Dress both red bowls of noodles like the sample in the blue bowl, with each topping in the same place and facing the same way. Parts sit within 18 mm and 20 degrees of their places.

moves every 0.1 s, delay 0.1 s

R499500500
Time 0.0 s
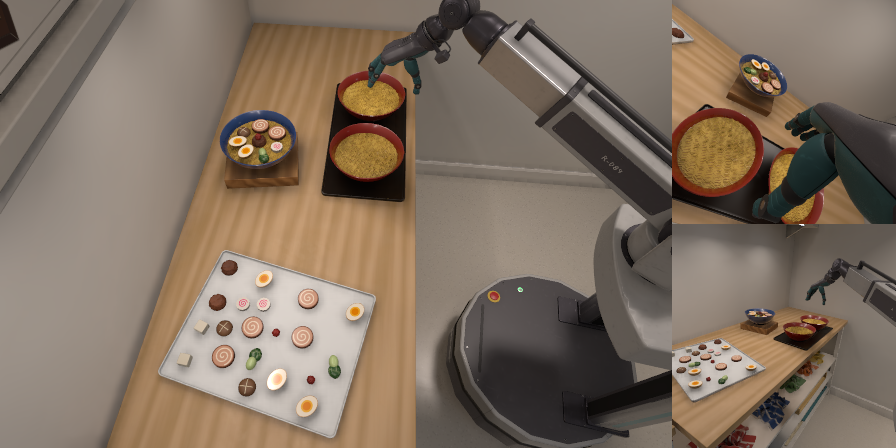C558 R534674461500600499402500522093t515490622i521603619m504605623r487605619l472601598e580631443

B504502500
B515508500
B529515500
B540520500
B547523500
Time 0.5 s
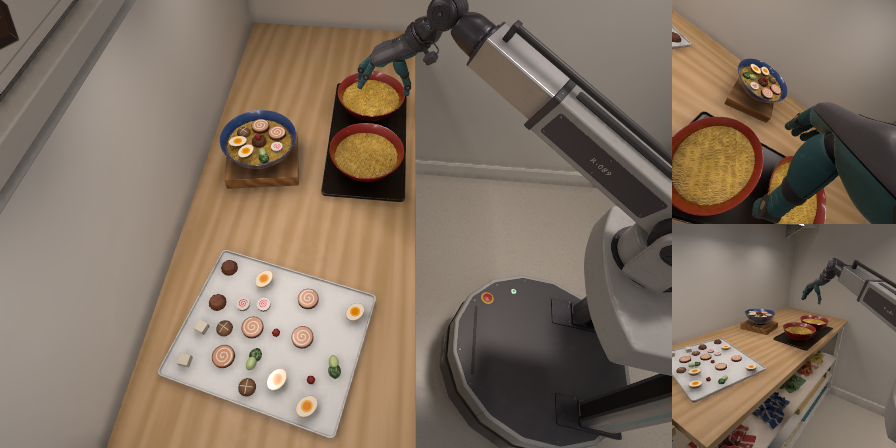C558 R525674459500600499402500522093t515490622i521603619m504605623r487605619l472601598e573631442

B546523500
B542522500
B531516500
B518509500
hold
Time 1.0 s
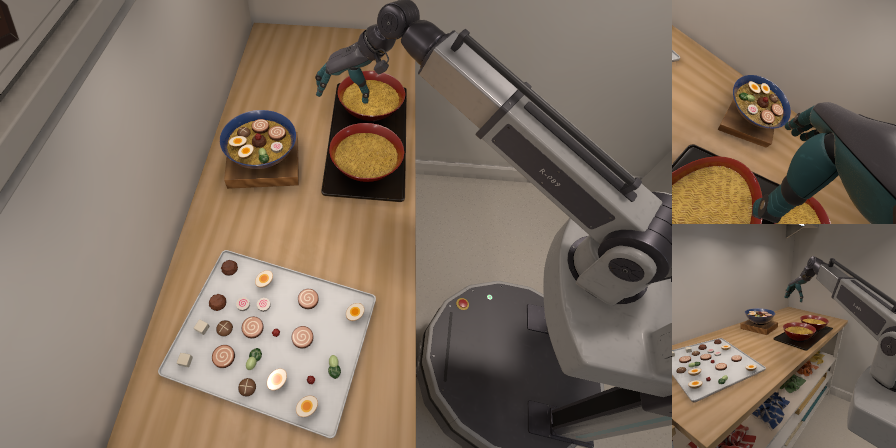C558 R502675453501600500402501522093t515490622i521603619m504605623r487605619l472601598e549631435

hold
hold
hold
hold
hold
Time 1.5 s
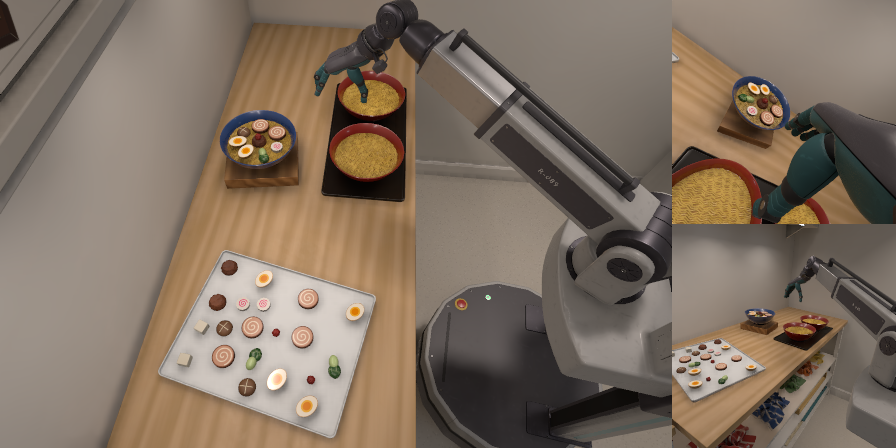C558 R502674453500600499402500522093t515490622i521603619m504605623r487605619l472601598e548631435

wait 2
R499501500e500500500
hold
Re500499499
Re500498499
Re500498500
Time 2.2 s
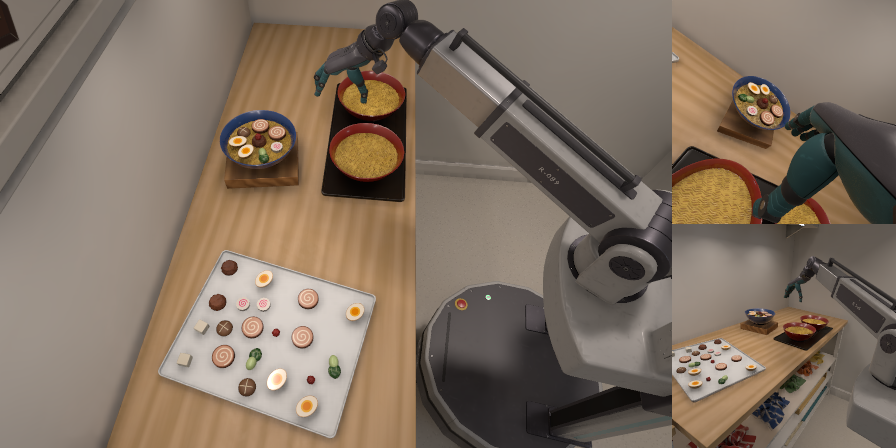C558 R502674453500600499402500522093t515490622i521603619m504605623r487605619l472601598e548631435

Re501498500
Re500499500
Re501497500
Re501496499
Re500498500
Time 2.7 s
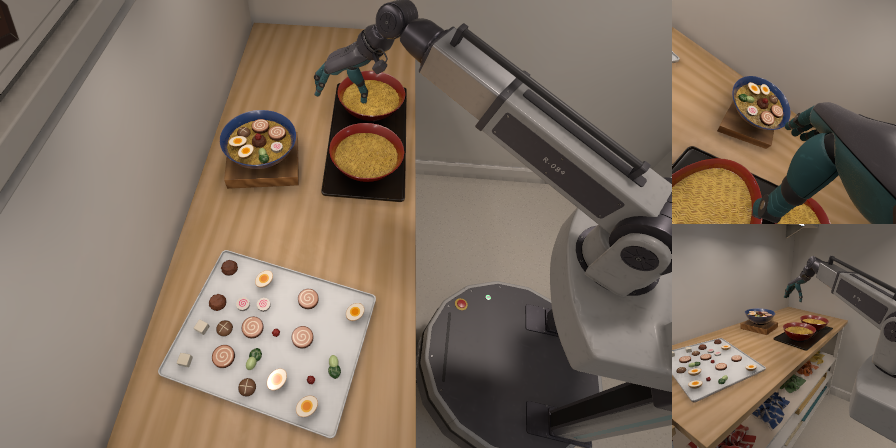C558 R502674453500600499402500522093t515490622i521603619m504605623r487605619l472601598e548629435

Re501497500
Re501497500
Re501497500
Re500498500
Re500498499
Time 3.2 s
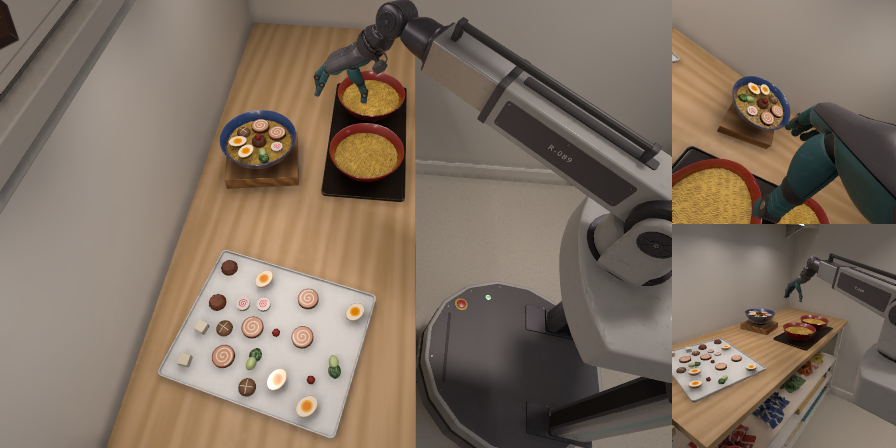C558 R502674453500600499402500522093t515490622i521603619m504605623r487605619l472601598e548627435

Re500498500
R499499501
hold
R500500500
hold
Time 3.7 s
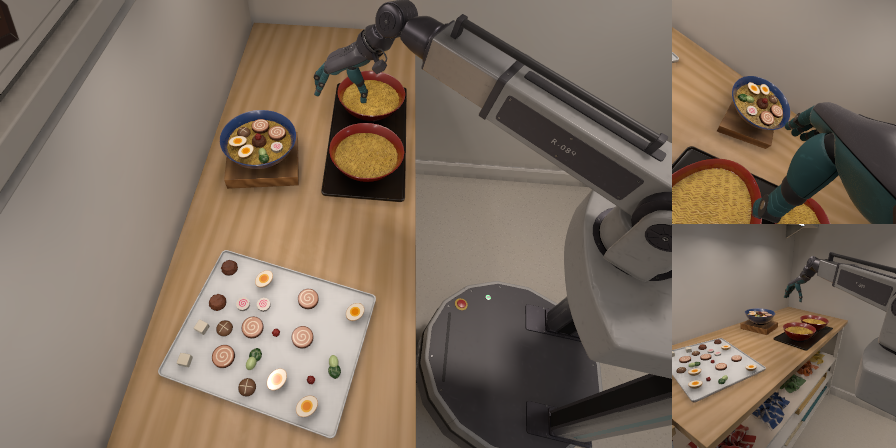C558 R502674453500600499402500522093t515490622i521603619m504605623r487605619l472601598e548627435

hold
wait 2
Ri498500500m500487501r500495501l500499500
Ri496500500m500463495r500474502l501486506
Ri495500500m501442477r501442488l504458504
Rm502449467r503437465l508440486
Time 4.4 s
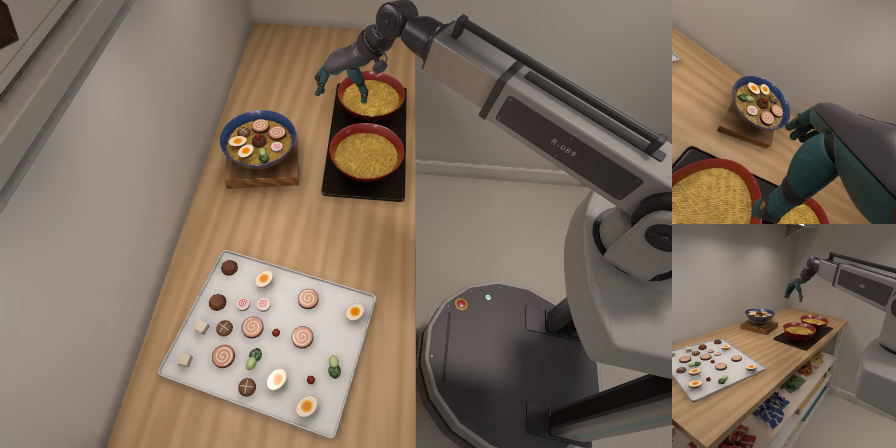C558 R502674453500600499402500522091t515490622i519603619m504589623r487596621l472598600e548627434

Rm502470470r504457462l508449469
Rm501489484r503483471l506473471
Rm501496493r501497491l503493484
Rr500499497l502498496
R498500497t500503500i500497501r500499496l502499496
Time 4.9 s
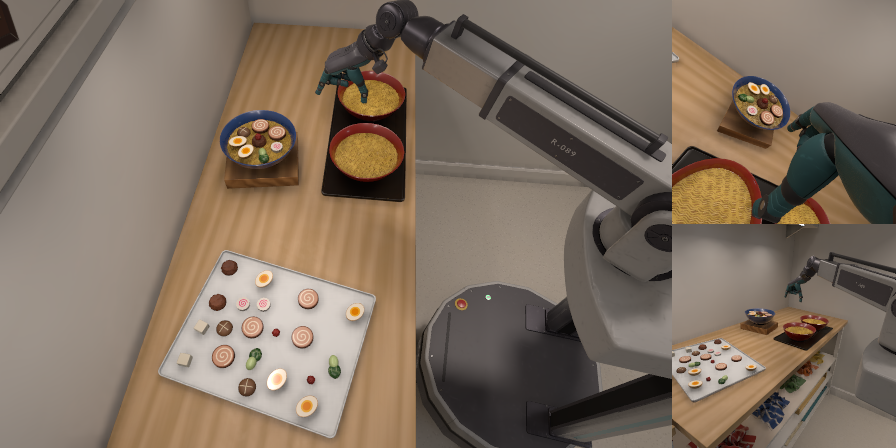C558 R502674453500600499402500522065t515490622i516603619m506537588r491532582l481533575e548627434

R497500490500499500500t500507500i499494502
R495501480501498500500t500510500i499492502
R493503469501497500500t500511500i500491502
R491506461500496500500t500511500i500490502
R490508455499495500500t500511500
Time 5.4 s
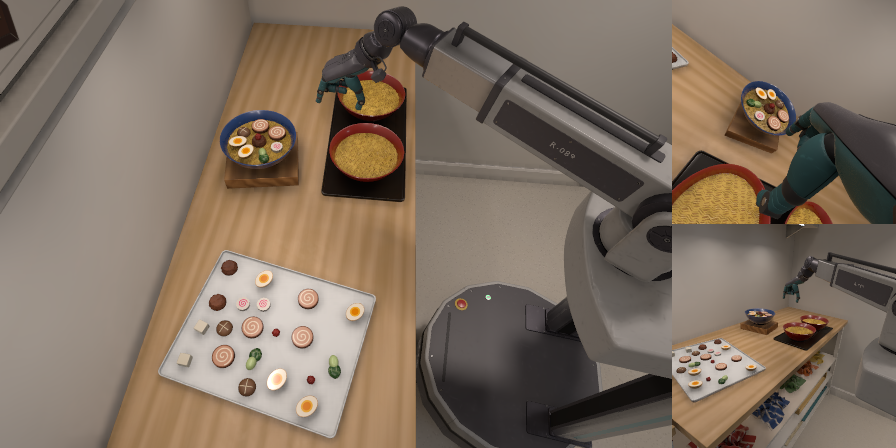C558 R500675445500600500402500519050t515500622i515595621m507536587r491531579l482532571e547627427

R490511451499495500500t500510500i500494501
R491513449500496500500t500507500i500493501
R491515450500496500500t500506500i500491501
R492517450499495500500t500504500i500491500
R493518451499495500500t500504500i500497500
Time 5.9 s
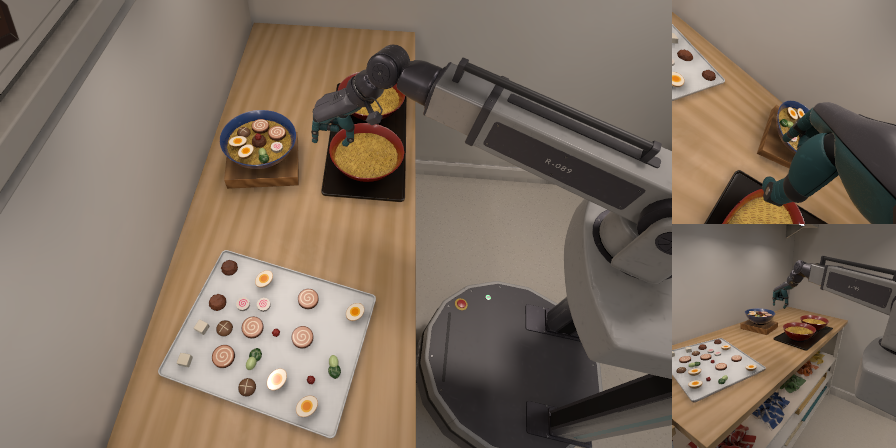C558 R496681419500600501401500512031t515514622i515582623m507536587r491531579l482532571e545632407

R494518451499495500500t500504500i500499500
R494519451499495500500t500499500i500498500
R495520452500496500500t500500499
R496520452500496500500t500501500i500498500
R497520451499496500500t500504500i500497500r500500499
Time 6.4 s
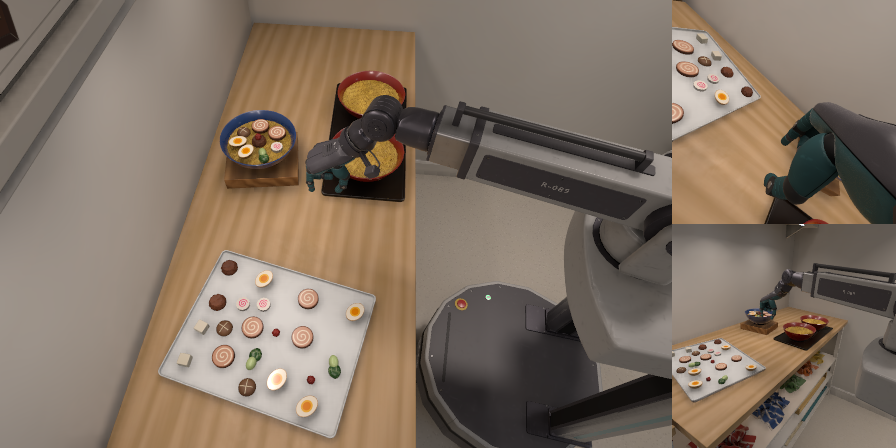C558 R493691392500600501400500503024t515517622i515577623m507536587r491531579l482532571e544641386

R498519452499496500500t501514497i501486498m500499497r500499497l501500498
R498519452499496501500t500501500i499500500m499500500r500500499l500501500
R499519451499495501500i499504500m500501501l500500501
R500519451499495500500
R500518451499496500500
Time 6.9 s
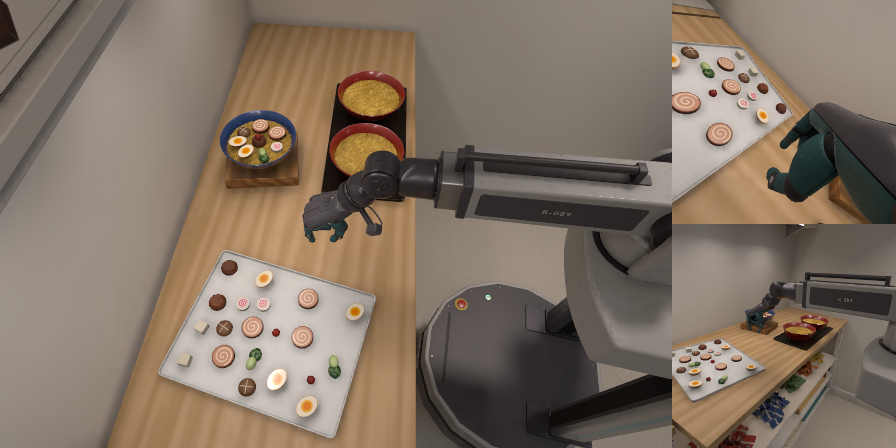C558 R493702365500600501400500495017t515523622i515573623m506536586r491531578l482532570e545649366

R501518451499496500500
R502516451499495500500t500499500
R504514451499495500500
R504513449499495500500
R505511449499495500500
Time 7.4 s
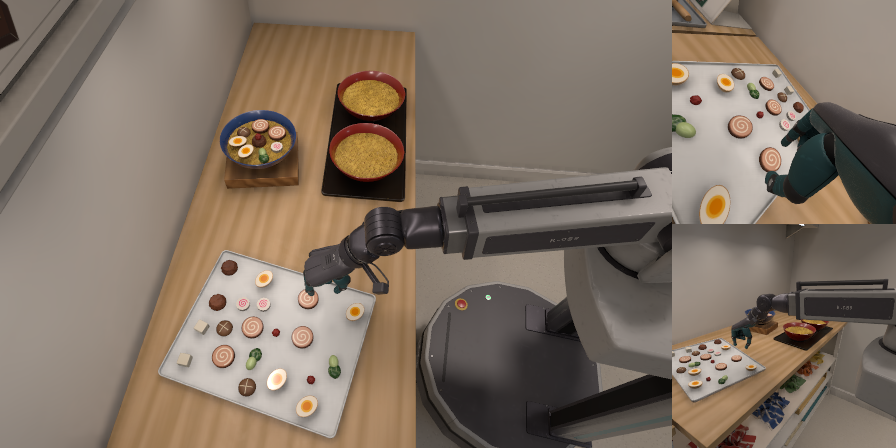C558 R494711338500600500401500487021t515520622i515575623m507537587r491531578l481532571e546656347

R505509451500496500500
R506506457499496500500
R505504464499496500500
R504502475
R502501485499499500500
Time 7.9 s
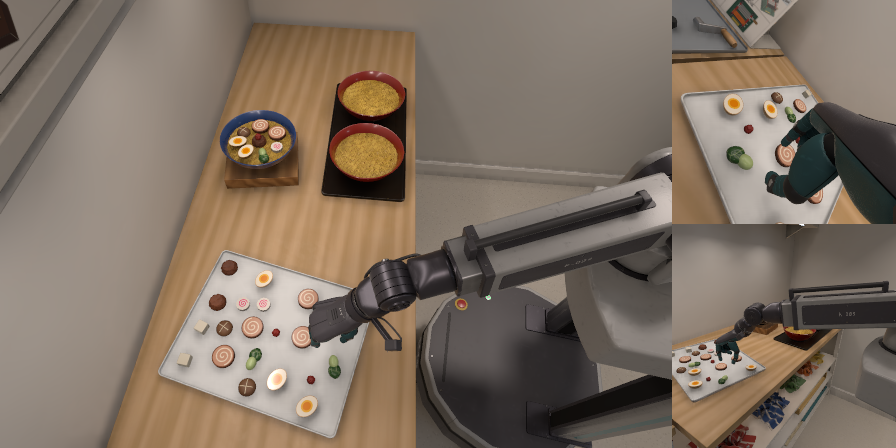C558 R498715313500600501402500479021t515520622i515575623m507537587r491531578l481532571e548660328

R500500494499499500500
hold
hold
hold
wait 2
R499500502
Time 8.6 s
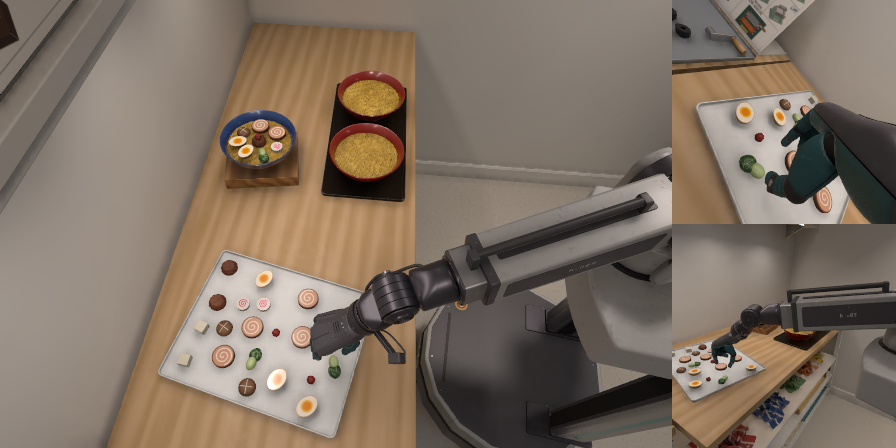C558 R499715309500600500402500478021t515520622i515575623m507537587r491531578l481532571e548660326

hold
hold
hold
R501514503
R503527504
R502529503
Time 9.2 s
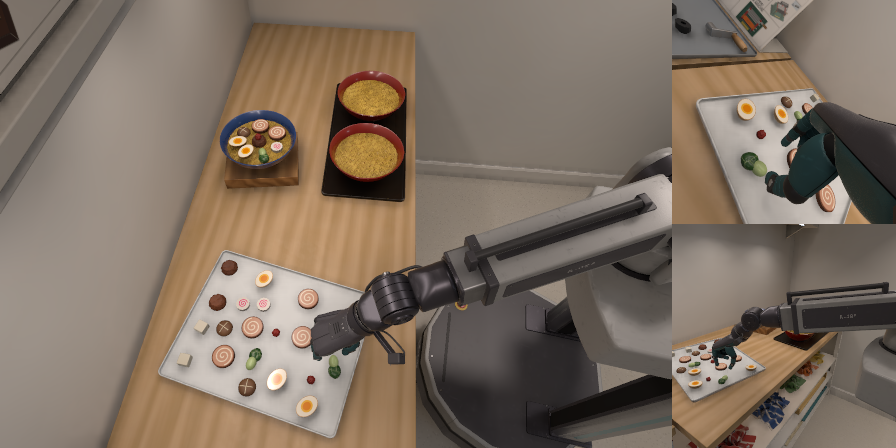C558 R499719310500600500402500478021t515520622i515575623m507537587r491531578l481532571e548662326

R500526502
R499518501
R500511501
R500504501
hold
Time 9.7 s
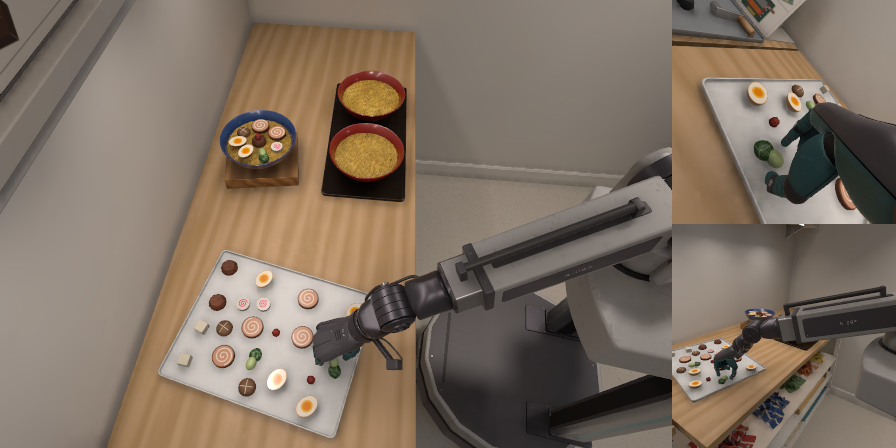C558 R499730310500600500402500478021t515520622i515575623m507537587r491531578l481532571e548672326

hold
R500501501
hold
R499502501
R499502501
R499502502
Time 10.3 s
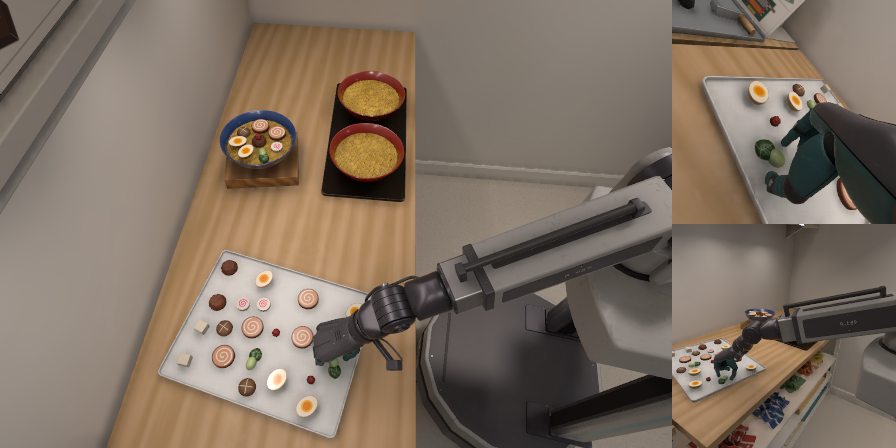C558 R499730310500600500402500478021t515520622i515575623m507537587r491531578l481532571e548672326

R500502502
R500503501
R499500501
hold
hold
hold
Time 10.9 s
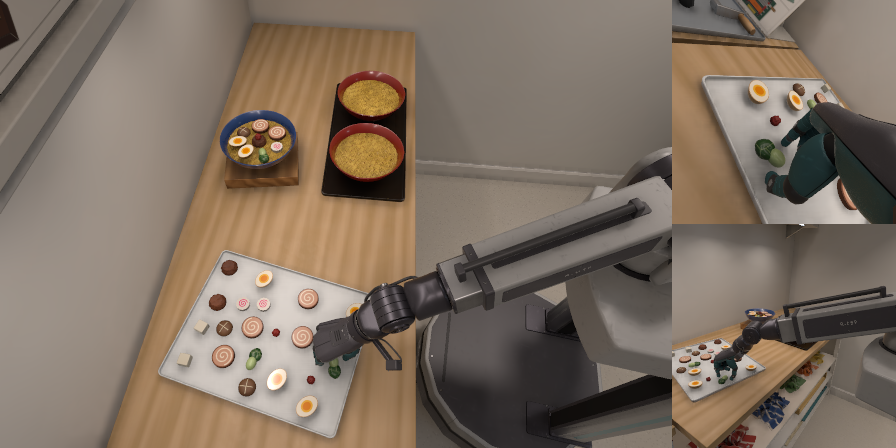C558 R499731310500600500402500478022t515520622i515575623m507537587r491531578l481532571e548673326

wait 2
Rt500502500i500498500
Rt500505500i500496500
Ri500495500
Rt500505500i500496500
R499501501t500504500i500495500
Rt500504500i500495500
Rt500505500i501495500
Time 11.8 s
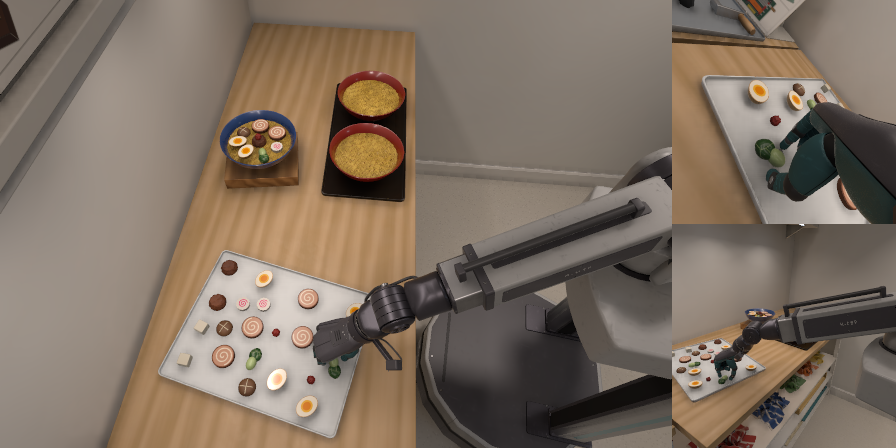C558 R499731310500600500402500478015t515523622i515569623m507537587r491531578l481532571e548673326

R499501501t500506500i501495500
Ri501495499
R499501501500499500500t500507499i500495499
Rt500508499
Rt500507499i499503500
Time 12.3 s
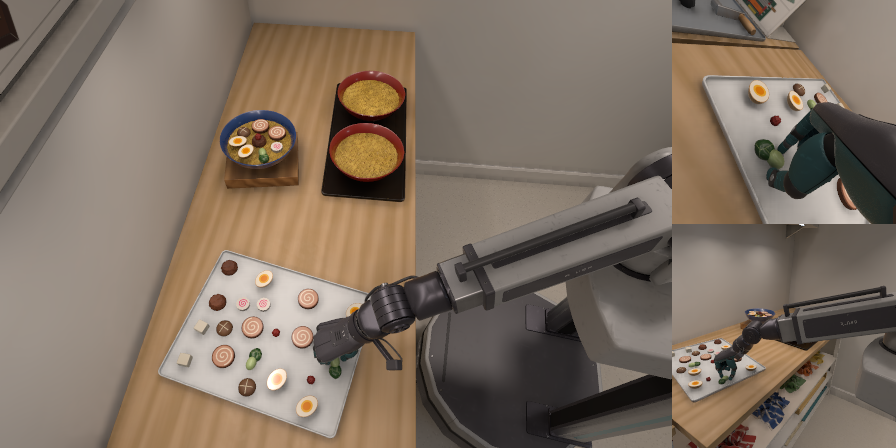C558 R499730310500600500403500477008t515526623i516561622m507537587r491531578l481532571e548672326

Rt500506500i500503501
Rt500506500i500503501
Rt500507499
Rt500508499i500498500
Ri500496499
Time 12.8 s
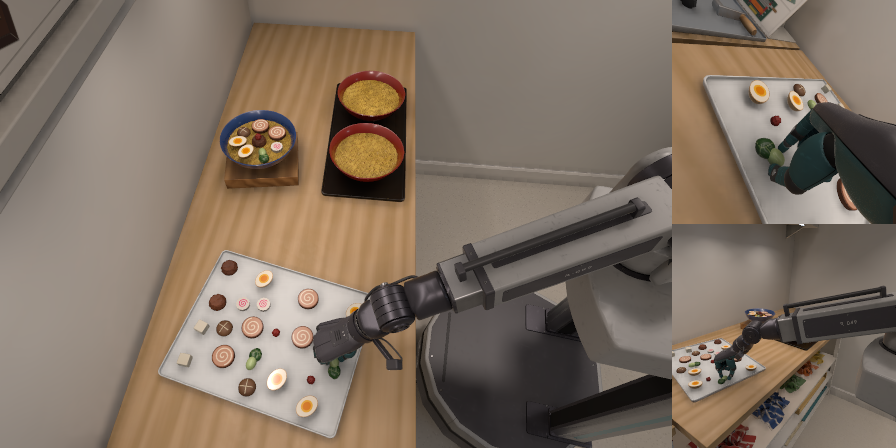C558 R499730310500600500403500477004t515531623i516564623m507537587r491531578l481532571e548672326

Rt500505498i500497499
Rt501509496i501493498m500498497r500499497l501500497
Rt501511496i501491499m500498496r500499496l502499496
R499501501t501509497i501492499m500498496r500499496
Rm500498496r500499496l502500496
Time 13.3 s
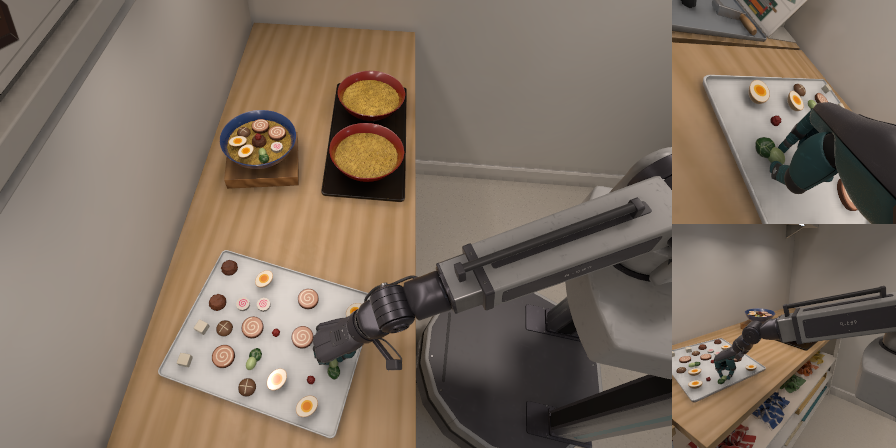C558 R499731310500600500403500477000t515534622i516563622m507535585r491531576l482532568e548673326

Rt501509497i501492498m500498496r500499496l502500496
Rm500499496r500499496l501500496
R499499501m500499496r500499496l501499496
R499494501m500499496r500499496l501499496
R499486503500501500500t501507498i501494499m500499496r500499496l501500497
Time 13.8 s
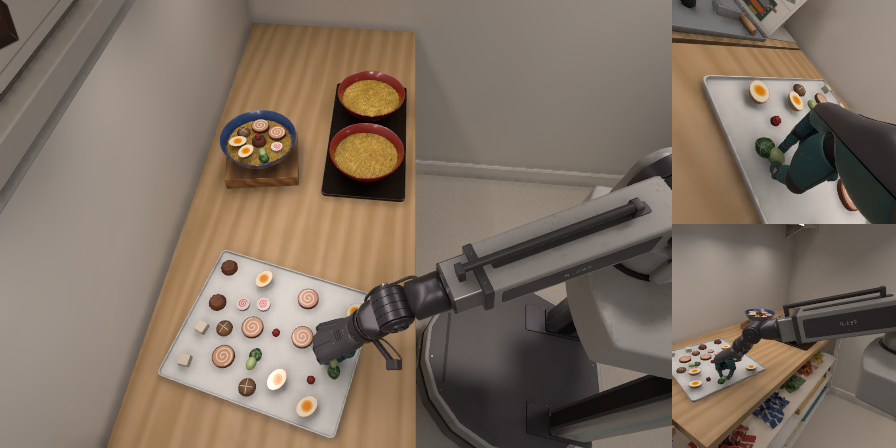C558 R499730310500600500403500477000t515534622i516562622m507533579r492529571l483531562e548672326

R499476507500504500500t501504499i501497500m500500497l500501499
R498472513500508500500m500501499r500501498l500501502
R497479522500514500500i500496499m500501501r500501500l500501503
R496490529500518500500t500505498i500495499m500501502l500500504
R496495531500519500500t500506498i500494499l500500502
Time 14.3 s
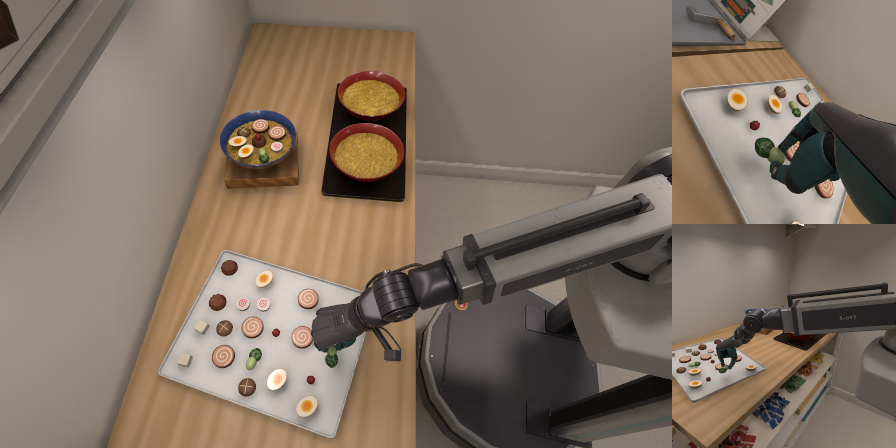C558 R498720315500600500401500489000t515534622i516563622m507533575r492529568l483531560e549664328

R496496533500520500500t501507498i501493499m500500499r500500498
R496496533500520500500t501508497i501492498m500499498r500500497l501500499
R497496533500520500500t501509497i501492498m500499497r500500496l501500498
R497495534501520500500m500499496l501500498
R498495535501520500500r500500496l501500498
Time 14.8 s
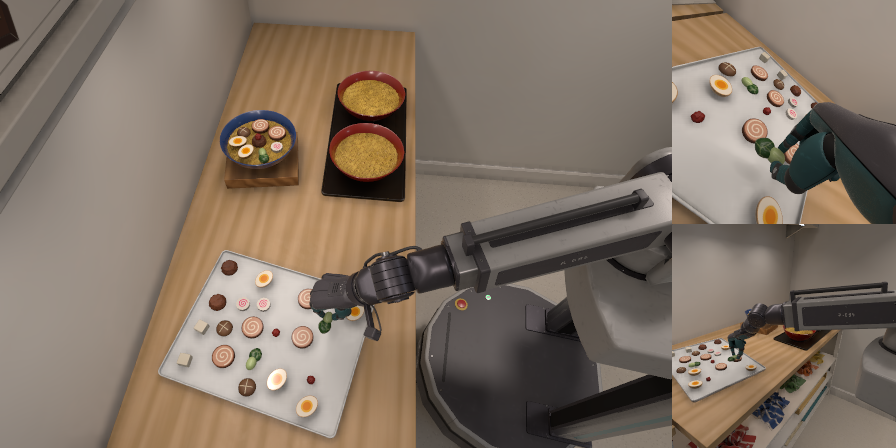C558 R497717332500600499403500525000t515534622i516562622m507533575r492529567l483531560e548662334

R498494535501520500500m500500497
R499494534500519500500
R499494534500519500500
R500493536501520499500
R500493536501520499500
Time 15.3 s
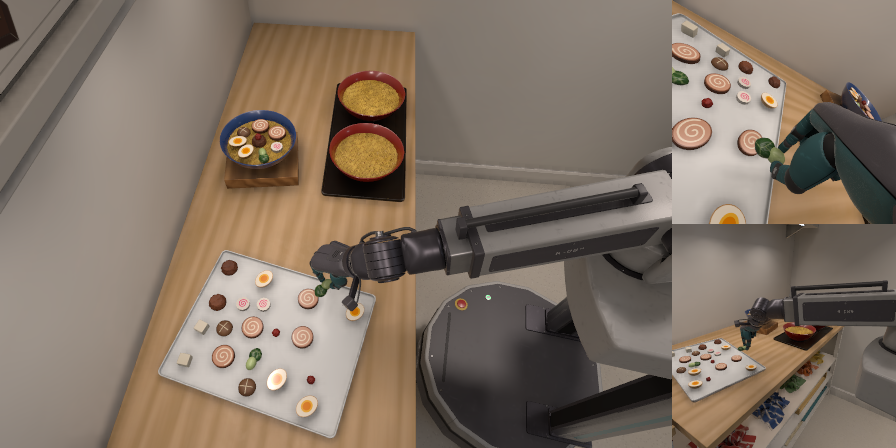C558 R496714350499600499418500558000t515534622i516562622m507533571r493529565l483531557e545659340

R501493536501520500500
R501493535501519500500
R502493536500520500500
R502494536500520500500
R503494536500520499500
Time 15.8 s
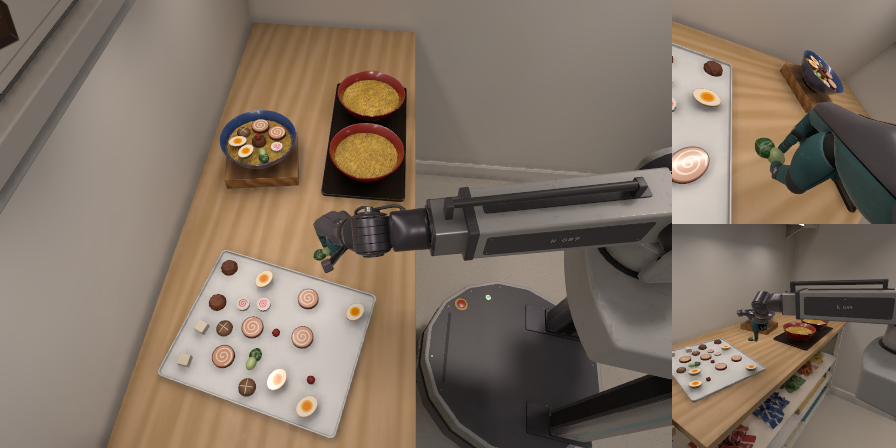C558 R496710369500600499445500583000t515534622i516562622m507533571r493529565l483531557e540656349

R503494536501520499500
R504494536501520500500
R504495535501519500500
R505496535500519499500
R505496535500520499500
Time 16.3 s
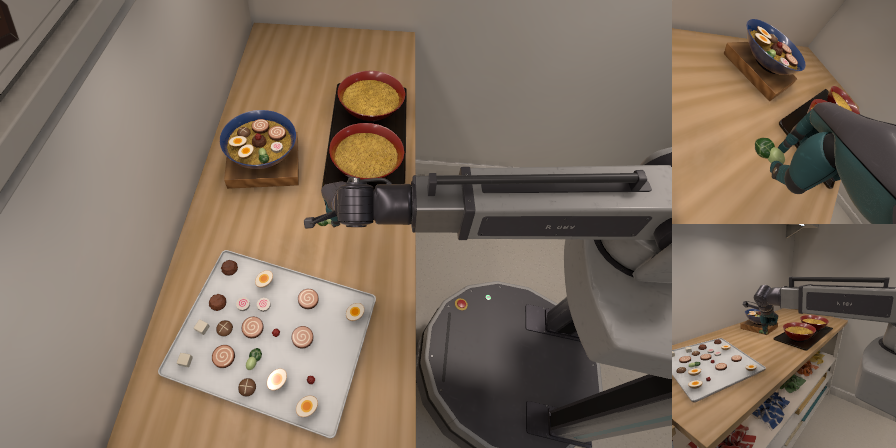C558 R498706387499600500478500598000t515534622i516562622m507533571r493529565l483531557e533653360

R506496535500520500500
R506497535501520500500
R507499535501519499500
R507500535500519499500
R508500534500520500500t501507498m500500499r499500498
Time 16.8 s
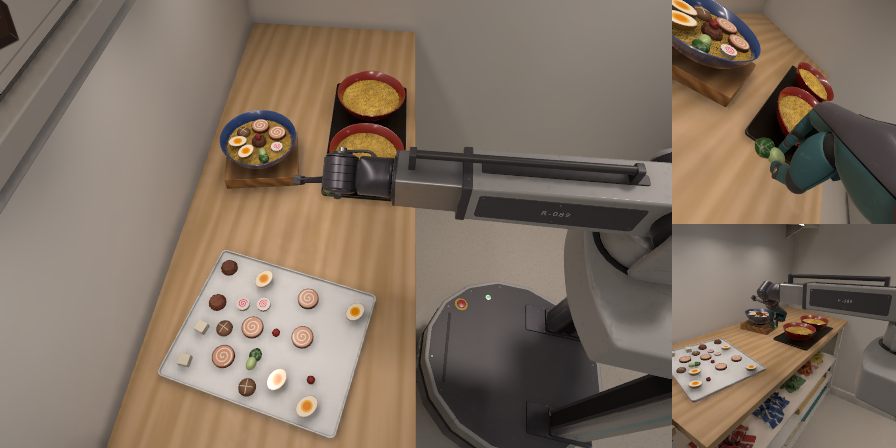C558 R502705406500600500515500599000t515534622i516562622m507533571r493529565l483531557e526652374

R508500533501520500500i501493499m500499500
R509500532500519499500m500500501r499500499
R509500532500519499500t501507498l501500501
R509500532500519500500t501504499i501496499m500500503r500501500l501500503
R509500531500519500500m500500504r500501502l501500504
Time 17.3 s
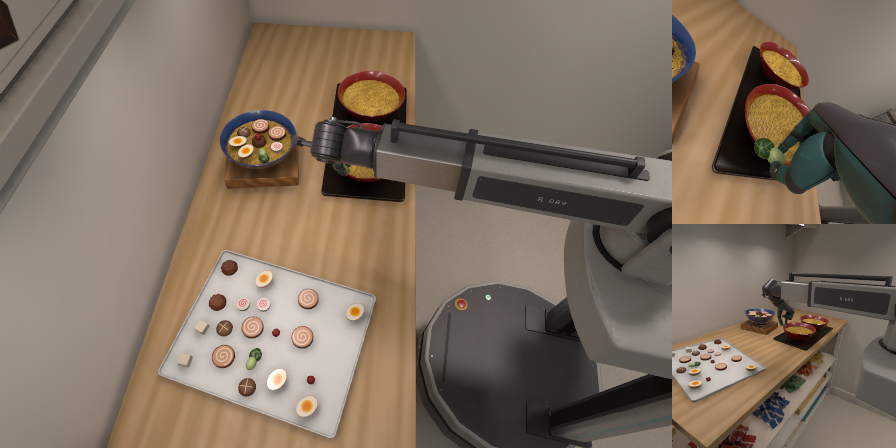C558 R506705423500600500549500587000t515534622i516562622m507533571r492529565l483531557e519652390

R510500530500519499500i500497500m500501505r499501503l501500505
R510500530501520499500r499500503
R510500530501520500500m500501503l500501503
R510501530500519500500
R511502529500519500500
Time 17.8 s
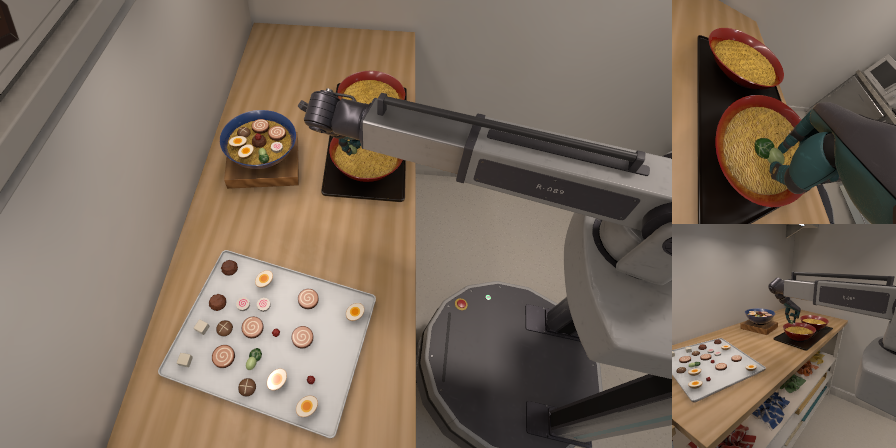C558 R512705440500600500577500563000t515533622i516562622m507533577r492529570l483531562e515652409

R511503528500519500500
R511503527500519499500
R509502523500517499500t501506498i501495499l501500501
R508502519500514500500t501507498m500500499r500500498l501500500
R506502514500509500500t501508498i501493499m500499498r500500497l501500499
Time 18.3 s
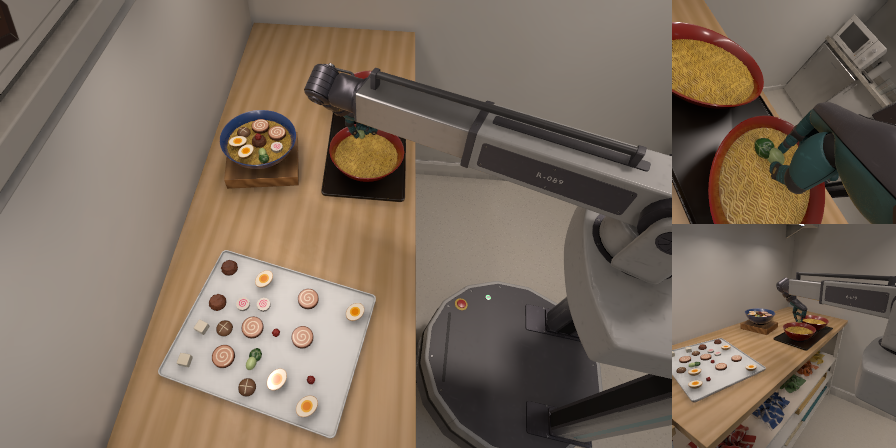C558 R517706454500600500594500533000t515533622i516562622m507534578r492530570l482531562e513653429

R503501508500506500500m500499496r500500496l501500498
R501500504t500504499i500496499m500499498l501500499
Rm500500501r500500499l501500501
Rr500500501l501500503
Rm500501502
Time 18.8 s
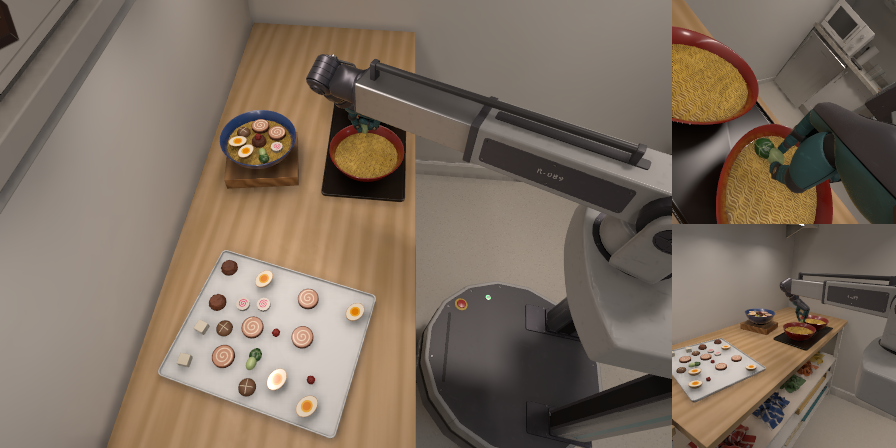C558 R519706458500600500597500523000t515533623i516562622m507533575r492529568l483531560e514654435

Rm500501502r500500501
hold
R500500499
hold
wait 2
R500511499500499500500
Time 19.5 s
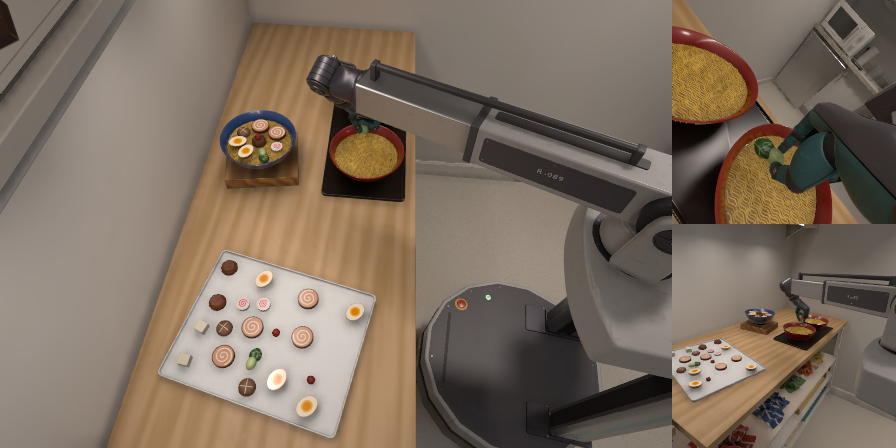C558 R519706458500600500597500523000t515533623i516562622m507534578r492530570l483531562e514654435

R500521498500498500500
R500524498500498500500
R500520499
R500514500
R500508500
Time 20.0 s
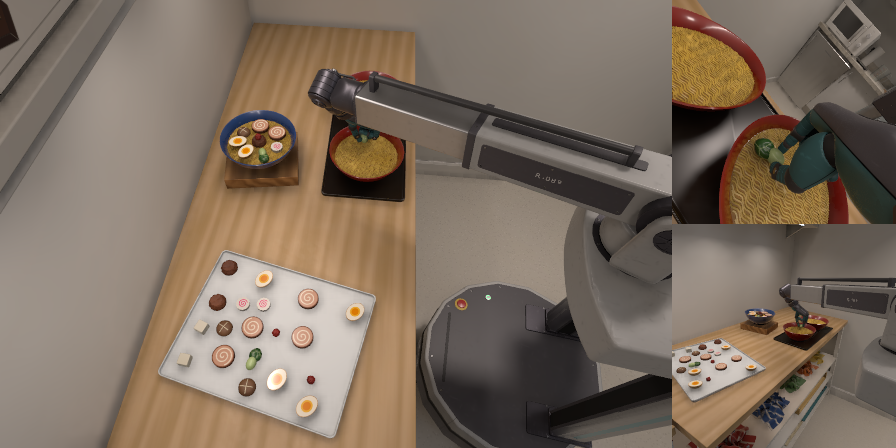C558 R519715457500600500597500526000t515533623i516562622m507534578r492530570l483531562e514662433

R499503500
R499501500
hold
hold
hold
R500501501
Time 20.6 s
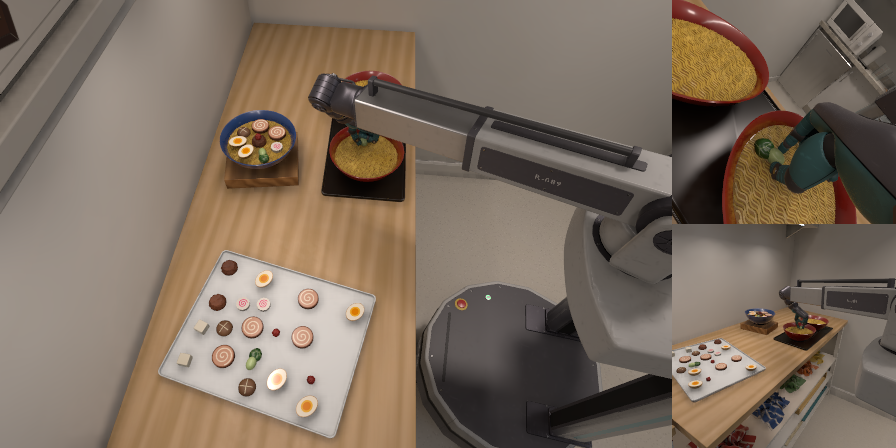C558 R519718457500600500597500526000t515533623i516562622m507534578r492530570l483531562e514663433

R500502501
R500502500
R499503500
R499503500
R500500500t501506498
Rm500500499r500500499
Rr500500498
hold
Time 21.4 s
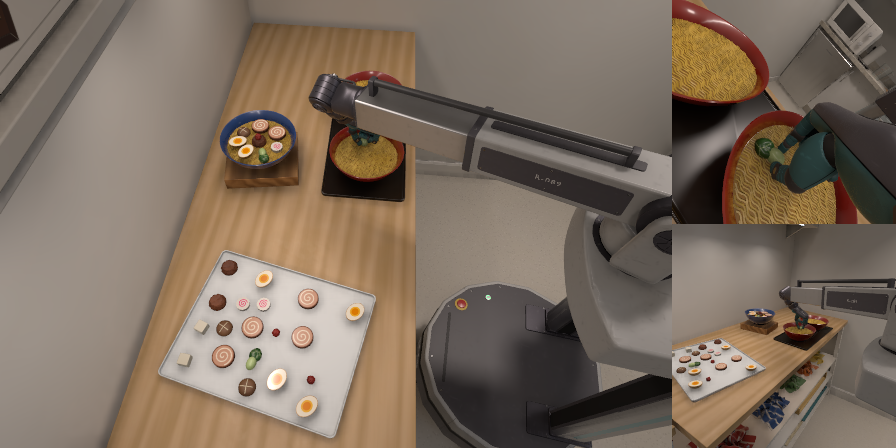C558 R519718457500600500597500526000t515534622i516562622m507534578r492530570l483531562e514664433

hold
hold
R499499500t500503499i500498499r500500499
Rt500499500i500499500r500500501l500500501
Ri500500501r499500500l499500500
Rt500499500r500500499l500500499
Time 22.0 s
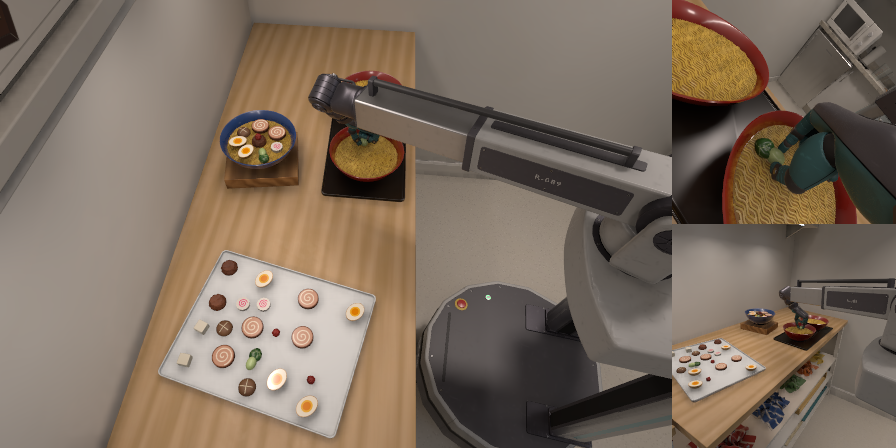C558 R519718457500600500597500526001t514533622i516563622m507534577r492530570l483531563e514664433

Rt500499500i500501500r500500499l501500500
R500498501t500499500i500502500l501500500
R500492501t500495500i499505501m500500501r500500501l500500501
R499484499t500492500i499508501m500501505r500501503l500500504
R498475495500499500500t501490499i500510500m499502507l500501506
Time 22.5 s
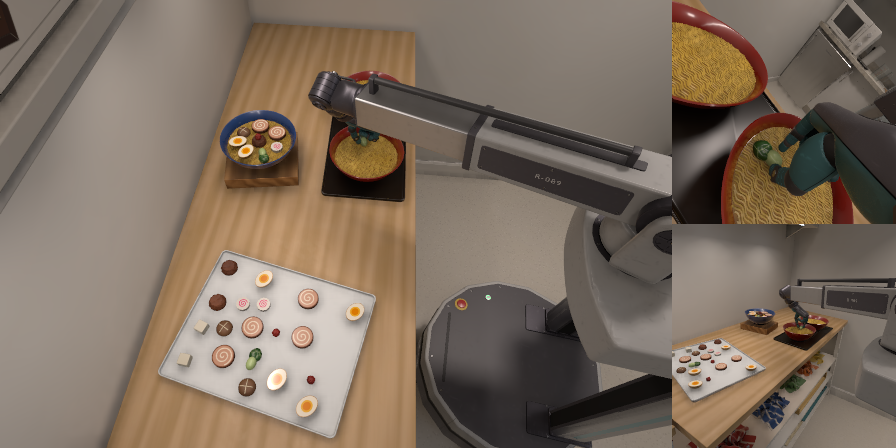C558 R519715457500600500597500526006t514529622i515567623m507534578r492530570l482530562e514662434

R496470488500497500500t501489500i500511500m499501505r499501503
R491477472500493500500t500489500i500511500m500501504r499501503l500502504
R486489458500489499500t500489500i500510499r499501503l500501502
R483496451500487499500m500501502l500501502
R482499449500487500500m500501502r500500502l500501502
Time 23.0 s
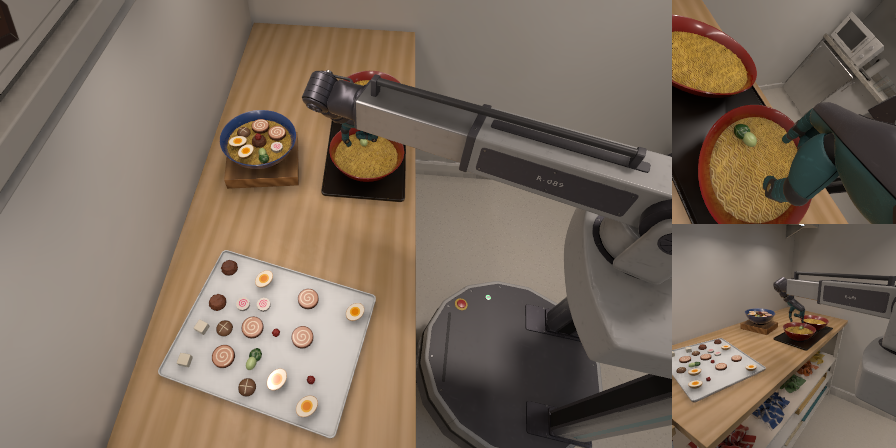C558 R515705443500600500593500538032t515513622i515583623m507536585r491532576l482532568e513652421

R483501449499487500500
R483501449499487500500
R483500451500487500500l501500501
R483500450500487500500
R483502450499487500500
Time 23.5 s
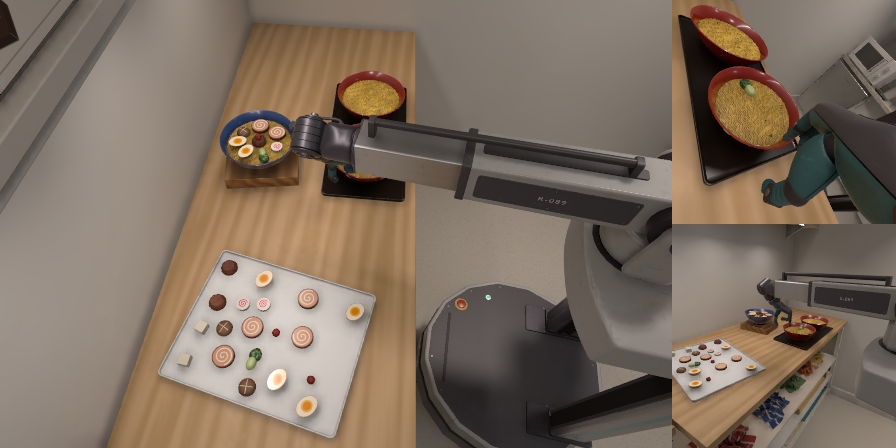C558 R506705416500600501581499559035t515510622i515585623m507536587r491532578l482532570e510652392

R483504450499487500500
R483508451499487500500
R483511451499487500500
R484514452499488500500
R484515453499488500500
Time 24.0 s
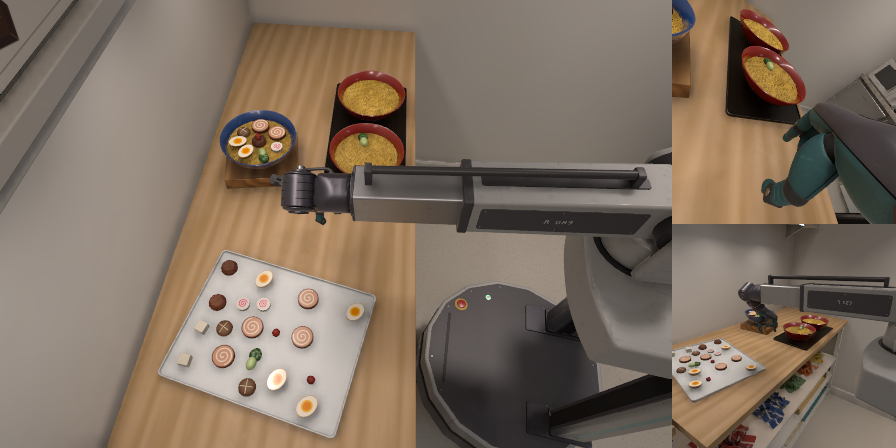C558 R498708389500600501564499577035t515510622i515585623m507536587r491532578l482532570e507655365

R483516452499487501500
R484516453499487501500
R484515452499487500500
R484513454499488500500
R485510457499489500500
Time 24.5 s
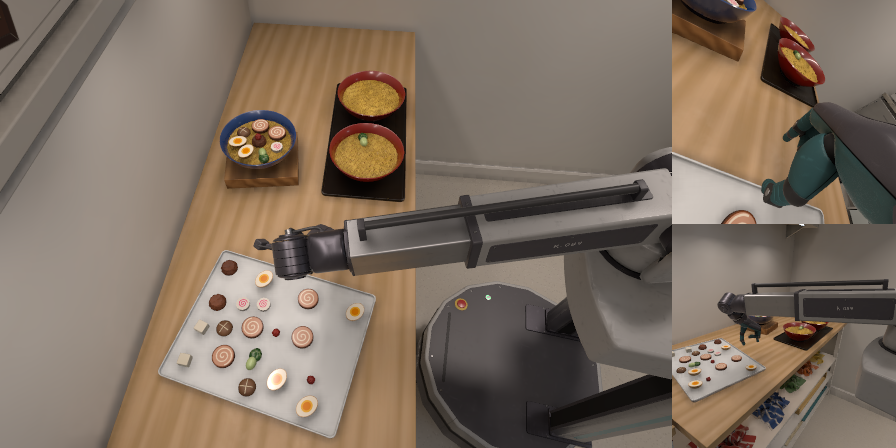C558 R490717362500600501544499590035t515510622i515585623m507536587r491532578l482532570e505662340

R488507463499490500500
R491504472499492500500
R493502481499495501500
R496500491
hold
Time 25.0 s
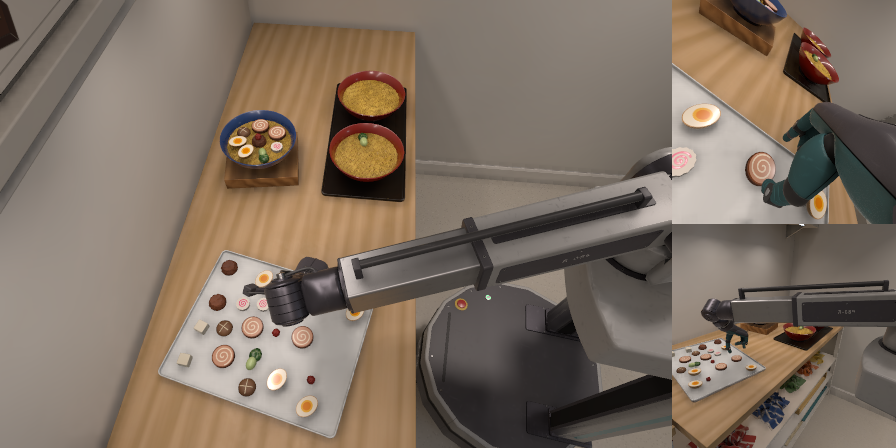C558 R485720346500600500531500595035t515510622i515585623m507536587r491532578l482532570e503665324

R500500501500500500500
hold
R500502501
R499510500
R499520500
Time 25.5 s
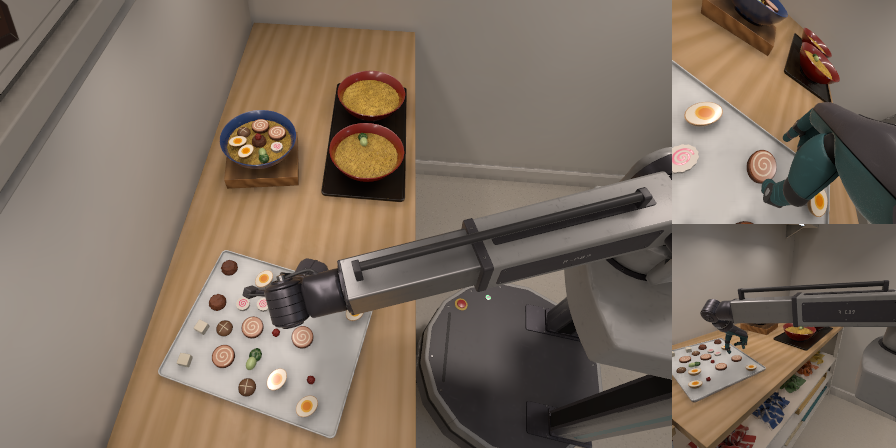C558 R485720346500600500531500595035t515510622i515585623m507536587r491532578l482532570e504665323

R499522500
R500520501
R500514501
R500508501
hold
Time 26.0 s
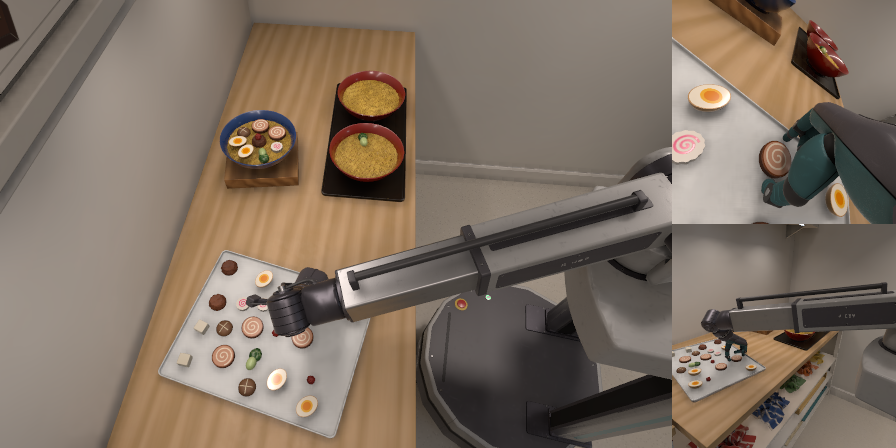C558 R484730345500600500531500595035t515510622i515585623m507536587r491532578l482532570e503674323

R500501501
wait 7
Rt500503500i500497500
Rt500505500i500495500
Ri500495500
Ri500494500
Ri500494500
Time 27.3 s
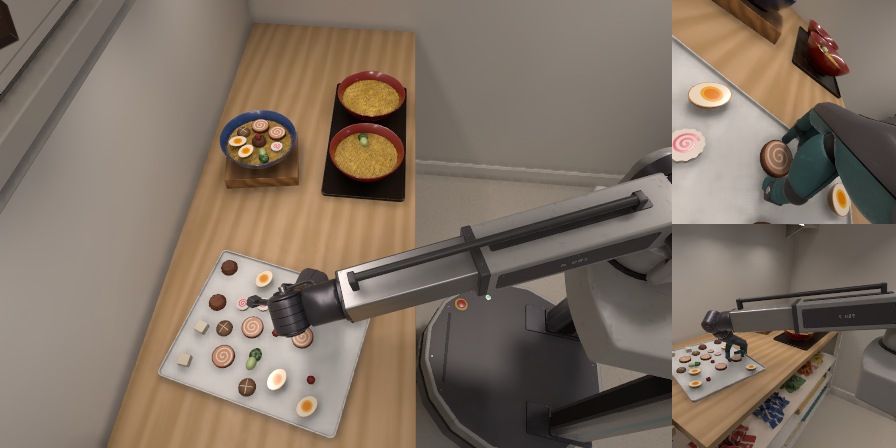C558 R484731345500600500531500595030t515514622i515580623m507537587r491532578l482532570e503674323

Rt500502500i500495500
Rt500503500i500495500
Rt500502500i500498500m500500499
Rt500507499i500493500m500499497r500499497l501500498
Rt501508498i501492499m500498496r500499496l502499496
R500500502t501510499i501489499m500498496r500499496
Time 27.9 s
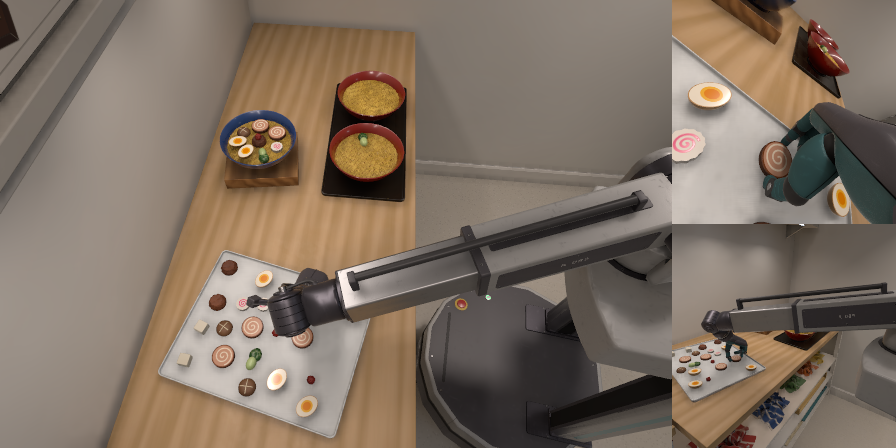C558 R484731345500600500531500595026t515515622i515575623m507536586r491531578l482532570e503674323

Rt500512498i501487498m500498496r500499496l502499496
R500497501i501488499m500498496r500499496l501499496
R500491501m500499496r500499496l501499496
R500482504500499500500t501512498m500499496r500499496l501499496
R502473509500497500500m500499496r500499496l501500496
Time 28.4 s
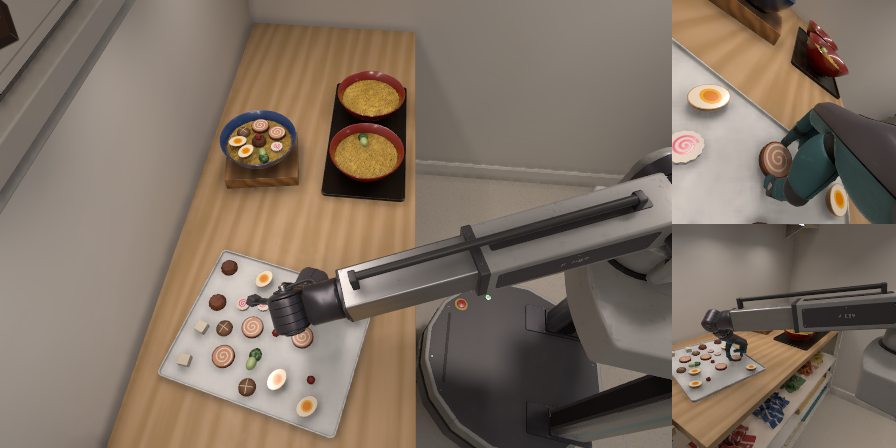C558 R485729345500600500531500595023t515516622i515574623m507533579r492530572l483530563e503673323

R505472522500492500500m500499496r500499496
R510479540500486499500m500499496r500499496
R512485551500482500500m500499496r500500496l500501498
R513486555500481500500
R513485555501481500500m500500497r500500497
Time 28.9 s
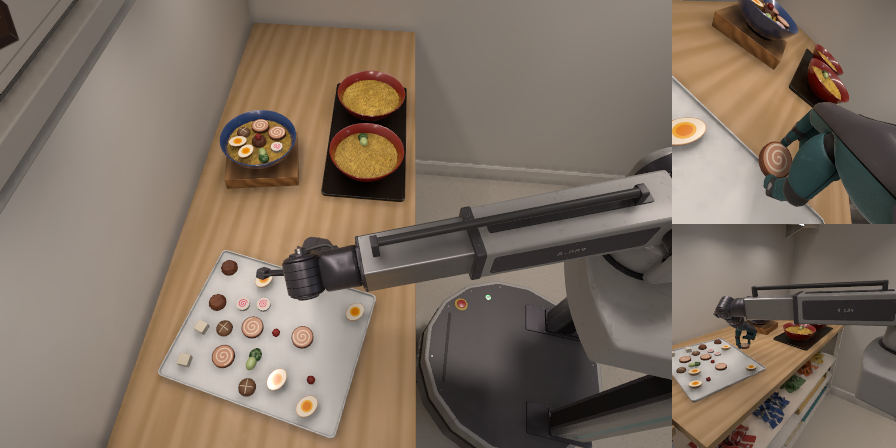C558 R488717360500600500513500599022t515516622i515574623m507532573r492528567l484530558e512663336

R513484554501481500500r500500497
R513483554501481501500
R513483554501481501500
R513485555501480500500
R513488555500480500500
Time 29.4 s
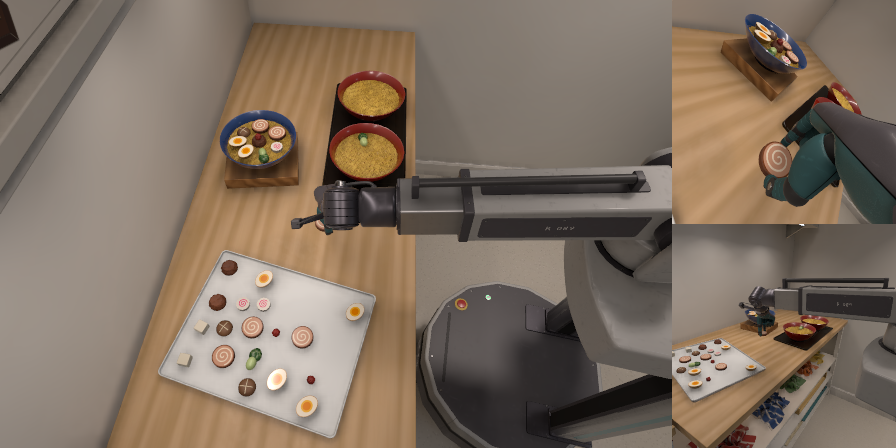C558 R495708389500600500477500597022t515516622i515574623m507532571r492529565l483531557e529655361

R513492555500481501500
R513496555501481501500
R513499556501480500500
R513500556501480500500
R512502553501482501500
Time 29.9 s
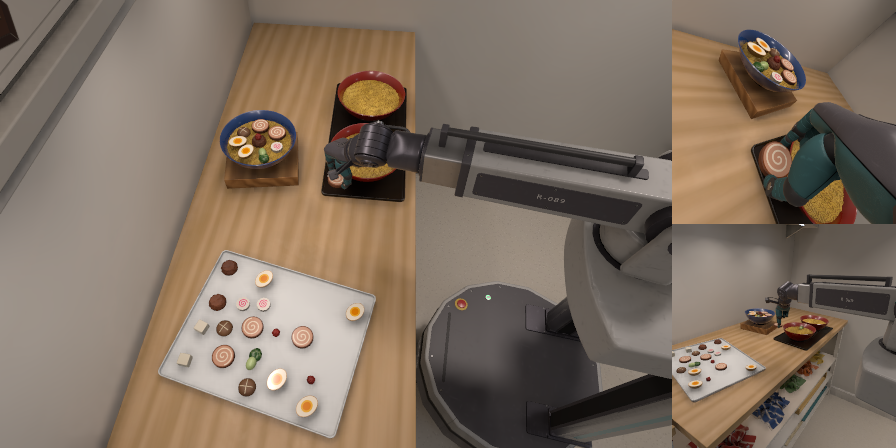C558 R501705418501600499444501583022t515516622i515574623m507532570r492529565l483531556e543652389

R510503546501485501500
R508504536500488500500
R506504526500491500500
R503502515500495500500
hold
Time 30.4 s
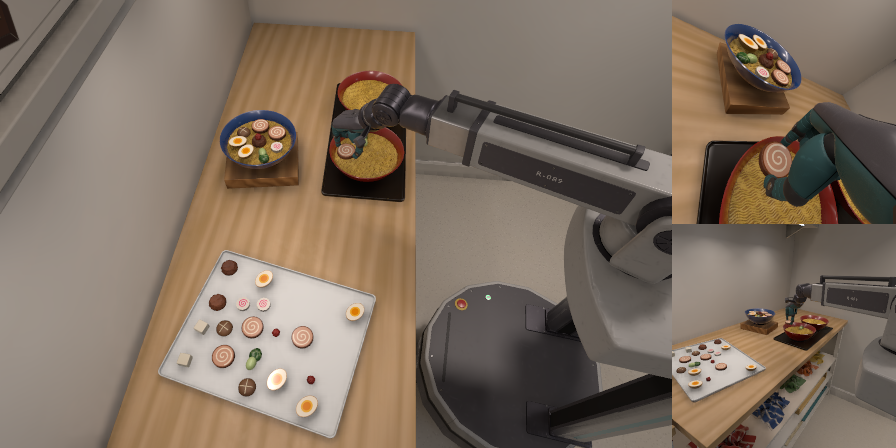C558 R506706440500600500424501565022t515516622i515574623m507532570r492529565l483531556e550653411

hold
R500501500501500500500
hold
R499500501
hold
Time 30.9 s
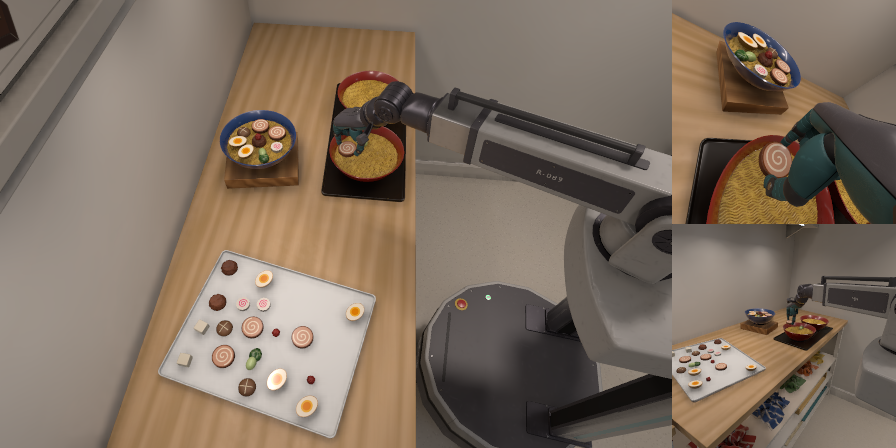C558 R507706441500600500423500564022t515516622i515574623m507532570r492529565l483531556e551653413

hold
R499500500
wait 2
R500512502500499500500
R502523504500498500500
R502525503499498500500
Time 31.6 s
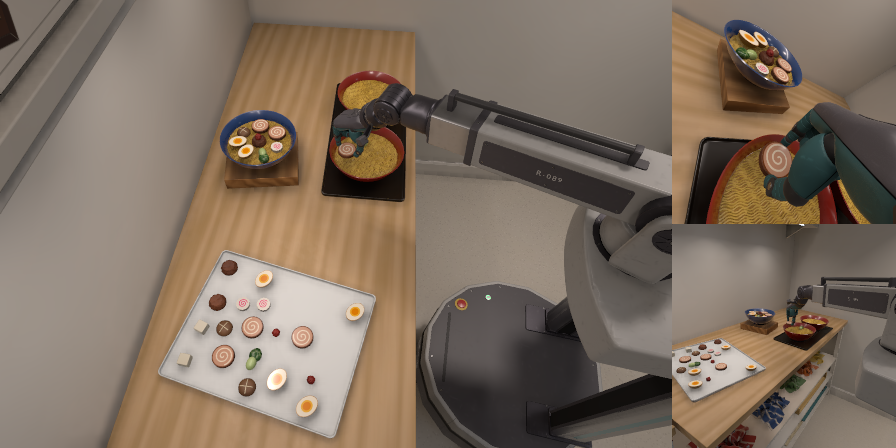C558 R507709442500600500422500563022t515516622i515574623m507532570r492529565l483531556e551655413

R500521501
R499515500
R499509500
hold
hold
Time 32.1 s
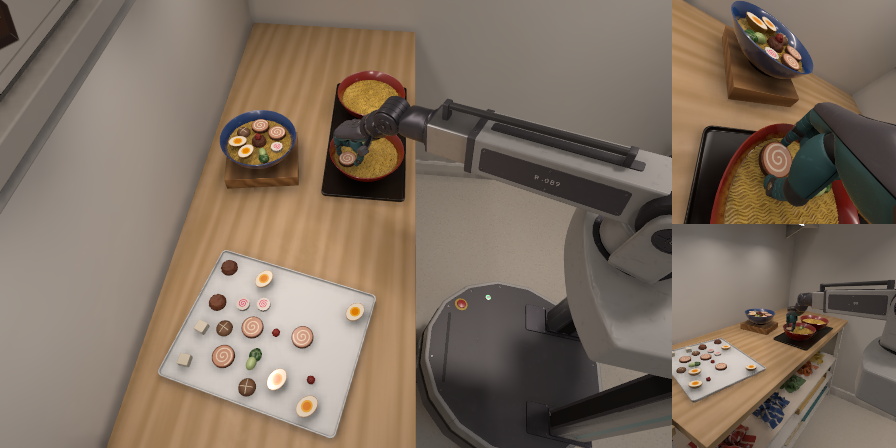C558 R507718442500600500421500562022t515516622i515574623m507532570r492529565l483531556e551663414

hold
hold
hold
R500501500
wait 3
R500499501t501506499i501494499r500500499
Rt501500500i500501500r500500499
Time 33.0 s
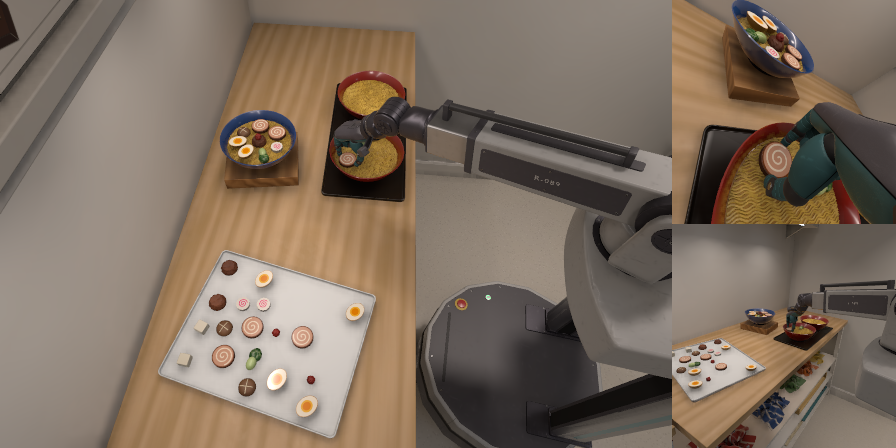C558 R507718442500600500421500562022t515516622i515574623m507532570r492529565l483531556e551663414

R499499500t500499500r499500500
Rr499500500
Rt499499500i500499500r500500499
R500499500t500498500i500501500r500500499
R500492500t500495500i500505500m500500501r501500500l500500501
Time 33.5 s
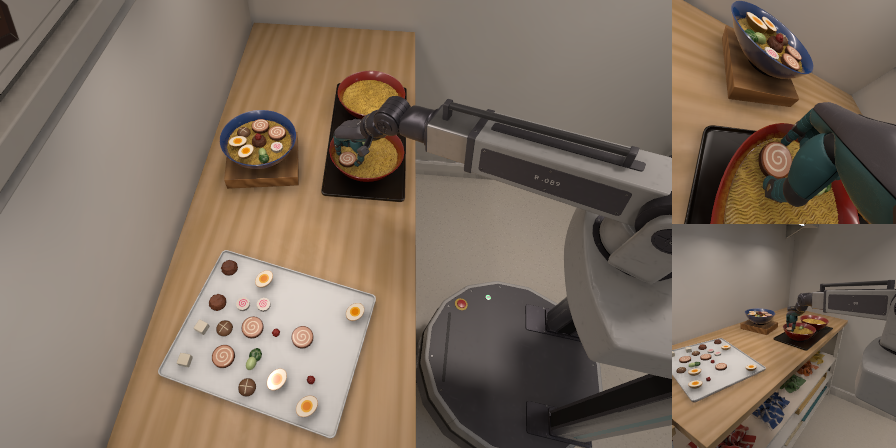C558 R507718442500600500421500562025t515514622i515576623m507532570r492529565l483531557e551662414

R499483500t500493500i500509500m500500506r500500504l500500502
R495474496t500496500m500502511r499502509l499500509
R490469489t500499500i500503500m499504512l499500506
R480478475t500502500m499503509r499502507l500501509
R470489462t500503500m500501503r500501505l500501506
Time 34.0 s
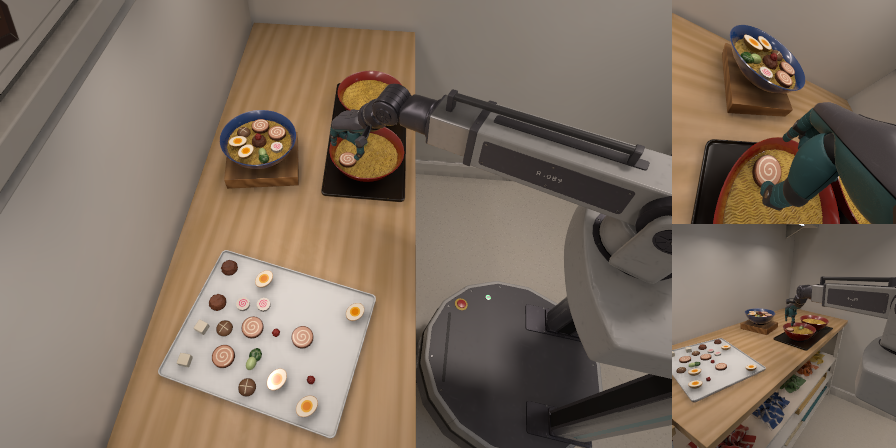C558 R504706438500600500422500562036t515508622i515584623m506534582r491530574l482531564e550654412

R465497457t500503500m500501503r500501503l500501502
R464501456l500501502
R464502456l500501503
R464503456m500501501
R465505456
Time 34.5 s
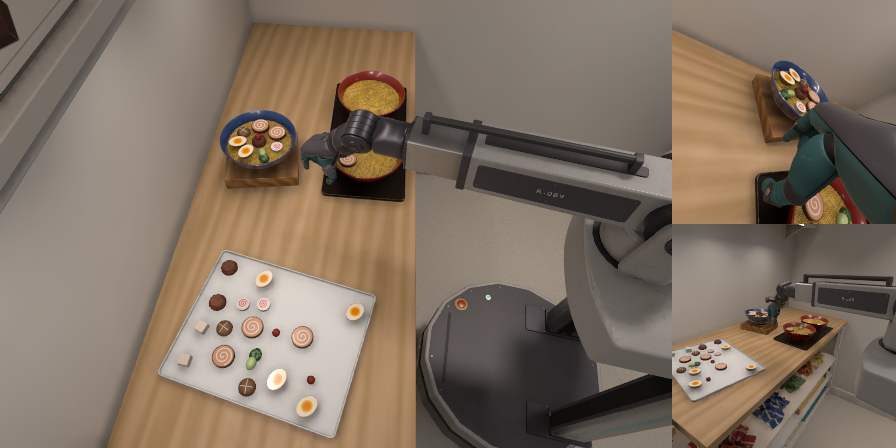C558 R486705415500600500422500562034t515512622i515584623m506536586r491532578l482532569e535652394

R465508456
R465509456500499501500
R465510456
R466511458
R465512457
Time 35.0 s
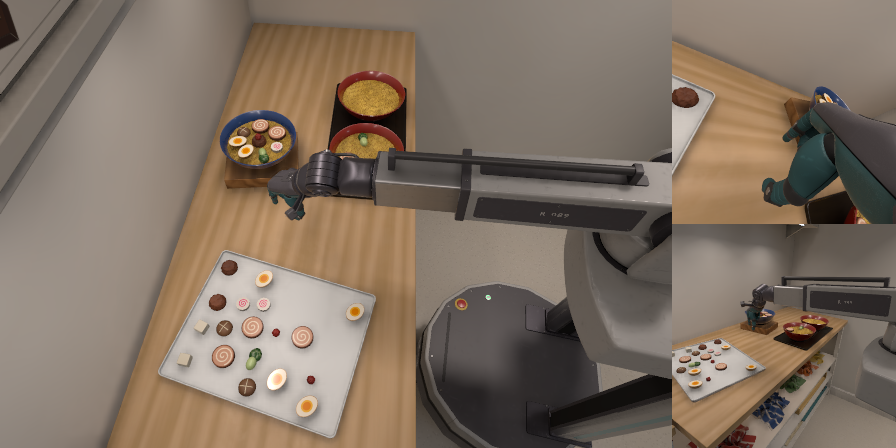C558 R468709391500600501421500562034t515512622i515584623m506536586r491532578l482532570e518656375

R466512458
R466512457
R466512458
R466511458
R466509457
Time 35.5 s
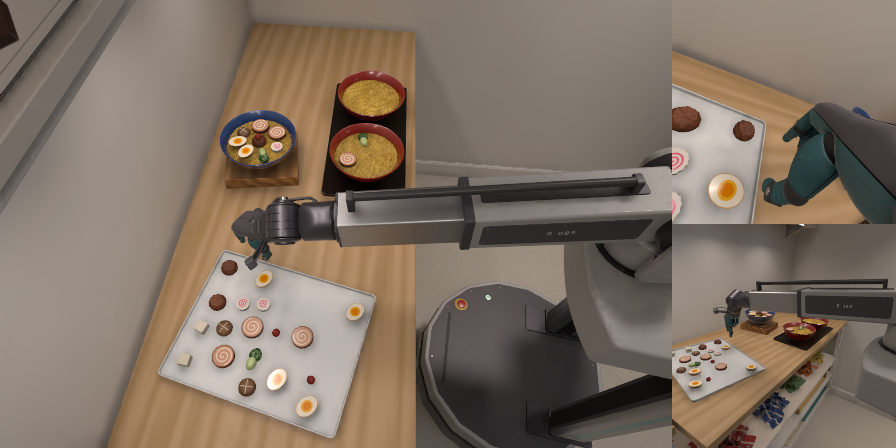C558 R450716367500600501421500562034t515512622i515584623m506536586r491532578l482532570e501661355

R467507458
R469506461
R473504466
R480501475
R486500483
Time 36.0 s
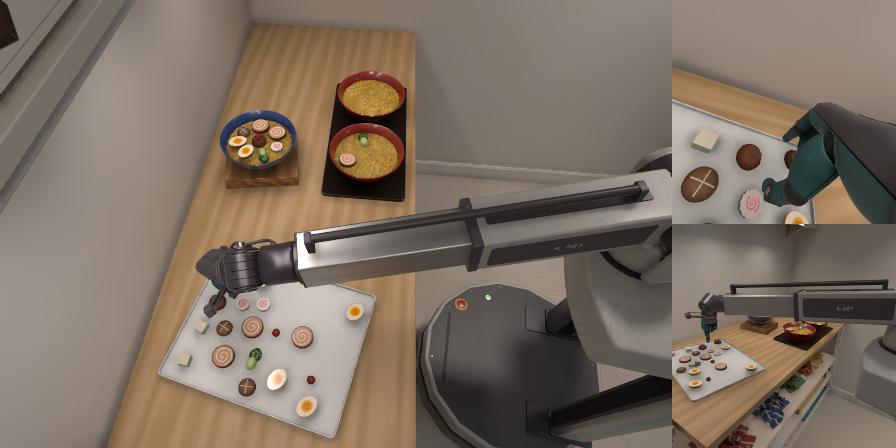C558 R434719346500600501421500562034t515512622i515584623m506536586r491532578l482532570e484665336

R493500493
R498500498
hold
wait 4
R500499502
hold
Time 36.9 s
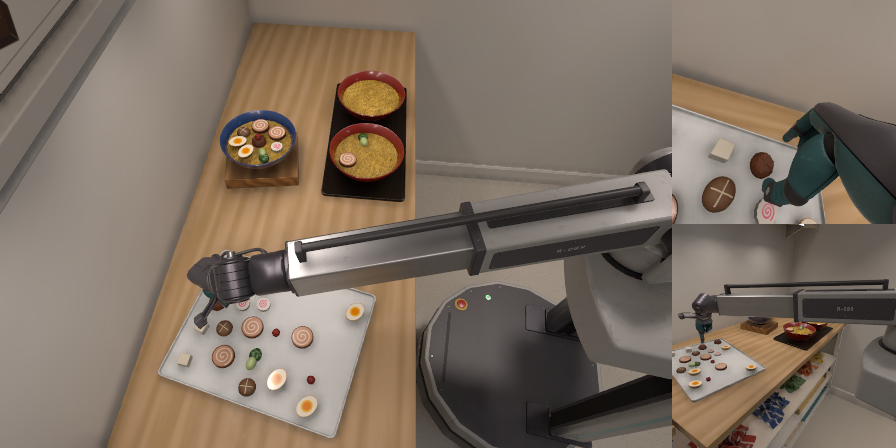C558 R432720343500600501421499562034t515512622i515584623m506536586r491532578l482532570e480665332

hold
hold
R499511501t500501500i500499500
R498521501t500503500i500496500
R498524501t500504499m500500499l501500500
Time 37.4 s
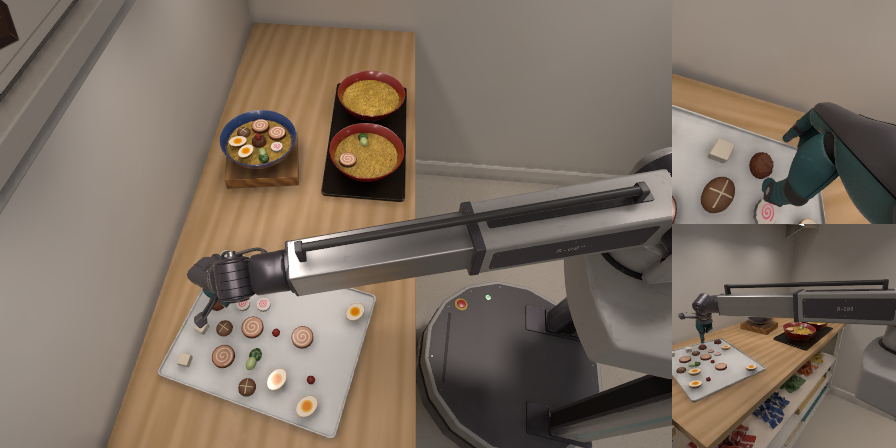C558 R432721343500600501421500562033t515512622i515584623m506536586r491532578l482532570e480667332

R499520501t500499500i500499500m500500501l500500501
R500514501t500500501i500499500
R501508501t500503500i500494500m500499499r500499499l501500500
R500503501t501500500i500499500m500500499r500499500l500500501
Rt500501500
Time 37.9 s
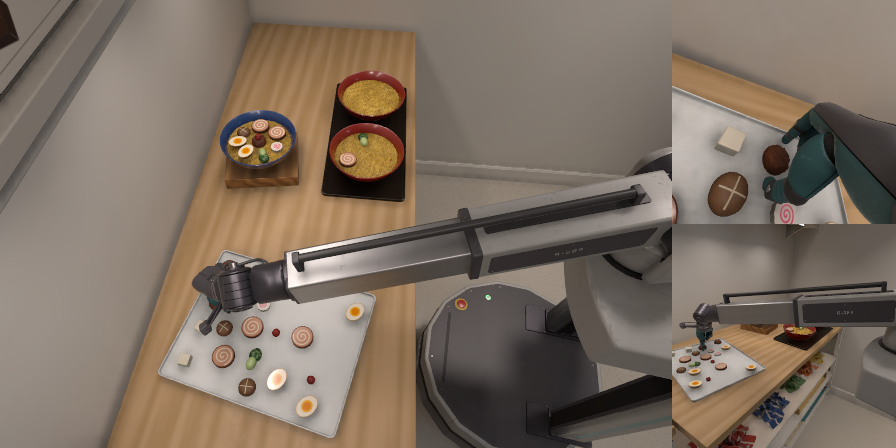C558 R431730343500600501421500562028t515514622i515579623m506536587r491531578l482532570e480675332

Rm500500501
Rm500500501r500500499
Ri500498500
Rt500504500i500495500
Rt500505500
Ri500495500
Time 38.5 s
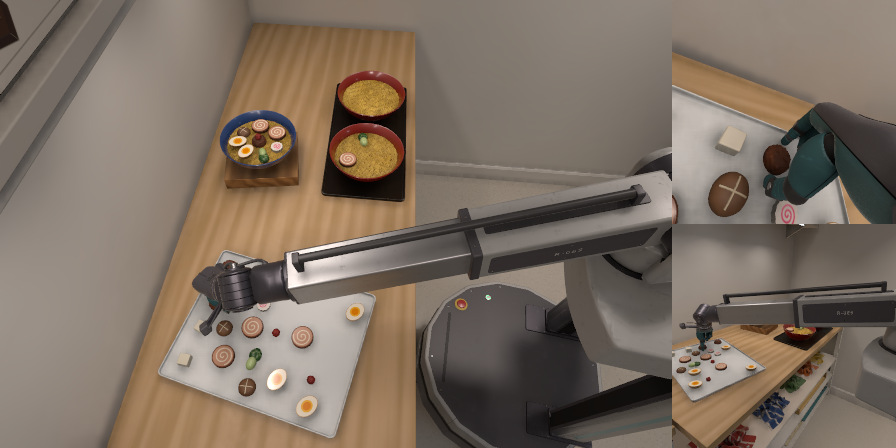C558 R431731343500600501421500562025t515517622i516576623m506536587r491531578l482532571e479675332

Ri500495500
Ri500495500
Rt500503500i500495500
Rt500505500i500494500
Rt500503499i500497499
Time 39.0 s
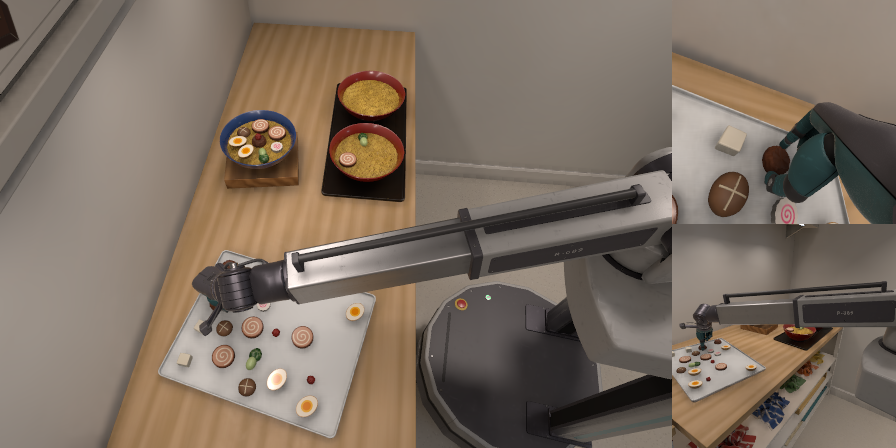C558 R431731343500600501421499562018t515520623i515570623m506536587r491531578l482532571e479675332

Rt500507498i500493499m500499498r500500498l501500499
Rt500510497i501490498m500498496r500499496l502499496
Rm500498496r500499496
Rt501511498i502489499m500498496r500499496l502499496
Ri501490499m500498496r500499496l502500496
R500499501m500498496r500499496l501500496
R500496501m500499496r500499496l501499496
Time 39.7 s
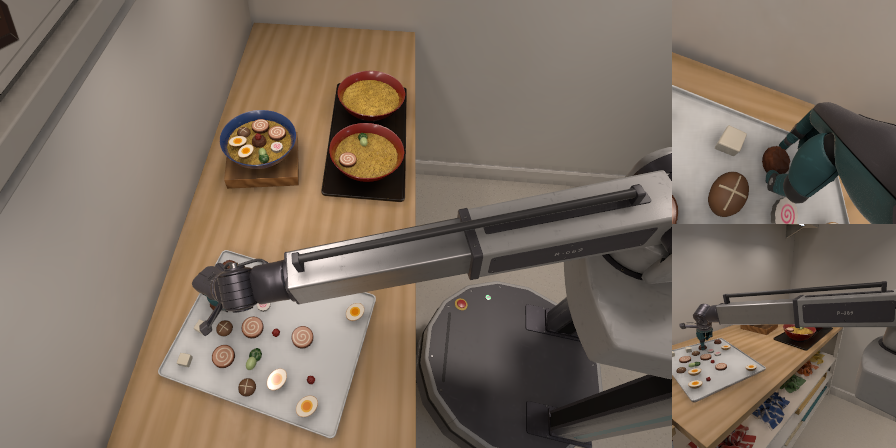C558 R431731343500600501421499562015t515521622i515568623m506533581r492530574l483531565e479675332

R500490501m500499496r500499496l501499496
R501482502m500499496r500499496
R504478505m500499496r500499496
R511478514m500499496r500499496l500501499
R520481524
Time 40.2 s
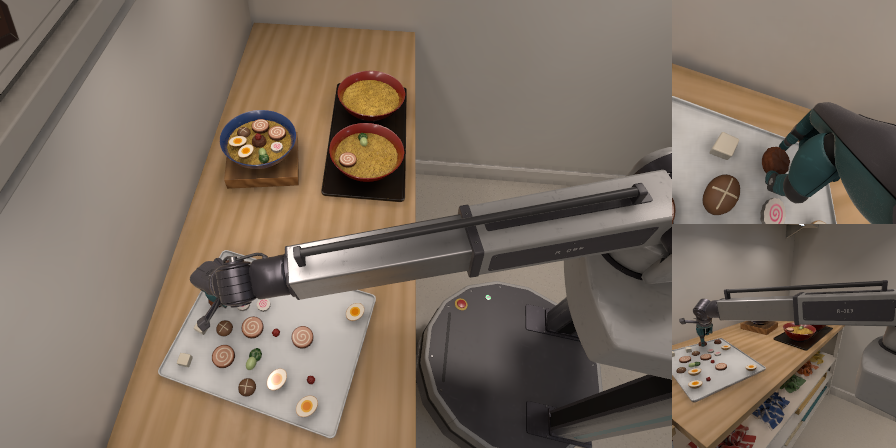C558 R432724344500600501421499562014t515521622i515567623m507532575r492528569l484530559e480669333

R528487533m500500497r500500497l500501499
R532492538
R534492540
R534491540m500501498r500501498
R534490540500499499500
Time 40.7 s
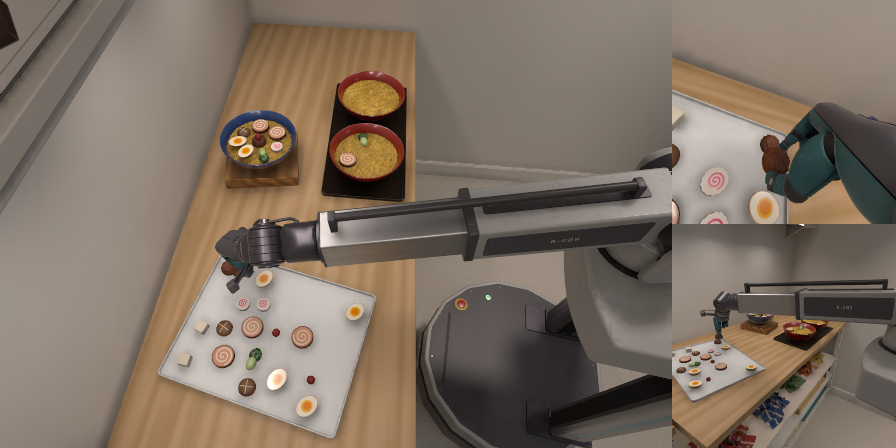C558 R446717361499600500421499561014t515521622i515567623m507532572r492528566l483531557e495663347

R534490540
R534489540r500500497
R533488539
R533488539
R533489539
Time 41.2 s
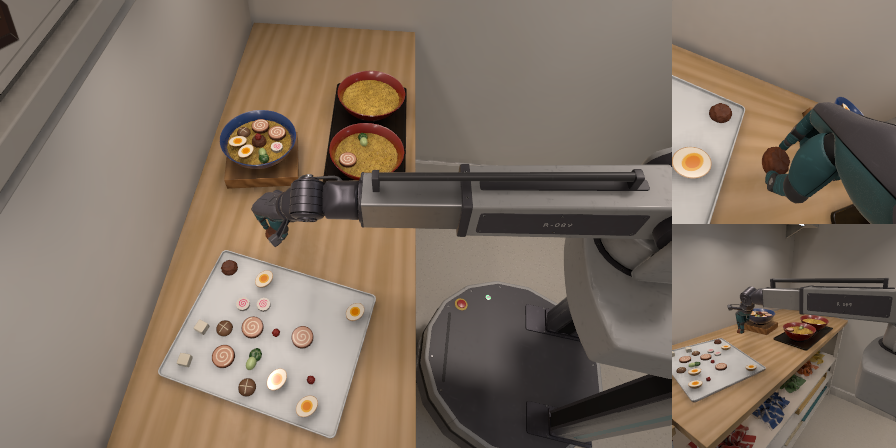C558 R464711382500600500420500561014t515521622i515567623m507532570r492528564l483531557e513658366

R534490540
R533491539
R534492540
R534493540
R534496540
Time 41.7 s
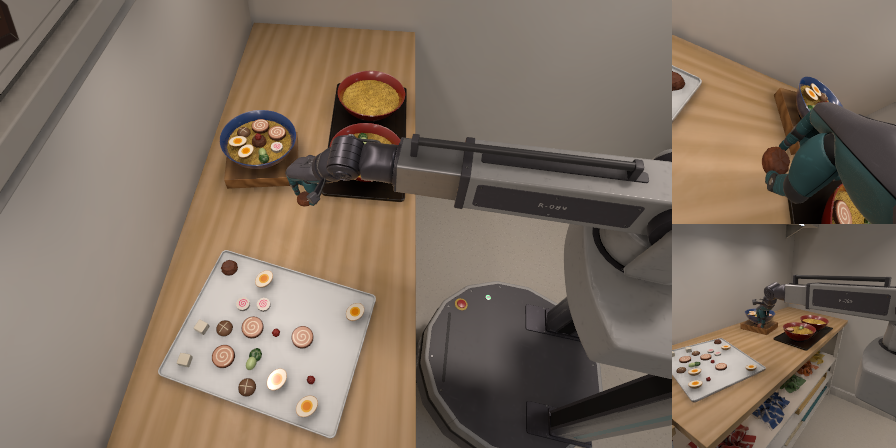C558 R482706403500600500420500561014t515521622i515567623m507532570r492528564l483531557e530653383

R534498540
R534499540
R534500540
R534501540
R533501539
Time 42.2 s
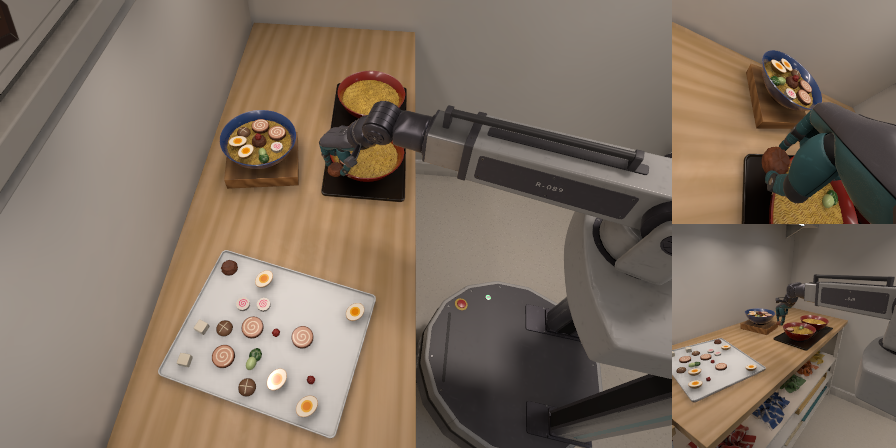C558 R500704424500600500420500561014t515521622i515567623m507532570r492528564l483531557e547652400

R531502536
R528503533
R522503527
R517503521
R513502515
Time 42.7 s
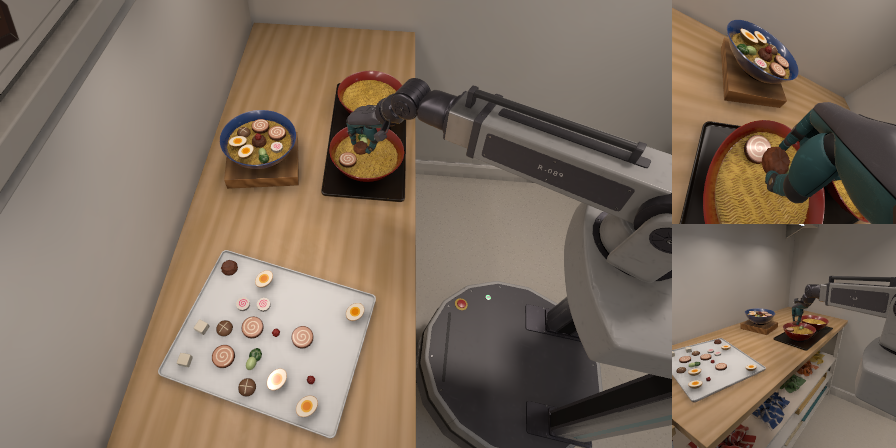C558 R516705443500600500420500560014t515521622i515567623m507532570r492528564l483531557e560652414

R508501510
hold
R500500502
hold
hold
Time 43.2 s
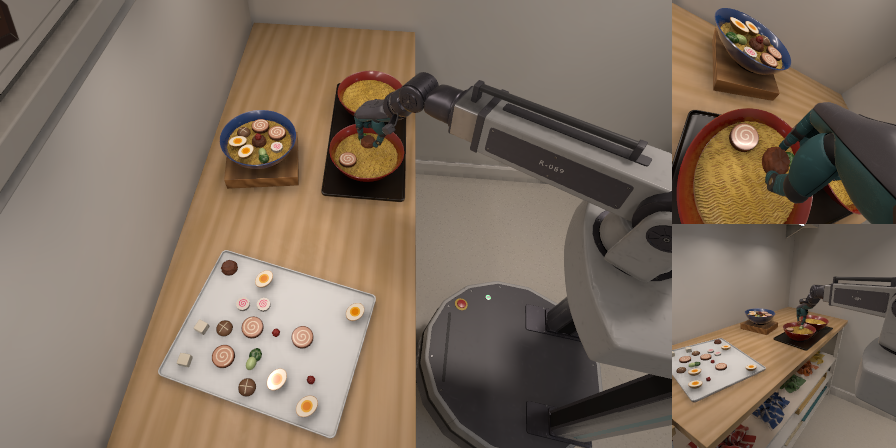C558 R520706448500600500420500561014t515521622i515567623m507532570r492528564l483531557e563653418

hold
hold
R499501499
R498501499
R498501499500499500500
R499500500
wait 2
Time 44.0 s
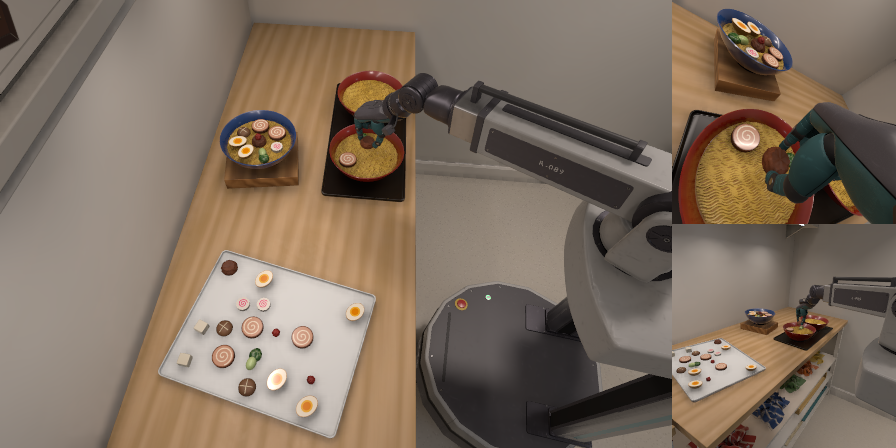C558 R520706447500600500420500560014t515521622i515567623m507532570r492528564l483531557e563653418

R499512501
R499523501
R499525501
R499521501
R499515500
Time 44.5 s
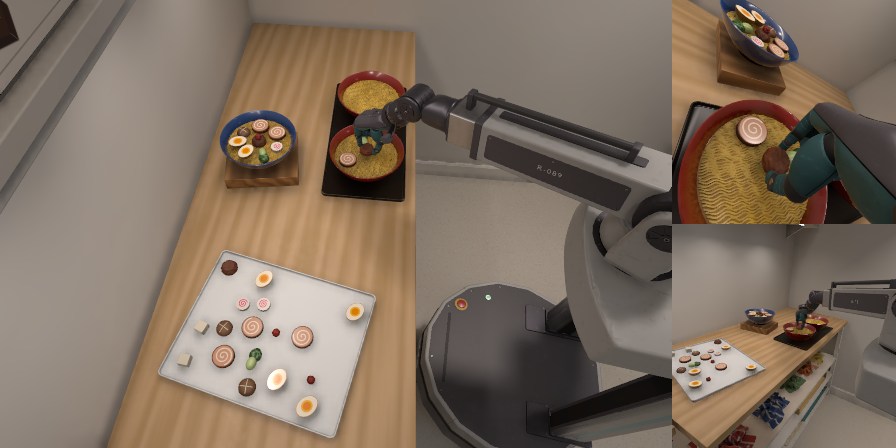C558 R520715448500600500420500560014t515521622i515567623m507532570r492528564l483531557e563659418

R499509500
R499504500
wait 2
Rt500506499i500496499r500500499
Rt500499500i500499500r500500501l499500500
R500499500i500501500r499500500l500500499
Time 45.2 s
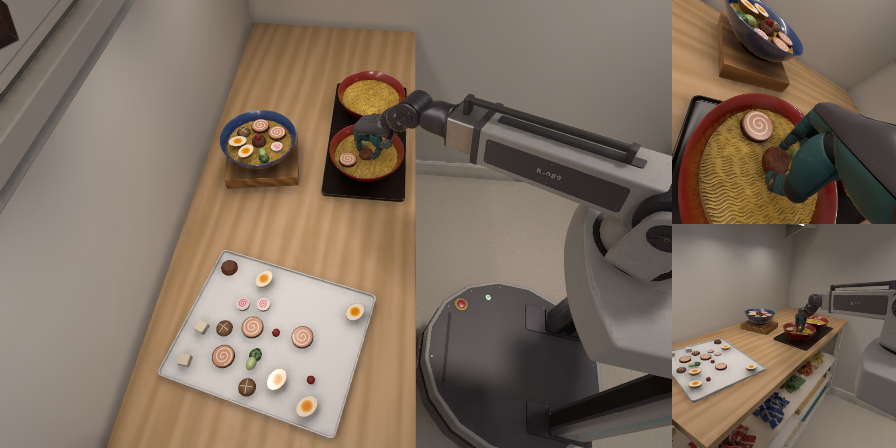C558 R520718448500600500420500560015t515521622i515568623m507533570r492528564l483531557e563663418

Rt500499500r500500499l501500500
Rt500499500r500500499l501500500
R499499501i500501500
R499493501t500495500i500504500m500500501r500500501l500500501
R499484499t500493500i500510500m500500503r499501505l500499505
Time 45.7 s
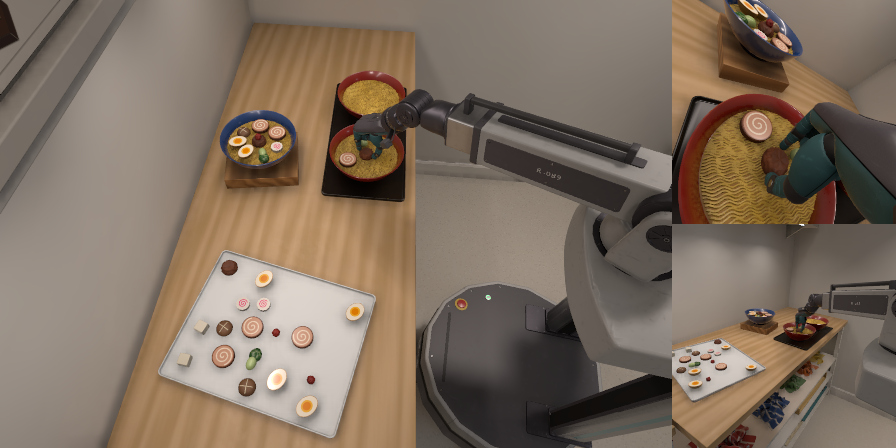C558 R520717448500600500420500560018t515518622i515570623m507532570r492528564l483531556e563662418

R497474495i500510500m500502510r499501506l499501507
R494469488t500498500m500501507r499503507l499501510
R487477473t500501500m499503510r500502507l500501508
R480489459t500503500m499502507r500501506l500501504
R477497451m500502507l500501502
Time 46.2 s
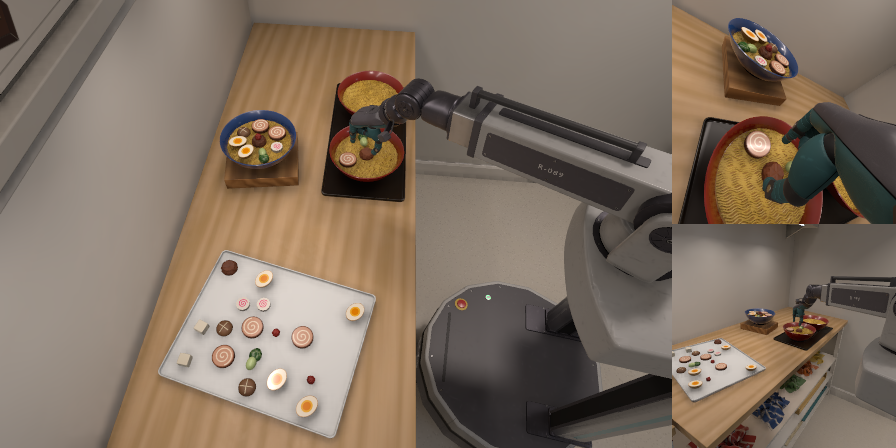C558 R516705439500600500420500560029t515513622i515580623m506535581r492531575l482531567e561652413

R477500449m500501503r500500502l500501502
R477500450m500501502l500501503
R478500450
R479501450
R479502450499501500500l500500501
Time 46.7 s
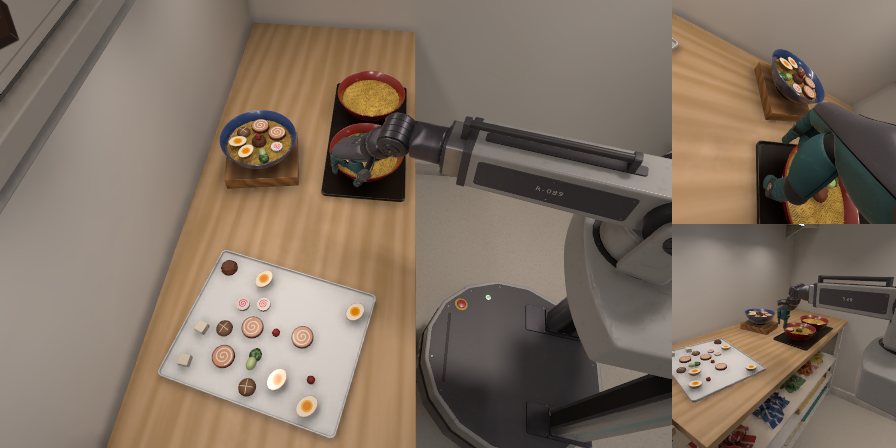C558 R505704412500600501420500560028t515515622i515580623m506536586r492531578l482532570e553651391

R479503450
R479505450
R480506450
R480507449
R481507450
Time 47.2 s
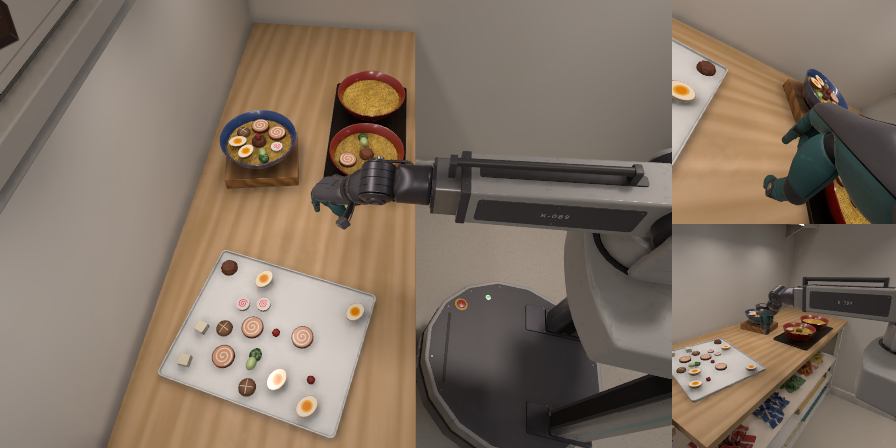C558 R494707384500600501421500561028t515515622i515580623m506536586r492531578l482532570e544653368

R482508450
R482509450
R483509450
R483509449
R483509449
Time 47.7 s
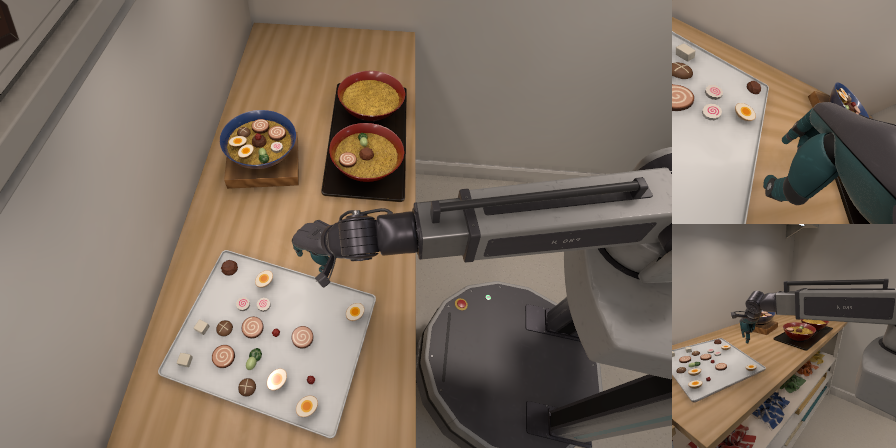C558 R485711356500600501421500561028t515515622i515580623m506536586r492531578l482532570e535657346

R483509449
R484509449
R484509450
R484508450
R485506449
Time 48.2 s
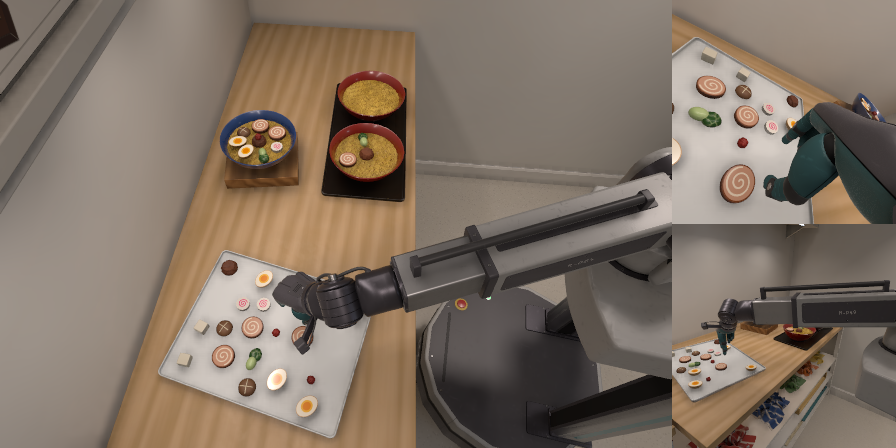C558 R477716328500600501421500561028t515515622i515580623m506536586r492531578l482532570e526661323

R485505449
R486504454
R489502461
R492501471
R494501480499500500500
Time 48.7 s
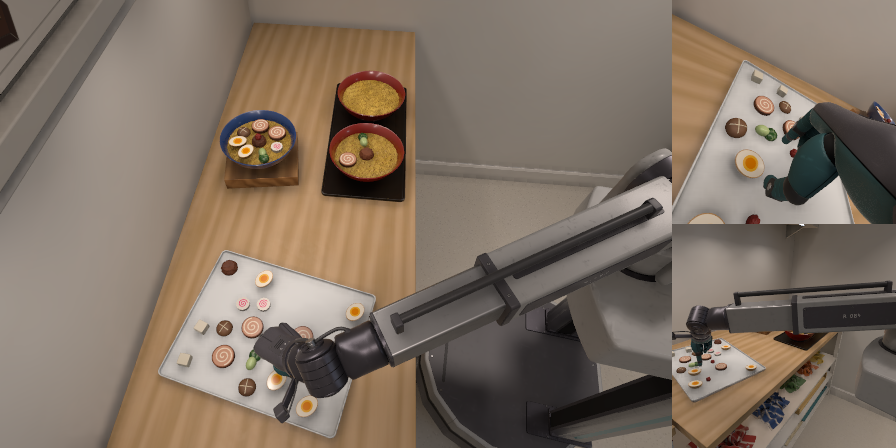C558 R471718303500600501421500561028t515515622i515580623m506536586r492531578l482532570e518664300

R496500490
hold
R500500501
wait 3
R500499502
hold
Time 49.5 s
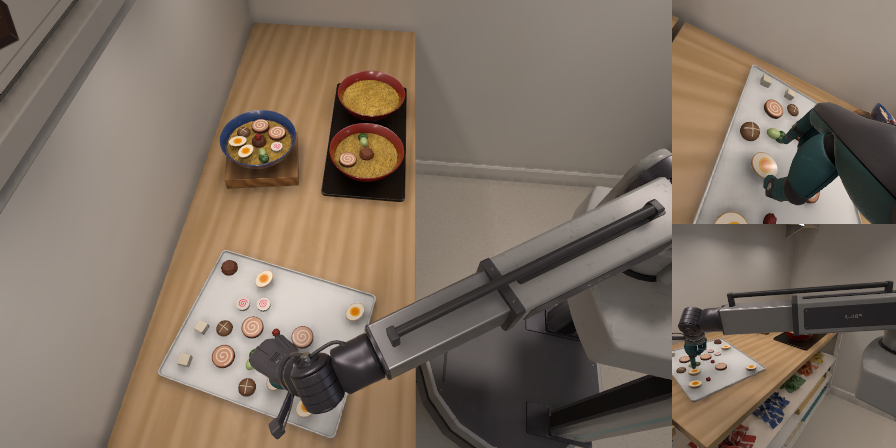C558 R470719299500600500421500561028t515515622i515580623m506536586r492531578l482532570e516664296

R500500502
hold
hold
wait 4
R499511501
R499521501
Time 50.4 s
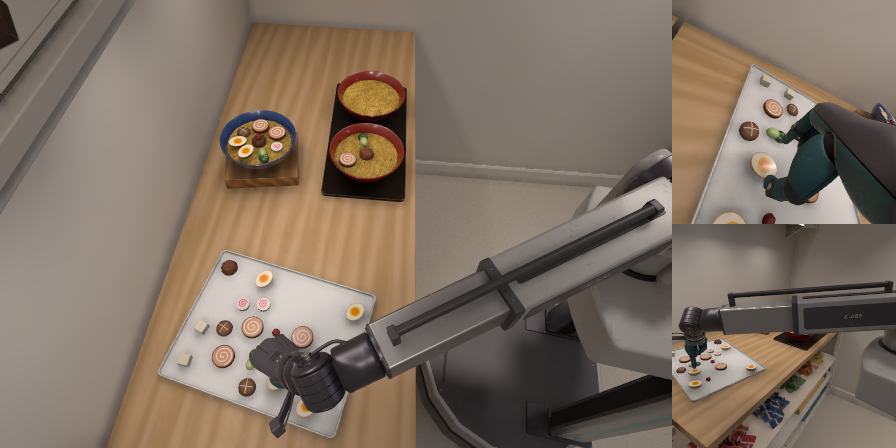C558 R470718300500600500421500561028t515515622i515580623m506536586r492531578l482532570e516664296

R499524501
R500520501500501500500
R500514501
R500508501
R499504501
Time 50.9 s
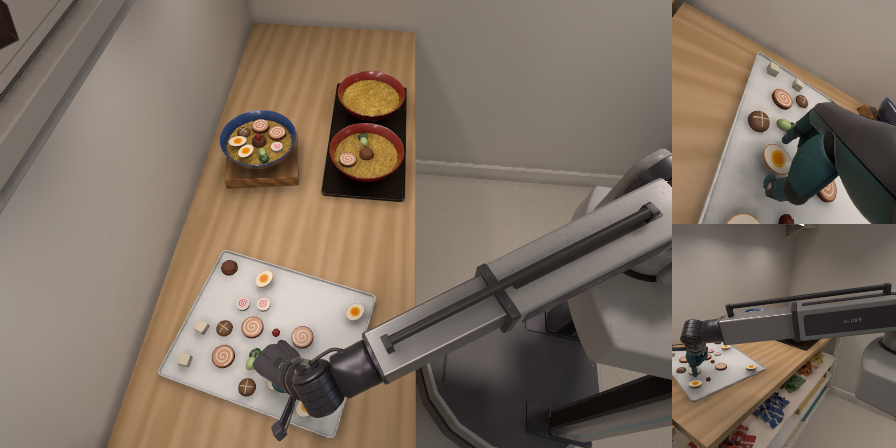C558 R470729300500600500421500562028t515515622i515580623m506536586r492531578l482532570e516673295

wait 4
R500500501
hold
Rt500501500i500503500
Rt500504500i500499500
Ri500499500
hold
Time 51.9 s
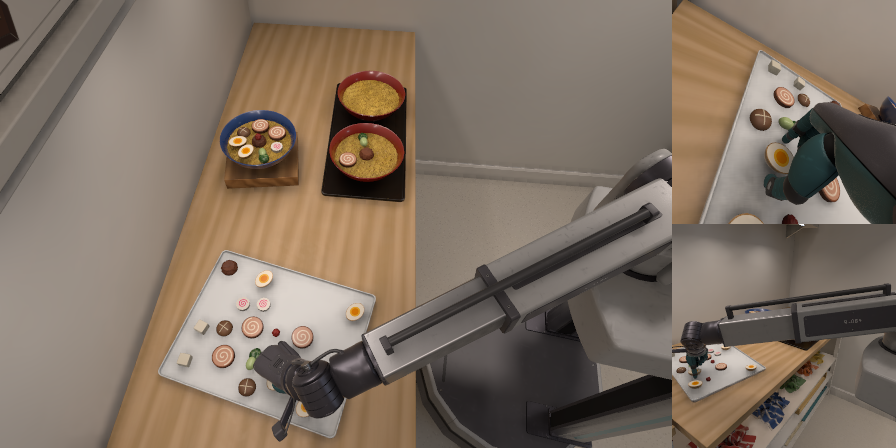C558 R470730300500600500421500562026t515517622i515581623m506536586r492531578l482532570e516674295

Ri500499500
Ri500498500
hold
Rt500502500
Rt500504500i500499500
hold
Rt500505500
Rt500504500
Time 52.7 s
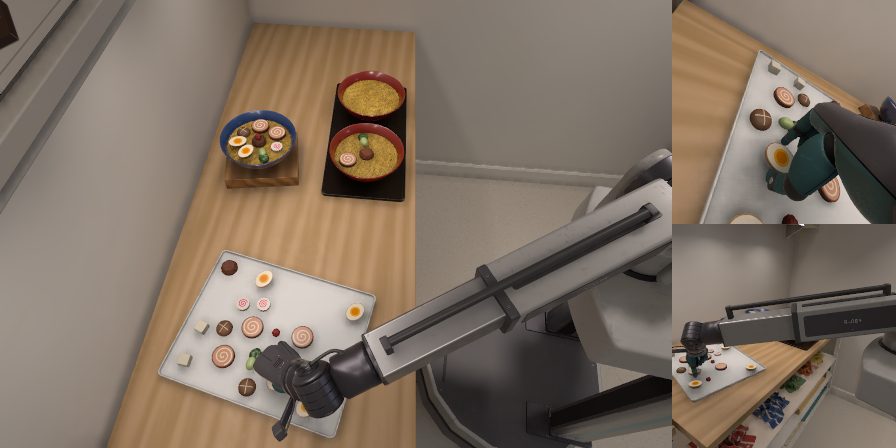C558 R470730300500600500421500562019t515523622i515578623m506536586r492531578l482532570e516674295

Rt500505500
Rt500505500
Rt500505500i500504500
Rt500505500
Rt500505500i500504500
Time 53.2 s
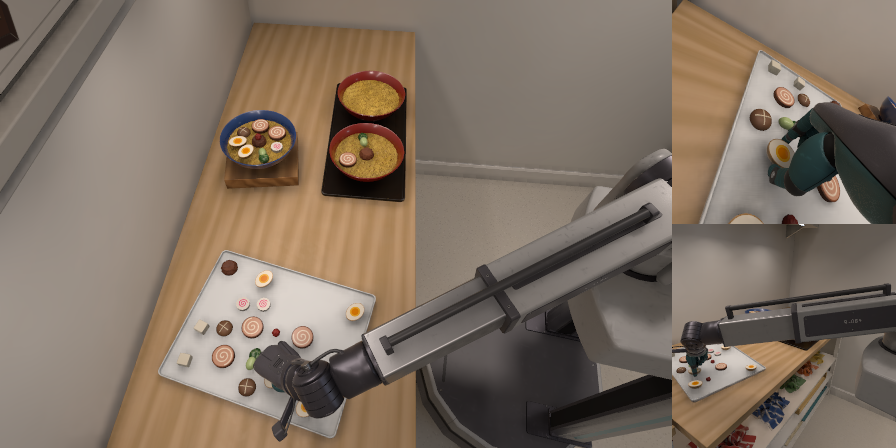C558 R470730300500600500421500562013t515530623i515580623m506536586r492531578l482532570e516674295

Rt500505500i500504500
Rt500505500
hold
Rt500504499
Rt500504499
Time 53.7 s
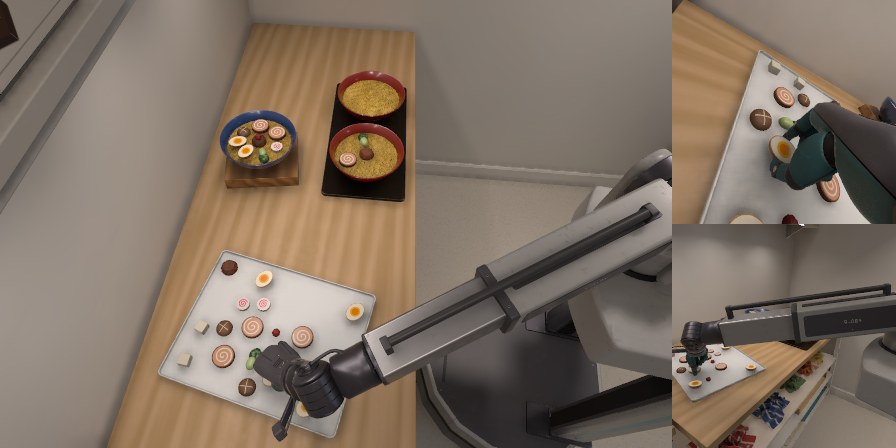C558 R470730300500600500421500562010t515536623i516585623m506536586r492531578l482532570e516674295

Rt500501499i500498500
Rt500504498i500493501m500499498r500500498l501500499
R500498501t501507497i500489501m500498496r500499496l501499496
R500493501t501508497m500498496l502499496
R500486502i500493500m500498496r500499496l502499496
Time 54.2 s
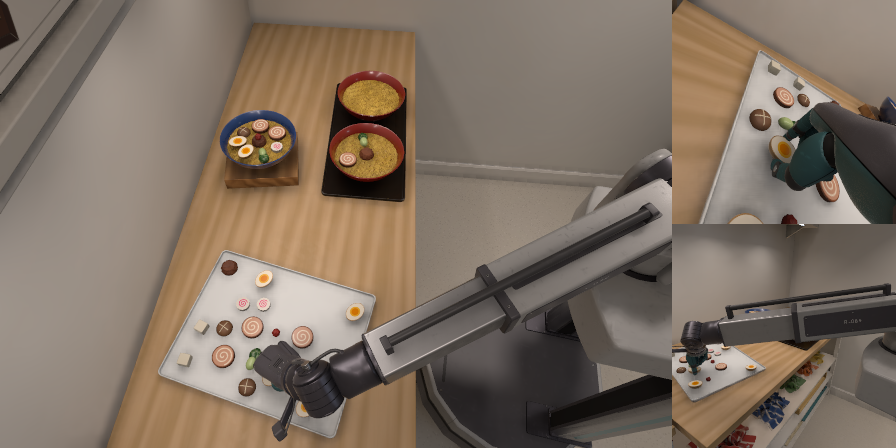C558 R470729300500600500421500562007t515537622i515582623m506535584r492530576l482532568e516673295

R501477507m500498496r500499496l502500496
R503472516m500499496r500499496l501499496
R507478533m500499496r500499496l501499496
R511488547m501499496r500499496l500499496
R512492554m501499496r500499496
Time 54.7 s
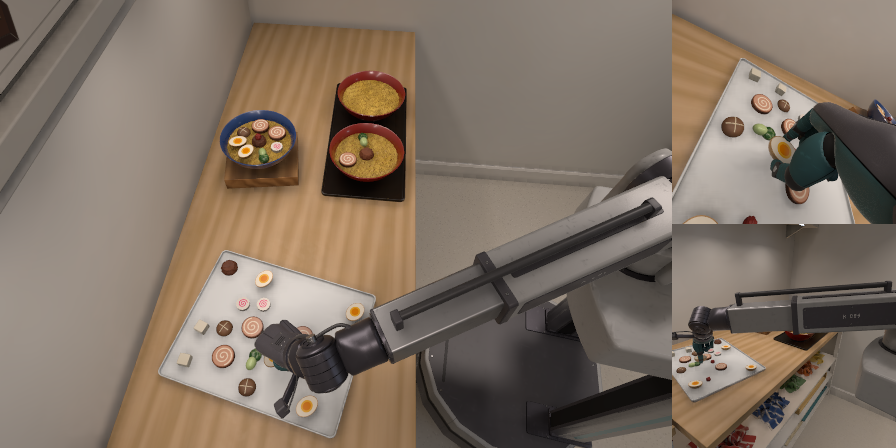C558 R472719310500600500421500562006t515537622i515581623m506533578r492529571l484530561e518664302

R513493555m500499496r500499496l500500498
R514493555500501500500m500499496r500500496l500501498
R514492554
R514491554m500500497r500500497
R515491553
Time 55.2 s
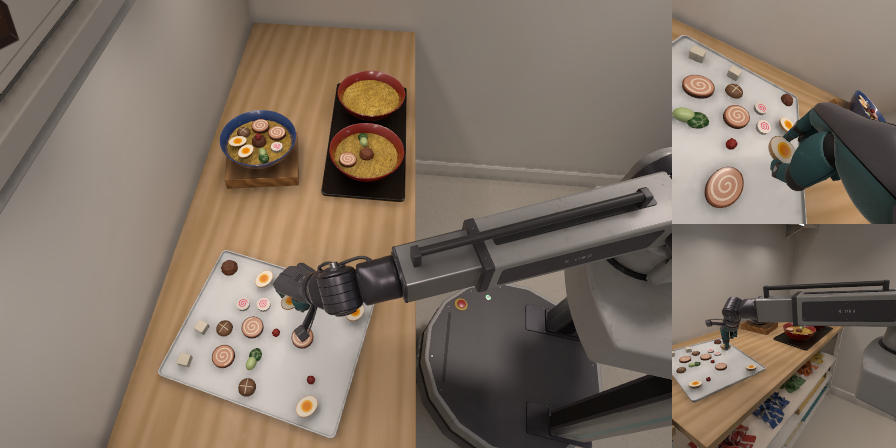C558 R479714338500600499422500562005t515537622i515581623m507531572r492528566l483531557e526660327

R516491553
R516490554
R516490554501501500500
R517491552
R519491553
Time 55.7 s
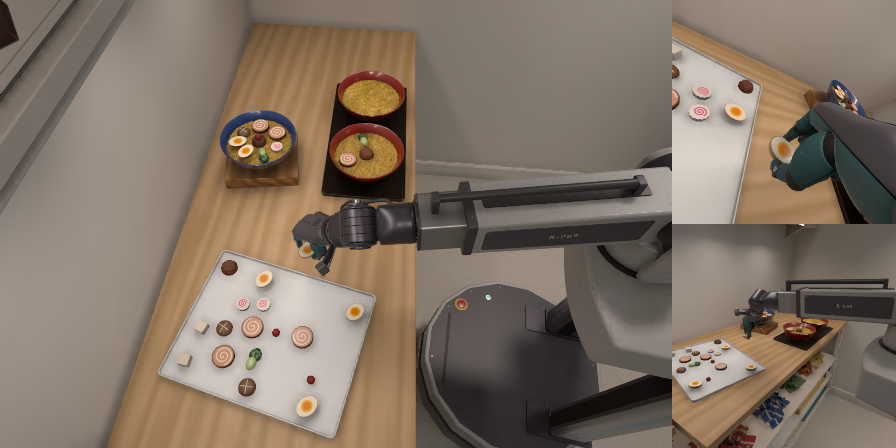C558 R487709367500600500422500563005t515537622i515581623m507532570r492528565l483531557e535656350

R519492552
R519493553
R520494552
R521496551501501500500
R521497551
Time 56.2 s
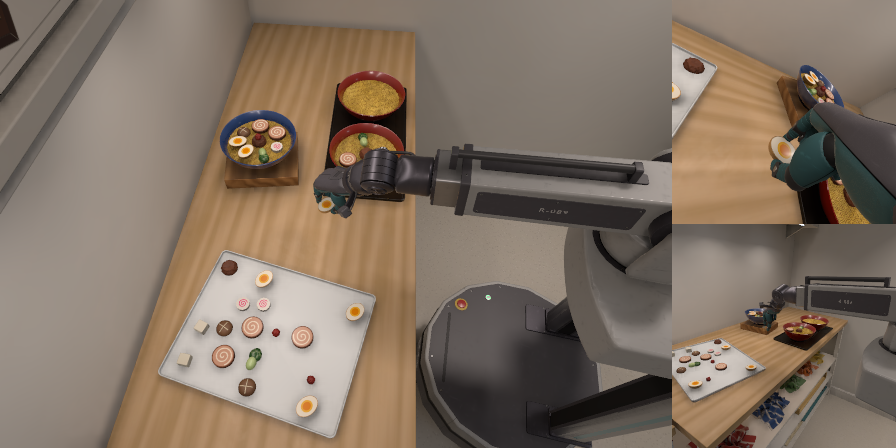C558 R498705394500600499422500563005t515537622i515581623m507532570r492528565l483531557e544652373

R522498552
R523499551
R524499551
R525500551500501500500
R525500550
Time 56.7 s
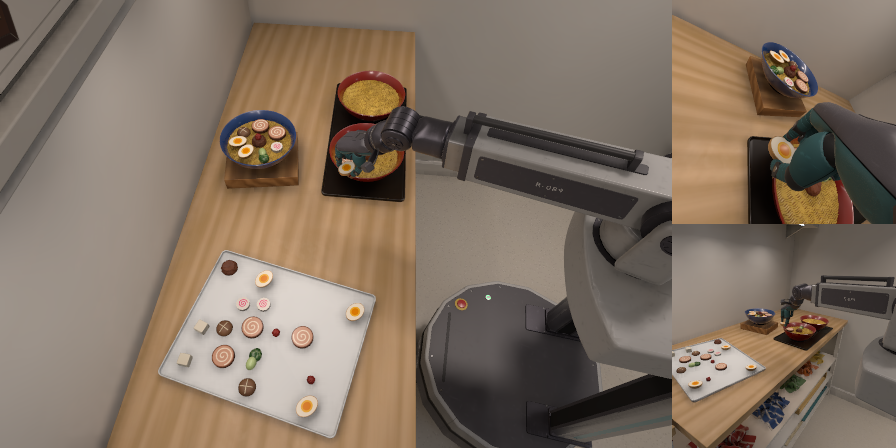C558 R510704422500600500422500563005t515537622i515581623m507532570r492528565l483531557e555651394

R525500549501501499500
R526501549
R526502548
R523502542
R519501534
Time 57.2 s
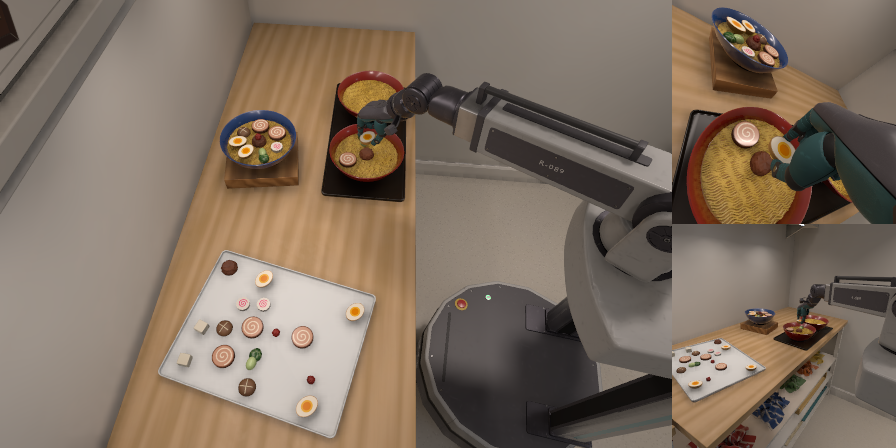C558 R523705448500600499423500564005t515537622i515581623m507532570r492528565l483531557e565652416

R514501526
R509501517
R504501508
hold
hold
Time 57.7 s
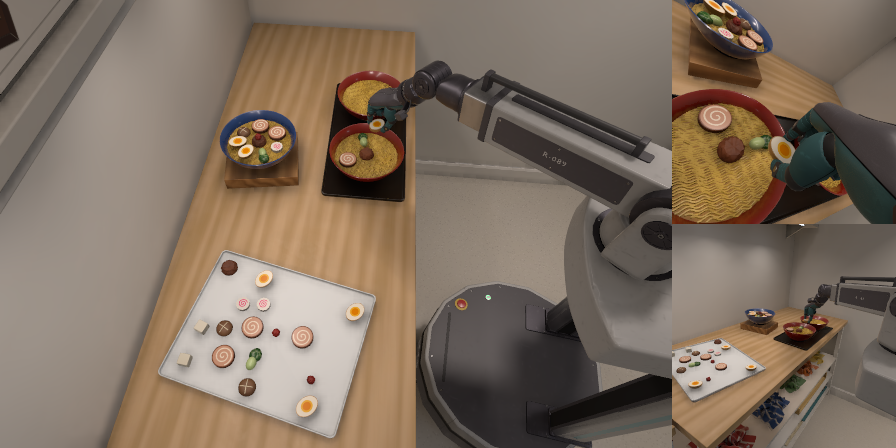C558 R529705458500600500423500564005t515537622i515581623m507532570r492528565l483531557e570652426

R499500500500501500500
hold
R500500499500500500500
R502502497500497500500
R505507496500495500500
R505515496500495500500t500508497m500501499r500501498
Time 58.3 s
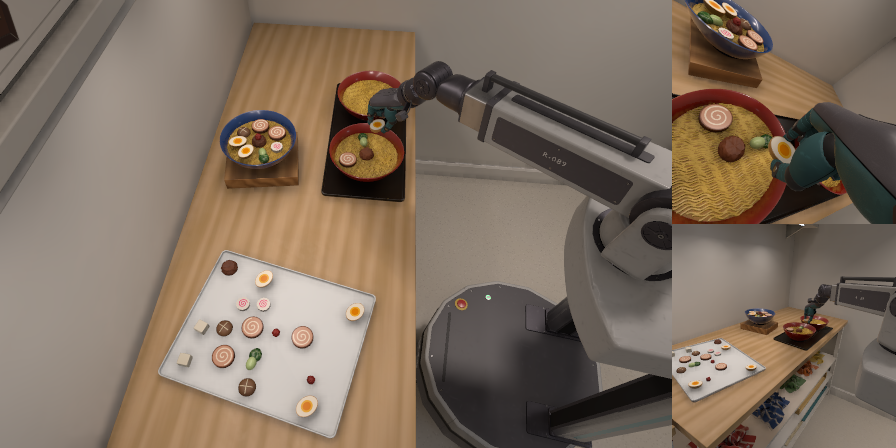C558 R529705457500600500423500563005t515537622i515581623m507532570r492528565l483531557e571652425

R504521497500496500500
R502523498500497500500
R500520500
R499513500
R499508500
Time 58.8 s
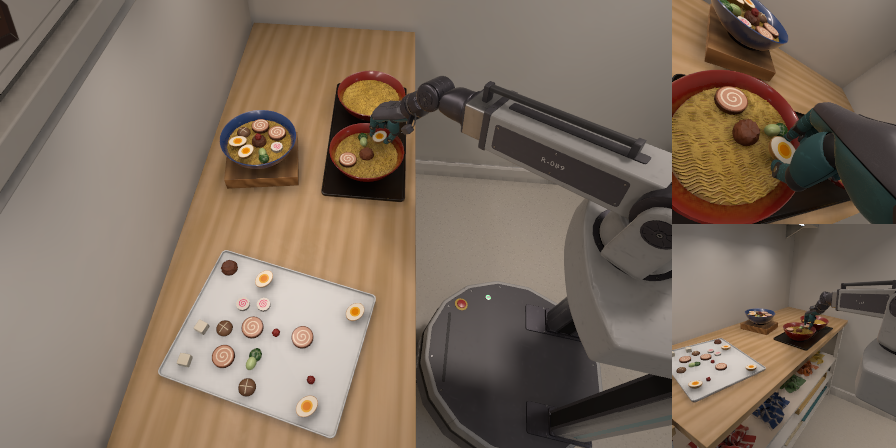C558 R531715456499600500419500558006t515536622i515581623m507532570r493529564l483531557e573660425

hold
hold
hold
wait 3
R499500499
hold
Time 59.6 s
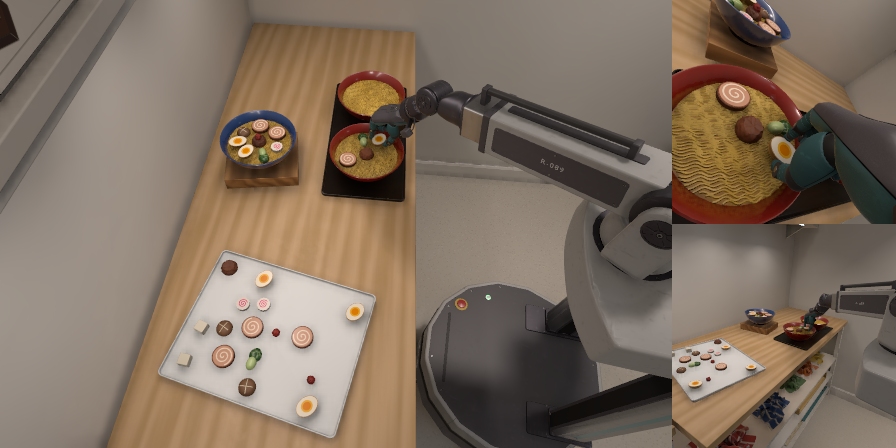C558 R531717456500600500419500558006t515536622i515581623m507532570r493529564l483531557e573662425

hold
Rt501507497i500495500
R500500501t500503499i500498500
R500499501t500500501i500501500r500499500
Rt500499500r499500500
Ri500501500r500500499
R499500500t500499499i500501500r500501500
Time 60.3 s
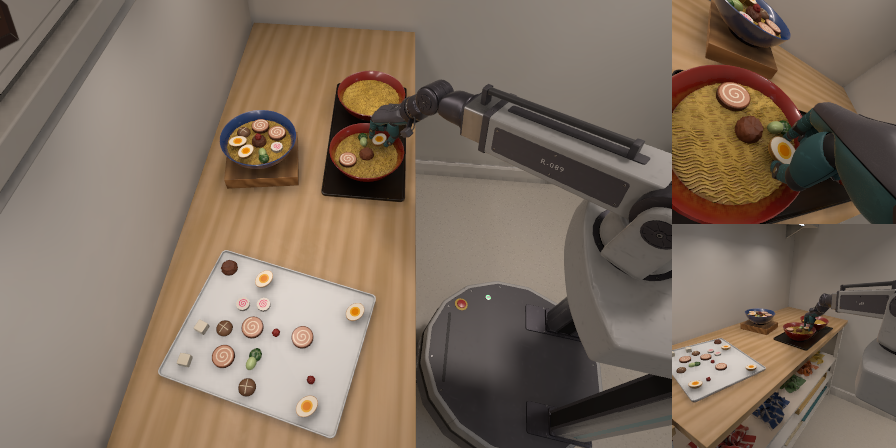C558 R531717456500600500419500558008t514535623i515583623m507532570r492528565l483531557e573662425

Rt500499500i500502500
Rt500494500i500505499m500500502r500500501l500500501
R499499500t500486500i500509498m500501508r500500505l500500506
R499492500t500481500i500510498m500501511r499499506l500500505
R499484499t500482500m499502511r499502508l500501509
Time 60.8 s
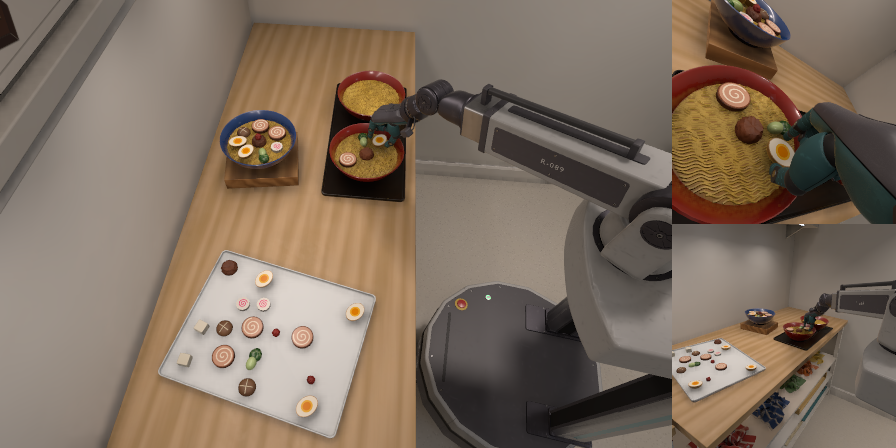C558 R531717456500600500419500558017t514528622i515588622m507533572r493529567l483531558e573662425

R495475494500501499500t500488500i500503500m499503508r499502506l500500504
R489470487500503500500t501493500i501500500m500502506r499502505
R478478473500506500500i500498501m500502504r500501503l500501502
R469491461500509500500r500501503l500501505
R465498455500510500500i500497501
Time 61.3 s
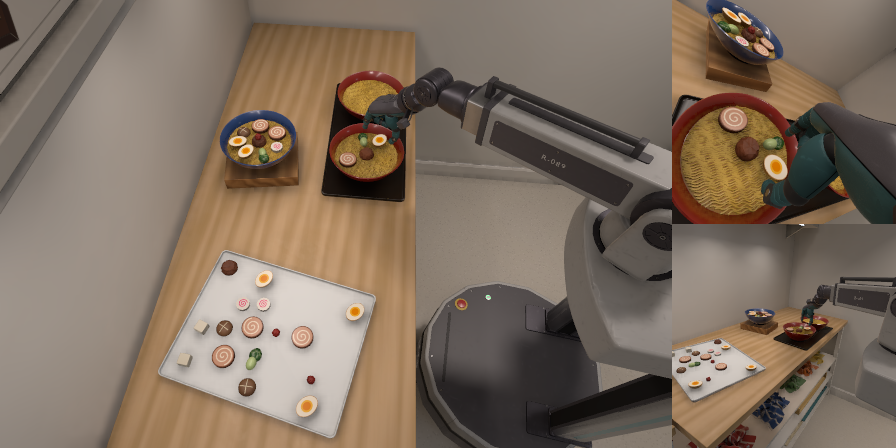C558 R527705450500600500421500562041t515509622i515594621m506536586r491531576l483531566e569652419

R466500454499510500500
R466501454499510500500i500497501l500501502
R466501455500510500500
R466500454500509501500i500497501
R468500454499509501500
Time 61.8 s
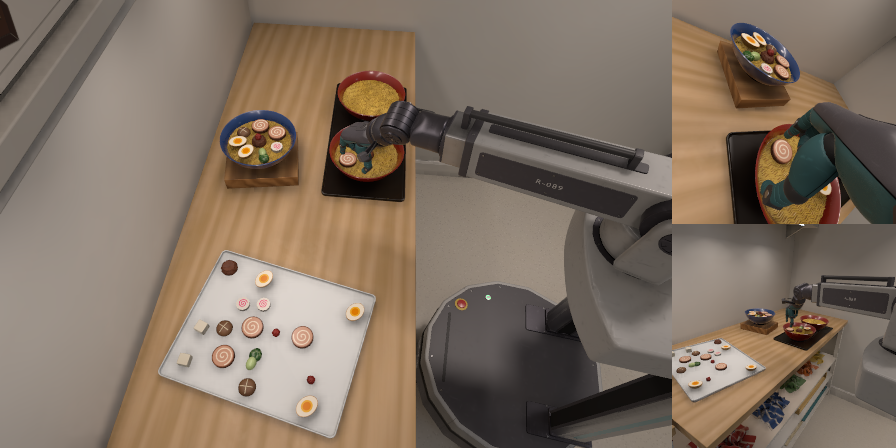C558 R509704425501600501435500576039t515509622i515590622m506536587r491532579l482532570e552652395

R468502454499510500500i500497501
R468503454499510500500i500497500
R469505453499509500500
R470507454499509500500
R470509454499510500500
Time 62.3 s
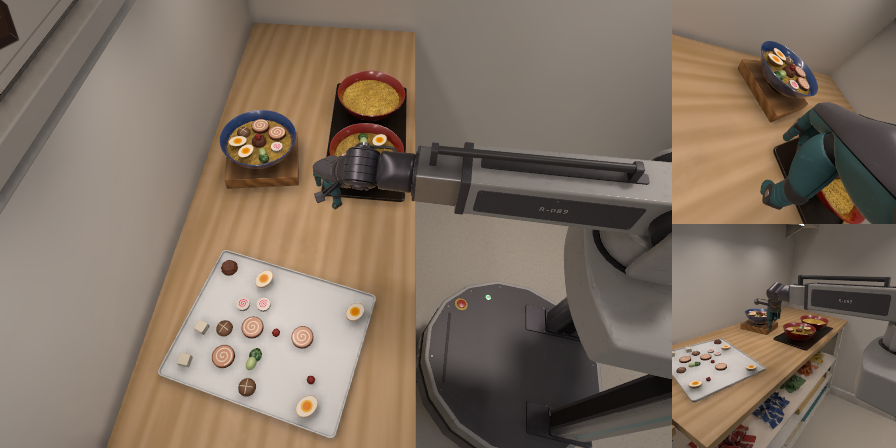C558 R493705399500600500449500586037t515509622i516586623m506536587r491532579l482532570e534653373

R470510453499510500500
R471511453500509500500
R471512453500509500500
R472512453499509500500
R472512454499509500500
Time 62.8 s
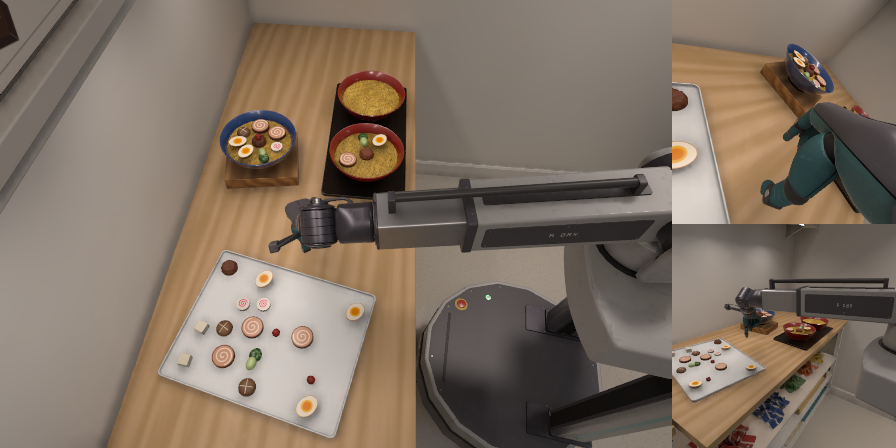C558 R478711373500600501466499594037t515509622i516585622m506536587r491532579l482532570e515658349

R473512454499510500500
R473512453499510500500
R473510452499510500500
R473508453499510500500
R476506457499509500500
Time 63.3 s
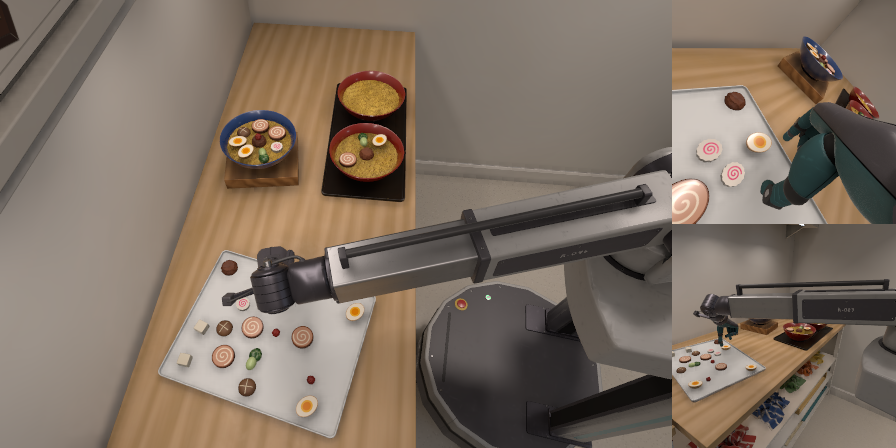C558 R463717347500600501484499599037t515509622i516585622m506536587r491532579l482532570e496663325

R480504463499508500500
R485502472499506500500
R489501481499504500500
R494500491
hold
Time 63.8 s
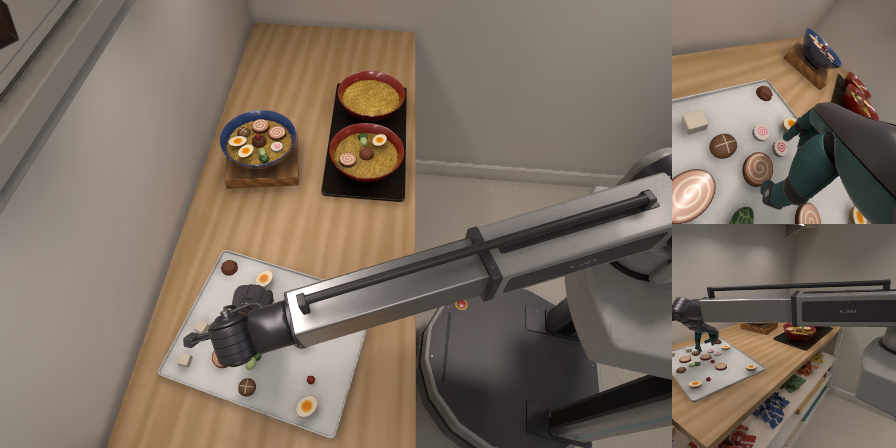C558 R454719329500600500498500600037t515509622i516585622m506536587r491532579l482532570e482665308

R500500501500500500500
hold
R500501501
R500510501
R499520500
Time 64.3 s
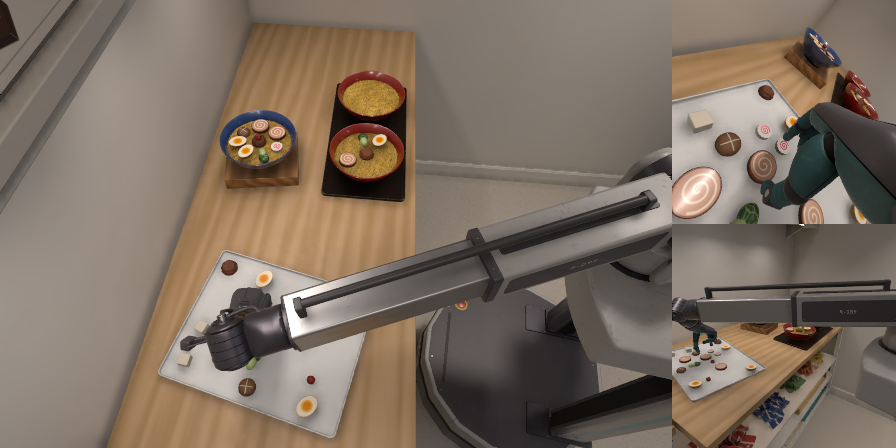C558 R454720328500600500498500600037t515509622i516585622m506536587r491532579l482532570e481665307

R499524500
R500521500
R500514501
R500508501
R500503501
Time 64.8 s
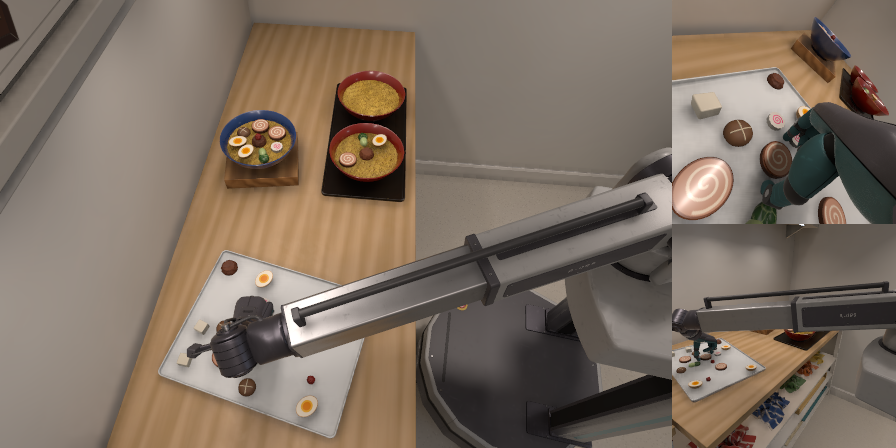C558 R453730328500600500498500600037t515509622i516585622m506536587r491532579l482532570e481674307

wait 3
R500500501
hold
hold
Rt499501500i499491501
Rt499502500i499489501
Rt500503500i500492500
Rt500503500i500501500
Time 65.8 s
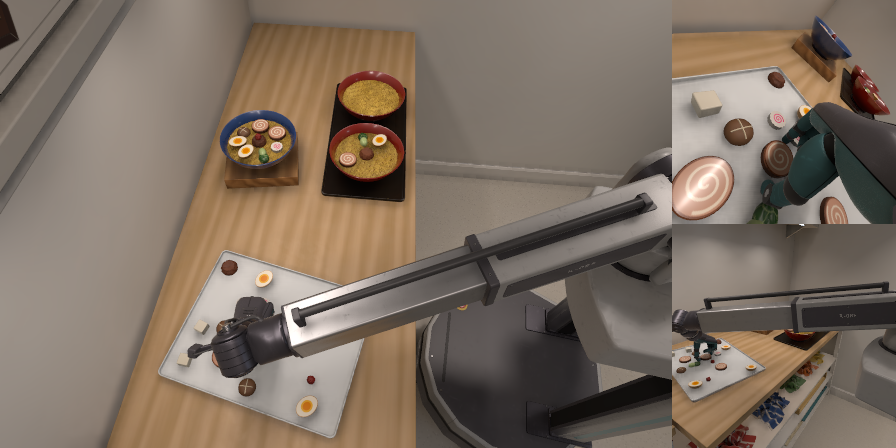C558 R453731328500600500498500600033t515510622i515579623m506536587r491532579l482532570e481675307

Rt500504500i500502500
R500500502t500504500i500498500
Rt500506500i500502500
R500500501t500506500
Ri500500499
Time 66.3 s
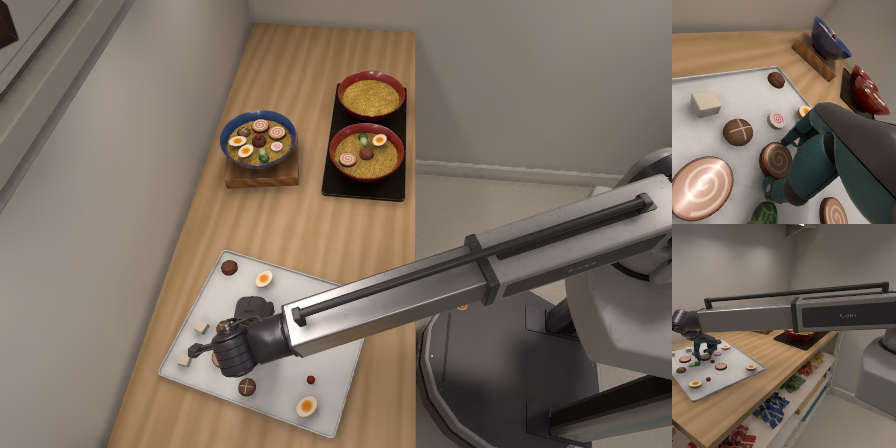C558 R454731328500600500498500600028t515514622i515577623m506537587r491532579l482532570e481675307

Ri500502500
Rt500503500i500500499
Rt500504499i500497500
Ri500497500
Rt500499499
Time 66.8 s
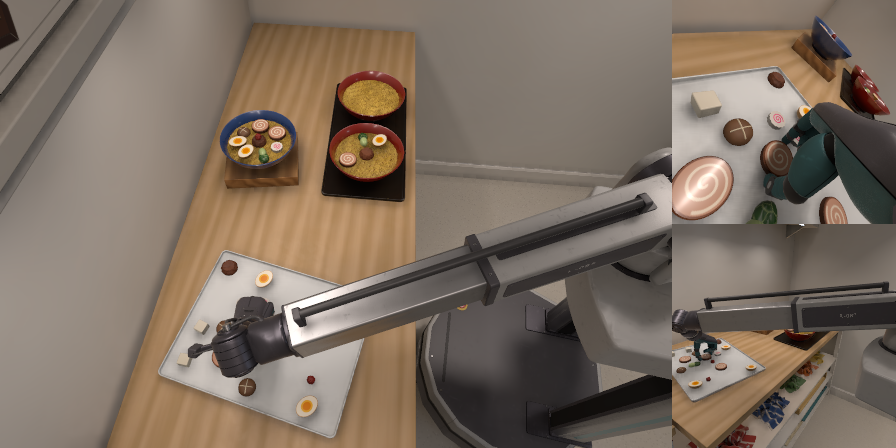C558 R454731328500600500498500600026t515517622i515578623m506537587r491532579l482532570e481675307

Rt500504499i500493500m500499499r500499498l500500499
Rt501508498i501489499m500498496r500499496l501499496
Rt501509499i501491499m500498496
Rt501511499i501490499m500498496r500499496l502499496
R500497501t500511499m500498496r500499496l501499496
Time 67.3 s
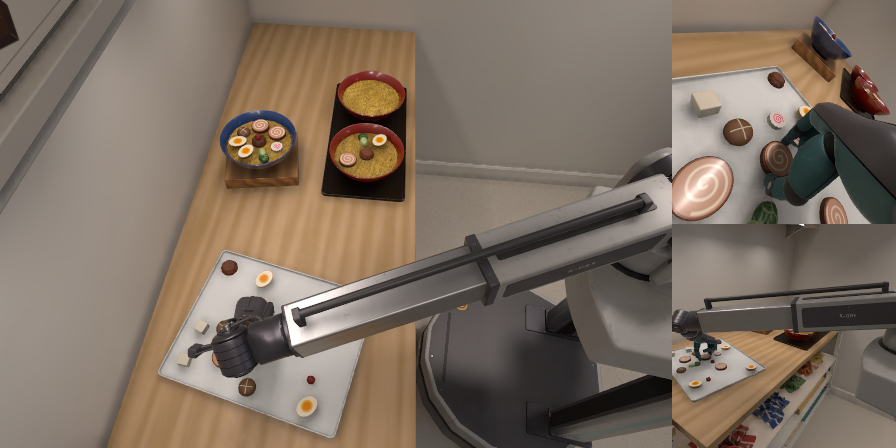C558 R454731328500600500498500600023t515517622i515576623m506535584r491531576l483532567e481675307

R500491501t500510499m500498496r500499496l501499496
R502482504500499500500t500510498m500499496r500499496l501499496
R505472508500497500500m500499496r500499496l501500496
R512473520500493500500m501499496r500499496
R521482535500486500500m501499496r500499496l500500498
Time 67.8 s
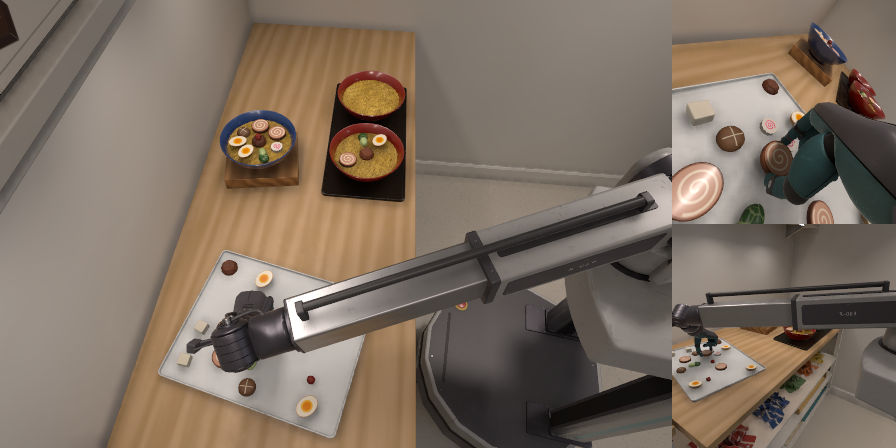C558 R454724329500600500496500600022t515518622i515576623m506533578r492529571l484530561e483669309

R528490545500482500500m500499496r500499496l500500498
R530491548500481500500
R529490548500481500500m500500497r500500496l500501499
R529489547500482500500
R530489548501482500500
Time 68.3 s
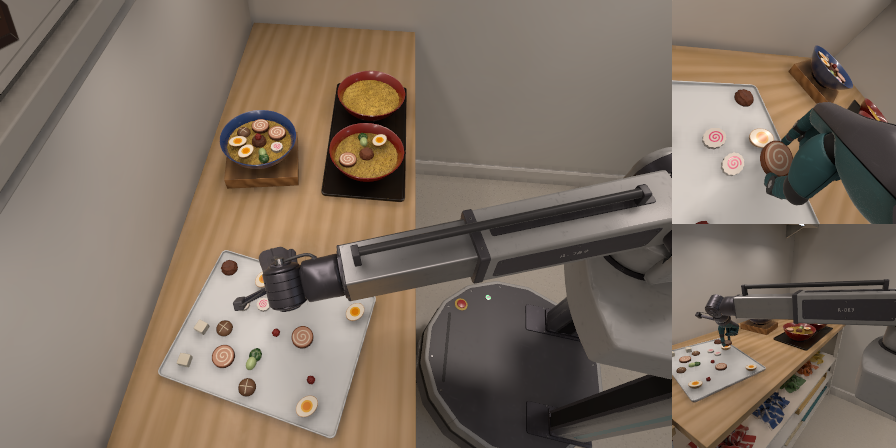C558 R468716352500600499466501594021t515518622i515576623m507531572r492528566l484531557e505662331

R529488547501482500500m500501498r500501497
R529487547500482500500
R529487548500481500500
R530488548501481500500
R529490547501482500500
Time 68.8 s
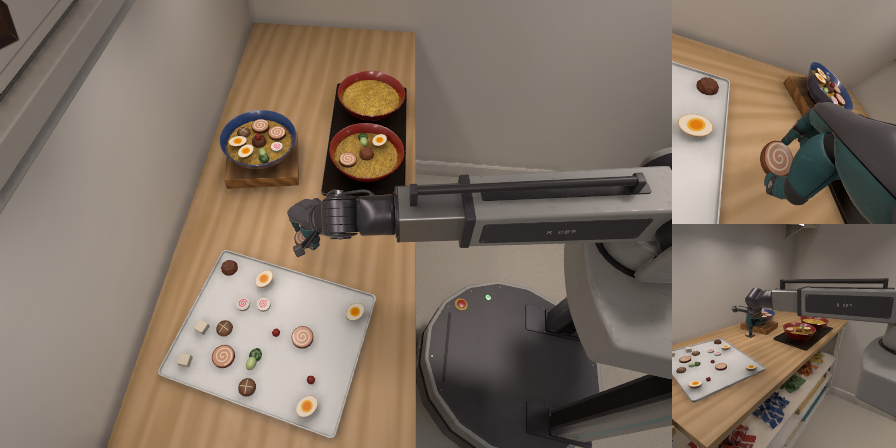C558 R484710377500600500435501576022t515518622i515576623m507532569r492529564l483531556e529656358

R529491548500482500500
R530492549500481500500
R530494549501481500500
R530496549501481500500
R530498549500481500500
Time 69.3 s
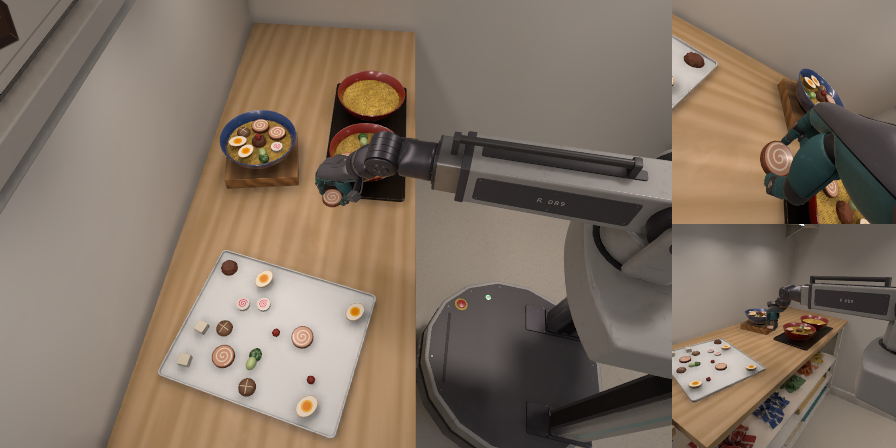C558 R499705403500600500413500550022t515518622i515576623m507532569r492529564l483531556e548652384

R530500549500481500500
R528502546501482499500
R524504540501484499500
R518504531500488499500
R512503521500492500500
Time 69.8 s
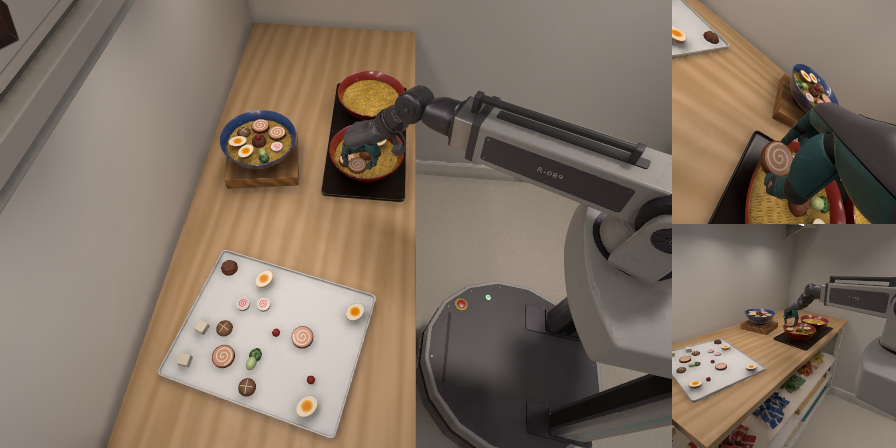C558 R514705427500600500402500518022t515518622i515576623m507532569r492529564l483531556e562652411

R507502512500495500500
R503501505t502509498
hold
R499500501501500499500
hold
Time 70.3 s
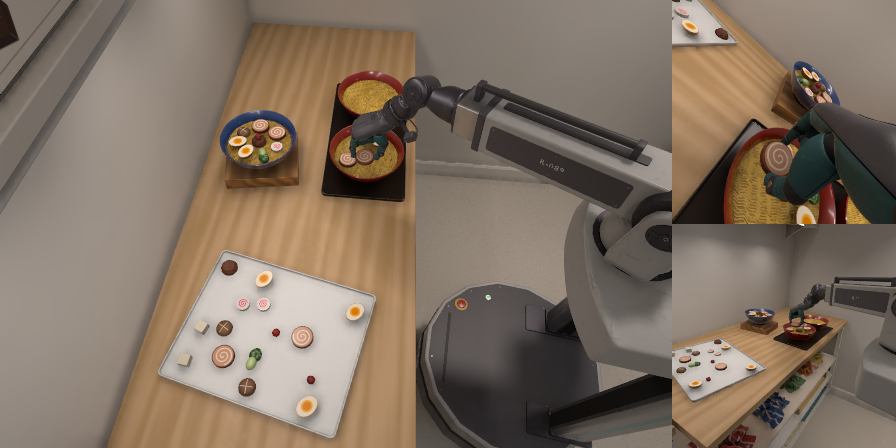C558 R518706433500600500400500510022t516518622i515576623m507532569r492529564l483531556e565653418

R499500500500500500500
R500507500500498500500
R502518501500496500500t500509499
R502524501500496500500
R501524501
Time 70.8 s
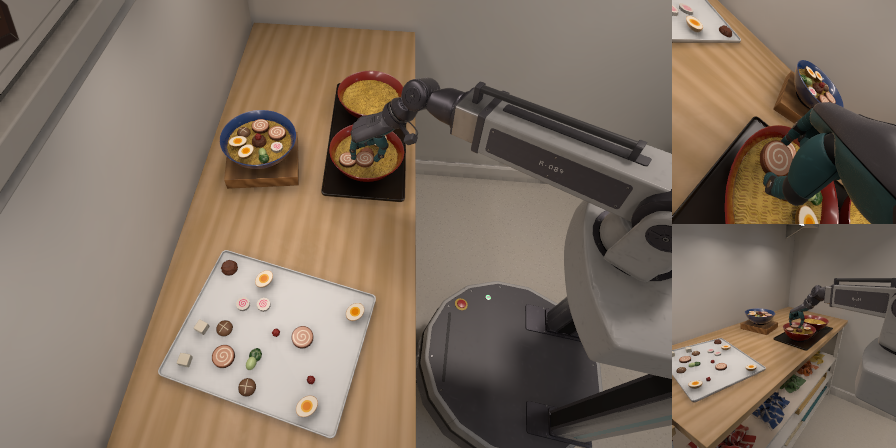C558 R518709433500600500400500507022t516518622i515576623m507532569r492529564l483531556e565656419

R500519501
R499512501
R499507500
hold
hold
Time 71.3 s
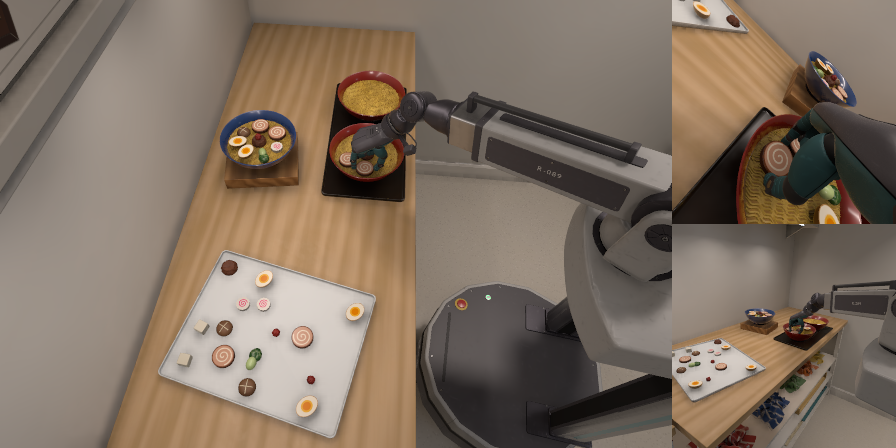C558 R519718434500600500400500505022t516517622i515576623m507532569r492529564l483531556e565663420

hold
hold
R499500500
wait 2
R499500500t500508499i501493500r500500499
R499499500t500503500i500498500l500500501
Rt500499500i500501500r499500500l500500499
Rr499500500l501500500
Rt500499500r500500499l501500500
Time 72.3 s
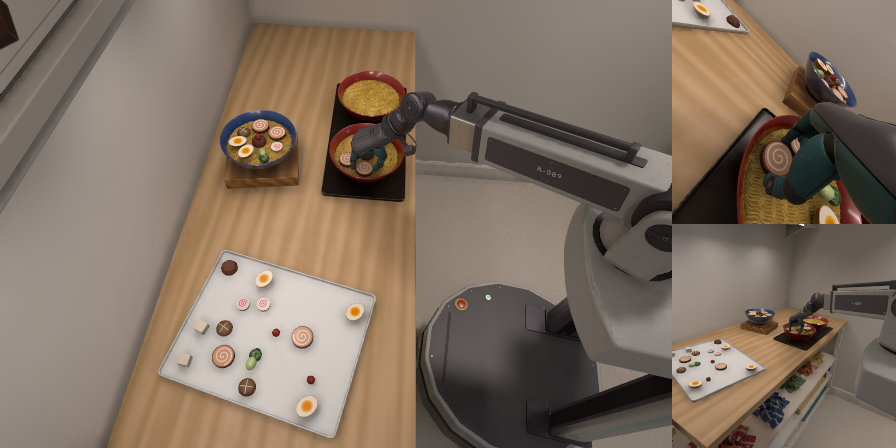C558 R519718434500600500400500505024t516516622i515578623m507532569r492529564l483531556e565662420

R499499500t500499500i500501500r501500500l500500501
R499493500t500497500i500503500
R499484500t500495500i500505500m500500505r500500503l500500502
R498474496t500496500m500501511r499500503l500499506
R494470489i500503500m499503513r499501509l500500510
R487478474499499500500m499503510l499501510
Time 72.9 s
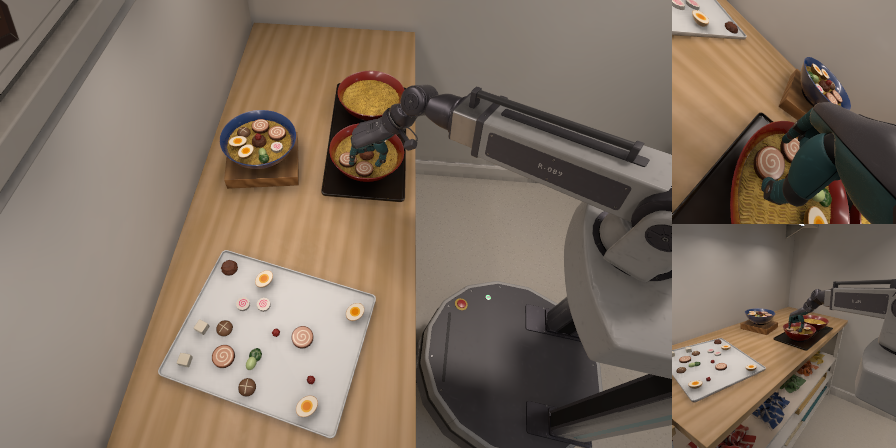C558 R518711433500600501400500505031t516512622i515582623m507532575r492529567l483531558e565657419

R480489460499498500500m499503506r500501504
R476496453500498500500r500501503l500501505
R476499453500498500500m500501503r500501503
R476501452499497500500l500501502
R476502452r499501502l500501502
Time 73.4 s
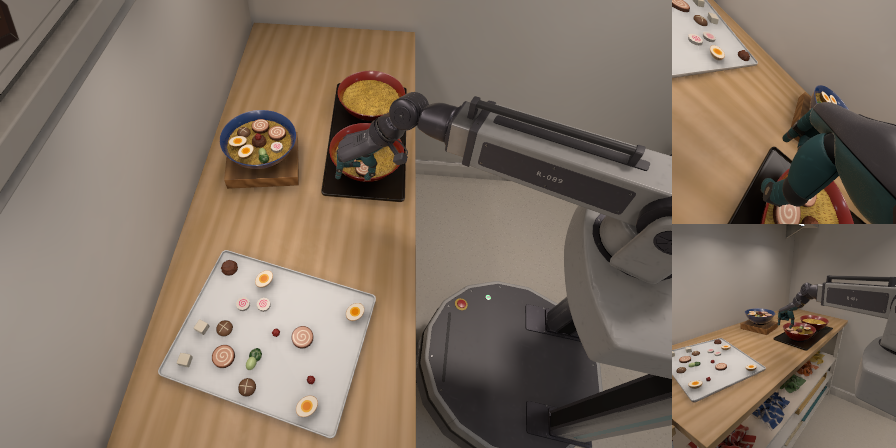C558 R509705413500600501400500502034t516511622i515584623m506536585r492531576l482532569e557651403

R475503452500498501500
R476505453500498501500
R476506453499498500500
R476506453499497500500
R476507453
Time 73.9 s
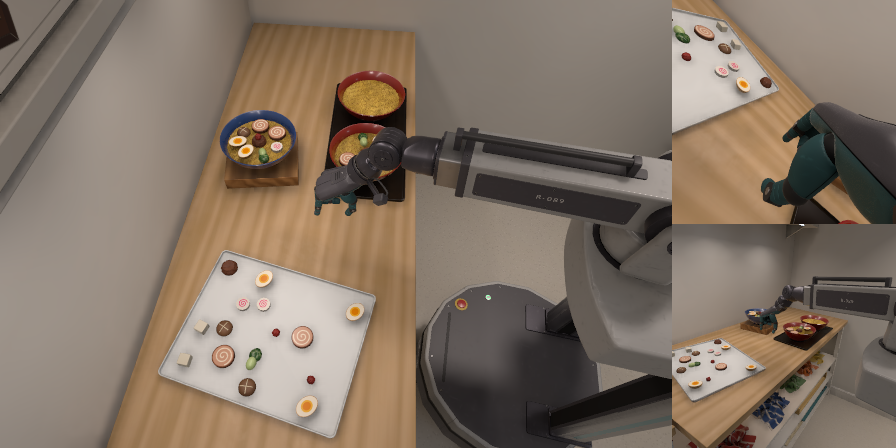C558 R497706387501600501400501499034t516511622i515584623m506536587r491532579l481532571e547653383

R477508453499498501500
R477509454499498501500
R476509453499498500500
R476509453499497500500
R477509454
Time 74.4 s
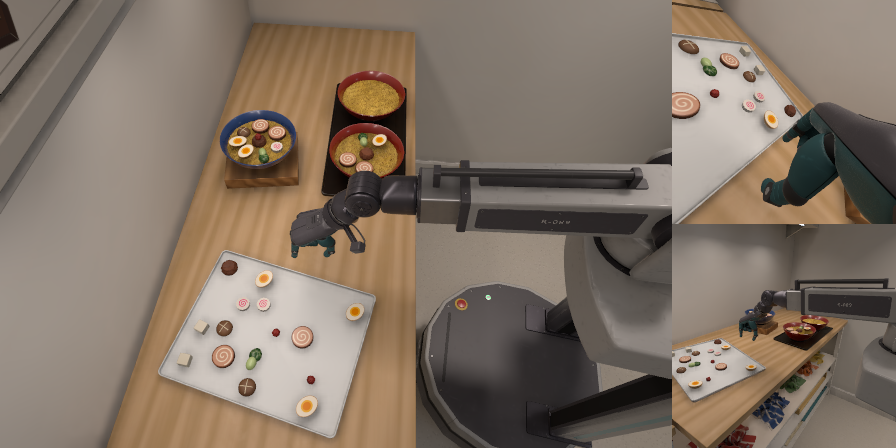C558 R484711361501600501400501495034t516511622i515584623m506536587r491532579l481532571e536657363

R477509454499498501500
R477509454499498501500
R477508453500498500500
R477508453500498500500
R476507454499497501500
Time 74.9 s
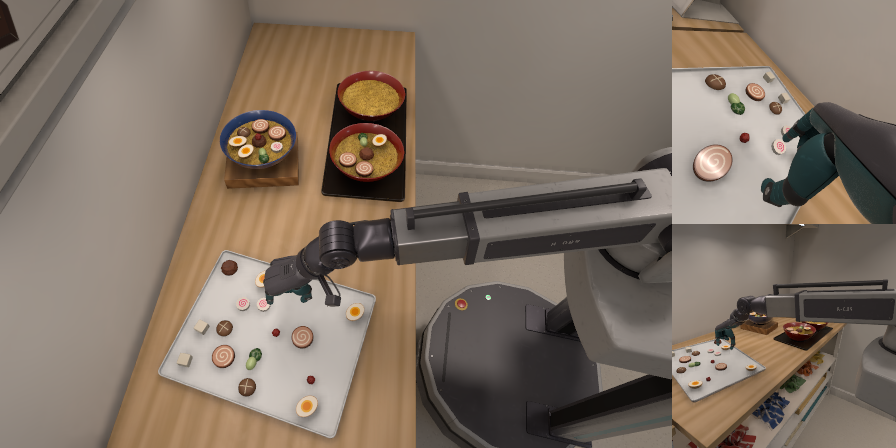C558 R473716335500600501400501491034t516511622i515584623m506536587r491532579l481532571e524661343

R476506455
R477505453499498500500
R477505454500498500500
R479503458499498500500
R482501464499498501500
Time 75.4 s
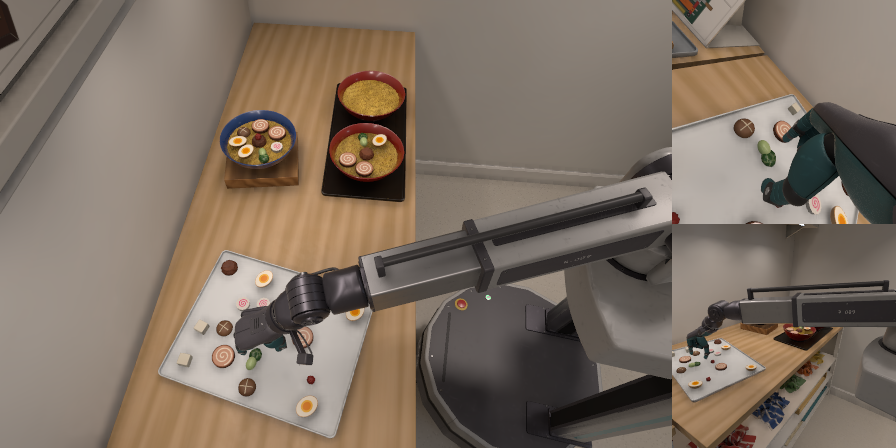C558 R460719309500600501401501487034t516511622i515584623m506536587r491532579l481532571e511664322

R487500473
R491500482
R495500491499499500500
R498500498
R499500502500500500500
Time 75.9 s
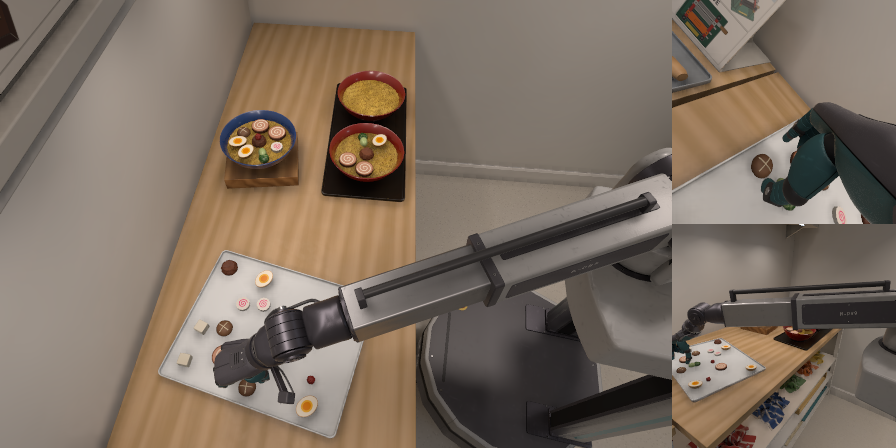C558 R454720296500600500401500485034t516511622i515584623m506536587r491532579l481532571e504665311

R500500502
hold
hold
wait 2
R500499502
hold
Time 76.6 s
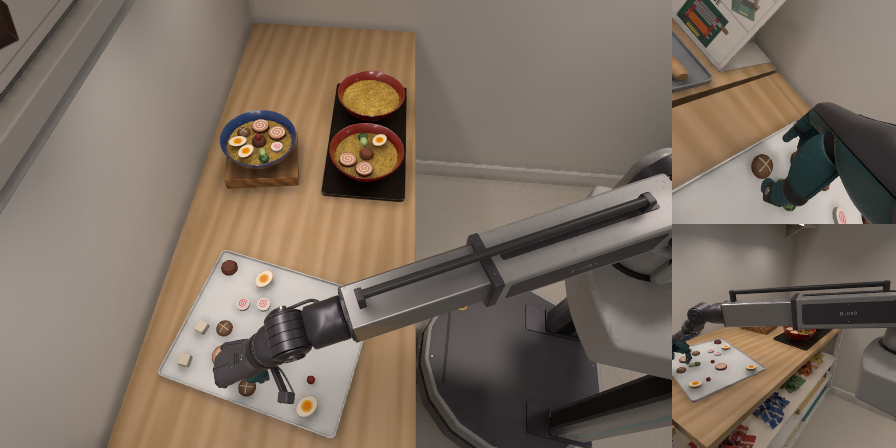C558 R454720296500600500401500485034t516511622i515584623m506536587r491532579l481532571e504665311

hold
hold
R499511501t500504500i500498500
R499522501t500505500i500496500
R499524501
R499520501i500497500m500500499r500500499l501500500
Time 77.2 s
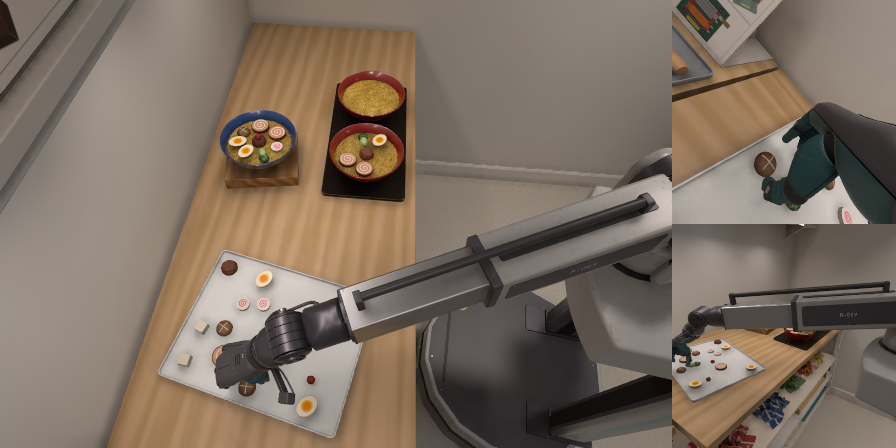C558 R454724296500600500401500485030t516514622i515581623m506536587r491532579l481532571e504669311

R499514501t500507499i500493500m500499496r500499496l501499497
R500509501t499499500i499499500m500500501r500500499l501500500
Ri500499500m500500501
Rt500497500i500503500r500500501
R500501501t499497500
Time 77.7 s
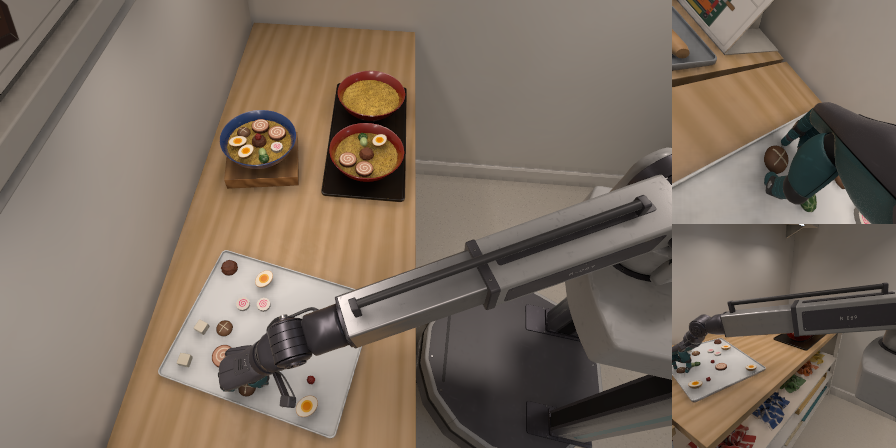C558 R454731296500600500401500485024t515518622i515578623m506536586r491531578l482532570e504675311

hold
Rt500499501i500499500
Rt500502501i500496500
hold
Rt500504500i500496500
Ri500494500
Rt500504500i500494500
Rt500505500i500493500
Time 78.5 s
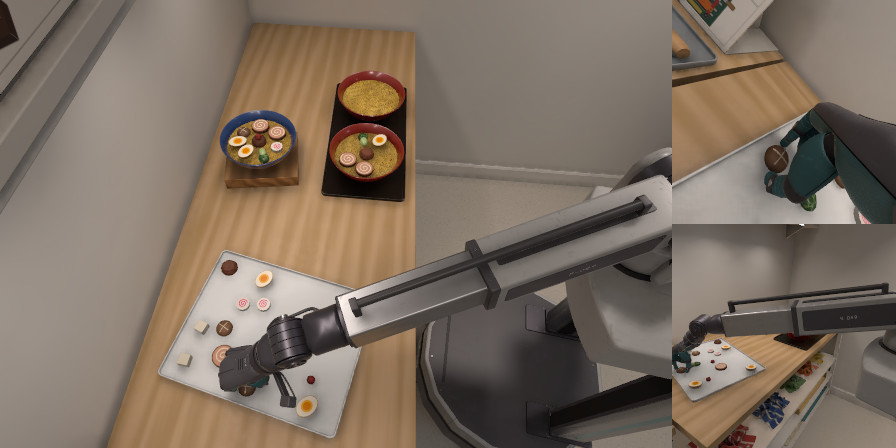C558 R454731296500600500401500485020t515519622i516573623m506536586r491531578l482532570e504675311

Ri500493499
Rt499506499i500493499
Rt500505499i500497500
Rt500510498i501493499m500499497r500499497l501500498
Rt500512497i501491498m500498496r500499496l502499496
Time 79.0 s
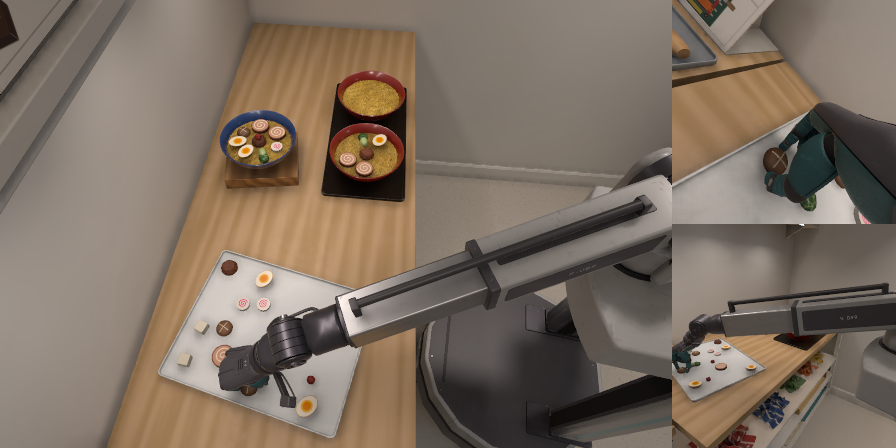C558 R454731296500600500401500485017t515520622i515567623m506536586r491531578l482532570e504674311

Rm500498496r500499496
Rm500498496r500499496l502499496
Rt501511498m500498496r500499496l501499496
Rm500499496r500499496l501499496
R499500501m500499496r500499496l501499496
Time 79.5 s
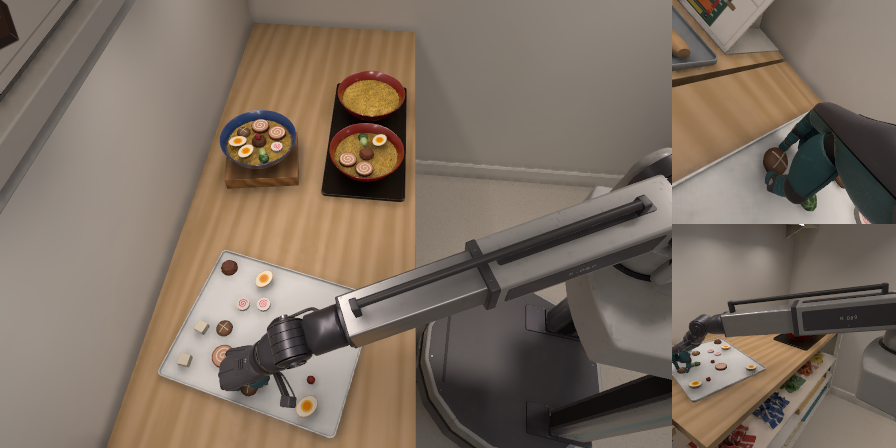C558 R454731296500600500401500485015t515520622i515566622m506533581r491530573l483531564e504675311

R499495501i501492499m500499496r500499496l501500497
R500488502m500499496r500499496
R503477506500499500500i501490499m501499496r500499496l500501498
R507471514500497500500m501500496r500500496
R515476529500495500500
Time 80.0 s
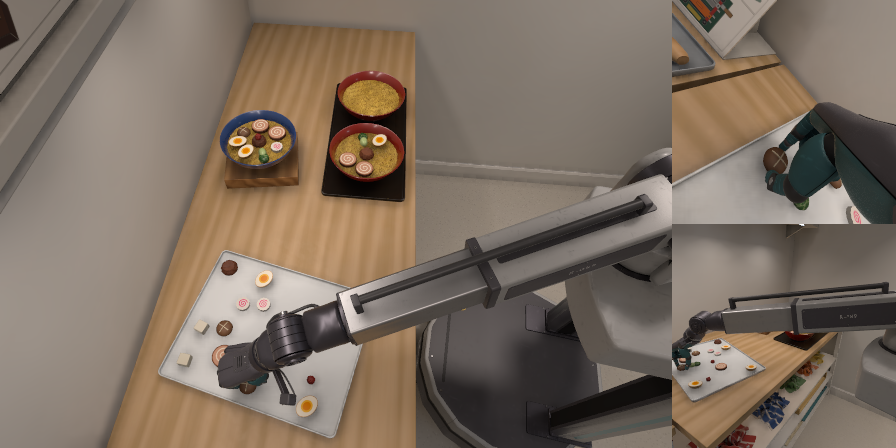C558 R454726297500600500401500484013t515521622i515566623m507532575r492528568l484530559e505670312

R523488543500493500500m500500497r500500497l500500499
R526493549500491500500
R527494551500491500500
R527494550500491499500r500501497
R527493549500491499500
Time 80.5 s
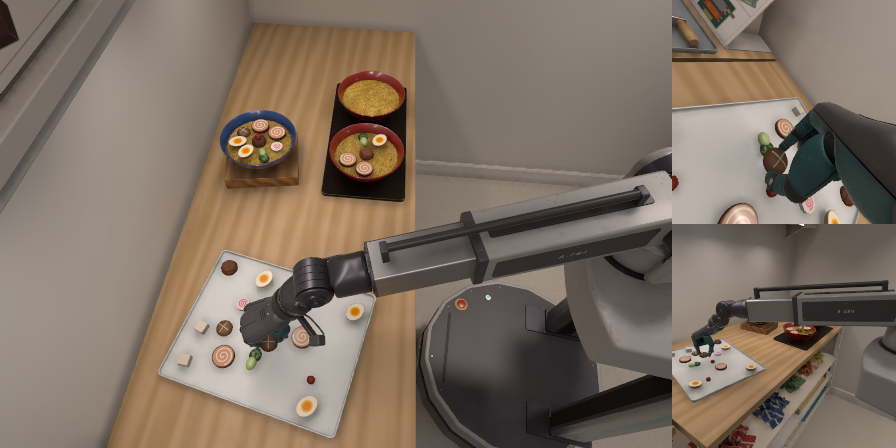C558 R466718318499600500404499471013t515521622i515566623m507532571r492528565l483531557e516663334

R526492550500491499500
R526491550500491499500
R526491550500491499500
R527491550500491499500
R527491551500491499500
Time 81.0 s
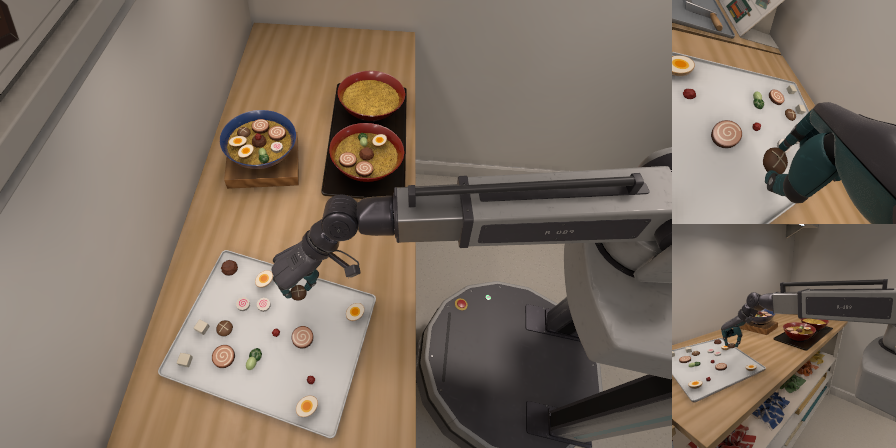C558 R480713344499600500411499455013t515521622i515566623m507532571r492529564l483531556e528659359

R527491551500491499500
R526491551501491499500
R526491550501491499500
R526492550500491499500
R527493551500491499500
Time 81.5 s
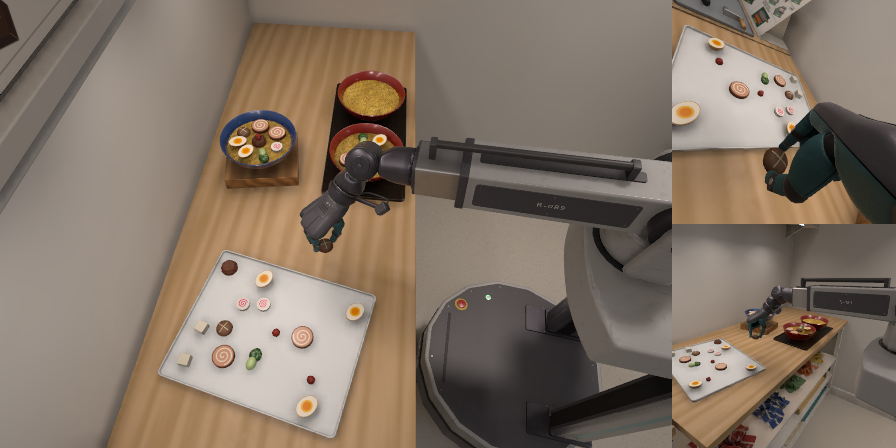C558 R494708371499600500419499441013t515521622i515566623m507532571r492529564l483531556e538655384

R527494550501491499500
R526495550501491498500
R526497551500491498500
R527498551500490498500
R527499551501490499500
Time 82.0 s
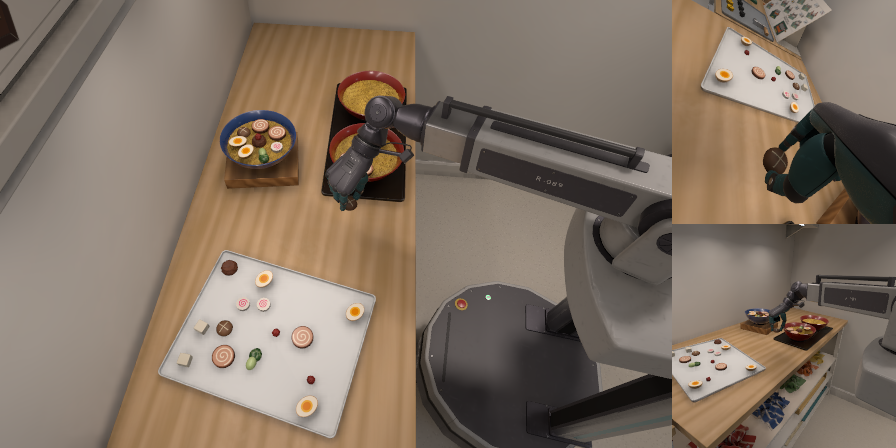C558 R509705398499600499430499428013t515521622i515566623m507532571r492529564l483531556e547652408

R526500551501491499500
R527502551500491498500
R526503550500491498500
R523504545501492498500
R520505538501493498500
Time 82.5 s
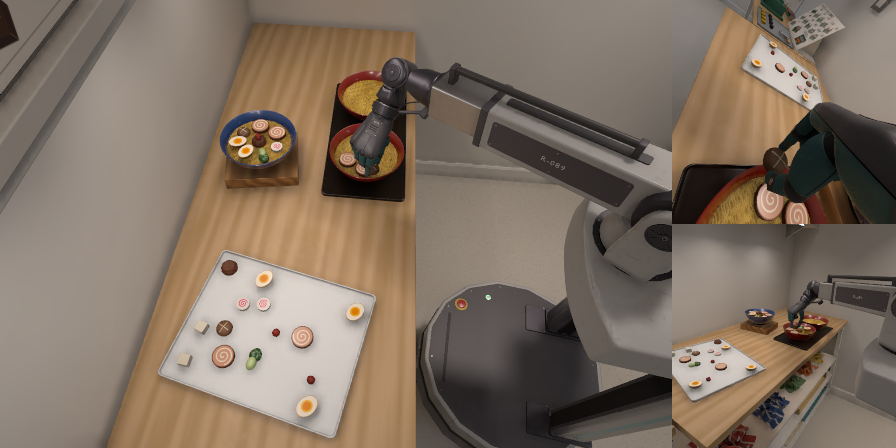C558 R523705424499600499444498417013t515521622i515566623m507532571r492529564l483531556e554652433

R514504528501495498500
R508502519501497499500
R504501509
R501501503
R499501500500500499500
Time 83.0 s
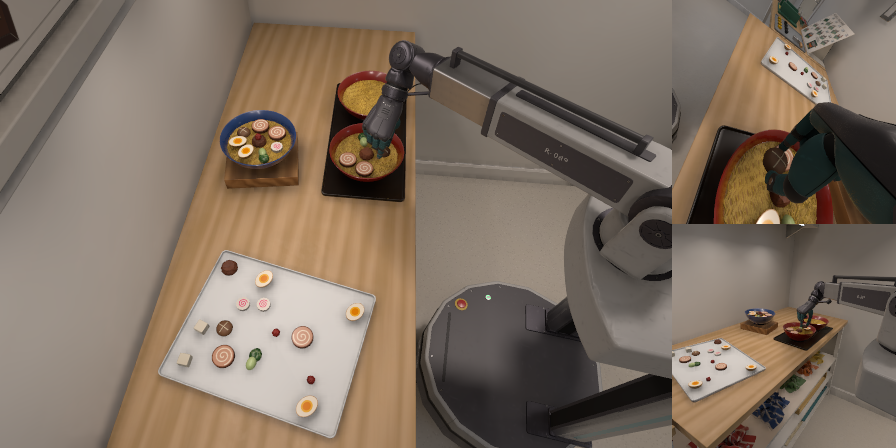C558 R530706438499600500451500413013t515521622i515566623m507532571r492529564l483531556e557653445

hold
R499502500
R499512499
R498522497
R498524498
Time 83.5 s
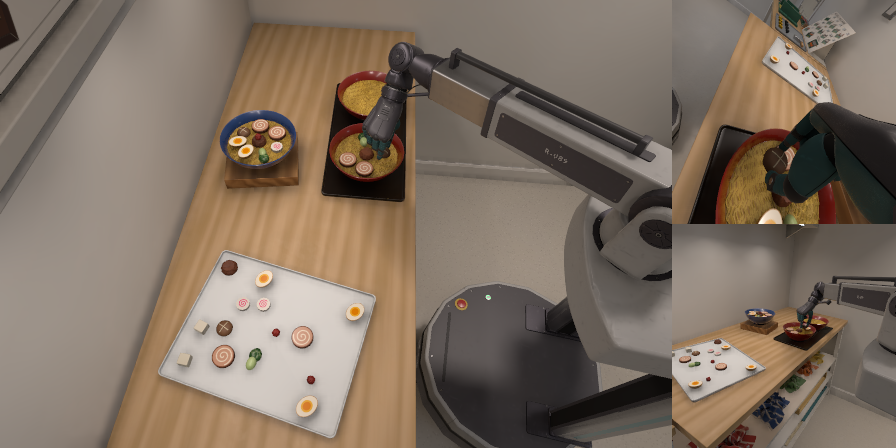C558 R530708437500600500451500413013t515521622i515566623m507532571r492529564l483531556e557655445

R499521499
R499515500
R500509500
R500504500
hold
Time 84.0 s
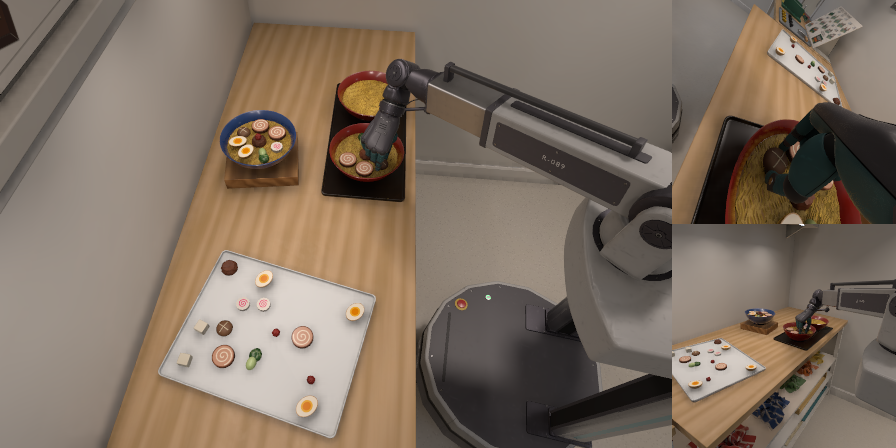C558 R530718437500600500451500413013t515521622i515566623m507532571r492529564l483531556e557663445

hold
R499500500t500506499i501496499r500500499
Rt501500500i500501500r500500499
R499499500t500499500r499500500
Rr499500500
Rt500499500i500501500r500500499
Rr500500499
R499494500t500495500i500506500m500500501r500500501l500500501
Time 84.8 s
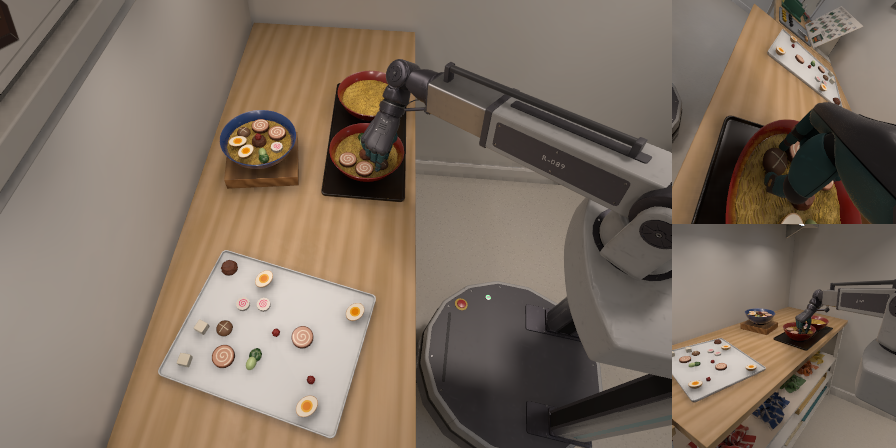C558 R530718437500600500451500413016t515518622i515567623m507532571r492529564l483531557e557663445

R499487500t500493500i500511500m500500506r500501507l500500502
R500477500t500495500i500511500m499502510r500501506l500501508
R500471500t500499500r499502509l500500510
R499479501t500501500m499503509r499502507l500501510
Rt500502500r500500505l500501506
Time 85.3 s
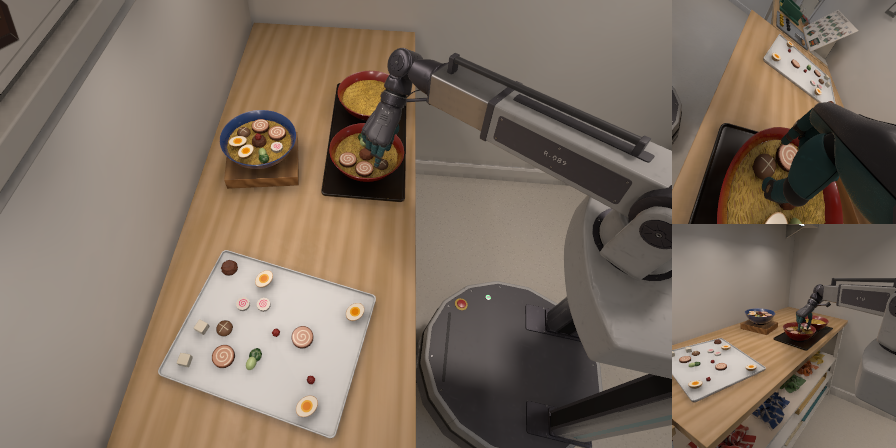C558 R530709437500600500451500413029t515513622i515579623m507533579r492530572l482531563e557655445

Rt500502500m500501503r500501502l500502504
Rm500501503r500500501l500501502
Rm500501502l500501502
hold
R499501499m500501501
hold
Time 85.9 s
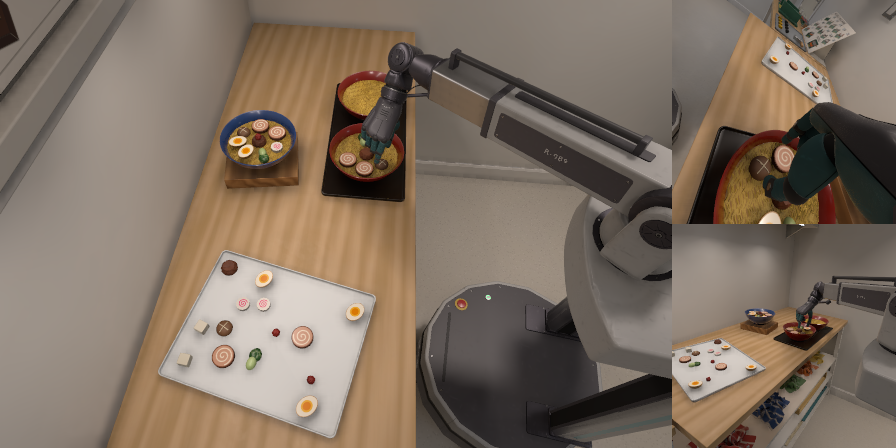C558 R530707437500600500451500413028t515515622i515580623m506536586r491531578l482532570e557654445

hold
hold
R497497493500501500500t500503500i500496500
R493494485500502500500t500506500i500495500
R488494475500504500500t500509500
R485496466500506500500t500502500i500495500
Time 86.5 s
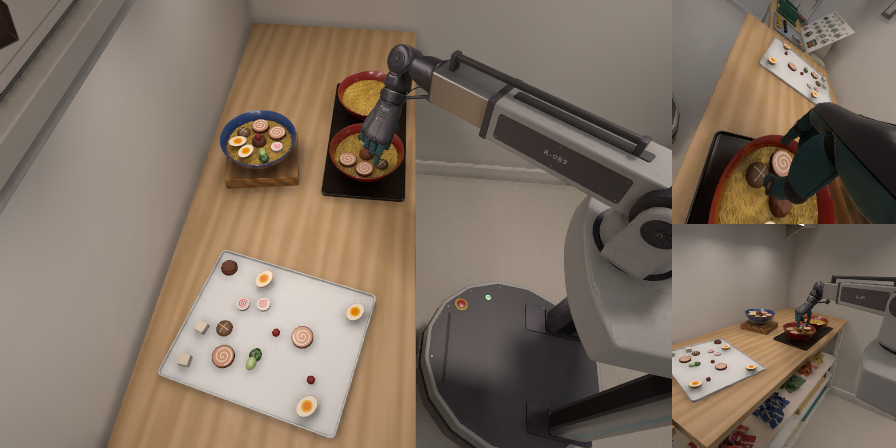C558 R528706433500600500450500413024t515518622i515577623m506536587r491531578l482532570e556653442

R481498457500507500500i500495500
R479499451500508500500t500502500
R479500450499509500500t500503499i500497500
R479501449499509501500t500509498i500493499m500499497r500499497l501500498
R479502448499508501500t500502500i499500500m500500499r500500499l500500501
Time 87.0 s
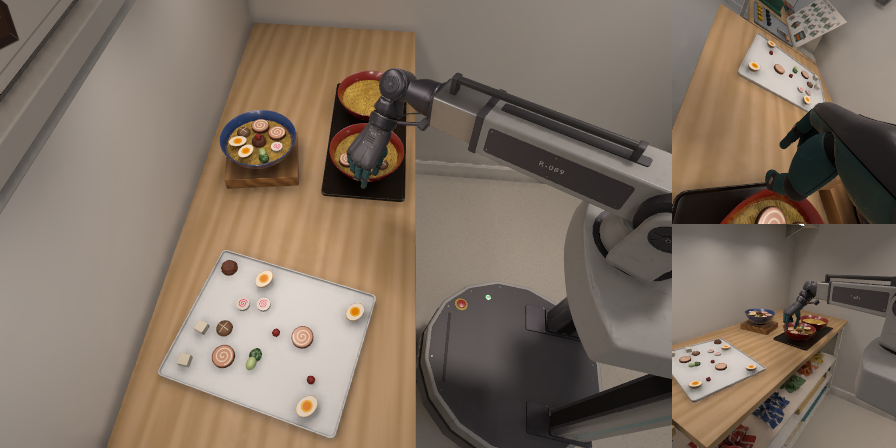C558 R519705410501600501439501421016t515523622i516570623m506536587r491531578l482532570e552652420

R480504448500508501500m500500501l500500501
R481505449500508501500
R481506448499508501500i500501500m500500501
R481507449499508501500
R482509449499509501500
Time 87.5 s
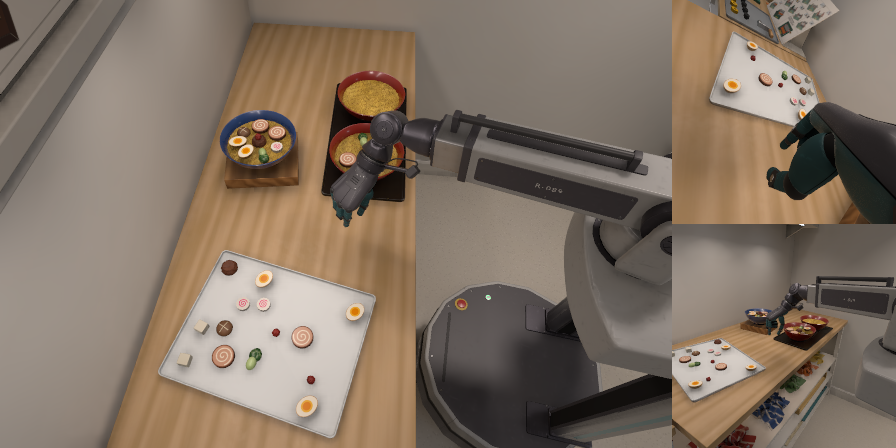C558 R509707382501600501428501431013t515525622i515570623m506536587r491531578l482532570e549653394

R483510449499509501500
R483510449499508501500
R483510448500508501500
R484510448500508501500
R485510448499508501500
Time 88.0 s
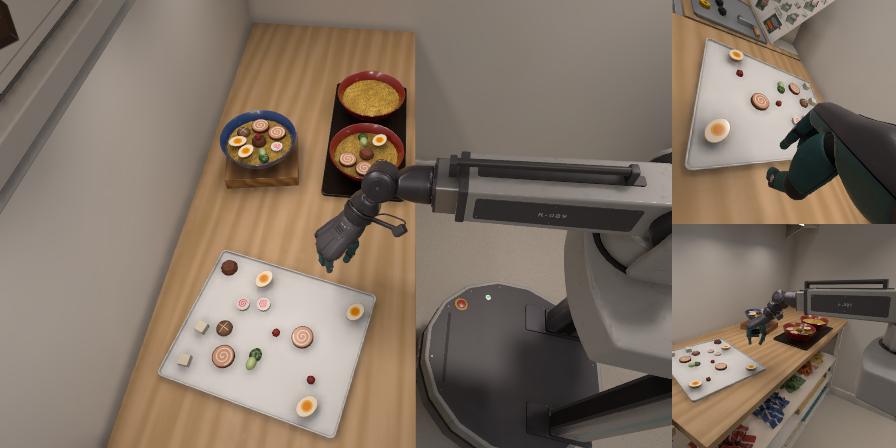C558 R501712354500600501418501443013t515525622i515570623m506536587r491531578l482532570e545657369

R484510448499508501500
R485510448499508500500
R485509448499508500500
R486508448500509501500
R486507449500508501500
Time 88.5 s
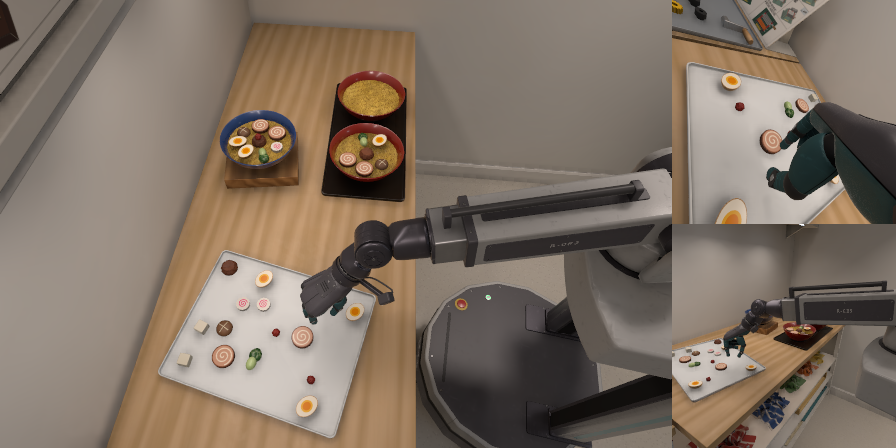C558 R493717326501600500410501456013t515525622i515570623m506536587r491531578l482532570e540662344

R488505452499507501500
R490503459499507500500
R492501470499505500500
R494500480499503501500
R497500490
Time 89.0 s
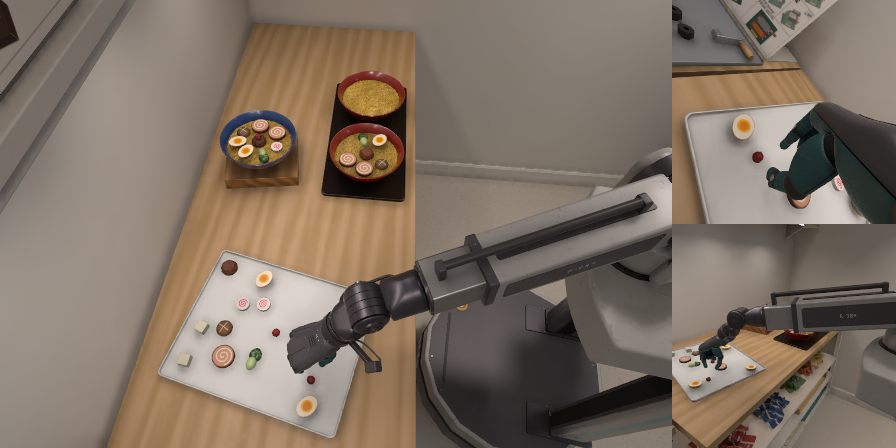C558 R488720302501600500405501469013t515525622i515570623m506536587r491531578l482532570e536664322

R499500497500501500500
hold
hold
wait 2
R500500502
hold
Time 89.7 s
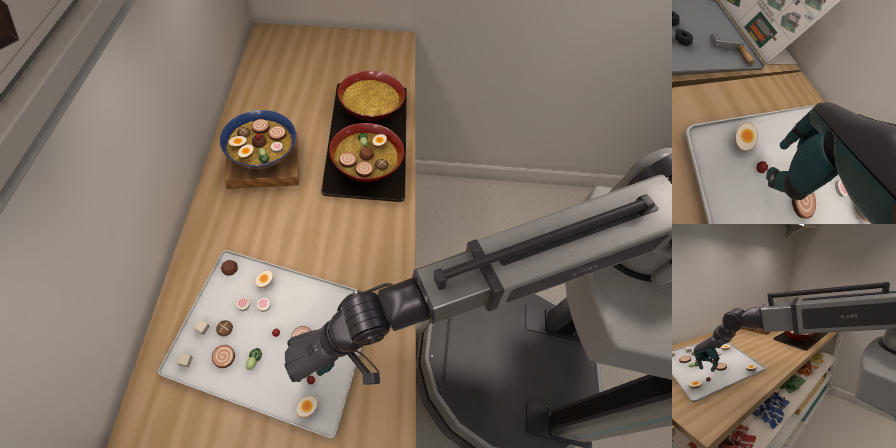C558 R487720300500600500404500471013t515525622i515570623m506536587r491531578l482532570e536664319

R499499502
hold
hold
R500500501
R500506501
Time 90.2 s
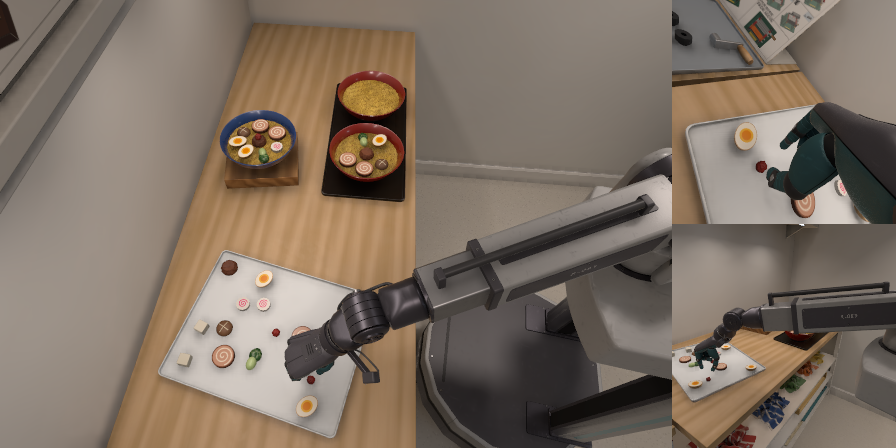C558 R487719300500600500404500471013t515525622i515570623m506536587r491531578l482532570e536664319

R500517501
R499523501
R499523501
R499517502
R500511502
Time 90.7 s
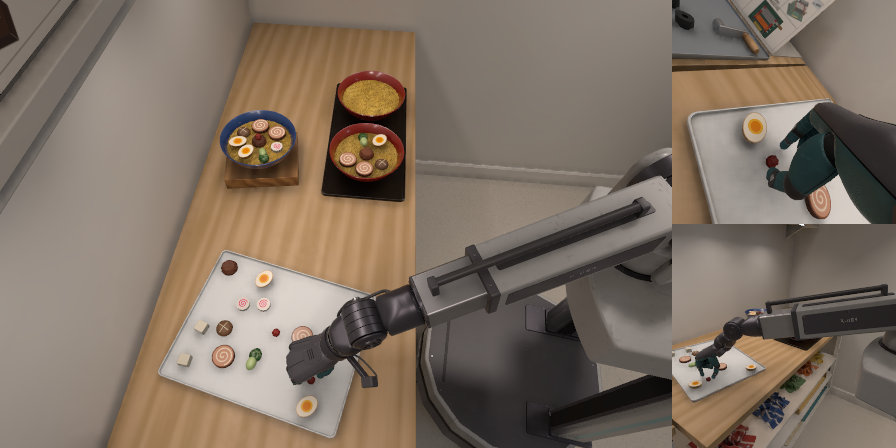C558 R487729300500600500404500470013t515525622i515570623m506536587r491531578l482532570e535671319

R500505501
hold
hold
Rt500502500i500498500
Rt500506500i500495500
Ri500494500
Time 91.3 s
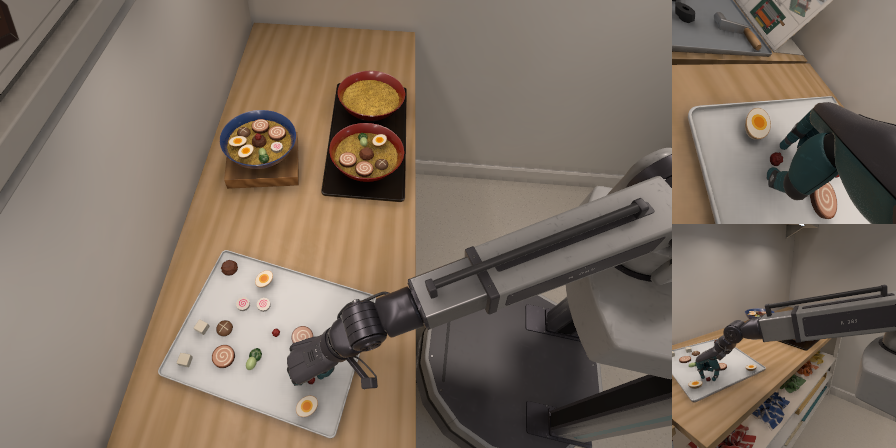C558 R487731300500600500404500470013t515525622i515569623m506536587r491531578l482532570e535673319

R499501501t500506499i501494499
Rt500507499i501495499
Ri500498500
Rt500506500i499502501
Rt500506500
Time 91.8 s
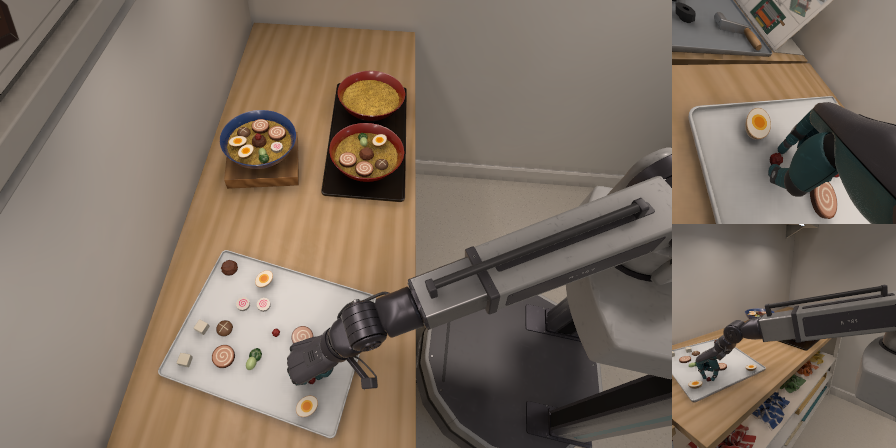C558 R487731300500600500404500470004t515530622i516562622m506536587r491531578l482532570e535673319

Rt500506500i500498500
Rt501507499i501495499
Rt501508499
Rt500505498i500501500
Rt501509497i500496500m500500498r500500499l501500499
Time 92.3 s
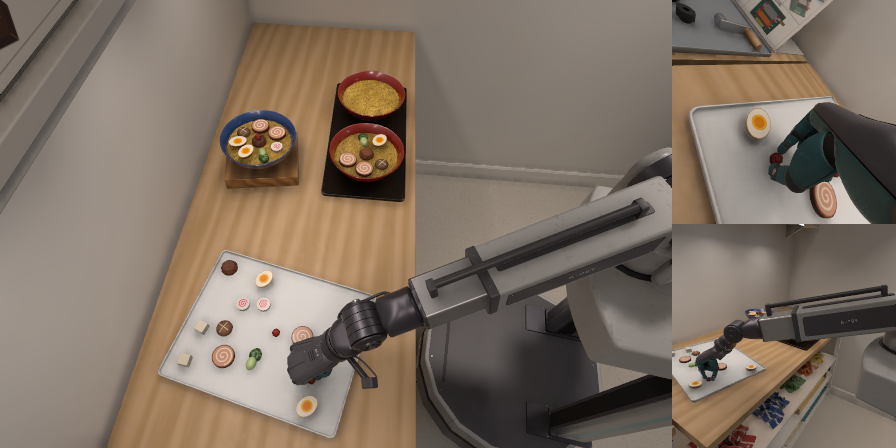C558 R487730300500600500404500470002t515531624i516561622m506536587r491531578l482532570e535673319

Rt501514495i501491498m500498496r500499496l502499496
Rt501511496m500498496
Rm500498496r500499496l502499496
Rm500498496r500499496l501499496
Rm500498496r500499496l501499496
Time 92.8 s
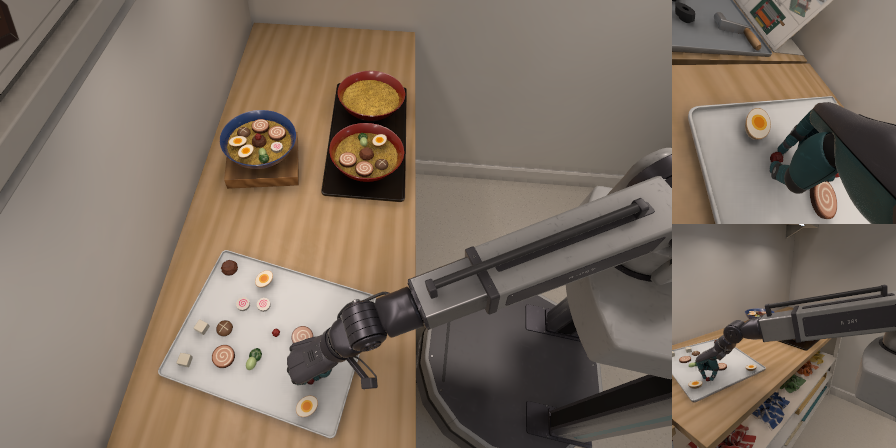C558 R487731300500600500404500471000t515534622i516561622m506534582r492530574l483531565e535673319

R499500501m500499496r500499496l501499496
R499496501m500499496r500499496l501500497
R500489502m501499496r500499496l501500497
R500478506500501500500m501499496r500499496
R499471514500502500500m500499496r500499496
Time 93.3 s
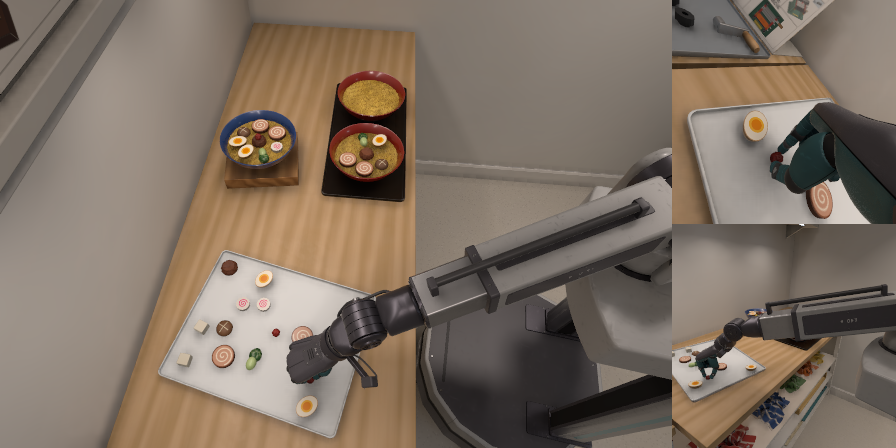C558 R487727300500600500404500471000t515534622i516561622m507532576r492529569l484530559e535672319

R499477530500506500500m500500497r500500496l500501499
R498486545500509500500
R499492554500510500500m500501498l500501499
R500493555500510500500
R501492555500510500500m500501498r500500497
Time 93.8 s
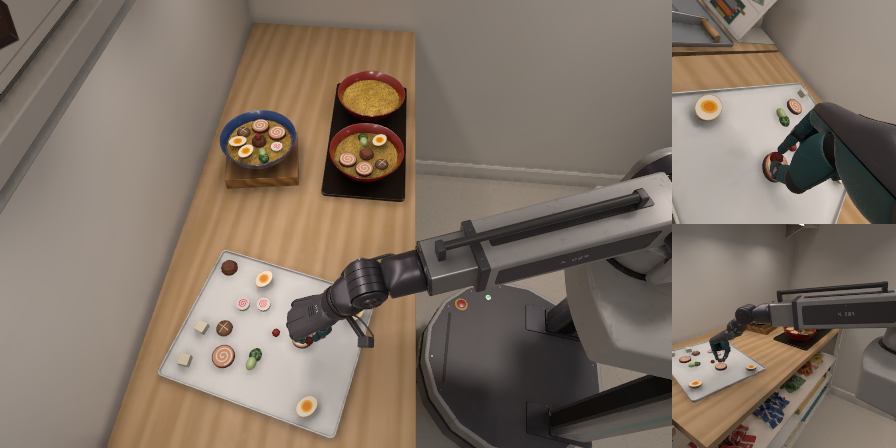C558 R487718320500600500401500484000t515534622i516561622m507532572r492528565l483531557e537663331

R502491555500510500500
R504491555501510500500
R505491555501509500500
R506490554501509500500
R507490554501509499500
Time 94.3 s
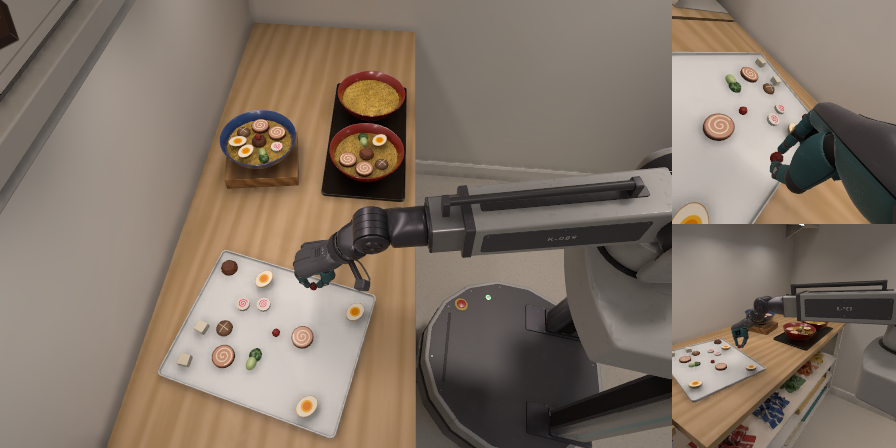C558 R488713349500600499400500501000t515534622i516561622m507533570r492528564l483531556e540659351

R508490555501510499500
R509491554501510500500
R511491553501509500500
R512491553501509500500
R513493553501509500500
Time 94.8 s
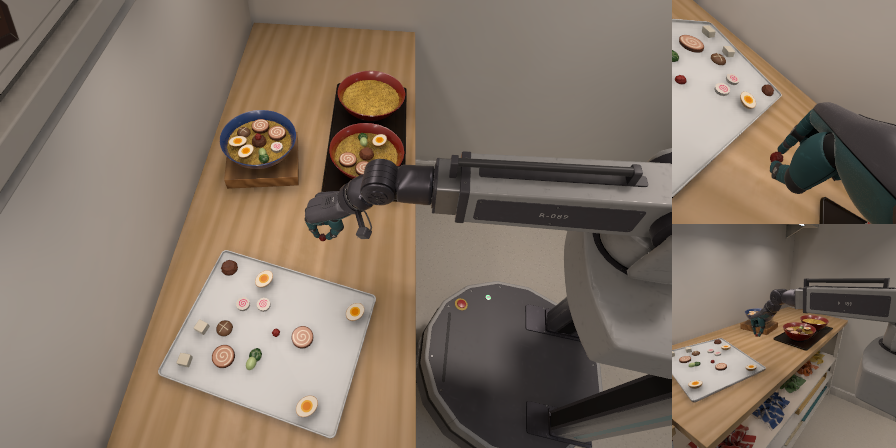C558 R493708377500600499402500518000t515534622i516561622m507533570r492528564l483531556e545655370

R514494554501509500500
R515495553500509499500
R517496552500510499500
R518497551501510500500
R519499551501509500500t501509498i502490498
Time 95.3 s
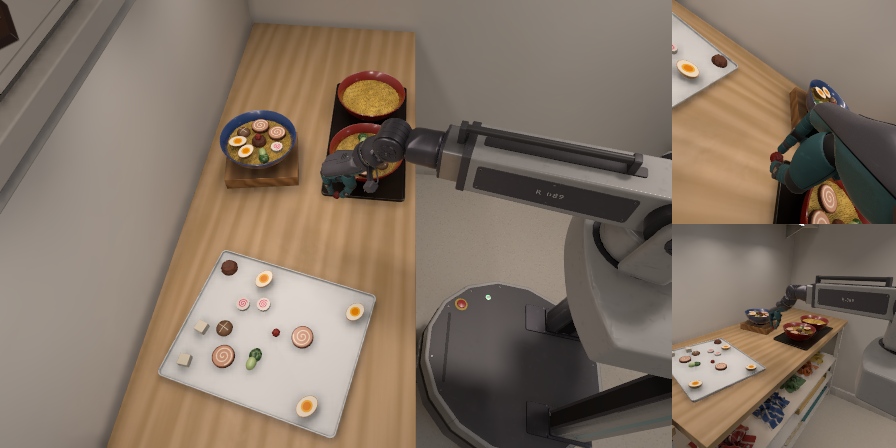C558 R501705405500600499406500535000t515534622i516561622m507533570r492528564l483531556e551652388

R520500552501509500500
R520500551501510499500
R522501550501510499500
R523502548501510500500i500494499
R521503543501509500500i500495499m500500502r499501500l501500502
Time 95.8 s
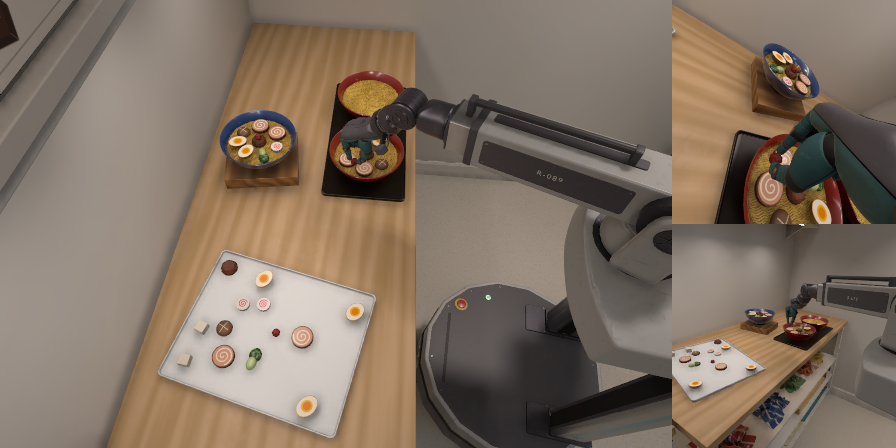C558 R512705432500600499414500551000t515533623i517559622m507533570r492528564l483531556e558651406

R518504536501508499500m500500503l501500503
R513504526501506499500
R509502517501504500500t502509497m500500502r500501500l500500503
R504501509
hold
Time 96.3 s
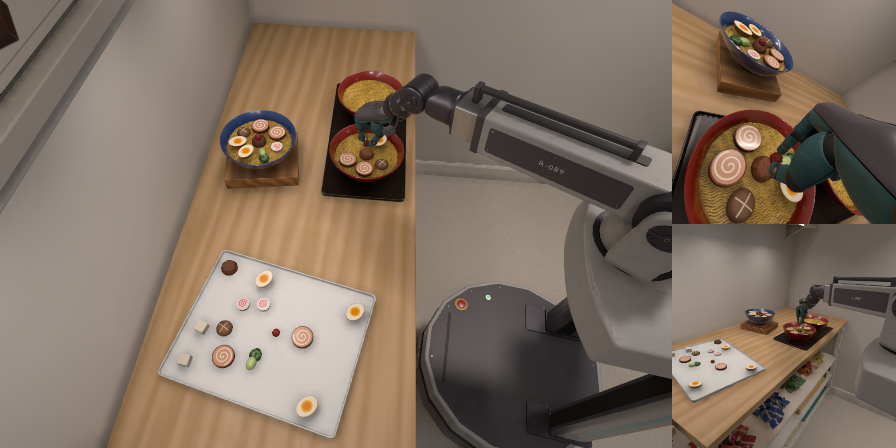C558 R520706447499600500420500560000t515533623i516560622m507533573r492529566l483531558e564653417

hold
R499500500
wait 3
R499500499
hold
hold
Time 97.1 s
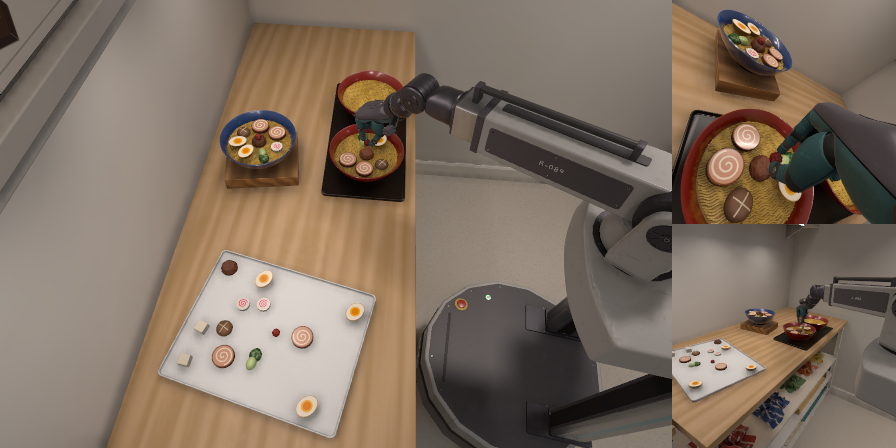C558 R520706447500600500420500560000t515533623i516560622m507533573r492530566l483531559e564653417

hold
R500508502
R500515502
R500517502
R500515501
R499510500
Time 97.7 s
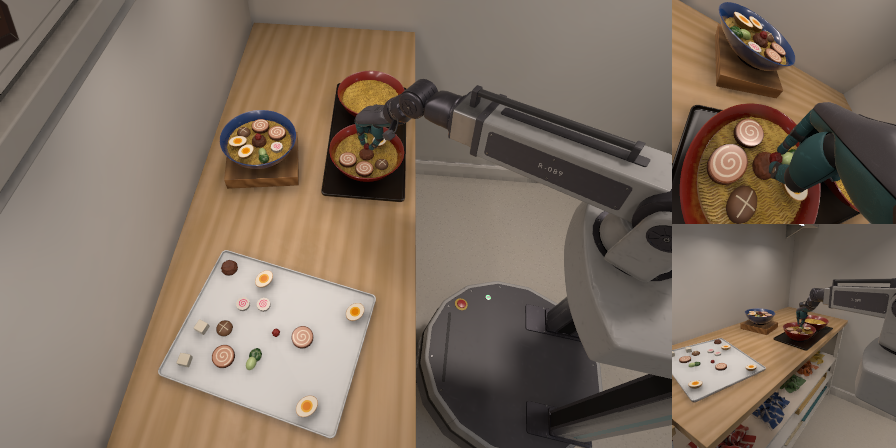C558 R520711447500600500420500560000t515533623i516560622m507533573r492530566l483531559e564657418

R499506500
R499503500
hold
hold
Rt500507498i501495499m500500501r499500500
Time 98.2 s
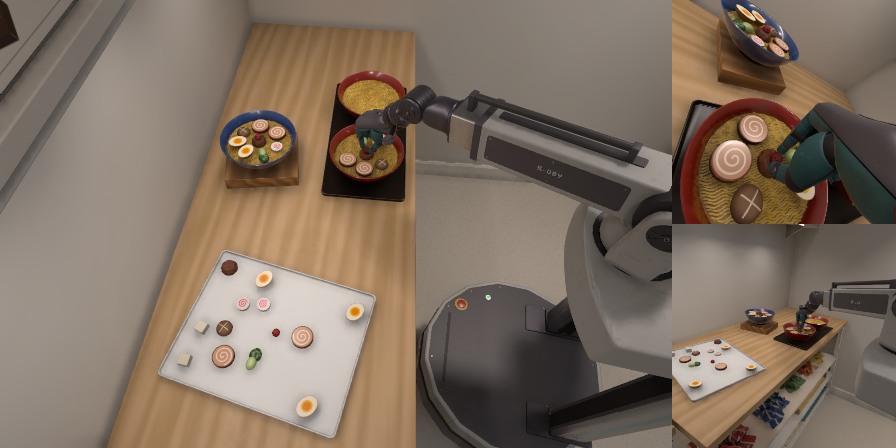C558 R520714447500600500420499560000t515533623i516560622m507533573r492530566l483531559e564659418

R499499501t500502500i500498500m500500501r499500500
Rt500499500i500501500m500500499r500500499l500500499
Rm500500499r500500499l500500499
R500500500t500500499i500501500l501500500
R500499500t501499499i500501500l500500501
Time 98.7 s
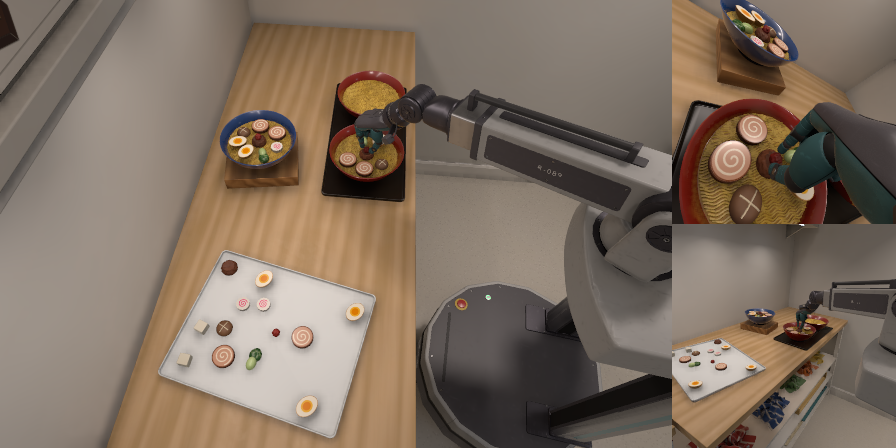C558 R520713447500600500420500560001t515531623i516562622m507533573r492530566l482531558e564659418

R499492500t500497500i499503501
R498485497500501500500t500494500i499506501m500501504r500500503l500500503
R493480488500505500500t500493500i499509501m499502508r500501505l501501506
R487480476500509500500t500491499i500510500m499502508r500502505l500501505
R482488463500513500500t500491499i500511500m500502505r499502505l500501507
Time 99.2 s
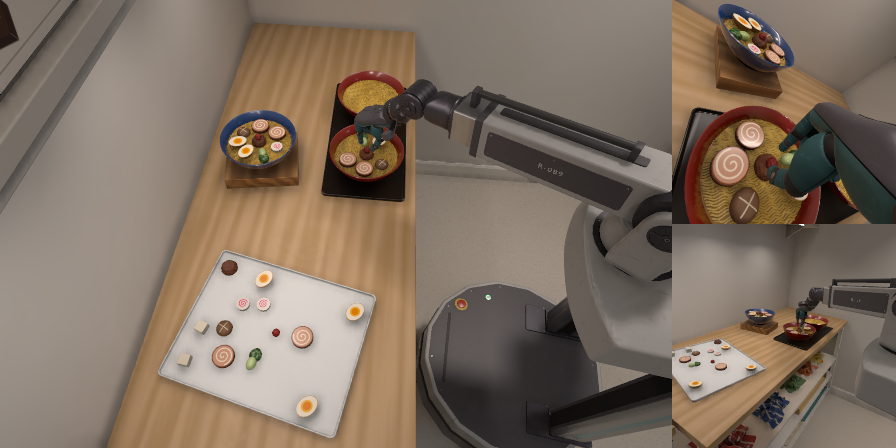C558 R519708445499600500422499562010t515526623i515568623m507534577r492530569l482531561e563654415

R479496454499516500500t500490500i500511500m500501503
R479500450499516500500t500492500m500501503r500500502l500500504
R481500448500516500500r500500501l500501503
R484501447500516500500m500501503r500500501
R486501446499516500500r500500501l501501502
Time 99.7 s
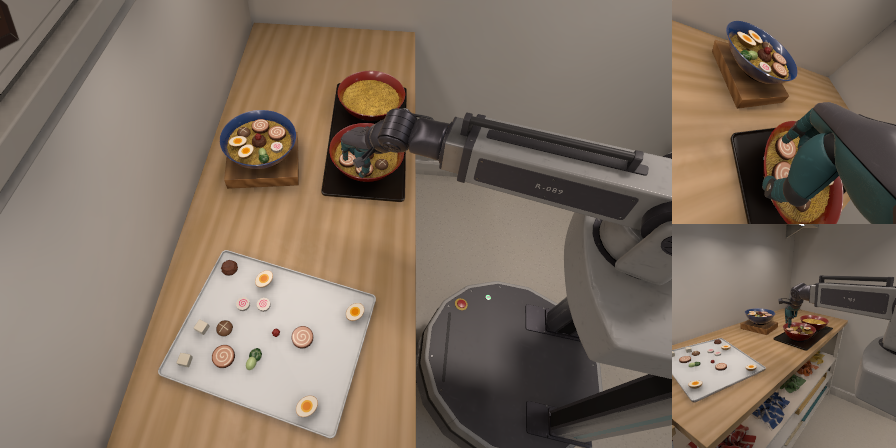C558 R510704421500600501442499581030t515514622i515581623m506536584r491532575l481531568e552652391

R488503446499515500500m500500502
R490506447499514500500r500499501
R492509447499514499500
R494511447498514499500r500499501
R497514446498515500500
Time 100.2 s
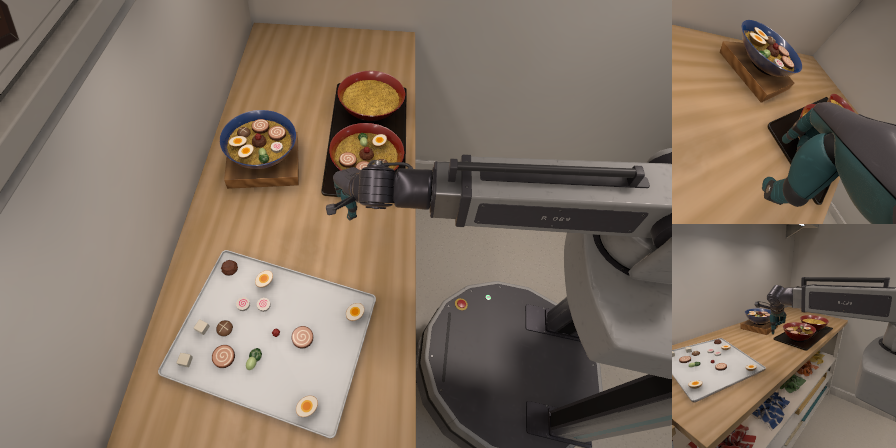C558 R505706392500600501467499594031t515513622i515582623m506536587r491531578l482532570e542653364

R499515448499514500500
R501515448499514499500l500500501
R503515447498514499500
R506515447498514499500
R507513449498514499500
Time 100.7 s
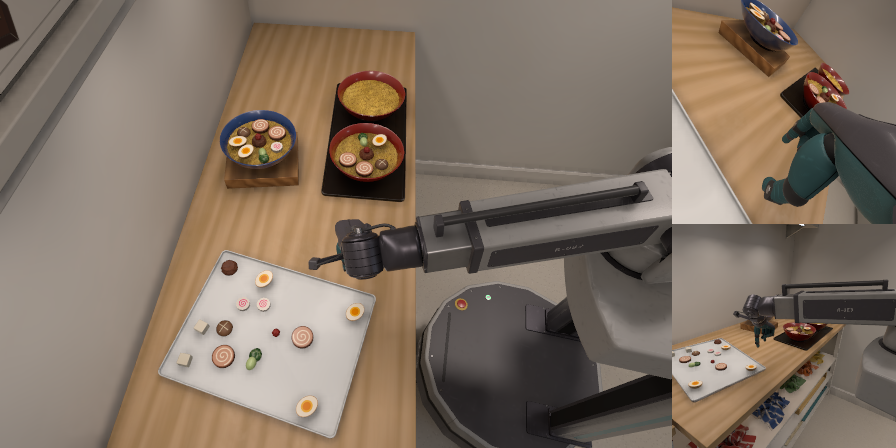C558 R505714363499600501493498600031t515513622i515582623m506536587r491531579l482532570e536659338

R508510453498513499500
R509507460498512499500
R508505470498509499500
R505503479498507499500
R503502490
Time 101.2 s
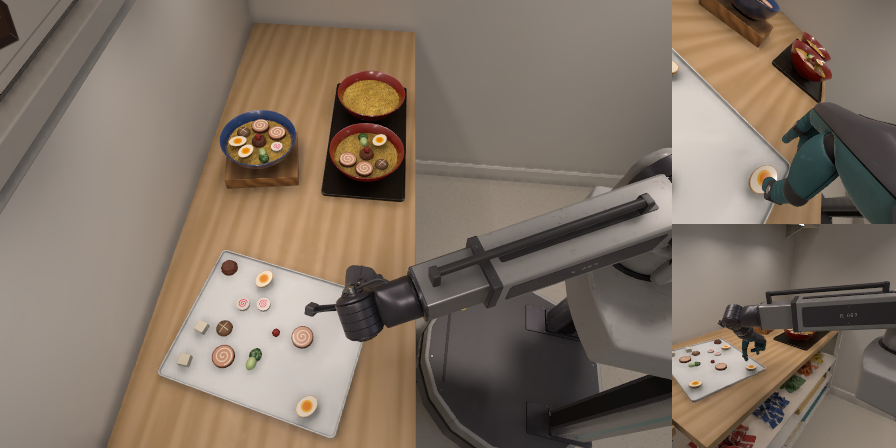C558 R510718340499600501515499599031t515513622i515582623m506536587r491531579l482532571e533663318

hold
hold
hold
hold
hold
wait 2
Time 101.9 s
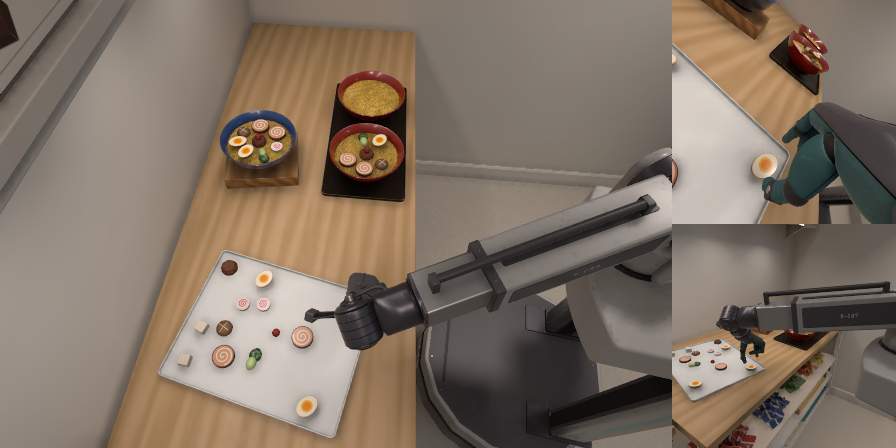C558 R511718337500600500519500598031t515513622i515582623m506536587r491531579l482532571e533663317

R500511501500502500500
R501522501500503500500
R500524501
R500520501
R499514501
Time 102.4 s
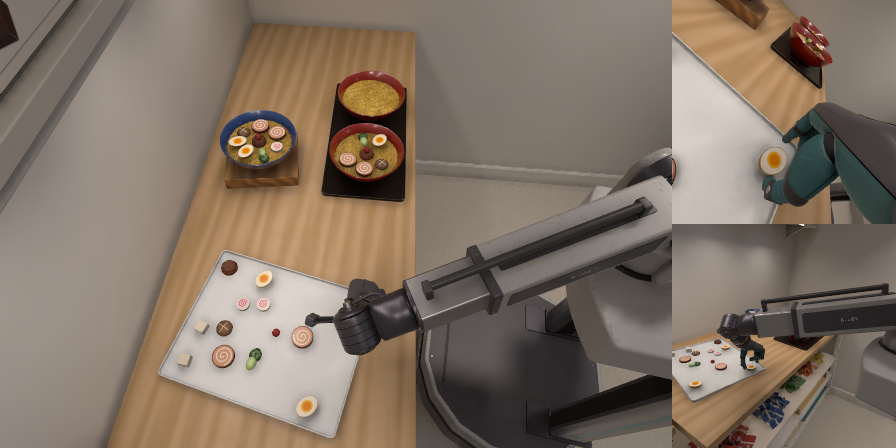C558 R512727337500600500521500598031t515513622i515582623m506536587r491531579l482532571e532669316

R500509501
R500504501
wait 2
Rt500504500
Rt500505500i500498500
hold
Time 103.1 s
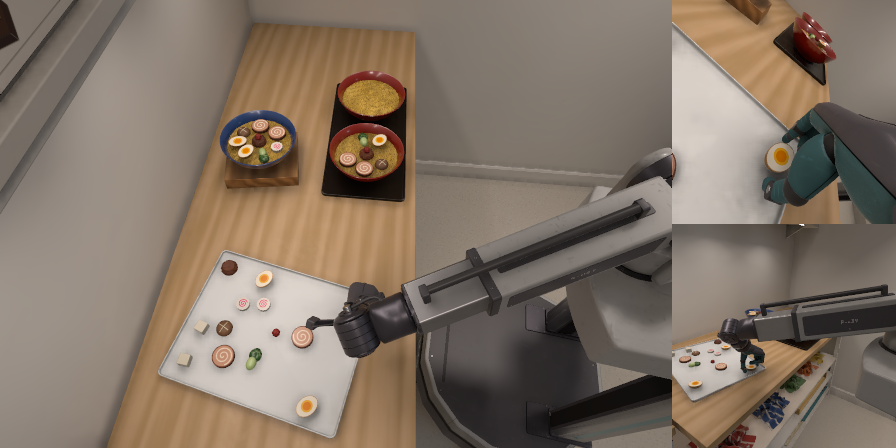C558 R512730337500600500521500598031t515513622i515582623m506536587r491531579l482532571e532673316

hold
Ri500498500
Ri500497500
Rt500496500
hold
Rt500496500i500498500
Ri500497500
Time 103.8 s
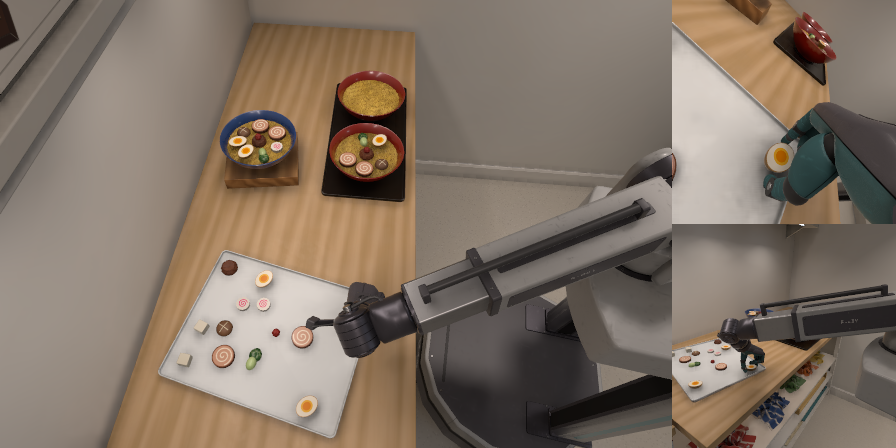C558 R512730337500600500521500598027t515515622i515577623m506536587r491531579l482532571e532673316

Ri500494500
Ri500493500
Ri500492500
Ri500493499
Ri500493499
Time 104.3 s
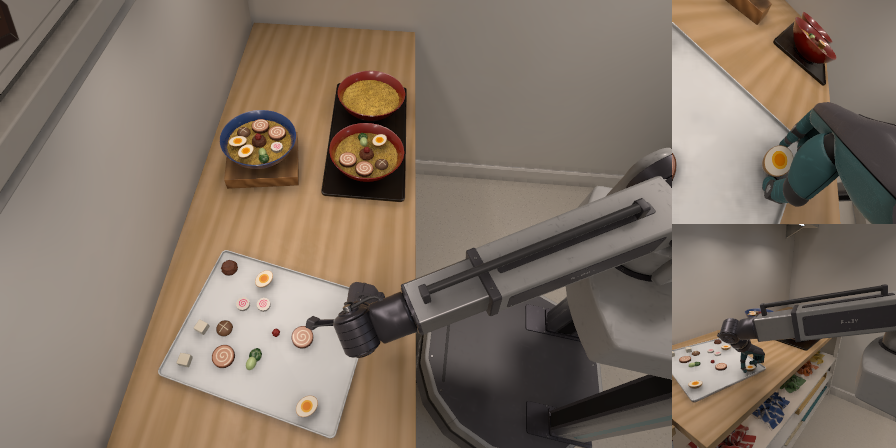C558 R512730337500600500521500598024t515513622i515569623m506536587r491531579l482532571e532673316

Ri500496500
Rt500505499i500499500m500500499r500500499l501500500
Rt500510498i501496499m500499496r500499496l501500497
R499497501t500511499i501493499m500498496l502499496
R499492501t500509499i502490498m500498496r500499496
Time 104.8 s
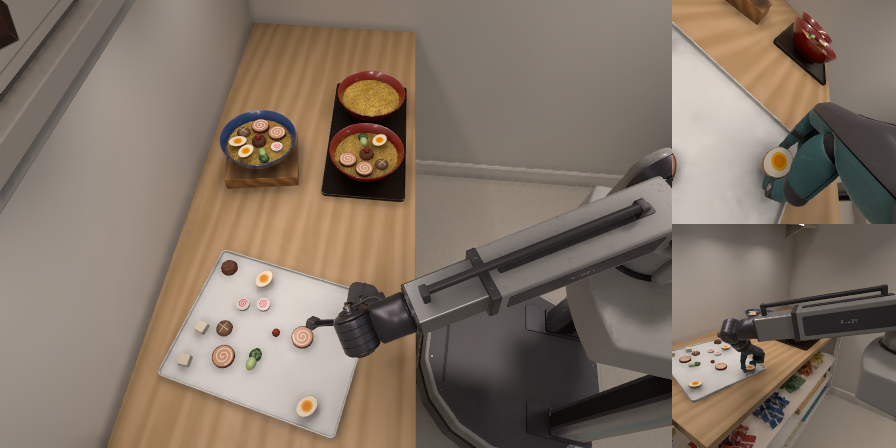C558 R512730337500600500521500598021t515515622i515566623m506536585r492531578l482532570e532673316

R500483504500501500500i501489498m500498496r500499496l502499496
R502474508m500498496r500499496l501499496
R504473520500503500500t500510498i501491498m500499496r500499496l501499496
R507480536500506500500m500499496r500499496l501500496
R510487547500508500500m500499496r500499496l501500497
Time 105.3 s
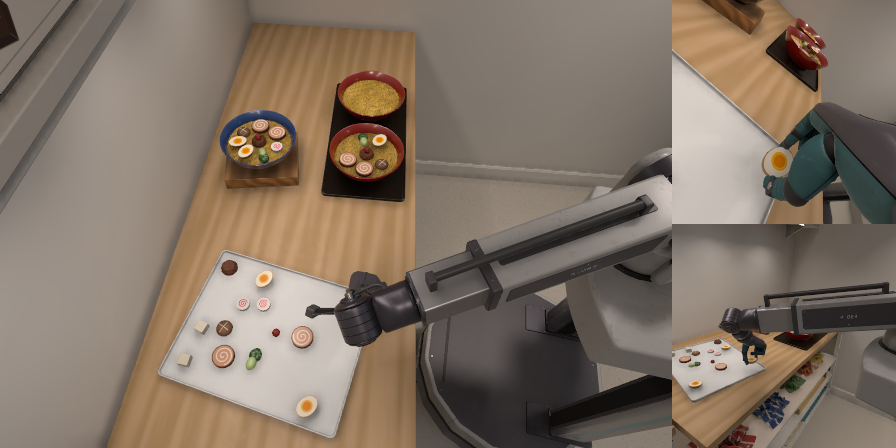C558 R512720341500600500523500597018t515516622i515565623m507533579r492529572l483530563e533664320

R511489551500509500500t500509499m500499496r500499496l501500497
R511489552500509499500m500499496r500499496l500500498
R510487552501509499500
R510486551501509500500m500500497r500500497l500501499
R511487550501509500500
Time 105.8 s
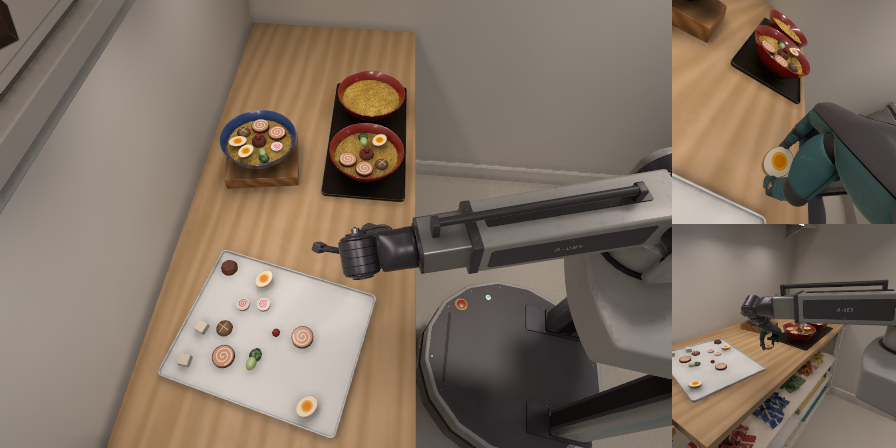C558 R518713367500600499538501592018t515516622i516564622m507532573r492528567l483530558e535658342

R511487551501509500500
R510487551501509500500m500501498r500501498
R511489552501508500500
R511492552501508500500
R511495553501509499500r499500498
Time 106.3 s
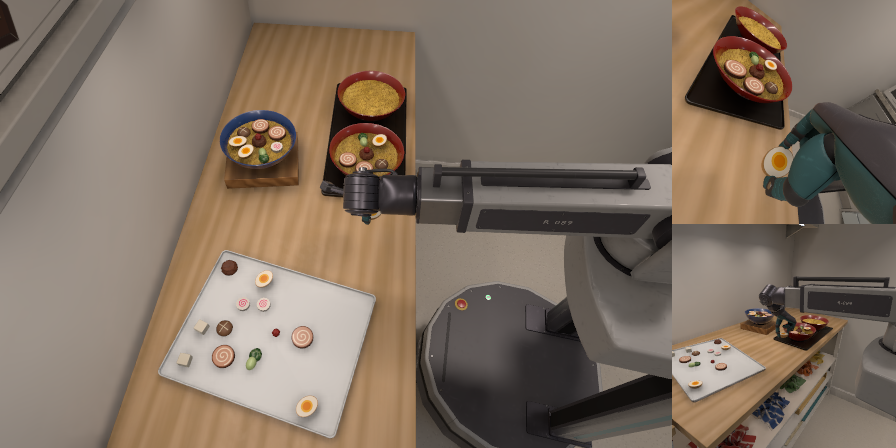C558 R523706394500600499553501585018t515515622i516564622m507533570r492529565l483531557e536653365

R510497552501509499500
R510499552501509500500
R511500553501509500500
R511501553501509500500
R510501552501509500500
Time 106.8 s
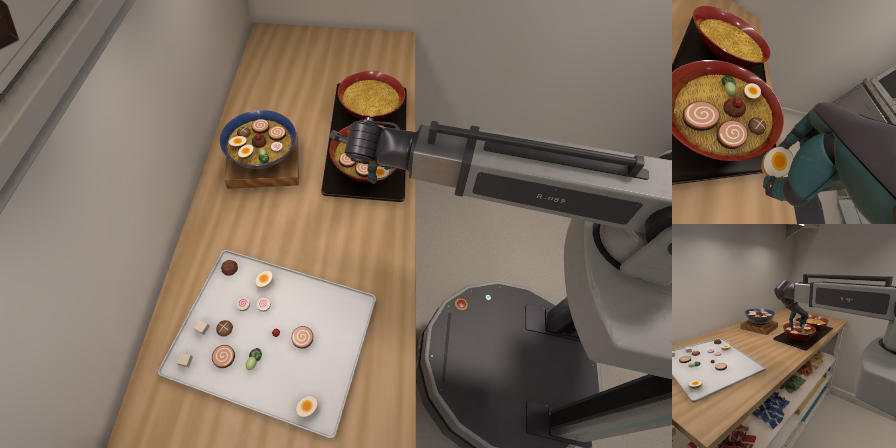C558 R529704422500600499566501575018t515515622i516564622m507533570r492528565l483531557e537652390

R510501549501508500500
R509502543501507500500
R506503534501506500500
R504502523500504499500
R502501513500502499500
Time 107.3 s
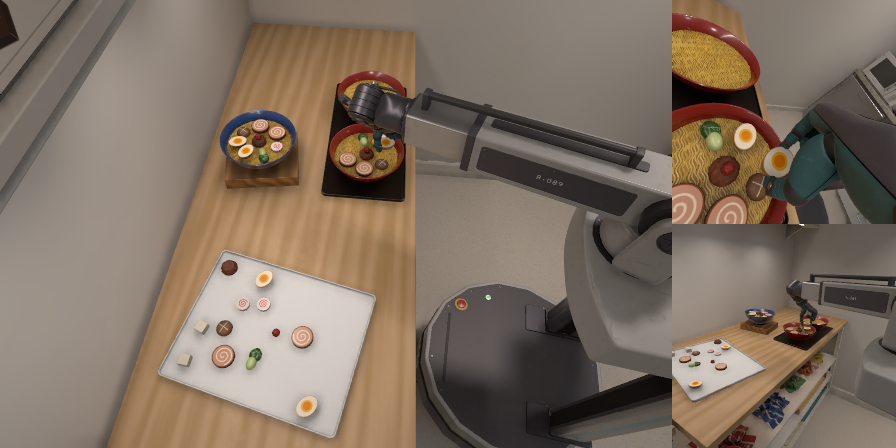C558 R534705445499600500576501565018t515515622i516564622m507533570r492528565l483531557e537652412

R500500506501501500500
hold
hold
hold
hold
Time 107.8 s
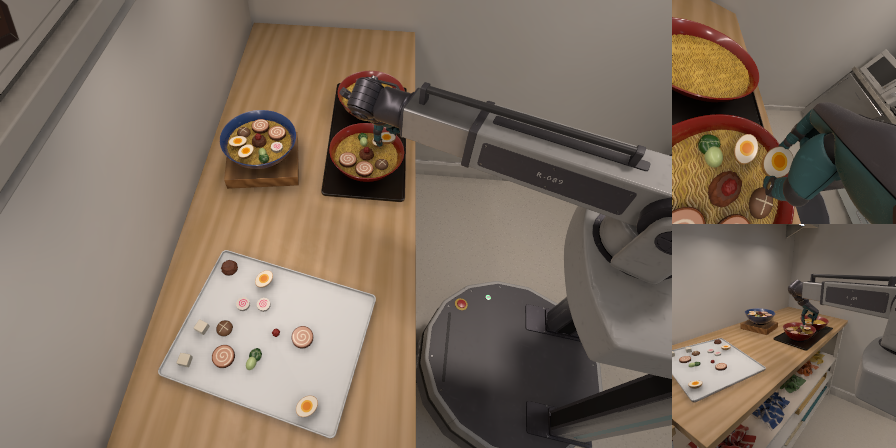C558 R535705449500600500577500563018t515515622i516564622m507533570r492528565l483531557e537653416

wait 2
R500501499
hold
R499500500
hold
R501506501
R504518501500499500500
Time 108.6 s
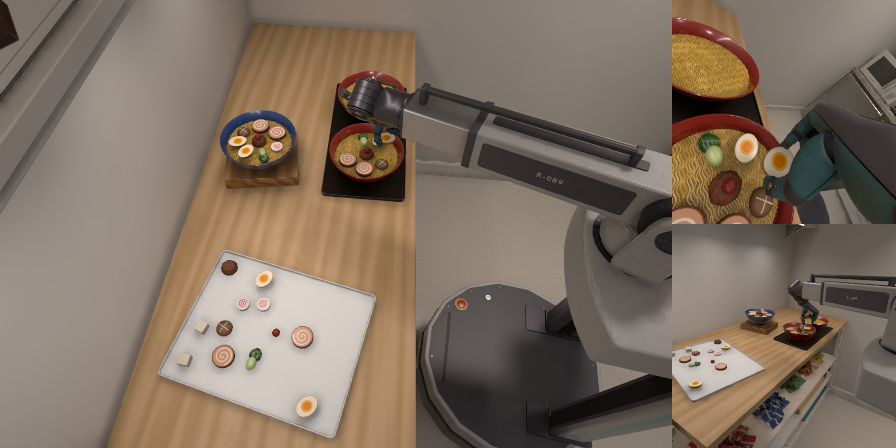C558 R535706448500600500577500563018t515515622i516564622m507533570r492528565l483531557e537653415

R504524501500498500500
R502524501
R500518501
R499512501
R499506500
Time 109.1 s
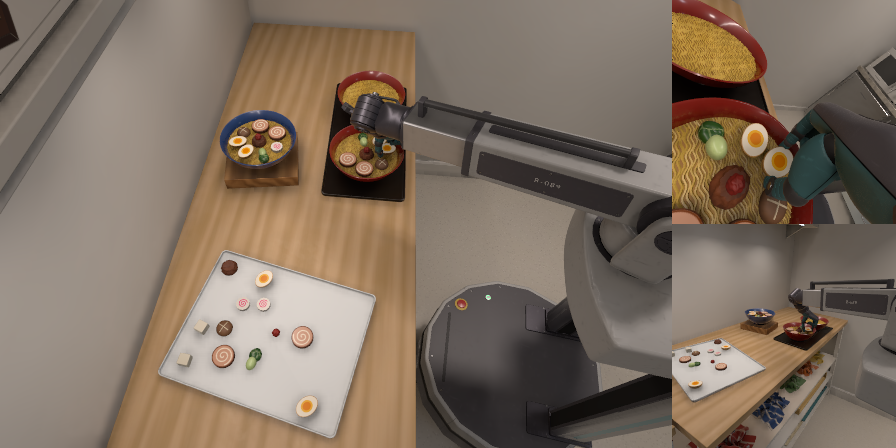C558 R536717449500600500576500565018t515515622i516564622m507533570r492528565l483531557e538661415

R500502500
hold
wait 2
Rt500505499i500496499r500500499
R499499501t501500500i500501500r500500499l499500500
Rt500499500r499500500l499500500
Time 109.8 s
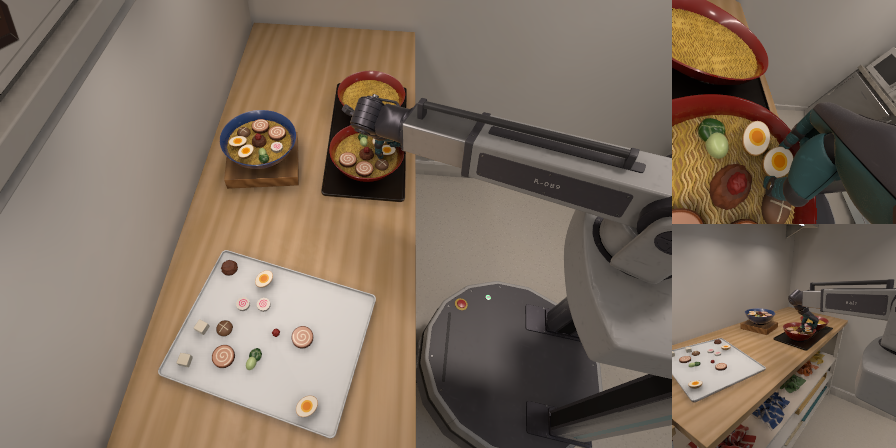C558 R536718449500600500576500565018t515515622i515564622m507533570r492528565l483531557e538663415

Rr499500500l501500500
Rt499499500i500501500r501500500l501500500
Rt500498500r501500500
Rt500495499i500505500m500500501l500500501
R499499500t500493500i500514501m500502505r499501506l500499505
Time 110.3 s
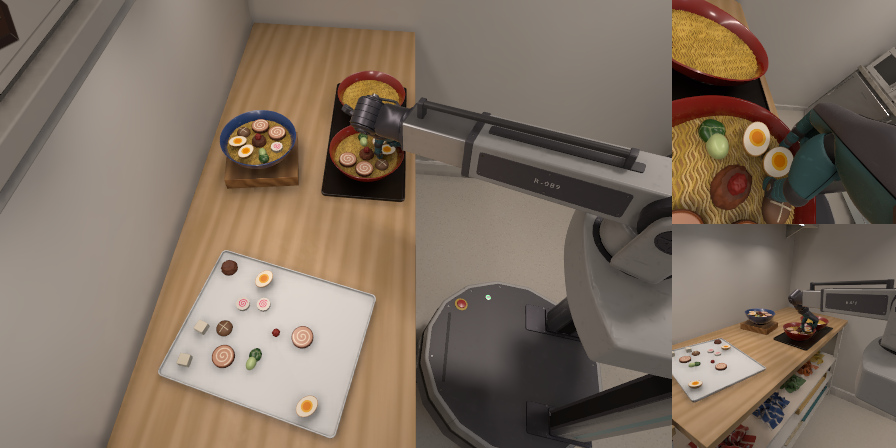C558 R536717449500600500576500565022t515513622i516567622m507533570r492528565l483531556e538663415

R499494500t500492500i500517500m500501510l500501509
R500488500t500496500i500514500m500502512l500501506
R501478500t500499500i499514499r500501503l500501504
R501473500t500502500i499513499m499502507r500501503l500500505
R500481501t500503500i499507499r500501503l500500505
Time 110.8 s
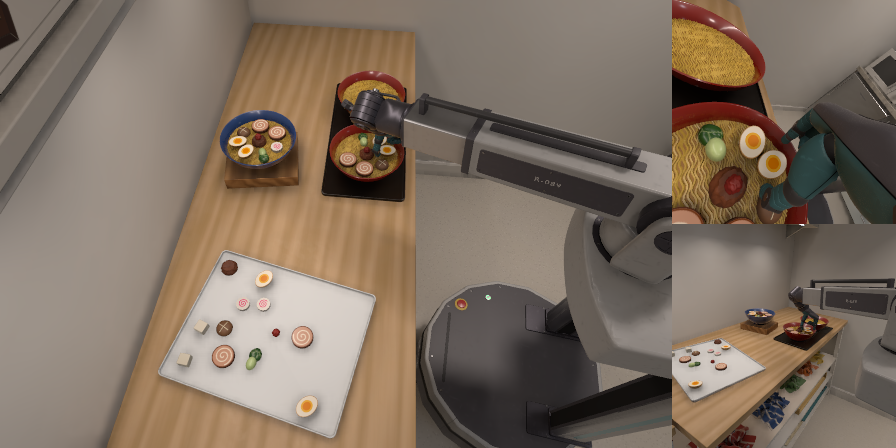C558 R536712449500600500576500565039t515505622i516583623m507535583r491530572l482531564e538658415

Ri500499500r500501503l500500504
Rr500501503l500501502
Rt500501500l500501502
R498500499i500494500l500501502
R495497495500498500500t500503500i500491500
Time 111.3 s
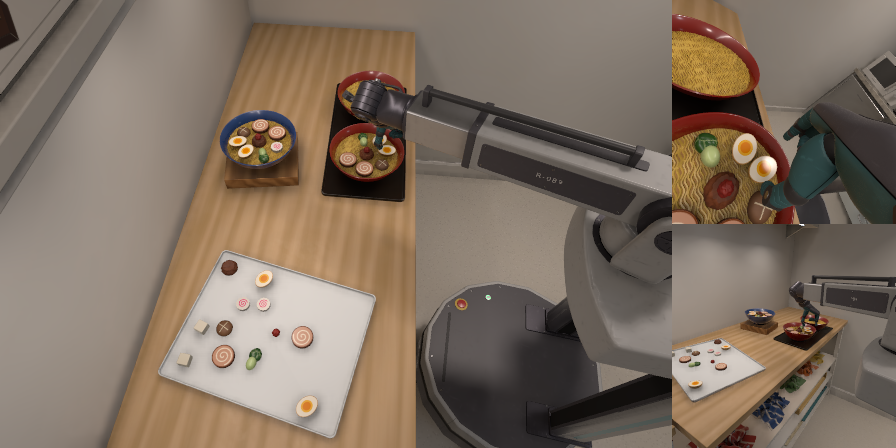C558 R536707449500600500576500565038t515508622i515587622m506536586r492531577l482532569e538654415

R490494489500496500500t500507500i500491500
R482494480500494500500t500509500i500494500
R475496472500492500500t500508500
R470498466500490500500t500498500i500495500
R466500462499489500500t500495500i500499500
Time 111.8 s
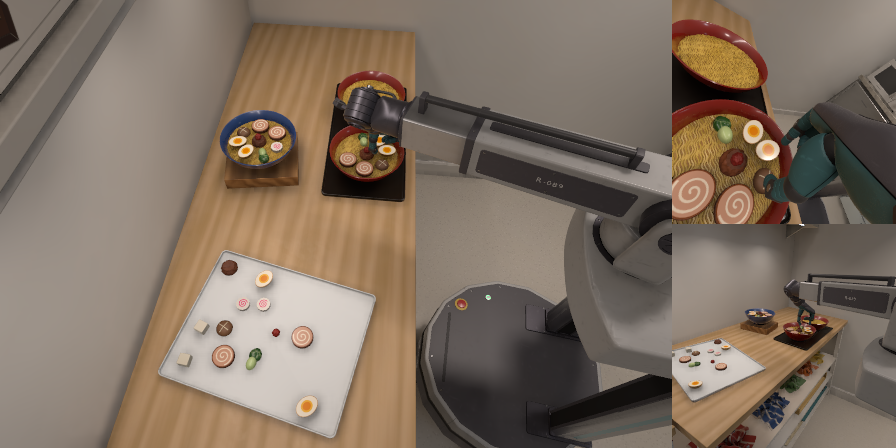C558 R529705441500600501570500571024t515517622i516577623m506536586r492532578l482532570e534652407

R464501459499488500500t500498500
R464500459499488500500t500503500i499501500
R464500460500487500500t500504500
R464500461500488500500t500505500
R464501460499488501500t500504499i500496500m500500499r500500499
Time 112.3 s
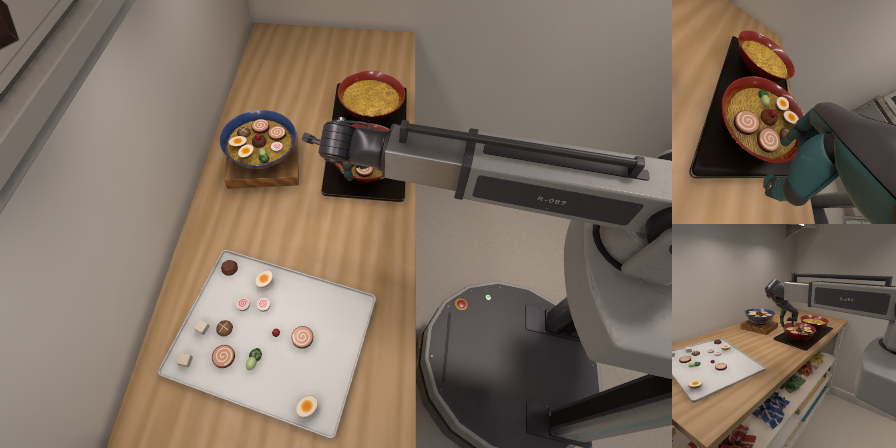C558 R511704419501600501553499585025t515516622i515575623m506536586r492532578l482532570e523652386

R464502459499488501500t500499500i500500501m500500501r499500500
R465504459499488500500t500499500i500501500m500500501r500499500
R465506461499488500500t500500501r500499500
R465509462499488501500i500501500
R465510461499488501500t500501500i500502500
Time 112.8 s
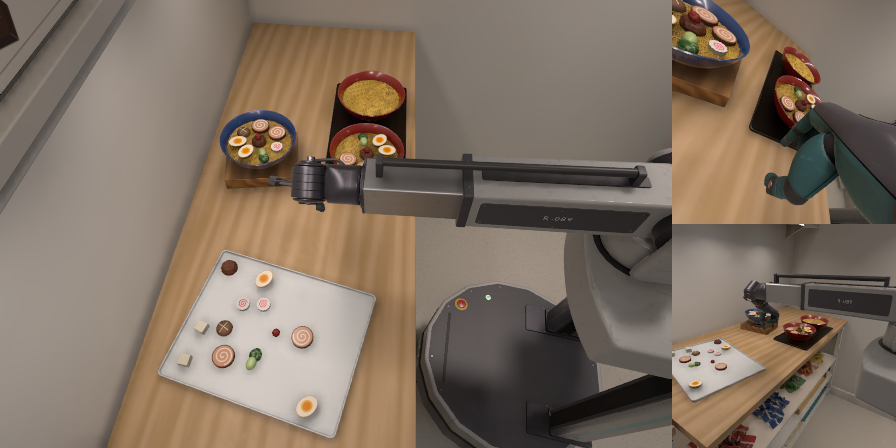C558 R492706397501600501533499594023t515518622i515576623m506536587r491531578l481532570e511653367

R465511461499488500500
R466512461500488500500r500501500
R465513461500488501500
R466513462499488501500
R466512462499488500500
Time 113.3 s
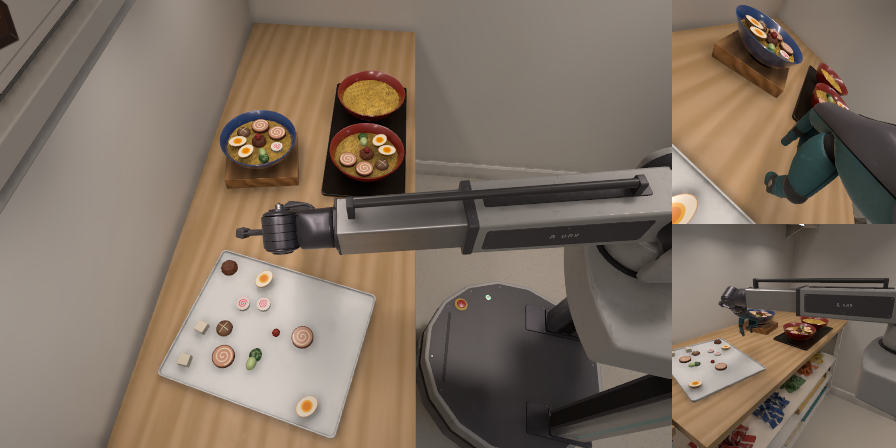C558 R474712375500600501512499599023t515519622i515577623m506536587r491532578l482532570e499659347

R465512462499488500500
R465510461499488501500
R466508461499488501500
R470506466500489501500
R473504470500490501500
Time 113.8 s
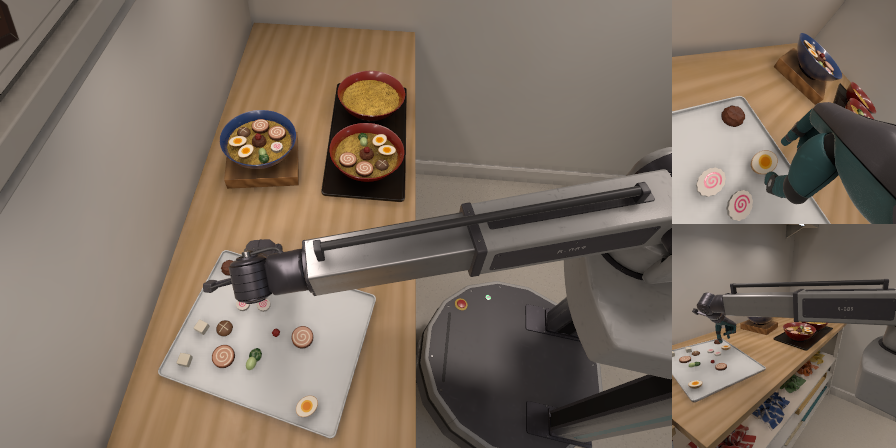C558 R456718353501600500490500599023t515519622i515577623m506536587r491532578l482532570e487664330

R479502477499493500500
R486501486499495500500
R493500493
hold
hold
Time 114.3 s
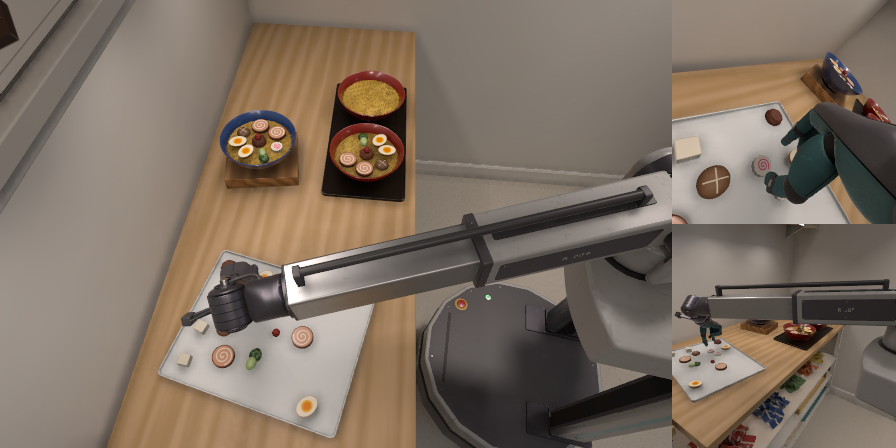C558 R446720342501600500478500597023t515519622i515577623m506536587r491532578l482532570e480665321

hold
hold
hold
R500499502
hold
hold
R500500501
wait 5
R500502501
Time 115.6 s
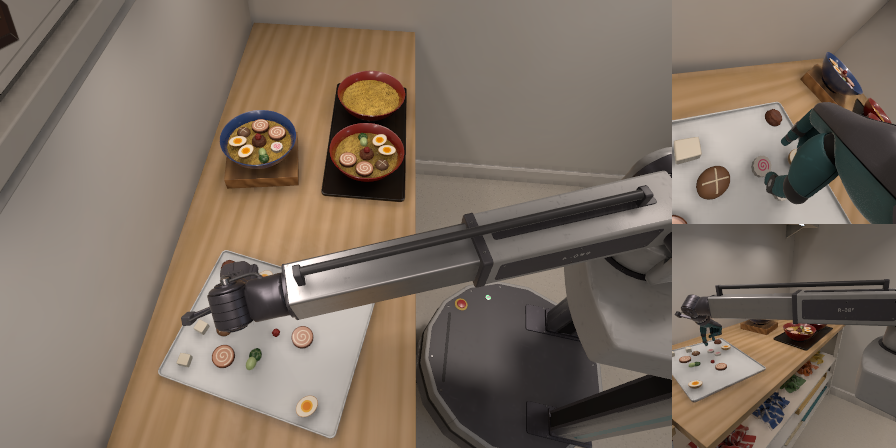C558 R446719342500600500478500597023t515519622i515577623m506536587r491532578l482532570e480665321

R500511501
R500520500
R499523500
R499520501
R500514501
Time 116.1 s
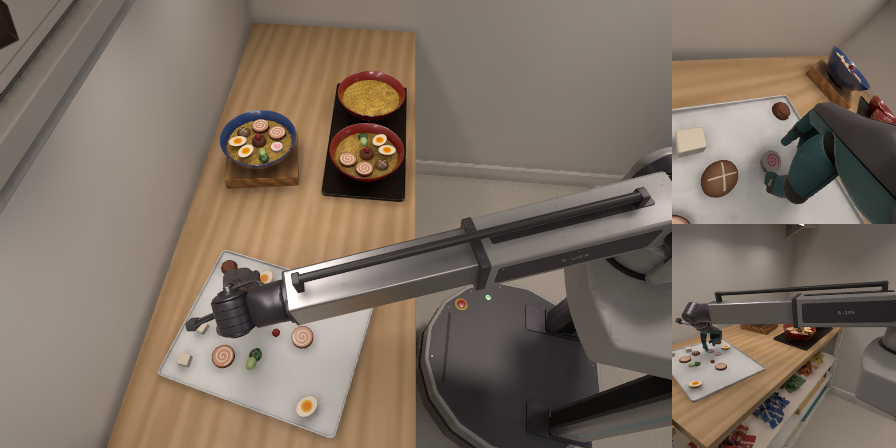C558 R446728342500600500478500597023t515519622i515577623m506536587r491532578l482532570e480671321

R501509501
hold
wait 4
Rt500501500
Rt500503500i500505500
Rt500505500i500503500
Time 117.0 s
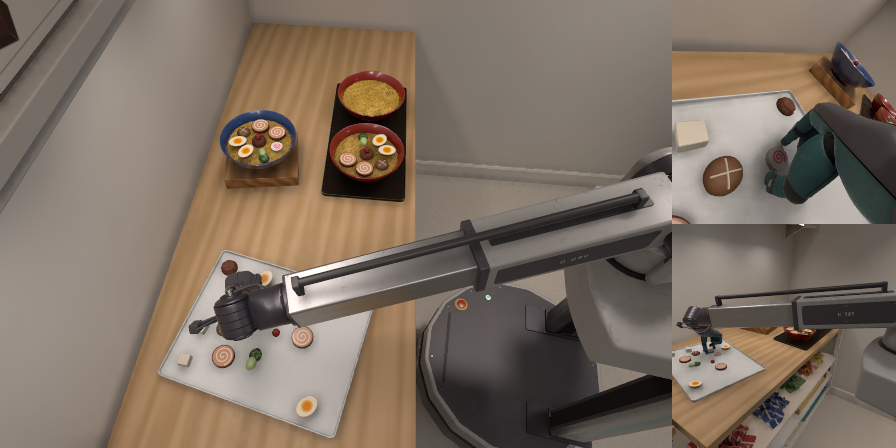C558 R446731342500600500478500597023t515519622i515577623m506536587r491532578l482532570e480675321

hold
Rt500504500
Rt500504500
hold
Rt500504500i500505500
hold
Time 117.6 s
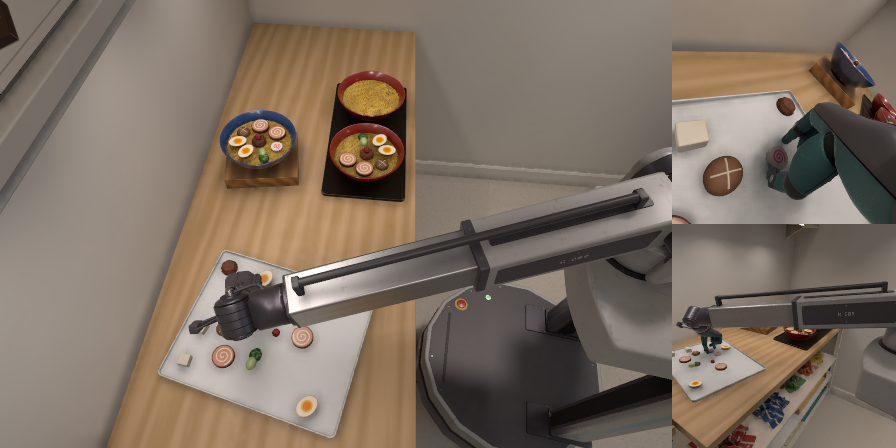C558 R447731342500600500478500597018t515525622i515580623m506536587r491532578l482532570e480675321

Rt500504500
Rt500504500
Rt500504500
Rt500504500
Rt500504499
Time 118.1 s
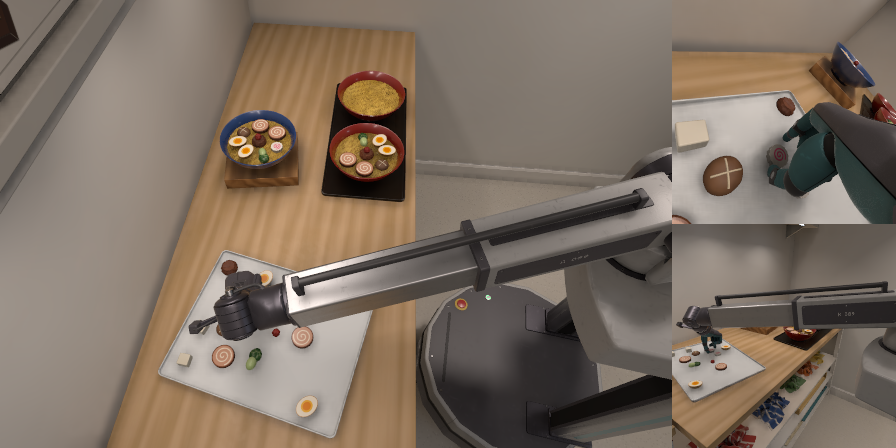C558 R447731342500600500478500597017t516529623i515585623m506536587r491532578l482532570e480675321

Rt500505499
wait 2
Rt500502500
Rt500502500
Rt500503500
hold
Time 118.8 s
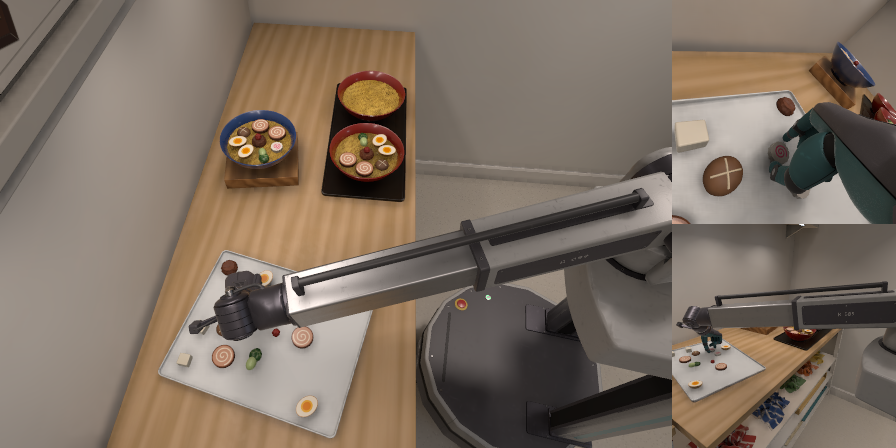C558 R447731342500600500478500597012t516533622i515585623m506536587r491532578l482532570e480675321

Rt500503500
hold
hold
Rt500503500
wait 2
Rt500504499
Rt499504499
hold
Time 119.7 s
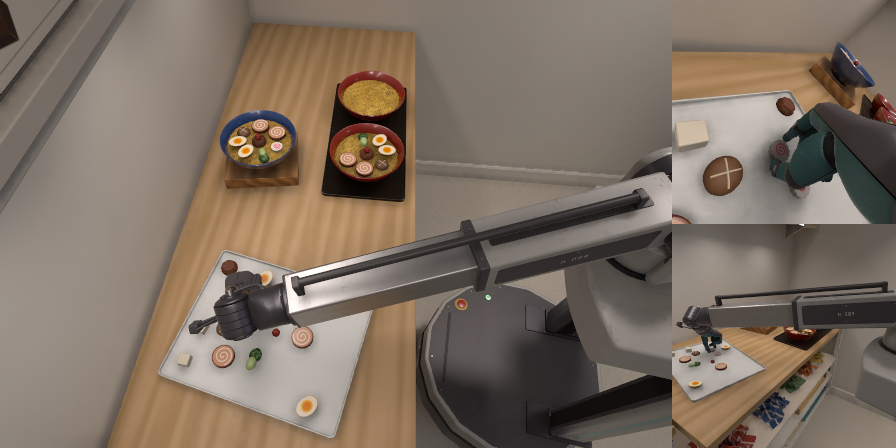C558 R447731342500600500478500597008t516537622i515585623m506536587r491532578l482532570e480675321

Rt500503500
Rt500503500
hold
Rt500504499
hold
Rt500504499
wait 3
Rt500504499
Rt500503498i500496500m500500499r500499499
Rt500507496i500491500m500498496r500499496l501500498
Rt500509496i500491500l502499496
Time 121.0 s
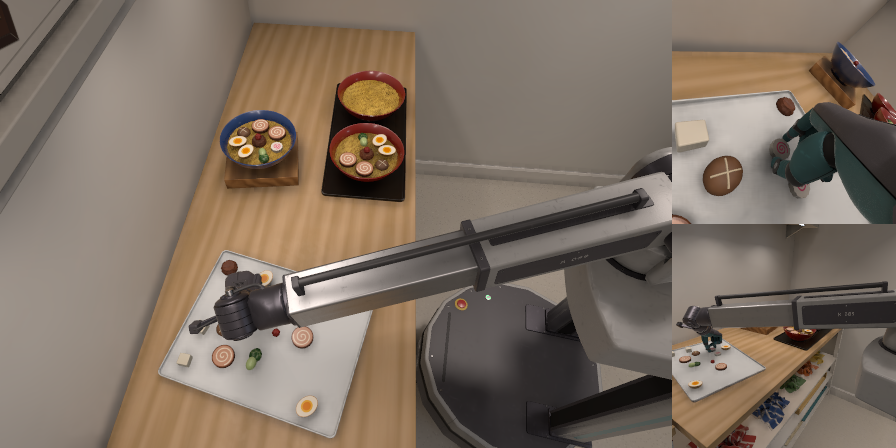C558 R447731342500600500478500597005t516540622i515583623m506537587r491531578l482532570e480675321

Ri500492500m501498496r500499496
Rt501509497m501498496r500499496l502500496
Rm500498496r500499496l502500496
Rm500498496r500499496l501499496
R500498501t500509497m500498496r500499496l501499496
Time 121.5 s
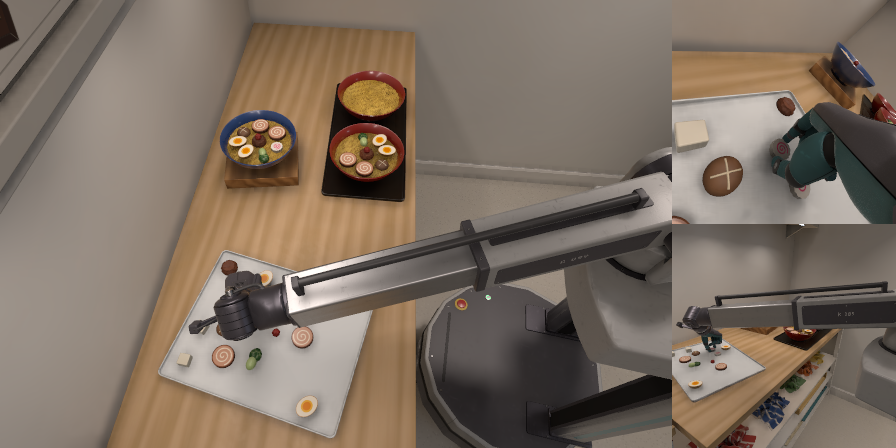C558 R446731342500600500478500597003t516540622i515582623m506535584r492530572l484531563e480675321

R500492501
R501484503500499500500m500498496r500499496l500500497
R503474507500498500500
R509473517500495500500m500499496r500499496
R518480531500491500500m501499496r500500496l500501498
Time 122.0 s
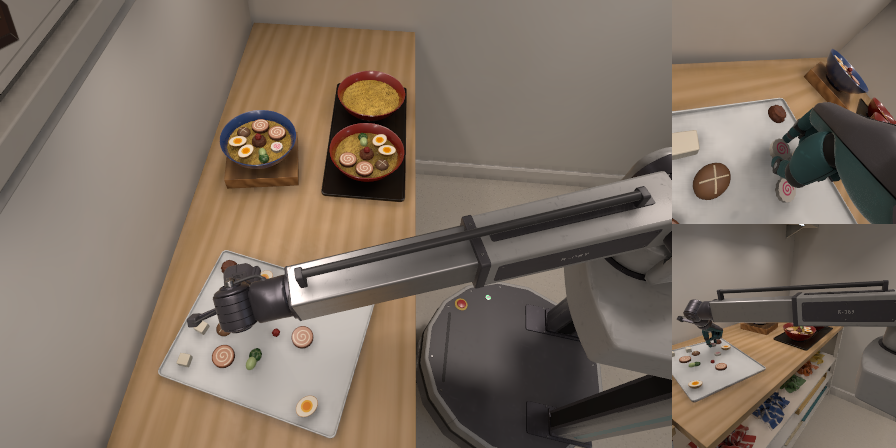C558 R447722344500600500475500597003t516540622i515582623m506534581r492528568l483530558e481669322

R524488543500488500500
R527491547500487500500m500499496r500500497
R527491548500486500500
R526489546500486500500m500499496r500500498
R526488546500487500500m500499496
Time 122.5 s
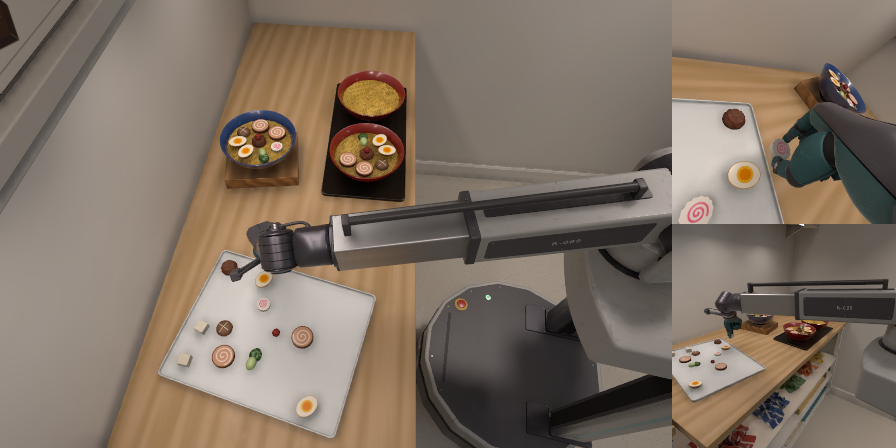C558 R460716367500600500453500588002t516541622i515582623m506534578r492528564l483531556e499662343

R526488546501487500500
R526488546501487501500i501492501m501499496
R526487546500487500500t500508497m501499496
R526488546500487500500
R527489547500487500500m500500496
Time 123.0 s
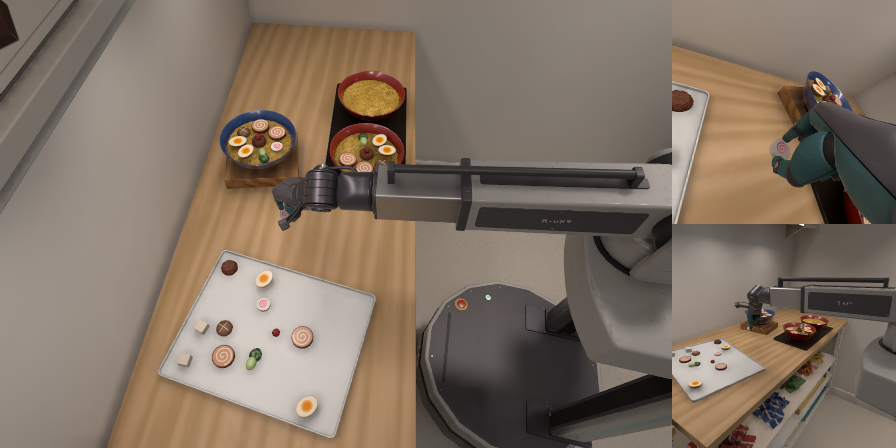C558 R474709391500600500433500574002t515541622i515582623m507533573r492528564l483531556e518656367

R527490547501487500500
R527492548501487500500
R526494547500487500500
R527496548500486500500
R526499547500486499500
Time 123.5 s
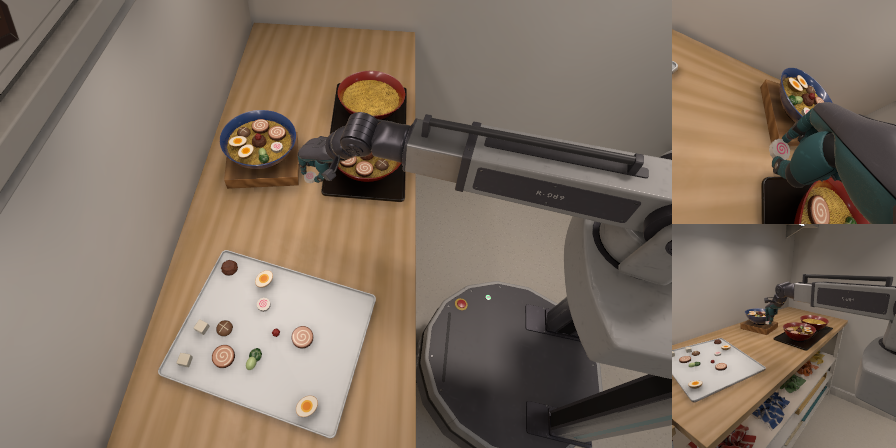C558 R488705416500600500417500555002t515541622i515582623m507533570r492528564l483531556e535652393

R527500547500487499500
R527501547501487500500
R527502547501486500500
R525503545500487499500
R521503539500489499500
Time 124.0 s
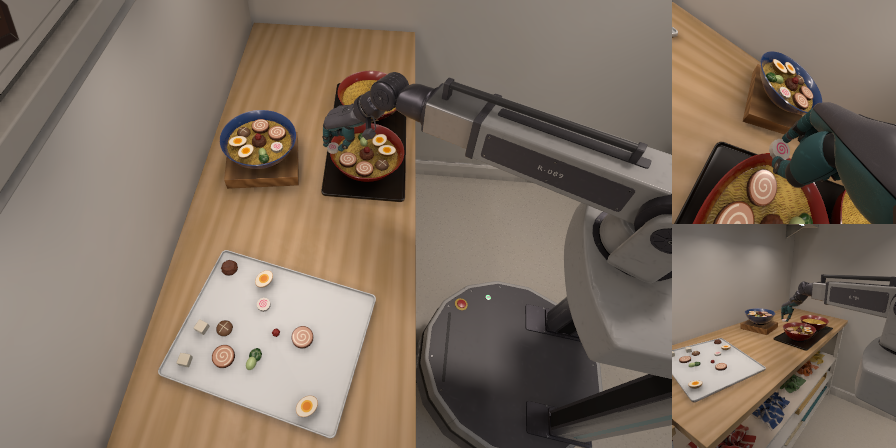C558 R502705442500600500405500532002t515541622i515582623m507533570r492528564l483531556e549652419

R517503530500491500500
R512503522500493500500
R507502514501496499500
R503501506
hold
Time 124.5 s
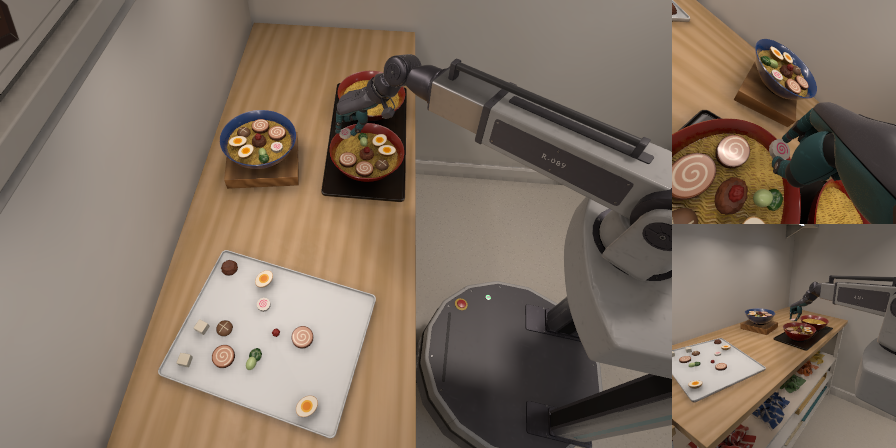C558 R509706454500600500402500520002t515541622i515582623m507533570r492528564l483531556e555653435

R499500499500500500500
R499500500
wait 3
R499501499
hold
hold
R499500500t502508497
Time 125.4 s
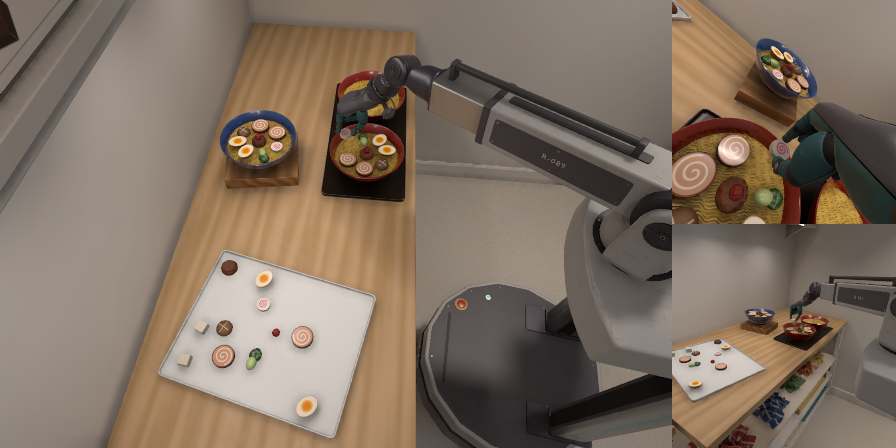C558 R509706454500600500402500520002t515541622i515582623m507533570r492528564l483531556e555653435

hold
hold
R503502500
R506505500500499500500
R507513500
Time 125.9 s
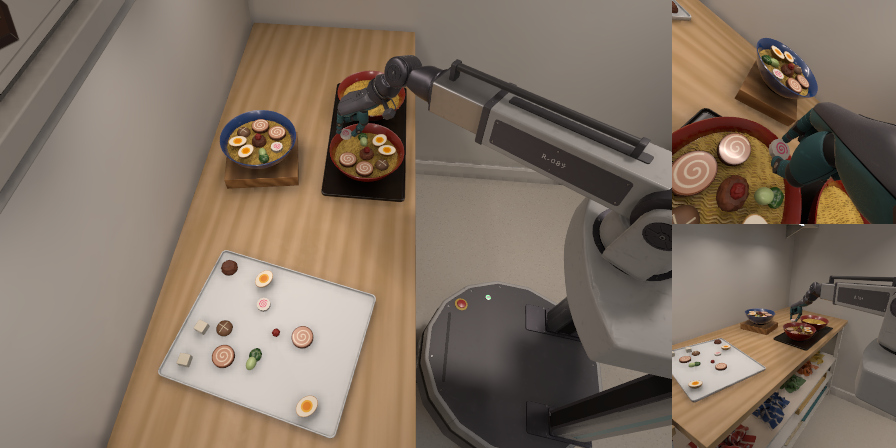C558 R510707454500600500402500519002t516541622i515582623m507533570r492528564l483531556e555654435

R506520500
R503522500
R501520500
R500515500
R499509501
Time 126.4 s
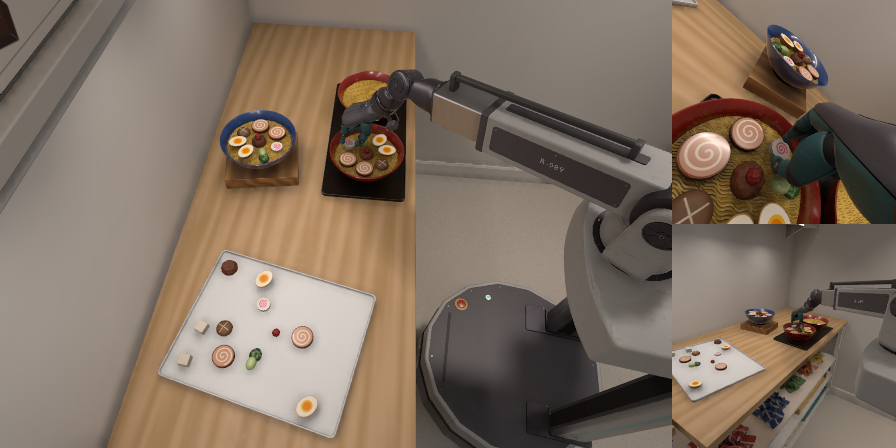C558 R512717454500600500402500519002t516541622i515582623m507533570r492528564l483531556e558661435

hold
R499501500t500507497i500493500
hold
hold
R500500500t500506498i500495500
R500499500t500502499i500498500r500500499
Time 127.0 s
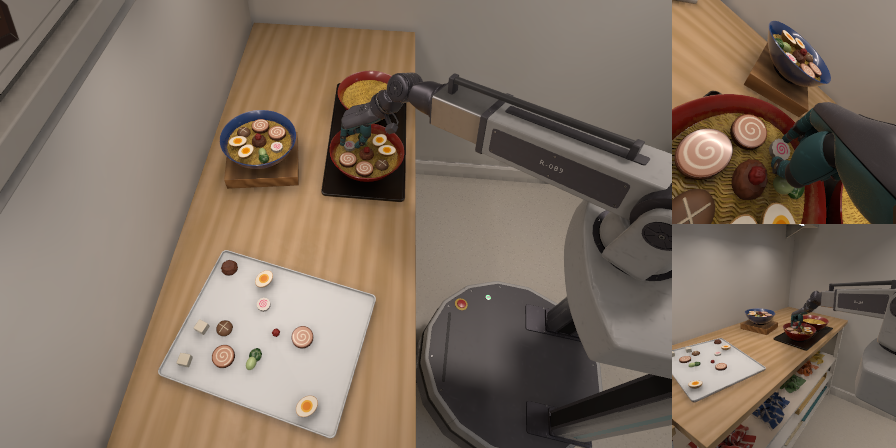C558 R512718454500600500402500519002t516540622i515581623m507533570r492528564l483531556e558663435

Rt500499500i500501500r500500501
Rr499500500
Ri500501500r500500499
R499499500t500499500i500501500r500500499
R499494500t500497500i500503500
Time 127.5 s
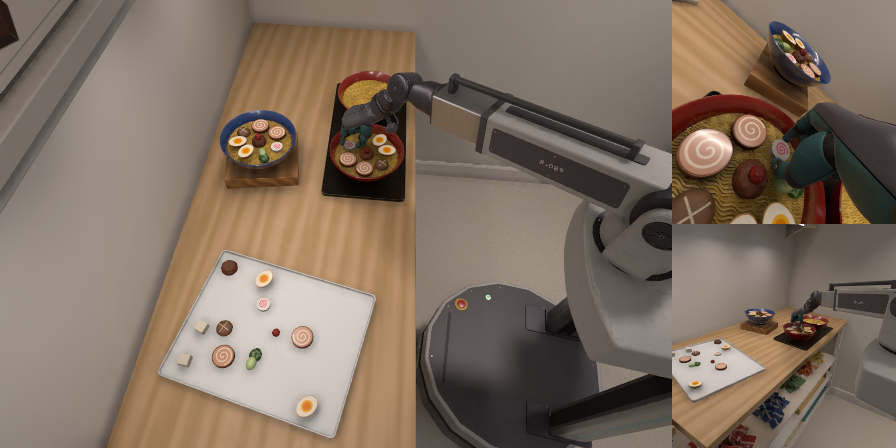C558 R512718454500600500402500519004t516538622i515583623m507533570r492528565l483531556e558663435

R499487500t500491500i500507499m500500505r500500503l500500502
R500477500t500485500i501510498m500502509r500501506l500500508
R500472500t500480500i501511498m500502509l500500506
R499480501t499481500m499503509r499502508l500501506
R499493501t500486500i500503499m499502507l500500503
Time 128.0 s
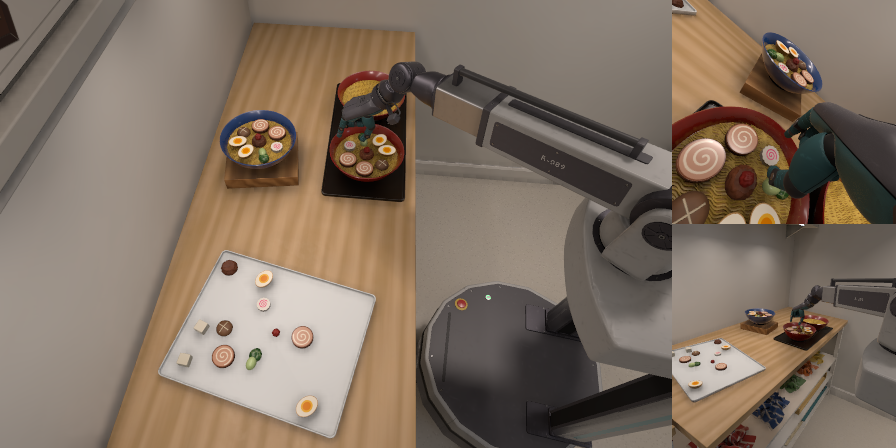C558 R512709454500600500402500519025t516524622i516594621m507534578r492529570l483531562e558655435

Rt500492500i499500500m499501506r499502506l500500506
Ri499498501m500501504l500501506
hold
Rt500498500i500501500l500501503
R498498496t500502500i500498501
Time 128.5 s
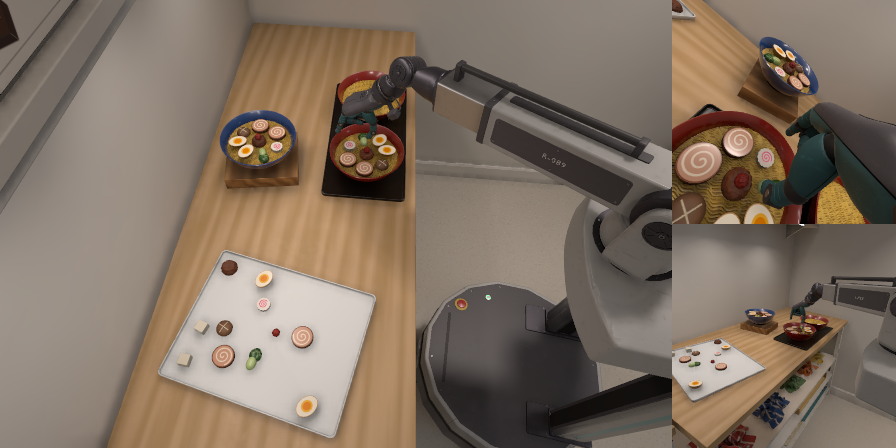C558 R512707454500600500402500519041t515509622i515595621m506536586r491532578l482532569e558654435

R495495489t500506500i500495501
R491494479t500508500i500491502
R486495469499501500500i500490502
R483498460499502500500i500490501
R480500453500502500500t500502500i500490501
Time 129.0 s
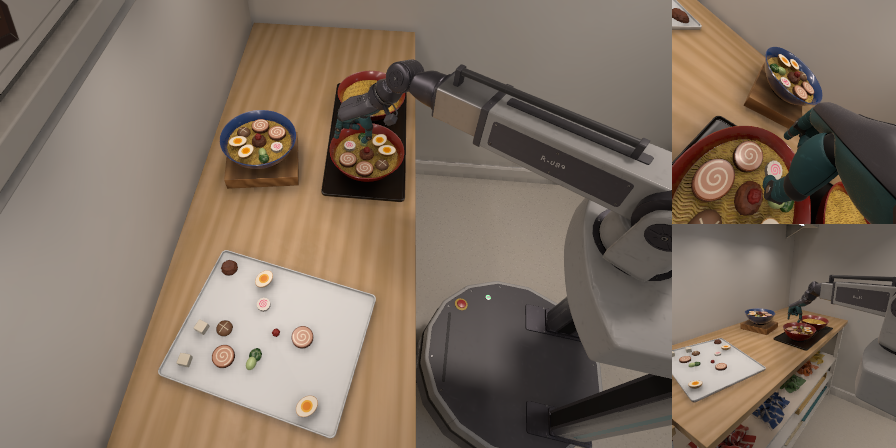C558 R509705446500600500402500519031t515516622i515587623m506536586r491532579l482532570e555652428

R479500451t500502500i500489500
R479500450500502500500t500504500i500490500
R478500450t500506500
R478501450499502500500t500496500i500496500
R478502450499502501500t500501499i500492499m500499498r500499497l500500499
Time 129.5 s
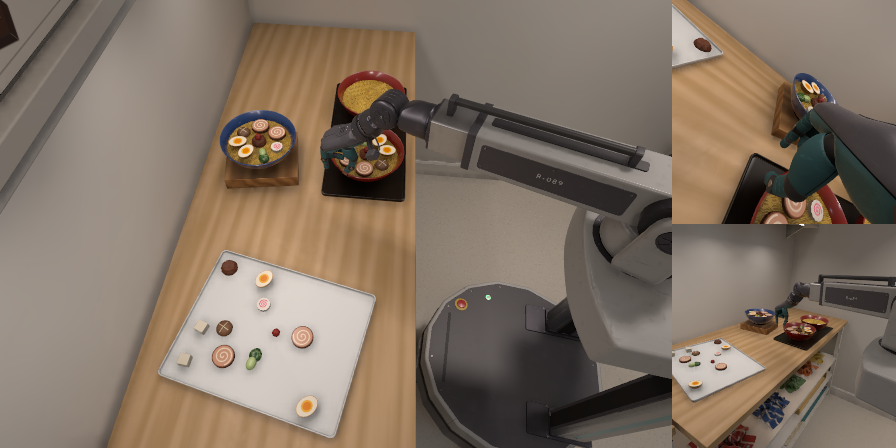C558 R499705419500600501403500523019t515521622i515572623m506536586r491532579l482532570e548652404

R479503450i500499500m500500501r500500499l500501501
R479505449500501500500t500505500i500502500m500500501
R479506450499502500500t500503500i500501500m500500501l500500501
R478508450499502500500t500503500i500501500l500500501
R479509452499502500500i500501500
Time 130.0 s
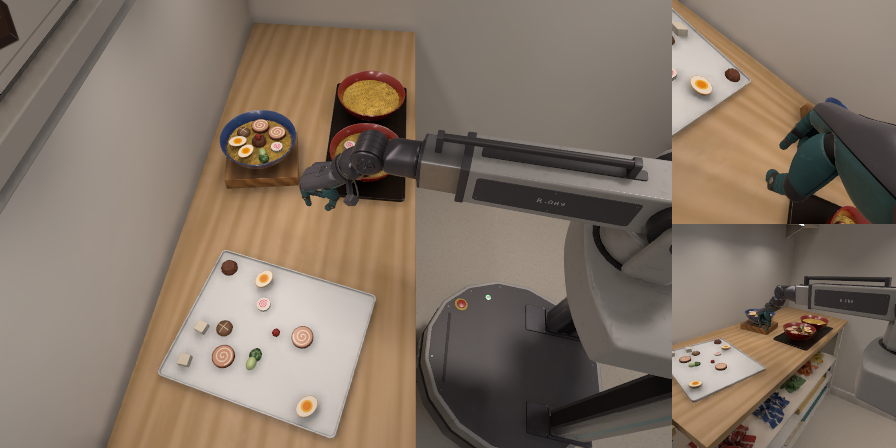C558 R488707392500600500404500527015t515523622i515569623m506536587r491532578l482532570e539653381

R479509451
R479510451500502501500
R479511450
R479510451499502500500
R479510451499502500500
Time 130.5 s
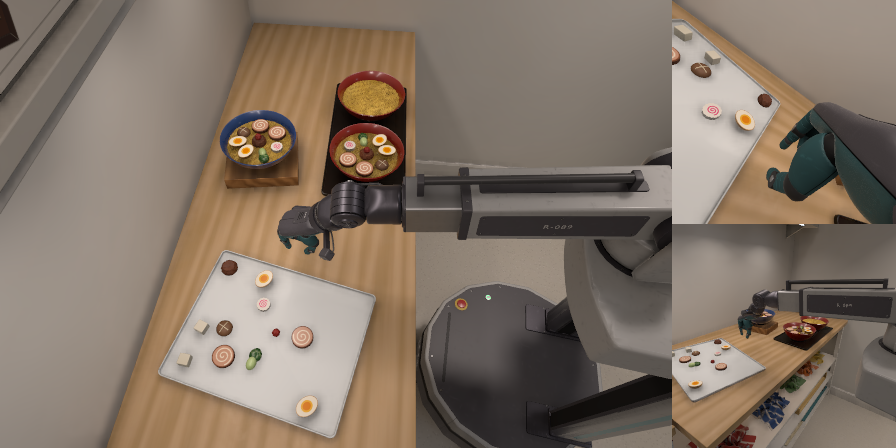C558 R477712365500600501405500530014t515524622i515570623m506536587r491532578l482532570e529658359

R479510451
R480509452499501500500
R480509451499502500500
R480508451500502500500
R479506451500502500500
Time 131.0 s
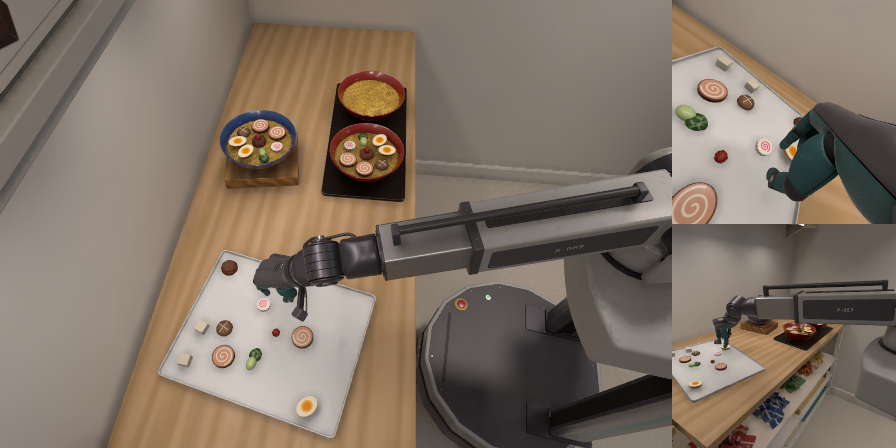C558 R467717338500600500406500534014t515524622i515570623m506536587r491532578l482532570e518662336

R480504454
R482503459499501501500
R486502468499501501500
R490501477499501500500
R494500487
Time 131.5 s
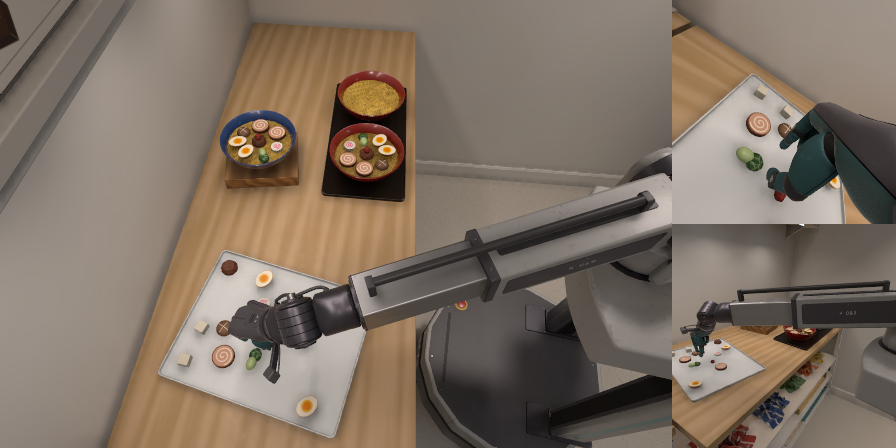C558 R457720315500600501407500536014t515524622i515570623m506536587r491532578l482532570e508665315

hold
hold
hold
hold
hold
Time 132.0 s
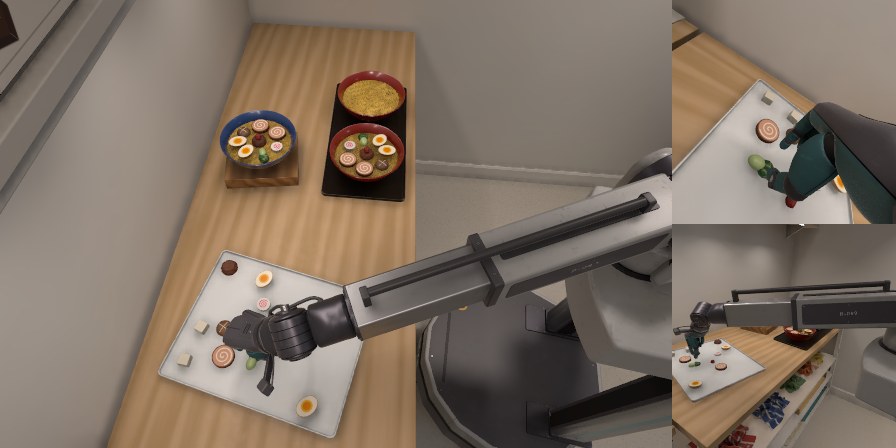C558 R456720311500600500407500537014t515524622i515570623m506536587r491532578l482532570e506665312

R500500502
hold
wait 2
R498502497
R497505494
R497513493
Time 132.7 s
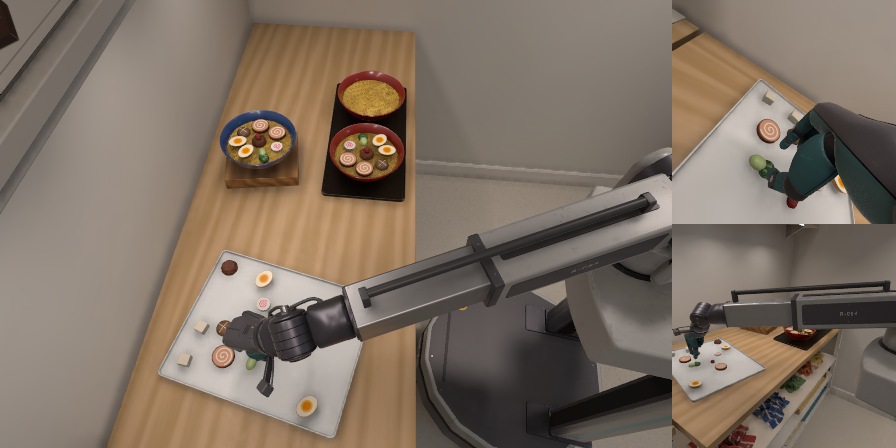C558 R455720310500600500407500537014t515524622i515570623m506536587r491532578l482532570e506665311

R497519495
R498521498
R500519500
R500513501
R500508501
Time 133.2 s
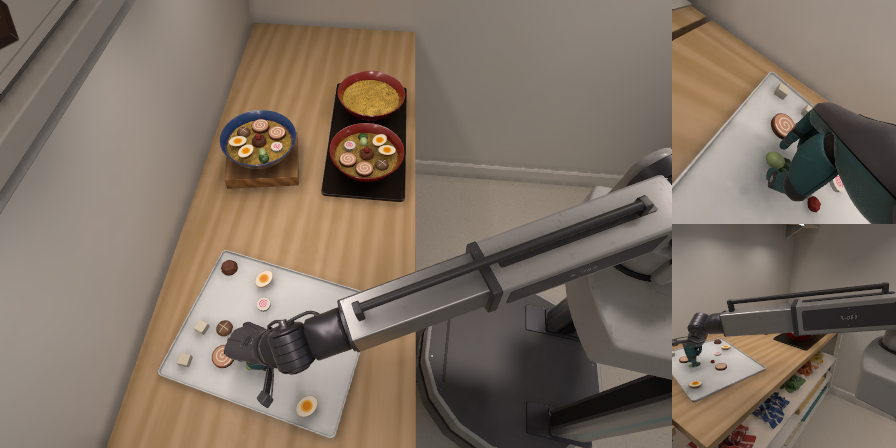C558 R455730308500600500407500537014t515524622i515570623m506536587r491532578l482532570e505673309

hold
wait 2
Rt500502501i500496500
Rt500504500i500495499
Ri500495499
Rt499505500i500497500
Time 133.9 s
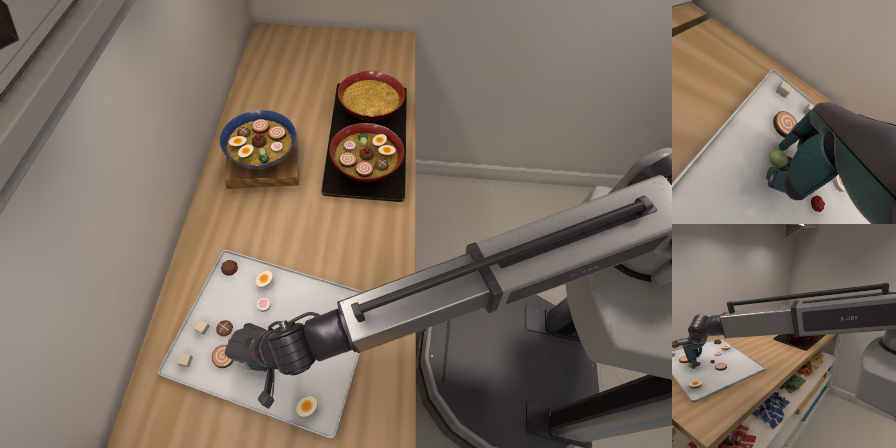C558 R455731308500600500407500537011t515525622i515567623m506536587r491532578l482532570e505675309

Rt500505500i500501501
Rt500506500i500501501
R499502502t500507500i500498500
Rt500508499i501495499
Rt500509499
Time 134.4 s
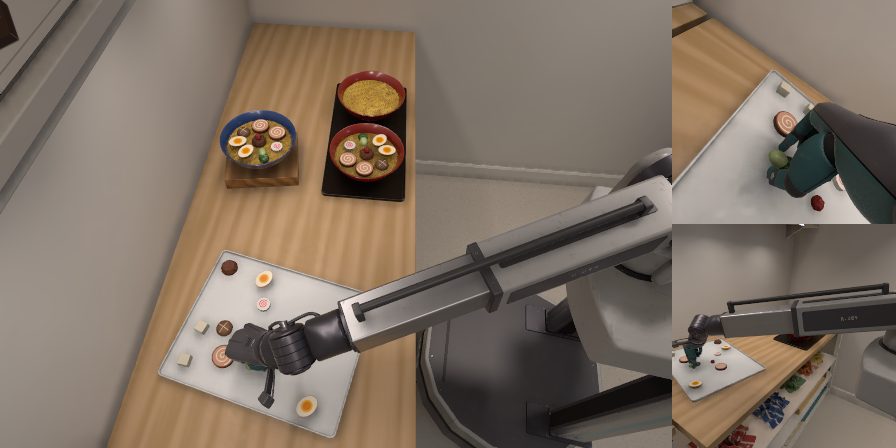C558 R455731308500600500407500537009t515527623i515565623m506536587r491532578l482532570e505674309

Rt499509499i500498500
Ri499503501
Rt500510498
Rt500511498i500499500
Rt500511498i501496499
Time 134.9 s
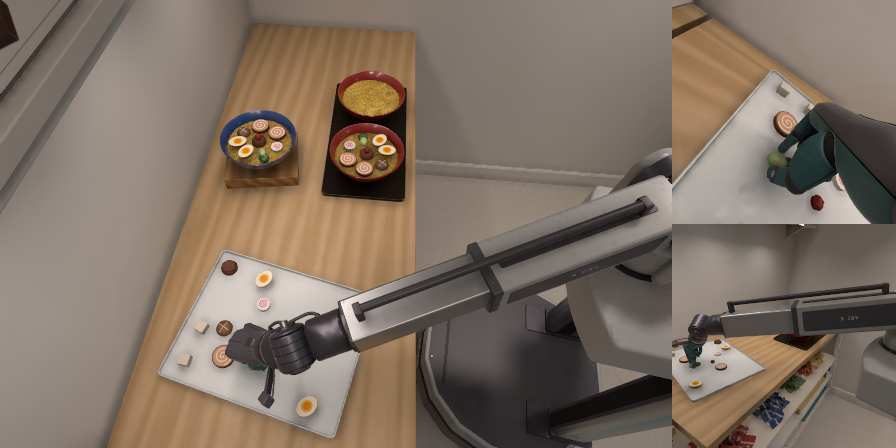C558 R455730308501600499407501537006t515529624i516564622m506536587r491532578l482532570e505674309

Rt500510498i501495499
Rt500506498i500501500
Rt500510497i500498500m500500499r500499498l501500500
Rt501515495i501493499m500498496r500499496l501499497
Ri501492498l502499496
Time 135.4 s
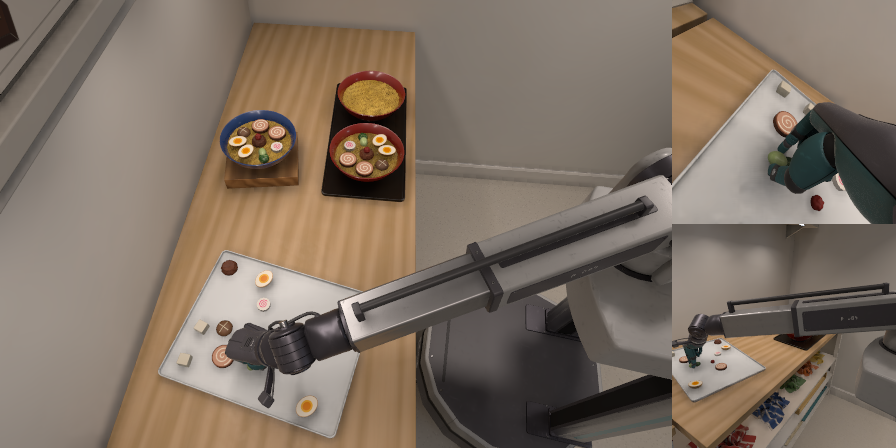C558 R455730308501600500407501537003t515531623i516561622m506536586r491532578l482532570e505674309

Ri501491498m500498496r500499496l502499496
Rt501514496m500498496r500499496l502500496
Rm500498496r500499496l501499496
R499499501m500499496r500499496l501499496
R499494501m501499496r500499496l500499496
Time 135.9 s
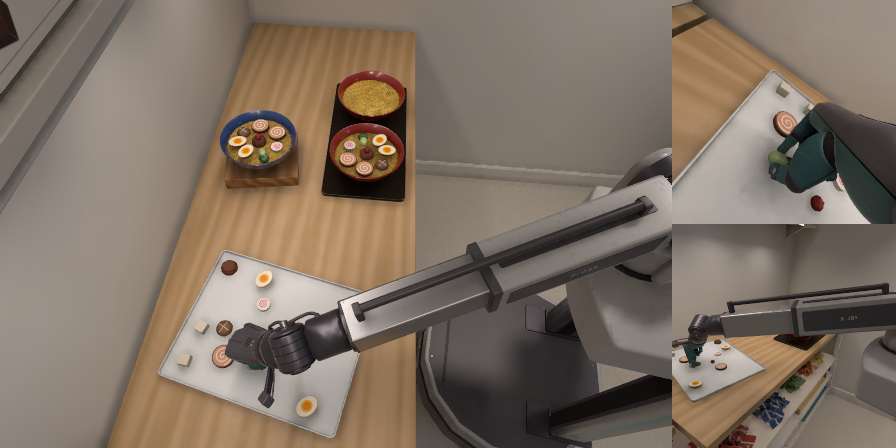C558 R455730308500600500407500537000t515532623i516560622m506532579r491530572l484530562e505674309

R500484504m501499496r500499496
R503473510500499500500t501510497i501495499m500499496r500499496l500501499
R507472522500498500500t501508497i501497499m500501498r500500496l500501501
R513481539500497500500m500502500r500501498l500501503
R517490550500497500500t500507498i500494499m500502502r500501500
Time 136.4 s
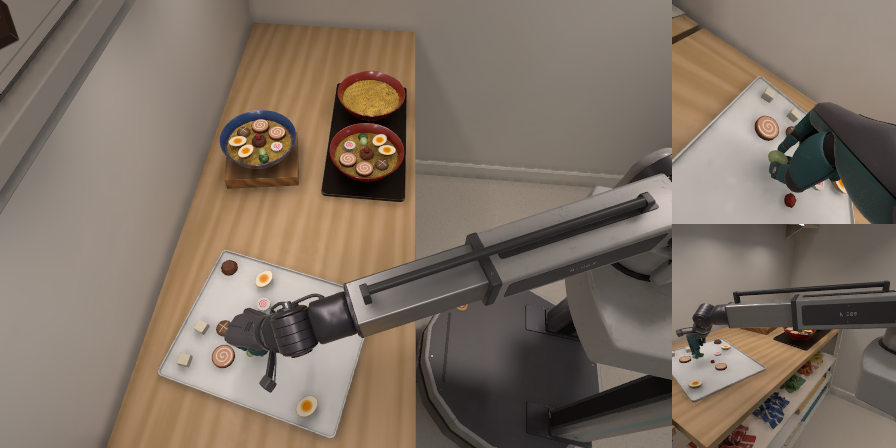C558 R457720315500600500406500535000t515534623i516563622m507532574r491529568l483530559e507666313

R518493554500497500500m500501503l500501504
R518493553500496500500t501507498i501491498m500500502l501500502
R519492553500496500500t501508498i501490498m500499500r500500498
R519492554501496500500t501510497m500500498r500500497l501500500
R518491553501497500500t501511497i501490498m500500496r500499496l501500499
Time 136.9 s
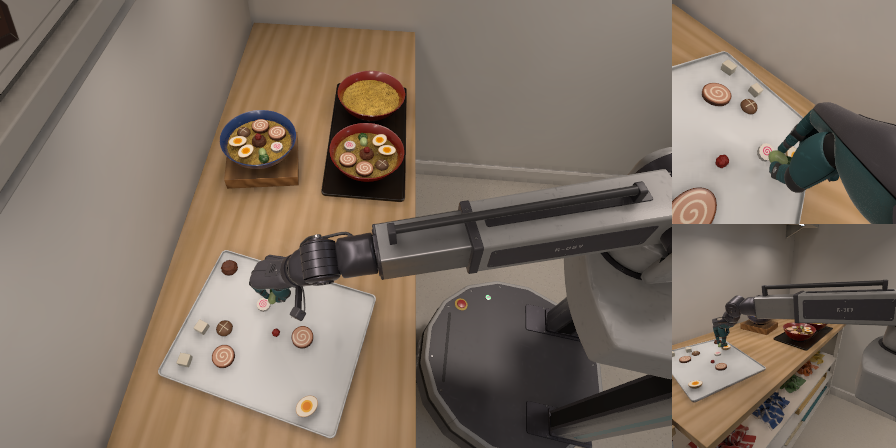C558 R467716343500600499404500528000t515533623i516562622m507533577r492530569l483531561e518662339

R518490553500497500500t501512496m500499496l501500498
R518490553500496499500m500499496r500500496l501500498
R518490552501496499500r500500496l500500498
R518490552501497500500
R518490553500497500500
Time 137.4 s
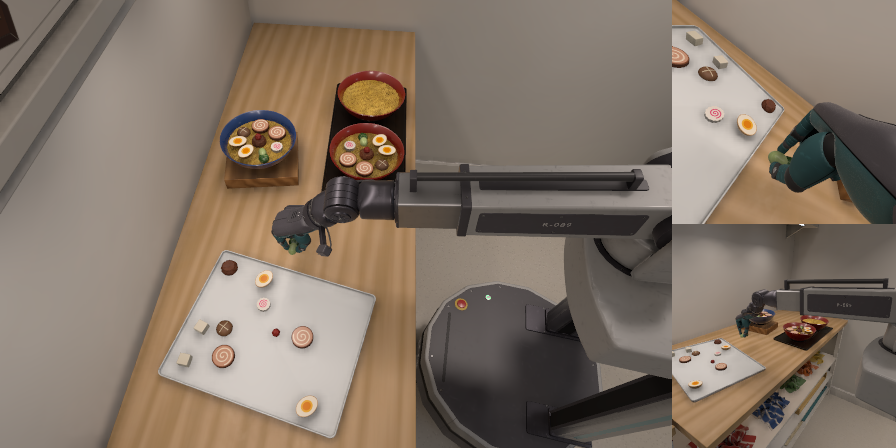C558 R476711371500600500402500521000t515533623i516561622m507532571r492529565l483531557e527657363

R518490554500496500500
R518491553500496500500
R518493553501497499500
R518494552501497499500
R518495553500496500500
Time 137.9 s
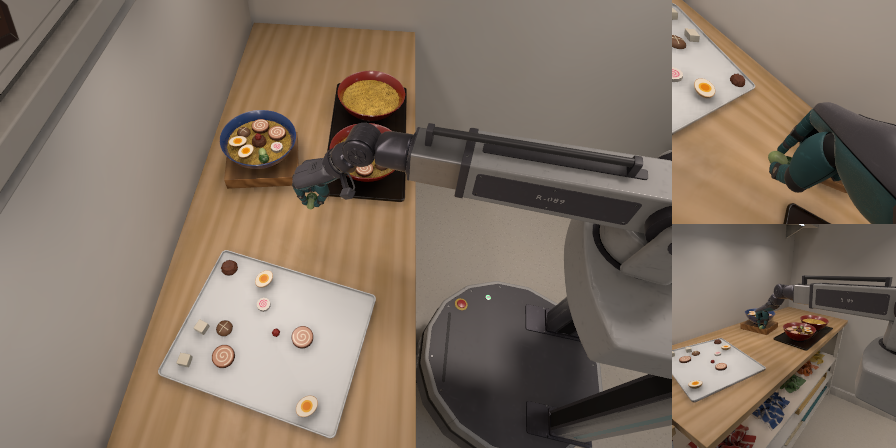C558 R486706399500600500401500515000t515533623i516561622m507532571r492529565l483531557e536653388

R518497553500496500500
R518498554501497499500
R518499553501497499500
R518500552500496500500
R519501554500496500500
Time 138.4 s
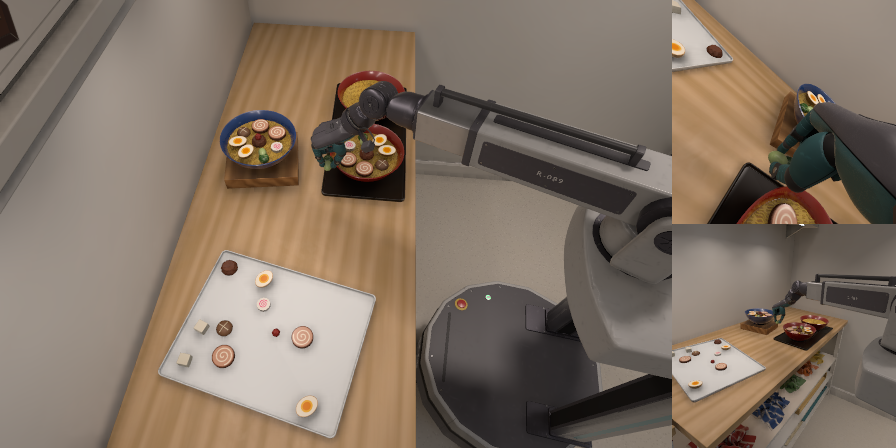C558 R495704427500600500400500507000t515533623i516561622m507532571r492529565l483531557e543652413

R519501554500497499500
R518500553500497499500
R518500553501496500500
R518500552501496500500
R518500553500496499500
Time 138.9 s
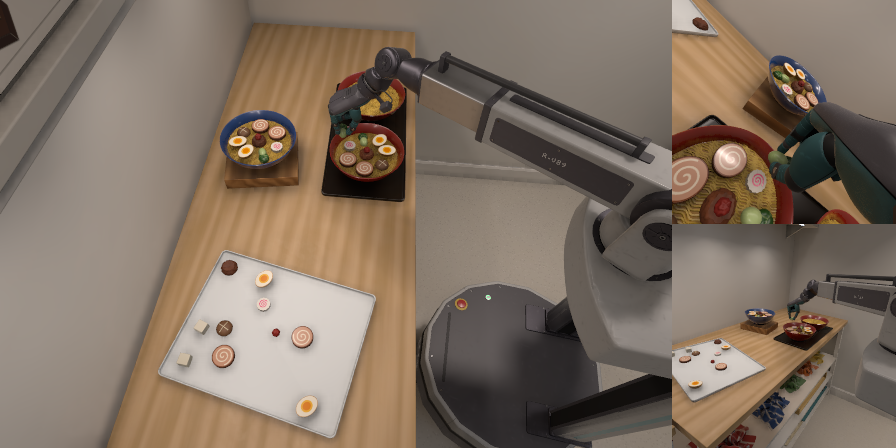C558 R505705456500600500400500500000t515533623i516561622m507532571r492529565l483531557e550652440

R518500553500497499500t502512496m500500499r500500498
R518500553500497500500
R518500552501496500500
R518500553501496500500
R518501553500496499500
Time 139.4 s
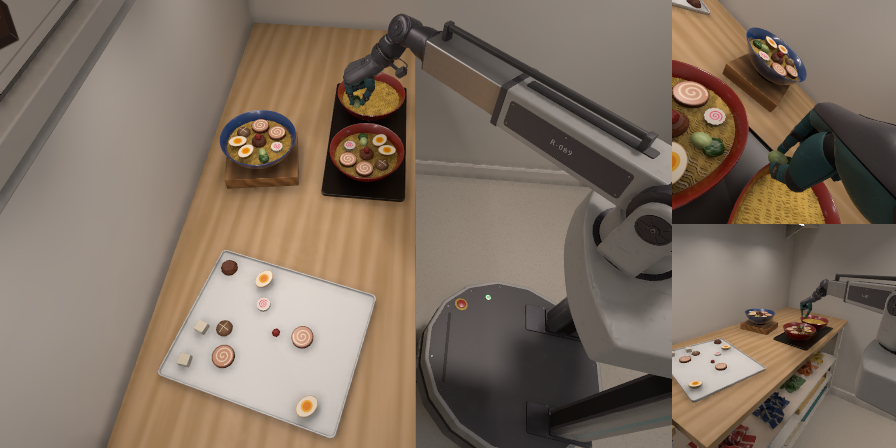C558 R515704484499600500400499493000t515533623i516561622m507532570r492529564l483531557e556652468

R518502553500497499500
R517503549501497500500
R514503541501497500500
R511502533
R507501523500498499500
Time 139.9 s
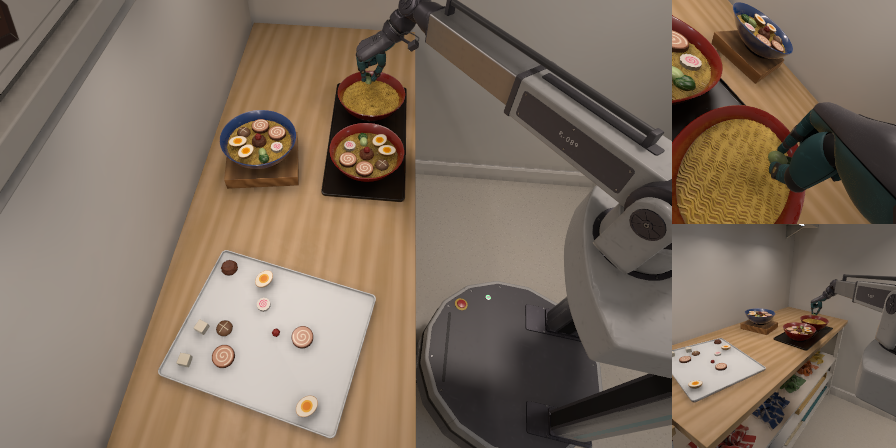C558 R523706510500600500401500487000t515533623i516561622m507532570r492529564l483531557e562653494

R504500514t502511496i501493498
R501500505t502508498i501496499m500500502r499501500l501500502
R500500500t501507498m500501504r499501502l501500504
Rt501506498i501494499m500501505r500500503l501500505
Rm500501505r500500503l501501505
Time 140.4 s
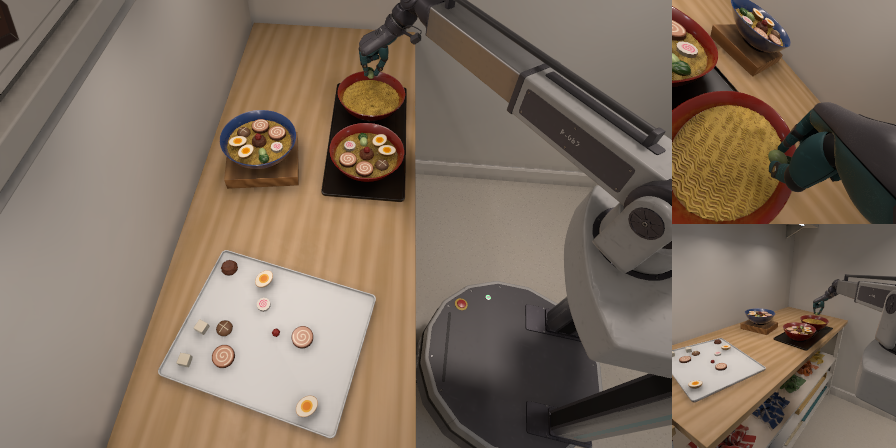C558 R525706515500600500401500485000t516534623i516563622m507533573r492530566l483531559e563654501

hold
hold
R498500498
hold
hold
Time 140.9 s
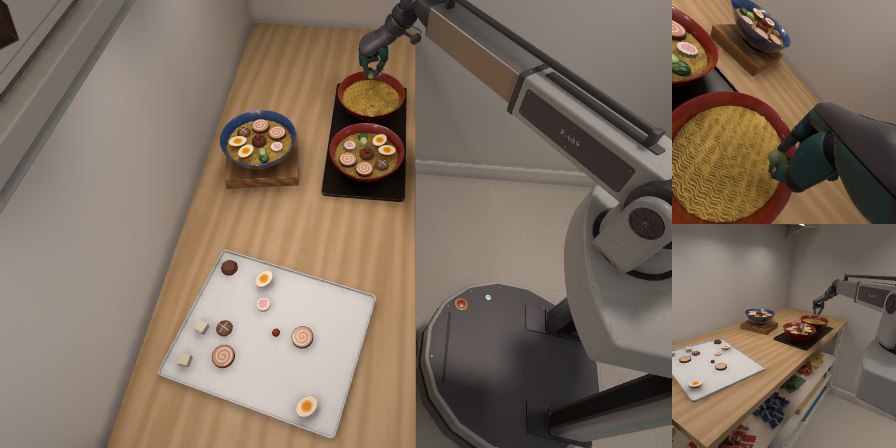C558 R525706515500600500401500485000t516533623i516562622m507533577r492530570l483531562e563654501

hold
R498502500500502500500
R496505501500504500500
R495513501500504500500
R496520501500503500500
R497522500500502500500
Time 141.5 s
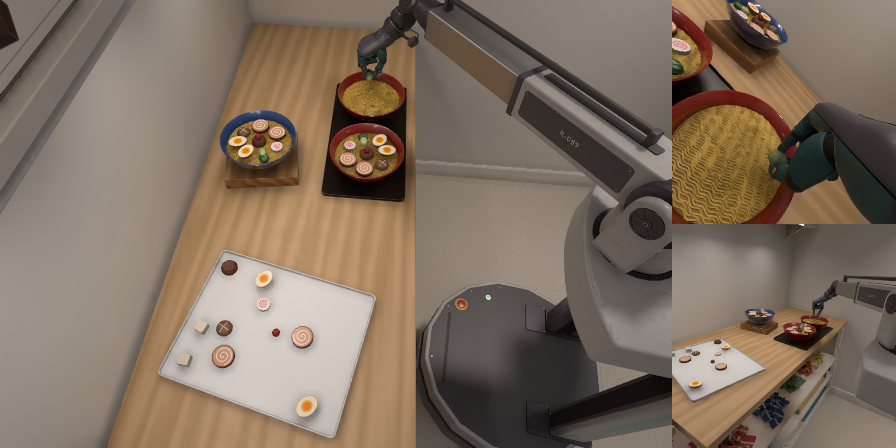C558 R524709515500600500401500489000t516533623i516562622m507533577r492530570l483531562e563656500

R499519499
R499513499
R499508500
R499504500
Rt499507498m500500501r499500500l500500502
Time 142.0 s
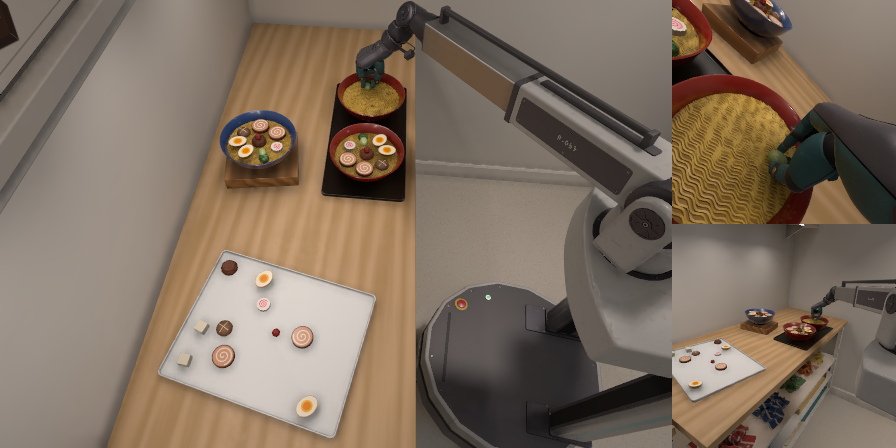C558 R523717515500600500400500491000t516533623i516562622m507533577r492530570l483531562e562664500

hold
hold
R500499499t500503499i500497499r500500499l501500500
Rt501500500i500501500m500500499l500500499
R499499500t501499500
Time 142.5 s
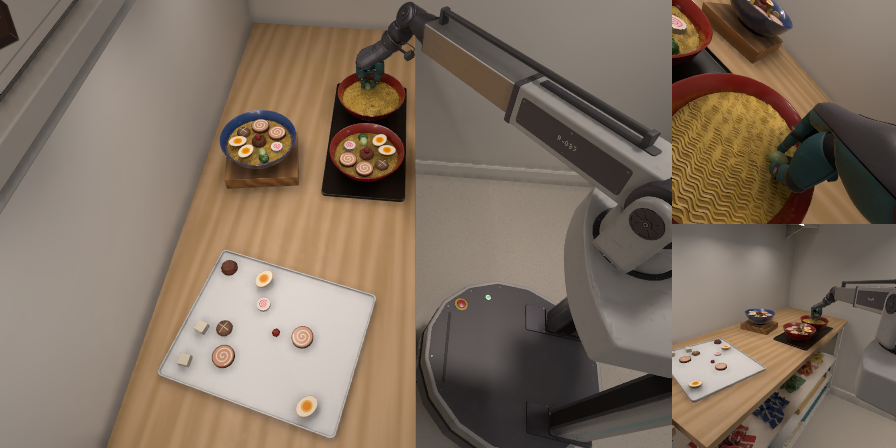C558 R523718515500600500400500491000t515533623i516562622m507533578r491530571l482531563e562664500

Rt501499500
Rt500499500i500501500
R499498499t500499500
R499491499t500495500i499504501m500500501r500500501l501500501
R499483498t500492499i499507501m500501504r500501503l501500504
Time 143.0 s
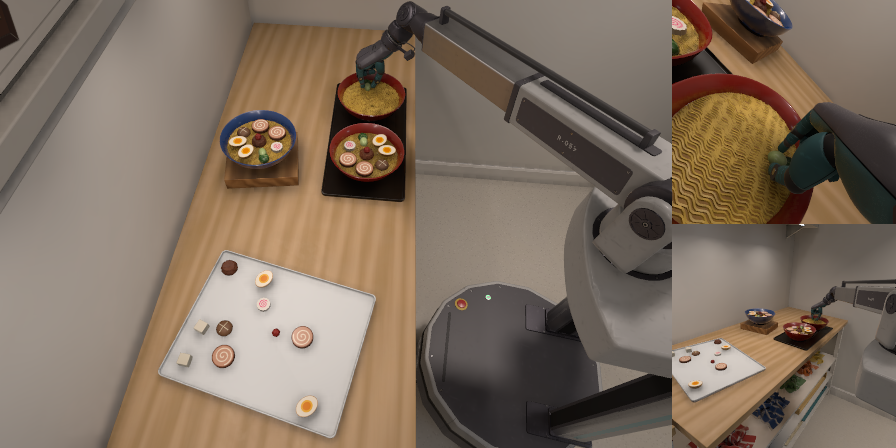C558 R523717515500600500400500491002t515531623i516564622m507534577r492530570l482531562e562663500

R498474493500501500500t500491499i499510500m499501506r500500505l500500505
R495469485500503500500t500490499i500511500m499501506r500500505l500500505
R491477469500505500500t500492500m499501505r500501503l500500504
R487490455500506500500t500495500m500501503r500501502l500501502
R484497447500507500500m500501502r500501502l500501502
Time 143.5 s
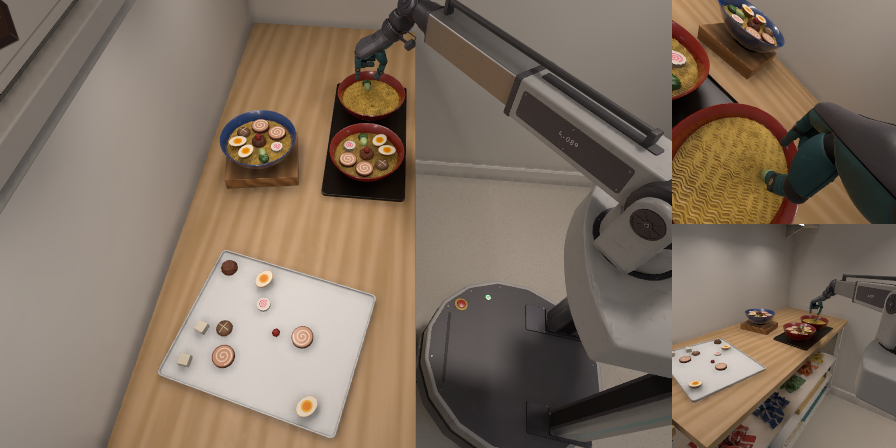C558 R521705508500600500400500495022t515519622i515577623m506535584r492530576l482531567e561653492

R484500445500508500500l500501502
R484501445500508500500m500501501l500501502
R484500446500507500500
R485500446500507500500
R485500446500507500500
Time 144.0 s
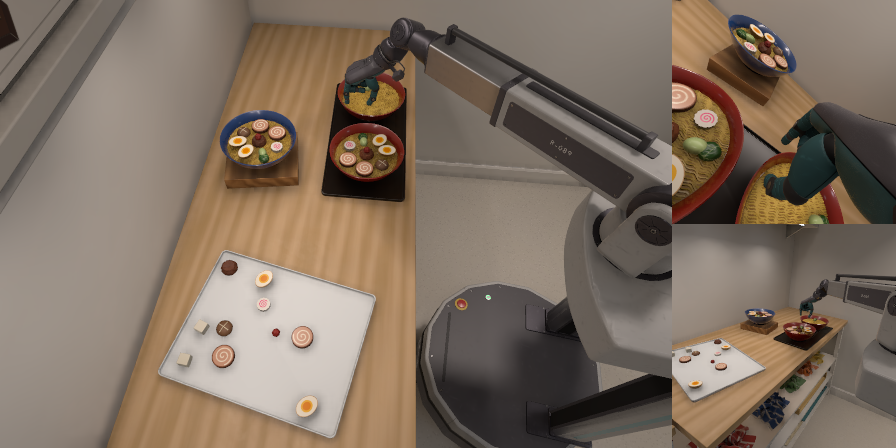C558 R514705479500600500400500509026t515516622i515578623m506536587r492531578l482532570e557652461

R485500446500507501500
R486500446499507501500
R486500446499506500500
R486500445500506500500
R486500446500507500500
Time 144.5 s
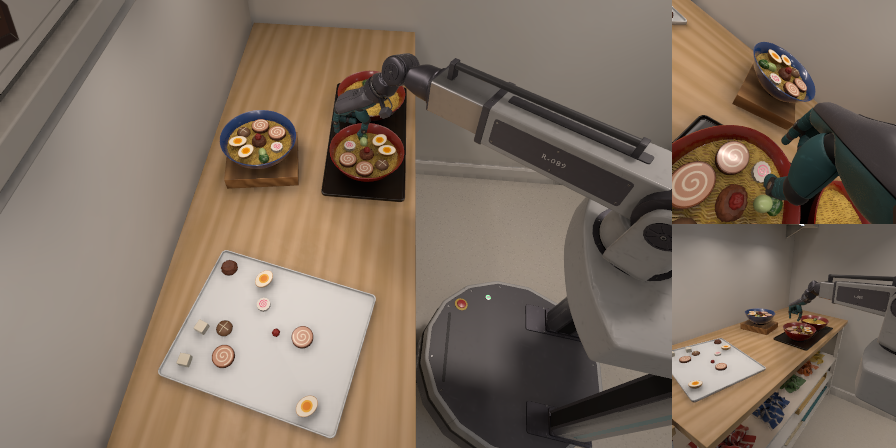C558 R507704450500600500403500522026t515516622i515578623m506536587r492531578l482532570e553652431

R487500446499507500500
R487501445499507500500
R487501445500506500500
R488501445500506500500
R488501445499507500500
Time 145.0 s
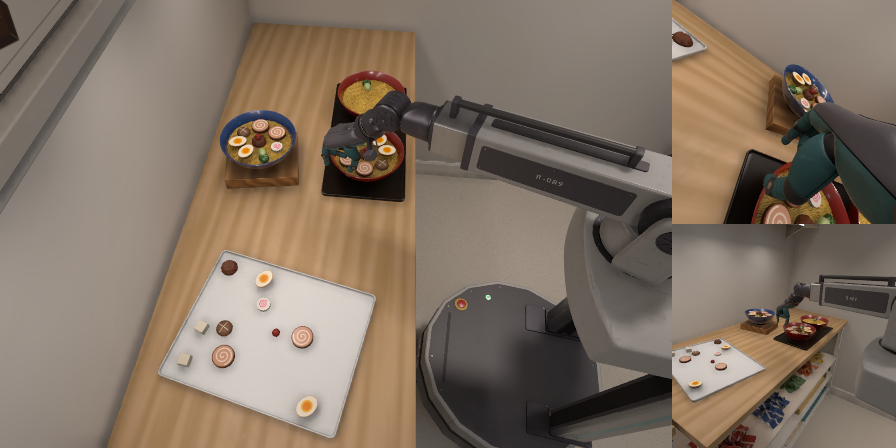C558 R501705421500600501406500535026t515516622i515578623m506536587r492531578l482532570e549652403

R488502445499507500500
R489503446499506500500
R490504446499506500500
R490505446499506500500
R490506446499507500500
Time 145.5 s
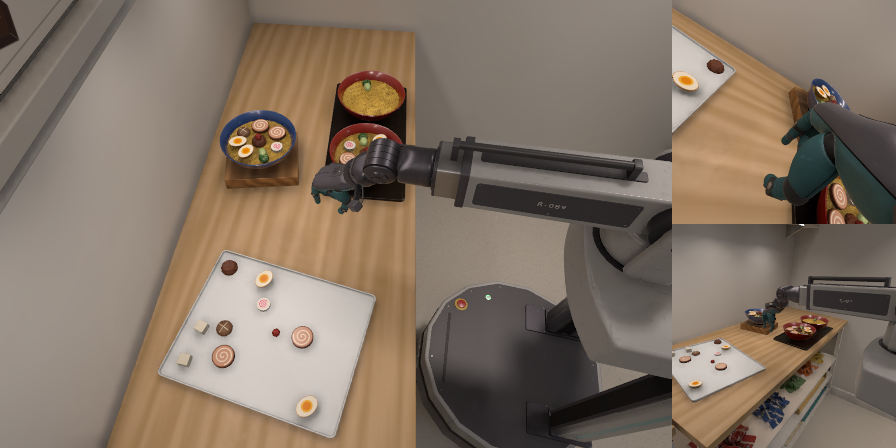C558 R495706391500600500411500546026t515516622i515578623m506536587r492531578l482532570e546653376

R491507446499507500500
R492508446500506500500
R492509446500506500500
R492509446499507500500
R492508446499507500500
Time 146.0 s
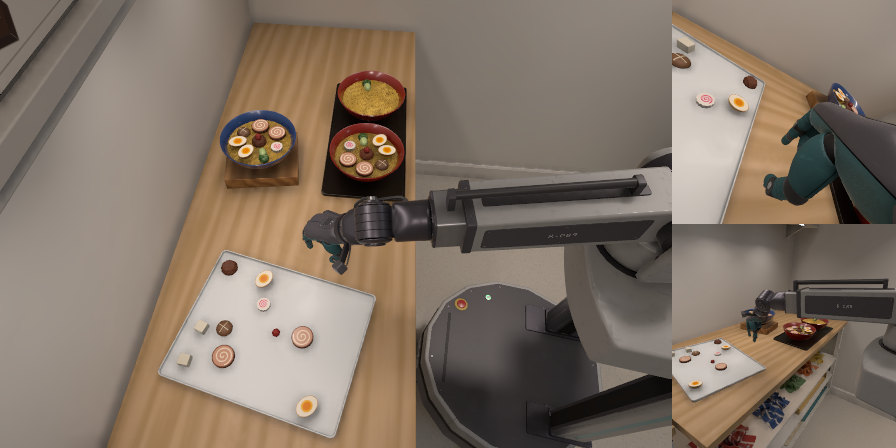C558 R491710361500600501418499557026t515516622i515578623m506536587r492531578l482532570e541656349

R493508446499506500500
R494509446499506500500
R494509446499507500500
R494508446499507500500
R494507446499506499500
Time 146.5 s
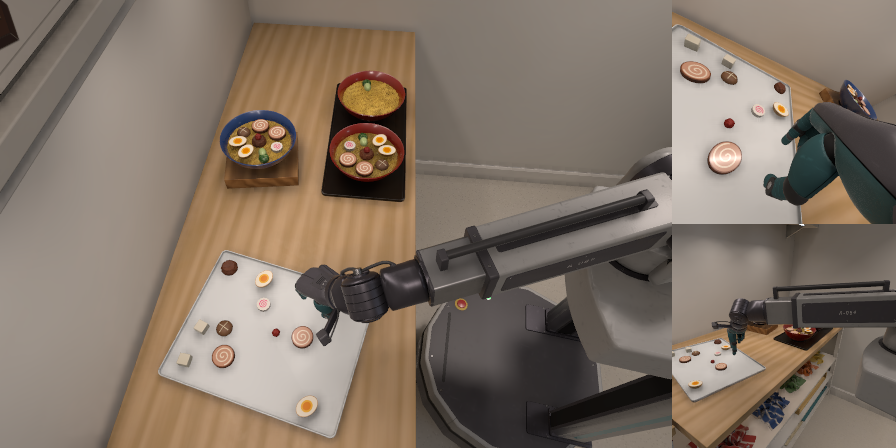C558 R488714332499600501426499567026t515516622i515578623m506536587r492531578l482532570e535660322

R495507446499507499500
R495506446499507500500
R495505447499507500500
R496503452499506499500
R497502458499505499500
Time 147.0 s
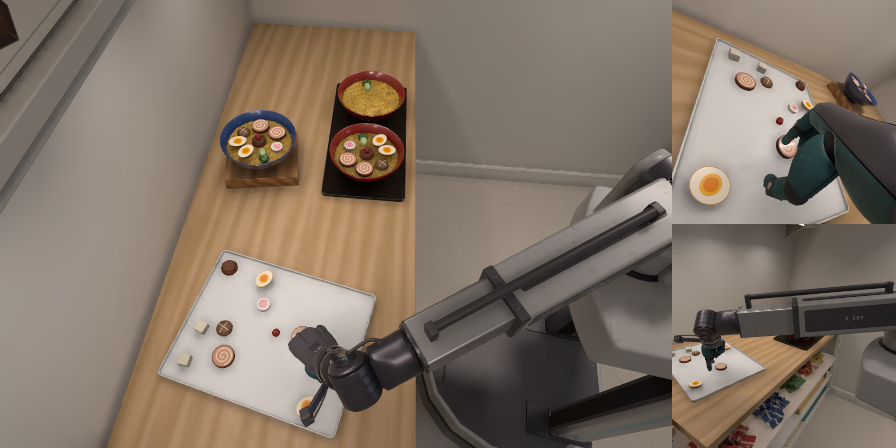C558 R486718302499600501436499577026t515516622i515578623m506536587r492531578l482532570e529663294

R498501469499504500500
R498500478499503500500
R499500489
R499500498
hold
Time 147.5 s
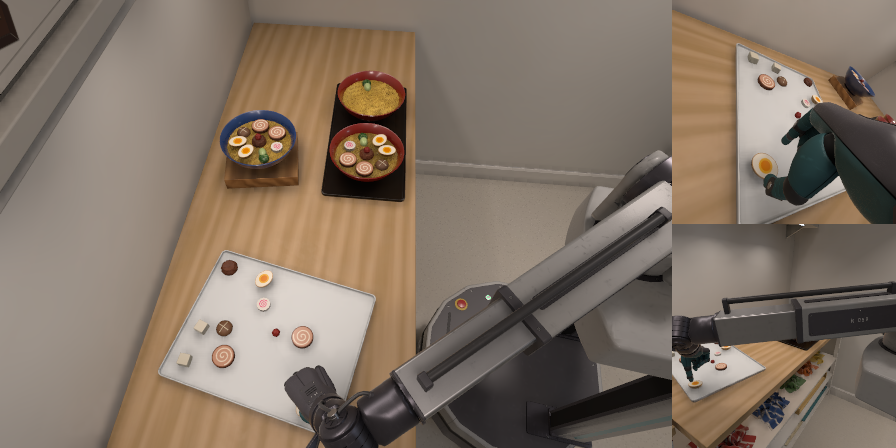C558 R486718286500600500441500581026t515516622i515578623m506536587r492531578l482532570e526664279

hold
R499500501500500500500
R499502501
R500511501500499500500
R501521502500498500500
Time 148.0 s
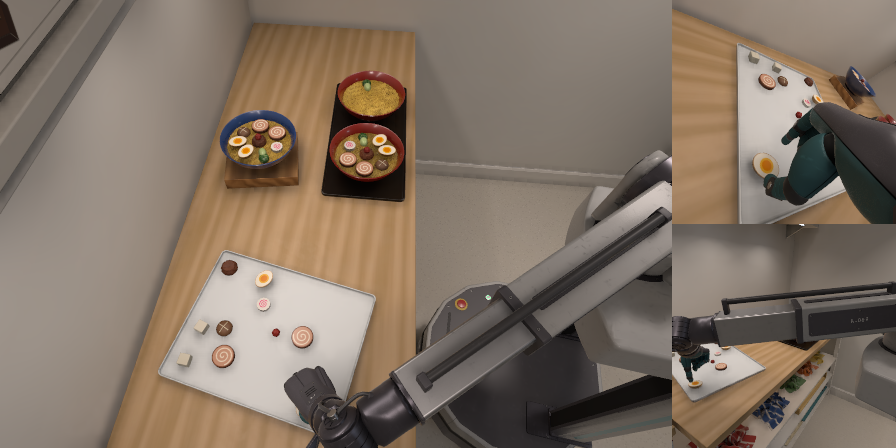C558 R486719286500600500441500581026t515516622i515578623m506536587r492531578l482532570e526664279

R501524502
R500521501
R499514501
R499509501
hold
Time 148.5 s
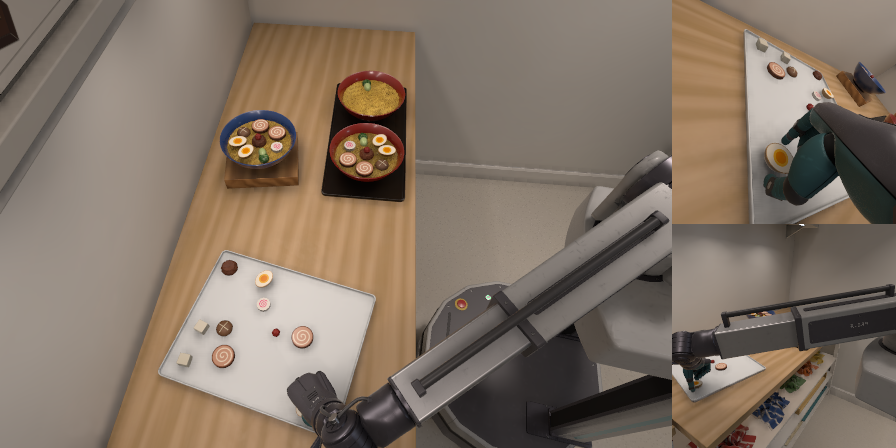C558 R486730287500600500440500580026t515516622i515578623m506536587r492531578l482532570e526673280

hold
R500500501
R500500501
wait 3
R500499502
hold
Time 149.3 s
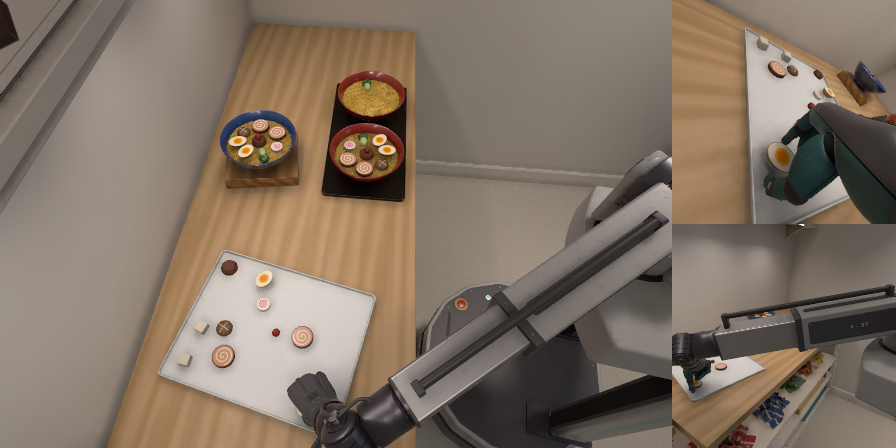C558 R486730287500600500440500580026t515516622i515578623m506536587r492531578l482532570e526674280

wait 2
Rt500503500i500496500
Rt500504500i500494500
Rt500504500
Rt500504500i500496500
Rt500504500i500497500
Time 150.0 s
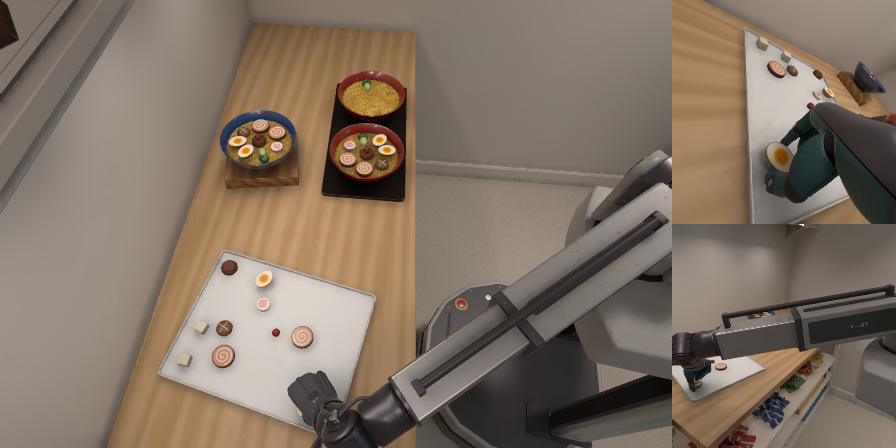C558 R486730287500600500440500580020t515520622i516573623m506536587r492531578l482532570e526674280

Rt500504500i500497500
Rt500504500i500496500
Rt500505500i500496500
Rt500502499i500499500
Rt500506498i500494499m500499498r500499498l501500499
Rt500509497i501491498m500498496r500499496l501499496
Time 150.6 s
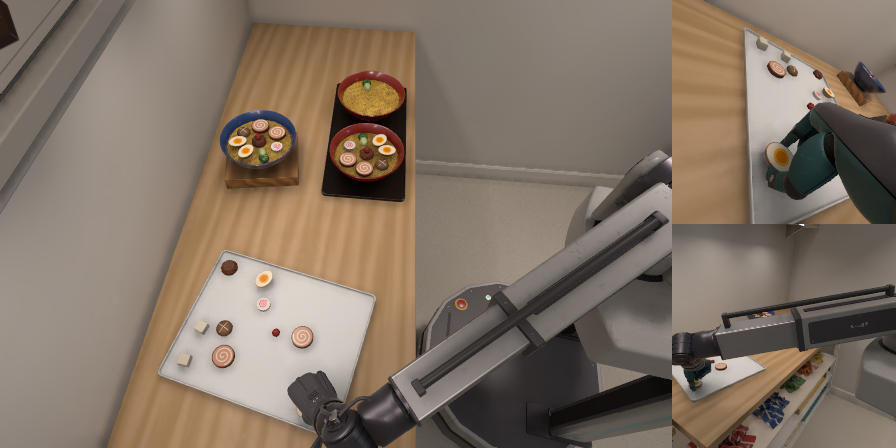C558 R486730287500600500440500580014t515524622i515570623m506536587r492531578l482532570e526674280

Rm500498496l502499496
R499497501t501510498i501491499m500498496r500499496l502499496
R500491501m500498496r500499496l502500496
R500482505m500499496r500499496l501499496
R501473510m500499496r500499496l501499496
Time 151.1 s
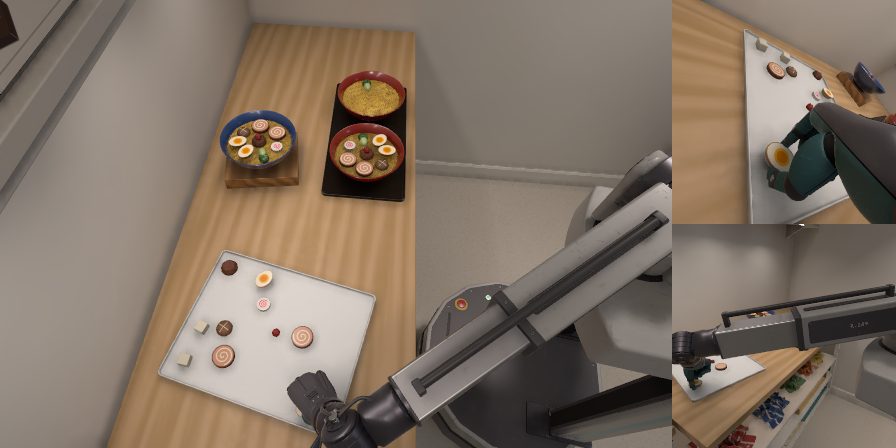C558 R486728287500600500440500580011t515525622i515569623m506534581r492530574l484531564e526672280

R502474524500499500500m500499496r500499496l500499496
R504483541m500499496r500499496
R505491553500498500500m500499496r500499496
R506493557m500499496r500499496l500501499
R507493558500499500500
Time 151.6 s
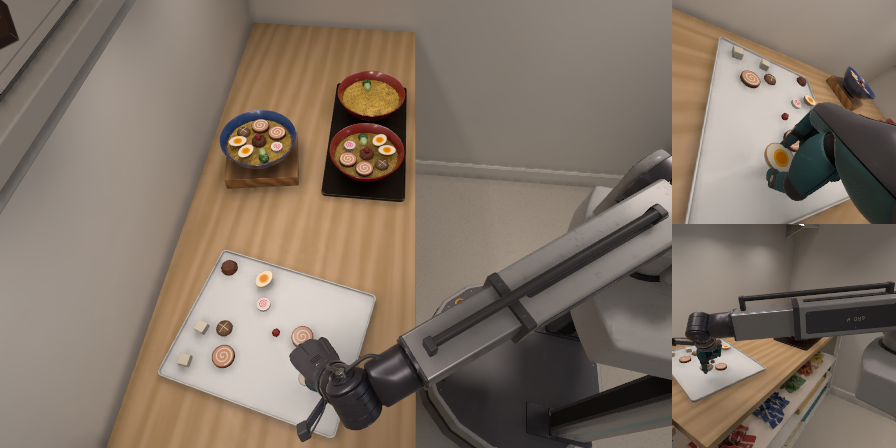C558 R488718302500600500438500578011t515524622i515567623m507532575r492528568l484530559e530663295

R507493557500498500500m500500497r500500497l500501499
R506493556
R506492556501499500500
R507491556501499500500m500501498r500501498
R508491556501499500500
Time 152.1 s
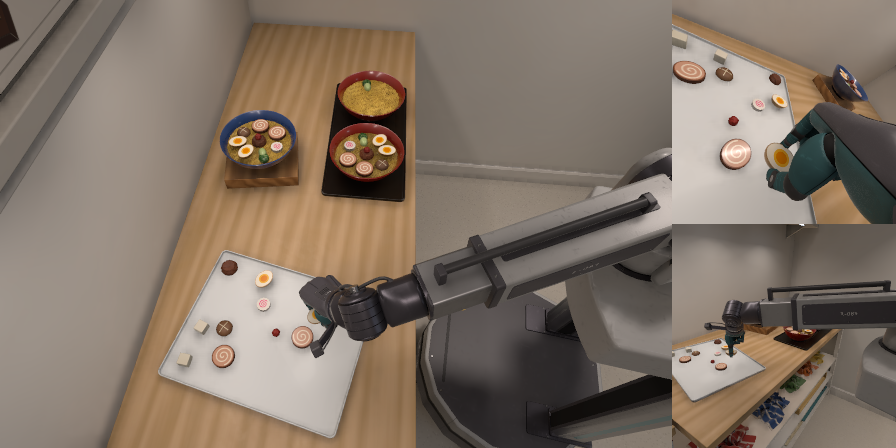C558 R491714333500600499436500577011t515524622i515567623m507532571r492528565l483531557e535659321

R508491556501499500500
R509491556501499500500
R509491556500498500500
R509491556
R510492557501499500500
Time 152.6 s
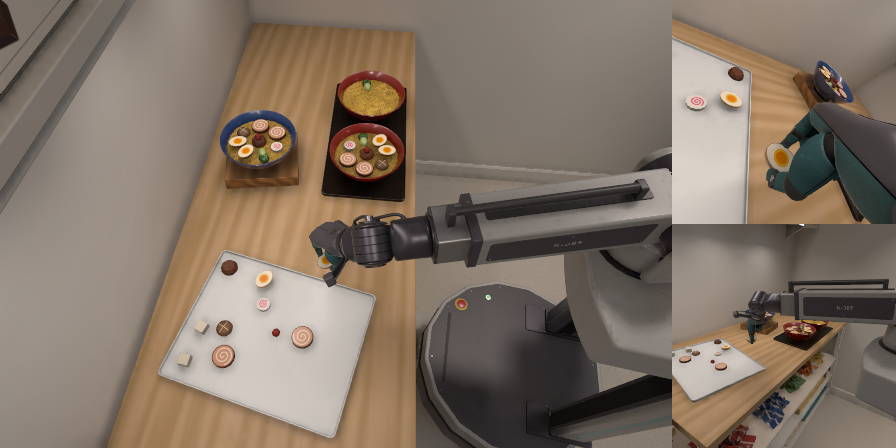C558 R495709362500600499433501575011t515524622i515567623m507533570r492529564l483531557e541655346

R510493556501499500500
R511494556501499500500
R511495556501499500500
R511496556501499500500
R512497555501499500500
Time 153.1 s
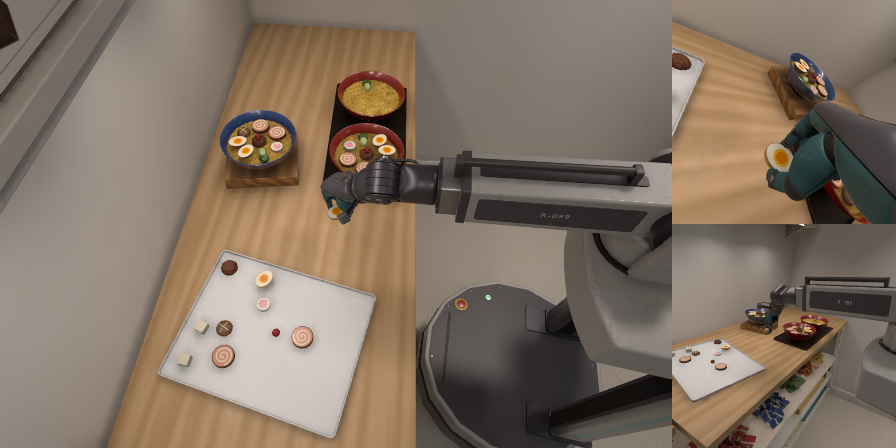C558 R501705392500600499432501573011t515524622i515567623m507533570r492529564l483531557e546652371

R512498555501499500500
R513499557501499500500
R513500556500499500500
R514500555500499500500
R514500555501499500500
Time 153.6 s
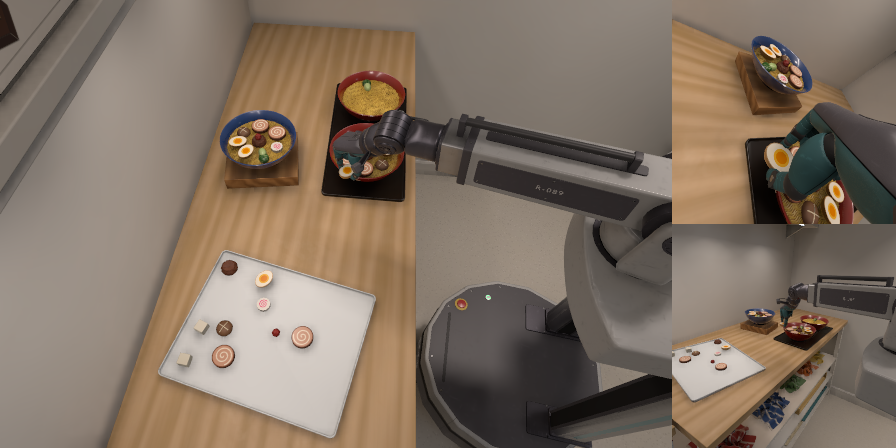C558 R507704422500600499430501571011t515524622i515567623m507533570r492529564l483531557e551651395

R514500555501498500500
R515500554
R515500555501499500500
R515500555501499500500
R515501554
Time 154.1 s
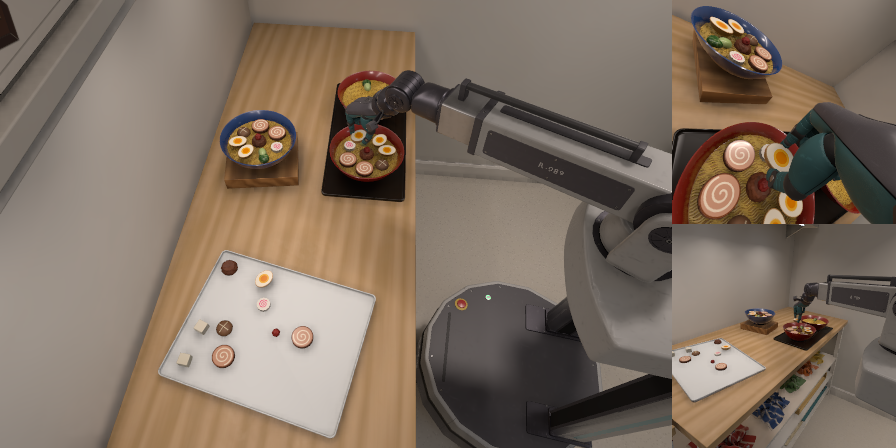C558 R515704452500600499428500569011t515524622i515567623m507533570r492529564l483531557e557652420

R516501555501499500500
R516500554501498500500
R517500554
R517500554500499499500
R516500553500499499500
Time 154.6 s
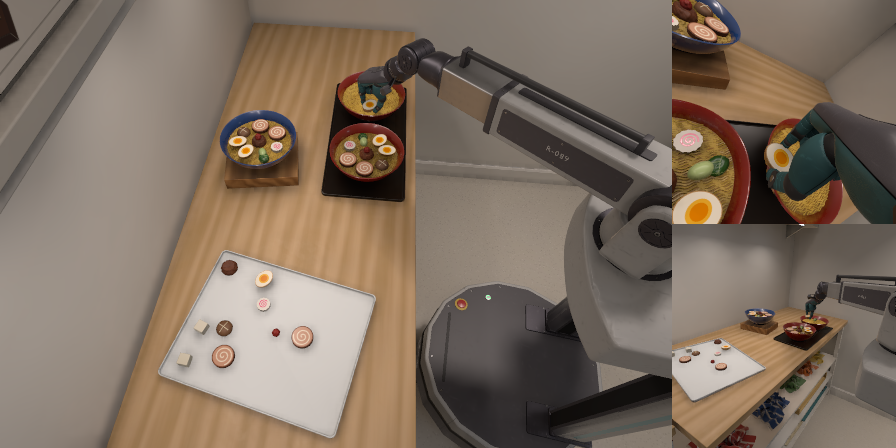C558 R523705481500600500426500567011t515524622i515567623m507533570r492529564l483531557e562652447

R516500553501498500500
R516501551
R514501543501499500500
R510501533
R507500524
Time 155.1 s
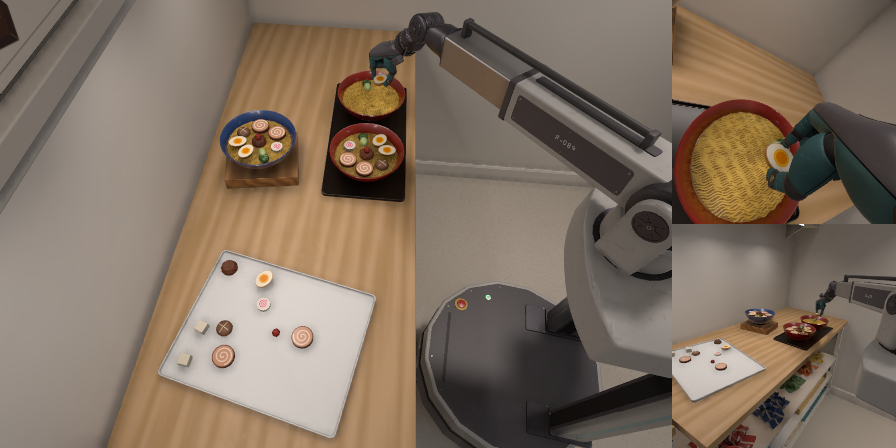C558 R532705508500600500424500565011t515524622i515567623m507533570r492529564l483531557e568652472

R504500514
R501500505500500500500
hold
hold
hold
hold
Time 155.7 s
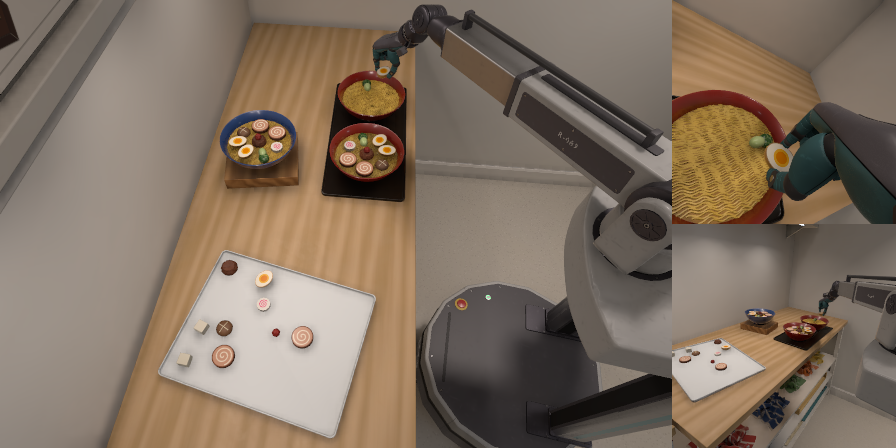C558 R534705515500600500424500565011t515524622i515567623m507533570r492529564l483531557e570653479

hold
R499500499
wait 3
R499512499500498500500
R500523499500497500500
R500526500500497500500
R500522500
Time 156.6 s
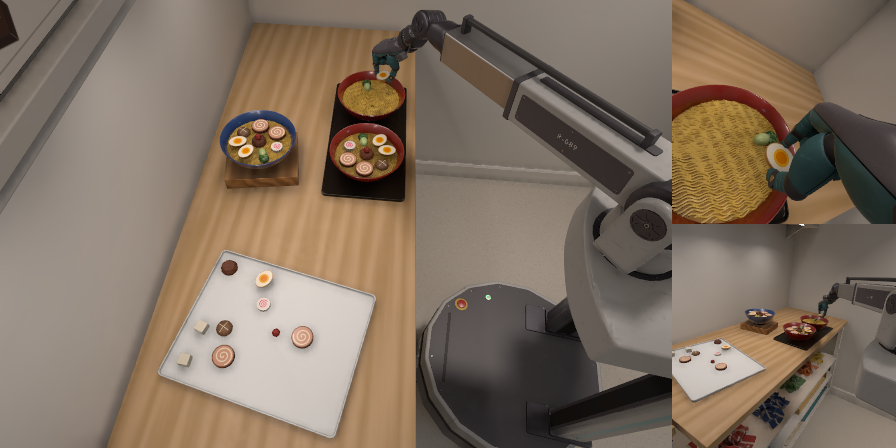C558 R534710515500600500422500563011t515524622i515567623m507533570r492529564l483531557e570657479

R500515500
R500509499
hold
R499501500
hold
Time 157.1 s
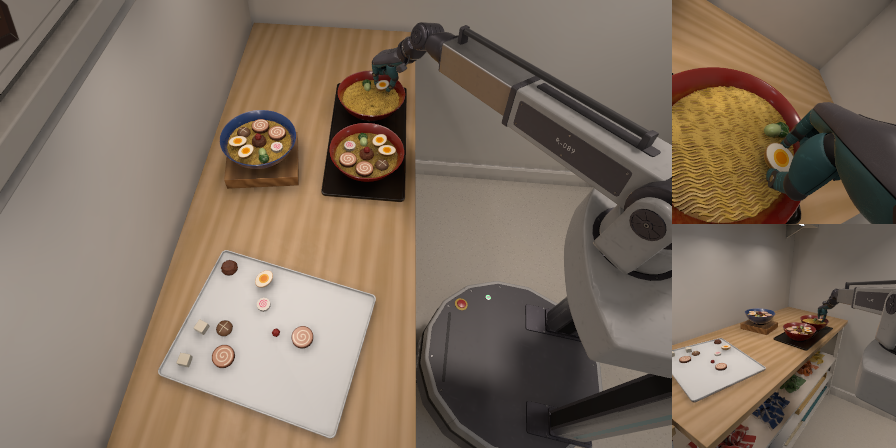C558 R534717515500600500421500562011t515524622i515567623m507533570r492529564l483531557e570663480

hold
R499499499t500508498i501494499
Rt500503500i500498500
R499499500t500499500i499500500r500501500
Ri500501500r500500501
Rt500499500r500499500
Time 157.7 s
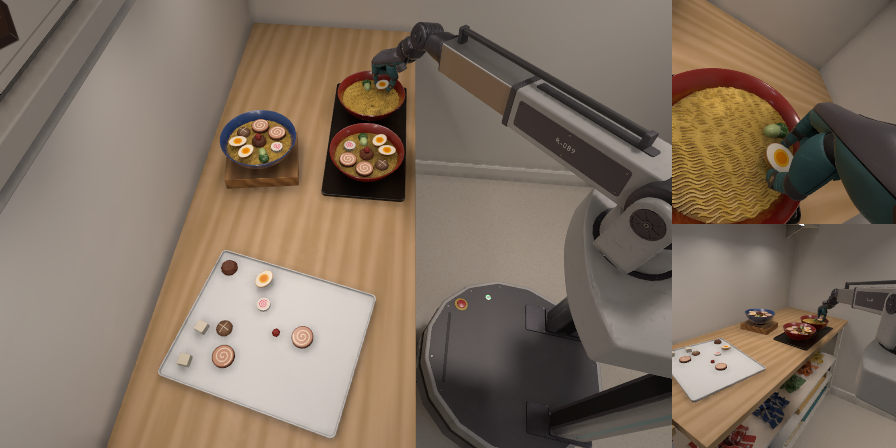C558 R534717515500600500421500562013t515523623i515569623m507533570r493529565l483531557e570663480

Rt500499500i500501500r500500499
Rt500497500i500503500r500500499
R499498499t500494499i500508500m500500504r500500503l500500503
R499492499t500493500i500510500m500501506r499500503l500500505
R499484499t500496500i500507500m500502511r499502508l499501510
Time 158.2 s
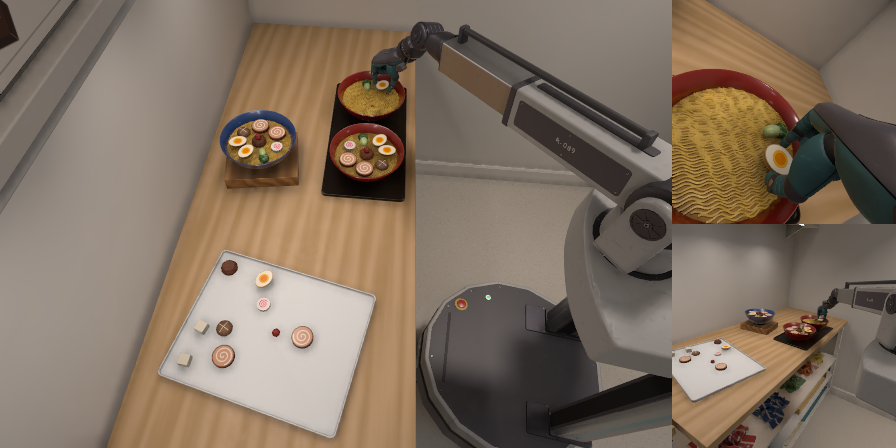C558 R534716515500600500421500562021t515518622i515575623m507533572r493528567l483531558e570663480

R497475494500501500500t500499500m500501506r499502507l499501506
R493471486m500500507r500500505
R485478472500502500500m500501506r500501503l500501502
R478490459500503500500r500501504l500501505
R476497454500503500500
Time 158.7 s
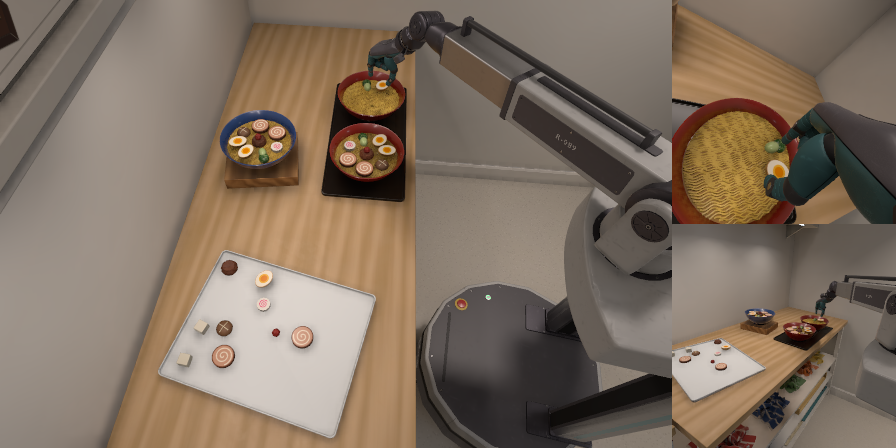C558 R530705506500600500423500564026t515516622i515579623m507534584r492530575l482532566e568653473

R475499452500503500500m499501502
R475500452500503500500m499501502
R475500452500503500500
R475500451500503500500
R475500452499503500500m500501500
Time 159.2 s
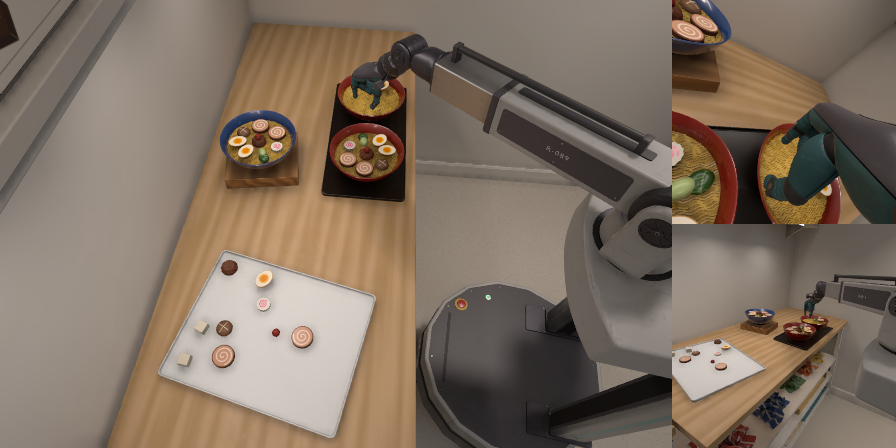C558 R517704481500600501427499568027t515516622i515580623m506536587r492531578l482532570e558652448

R475501452499503500500
R475501452499503500500
R475500452500503500500
R475500453500503500500
R475501453499503500500
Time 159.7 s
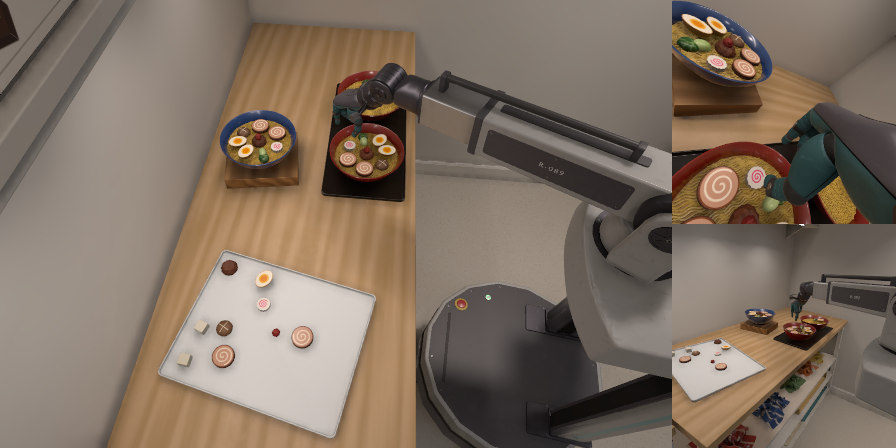C558 R505704454500600501431499573027t515516622i515580623m506536587r492531578l482532570e548652424

R475501453499503500500
R475500452499503500500
R475500452500503500500
R476501453500503500500
R476502452499503500500
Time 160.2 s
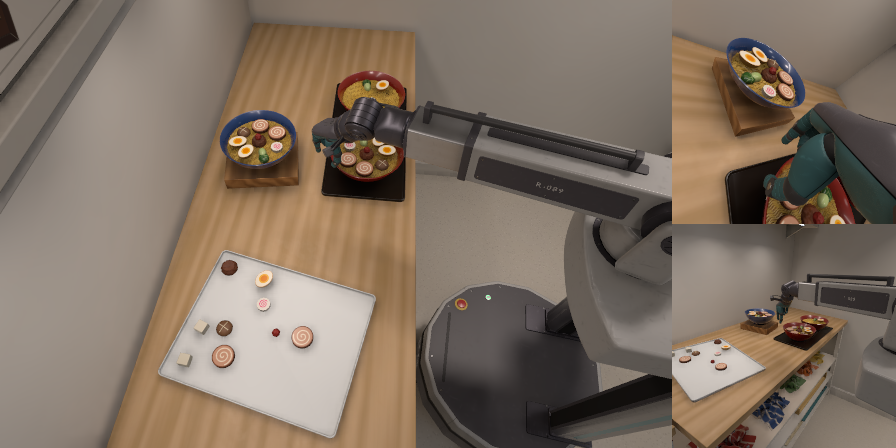C558 R492705428500600501436499577027t515516622i515580623m506536587r492531578l482532570e537652402

R476504453499503500500
R475506453499503500500
R475509454499503500500
R476511455500503500500
R477513455500503500500
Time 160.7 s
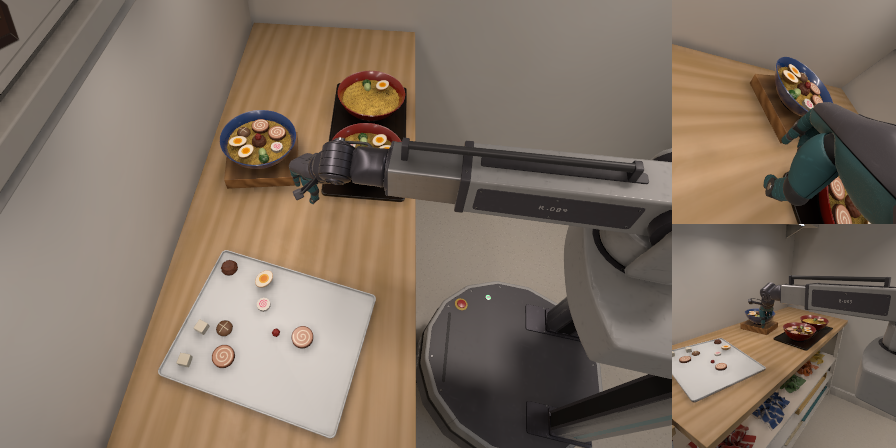C558 R480708403500600500441500581027t515516622i515580623m506536587r492531578l482532570e524654379

R477514454499502500500
R476514454499502500500
R476513455499503500500
R476512455499503500500
R477511455499503500500
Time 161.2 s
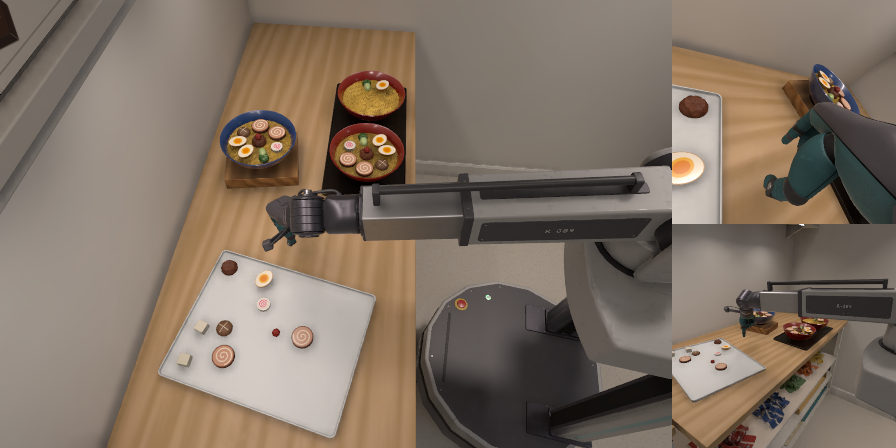C558 R467715377500600500446500584027t515516622i515580623m506536587r492531578l482532570e512660358

R479508459500503500500
R482505465500502500500
R486503473499502500500
R490502482
R494501491
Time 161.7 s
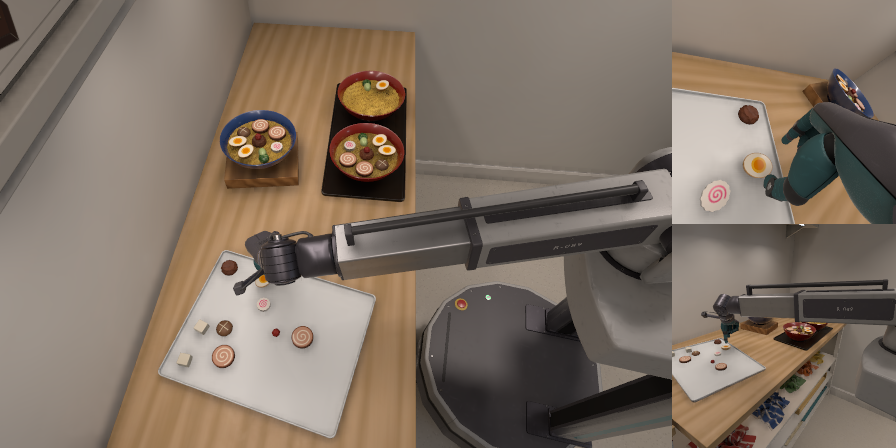C558 R458718358500600500450500586027t515516622i515580623m506536587r492531578l482532570e500664339

hold
hold
hold
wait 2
R501500502
R501500503
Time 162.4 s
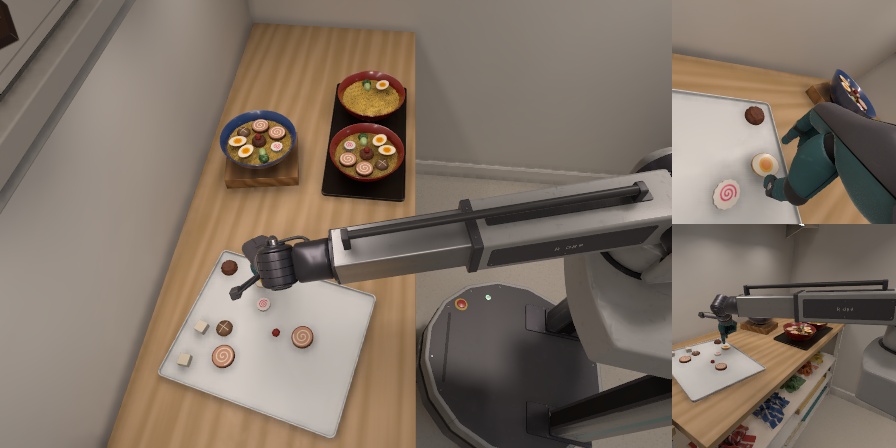C558 R457719356500600500450500586027t515516622i515580623m506536587r492531578l482532570e499664337

hold
hold
hold
R500502501500496500500
R500505501500492500500
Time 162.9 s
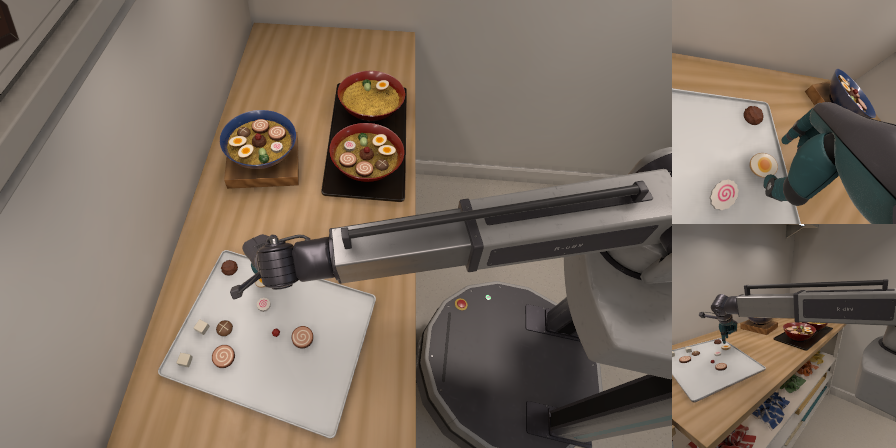C558 R457719357500600500449500586027t515516622i515580623m506536587r492531578l482532570e499664338

R500512501500490500500
R500519501500491500500
R499521501500494500500
R500519501
R500513501
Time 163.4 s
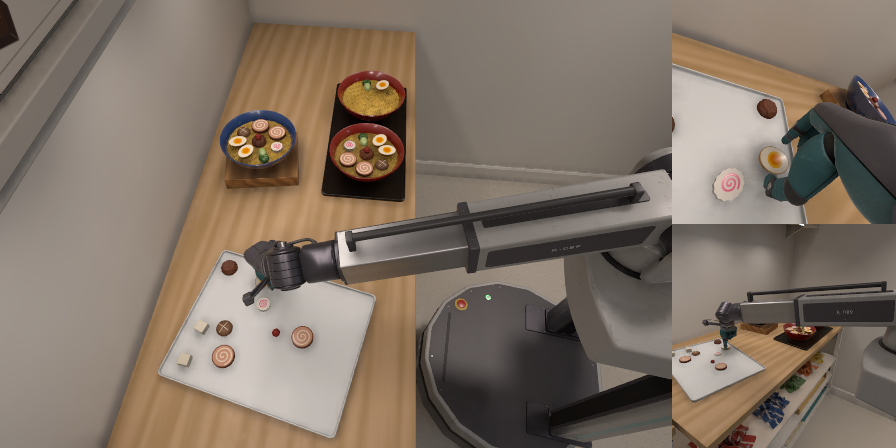C558 R457727357500600500437500578027t515516622i515580623m506536587r492531578l482532570e502670340

R500508501
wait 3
Rt500503500i499499500
Rt500504500i499497500
Ri500498500
hold
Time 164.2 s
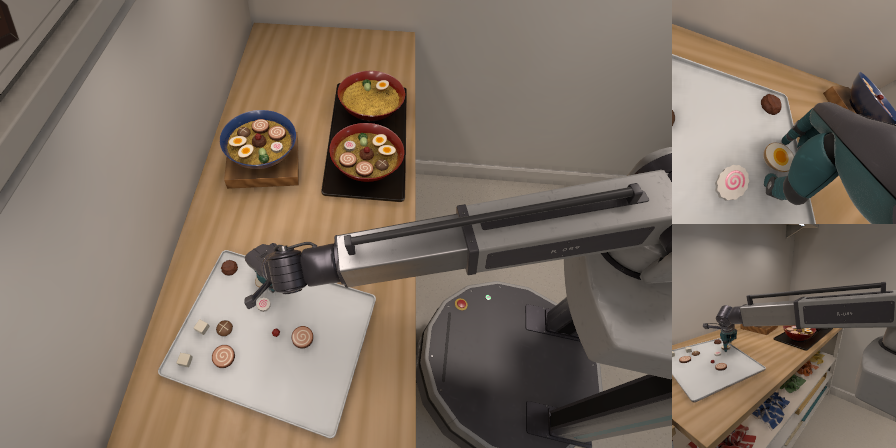C558 R458730357500600500437500578024t515519622i515578623m506536587r492531578l482532570e502674340

hold
Rt500501500i500499500
Rt500496500
hold
Ri500497500
Ri500493500
Ri500492500
Ri500492499
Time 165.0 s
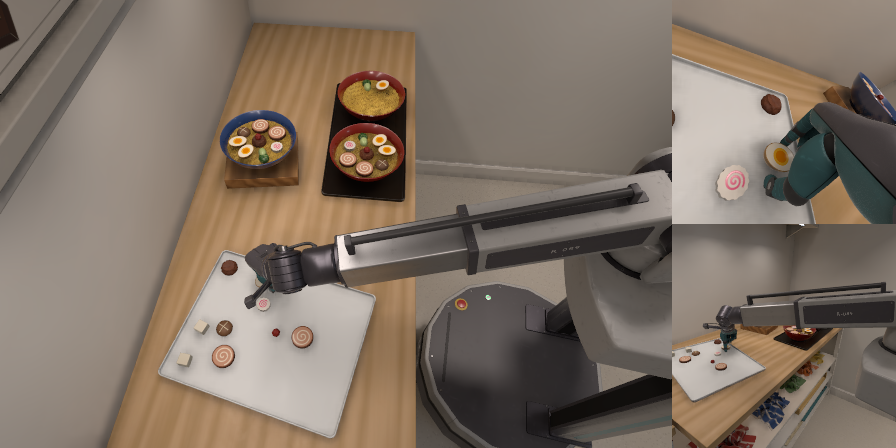C558 R458730357500600500437500578024t515516622i515572623m506537587r492531578l482532570e502674340

Ri500492499
Ri500495500
Ri500499500
Ri500499500
Ri500497500
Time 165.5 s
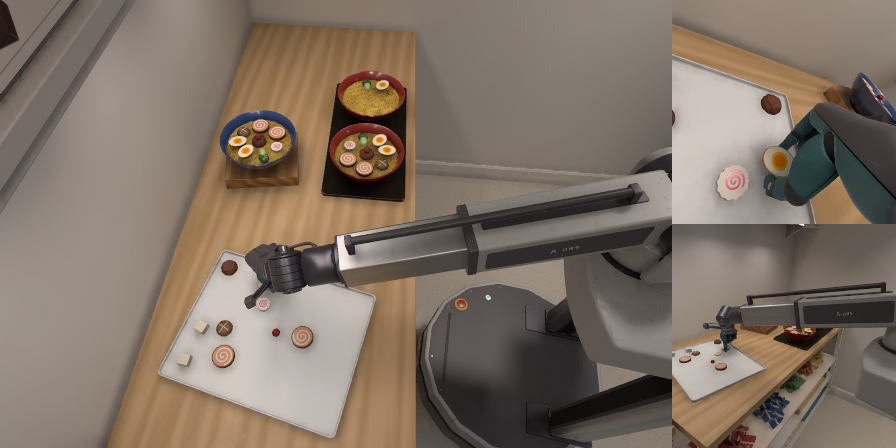C558 R458730357500600500437500578020t515516622i515564623m506537587r492531578l482532570e502674340

Ri501495499
Ri501495499
Rt500505500i500499500
Rt501511498i501496499m500499498r500500498l501500499
Rt501513498i501493498m501498496r500499496l501499496
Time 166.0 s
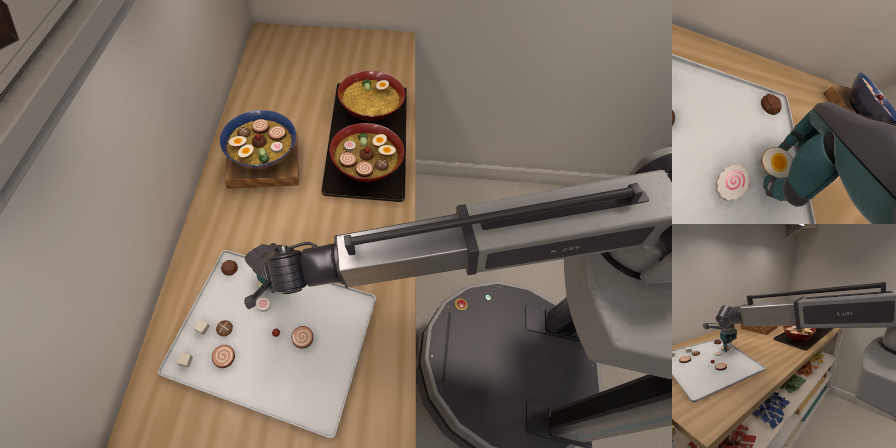C558 R458730357500600500437500578018t515516622i516562622m506536587r492531578l482532570e502674340

R500497501t501510498i501491498m501498496l502499496
R500491501i501490498m500498496r500499496l502499496
R501482504m500498496r500499496l501499496
R504473508500501500500m500499496r500499496l501499496
R511472520500504500500i501493498m500499496r500499496l501499496
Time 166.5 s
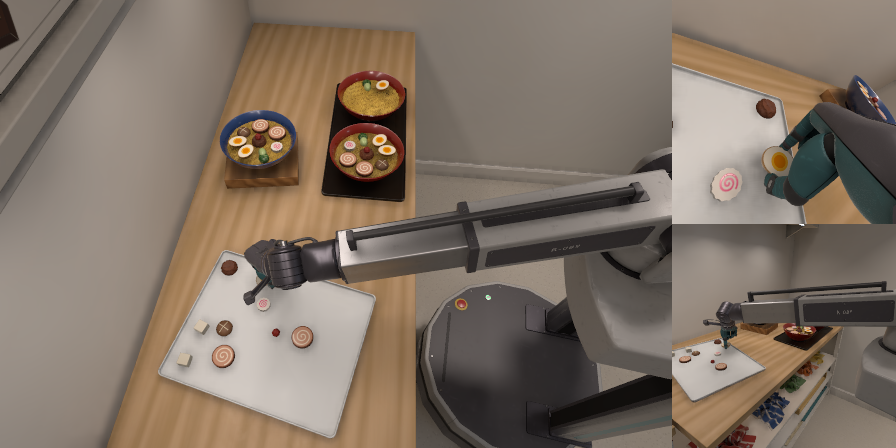C558 R458724358500600500438500578014t515518622i516560622m506533580r492530573l483531563e502670340

R519480536500507500500t501511498m500499496r500499496l501500496
R525486546500508500500m500499496r500499496
R527488548500509500500t500510499i501492498m500499496r500499496l500500498
R527487549500509500500t500509499m500499496r500499496l500500498
R526486548500509500500
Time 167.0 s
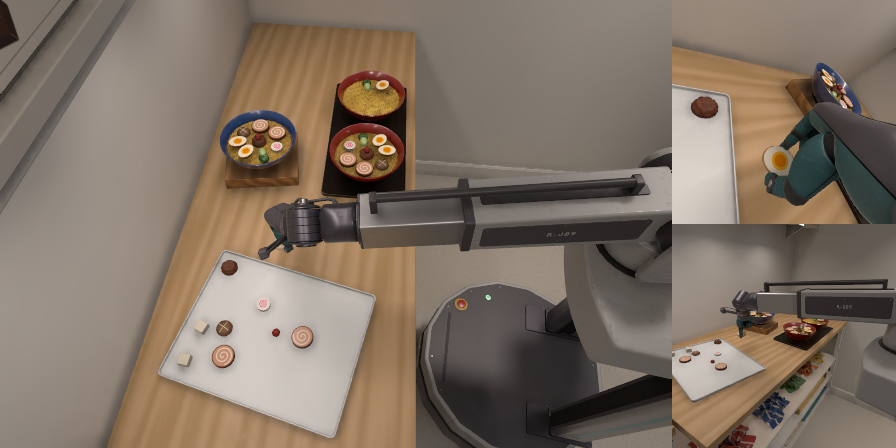C558 R469715378500600500449500586013t515519622i516561622m507532574r492528568l484530558e510661354

R526485548500509500500m500500497r500500497l500501499
R527485548500509499500
R527487548501509499500
R526488547501509500500
R527490549501509500500m500500499r500501498
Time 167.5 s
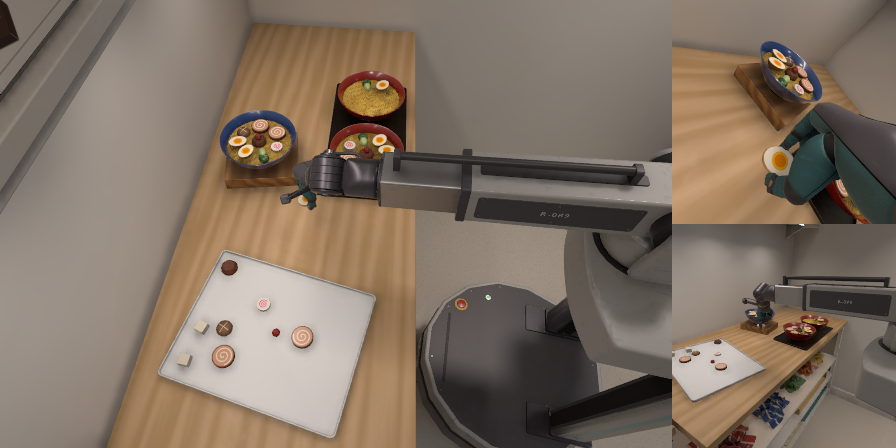C558 R483707404500600500463500593013t515519622i516561622m507532571r492528565l483531556e520654373

R527494549500509499500
R527497549500509499500
R527499550501509500500
R527500549501509500500
R527501549501509499500
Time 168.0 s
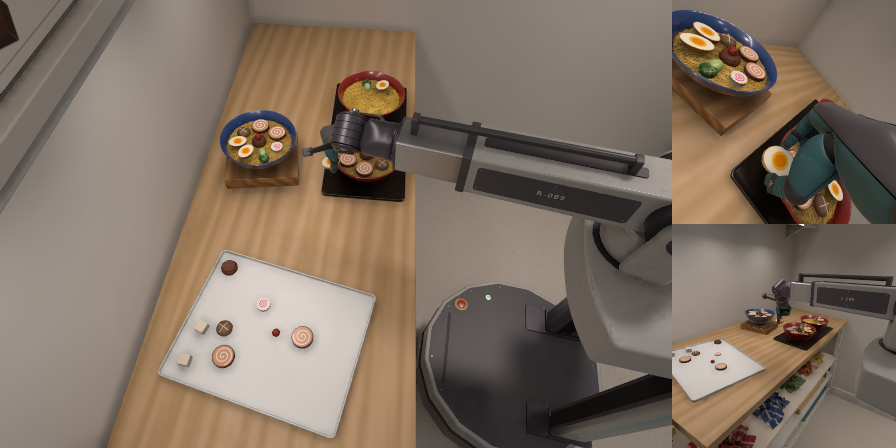C558 R498704430499600499479500598013t515519622i516561622m507532570r492529564l483531556e530652393

R527500549501509499500
R527500549501509500500
R527500548500509500500
R527500549500509499500
R527500549501509499500
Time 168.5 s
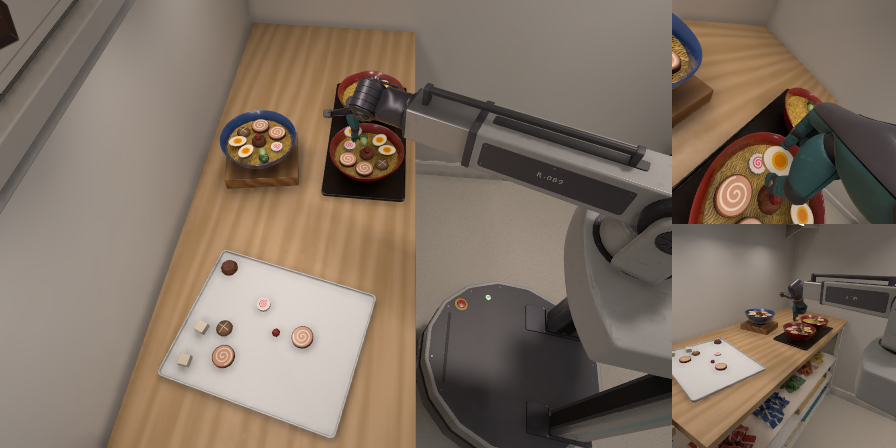C558 R512704457500600499496501600013t515519622i516561622m507532570r492529564l483531556e538652414

R527500548501509500500
R527500548501509500500
R527500549501509500500
R526501549501509499500
R526501549500509499500
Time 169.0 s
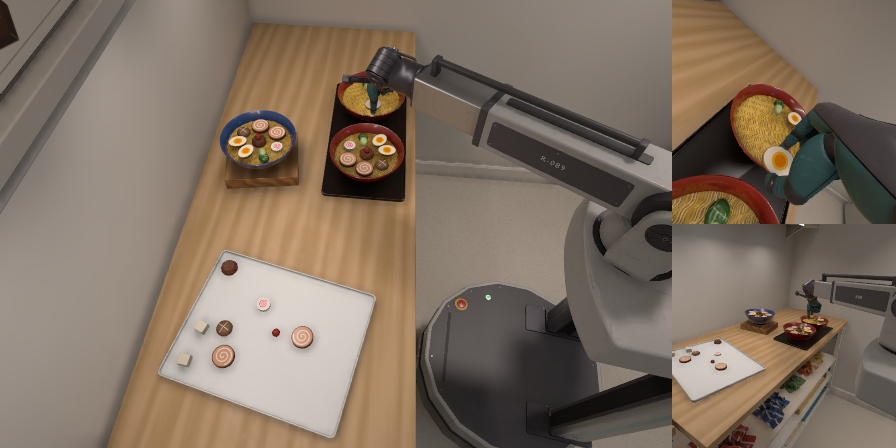C558 R527705483499600500512500599013t515519622i516561622m507532570r492529564l483531556e545652437

R525501546500509500500
R522501539501508500500
R517501530501506500500
R511501522501504499500
R506501513
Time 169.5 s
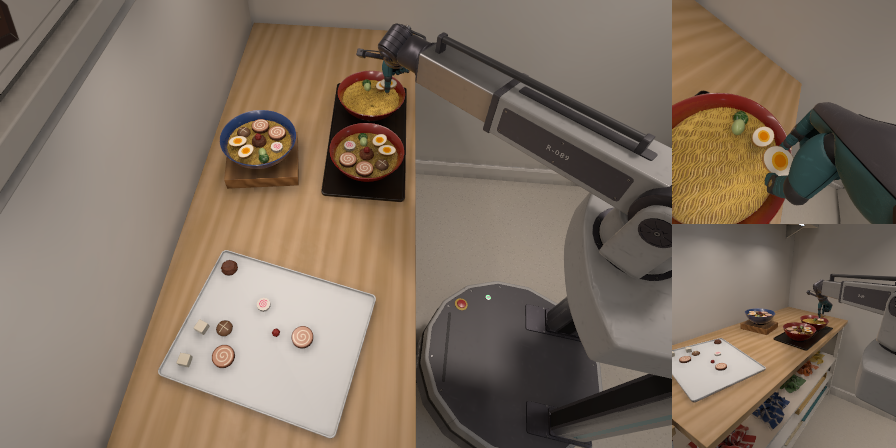C558 R539705504500600499526501597013t515519622i516561622m507532570r492529564l483531556e551653457

R502500505501501500500
hold
hold
hold
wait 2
R499500498
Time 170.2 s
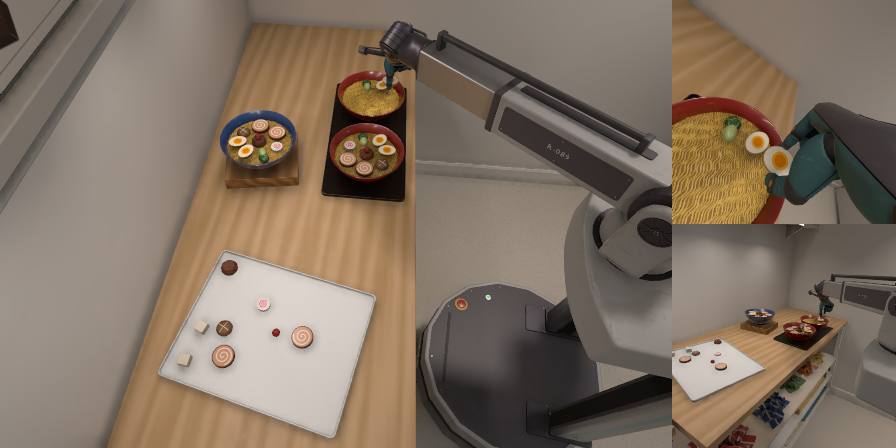C558 R540705507500600500527500596013t515519622i516561622m507532570r492529564l483531556e552653460

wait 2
R499500500
hold
R499502500500501500500
R501512501500505500500
R503522503500508500500
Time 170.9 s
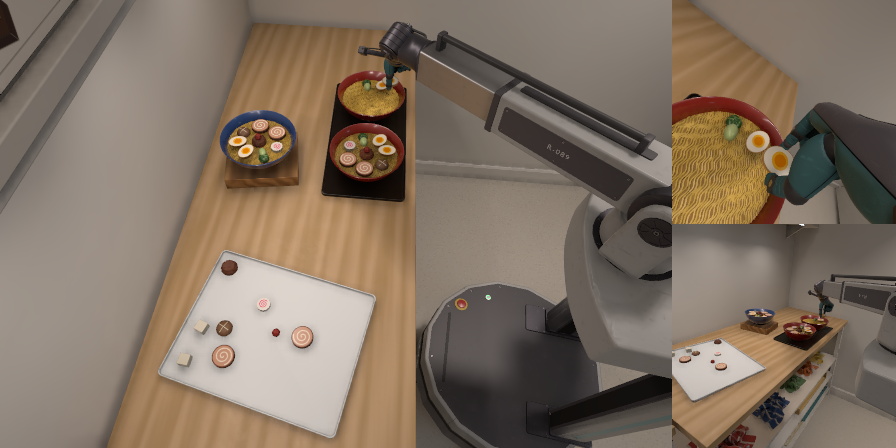C558 R540706506500600500528500596013t515519622i516561622m507532570r492529564l483531556e551653459

R502525502
R500522501500502500500
R499516500
R499509500
hold
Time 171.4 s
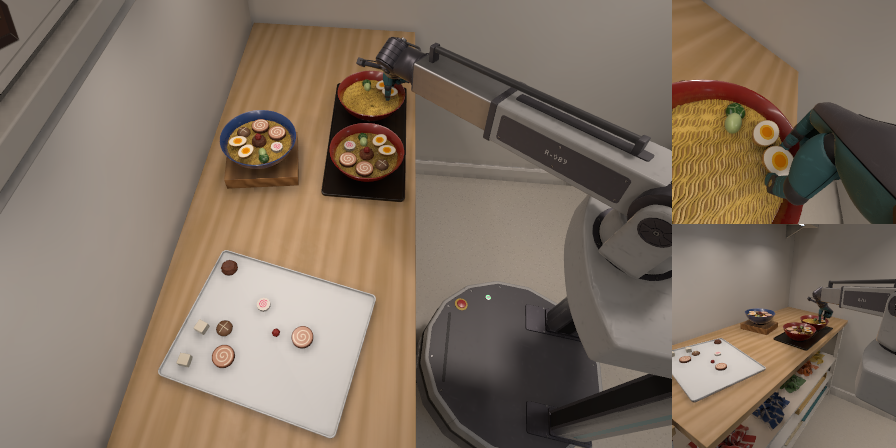C558 R541717507500600500535500594013t515519622i516561622m507532570r492529564l483531556e550663461

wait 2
Rt501504499i501496499
Rt499500500i499500500r500500501
R499499500t500499500i500501500r500500501
Rr500500499
Rt500499500i500501500r500500499
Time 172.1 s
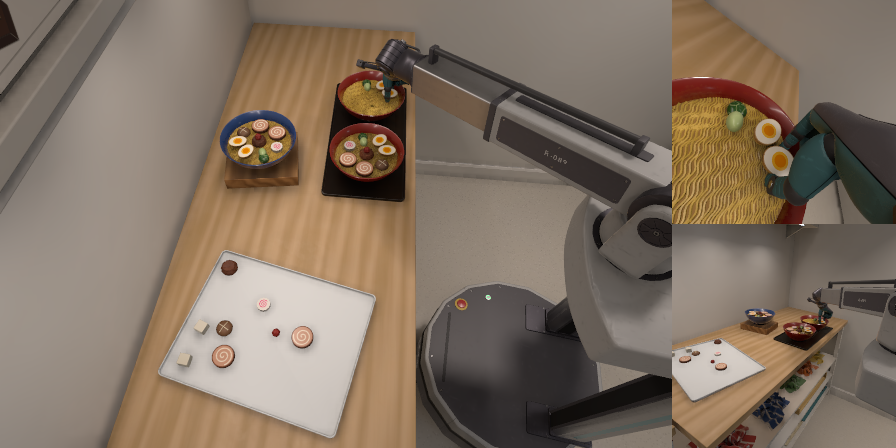C558 R540717507500600500535500594015t514517622i516563622m507532570r492529565l483531556e550663461

Rt500499500
Rt500495500i500506501m500500501r500500501
R500499500t500493500i499514501m500500506r500500504l499500502
R500494500t500493500i499517501m500502511r499502509l499500508
R500488500t500497500m500501508r499502509l500500510
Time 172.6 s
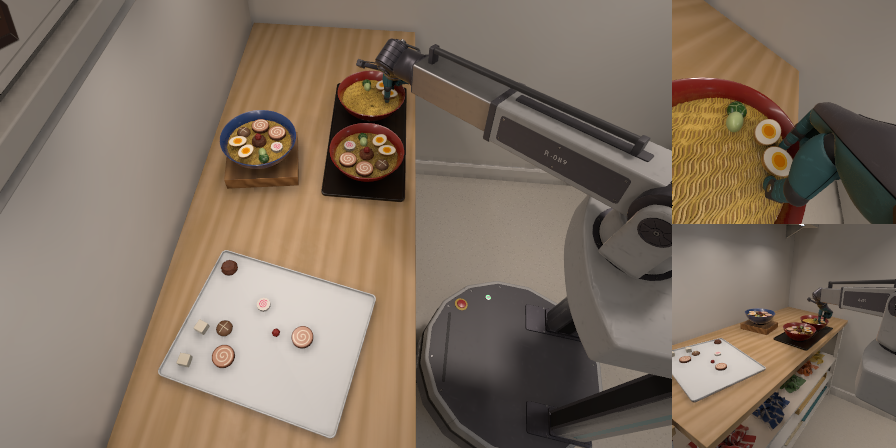C558 R540717507500600500535500594023t515513622i516569623m507532572r493528566l483531557e550663461

R499478500i500507500r499502508l500501509
R499472500t500502500m500501503r500501503l500500503
R499481499i500502500m500501503r500501502l500501502
Rm500501503l500501502
R499500500m500501503l500501504
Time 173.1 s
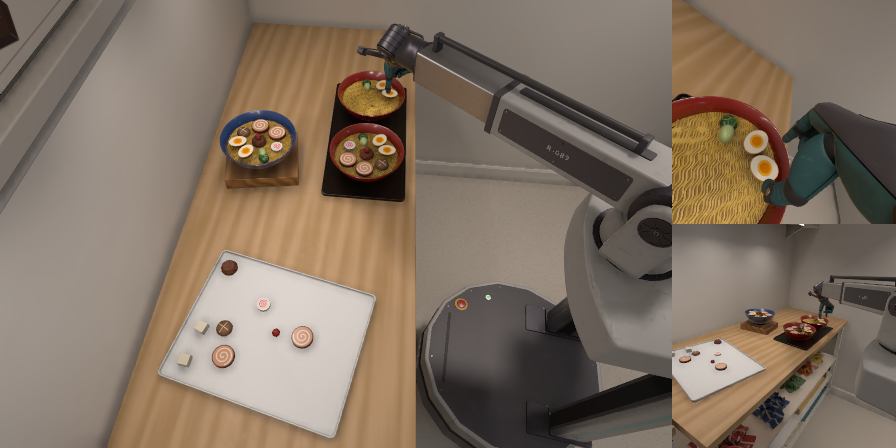C558 R541707507499600500535500594032t515511622i515583623m507534582r492531577l483531567e550654461

Rm499501503r500500501l499500502
R499499499t500502500m499502503l500500502
R495496494t500504500i500497500
R490494487500498500500t500505499m500501500r500500499
R483494478500497500500t501500500i500501500m500501501
R476495470500496500500t501500500i500499500
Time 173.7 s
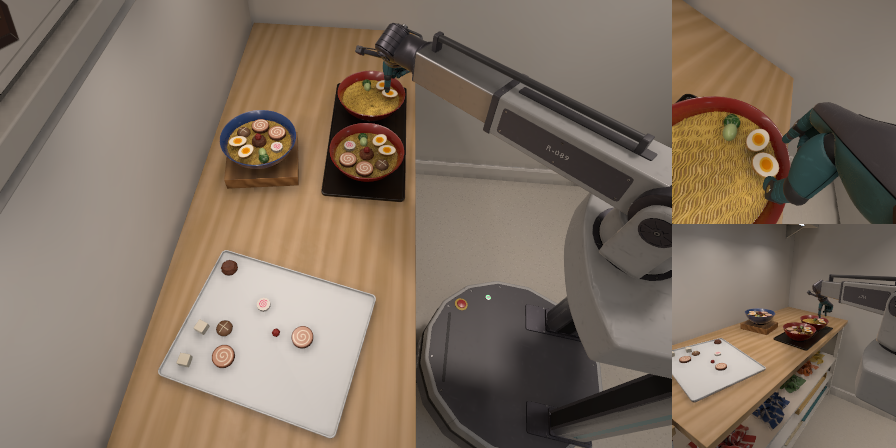C558 R539706504500600500534500594029t515515622i515581623m506536586r492531578l482532570e549653458

R471497464500495499500t500501500i500496500m501500500
R467497459499494499500t500499500i500499500m501500500
R466496456499494500500t500501500i500499500m500499500
R465495456500494501500t499500500i500501500m499500500
R466495457500494500500
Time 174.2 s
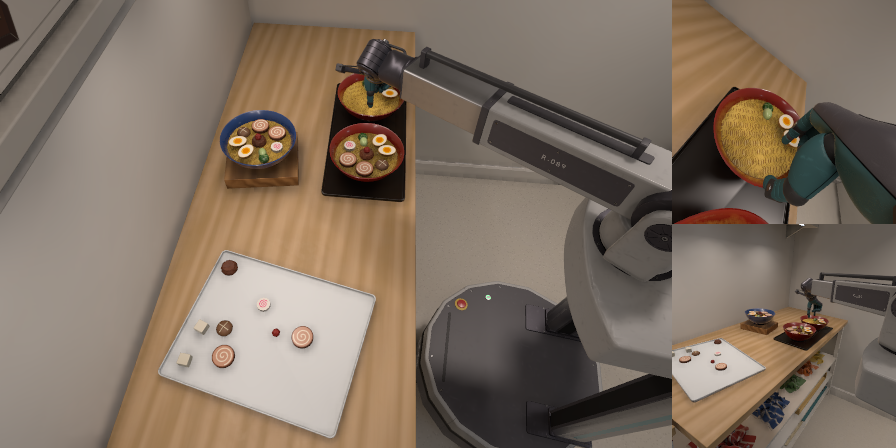C558 R524703484500600500525500597028t515515622i515580623m507536587r492532578l482532570e539651440

R466495456499494500500
R466495456499494500500
R466495457499494500500t501500500
R466496457499494500500
R466496457499494501500
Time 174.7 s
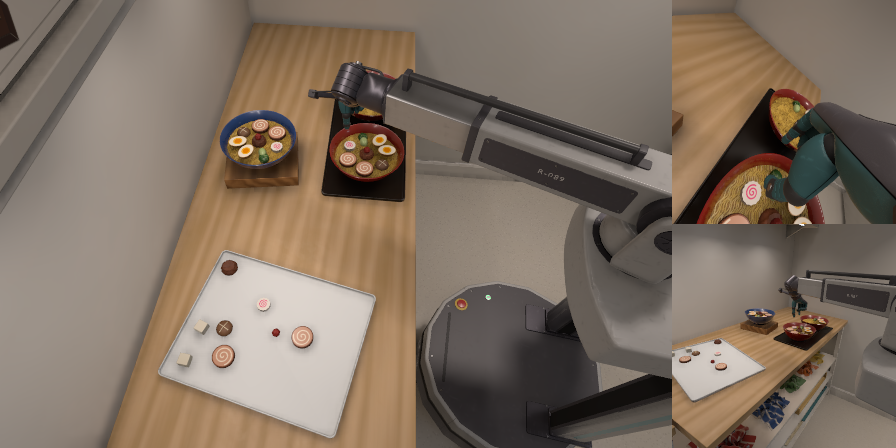C558 R506701460500600501514499599028t515515622i515580623m506536587r492532578l482532570e527649420

R466496457499494501500
R466496457499494500500
R466497457500494500500
R465498457500494500500
R466500457499494500500
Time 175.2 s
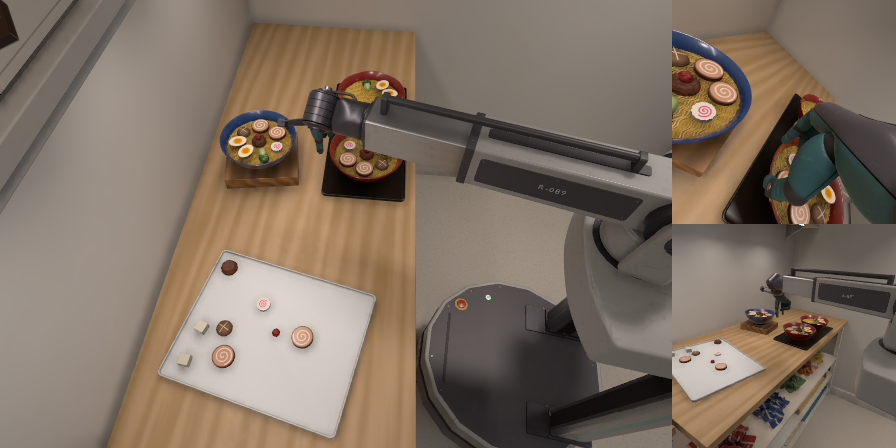C558 R488698437500600501504499600028t515515622i515580623m506536587r492532578l482532570e514647400

R466501457499494500500
R467504457499494501500
R467508458499494501500
R467513459500494500500
R467516459500494500500
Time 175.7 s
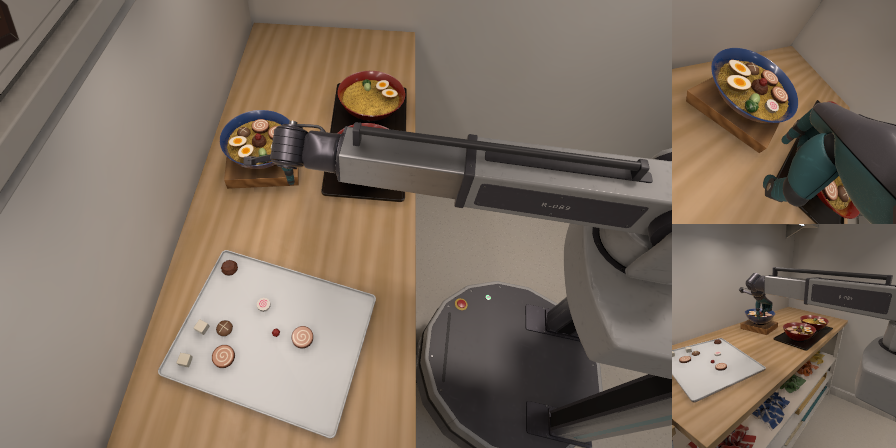C558 R471700413500600500493500600028t515515622i515580623m506536587r492532578l482532570e501648381

R468520459499494500500
R469521461499494501500
R469522461499494501500
R470521461500495500500
R469520460500495500500
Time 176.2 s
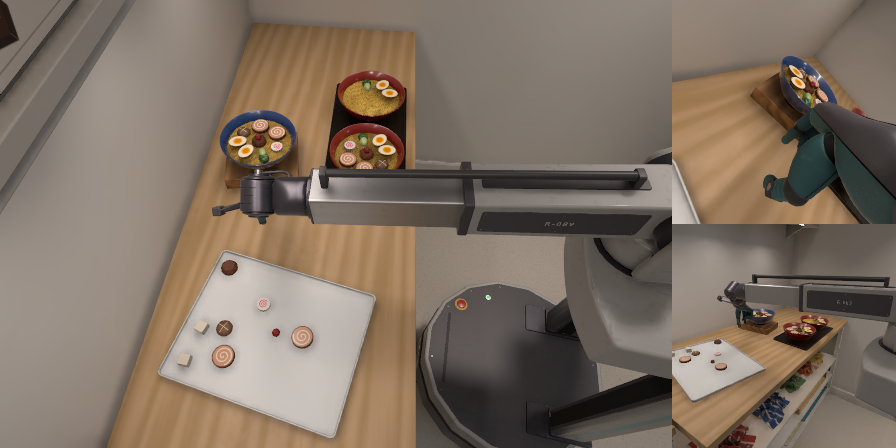C558 R454710391500600500482500598028t515515622i515580623m506536587r492532578l482532570e487657363

R468517460499494501500
R471514463499494501500
R475509468499495500500
R481505476500497500500
R487502483500498500500
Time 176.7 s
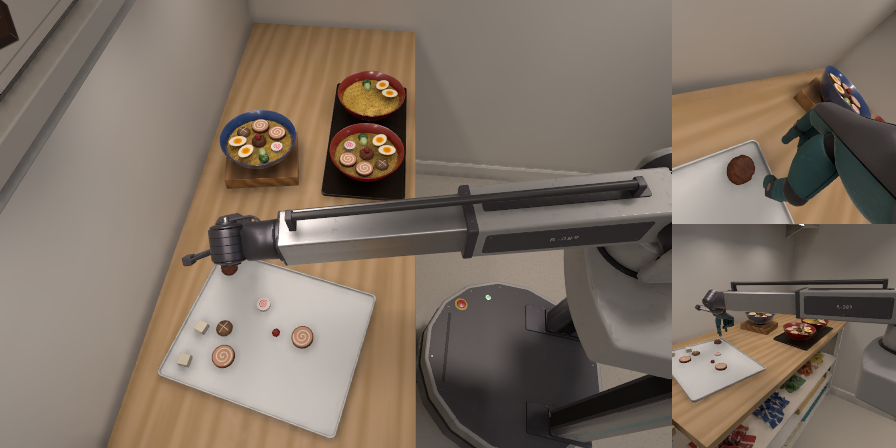C558 R439719370500600500473500596028t515515622i515580623m506536587r492532578l482532570e474665346

R494500492
R498499498499499501500
hold
hold
R500500501
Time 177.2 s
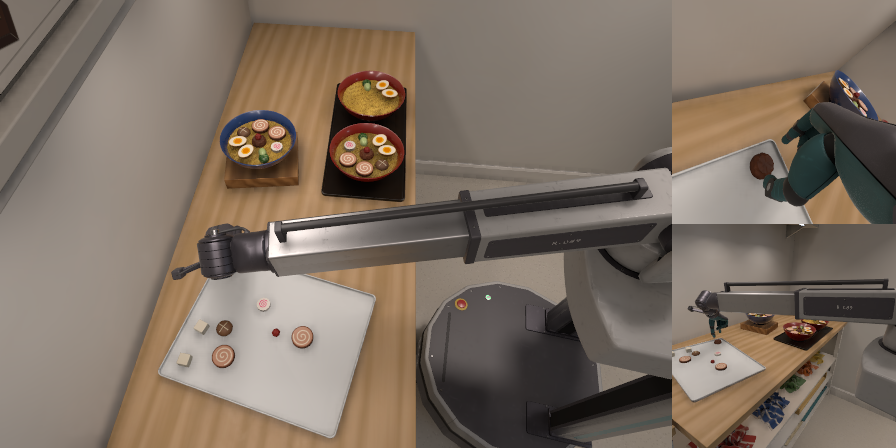C558 R435720365500600500470500595028t515515622i515580623m506536587r492532578l482532570e471665342

hold
R500500502
hold
R501500502
hold
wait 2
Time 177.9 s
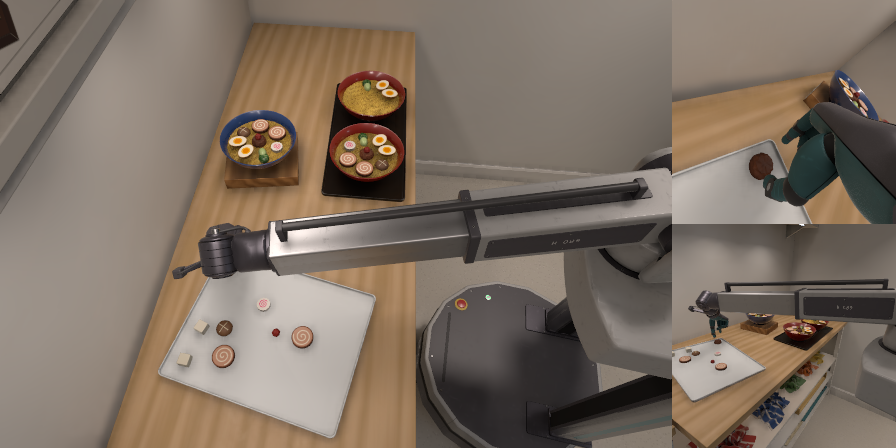C558 R435720366500600500470500595028t515515622i515580623m506536587r492532578l482532570e472666342

R499511501
R499521501
R499524501
R500521500
R500514500
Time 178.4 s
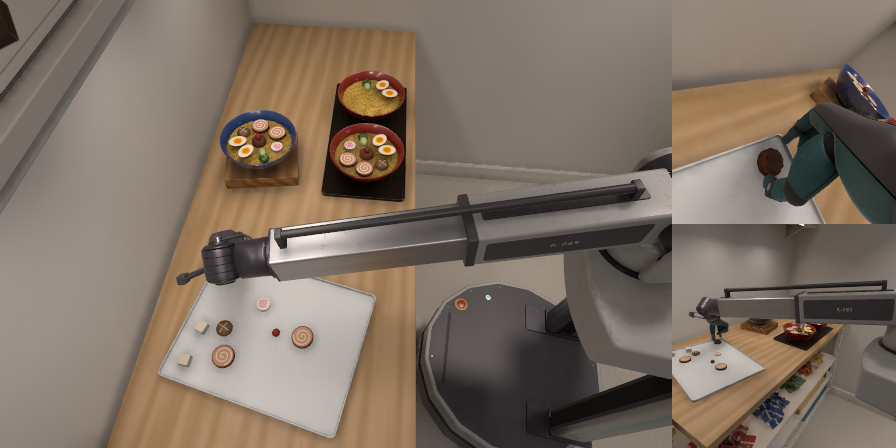C558 R435728366500600500470500596028t515515622i515580623m506536587r492532578l482532570e471672342

R500508501
R500504501
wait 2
Rt500502500i500498500
Rt500504500i500497500
hold
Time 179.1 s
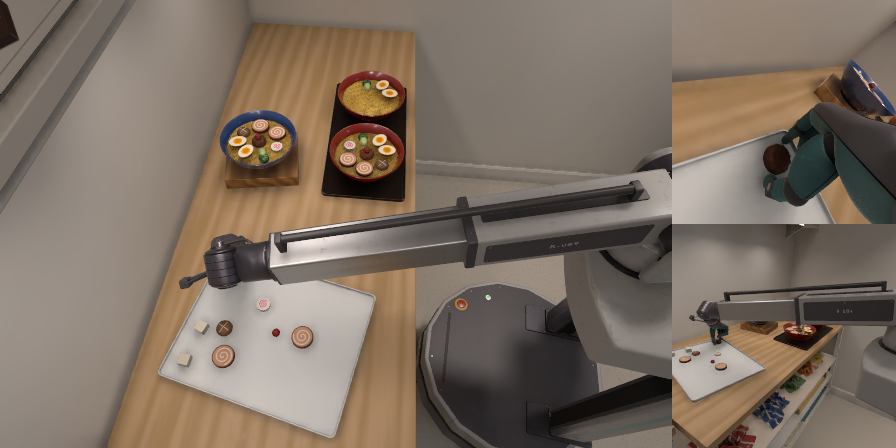C558 R435731365500600500470500595027t515516622i515579623m506536587r492532578l482532570e471675342

Ri500497500
Ri500496500
Ri500496500
Ri499494500
Rt499504500i499494500
Rt500504500i500493499
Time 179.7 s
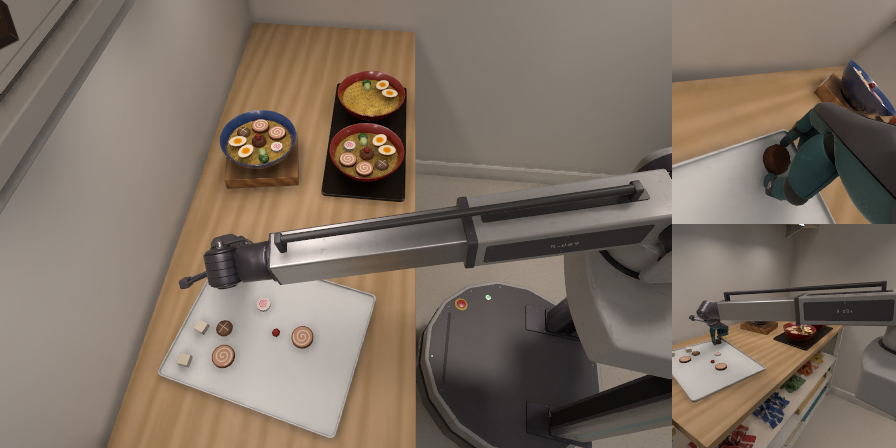C558 R435731365500600500470500595023t515517622i515573623m506536587r492532578l482532570e471675342

Rt500505500i501493499
hold
Rt500505499i500498500
Rt500510498i500494499m501498496r500499496l501500497
Rl501499496
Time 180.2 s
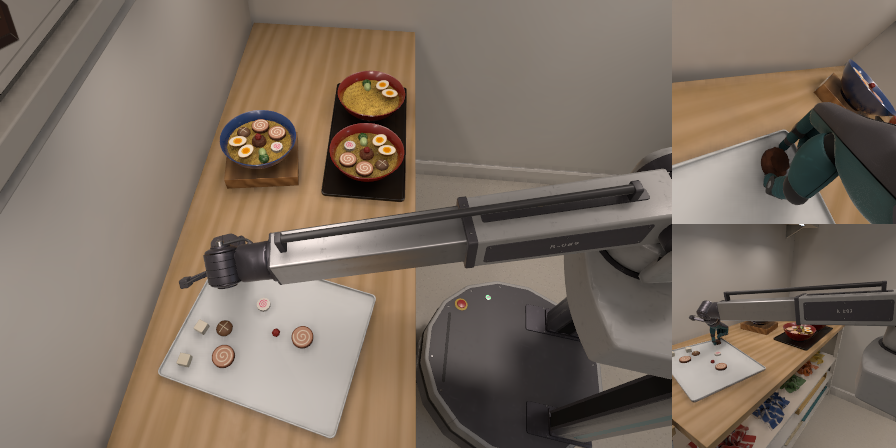C558 R435731365500600500470500595020t515517622i515567623m506536587r492532578l482532570e471675342

Ri501493499m500498496r500499496
Rm500498496r500499496l501499496
Rm500498496r500499496l501499496
Rm500499496r500499496l501500497
R500498501m500499496r500499496l501500498
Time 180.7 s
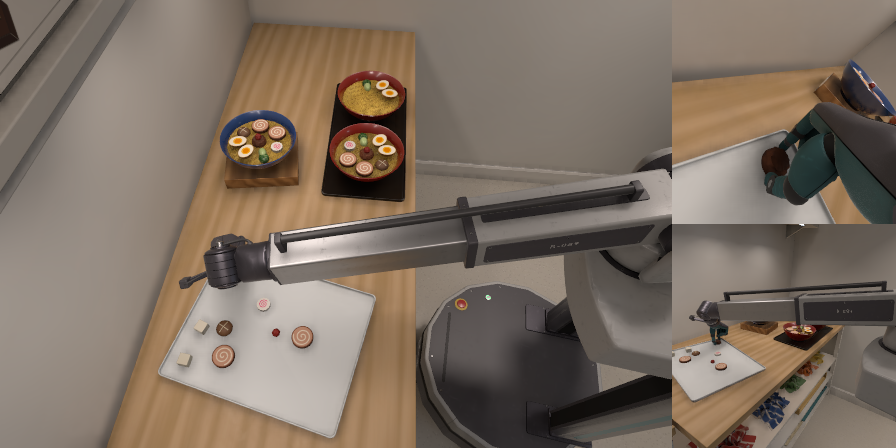C558 R435731365500600500470500595017t515518622i515567623m507533580r492530572l483530563e471675342

R500494501
R500486502t501508499i501493499m500500497r500500496l500500499
R501478503
R507475510500499500500
R514476522500498500500
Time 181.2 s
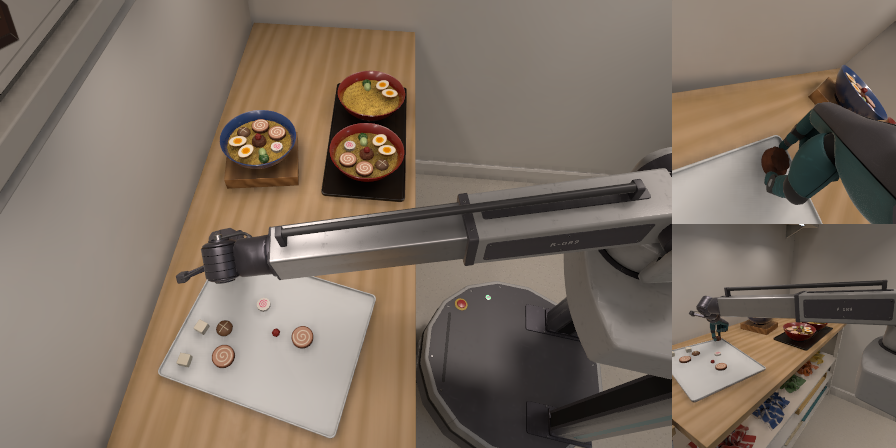C558 R435724366500600500470500595016t515519622i515567623m507533575r492529568l483531561e471671342

R522478533500497500500
R526479540500497500500
R528478543500496500500
R528476543500496499500
R528475542500496499500
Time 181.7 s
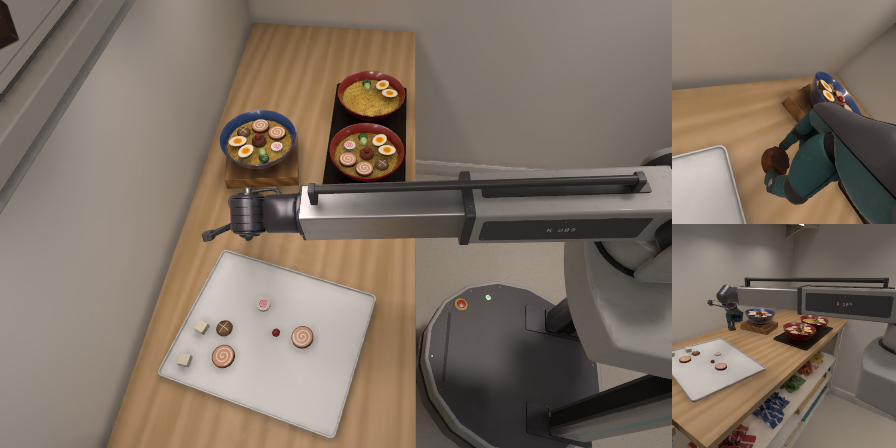C558 R448712385500600500464500593016t515519622i515567623m507533575r492529568l483531561e484660358

R527475542500497500500
R528477543501497500500
R529480544501496500500
R530486545500496500500
R530491546500496500500
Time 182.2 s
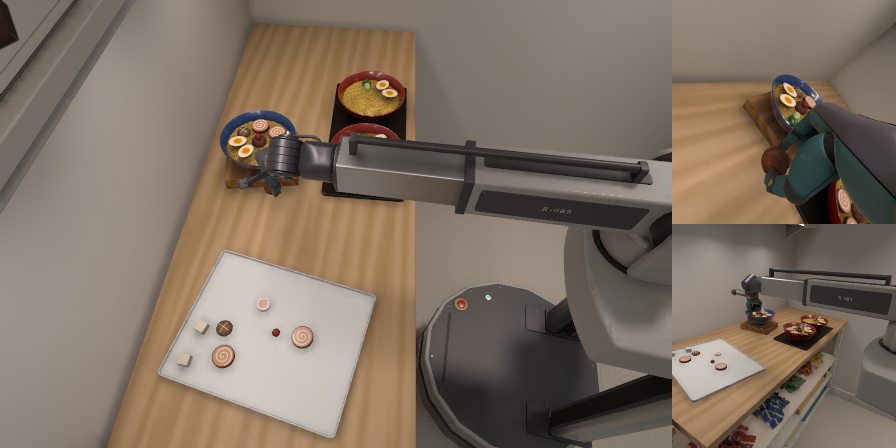C558 R463700408500600500457500590016t515519622i515567623m507533575r492529568l483531561e500649378

R530496546501496500500
R531499547501496500500
R531500547500496499500
R531500547500496499500
R531500547500496500500
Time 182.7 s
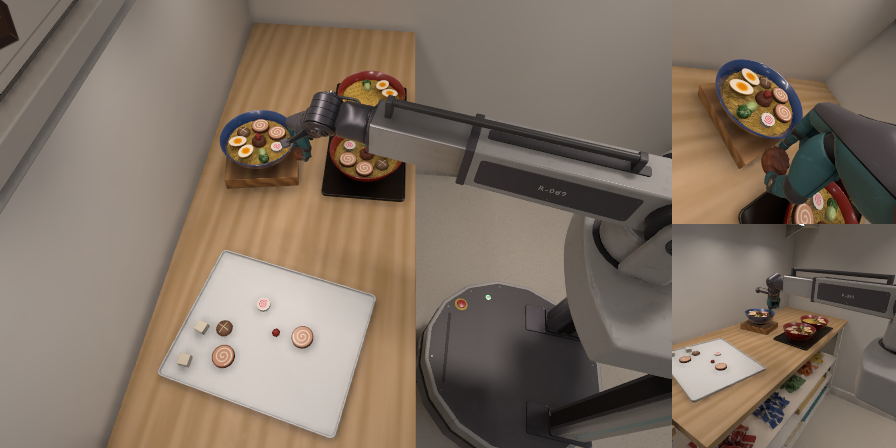C558 R479698433500600500450500587016t515519622i515567623m507533575r492529568l483531560e517647400

R531501547500496500500
R531502547501496500500
R530503546501496500500
R530505545500496500500
R530507546500496500500
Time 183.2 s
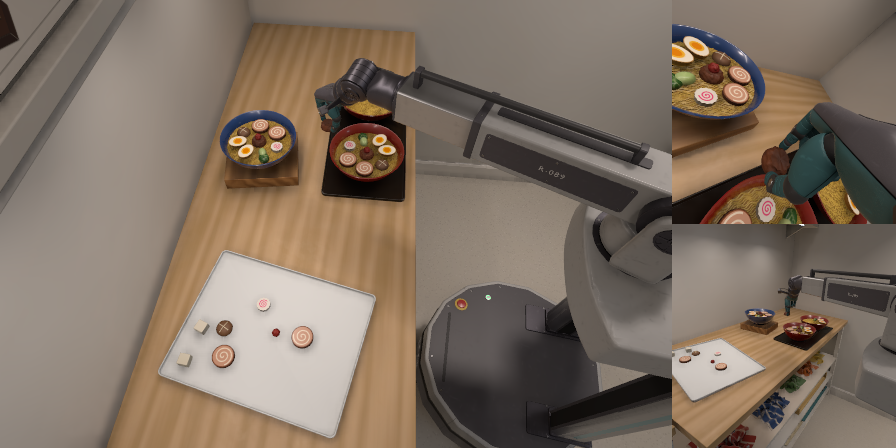C558 R495699458500600500443500582016t515519622i515567623m507533575r492529568l483531561e533647422

R531508546501496500500
R531509546501496500500
R531509546500496500500
R530508546500496500500
R528506543501496500500
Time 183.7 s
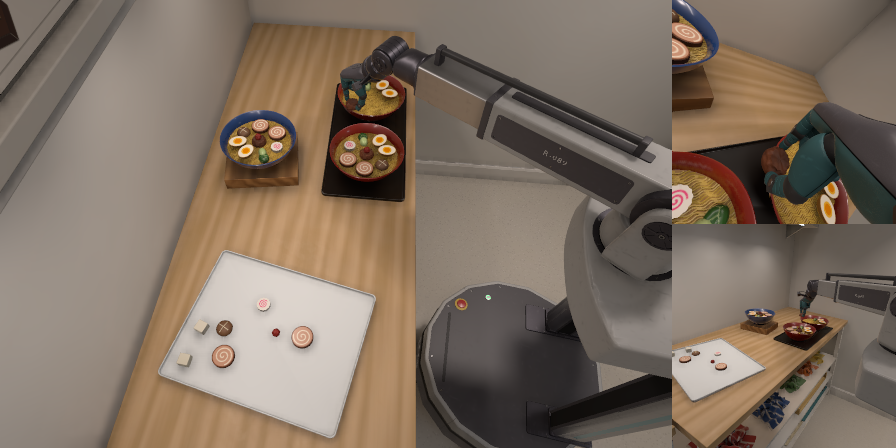C558 R512704483500600499437500578016t515519622i515567623m507533575r492529568l483531561e548651444

R527505540501497499500
R523504534500497499500
R519503529
R513502521500498500500
R509502514
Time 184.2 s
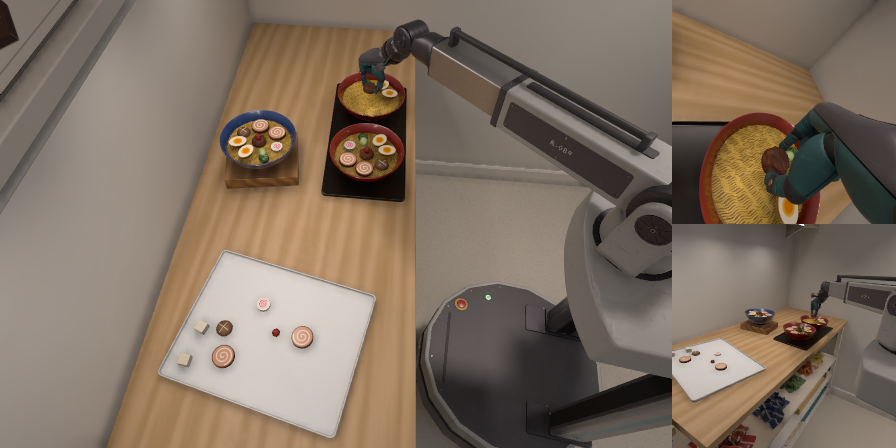C558 R524706502500600499433500574016t515519622i515567623m507533575r492529568l483531561e559653463

R505501508
R501500503501500500500
hold
hold
hold
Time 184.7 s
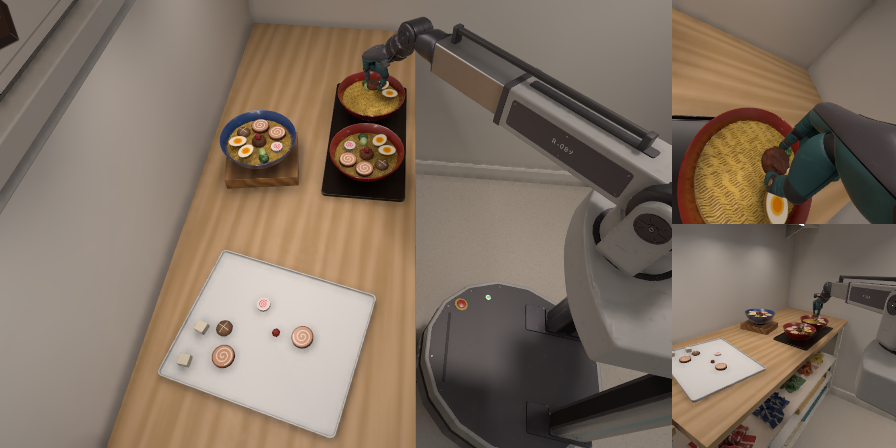C558 R526706505500600500432500573016t515519622i515567623m507533575r492529568l483531561e562654467

hold
R499500499
R499500498
hold
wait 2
R497512501
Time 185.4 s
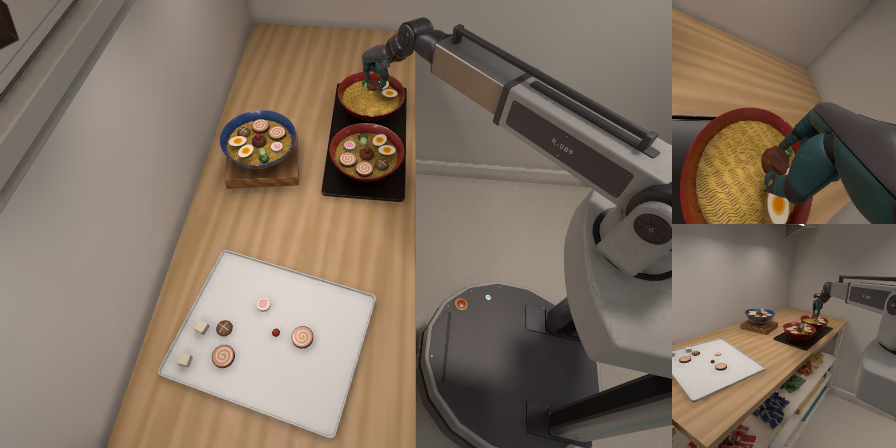C558 R526706505500600500432500573016t515519622i515567623m507533575r492529568l483531561e562654467

R496523502
R497525502
R498521501
R499515500
R499509500
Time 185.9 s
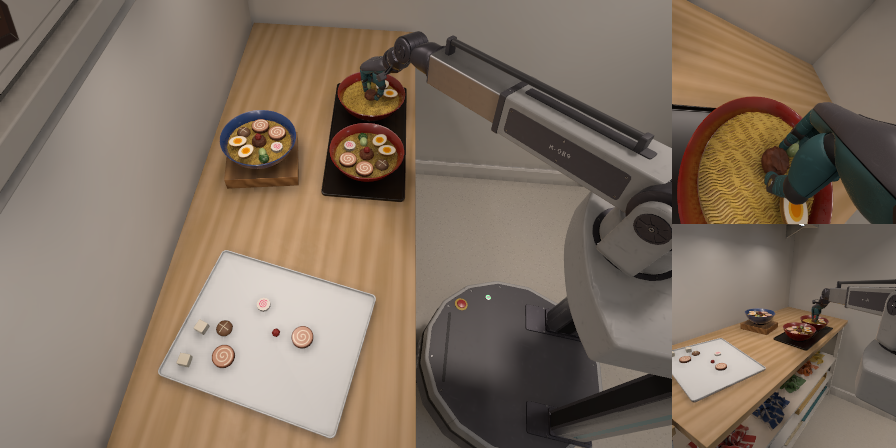C558 R525717505500600500432500573016t515519622i515567623m507533575r492529568l483531560e561662468

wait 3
Rt500504499i500496499
R500499500t500499500i500499500r500500499
Ri500501500r500500499
Rr499500500
Rt500499500i500501500r499500500
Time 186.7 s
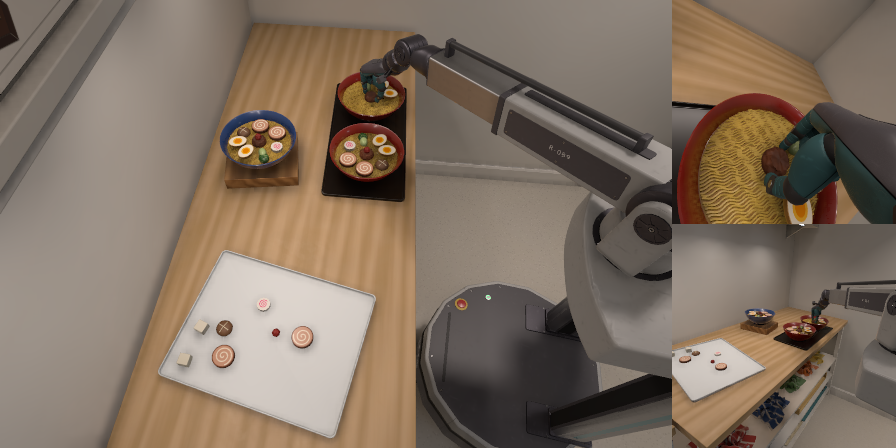C558 R525718506500600500432500573018t515518622i515568623m507533575r492529568l483531561e561664468

R499499499i500501500r500500499
R499492499t500495500i500505500m500500501r501500500
R498483499t500493500i500512500m500501503r500501503l500500504
R496473495500499500500t500495500r499500505l500500505
R493468487500497500500t500499500m500501503r499500505l500501507
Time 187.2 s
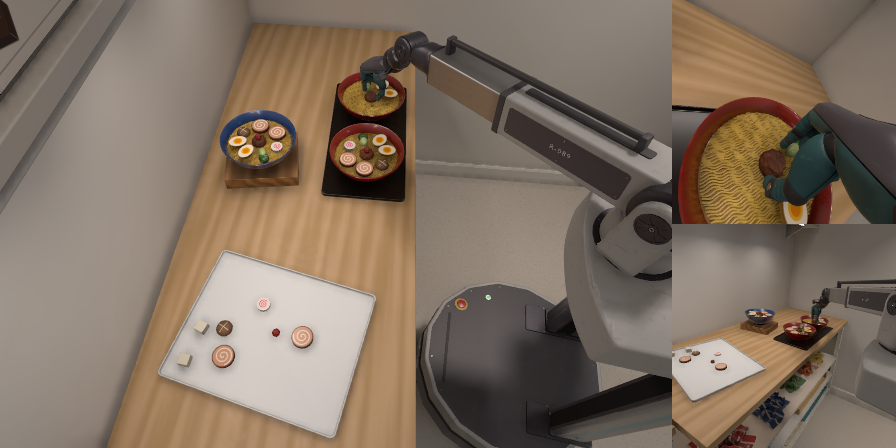C558 R525715505500600500432500573025t515513622i515574623m507533576r492530569l483530561e561661467

R485476471500494499500m500501503r500500505
R478489458500491499500t500502500m500501503r500501503l500502504
R474497451500490500500t500502500m500501503r500501502l500501502
R474499450499489500500m500501503r500501501l500501502
R474500449499489500500m500501503r500501501l500501502
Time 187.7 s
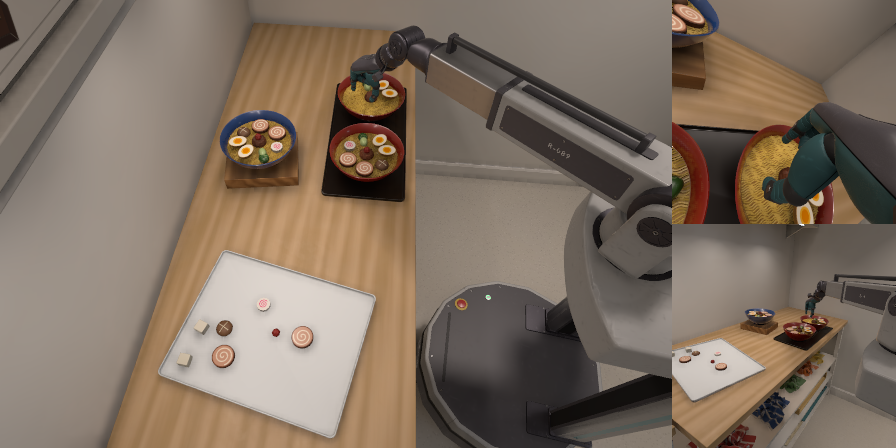C558 R516705488500600501424500564030t515513622i515581623m507535581r492531577l482532569e556652454

R473500449499489500500m500501503
R473501449499489501500
R474501451499489501500m500501502
R473500449500489500500m500500502
R473500450500490500500
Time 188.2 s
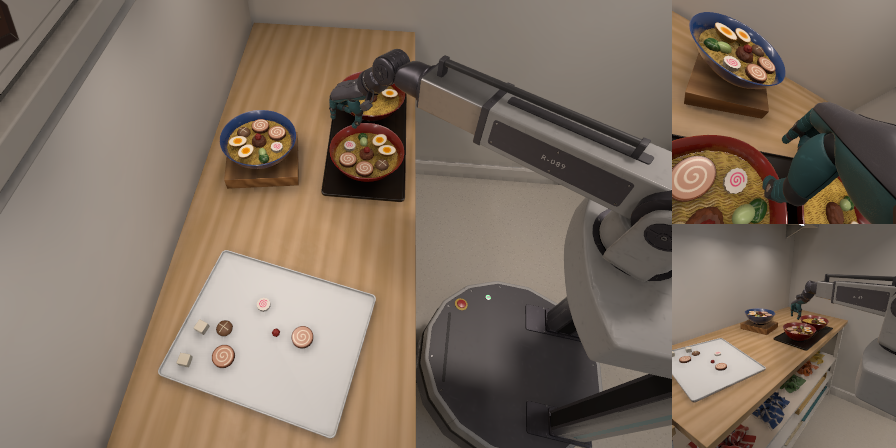C558 R503705461500600500412500548030t515514622i515581623m507536585r492532578l482533570e548652435

R473500450499489500500
R474501450499489500500
R474500450499489500500
R474500449499489500500
R474501450499490501500
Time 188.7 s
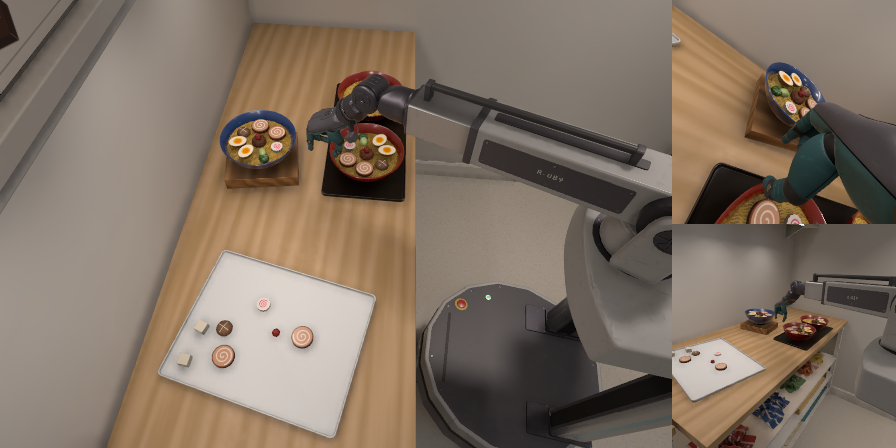C558 R490705433501600501404500529029t515514622i515581623m507536587r492532578l482533570e538652416

R474503451499490501500
R474504451499489500500
R473506450499489500500
R474508450499489500500
R474509451499489500500
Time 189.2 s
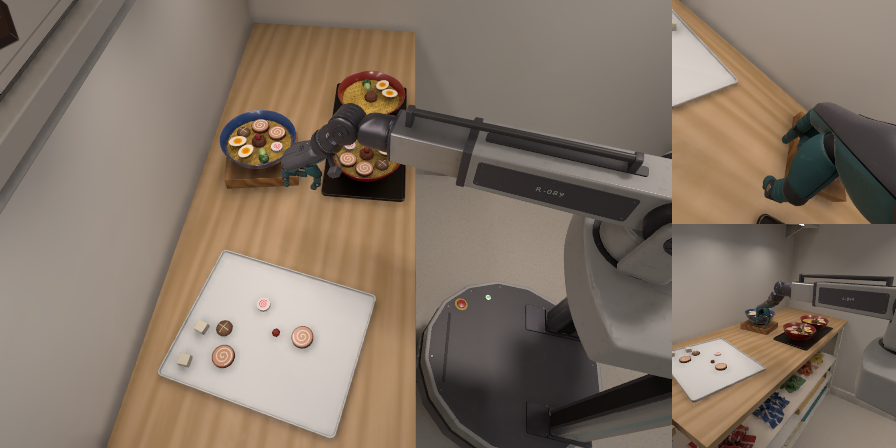C558 R476706406500600500401500510029t515514622i515581623m507536587r492532578l482533570e527653398

R474510451499490501500
R474510451500490501500
R475510451500489500500
R475511451499489500500
R475512452499490500500
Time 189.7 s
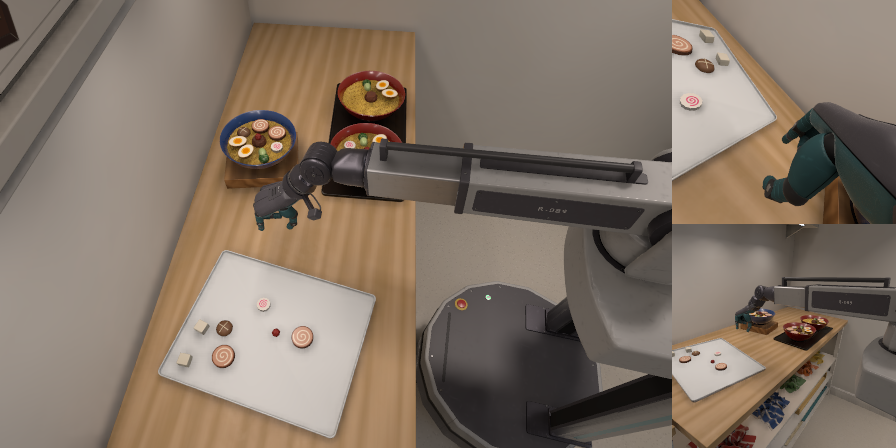C558 R463711379500600501400500490029t515514622i515581623m507536587r492532578l482533570e514658380

R474511451499490500500
R474510451499490501500
R474509451499489501500
R475508452499489500500
R475506453500490500500
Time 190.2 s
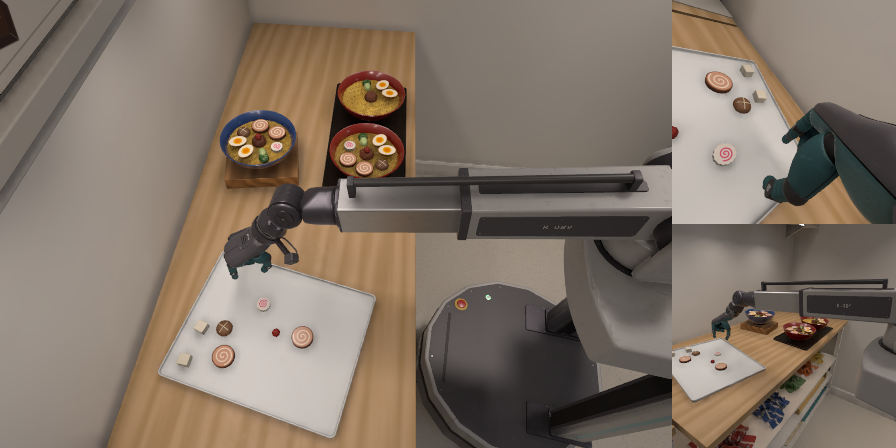C558 R450717352500600500404500471029t515514622i515581623m507536587r492532578l482533570e500663362

R477505456500491501500
R480503462499492501500
R485501472499494500500
R489500481499495500500
R495500491
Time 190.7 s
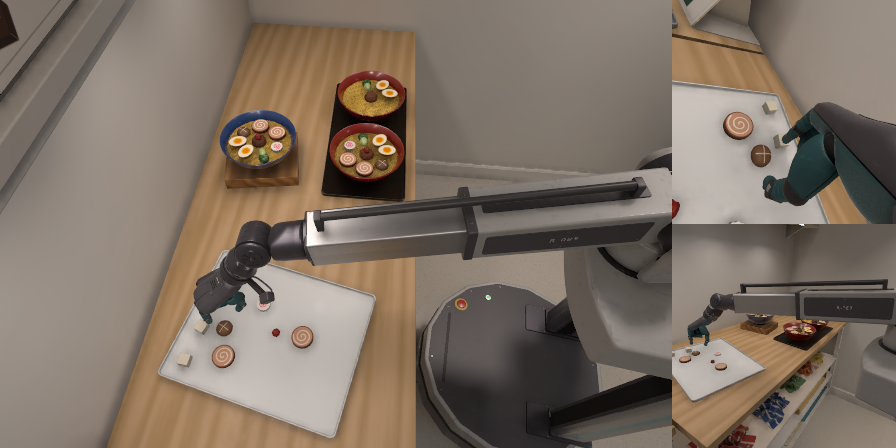C558 R439720330500600501410501456029t515514622i515581623m507536587r492532578l482533570e487665346

hold
hold
hold
hold
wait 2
R500499503
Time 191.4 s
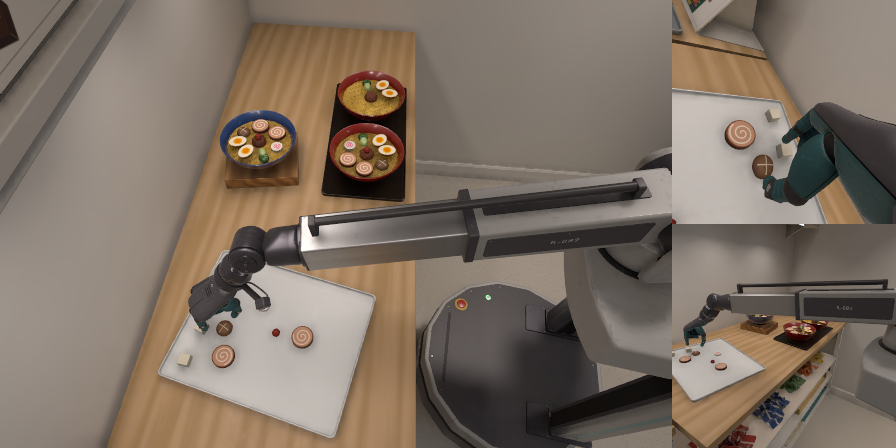C558 R438720327500600500411500454029t515514622i515581623m507536587r492532578l482533570e485665345

hold
hold
hold
R499511501
R498522501
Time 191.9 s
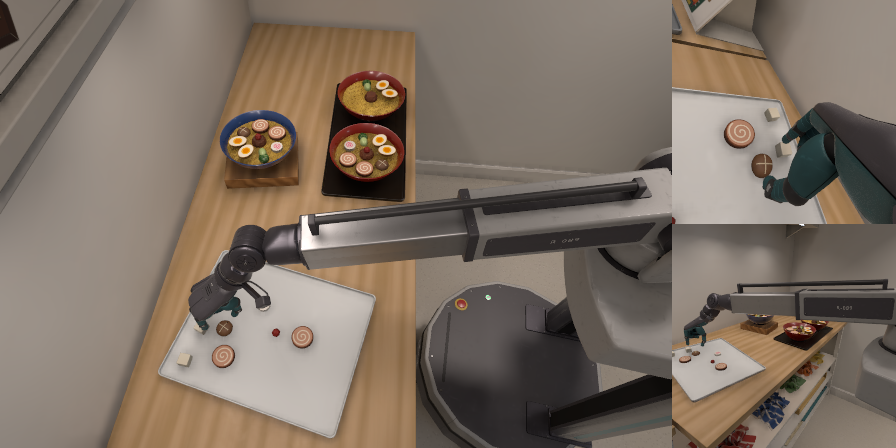C558 R438720328500600500411500454029t515514622i515581623m507536587r492532578l482533570e485665345

R499524501
R499520501
R500514501
R500508501
R500503501
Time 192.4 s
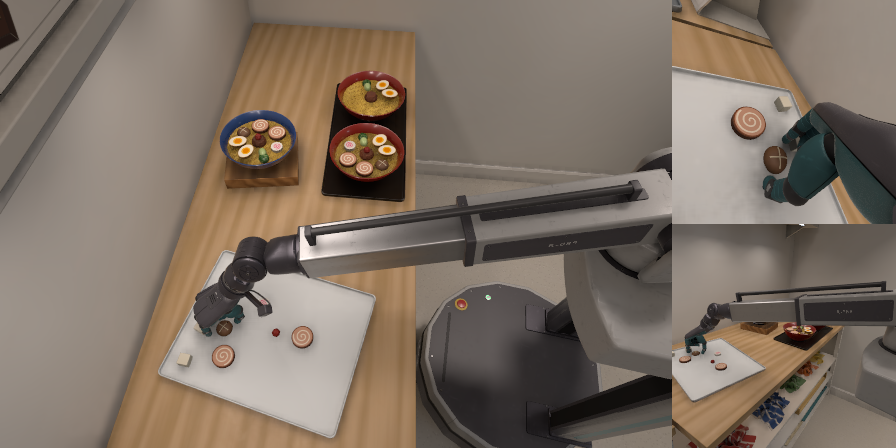C558 R437730327500600500411500454029t515514622i515581623m507536587r492532578l482533570e484674345

hold
hold
Rt500503500
Rt500504500i500499500
hold
hold
Ri500499500
Ri500498500
Rt500498500
Rt500498500
Ri500499500
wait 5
Rt500503500i500501500
Rt500508499i500496500m500499497r500499496l501499498
Rt500510499i500494500m500498496l501499496
Rm500498496r500499496l502499496
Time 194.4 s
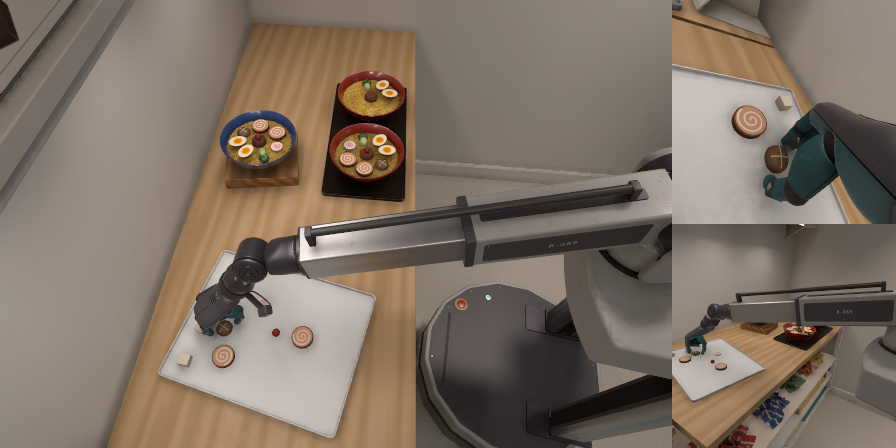C558 R437731328500600500411500454025t515517622i515577623m507536586r492532578l482532570e484675345

Rt501511499i501490499m500498496r500499496l502500496
R500500501t501510499i501491499m500498496r500499496l502500496
Rt500510498m500499496r500499496l501499496
Rt500510498i500492499m500499496r500499496l500499496
Rm500499496r500499496l500499496
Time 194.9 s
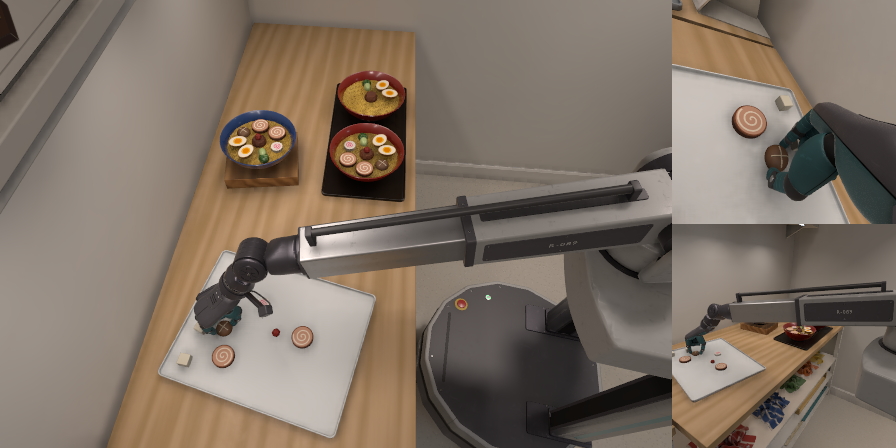C558 R437731328500600500411500454012t515525622i516571623m507533579r492530572l484531563e484675345

Rt501510498i501491499m500499496r500499496
Rm500499496r500499496l500500498
Rm500500496r500500496l500501498
R500497501
R500492501
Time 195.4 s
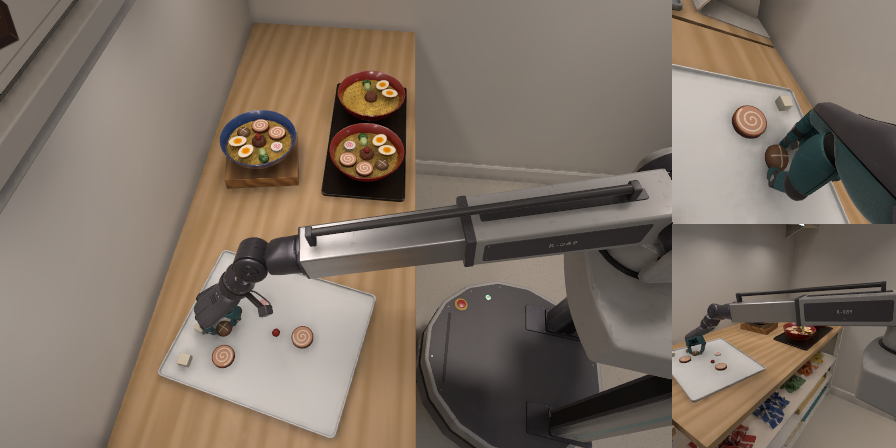C558 R437731328500600500411500454011t515525622i516571623m507532573r492528566l483531558e484675345

R501483504m500501498r500500497
R504473509
R512473520500501500500
R521481535
R527490544500501500500
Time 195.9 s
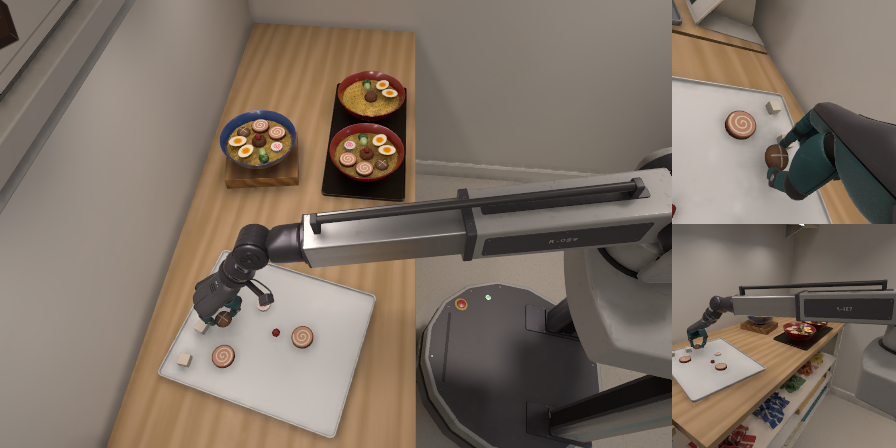C558 R439721332500600500411500455012t515526622i516571623m507533570r492529564l483531556e487667348

R528493548500502500500
R528492548500502499500
R528491549
R528490549500501499500
R528490548500502500500
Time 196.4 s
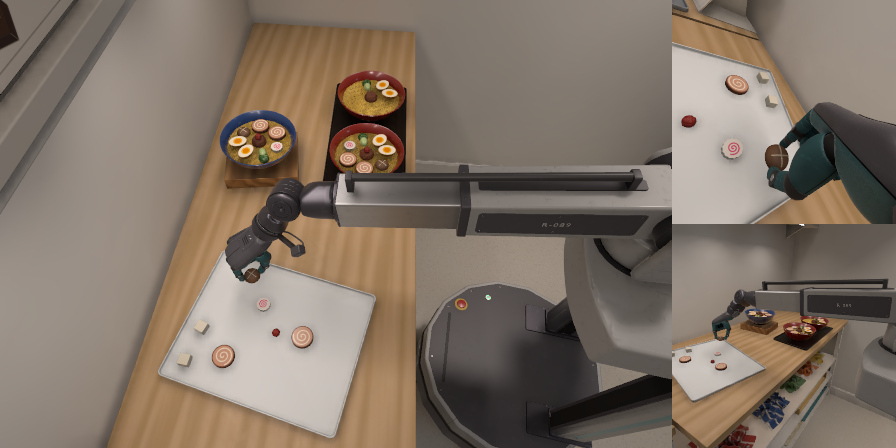C558 R454716356500600500410500457012t515526622i516571623m507533570r492529564l483531556e502662369

R528489547500502500500
R528489548500502499500
R528489548
R528489548501501499500
R528490548501502499500
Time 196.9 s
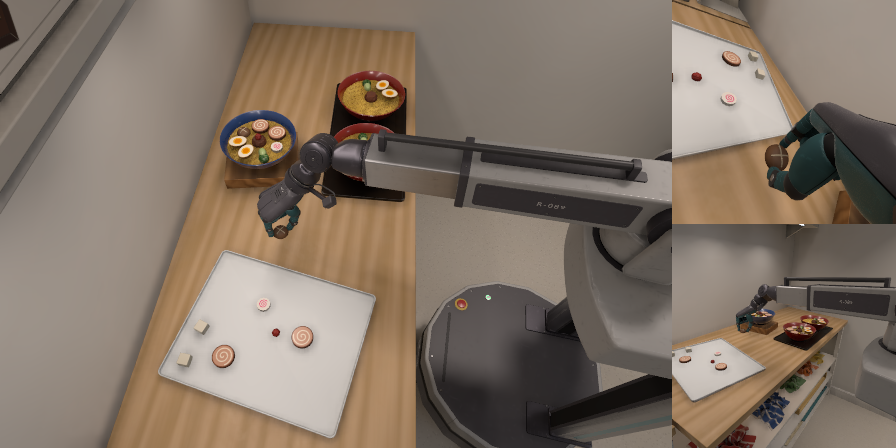C558 R469710382500600499408499460012t515526622i516571623m507533570r492529564l483531556e517657390

R528491547
R528492549500502500500
R528494549
R528496548500502499500
R528497549
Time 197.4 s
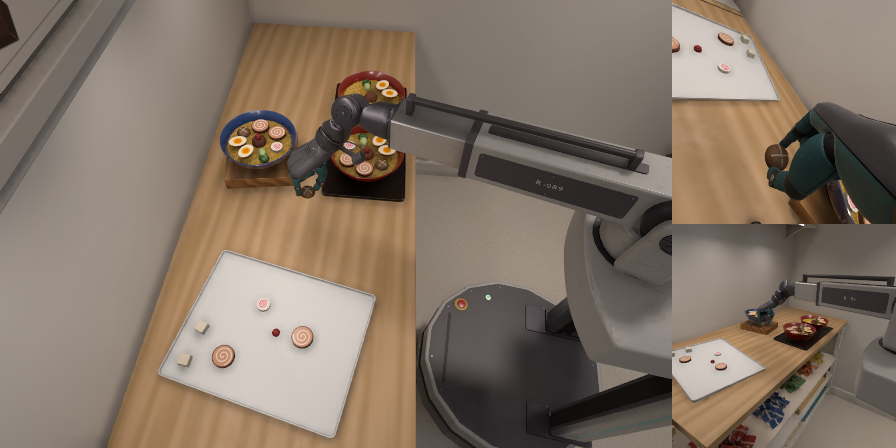C558 R484705408499600499407499463012t515526622i516571623m507533570r492529564l483531556e531653410

R528498548501502499500
R529500548
R528500548
R528500549500502499500
R528500549
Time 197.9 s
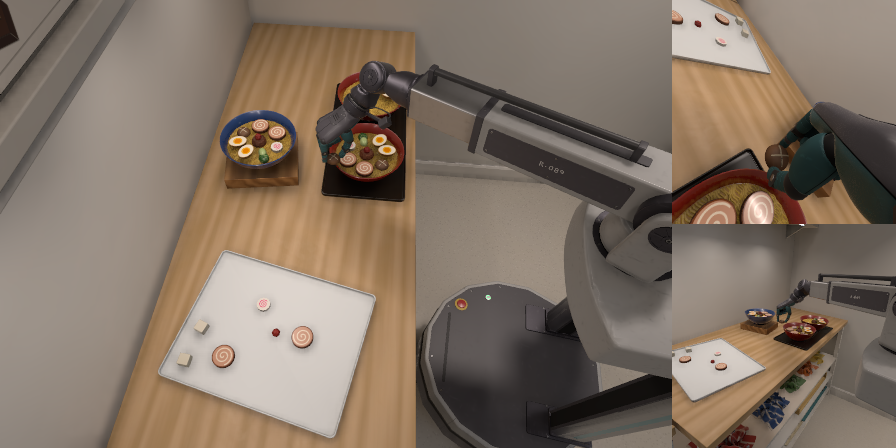C558 R499704433499600500406499465012t515526622i516571623m507533570r492529564l483531556e543652431

R528501548500502499500
R529500548
R528500548501502500500
R528500549501502500500
R528500548
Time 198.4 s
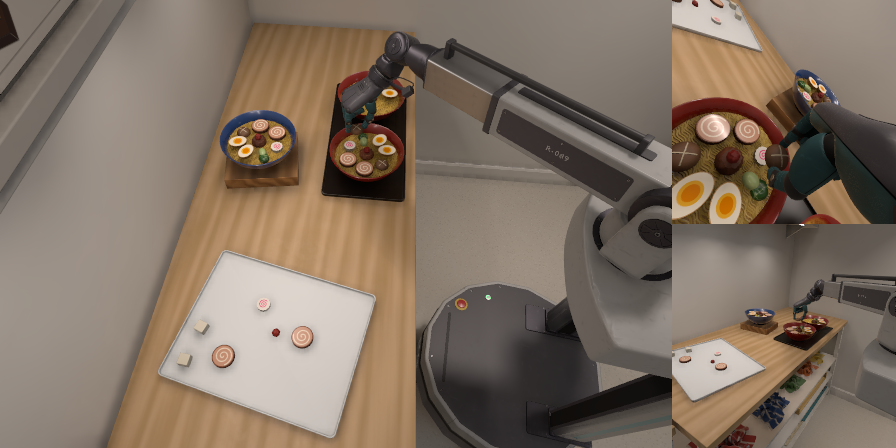C558 R514704460499600500405499469012t515526622i516571623m507533570r492529564l483531556e556652453

R528501548500502499500
R528502548
R526503544501502499500
R523503538
R518503530
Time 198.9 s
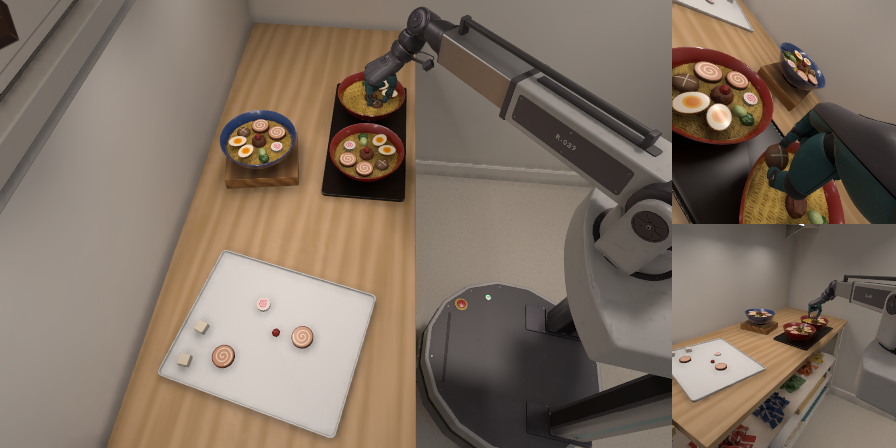C558 R529705485500600500404500471012t515526622i516571623m507533570r492529564l483531556e568653476

R512502521500501500500t502510497
R507501513
hold
hold
hold
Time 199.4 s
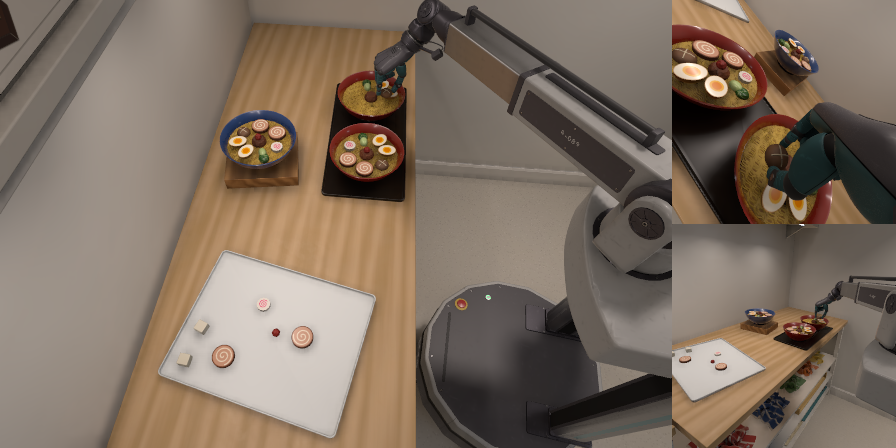C558 R535706496499600499404499473011t516526622i516571623m507533570r492529564l483531556e573654485

hold
hold
R498500498
hold
hold
hold
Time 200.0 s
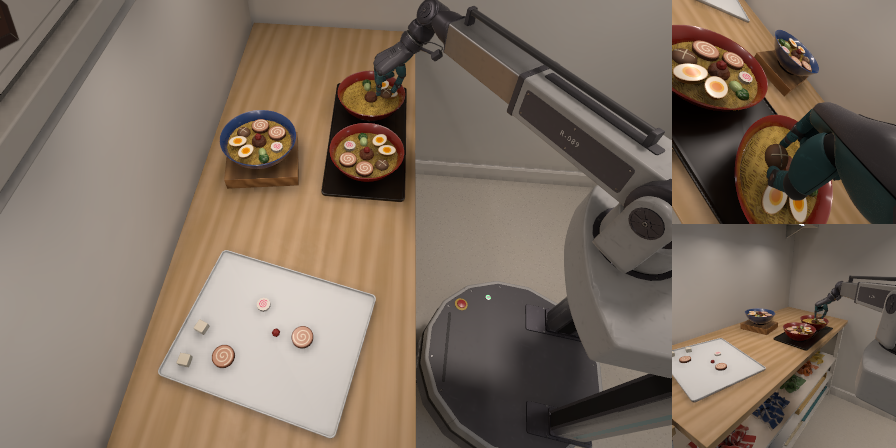C558 R535706495500600500404500473011t516526622i516571623m507533570r492529564l483531556e572654484

R500512500
R501523500
R501526501
R500521501
R499515500
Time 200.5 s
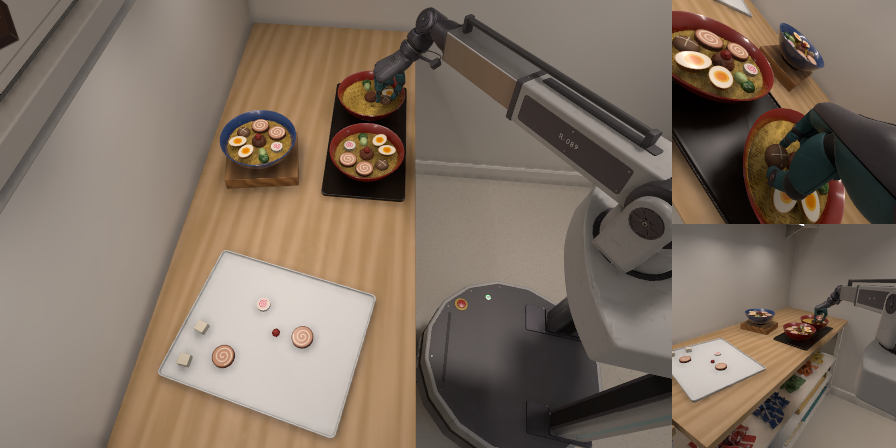C558 R536714495500600500404500473011t516526622i516571623m507533570r492529564l483531556e573660485

R499509499
hold
hold
hold
Rt500507498i500493499
R499499500t500502500i500498500r500500499
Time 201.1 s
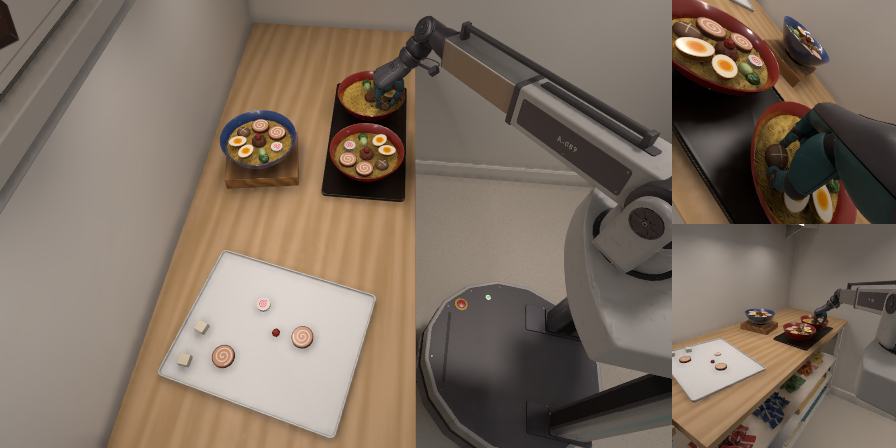C558 R536718495500600500404500473011t516526622i516571623m507533570r492529564l483531556e573664485

Rt500499500i500501500r499500500
Rr499500500
Rt500499500r500500499
R499498500t500499500i500501500r501500500
R499492500t500497500i500503500
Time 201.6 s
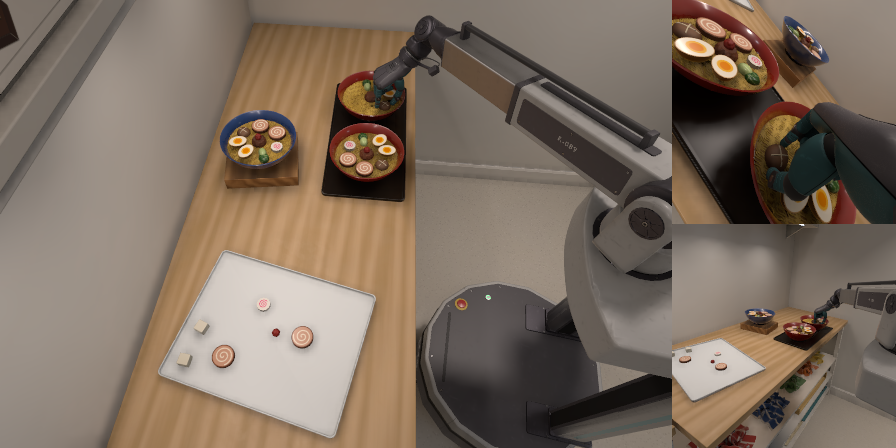C558 R536718495500600500404500473014t516524622i516573623m507533570r492529564l483531556e573664485

R499483499t500494500i500506500m500500504r500500503l500499504
R497473494500499500500t500494500m500501506r499499505l499500505
R493469487500498500500i500502500m499502511r499501509l500499507
R484477472500496499500m499502507l500501508
R476489458500494499500t499499500m500503505l500501505
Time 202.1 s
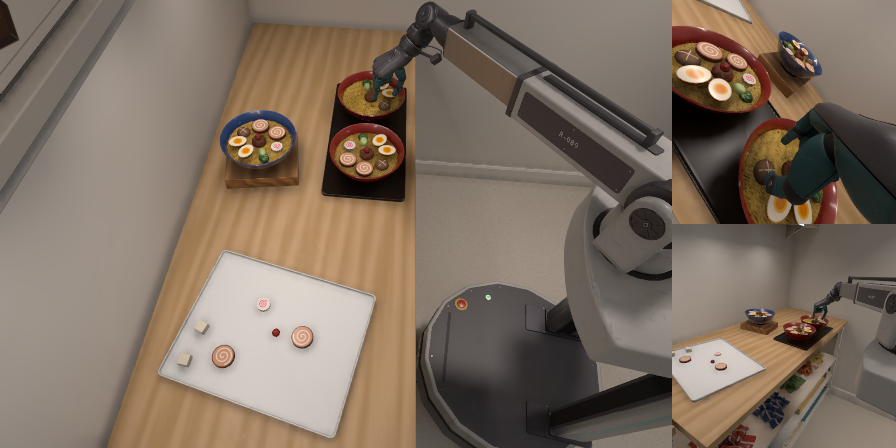C558 R534706492500600500404500471024t516518622i516579623m506534579r492529572l482530563e572655483

R473496452500493500500m500501503r500501503l500502504
R472499450500493500500m500501503r500501503
R473501451499494500500i499500500l500501502
R472501451499494500500m500501502r499501502l500501502
R472500451499493501500m500500502l500500503
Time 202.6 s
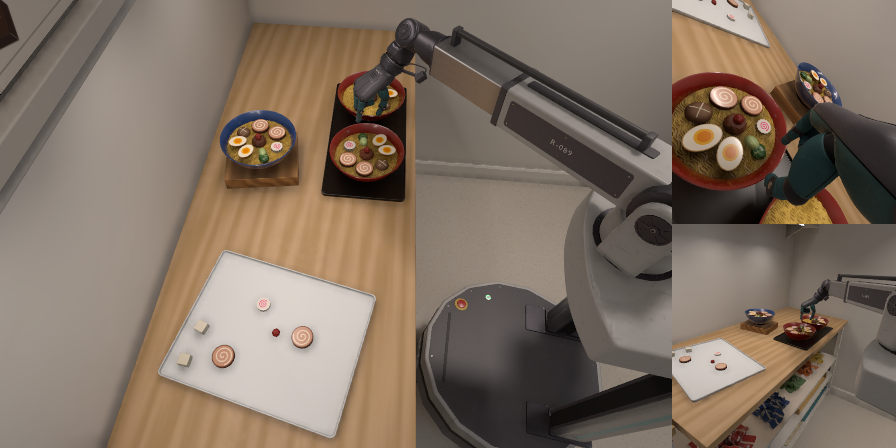C558 R520705465501600500409501460025t515517622i515578623m506536584r492530577l482532568e560652462

R473500451500493501500m500500502
R473500450500493500500l500500501
R473500451499494500500m500500501l500500501
R472500451499494500500m500500501
R472500451499493501500
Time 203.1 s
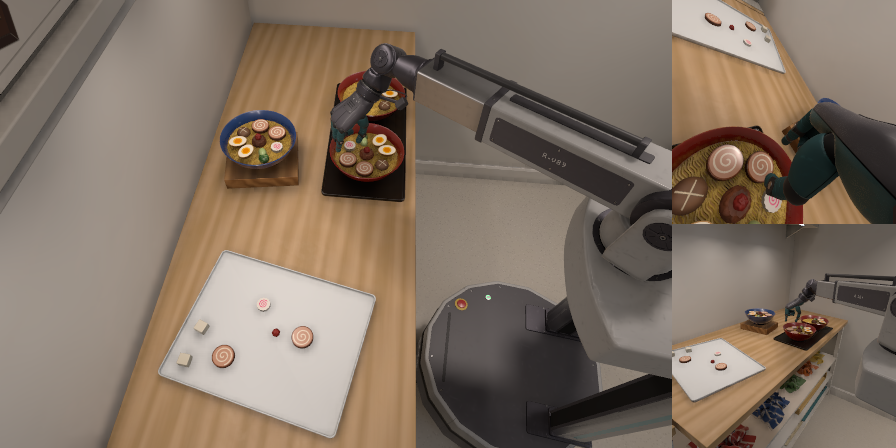C558 R506705439500600500414501449025t515517622i515578623m506536586r491531579l482532570e547652442

R472500451499493501500
R473500451499494500500
R473501451500494500500
R473501451500493501500
R473503452499493501500
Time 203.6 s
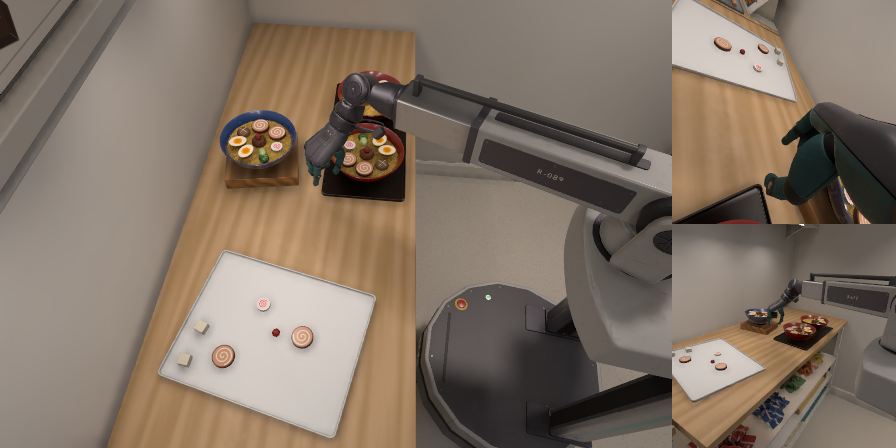C558 R492705412500600501421501439025t515517622i515578623m506536587r491531579l482532571e534652421

R473504452499494500500
R473506452499494500500
R473507452500493500500
R473509452500493501500
R474509452499494501500
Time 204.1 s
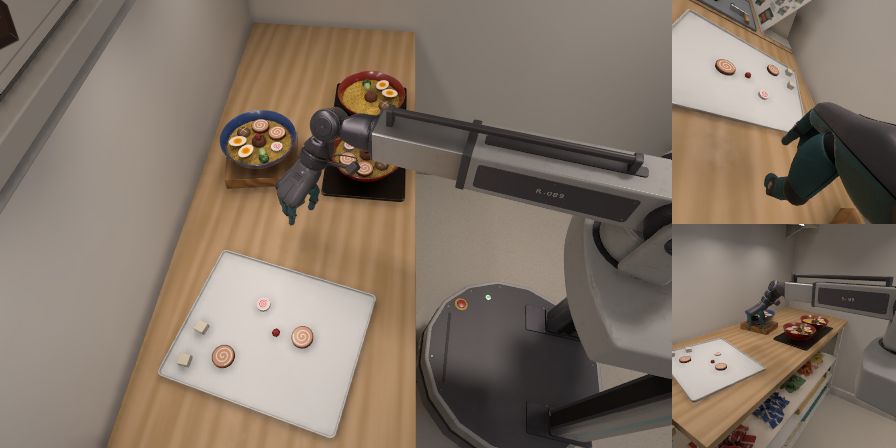C558 R478707386501600501429501429025t515517622i515578623m506536587r491531579l482532571e519654401

R474510453499494500500
R473510453499494500500
R473510452499493501500
R474510452500493501500
R473510453500494501500
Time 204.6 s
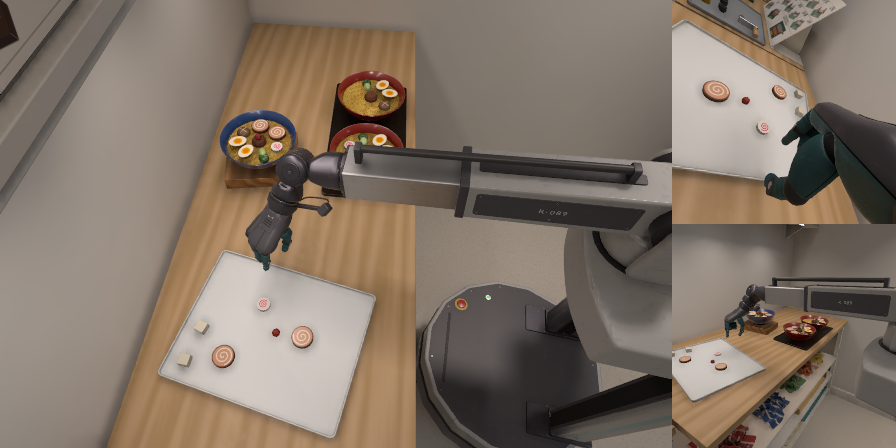C558 R465713359500600500439500421025t515517622i515578623m506536587r491531579l482532571e504659381

R473510453499494500500
R474509453499494500500
R473508452499494501500
R473506452499493501500
R474505453500493501500
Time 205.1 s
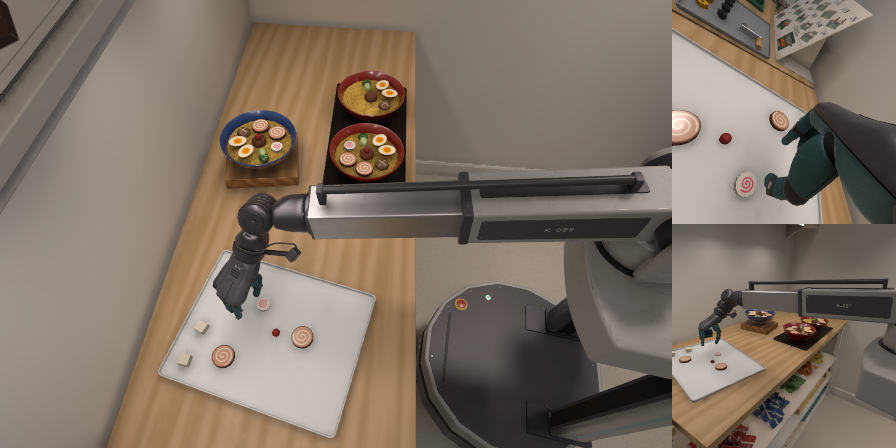C558 R451718333500600500448500414025t515517622i515578623m506536587r491531579l482532571e488663360

R476504458500494500500
R479502463499495500500
R484500473499497501500
R490500482499498501500
R495500491
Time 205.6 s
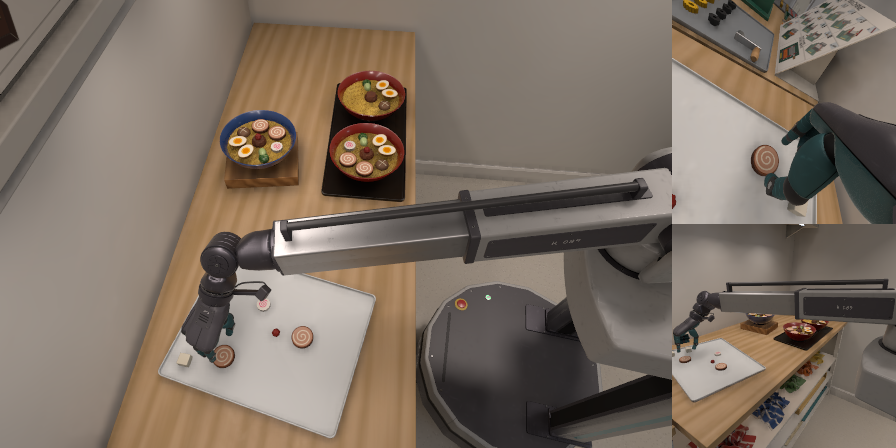C558 R440720313500600501456501410025t515517622i515578623m506536587r491531579l482532571e474665342

hold
hold
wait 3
R501499502
hold
hold
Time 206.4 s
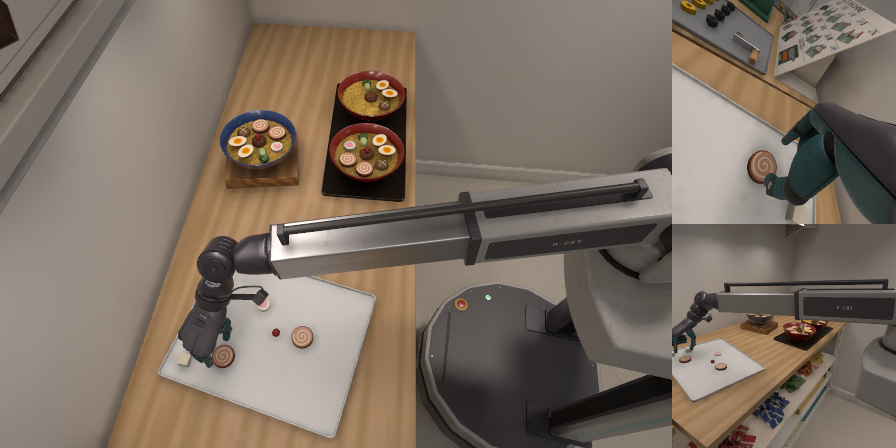C558 R439720311500600500457500410025t515517622i515578623m506536587r491531579l482532571e473666340

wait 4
R499502501t500494500i500506500
R499506501t500493500
R498513501
R499519500
R499521500
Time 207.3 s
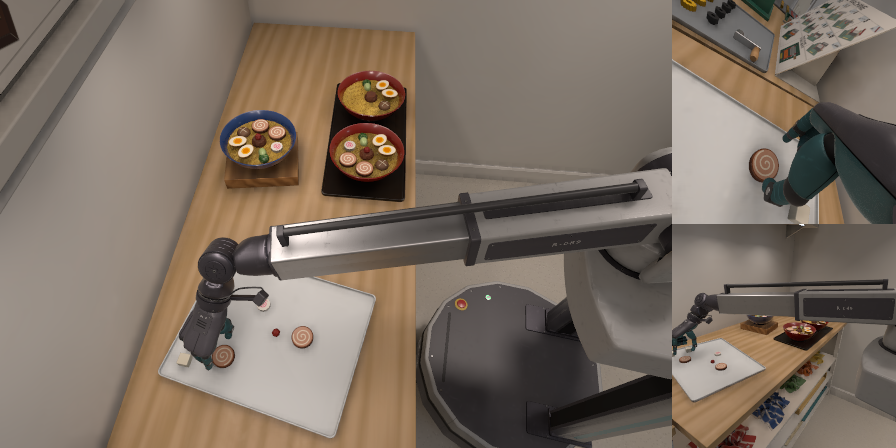C558 R439722312500600500457500410034t515511622i515584623m506536587r491531579l482532571e472668340

R500518501
R500512501
R500507501
R500503501
hold
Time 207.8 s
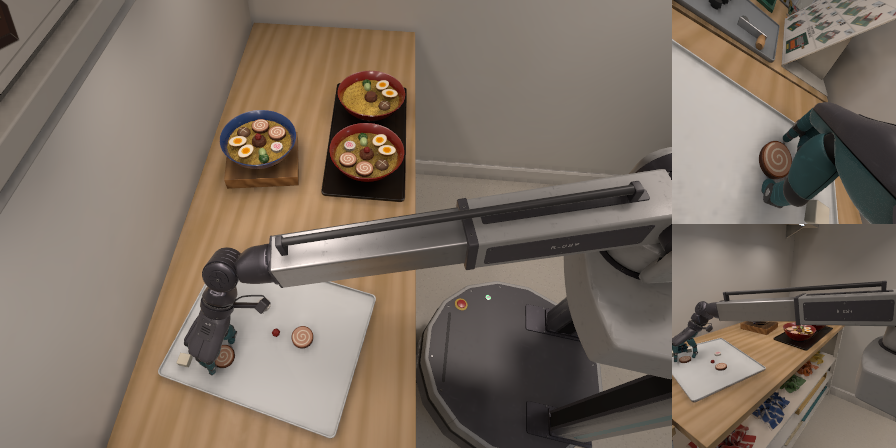C558 R439731311500600500457500410035t515510622i515584623m506536587r491531579l482532571e472675340

hold
Rt500502500i500498500
Rt500504500i500496500
Ri500496500
Rt500504500i500495500
Rt500504500i500495500
Rt500504500i500495500
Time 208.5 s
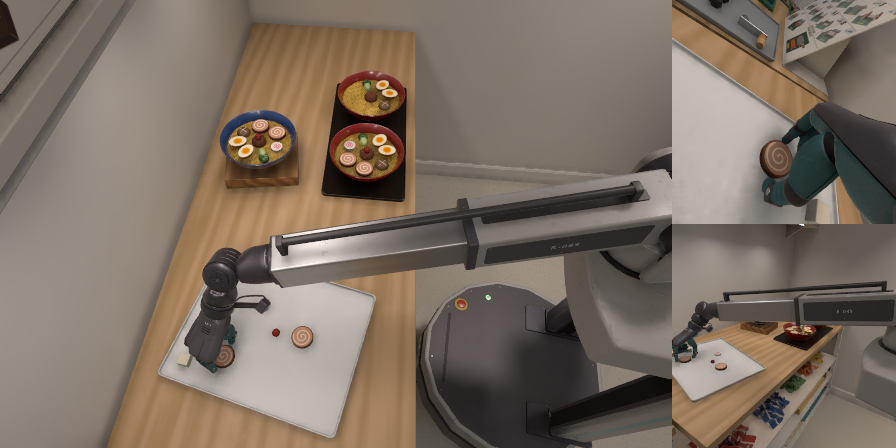C558 R439731312500600500457500410031t515512622i515579623m506536587r491531579l482532571e472675340

Rt500505500i500495500
Ri500495500
Rt500501500i500499500
Rt500506499i500495499m500500499r500500498l501500499
Rt501511498i501491499m500498496r501499496l502499496
hold
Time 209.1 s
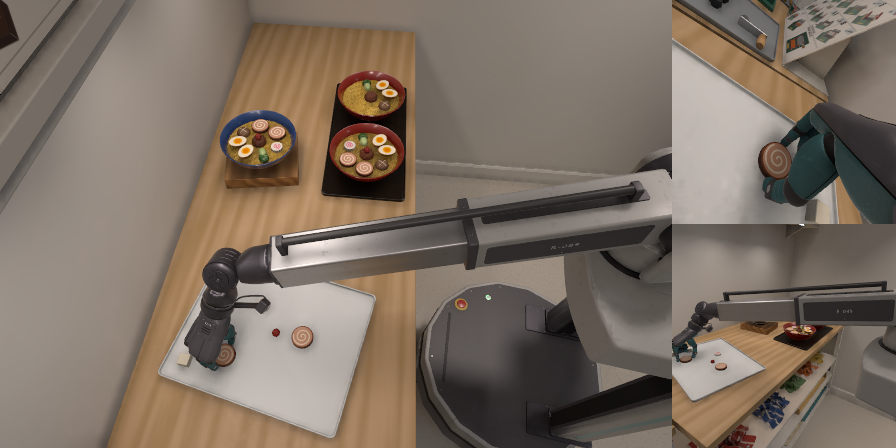C558 R439731312500600500457500410027t515513622i515574623m506536586r491531578l482532570e472675340

Ri501491499m500498496r500499496l502499496
Ri501490499m500498496r500499496l501499496
R500497500m500498496r500499496l501499496
R500492501m500499496r500499496l501499496
R501483504m500499496r500499496l501500497
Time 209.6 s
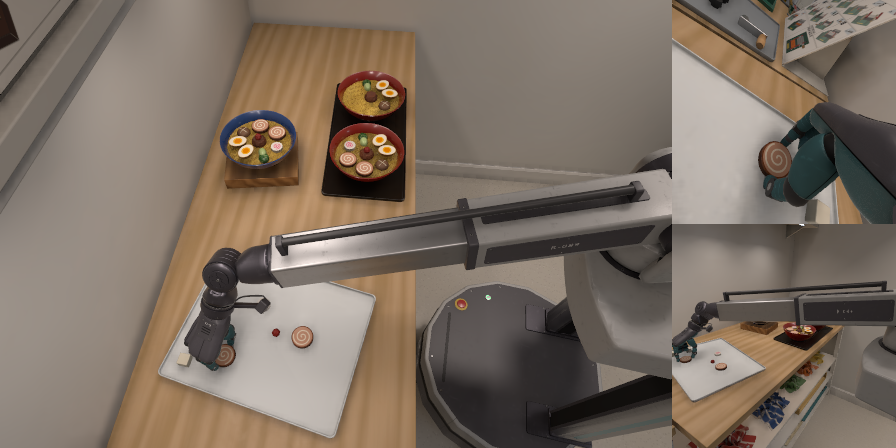C558 R439730311500600500457500410023t515515622i515574623m507533580r492530573l483530563e472675340

R503473508500502500500t500508499m500499496r500499496l501500497
R509473519500505500500m500499496r500499496
R517482535500508500500m500499496r500499496l500500498
R522491545500511500500
R523493548500512500500m500500497r500500497l500501499
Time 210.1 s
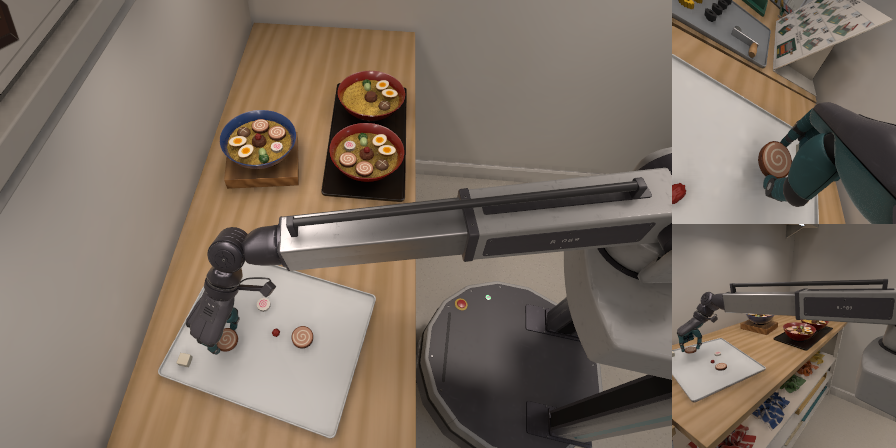C558 R443720320500600500451500413023t515515622i515574623m507532574r492528568l484530559e478666347

R523494549500513500500
R523493549500513500500
R523492549500512499500m500501498r500501497
R523491550500512499500
R523491549501512500500
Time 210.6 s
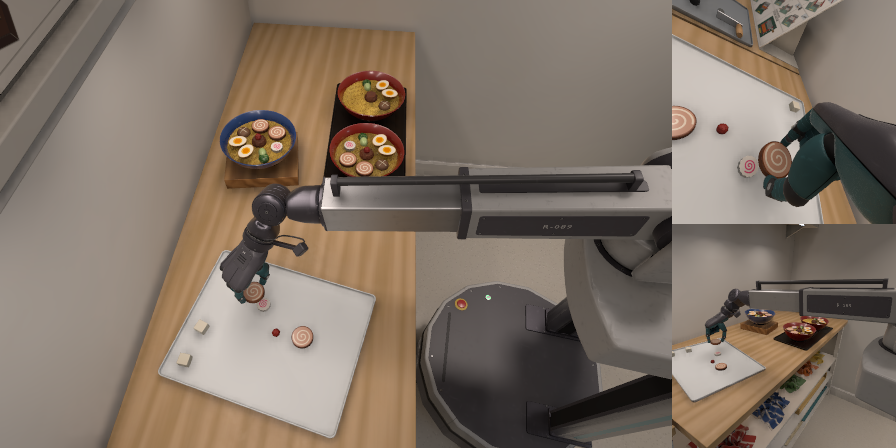C558 R455716346500600499432499427023t515515622i515574623m507532571r492528565l483531557e496662367

R523491549501513500500
R523491549500513499500
R523491549500512499500
R522491548501512500500
R522491548501512500500
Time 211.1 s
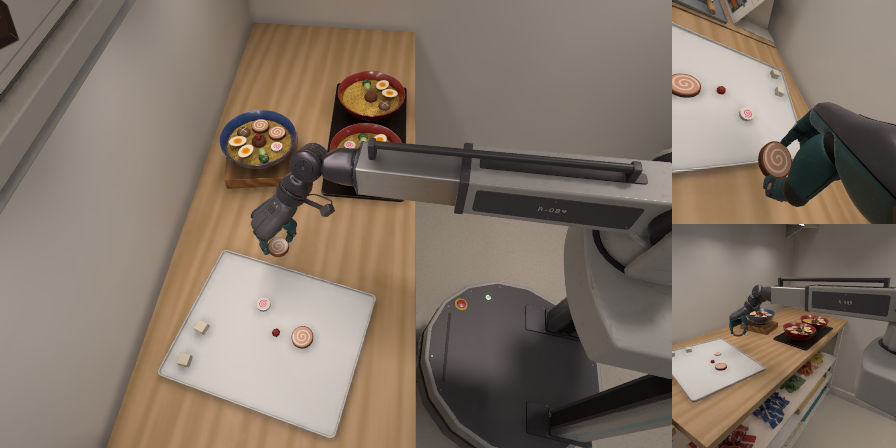C558 R467711372500600499417499445023t515515622i515574623m507532570r492529564l483531557e512658385

R523491548500512499500
R523492549500513499500
R523493549501513500500
R523493549501512500500
R523495549500512499500
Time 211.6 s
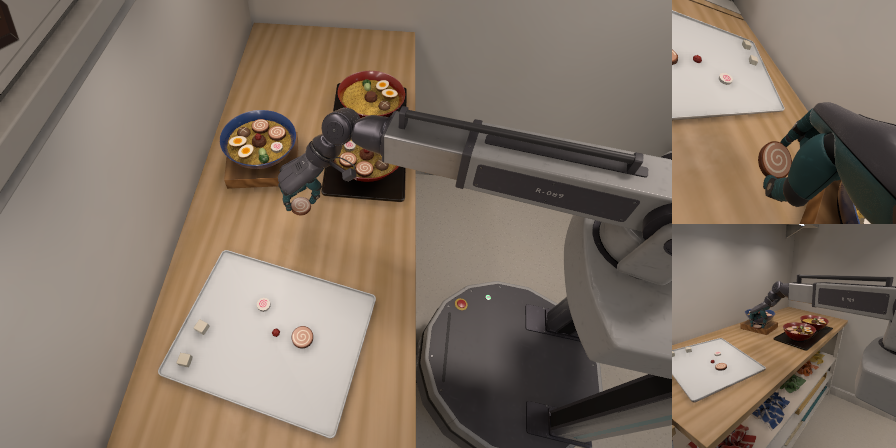C558 R479707398499600500406499466023t515515622i515574623m507532570r492529564l483531557e527654401

R523496549500513499500
R523498549501513500500
R523499549501513500500
R523500549501513499500
R523500550500513499500
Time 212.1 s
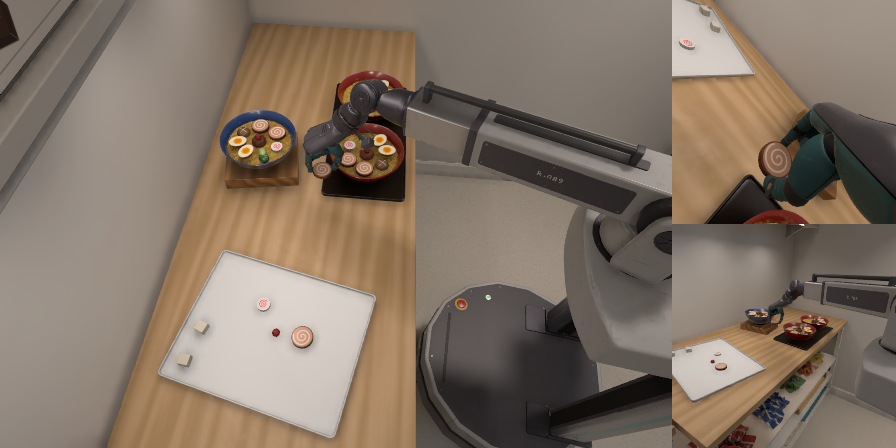C558 R491705424499600499401499488023t515515622i515574623m507532570r492529564l483531557e540652418

R522500549500512500500
R522500548501512500500
R523500548501513499500
R523500549501513499500
R522500548501512500500
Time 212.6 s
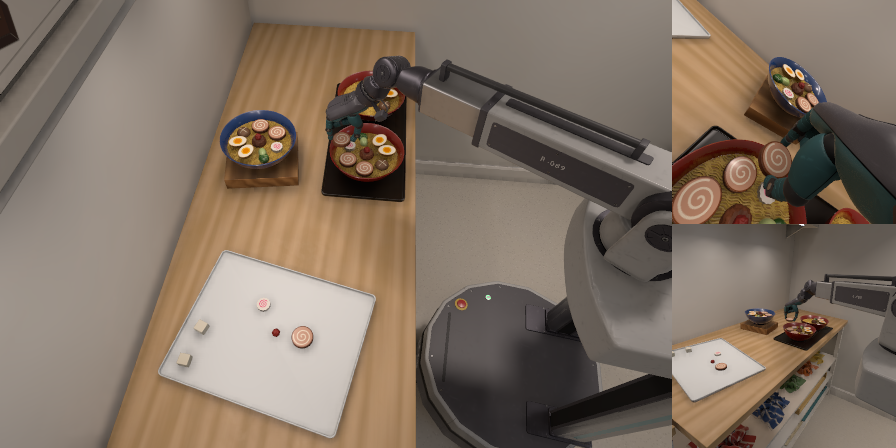C558 R504704450500600499401500512023t515515622i515574623m507532570r492529564l483531557e550652435

R523500549501512500500
R523501549500513499500
R522502548500513499500
R520503545501512500500
R518504540501510500500
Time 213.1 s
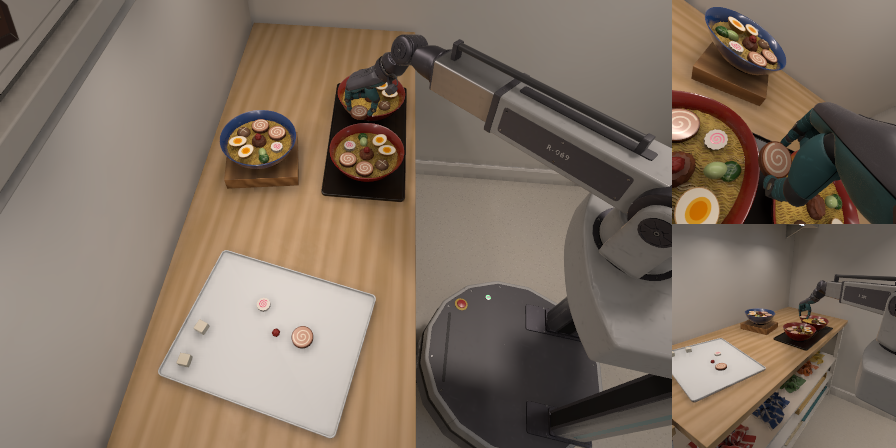C558 R516705476500600499406500535023t515515622i515574623m507532570r492529564l483531557e559652452

R514503531501508500500
R509502521501506499500
R506501512501504499500
hold
hold
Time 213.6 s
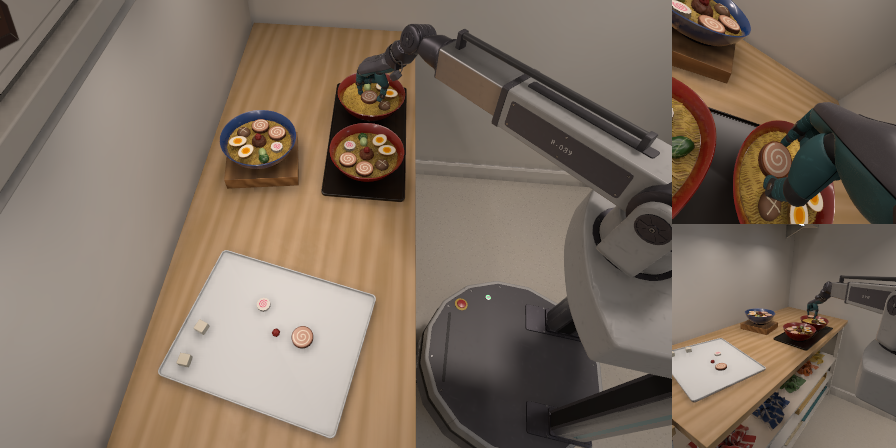C558 R523706492500600500412500547023t515515622i515574623m507532570r492529564l483531557e563653462

R498500500
hold
R499500500
hold
R499500498
hold
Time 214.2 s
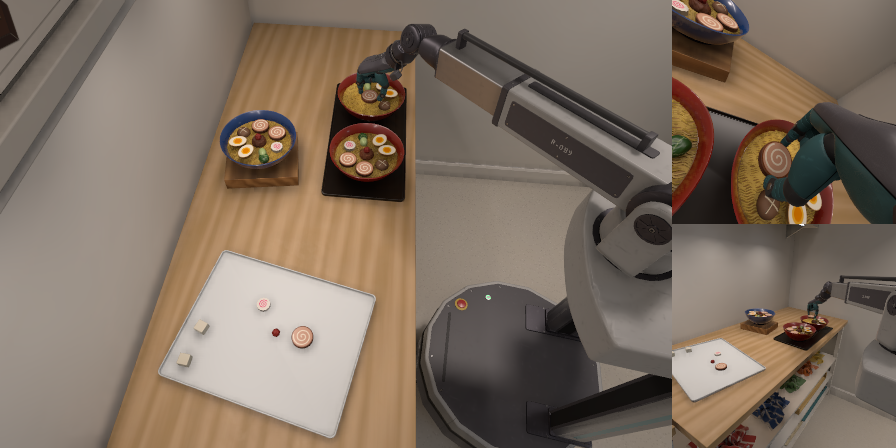C558 R523706492500600500412500547023t515515622i515574623m507532570r492529564l483531557e563653462

hold
hold
R500512500500501500500
R501523500500502500500
R501526500
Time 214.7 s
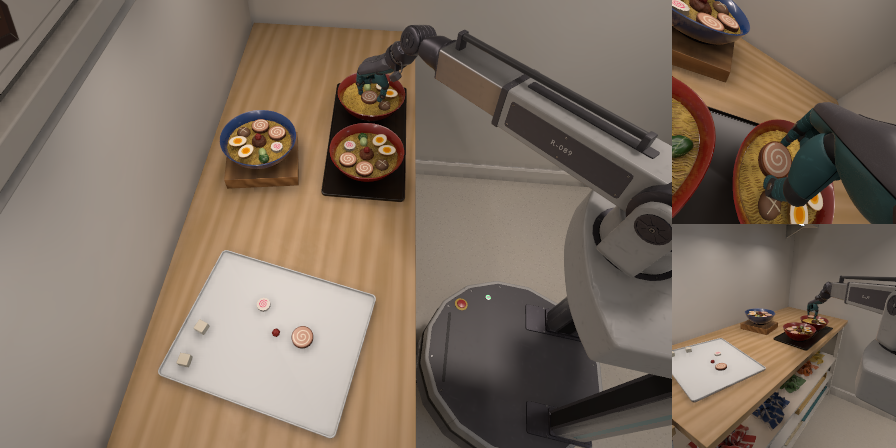C558 R523708491500600500412500548023t515515622i515574623m507532570r492529564l483531557e563655461

R500521500
R500515500
R499509500
hold
R499501499
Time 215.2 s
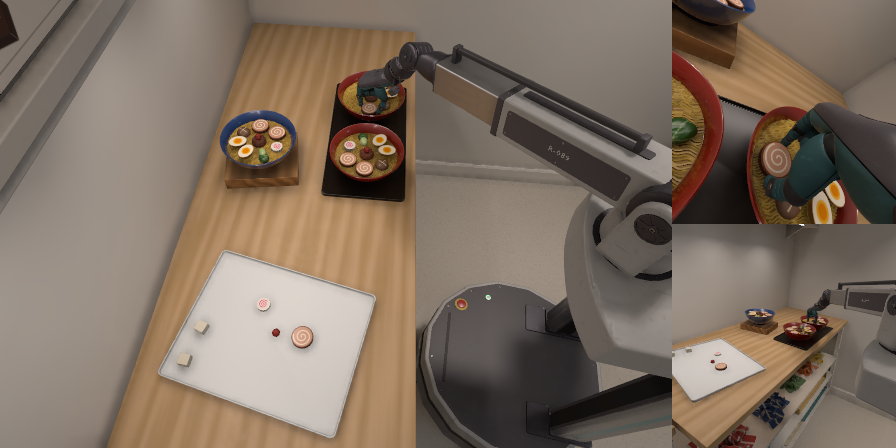C558 R523718491500600500413500549023t515515622i515574623m507532570r492529564l483531557e564663461

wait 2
Rt500507499i501492499
R499499500t500502500i500497500r500500499l500500501
Rt500499500i500501500r500499500l501500500
Rr499500500l501500500
Rt500499500i500501500r500501500l501500500
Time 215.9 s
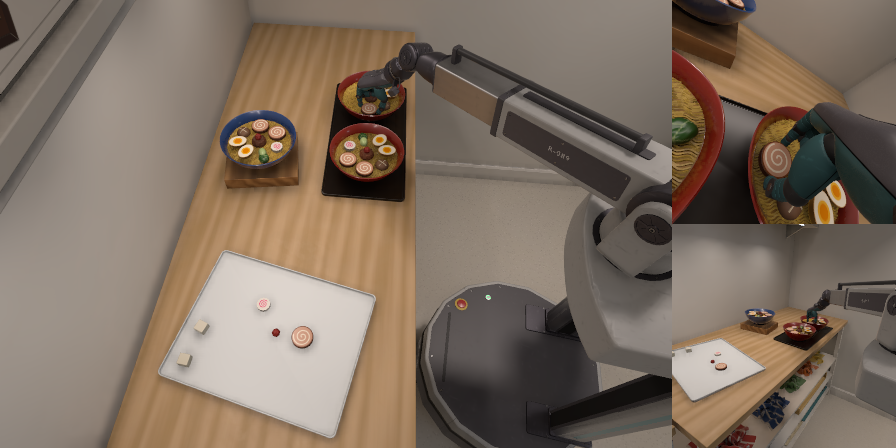C558 R523718491500600500413500549025t514514622i515575623m507532570r493529565l483531557e564663461

R500499500t500499500r500501500l499500500
R500492500t500497500i500503500l499500500
R499483499t500495500i500508500m500500505r500500503l500500503
R497473494t500497500m500501511r499501505l500500509
R495468486t500499500m500501511r499501506l500500506
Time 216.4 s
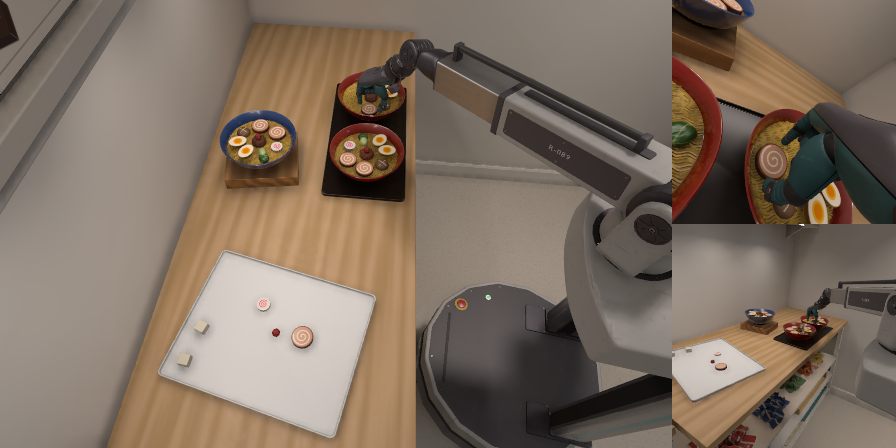C558 R523715491500600500413500549030t514511622i515579623m507532571r493529566l483531557e564661461

R492477469500501500500t501501500m500503510r499501506l500501508
R488489454500502500500m499503507r499502504l500501506
R485497446500503500500r500501503l500501505
R484499445m500501503r500501503l500502504
R484500445499502500500l500501502
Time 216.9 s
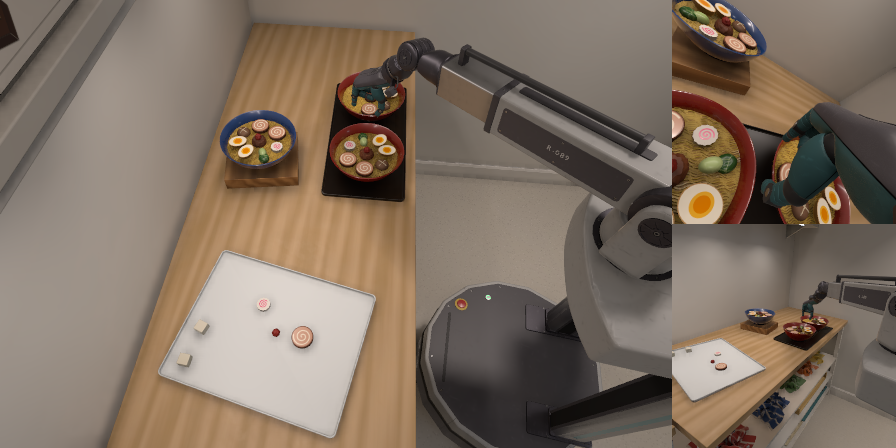C558 R519705473500600501414500551035t515510622i515584623m506536585r491531575l482531567e561652443

R484500445499503500500l500501502
R485501445r500500501l500500502
R485501446499502500500
R485500446499502500500
R485500446500502500500
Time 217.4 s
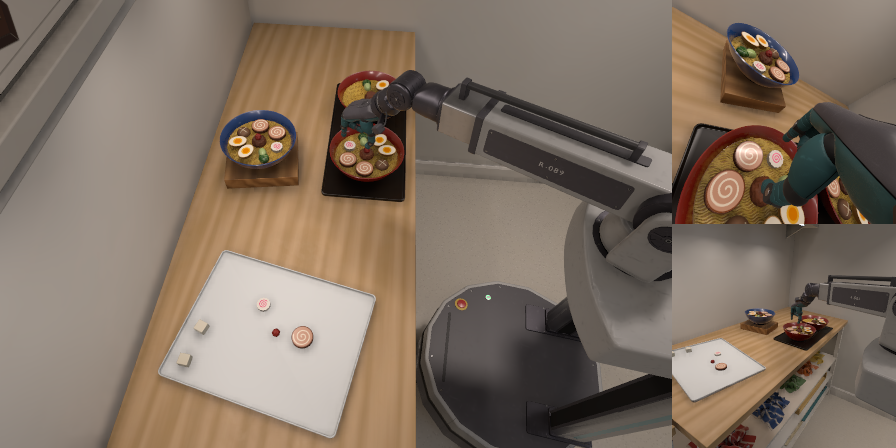C558 R511705443500600500417500555035t515510622i515584623m507536587r491532578l482532570e556652416

R485500446500502500500
R485501445499502500500
R485501446499502500500
R484501446499502500500
R484503445499502500500
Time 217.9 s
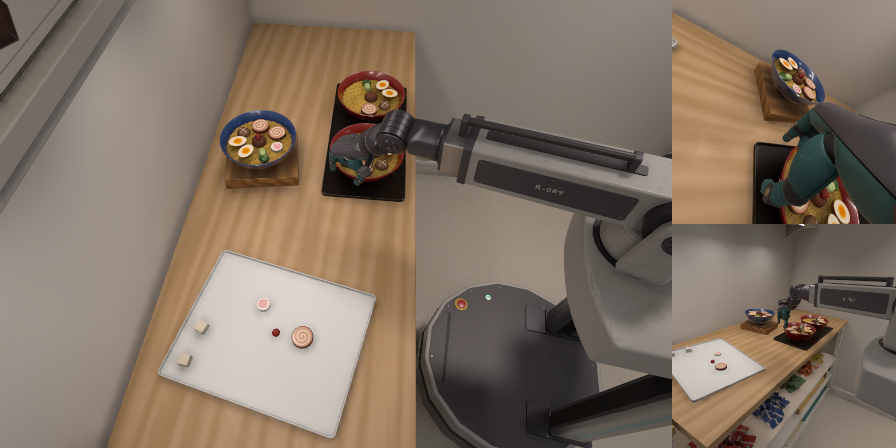C558 R504705414500600501419500559035t515510622i515584623m507536587r491532579l482532571e552652390

R485505445499502500500
R485508447499502500500
R485510446499502500500
R485512448499502500500
R486513447499502500500
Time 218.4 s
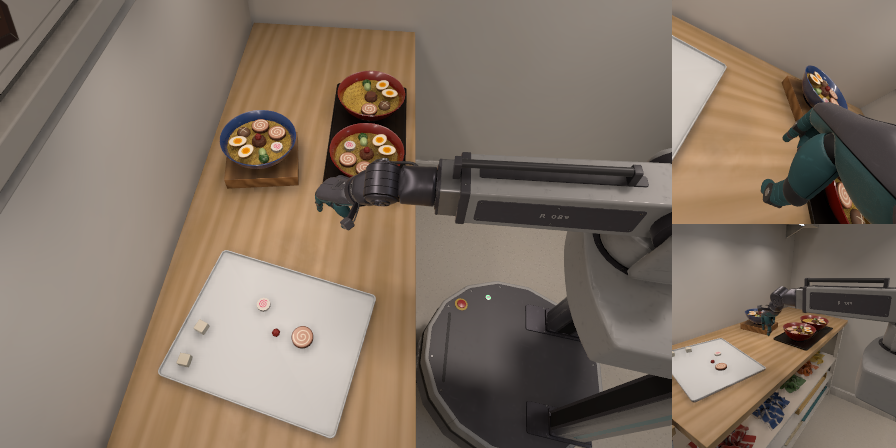C558 R497708384500600501422500562035t515510622i515584623m507536587r491532579l482532571e545654366

R486513448499502500500
R485513448499502500500
R485513447499502500500
R485512447499502500500
R486511448499502500500
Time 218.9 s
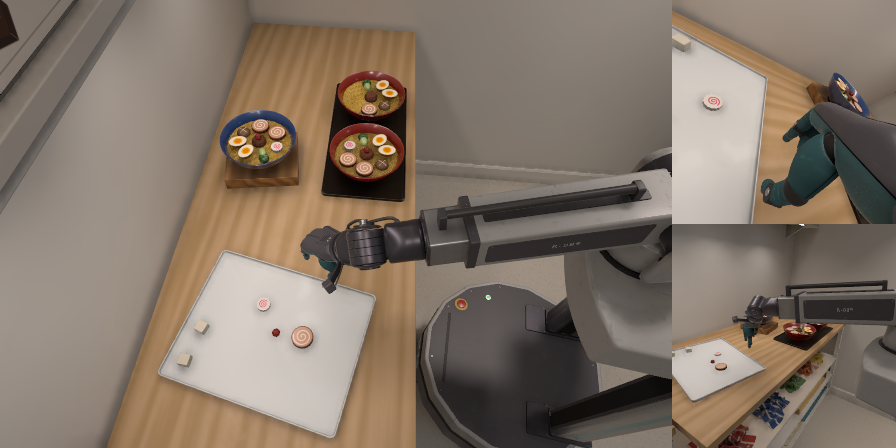C558 R490715355500600501425499566035t515510622i515584623m507536587r491532579l482532571e537660342

R486510448499502500500
R487507452499502500500
R488504459
R491502469499501499500
R494501479
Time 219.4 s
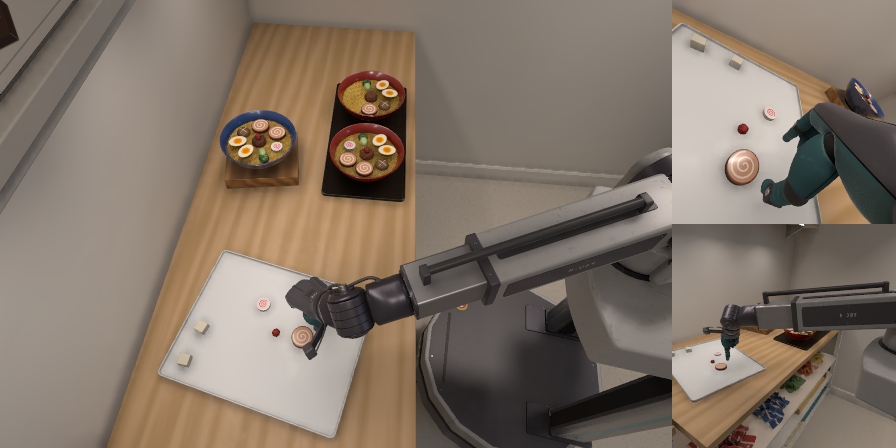C558 R483719328499600501427499569035t515510622i515584623m507536587r491532579l482532571e529664319

R497501490
hold
hold
hold
hold
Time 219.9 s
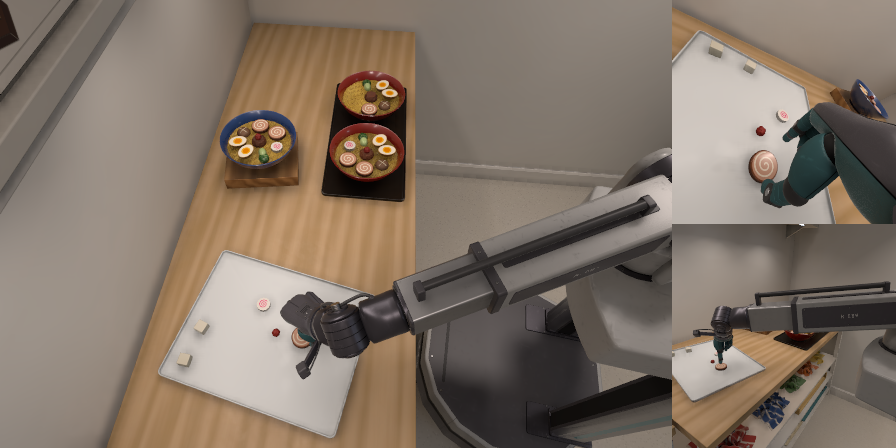C558 R482720322500600500428500569035t515510622i515584623m507536587r491532579l482532571e527664314

hold
R499499502
R499499503
R500500502
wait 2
R500511502
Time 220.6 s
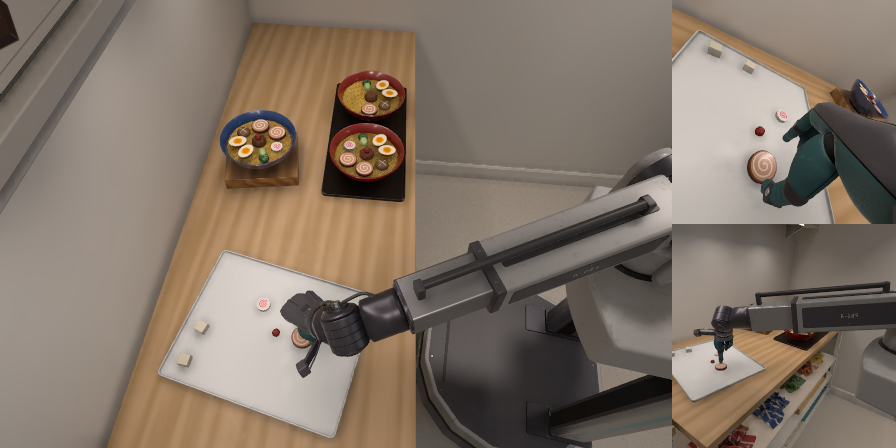C558 R482720323500600500428500569035t515510622i515584623m507536587r491532579l482532571e527664314

R500522502
R499525501
R499521501
R500514501
R500509501
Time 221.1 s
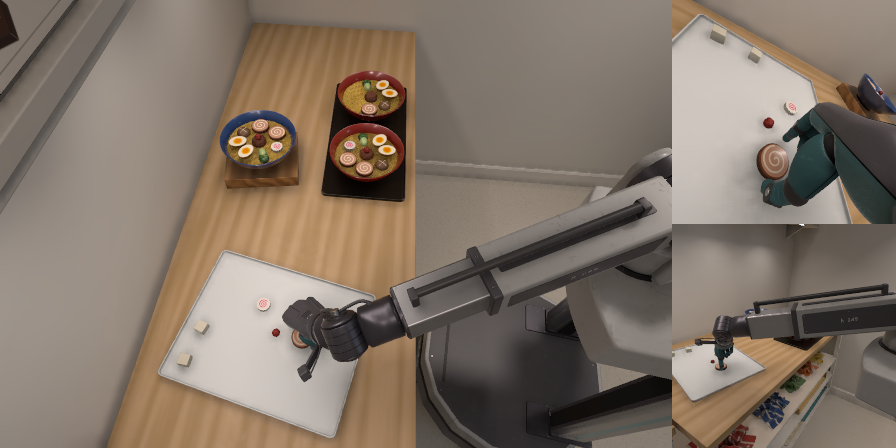C558 R482729323500600500428500569035t515510622i515584623m507536587r491532579l482532571e527672314

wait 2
Rt500503500i500497500
Rt500505500i500496500
Ri500496500
Ri500495500
Ri500494500
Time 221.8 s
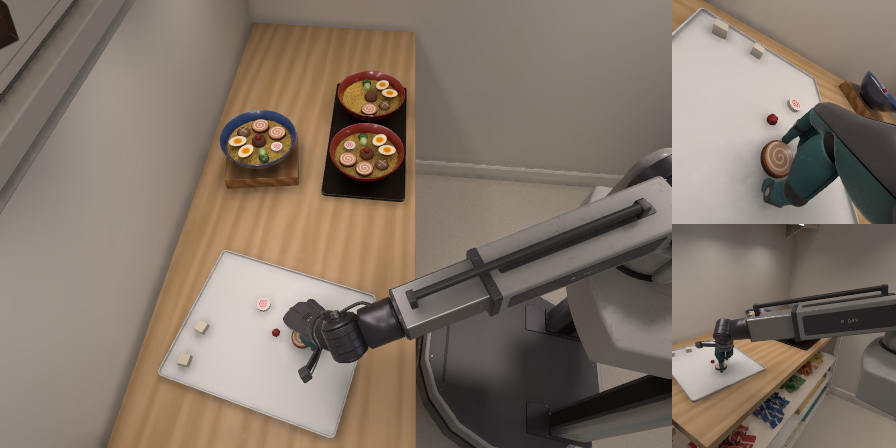C558 R482731323501600499428501569032t515511622i515580623m507536587r491532579l482532571e527674314

Rt500505500
R499502502501501501500t500505500i500495500
Rt500506500i500495500
Ri500495500
Rt500504500i500498500
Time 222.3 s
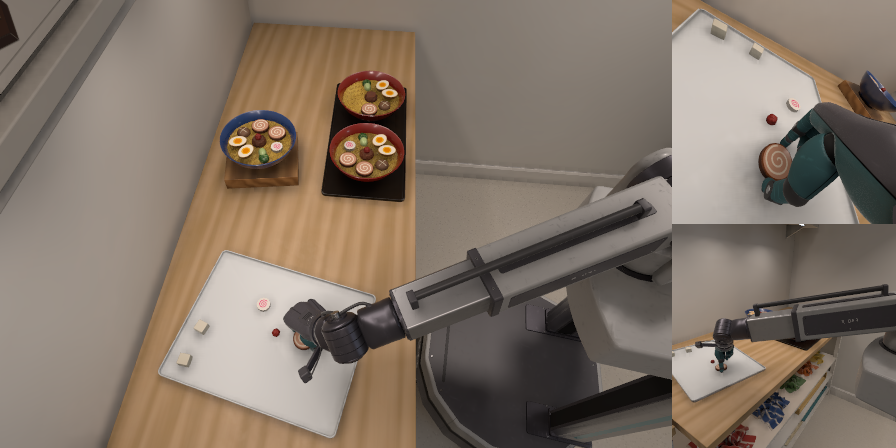C558 R482731323500600499428501570028t515512623i515573623m507536587r491532579l482532571e527674314

Rt500509498i500494499m500500498r500499497l501500498
Rt501512498i501491499m500498496r500499496l502499496
Rm500498496r500499496
Rt500513498i501491499m500498496r500499496l502499496
R499499502m500498496r500499496l502499496
R499494502m500498496r500499496l501499496
R499484504i501490499m500499496r500499496l501499496
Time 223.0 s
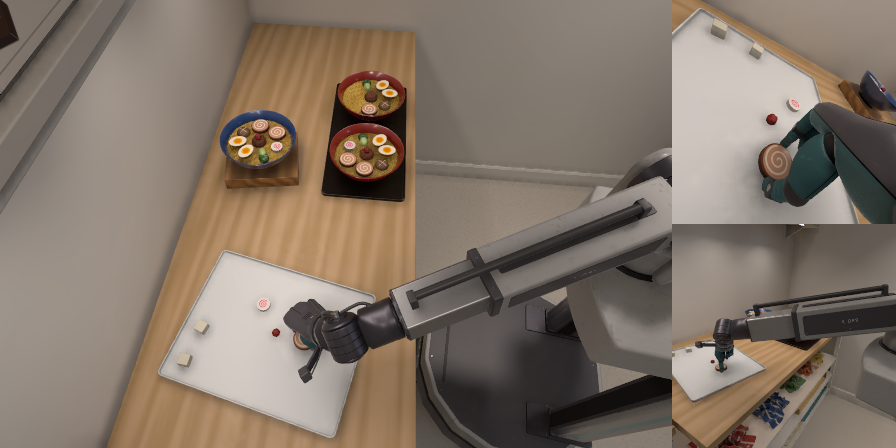C558 R482731323500600500428501570024t515513622i515572623m507534581r492530573l483530565e527674314

R501473509t501511498m500499496r500499496
R504472522500501500500m500499496r500499496l501500498
R507481539500502500500m500499496r500499496l500501498
R509489551500503500500
R510491555500504500500m500500497r500500496l500501499
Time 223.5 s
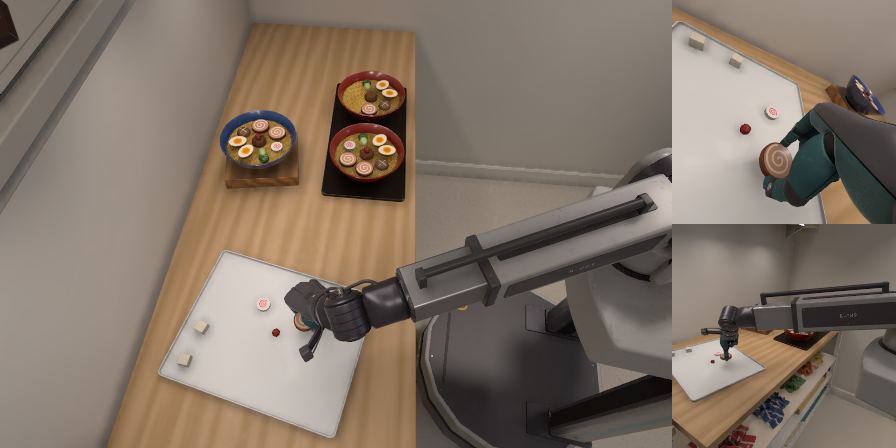C558 R483720332500600500429500571023t515515622i515573623m507532575r492529568l484530559e529664322

R509491555500504500500
R509490554501503500500m500500497r500500496l500501499
R510488553501503500500
R510487554501503500500
R509487554500504500500
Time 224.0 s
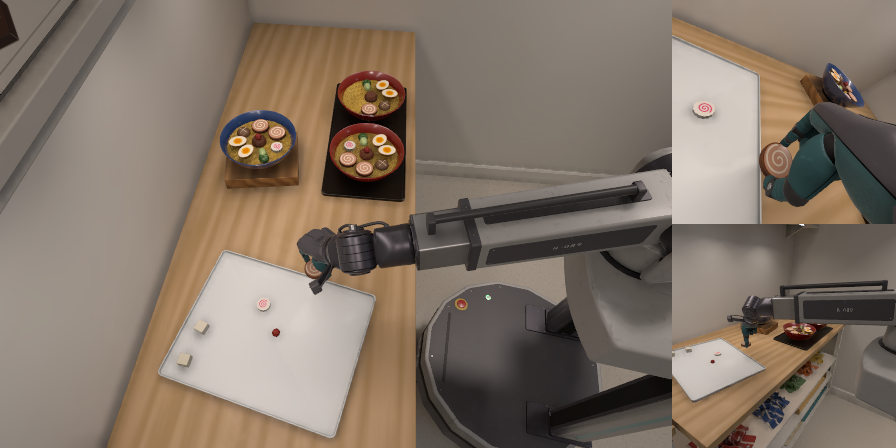C558 R488714361500600500434500575023t515515622i515573623m507532571r492529565l483531557e534660345

R509488554500504500500
R509488554501503500500
R510488555501503500500
R510490554501504500500
R510492555501504500500
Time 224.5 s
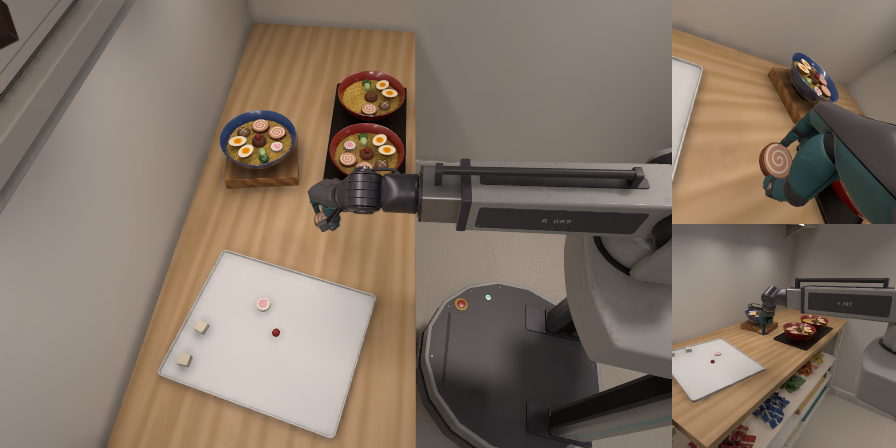C558 R493707390500600499438500578023t515515622i515573623m507532571r492529564l483531557e538654367

R510494555501503500500
R509496554501503500500
R509498555501504500500
R510500556500504499500
R510501555500504499500
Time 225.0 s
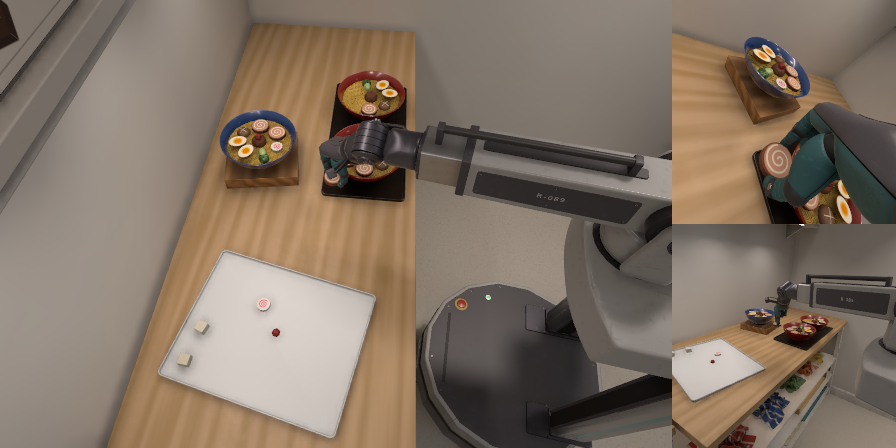C558 R498704419500600500443500582023t515515622i515573623m507532571r492529564l483531557e540652390

R510500554501503500500
R510500555501503500500
R510500555501504500500
R509500554501504500500
R509500555501503500500
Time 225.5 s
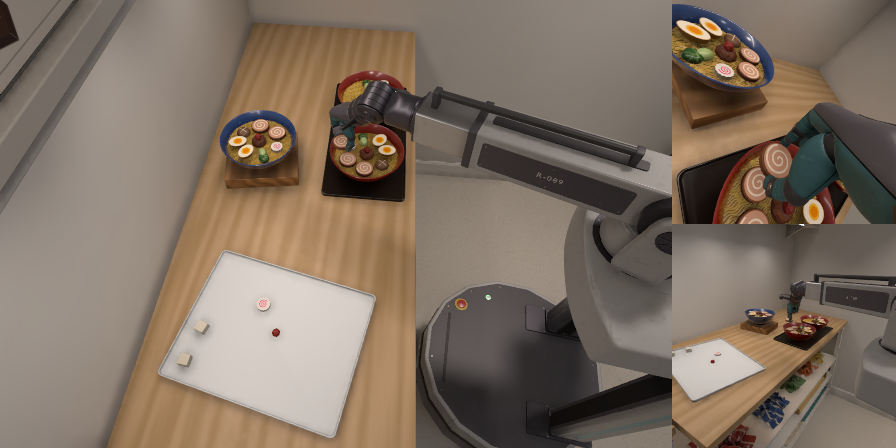C558 R504704448500600499448501586023t515515622i515573623m507532571r492529564l483531557e542652414

R509500555501503500500
R510500555501504500500
R510501555501504500500
R509502554501503500500
R508503550501503500500
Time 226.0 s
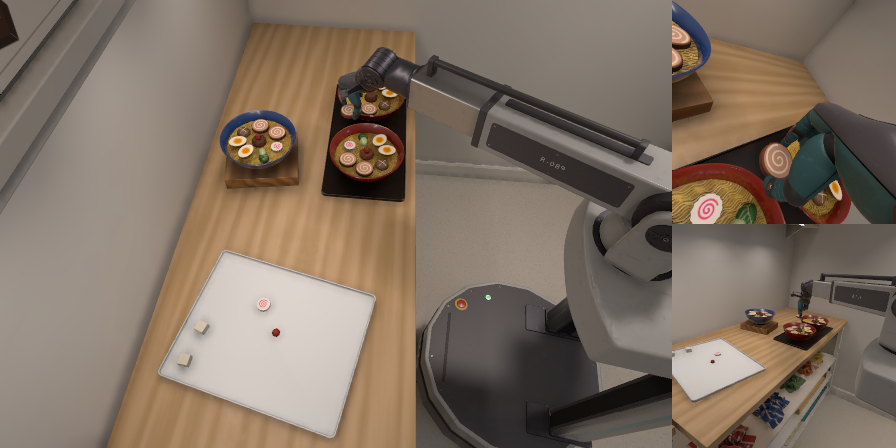C558 R509705478500600500454500589023t515515622i515573623m507532571r492529564l483531557e543652439

R508503543501503500500
R506502534
R503502524500502500500
R502501514
hold
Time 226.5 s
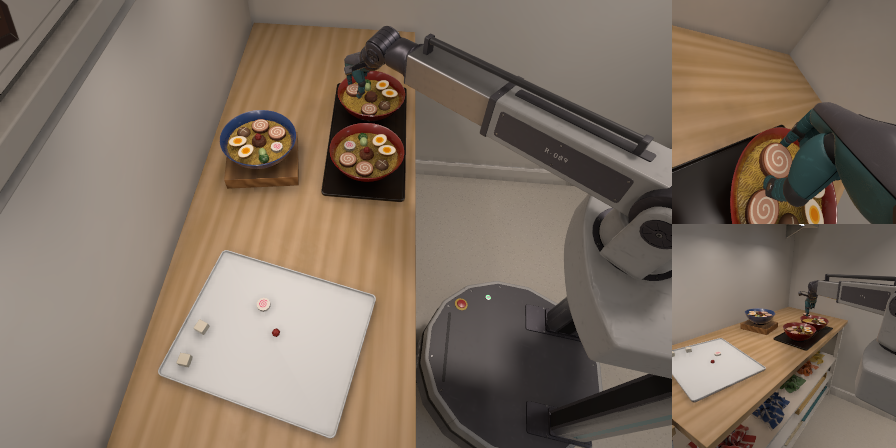C558 R512706499500600499458500591023t515515622i515573623m507532571r492529564l483531557e544653458

R500500501501500500500
R499500500
hold
hold
hold
R499500498
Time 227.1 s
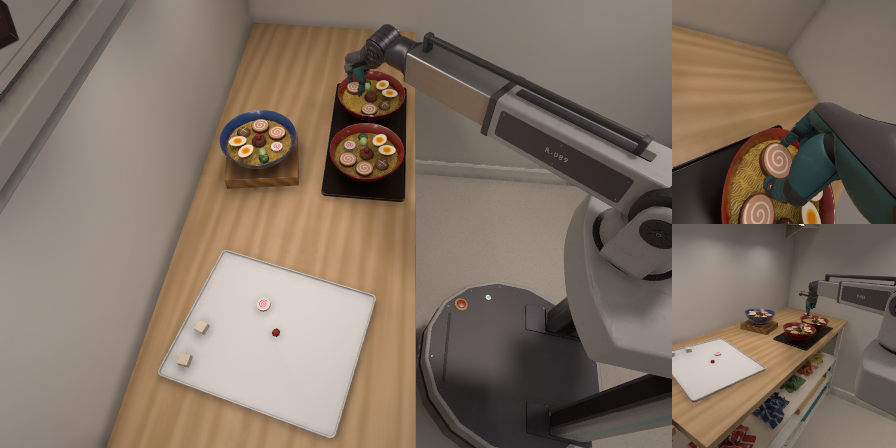C558 R512706501500600500458500591023t515515622i515573623m507532571r492529564l483531557e544654459

hold
hold
hold
R499511499500503500500
R498523499500506500500
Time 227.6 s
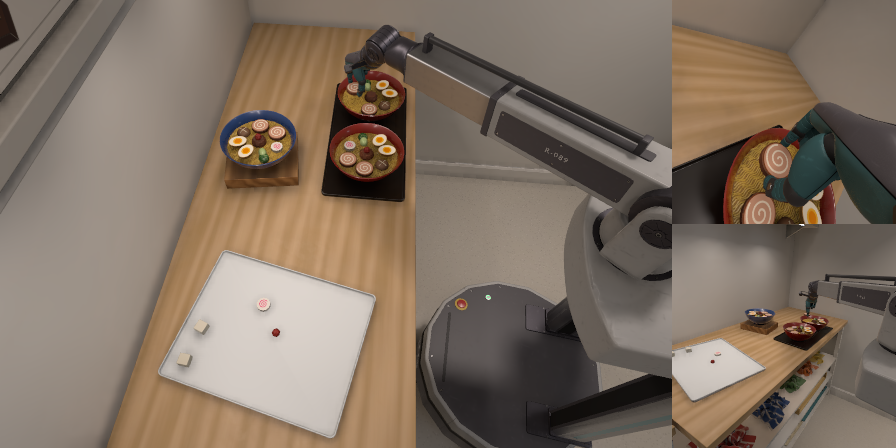C558 R512707500500600500459500591023t515515622i515573623m507532571r492529564l483531557e544654458

R498526499500505500500
R499522500
R500515500
R500509500
hold
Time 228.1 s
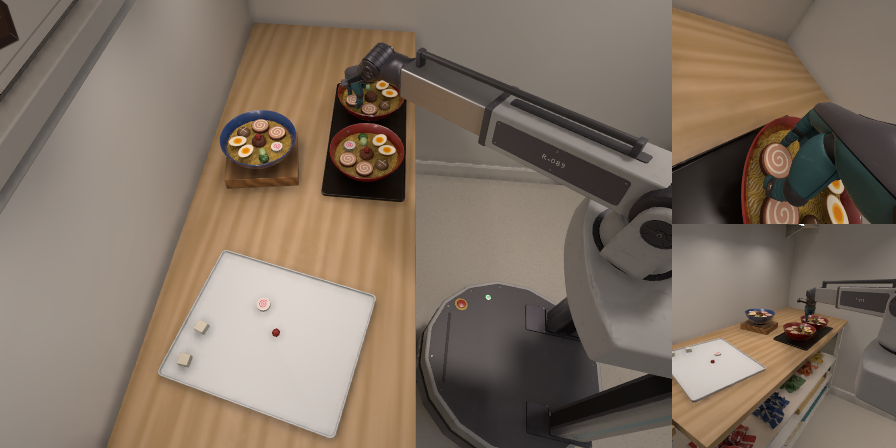C558 R512718500500600500464500593023t515515622i515573623m507532571r492529564l483531557e543663457

hold
hold
Rt500505500i500494500r500500499
R499499500t500499500i500501500r500500501
Rr499500500
Rr500500499
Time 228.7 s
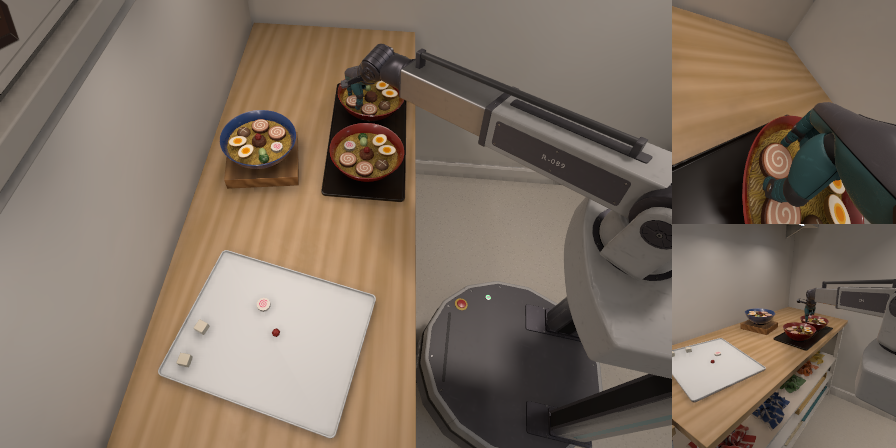C558 R512718500500600500464500593025t515513622i515574623m507531571r492529565l483531557e543664457

Rt500499500i500501500r500500499
R500499500i500501500
R500494500t500495500i500505500m500500501r500500501
R500487500t500493500i500510500m500501507r500500503l499501504
R499477500t500495500r499501509l500500506
R499470500t500499500i500505500m499503511l500500510
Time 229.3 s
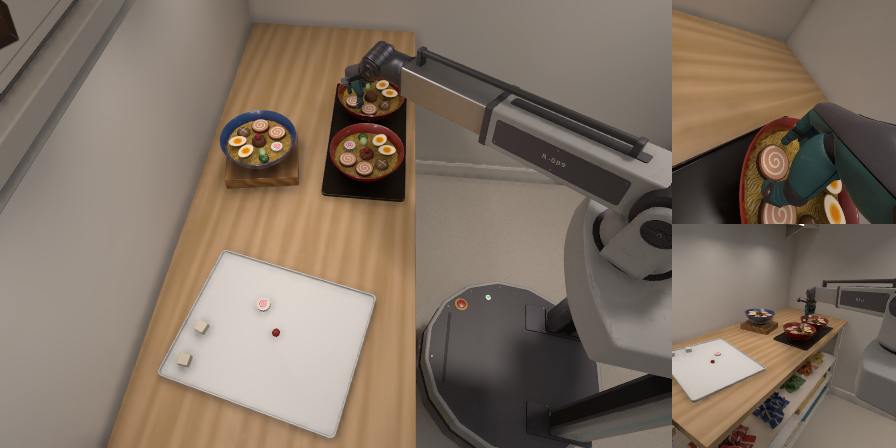C558 R512715500500600500464500593032t515509622i515580623m507532573r492529566l483531558e543661457

R500479500t500502500i500501500m499503509r499502508l500501507
R500493500t500503500m500503508r500501503
Rt500503500i500499500m500501503r500501503l500501502
Rt500503500m500501502r500501502l500500502
R499500499t500501500i500499500m500501501l500500504
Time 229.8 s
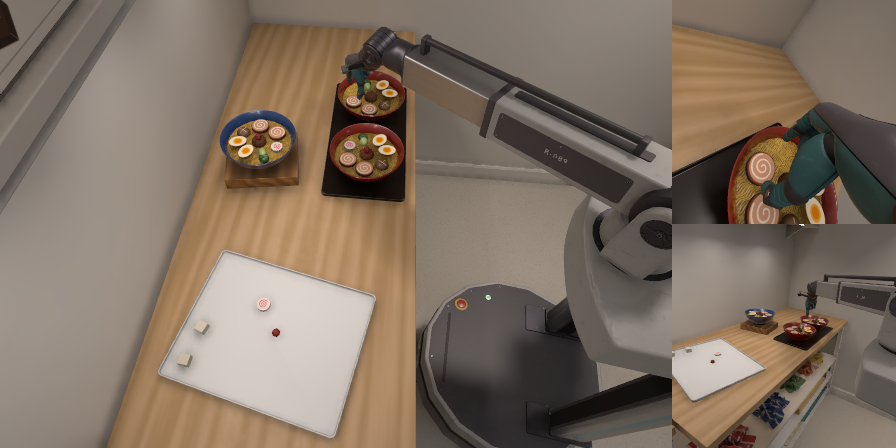C558 R512707500500600500464500593035t515510622i515584623m506535586r491530577l482532567e543654457

R497497493t500503500i500496500
R494494485500499500500t500506500i500494500
R490494474500498500500t501508500i500494500
R486496464500498500500t501502500i500495500
R483498456500498500500t500500499
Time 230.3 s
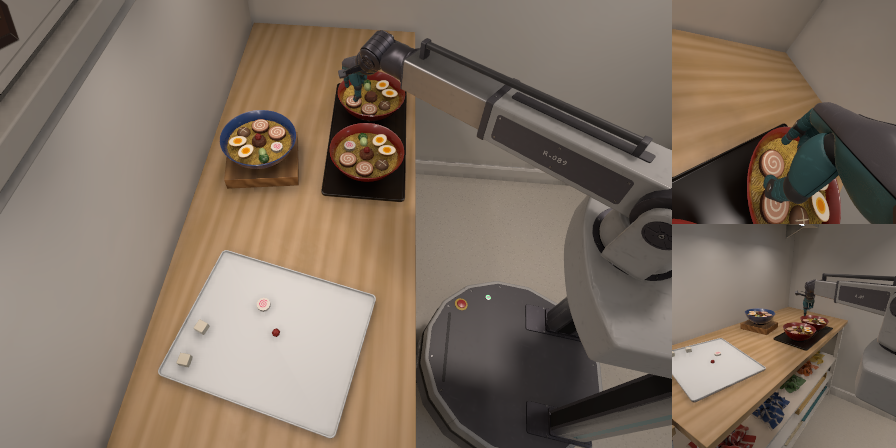C558 R509705492500600500462500593025t515517622i515578623m506536586r491531578l482532570e542653452

R482499451499497500500t500500499
R481500448499497500500t500502500
R481500448500497500500
R481500448500496500500t500500501i500499500
R481500448499496500500t500505499i500493499m500499498r500499497l501500499
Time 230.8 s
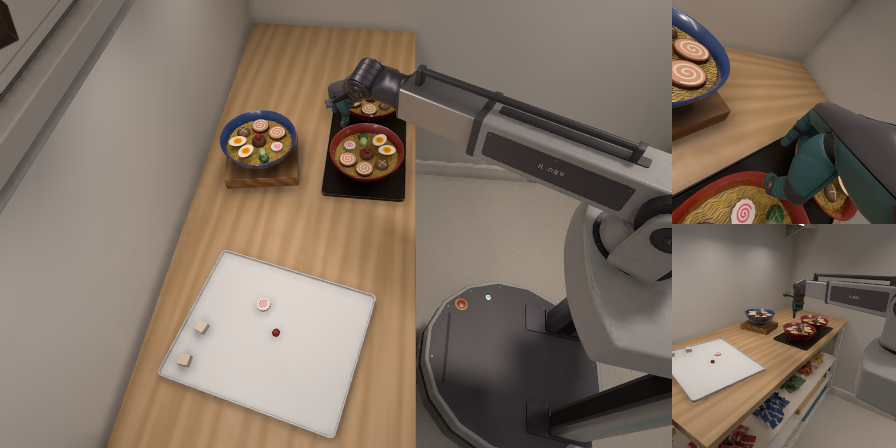C558 R500704465500600501457499590023t515518622i515576623m506536587r491531578l482532570e536652429

R481501449499497499500t500502500i499500500m500500501r500500499l500500501
R480501448499497500500t500505499i500497500m499500500r500500499l501500500
R480500448499497500500t500499500i500503500m500501501r500500501l500501501
R481500449499497500500i500502500
R481501449499497500500
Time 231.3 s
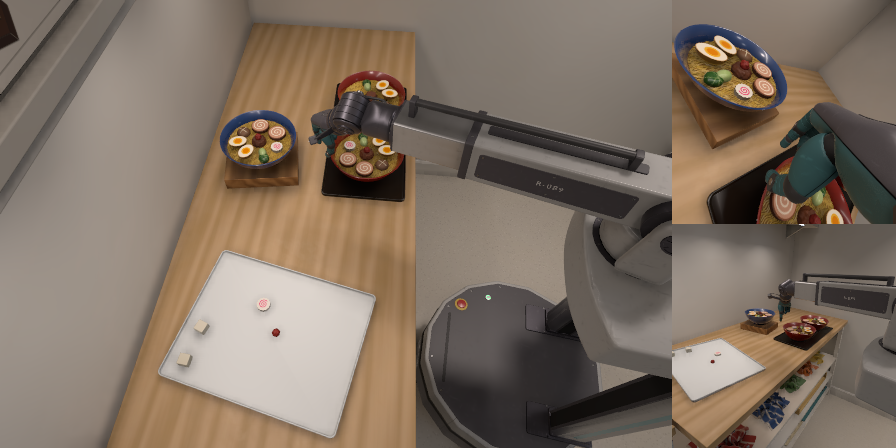C558 R490704436500600500452500588019t515521622i515573623m506536587r491531578l482532570e530652406

R481502448499496500500r500500499
R481504448499496500500r500500499
R481506450500497500500
R481508449499497500500
R481510449499497500500
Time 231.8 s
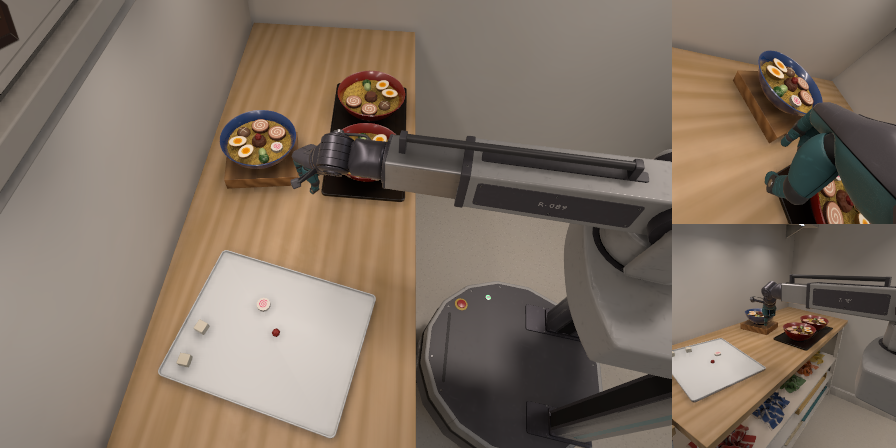C558 R481706408500600501447499585022t515519622i515575623m507537587r491531578l482533570e524653383

R482511450499497500500
R481512450499497500500
R481513450499496500500
R482514450499496500500
R482513451499497500500
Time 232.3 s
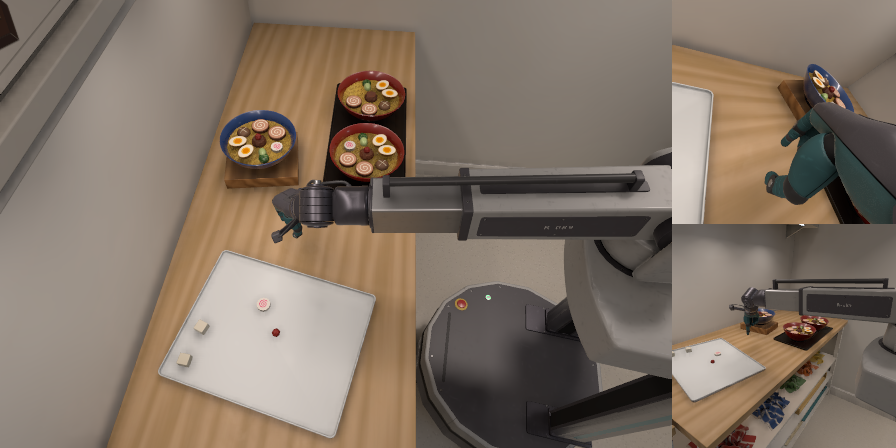C558 R472713381500600500442500582022t515519622i515575623m507537587r491531578l482533570e516658361

R481512451500497500500
R482510451500497500500
R482509451499497500500
R483507454499497500500
R486504461499497500500
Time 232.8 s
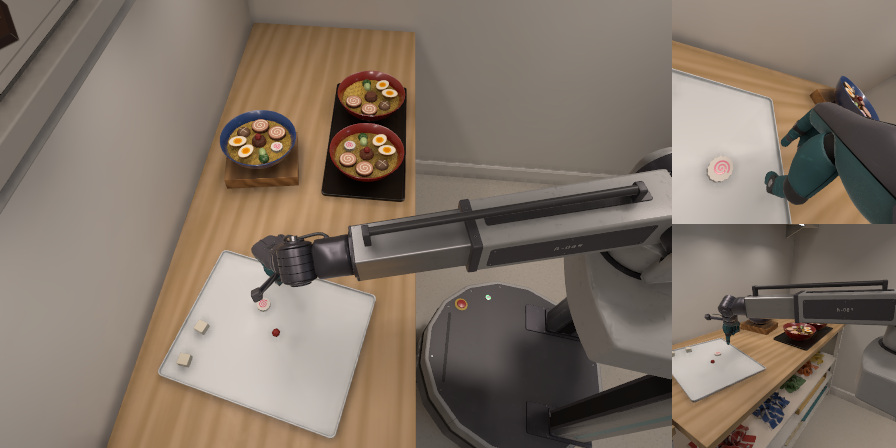C558 R462719353500600501438500579022t515519622i515575623m507537587r491531578l482533570e507664339

R489502471
R492501480499499501500
R496500490
hold
hold
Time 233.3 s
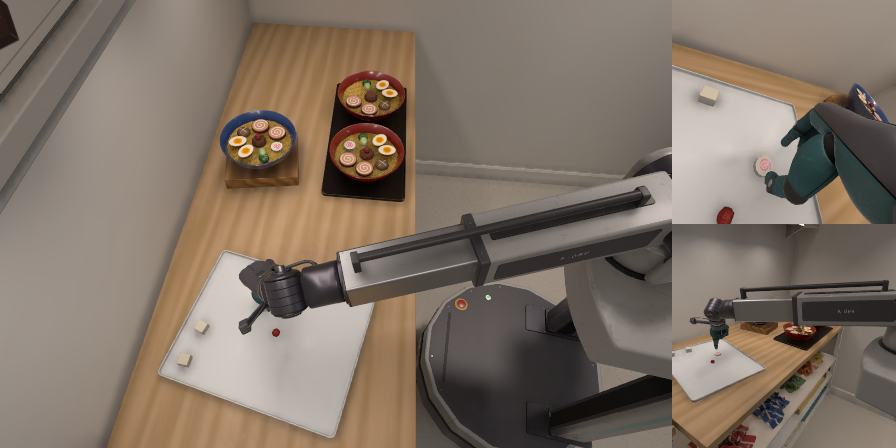C558 R458720341500600500436500577022t515519622i515575623m507537587r491531578l482533570e503665327

hold
hold
hold
R500500503
hold
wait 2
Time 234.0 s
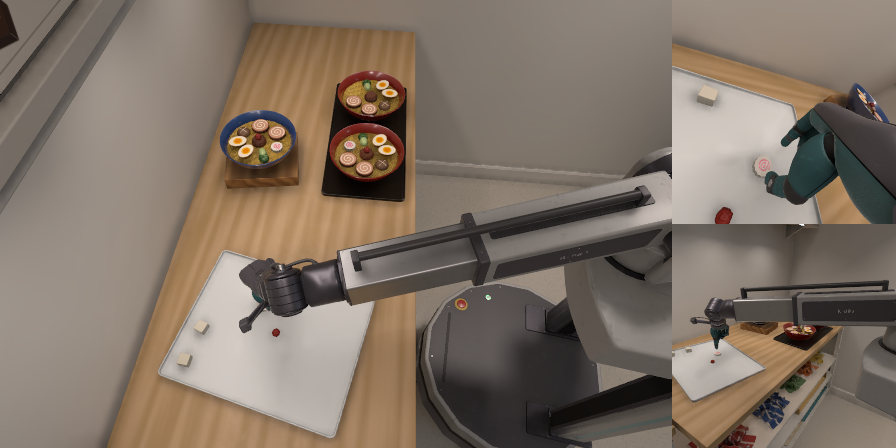C558 R458720342500600500436500577022t515519622i515575623m507537587r491531578l482533570e503665327

R500511502
R500521503
R499524502
R500521501
R500514501
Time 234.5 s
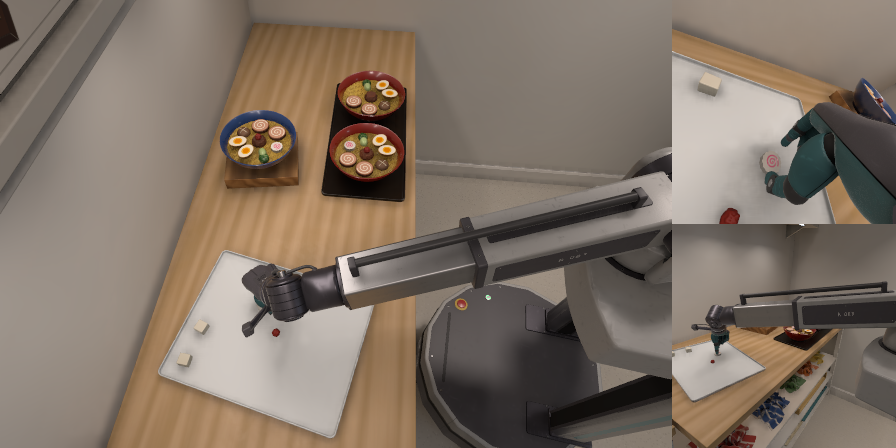C558 R458728342500600500436500577022t515519622i515575623m507537587r491531578l482533570e503671328

R500508501
R500504501
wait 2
Rt500501500
Rt500504500i500496500
hold
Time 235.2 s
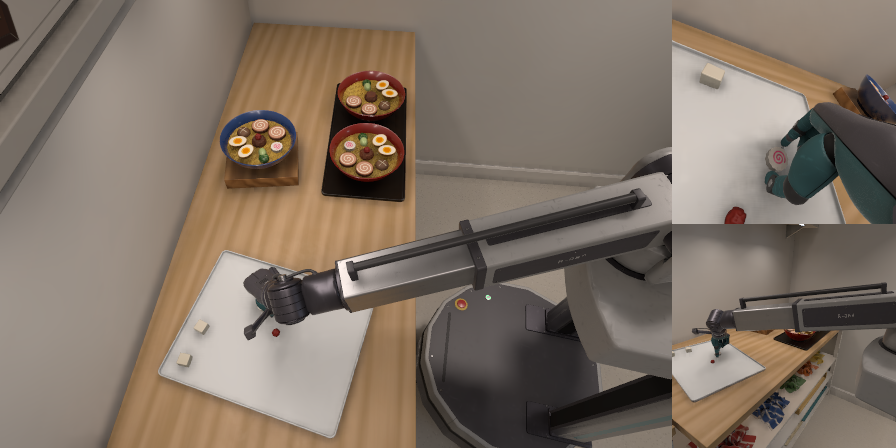C558 R458731342500600500436500577021t515520621i515575623m507537587r491531578l482533570e503675328

Ri500496500
Rt500504500i500497500
Ri500497500
Rt500505500i500496500
Ri500496500
Rt500506500i500496500
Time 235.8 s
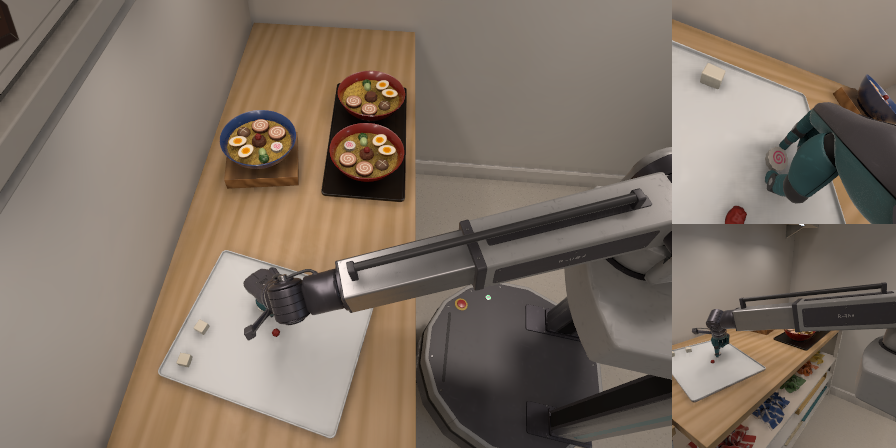C558 R458731342500600500436500577017t515521622i515569623m507537587r491531578l482533570e503675328

R499501502i501495500
Rt500507499i501495499
Rt500504499i500498500
Rt500510498i500495499m500499498r500499498l501499499
Rt501513497i501492499m500498496r500499496l501499496
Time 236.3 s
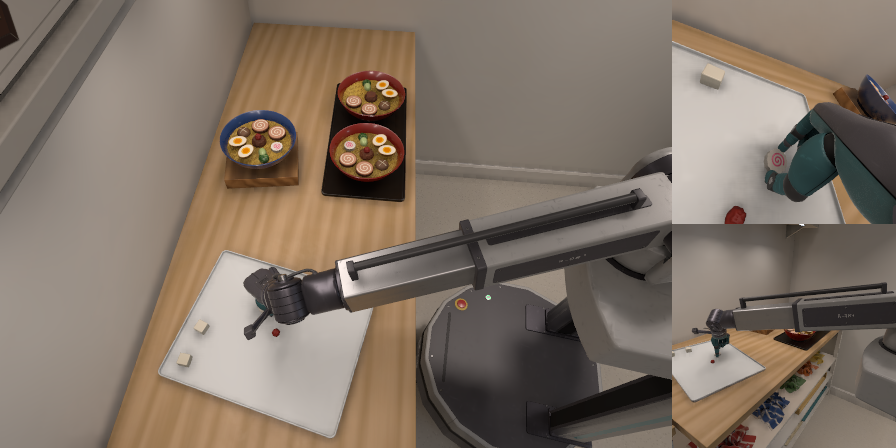C558 R458731342500600500436500577015t515521623i516564622m507537587r491531578l482533570e503674328

Rm500498496l502499496
Ri501492498m500498496r500499496l502499496
Ri501491498m500498496r500499496l502500496
Rm500499496r500499496l501499496
R499500502m500499496r500499496l501499496
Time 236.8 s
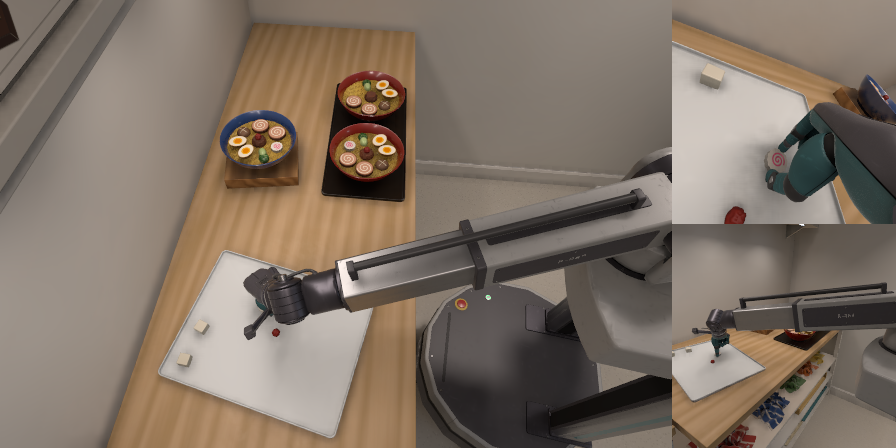C558 R458731342500600500436500577011t515522622i516563622m507534581r492530574l483531564e503675328

R499495501m500499496r500499496l500499496
R500488502m500499496r500499496
R502478506500499500500m500499496r500499496l500500498
R505472514500498500500m500499496r500500496l500501498
R510476529500496500500
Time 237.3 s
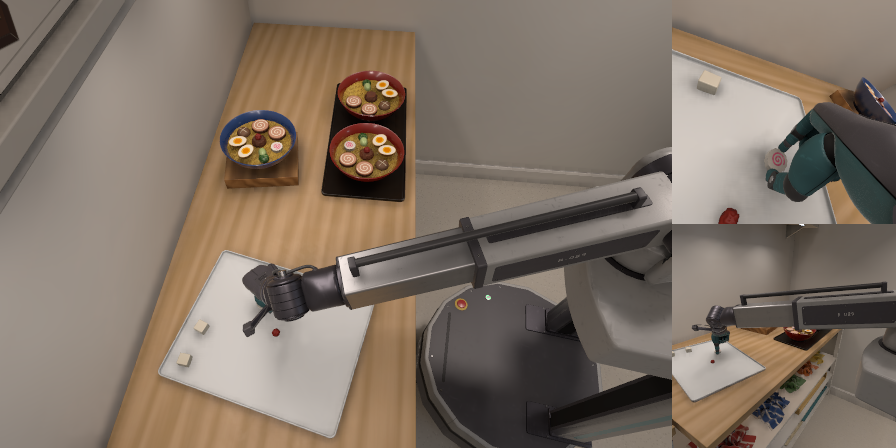C558 R458726343500600500436500577010t515523622i515564622m507532575r492528568l483530559e503670329

R515485544500495499500m500500497r500500497
R517490551500494500500
R517490553501494500500m500501498r500500497
R517490552501494500500
R518489553500494500500
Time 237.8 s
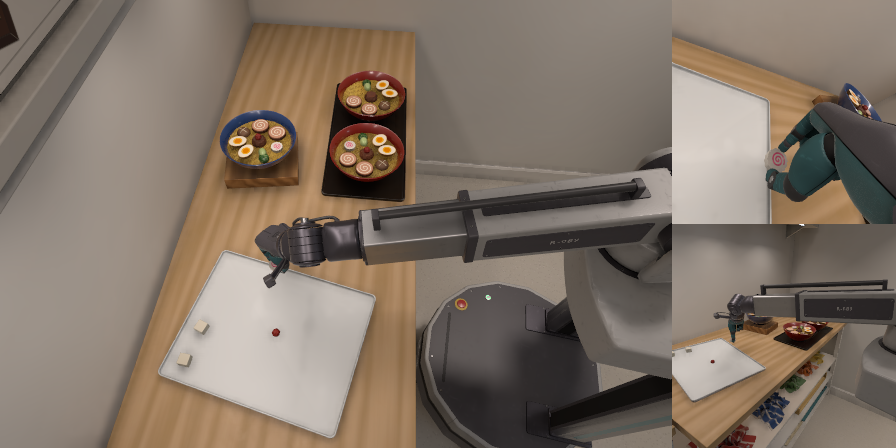C558 R466717365500600500429500570010t515523622i515564622m507532571r492528565l483531557e512662349

R518488552500494500500
R517487552500494500500
R517487551501494500500
R517487551501495500500
R517488552501495500500
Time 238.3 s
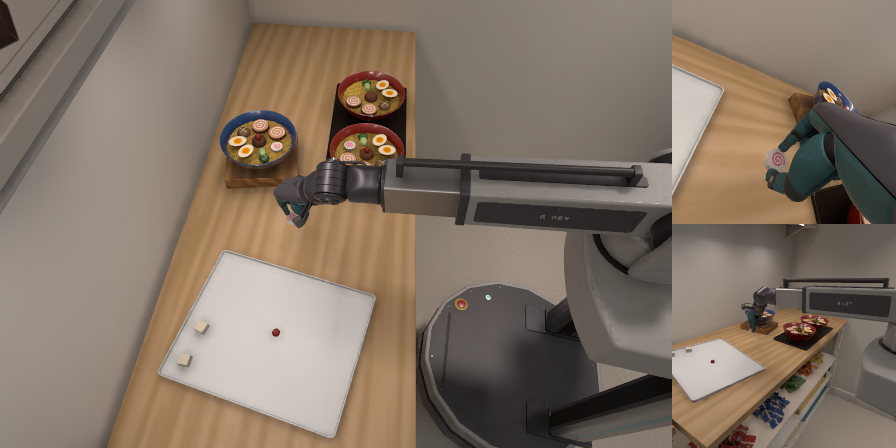C558 R475710392500600500421500561011t515523622i515564622m507533570r492528565l483531556e523657374

R518490552500494500500
R517492552500494500500
R517494552501494500500
R518496552501494499500
R518498553500494499500
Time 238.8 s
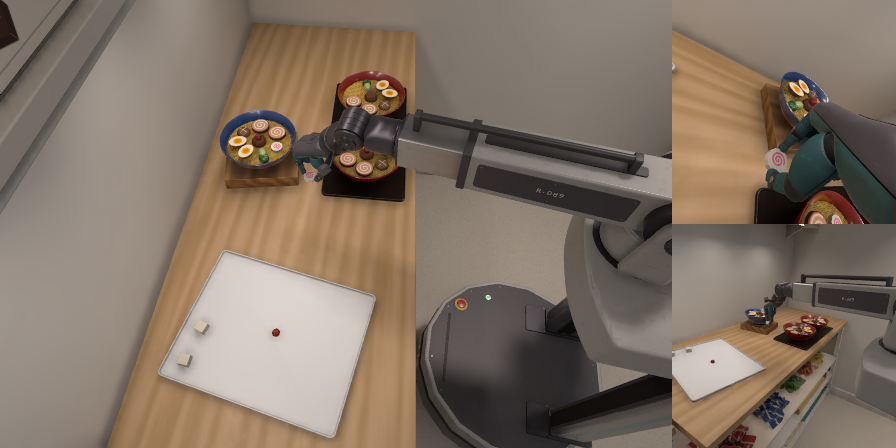C558 R484705420500600500415500552011t515523622i515564622m507533570r492528565l483531556e532652399

R518500553500494500500
R518500553500494500500
R518500553501494500500
R517500552501494500500
R517500552500494500500
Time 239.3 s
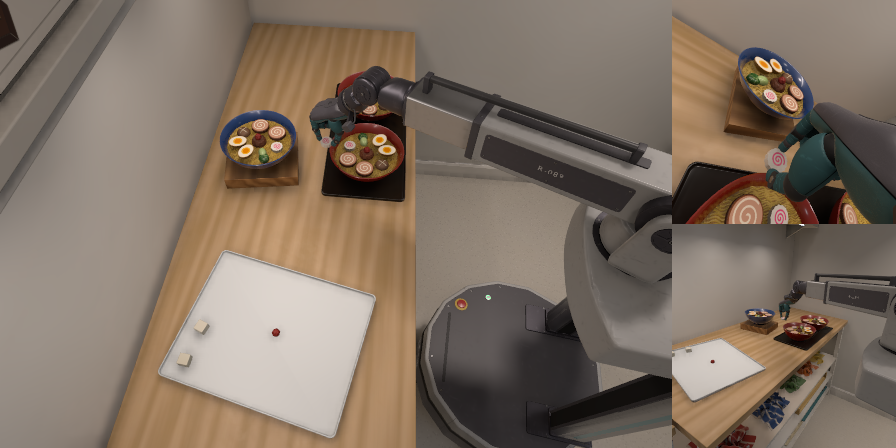C558 R493704448500600500409500542011t515523622i515564622m507533570r492528565l483531556e540652426

R518500553500494500500
R518501553500494499500
R518500553500494499500
R517500552501494500500
R517500552501494500500
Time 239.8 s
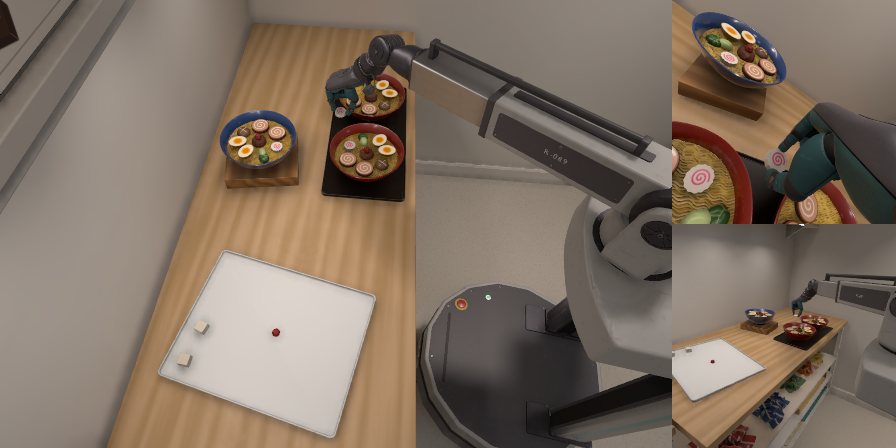C558 R502705477500600500405500531011t515523622i515564622m507533570r492528565l483531556e547652454

R517502551500494500500
R517503551500494500500
R515503545501495500500
R513503538501496500500
R509502527500497500500
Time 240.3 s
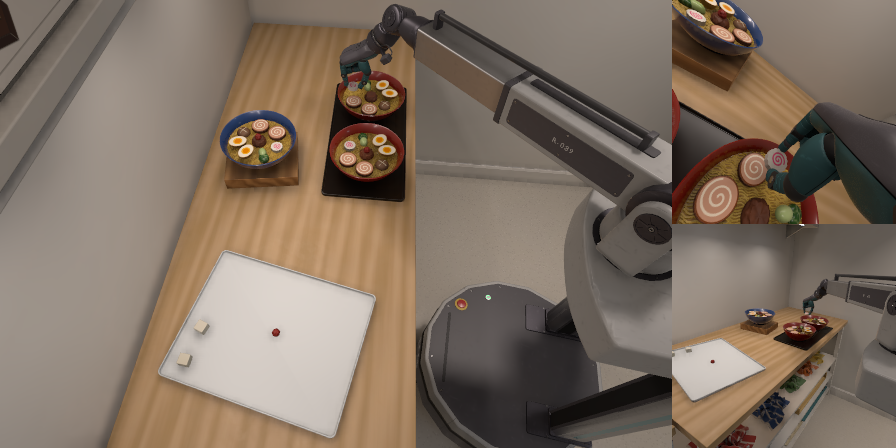C558 R511706504500600500402500520011t515523622i515564622m507533570r492528565l483531556e553653481

R506501518500498499500
R503500509
R500500502
hold
hold
hold
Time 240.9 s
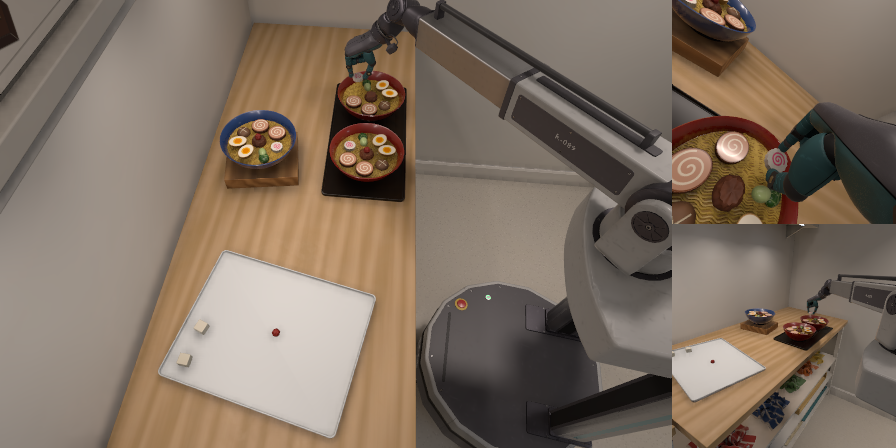C558 R514706513500600500401500517011t515523622i515564622m507533570r492528565l483531556e555654491

R499500499500499500500
R499500498
R499500498
hold
hold
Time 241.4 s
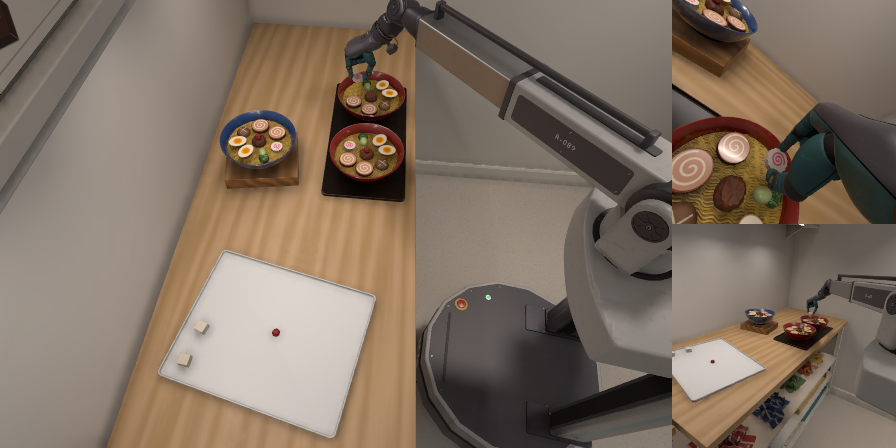C558 R514706512500600500401500516011t515523622i515564622m507533570r492528565l483531556e555654490

R497502499
R495506499500501500500
R495514499
R497521500
R498522500
R499520500
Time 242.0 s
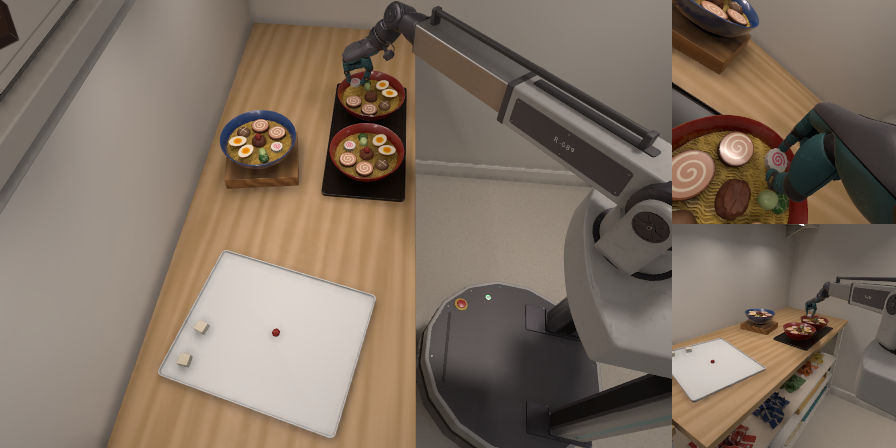C558 R513712512500600500401500517011t515523622i515564622m507533570r492528565l483531556e554659490

R499514500
R500508500
R500503499
hold
hold
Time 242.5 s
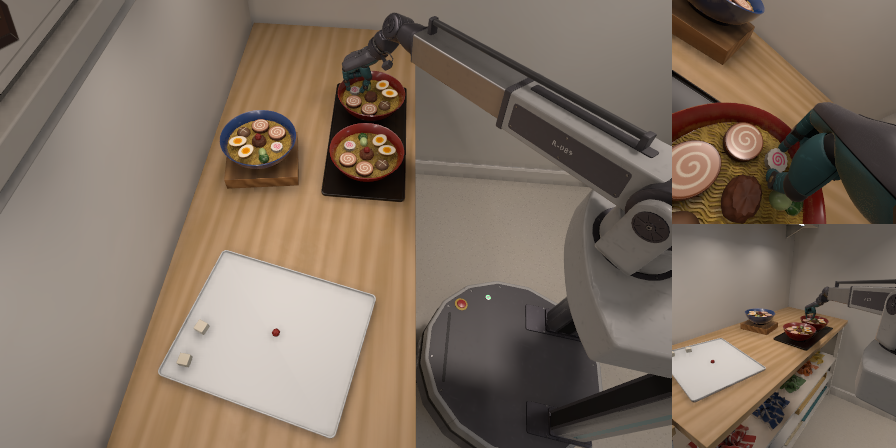C558 R513718512500600500401500517010t515523622i515564622m507533570r492528565l483531556e554664490

hold
R499500500t501505499i501495499r500500499
R499499500t501500500i500499500r500500499l501500500
Rt500499500i500501500r499500500l500500499
Rr499500500l500500501
Rt499499500i500501500r500500499l500500501
R499498500i500501500r501500500
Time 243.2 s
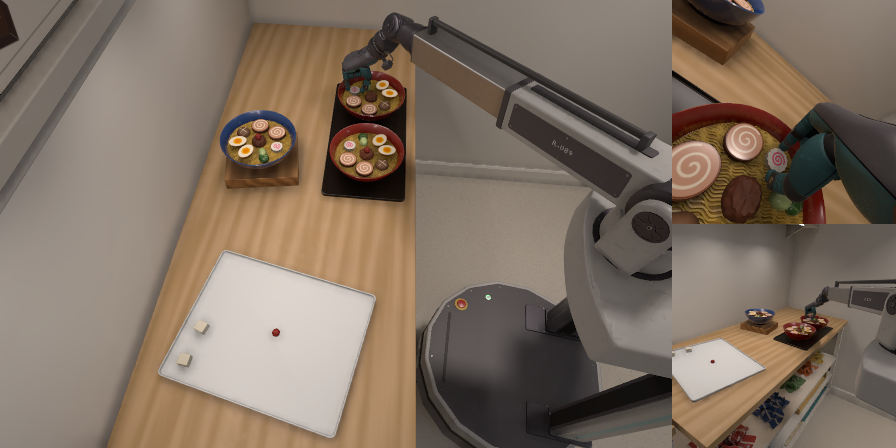C558 R512718512500600500401500517013t516522622i515566623m507533570r492528565l483531556e554664490

R499492500t500495500i500505500m500500501
R499483499i500508500m500502505r500501506l500499505
R498474494t500498500m500501510l500500509
R496469486t500501500i500505500m500500509l500500506
R492476470m499502509r499502505l500501504
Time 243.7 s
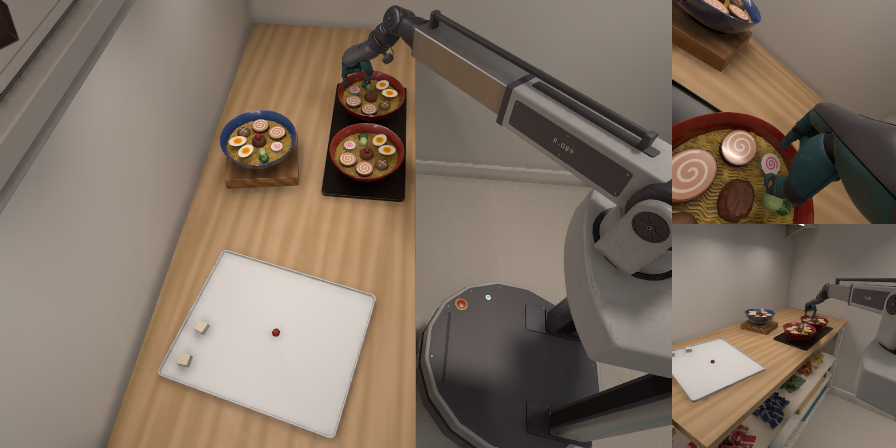C558 R512711511500600500401500517021t515517622i515573623m507534576r492529570l483530561e554658489

R488488455m499502507r499502506l499502507
R485496448m500501503r499502504
R485499446m500501503r500501503l500500504
R486500446l500501502
R486500447499499500500
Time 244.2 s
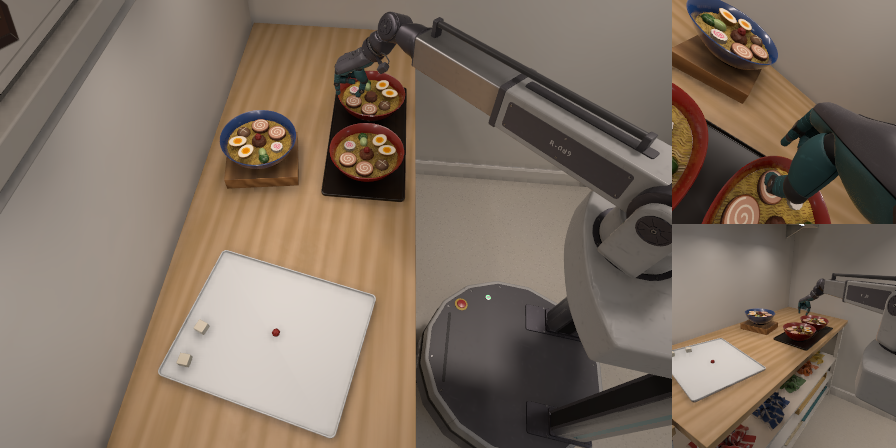C558 R507705488500600501401500517022t515519622i516576623m506535585r491532577l482532569e550652468

R485500447
R485500447
R485501447
R485501448
R485500447
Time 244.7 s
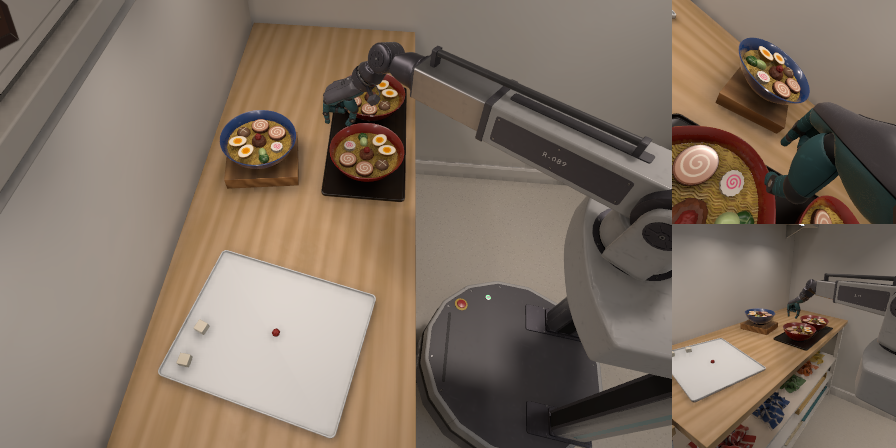C558 R500705460500600500401500516022t515519622i516576623m506536587r492532578l481533570e546652442

R486500446
R486500446
R485500447
R485501448500499500500
R486501448
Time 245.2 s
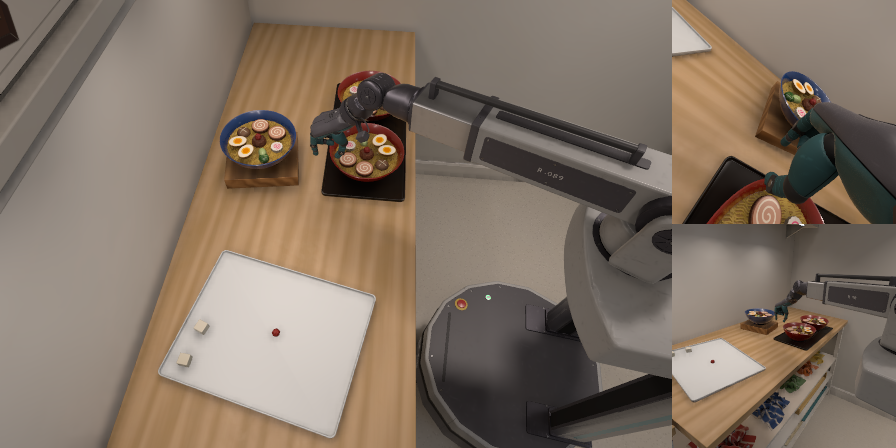C558 R493704431500600500401500516022t515519622i516576623m506536587r492532578l481533570e541652416

R486502448499499501500
R486504447
R486507448
R485508448
R485509447
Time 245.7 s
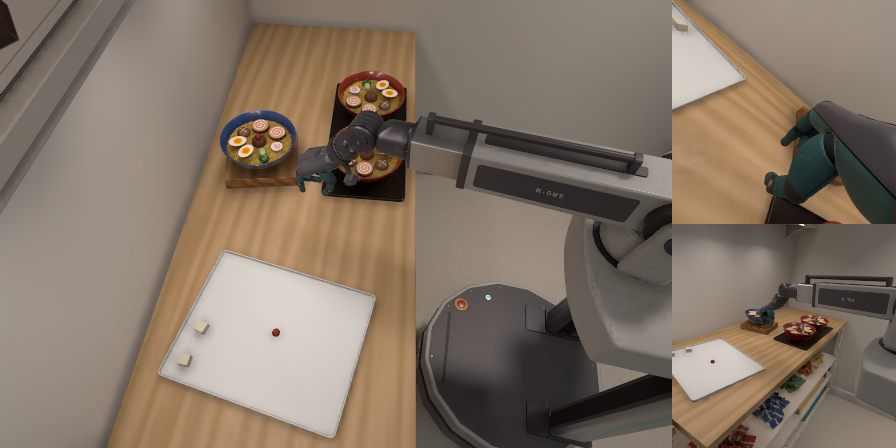C558 R486706402500600500401500515022t515519622i516576623m506536587r492532578l481533570e537653393

R486510448
R487512449499499500500
R486512449
R486511449
R486511449
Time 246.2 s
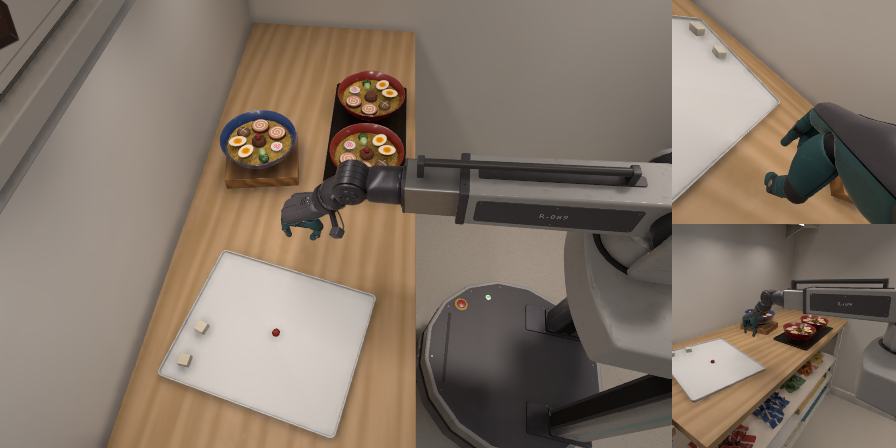C558 R479712374500600500401500515022t515519622i516576623m506536587r492532578l481533570e531658370

R486511449
R486511448
R486509449
R486507449
R487505453499499500500
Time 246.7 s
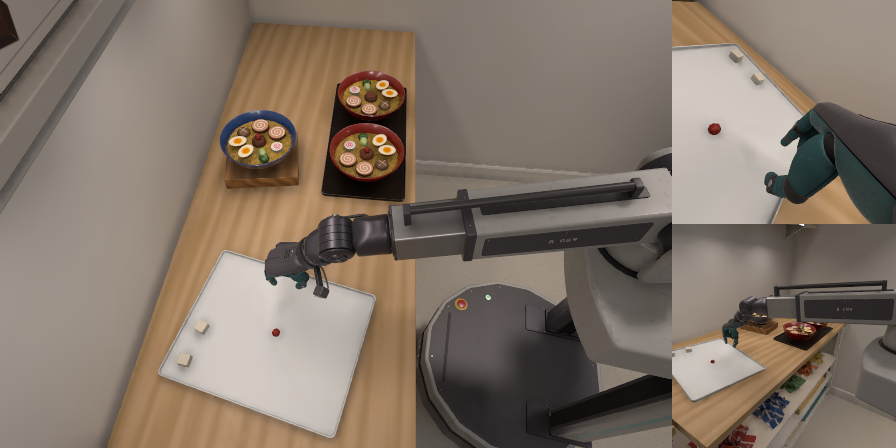C558 R472718345500600500401500515022t515519622i516576623m506536587r492532578l481533570e524663346

R489503460
R492502470
R495501480
R497500490
hold
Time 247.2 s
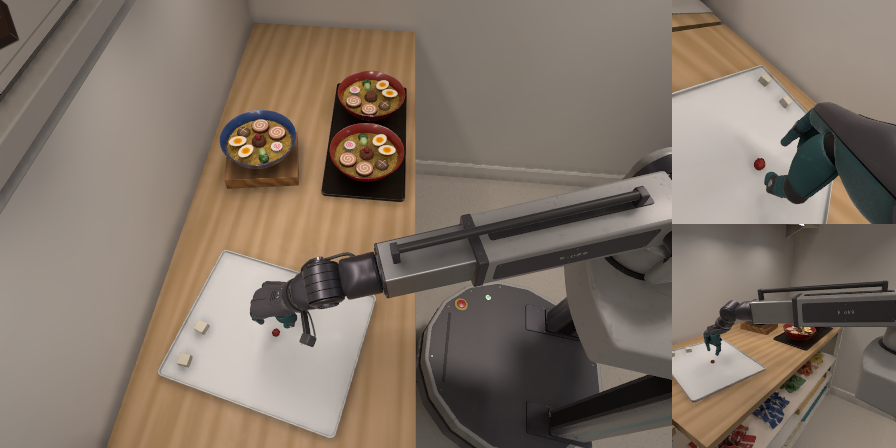C558 R467719326500600500401500514022t515519622i516576623m506536587r492532578l481533570e519664330

hold
hold
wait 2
R500500503
hold
hold
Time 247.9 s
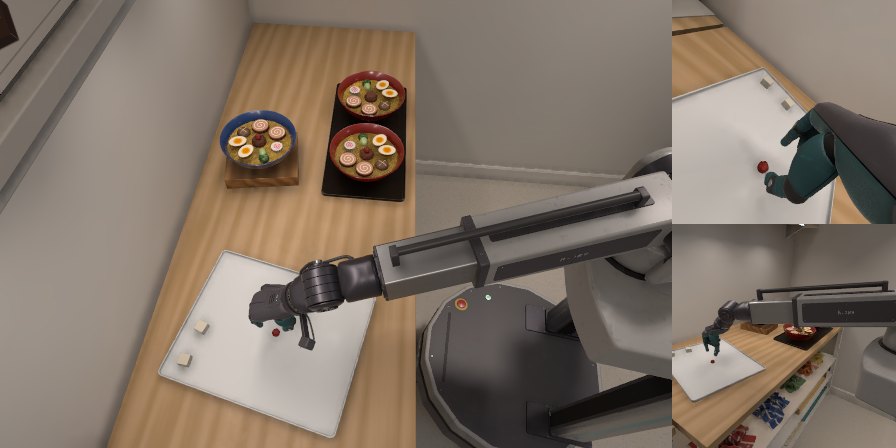C558 R467719325500600500401500514022t515519622i516576623m506536587r492532578l481533570e519664330

R500500501
hold
R500501501t500502500i500497500
R499510502t500505500i500495500
R499520502t500502500i500497500
R499524502t500507499i500493499m500500498r500499498l501499499
R499521501t500502500i500499500m500501500r499500500l501500501
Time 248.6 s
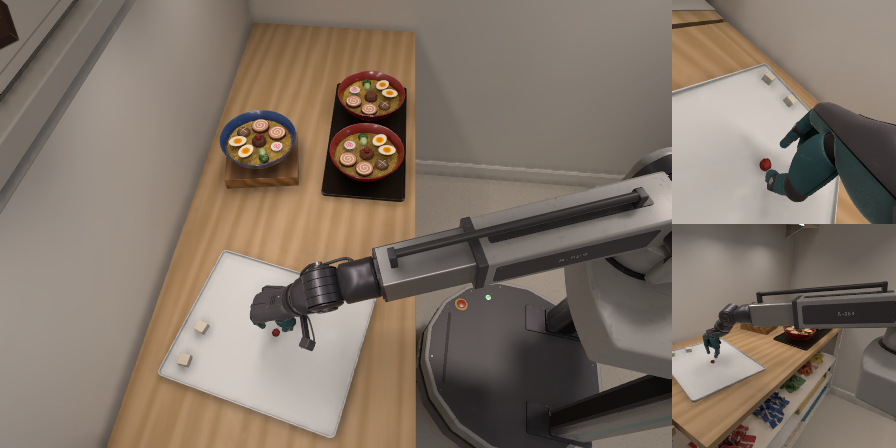C558 R467724325500600500401500514017t515522622i516572623m506536587r492532578l481533570e518668330

R500515501t500502500i500497500m500501500l501500501
R500509501t500505498i500494499m500499498r500499498l501500499
Rt499500500i500501500m500500501r501500500l500500501
Rt500499500m500500501
Rt500497501r500500501
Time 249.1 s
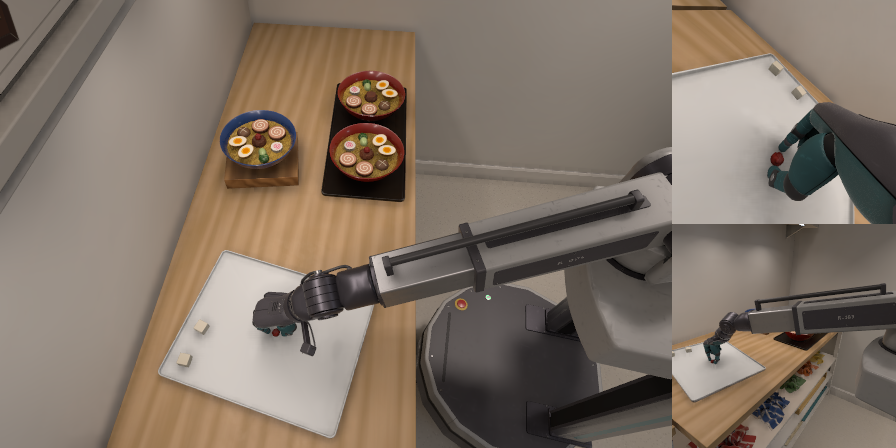C558 R467731325500600500401500514009t515527621i516565622m506536585r491531577l482532569e518674330

hold
Rt500499501i500499500
Rt500503501i500496500
Ri500495500
Rt500504500i500495499
Rt500505500i500495500
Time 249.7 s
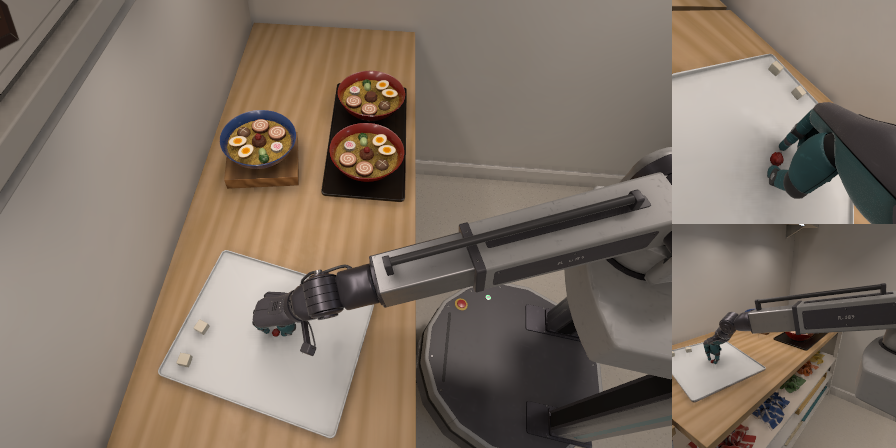C558 R467731325500600500401500514009t515528622i516567623m506537587r492531578l481532571e518674330

Rt500506500i500498500
hold
Rt500508499i500498500
Rt500508499i501496499
Rt500509499i501495499
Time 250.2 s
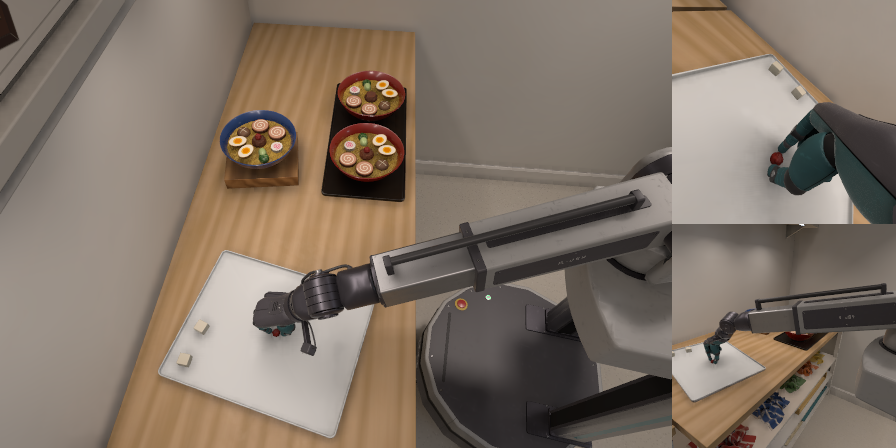C558 R467730325500600500401500514005t515529623i516563622m506537587r492531578l481532571e518674330

Rt500504498i500499500
Rt500509496i500495499m500499498r500500497l501500498
Rt501512495i501492498m500498496r500499496l502499496
Ri501491498m500498496r500499496
Rt501509497m500498496r500499496l502500496
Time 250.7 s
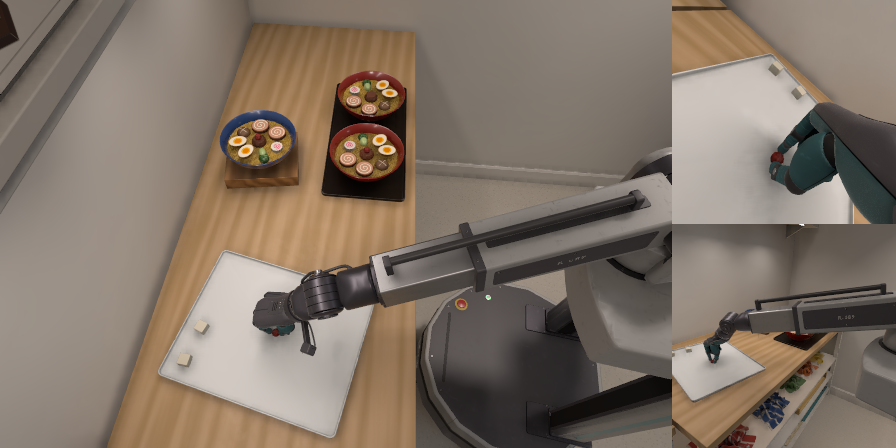C558 R467731325500600500401500514000t515533622i516561622m506536585r492531576l482532569e518674330

Rm500498496r500499496l502500496
Rm500499496r500499496l501499496
R500496501t501510497m501499496r500499496l501499496
R500490502m501499496r500499496l501499496
R501479506m500499496r500499496
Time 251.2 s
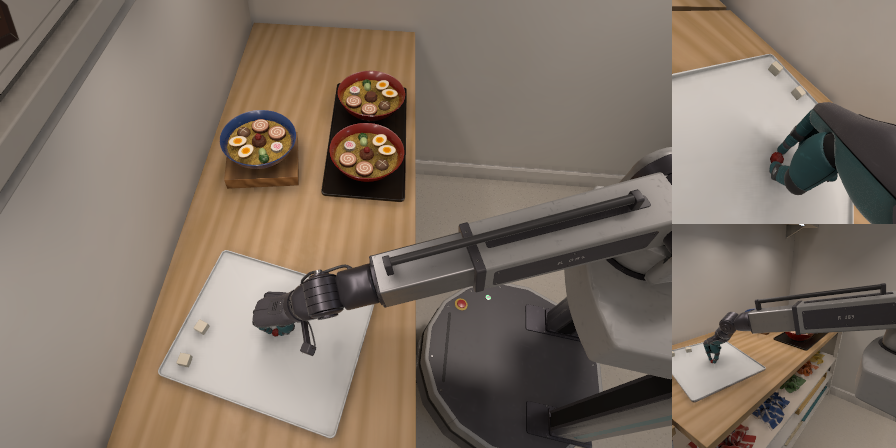C558 R467730325500600500401500514000t515533622i516560622m506533579r492529571l483530562e518673330

R503471512m500499496r500499496l500500498
R509475527m500499496r500499496
R514485542500501500500
R516491550m500500497r500500497l500501499
R517492552500502500500
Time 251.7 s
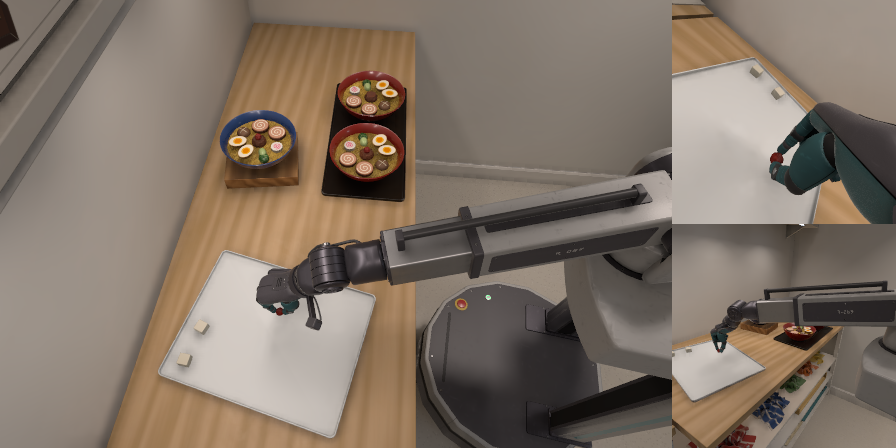C558 R470719336500600500401500514000t515533622i516560622m507532573r492528566l483530558e522664339

R517491552
R517489552
R517488551501501499500m500501499r500501498l501500500
R517488551501502499500
R517488551
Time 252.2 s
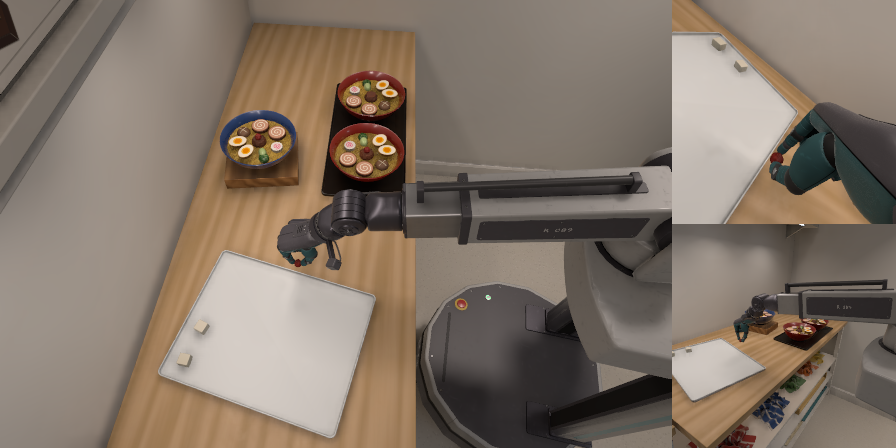C558 R479714363500600500401500516000t515533622i516560622m507532571r492528565l483531557e531659361

R517488551501502500500
R517489552
R517490552500501500500
R517491551500502500500
R517492551
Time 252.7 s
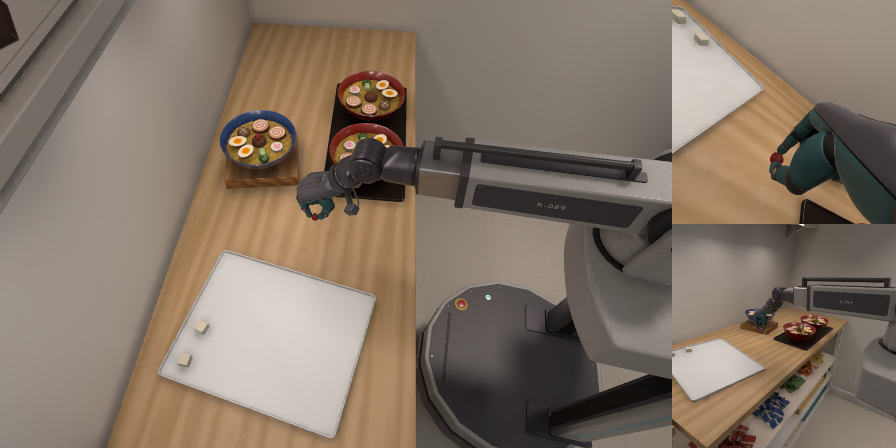C558 R488707391500600500402500519000t515533622i516560622m507533570r493529564l483531557e540654383

R517494552501501499500
R517497552501502499500
R517499552
R517500552
R517500552500501500500
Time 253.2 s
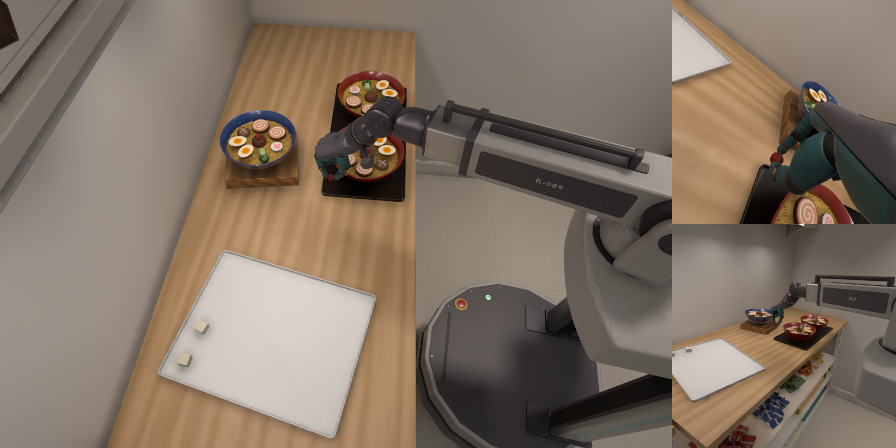C558 R497705418500600500402500522000t515533622i516560622m507533570r493529564l483531557e547652404

R518500552500502500500t502510497
R518500552
R517500552501502499500
R517500551501502499500
R517500551
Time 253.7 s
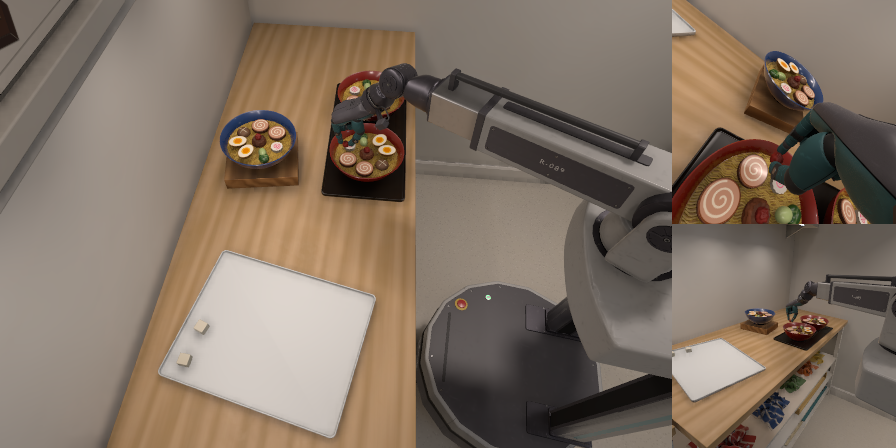C558 R507704447500600499403500524000t516533622i516560622m507533570r493529564l483531557e553652428

R517501551501501500500
R517501551500502500500
R517500551
R517500551501502499500
R517501551
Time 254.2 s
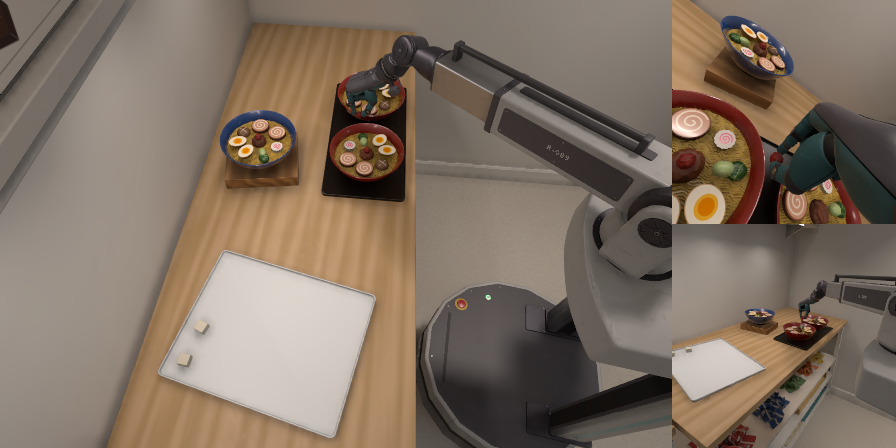C558 R516705474500600499403500526000t516533622i516560622m507533570r493529564l483531557e559652452

R517502551501502500500
R515503546
R513503539
R509502528
R506501519
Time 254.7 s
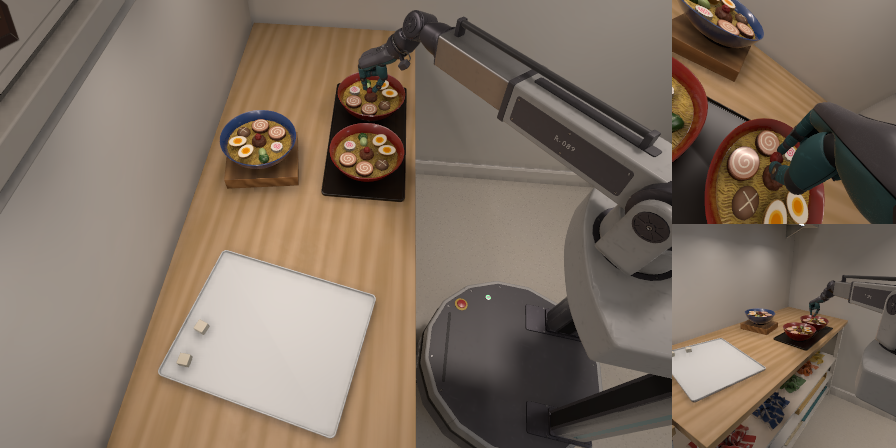C558 R524706500500600500404500528000t516533622i516560622m507533570r493529564l483531557e565653475

R502501509500501500500
hold
R500500500
hold
hold
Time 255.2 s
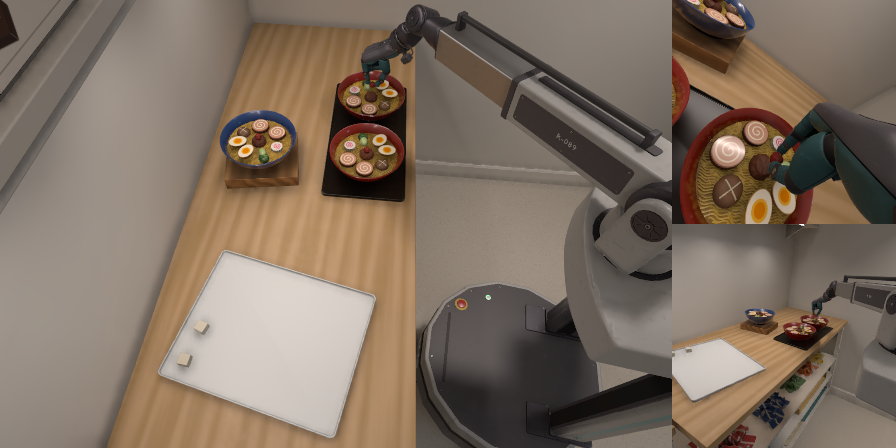C558 R526706505499600500404500529000t516533622i516560622m507533570r493529564l483531557e566654479

hold
R498500499
R498500498
Rt501509498i501491498
hold
hold
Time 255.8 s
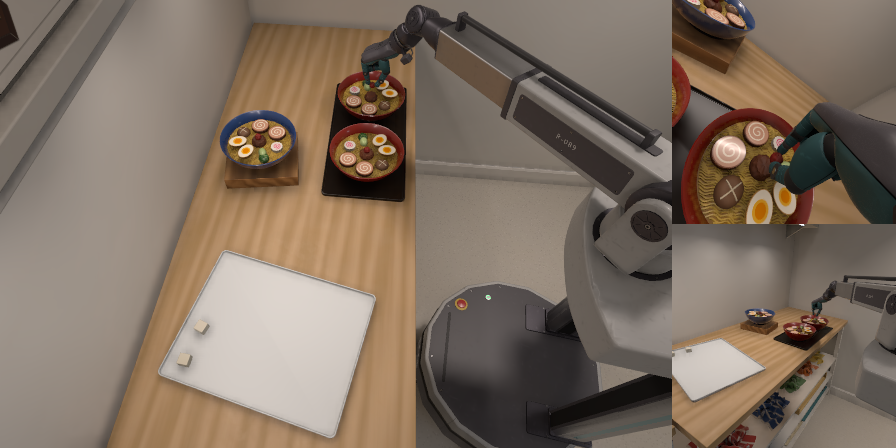C558 R525706504500600500404500529000t516532622i516560622m507533570r493529564l483531557e566654479

hold
R498508500
R498515501
R498517501t501511496i501493498
R499514501
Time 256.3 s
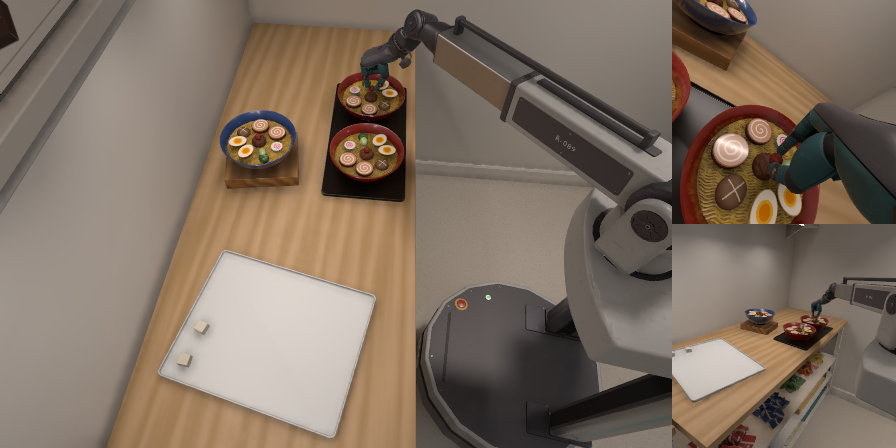C558 R525710505500600500404500529000t516532623i516559622m507533570r493529564l483531557e566656479

R499509500
R499506500
Rt501508498
hold
hold
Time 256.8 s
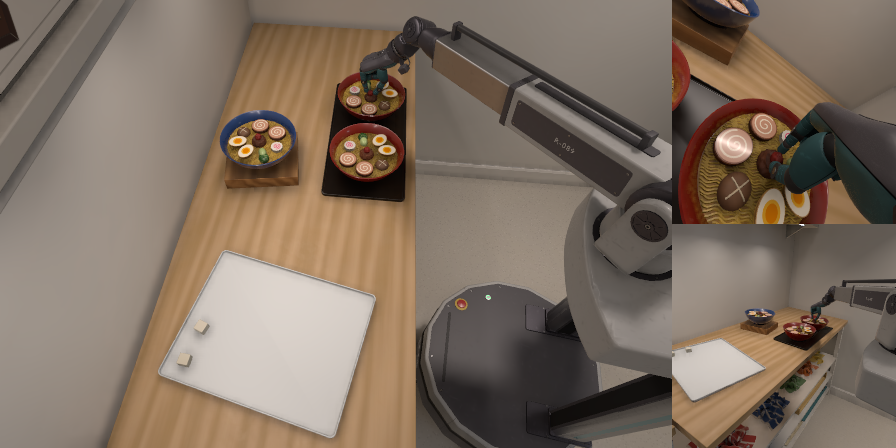C558 R525714505500600500404500529000t516533622i516560622m507533570r493529564l483531557e566660480

Rt501507498i501493499
R499499499t500502499i500498499r500500499
Rt500499500i500501500r500501500
Rr499500500
Ri500501500r499500500
R500499500t500499500i500501500r500500499
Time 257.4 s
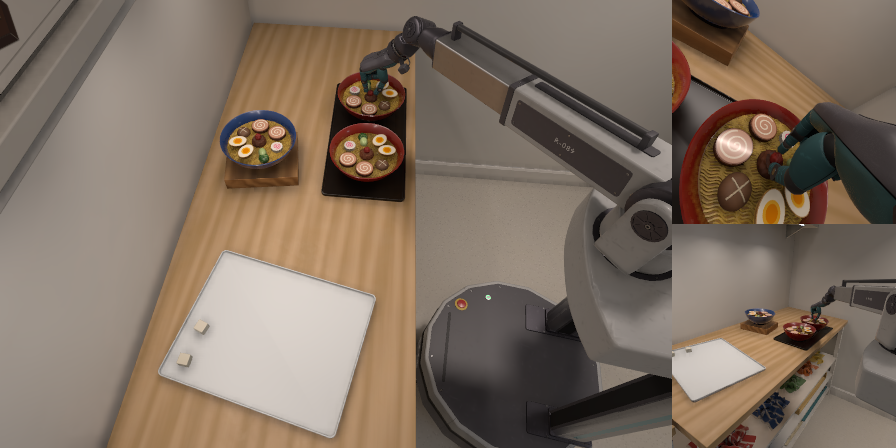C558 R525714505500600500404500529001t516531623i516562622m507533570r493529565l483531557e565660479

R500493500t500497500i500503500r500500499
R500485499t500492499i500509500m500500504r500500503l500500503
R502476496t500489500i499514501m500501506l500500505
R506470490t500488500i499516501m499502511r499501509l499501510
R515472479t500488500i500515500m500501506l500501506
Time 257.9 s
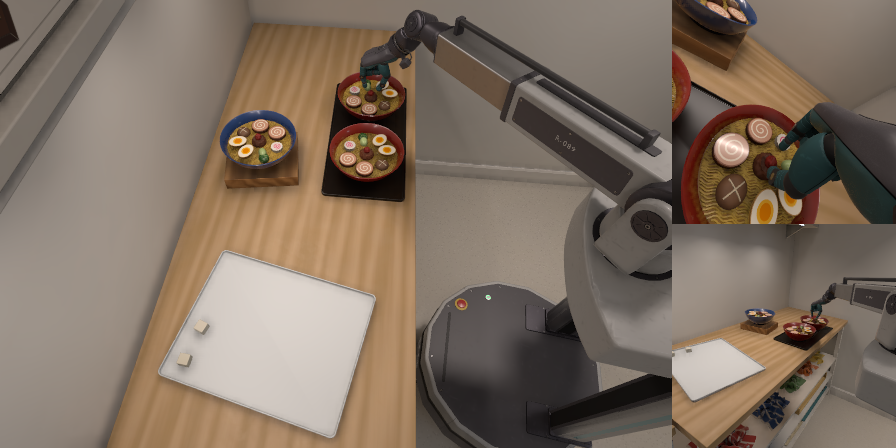C558 R525708504499600500404500529013t515524622i516570623m507533574r492529567l483531559e566655479

R523477468t500488499i500513499m500500507r499501506
R526480463t500488499i500512498m500501505r500501503l500501502
R526479463m499502506r500501503l500501502
R526479464i500503499l500501505
R526480464i500499500r500501502
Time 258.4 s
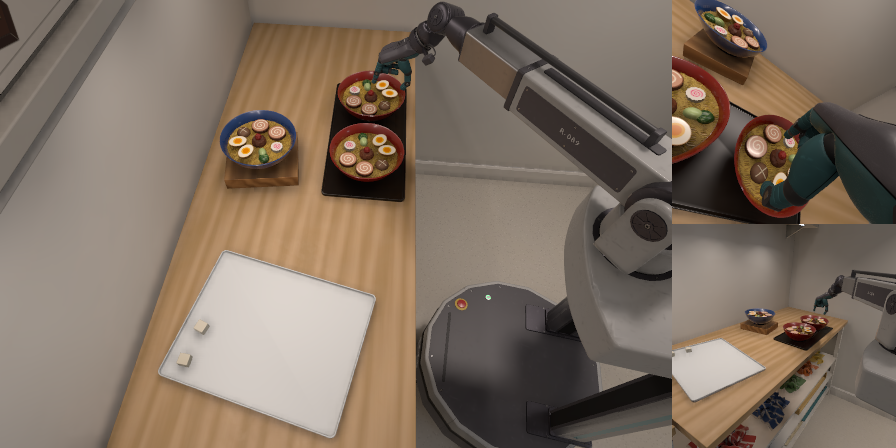C558 R537695489499600500404499529042t515507622i515591622m506535585r492530576l482532566e578644462

R524483466m500501501
R521488470
R516493478l500500501
R511497484i500499500
R505499492
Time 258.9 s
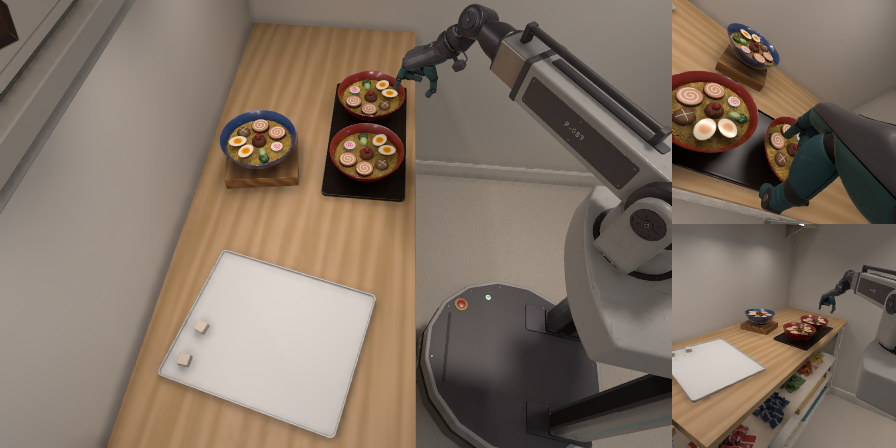C558 R550687472499600500404499529043t515505622i515590622m506536587r492532579l482532570e590637446

hold
hold
R499500500500500499500
hold
hold
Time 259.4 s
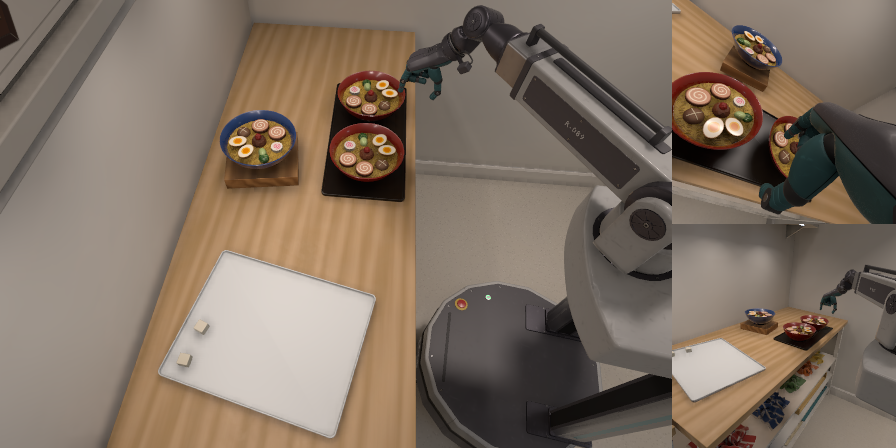C558 R552686470500600500404500529043t515505622i515589622m506537587r492532579l482532570e591637444

hold
hold
hold
hold
hold
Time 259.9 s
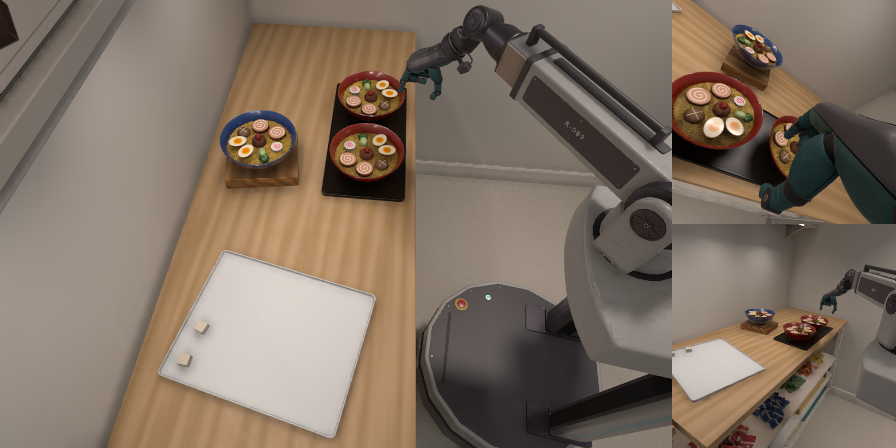C558 R552686470500600500404500529043t515505622i515589622m506537587r492532579l482532570e591637444

hold
hold
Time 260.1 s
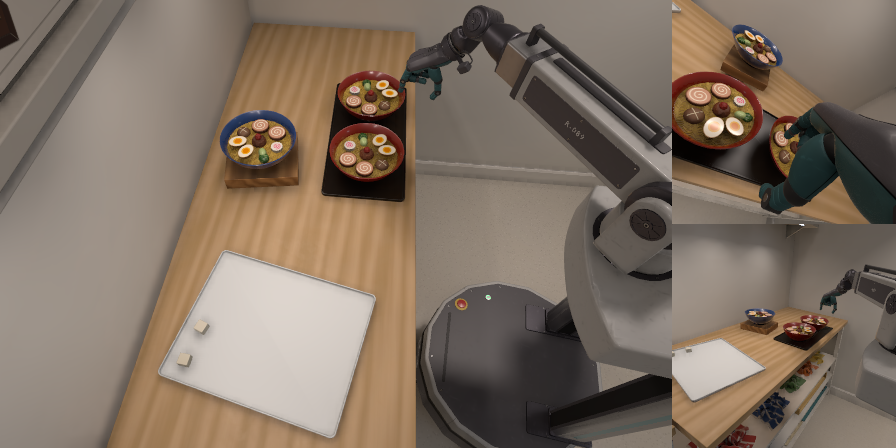C558 R552686470500600500404500529043t515505622i515589622m506537587r492532579l482532570e591637444

hold
hold
hold
hold
hold
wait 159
done
